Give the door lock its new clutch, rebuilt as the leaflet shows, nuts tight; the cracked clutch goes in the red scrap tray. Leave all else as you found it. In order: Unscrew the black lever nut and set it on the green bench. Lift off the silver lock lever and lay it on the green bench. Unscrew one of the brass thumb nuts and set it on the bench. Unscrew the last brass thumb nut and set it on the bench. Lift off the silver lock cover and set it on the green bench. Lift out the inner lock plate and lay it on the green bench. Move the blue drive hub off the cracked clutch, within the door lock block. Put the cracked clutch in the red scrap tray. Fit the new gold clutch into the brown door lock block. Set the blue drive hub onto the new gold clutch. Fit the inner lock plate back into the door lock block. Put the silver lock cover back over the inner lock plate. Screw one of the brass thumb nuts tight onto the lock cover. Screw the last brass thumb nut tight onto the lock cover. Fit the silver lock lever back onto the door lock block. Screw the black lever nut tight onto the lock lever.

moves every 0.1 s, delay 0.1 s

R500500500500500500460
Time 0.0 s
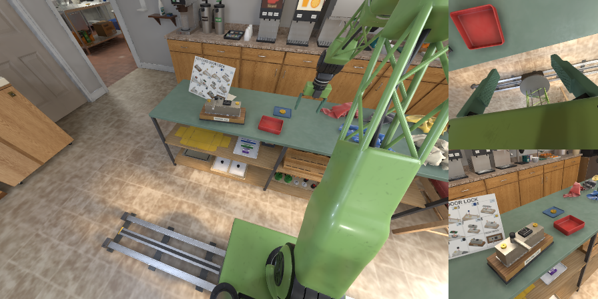C551 R616632425500600500595500470104e587495341

R499501502500507500460
R498502506500517500460
R497504510500527500460
R496505513500535500462
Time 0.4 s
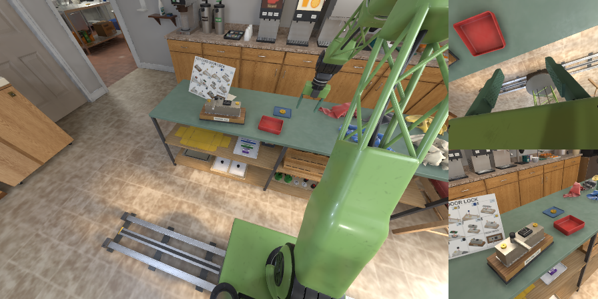C551 R616633427500600500589500454075e587496342

R495505514500538500500
R495505514500539500500
R495506514500540500500
R495506514500540500500
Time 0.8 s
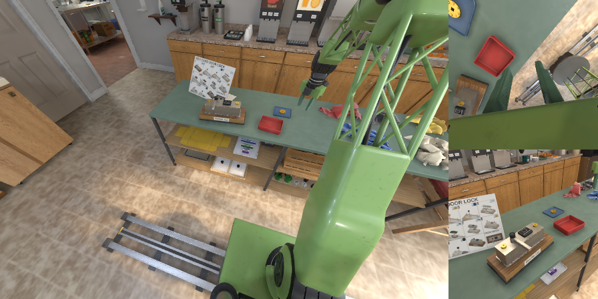C551 R614635433500600499549500413044e587499346

R495505514501539500500
R495505514501539500500
R495506514500539500500
R495506514500539500500
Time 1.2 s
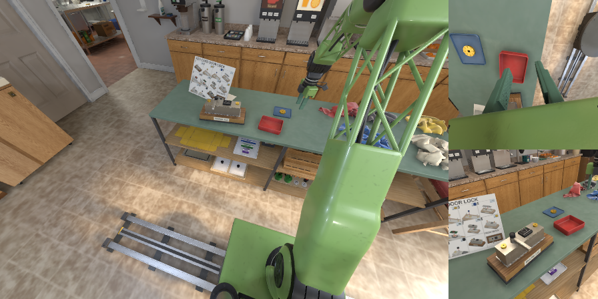C551 R611638439500600500492500400044e586502351

R495505513500540500500
R495505514500540500500
R495506515500539500500
R495505514500539500500
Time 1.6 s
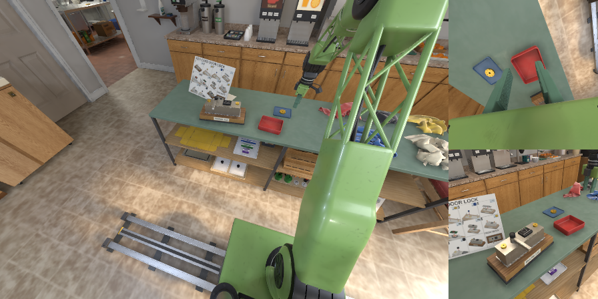C551 R609640445500600499437499422044e585506356

R495504514501539500500
R495506513501539500500
R496505512500534500500
R497503510500526500500
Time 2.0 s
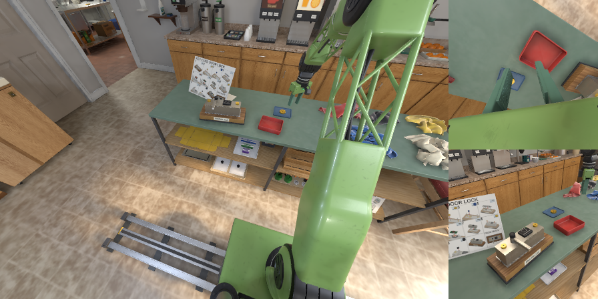C551 R607642451500600500405500470044e584510360

R498502506500516500500
R499501502500507500500
hold
hold
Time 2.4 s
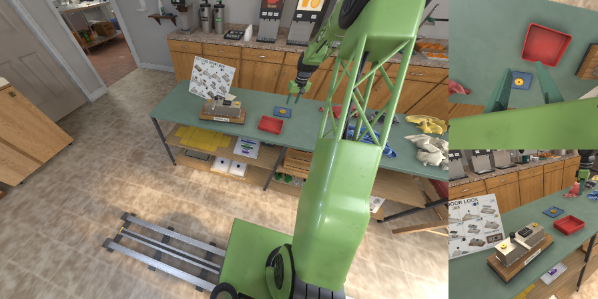C551 R606643453500600500401500490044e584512362

hold
B500504500
B500512500
B500520500
B500528500
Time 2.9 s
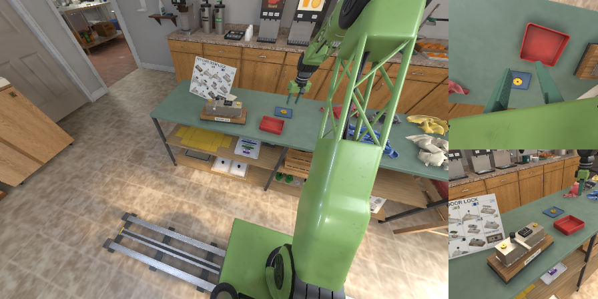C551 R606643453500600500401500490044e584512362

B500534499
R499500500 B500541499
B500547499
B500552499
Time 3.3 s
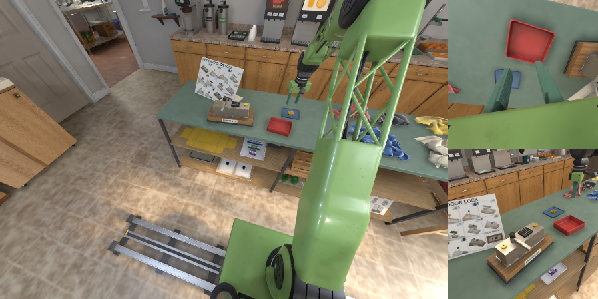C551 R606643453500600500401500490044e584512362

B500557500
B500561500
B500564499
B500566499
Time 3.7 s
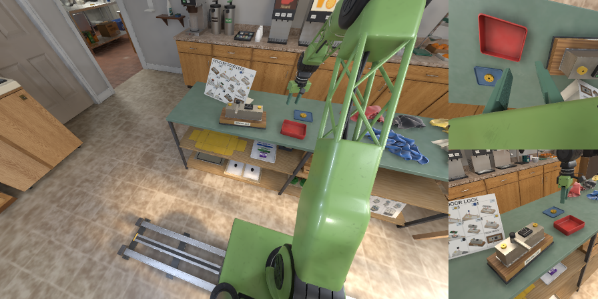C551 R606643453500600500401500489044e587512361

B500567499
B500567499
B500566499
B500564499
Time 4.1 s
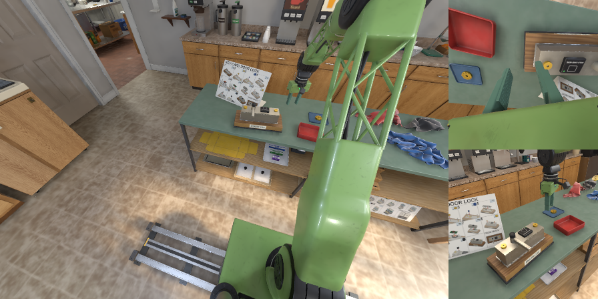C551 R606643453500600500401500489044e587512361

B500562499
B499559499
B499555500
B500550500
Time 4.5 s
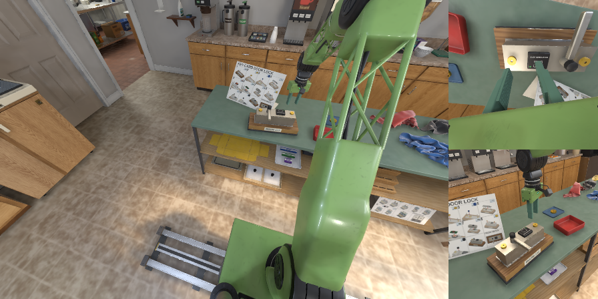C551 R606643453500600500401500489044e587512361

B500545499
B500538499
B500531500
B500524500
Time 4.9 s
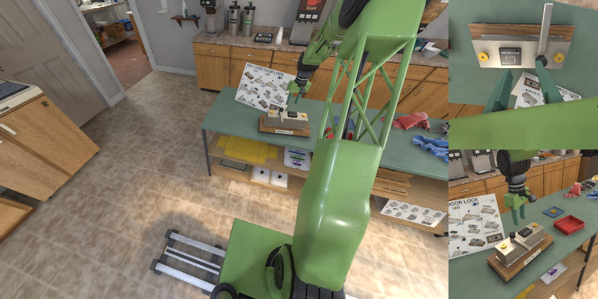C551 R606643453500600500401500489044e586512362

B500517500
B499509500
hold
hold
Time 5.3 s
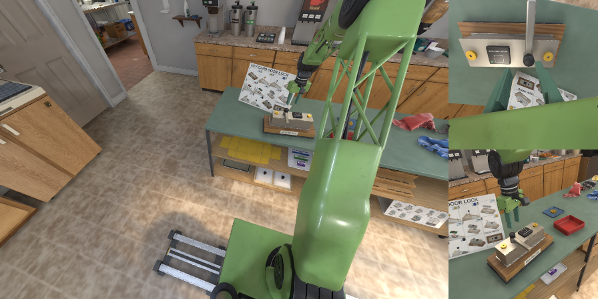C551 R606643453500600500401500489044e584512362

hold
hold
hold
hold
R494511503500499500493
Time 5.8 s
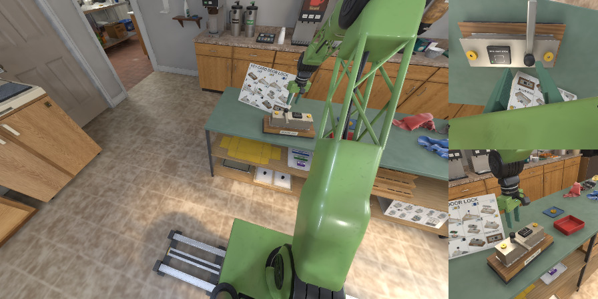C551 R606643453500600500401500489044e584512362

R490521505
R491527505
R496525502
R498523500500499500500
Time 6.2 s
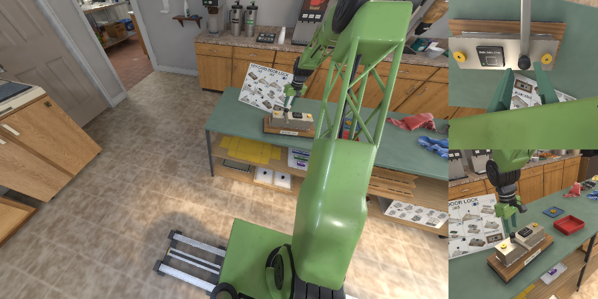C551 R603650455500600500401500489037e583515366

R499521500
R500511500
hold
hold
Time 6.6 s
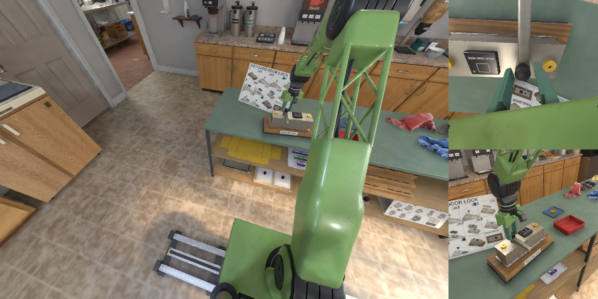C551 R603659455500600500401500488037e583519370

R500500500500500500463
R500500500500498500500
R500500500500485500500
R500499500500471500500
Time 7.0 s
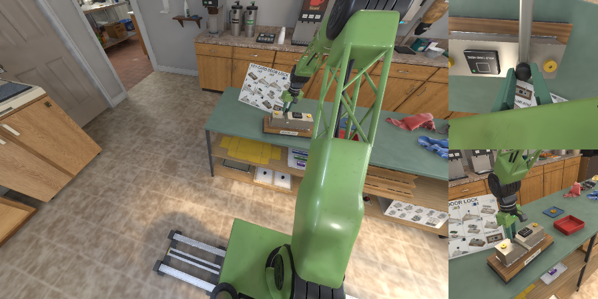C551 R603659455500600500402500479027e583519370

R500499500500464500500
R500499500500461500500
R500499500500460500500
R500499500500460500500
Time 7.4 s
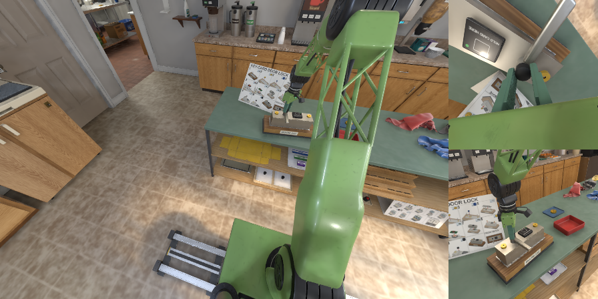C551 R603659455500600500424500435026e583519370

R500499500500461500500
R500499500500461500500
R500499500500460500500
R500499500500460500500
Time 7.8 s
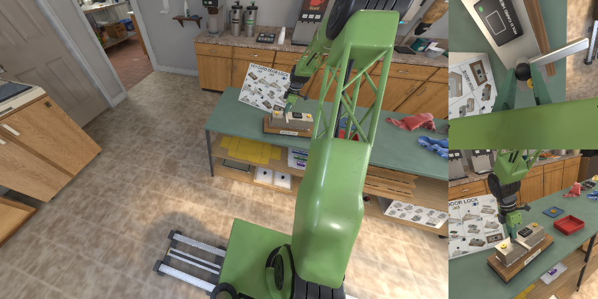C551 R603659455500600500481500402026e583519370

R500499500500460500500
R500499500500460500500
R500499500500461500500
R500499500500461500500
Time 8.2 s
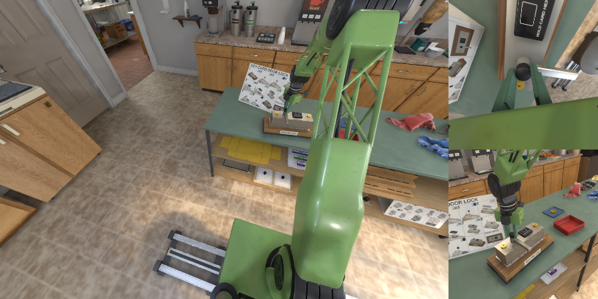C551 R603659455500600500533500406026e583519370

R500499500500460500500
R500499500500460500500
R500499500500460500500
R500499500500460500500
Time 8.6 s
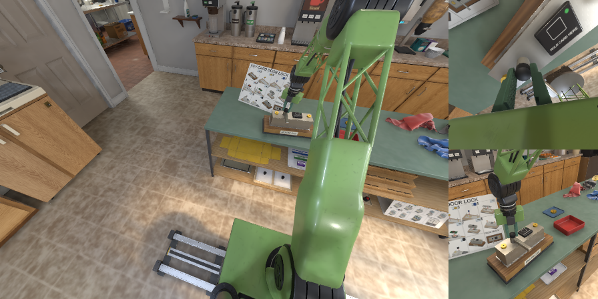C551 R603659455500600500581500441026e583519370

R500499500500461500500
R500499500500461500500
R500499500500460500500
R500499500500460500500
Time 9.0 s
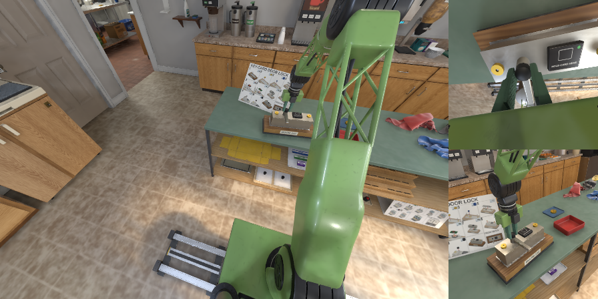C551 R603659455500600500600500497026e583519370

R500499500500460500500
R500499500500461500500
R500499500500461500500
R499499500500460500500
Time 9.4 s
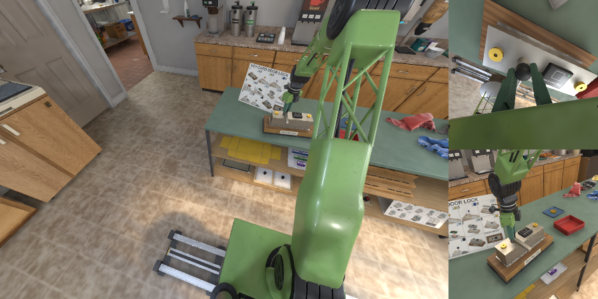C551 R603659455500600500585500553026e583519370

R499499500500460500500
R500499500500460500500
R500499500500460500500
R500498500500461499500
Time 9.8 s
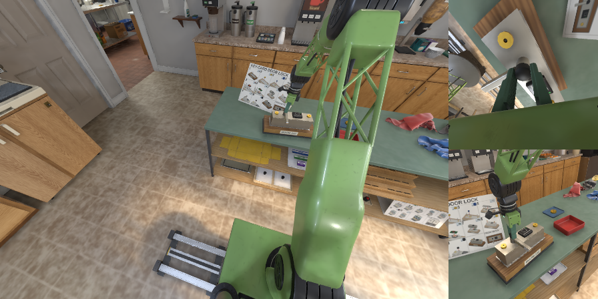C551 R603659455500600500532500595026e584519370

R499498500500461499500
R499498500500460500500
R499498500500460500500
R500498500500460500500
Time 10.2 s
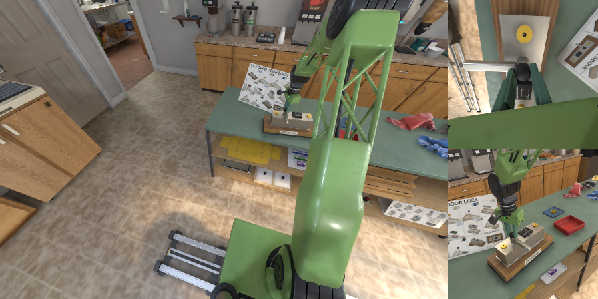C551 R603658455500600500480500598026e583519370

R499498500500460500500
R499498500500461500500
R499498500500463500500
R500498500500468500511
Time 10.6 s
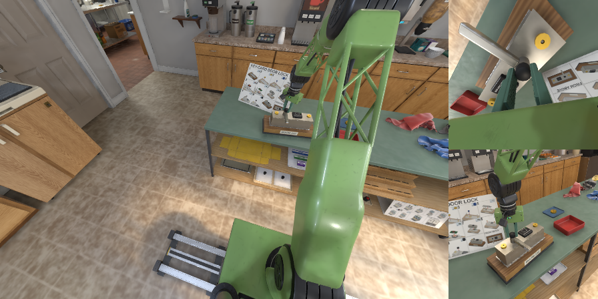C551 R603658455500600500429500570026e583519369

R500498500500481500500
R499499500500493500500
hold
R500501500499503500500
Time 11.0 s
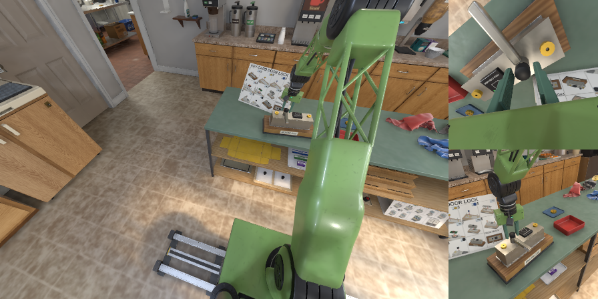C551 R603658455500600500414500551037e583519369

R501500500500516500500
R500500500500530500500
R500499500500538500500
R500500500500540500500
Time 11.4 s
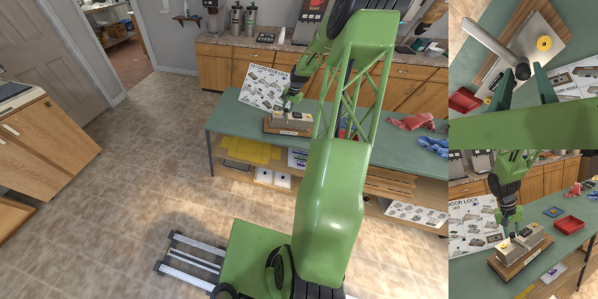C551 R603658455500600500439500580037e583519370

R500500500500541500500
R500500500500541500500
R500500500500541500500
R500500500500541500500
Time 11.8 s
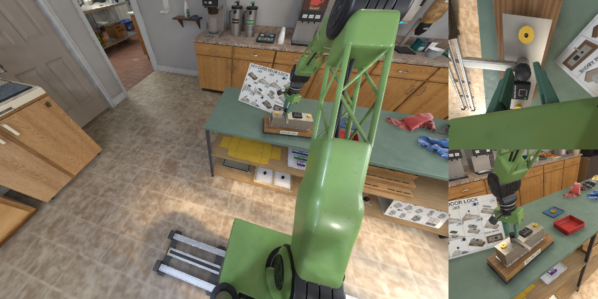C551 R603658455500600500497500600037e583519370

R500500500500540500500
R500500500500540500500
R500500500500541500500
R500500500500541500500
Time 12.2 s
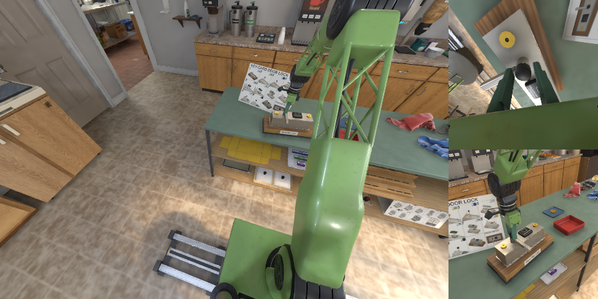C551 R603658455500600500548500588037e583519370

R500500500500541500500
R500500500500541500500
R500500500500541500500
R500500500500541500500
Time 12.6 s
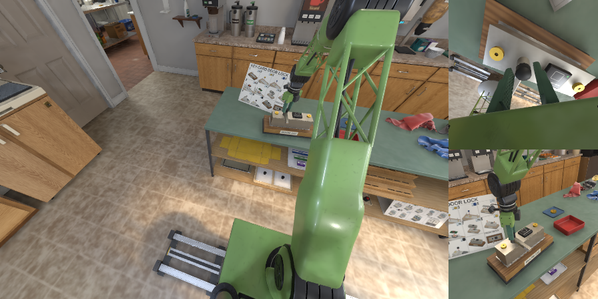C551 R603658455500600500590500543037e583519370

R500500500500541500500
R500500500500541500500
R500500500500541500500
R500500500500541500500
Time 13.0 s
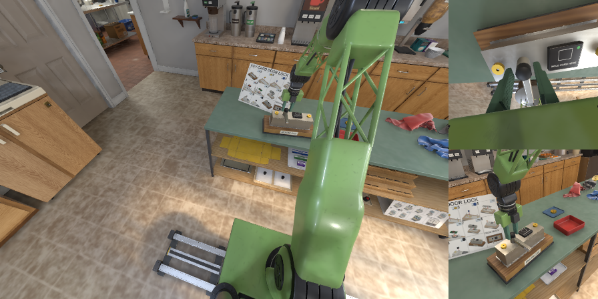C551 R603658455500600500598500482037e583519370

R500500500500540500500
R500500500500540500500
R500500500500541500500
R500500500501541500500
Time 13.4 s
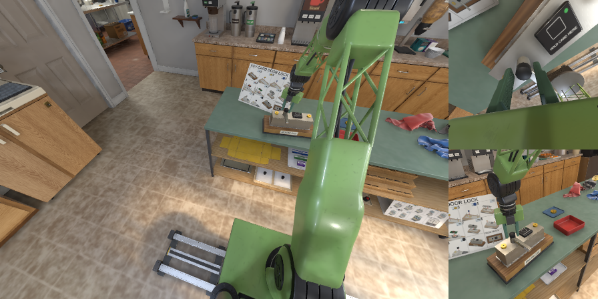C551 R603658455500600500570500429037e583519370

R500500500501541500500
R500500500500541500500
R500500500500541500500
R500500500500541500500
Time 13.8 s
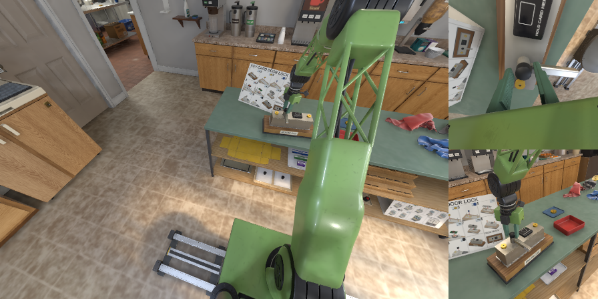C551 R603658455500600500516500401037e583519369

R500499500500541500500
R500500500500541500500
R500500500500541500500
R500500500500540500500
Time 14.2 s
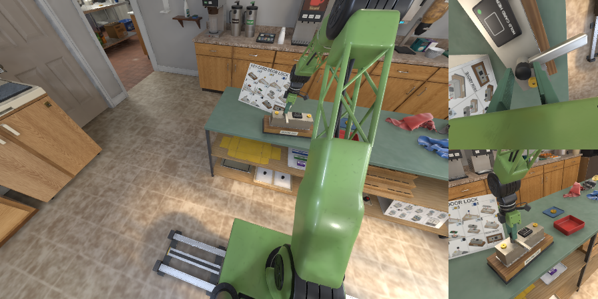C551 R603658455500600500455500411037e583519370

R500500500500540500500
R500500500500541500500
R500500500500539500500
R500500500500533500500
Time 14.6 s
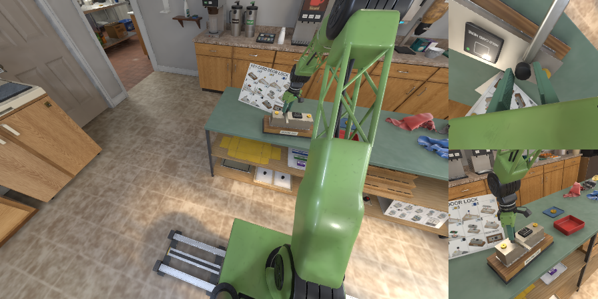C551 R603658455500600500409500459037e583519370

R500500500500520500500
hold
hold
hold
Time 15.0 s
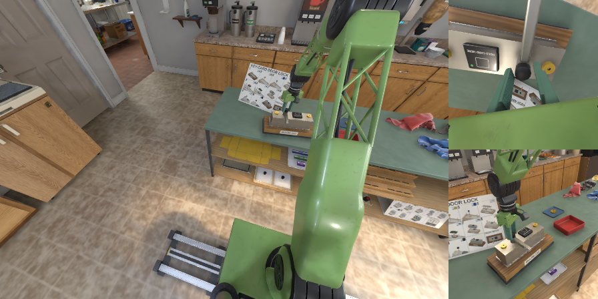C551 R603658455500600500403500476037e583519370

R500500500500500500463
hold
hold
hold
hold
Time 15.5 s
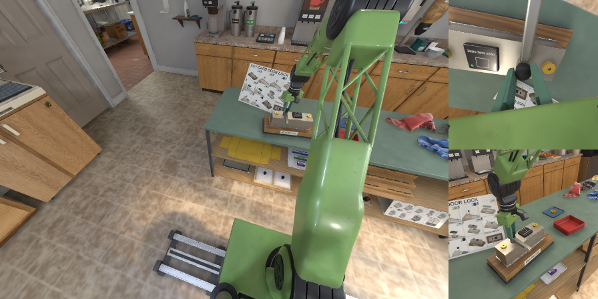C551 R603658455500600500403500476027e583519370

hold
R500500500501498500500
R500500500501485500500
R500500500500470500500
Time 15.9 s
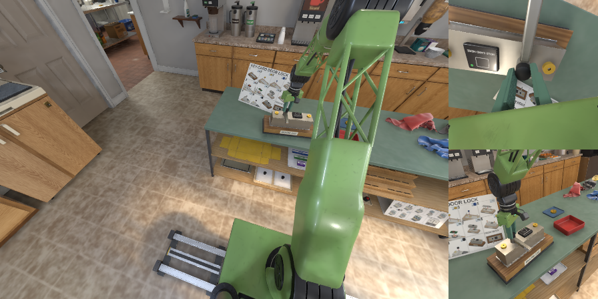C551 R603658455500600500403500474026e583519370

R500500500500462500500
R500500500500460500500
R500500500500459500500
R500500500500459500500
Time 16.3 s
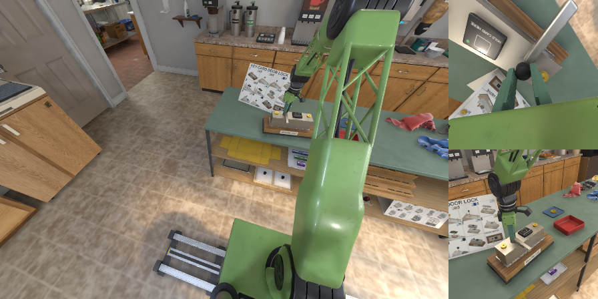C551 R603658455500600500429500430026e583519370

R500500500500459500500
R500500500500459500500
R500500500500459500500
R500500500500459500500
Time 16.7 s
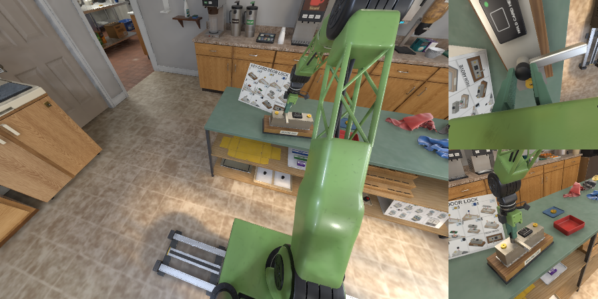C551 R603658455500600500483500401026e583519370

R500500500500459500500
R500500500500459500500
R500500500500459500500
R500500501500459500500
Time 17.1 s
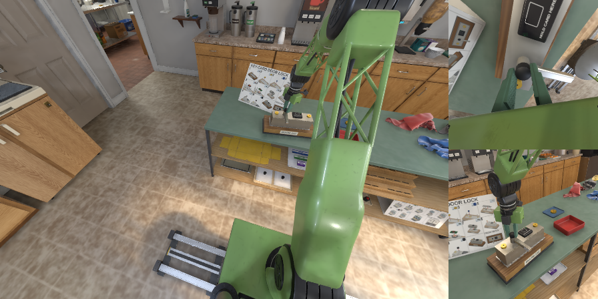C551 R603658455500600500543500410026e583519370

R500500501500459500500
R500500501500459500500
R500500501500459500500
R500500501500459500500
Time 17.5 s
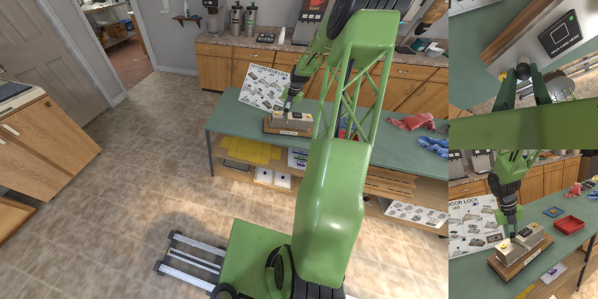C551 R603658455500600500588500452026e583519370

R500500501500460500500
R500500501500460500500
R500500501500459500500
R500500501500459500500
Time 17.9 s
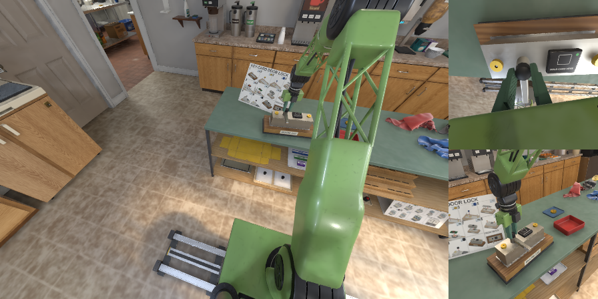C551 R603658455500600500599500511026e583519370

R500500501500459500500
R499500501500459500500
R499500501500459500500
R499500501500459500500
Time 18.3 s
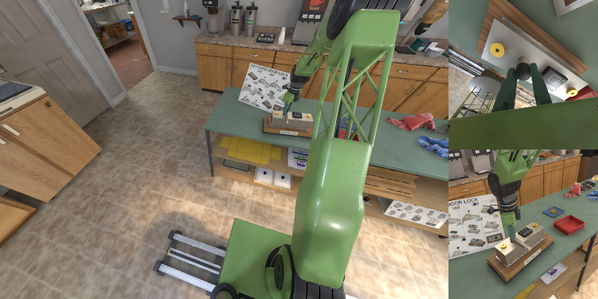C551 R603658455500600500574500567026e583519370

R500500501500459500500
R499500501500459500500
R499500500500459500500
R499500500500459500500
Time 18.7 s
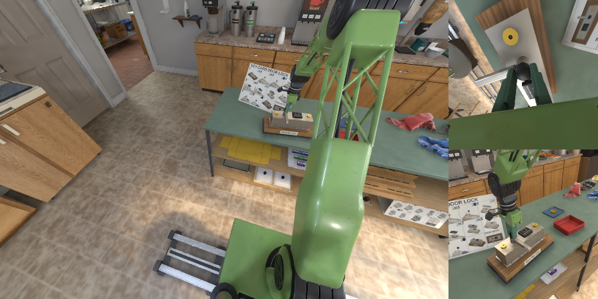C551 R603658455500600500514500599026e583519370

R499500500500459500500
R499500500500459500500
R499500500500459500500
R499500500500459500500
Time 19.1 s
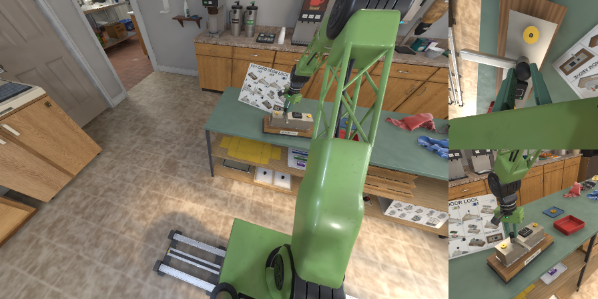C551 R603658455500600500461500592026e583519369

R499500500500462500500
R499500500500467500511
R499500500500479500500
hold
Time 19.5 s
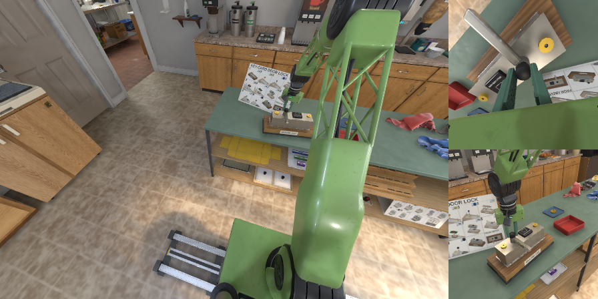C551 R603658455500600500418500557028e583519369

hold
R500500500500503500500
R500500500500516500500
R500500500500530500500
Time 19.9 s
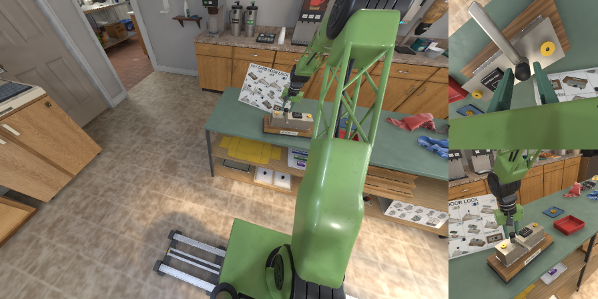C551 R603658455500600500415500552037e583519369

R500500500500538500500
R500500500500540500500
R500500500500541500500
R500500500500541500500
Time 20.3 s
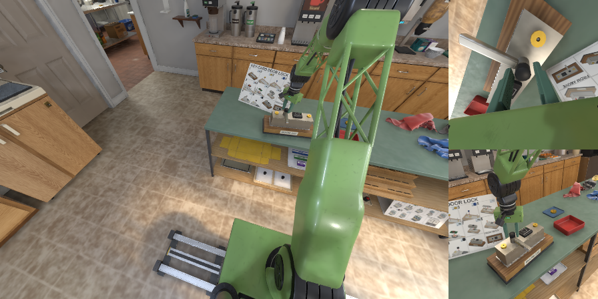C551 R603658455500600500452500588037e583519369

R500500500500541500500
R500500500500541500500
R500500500500541500500
R500500500500540500500
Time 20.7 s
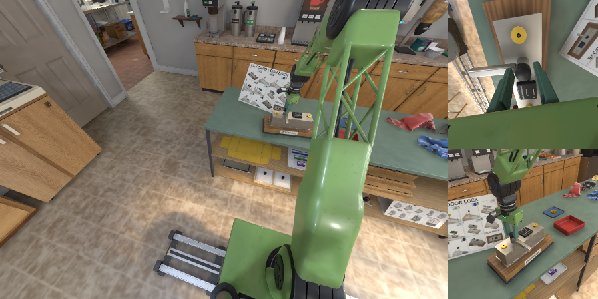C551 R603658455500600500512500599037e583519369

R500500500500540500500
R500500500500541500500
R500500500500541500500
R500500500500541500500
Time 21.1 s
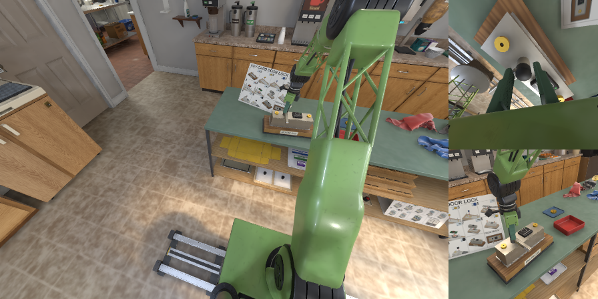C551 R603658455500600500567500574037e583519370

R500500500500541500500
R500500500500541500500
R500500500500541500500
R500500500501541500500
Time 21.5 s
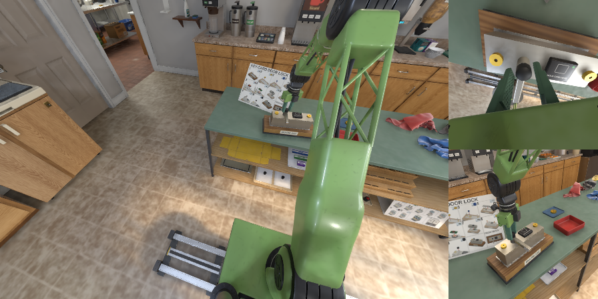C551 R603658455500600500598500521037e583519370

R500500500501541500500
R500500500500541500500
R500501500500540500500
R500500500500540500500
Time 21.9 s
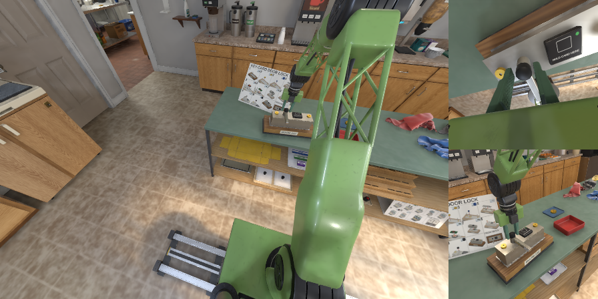C551 R603658455500600500592500460037e583519369

R500499500500541500500
R500500500500541500500
R500501500500541500500
R500500500500541500500
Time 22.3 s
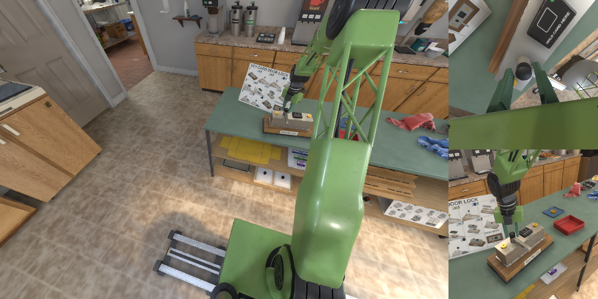C551 R603658455500600500552500414037e583519370

R500500500501541500500
R500500500501541500500
R501500500500541500500
R500500500500541501500
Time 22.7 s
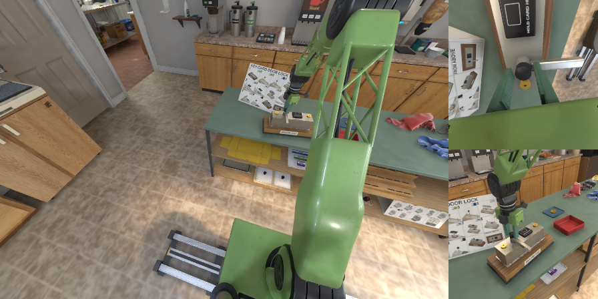C551 R603658455500600500492500400037e583519370

R500500500500541500500
R500500500500540500500
R500500500500540500500
R500500500500541500500
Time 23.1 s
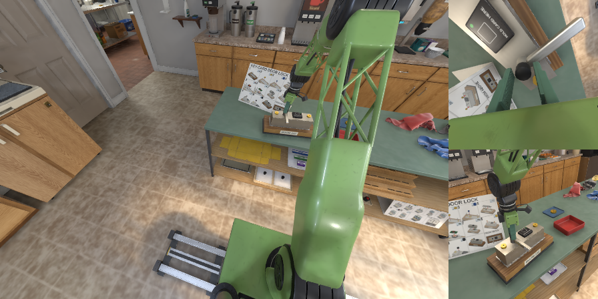C551 R603658455500600500436500423037e583519370

R500500500500539500500
R500500500500533500500
R500500500500520500500
R500500500
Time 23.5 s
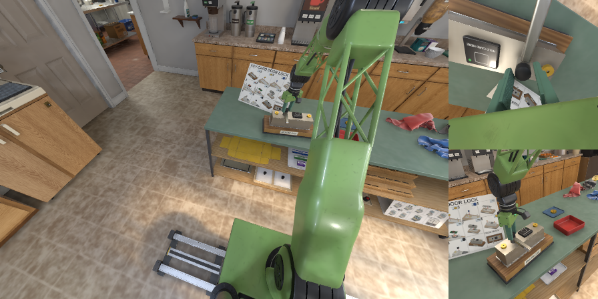C551 R603658455500600500405500470037e583519370

hold
hold
R500500500500500500463
hold
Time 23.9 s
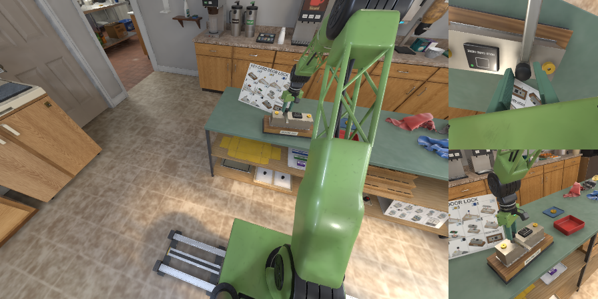C551 R603658455500600500403500475037e583519370

hold
hold
hold
hold
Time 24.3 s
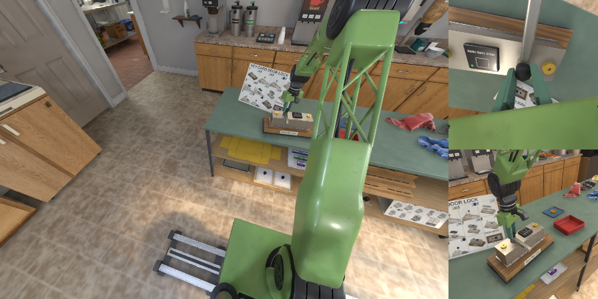C551 R603658455500600500403500476026e583519370

R500500500501497500500
R500500500500485500500
R500499500500471500500
R500499500500462500500
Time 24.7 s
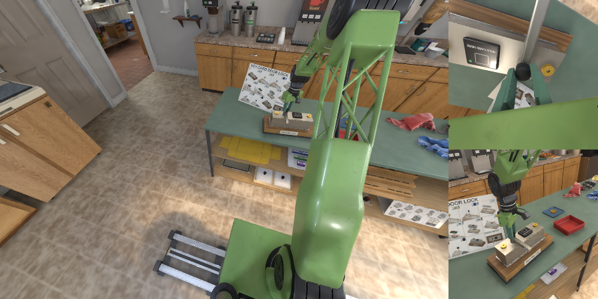C551 R603658455500600500408500461026e583519370

R500499500500459500500
R500499500500459500500
R500499500500459500500
R500499500500459500500
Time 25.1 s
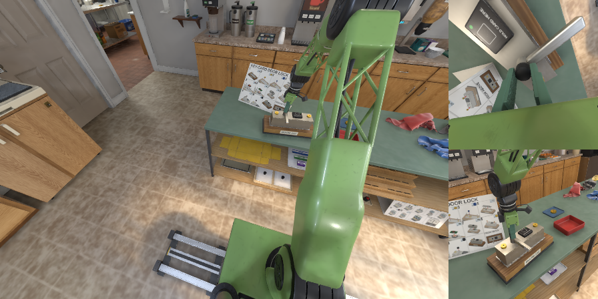C551 R603658455500600500447500415026e583519370

R500499500500460500500
R500499500500460500500
R500499500500459500500
R500499500500459500500
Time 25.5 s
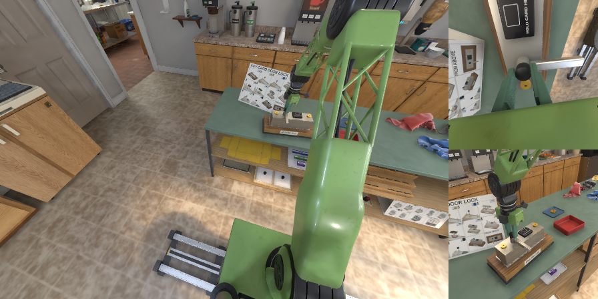C551 R603658455500600500506500400026e583519369

R500499500500459500500
R500499500500459500500
R500499500500459500500
R500499500500459500500
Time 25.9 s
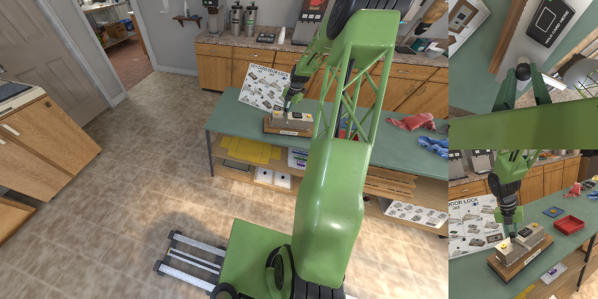C551 R603658455500600500563500422026e583519369

R500499500500459500500
R500499500500459500500
R500499500500459500500
R500499500500459500500
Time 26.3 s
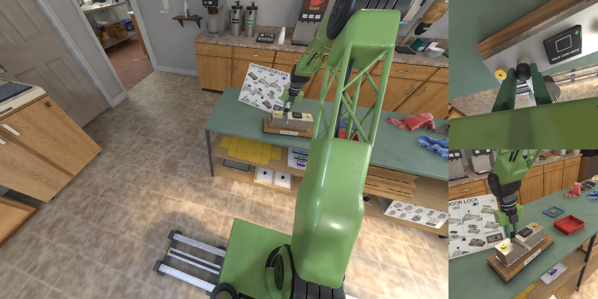C551 R603658455500600500596500473026e583519369

R500499500500459500500
R500499500500459500500
R500499500500459500500
R500499500500459500500
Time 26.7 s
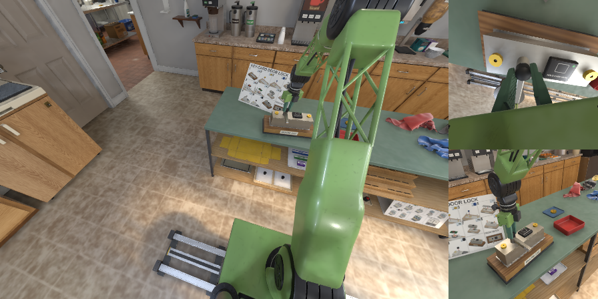C551 R603658455500600500594500534026e583519369

R500499500500459500500
R500499500500459500500
R500499500500459500500
R500499500500459500500
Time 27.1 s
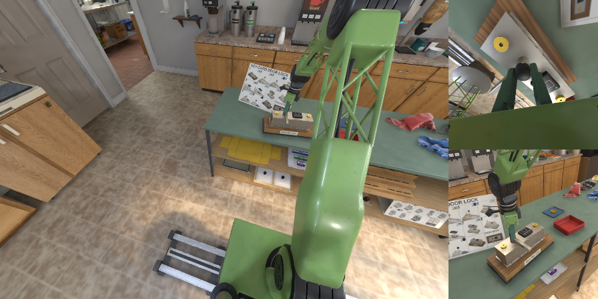C551 R603658455500600500557500582026e583519369

R500499500500459500500
R500499500500459500500
R500499500500459500500
R499499500500459500500
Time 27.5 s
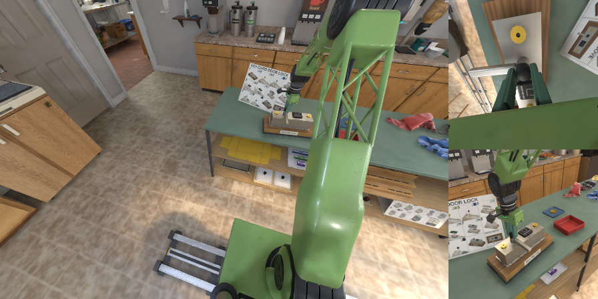C551 R603658455500600500491500600026e583519369

R500499500500459500500
R500499500500459500500
R500499500500460500500
R500499500500462500500
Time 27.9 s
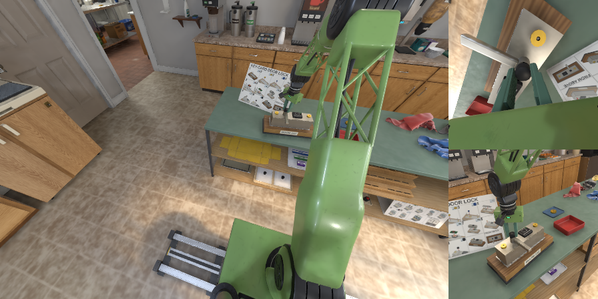C551 R603658455500600500441500581026e583519369

R500499500500466500511
R500499500500480500500
R500499500500493500500
hold
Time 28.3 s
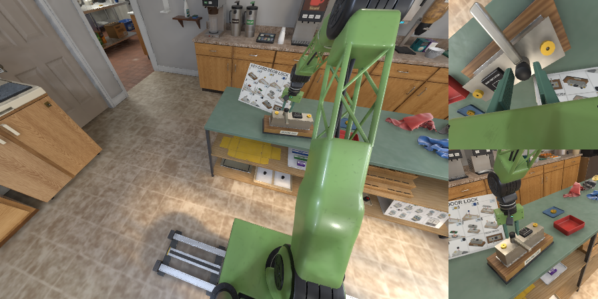C551 R603658455500600500414500552037e583519369

R500500500500503500500
R500500500500516500500
R500500500500530500500
R500500500500538500500
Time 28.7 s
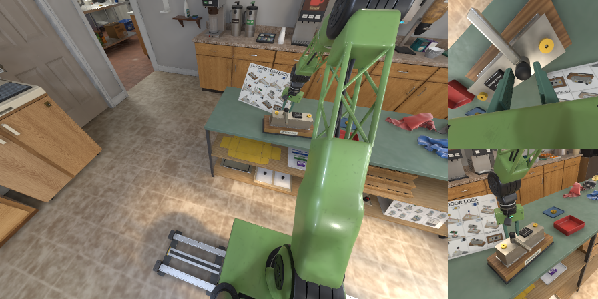C551 R603658455500600500423500564037e583519369

R500500500500540500500
R500500500500541500500
R500500500500541500500
R500500500500541500500
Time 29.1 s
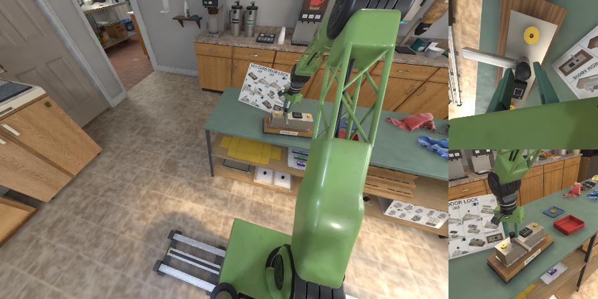C551 R603658455500600500474500597037e583519369

R500500500500541500500
R500500500500540500500
R500500500500540500500
R500500500500541500500
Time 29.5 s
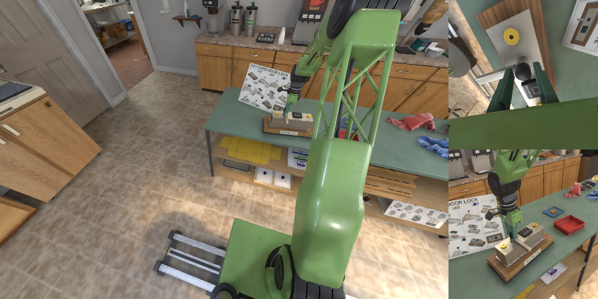C551 R603658455500600500534500594037e583519369

R500500500500541500500
R500500500500541500500
R500500500500541500500
R500500500500541500500
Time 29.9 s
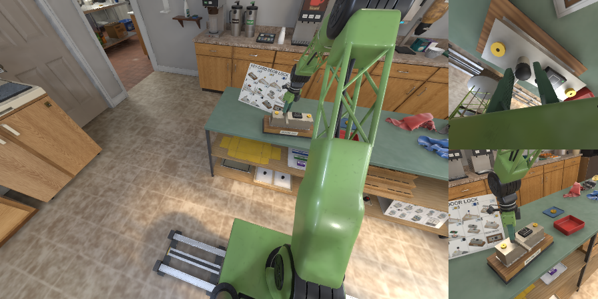C551 R603658455500600500583500556037e583519369

R500500500500541500500
R500500500500541500500
R500500500500541500500
R500500500500541500500
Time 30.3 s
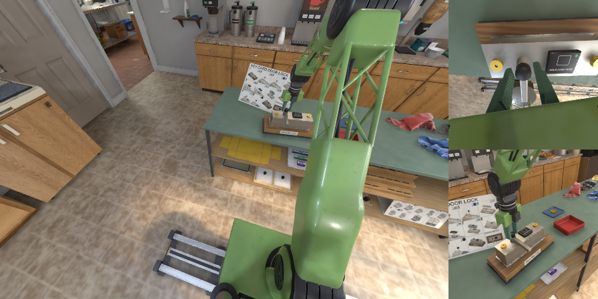C551 R603658455500600500599500490037e583519369

R500500500500541500500
R500500500500540500500
R500500500500540500500
R500500500501541500500
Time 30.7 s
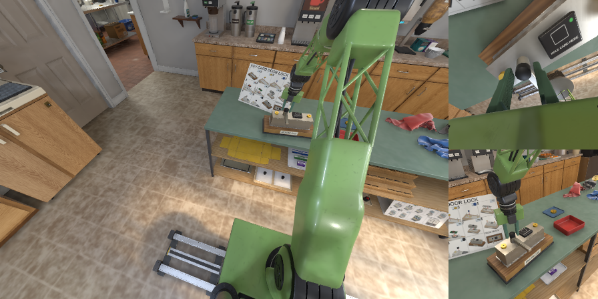C551 R603658455500600500580500441037e583519369

R500500500501541500500
R500499500500541500500
R500500500500541500500
R500500500500541500500
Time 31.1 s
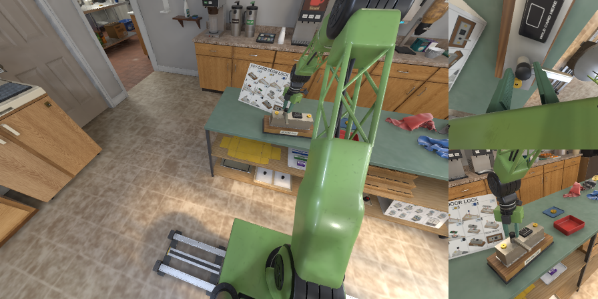C551 R603658455500600500531500405037e583519369

R500500500500541500500
R500500500500541500500
R500500500500541500500
R500500500501541500500
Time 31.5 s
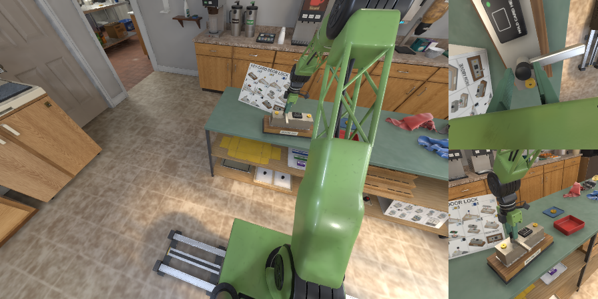C551 R603658455500600500469500405037e583519369

R500500500501540500500
R500500500500540500500
R500500500500541501500
R500500500500539500500
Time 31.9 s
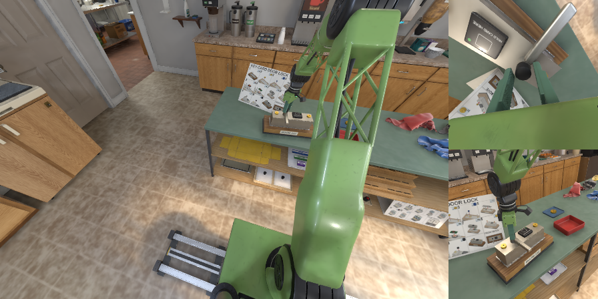C551 R603658455500600500416500446037e583519369

R500499500500533500500
R499500501500520500500
hold
R500500500
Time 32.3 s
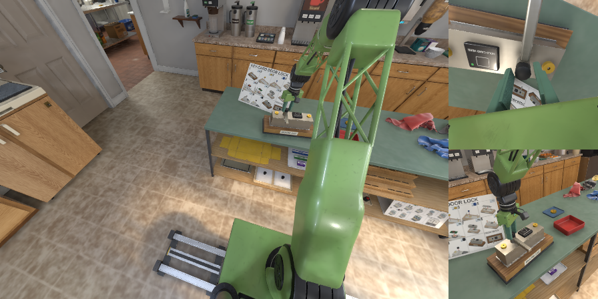C551 R603658455500600500403500476037e583519369

hold
R500500500500500500463
hold
hold
hold
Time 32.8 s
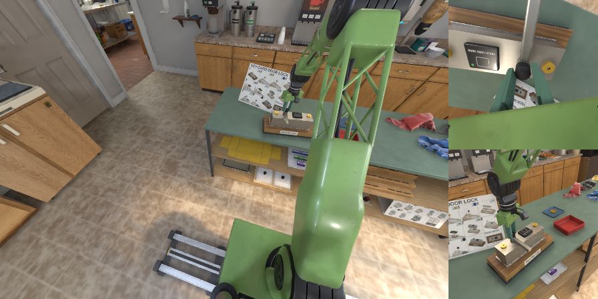C551 R603658455500600500403500476027e583519369

hold
hold
R500500500500497500500
R500500500500484500500
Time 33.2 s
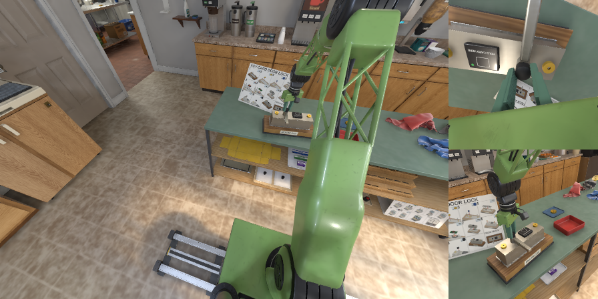C551 R603658455500600500403500476026e583519369

R500500500500470500500
R500500500500463500500
R500500500500460500500
R500500500500459500500
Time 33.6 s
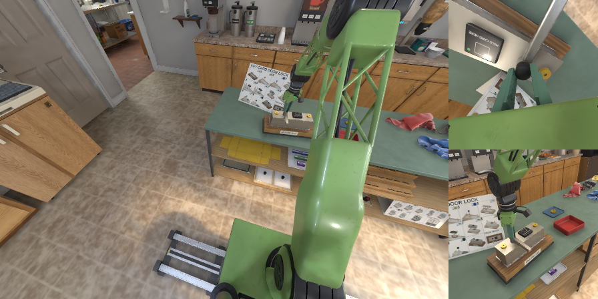C551 R603658455500600500424500435026e583519369

R500500500500459500500
R500500500500459500500
R500500500500459500500
R500500500500459500500
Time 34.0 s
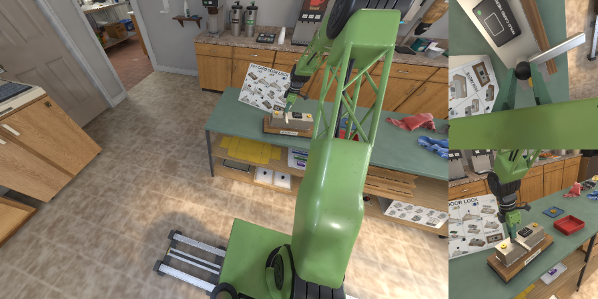C551 R603658455500600500468500405026e583519369

R500500500500459500500
R500500500500460500500
R500500500500460500500
R500500501500459500500
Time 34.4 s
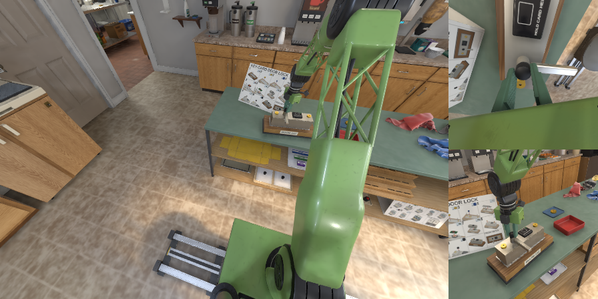C551 R603658455500600500529500404026e583519369

R500500501500459500500
R500500501500459500500
R500500501500459500500
R500500501500459500500
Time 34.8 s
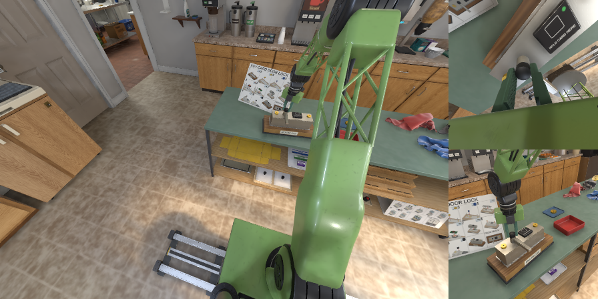C551 R603658455500600500579500438026e583519369

R500500501500459500500
R500500501500459500500
R500500501500459500500
R500500501500459500500
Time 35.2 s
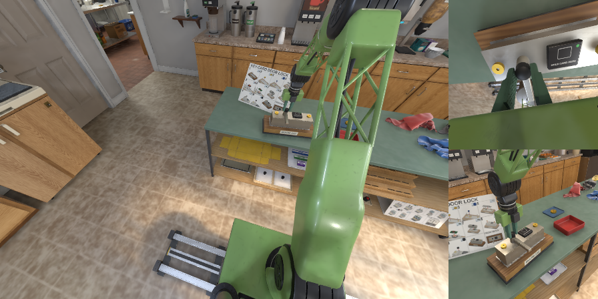C551 R603658455500600500600500496026e583519369

R500500501500459500500
R499500501500459500500
R499500501500459500500
R499500501500459500500
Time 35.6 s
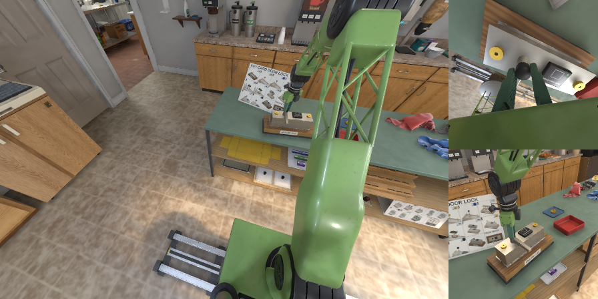C551 R603658455500600500584500555026e583519369

R499501501500459500500
R499501501500459500500
R499501501500459500500
R499501501500459500500
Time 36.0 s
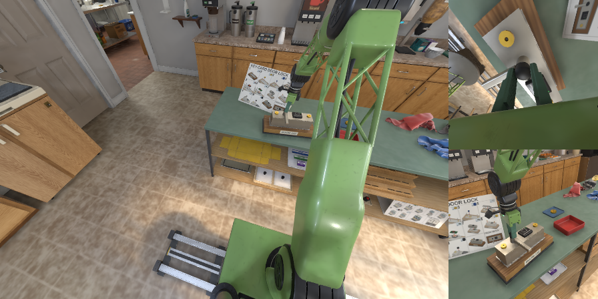C551 R603657455500600500536500593026e583519369

R499501500500459500500
R499501500500459500500
R499501500500459500500
R499501500500459500500
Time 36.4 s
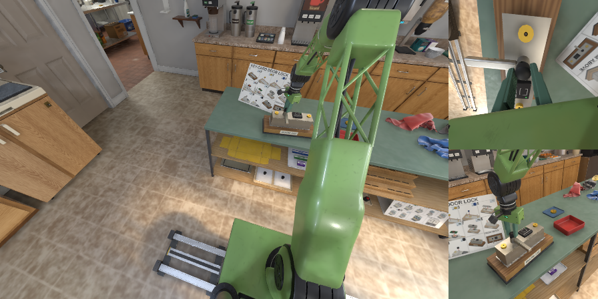C551 R603657455500600500476500597026e583519369

R499501500500460500500
R499501500500462500500
R499501500500466500511
R499501500500479500500
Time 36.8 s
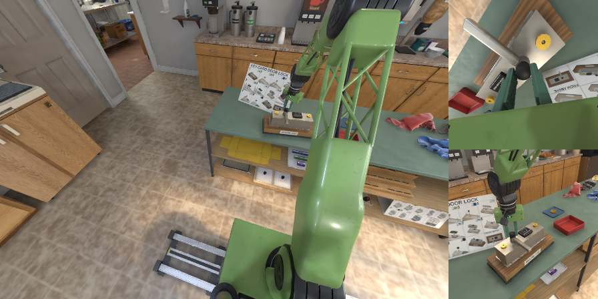C551 R603657455500600500425500566026e583519369

hold
hold
R500500500500503500500
R500500500500515500500
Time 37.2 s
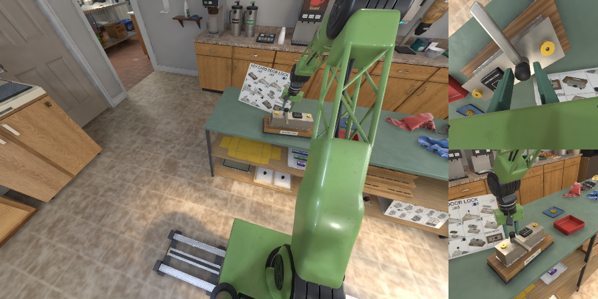C551 R603658455500600500414500551037e583519369

R500500500500529500500
R500500500500536500500
R500500500500539500500
R500500500500539500500
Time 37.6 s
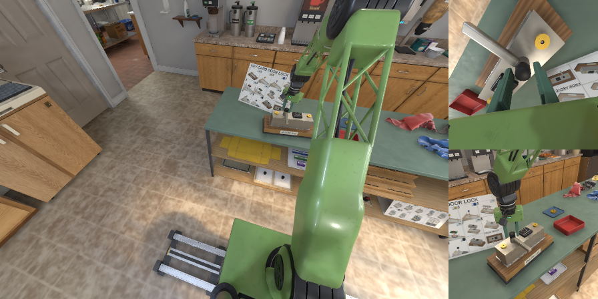C551 R603658455500600500438500579037e583519369

R500500500500539500500
R500500500500540500500
R500500500500540500500
R500500500500539500500
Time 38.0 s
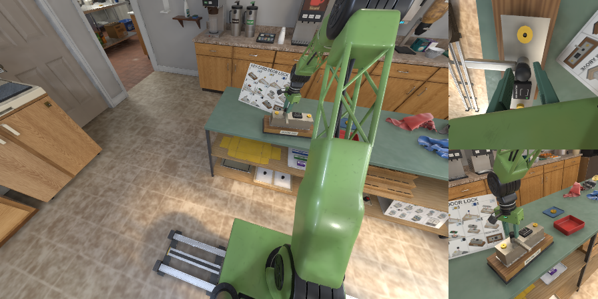C551 R603658455500600500493500600037e583519369

R500500500500539500500
R500500500500540500500
R500500500500540500500
R500500500500539500500
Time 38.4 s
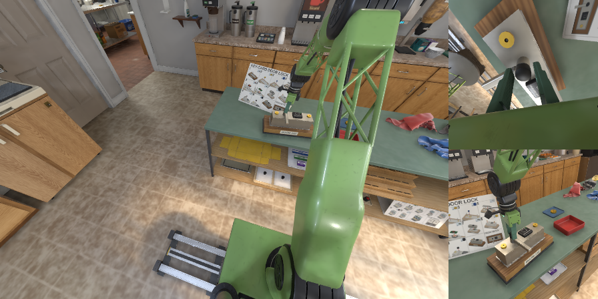C551 R603658455500600500551500586037e583519369

R500500500500539500500
R500500500500540500500
R500500500500540500500
R500500500500539500500
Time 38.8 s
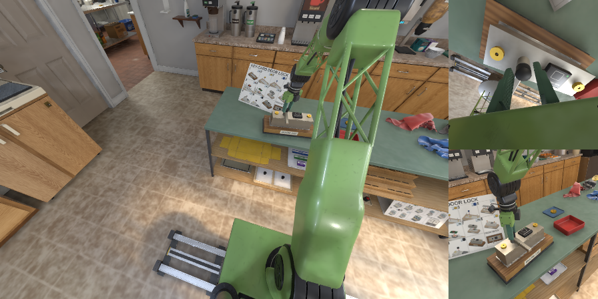C551 R603658455500600500590500543037e583519369

R500500500500539500500
R500500500500539500500
R500500500500540500500
R500500500500540500500
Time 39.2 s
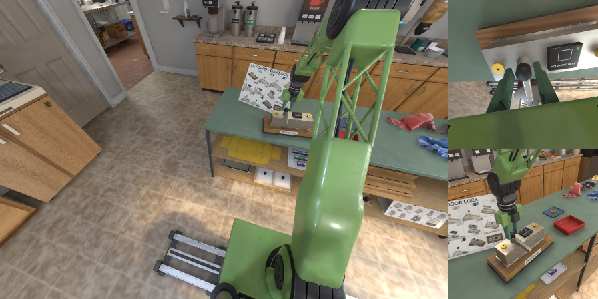C551 R603658455500600500599500485037e583519369

R500500500500539500500
R500500500500539500500
R500500500500540500500
R500500500500540500500
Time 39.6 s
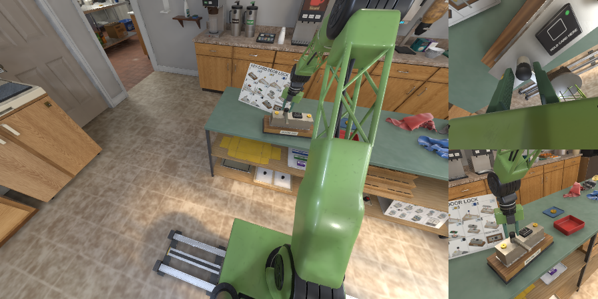C551 R603658455500600500567500426037e583519369

R500500500500539500500
R500500500500539500500
R500500500500539500500
R500500500500540500500
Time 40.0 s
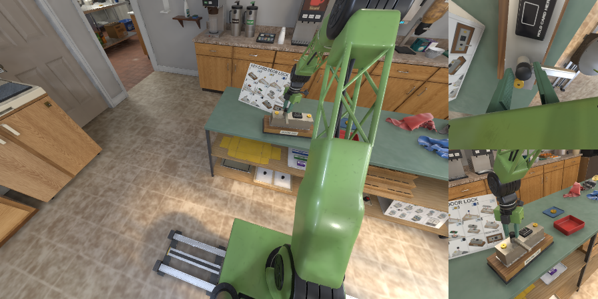C551 R603658455500600500514500401037e583519369

R500500500500539500500
R500500500500537500500
R500500500500532500500
R500500500500519499500
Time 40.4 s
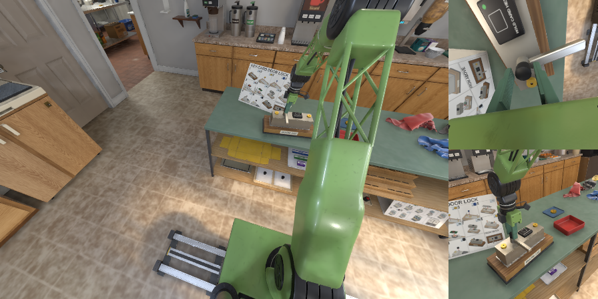C551 R603658455500600500464500407037e583519369

R500500500500507499500
hold
hold
R500500500500499500463
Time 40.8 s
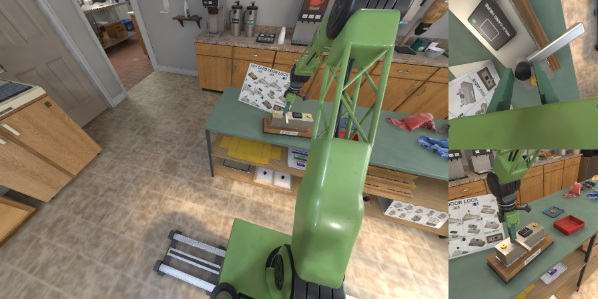C551 R603658455500600500448500414037e583519369

hold
hold
R500500500501498501500
R500500500501485500500
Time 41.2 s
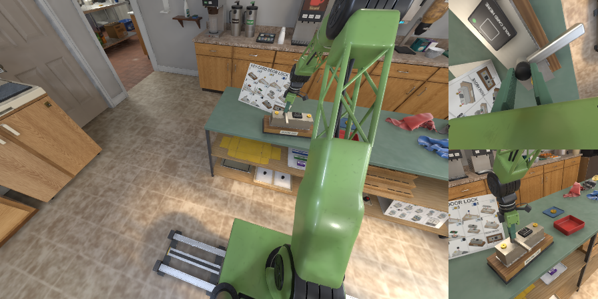C551 R603658455500600500450500413027e583519369

R500500500500471500500
R500500500500463500500
R500499500500460500500
R500499500500460500500
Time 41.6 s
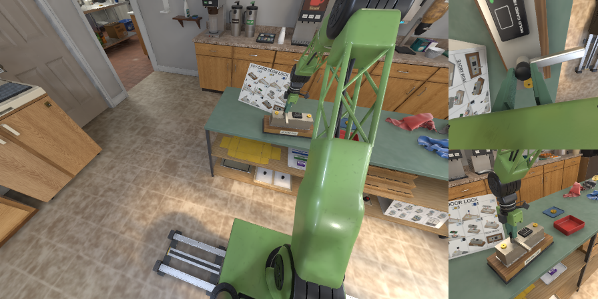C551 R603658455500600500499500400026e583519369

R500499500500460500500
R501499500500460500500
R500499501500460500500
R500499501500460499500
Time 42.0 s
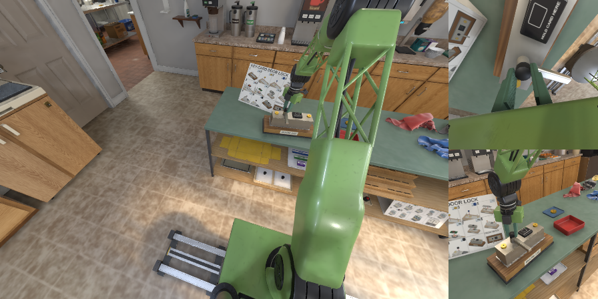C551 R603658455500600500549500413026e583519369

R500499501500459500500
R500499501500459500500
R500499501500460500500
R500499501500460500500
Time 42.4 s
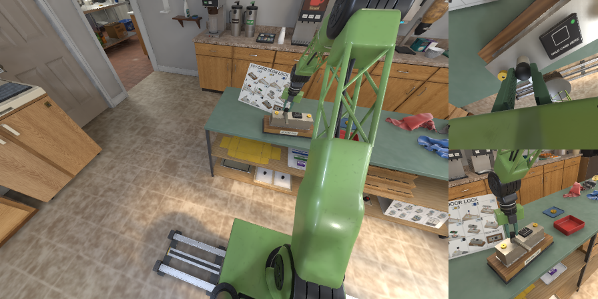C551 R603658455500600500590500457026e583519369

R500499501501460500500
R500499501501460500500
R500499501500460500500
R500499501500460500500
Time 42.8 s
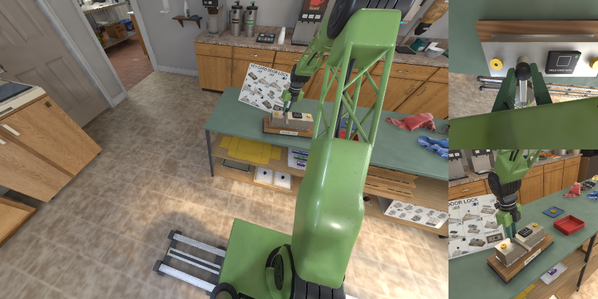C551 R603658455500600500599500516026e583519369

R500499501501460500500
R499499501501460500500
R499499501500459500500
R499499501500459500500
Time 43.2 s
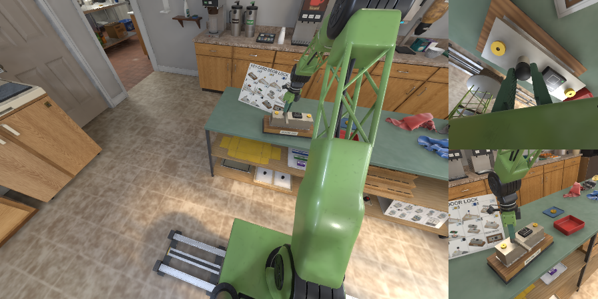C551 R603658455500600500572500569026e583519369

R499499501501460500500
R499499501501460500500
R499499501500460500500
R499499500500460500500
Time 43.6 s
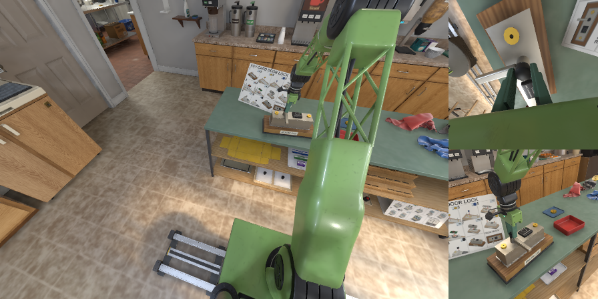C551 R603657455500600500519500598026e583519369

R499499500500460500500
R499498500501462500500
R499498500500467500500
R499498500500480500500
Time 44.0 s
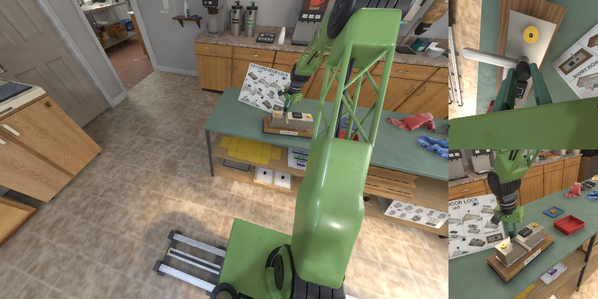C551 R603657455500600500462500593026e583518369

hold
hold
hold
R501489500500505501500
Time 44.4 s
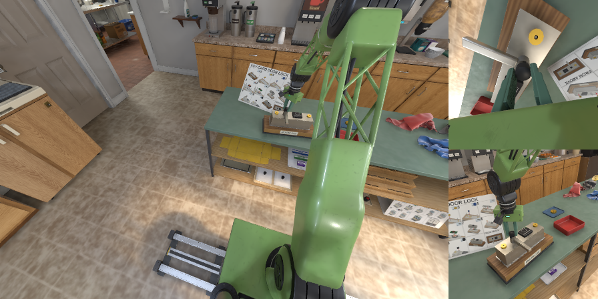C551 R603657455500600500451500587026e583518369

R504478499500511501500
R514474496500516500500
R526480494500521500500
R539487493500523500500
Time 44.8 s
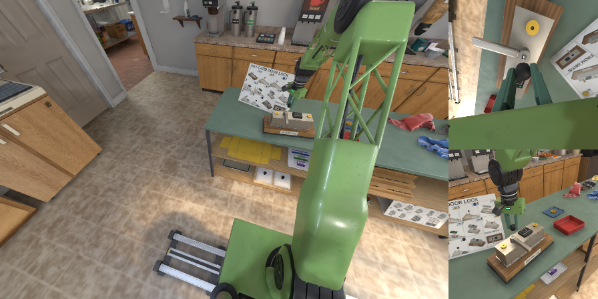C551 R607648454500600500468500595026e584515365

R548492491500523500500
R552500490499523500500
R552507490499523500500
R551512490500523500500
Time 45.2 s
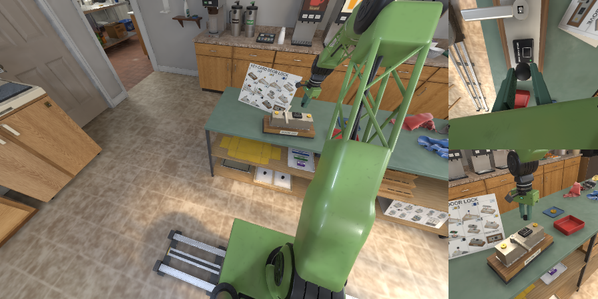C551 R628646450500600500503500600026e595514362

R551516490500523499500
R549522490500523499500
R546526492500522500500
R543531492500522500500
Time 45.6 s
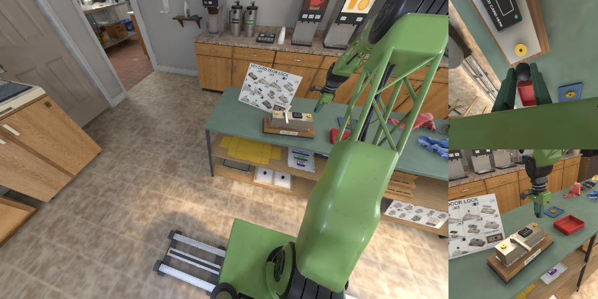C551 R649654446500600500537500593026e608520362

R540535492500523499500
R534540493500523499500
R529544495501523500500
R522548496501523500500
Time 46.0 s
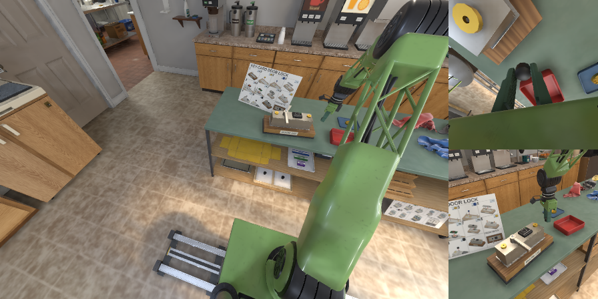C551 R666670442500600500566500575026e621530365

R516548497500522500500
R509541498500518499500
R504531499500513499500
R501515499500507500500
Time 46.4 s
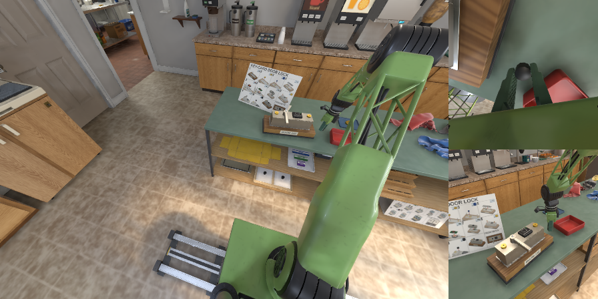C551 R672689441500600500585500552026e629543371

R500504500
R500500500
hold
R500501500
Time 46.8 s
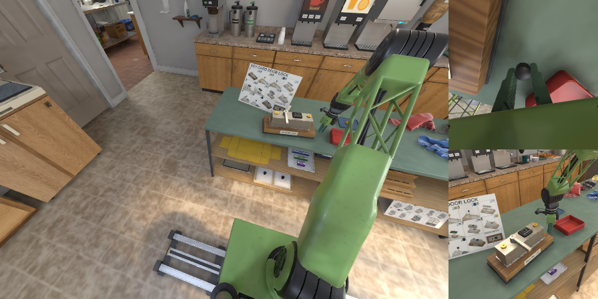C551 R672692441500600500587500549026e630545372

R500506500
R500511499
R500512500
R500508500
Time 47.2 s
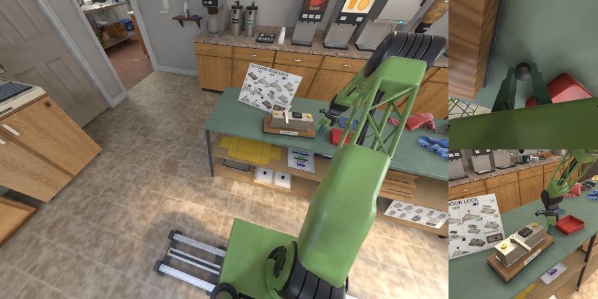C551 R672695441500600500587500549026e631547373

R500505500
hold
hold
R500501500500500500510
hold
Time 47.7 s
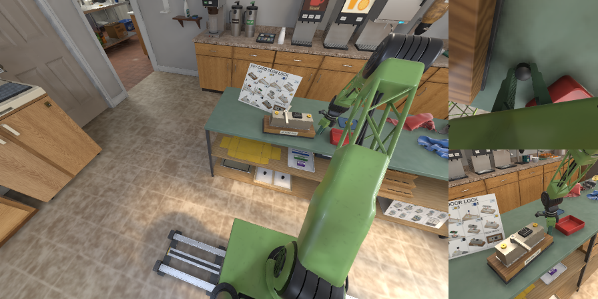C551 R672696441500600500587500549026e631548374

hold
hold
R500492500
R500480500
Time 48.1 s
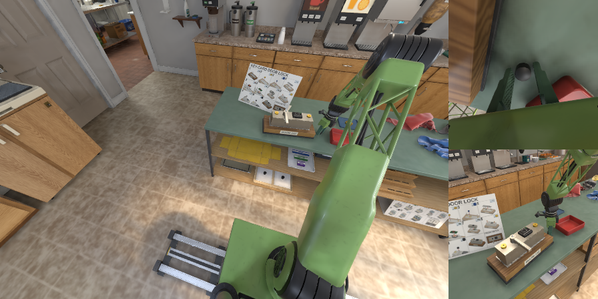C551 R672697441500600500587500549037e631549374

R498466500500502500500
R496456500501506500500
R490450500501509500500
R483448501500510500500
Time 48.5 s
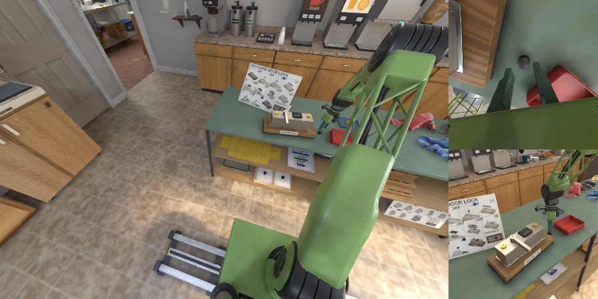C551 R671684441500600501589500545037e628540369

R476452503500510501500
R469455503501510501500
R464459502501510500500
R458464503500510500500
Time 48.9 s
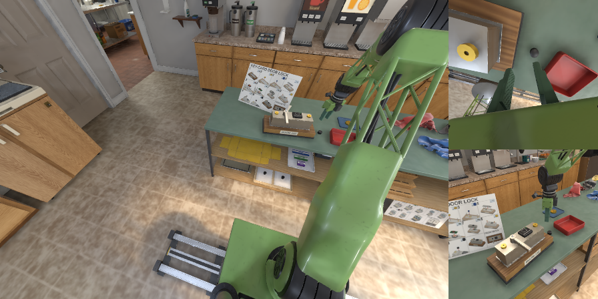C551 R661662442499600502595500531037e618525362

R455470504500510501500
R452474504500510501500
R449479504500510500513
R447484505501510500500
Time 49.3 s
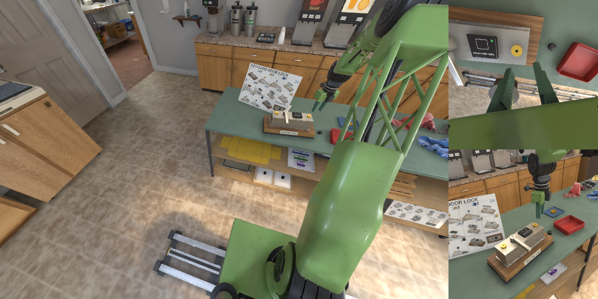C551 R642648444500600503599500516037e605514358

R446489505501510501500
R446494505500510501500
R447502504500510500500
R452510504501510500500
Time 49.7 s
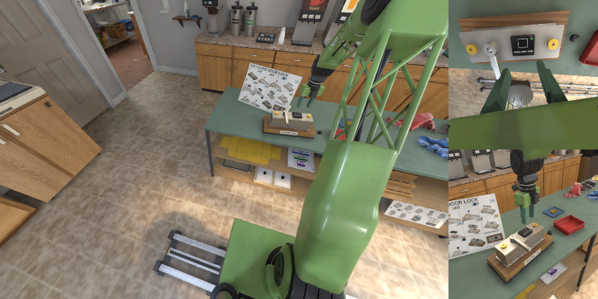C551 R618643446500600503600500501050e591508357

R464516503501510501500
R478520502501509501500
R490517501500506500500
R496508501500503500500
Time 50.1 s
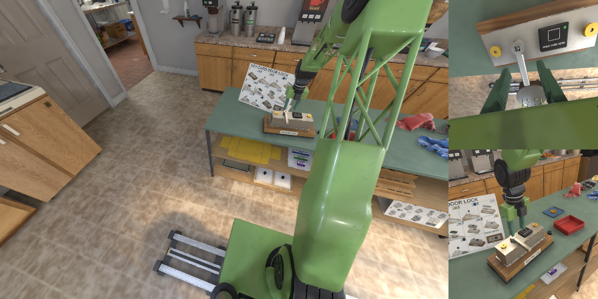C551 R603649447501600505599500486050e582509360

hold
hold
hold
R501510500500500500480
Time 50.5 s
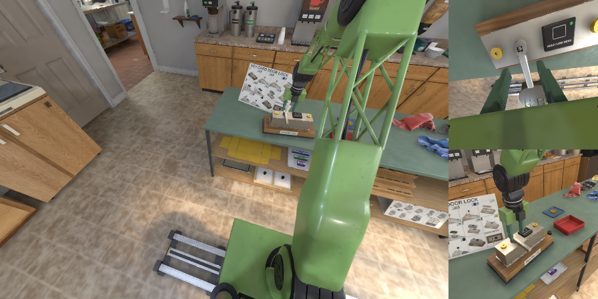C551 R601651447501600505599500483050e582510361

R501519500
R501524500
R500522499
R500520500
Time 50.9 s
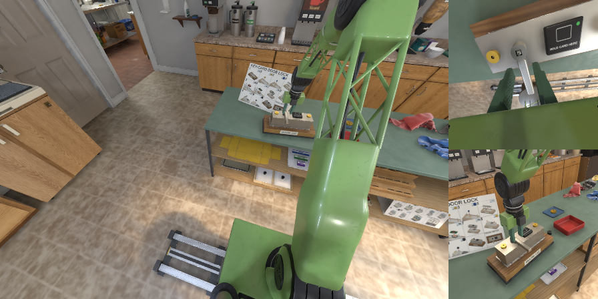C551 R602659447501600504599500483030e583514365

R500516501
R500509500
hold
hold
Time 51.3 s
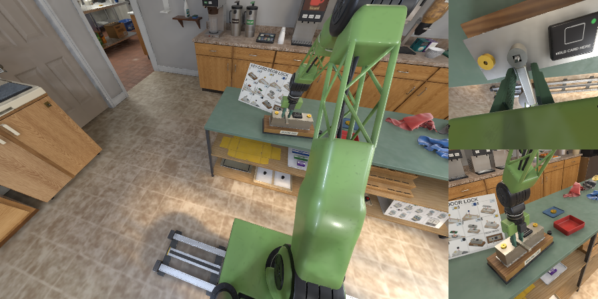C551 R602665447501600504599500483030e583517367

hold
R500500500500500500470
hold
hold
hold
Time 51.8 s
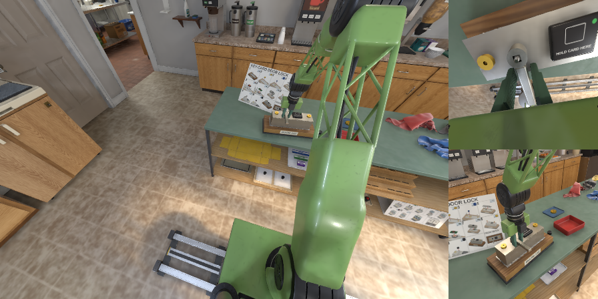C551 R602665447501600505599500483022e583517367

hold
hold
hold
hold
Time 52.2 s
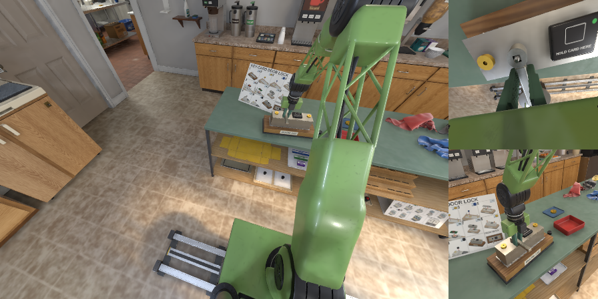C551 R602665447501600505599500483017e583517367

R500493500
R500482500
R500472500500499500500
R500468500500497500500
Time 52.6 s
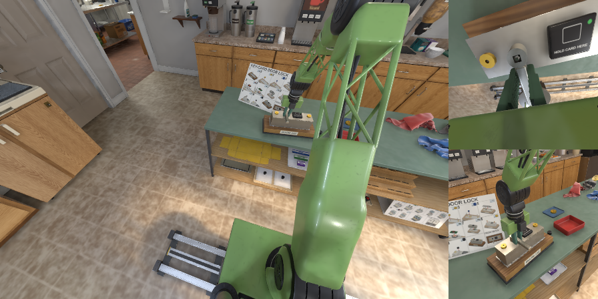C551 R602660447501600505599500483017e583513364

R503468498501493500500
R508471494501485500500
R516478489501480500500
R525488484501479500500
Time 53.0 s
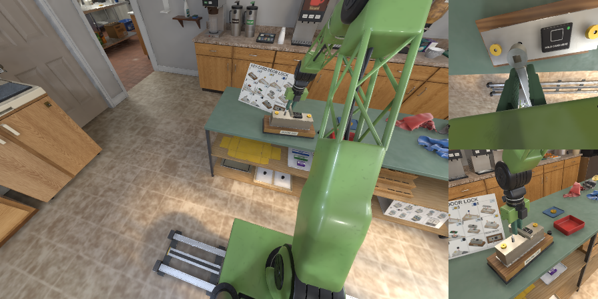C551 R604647445500600506600500500017e584507357

R533498479501479500500
R539507475501479500500
R541516473501479500500
R540521473501479501500
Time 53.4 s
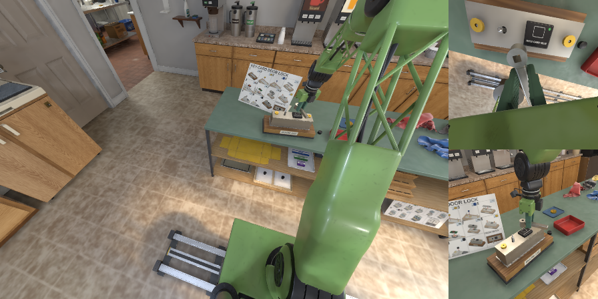C551 R617646437498600507596500527017e591505352

R539524475501479501500
R538527476501479500500
R536530477501478500500
R534532477501478500500
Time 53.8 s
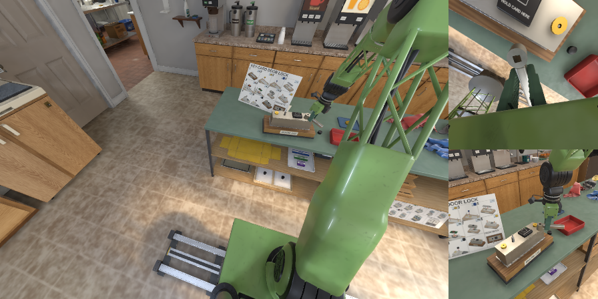C551 R634657426494600508583500556017e604508351

R533535479501479501500
R531537480500479501500
R528541482500479501500
R523543485501479501500
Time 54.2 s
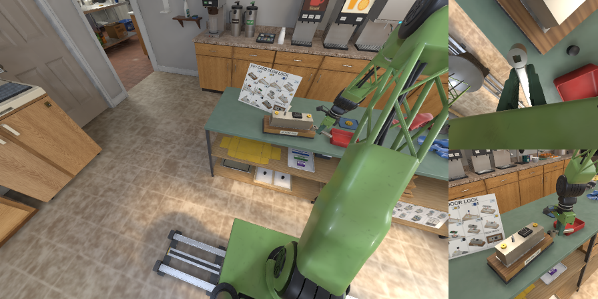C551 R648672417490599507560500580017e619516353

R516539489501481500500
R508532494500486500500
R503520497500491500500
R501509499
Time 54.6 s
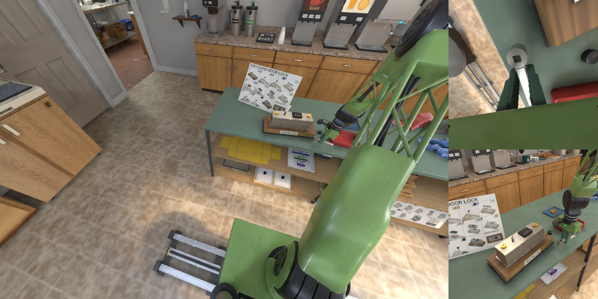C551 R655689412488599505536500593017e629528358

R500501500
hold
hold
R499505500
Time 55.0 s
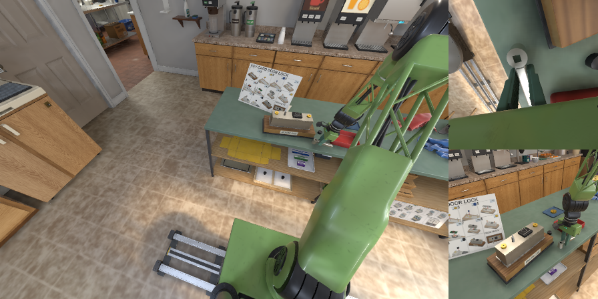C551 R656691412487599504533500594017e630530359

R499510500
R500511500
R500508500
hold
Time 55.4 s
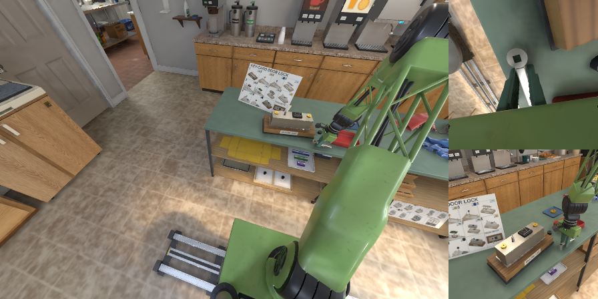C551 R655695412487599504533500594017e631532360

hold
hold
R500501500500500500513
hold
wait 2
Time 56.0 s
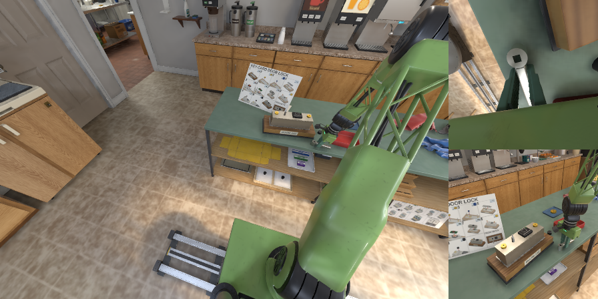C551 R655696412487599504533500594017e632533361

hold
hold
R500498500
R500487500
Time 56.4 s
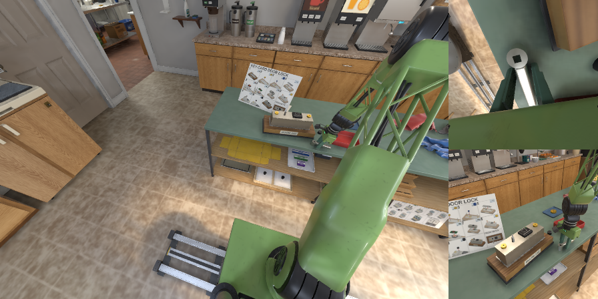C551 R655696412487599504533500594030e632533361

R500475500500501500500
R499469500500510500500
R497471502500520500500
R494472504500528499500
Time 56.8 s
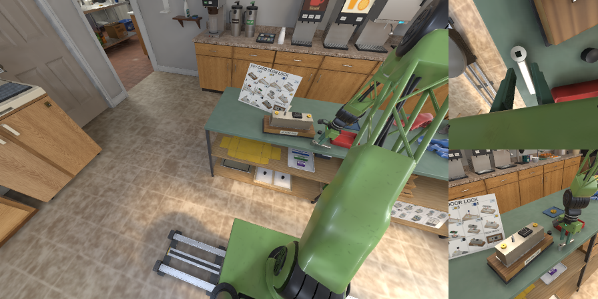C551 R655686412488599506543500590030e629526357

R490471507499532499510
R488473509499533499500
R486476510499532500500
R485477511499531500500
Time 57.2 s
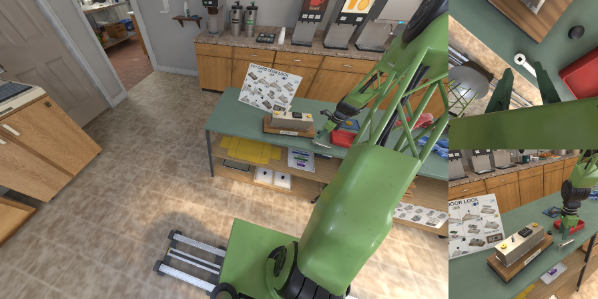C551 R651674415493599509579500561040e621517352

R484479511499531500500
R483480511499530499500
R482481512499530500500
R482482513499530500500
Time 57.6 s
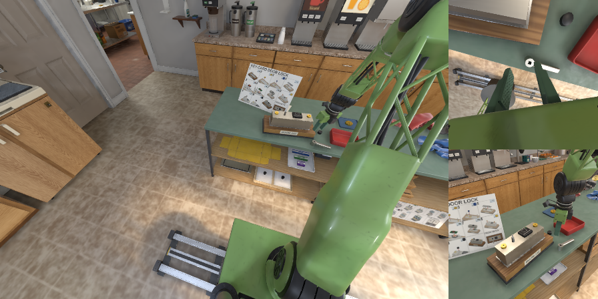C551 R644664420498600510598500519040e612511351

R482483513499530500500
R481483513499530500500
R481484513499530500500
R480485513499531501500
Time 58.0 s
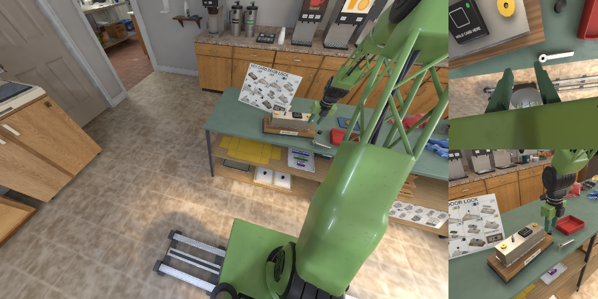C551 R634656426503600508595500469040e601507351

R479485514500531501500
R479485514500531501500
R478485515499532501500
R477486516499534501500
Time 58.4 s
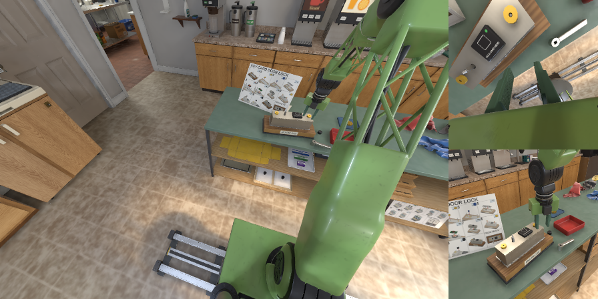C551 R627650431504600506574501433040e596505351

R476487517499535501500
R475487517499535501500
R474489518500536501500
R473490519500536501500
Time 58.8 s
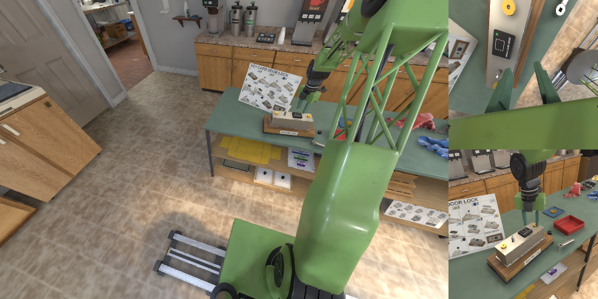C551 R616644439505600502530500405040e588505354

R472491518500537502500
R471493519500537502500
R472496520500538501500
R472501520501538501500
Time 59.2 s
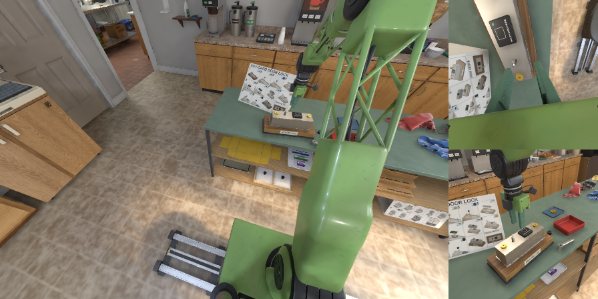C551 R604641447503600499475500403040e582507358

R474506518501539501500
R477510515501539501500
R482514513501539501500
R486519509502539501500
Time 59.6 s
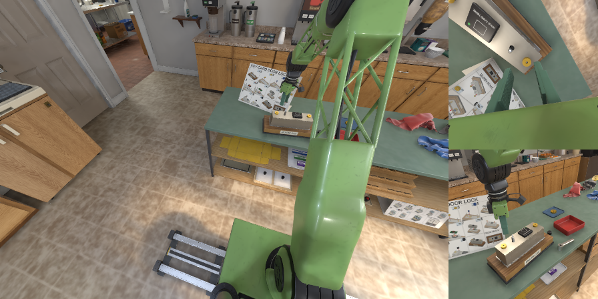C551 R593644455502600499426500433040e576511363

R491523506502536501500
R495521503501529501500
R498515501501520501500
R499508501501510500500
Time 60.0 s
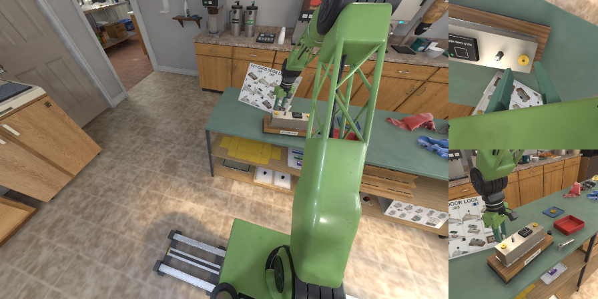C551 R589653457500600500402500479040e575516369

R500502500500503500500
hold
hold
hold
R500514500500500500494
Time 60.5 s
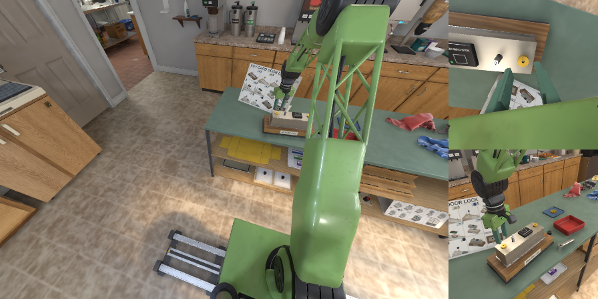C551 R589654457500600500402500481040e575517369

R500527500
R500530501
R500522499
R500513499
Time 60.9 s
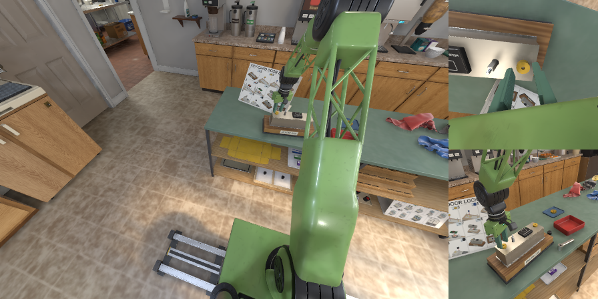C551 R589663457500600500402500481034e576521373

hold
hold
hold
R500500501500500500466
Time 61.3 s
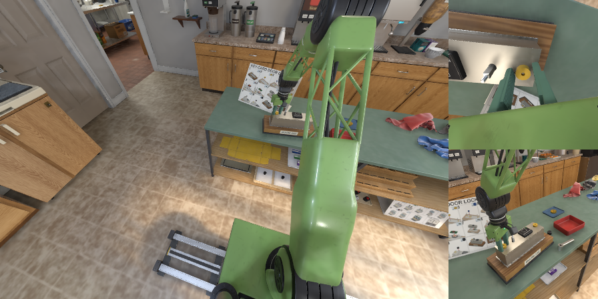C551 R589666457500600500402500481034e576523374

hold
R500500500
hold
hold
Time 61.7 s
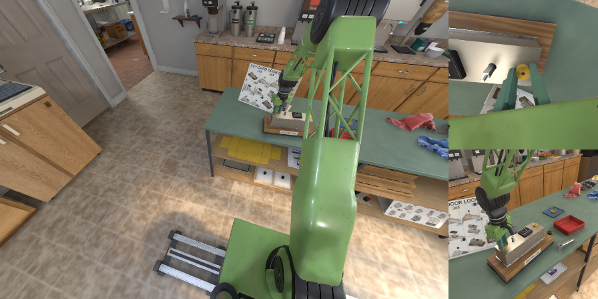C551 R589666457500600500402500481024e576523374

hold
R500500500500498500500
R500500500500485500500
R500500500500471500500
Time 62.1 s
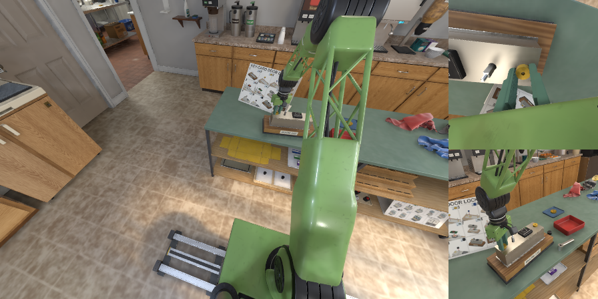C551 R589666457500600500402500480023e576523374

R500500500500464500500
R500500500500461500500
R500500500500460500500
R500500500500460500500
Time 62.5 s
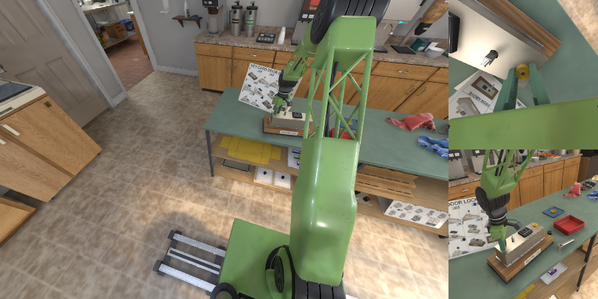C551 R589666457500600500429500430023e576523374

R500500500500461500500
R501500500500461500500
R501500500500460500500
R501500500500460500500
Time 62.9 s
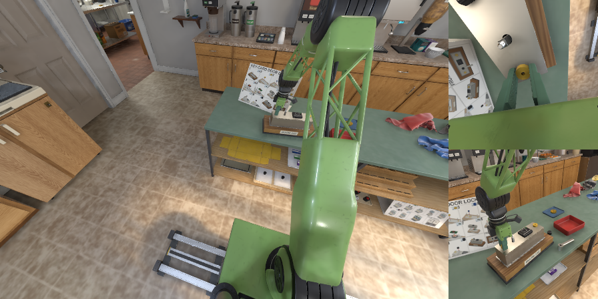C551 R589666457500600500473500404023e576523374

R500500500500460500500
R500500500500460500500
R501500500500461500500
R501500501500461500500
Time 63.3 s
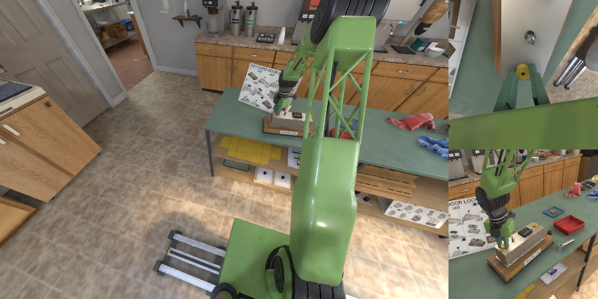C551 R589666457500600500533500406023e576523374

R501500501500460500500
R500500501500460500500
R500500501501461500500
R501500501501461500500
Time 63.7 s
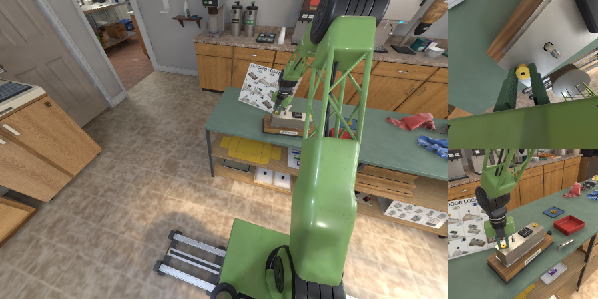C551 R589666457500600500580500440023e576523374

R501501501500460500500
R500501501500460500500
R500501501500460500500
R500501501500460500500
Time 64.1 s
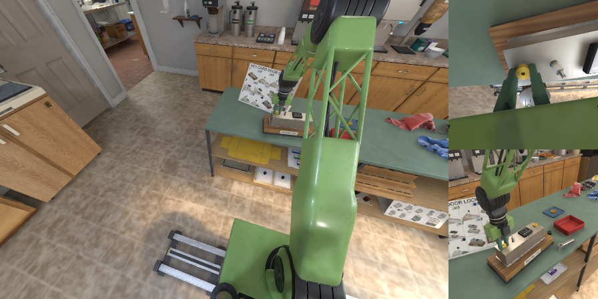C551 R589666457500600500600500496023e576523374

R500501501500461500500
R500501501500461500500
R500501501501460500500
R500501501501460500500
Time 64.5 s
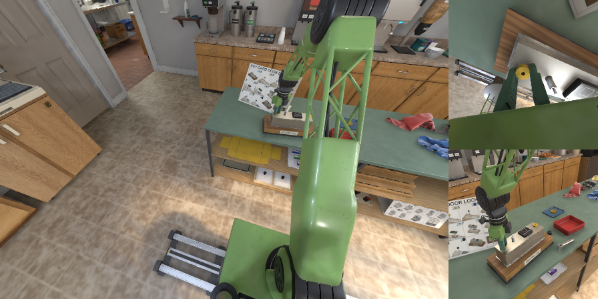C551 R589666457500600500585500553023e576523374

R500501501500461500500
R500501501500461500500
R500501501500460500500
R499501500500460500500
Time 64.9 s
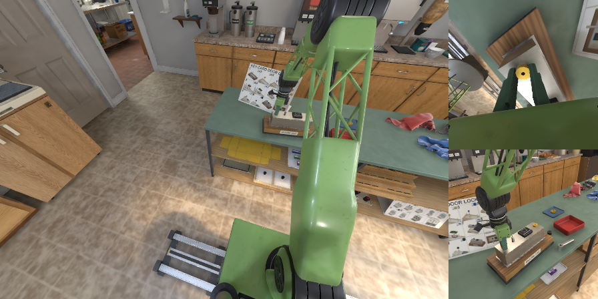C551 R590666457500600500540500592023e576523374

R499501500500460500500
R499501500500460500500
R500501500500461500500
R500501500500461500500
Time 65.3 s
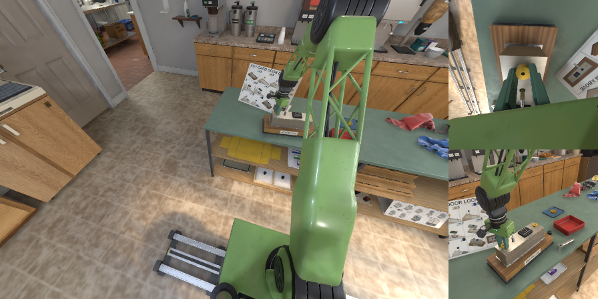C551 R590666457500600500481500598023e576523374

R499501500500460500500
R499501500500461500500
R499501500500463500500
R500501500500467500511
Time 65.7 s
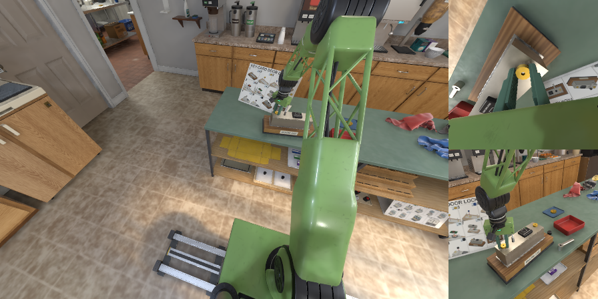C551 R590666457500600500429500571023e576523374

R500501500500480500500
hold
hold
R500500500500503500500
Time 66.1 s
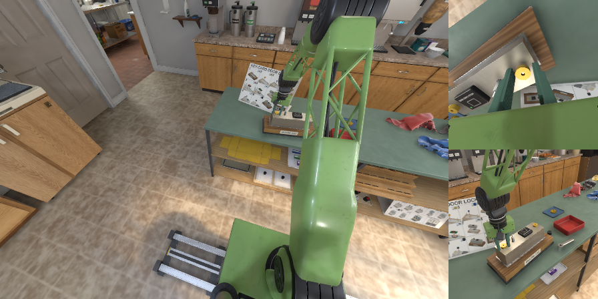C551 R590666457500600500411500545034e576523374

R500500500500516500500
R500500500500530500500
R500500500500537500500
R500500500500540500500
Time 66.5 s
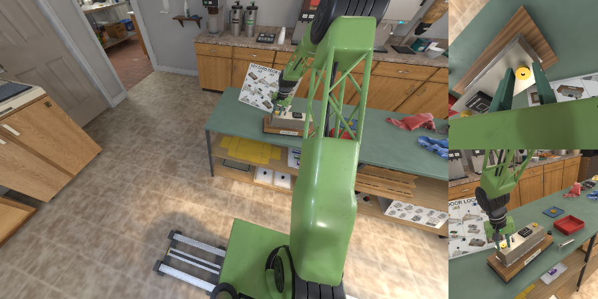C551 R589666457500600500424500565034e576523374

R500500500500541500500
R500500500500541500500
R500500500500541500500
R500500500500541500500
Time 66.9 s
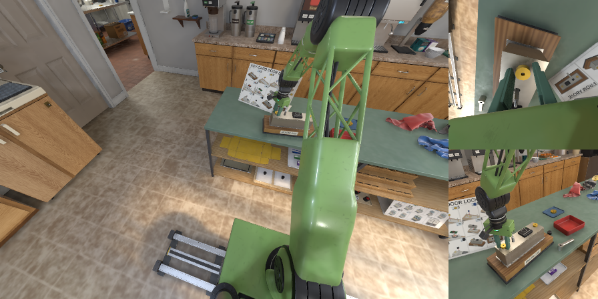C551 R589666457500600500482500598034e576523374

R500500500500541500500
R500500500500541500500
R500500500500540500500
R500500500500540500500
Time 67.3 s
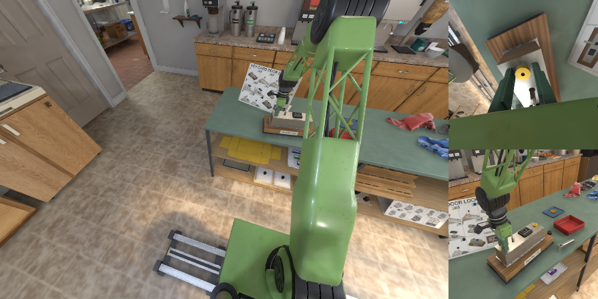C551 R589666457500600500536500593034e576523374

R500500500500541500500
R500500500500541500500
R500500500500541500500
R500500500500541500500
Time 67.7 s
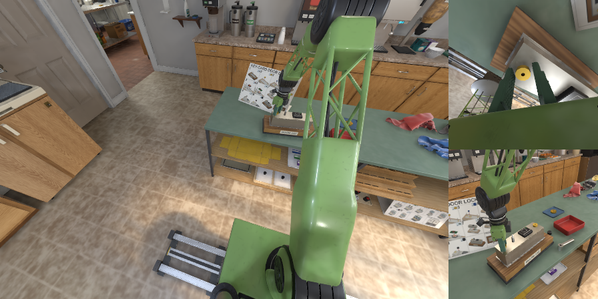C551 R590666457500600500583500556034e576523374

R500500500500541500500
R500500500500541500500
R500500500500541500500
R500500500500541500500
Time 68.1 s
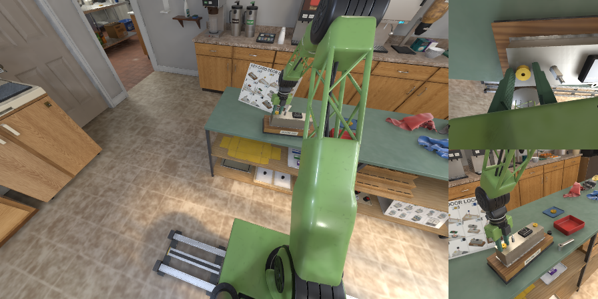C551 R590666457500600500599500489034e576523374

R500500500500541500500
R500500500500541500500
R500500500500540500500
R500500500500540500500
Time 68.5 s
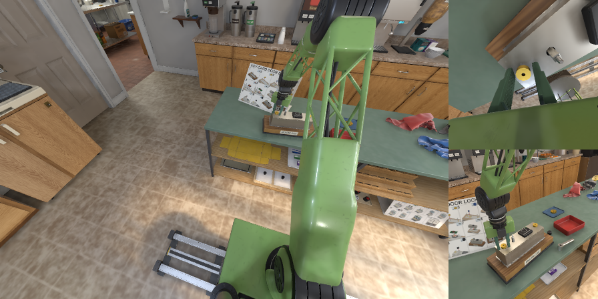C551 R590666457500600500579500439034e576523374

R500500500500541500500
R500500500500541500500
R500500500501541500500
R500500500501541500500
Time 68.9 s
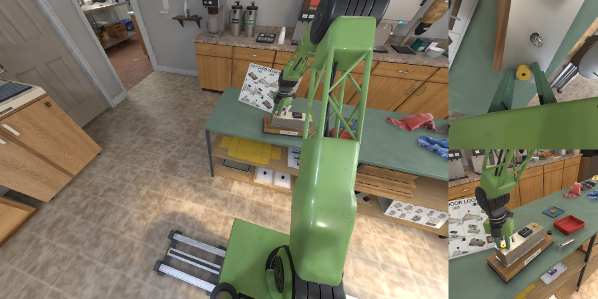C551 R589666457500600500522500403034e576523374

R500500499500541500500
R500500500500541500500
R500500500500541500500
R500500500500541500500
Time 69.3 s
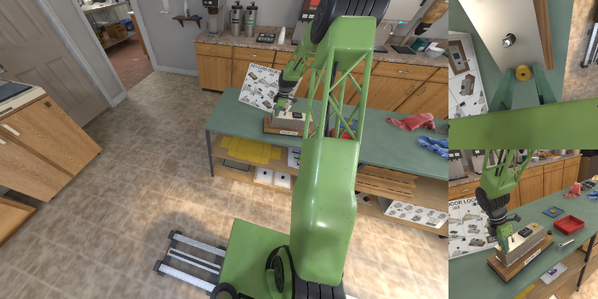C551 R589666457500600500469500405034e576523374

R500500500500541500500
R500500500500540500500
R500500500500538500500
R500500500500533500500
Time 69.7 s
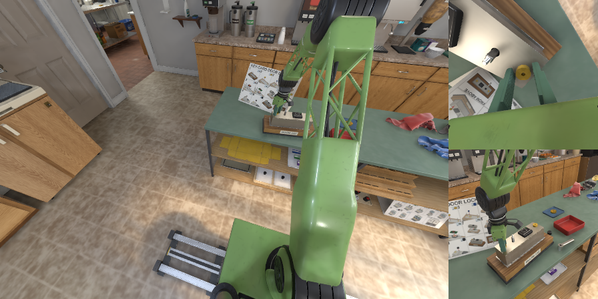C551 R589666457500600500419500441034e576523374

R500500500500520500500
R500500500500507500500
hold
hold
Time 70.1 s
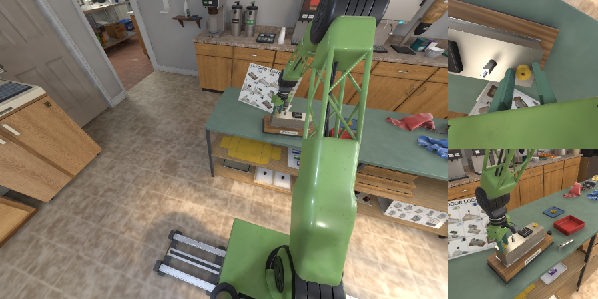C551 R589666457500600500405500469034e576523374

R500500500500500500466
hold
hold
hold
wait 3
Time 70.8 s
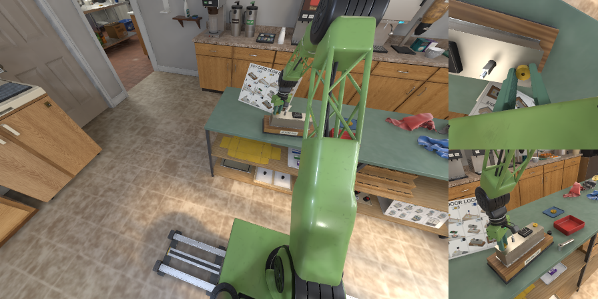C551 R589666457500600500405500469024e576523374

hold
R500499500500497500500
R500499500500484500500
R500499500500471500500
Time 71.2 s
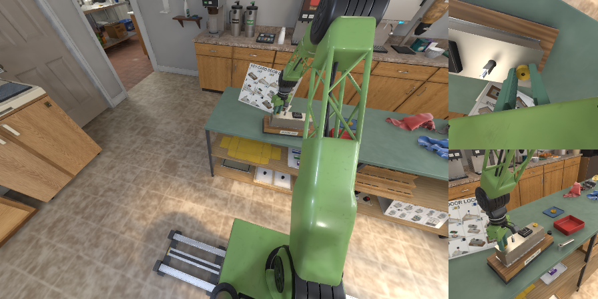C551 R589666457500600500405500468023e576523374

R500499500500463500500
R500499500500460500500
R500499500500459500500
R500499500500459500500
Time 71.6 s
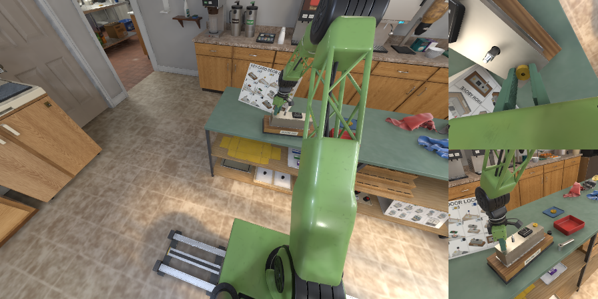C551 R589666457500600500433500425023e576523374

R500499500500459500500
R500499500500459500500
R500499500500459500500
R500499500500459500500
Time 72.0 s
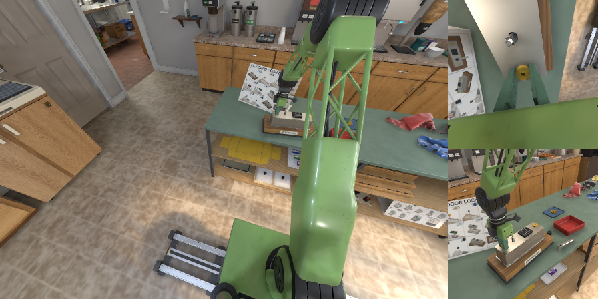C551 R589666457500600500489500401023e576523374

R500499500500459500500
R500499500500459500500
R500499500500459500500
R500499500500459500500
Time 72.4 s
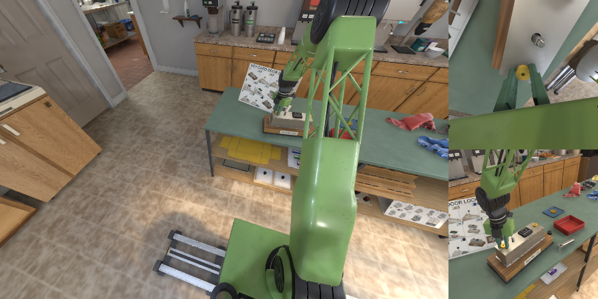C551 R589666457500600500556500417023e576523374

R500499500500459500500
R500499500500459500500
R500499500500459500500
R500499500500459500500
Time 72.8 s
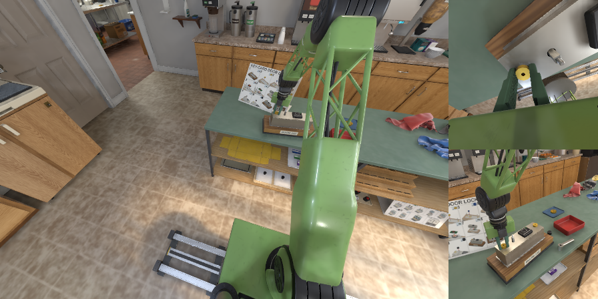C551 R589666457500600500591500458023e576523374

R500499500500459500500
R500499500500459500500
R500499500500459500500
R500499500500459500500
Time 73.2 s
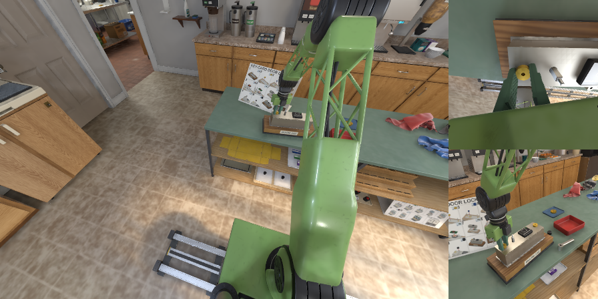C551 R589666457500600500597500526023e576523374

R500499500500460500500
R500499500500460500500
R500499500500459500500
R500499500500459500500
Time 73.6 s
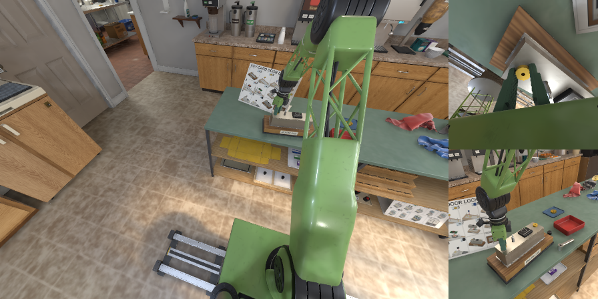C551 R589666457500600500570500571023e576523374

R500499500500459500500
R500499500500459500500
R500499500500459500500
R500499500500459500500
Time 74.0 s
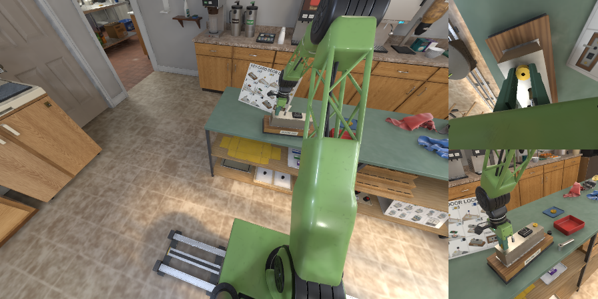C551 R589666457500600500515500599023e576523374

R500499500500459500500
R500499500500459500500
R500499500500459500500
R500499500500459500500
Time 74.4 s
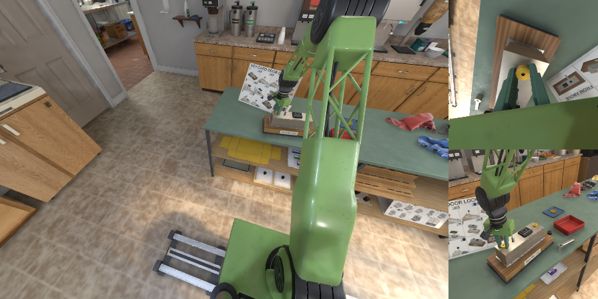C551 R589666457500600500455500589023e576523374

R500499500500462500500
R500498500501467500511
R500499500501480500500
R500499500500493500500
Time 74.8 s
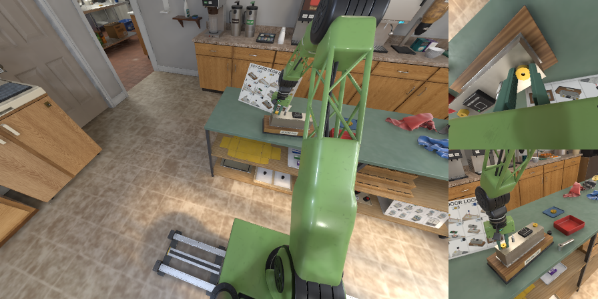C551 R589666457500600500414500551025e576523374

hold
R500500500500502500500
R500500500500515500500
R500500500500530500500
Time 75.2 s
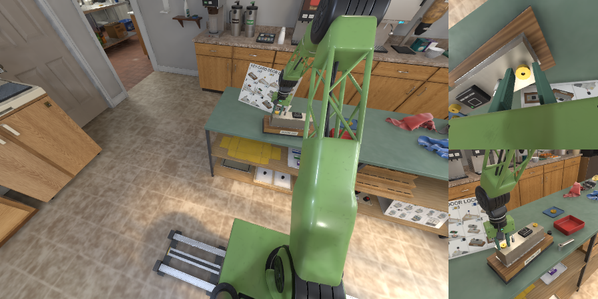C551 R589665457500600500412500547034e576522374

R500500500500538500500
R500500500500540500500
R500500500500541500500
R500500500500541500500
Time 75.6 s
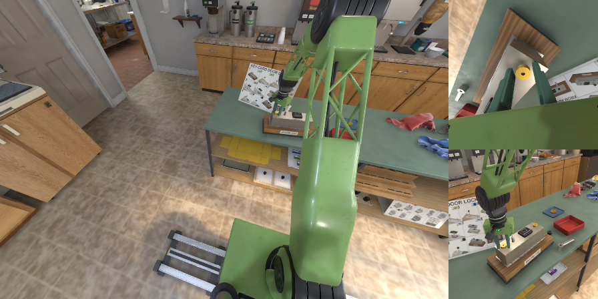C551 R589665457500600500446500584034e576522374

R500500500500541500500
R500500500500541500500
R500500500500541500500
R500500500500541500500
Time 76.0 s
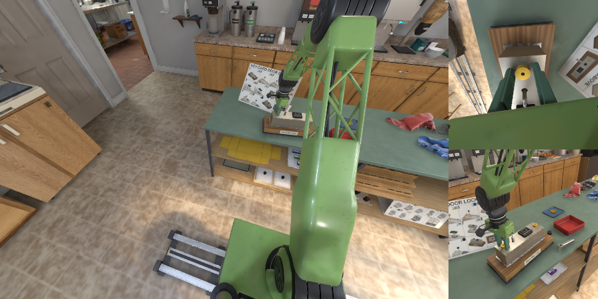C551 R589666457500600500506500600034e576522374

R500500500500541500500
R500500500500541500500
R500500500500541500500
R500500500500540500500
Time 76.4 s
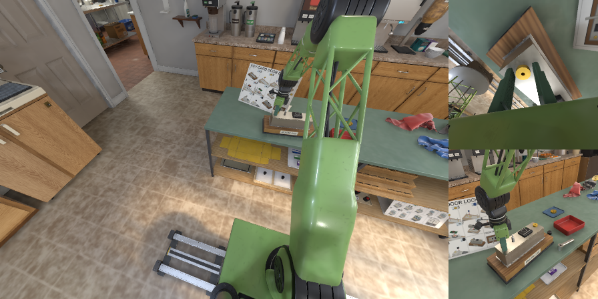C551 R590665457500600500563500578034e576522374

R500500500500540500500
R500500500500541500500
R500500500500541500500
R500500500500541500500
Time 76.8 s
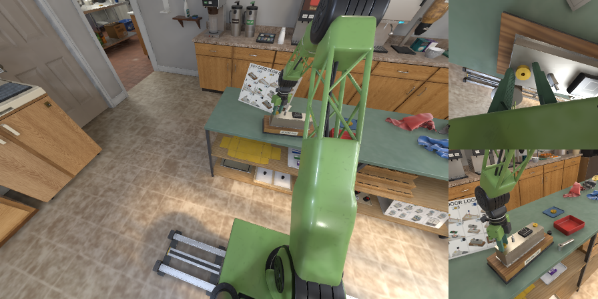C551 R590666457500600500596500527034e576523374

R500500500500541500500
R500500500500541500500
R500500499501541500500
R500500500501541500500
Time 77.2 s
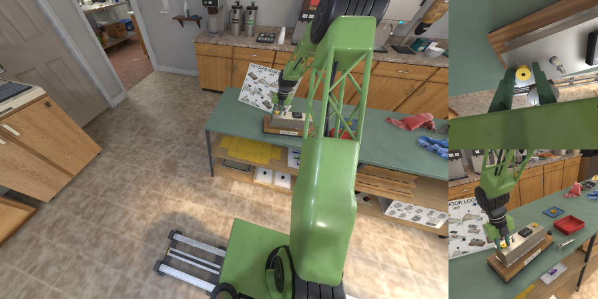C551 R589665457500600500591500459034e576522374

R500500500500541500500
R500500500500541501500
R500500500500540500500
R500499500500540500500
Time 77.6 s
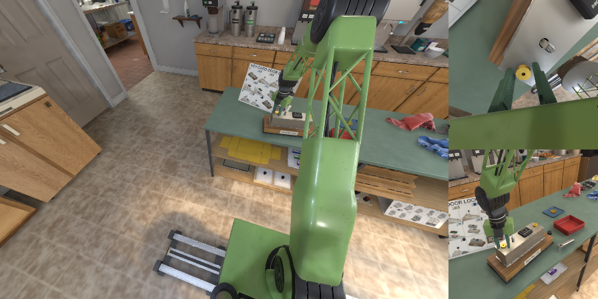C551 R589666457500600500557500418034e576522374

R499500500500541500500
R500500500500541500500
R500500500500541500500
R500500500500541500500
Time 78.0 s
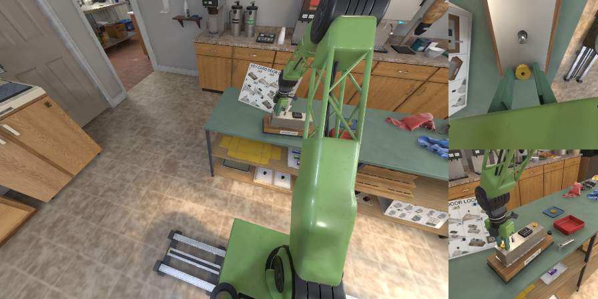C551 R589665457500600500499500400034e576523374

R500500500500541500500
R500500500500541500500
R500500500500541500500
R500500500501540500500
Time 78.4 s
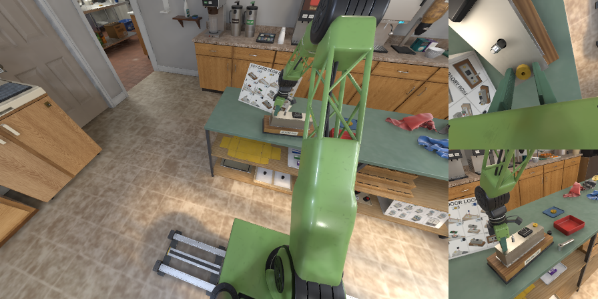C551 R589665457500600500441500419034e576523374

R500500500501538500500
R500500500500534500500
R500500500500520500500
R500500500500507500500
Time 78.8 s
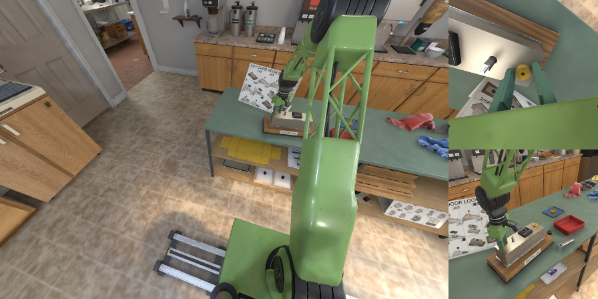C551 R589665457500600500407500464034e576522374

hold
hold
R500501500500499500466
R500500500500497500500
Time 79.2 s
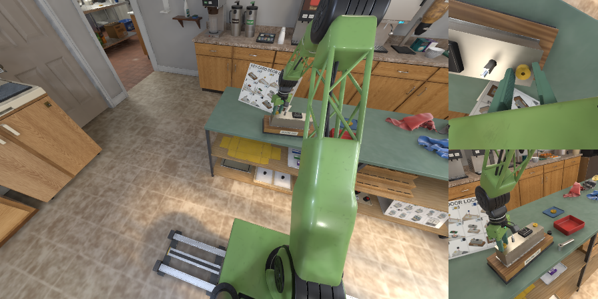C551 R589665457500600500405500470034e576522374

R500500500500484500500
R500500500500470500500
R500500500500463500500
R500500500500460500500
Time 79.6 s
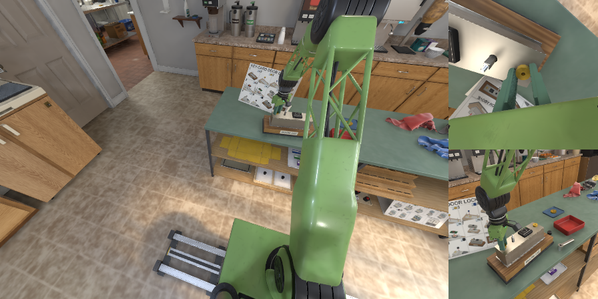C551 R589666457500600500414500448024e576522374

R500500500500459500500
R500500500500459500500
R500500500500459500500
R500500500500459500500
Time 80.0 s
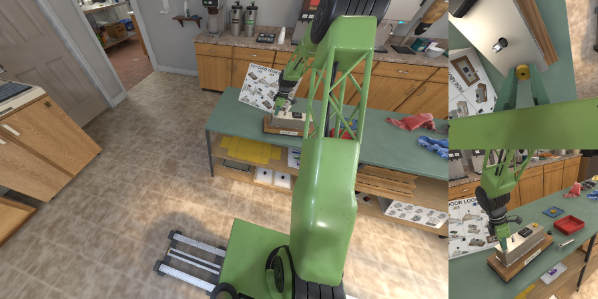C551 R589666457500600500460500409023e576522374

R500500500500459500500
R500500500500459500500
R500500500500459500500
R500500500500459500500
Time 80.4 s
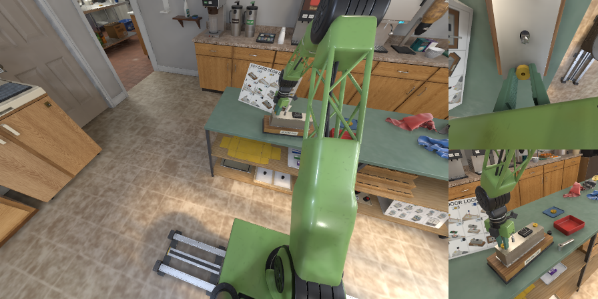C551 R589666457500600500520500402023e576522374

R500500500500459500500
R500500500500459500500
R500500500500459500500
R500500500500459500500
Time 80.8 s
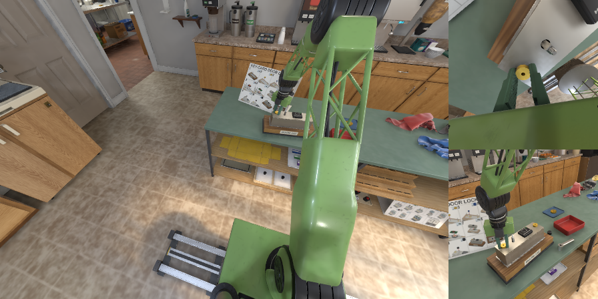C551 R589666457500600500573500432023e576523374

R500500500500459500500
R500500500500460500500
R500500500500460500500
R500500500500459500500
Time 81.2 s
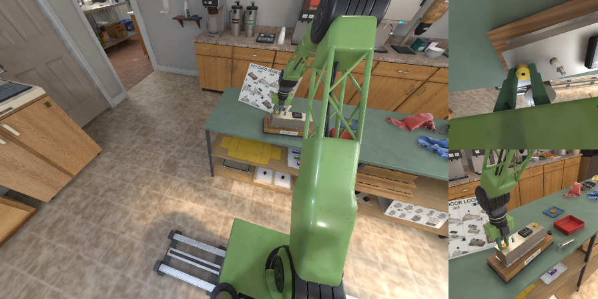C551 R589665457500600500600500494023e576523374

R500500500500459500500
R500500500500459500500
R500500500500459500500
R500500500500459500500
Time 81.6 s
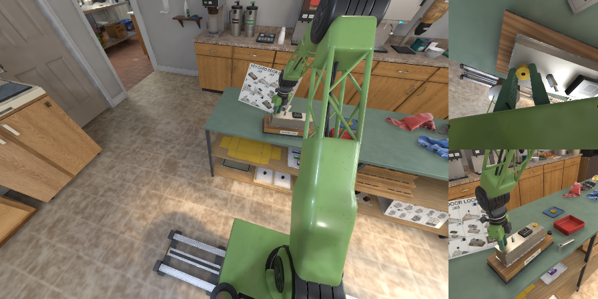C551 R589665457500600500588500547023e576523374

R500500500500459500500
R500500500500459500500
R500500500500459500500
R500500500500459500500
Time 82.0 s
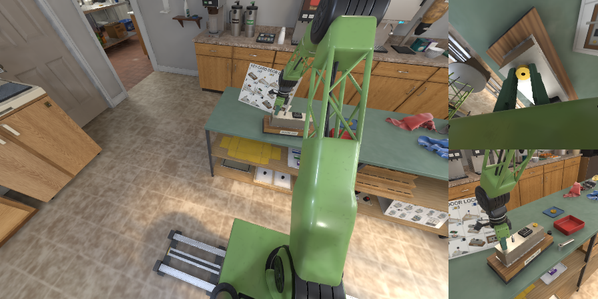C551 R589665457500600500545500590023e576523374

R500500500500459500500
R500500500500459500500
R500500500500459500500
R500500500500459500500
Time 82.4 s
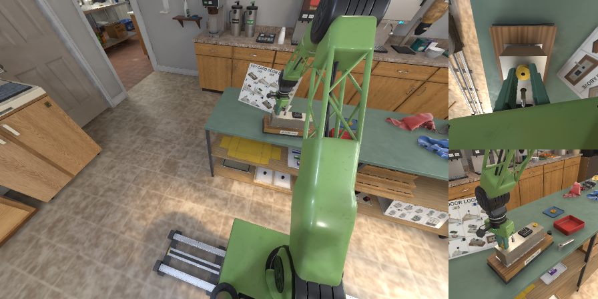C551 R589665457500600500484500599023e576523374

R500500500500459500500
R500500500500460500500
R500500500500462500500
R500500500500466500511
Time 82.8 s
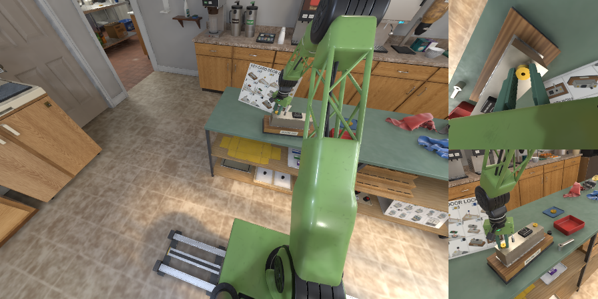C551 R589665457500600500430500572023e576522374

R500500500500479500500
hold
hold
R500500500500503500500
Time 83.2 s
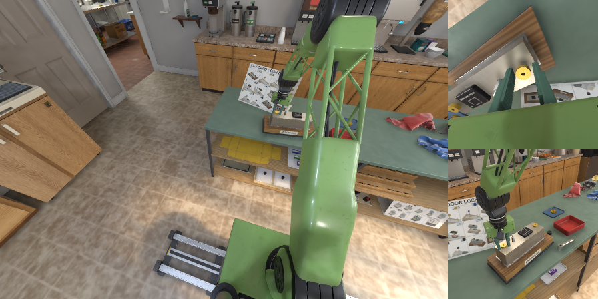C551 R589665457500600500411500545034e576522374

R500500500500516500500
R500500500500530500500
R500500500500537500500
R500500500500540500500
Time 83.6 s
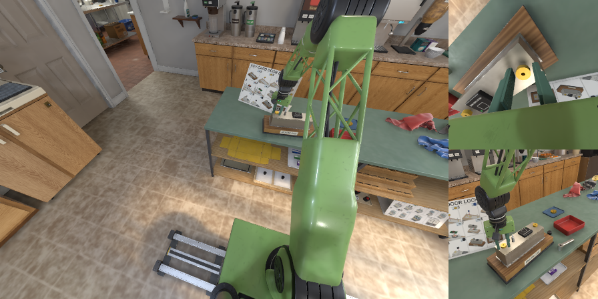C551 R589665457500600500424500565034e576522374

R500500500500541500500
R500500500500541500500
R500500500500541500500
R500500500500541500500
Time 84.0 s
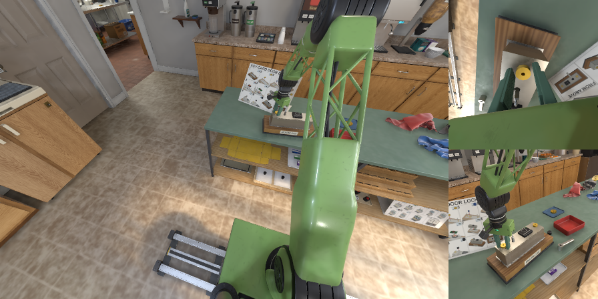C551 R589665457500600500475500597034e576522374

R500500500500541500500
R500500500500541500500
R500500500500541500500
R500500500500541500500
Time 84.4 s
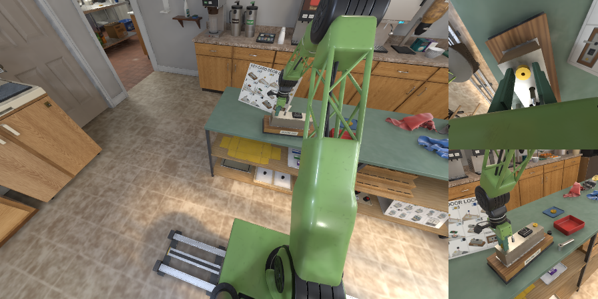C551 R589665457500600500536500593034e576522374

R500500500500541500500
R500500500500540500500
R500500500500540500500
R500500500500541500500
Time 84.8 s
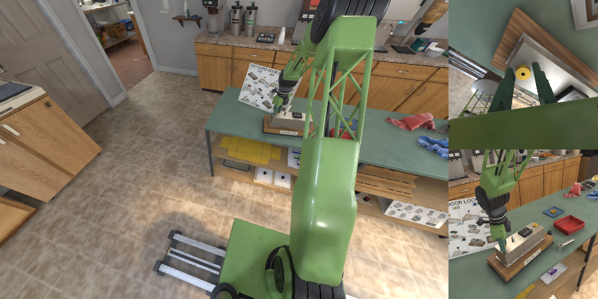C551 R589665457500600500583500556034e576523374

R500500500500541500500
R500500500500541500500
R500500500500541500500
R500500500500541500500
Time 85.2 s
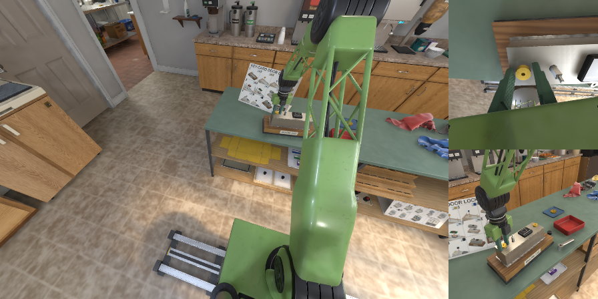C551 R589665457500600500600500497034e576523374

R500500500500541500500
R500500500500541500500
R500500500500541500500
R500500500500541500500
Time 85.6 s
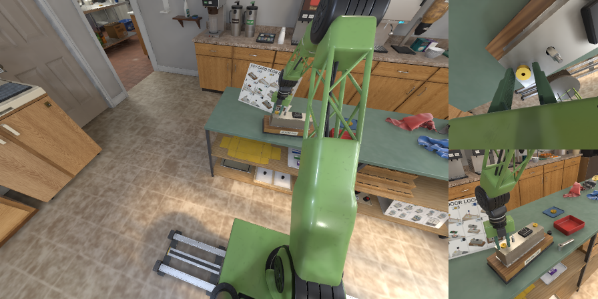C551 R589665457500600500579500439034e576523374

R500500500500540500500
R500500500500540500500
R500500500500541500500
R500500500500541500500
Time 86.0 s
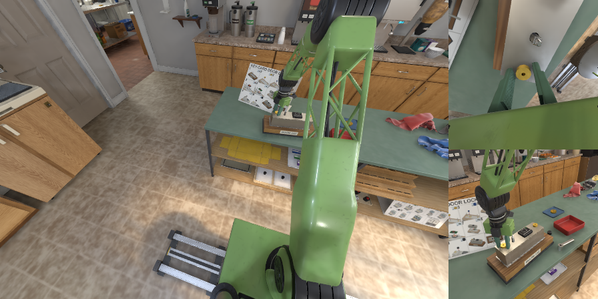C551 R589665457500600500530500405034e576523374

R500500500500541500500
R500500500500541500500
R500500500500541500500
R500500500500541500500
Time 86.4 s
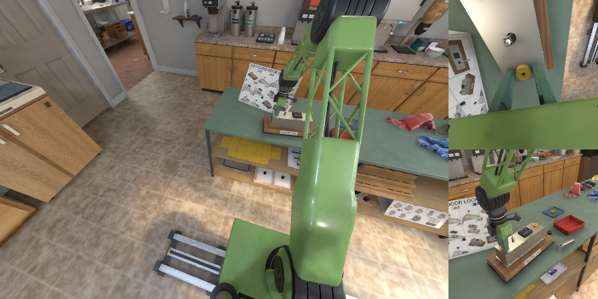C551 R589665457500600500469499405034e576523374

R500500500500541499500
R500500500500540499500
R500500500500538500500
R500500500501534500500
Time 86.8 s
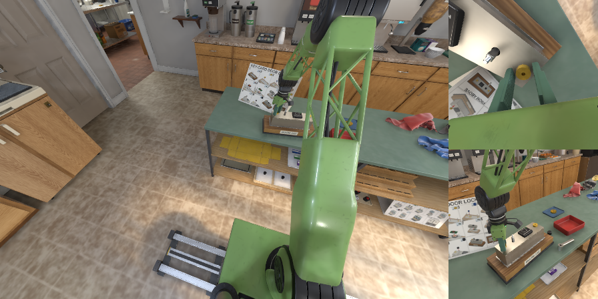C551 R589665457500600500420500441034e576523374

R500500500500520500500
R500500500500507500500
hold
hold
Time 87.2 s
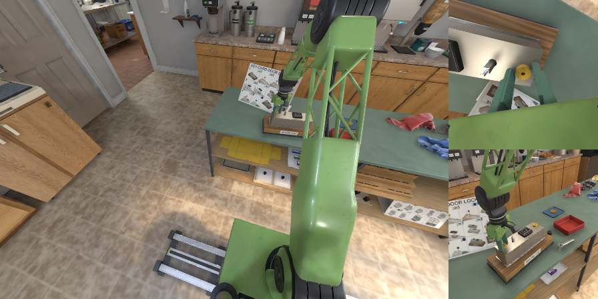C551 R589665457500600500405500470034e576523374

R499500500500499500466
hold
R500500500
hold
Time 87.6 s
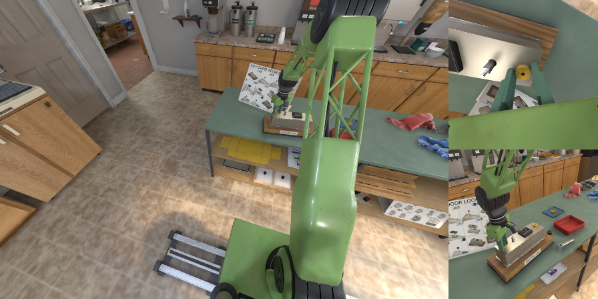C551 R589666457500600500405500469025e576523374

hold
hold
R500500500500498500500
R500499500500485500500
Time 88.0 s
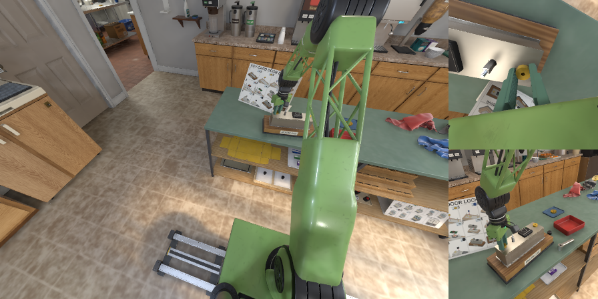C551 R589666457500600500405500469023e576523374

R500499500500470500500
R500499500500462500500
R500499500500460500500
R500499500500459500500
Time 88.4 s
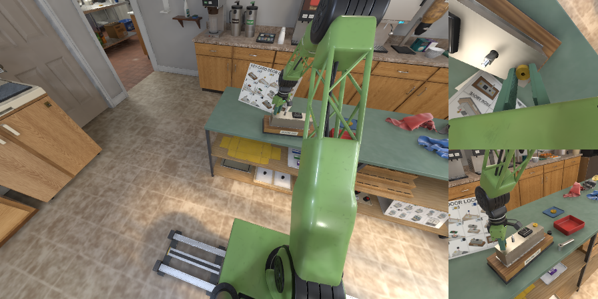C551 R589666457500600500423500436023e576523374

R500499500500459500500
R500499500500459500500
R500499500500459500500
R501499500500459500500
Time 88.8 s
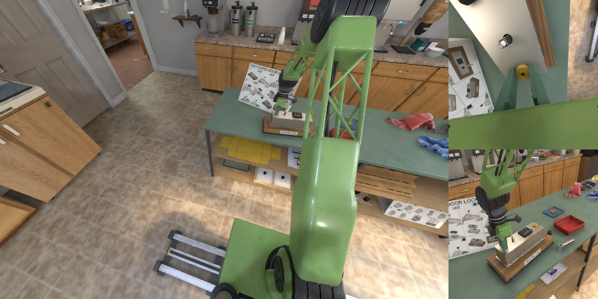C551 R589666457500600500474500403023e576522374

R501499500500459500500
R500499500500459500500
R500499500500459500500
R500499500500459500500
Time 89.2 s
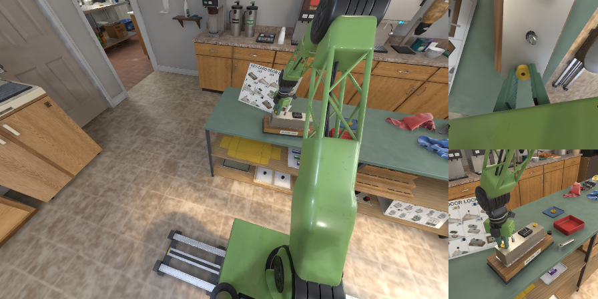C551 R589666457500600500535500406023e576522374

R501499500500460500500
R501499501500460500500
R500499501500459500500
R500499501500459500500
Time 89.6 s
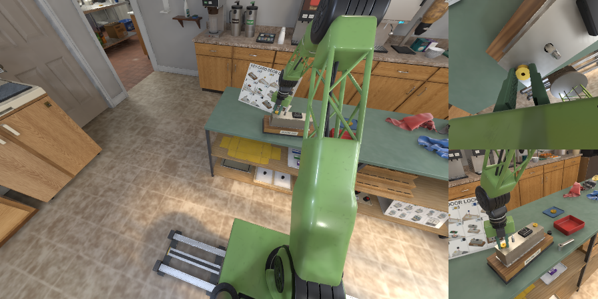C551 R589665457500600500587500450023e576523374

R500499501500459500500
R500499501500459500500
R500499501500459500500
R500499501500459500500
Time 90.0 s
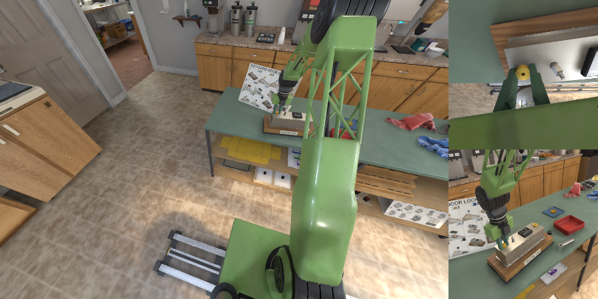C551 R589665457500600500600500502023e576523374

R500499501500459500500
R500499501500459500500
R500499501500459500500
R500499501500459500500
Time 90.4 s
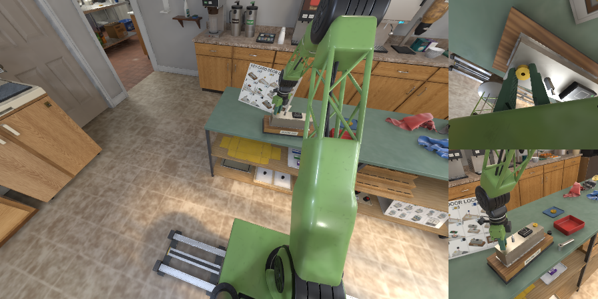C551 R589665457500600500580500560023e576523374

R500499501500459500500
R500499501500459500500
R499499501500459500500
R499499500500459500500
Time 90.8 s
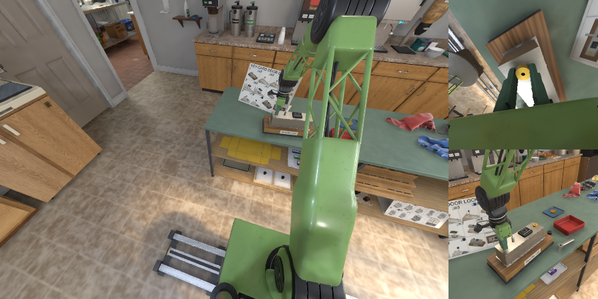C551 R590665457500600500530500595023e576523374

R500499500500459500500
R500499500500459500500
R499499500500459500500
R499499500500459500500
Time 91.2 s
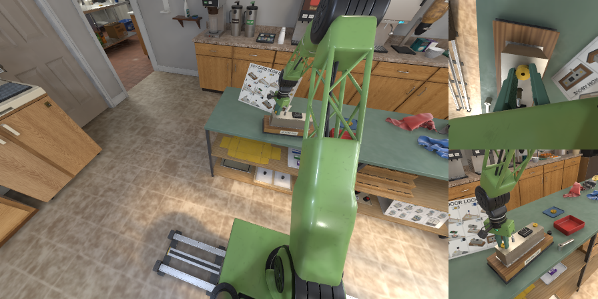C551 R590665457500600500469500595023e576522374

R499499500500460500500
R500499500500462500500
R500499500500466500511
R500499500500479500500
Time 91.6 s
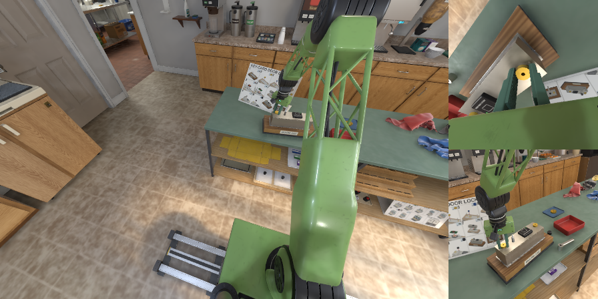C551 R590665457500600500421500561023e576522374

hold
R500500500
R500500500500503500500
R500500500500515500500
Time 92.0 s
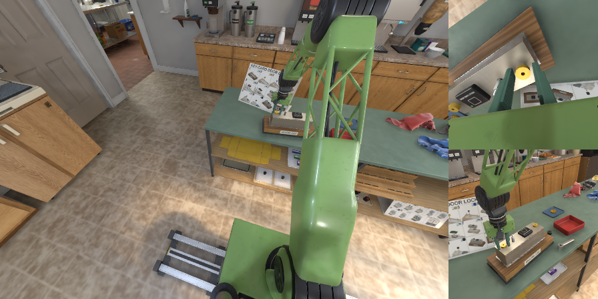C551 R589665457500600500411500545034e576522374

R500500500500529500500
R500500500500536500500
R500500500500539500500
R500500500500540500500
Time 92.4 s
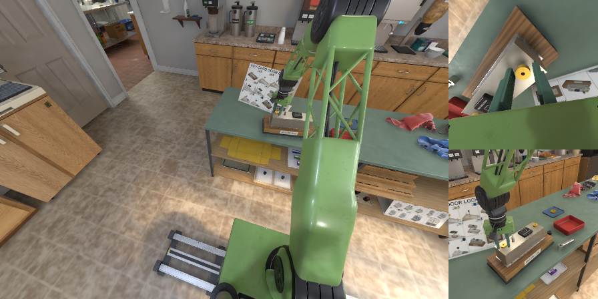C551 R589665457500600500433500574034e576522374

R500500500500539500500
R500500500500539500500
R500500500500540500500
R500500500500540500500
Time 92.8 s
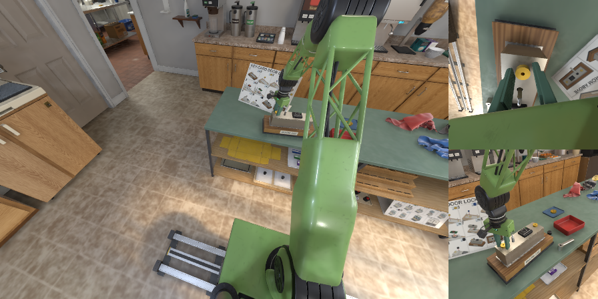C551 R589665457500600500486500599034e576522374

R500500500500539500500
R500500500500539500500
R500500499500540500500
R500500500500540500500
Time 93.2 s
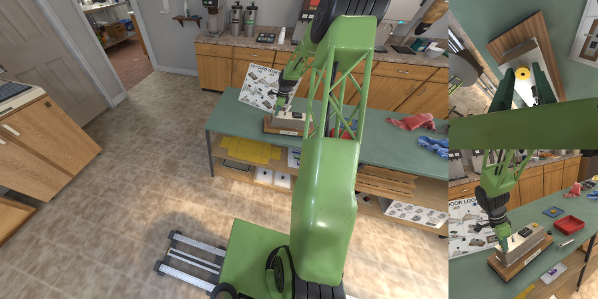C551 R589665457500600500545500590034e576522374

R500500500500539500500
R500500500500539500500
R500500500500539500500
R500500500500540500500
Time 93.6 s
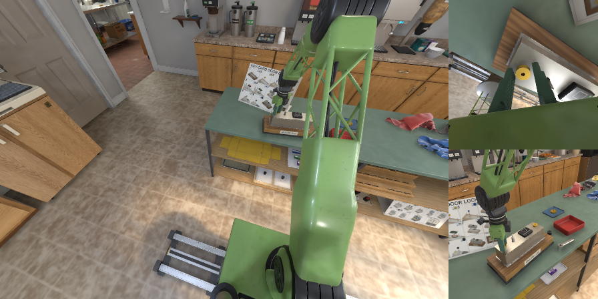C551 R589665457500600500587500549034e576522374

R500500500500540500500
R500499500500539500500
R500500500500539500500
R500500500500540500500
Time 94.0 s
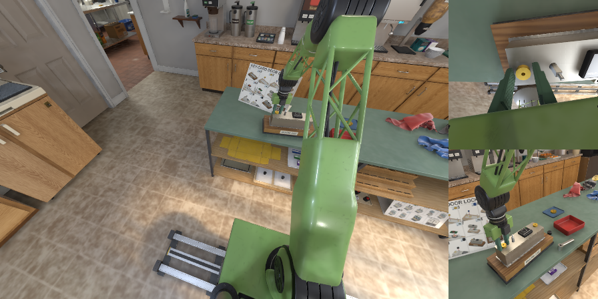C551 R589665457500600500600500491034e576522374

R500500500500540500500
R500500500501539500500
R500500500501539500500
R500500500500539500500
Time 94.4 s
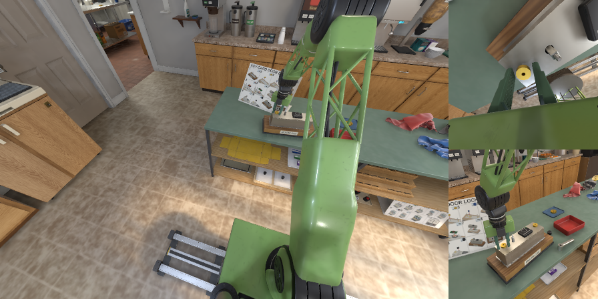C551 R589665457500600500577500437034e576522374

R500500500500540500500
R500500500500540500500
R500499500500539500500
R500500500500539500500
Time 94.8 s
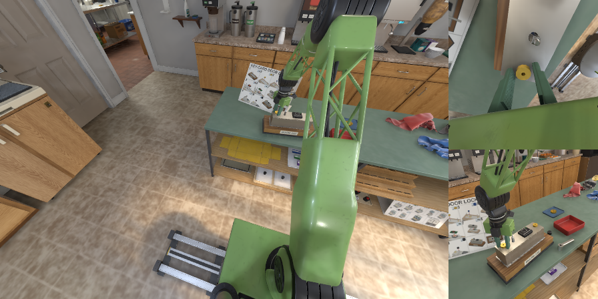C551 R589665457500600500521500402034e576522374

R500501500500539500500
R500500500500537500500
R500500500500532500500
R500500500500520500500
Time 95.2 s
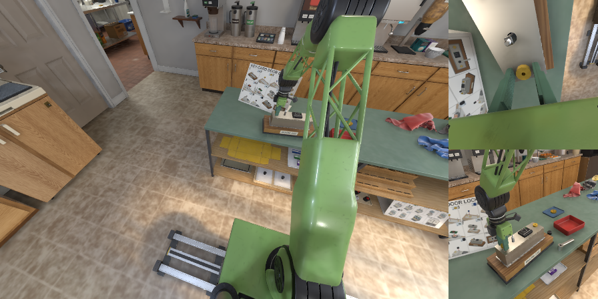C551 R589665457500600500471500404034e576522374

R500500500
hold
hold
R500500500500500500466
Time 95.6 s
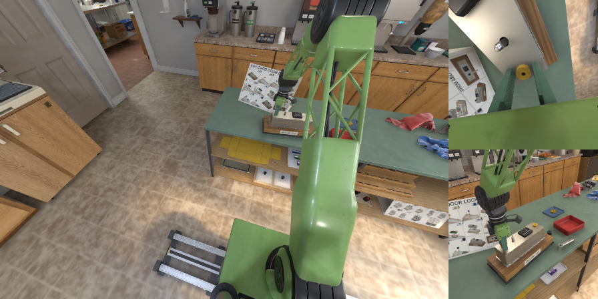C551 R589665457500600500454500411034e576522374

hold
hold
R500500500500497500500
R500500500500485500500
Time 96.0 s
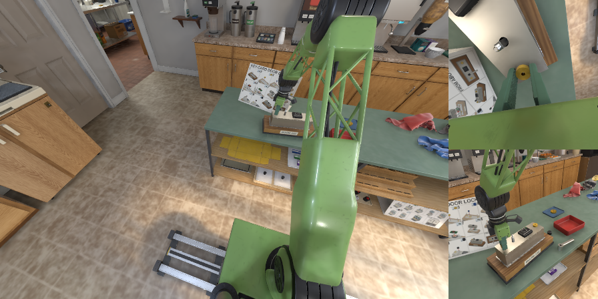C551 R589665457500600500455500411024e576522374

R500500500500472500500
R500500500500465500500
R500500500500463500500
R500500500500462500500
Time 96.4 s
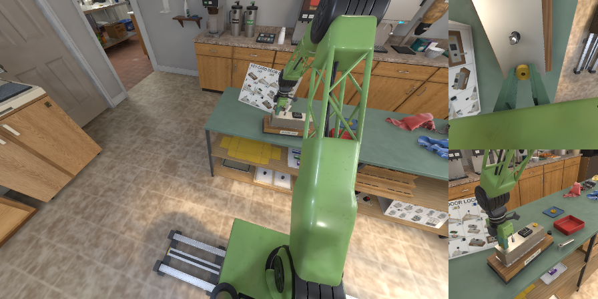C551 R589665457500600500502500400023e576522374

R500500500500462500500
R500500500500462500500
R500500500500461500500
R500500500500461500500
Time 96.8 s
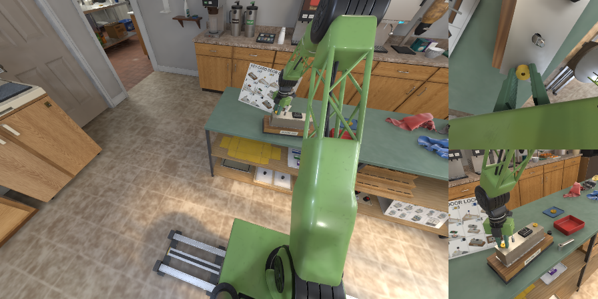C551 R589665457500600500551500414023e576522374

R500500500500462500500
R500500500500462500500
R500500500500462500500
R500500500500462500500
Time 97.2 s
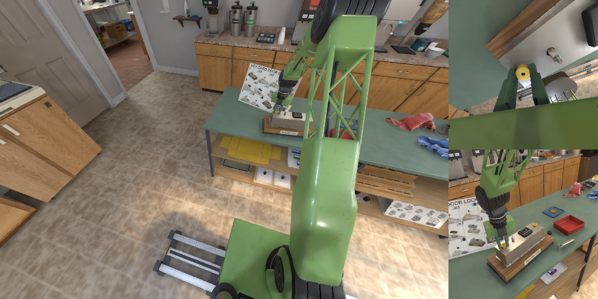C551 R589665457500600500590500456023e576522374

R500500500500462500500
R500500500500461500500
R500500500500461500500
R500500500500462500500
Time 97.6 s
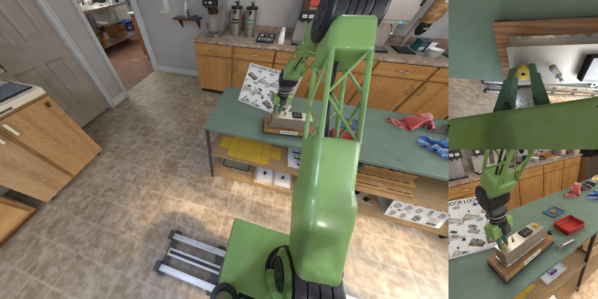C551 R589665457500600500599500512023e576522374

R500500500500462500500
R500500500500462500500
R500500500500462500500
R500500500500462500500
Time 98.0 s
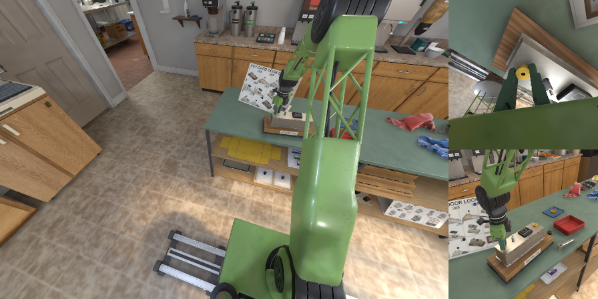C551 R589665457500600500577500564023e576522374

R500500500500461500500
R500500500500461500500
R500500500500462499500
R500500500500462499500
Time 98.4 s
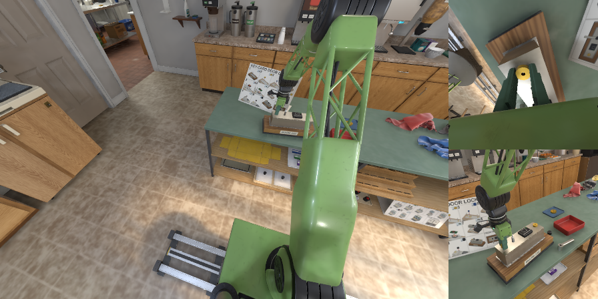C551 R589665457500600500522500598023e576522374

R500499500500462500500
R500498500500464500500
R500498500500469500500
R500499500500482500500
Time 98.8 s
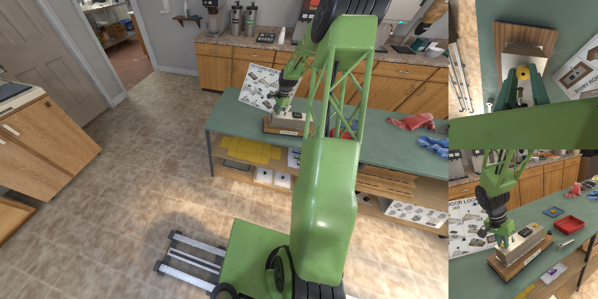C551 R589664457500600500474500597023e576522374

R500500500500494500500
hold
R500499500
hold
hold
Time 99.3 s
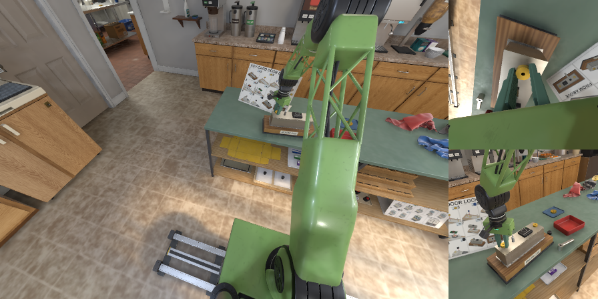C551 R589664457500600500464500593023e576522374

R500488500500505500500
R501475499500511500500
R506469494500523500500
R513473489500534500500
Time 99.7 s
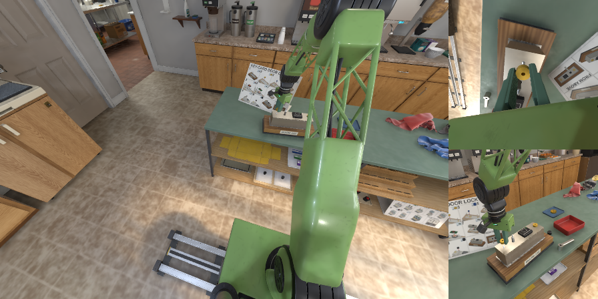C551 R590657457500600500476500597023e576519371

R521480481500538500500
R527489474500539500500
R533501470500540501500
R537510466499540501500
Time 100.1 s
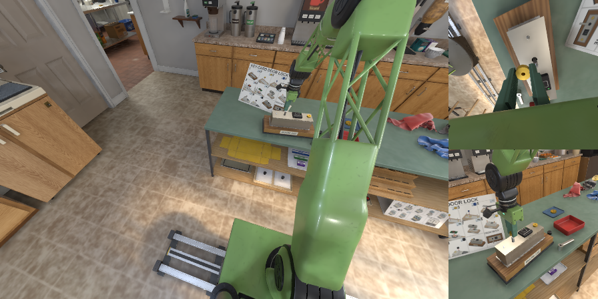C551 R600650447500600501533499594023e580511363

R537518466499539500500
R534524468499539500500
R532529471500540500500
R530533473500540499500
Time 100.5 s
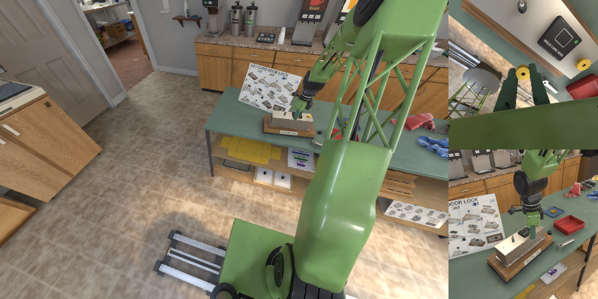C551 R615659433499600500581501559023e590510359

R526538476500539499500
R523543479500539500500
R519546483500539500500
R514546487500538500500
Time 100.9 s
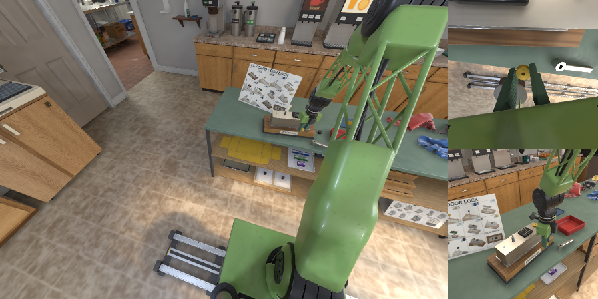C551 R626676423500600500600500504023e600516362

R508540492500531500500
R504529497500523500500
R500515499500513500500
hold
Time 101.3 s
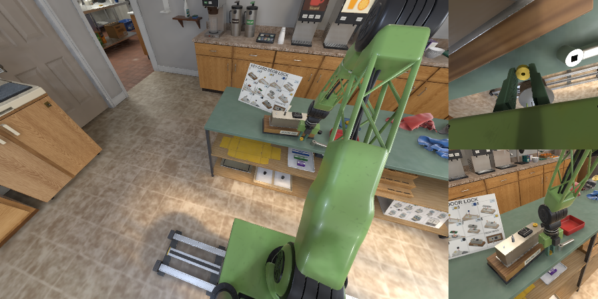C551 R629692420500600500592500461023e608527369

hold
hold
R500506500
R499511500
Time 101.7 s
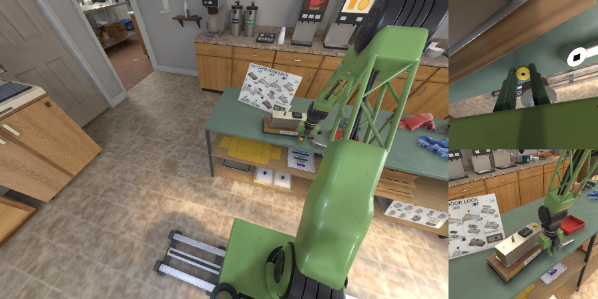C551 R629692420500600500592500461023e608527369

R500512500
R500508500
R500504500
hold
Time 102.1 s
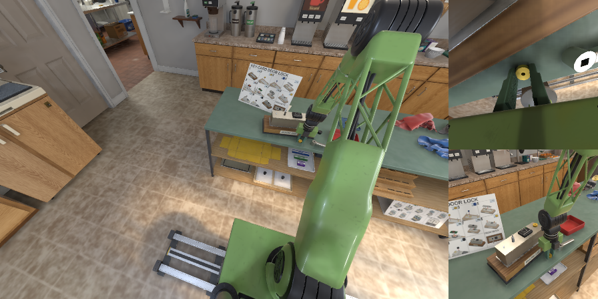C551 R629696420500600500592500461023e608530371

hold
R500501500500500500511
hold
hold
hold
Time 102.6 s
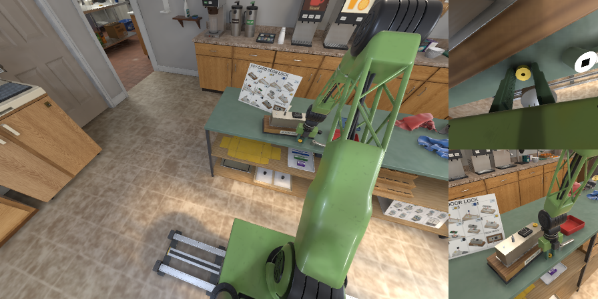C551 R629697420500600500592500461034e608530371

R500494500500501500500
R500482500500503500500
R500470500500511500500
R500464501500525500500
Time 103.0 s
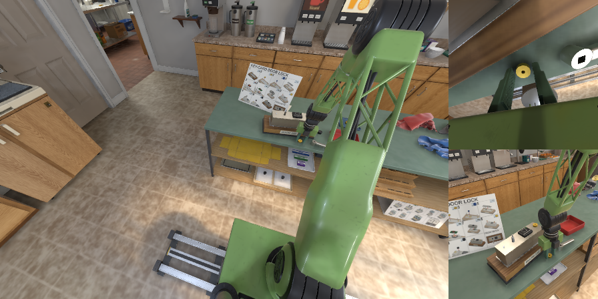C551 R629693420500600500591500459034e608528370

R500461502500535500500
R501460503500538500500
R502459504500538500500
R503459506500538500500
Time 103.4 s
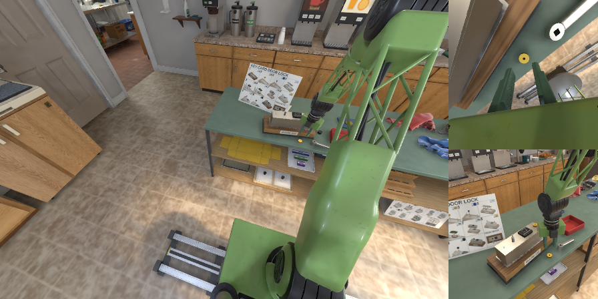C551 R629677421500600500564500423034e604517361

R503460507500538500506
R504461510500539500500
R505462513500539500500
R507463516500538500500
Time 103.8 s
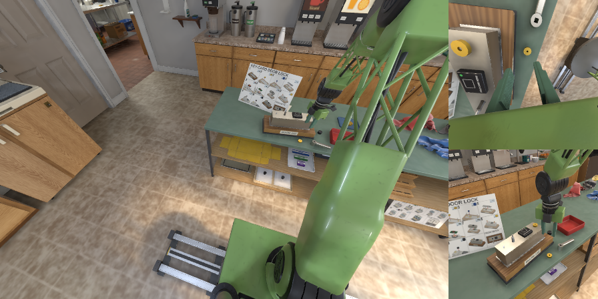C551 R631659424500600500511500401040e601509353

R508468520500538501500
R510473523500539500500
R511481525500539500500
R511490525500538500500
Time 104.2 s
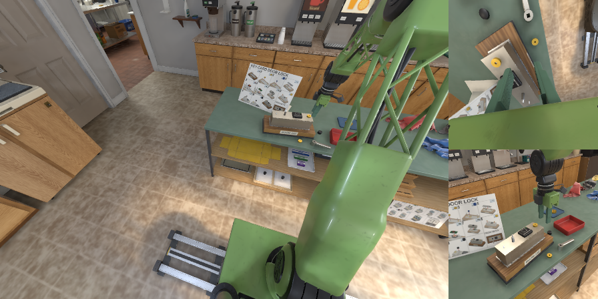C551 R635644434500600500448500415040e600507352

R511499525500538500500
R510508524500539500500
R509516521501539500500
R507522517501538499500
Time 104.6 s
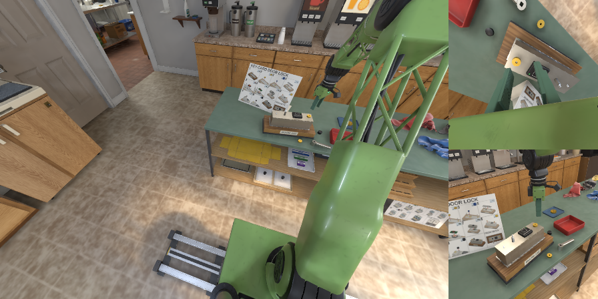C551 R639643443500600499413499451040e602512357

R505523512500533499500
R502521507500526500500
R501513502501517500500
R500506500
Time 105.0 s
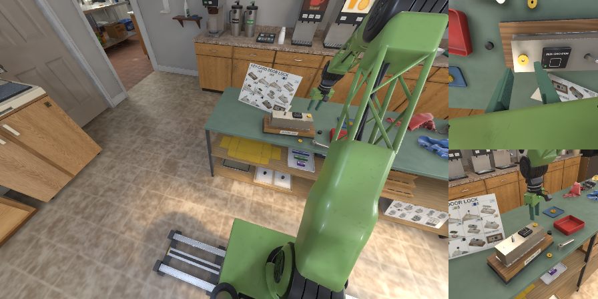C551 R641653448500600499400500499040e605520363

R500501500
hold
hold
R500513500500500500494
R500526500
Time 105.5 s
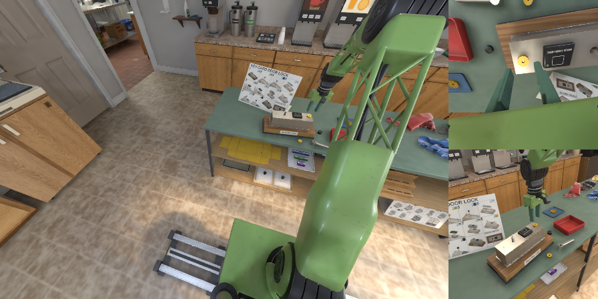C551 R641654449500600500400500505040e605520364

R500530500
R500522499500500500500
R500513500
hold
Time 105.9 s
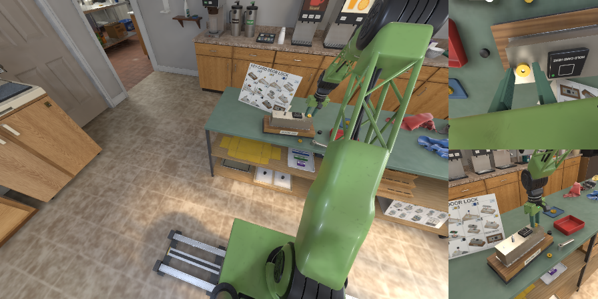C551 R641666448500600500400500505034e607526369

hold
hold
R500500500500500500466
hold
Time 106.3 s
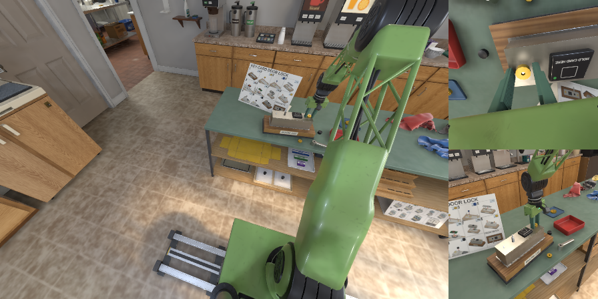C551 R641666449500600500400500505034e607526368

hold
hold
hold
hold
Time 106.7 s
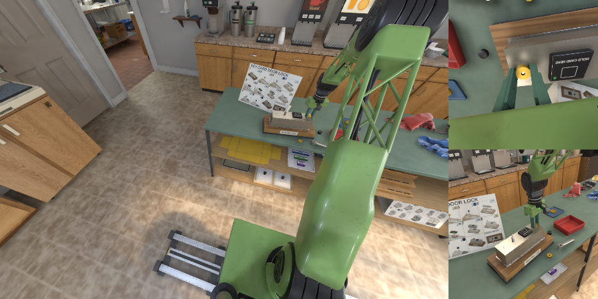C551 R641666448500600500400500505025e607526368

R500500500500498500500
R500500500500485500500
R500500500500471500500
R500500500500464500500
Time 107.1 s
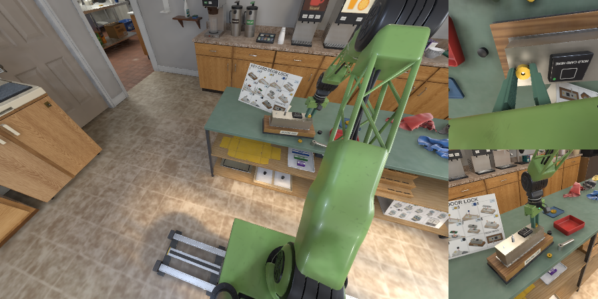C551 R641666449500600500400500496024e607526368

R500500500500461500500
R500500500500460500500
R500500500500460500500
R500500500500461500500
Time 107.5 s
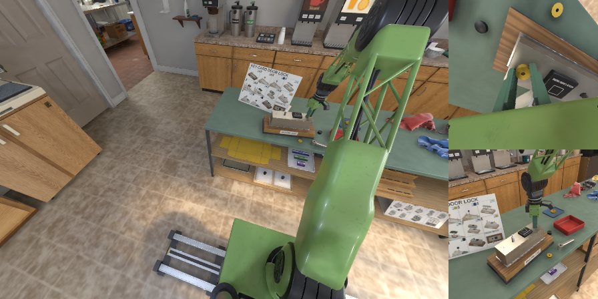C551 R641666448500600500418500442024e607526368

R500500500500461500500
R500500500500460500500
R501500500500460500500
R501500500500460500500
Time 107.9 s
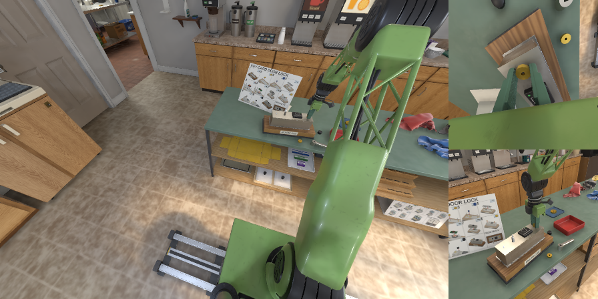C551 R641666448500600500465500406024e607526368

R501501500500461500500
R500501500500461500500
R500501500500460500500
R501501500500460500500
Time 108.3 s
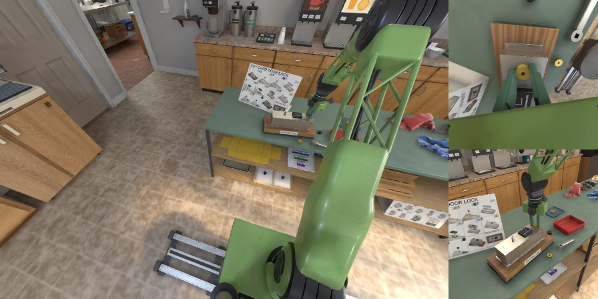C551 R641666448500600500524500403024e607526368

R501501500500460500500
R501501501500460500500
R500501501500461500500
R500501501500461500500
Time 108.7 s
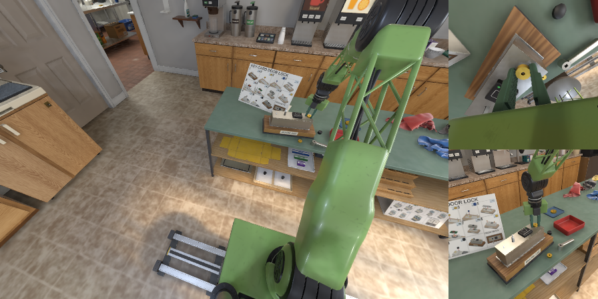C551 R641666448500600500575500434024e607526368

R501501501500460499500
R501501501500460500500
R500501501500461500500
R500501501500461500500
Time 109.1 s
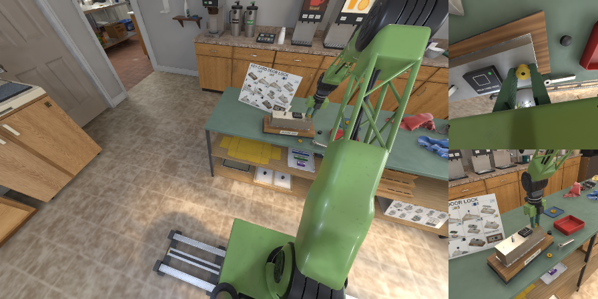C551 R641666448500600500599500487024e607526369

R500501501500460500500
R500501501500460500500
R500501501500460500500
R500501501500460500500
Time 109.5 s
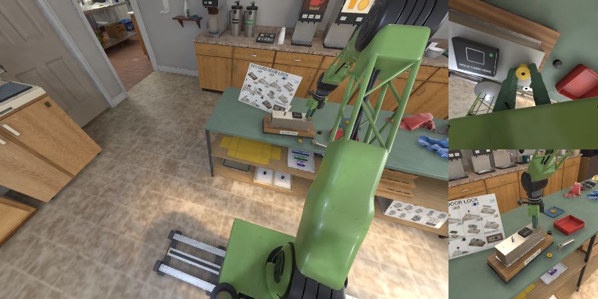C551 R641666448500600499586500552024e607526369

R500501501500461500500
R500501501500461500500
R500501501500460500500
R500501501500460500500
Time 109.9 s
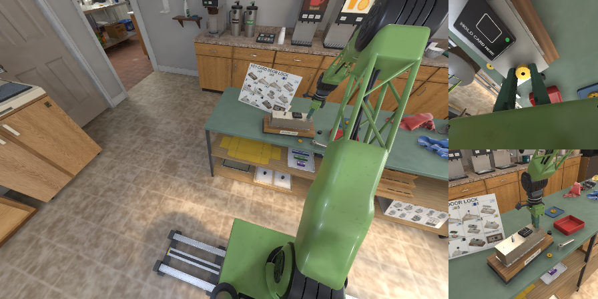C551 R641666448500600500542500591024e607526369

R499501501500460500500
R499501500500460500500
R500501500500460500500
R500501500500461500500
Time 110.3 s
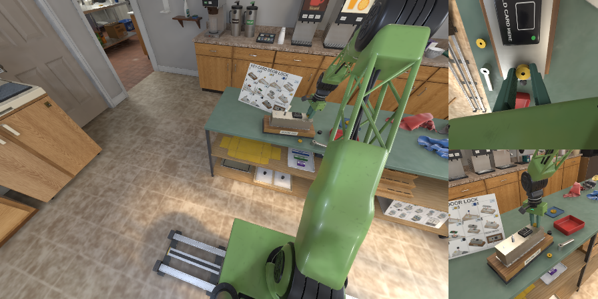C551 R641666448500600500490500599024e607526368

R499501500500461500500
R499501500500463500500
R499501500500468500510
R500501500500480500500
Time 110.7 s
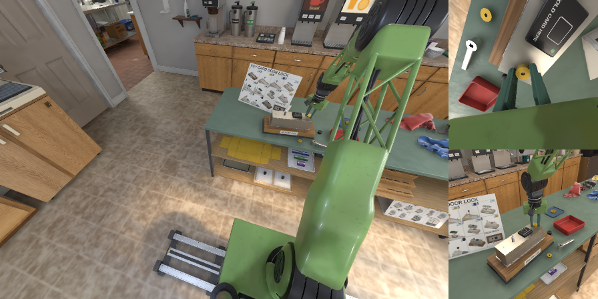C551 R641666448500600500437500578024e607526368

R500501500
hold
R500500500500503500500
R500500500500516500500
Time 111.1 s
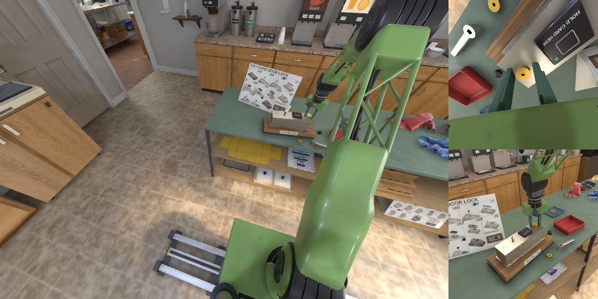C551 R641666448500600500425500566034e607526368

R500500500500530500500
R500500500500537500500
R500500500500540500500
R500500500500541500500
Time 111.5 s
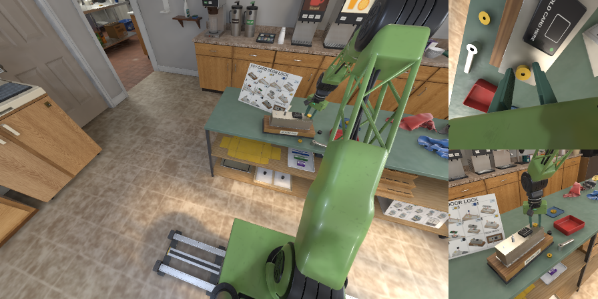C551 R641666448500600500461500592034e607526368

R500500500500541500500
R500500500500541500500
R500500500500541500500
R500500500500541500500
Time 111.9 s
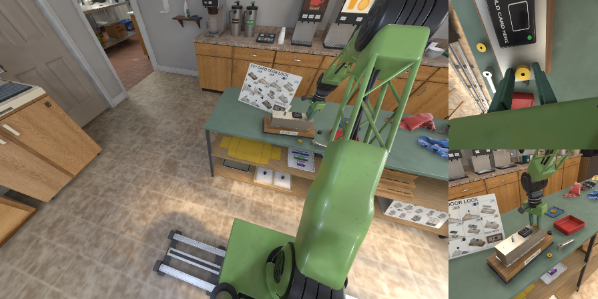C551 R641666448500600500514500599034e607526369

R500500500500541500500
R500500500500541500500
R500500500500541500500
R500500500500540500500
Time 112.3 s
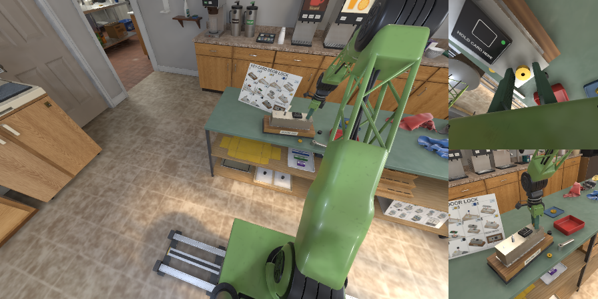C551 R641666448500600500574500567034e607526369

R500500500500540500500
R500500500500541500500
R500500500500541500500
R500500500500541500500
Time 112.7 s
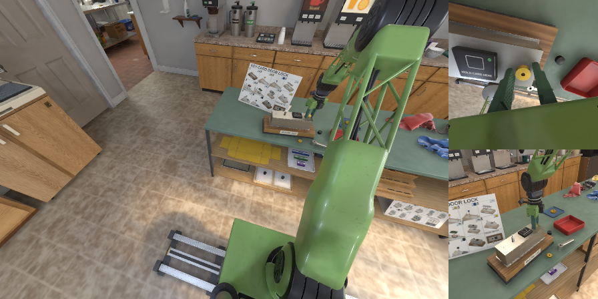C551 R641666448500600499598500519034e607526369

R500500500501541500500
R500500500501541500500
R500500500500541500500
R500500500500541500500
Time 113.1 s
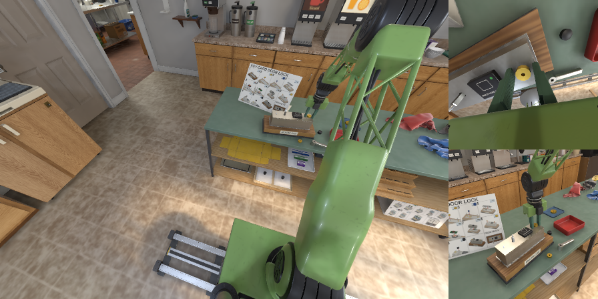C551 R641666448500600500591500459034e607526368

R500500500500541500500
R500499500500541500500
R500500500500540500500
R499500500500540500500
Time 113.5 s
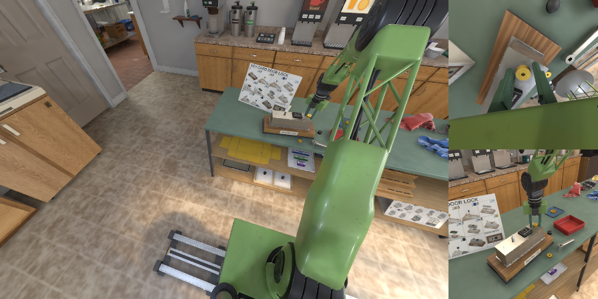C551 R641666448500600500550500413034e607526368

R500500500500541500500
R500501500500541500500
R500500500500541500500
R500500500500541500500
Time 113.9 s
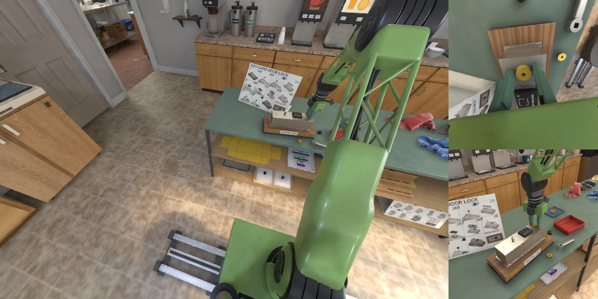C551 R641666448500600500491500400034e607526369

R500500500500541500500
R500500500500541500500
R500500500500541500500
R500500500500541500500
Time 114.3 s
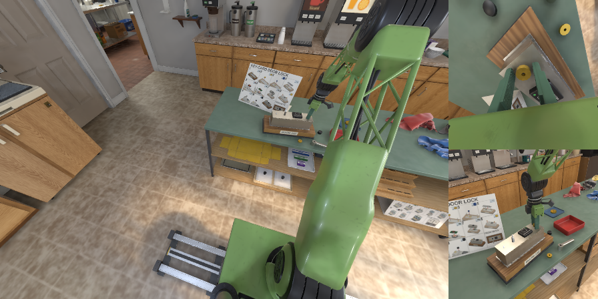C551 R641666448500600499429500430034e607526369

R500500500500540500500
R500500500500538500500
R500500500500534500500
R500500500500520499500
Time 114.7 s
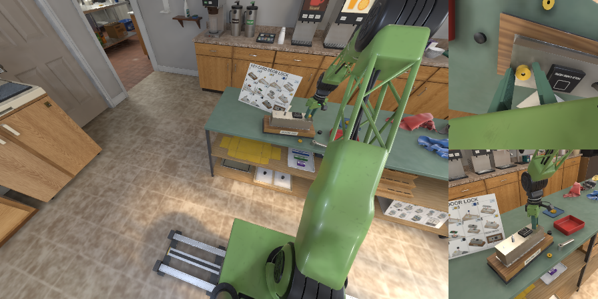C551 R641666448500600500402499481034e607526369

R500500500500507499500
hold
R500500500
R500500500500499500466
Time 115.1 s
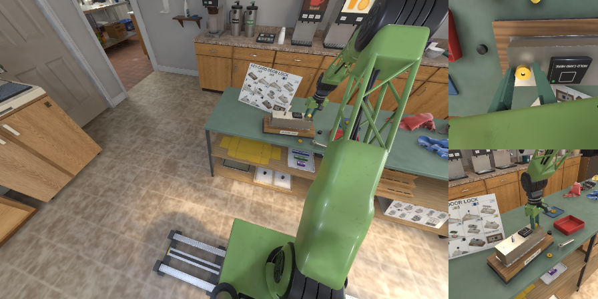C551 R641666448500600500400500493034e607526369

hold
R500500500500497500500
R500500500500485501500
R500499500500471501500
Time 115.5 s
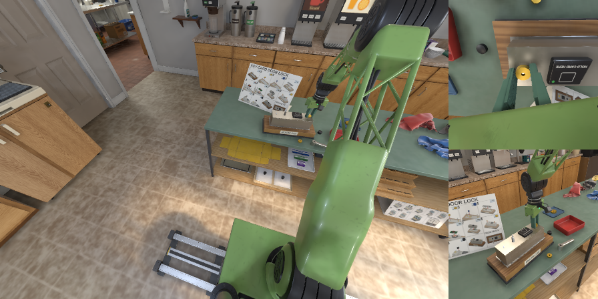C551 R641666448500600500400500491024e607526369

R500499500500462500500
R500499500500459500500
R500499500500459500500
R500499500500459500500
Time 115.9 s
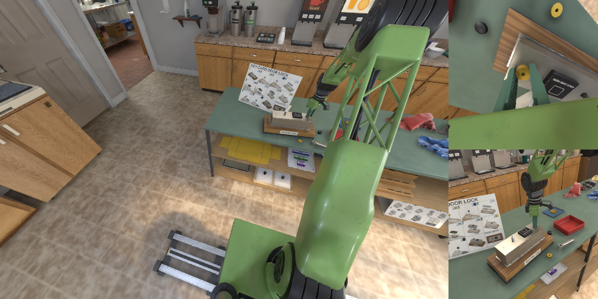C551 R641666448500600500423500437023e607526369

R500499500500459500500
R500499500500459500500
R500499500500459500500
R500499500500459500500
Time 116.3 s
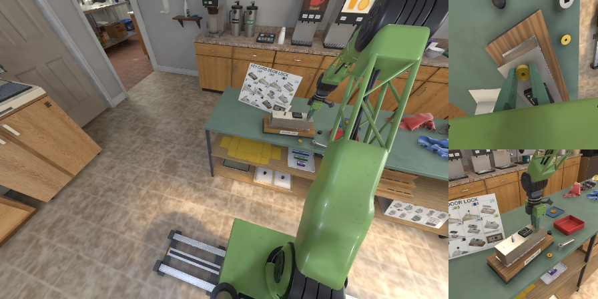C551 R641666448500600500474500404023e607526369

R500499500500459500500
R500499500500459500500
R500499500500459500500
R500499500500459500500
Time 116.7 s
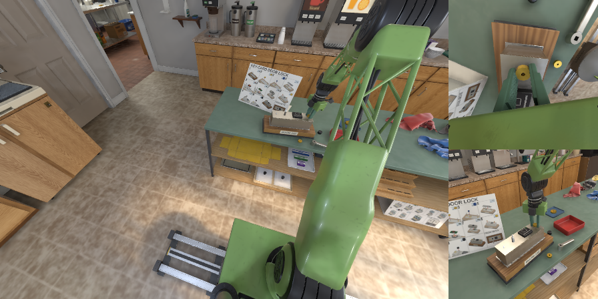C551 R641666448500600500527500404023e607526368

R500499500500460500500
R500499500500460500500
R500499501500459500500
R500499501500459500500
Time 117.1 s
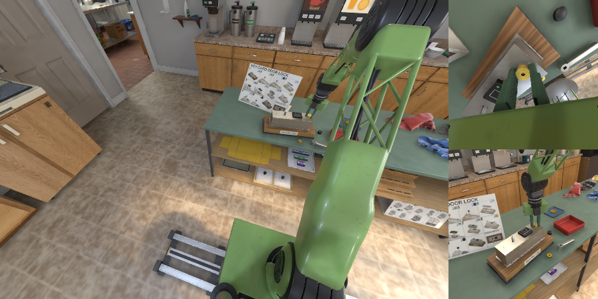C551 R641666448500600500578500437023e607526368

R500499501500459500500
R500499501500459500500
R500499501500459500500
R500499501500459500500
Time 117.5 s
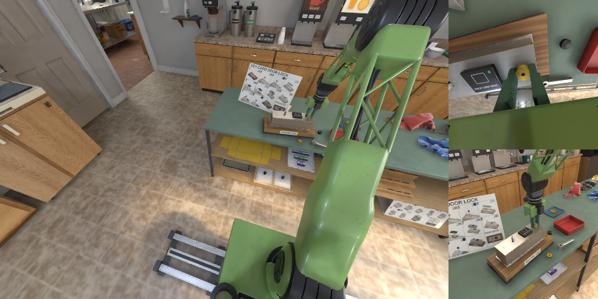C551 R641666448500600500600500502023e607526368

R500499501500459500500
R500499501500459500500
R500499501500459500500
R500499501500459500500
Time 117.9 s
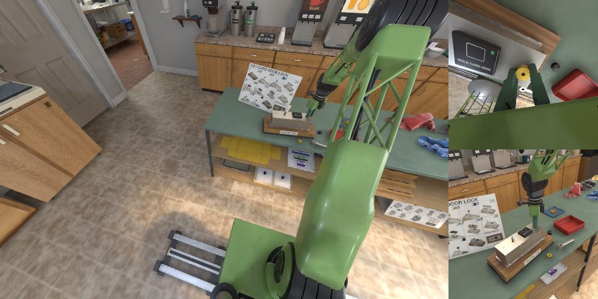C551 R641666448500600500585500553023e607526368

R500499500500459500500
R500499500500459500500
R500499500500459500500
R500499500500459500500
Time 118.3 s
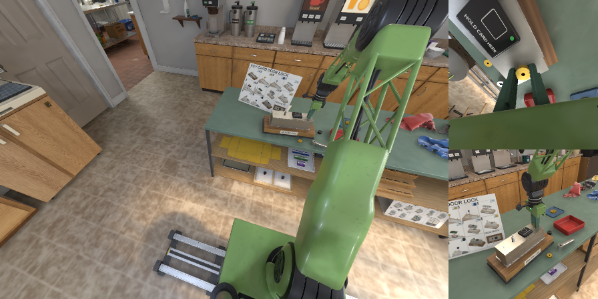C551 R641666448500600500538500592023e607526368

R500499500500459500500
R500499500500459500500
R500499500500459500500
R500498500500460500500
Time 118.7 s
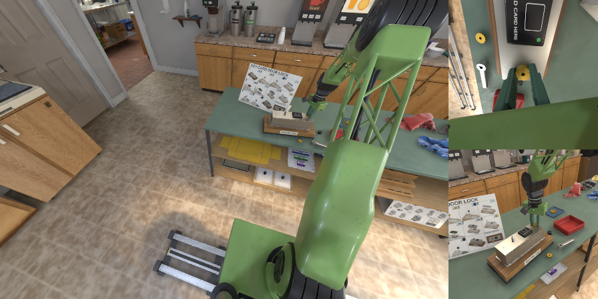C551 R641666448500600500477500597023e607526368

R500498500500462500500
R500498500500466500511
R500498500500479500500
R500499500
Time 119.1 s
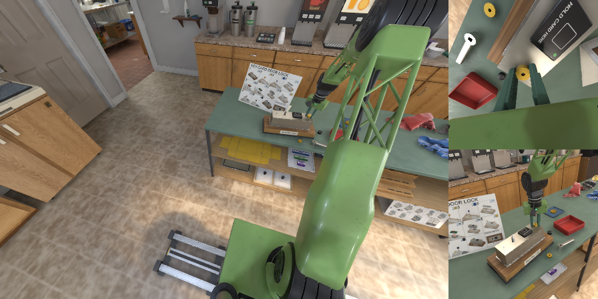C551 R641666448500600500426500567029e607526368

hold
R500501500500503500500
R500500500500516500500
R500500500500530500500
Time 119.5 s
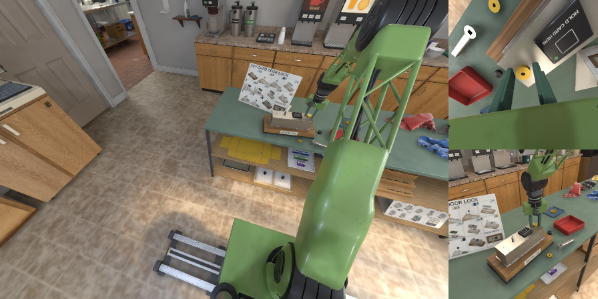C551 R641666448500600500425500566034e607526368

R500500500500538500500
R500500500500540500500
R500500500500540500500
R500500500500541500500
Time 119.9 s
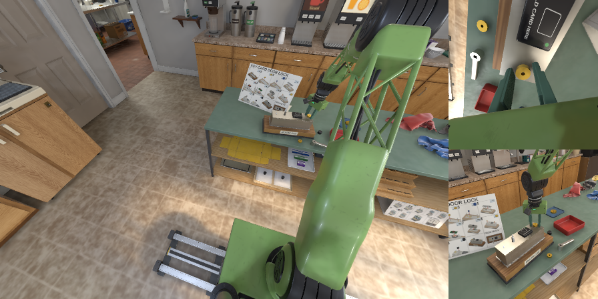C551 R641666448500600500468500595034e607526368

R500500500500541500500
R500500500500541500500
R500500500500541500500
R499500500500541500500
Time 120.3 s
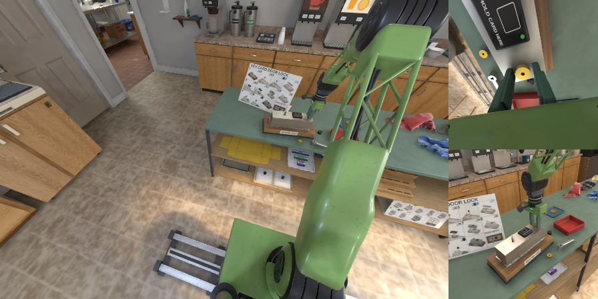C551 R641666448500600500529500596034e607526368

R499500500500541500500
R500500500500541500500
R500500500500541500500
R500500500500540500500
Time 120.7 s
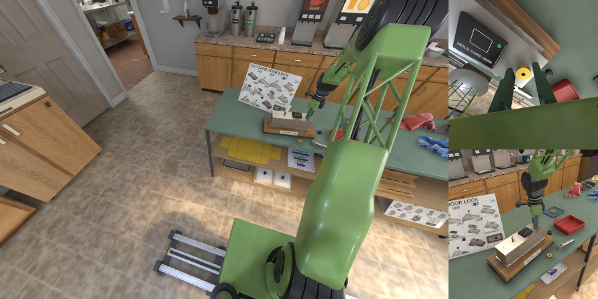C551 R641666448500600500579500561034e607526368

R500500500500540500500
R500500500500541500500
R500500500500541501500
R500500500500541501500
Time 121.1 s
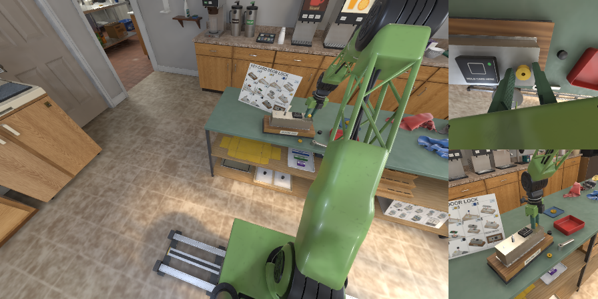C551 R641666448500600500600500496034e607526368

R500500500500541500500
R500500500500541500500
R500500500500541500500
R500500500500541500500
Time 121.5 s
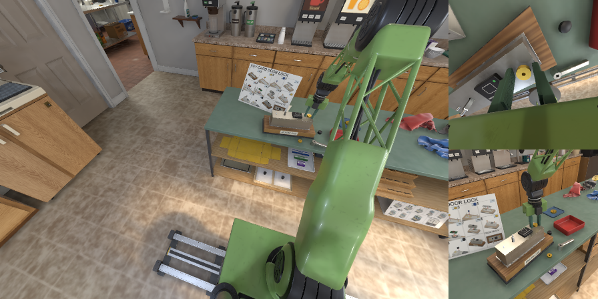C551 R641666449500600500584500445034e607526368

R500500500500541500500
R500500500500541500500
R500500500500541500500
R500500500500540500500
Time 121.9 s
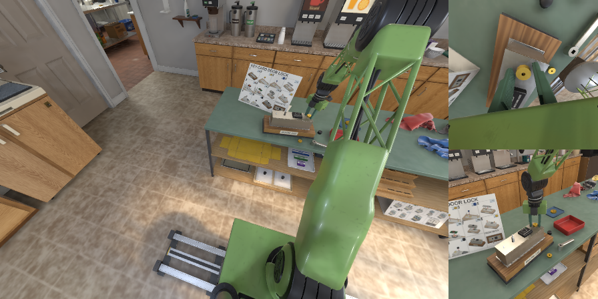C551 R641666449500600500529500404034e607526368

R500499500500540500500
R500500500500541500500
R500500500500541500500
R500500500500541500500
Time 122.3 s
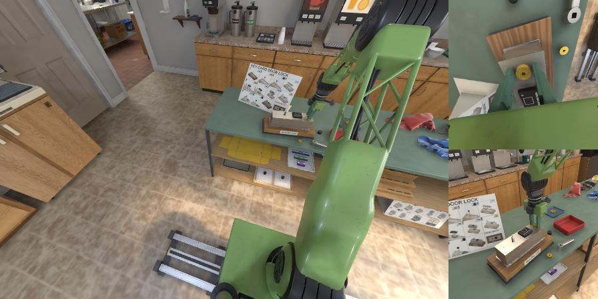C551 R641665449500600500476500403034e607526368

R500500500500541500500
R500500500500541500500
R500500500500541500500
R500500500500540500500
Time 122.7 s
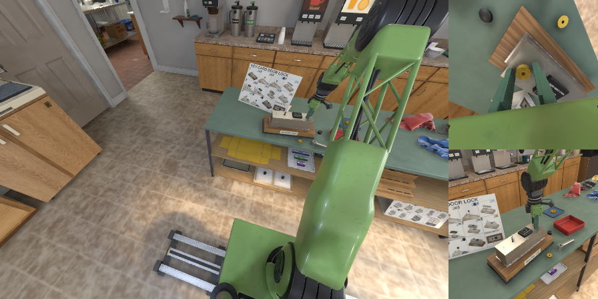C551 R641666448500600500424500435034e607526368

R500500500500538500500
R500500500500534500500
R500500500500520500500
R500500500500507500500
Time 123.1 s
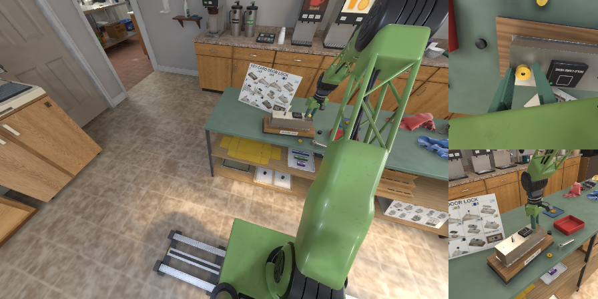C551 R641666448500600500401500487034e607526368

hold
hold
R500500500500499500466
R500500500500497500500
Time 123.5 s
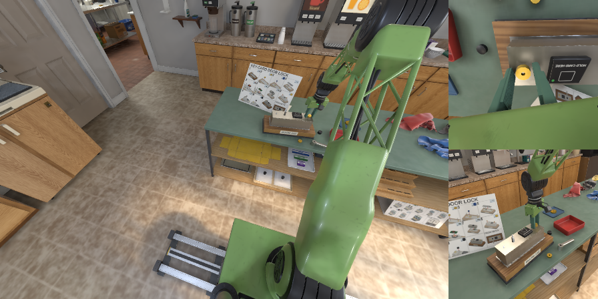C551 R641666448500600500400500493034e607526368

R500500500500485500500
R500500500500470500500
R500500500500462500500
R500500500500460500500
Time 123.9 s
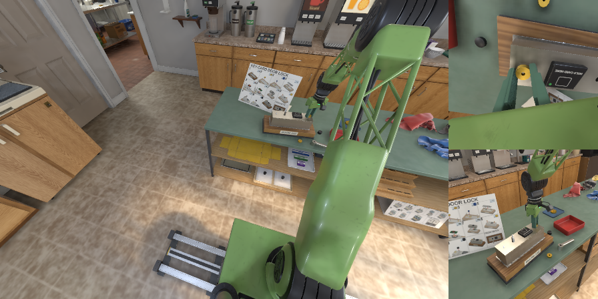C551 R641666448500600500405500470024e607526368

R500500500500459500500
R500499500500459500500
R500499500500459500500
R500499500500459500500
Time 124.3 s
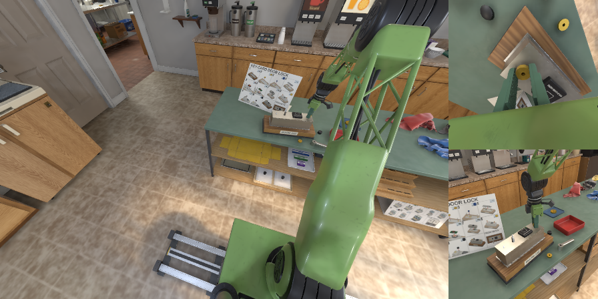C551 R641666448500600500439500421023e607526368

R500499500500459500500
R500499500500459500500
R500499500500459500500
R500499500500459500500
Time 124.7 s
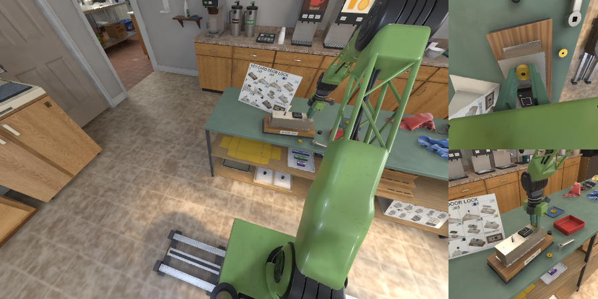C551 R641666448500600500497500400023e607526368

R500499500500459500500
R500499500500459500500
R500499500500459500500
R500499500500459500500
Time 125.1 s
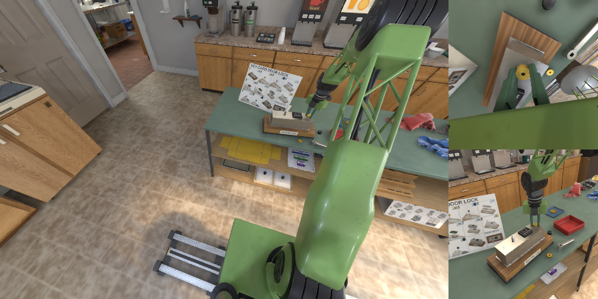C551 R641666448500600500555500417023e607526368

R500499501500459500500
R500499501500460500500
R500499501500460500500
R500499501500459500500
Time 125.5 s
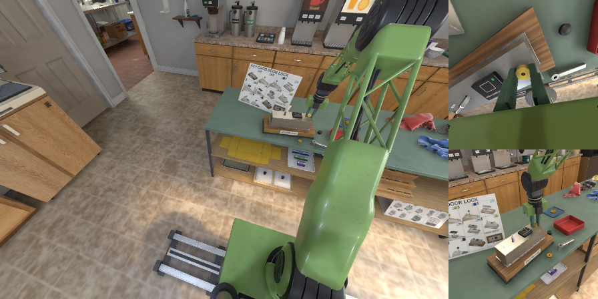C551 R641666448500600500593500464023e607526368

R500499501500459500500
R500499501500459500500
R500499501500459500500
R500499501500459500500
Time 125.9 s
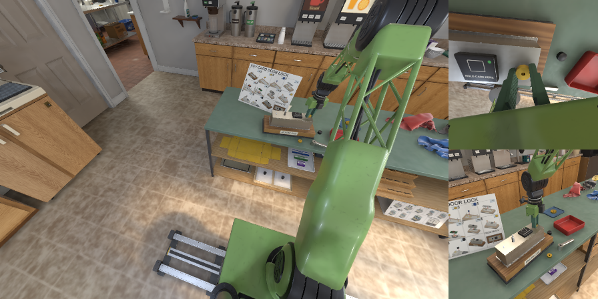C551 R641666448500600500597500525023e607526368

R500499501500459500500
R500499501500459500500
R500499501500459500500
R500499500500459500500
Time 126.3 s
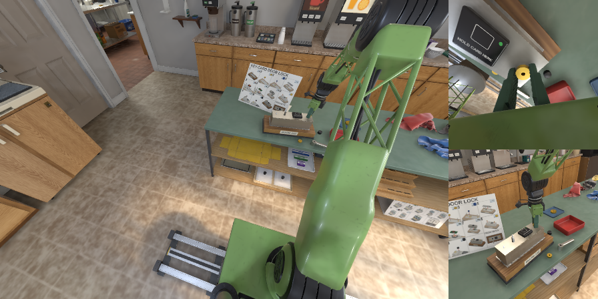C551 R641665448500600500565500576023e607526368

R500499500500459500500
R500499500500459500500
R500499500500459500500
R500499500500459500500
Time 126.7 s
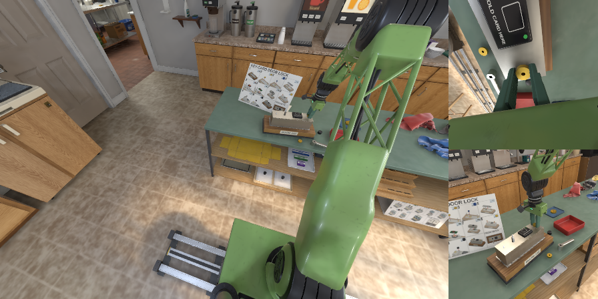C551 R641665448500600500508500600023e607526368

R500499500500459500500
R500499500500460500500
R500499500500462500500
R500499500500466500511
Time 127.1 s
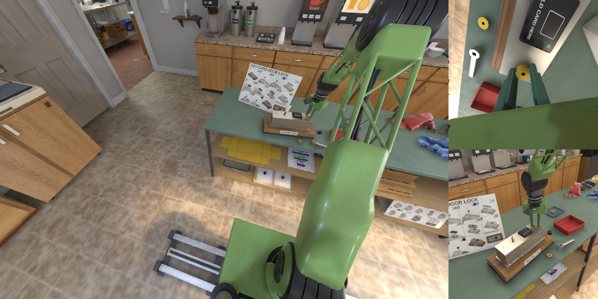C551 R641665448500600500443500582023e607526368

R500499500500479500500
hold
hold
R500500500500503500500
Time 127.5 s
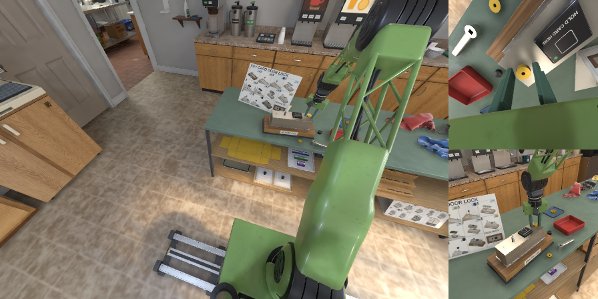C551 R641665448500600500424500565034e607526368

R500500500500516500500
R500500500500530500500
R500500500500537500500
R500500500500540500500
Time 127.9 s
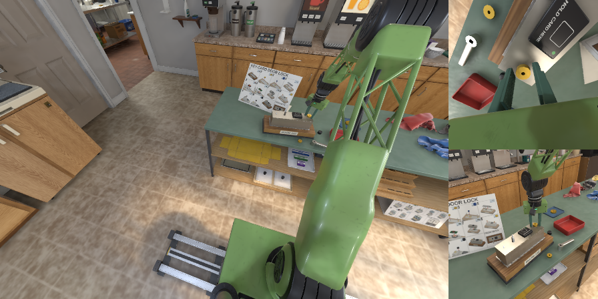C551 R641665448500600500441500581034e607526368

R500500500500541500500
R500500500500541500500
R500500500500541500500
R500500500500541500500
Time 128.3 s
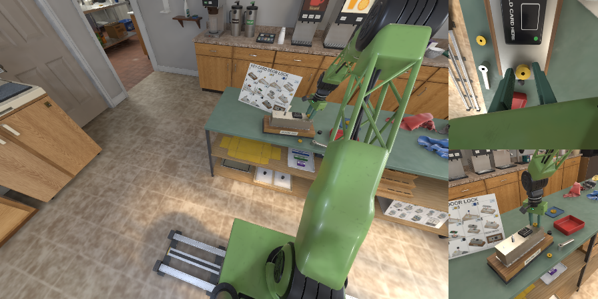C551 R641665448500600500498500600034e607526368

R500500500500541500500
R500500500500541500500
R500500500500541500500
R500500500500541500500
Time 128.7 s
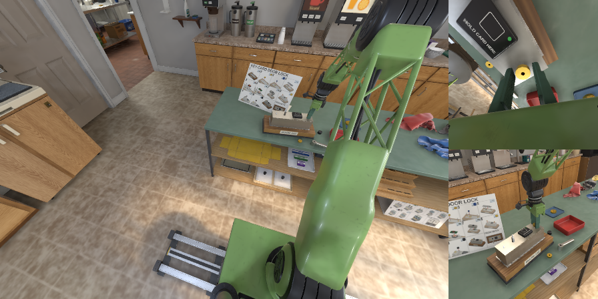C551 R641665448500600500557500582034e607526368

R499500500500540500500
R499500500500540500500
R500500500500541500500
R501500500500541500500
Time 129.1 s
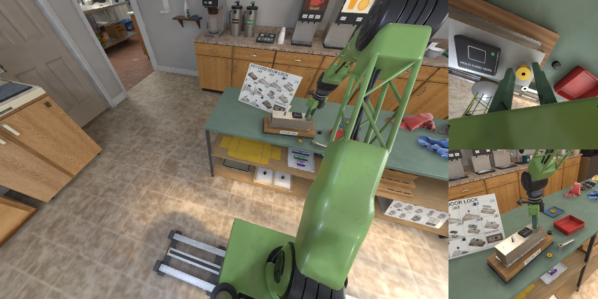C551 R641665448500600500594500535034e607526368

R500500500500541500500
R500500500500541500500
R500500500500541500500
R500500500500541501500
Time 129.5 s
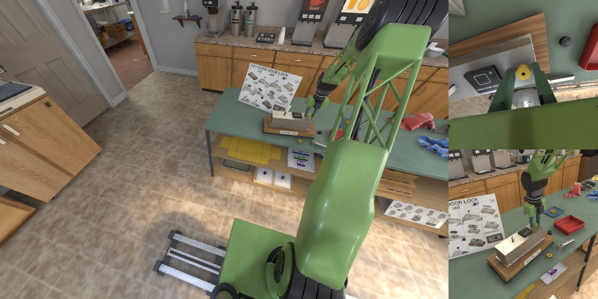C551 R641665448500600500596500473034e607526368

R500500500500541501500
R500500500500541500500
R500500500500541500500
R500500500500540500500
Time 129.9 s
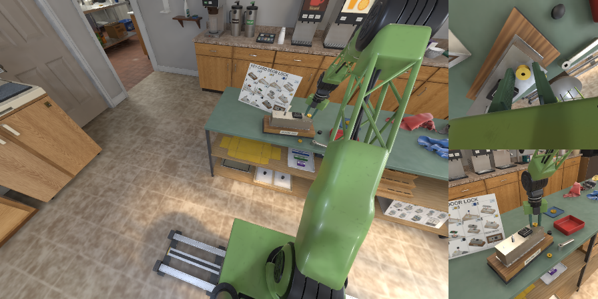C551 R641665448500600500563500422034e607526368

R500500500500540500500
R500500500500541500500
R500500500500541500500
R500500500500541500500
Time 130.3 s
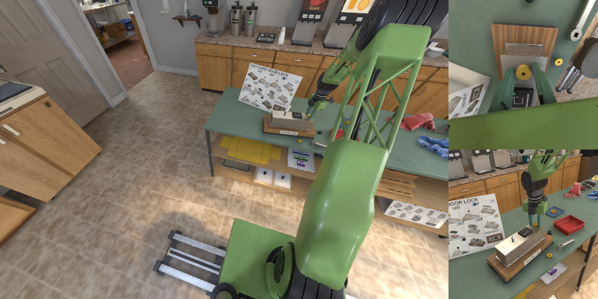C551 R641665448500600500506500400034e607526368

R500500500500541500500
R500500500500541500500
R500500500500541500500
R500500500500541500500
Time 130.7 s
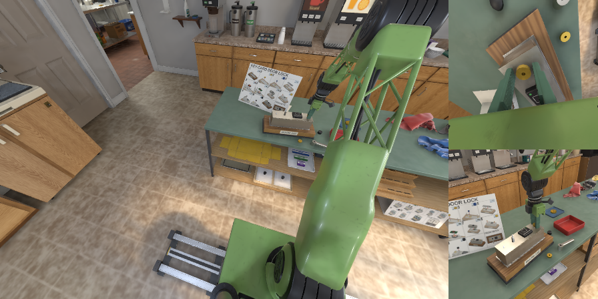C551 R641665448500600500447500415034e607526368

R500500500500541500500
R500500500500540500500
R500500500500538500500
R500500500500534500500
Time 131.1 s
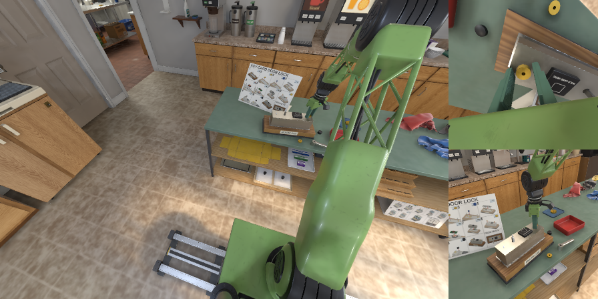C551 R641665448500600500408500461034e607526368

R500500500500520500500
R500500500500507500500
hold
hold
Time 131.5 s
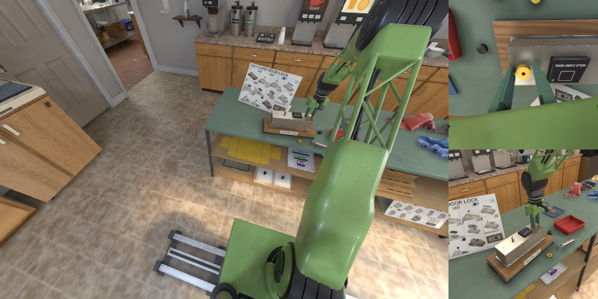C551 R641665448500600500400500493034e607526368

R500500500500499500466
R500500500500497499500
R500500500500484499500
R500500500500470500500
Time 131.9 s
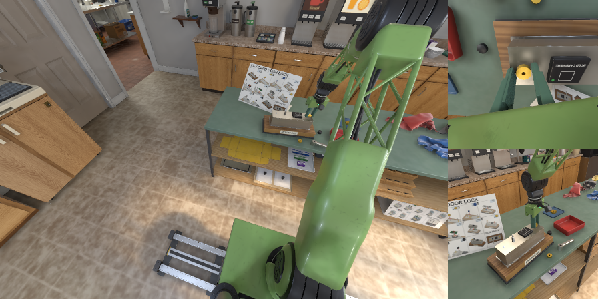C551 R641665448500600500400500491025e607526368

R500499500500463500500
R500499500500460500500
R500499500500459500500
R500499500500459500500
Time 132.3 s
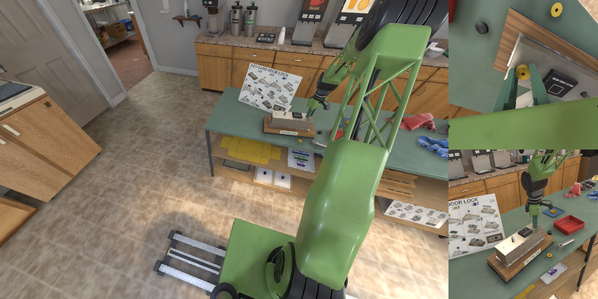C551 R641665448500600500418500443023e607526368

R500499500500459500500
R500499500500459500500
R500499500500459500500
R500499500500459500500
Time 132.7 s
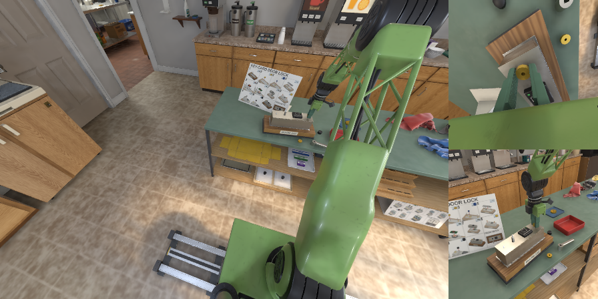C551 R641665448500600500466500406023e607526368

R500499500500459500500
R500499500500459500500
R500499500500459500500
R500499500500459500500
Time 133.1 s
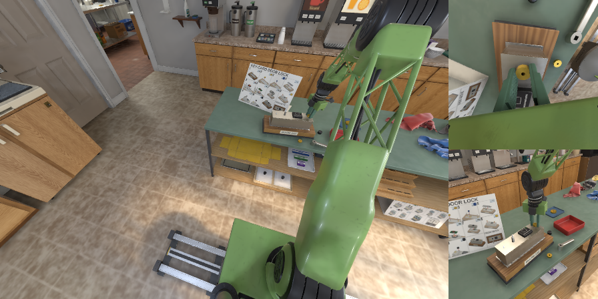C551 R641665448500600500534500406023e607526368

R500500500500459500500
R500500500500459499500
R500500500500459499500
R500500500500459500500
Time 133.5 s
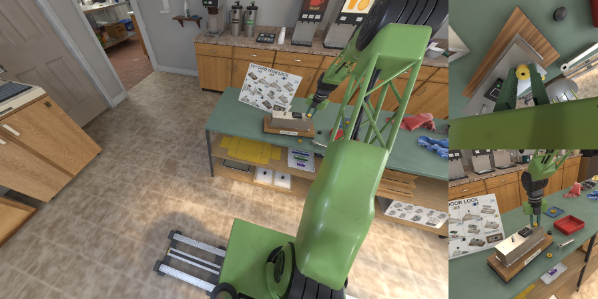C551 R641665448500600500578500437023e607526368

R500500500499459500500
R500500500500459499500
R500500501500459500500
R500500500500459500500
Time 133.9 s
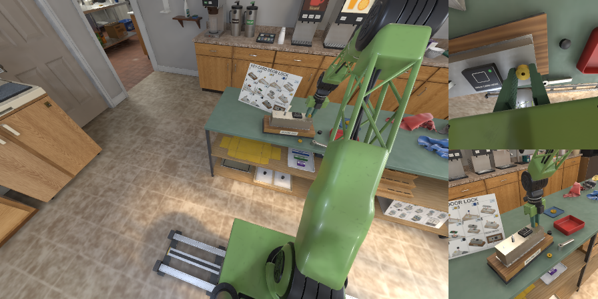C551 R641665448500600500600500494023e607526368

R500500500500459500500
R500500500500459500500
R500500501500459500500
R500500500500459500500
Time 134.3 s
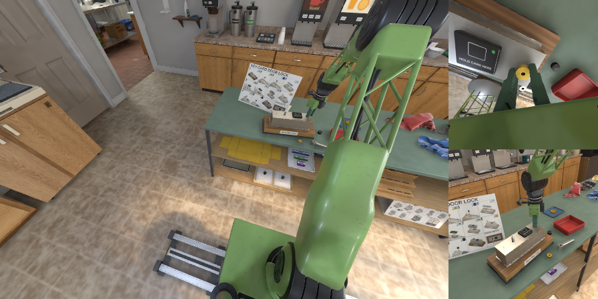C551 R641665448500600500585500553023e607526368

R500500501500459500500
R500500500500460500500
R500500500500460500500
R500500500500459500500
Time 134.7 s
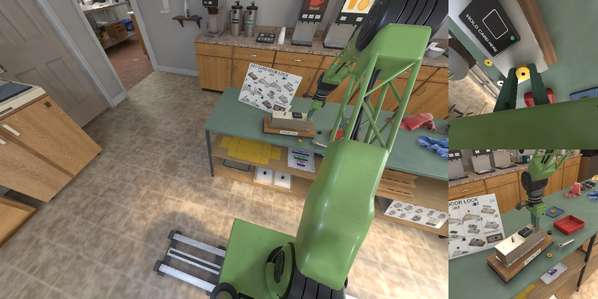C551 R641665448500600500531500595023e607526368

R500500500500459500500
R500500500500459500500
R500500500500459500500
R500500500500459500500
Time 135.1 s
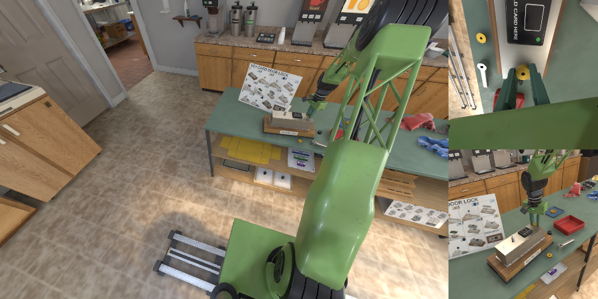C551 R641665448500600500470500595023e607526368

R500500500500461500500
R500500500500466500511
R500500500500480500500
hold
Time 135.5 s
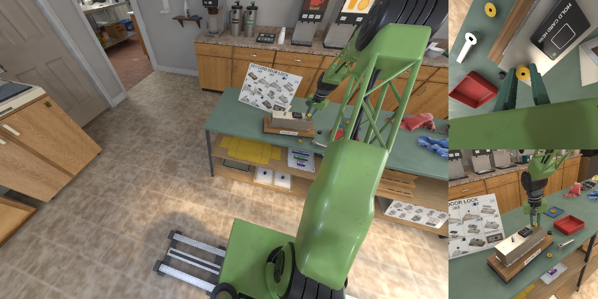C551 R641665448500600500428500570027e607526368

hold
R500500500500503500500
R500500500500515500500
R500500500500528500500
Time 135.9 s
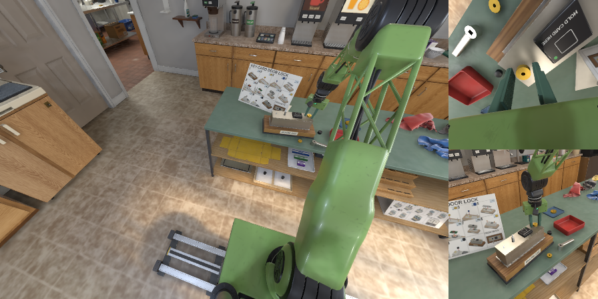C551 R641665448500600500425500567034e607526368

R500500500500536500500
R500500500500539500500
R500500500500540500500
R500500500500540500500
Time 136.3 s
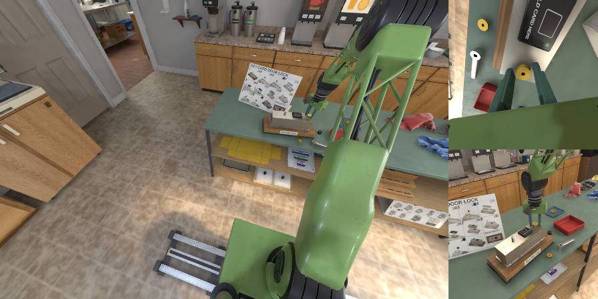C551 R641665448500600500466500594034e607526368

R500500500500539500500
R500500500500539500500
R500500500500539500500
R500500500500540500500
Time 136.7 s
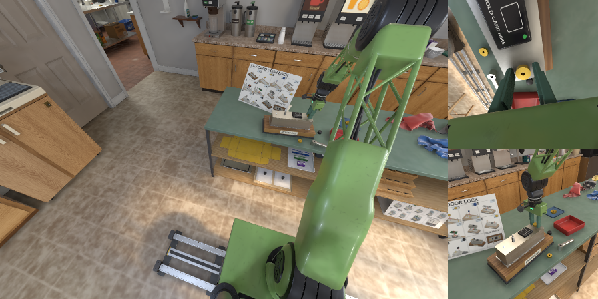C551 R641665448500600500525500597034e607526368

R500500500500540500500
R500500500500539500500
R500500500500539500500
R500500500500540500500
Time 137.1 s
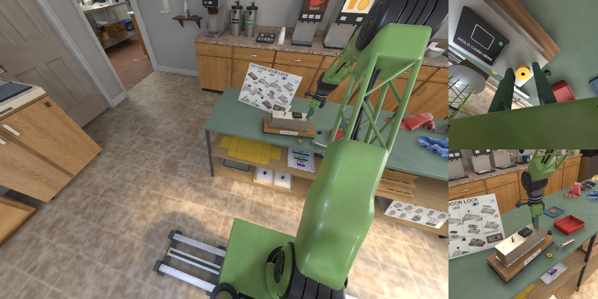C551 R641665448500600500575500566034e607526368

R500500500500540500500
R500500500500539500500
R500500500500539500500
R500500500500539500500
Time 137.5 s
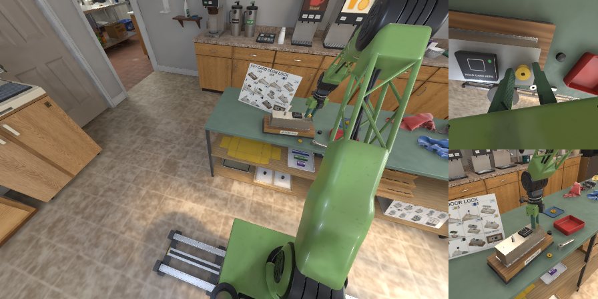C551 R641665448500600500599500512034e607526368

R500500500500540500500
R500500500500540500500
R500500500500539500500
R500500500500539500500
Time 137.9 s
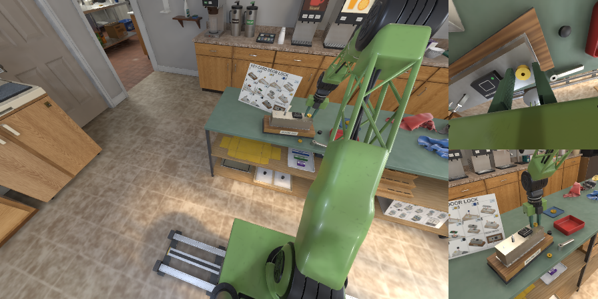C551 R641665448500600500585500447034e607526368

R500500500500540500500
R500500500500540500500
R500500500500539500500
R500500500500539500500
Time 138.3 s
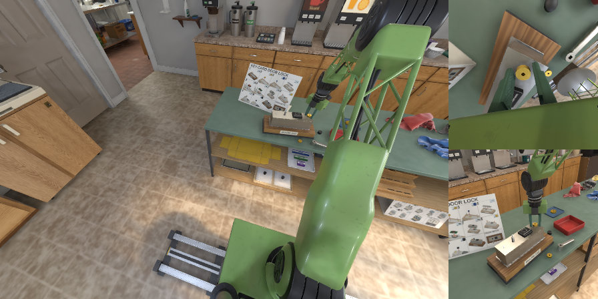C551 R641665448500600500547500412034e607526368

R500500500501539500500
R500500500501540500500
R500500500500540500500
R500500500500539500500
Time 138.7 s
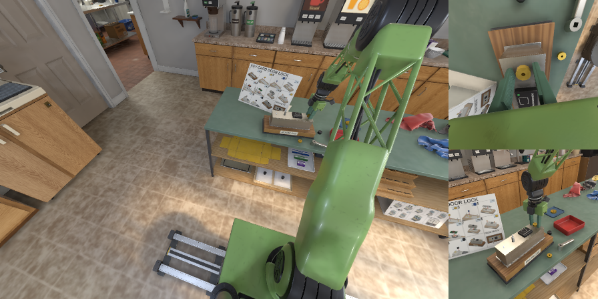C551 R641665448500600500489500401034e607526368

R499500500500537500500
R499499500500532500500
R500500500500519500500
hold
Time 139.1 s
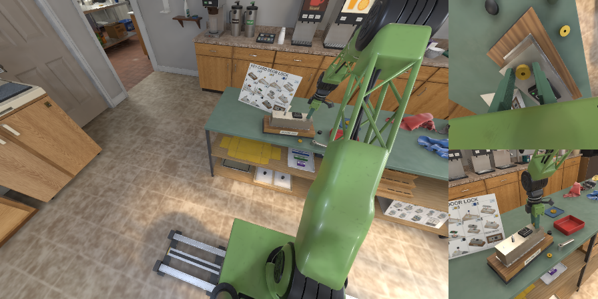C551 R641665448500600500439500421034e607526368

R500500500500501500500
hold
hold
R500500500500500500466
hold
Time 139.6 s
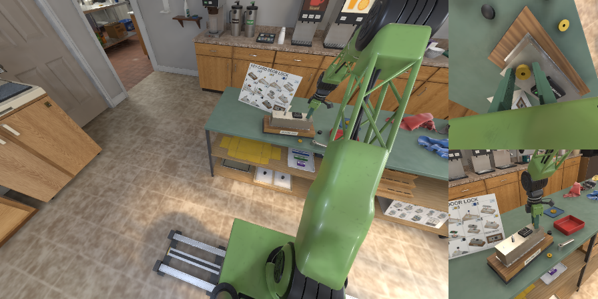C551 R641665448500600500434500424034e607526368

hold
hold
hold
hold
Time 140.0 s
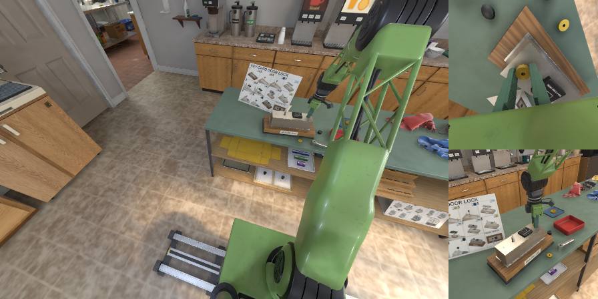C551 R641665448500600500434500425023e607526368

hold
hold
R500500500500497500500
R500500500500484500500
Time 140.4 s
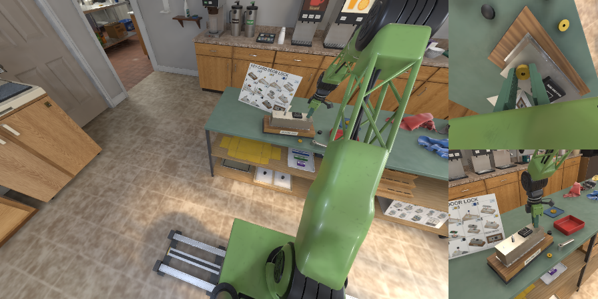C551 R641665448500600500434500425023e607526368

R500500500500471500500
R500500500500463500500
R500500500500460500500
R500500500500460500500
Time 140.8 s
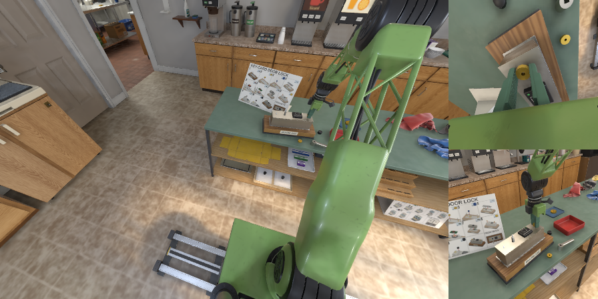C551 R641665448500600500467500406023e607526368

R500500500500460500500
R500500500500460500500
R500500500500459500500
R500500500500459500500
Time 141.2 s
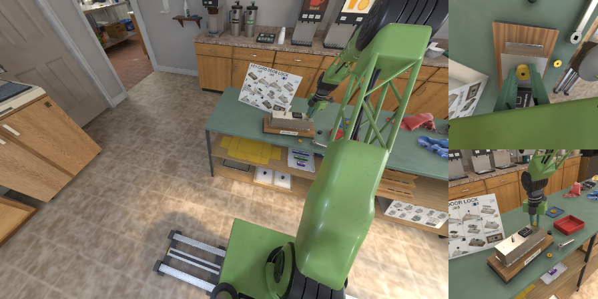C551 R641665448500600500527500404023e607526368

R500499500500460500500
R500499500500460500500
R500499501500459500500
R500499501500459500500
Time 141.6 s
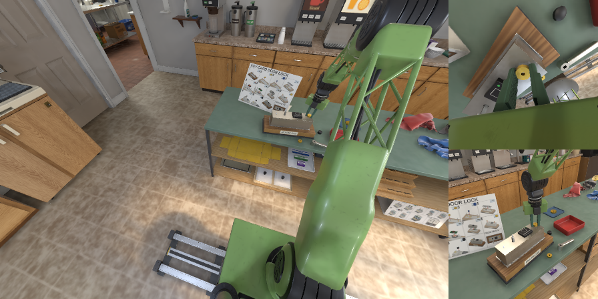C551 R641665448500600500577500436023e607526368

R500499501500460500500
R500499501500460500500
R500499501500460500500
R500499501500459500500
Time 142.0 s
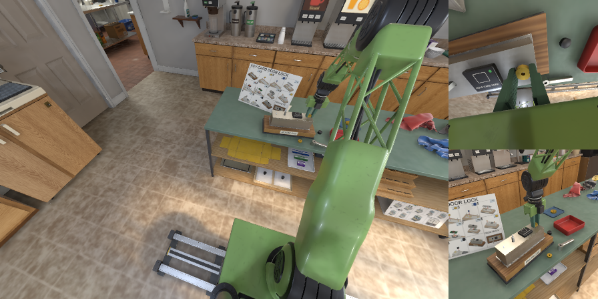C551 R641665448500600500600500500023e607526368

R500499501500459500500
R500499501500460500500
R500499501500460500500
R500499501500459500500
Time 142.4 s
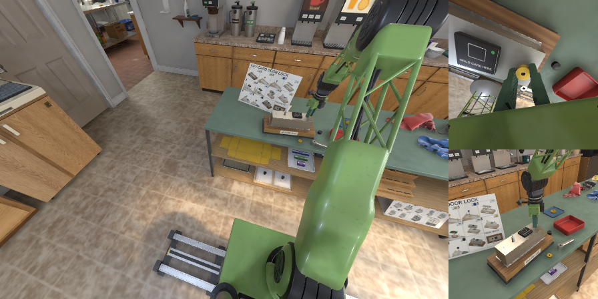C551 R641665448500600500586500551023e607526368

R500499501500459500500
R500499501500460500500
R500499501500460500500
R500499500500460500500
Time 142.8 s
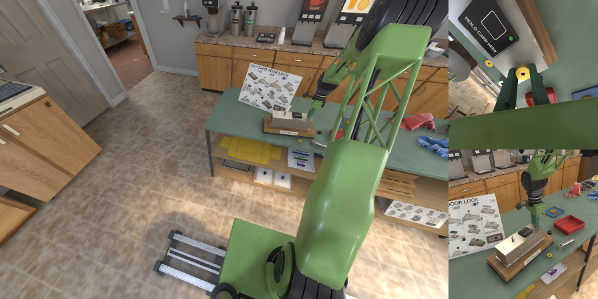C551 R641665448500600499534501594023e607526368

R500499500501460500500
R500498500501462500500
R500498500500467500500
R500499500500480500500
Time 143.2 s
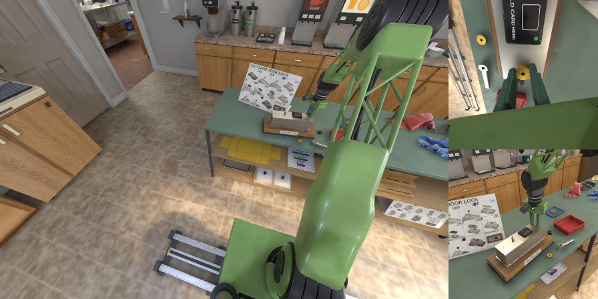C551 R641664448500600500483500598023e607525368

R500500500500493500500
hold
hold
R500489500500501500500
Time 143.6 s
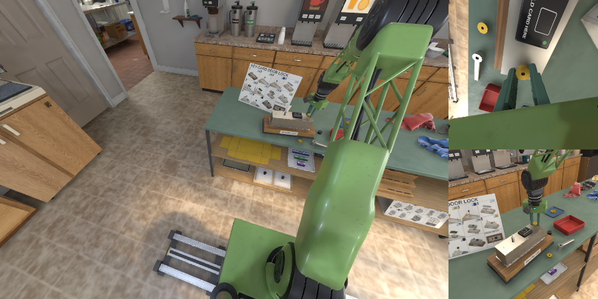C551 R641664448500600500465500594023e607525368

R502479501500503500500
R510478503500505500500
R520486506500506500500
R532497510500507500500
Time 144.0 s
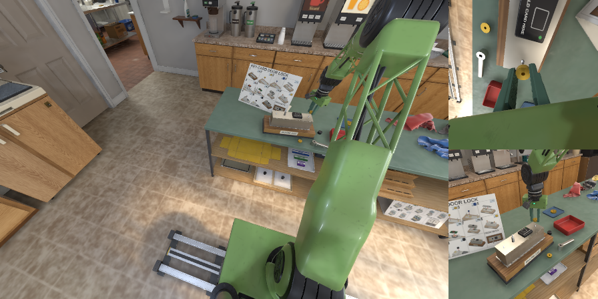C551 R643657449500600500469500595023e607523366

R541507513500508500500
R544522514500508500500
R542529513500508500500
R535536511500508499500
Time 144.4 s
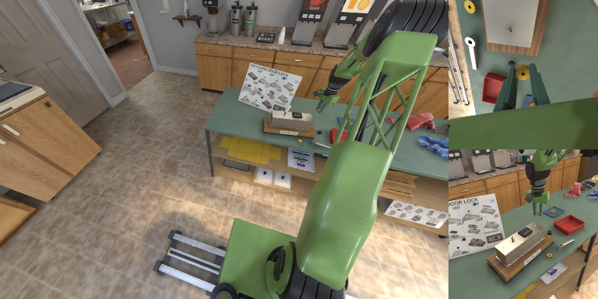C551 R659660454499600500480500598023e617532369

R529544510500507499500
R522548507501507499500
R515549505501507500500
R508541502501506500500
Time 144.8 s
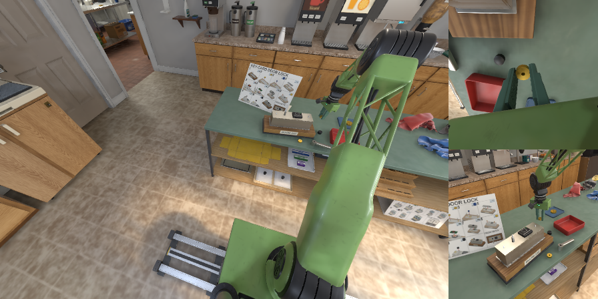C551 R672678458500600499491501600023e627548376

R503530501500505500500
R501515500
hold
hold
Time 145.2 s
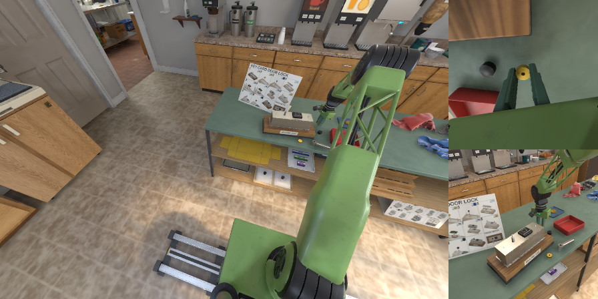C551 R674692459500600500498500600023e630557380

hold
R500506500
R500512500
R500513500
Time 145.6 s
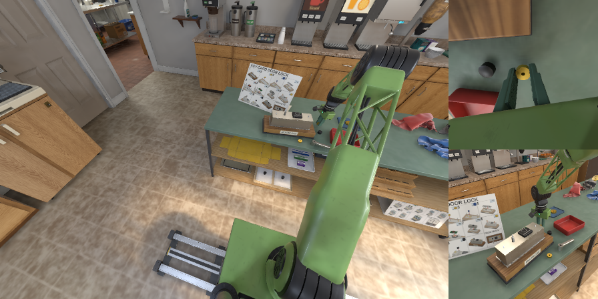C551 R674693459500600500498500600023e630557380

R500508500
R500504500
hold
hold
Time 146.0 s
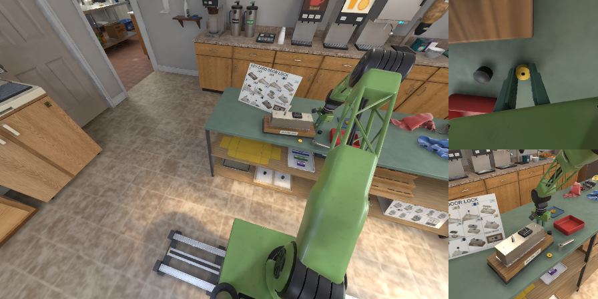C551 R674697459500600500498500600023e631560381

R500501500500500499511
hold
hold
hold
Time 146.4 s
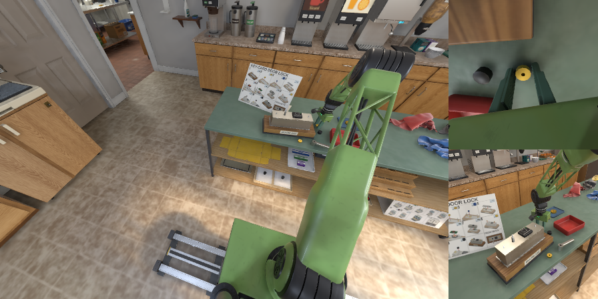C551 R674697459501600500498500600034e631560381

R500493500
R500480500
R498465499
R494455499500501500500
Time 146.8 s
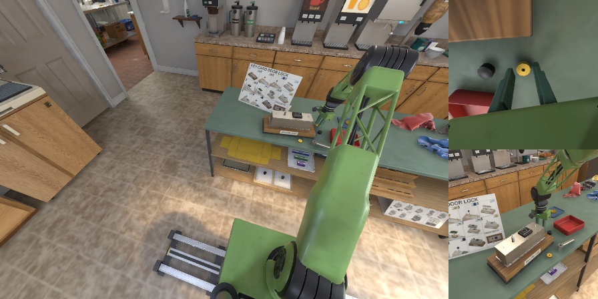C551 R674691459501600500498500600034e630557380

R487452498500503501540
R479451498500503500540
R471453497500503500540
R465456497500503500540
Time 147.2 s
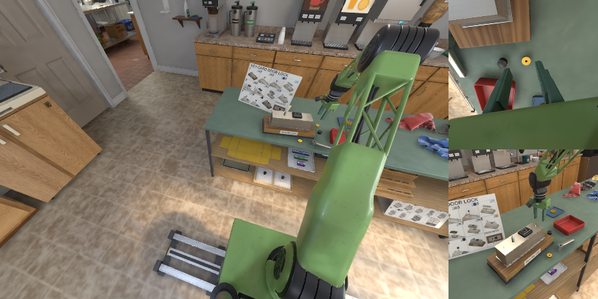C551 R666668458501600500502500600058e621539373

R462461496500503500540
R458465496499503501528
R454469495499503501500
R452473495500503500500
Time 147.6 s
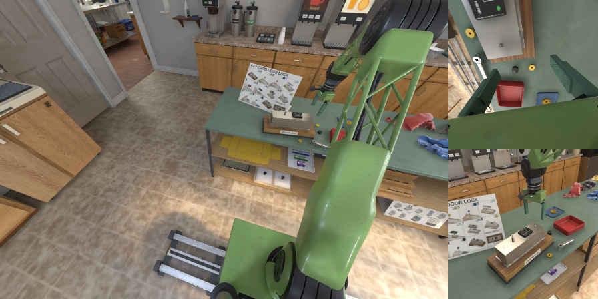C551 R650654456500600500507500600100e612529369

R449477495500503500500
R447483494500503501500
R450492494499503501500
R456499495499503500500
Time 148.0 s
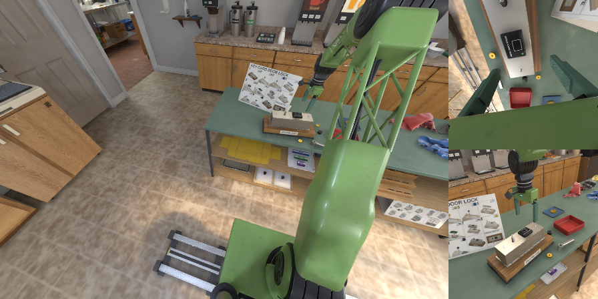C551 R628645454500600500511499599100e598517364

R467509497500503500500
R480516498500503500500
R491514499
R497508500
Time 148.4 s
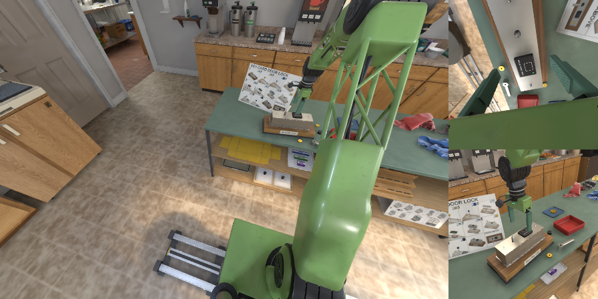C551 R615650452501600500516500599100e589516364

hold
hold
hold
hold
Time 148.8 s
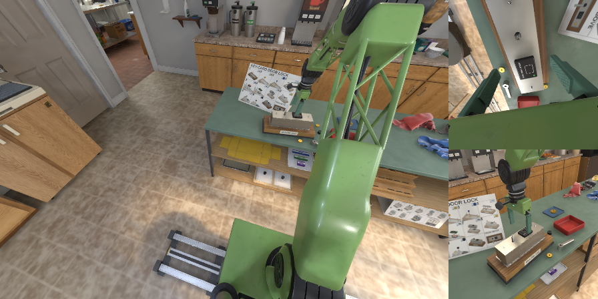C551 R615650452501600500516500599100e589516365

R500512501500500501494
R500523501
R501528501
R500524500
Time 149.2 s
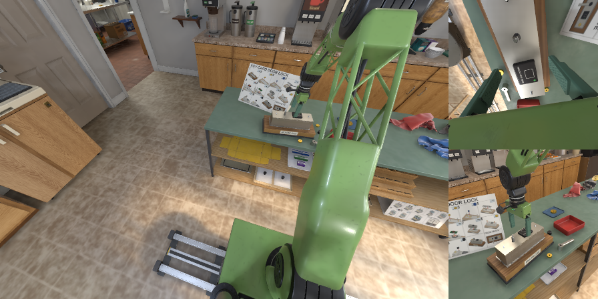C551 R615658453500600500516500599094e591520368

R500524500
R500524500
R500520500
R500517500
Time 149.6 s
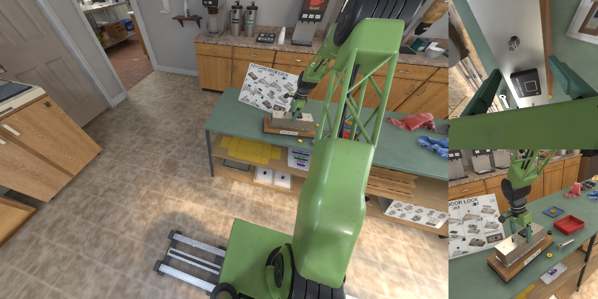C551 R615667453500600500516500599094e592524372

R500511500
hold
hold
R500500500
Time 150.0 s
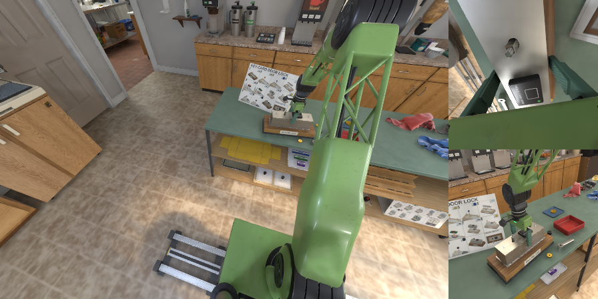C551 R615671453500600500516500599094e592526374

R500501500500501500460
R500500500500501500460
R500500500500500500460
R500500500500500500460
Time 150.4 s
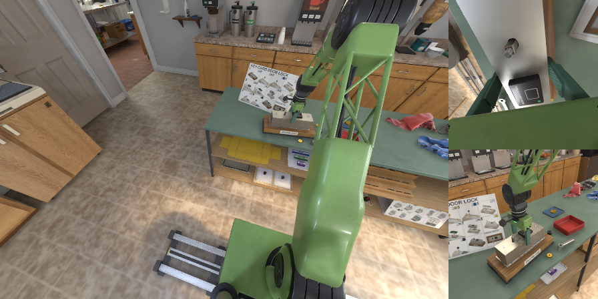C551 R615671453500600500517500599080e592526374

R500498500500500500490
R500487500500500500490
R500474500500500500490
R500464500
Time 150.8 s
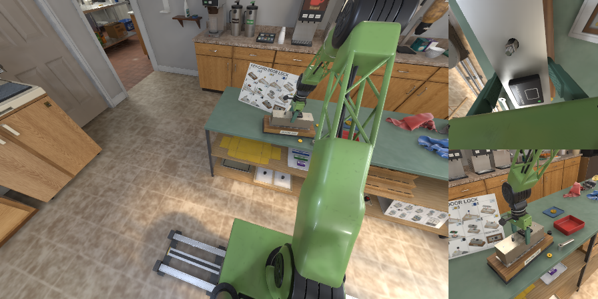C551 R615668452500600500517500599080e592525373

R500462500
R500462500
R500462499
R500464500
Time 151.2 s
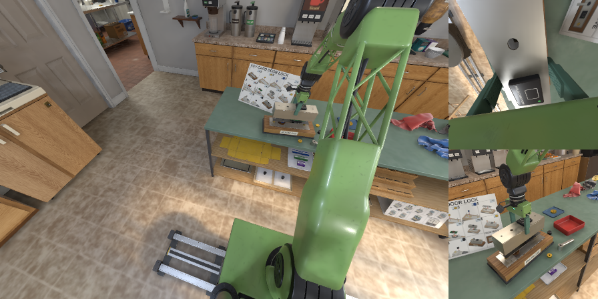C551 R615652453500600500517500599079e590518366

R499465501500501500500
R495467503500510499500
R487471505500519499500
R472478510500523500500
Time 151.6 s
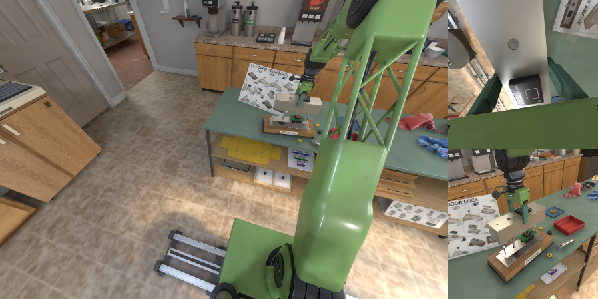C551 R614638453500600500527500596079e588512361

R460485515500523500500
R452493518500523500500
R449500519500523500500
R449507519500524500500
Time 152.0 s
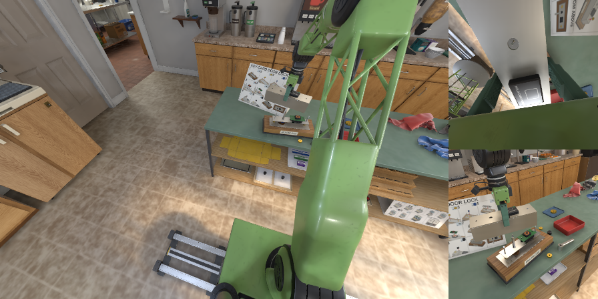C551 R596634460500600500560500580079e579510362

R450513519500524500500
R452519518501523500500
R454524517501523500500
R457529516500524501500
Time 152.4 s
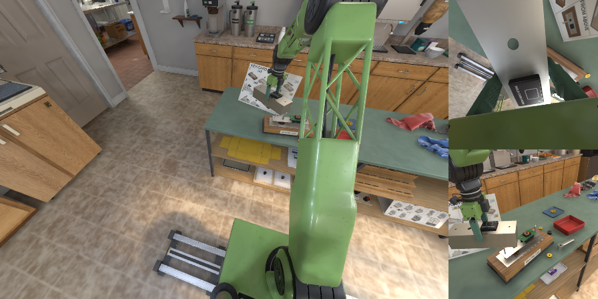C551 R575641468501600500585499553079e567516369

R460535515500524501500
R466539513500523500500
R471542511500523500500
R478548508500523500500
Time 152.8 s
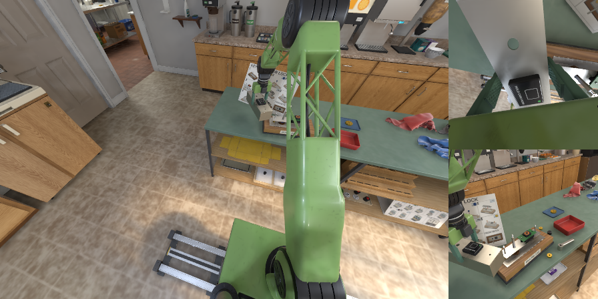C551 R558657475500600500598500519079e558526379

R484549505500523500500
R491540503500519500500
R497530501500513500500
R500515499500507500500
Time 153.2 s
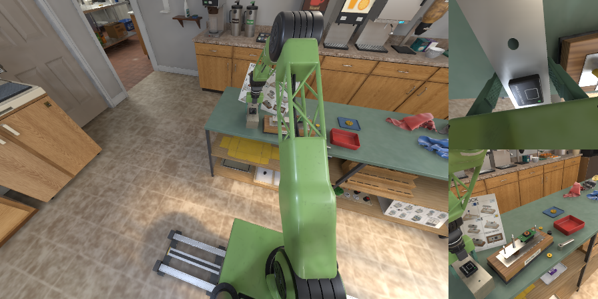C551 R552677477500600500599500487079e553538388

hold
R500497500
hold
R500499500
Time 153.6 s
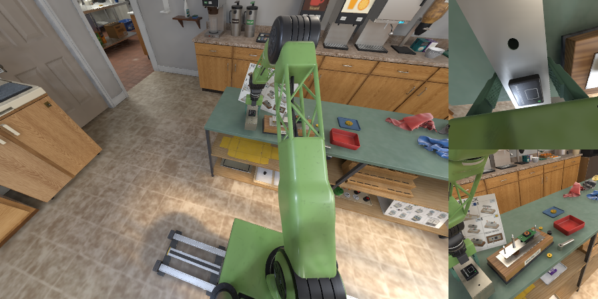C551 R552680477500600500599500483079e553541389

R500503500
R500508500
R500509500
R500506500
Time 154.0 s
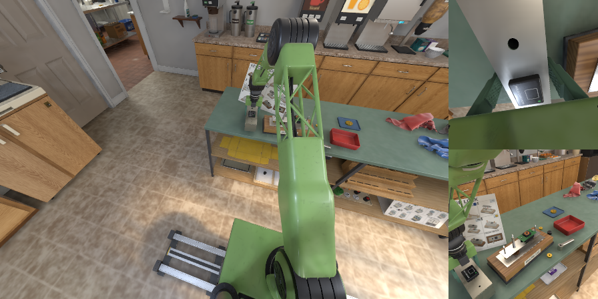C551 R552683477500600500599500483079e553542390

R500502500
hold
hold
R501501499500500500514
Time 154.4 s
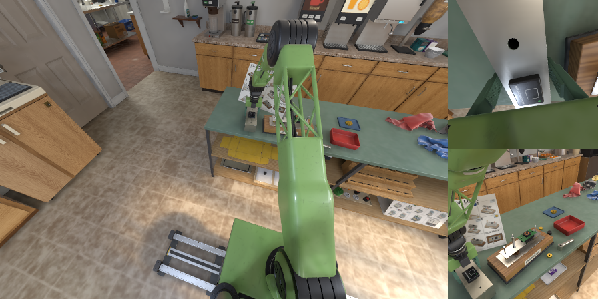C551 R552684477500600500599500483080e553543391

hold
hold
R499500500
R499498500
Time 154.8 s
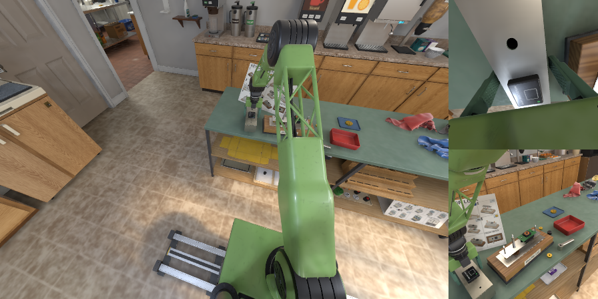C551 R552685477500600500599500483094e553543391

R500487500
R501473500
R502464499500496500500
R504462498500490500500
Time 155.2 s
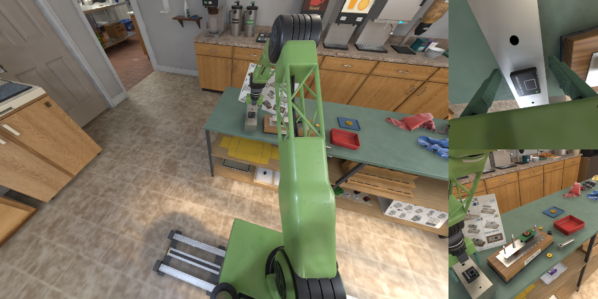C551 R552677477500600500599500484094e553540389

R514460495500482500500
R525460491500477500478
R536464487500475500500
R542469486500475500500
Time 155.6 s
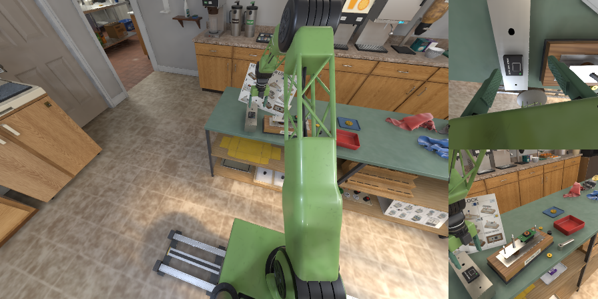C551 R560660474500600501599500512088e557529381

R547474484499475500500
R549479483499475500500
R550483482500475500500
R551486481500474499500
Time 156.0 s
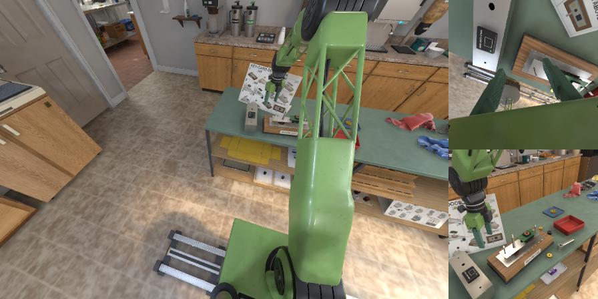C551 R580649467499600500587500549072e568520373

R552491481500474499500
R553495482500475500500
R553501482499475500500
R551507482499474499500
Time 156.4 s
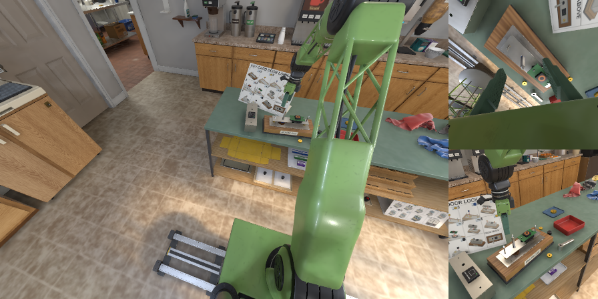C551 R603646459499600500563500578072e581516367

R544515484500475499500
R536522487500476500500
R524526492500478500500
R512524496500481500500
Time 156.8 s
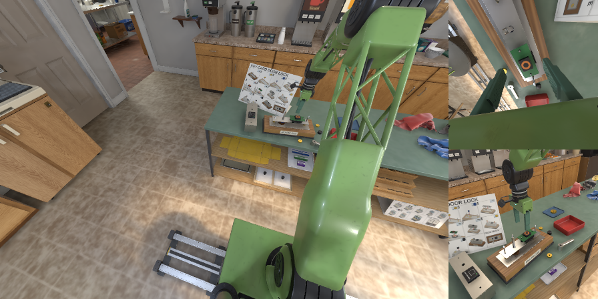C551 R621653452499600500530500596072e592517365

R504514498500489499500
hold
R500500500
hold
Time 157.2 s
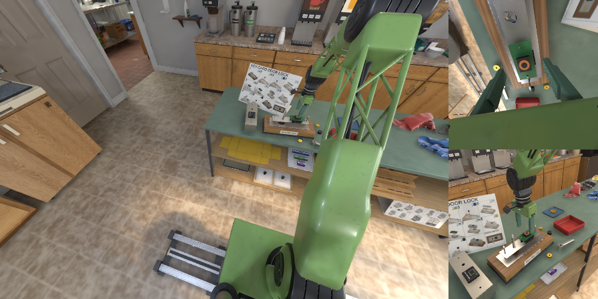C551 R623658451500600500516500599072e595520368

R500502500500500500492
R500513500
R500525500
R500529501
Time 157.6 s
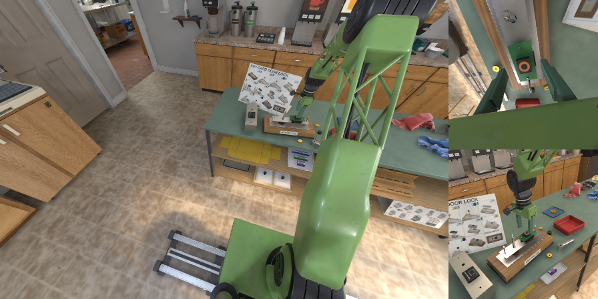C551 R623662452500600500516500599064e595521369

R499525500
R499524500
R500522500
R501512500
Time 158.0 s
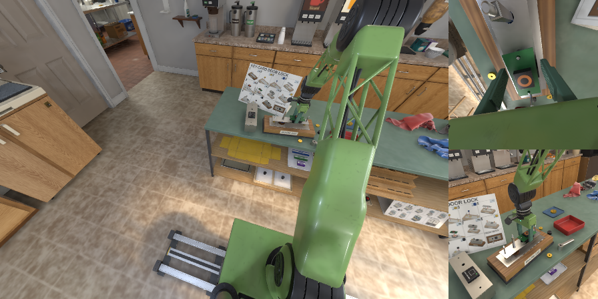C551 R623673452500600500516500599064e597527373

hold
hold
R500500500500500500460
R500500500500500500460
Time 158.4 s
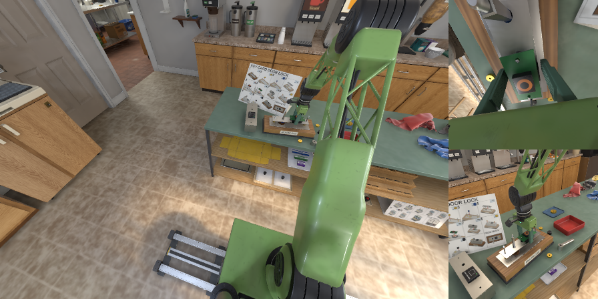C551 R623675452500600500516500599060e597529375

R500500500500500500460
R500500500500500500490
R500500500500500500490
R500500500500500500490
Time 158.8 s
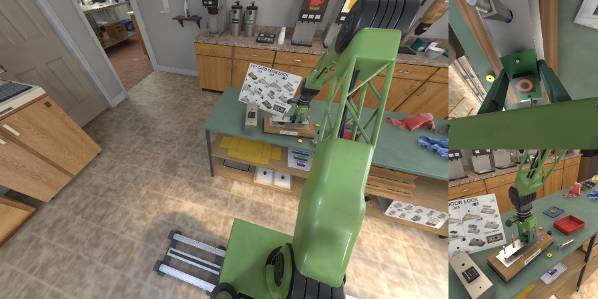C551 R623675452500600500516500599055e597529375

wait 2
R500498500
R500487500
R499474500
R499466500
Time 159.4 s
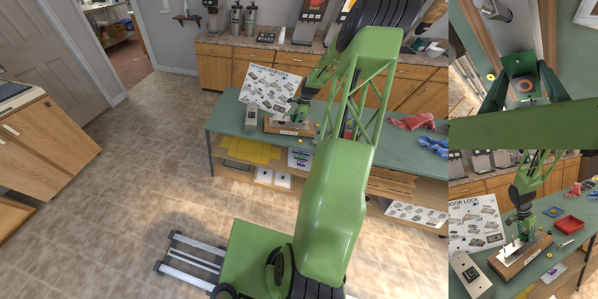C551 R623672451500600500516500599055e597528374

R500464501
R500464500
R501465500
R504470502
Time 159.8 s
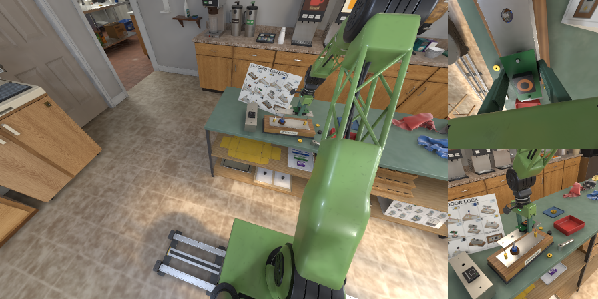C551 R623657452500600500516500599055e595521368

R510477506
R521486512
R531496518
R539508523
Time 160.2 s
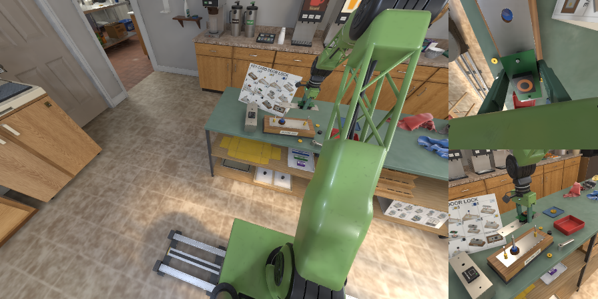C551 R631649456500600500516500599055e599521367

R542516525
R544522526
R542525525
R540529524
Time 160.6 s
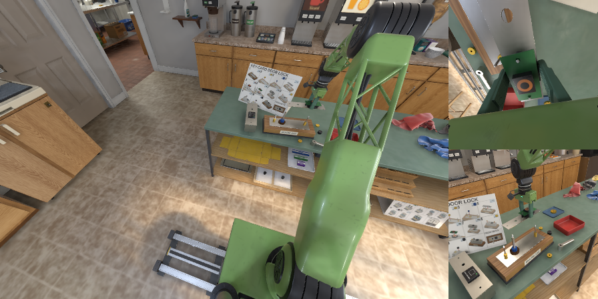C551 R648656466500600499516501599055e607532373

R538532523
R536535521
R534539520
R529543517
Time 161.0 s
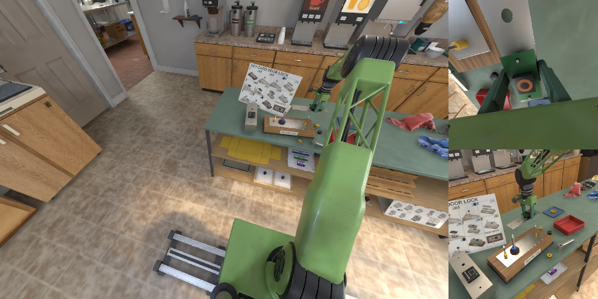C551 R664671475500600499516501599055e619551382

R524545514
R515538509
R507530505
R501515502
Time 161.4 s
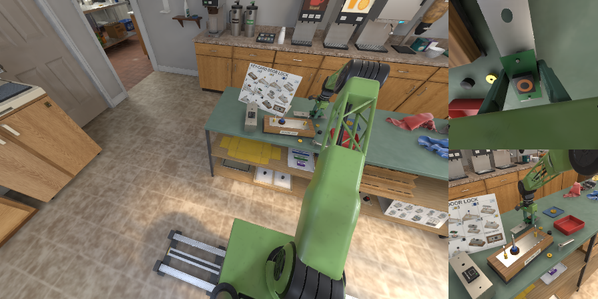C551 R673689480500600500516501599055e626571388

R500504501
hold
hold
R500506500
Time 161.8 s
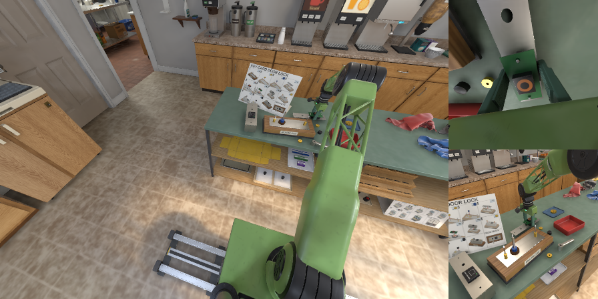C551 R673691481500600500516500599055e627574390

R500511500
R500512500
R500507499
R500503499
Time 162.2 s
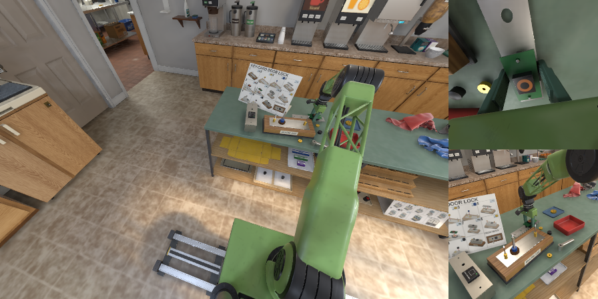C551 R673696481500600500516500599055e628576390

hold
R499500500500500501500
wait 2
R500501500500500500510
R500501500500500500508
hold
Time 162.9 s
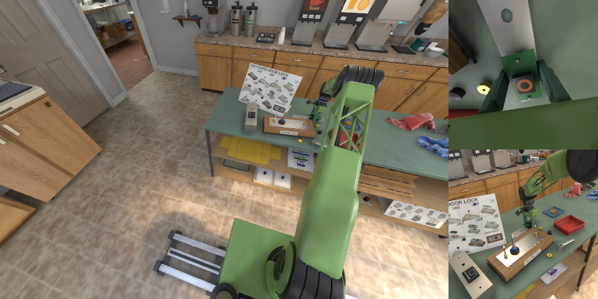C551 R673696481500600500516500599056e628576391

hold
R500501500
R500490500
R500477500
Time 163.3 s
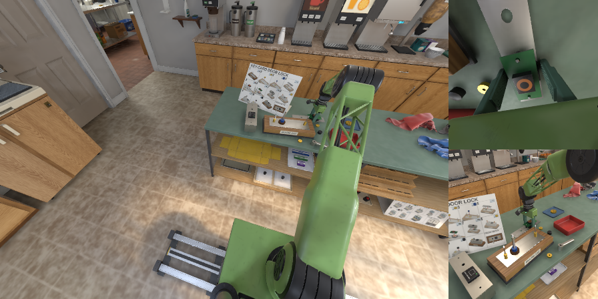C551 R673695481500600500516500599064e628576390

R500467499500503499500
R498464499500507498500
R490460496499513497500
R482456493498518495478
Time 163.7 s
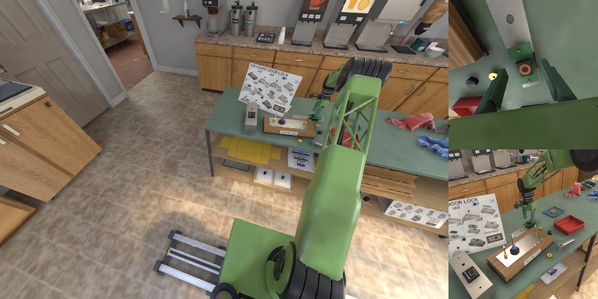C551 R671679480503600499527500596064e624565387

R475457490497521494500
R470460487497521494500
R466464486497521494500
R463466485496521495500
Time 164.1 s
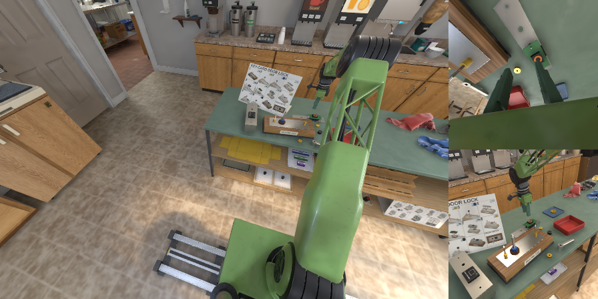C551 R661663476510599495552500585041e615552384

R461470484495521496500
R459473483495521496500
R458475483494521496500
R456478482494521496500
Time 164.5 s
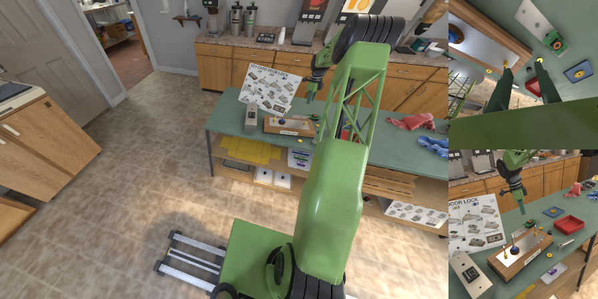C551 R644650469513598485576500565042e603539380

R455483481494521497500
R453486481494521497500
R453494481493522498500
R453501481493522499500
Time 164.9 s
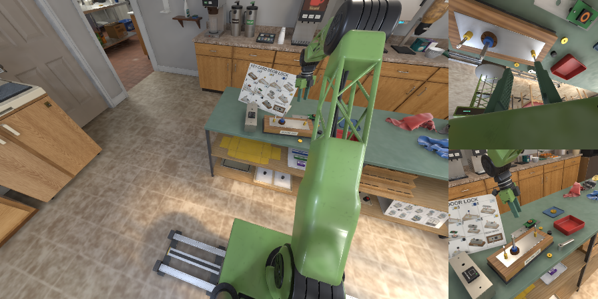C551 R624643461512596473593499537042e591531378

R458511483493521499500
R464521486493521500500
R473534490493521501500
R481540492493520501500
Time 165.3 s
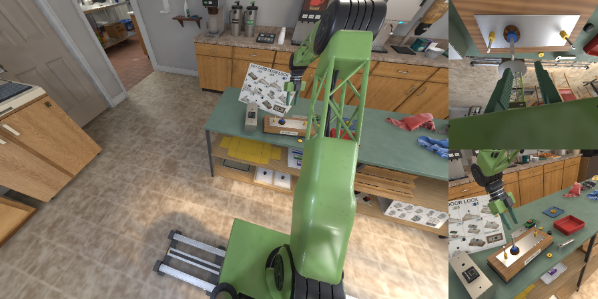C551 R607649454502592461600500506042e584531380

R489538496495517501500
R495529498496512501500
R499515499498506501500
hold
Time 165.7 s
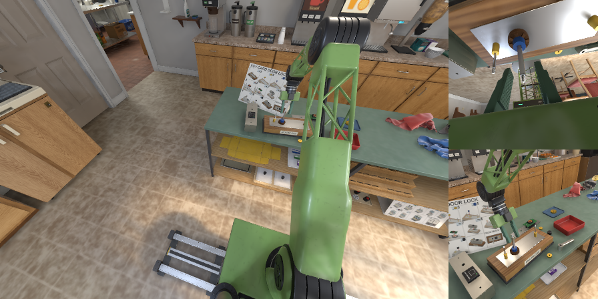C551 R603663452493589455599500484042e586541387

R500500500500501500500
hold
hold
R500509499500499500494
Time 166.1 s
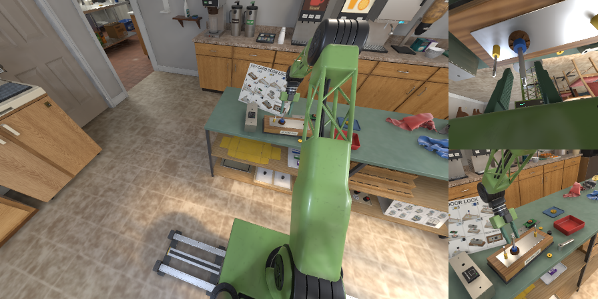C551 R603664452492589455599500483042e587542387

R500520500
R500526500
R500524500
R500521500
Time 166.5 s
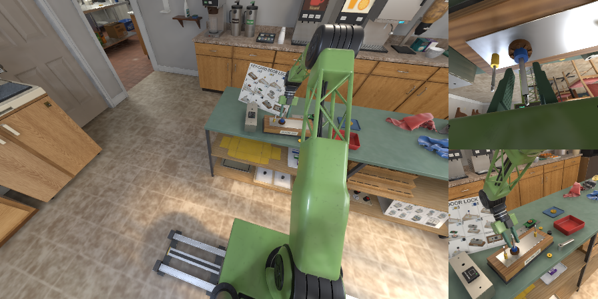C551 R603672452492589455599500484036e587546390

R500518500
R500509500
hold
R500501500
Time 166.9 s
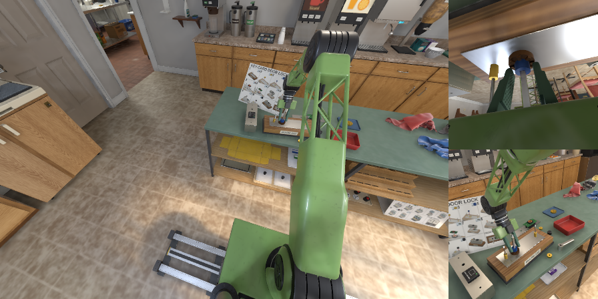C551 R603678452492589455599500484036e588550392

hold
R500500500500500500464
hold
hold
hold
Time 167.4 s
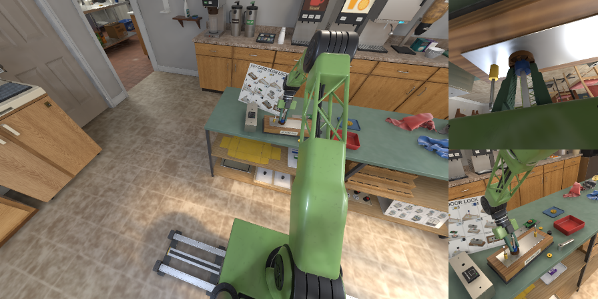C551 R603678452492589455599500484026e588550392

R500498500
R500487500
R500475500
R500467499
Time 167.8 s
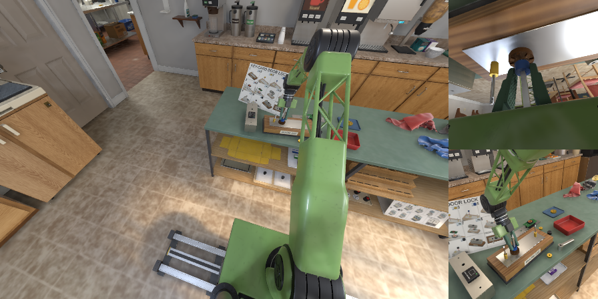C551 R603674452492589455599500484025e587549391

R500466500
R500466500
R500466500
R501466499
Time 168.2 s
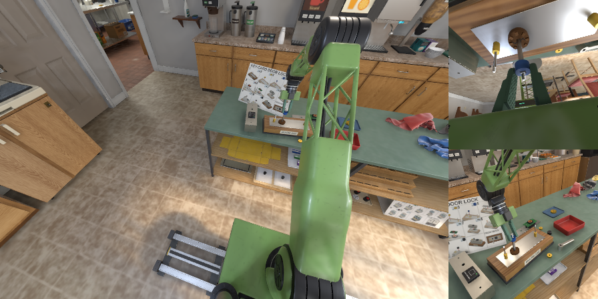C551 R603660452492589455599500484025e586541386

R503468499
R510474497
R518482494
R526495492
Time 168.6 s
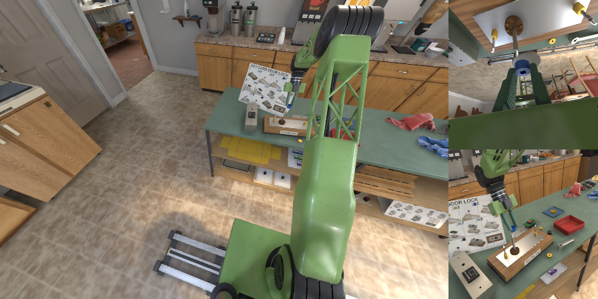C551 R606647451492589455599500484025e587534382

R530509491
R530527491
R527539491
R520548494
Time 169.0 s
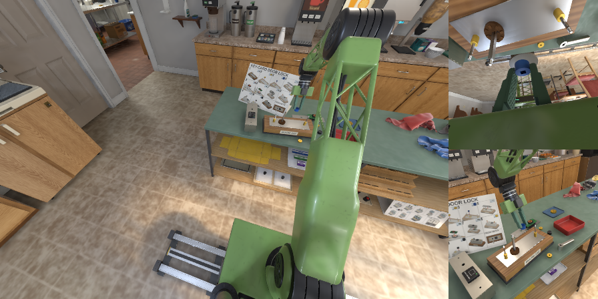C551 R618654447492589455599501484025e594536381

R513551496
R507544498
R502532499
R500517500
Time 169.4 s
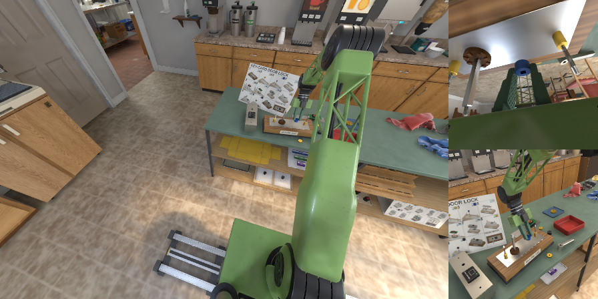C551 R623673445492589455599500484025e600546386

hold
hold
hold
R500506501
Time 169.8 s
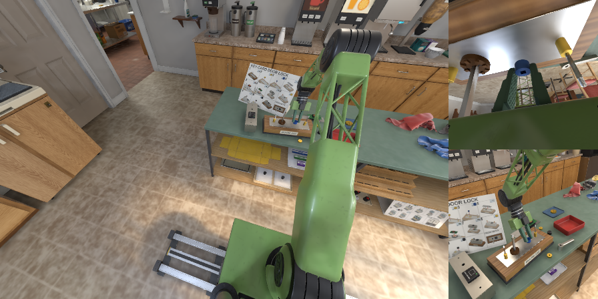C551 R623676445492589455599500484025e600548387

R500511501
R500512501
R500508500
R500504500
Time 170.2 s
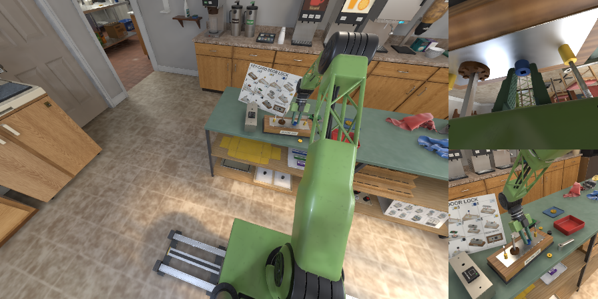C551 R623680446492589455599500484025e600550389

R500502500
hold
hold
R500501500500500500511
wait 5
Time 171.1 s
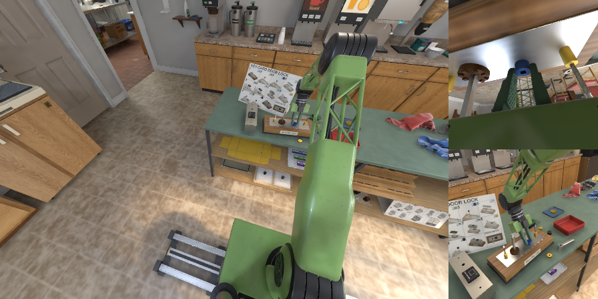C551 R623681446492589455599500484025e601551389

hold
hold
R500493500
R500481500
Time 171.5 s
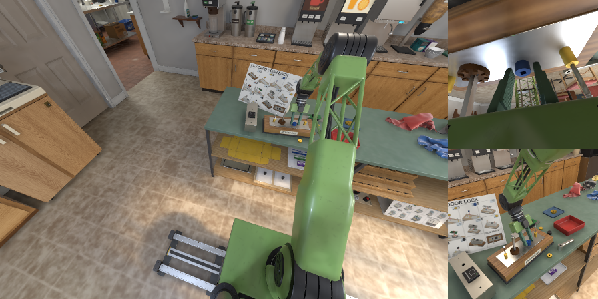C551 R623681446492589455599500484036e601551389

R499466500
R497456501
R492451502500500500520
R487451504
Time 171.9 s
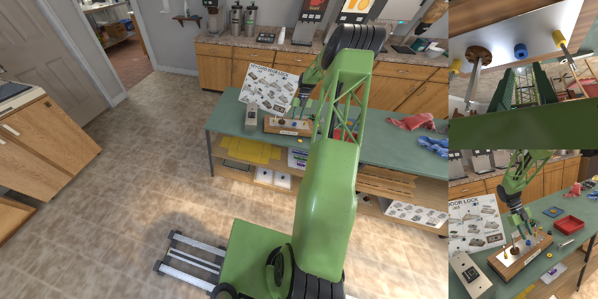C551 R622668446492589455599500484036e599544385

R481458506
R476469508
R474484509
R473498509
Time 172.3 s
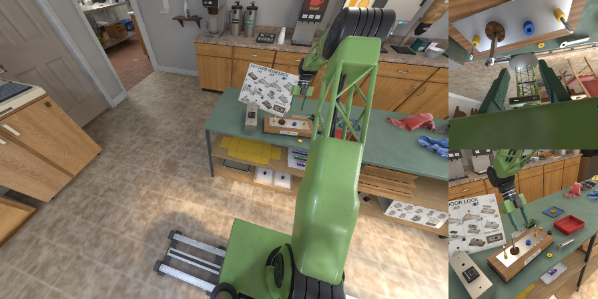C551 R615650449492589456599500484056e593535381

R476512508
R480525507
R486532505
R494532502
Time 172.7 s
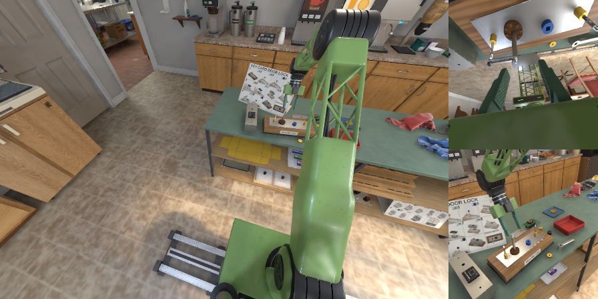C551 R604654452493589455599500484056e587537384

R499528500
R500524500
R500518500
R500508500
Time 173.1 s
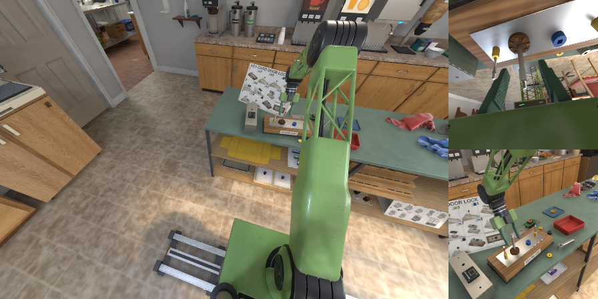C551 R603668452492589455599500484056e587545389

hold
hold
R500513500
R500526500
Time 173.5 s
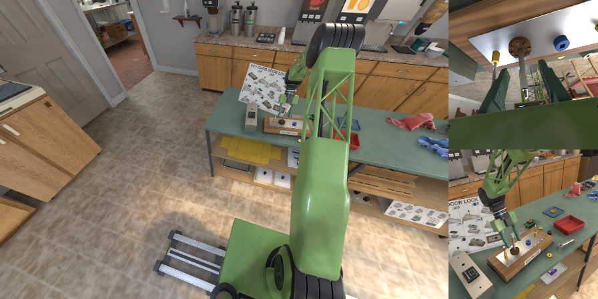C551 R603668452492589455599500484056e587545389

R500531501500501500500
R500524500
R500513499
R500505500
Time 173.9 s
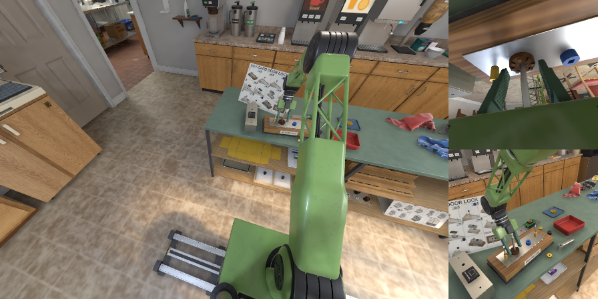C551 R603679453492589455599500483056e588551392

hold
hold
R500500500500500500460
R500500500500500500460
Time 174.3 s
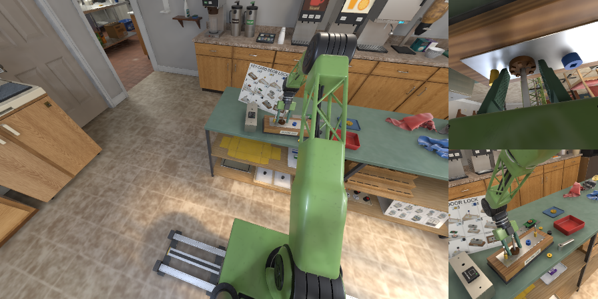C551 R603681453492589455599500483056e588552393

R500500500500499500460
R500498500500499500460
R500487500500500500490
R500474500500500500490
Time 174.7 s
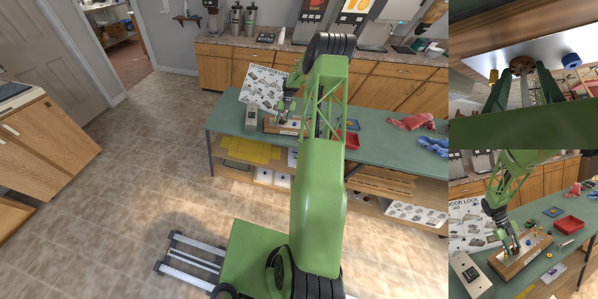C551 R603680452492589455599500484047e588551393

R500467500500500500490
R500465500
R500465500
R500464500
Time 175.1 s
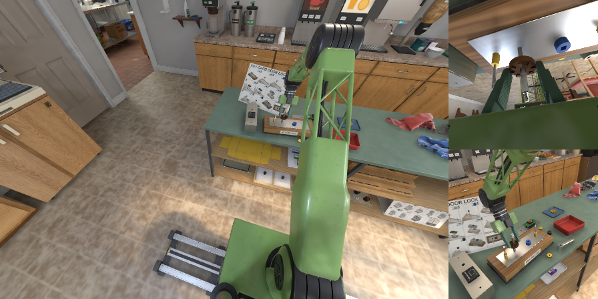C551 R603668452492589455599500483047e587544388

R500465500
R501466499
R506468498500497500500
R514472496500494500500
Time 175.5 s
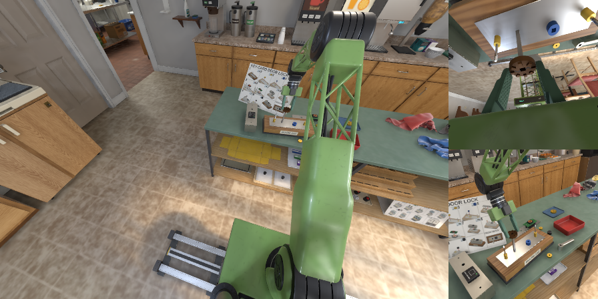C551 R603653452492589455599500483047e586537384

R528478492500492500500
R541484488500492499500
R549492485499492500500
R552498484499492500500
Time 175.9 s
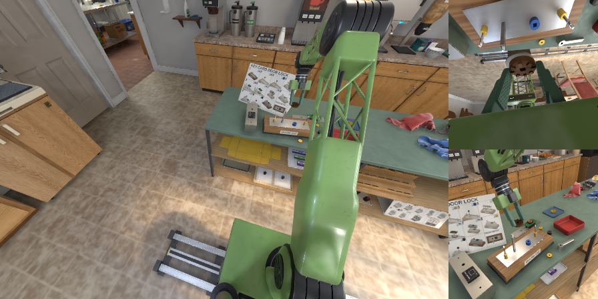C551 R614643449497589455600500494047e590531379

R554503484500492499500
R554506483500492499500
R553509484500492500500
R553512484500493500500
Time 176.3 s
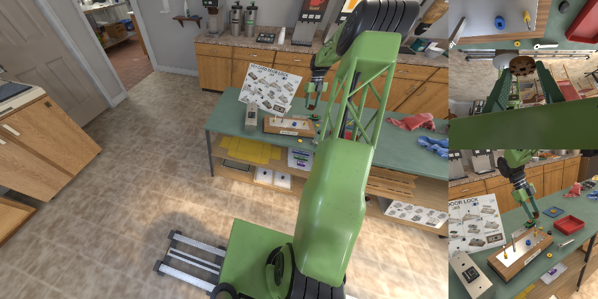C551 R637644442503589455600500506047e601531375

R553514484500492499500
R552516484500492499500
R551518485500492500500
R551518485500492500500
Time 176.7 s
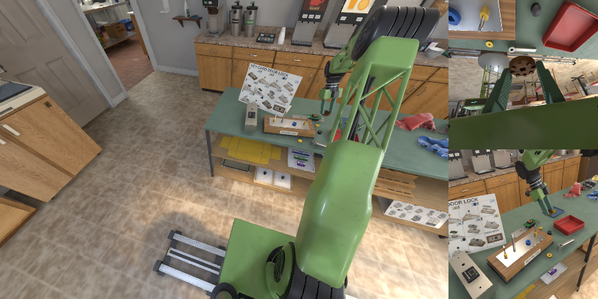C551 R663651434508589455598500519047e617536372

R550521485500492499500
R549523485500492499500
R548526486500492500500
R546529486500492500500
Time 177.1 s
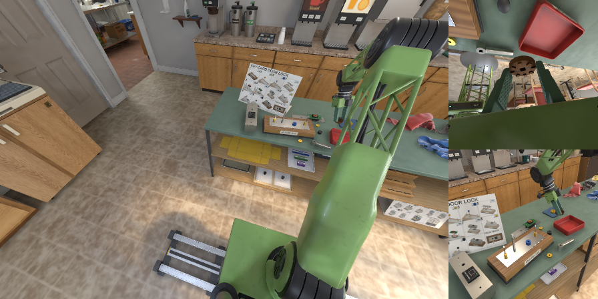C551 R682659428513589456596500529047e626540371

R542534487500492499500
R537536490500493499500
R525534493501493499500
R514529497501494500500
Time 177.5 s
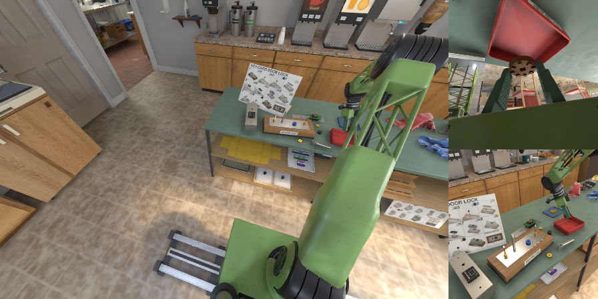C551 R700673422518589458592500539047e637549370

R504516499
R501506500500499500500
hold
hold
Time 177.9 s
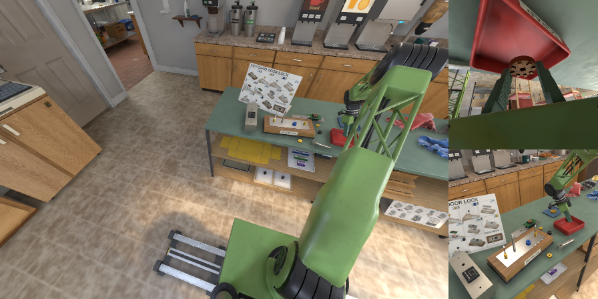C551 R704681421520589460590500544047e640553371

R499510501
R499518501
R500524501
R500522500
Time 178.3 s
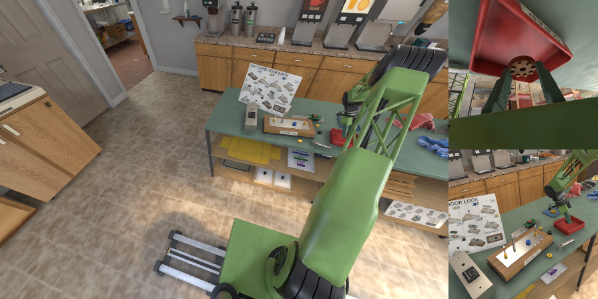C551 R704685421520589460590500544047e641556372

R500518500
R499512500
R499506500
hold
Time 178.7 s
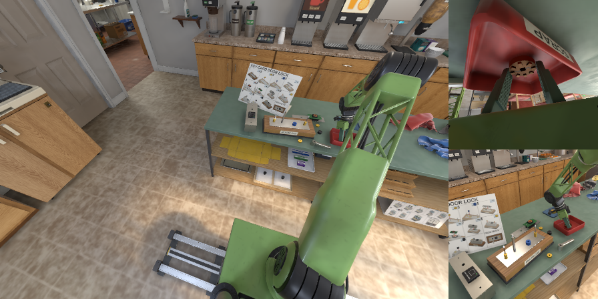C551 R704693421520589460590500544047e642561375

R500500500
hold
R500500500500500499510
R500500500500500499509
hold
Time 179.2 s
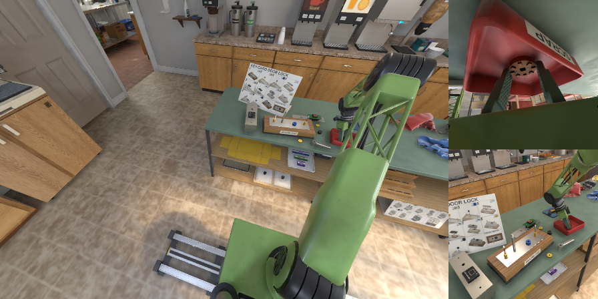C551 R704693422520589460590500544047e642561375

hold
R500498500
R500487500500499500500
R502474502500497500500
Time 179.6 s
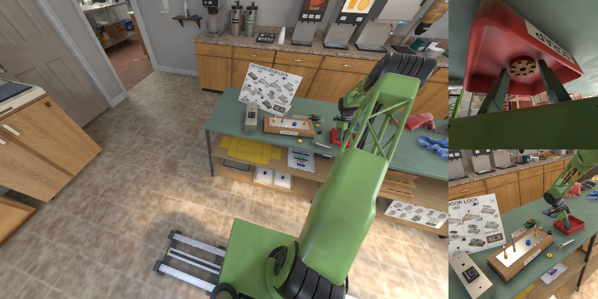C551 R704693421521589459590499544056e642561375

R507466509500492500500
R514466518500488500506
R522470528499486500500
R530475536500486500500
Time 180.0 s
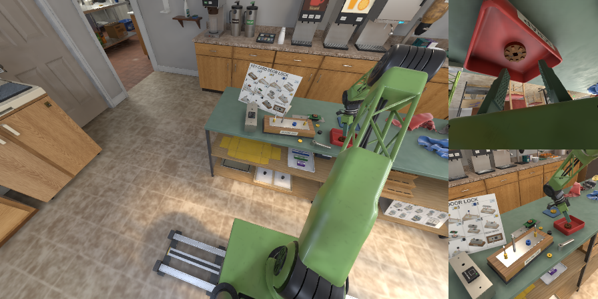C551 R707680425525589462584499554060e640555372

R534483541500486500500
R535488542500486500500
R536495544500486499500
R536502544500486499500
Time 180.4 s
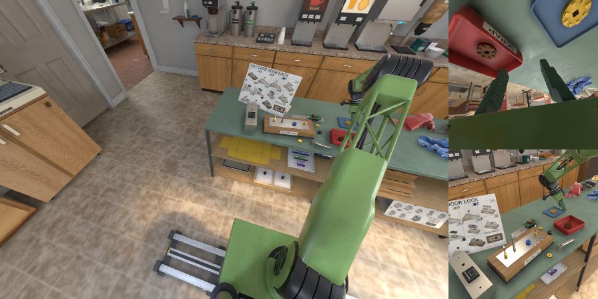C551 R721671442531589468571500570062e643565376

R533511540500486499500
R528518534500486499500
R519522523501487499500
R511523513501489500500
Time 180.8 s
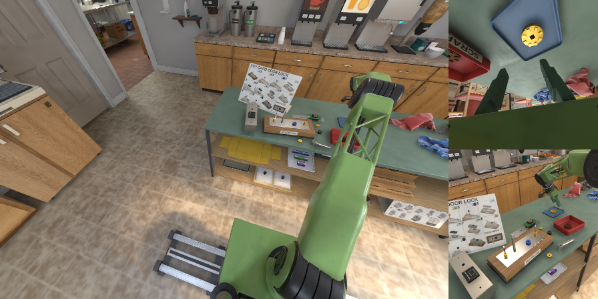C551 R735674459538589474555501583062e648588383

R505514505501493500500
hold
hold
hold
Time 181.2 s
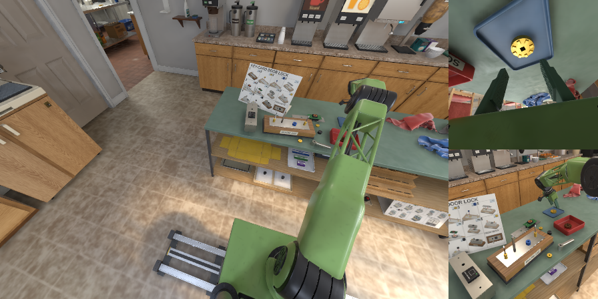C551 R738681463540589479546500589062e649593384

hold
hold
R501508503500492499494
R502517505500486499500
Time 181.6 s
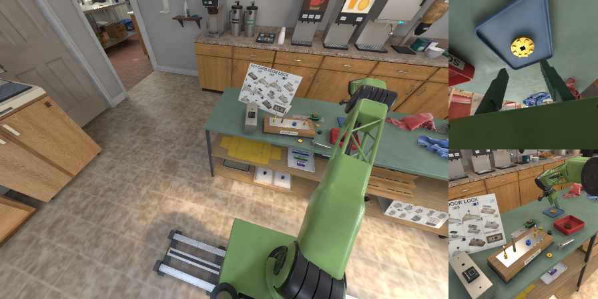C551 R738681463540589479546500589062e649592384

R501520505500487500500
R501521503500492500500
R501520501500496500500
R500517501
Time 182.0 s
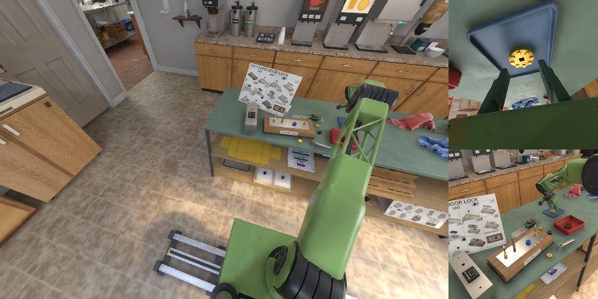C551 R738689464544589486530500595056e649592384

R500510500
hold
hold
hold
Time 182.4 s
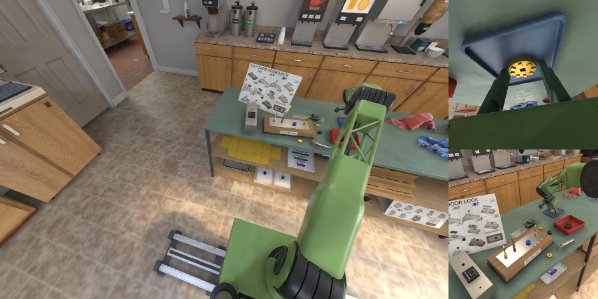C551 R738693464544589487529500596056e650594384

R500500500500500500460
R500500500500500500460
R500500500500500500460
R499498500500501500490
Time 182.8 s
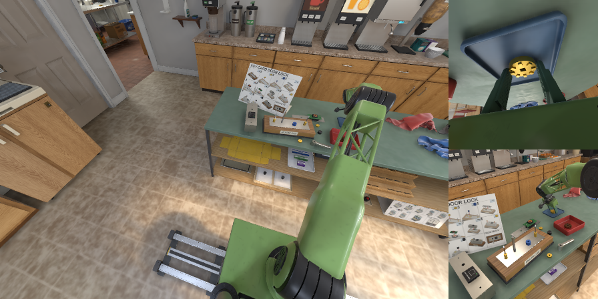C551 R738693464544589487529500596047e650594384

R497487500500504500490
R492474500500508500490
R479464498500511500500
R466462497500513500500
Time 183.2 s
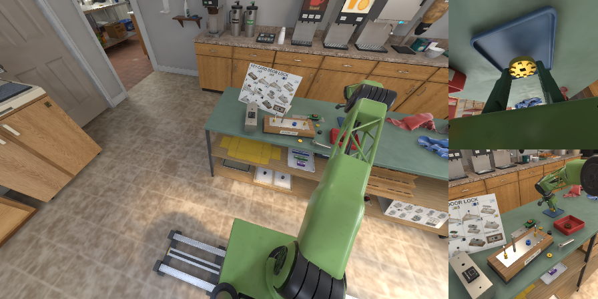C551 R736686464543589484537500593047e648592384

R457464497500514500500
R453469496499515501500
R451472495499515501500
R450474495500515500500
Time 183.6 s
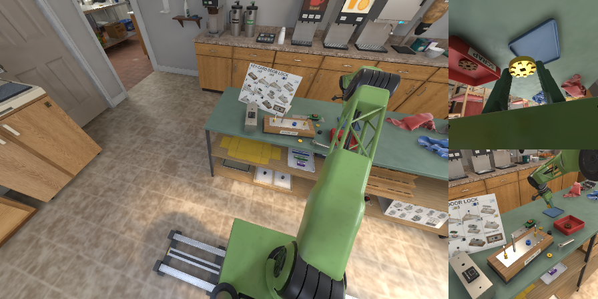C551 R717672463538589475555500583047e639577385

R448476495500515500500
R447478496499515501500
R447478496499514501500
R447480495500514501500
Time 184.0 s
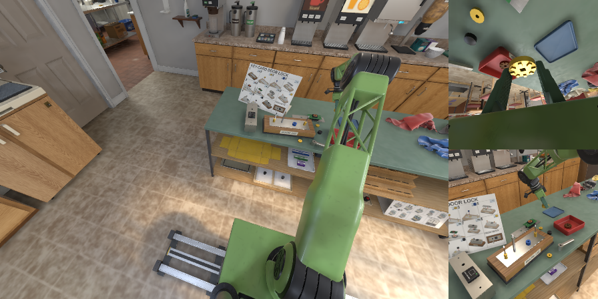C551 R695661461532589467572499569047e627564385

R446481495500515501500
R446482495499515501500
R446483495499515500500
R445484495500515500500
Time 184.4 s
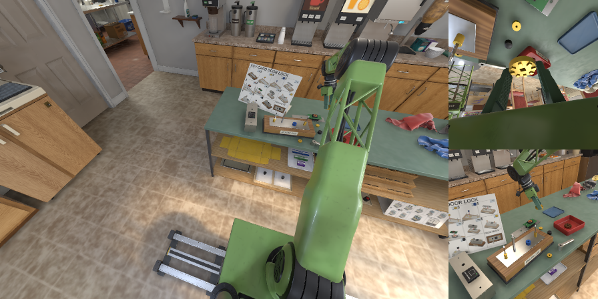C551 R672653459524589461585500552047e616554385

R445485495500514501500
R445487495500514501500
R444489495499515501500
R444490495499515500500
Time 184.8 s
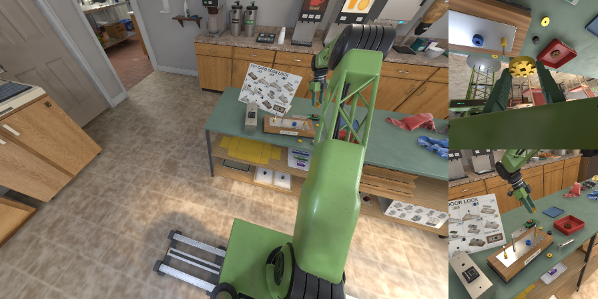C551 R648647457515589458594499533047e605545384

R444492495500515500500
R443493495500515501500
R443497496500515501500
R445501495500514501500
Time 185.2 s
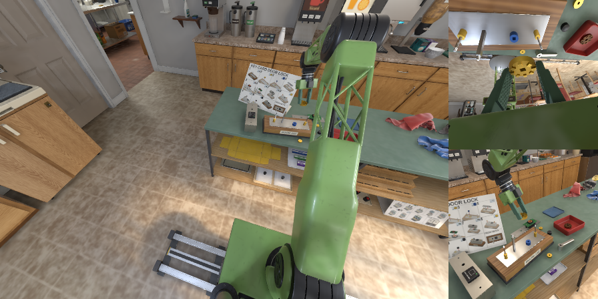C551 R624644454506589455599499511047e594538383

R451507495500514501500
R460514497500514500500
R474519498500513500500
R486518499500511501500
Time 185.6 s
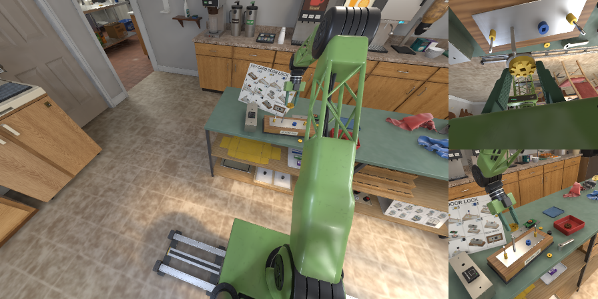C551 R605648453497589455600499491047e586535382

R495512500500506501500
R499505500
hold
hold
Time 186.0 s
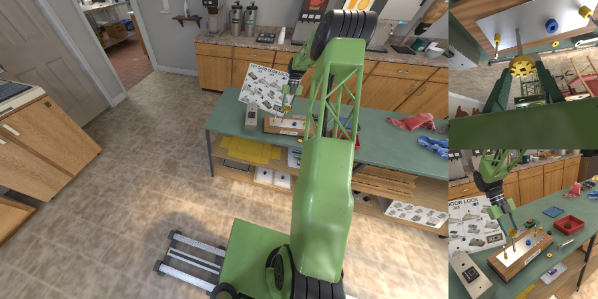C551 R603652453493589455599500483047e586537384

hold
hold
R500503500
R500507500
R500510500
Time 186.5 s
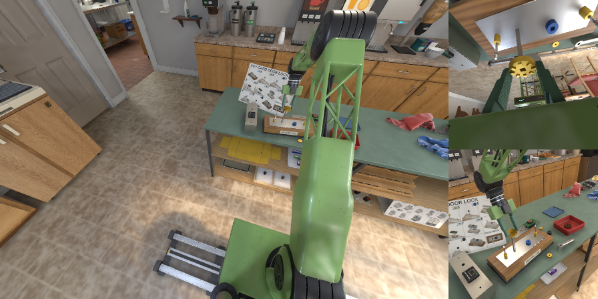C551 R603653453493589455599500483047e586537384

R500511500
R500512500
R500513500
R500519500
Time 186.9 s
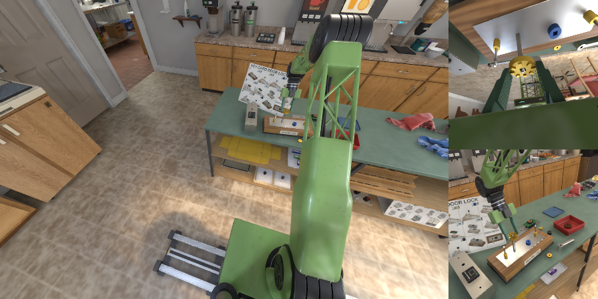C551 R603658452493589455599500483047e586540386

R500524500
R500528500
R500528500
R500527500
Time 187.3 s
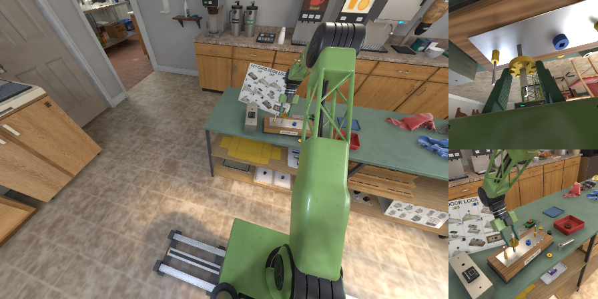C551 R603669452493589455599500483047e587545389

R500526500
R500522500
R500515500
R500508500
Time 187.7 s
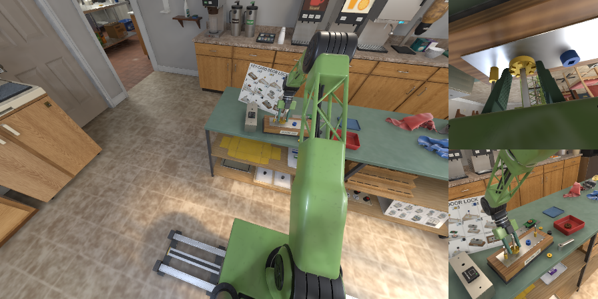C551 R603680452493589455599500483047e588551392

hold
hold
R500501500500500500510
R500501500500500500509
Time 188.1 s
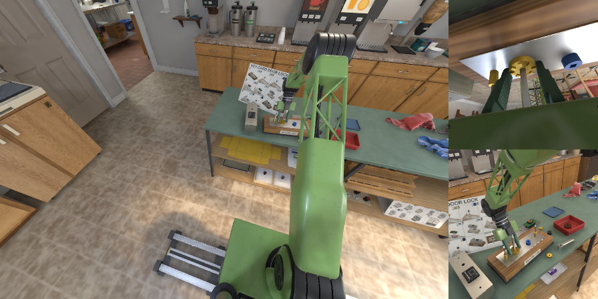C551 R603681452493589455599500483047e588552393

hold
hold
R499499500
R499488500
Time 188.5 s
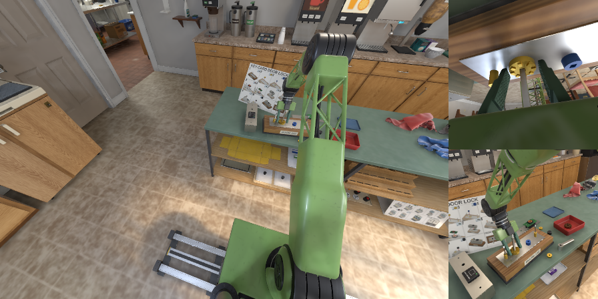C551 R603681452493589455599500483056e588552393

R500475500
R500466499
R500465500
R500464500
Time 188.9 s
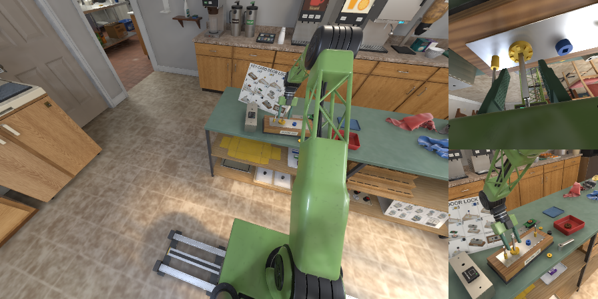C551 R603670452493589455599500483056e587547390

R501464500
R506464498
R512466496500500500486
R520474493
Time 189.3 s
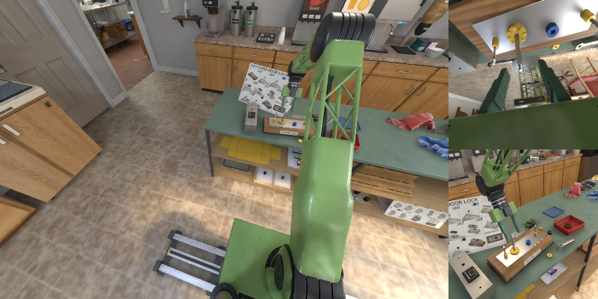C551 R604654452493589455599500484056e586538385

R526487491
R530503490
R530516490
R526531492
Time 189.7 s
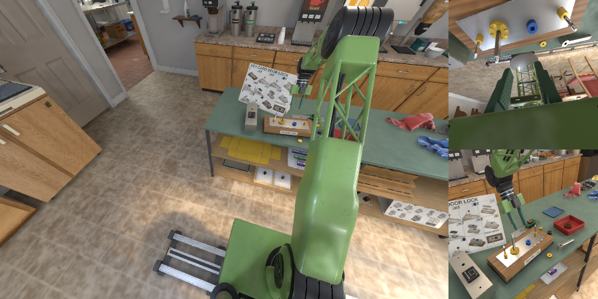C551 R616651448493589455599500483042e592535381

R520542494
R512540496
R505529498
R500515500
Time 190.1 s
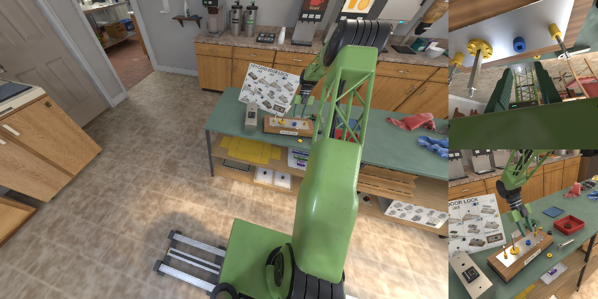C551 R623667445492589455599500483042e599542384

hold
R500500500
hold
hold
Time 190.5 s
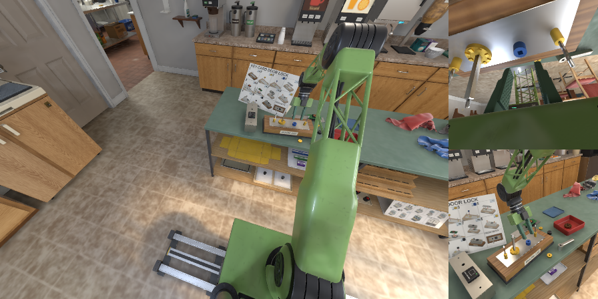C551 R623669446493589455599500483042e599544385

hold
R500512500500500500494
R500525501
R500528501
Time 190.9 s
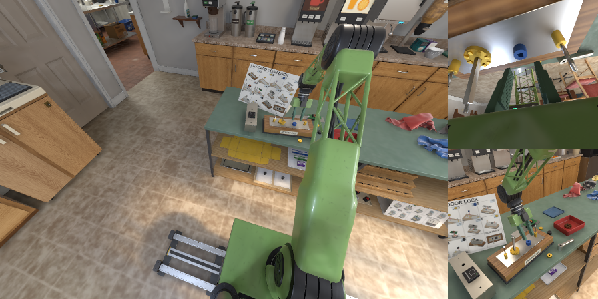C551 R623673446493589455599500483037e600545386

R500522500
R500512500
hold
hold
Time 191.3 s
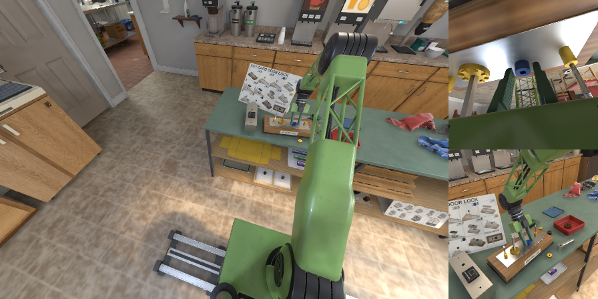C551 R623681446493589455599500483036e600551389

hold
R500500500500500500464
R500500500
hold
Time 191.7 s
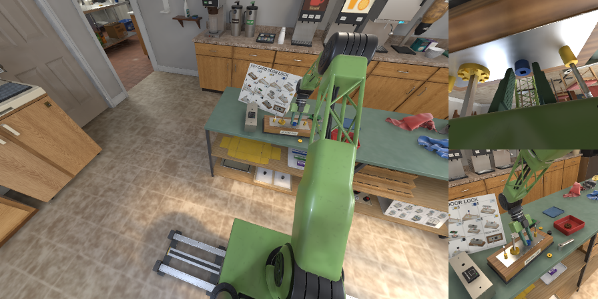C551 R623680446493589455599500483029e600551389

hold
hold
hold
hold
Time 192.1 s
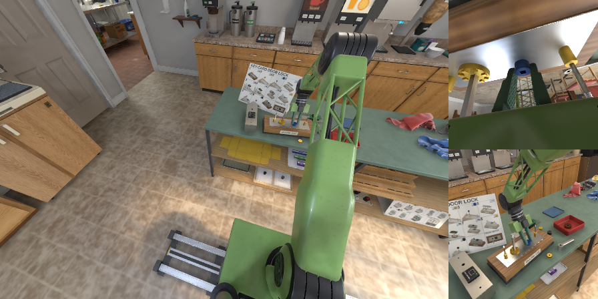C551 R623681446493589455599500483025e600551389

hold
R500498500
R499485500
R499470500
R496456501
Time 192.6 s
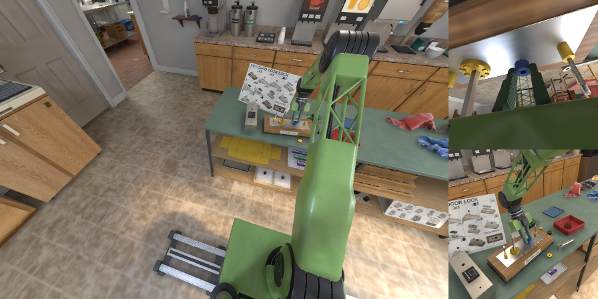C551 R623676446493589455599500483025e600549388

R492450503
R485449504
R479453506
R473463508
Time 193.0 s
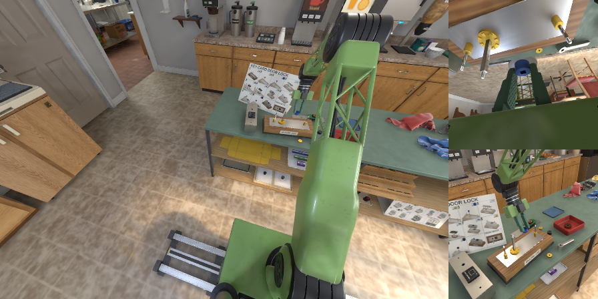C551 R618655447493589456599500484025e596538382

R470474509
R471490509
R476503507
R484515505
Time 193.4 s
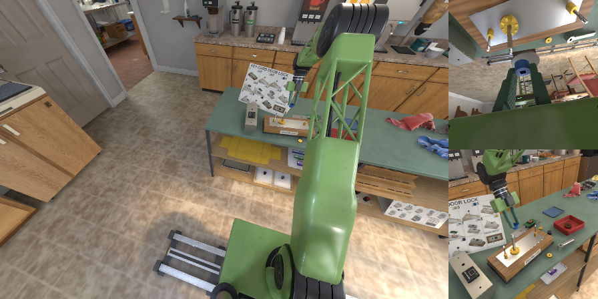C551 R606646451493589455599499484025e588533381

R492518503
R497512502
R499504500
hold
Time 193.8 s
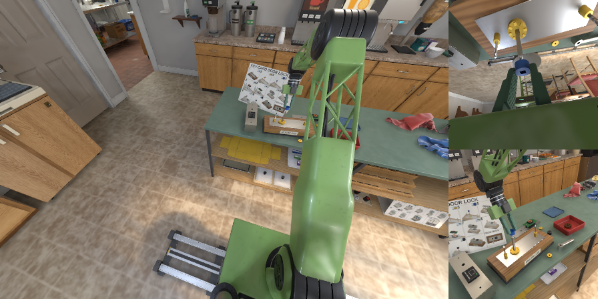C551 R603652452493589455599500484025e586536383

hold
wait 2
R500503500
R500506500
R500509500
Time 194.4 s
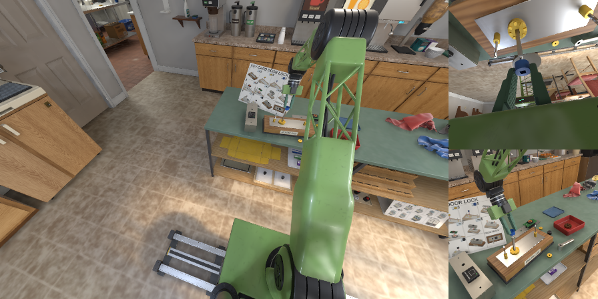C551 R603652452493589455599500483025e586536384

R500511500
R500512500
R500512500
R500516500
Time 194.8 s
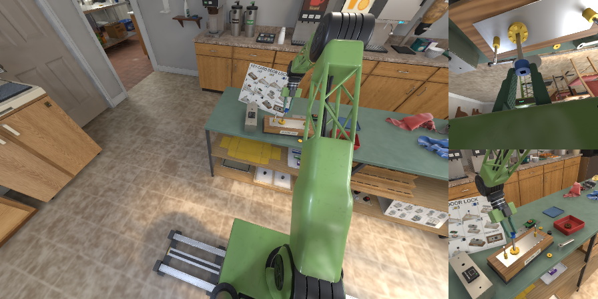C551 R603657452493589455599500483025e586539385

R500522500
R500526500
R500526500
R500526500
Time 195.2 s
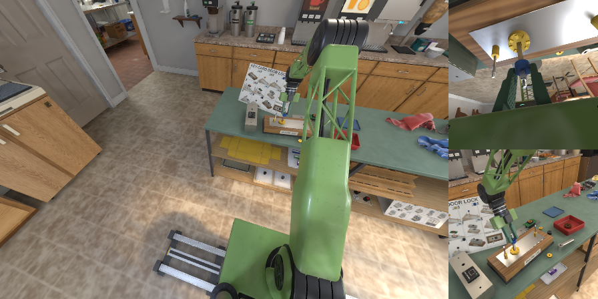C551 R603666452493589455599500483025e587543388

R500525500
R500521500
R500515500
R499506500
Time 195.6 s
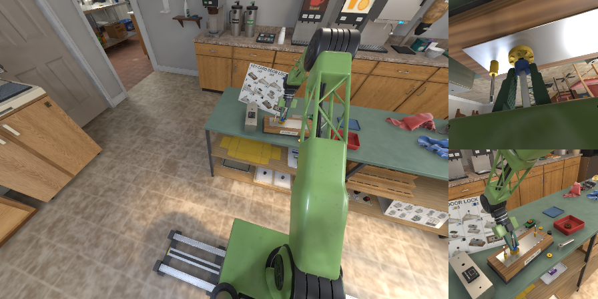C551 R603677452493589455599500483025e587549391

R500502500
R500501500
hold
R500501500500499500511
hold
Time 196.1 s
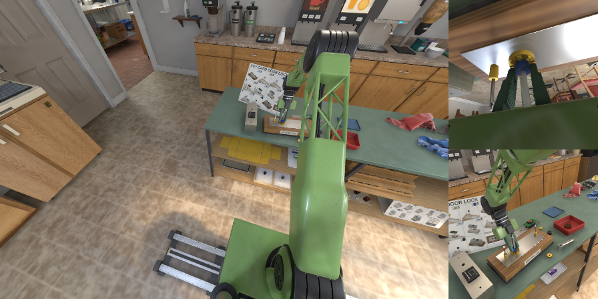C551 R603678452493589455599500483025e587550392

hold
hold
R500498500
R500487500
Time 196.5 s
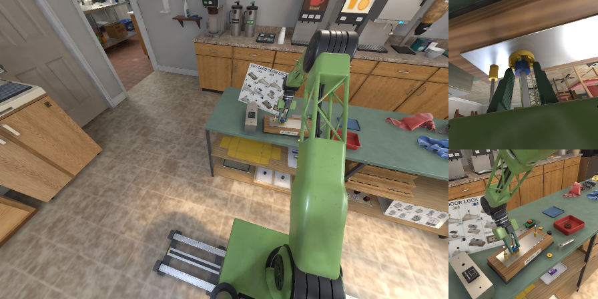C551 R603678452493589455599500484036e587550392

R500474500
R500465500
R500464500
R500464500
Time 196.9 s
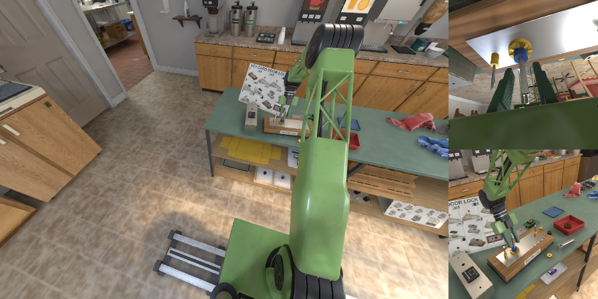C551 R603669452493589455599500484036e587544389

R500463500500499500500
R503465501502493500500
R508468503504485500500
R518474507506480500500
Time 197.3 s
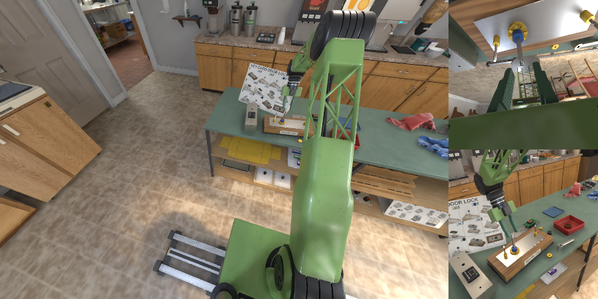C551 R603653452495590456599500489036e585536383

R528482512507477501536
R540492516507476501500
R548500520507475501500
R551508521507475502500
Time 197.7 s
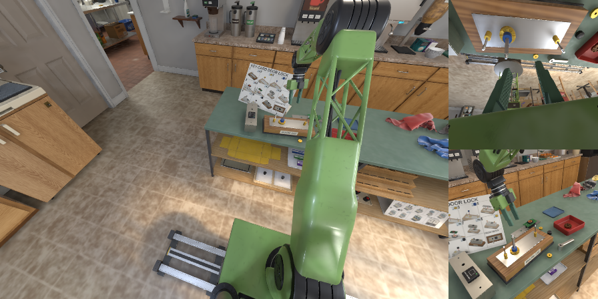C551 R615645457507594466598501522051e587531379

R550513521507476503500
R550518521507476503500
R549521520507476503500
R548522519506476504500
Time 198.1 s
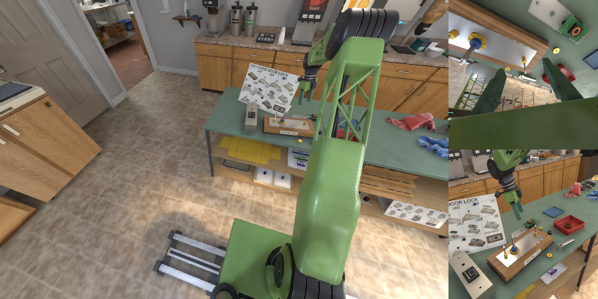C551 R636650466513597479583501555072e597537380

R547525519506475505500
R546528519505475506500
R544531518505476506500
R541536517505476506500
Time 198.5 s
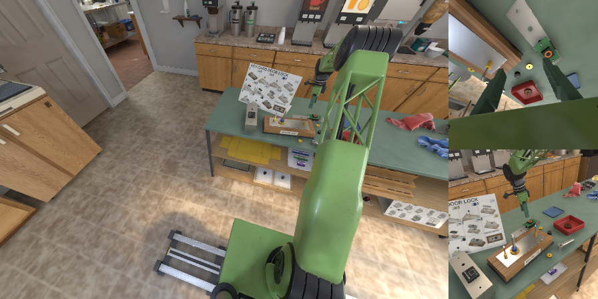C551 R657660474510599491557501582072e611547383

R536537515504476506500
R526534511503478506500
R514528506502482506500
R506515502501490503500
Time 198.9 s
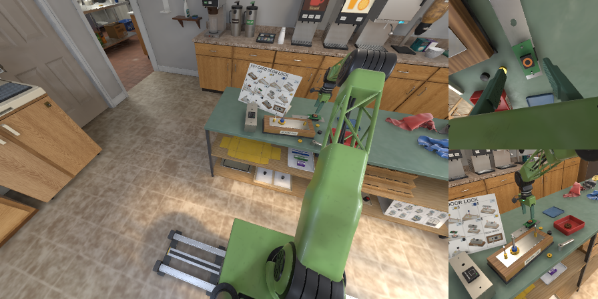C551 R671675480503600498525501597072e623563386

hold
R499501500501500500500
hold
hold
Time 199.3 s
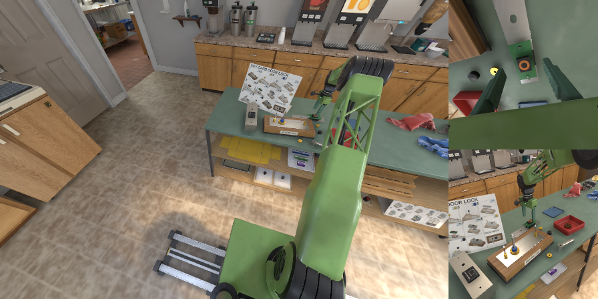C551 R673679481500600500516500599072e626567387

R499513500500500500492
R499525500
R500530501
R500526500
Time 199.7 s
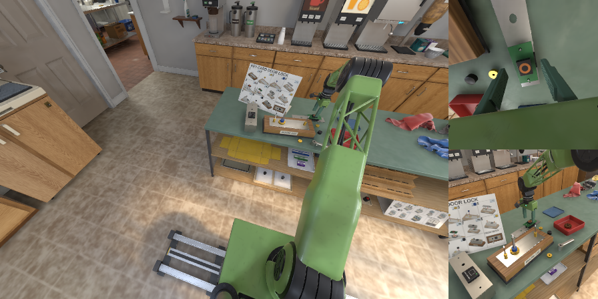C551 R673684481500600500516500599064e626569388

R500524500
R500522500
R500512500
hold
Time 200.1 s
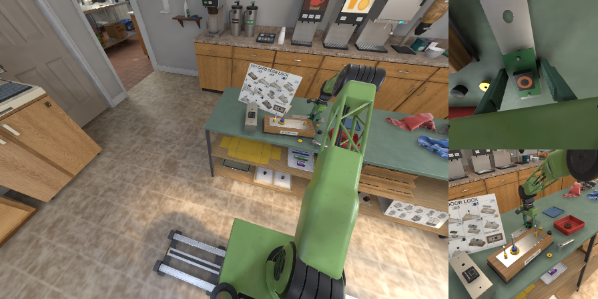C551 R673695481500600500516500599064e628575390

hold
R500501500500500500460
R500501500500500500460
R500500500500500500460
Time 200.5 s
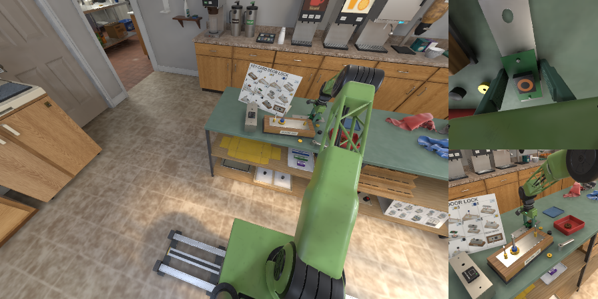C551 R673696481500600500516500599058e628576390

R500500500500500500460
R500500500500500500490
R500500500500500500490
R500500500500500500490
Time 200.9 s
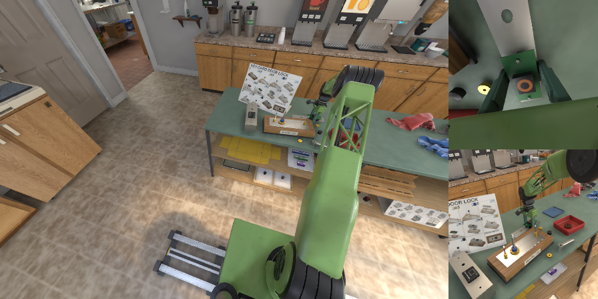C551 R673696481500600500516500599055e628576390

hold
R500497500
R499485500
R496469498
R488456493
R481451489
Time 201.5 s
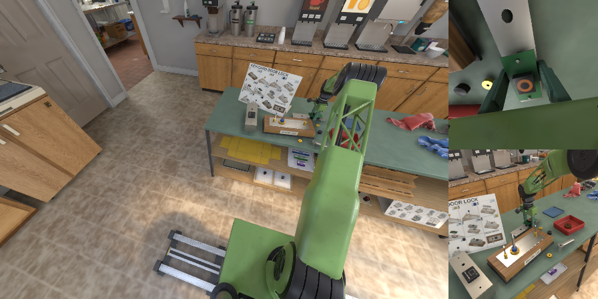C551 R672687480500600500516500599055e625567388

R474452485
R470456482
R467460480
R465463479
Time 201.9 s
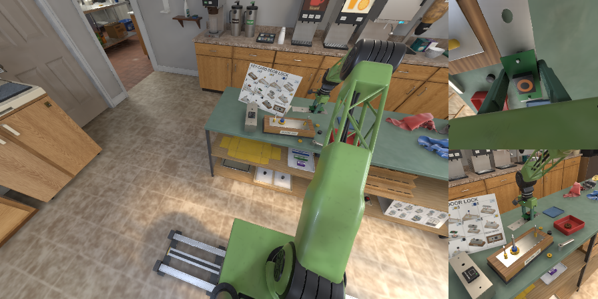C551 R662670474500600500516500599055e619551382

R462466478
R460468477
R459472476
R458476475
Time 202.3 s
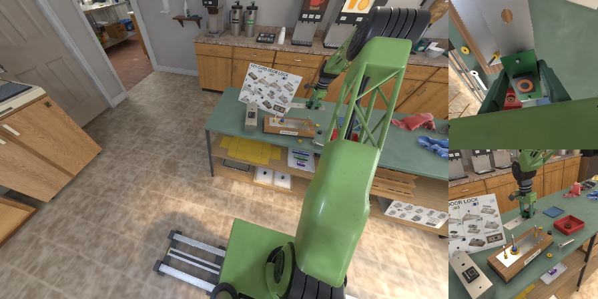C551 R646656465500600500516500599055e608532373

R458483475
R461490478
R471502483
R482511489
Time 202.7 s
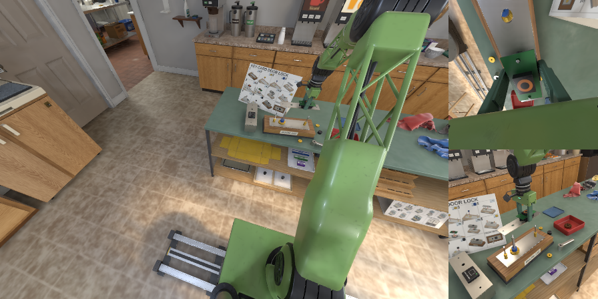C551 R628649455500600500516500599055e597518365

R491518495
R497519498
R500512499
R500503500
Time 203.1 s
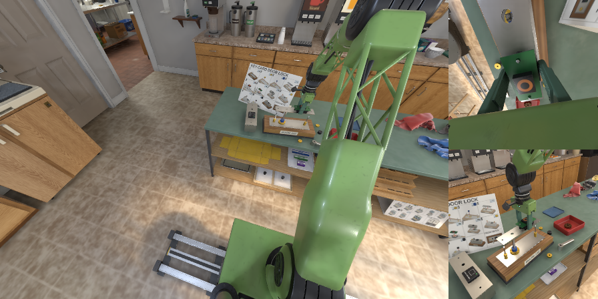C551 R623656452500600500516500599055e595519366

hold
hold
R500502499
R500505499
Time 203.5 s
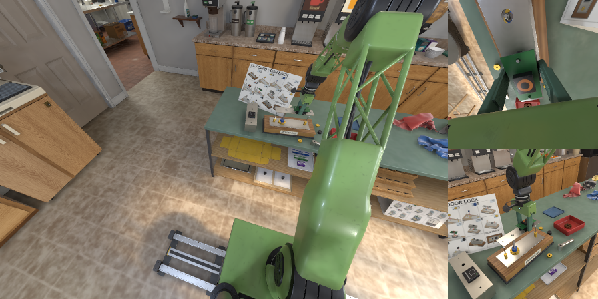C551 R623657452500600500516500599055e595520367

R500509500
R500511500
R500511500
R500510500
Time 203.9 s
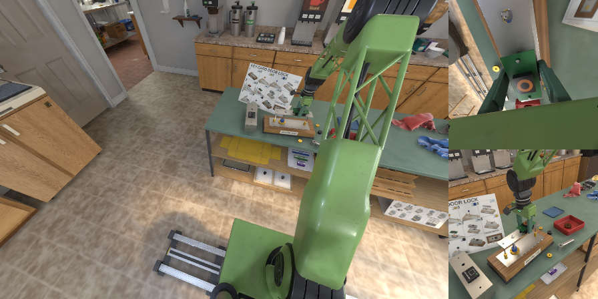C551 R623661451500600500516500599055e595522369

R500510499
R500510499
R500506500
hold
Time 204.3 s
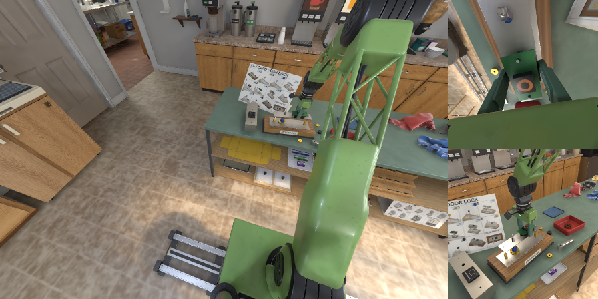C551 R623666451500600500516500599055e596524370

hold
R500510500
R500520500
R500522500
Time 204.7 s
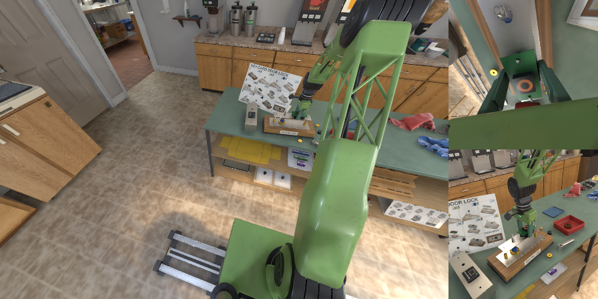C551 R623668452500600500516500599055e597525372

R500514500
R500507500
hold
hold
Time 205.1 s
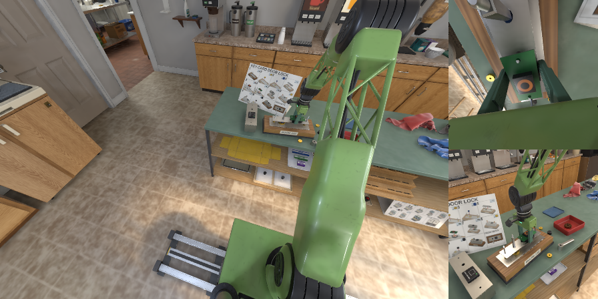C551 R623675451500600500516500599055e597529374

R500500500500500500510
R500500500500500500508
hold
hold
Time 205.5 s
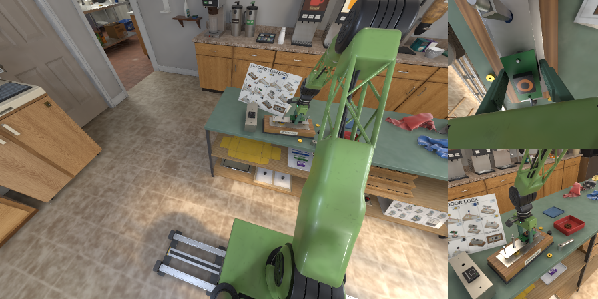C551 R623675451500600500516500599064e597529375

R500493500
R500481500
R499469500500503500500
R497464501500509500500
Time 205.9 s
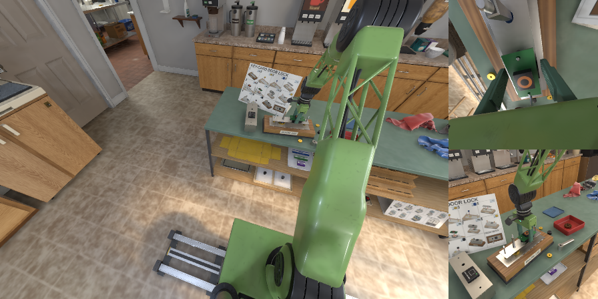C551 R623672451500600500516500599064e597527373

R490463503500515500500
R480465507500520500500
R468468511500524500536
R458474515500525500500
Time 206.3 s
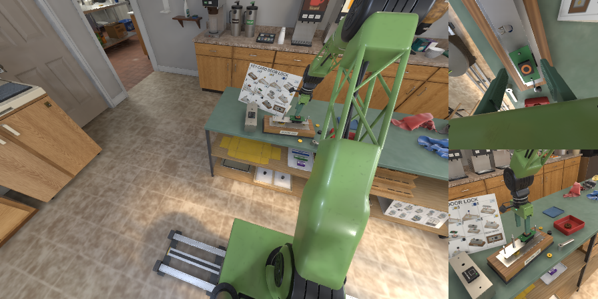C551 R618656453500600500536500593064e592519367

R453480517500525500500
R450487518499525500500
R449492518500526501500
R449496518500526501500
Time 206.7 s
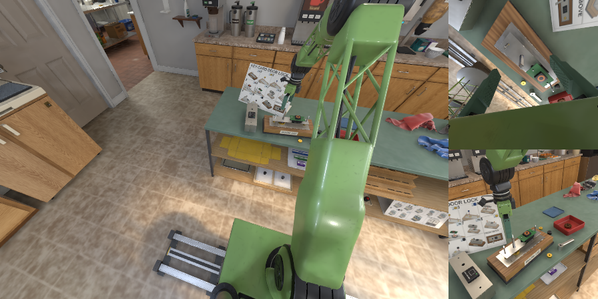C551 R599647460500600500569500573100e580516368

R449500518500525500500
R448505519500525500500
R449509518500525500500
R451513518500525500500
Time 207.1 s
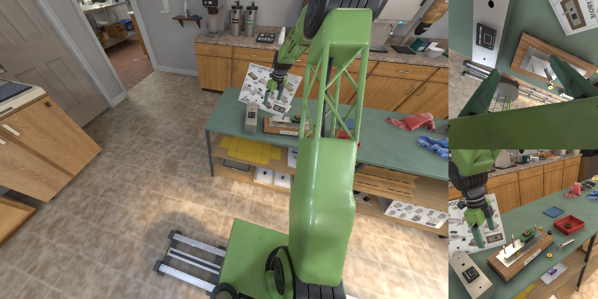C551 R576647468500600499591500541100e567519372

R454521517500525500500
R460527514501525501500
R471530510501523501500
R484528506500520500500
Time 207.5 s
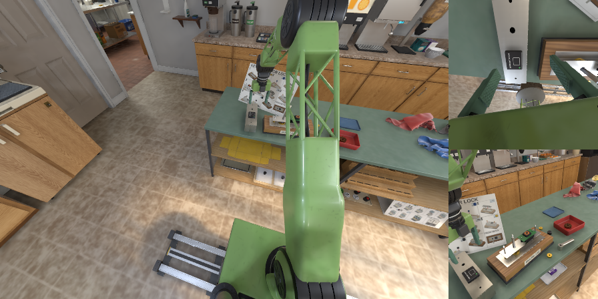C551 R557655475500600499600500504100e556527380

R493521502500514500500
R497509501
hold
R500500500500500500500
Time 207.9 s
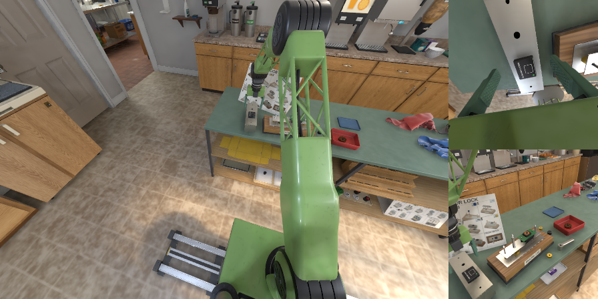C551 R552664477500600500599500483100e553532384

hold
hold
R500512500500500500494
R500523500
R500528501
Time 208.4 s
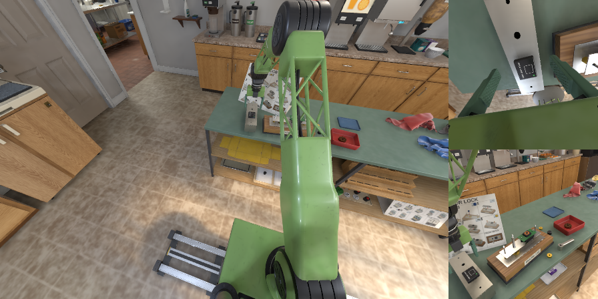C551 R552667477500600500599500483093e553535386

R500525500
R500523500
R500523500
R500521500
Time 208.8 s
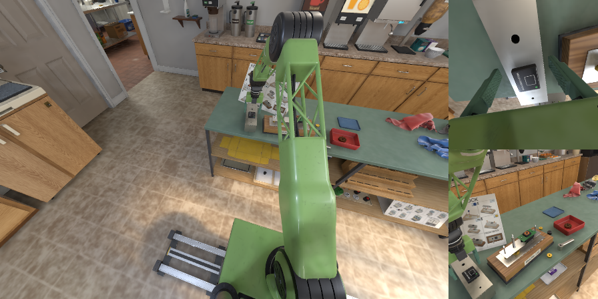C551 R552678477500600499599500483094e553540389

R500518500
R500511500
hold
R500499500
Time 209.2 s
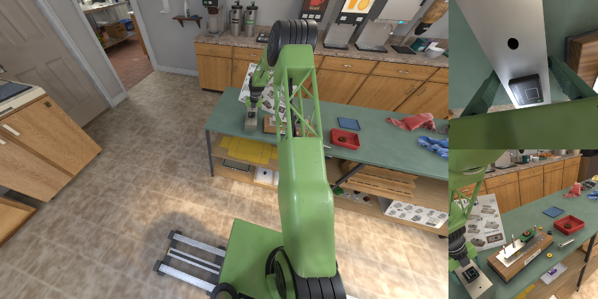C551 R552684477500600499599500483094e553543391

hold
R500500500500500500460
R500500500500500500460
R500500500500499500460
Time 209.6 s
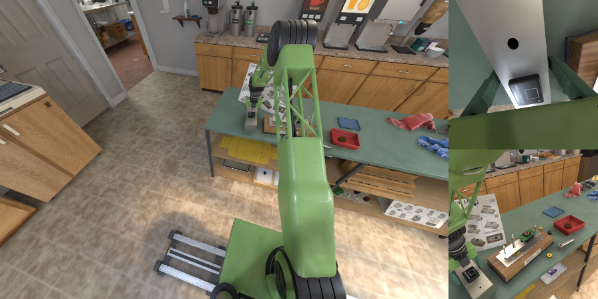C551 R552684477500600500599500483093e553543391

R500500500500499500460
R500497500500499500490
R501484500500496500490
R502468499500490500490
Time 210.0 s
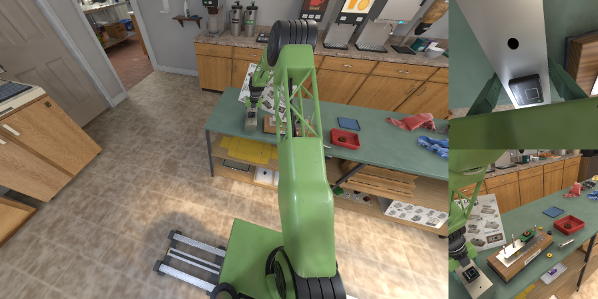C551 R552684477500600499599500485080e553542390

R507453497501484500500
R512446496501480500500
R518444493500478500500
R523447492500478500500
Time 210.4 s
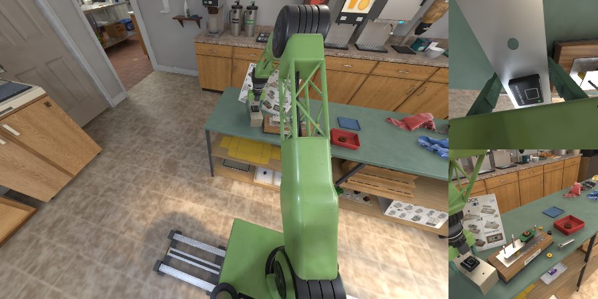C551 R555667476500600500600500507080e555533384

R530453490500478500500
R534457487499477500500
R538461485499478500500
R541465485500478500500
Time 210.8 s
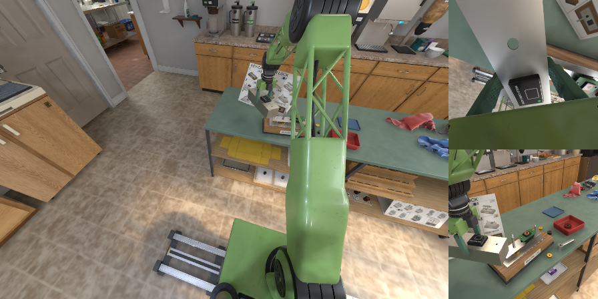C551 R567647471500600500591500541079e562521374

R544470483500478500500
R546474482500478500500
R549480482500478500500
R550485481500478500500
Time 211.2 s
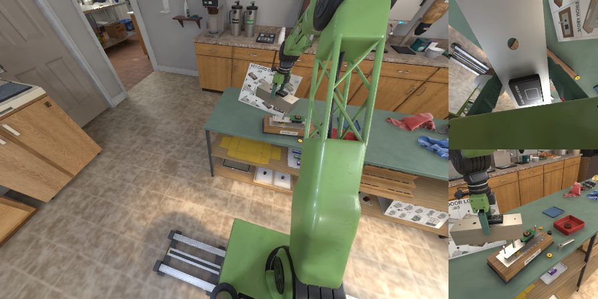C551 R588633463499600500569500573079e575511363

R550494482500478499500
R548502482500478499500
R539513485500478500500
R528521489500479500500
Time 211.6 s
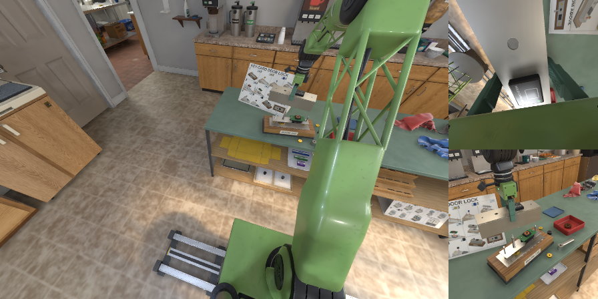C551 R609633455500600500540500592079e586510359

R516526494500483499500
R507528497500487499500
R501527499
R500526500
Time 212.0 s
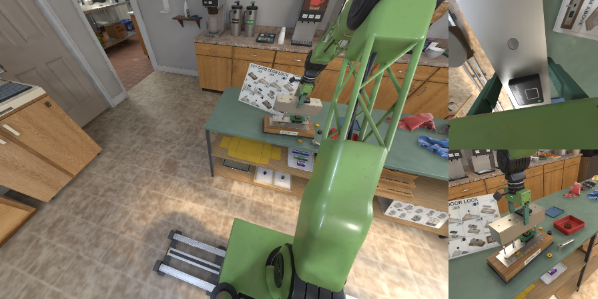C551 R616643453500600500518500598079e589513362

R500524499500500500500
R500524499
R500523500
R499519500
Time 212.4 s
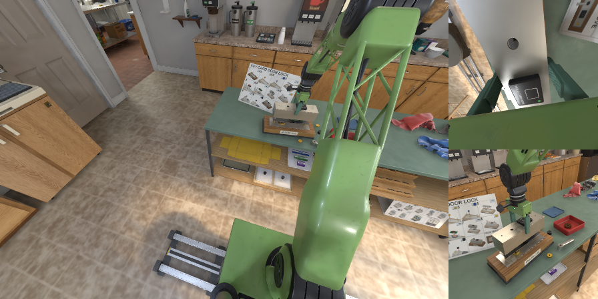C551 R616655453500600500516500599079e591518367

R500511500
hold
R500497499
hold
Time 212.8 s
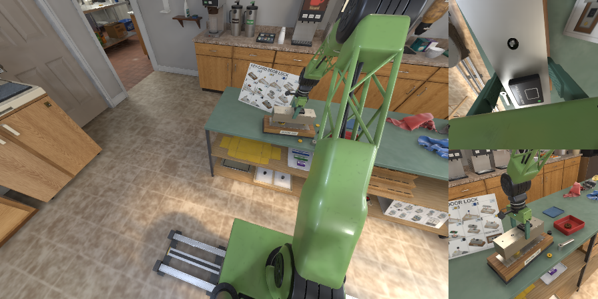C551 R616662453500600500516500599079e591521369

hold
hold
R500501500
R500505500
R500509500
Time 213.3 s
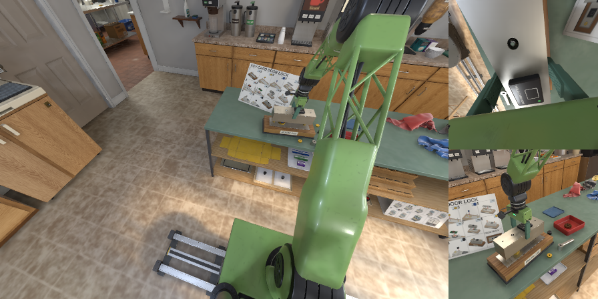C551 R616662453500600500516500599079e591521370

R500509500
R500509500
R499510500
R499510500
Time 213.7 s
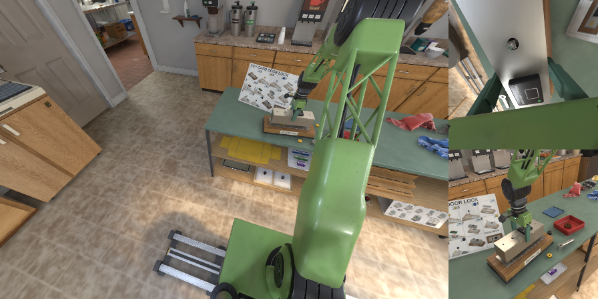C551 R616667453500600500516500599079e592524372

R500509500
R500504499
hold
R500500500
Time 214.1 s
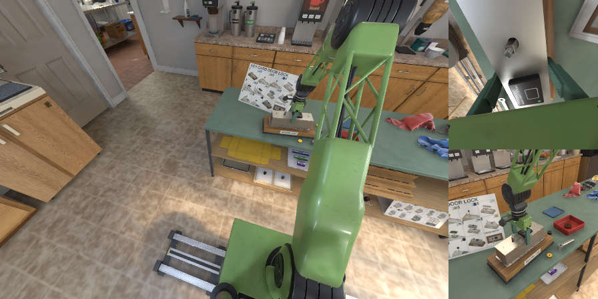C551 R615670453500600500516500599080e592526373

hold
hold
hold
R501501500500500500514
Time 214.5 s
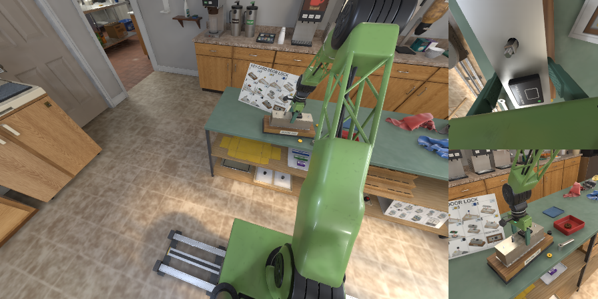C551 R615671453499600500517500599080e592526374

hold
hold
hold
R500493500
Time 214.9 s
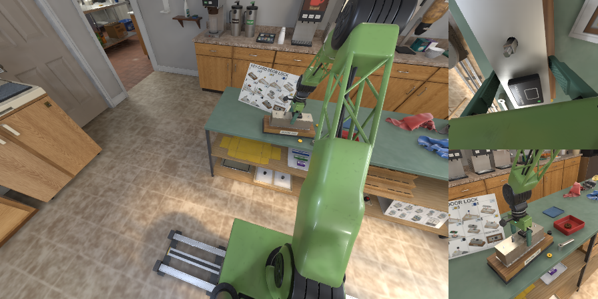C551 R616671453499600500516500599094e593526374

R500482500
R500471500500499499500
R501467500500498500500
R505468500500496500500
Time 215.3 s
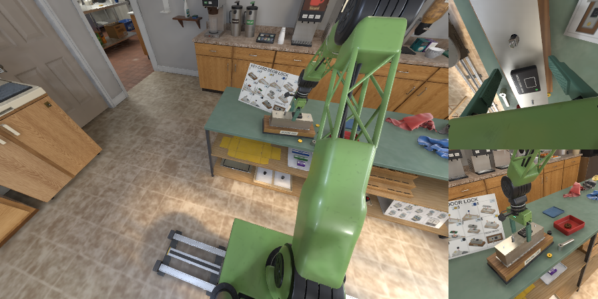C551 R616662453500600500515500599094e592523371

R512470501500494500500
R522477503499493500460
R534485504499492500460
R542495504500492500460
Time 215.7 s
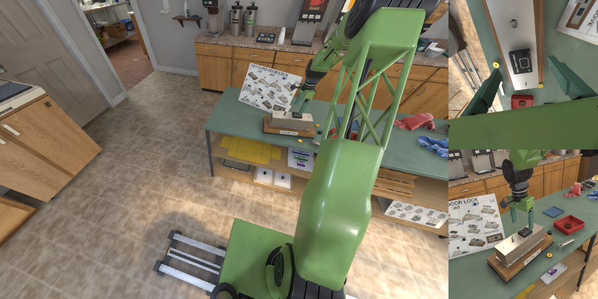C551 R623650454500600500506500600089e593518366

R547504505500492500460
R549512505500492500471
R549518505500492500500
R547521505501492500500
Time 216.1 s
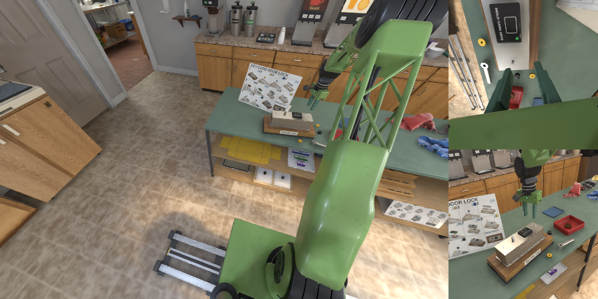C551 R643653455500600499494501600040e604524367

R545525505501491500500
R542529504500491499500
R540532504500492499500
R535537504500492500500
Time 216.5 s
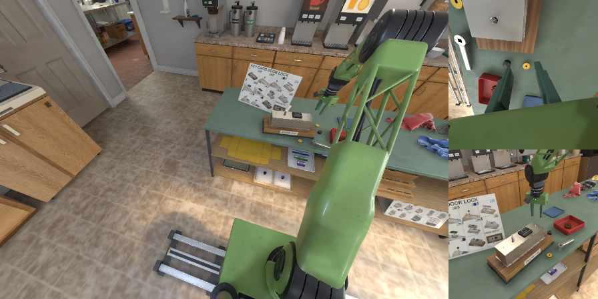C551 R662664457500600499481501598040e618535371

R530541503500492500500
R521539503501493499500
R512532502501494499500
R505520500
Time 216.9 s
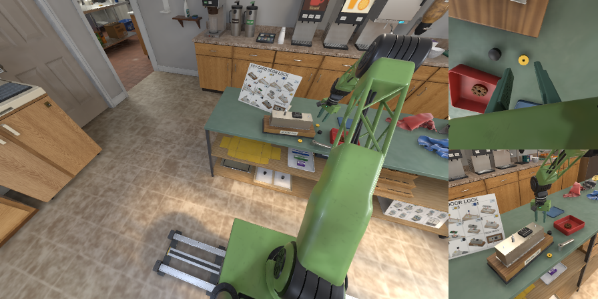C551 R674681459500600500470500595040e627549376

R502509500500499500500
R500502500
hold
hold
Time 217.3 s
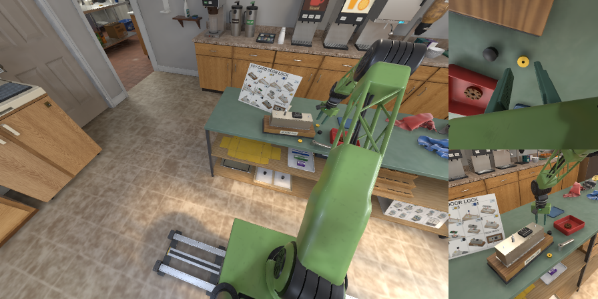C551 R674685459500600500468500595040e629553378

R500512500500500500493
R500525500
R500529500
R499522500
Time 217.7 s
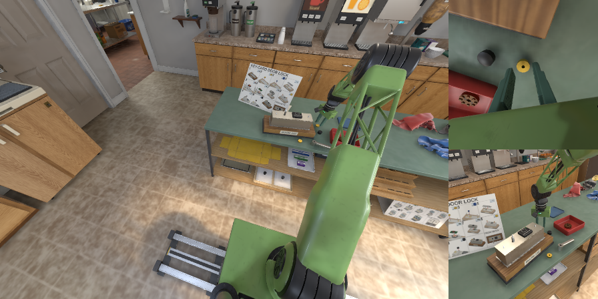C551 R674692459500600500468500595033e630556379

R500512500
R500505500
hold
hold
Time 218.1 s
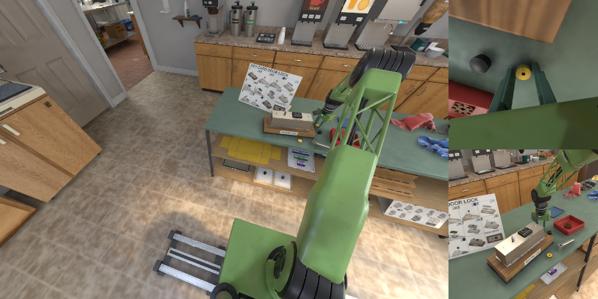C551 R674696459500600500468500595033e631560381

R500500500500500500466
hold
hold
hold
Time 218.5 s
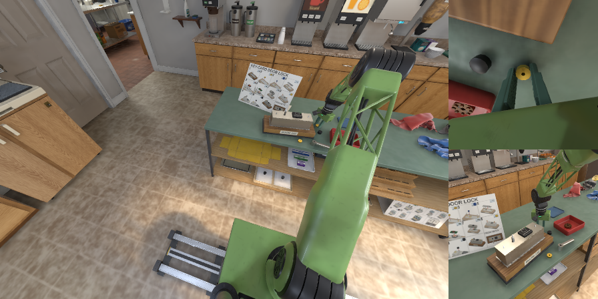C551 R674696459500600500468500595025e631560381

hold
hold
hold
hold
R500498500
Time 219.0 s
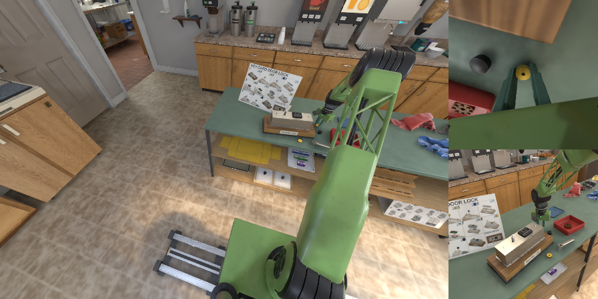C551 R674696459500600500468500595024e631560381

R500486500500498500500
R498472500500495500500
R494458498500493500500
R490452497500491500500
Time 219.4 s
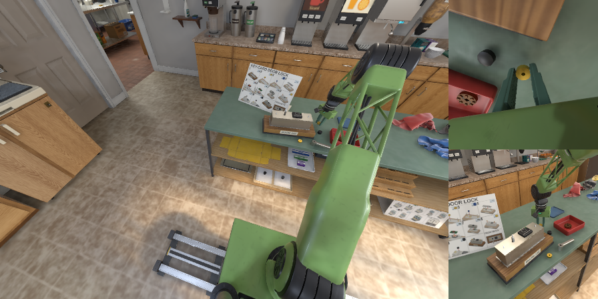C551 R674688459500600500463500593024e630556379

R484451495500490500500
R477454493500489500500
R470459491500489500500
R465463489499489500500
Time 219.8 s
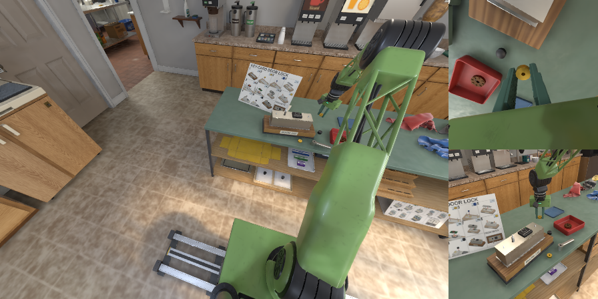C551 R666668456500600501449500586024e623540373

R461471487499490500500
R458479487499490501500
R462491488500489501500
R470502490500489500500
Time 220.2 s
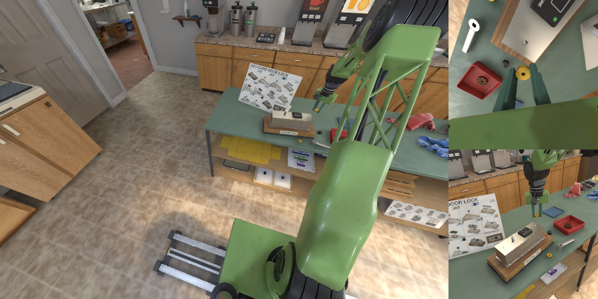C551 R649656451500600500436500577024e611526366

R481511494500491500500
R490513497499493500500
R496510499500496501500
hold
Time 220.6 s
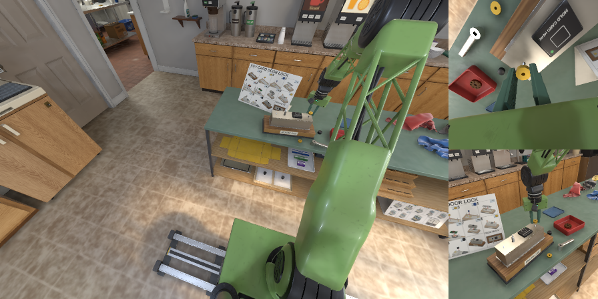C551 R641661448500600500427500568024e606523366

R500500500500500500500
hold
hold
R500503499
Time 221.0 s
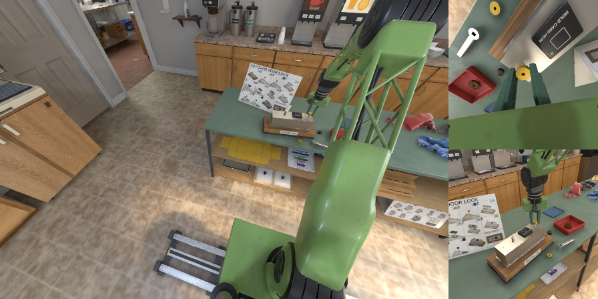C551 R641661448500600500427500568024e606524366

R500507499
R500509500
R500509500
R500506500
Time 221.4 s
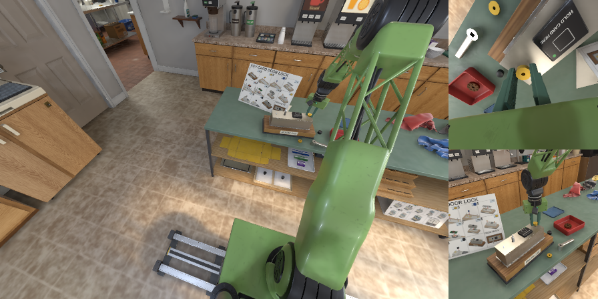C551 R641664448500600500427500568024e607525367

hold
hold
R500500500500515500500
R500500500500530500500
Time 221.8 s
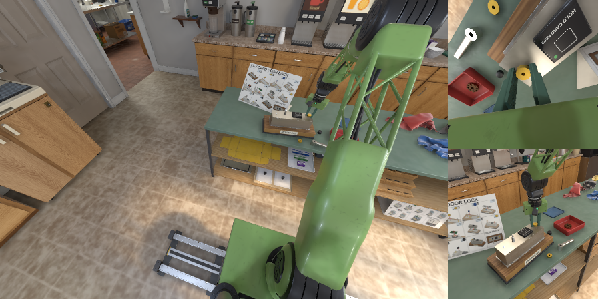C551 R641665448500600500429500570024e607526368

R500500500500537500500
R500500500500539500500
R500500500500539500500
R500500499500539500500
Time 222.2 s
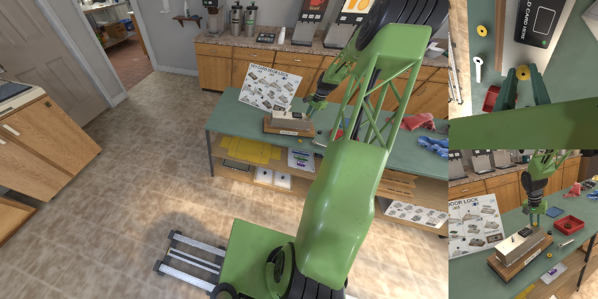C551 R641665448500600500484500599024e607526368

R500500499500540500500
R500500499500540500500
R500500499500540500500
R500500499500540500500
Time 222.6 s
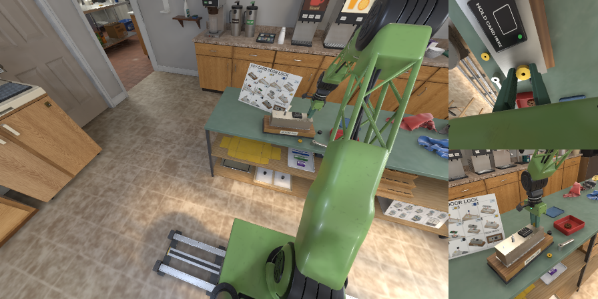C551 R641665448500600500536500593024e607526368

R500500499500539500500
R500500499500539500500
R500500499500540500500
R500500499500540500500
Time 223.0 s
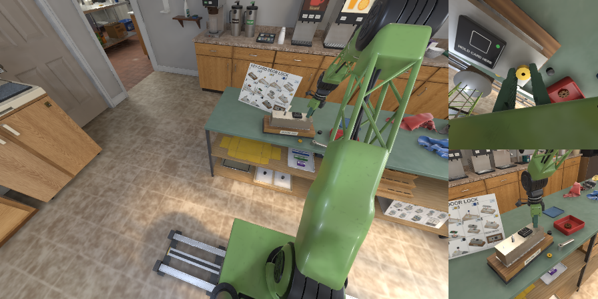C551 R641665448500600500586500550024e607526368

R500500499500539500500
R500500499500539500500
R500500499500540500500
R500500499500540500500
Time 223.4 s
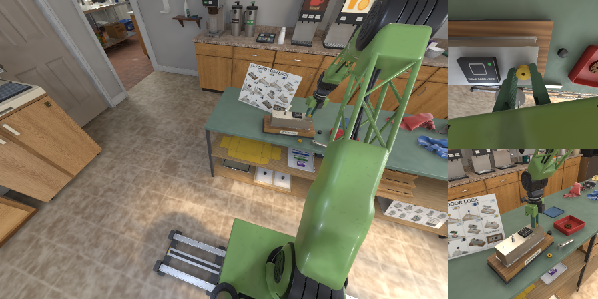C551 R641665448500600500600500501024e607526368

R500500499500540500500
R499500499500540500500
R499500499500539500500
R499500499500539500500
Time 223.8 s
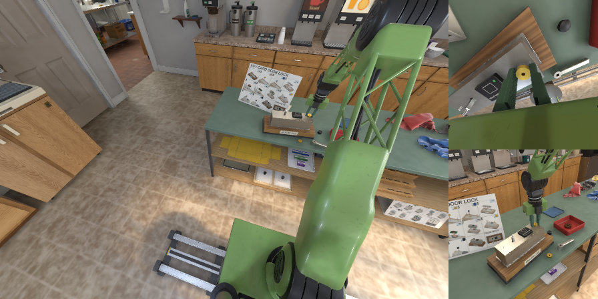C551 R641665448500600500583500444024e607526368

R499500499500540500500
R499500499500540500500
R499500499500539500500
R499500499500539500500
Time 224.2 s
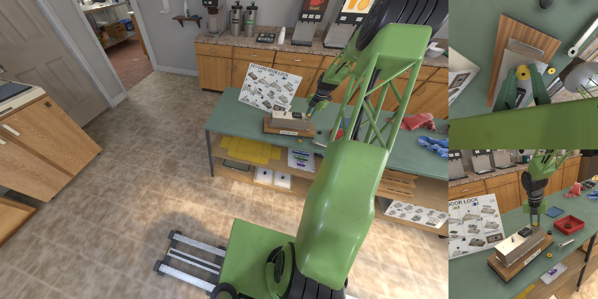C551 R641665448500600500537500407024e607526368

R499500499500540500500
R499500499500540500500
R499500499500539500500
R499500499500539500500
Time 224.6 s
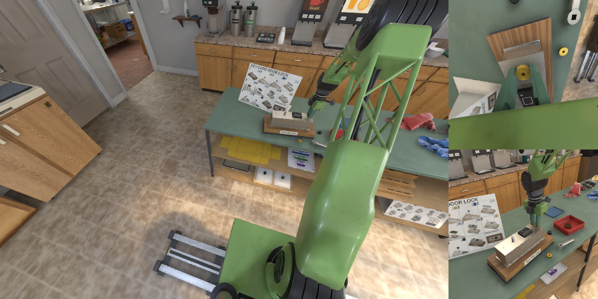C551 R641665448500600500471500404024e607526368

R499500499500540500500
R499500499500540500500
R499500500500539500500
R499500500500539500500
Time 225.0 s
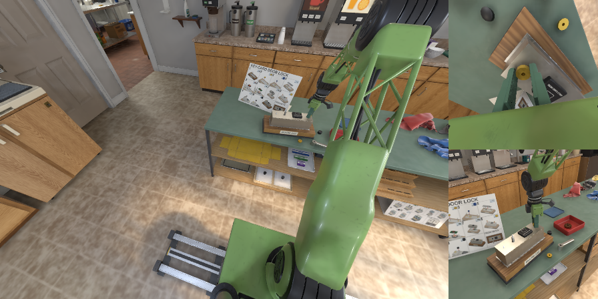C551 R641665448500600500422500437024e607526368

R499500500500540500500
R499500500500539500500
R499500500500537500500
R499500500500533500510
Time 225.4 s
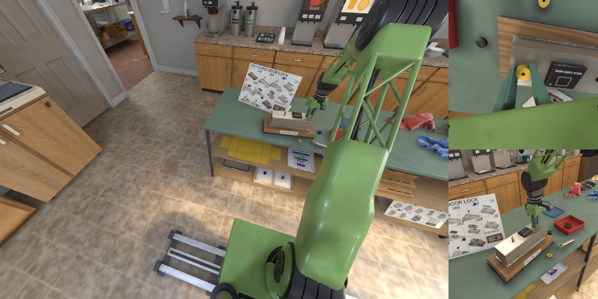C551 R641665448500600500401500484024e607526368

R499500500500520500500
hold
hold
R501499500500497500500
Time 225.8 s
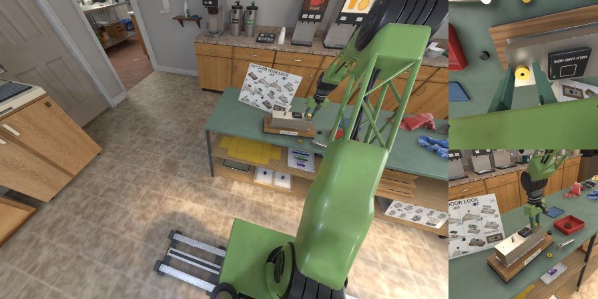C551 R641665448500600500400500509034e607526368

R501500500500484500500
R500500500500470500500
R499500500500463500500
R500500500500460500500
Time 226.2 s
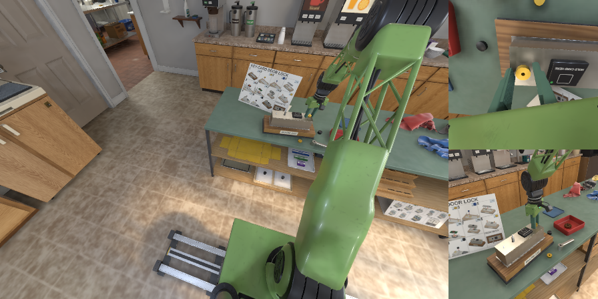C551 R641665448500600500404500471034e607526368

R500500500500459500500
R500500500500459500500
R500500500500459500500
R500500500500459500500
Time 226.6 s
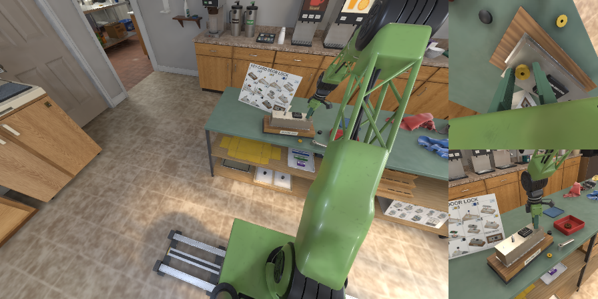C551 R641665448500600500433500426034e607526368

R500500500500459500500
R500500500500459500500
R500500500500459500500
R500500500499459500500
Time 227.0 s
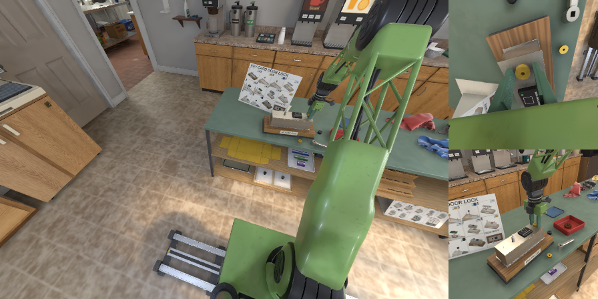C551 R641665448500600500489500401034e607525368

R500500500499460500500
R500501500500460500500
R500500500500459500500
R500499500500459500500
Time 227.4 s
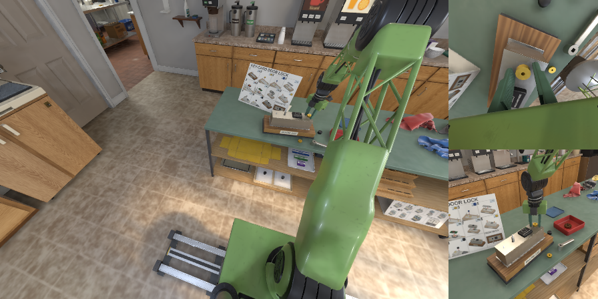C551 R641665448500600500548500412034e607526368

R500500500500459500500
R500500499500459500500
R500500500500459500500
R500500501499459500500
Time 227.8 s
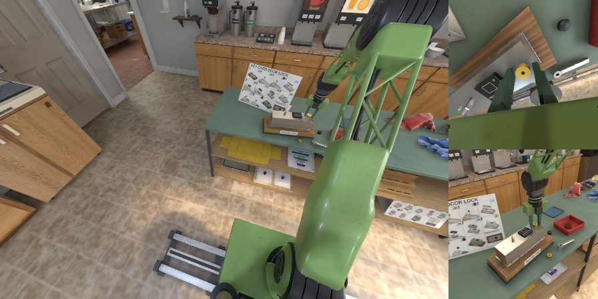C551 R641665448500600500590500457034e607525368

R500500500499459500500
R500500500500459500500
R500500500500459500500
R500500500500460500500
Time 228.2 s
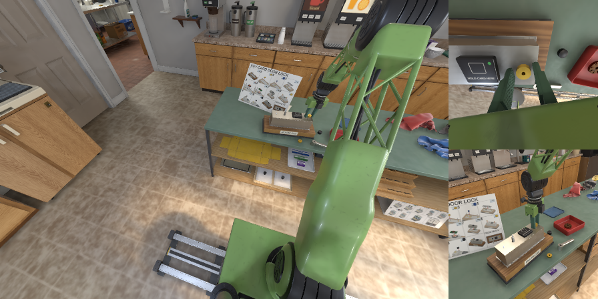C551 R641665448500600500599500517034e607526368

R500500500500460500500
R500500500500459500500
R500500500500459500500
R500500500500459500500
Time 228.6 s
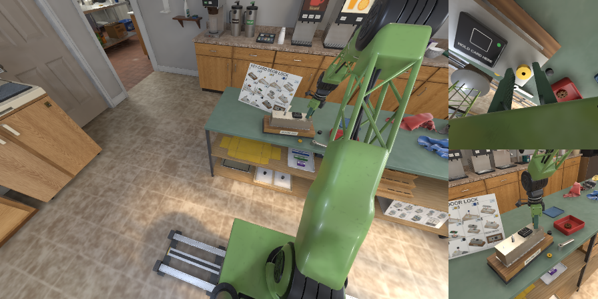C551 R641665448500600500570500571034e607526368

R500500500500459500500
R500500500500459500500
R500500500500459500500
R500500500500459500500
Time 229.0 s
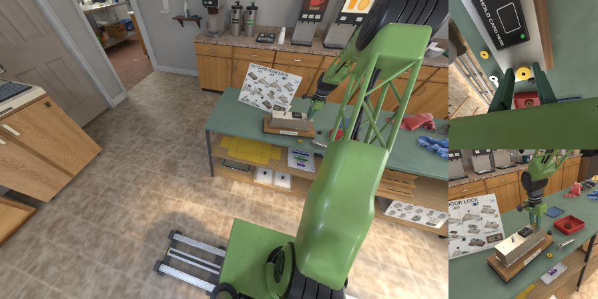C551 R641665448500600500516500599034e607526368

R500500500500459500500
R500500500500460500500
R500500500500462500500
R500500500500466500500
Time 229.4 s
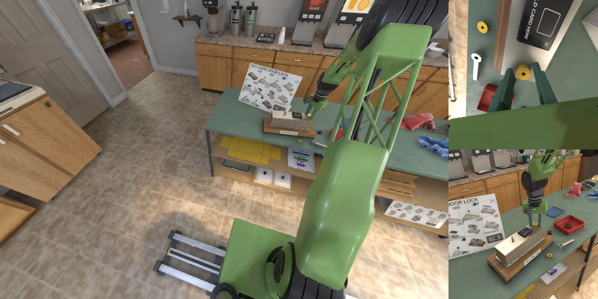C551 R641665448500600500450500587034e607526368

R500500500500480500500
R500500500500493500500
hold
hold
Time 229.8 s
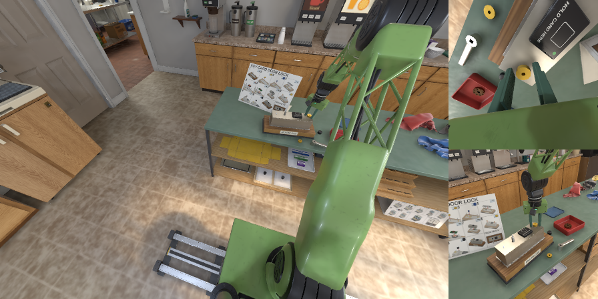C551 R641665448500600500435500576034e607526368

R500500500500501500465
R500500500500503500500
R500500500500516500500
R500500500500530500500
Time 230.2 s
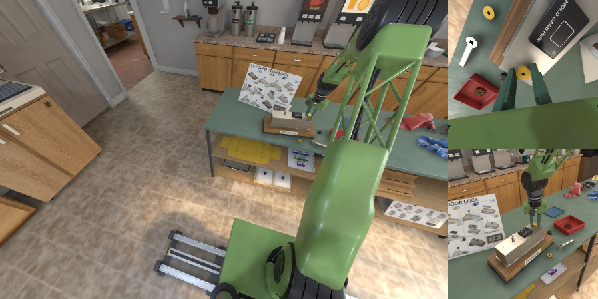C551 R641665448500600500439500579025e607526368

R500500500500538500500
R500500500500540500500
R500500500500541500500
R500500500500541500500
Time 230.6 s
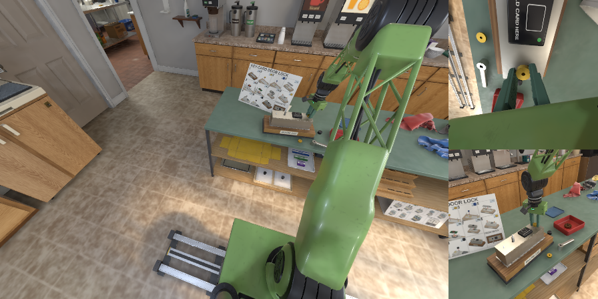C551 R641665448500600500499500600023e607526368

R500500500500541500500
R500500499500541500500
R500500499500541500500
R500500499500541500500
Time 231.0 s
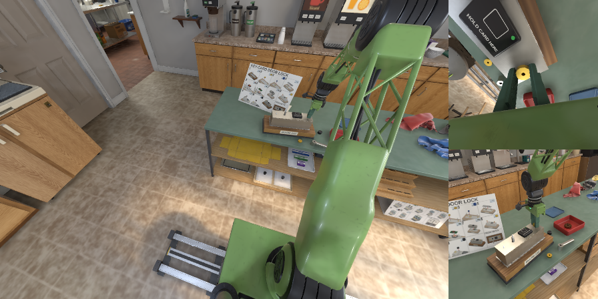C551 R641665448500600500551500586023e607526368

R500500499500541500500
R500500499500541500500
R500500499500541500500
R500500499500541500500
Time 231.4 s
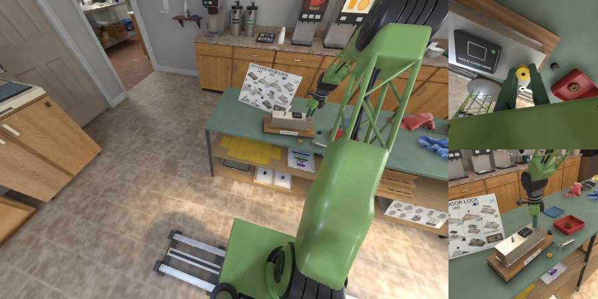C551 R641665448500600500591500541023e607526368

R500500499500541500500
R500500499500540500500
R500500499500540500500
R500500499500541500500
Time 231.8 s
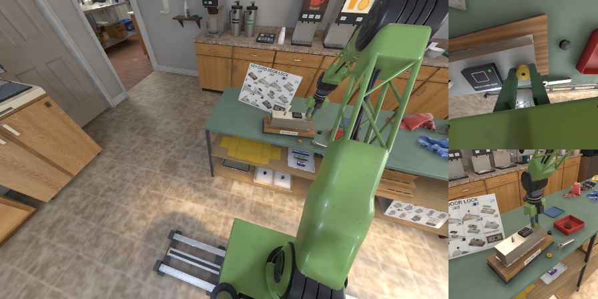C551 R641665448500600500598500481023e607526368

R500500499500541500500
R500500499500541500500
R499500499500541500500
R499500499500541500500
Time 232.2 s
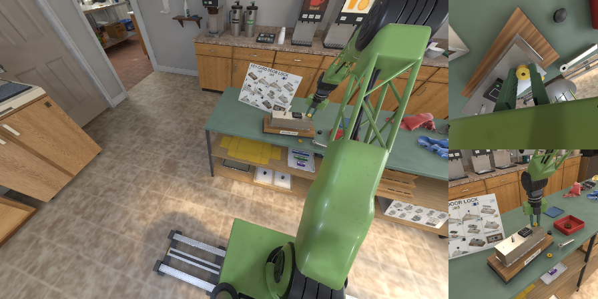C551 R641665448500600500568500427023e607526368

R499500499500541500500
R500500499500541500500
R499500499500541500500
R499500499500541500500
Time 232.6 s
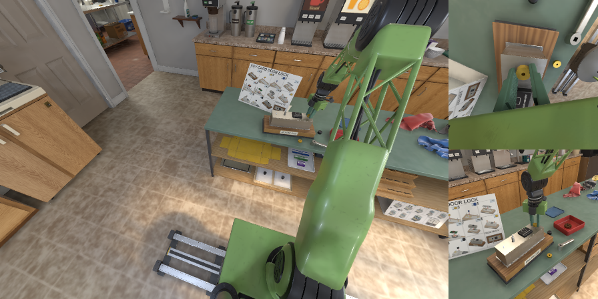C551 R641665448500600500513500401023e607526368

R499500499500541500500
R499500500500541500500
R499500500500541500500
R499500500500541500500
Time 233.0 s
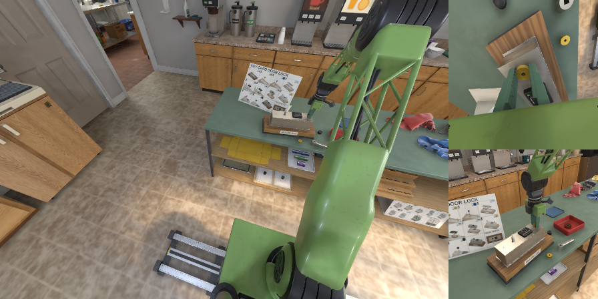C551 R641665448500600500453500412023e607526368

R499500500500541500500
R499500500500541500500
R500500500500541500500
R500501500500540500500
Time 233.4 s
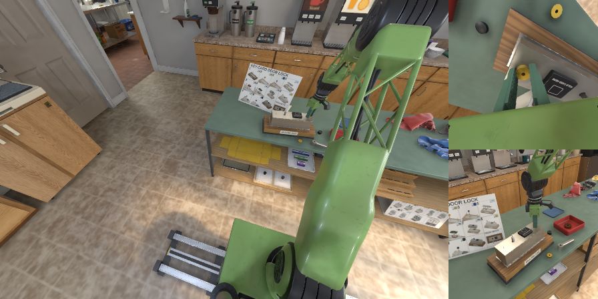C551 R641665448500600500411500455023e607526368

R500501500500538500500
R499501500500534500511
R499501500500521500500
hold
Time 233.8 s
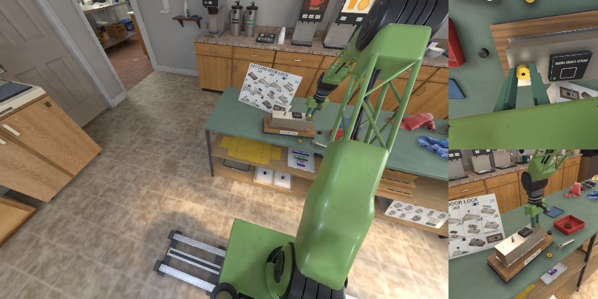C551 R641665448500600500400500507026e607526368

hold
R501499500500497500500
R501499500500484500500
R500500500500470500500
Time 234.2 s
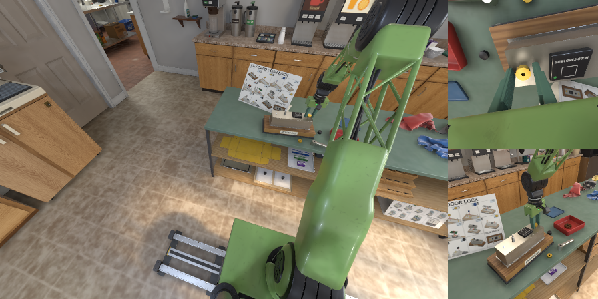C551 R641665448500600500400500504034e607526368

R499500500500462500500
R500500500500460500500
R500500500500460500500
R500500500500459500500
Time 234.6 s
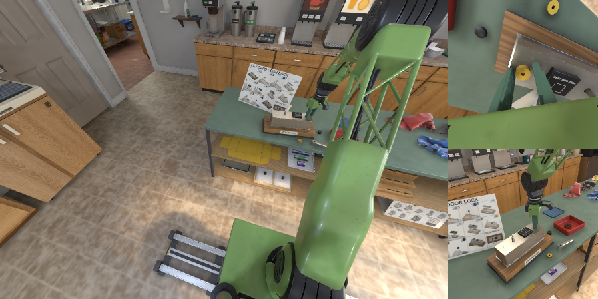C551 R641665448500600500413500450034e607526368

R500500500500459500500
R500500500500459500500
R500500500500459500500
R500500500500459500500
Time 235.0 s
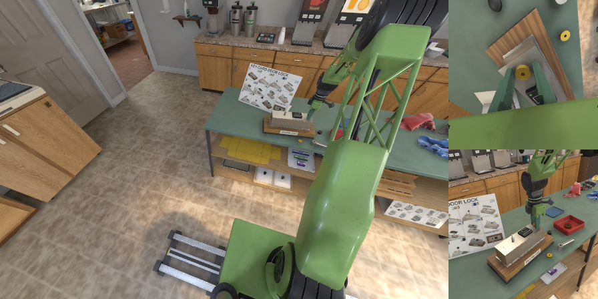C551 R641665448500600500458500409034e607526368

R500500500500459500500
R500500500500459500500
R500500500500459500500
R500500500500460500500
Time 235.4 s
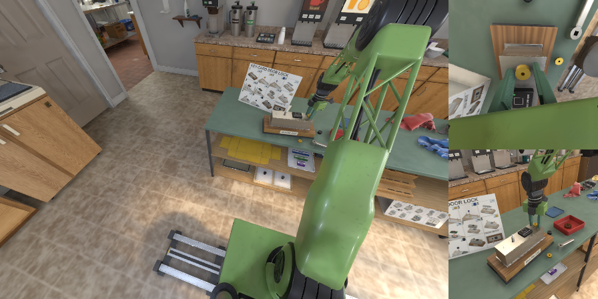C551 R641665448500600500519500402034e607526368

R500500500500460500500
R500500500500459500500
R500500500500459500500
R500500500499459500500
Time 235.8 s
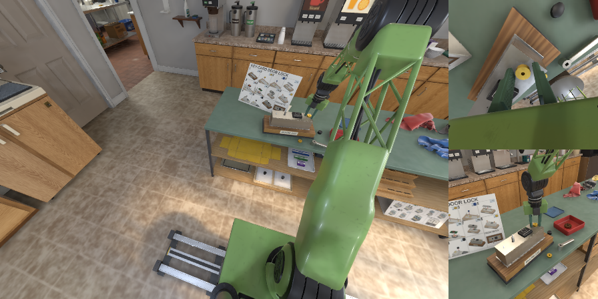C551 R641665448500600500577500437034e607526368

R500500500499459500500
R500500500500459500500
R500500500500459500500
R500500500500459500500
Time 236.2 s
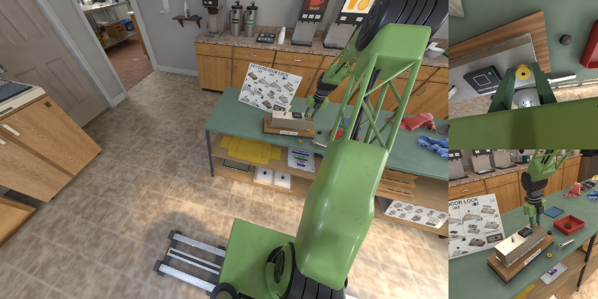C551 R641665448500600500599500486034e607526368

R500500500500459500500
R500500500500459500500
R500500500500459500500
R500501500500460500500
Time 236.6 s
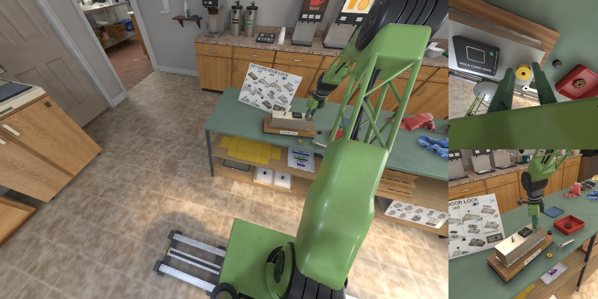C551 R641665448500600500589500546034e607526368

R500500500500460500500
R500500500500459500500
R500500500500459500500
R500500500500459500500
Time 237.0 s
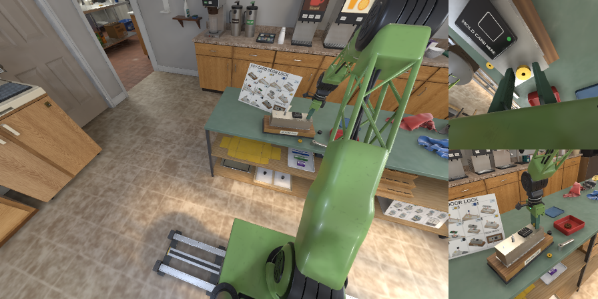C551 R641666448500600500546500589034e607526368

R500500500500459500500
R500500500500459500500
R500500500500459500500
R500500500500460500500
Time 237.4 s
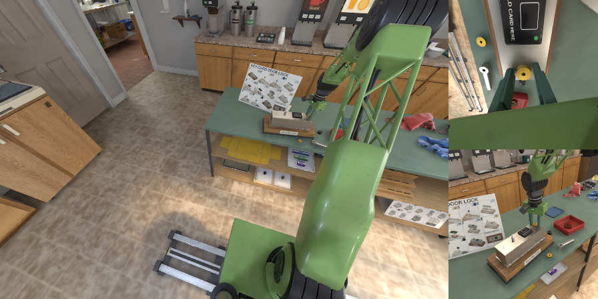C551 R641666448500600500485500599034e607526368

R500500500500462500500
R500500500500466500500
R500500500500480500500
R500500500500493500500
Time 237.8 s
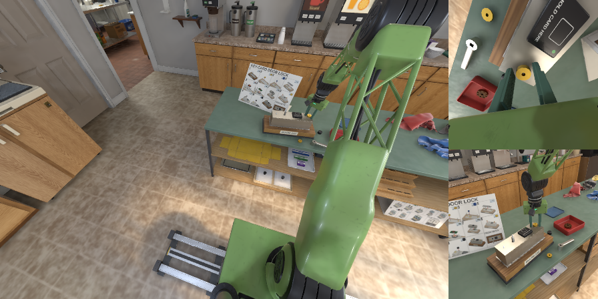C551 R641666448500600500437500578034e607526368

hold
hold
R500500500500501500466
R500500500500503500500
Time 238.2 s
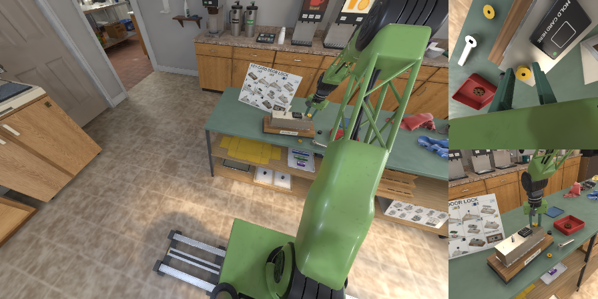C551 R641666448500600500436500576034e607526368

R500500500500516500500
R500500500500530500500
R500500500500537500500
R500499500500540500500
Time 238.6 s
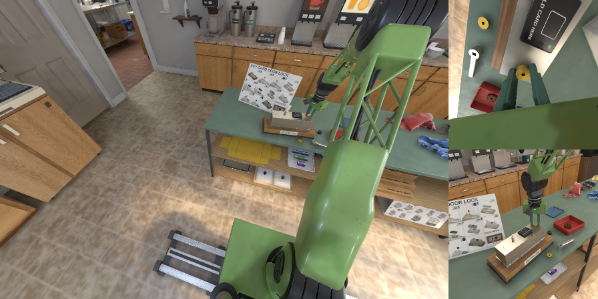C551 R641666448500600500462500592023e607526368

R500499500500541500500
R500499500500541500500
R500499500500541500500
R500499499500541500500
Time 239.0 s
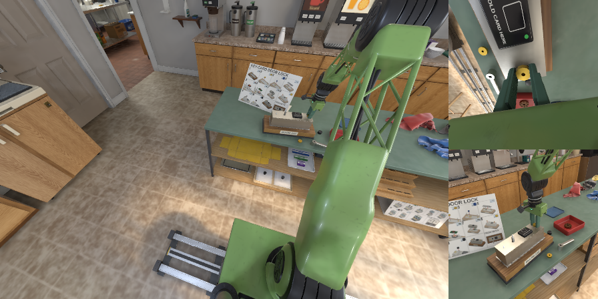C551 R641666448500600500522500598023e607526368

R500499499500541500500
R500499499500541500500
R500499499500541500500
R500499499500541500500
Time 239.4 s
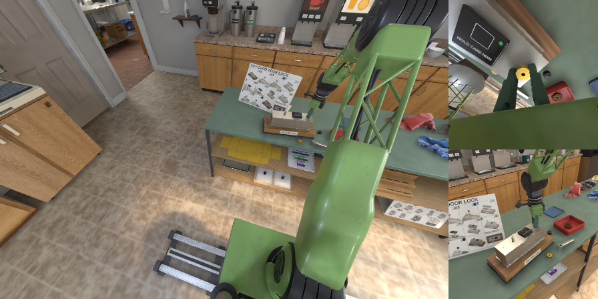C551 R641666448500600500580500561023e607526368

R500499499500541500500
R500499499500541500500
R500499499500541500500
R500499499500541500500
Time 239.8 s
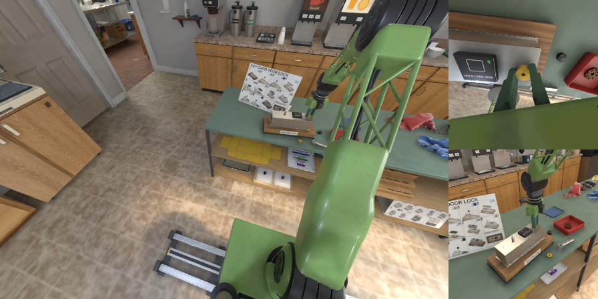C551 R641666448500600500599500511023e607526368

R500499499500541500500
R500499499500541500500
R500499499500541500500
R500499499500541500500
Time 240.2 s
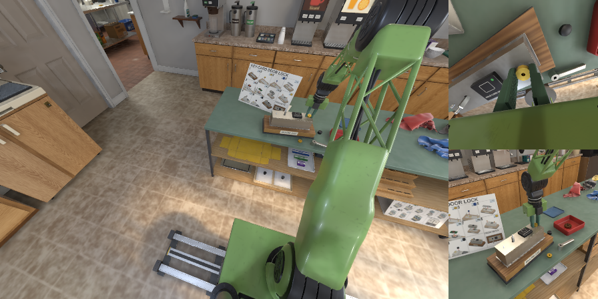C551 R641666448500600500587500451023e607526368

R500499499500541500500
R500499499500541500500
R500499499500541500500
R500499499500541500500
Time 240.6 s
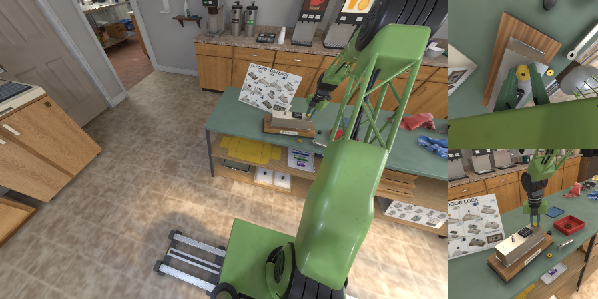C551 R641666448500600500542500409023e607526368

R499499499500540500500
R499499499500540500500
R500499499500541500500
R500499499500541500500
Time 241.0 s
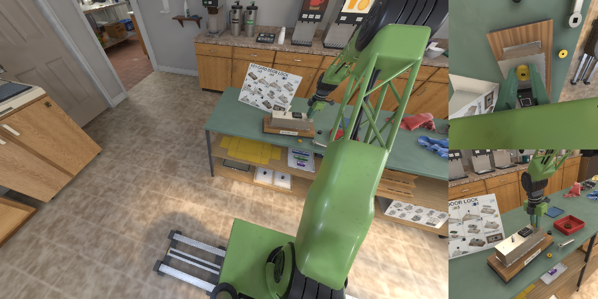C551 R641666448500600500483500402023e607526368

R500499500500541500500
R499499500500541500500
R499499500500541500500
R500499500500541500500
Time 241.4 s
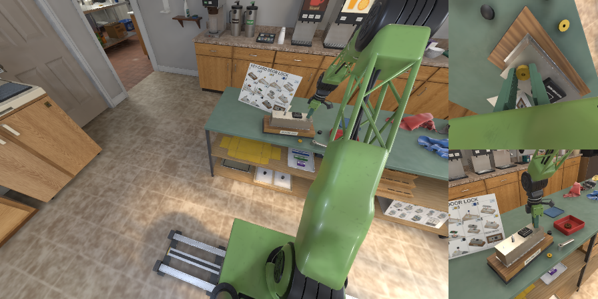C551 R641666448500600500429500430023e607526368

R500499500500541500500
R500499500500541500500
R500499500500538500500
R500499500500533500511
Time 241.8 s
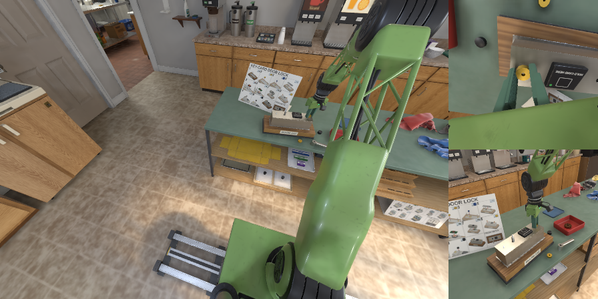C551 R641666448500600500401500484023e607526368

R500499500500521500500
hold
R500500500
R500500500500497500500
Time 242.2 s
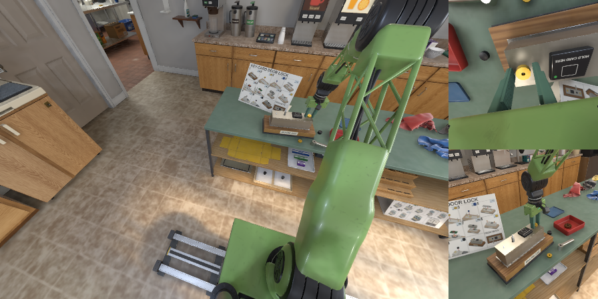C551 R641666448500600500400500509034e607526368

R500500500500484500500
R500500500500470500500
R500500500500462500500
R500500500500460500500
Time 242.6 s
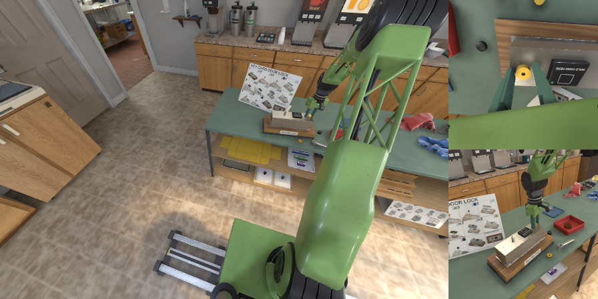C551 R641665448500600500402500479034e607526368

R500500500500460500500
R500500500500459500500
R500500500500459500500
R500500500500459500500
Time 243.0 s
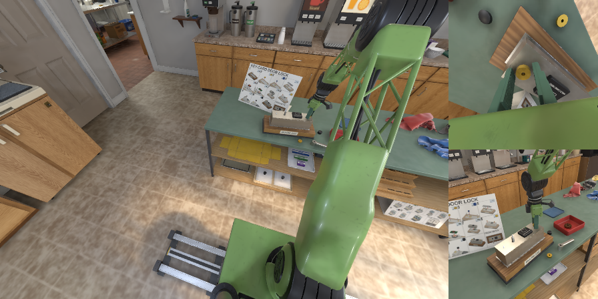C551 R641666448500600500433500426034e607526368

R500500500500459500500
R500500500500459500500
R500500500500459500500
R500500500500459500500
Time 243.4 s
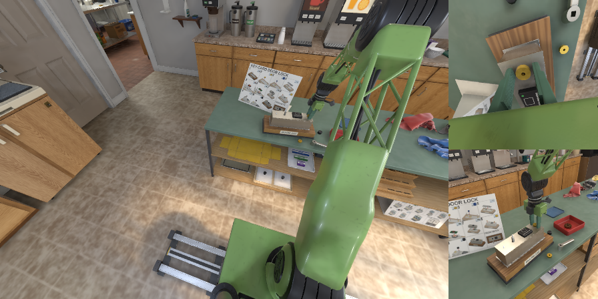C551 R641666448500600500488500401034e607526368

R500500500500459500500
R500500500500460500500
R500500500500460500500
R500500500500459500500
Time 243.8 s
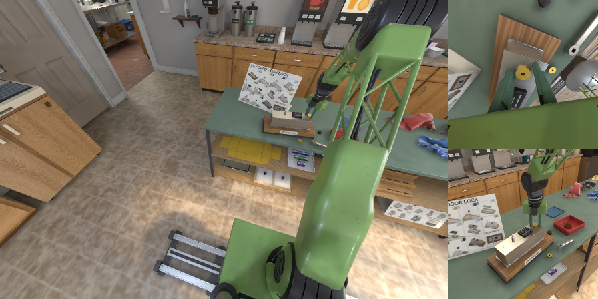C551 R641666448500600500554500416034e607526368

R500500500500459500500
R500500499499459500500
R500500500499459500500
R499500500500459500500
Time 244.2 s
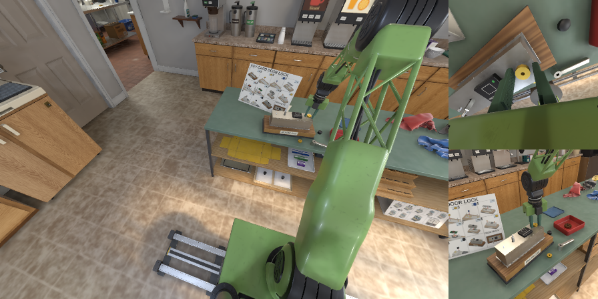C551 R641666448500600499593500463034e607526368

R500500500500459500500
R500499500500459500500
R500500500500459500500
R500500500500459500500
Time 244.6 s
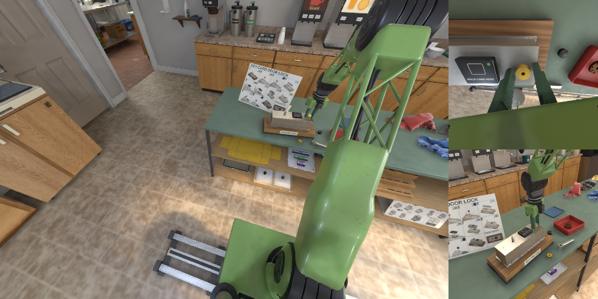C551 R641666448500600500599500517034e607526368

R500500500500459500500
R500500500500460500500
R500500500500460500500
R500500500500459500500
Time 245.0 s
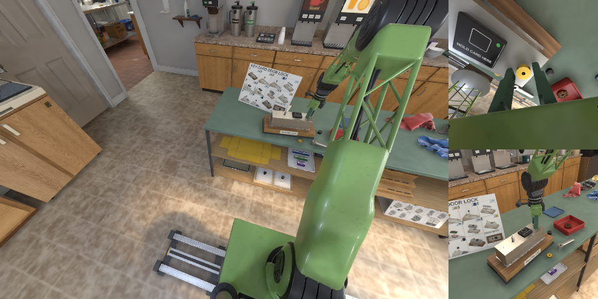C551 R641665448500600500571500570034e607526368

R500500500500459500500
R500499500500459500500
R500500500500459500500
R500501500500459500500
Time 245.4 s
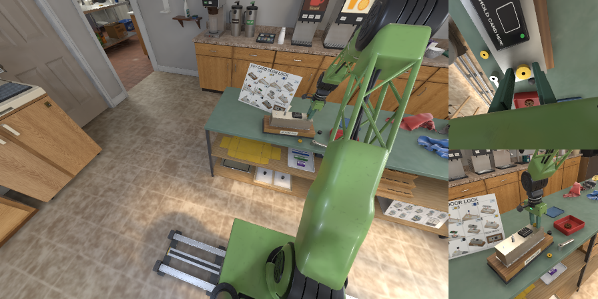C551 R641665448500600500509500600034e607526368

R500500500500459500500
R500500500500460500500
R500500500500462500500
R500500500500466500500
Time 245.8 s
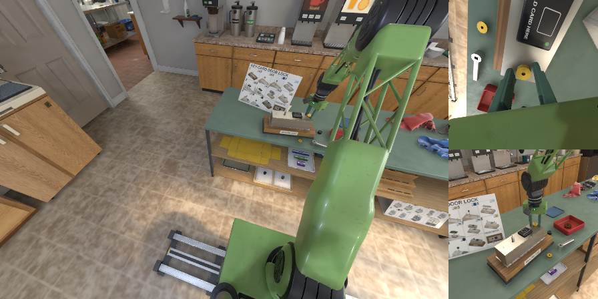C551 R641665448500600500451500587034e607526368

R500500500500480500500
R500500500500493500500
hold
hold
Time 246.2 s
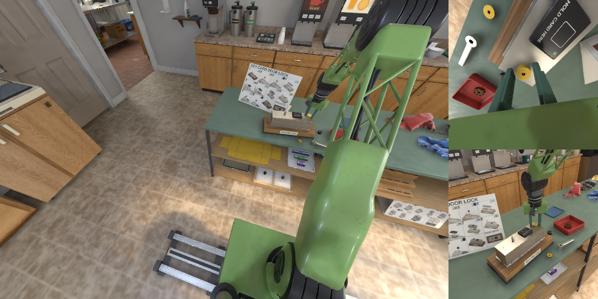C551 R641665448500600500435500576034e607526368

R500500500500501500466
hold
hold
hold
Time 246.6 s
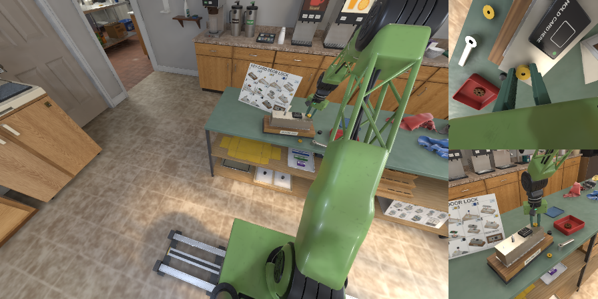C551 R641666448500600500436500577024e607526368

hold
hold
R500500500500502500500
R500500500500515500500
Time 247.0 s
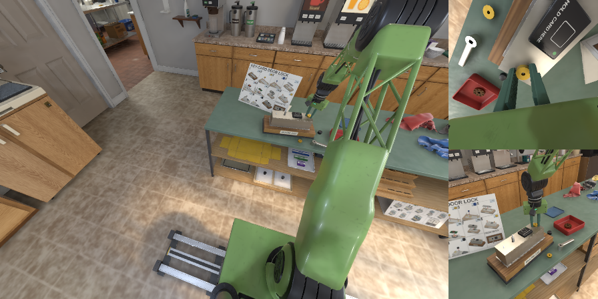C551 R641666448500600500436500577023e607526368

R500500500500530500500
R500500500500538500500
R500500500500540500500
R500500500500541500500
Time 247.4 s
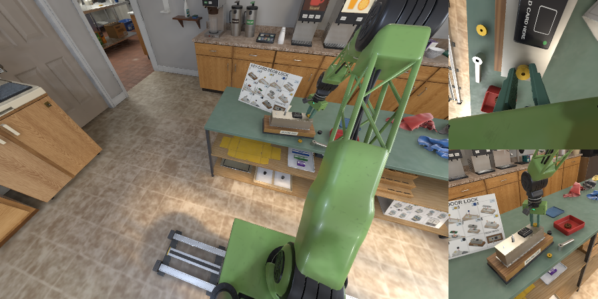C551 R641666448500600500476500597023e607526368

R500500500500541500500
R500500499500541500500
R500500499500541500500
R500500499500541500500
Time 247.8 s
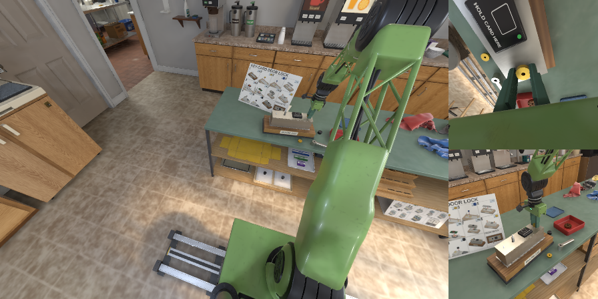C551 R641666448500600500537500593023e607526368

R500500499500541500500
R500500499500541500500
R500500499500541500500
R500500499500541500500
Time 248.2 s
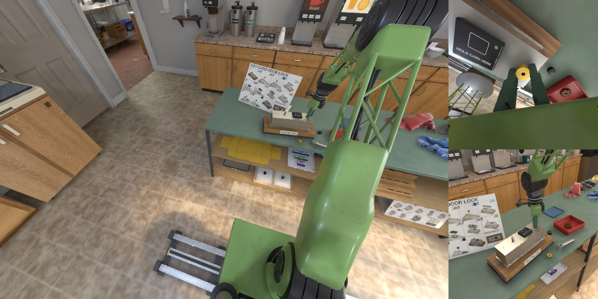C551 R641666448500600500584500554023e607526368

R500500499500541500500
R500500499500540500500
R500500499500540500500
R500500499500541500500
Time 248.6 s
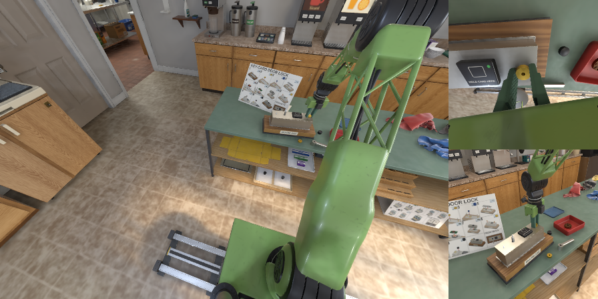C551 R641666448500600500600500496023e607526368

R500500499500541500500
R500500499500541500500
R500500499500541500500
R500500499500541500500
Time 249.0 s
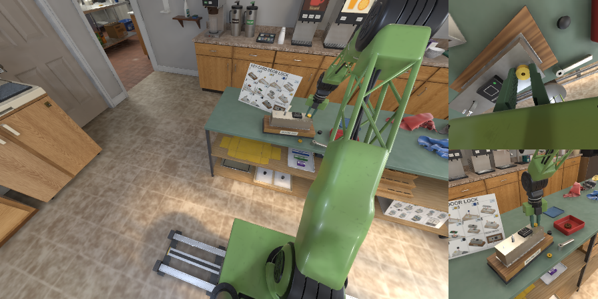C551 R641666448500600500579500438023e607526368

R500500499500541500500
R500500499500541500500
R500500499500541500500
R500500499500541500500
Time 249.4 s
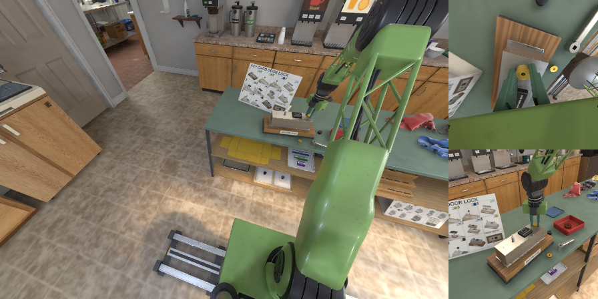C551 R641666448500600500528500404023e607526368

R500500499500541500500
R500500499500541500500
R500500499500541500500
R500500500500541500500
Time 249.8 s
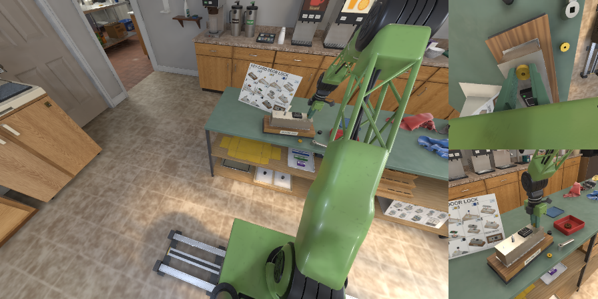C551 R641666448500600500467500406023e607526368

R500500500500541500500
R500500500500541500500
R500500500500541500500
R500500500500541500500
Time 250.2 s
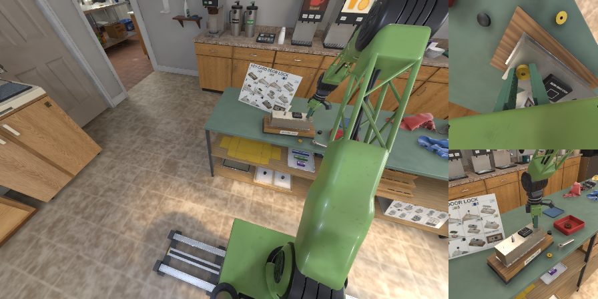C551 R641666448500600500418500442023e607526368

R500500500500540500500
R500500500500538500500
R500501500500534500511
R500501500500521500500
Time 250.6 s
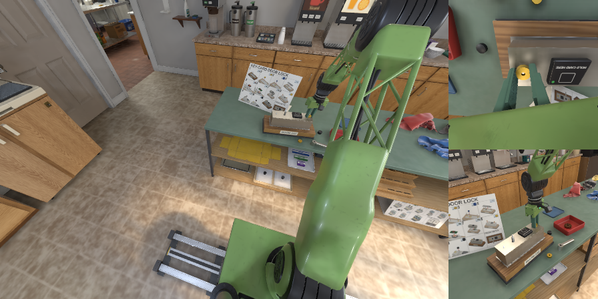C551 R641666448500600500400500497023e607526368

R500500500
hold
R500500500500497500500
R500500500500485500500
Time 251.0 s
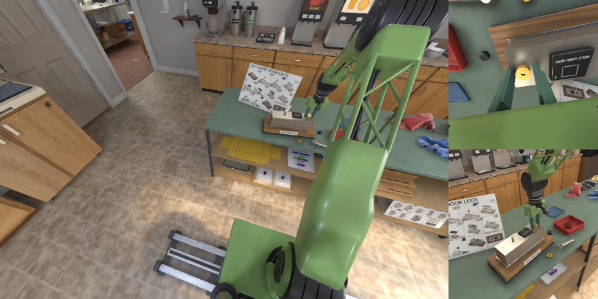C551 R641666448500600500400500509034e607526368

R500500500500471500500
R500500500500464500500
R500500500500461500500
R500500500500460500500
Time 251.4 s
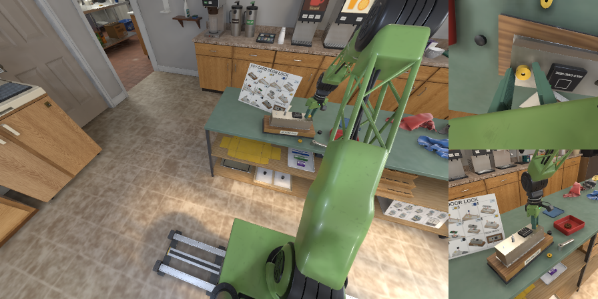C551 R641666448500600500406500466034e607526368

R500500500500461500500
R500500500500461500500
R500500500500460500500
R500500500500460500500
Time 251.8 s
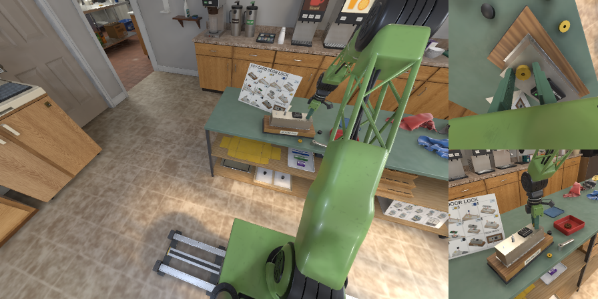C551 R641666448500600500442500419034e607526368

R500500500500461500500
R500500499500461500500
R500500500500460500500
R500500500499460500500
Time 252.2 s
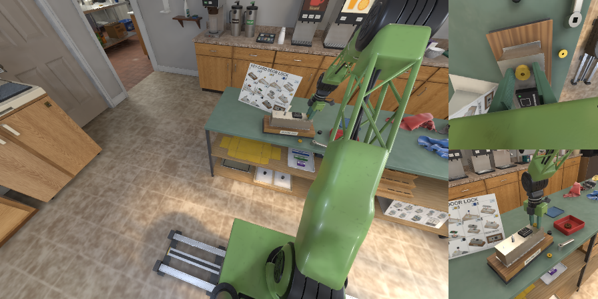C551 R641666448500600500505500400034e607526368

R500500500499461500500
R500500500500461500500
R500500500500461500500
R500500500500460500500
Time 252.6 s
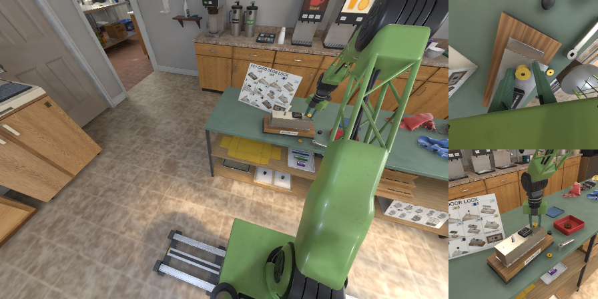C551 R641666448500600500560500420034e607526368

R500500500500460500500
R500500500500461500500
R500500500500461500500
R500500500500460500500
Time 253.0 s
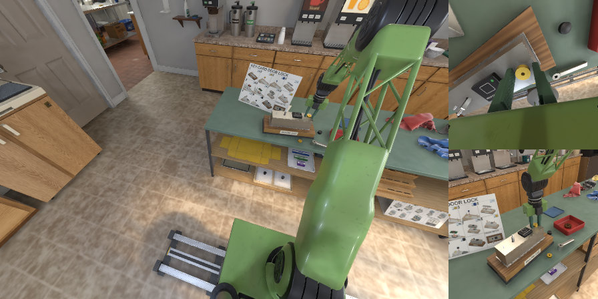C551 R641666448500600500592500461034e607526368

R500500500500460500500
R500500500500461500500
R500500500500461500500
R500500500500461500500
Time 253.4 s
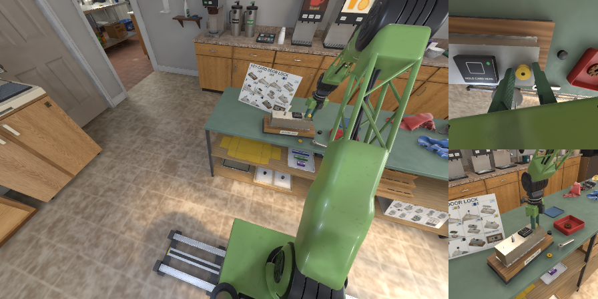C551 R641666448500600500598500520034e607526368

R500500500500460500500
R500500500500460500500
R500500500500461500500
R500500500500461500500
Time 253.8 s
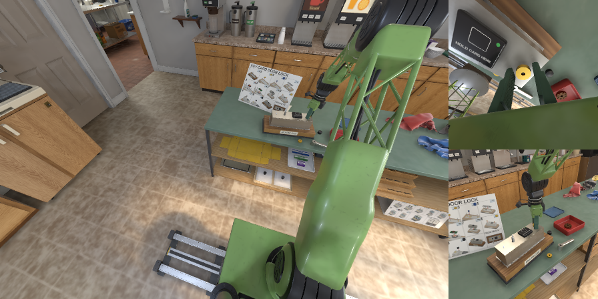C551 R641666448500600500570500572034e607526368

R500500500500461500500
R500500500500463500500
R500500500500468499500
R500500500500480499500
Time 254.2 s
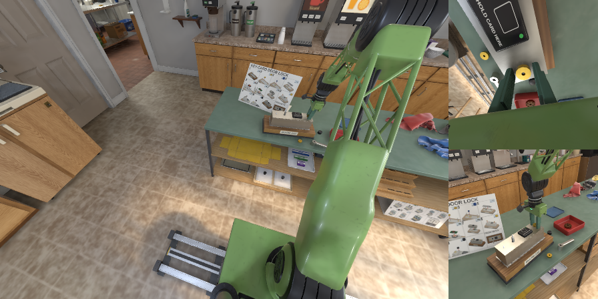C551 R641666448500600500520500598034e607526368

hold
hold
hold
R500500500500500500466
hold
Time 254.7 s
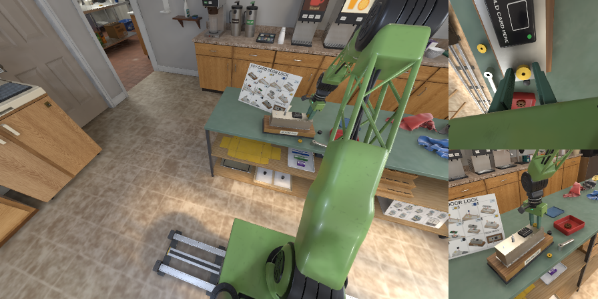C551 R641666448500600500509500600034e607526368

hold
R499500499500503501500
R499500499500515501500
R500500499499528500500
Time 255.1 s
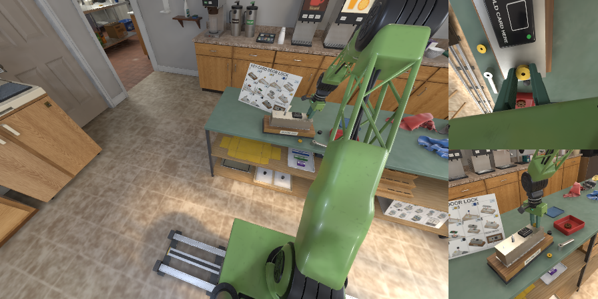C551 R641666448500600500510500599023e607526368

R500500499499536500500
R500500499500539500500
R500500500500539500500
R499499500500539500500
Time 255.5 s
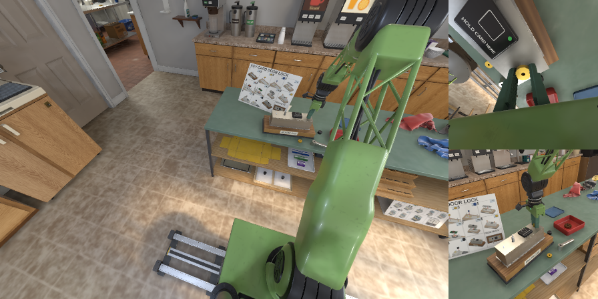C551 R641666448500600500562500579023e607526368

R500499500500539500500
R500499500500539500500
R500499500500539500500
R500499500500539500500
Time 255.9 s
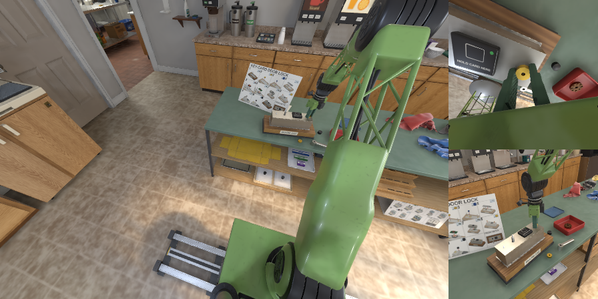C551 R641666448500600500593500538023e607526368

R500499500500539500500
R500499500500539500500
R500499500500539500500
R500499500500539500500
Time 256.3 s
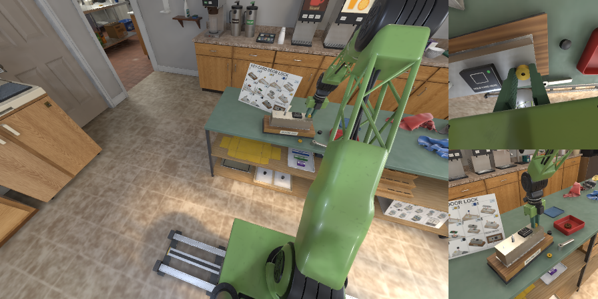C551 R641666448500600500598500480023e607526368

R500499500500539500500
R500499500500539500500
R500499500500539500500
R500499500500539500500
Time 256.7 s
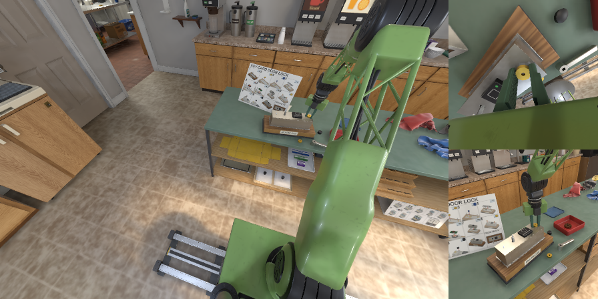C551 R641666448500600500570500429023e607526369

R500499500500539500500
R500499500500539500500
R500499500500539500500
R500499500500539500500
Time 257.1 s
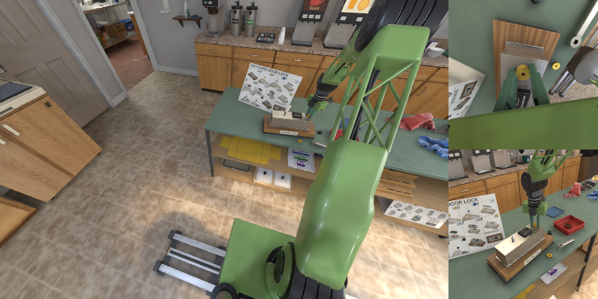C551 R641666448500600500519500402023e607526369

R500499500500539500500
R500499500500539500500
R500499499500539500500
R500499499500539500500
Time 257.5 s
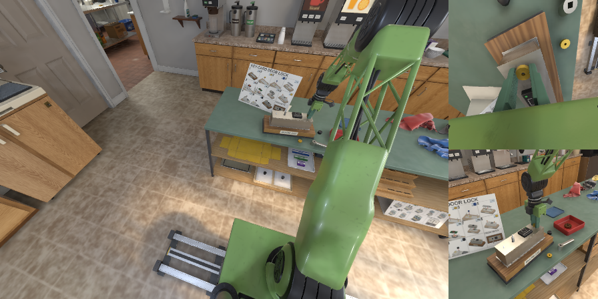C551 R641666448500600500461499408023e607526369

R500499499500540500500
R500499499500540500500
R500499500500538500500
R500499500500533500500
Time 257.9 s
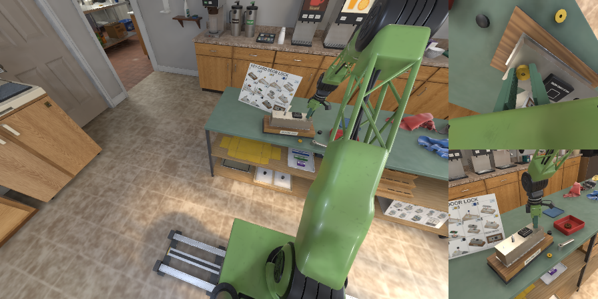C551 R641666448500600500417500444023e607526368

R500499500500521500500
hold
hold
hold
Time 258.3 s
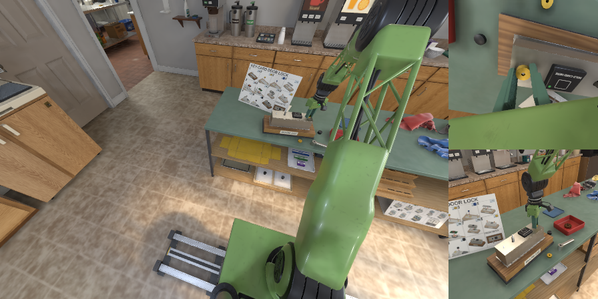C551 R641666448500600500404500471024e607526368

R500499500500502500510
hold
hold
hold
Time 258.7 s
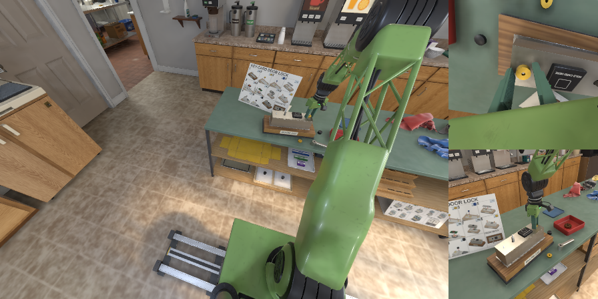C551 R641666448500600500404500472034e607526368

R500494500500499500500
R500483499500497500500
R499475498500489500500
R498474496500476500500
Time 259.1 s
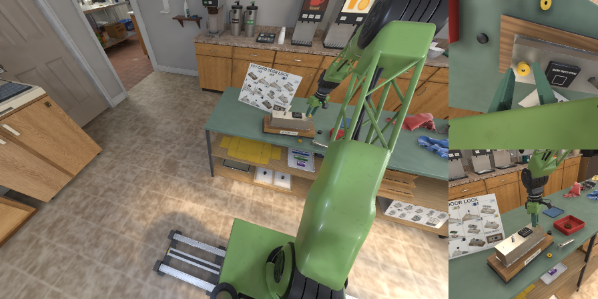C551 R641661448500600500405500469034e607524367

R496476492499467500506
R494477487500463500500
R493482483500462500500
R492486480500462500500
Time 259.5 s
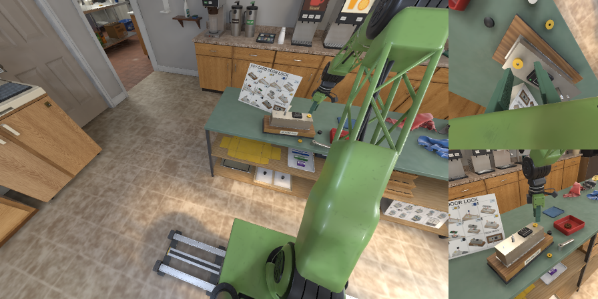C551 R639651444500600500432500427040e604517361

R490493478500462500500
R490498477500462500500
R490505477499462500500
R490511478499462500500
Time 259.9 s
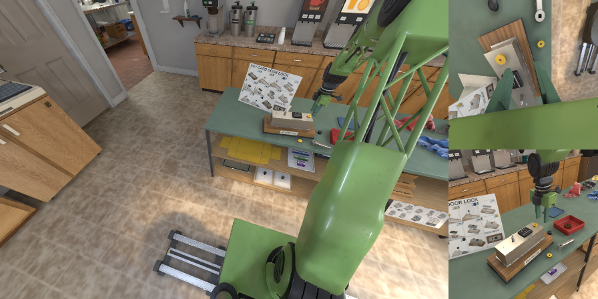C551 R635648434500600500482500402040e601510354

R491518478500462500500
R492524480500462500500
R493529483499462500500
R494532487499462500500
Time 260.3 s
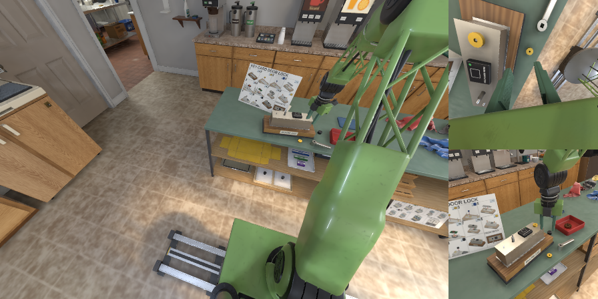C551 R631657425500600500539500408040e600508353

R495534489500462500500
R496534492500462500500
R497534494500463500500
R499534496500463500500
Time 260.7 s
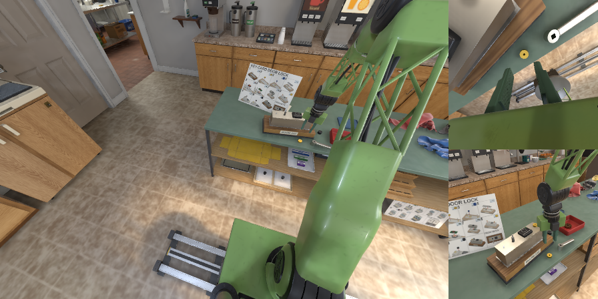C551 R629674420500600500586500450040e603515360

R500530498500467500500
R499524499500474500500
R499515499500484500500
R500506500500493500500
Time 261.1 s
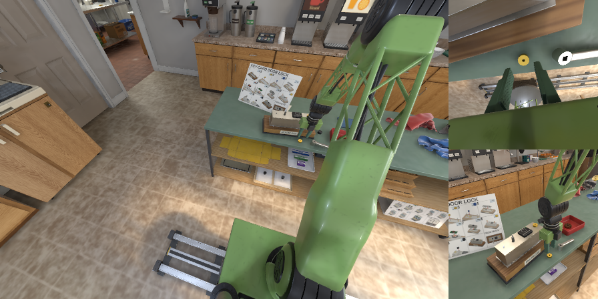C551 R629684420500600500599500485040e605521364

hold
hold
hold
hold
R500513500500500500494
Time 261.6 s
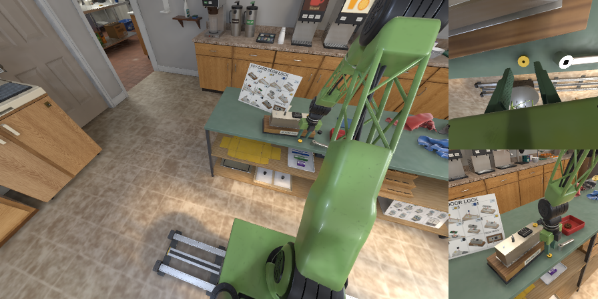C551 R629685420500600500599500488040e606522365

R501526500
R501529500
R500522500
R500513500
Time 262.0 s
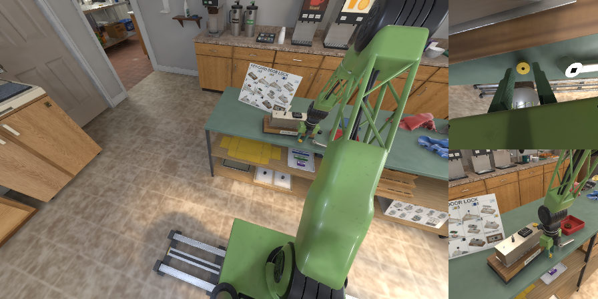C551 R629693420500600500599500488034e608528369

R500506500
hold
hold
R500500500500500500466
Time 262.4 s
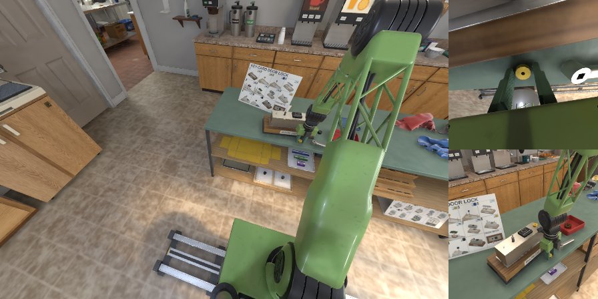C551 R629696420500600500599500488034e608530371

hold
hold
hold
hold
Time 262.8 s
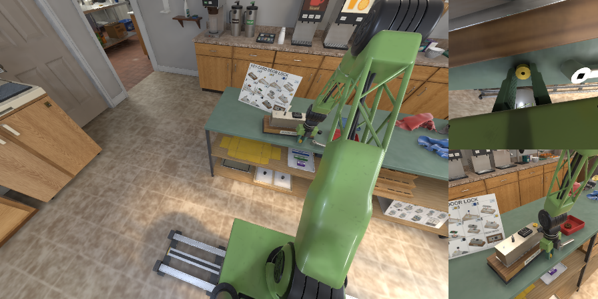C551 R629696420500600500599500488025e608530371

hold
hold
hold
R500498500500499500500
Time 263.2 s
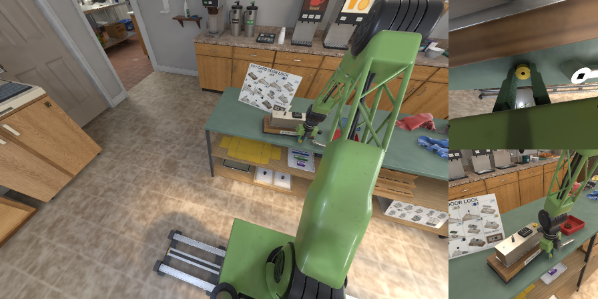C551 R629696420500600500599500488024e608530371

R499486501500492500500
R498472502500483500500
R495462504500472500500
R492458508500464500500
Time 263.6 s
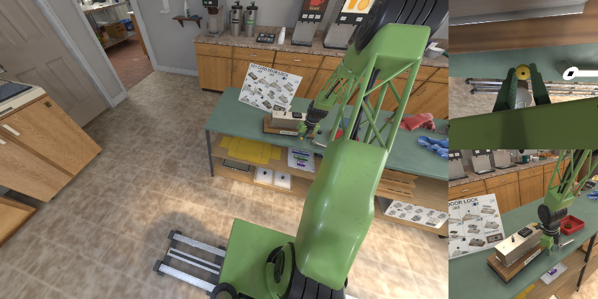C551 R628688421500600500600500507024e607526368

R487457512500460500500
R484458516500459500500
R480462519499459500500
R477465521499460500500
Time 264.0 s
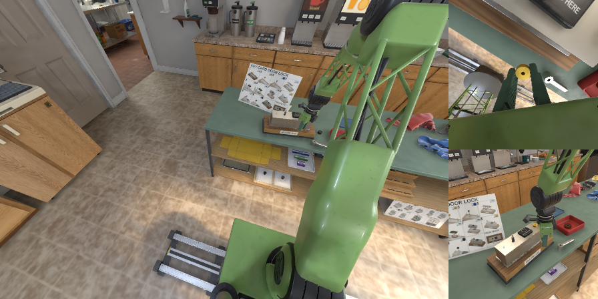C551 R622670426500600500578500562024e599515361

R475468523500460500500
R474472525500459500500
R472476527500459500500
R469479528500459501500
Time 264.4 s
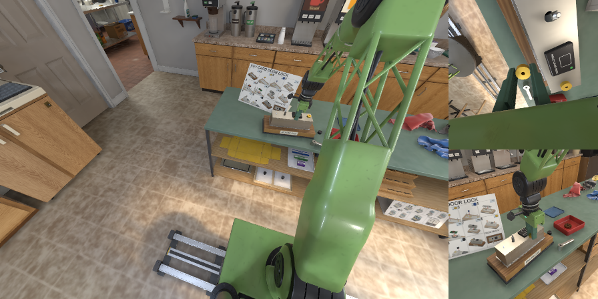C551 R610655438500600500521500598024e587510360

R468483530500460501500
R468489531500460500500
R470498528501459500500
R474506524501459500500
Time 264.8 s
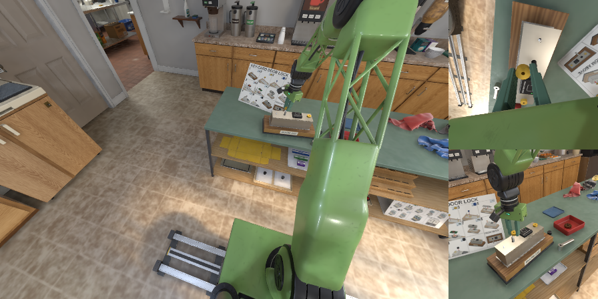C551 R596650451500600500460500592024e579513364

R480515518500460500500
R486521513500462500500
R492522507500469501500
R497519504500479501500
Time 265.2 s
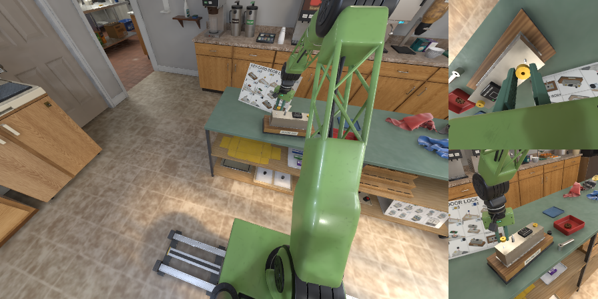C551 R590657457500600499421501561024e576517370

R500511501501489500500
hold
hold
hold
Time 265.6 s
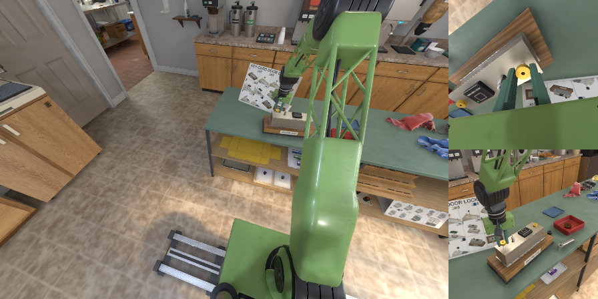C551 R590661457500600500413500549024e576520372

R500504501
R500507501
R500509500
R500508499
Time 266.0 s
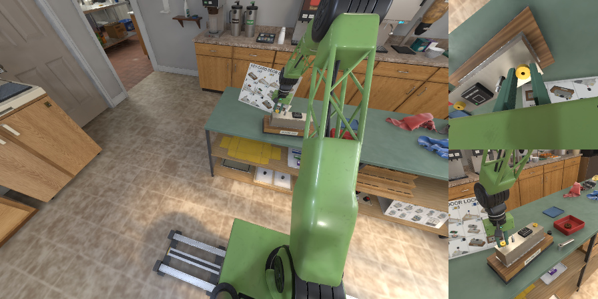C551 R590663457500600500413500549024e576521373

R500506500
hold
hold
R500501500499515500500
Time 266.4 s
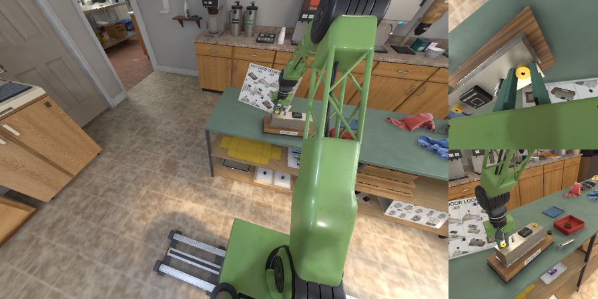C551 R590665457500600500413500549024e576522374

R500501500500530500500
R500501500500537500500
R500501500500539500500
R500501501500540500500
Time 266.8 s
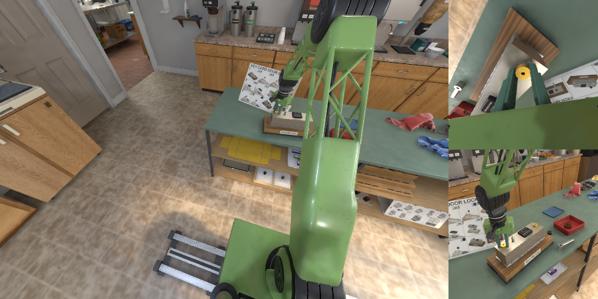C551 R590665457500600500441500581024e576522374

R500501501500540500500
R500501501500540500500
R500501501500540500500
R500501501500540500500
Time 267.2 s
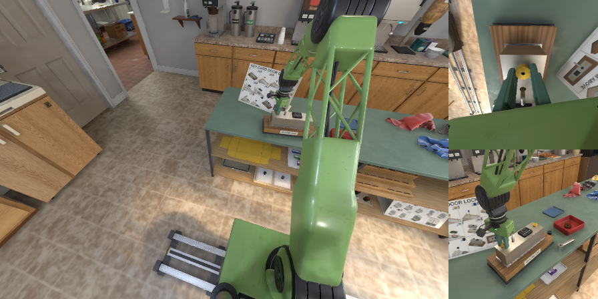C551 R590665457500600500498500600024e576522374

R499501501500540500500
R499501501500540500500
R500501501500540500500
R500501502500540500500
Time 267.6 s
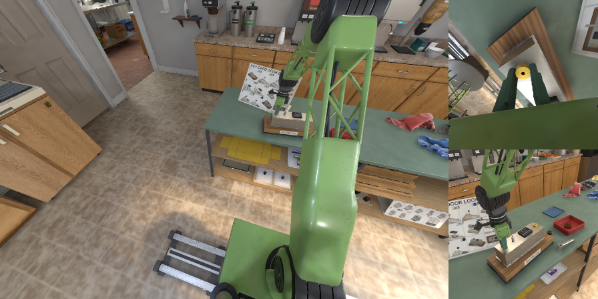C551 R590665457500600500554500584024e576522374

R500501502500540500500
R500501502500540500500
R500501502500540500500
R500501502500540500500
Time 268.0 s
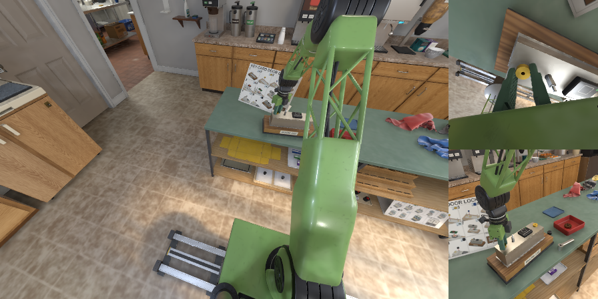C551 R590665457500600499592500538024e576522374

R500501502500540500500
R500501502501540500500
R500501502501540500500
R500501502500540500500
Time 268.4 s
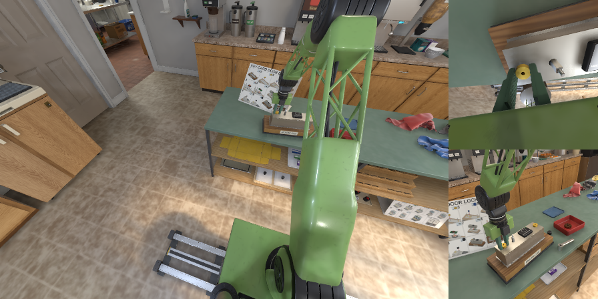C551 R589665457500600499598500479024e576522374

R501501502500540500500
R501501502501540500500
R501501502501540499500
R501501502500540499500
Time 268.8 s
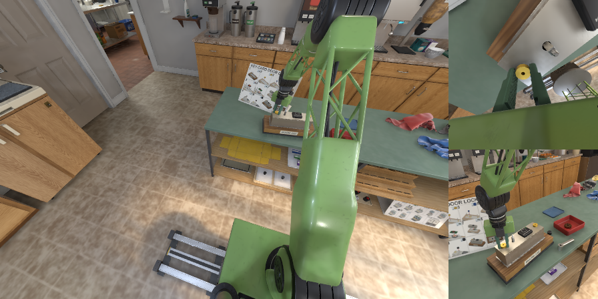C551 R589665457499600499569500428024e576522374

R501500502500540500500
R501500502500540500500
R501500502501540499500
R501500501501540499500
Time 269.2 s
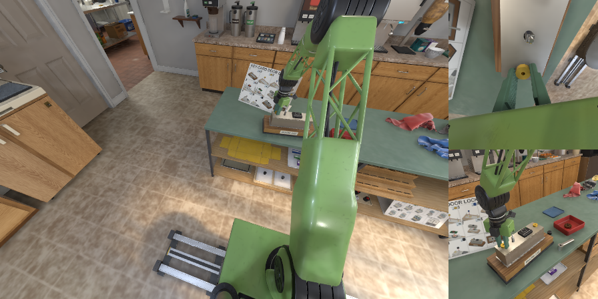C551 R589665457499600499516499401024e576523374

R501500501500540500500
R501500501500540500500
R501500501500539499500
R501500501500539499500
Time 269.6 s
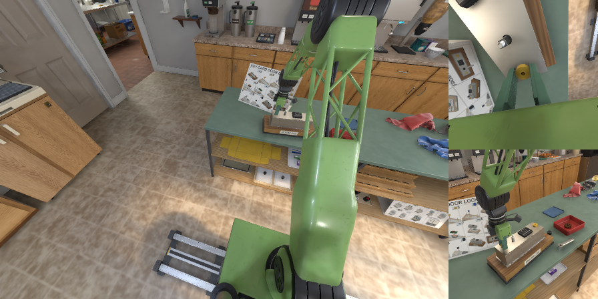C551 R589665457500600500458499409024e576522374

R501500501500540500500
R501500501500540500500
R501500501500540500500
R501500501500538500500
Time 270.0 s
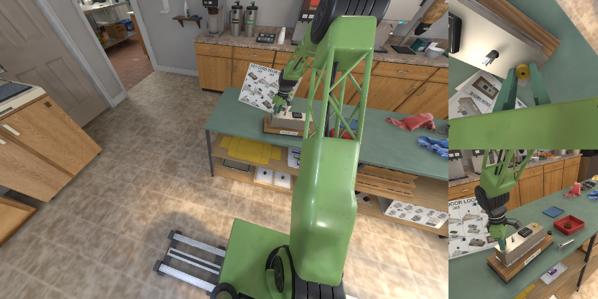C551 R589665457500600499414499449024e576523374

R501500500500533499510
R501500500500520500500
hold
hold
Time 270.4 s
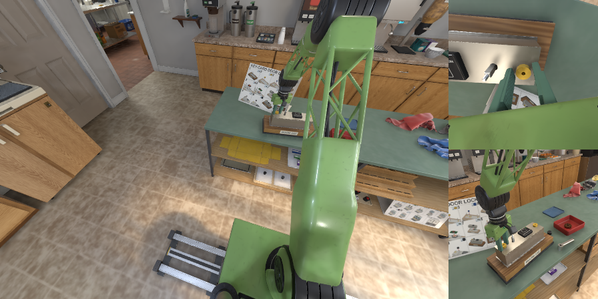C551 R590665457499600500401499485034e576523374

R499500500500497499500
R500500500500484500500
R500500500500470500500
R500500500500463500500
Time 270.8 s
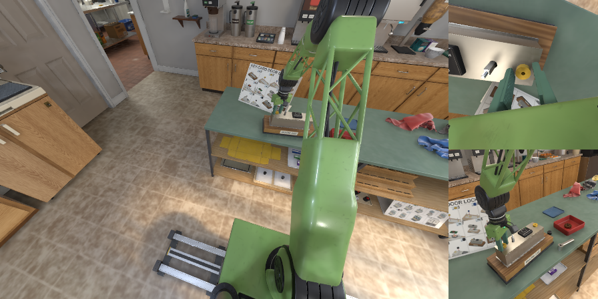C551 R590665457500600500405500469034e576523374

R499500500500460500500
R500500500500459500500
R501500500500459500500
R500500500500459500500
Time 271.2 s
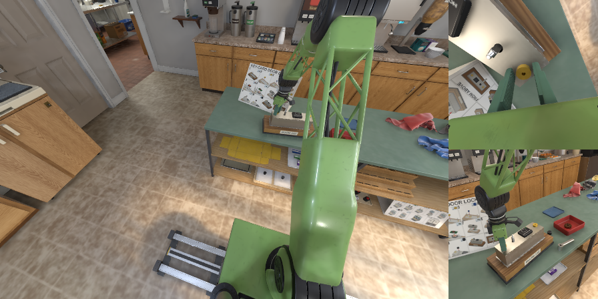C551 R590665457500600500445500416034e576523374

R500500500500459500500
R500500500500459500500
R500500500500459500500
R500500500500459500500
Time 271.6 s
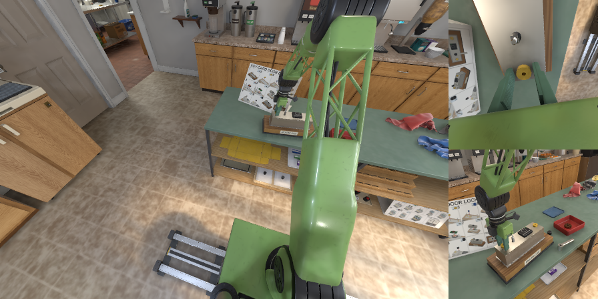C551 R590665457500600500497500400034e576522374

R500500500500460500500
R500500500500460500500
R500500500499459500500
R500500500499459500500
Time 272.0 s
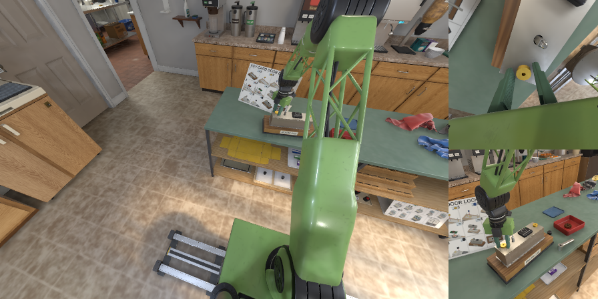C551 R590665457500600500555500416034e576522374

R500500500500459501500
R500500500500459501500
R500500500500459500500
R500500500500459500500
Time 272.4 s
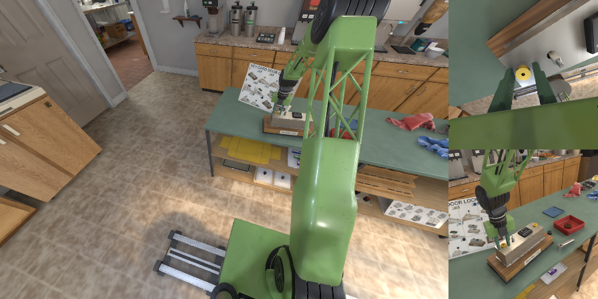C551 R590665457500600500593500464034e576523374

R500500500500459500500
R500500500500459500500
R500500500500459500500
R500500500500460500500
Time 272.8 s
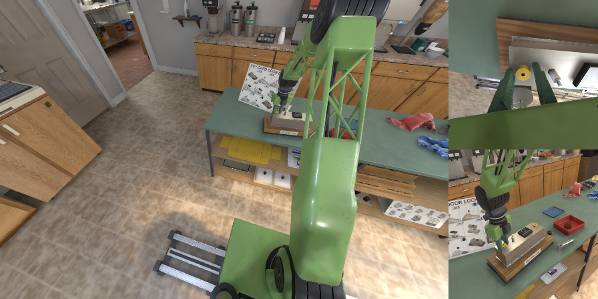C551 R589665457500600499597500525034e576523374

R500500500500460500500
R500500500500459500500
R500500500500459500500
R500500500500459500500
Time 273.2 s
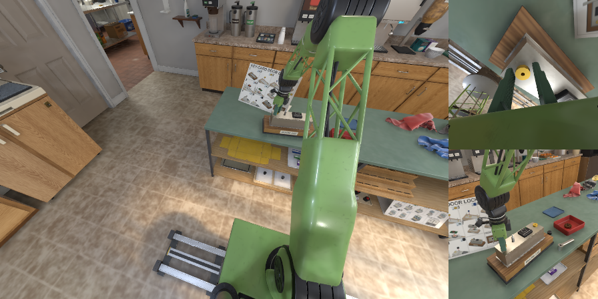C551 R590665457500600500565500576034e576523374

R500500500500459500500
R500500500500459500500
R500500500500459500500
R500500500500459500500
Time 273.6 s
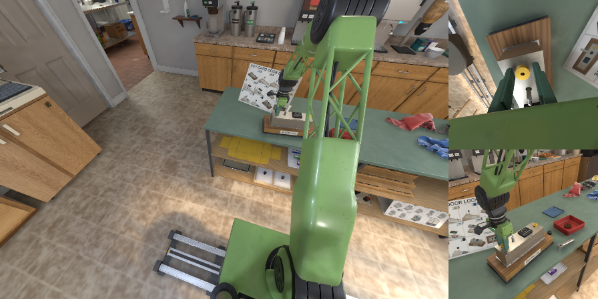C551 R590665457500600500508500600034e576523374

R500500500500459500500
R500500500500459500500
R500500500500460500500
R500500500500462500500
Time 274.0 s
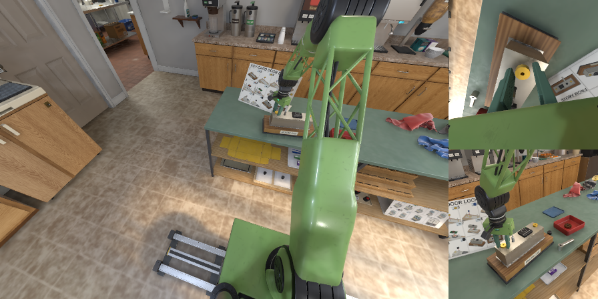C551 R590665457500600500449500586034e576522374

R500500500500467500500
R500500500500480500500
R500500500500493500500
hold
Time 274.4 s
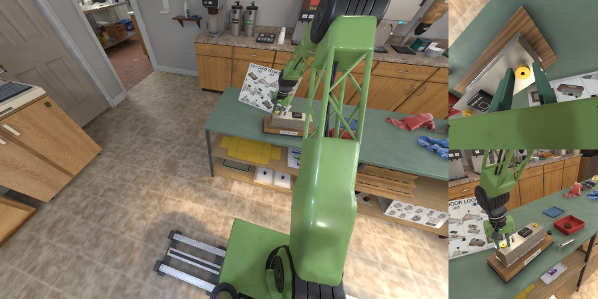C551 R590665457500600500420500560034e576522374

hold
R500500500500500500466
R500500500500502500500
R500500500500516500500
R500499500500530500500
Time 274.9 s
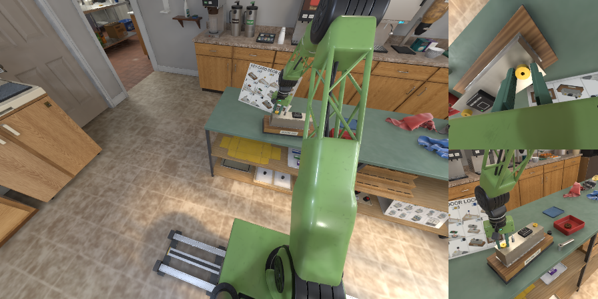C551 R590665457500600500420500560025e576523374

R500499500500538500500
R500499500500540500500
R499499500500541500500
R499499501500541500500
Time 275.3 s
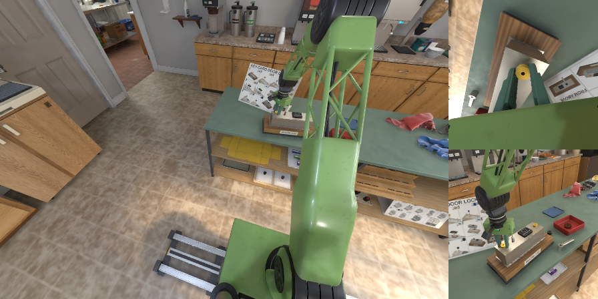C551 R590665457500600500461500592023e576523374

R499499501500541500500
R499499501500541500500
R499499501500541500500
R499499501500541500500
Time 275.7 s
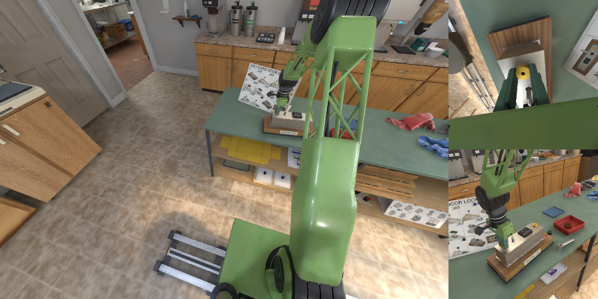C551 R590665457500600499522501598023e576523374

R499499502500541500500
R499499502500541500500
R499499502501541500500
R500499502501541500500
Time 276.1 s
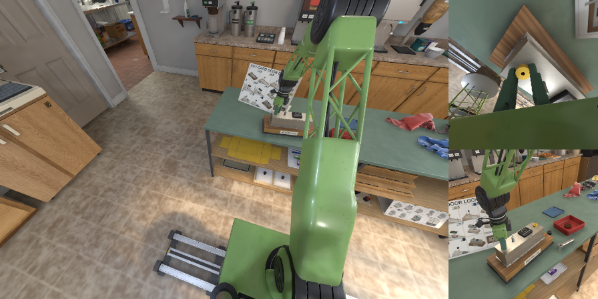C551 R590665457500600499574501567023e576523374

R500499502500541500500
R500499502501541500500
R500499503501541500500
R500499502500541500500
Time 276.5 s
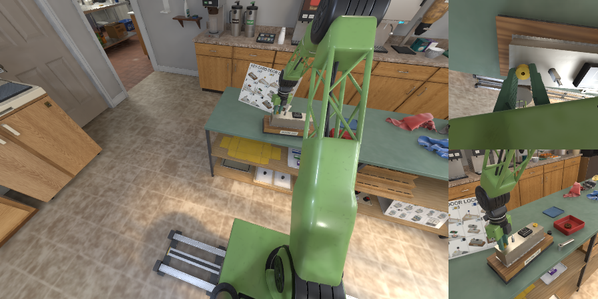C551 R590665457500600499599500511023e576523374

R500499503500541500500
R500499502501541499500
R501499502501541499500
R501499502500540500500
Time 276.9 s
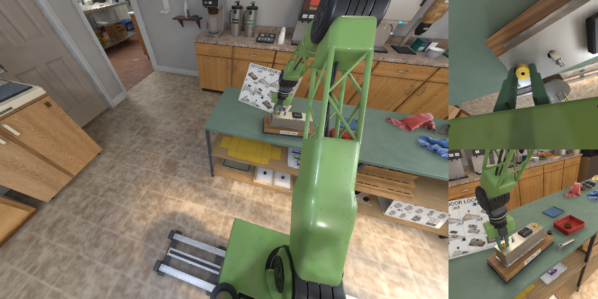C551 R589665457500600499587500451023e576523374

R501499502500540500500
R501499502500541499500
R501499502500541499500
R501499502500541499500
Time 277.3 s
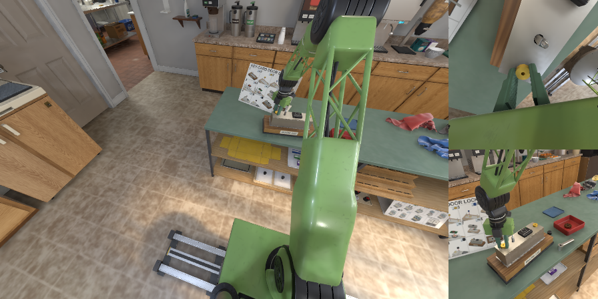C551 R589665457499600499544500410023e576523374

R501499502500541499500
R501499501500541499500
R502499501500541500500
R502499501500541500500
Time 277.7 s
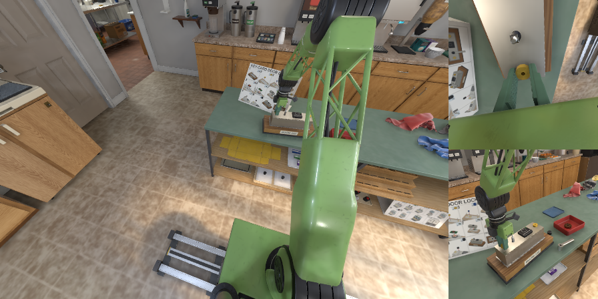C551 R589665457500600499483499401023e576523374

R501499501500541499500
R501499501500541499500
R501499501500541500500
R501499500500541500500
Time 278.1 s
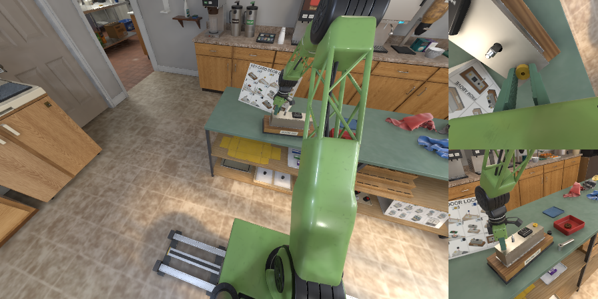C551 R589665457499600500429499430023e576523374

R501498500500538499500
R501498500500533499511
R501498500500520500500
R501499500500507500500
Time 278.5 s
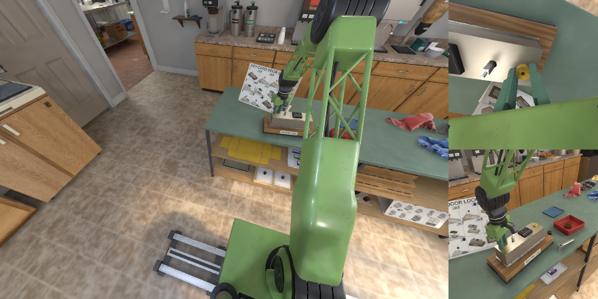C551 R589665457500600500402500479024e576523374

R500501500
R499501500500498500500
R500500500500485500500
R500500500500470500500
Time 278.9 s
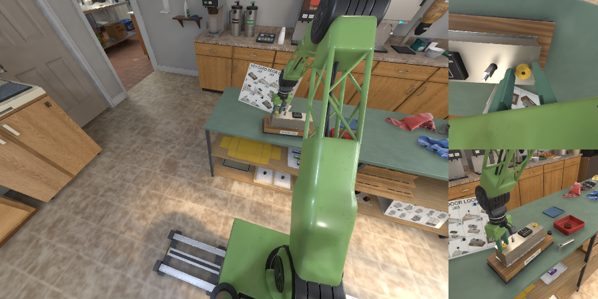C551 R589665457500600500401500484034e576523374

R500500500500462500500
R500500500500460500500
R500500500500459500500
R500500500500459500500
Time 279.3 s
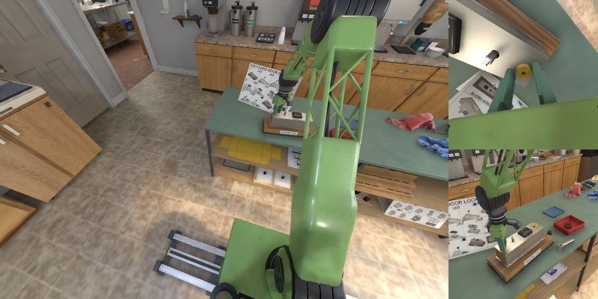C551 R590665457500600500422500437034e576523374

R500500500500459500500
R500500500500459500500
R500500500500459500500
R500500500500459500500
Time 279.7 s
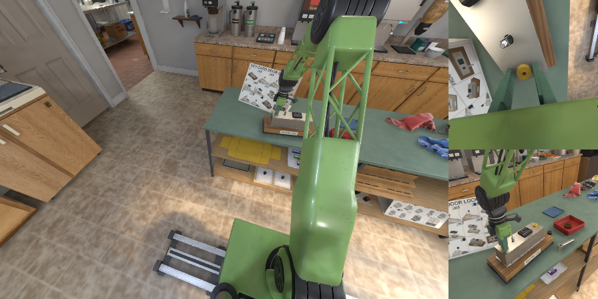C551 R590665457500600500474500404034e576523374

R500500500500459500500
R500500500500459500500
R500500500500460500500
R500500500500460500500
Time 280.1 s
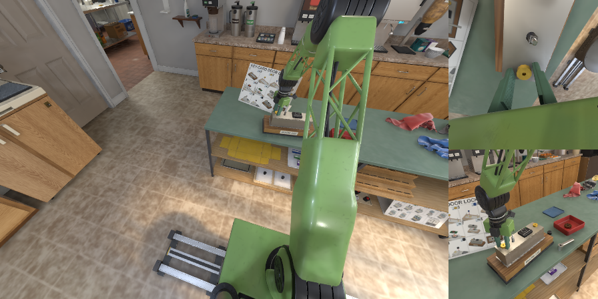C551 R590665457500600500535500406034e576523374

R500500500500459500500
R500500500500459500500
R500500500500459500500
R500500500500459500500
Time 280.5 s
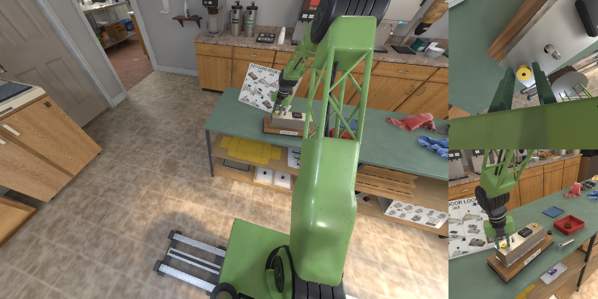C551 R590665457500600500582500443034e576523374

R500500500500459500500
R500500500500459500500
R500500500500459500500
R500500500500459500500
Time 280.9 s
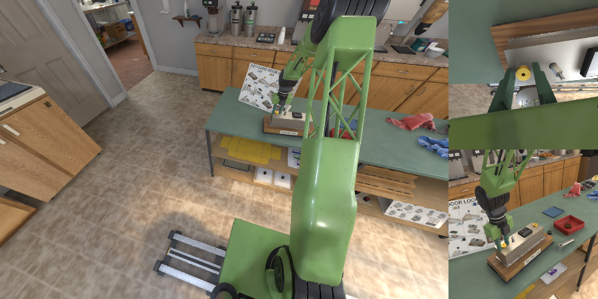C551 R589665457500600500600500502034e576523374

R500500500500459500500
R500500500500460500500
R500500500500460500500
R500500500500459500500
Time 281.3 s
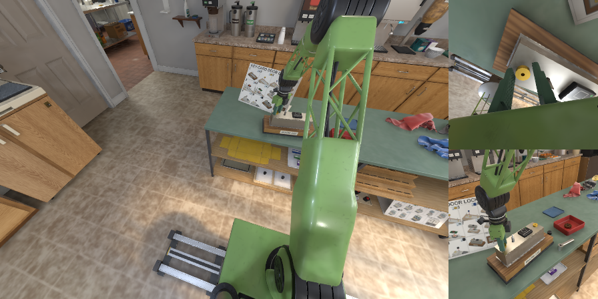C551 R589665457500600500580500559034e576523374

R500500500500459500500
R500500500500459500500
R500500500500459500500
R500500500500459500500
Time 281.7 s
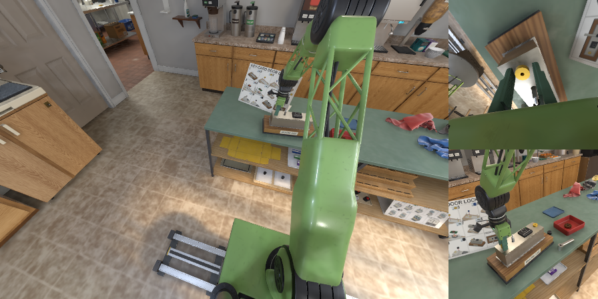C551 R589665457500600500531500595034e576523374

R500500500500459500500
R500500500500459500500
R500500500500459500500
R500500500500460500500
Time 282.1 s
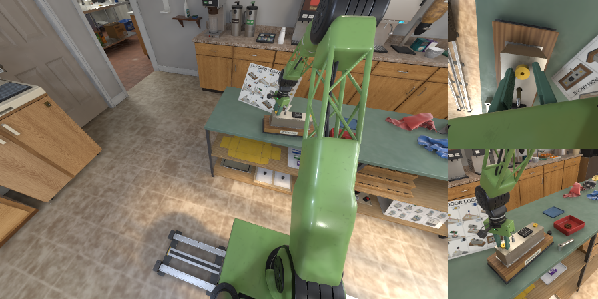C551 R589665457500600500470500595034e576523374

R500500500500462500500
R500500500500466500500
R500500500500480500500
R500500500500493500500
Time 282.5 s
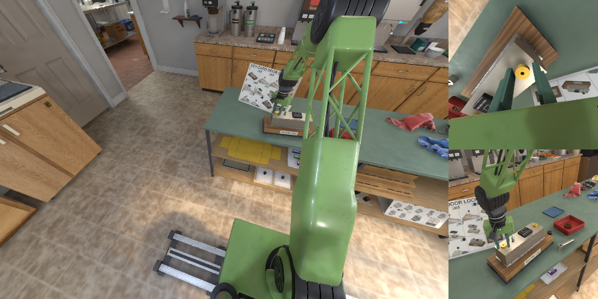C551 R589665457500600499423500564034e576523374

hold
hold
R500499500500501500466
R500499500500503500500
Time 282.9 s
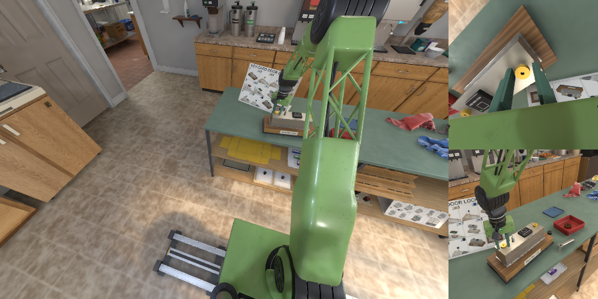C551 R589665457500600499419500559034e576523374

R500500500500516500500
R500500500500530500500
R500500500500538500500
R500500500501540500500
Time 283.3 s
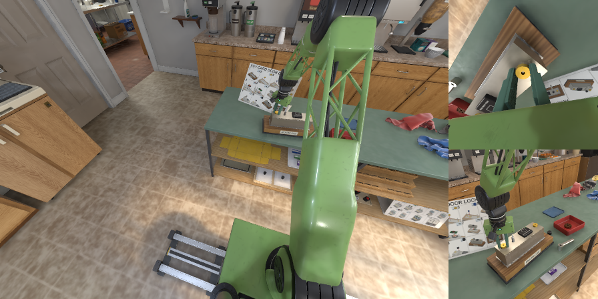C551 R590665457500600499441500580023e576523374

R499500500500541500500
R499500500500541500500
R499500501500541500500
R499500501500541500500
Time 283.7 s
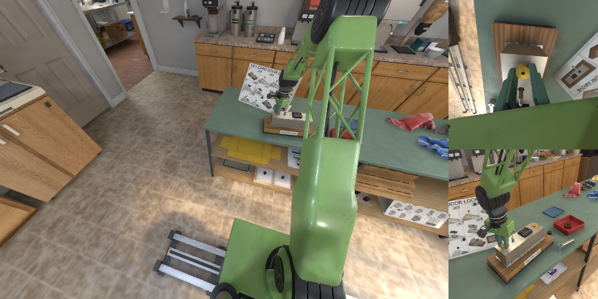C551 R590665457500600500491500600023e576522374

R499500501500541500500
R499500501500541500500
R499500501500541500500
R499500501500541500500
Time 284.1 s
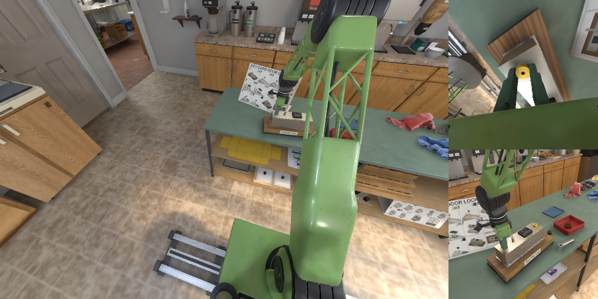C551 R590665457500600500550500587023e576522374

R499500501500541500500
R499500501500541500500
R499500502500541500500
R500500502500541500500
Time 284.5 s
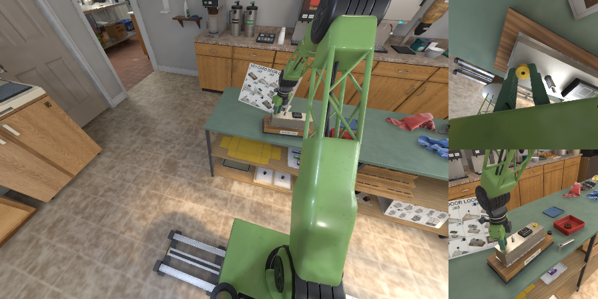C551 R590665457500600500591500541023e576522374

R500500502500541500500
R500500502500541500500
R500500502500541500500
R500500502500541500500
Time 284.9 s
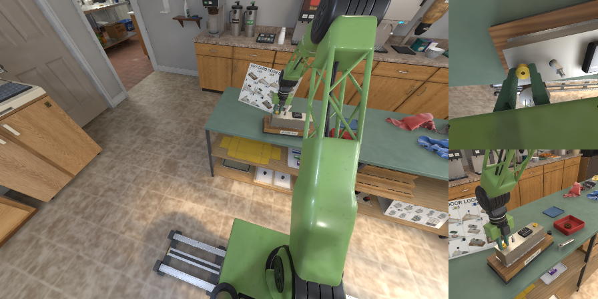C551 R589665457500600499596500473023e576522374

R500500501500541500500
R500500501500541500500
R501501501500541500500
R501501501500541500500
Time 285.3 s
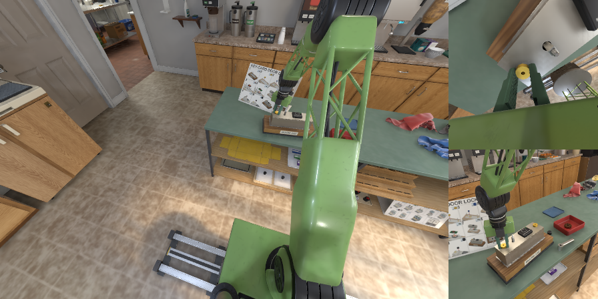C551 R589665457499600500563500422023e576522374

R501501501500541499500
R501501501500541499500
R501501500500541500500
R501501500500541500500
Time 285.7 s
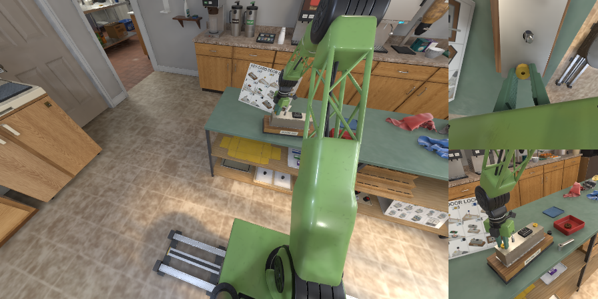C551 R589665457500600500514500401023e576522374

R501501500500541500500
R501501500500541500500
R501501499500541500500
R501501499500541500500
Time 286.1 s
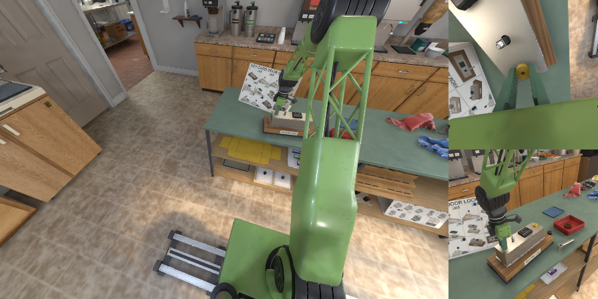C551 R589665457500600500454500411023e576522374

R501501499500541500500
R501501499500541500500
R501501499500539500500
R500501499500534500511
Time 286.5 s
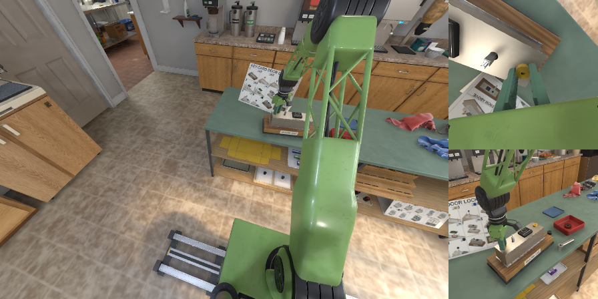C551 R589665457500600500411500454023e576522374

R500501499500520500500
R500501499500507500500
hold
R500499500500497500500
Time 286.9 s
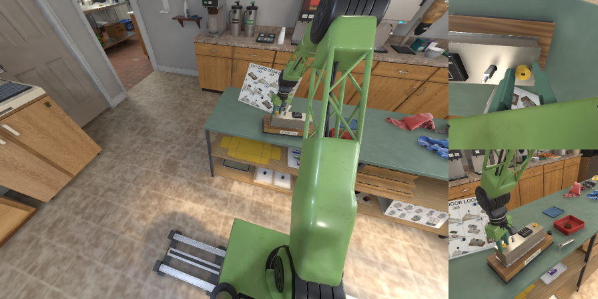C551 R589666457500600500401500485034e576522374

R500499500500484500500
R500500500500470500500
R500501500500463500500
R500500500500460500500
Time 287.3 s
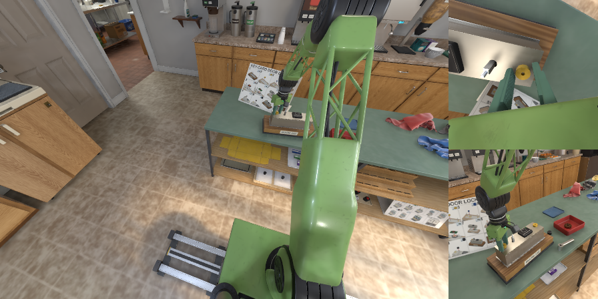C551 R589666457500600500410500456034e576522374

R500500500500459500500
R500500500500459500500
R500500500500459500500
R500500500500459500500
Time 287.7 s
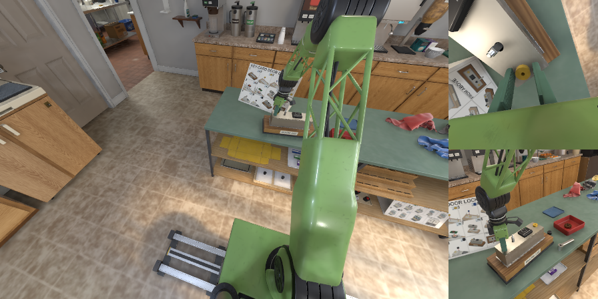C551 R589666457500600500445500416034e576522374

R500500500500459500500
R500500500500459500500
R500500500500459500500
R500500500500459500500
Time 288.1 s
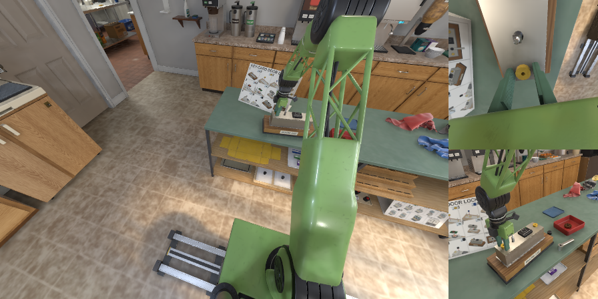C551 R589666457500600500504500400034e576522374

R500500500500460500500
R500500500500460500500
R500500500500459500500
R500500500500459500500
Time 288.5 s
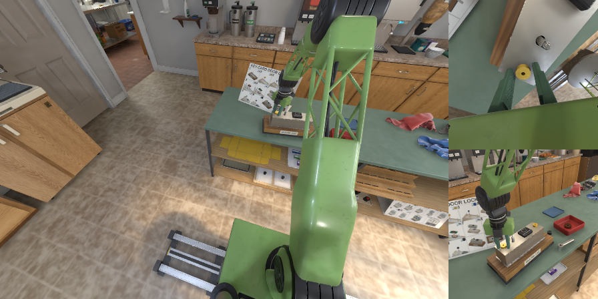C551 R589666457500600500561500421034e576522374

R500500500500459500500
R501500500500459500500
R501500500500459500500
R500500500500459500500
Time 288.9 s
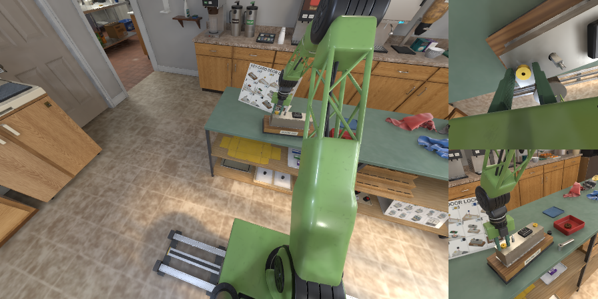C551 R589666457500600500596500471034e576523374

R499500500500459500500
R500500500500459500500
R500500499500459500500
R500500500500460500500
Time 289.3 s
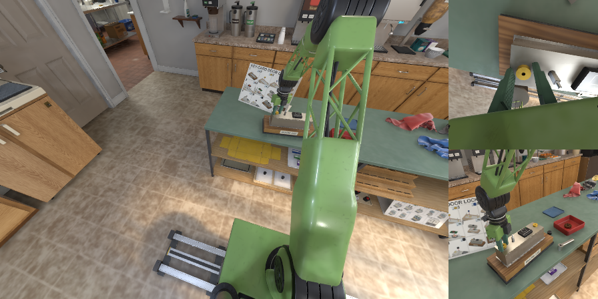C551 R589665457499600500595501532034e576523374

R500500500500460500500
R500500500500459500500
R500500500500459500500
R500500500500459500500
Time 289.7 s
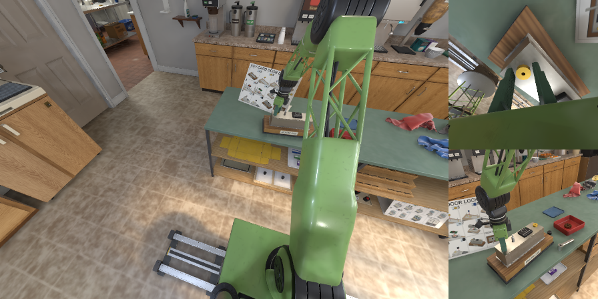C551 R589666457500600500559501581034e576523374

R500500500500459500500
R500500500501459500500
R500500500501459500500
R500500500500459500500
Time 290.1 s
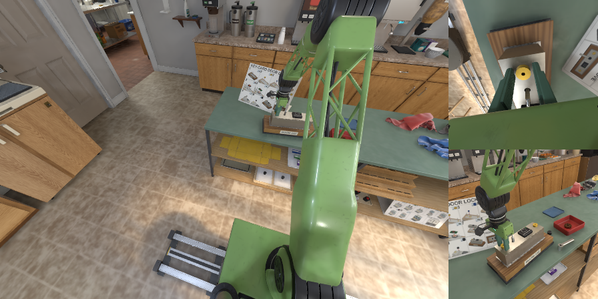C551 R589666457500600500500500600034e576523374

R500500500500459500500
R500500500500460500500
R500500500500462500500
R500500500500466500500
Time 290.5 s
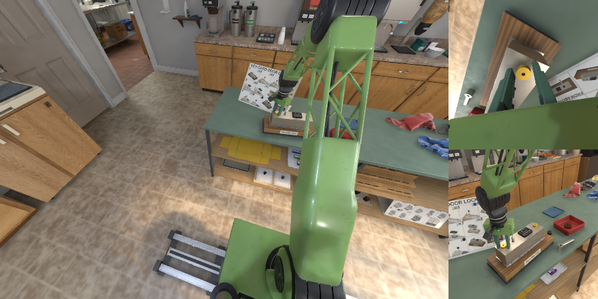C551 R589665457500600500443500582034e576522374

R500500500500480500500
R500500500500493500500
hold
hold
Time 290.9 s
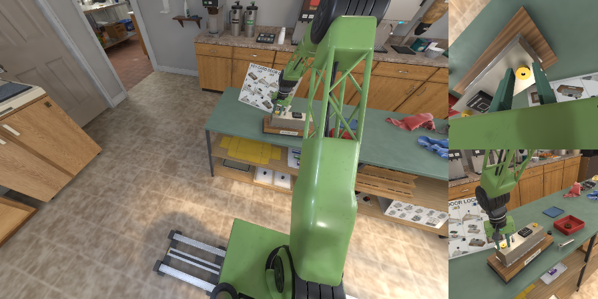C551 R589666457500600500419500559034e576523374

R500499500500501500466
R500500500500503500500
R500500500500516500500
R500500500500530500500
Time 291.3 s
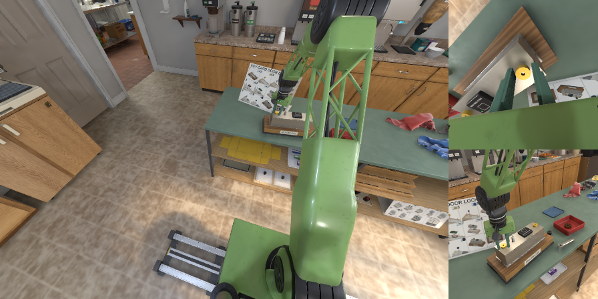C551 R589666457500600500420500561027e576523374

R500500500500537500500
R500500500500540500500
R500500500500541500500
R500500500500541500500
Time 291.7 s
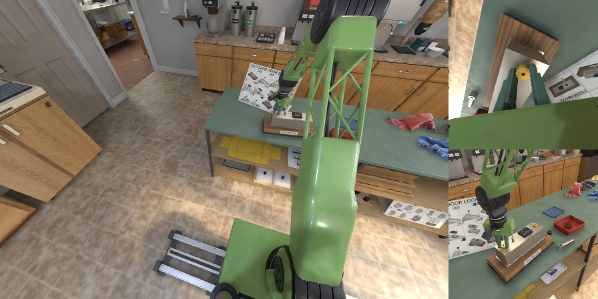C551 R589666457500600500461500592023e576523374

R500500500500541500500
R500500500500541500500
R500500500500541500500
R500499500500541500500
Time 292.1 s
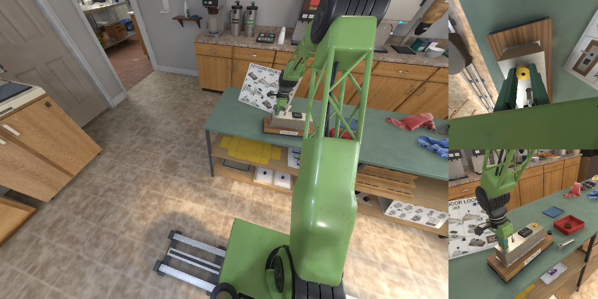C551 R589666457500600500522500598023e576523374

R500499500500541500500
R500499500500541500500
R500499500500541500500
R500499500500541500500
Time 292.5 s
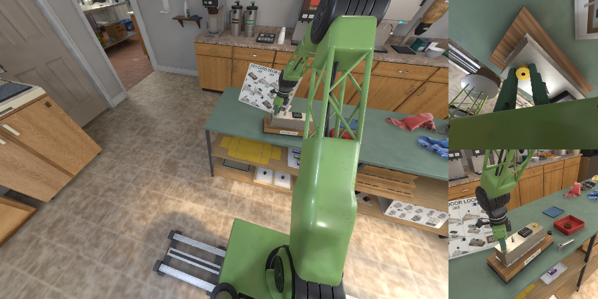C551 R589666457500600500579500561023e576523374

R500499499500541500500
R500499499500541500500
R500499499500541500500
R500499499500541500500
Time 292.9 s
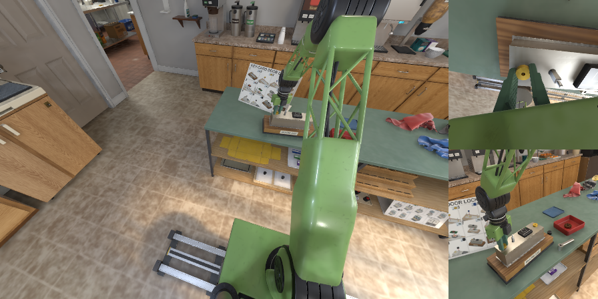C551 R589666457500600500599500511023e576522374

R500499499500541500500
R500499499500541500500
R500499499500541500500
R500499499500541500500
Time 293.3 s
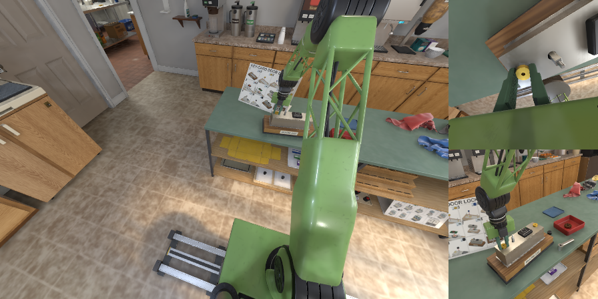C551 R589666457500600500587500451023e576522374

R500499500500541500500
R500499500500541500500
R500499500500540500500
R500499500500540500500
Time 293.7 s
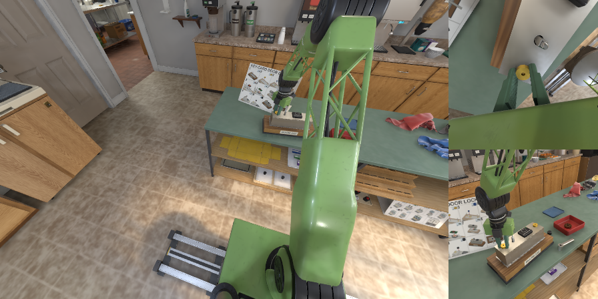C551 R589666457500600500543500410023e576523374

R500499500500541500500
R500499500500541500500
R500499500500541500500
R500499500500541500500
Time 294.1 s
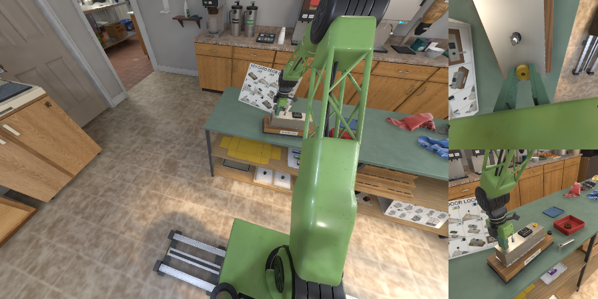C551 R589666457500600500483500401023e576523374

R500499500500541500500
R500499500500541500500
R500499500500541500500
R500499500500541500500
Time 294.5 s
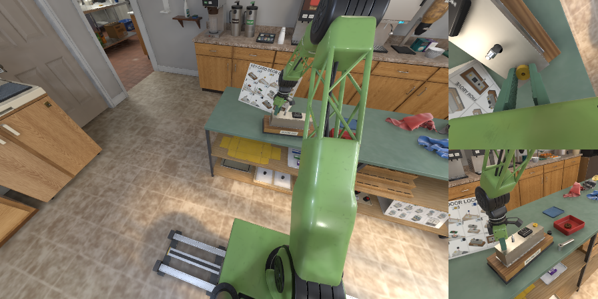C551 R589666457500600500429500430023e576523374

R500499500500539500500
R500499500500534500511
R500499500500520500500
hold
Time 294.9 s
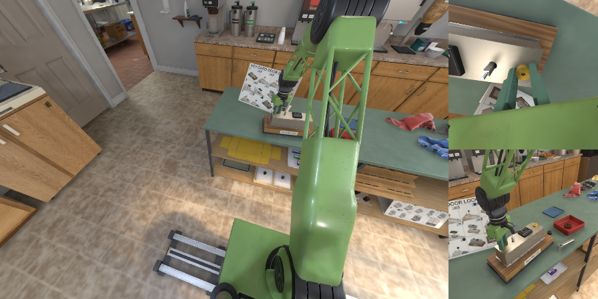C551 R589666457500600500402500479024e576523374

hold
R500500500500497500500
R500500500500485500500
R500500500500472500500
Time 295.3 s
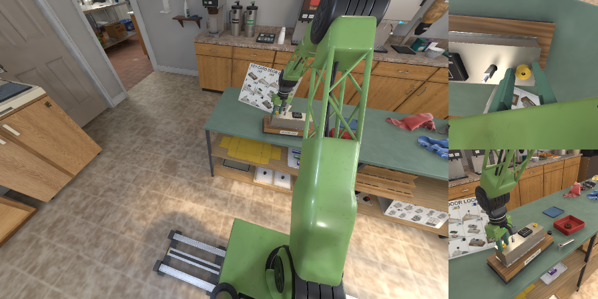C551 R589666457500600500401500484034e576523374

R500500500500464500500
R500500500500461500500
R500500500500460500500
R500500500500461500500
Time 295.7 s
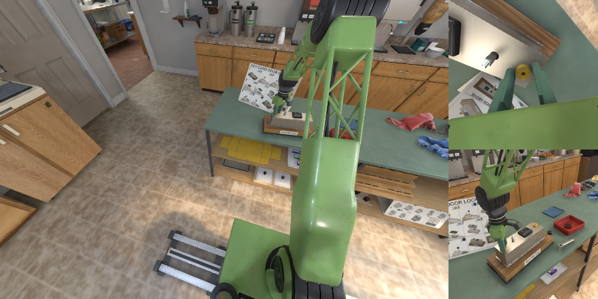C551 R590666457500600500421500439034e576523374

R500500500500461500500
R500500500500460500500
R500500500500460500500
R500500500500461500500
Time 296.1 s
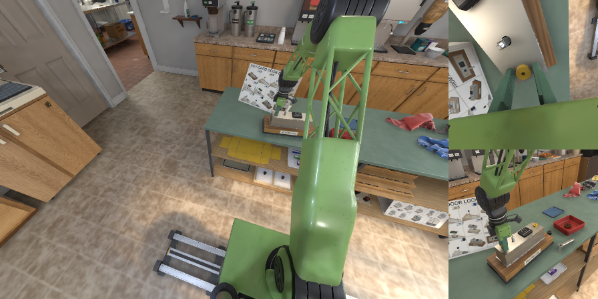C551 R589666457500600500470500405034e576523374

R500500500500461500500
R500500500500460500500
R500500500500460500500
R500500500500461500500
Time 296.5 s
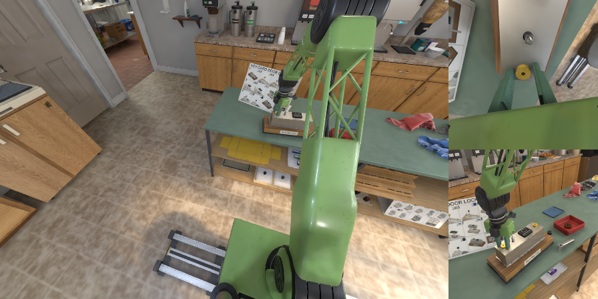C551 R589666457500600500529500404034e576522374

R500500500500461500500
R500500500500461500500
R500500500500460500500
R500500500500460500500
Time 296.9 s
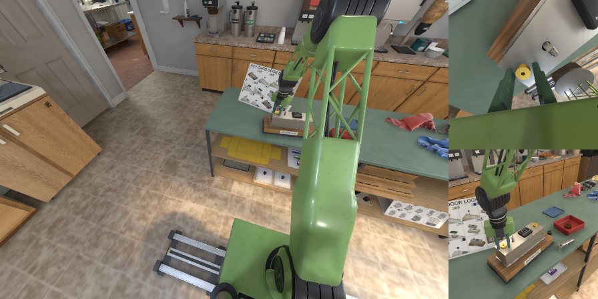C551 R589666457500600500577500437034e576522374

R500500500500461500500
R500500500500461500500
R500500500499460500500
R500500500499460500500
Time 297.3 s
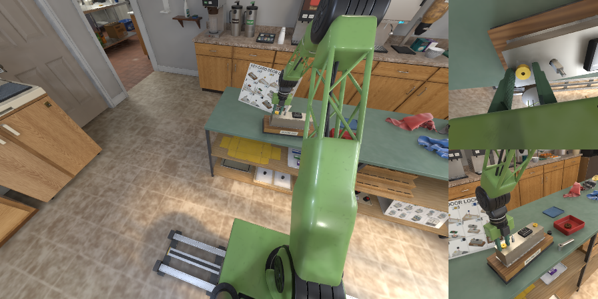C551 R589666457500600500600500499034e576523374

R500500500500461500500
R500500500500461500500
R500500500500461500500
R500500500500460500500
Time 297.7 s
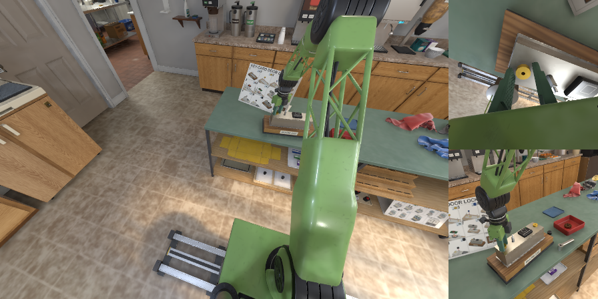C551 R589666457500600500587500549034e576523374

R500499499500460500500
R500500500500461500500
R500500500500461500500
R500500500500461500500
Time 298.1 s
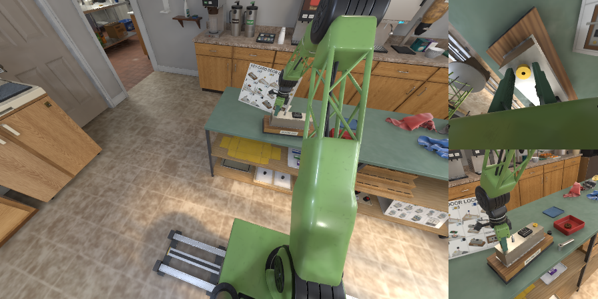C551 R589666457500600500544500590034e576523374

R500500500500463500500
R500500500500468500500
R500500500500480500500
hold
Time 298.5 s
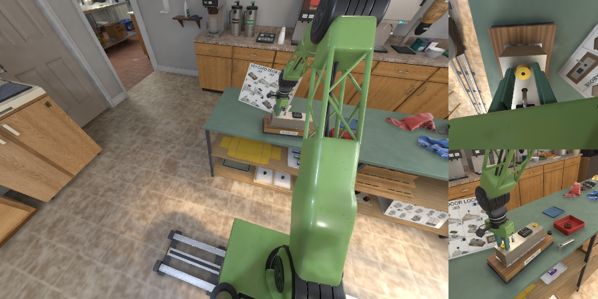C551 R589666457500600500491500600034e576523374

hold
hold
R500500500500500500466
hold
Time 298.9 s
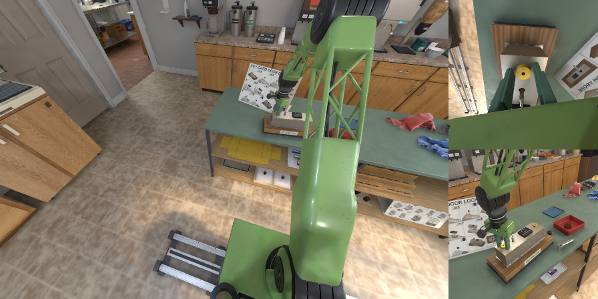C551 R589666457500600500485500599034e576523374

hold
hold
hold
hold
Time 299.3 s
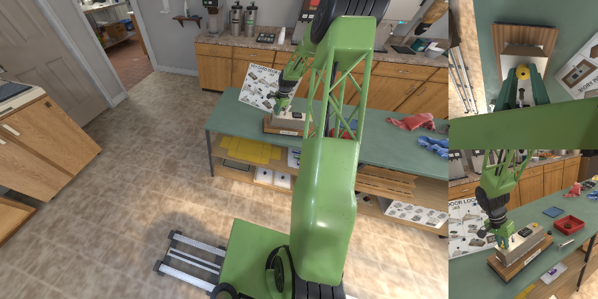C551 R589666457500600500485500599023e576523374

hold
hold
R500500500500503500500
R500500500500515500500
R500500500500528500500
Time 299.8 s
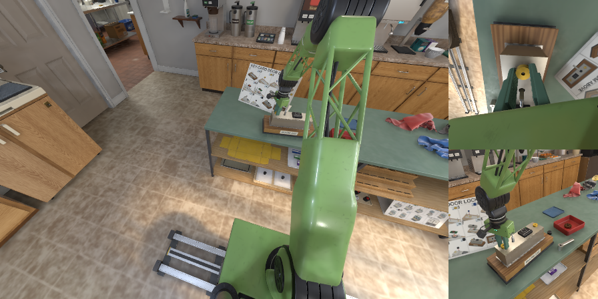C551 R589666457500600500486500599023e576523374

R500500500500535500500
R500500500500538500500
R500500500500539500500
R500500500500539500500
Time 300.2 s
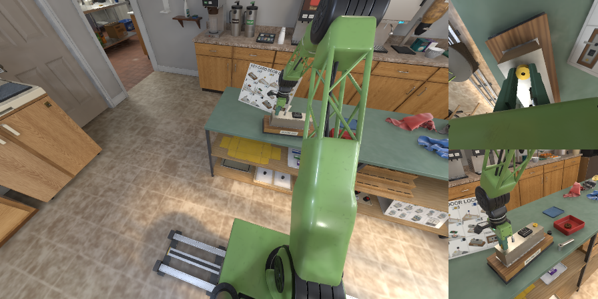C551 R589666457500600500535500594023e576523374

R500500500500538500500
R500500500500538500500
R500500500500539500500
R500500500500539500500
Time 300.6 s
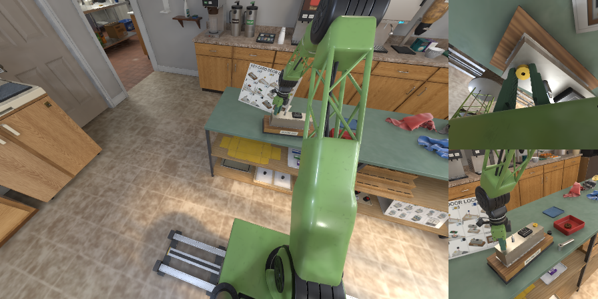C551 R589666457500600500585500553023e576523374

R500500500500539500500
R500500500500538500500
R500500500500538500500
R500500500500539500500
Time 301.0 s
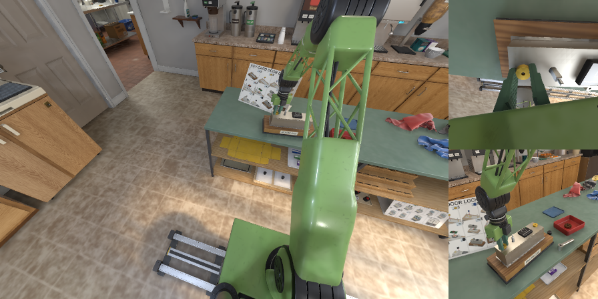C551 R589666457500600500600500505023e576523374

R500500500500539500500
R500500500500539500500
R500500500500539500500
R500500500500538500500
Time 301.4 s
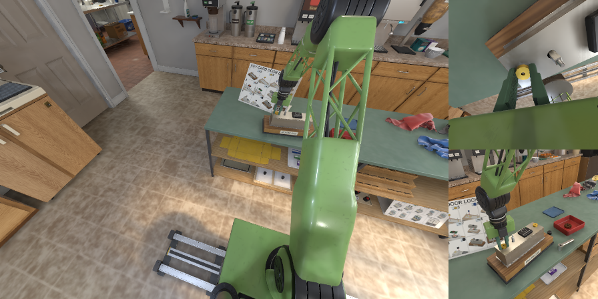C551 R589666457500600500586500449023e576523374

R500500500500538500500
R500500500500539500500
R500500500500539500500
R500500500500538500500
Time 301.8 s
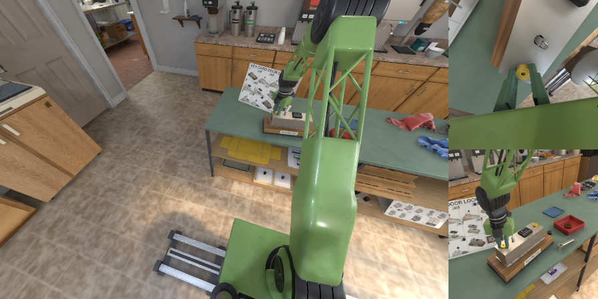C551 R589666457500600500543500410023e576523374

R500500500500538500500
R500500500500539500500
R500500500500539500500
R500500500500539500500
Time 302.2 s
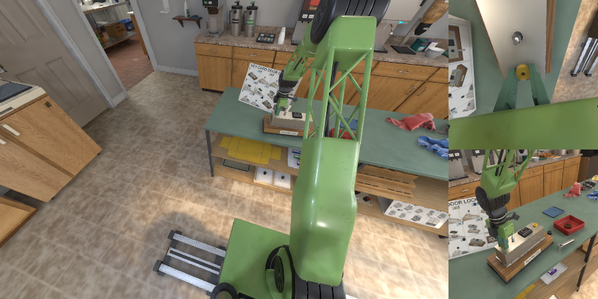C551 R589666457500600500487500401023e576523374

R500500500500539500500
R500500500500539500500
R500500500500537500500
R500500500500533500500
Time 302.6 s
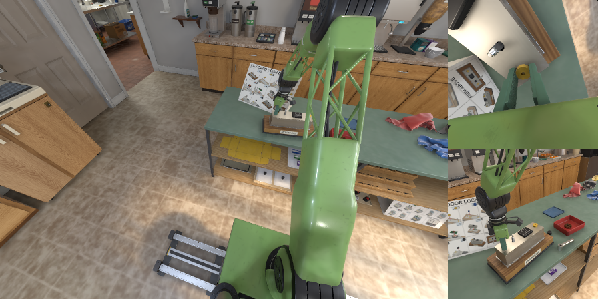C551 R589666457500600500435500424023e576523374

R500500500500522500500
hold
hold
hold
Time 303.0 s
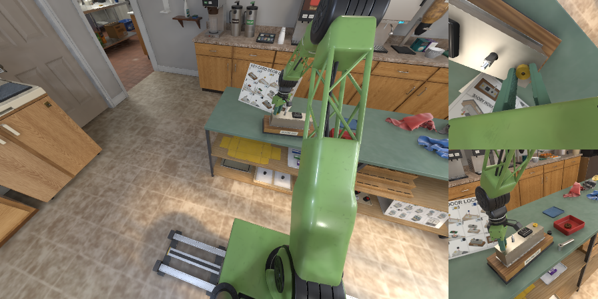C551 R589666457500600500415500447024e576523374

R500501500500511500500
R500501500500520500500
R500501500500522500500
R500501500500520500500
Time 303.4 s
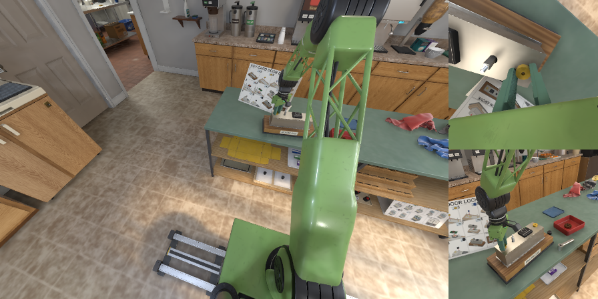C551 R589666457500600500409500459025e576523374

R500500500500513500500
hold
hold
R500500500500500500510
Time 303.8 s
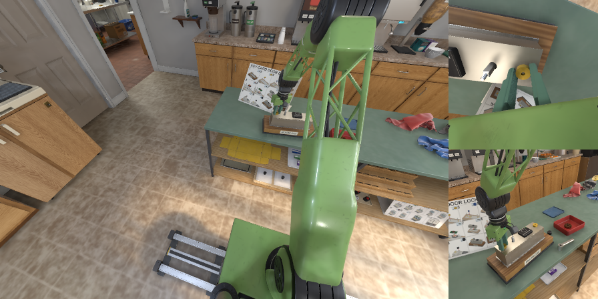C551 R589666457500600500403500477024e576523374

hold
hold
hold
R500498500
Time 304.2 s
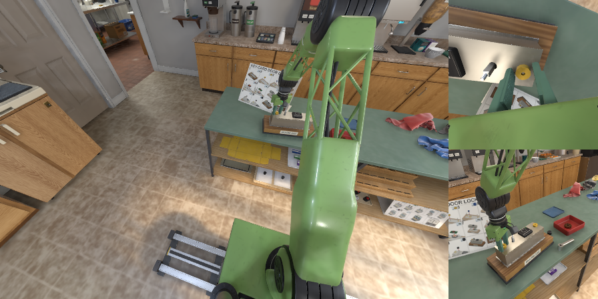C551 R589666457500600500403500477034e576523374

R500488499500497500500
R501476499500493500500
R503470498499481500500
R505472497499468499500
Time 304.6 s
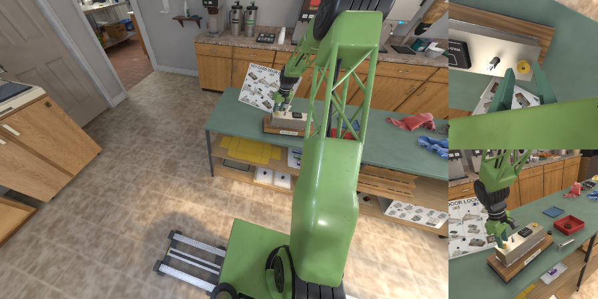C551 R590659457500600500405500468034e576520372

R510475494499461499500
R514477490499460499516
R519483487499461499500
R522487485499461499500
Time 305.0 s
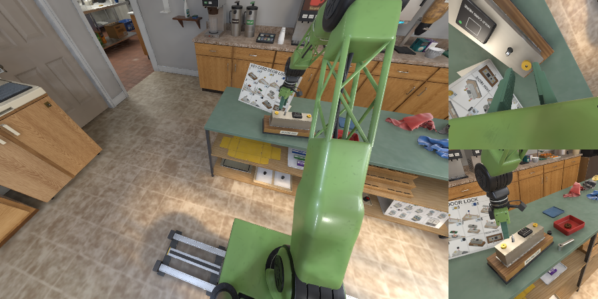C551 R595649453502600499438500422037e577514366

R526491482499462499500
R528496481499462499500
R528499481500462499500
R528502481500463498500
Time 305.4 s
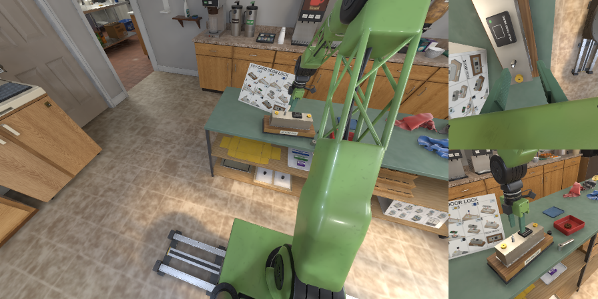C551 R606645446504600500491500400050e582509360

R527505482500464498500
R526506482500465499500
R526507482500466499500
R525508483500466499500
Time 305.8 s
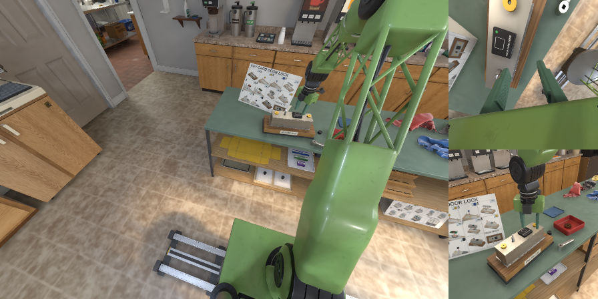C551 R618647438505600503543500410050e588506355

R523509483500466499500
R523510484501467499500
R523511485501468499500
R522512485501469499500
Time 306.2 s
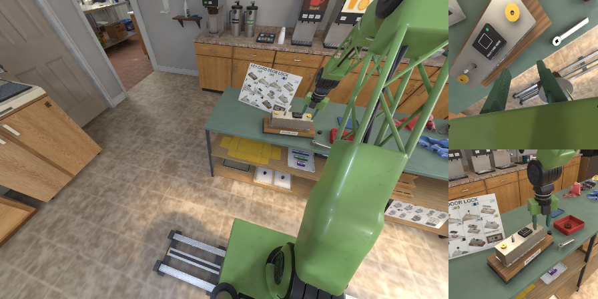C551 R629652430504600507585500447050e597506351

R521513485501469499500
R521513485501469500500
R520513487501469500500
R520514487501470500500
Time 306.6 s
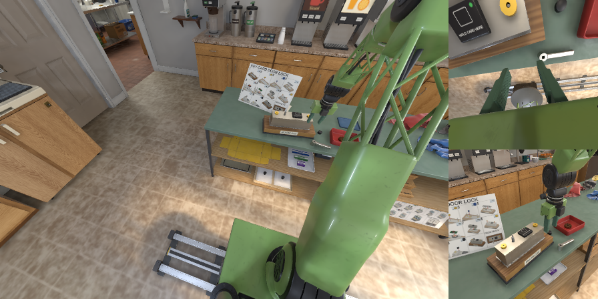C551 R637657424501600509599501485050e603507350

R519514487501471500500
R518516488501470500500
R517518488501470500500
R517518488501470500500
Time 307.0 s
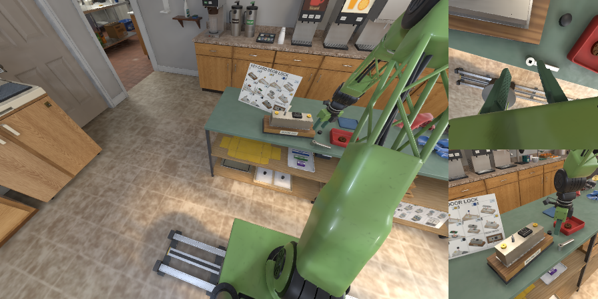C551 R645664418496599510595501530050e611510349

R517519489501470500500
R515521490501469500500
R514523490501468500500
R512524491500467501500
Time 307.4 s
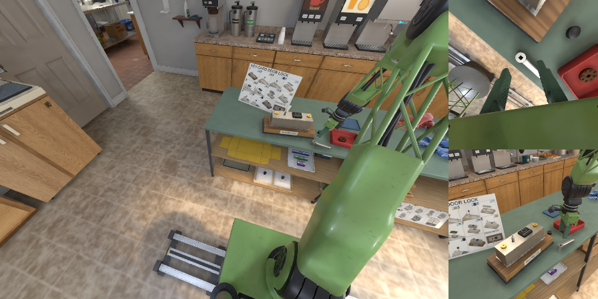C551 R652673414492599509572500569050e620515350

R509524494500469501500
R505520498501474501500
R501512498501483500500
R500505499500492500500
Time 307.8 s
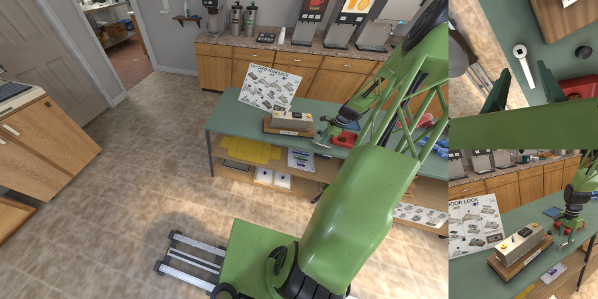C551 R655682412487599505537500593050e627523354

hold
hold
hold
R500510501500500500480
R501519502
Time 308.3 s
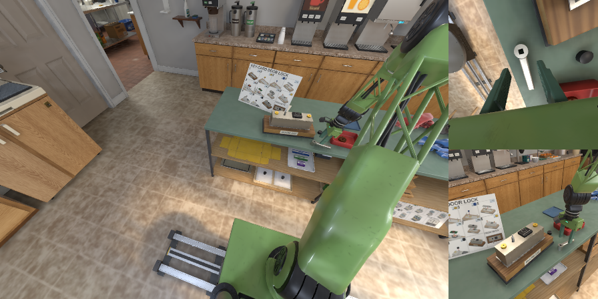C551 R655682411487599504533500594050e628524355

R501524502
R500520500
R500519500
R500517500
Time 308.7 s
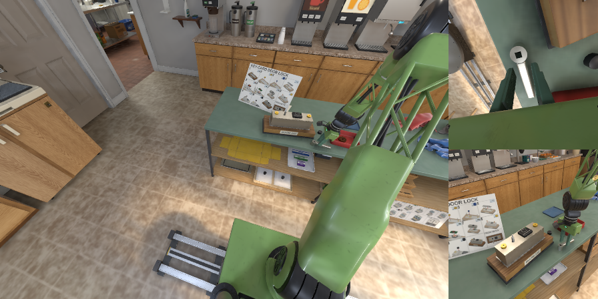C551 R656691412487599504533500594030e630529359

R500509500
hold
R500500500
hold
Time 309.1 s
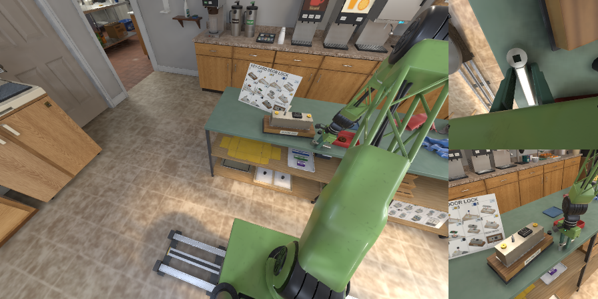C551 R655696412487599504533500594030e632533361

R500500500500500499470
hold
hold
hold
R500498500500501500500
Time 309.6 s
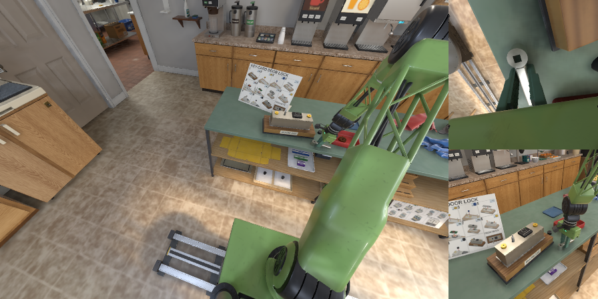C551 R655695412488599504533500594018e631532361

R500488500
R499475501500503500500
R494463504500510499500
R488457507499517499500
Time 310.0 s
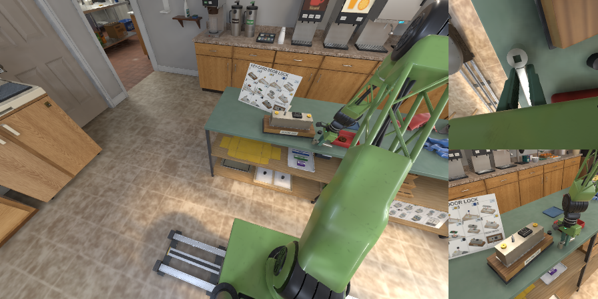C551 R655690412488599505536500593017e630529359

R481455511499520498500
R476457516499521498500
R471460519498521499500
R469463520498521499500
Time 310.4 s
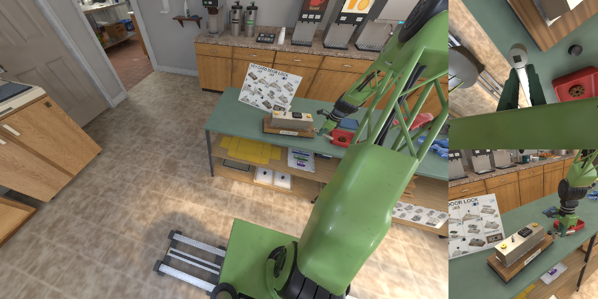C551 R648672417492599507560499580017e618516353

R467466522499522499500
R465468523499522499500
R464470524498521499500
R463473524498521499500
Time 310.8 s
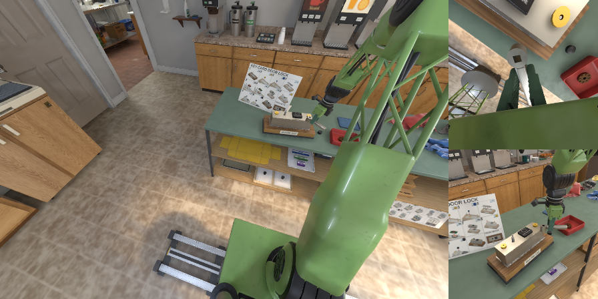C551 R634656426496600506583500556017e603508351

R461477526498521499500
R460480526498521500500
R460487527498521500500
R462495525498521500500
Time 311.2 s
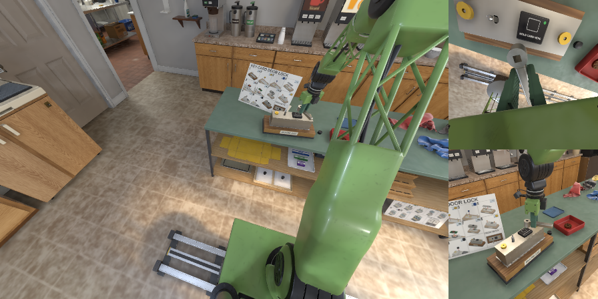C551 R615645439499600503597500523017e588506354

R469505520498521500500
R478513514499521500500
R488519508499518500500
R494520504499513500500
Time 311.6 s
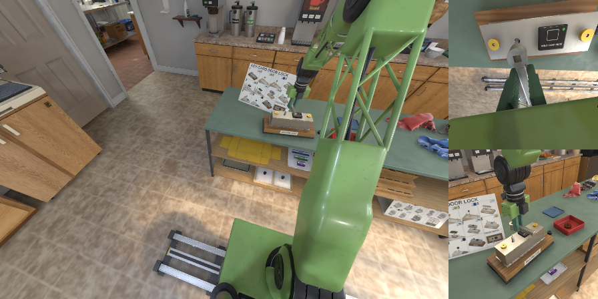C551 R603647446500600501600500496017e582509360

R498513502500507500500
hold
hold
hold
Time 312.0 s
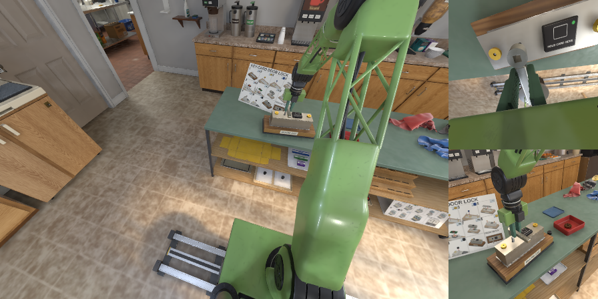C551 R602653447500600500599500483017e582512363

hold
R500503499
R501506499
R501509500
R500511500
R499512500
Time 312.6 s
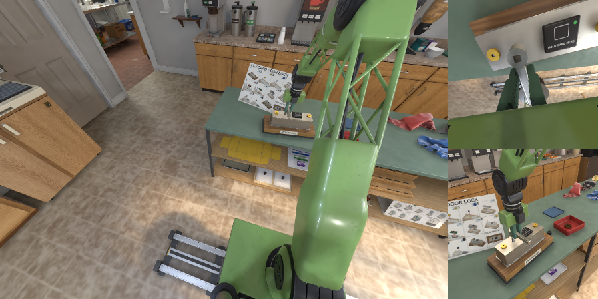C551 R602655447500600500599500483017e582513364

R500511500
R500510500
R500511500
R500511500
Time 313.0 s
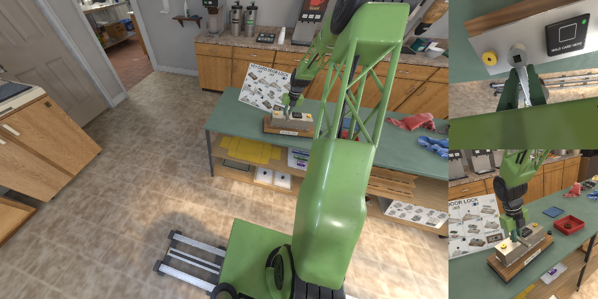C551 R602661447500600500599500483017e583516367

R500510500
R500506500
hold
hold
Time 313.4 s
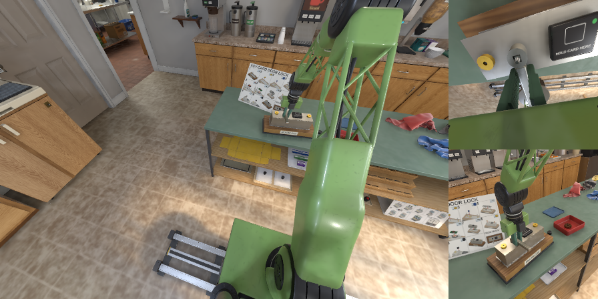C551 R602665447500600500599500483017e583518368

hold
R500501500499500500513
hold
hold
hold
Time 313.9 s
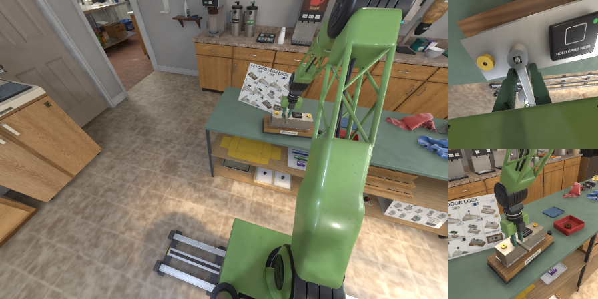C551 R602665447500600499599500483030e583518369

R500497500
R500487500
R501474500500499500500
R505467500500492500500
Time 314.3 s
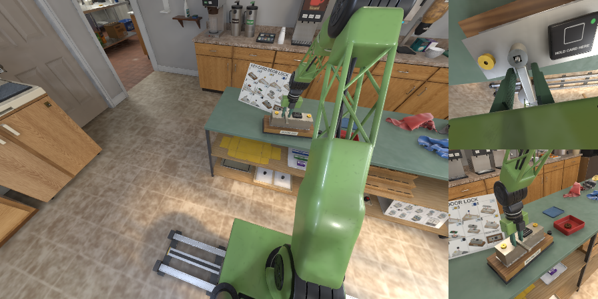C551 R602663447500600500599500483030e583517368

R511468499500485501514
R523472498500481501500
R535478497500479500500
R546488497500478500500
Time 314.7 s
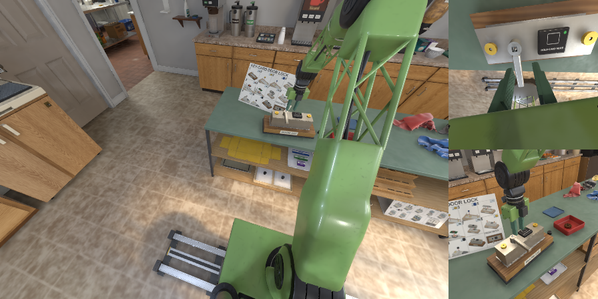C551 R607649447500600500600500502040e585511361

R552496495500478500500
R554503495500479500500
R553509496500479500500
R553515496500479499500
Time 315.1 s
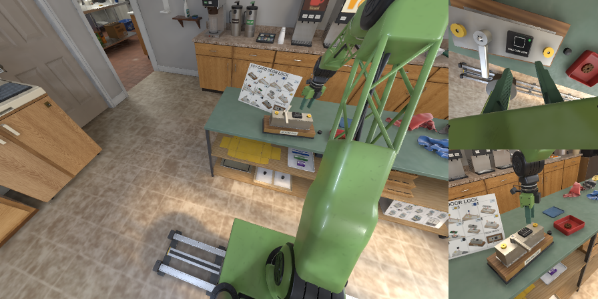C551 R628646445499600500594501535044e597512359

R552520496500479499500
R549524496500479500500
R546529496500479500500
R543533497500478499500
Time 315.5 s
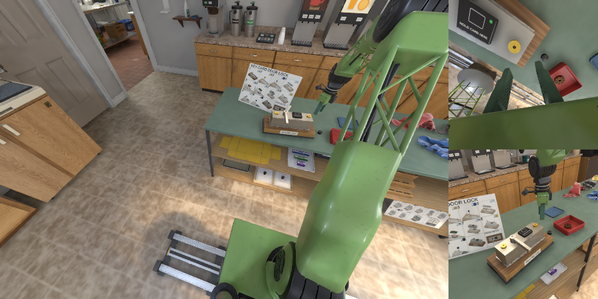C551 R653656443499600500575501566044e615523362

R539537497500478499500
R532543497500479500500
R525545498501480500500
R515540498501483499500
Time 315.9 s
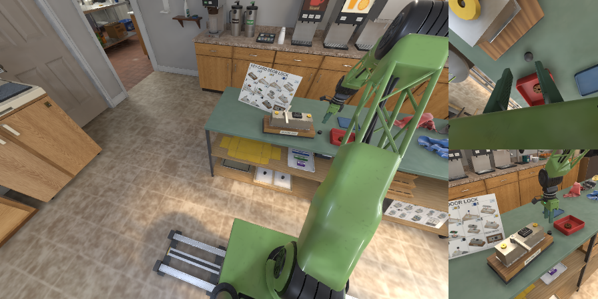C551 R668670441499600499554501584044e624532365

R507530499500488499500
R501516500500494500500
hold
hold
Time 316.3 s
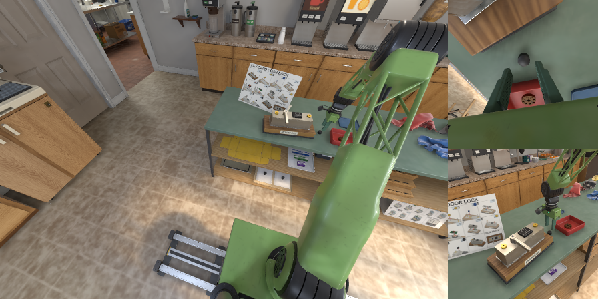C551 R672684441500600500537501593044e629541369

hold
R500510500500500500493
R500518500
R500522501
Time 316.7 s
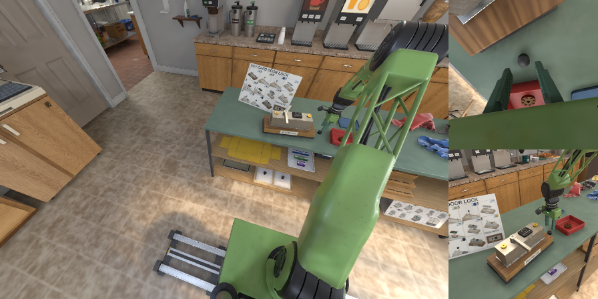C551 R672685441500600500537500593042e629541370

R500520501
R500517500
R500516500
R500509500
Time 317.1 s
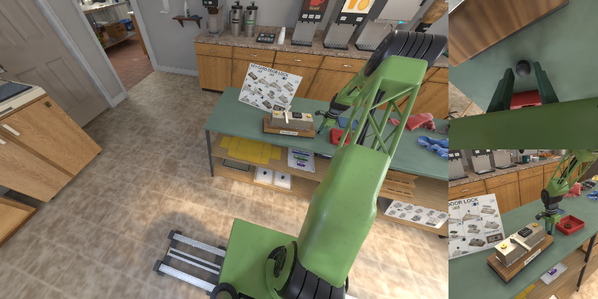C551 R672694441500600500537500593037e631547373

hold
hold
hold
hold
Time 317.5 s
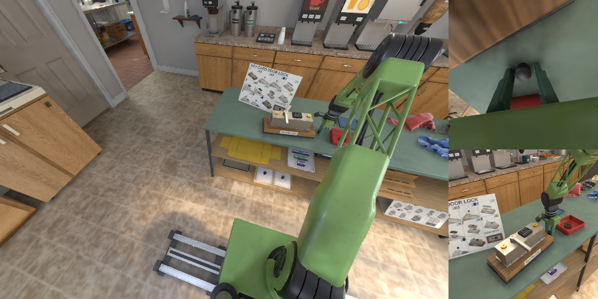C551 R672696441500600500537500593037e631548374

R500500500500500499463
hold
hold
R500497500500499500500
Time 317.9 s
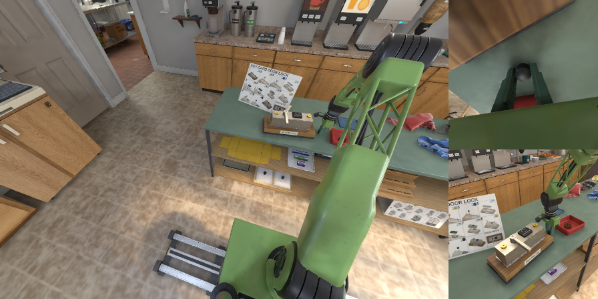C551 R672696441500600500537500593027e631548374

R500485500500496500500
R498470500500492500500
R493458501500487500500
R488452503500482500500
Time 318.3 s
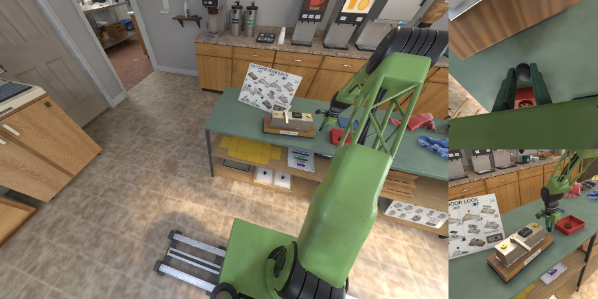C551 R671687441501600500528500596026e630544371

R481451504500480500500
R475453505499480501500
R469458506499481501500
R465462507500481500500
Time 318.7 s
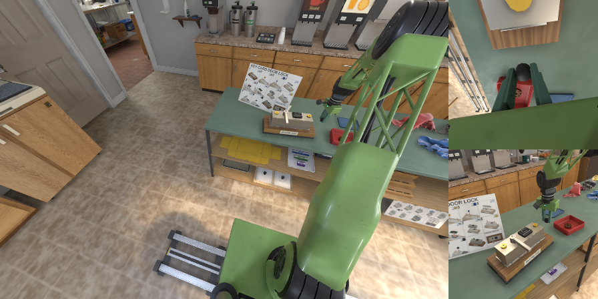C551 R662667443500600500499500600026e621531366

R460466508500480500500
R457470509500480500500
R454475509500480500500
R452478509499480501500
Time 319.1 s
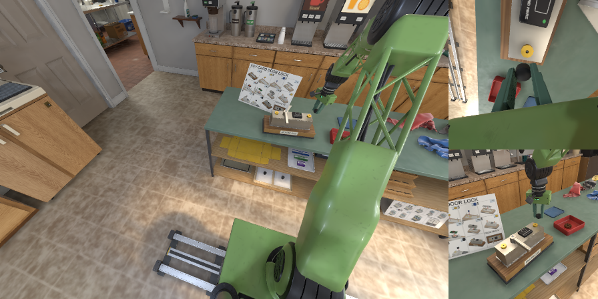C551 R644653447501600500470500595026e608520362

R451484510499481501500
R449489510500481500500
R447493509500480500500
R449499510500480500500
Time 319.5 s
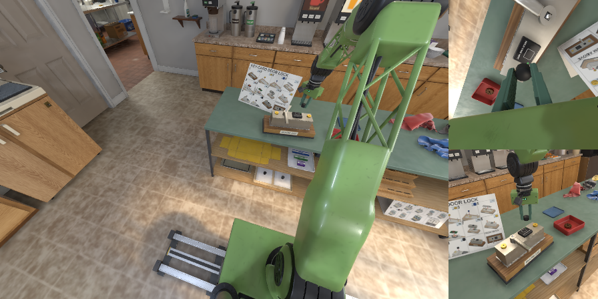C551 R622646451501600500443500582026e595515362

R456508509500481501500
R464514507500481501500
R478518505500483500500
R488519502500487500500
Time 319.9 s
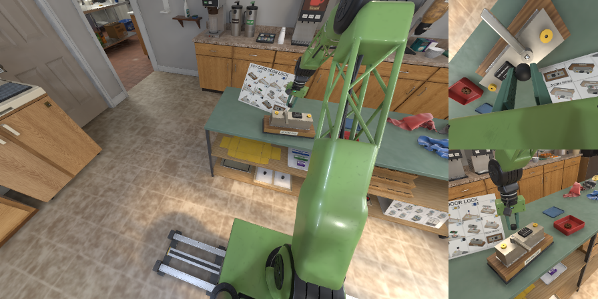C551 R605650455500600500422500562026e584515365

R496512500500493501500
hold
hold
hold
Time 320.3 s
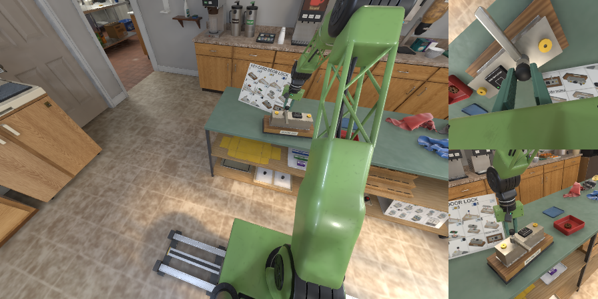C551 R603654455500600500416500555026e583517368

R500504500
R500507500
R500510500
R500509500
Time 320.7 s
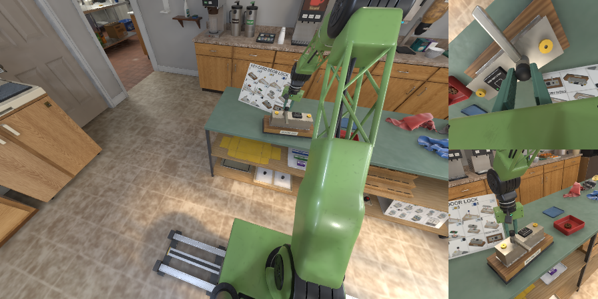C551 R603657455500600499416500555026e583518369

R500506500
hold
hold
R500502500500515500500
R500502500500530500500
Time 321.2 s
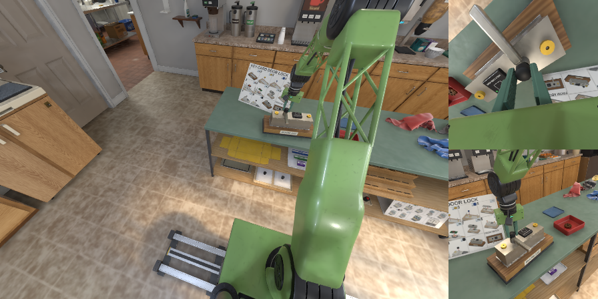C551 R603658455500600500416500555026e583519370

R500502500500537500500
R500502500500539500500
R500502500500540500500
R500502500500540499500
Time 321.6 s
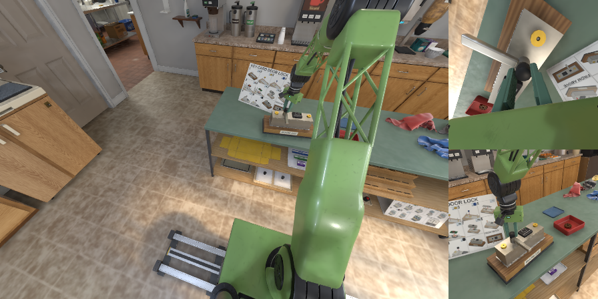C551 R603658455500600500453500588026e583519369

R500502500500541499500
R500502500500541500500
R500502500500540500500
R500502500500540500500
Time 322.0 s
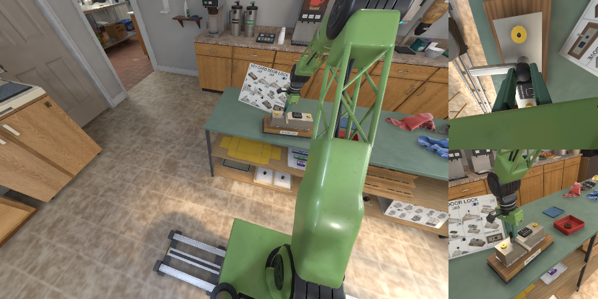C551 R603658455500600500512500599026e583519369

R500502500500540500500
R500502500500540500500
R500502500501540500500
R500502500501541500500
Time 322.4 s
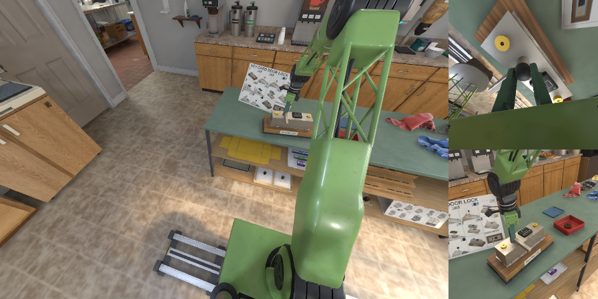C551 R603658455500600500565500576026e583519370

R500502500500541500500
R500502500500540500500
R500502500500540500500
R500502500500540500500
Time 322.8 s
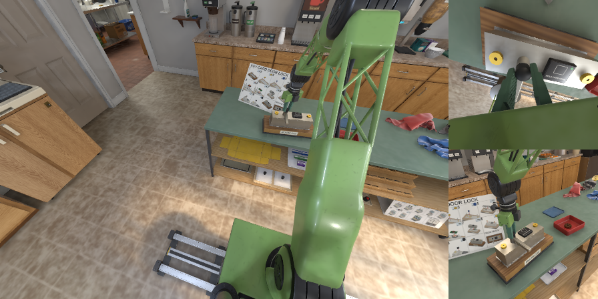C551 R603658455500600500597500526026e583519369

R500502500500540499500
R500502500500541499500
R500502500500541500500
R500502500500540500500
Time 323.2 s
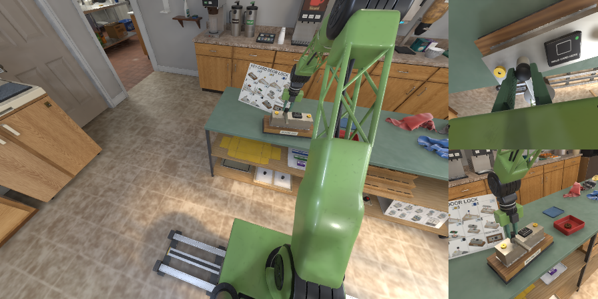C551 R603658455500600500594500467026e583519370

R500502500500540500500
R500502500500540500500
R500502500500540500500
R500502500500541500500
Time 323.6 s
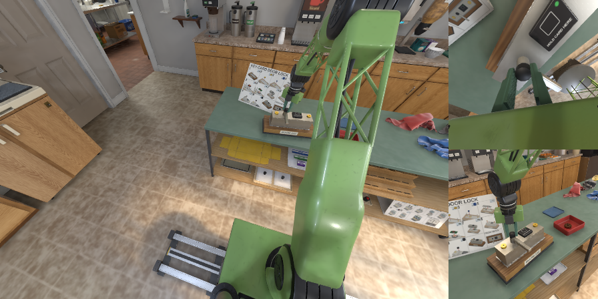C551 R603658455500600500559500419026e583519370

R500502500500541500500
R500502500500540500500
R500502500500540500500
R500502500500540500500
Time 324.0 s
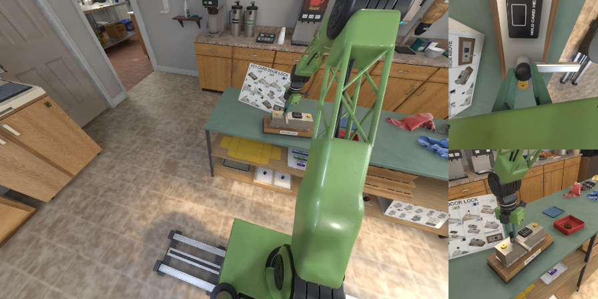C551 R603658455500600500503500400026e583519369

R500502500500541500500
R500502500500541500500
R500502500500540500500
R500502500500540500500
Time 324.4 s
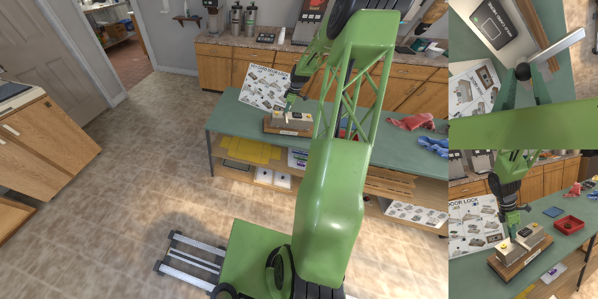C551 R603658455500600500446500416026e583519369

R500501500500540500500
R500501500500540500500
R500501500500538500500
R500501500500533500511
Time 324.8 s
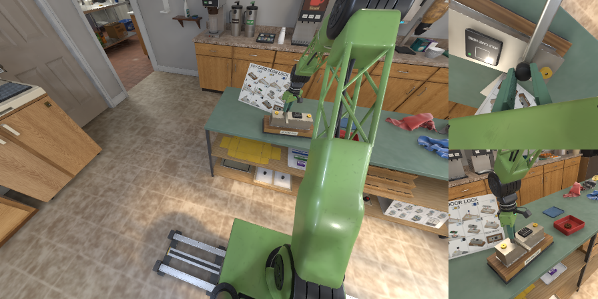C551 R603658455500600500408500460026e583519369

R500501500500520500500
hold
hold
R500500500500498500500
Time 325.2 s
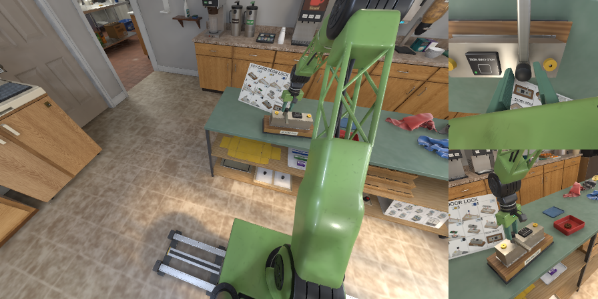C551 R603658455500600500400500491037e583519369

R500500500500485500500
R500500500500470500500
R500500500500462500500
R500500500500460500500
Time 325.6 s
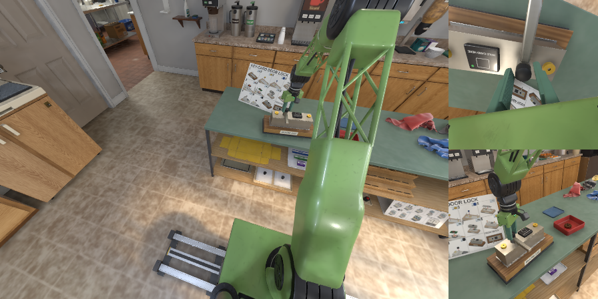C551 R603658455500600500405500469037e583519369

R500500500500460500500
R500500500500459500500
R500500500500459500500
R500500500500459500500
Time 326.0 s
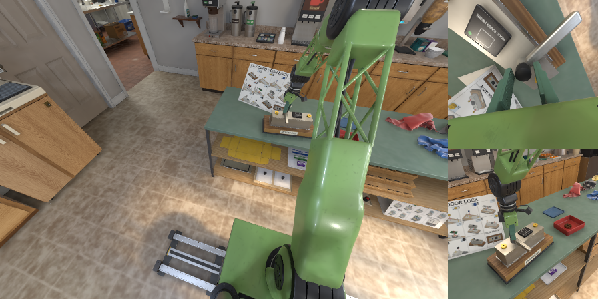C551 R603658455500600500440500420037e583519369

R500500500500459500500
R500500500500459500500
R500500500500459500500
R500500500500459500500
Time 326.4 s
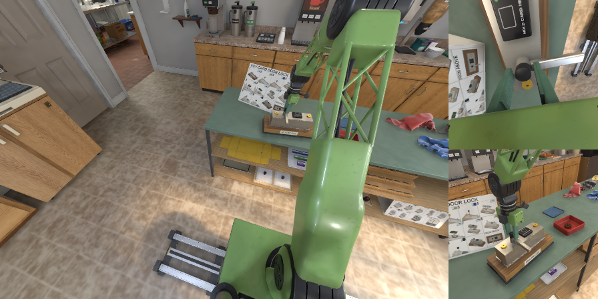C551 R603658455500600500506500400037e583519369

R500500500500460500500
R500500500500460500500
R500500500500459500500
R500500500500459499500
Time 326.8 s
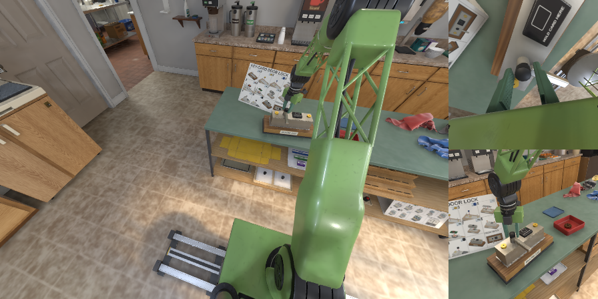C551 R603658455500600500556500417037e583519369

R500500500500459499500
R500500500499459500500
R500500500499459500500
R500500500500459500500
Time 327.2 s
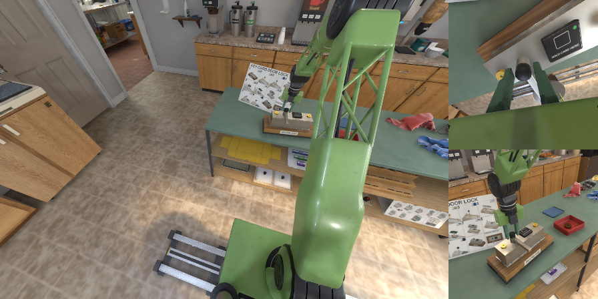C551 R603658455500600500594500466037e583519370

R500499500500459500500
R500500500500459500500
R500500501500459500500
R500500500500459500500
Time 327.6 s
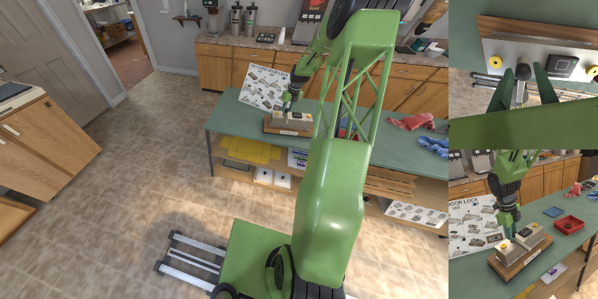C551 R603658455500600500596500527037e583519369

R500500500500460500500
R500500500500460500500
R500499500500459500500
R500500500500459500500
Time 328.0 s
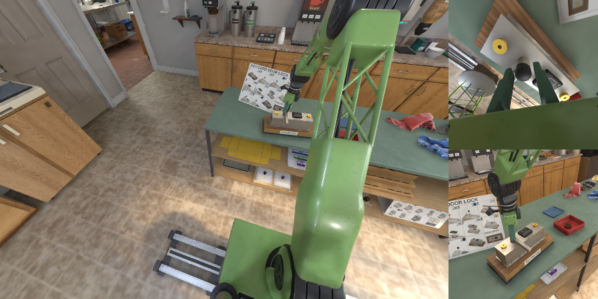C551 R603658455500600500563500577037e583519369

R500500500500459500500
R500500500499459500500
R500500500500459500500
R500500500500459500500
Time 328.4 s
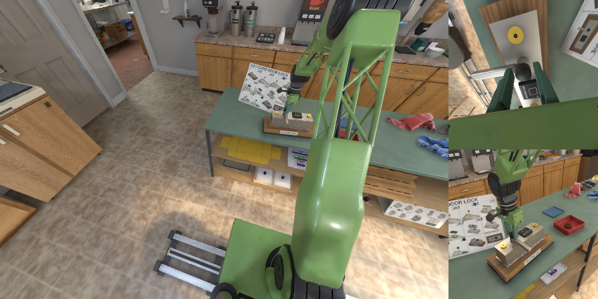C551 R603658455500600500506500600037e583519370

R500500500500459500500
R500500500500460500500
R500500500500462500500
R500499500500466500500
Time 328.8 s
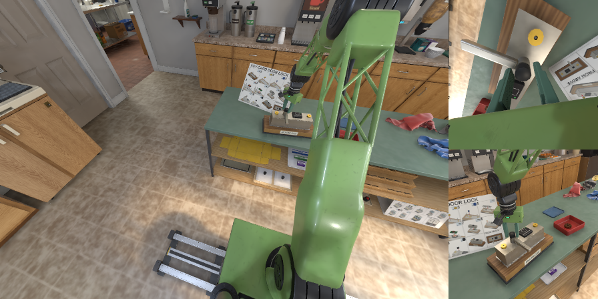C551 R603658455500600500448500585037e583519369

R500500500500480500500
R500500500500493500500
hold
hold
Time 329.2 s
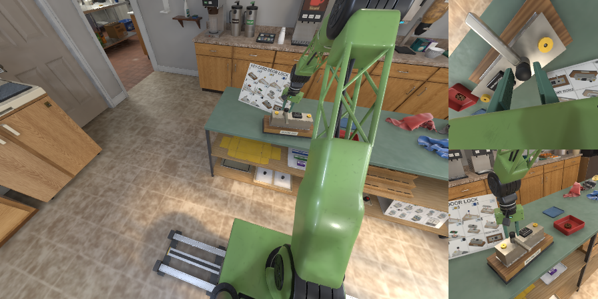C551 R603658455500600500423500564037e583519369

R500500500500501500463
R500500500500503500500
R500500500500516500500
R500500500500530500500
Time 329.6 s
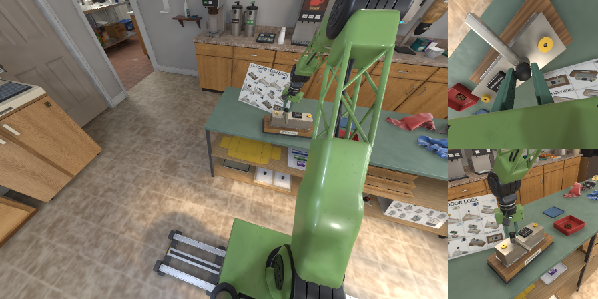C551 R603658455500600500426500567027e583519369

R500500500500538500500
R500500500500540500500
R500500500500541500500
R500500500500541500500
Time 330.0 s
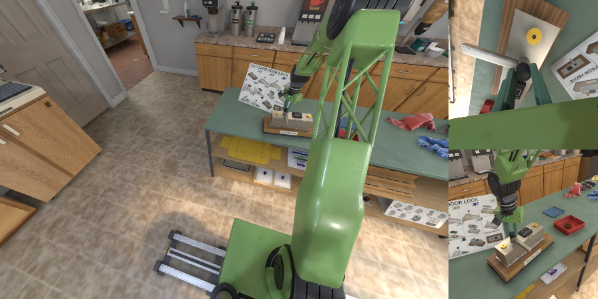C551 R603658455500600500467500594026e583519369

R500500500500541500500
R500500500500541500500
R500500500500541499500
R500500500500541499500
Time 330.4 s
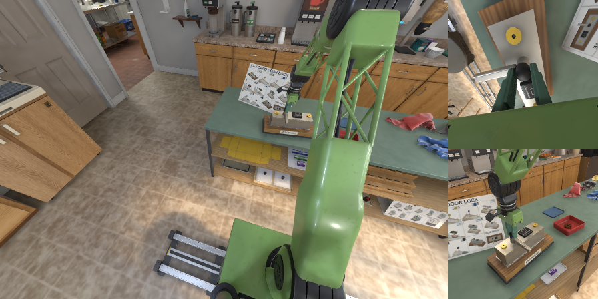C551 R603658455500600500528500596026e583519369

R500499500500541500500
R500499500501541500500
R500499500501541500500
R500499500500541500500
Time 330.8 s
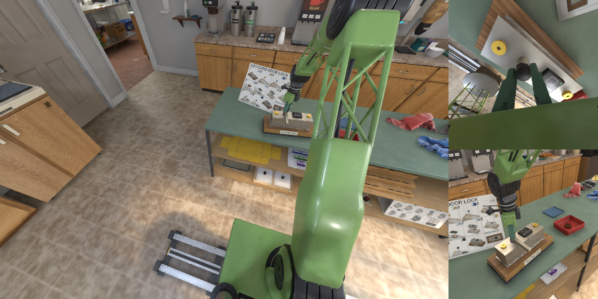C551 R603658455500600500578500562026e583519369

R500499500500541500500
R500499500501541500500
R500499500500541500500
R500499500500540500500
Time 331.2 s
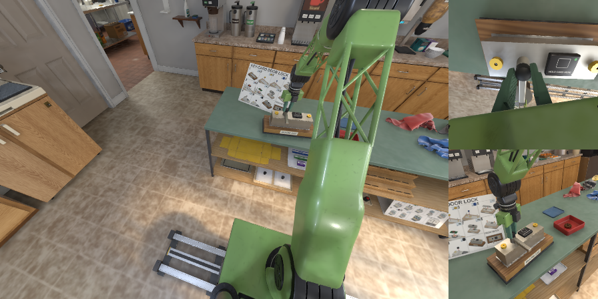C551 R603658455500600500600500505026e583519369

R500499500500540500500
R500499500500541500500
R500499500500541500500
R500499500500541500500
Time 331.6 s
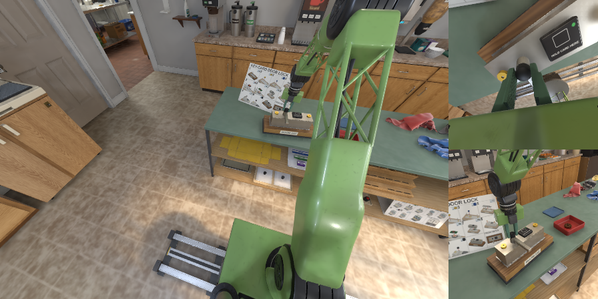C551 R603658455500600500585500447026e583519369

R500499500500541500500
R500499500500541500500
R500499500500541500500
R500499500500541500500
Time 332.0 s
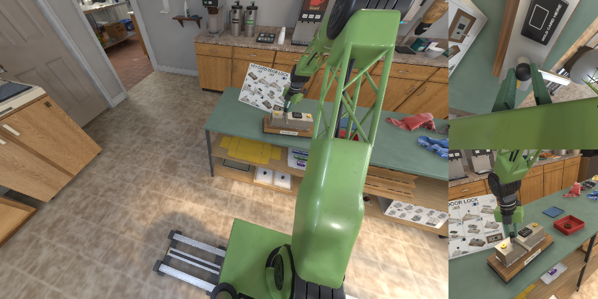C551 R603658455500600500538500407026e583519369

R500499500500541500500
R500499500500541500500
R500499500500541500500
R500499500500541500500
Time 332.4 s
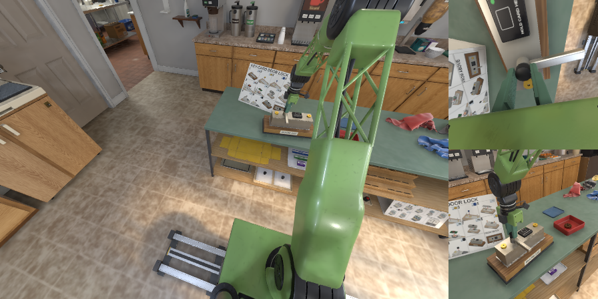C551 R603658455500600500470500405026e583519369

R500499500500541500500
R500499500500541500500
R500499500500541500500
R500499500500541500500
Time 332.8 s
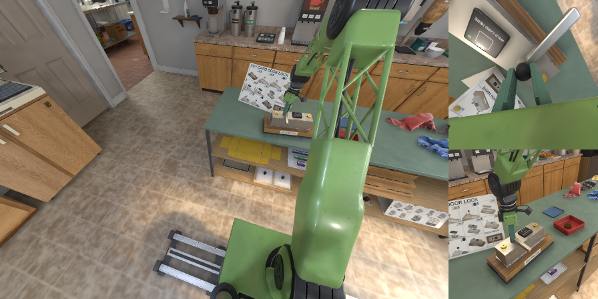C551 R603658455500600500420500440026e583519369

R500499500500538500500
R500499500500533500511
R500499500500520500500
R500499500500507500500
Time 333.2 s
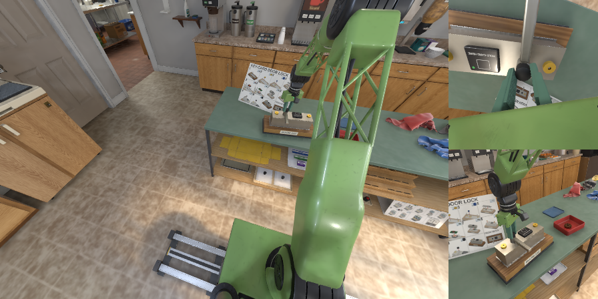C551 R603658455500600500401500489032e583519369

hold
R500500500500498500500
R500500500500485500500
R500500500500470500500
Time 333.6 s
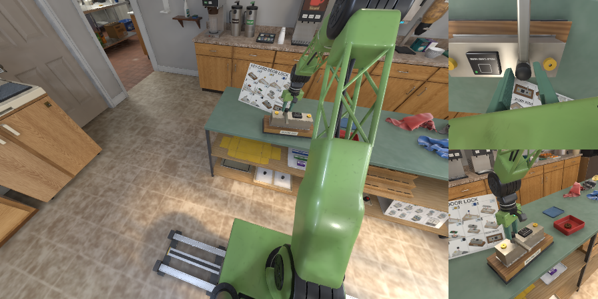C551 R603658455500600500400500490037e583519369

R500500500500462500500
R500500500500460500500
R500500500500459500500
R500500500500459500500
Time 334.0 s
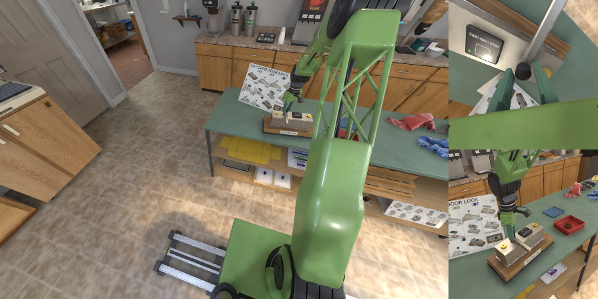C551 R603658455500600500418500442037e583519369

R500500500500459500500
R500500500500459500500
R500500500500459500500
R500500500500459500500
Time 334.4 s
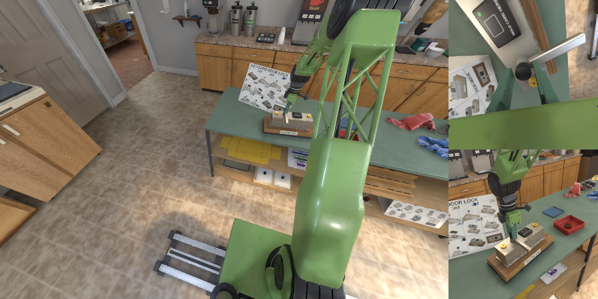C551 R603658455500600500468500405037e583519369

R500500500500459500500
R500500500500459500500
R500500500500460500500
R500500500500460500500
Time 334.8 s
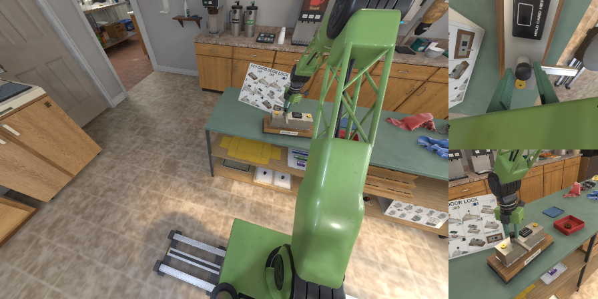C551 R603658455500600500529500404037e583519369

R500500500500459500500
R500500500500459499500
R500500500500459499500
R500500500499459500500
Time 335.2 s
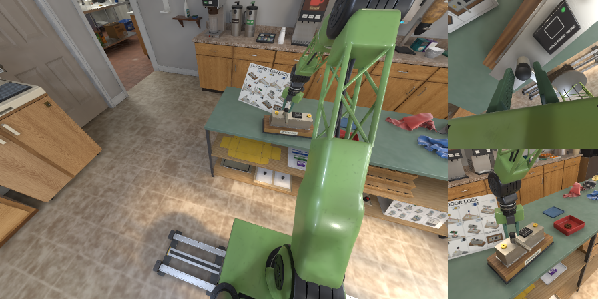C551 R603658455500600500579500438037e583519369

R500500500499459500500
R500500500500459500500
R500500500500459500500
R500500500500459500500
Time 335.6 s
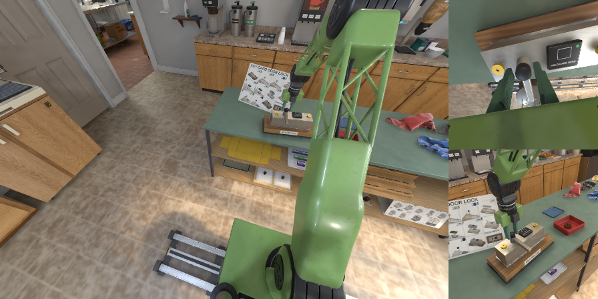C551 R603658455500600500600500496037e583519369

R500500500500459500500
R500499500500460500500
R500500500500460500500
R500501500500459500500
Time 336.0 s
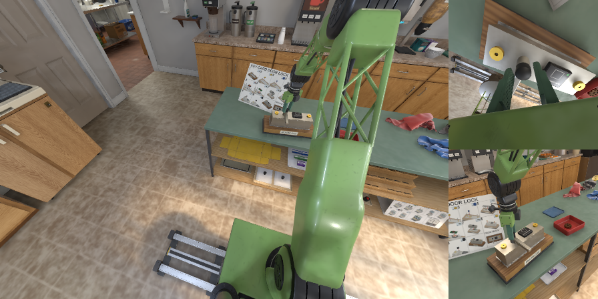C551 R603658455500600500584500554037e583519369

R500500500500459500500
R500500500500459500500
R500500500500459500500
R500500500500459500500
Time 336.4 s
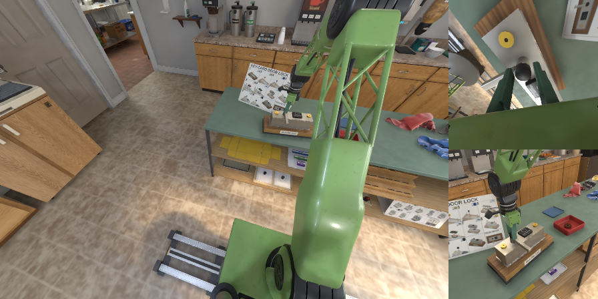C551 R603658455500600500537500593037e583519369

R500500500500459500500
R500500500500459500500
R500500500500459499500
R500500500500460499500
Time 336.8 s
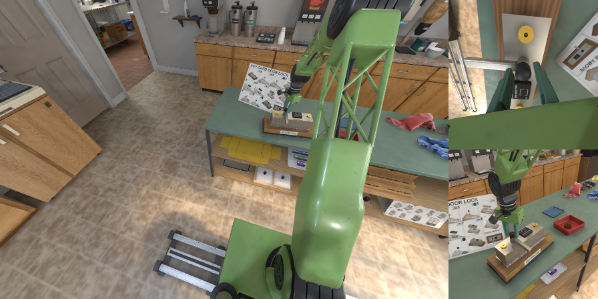C551 R603658455500600500476500597037e583519369

R500500500500462500500
R500500500499466500500
R500500500500480500500
R500500500500493500500
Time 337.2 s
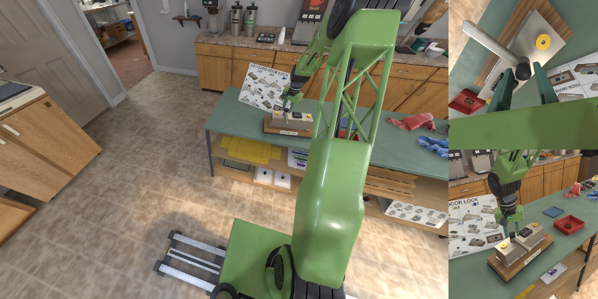C551 R603658455500600500425500566037e583519369

hold
hold
R500500500500501500463
R500500500500503500500
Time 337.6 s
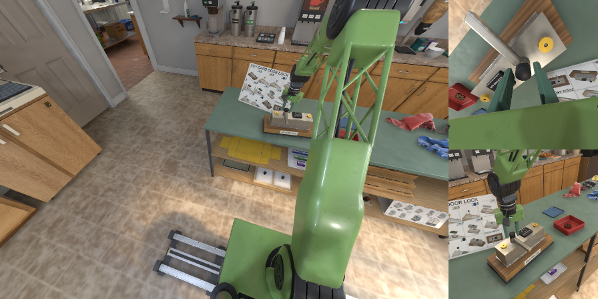C551 R603658455500600500423500564037e583519369

R500500500500516500500
R500500500500530500500
R500499500500538500500
R500499500501540500500
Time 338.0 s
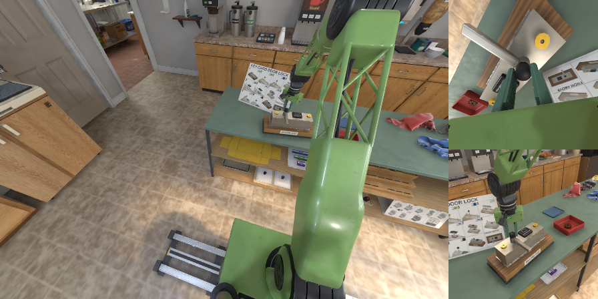C551 R603658455500600500440500580026e583519370

R500499500501541500500
R500499500500541500500
R500499500500541500500
R500499500500541500500
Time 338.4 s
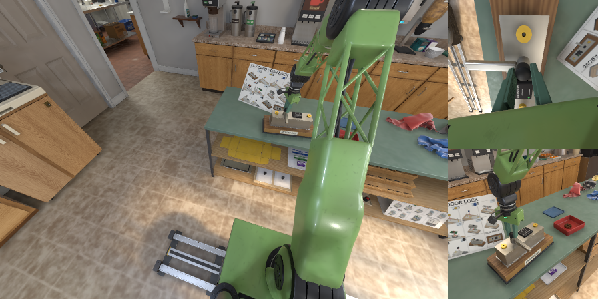C551 R603658455500600500497500600026e583519369

R500499500500541500500
R500500500501541500500
R500500500501541500500
R500499500500541500500
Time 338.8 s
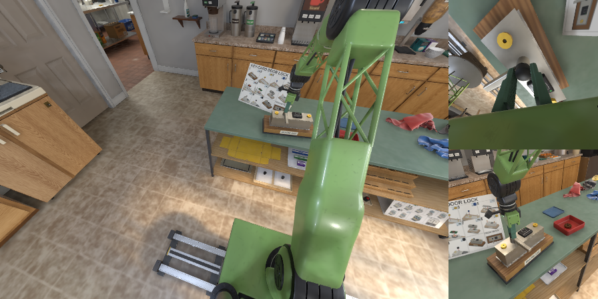C551 R603658455500600500556500583026e583519370

R500500500500541500500
R500500500500541500500
R500500500500540500500
R500500500500540500500
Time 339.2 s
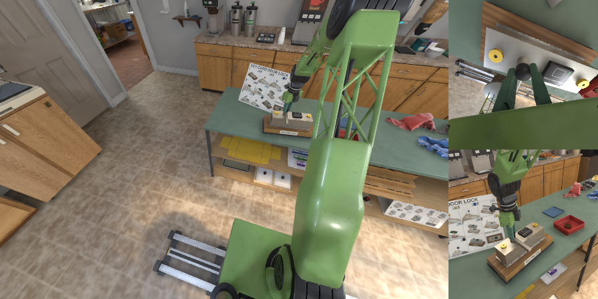C551 R603658455500600500594500535026e583519370

R500500500500541500500
R500500500500541500500
R500500500500541500500
R500500500500541500500
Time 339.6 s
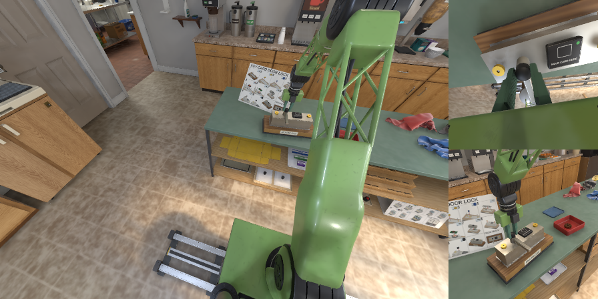C551 R603658455500600500597500475025e583519370

R500500500500541500500
R500500500500541499500
R500500500500541499500
R500500500500541500500
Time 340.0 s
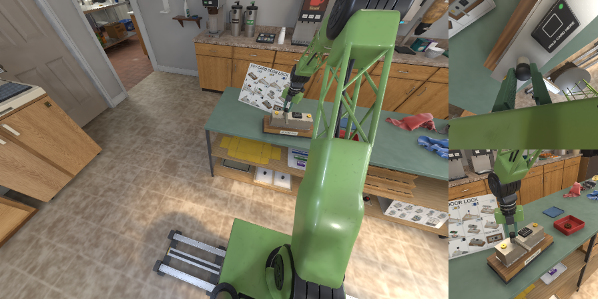C551 R603658455500600500558500418026e583519370

R500500500500541500500
R500500500500541500500
R500500500500541500500
R500500500500541500500
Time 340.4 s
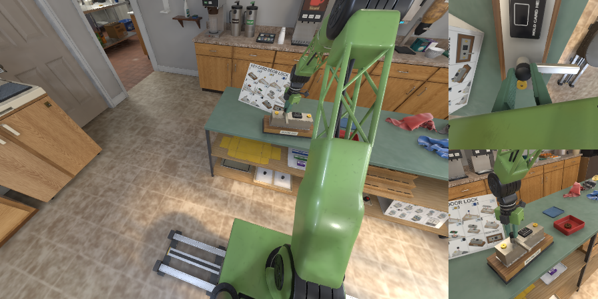C551 R603658455500600500508500400026e583519370

R500500500500541500500
R500500500500541500500
R500500500500541500500
R500500500500541500500
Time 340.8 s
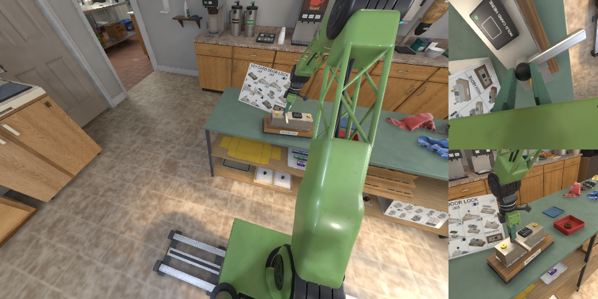C551 R603658455500600500442500419025e583519370

R500500500500541500500
R500500500500540500500
R500500500500538500500
R500500500500534500511
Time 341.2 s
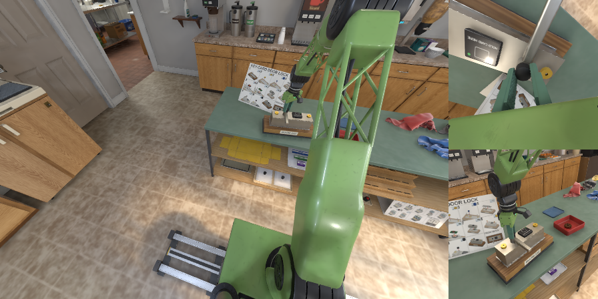C551 R603658455500600500408500460026e583519370

R500500500500521500500
hold
hold
R500500500500497500500
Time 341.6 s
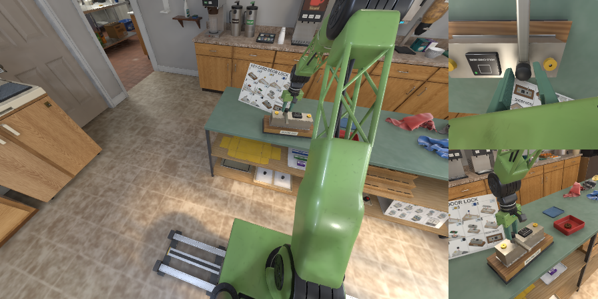C551 R603658455500600500400500492037e583519370

R500500500500484500500
R500500500500470500500
R500500500500463500500
R500500500500460500500
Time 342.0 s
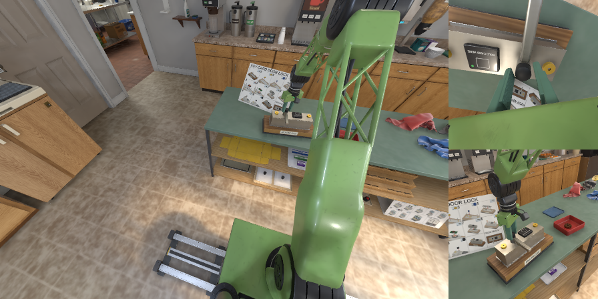C551 R603658455500600500405500469037e583519370

R500500500500459500500
R500500500500459500500
R500500500500459500500
R500500500500459500500
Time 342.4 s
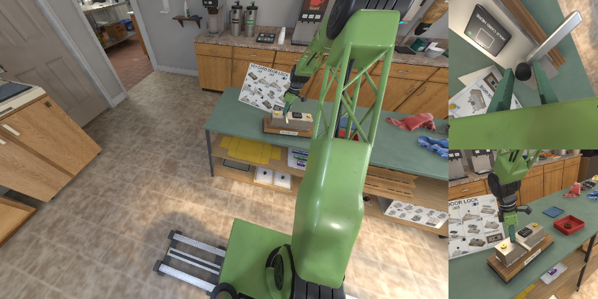C551 R603658455500600500440500420037e583519370

R500500500500459500500
R500500500500459500500
R500500500500459500500
R500500500500459500500
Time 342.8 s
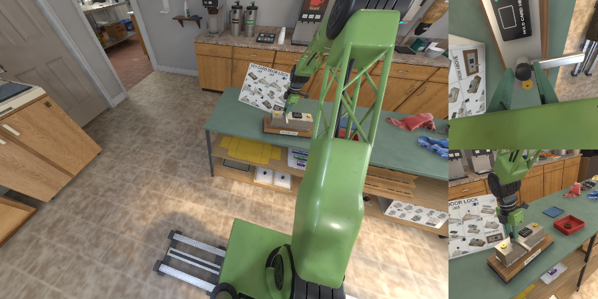C551 R603658455500600500498500400037e583519370

R500500500500460500500
R500500500500460500500
R500500500500459500500
R500500500500459500500
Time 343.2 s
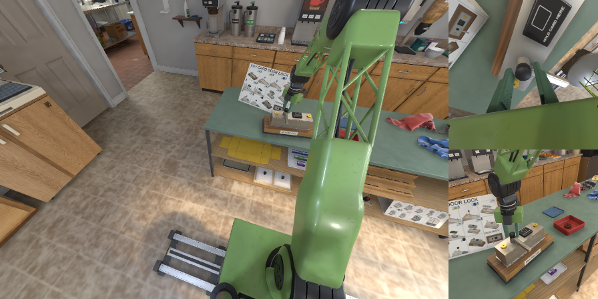C551 R603658455500600500556500417037e583519370

R500500500500459500500
R500500500500459500500
R500500500500459500500
R500500500500459500500
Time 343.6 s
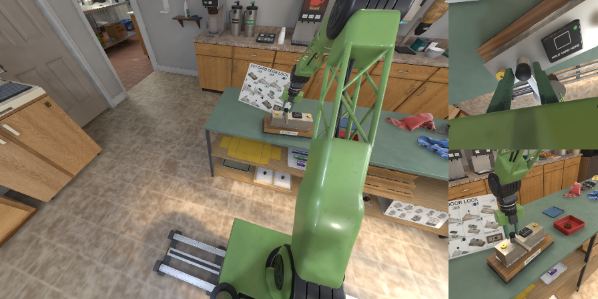C551 R603658455500600500594500465037e583519369

R500500500500459499500
R500500500500459499500
R500500500499459500500
R500500500499460500500
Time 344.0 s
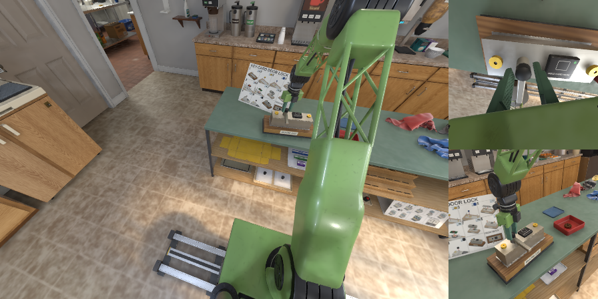C551 R603658455500600500596500526037e583519369

R500500500500460500500
R500500500500459500500
R500500500500459500500
R500500500500459500500
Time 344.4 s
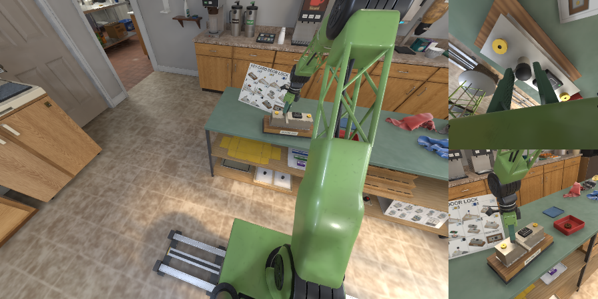C551 R603658455500600500564500577037e583519370

R500499500500459500500
R500500500500459500500
R500501500500459500500
R500500500500459500500
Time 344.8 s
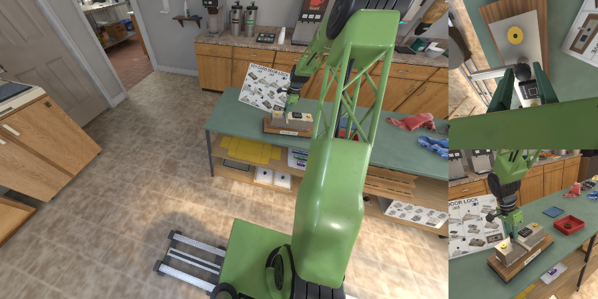C551 R603658455500600500507500600037e583519370

R500500500500459500500
R500500500500460500500
R500500500500462500500
R500500500500467500500
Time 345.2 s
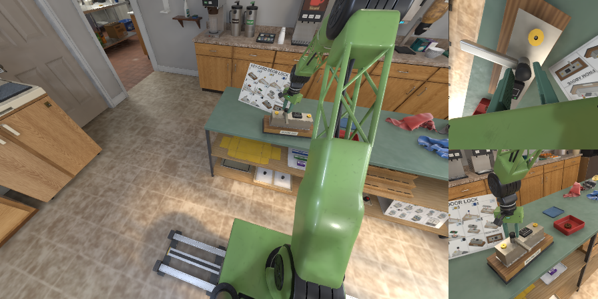C551 R603658455500600500448500585037e583519370

R500500500500480500500
R500500500500493500500
hold
hold
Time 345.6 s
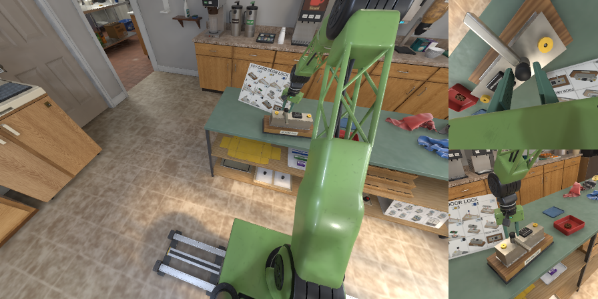C551 R603658455500600500423500564037e583519370

R500500500500500500463
hold
hold
hold
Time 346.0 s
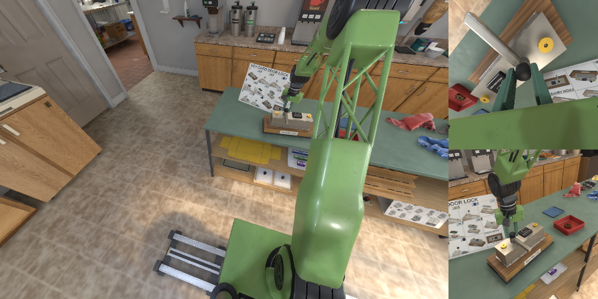C551 R603658455500600500423500564027e583519370

hold
hold
R500499500500508500500
R500499500500523500500
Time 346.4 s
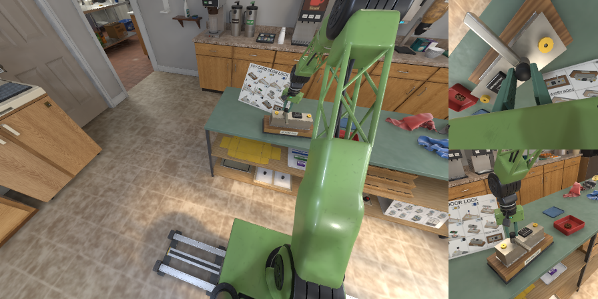C551 R603658455500600500424500565026e583519370

R500499500500535500500
R500499500500540500500
R500499500500541500500
R500499500500540500500
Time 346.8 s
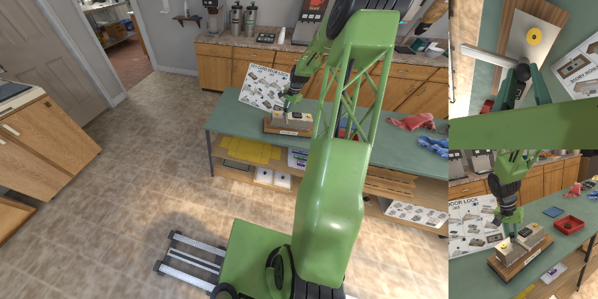C551 R603658455500600500467500594026e583519370

R500499500500540500500
R500499500500541500500
R500499500500541500500
R500499500500541500500
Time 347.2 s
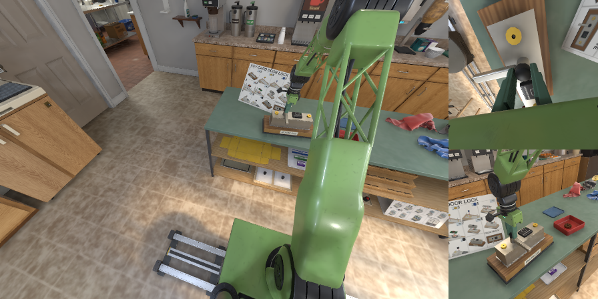C551 R603658455500600500527500596026e583519370

R500499500500541500500
R500499500500541500500
R500499500500541500500
R500499500500541500500
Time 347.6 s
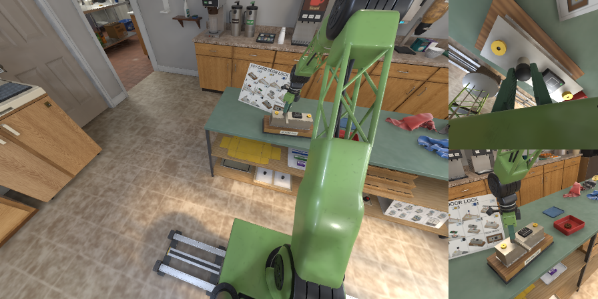C551 R603658455500600500578500562026e583519370

R500499500500541500500
R500499500500541500500
R500499500500541500500
R500499500500541500500
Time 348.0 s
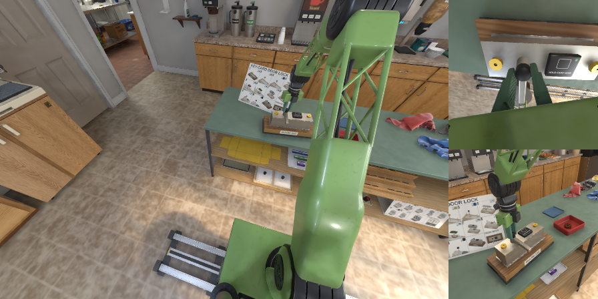C551 R603658455500600500600500505026e583519370

R500499500500541500500
R500499500500541500500
R500499500500541500500
R500499500500541500500
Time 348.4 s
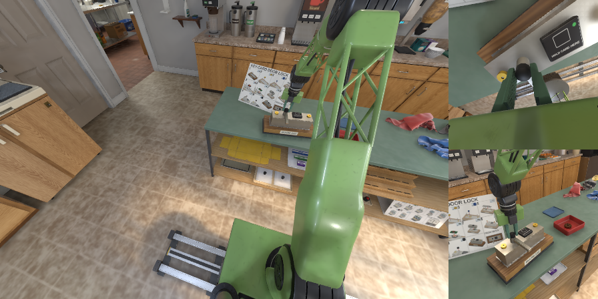C551 R603658455500600500584500446026e584519370

R500499500500541500500
R500499500500541500500
R500499500500541500500
R500499500500541500500
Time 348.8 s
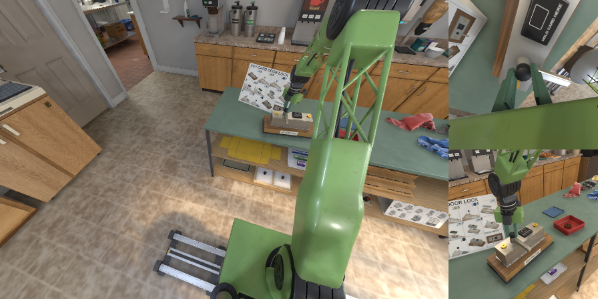C551 R603659455500600500538500407026e584519370

R500499500500541500500
R500499500500541500500
R500499500500541500500
R500499500500541500500
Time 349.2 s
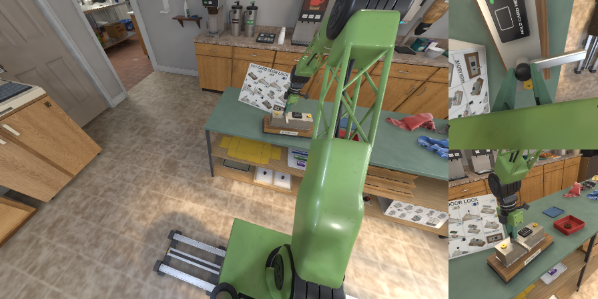C551 R603659455500600500477500403026e584519370

R500499500500541500500
R500499500500541500500
R500499500500541500500
R500499500500541500500
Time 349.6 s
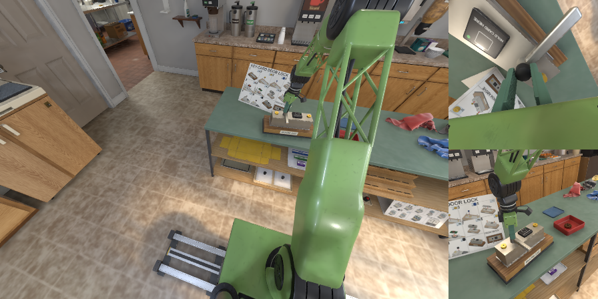C551 R603659455500600500425500434026e584519370

R500499500500539500500
R500499500500537500500
R500499500500528500511
R500499500500513500500
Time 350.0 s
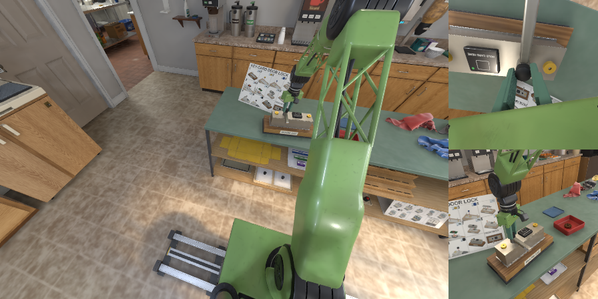C551 R603659455500600500401500485026e583519370

R500499500
hold
R500500500500492500500
R500500500500478500500
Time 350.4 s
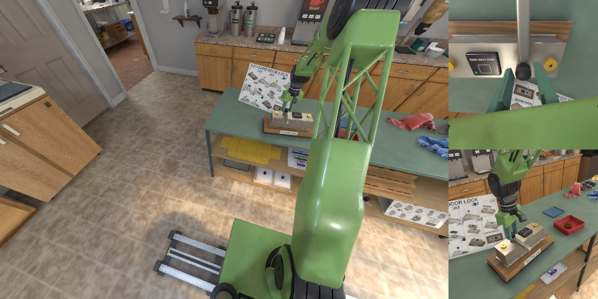C551 R603658455500600500401500487037e583519370

R500500500500467500500
R500500500500462500500
R500500500500460500500
R500500500500460500500
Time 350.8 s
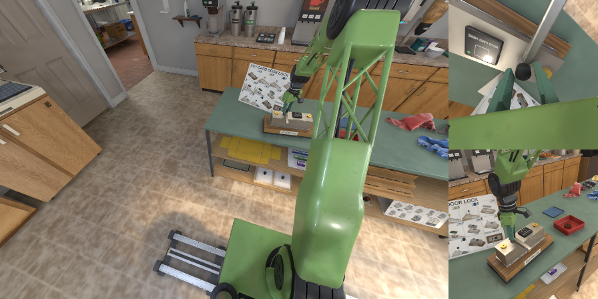C551 R603658455500600500417500444037e583519370

R500500500500461500500
R500500500500461500500
R500500500500460500500
R500500500500460500500
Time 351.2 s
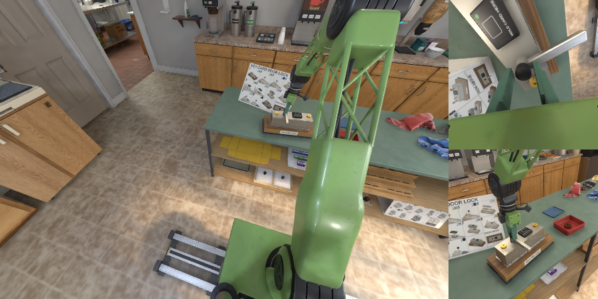C551 R603658455500600500464500407037e583519369

R500500500500461500500
R500500500500461500500
R500500500500460500500
R500500500500460500500
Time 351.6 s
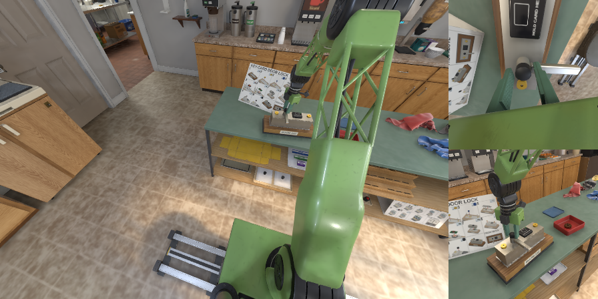C551 R603658455500600500523500403037e583519369

R500500500500461500500
R500500500500461499500
R500500500500461499500
R500500500500460500500
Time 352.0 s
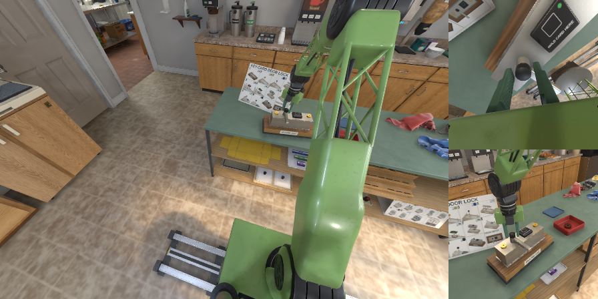C551 R603658455500600500578500438037e583519369

R500500500499460500500
R500500500499461500500
R500500500500461500500
R500500500500460500500
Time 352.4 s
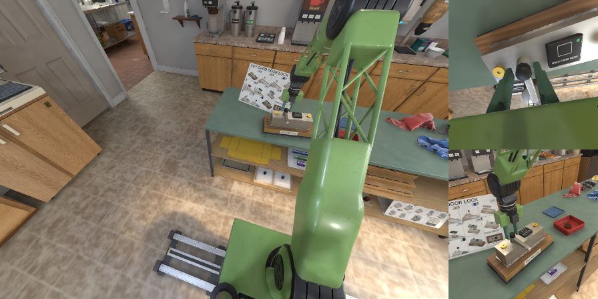C551 R603658455500600500599500485037e583519370

R500500500500460500500
R500500500500461500500
R500500500500461500500
R500500500500461500500
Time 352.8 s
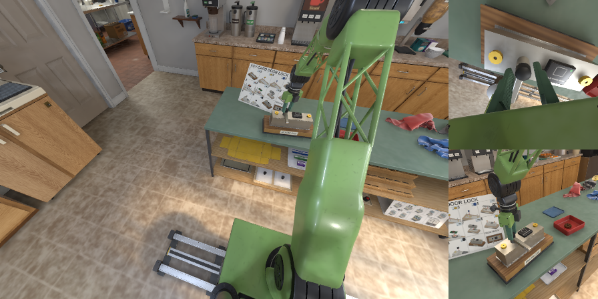C551 R603658455500600500590500544037e583519370

R500500500500460500500
R500499500500460500500
R500500500500461500500
R500500500500461500500
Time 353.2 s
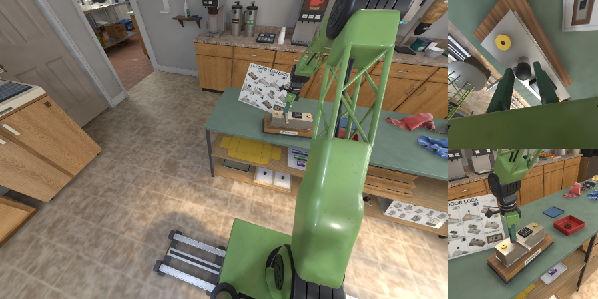C551 R603658455500600500549500587037e583519369

R500500500500462500500
R500500500500464500500
R500500500500474500500
R500500500500488500500
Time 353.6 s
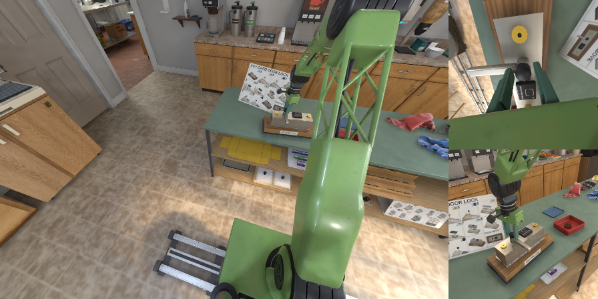C551 R603658455500600500497500600037e583519369

hold
hold
hold
R500500500500500500463
hold
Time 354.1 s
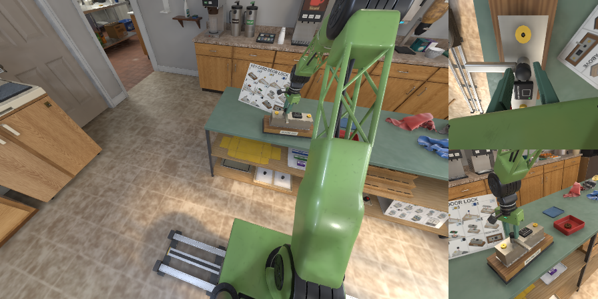C551 R603658455500600500491500600037e583519370

hold
hold
hold
hold
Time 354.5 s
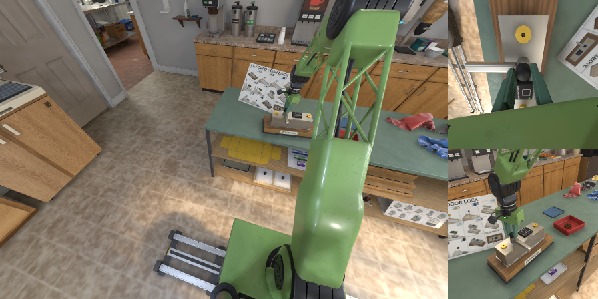C551 R603658455500600500491500600027e583519370

hold
hold
R500500500500508500500
R500500500500522500500
R500500500500533500500
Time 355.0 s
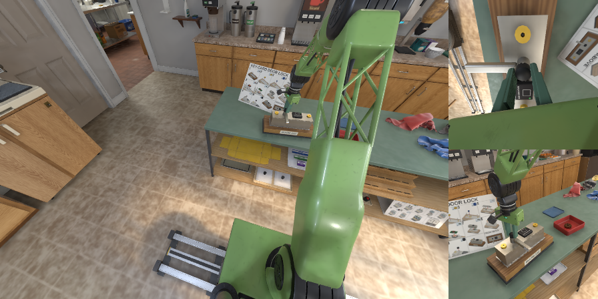C551 R603658455500600500496500600026e583519370

R500500500500537500500
R500500500500538500500
R500500500500539500500
R500500500500539500500
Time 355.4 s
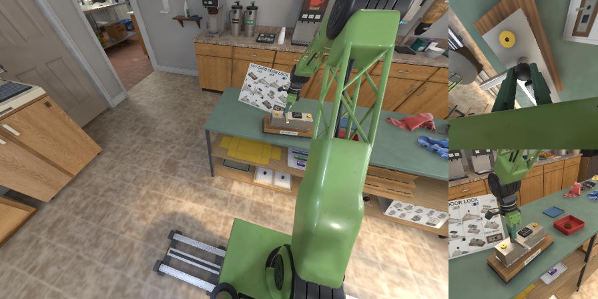C551 R603658455500600500547500588026e583519370

R500500500500539500500
R500500500500539500500
R500500500500539500500
R500499500500539500500
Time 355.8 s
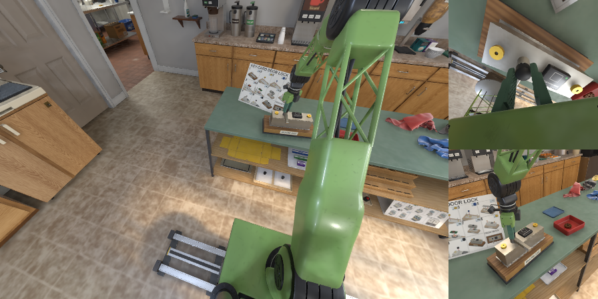C551 R603658455500600500588500547026e583519370

R500499500500539500500
R500499500500539500500
R500499500500539500500
R500499500500539500500
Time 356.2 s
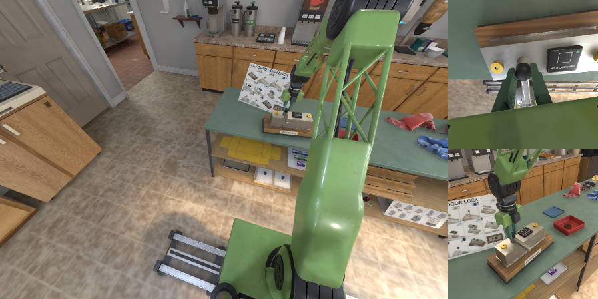C551 R603658455500600500600500490026e583519370

R500499500500539500500
R500499500500539500500
R500499500500538500500
R500499500500538500500
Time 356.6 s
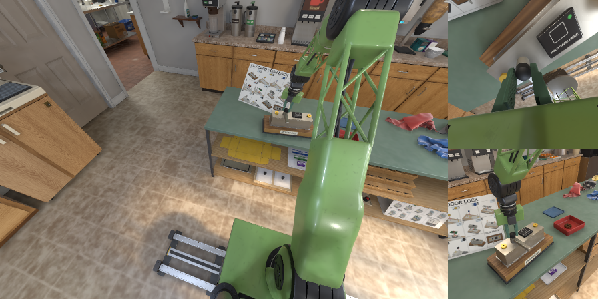C551 R603658455500600500577500436026e583519370

R500499500500539500500
R500499500500539500500
R500499500500539500500
R500499500500539500500
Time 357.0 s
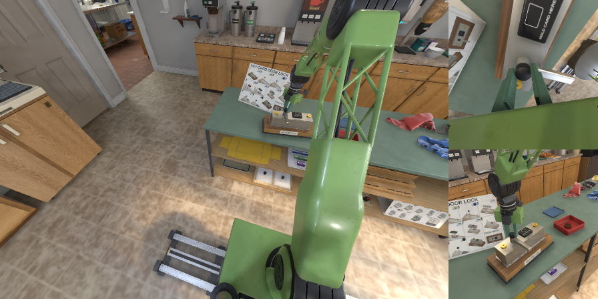C551 R603658455500600500522500403026e583519370

R500499500500539500500
R500499500500539500500
R500499500500539500500
R500499500500539500500
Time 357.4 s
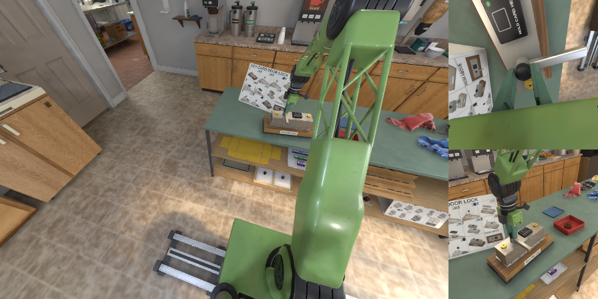C551 R603658455500600500472500404026e584519370

R500499500500540500500
R500499500500539500500
R500499500500537500500
R500499500500528500500
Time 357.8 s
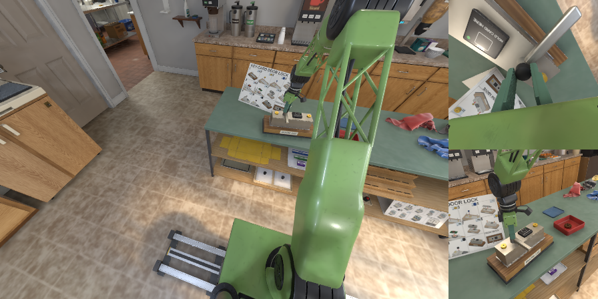C551 R603658455500600500424500435027e584519370

hold
R500499500500504499500
hold
hold
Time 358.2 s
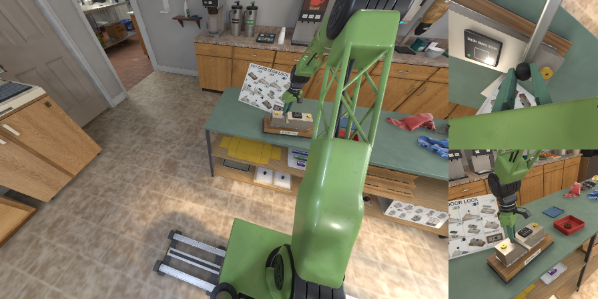C551 R603658455500600500411500455026e583519370

hold
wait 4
R500498500500512500500
R500498500500524500500
R500499500501528500500
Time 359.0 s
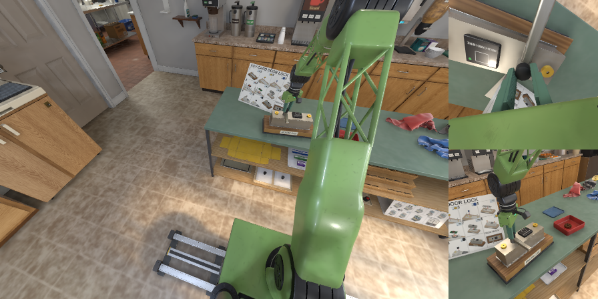C551 R603658455500600499406500466026e583519370

R500499500501527500500
R500499500500518500500
hold
hold
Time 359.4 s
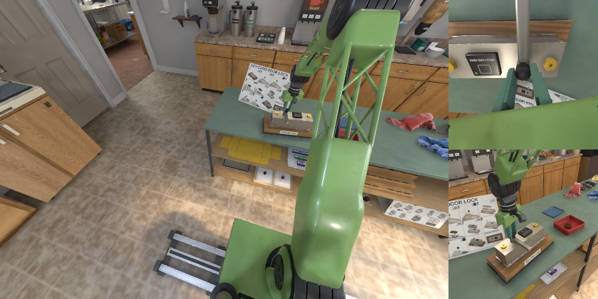C551 R603658455500600500400500493026e583519369

R500499500500502500511
hold
R500499500500502500500
hold
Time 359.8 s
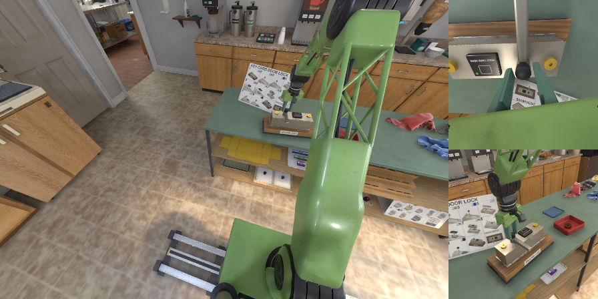C551 R603658455500600500400500495037e583519370

R500500500500498500500
R500500500500486500500
R500500500500473500500
R500500500500466500500
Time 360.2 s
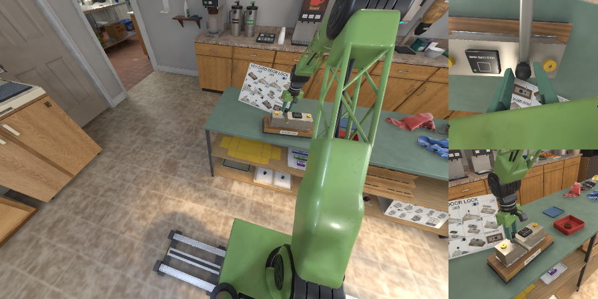C551 R603658455500600500402500481037e583519369

R500500500500463500500
R500500500500465500500
R500500500500469500500
R500500500500481500500
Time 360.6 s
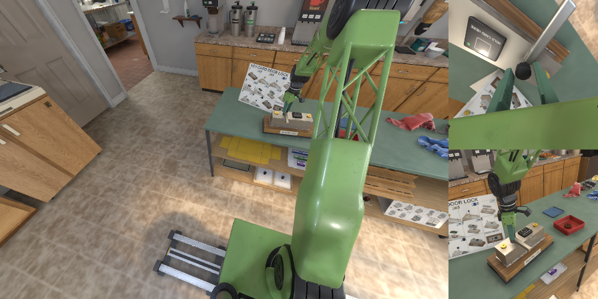C551 R603658455500600500425500434037e583519369

hold
hold
R500500500500500500463
hold
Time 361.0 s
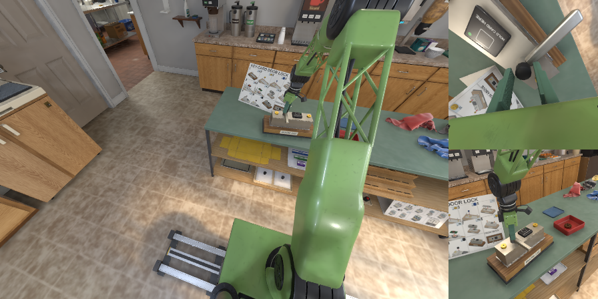C551 R603658455500600500433500426037e583519369

hold
hold
hold
hold
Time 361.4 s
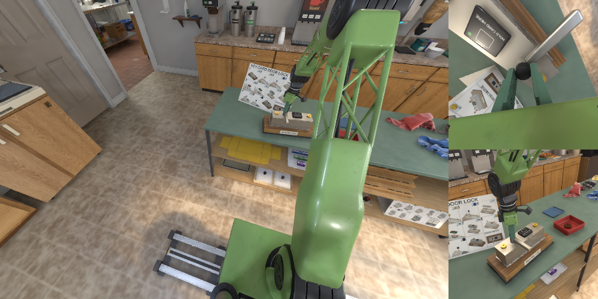C551 R603658455500600500433500426026e583519369

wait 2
R500499500500502500500
R500499500500511500500
R500499500500521500500
R500499500500525500500
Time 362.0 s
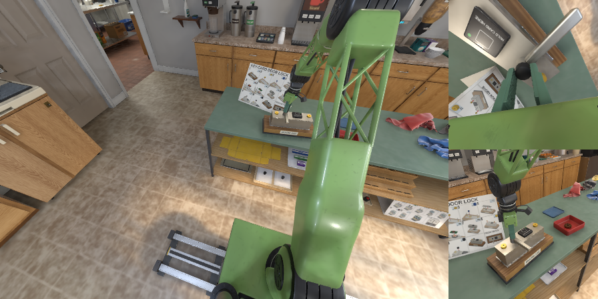C551 R603658455500600500429500430026e583519369

R500500500500524500500
R500500500500516500500
hold
hold
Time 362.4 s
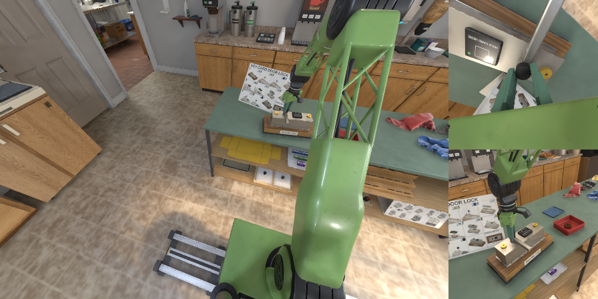C551 R603658455500600500411500454027e583519370

hold
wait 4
R500501500500501500510
hold
hold
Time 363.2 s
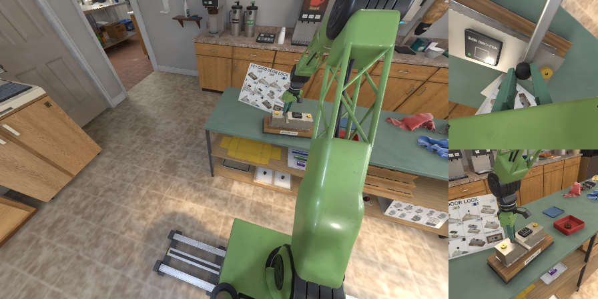C551 R603658455500600500411500454028e583519370

hold
R500493500
R500481500
R500468498500497500500
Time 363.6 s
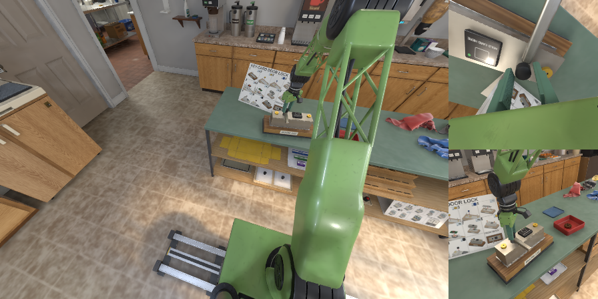C551 R603657455500600500411500455037e583519369

R499459495500491500500
R498455489500487500540
R496454482500486500540
R494459474500486500540
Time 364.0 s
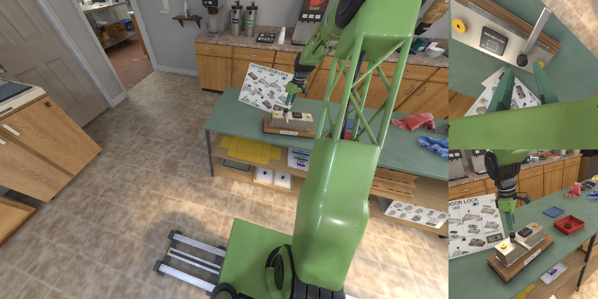C551 R602638451500600500418500443039e581507357

R492467468500486500540
R492479467499486500540
R494493470499486500533
R495506478499486500500
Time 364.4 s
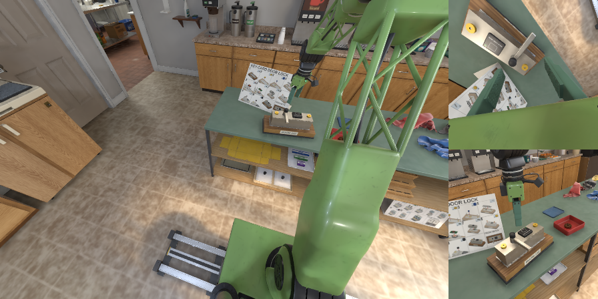C551 R599626440500600501430501429085e578498347

R497512486500487500500
R498513494500491500500
R500507498499496500500
R500501500
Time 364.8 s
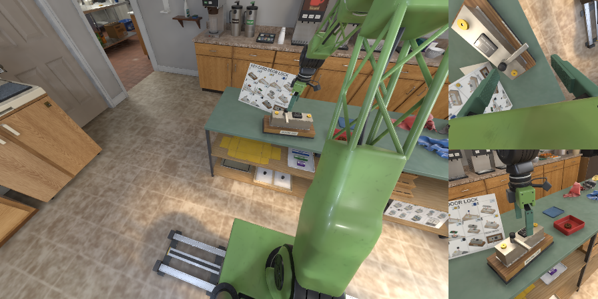C551 R598631433500600500445500417104e577496344

R500500500
hold
hold
hold
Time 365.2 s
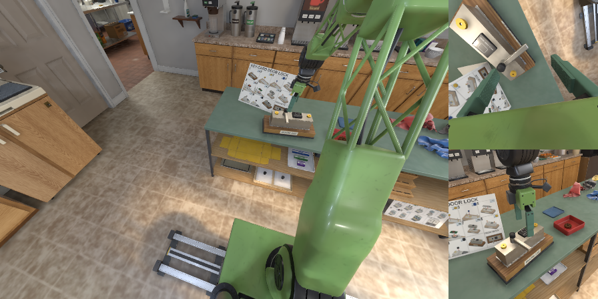C551 R598631433500600500445500417104e577496344

hold
hold
hold
hold
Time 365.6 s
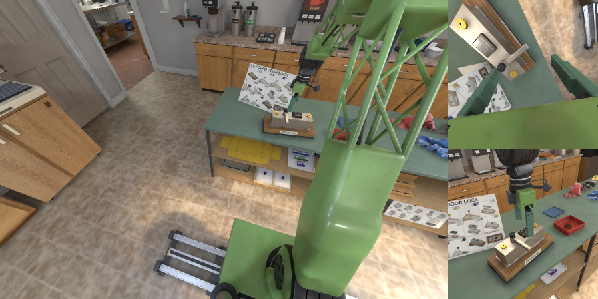C551 R598631433500600500445500417104e577496344

done
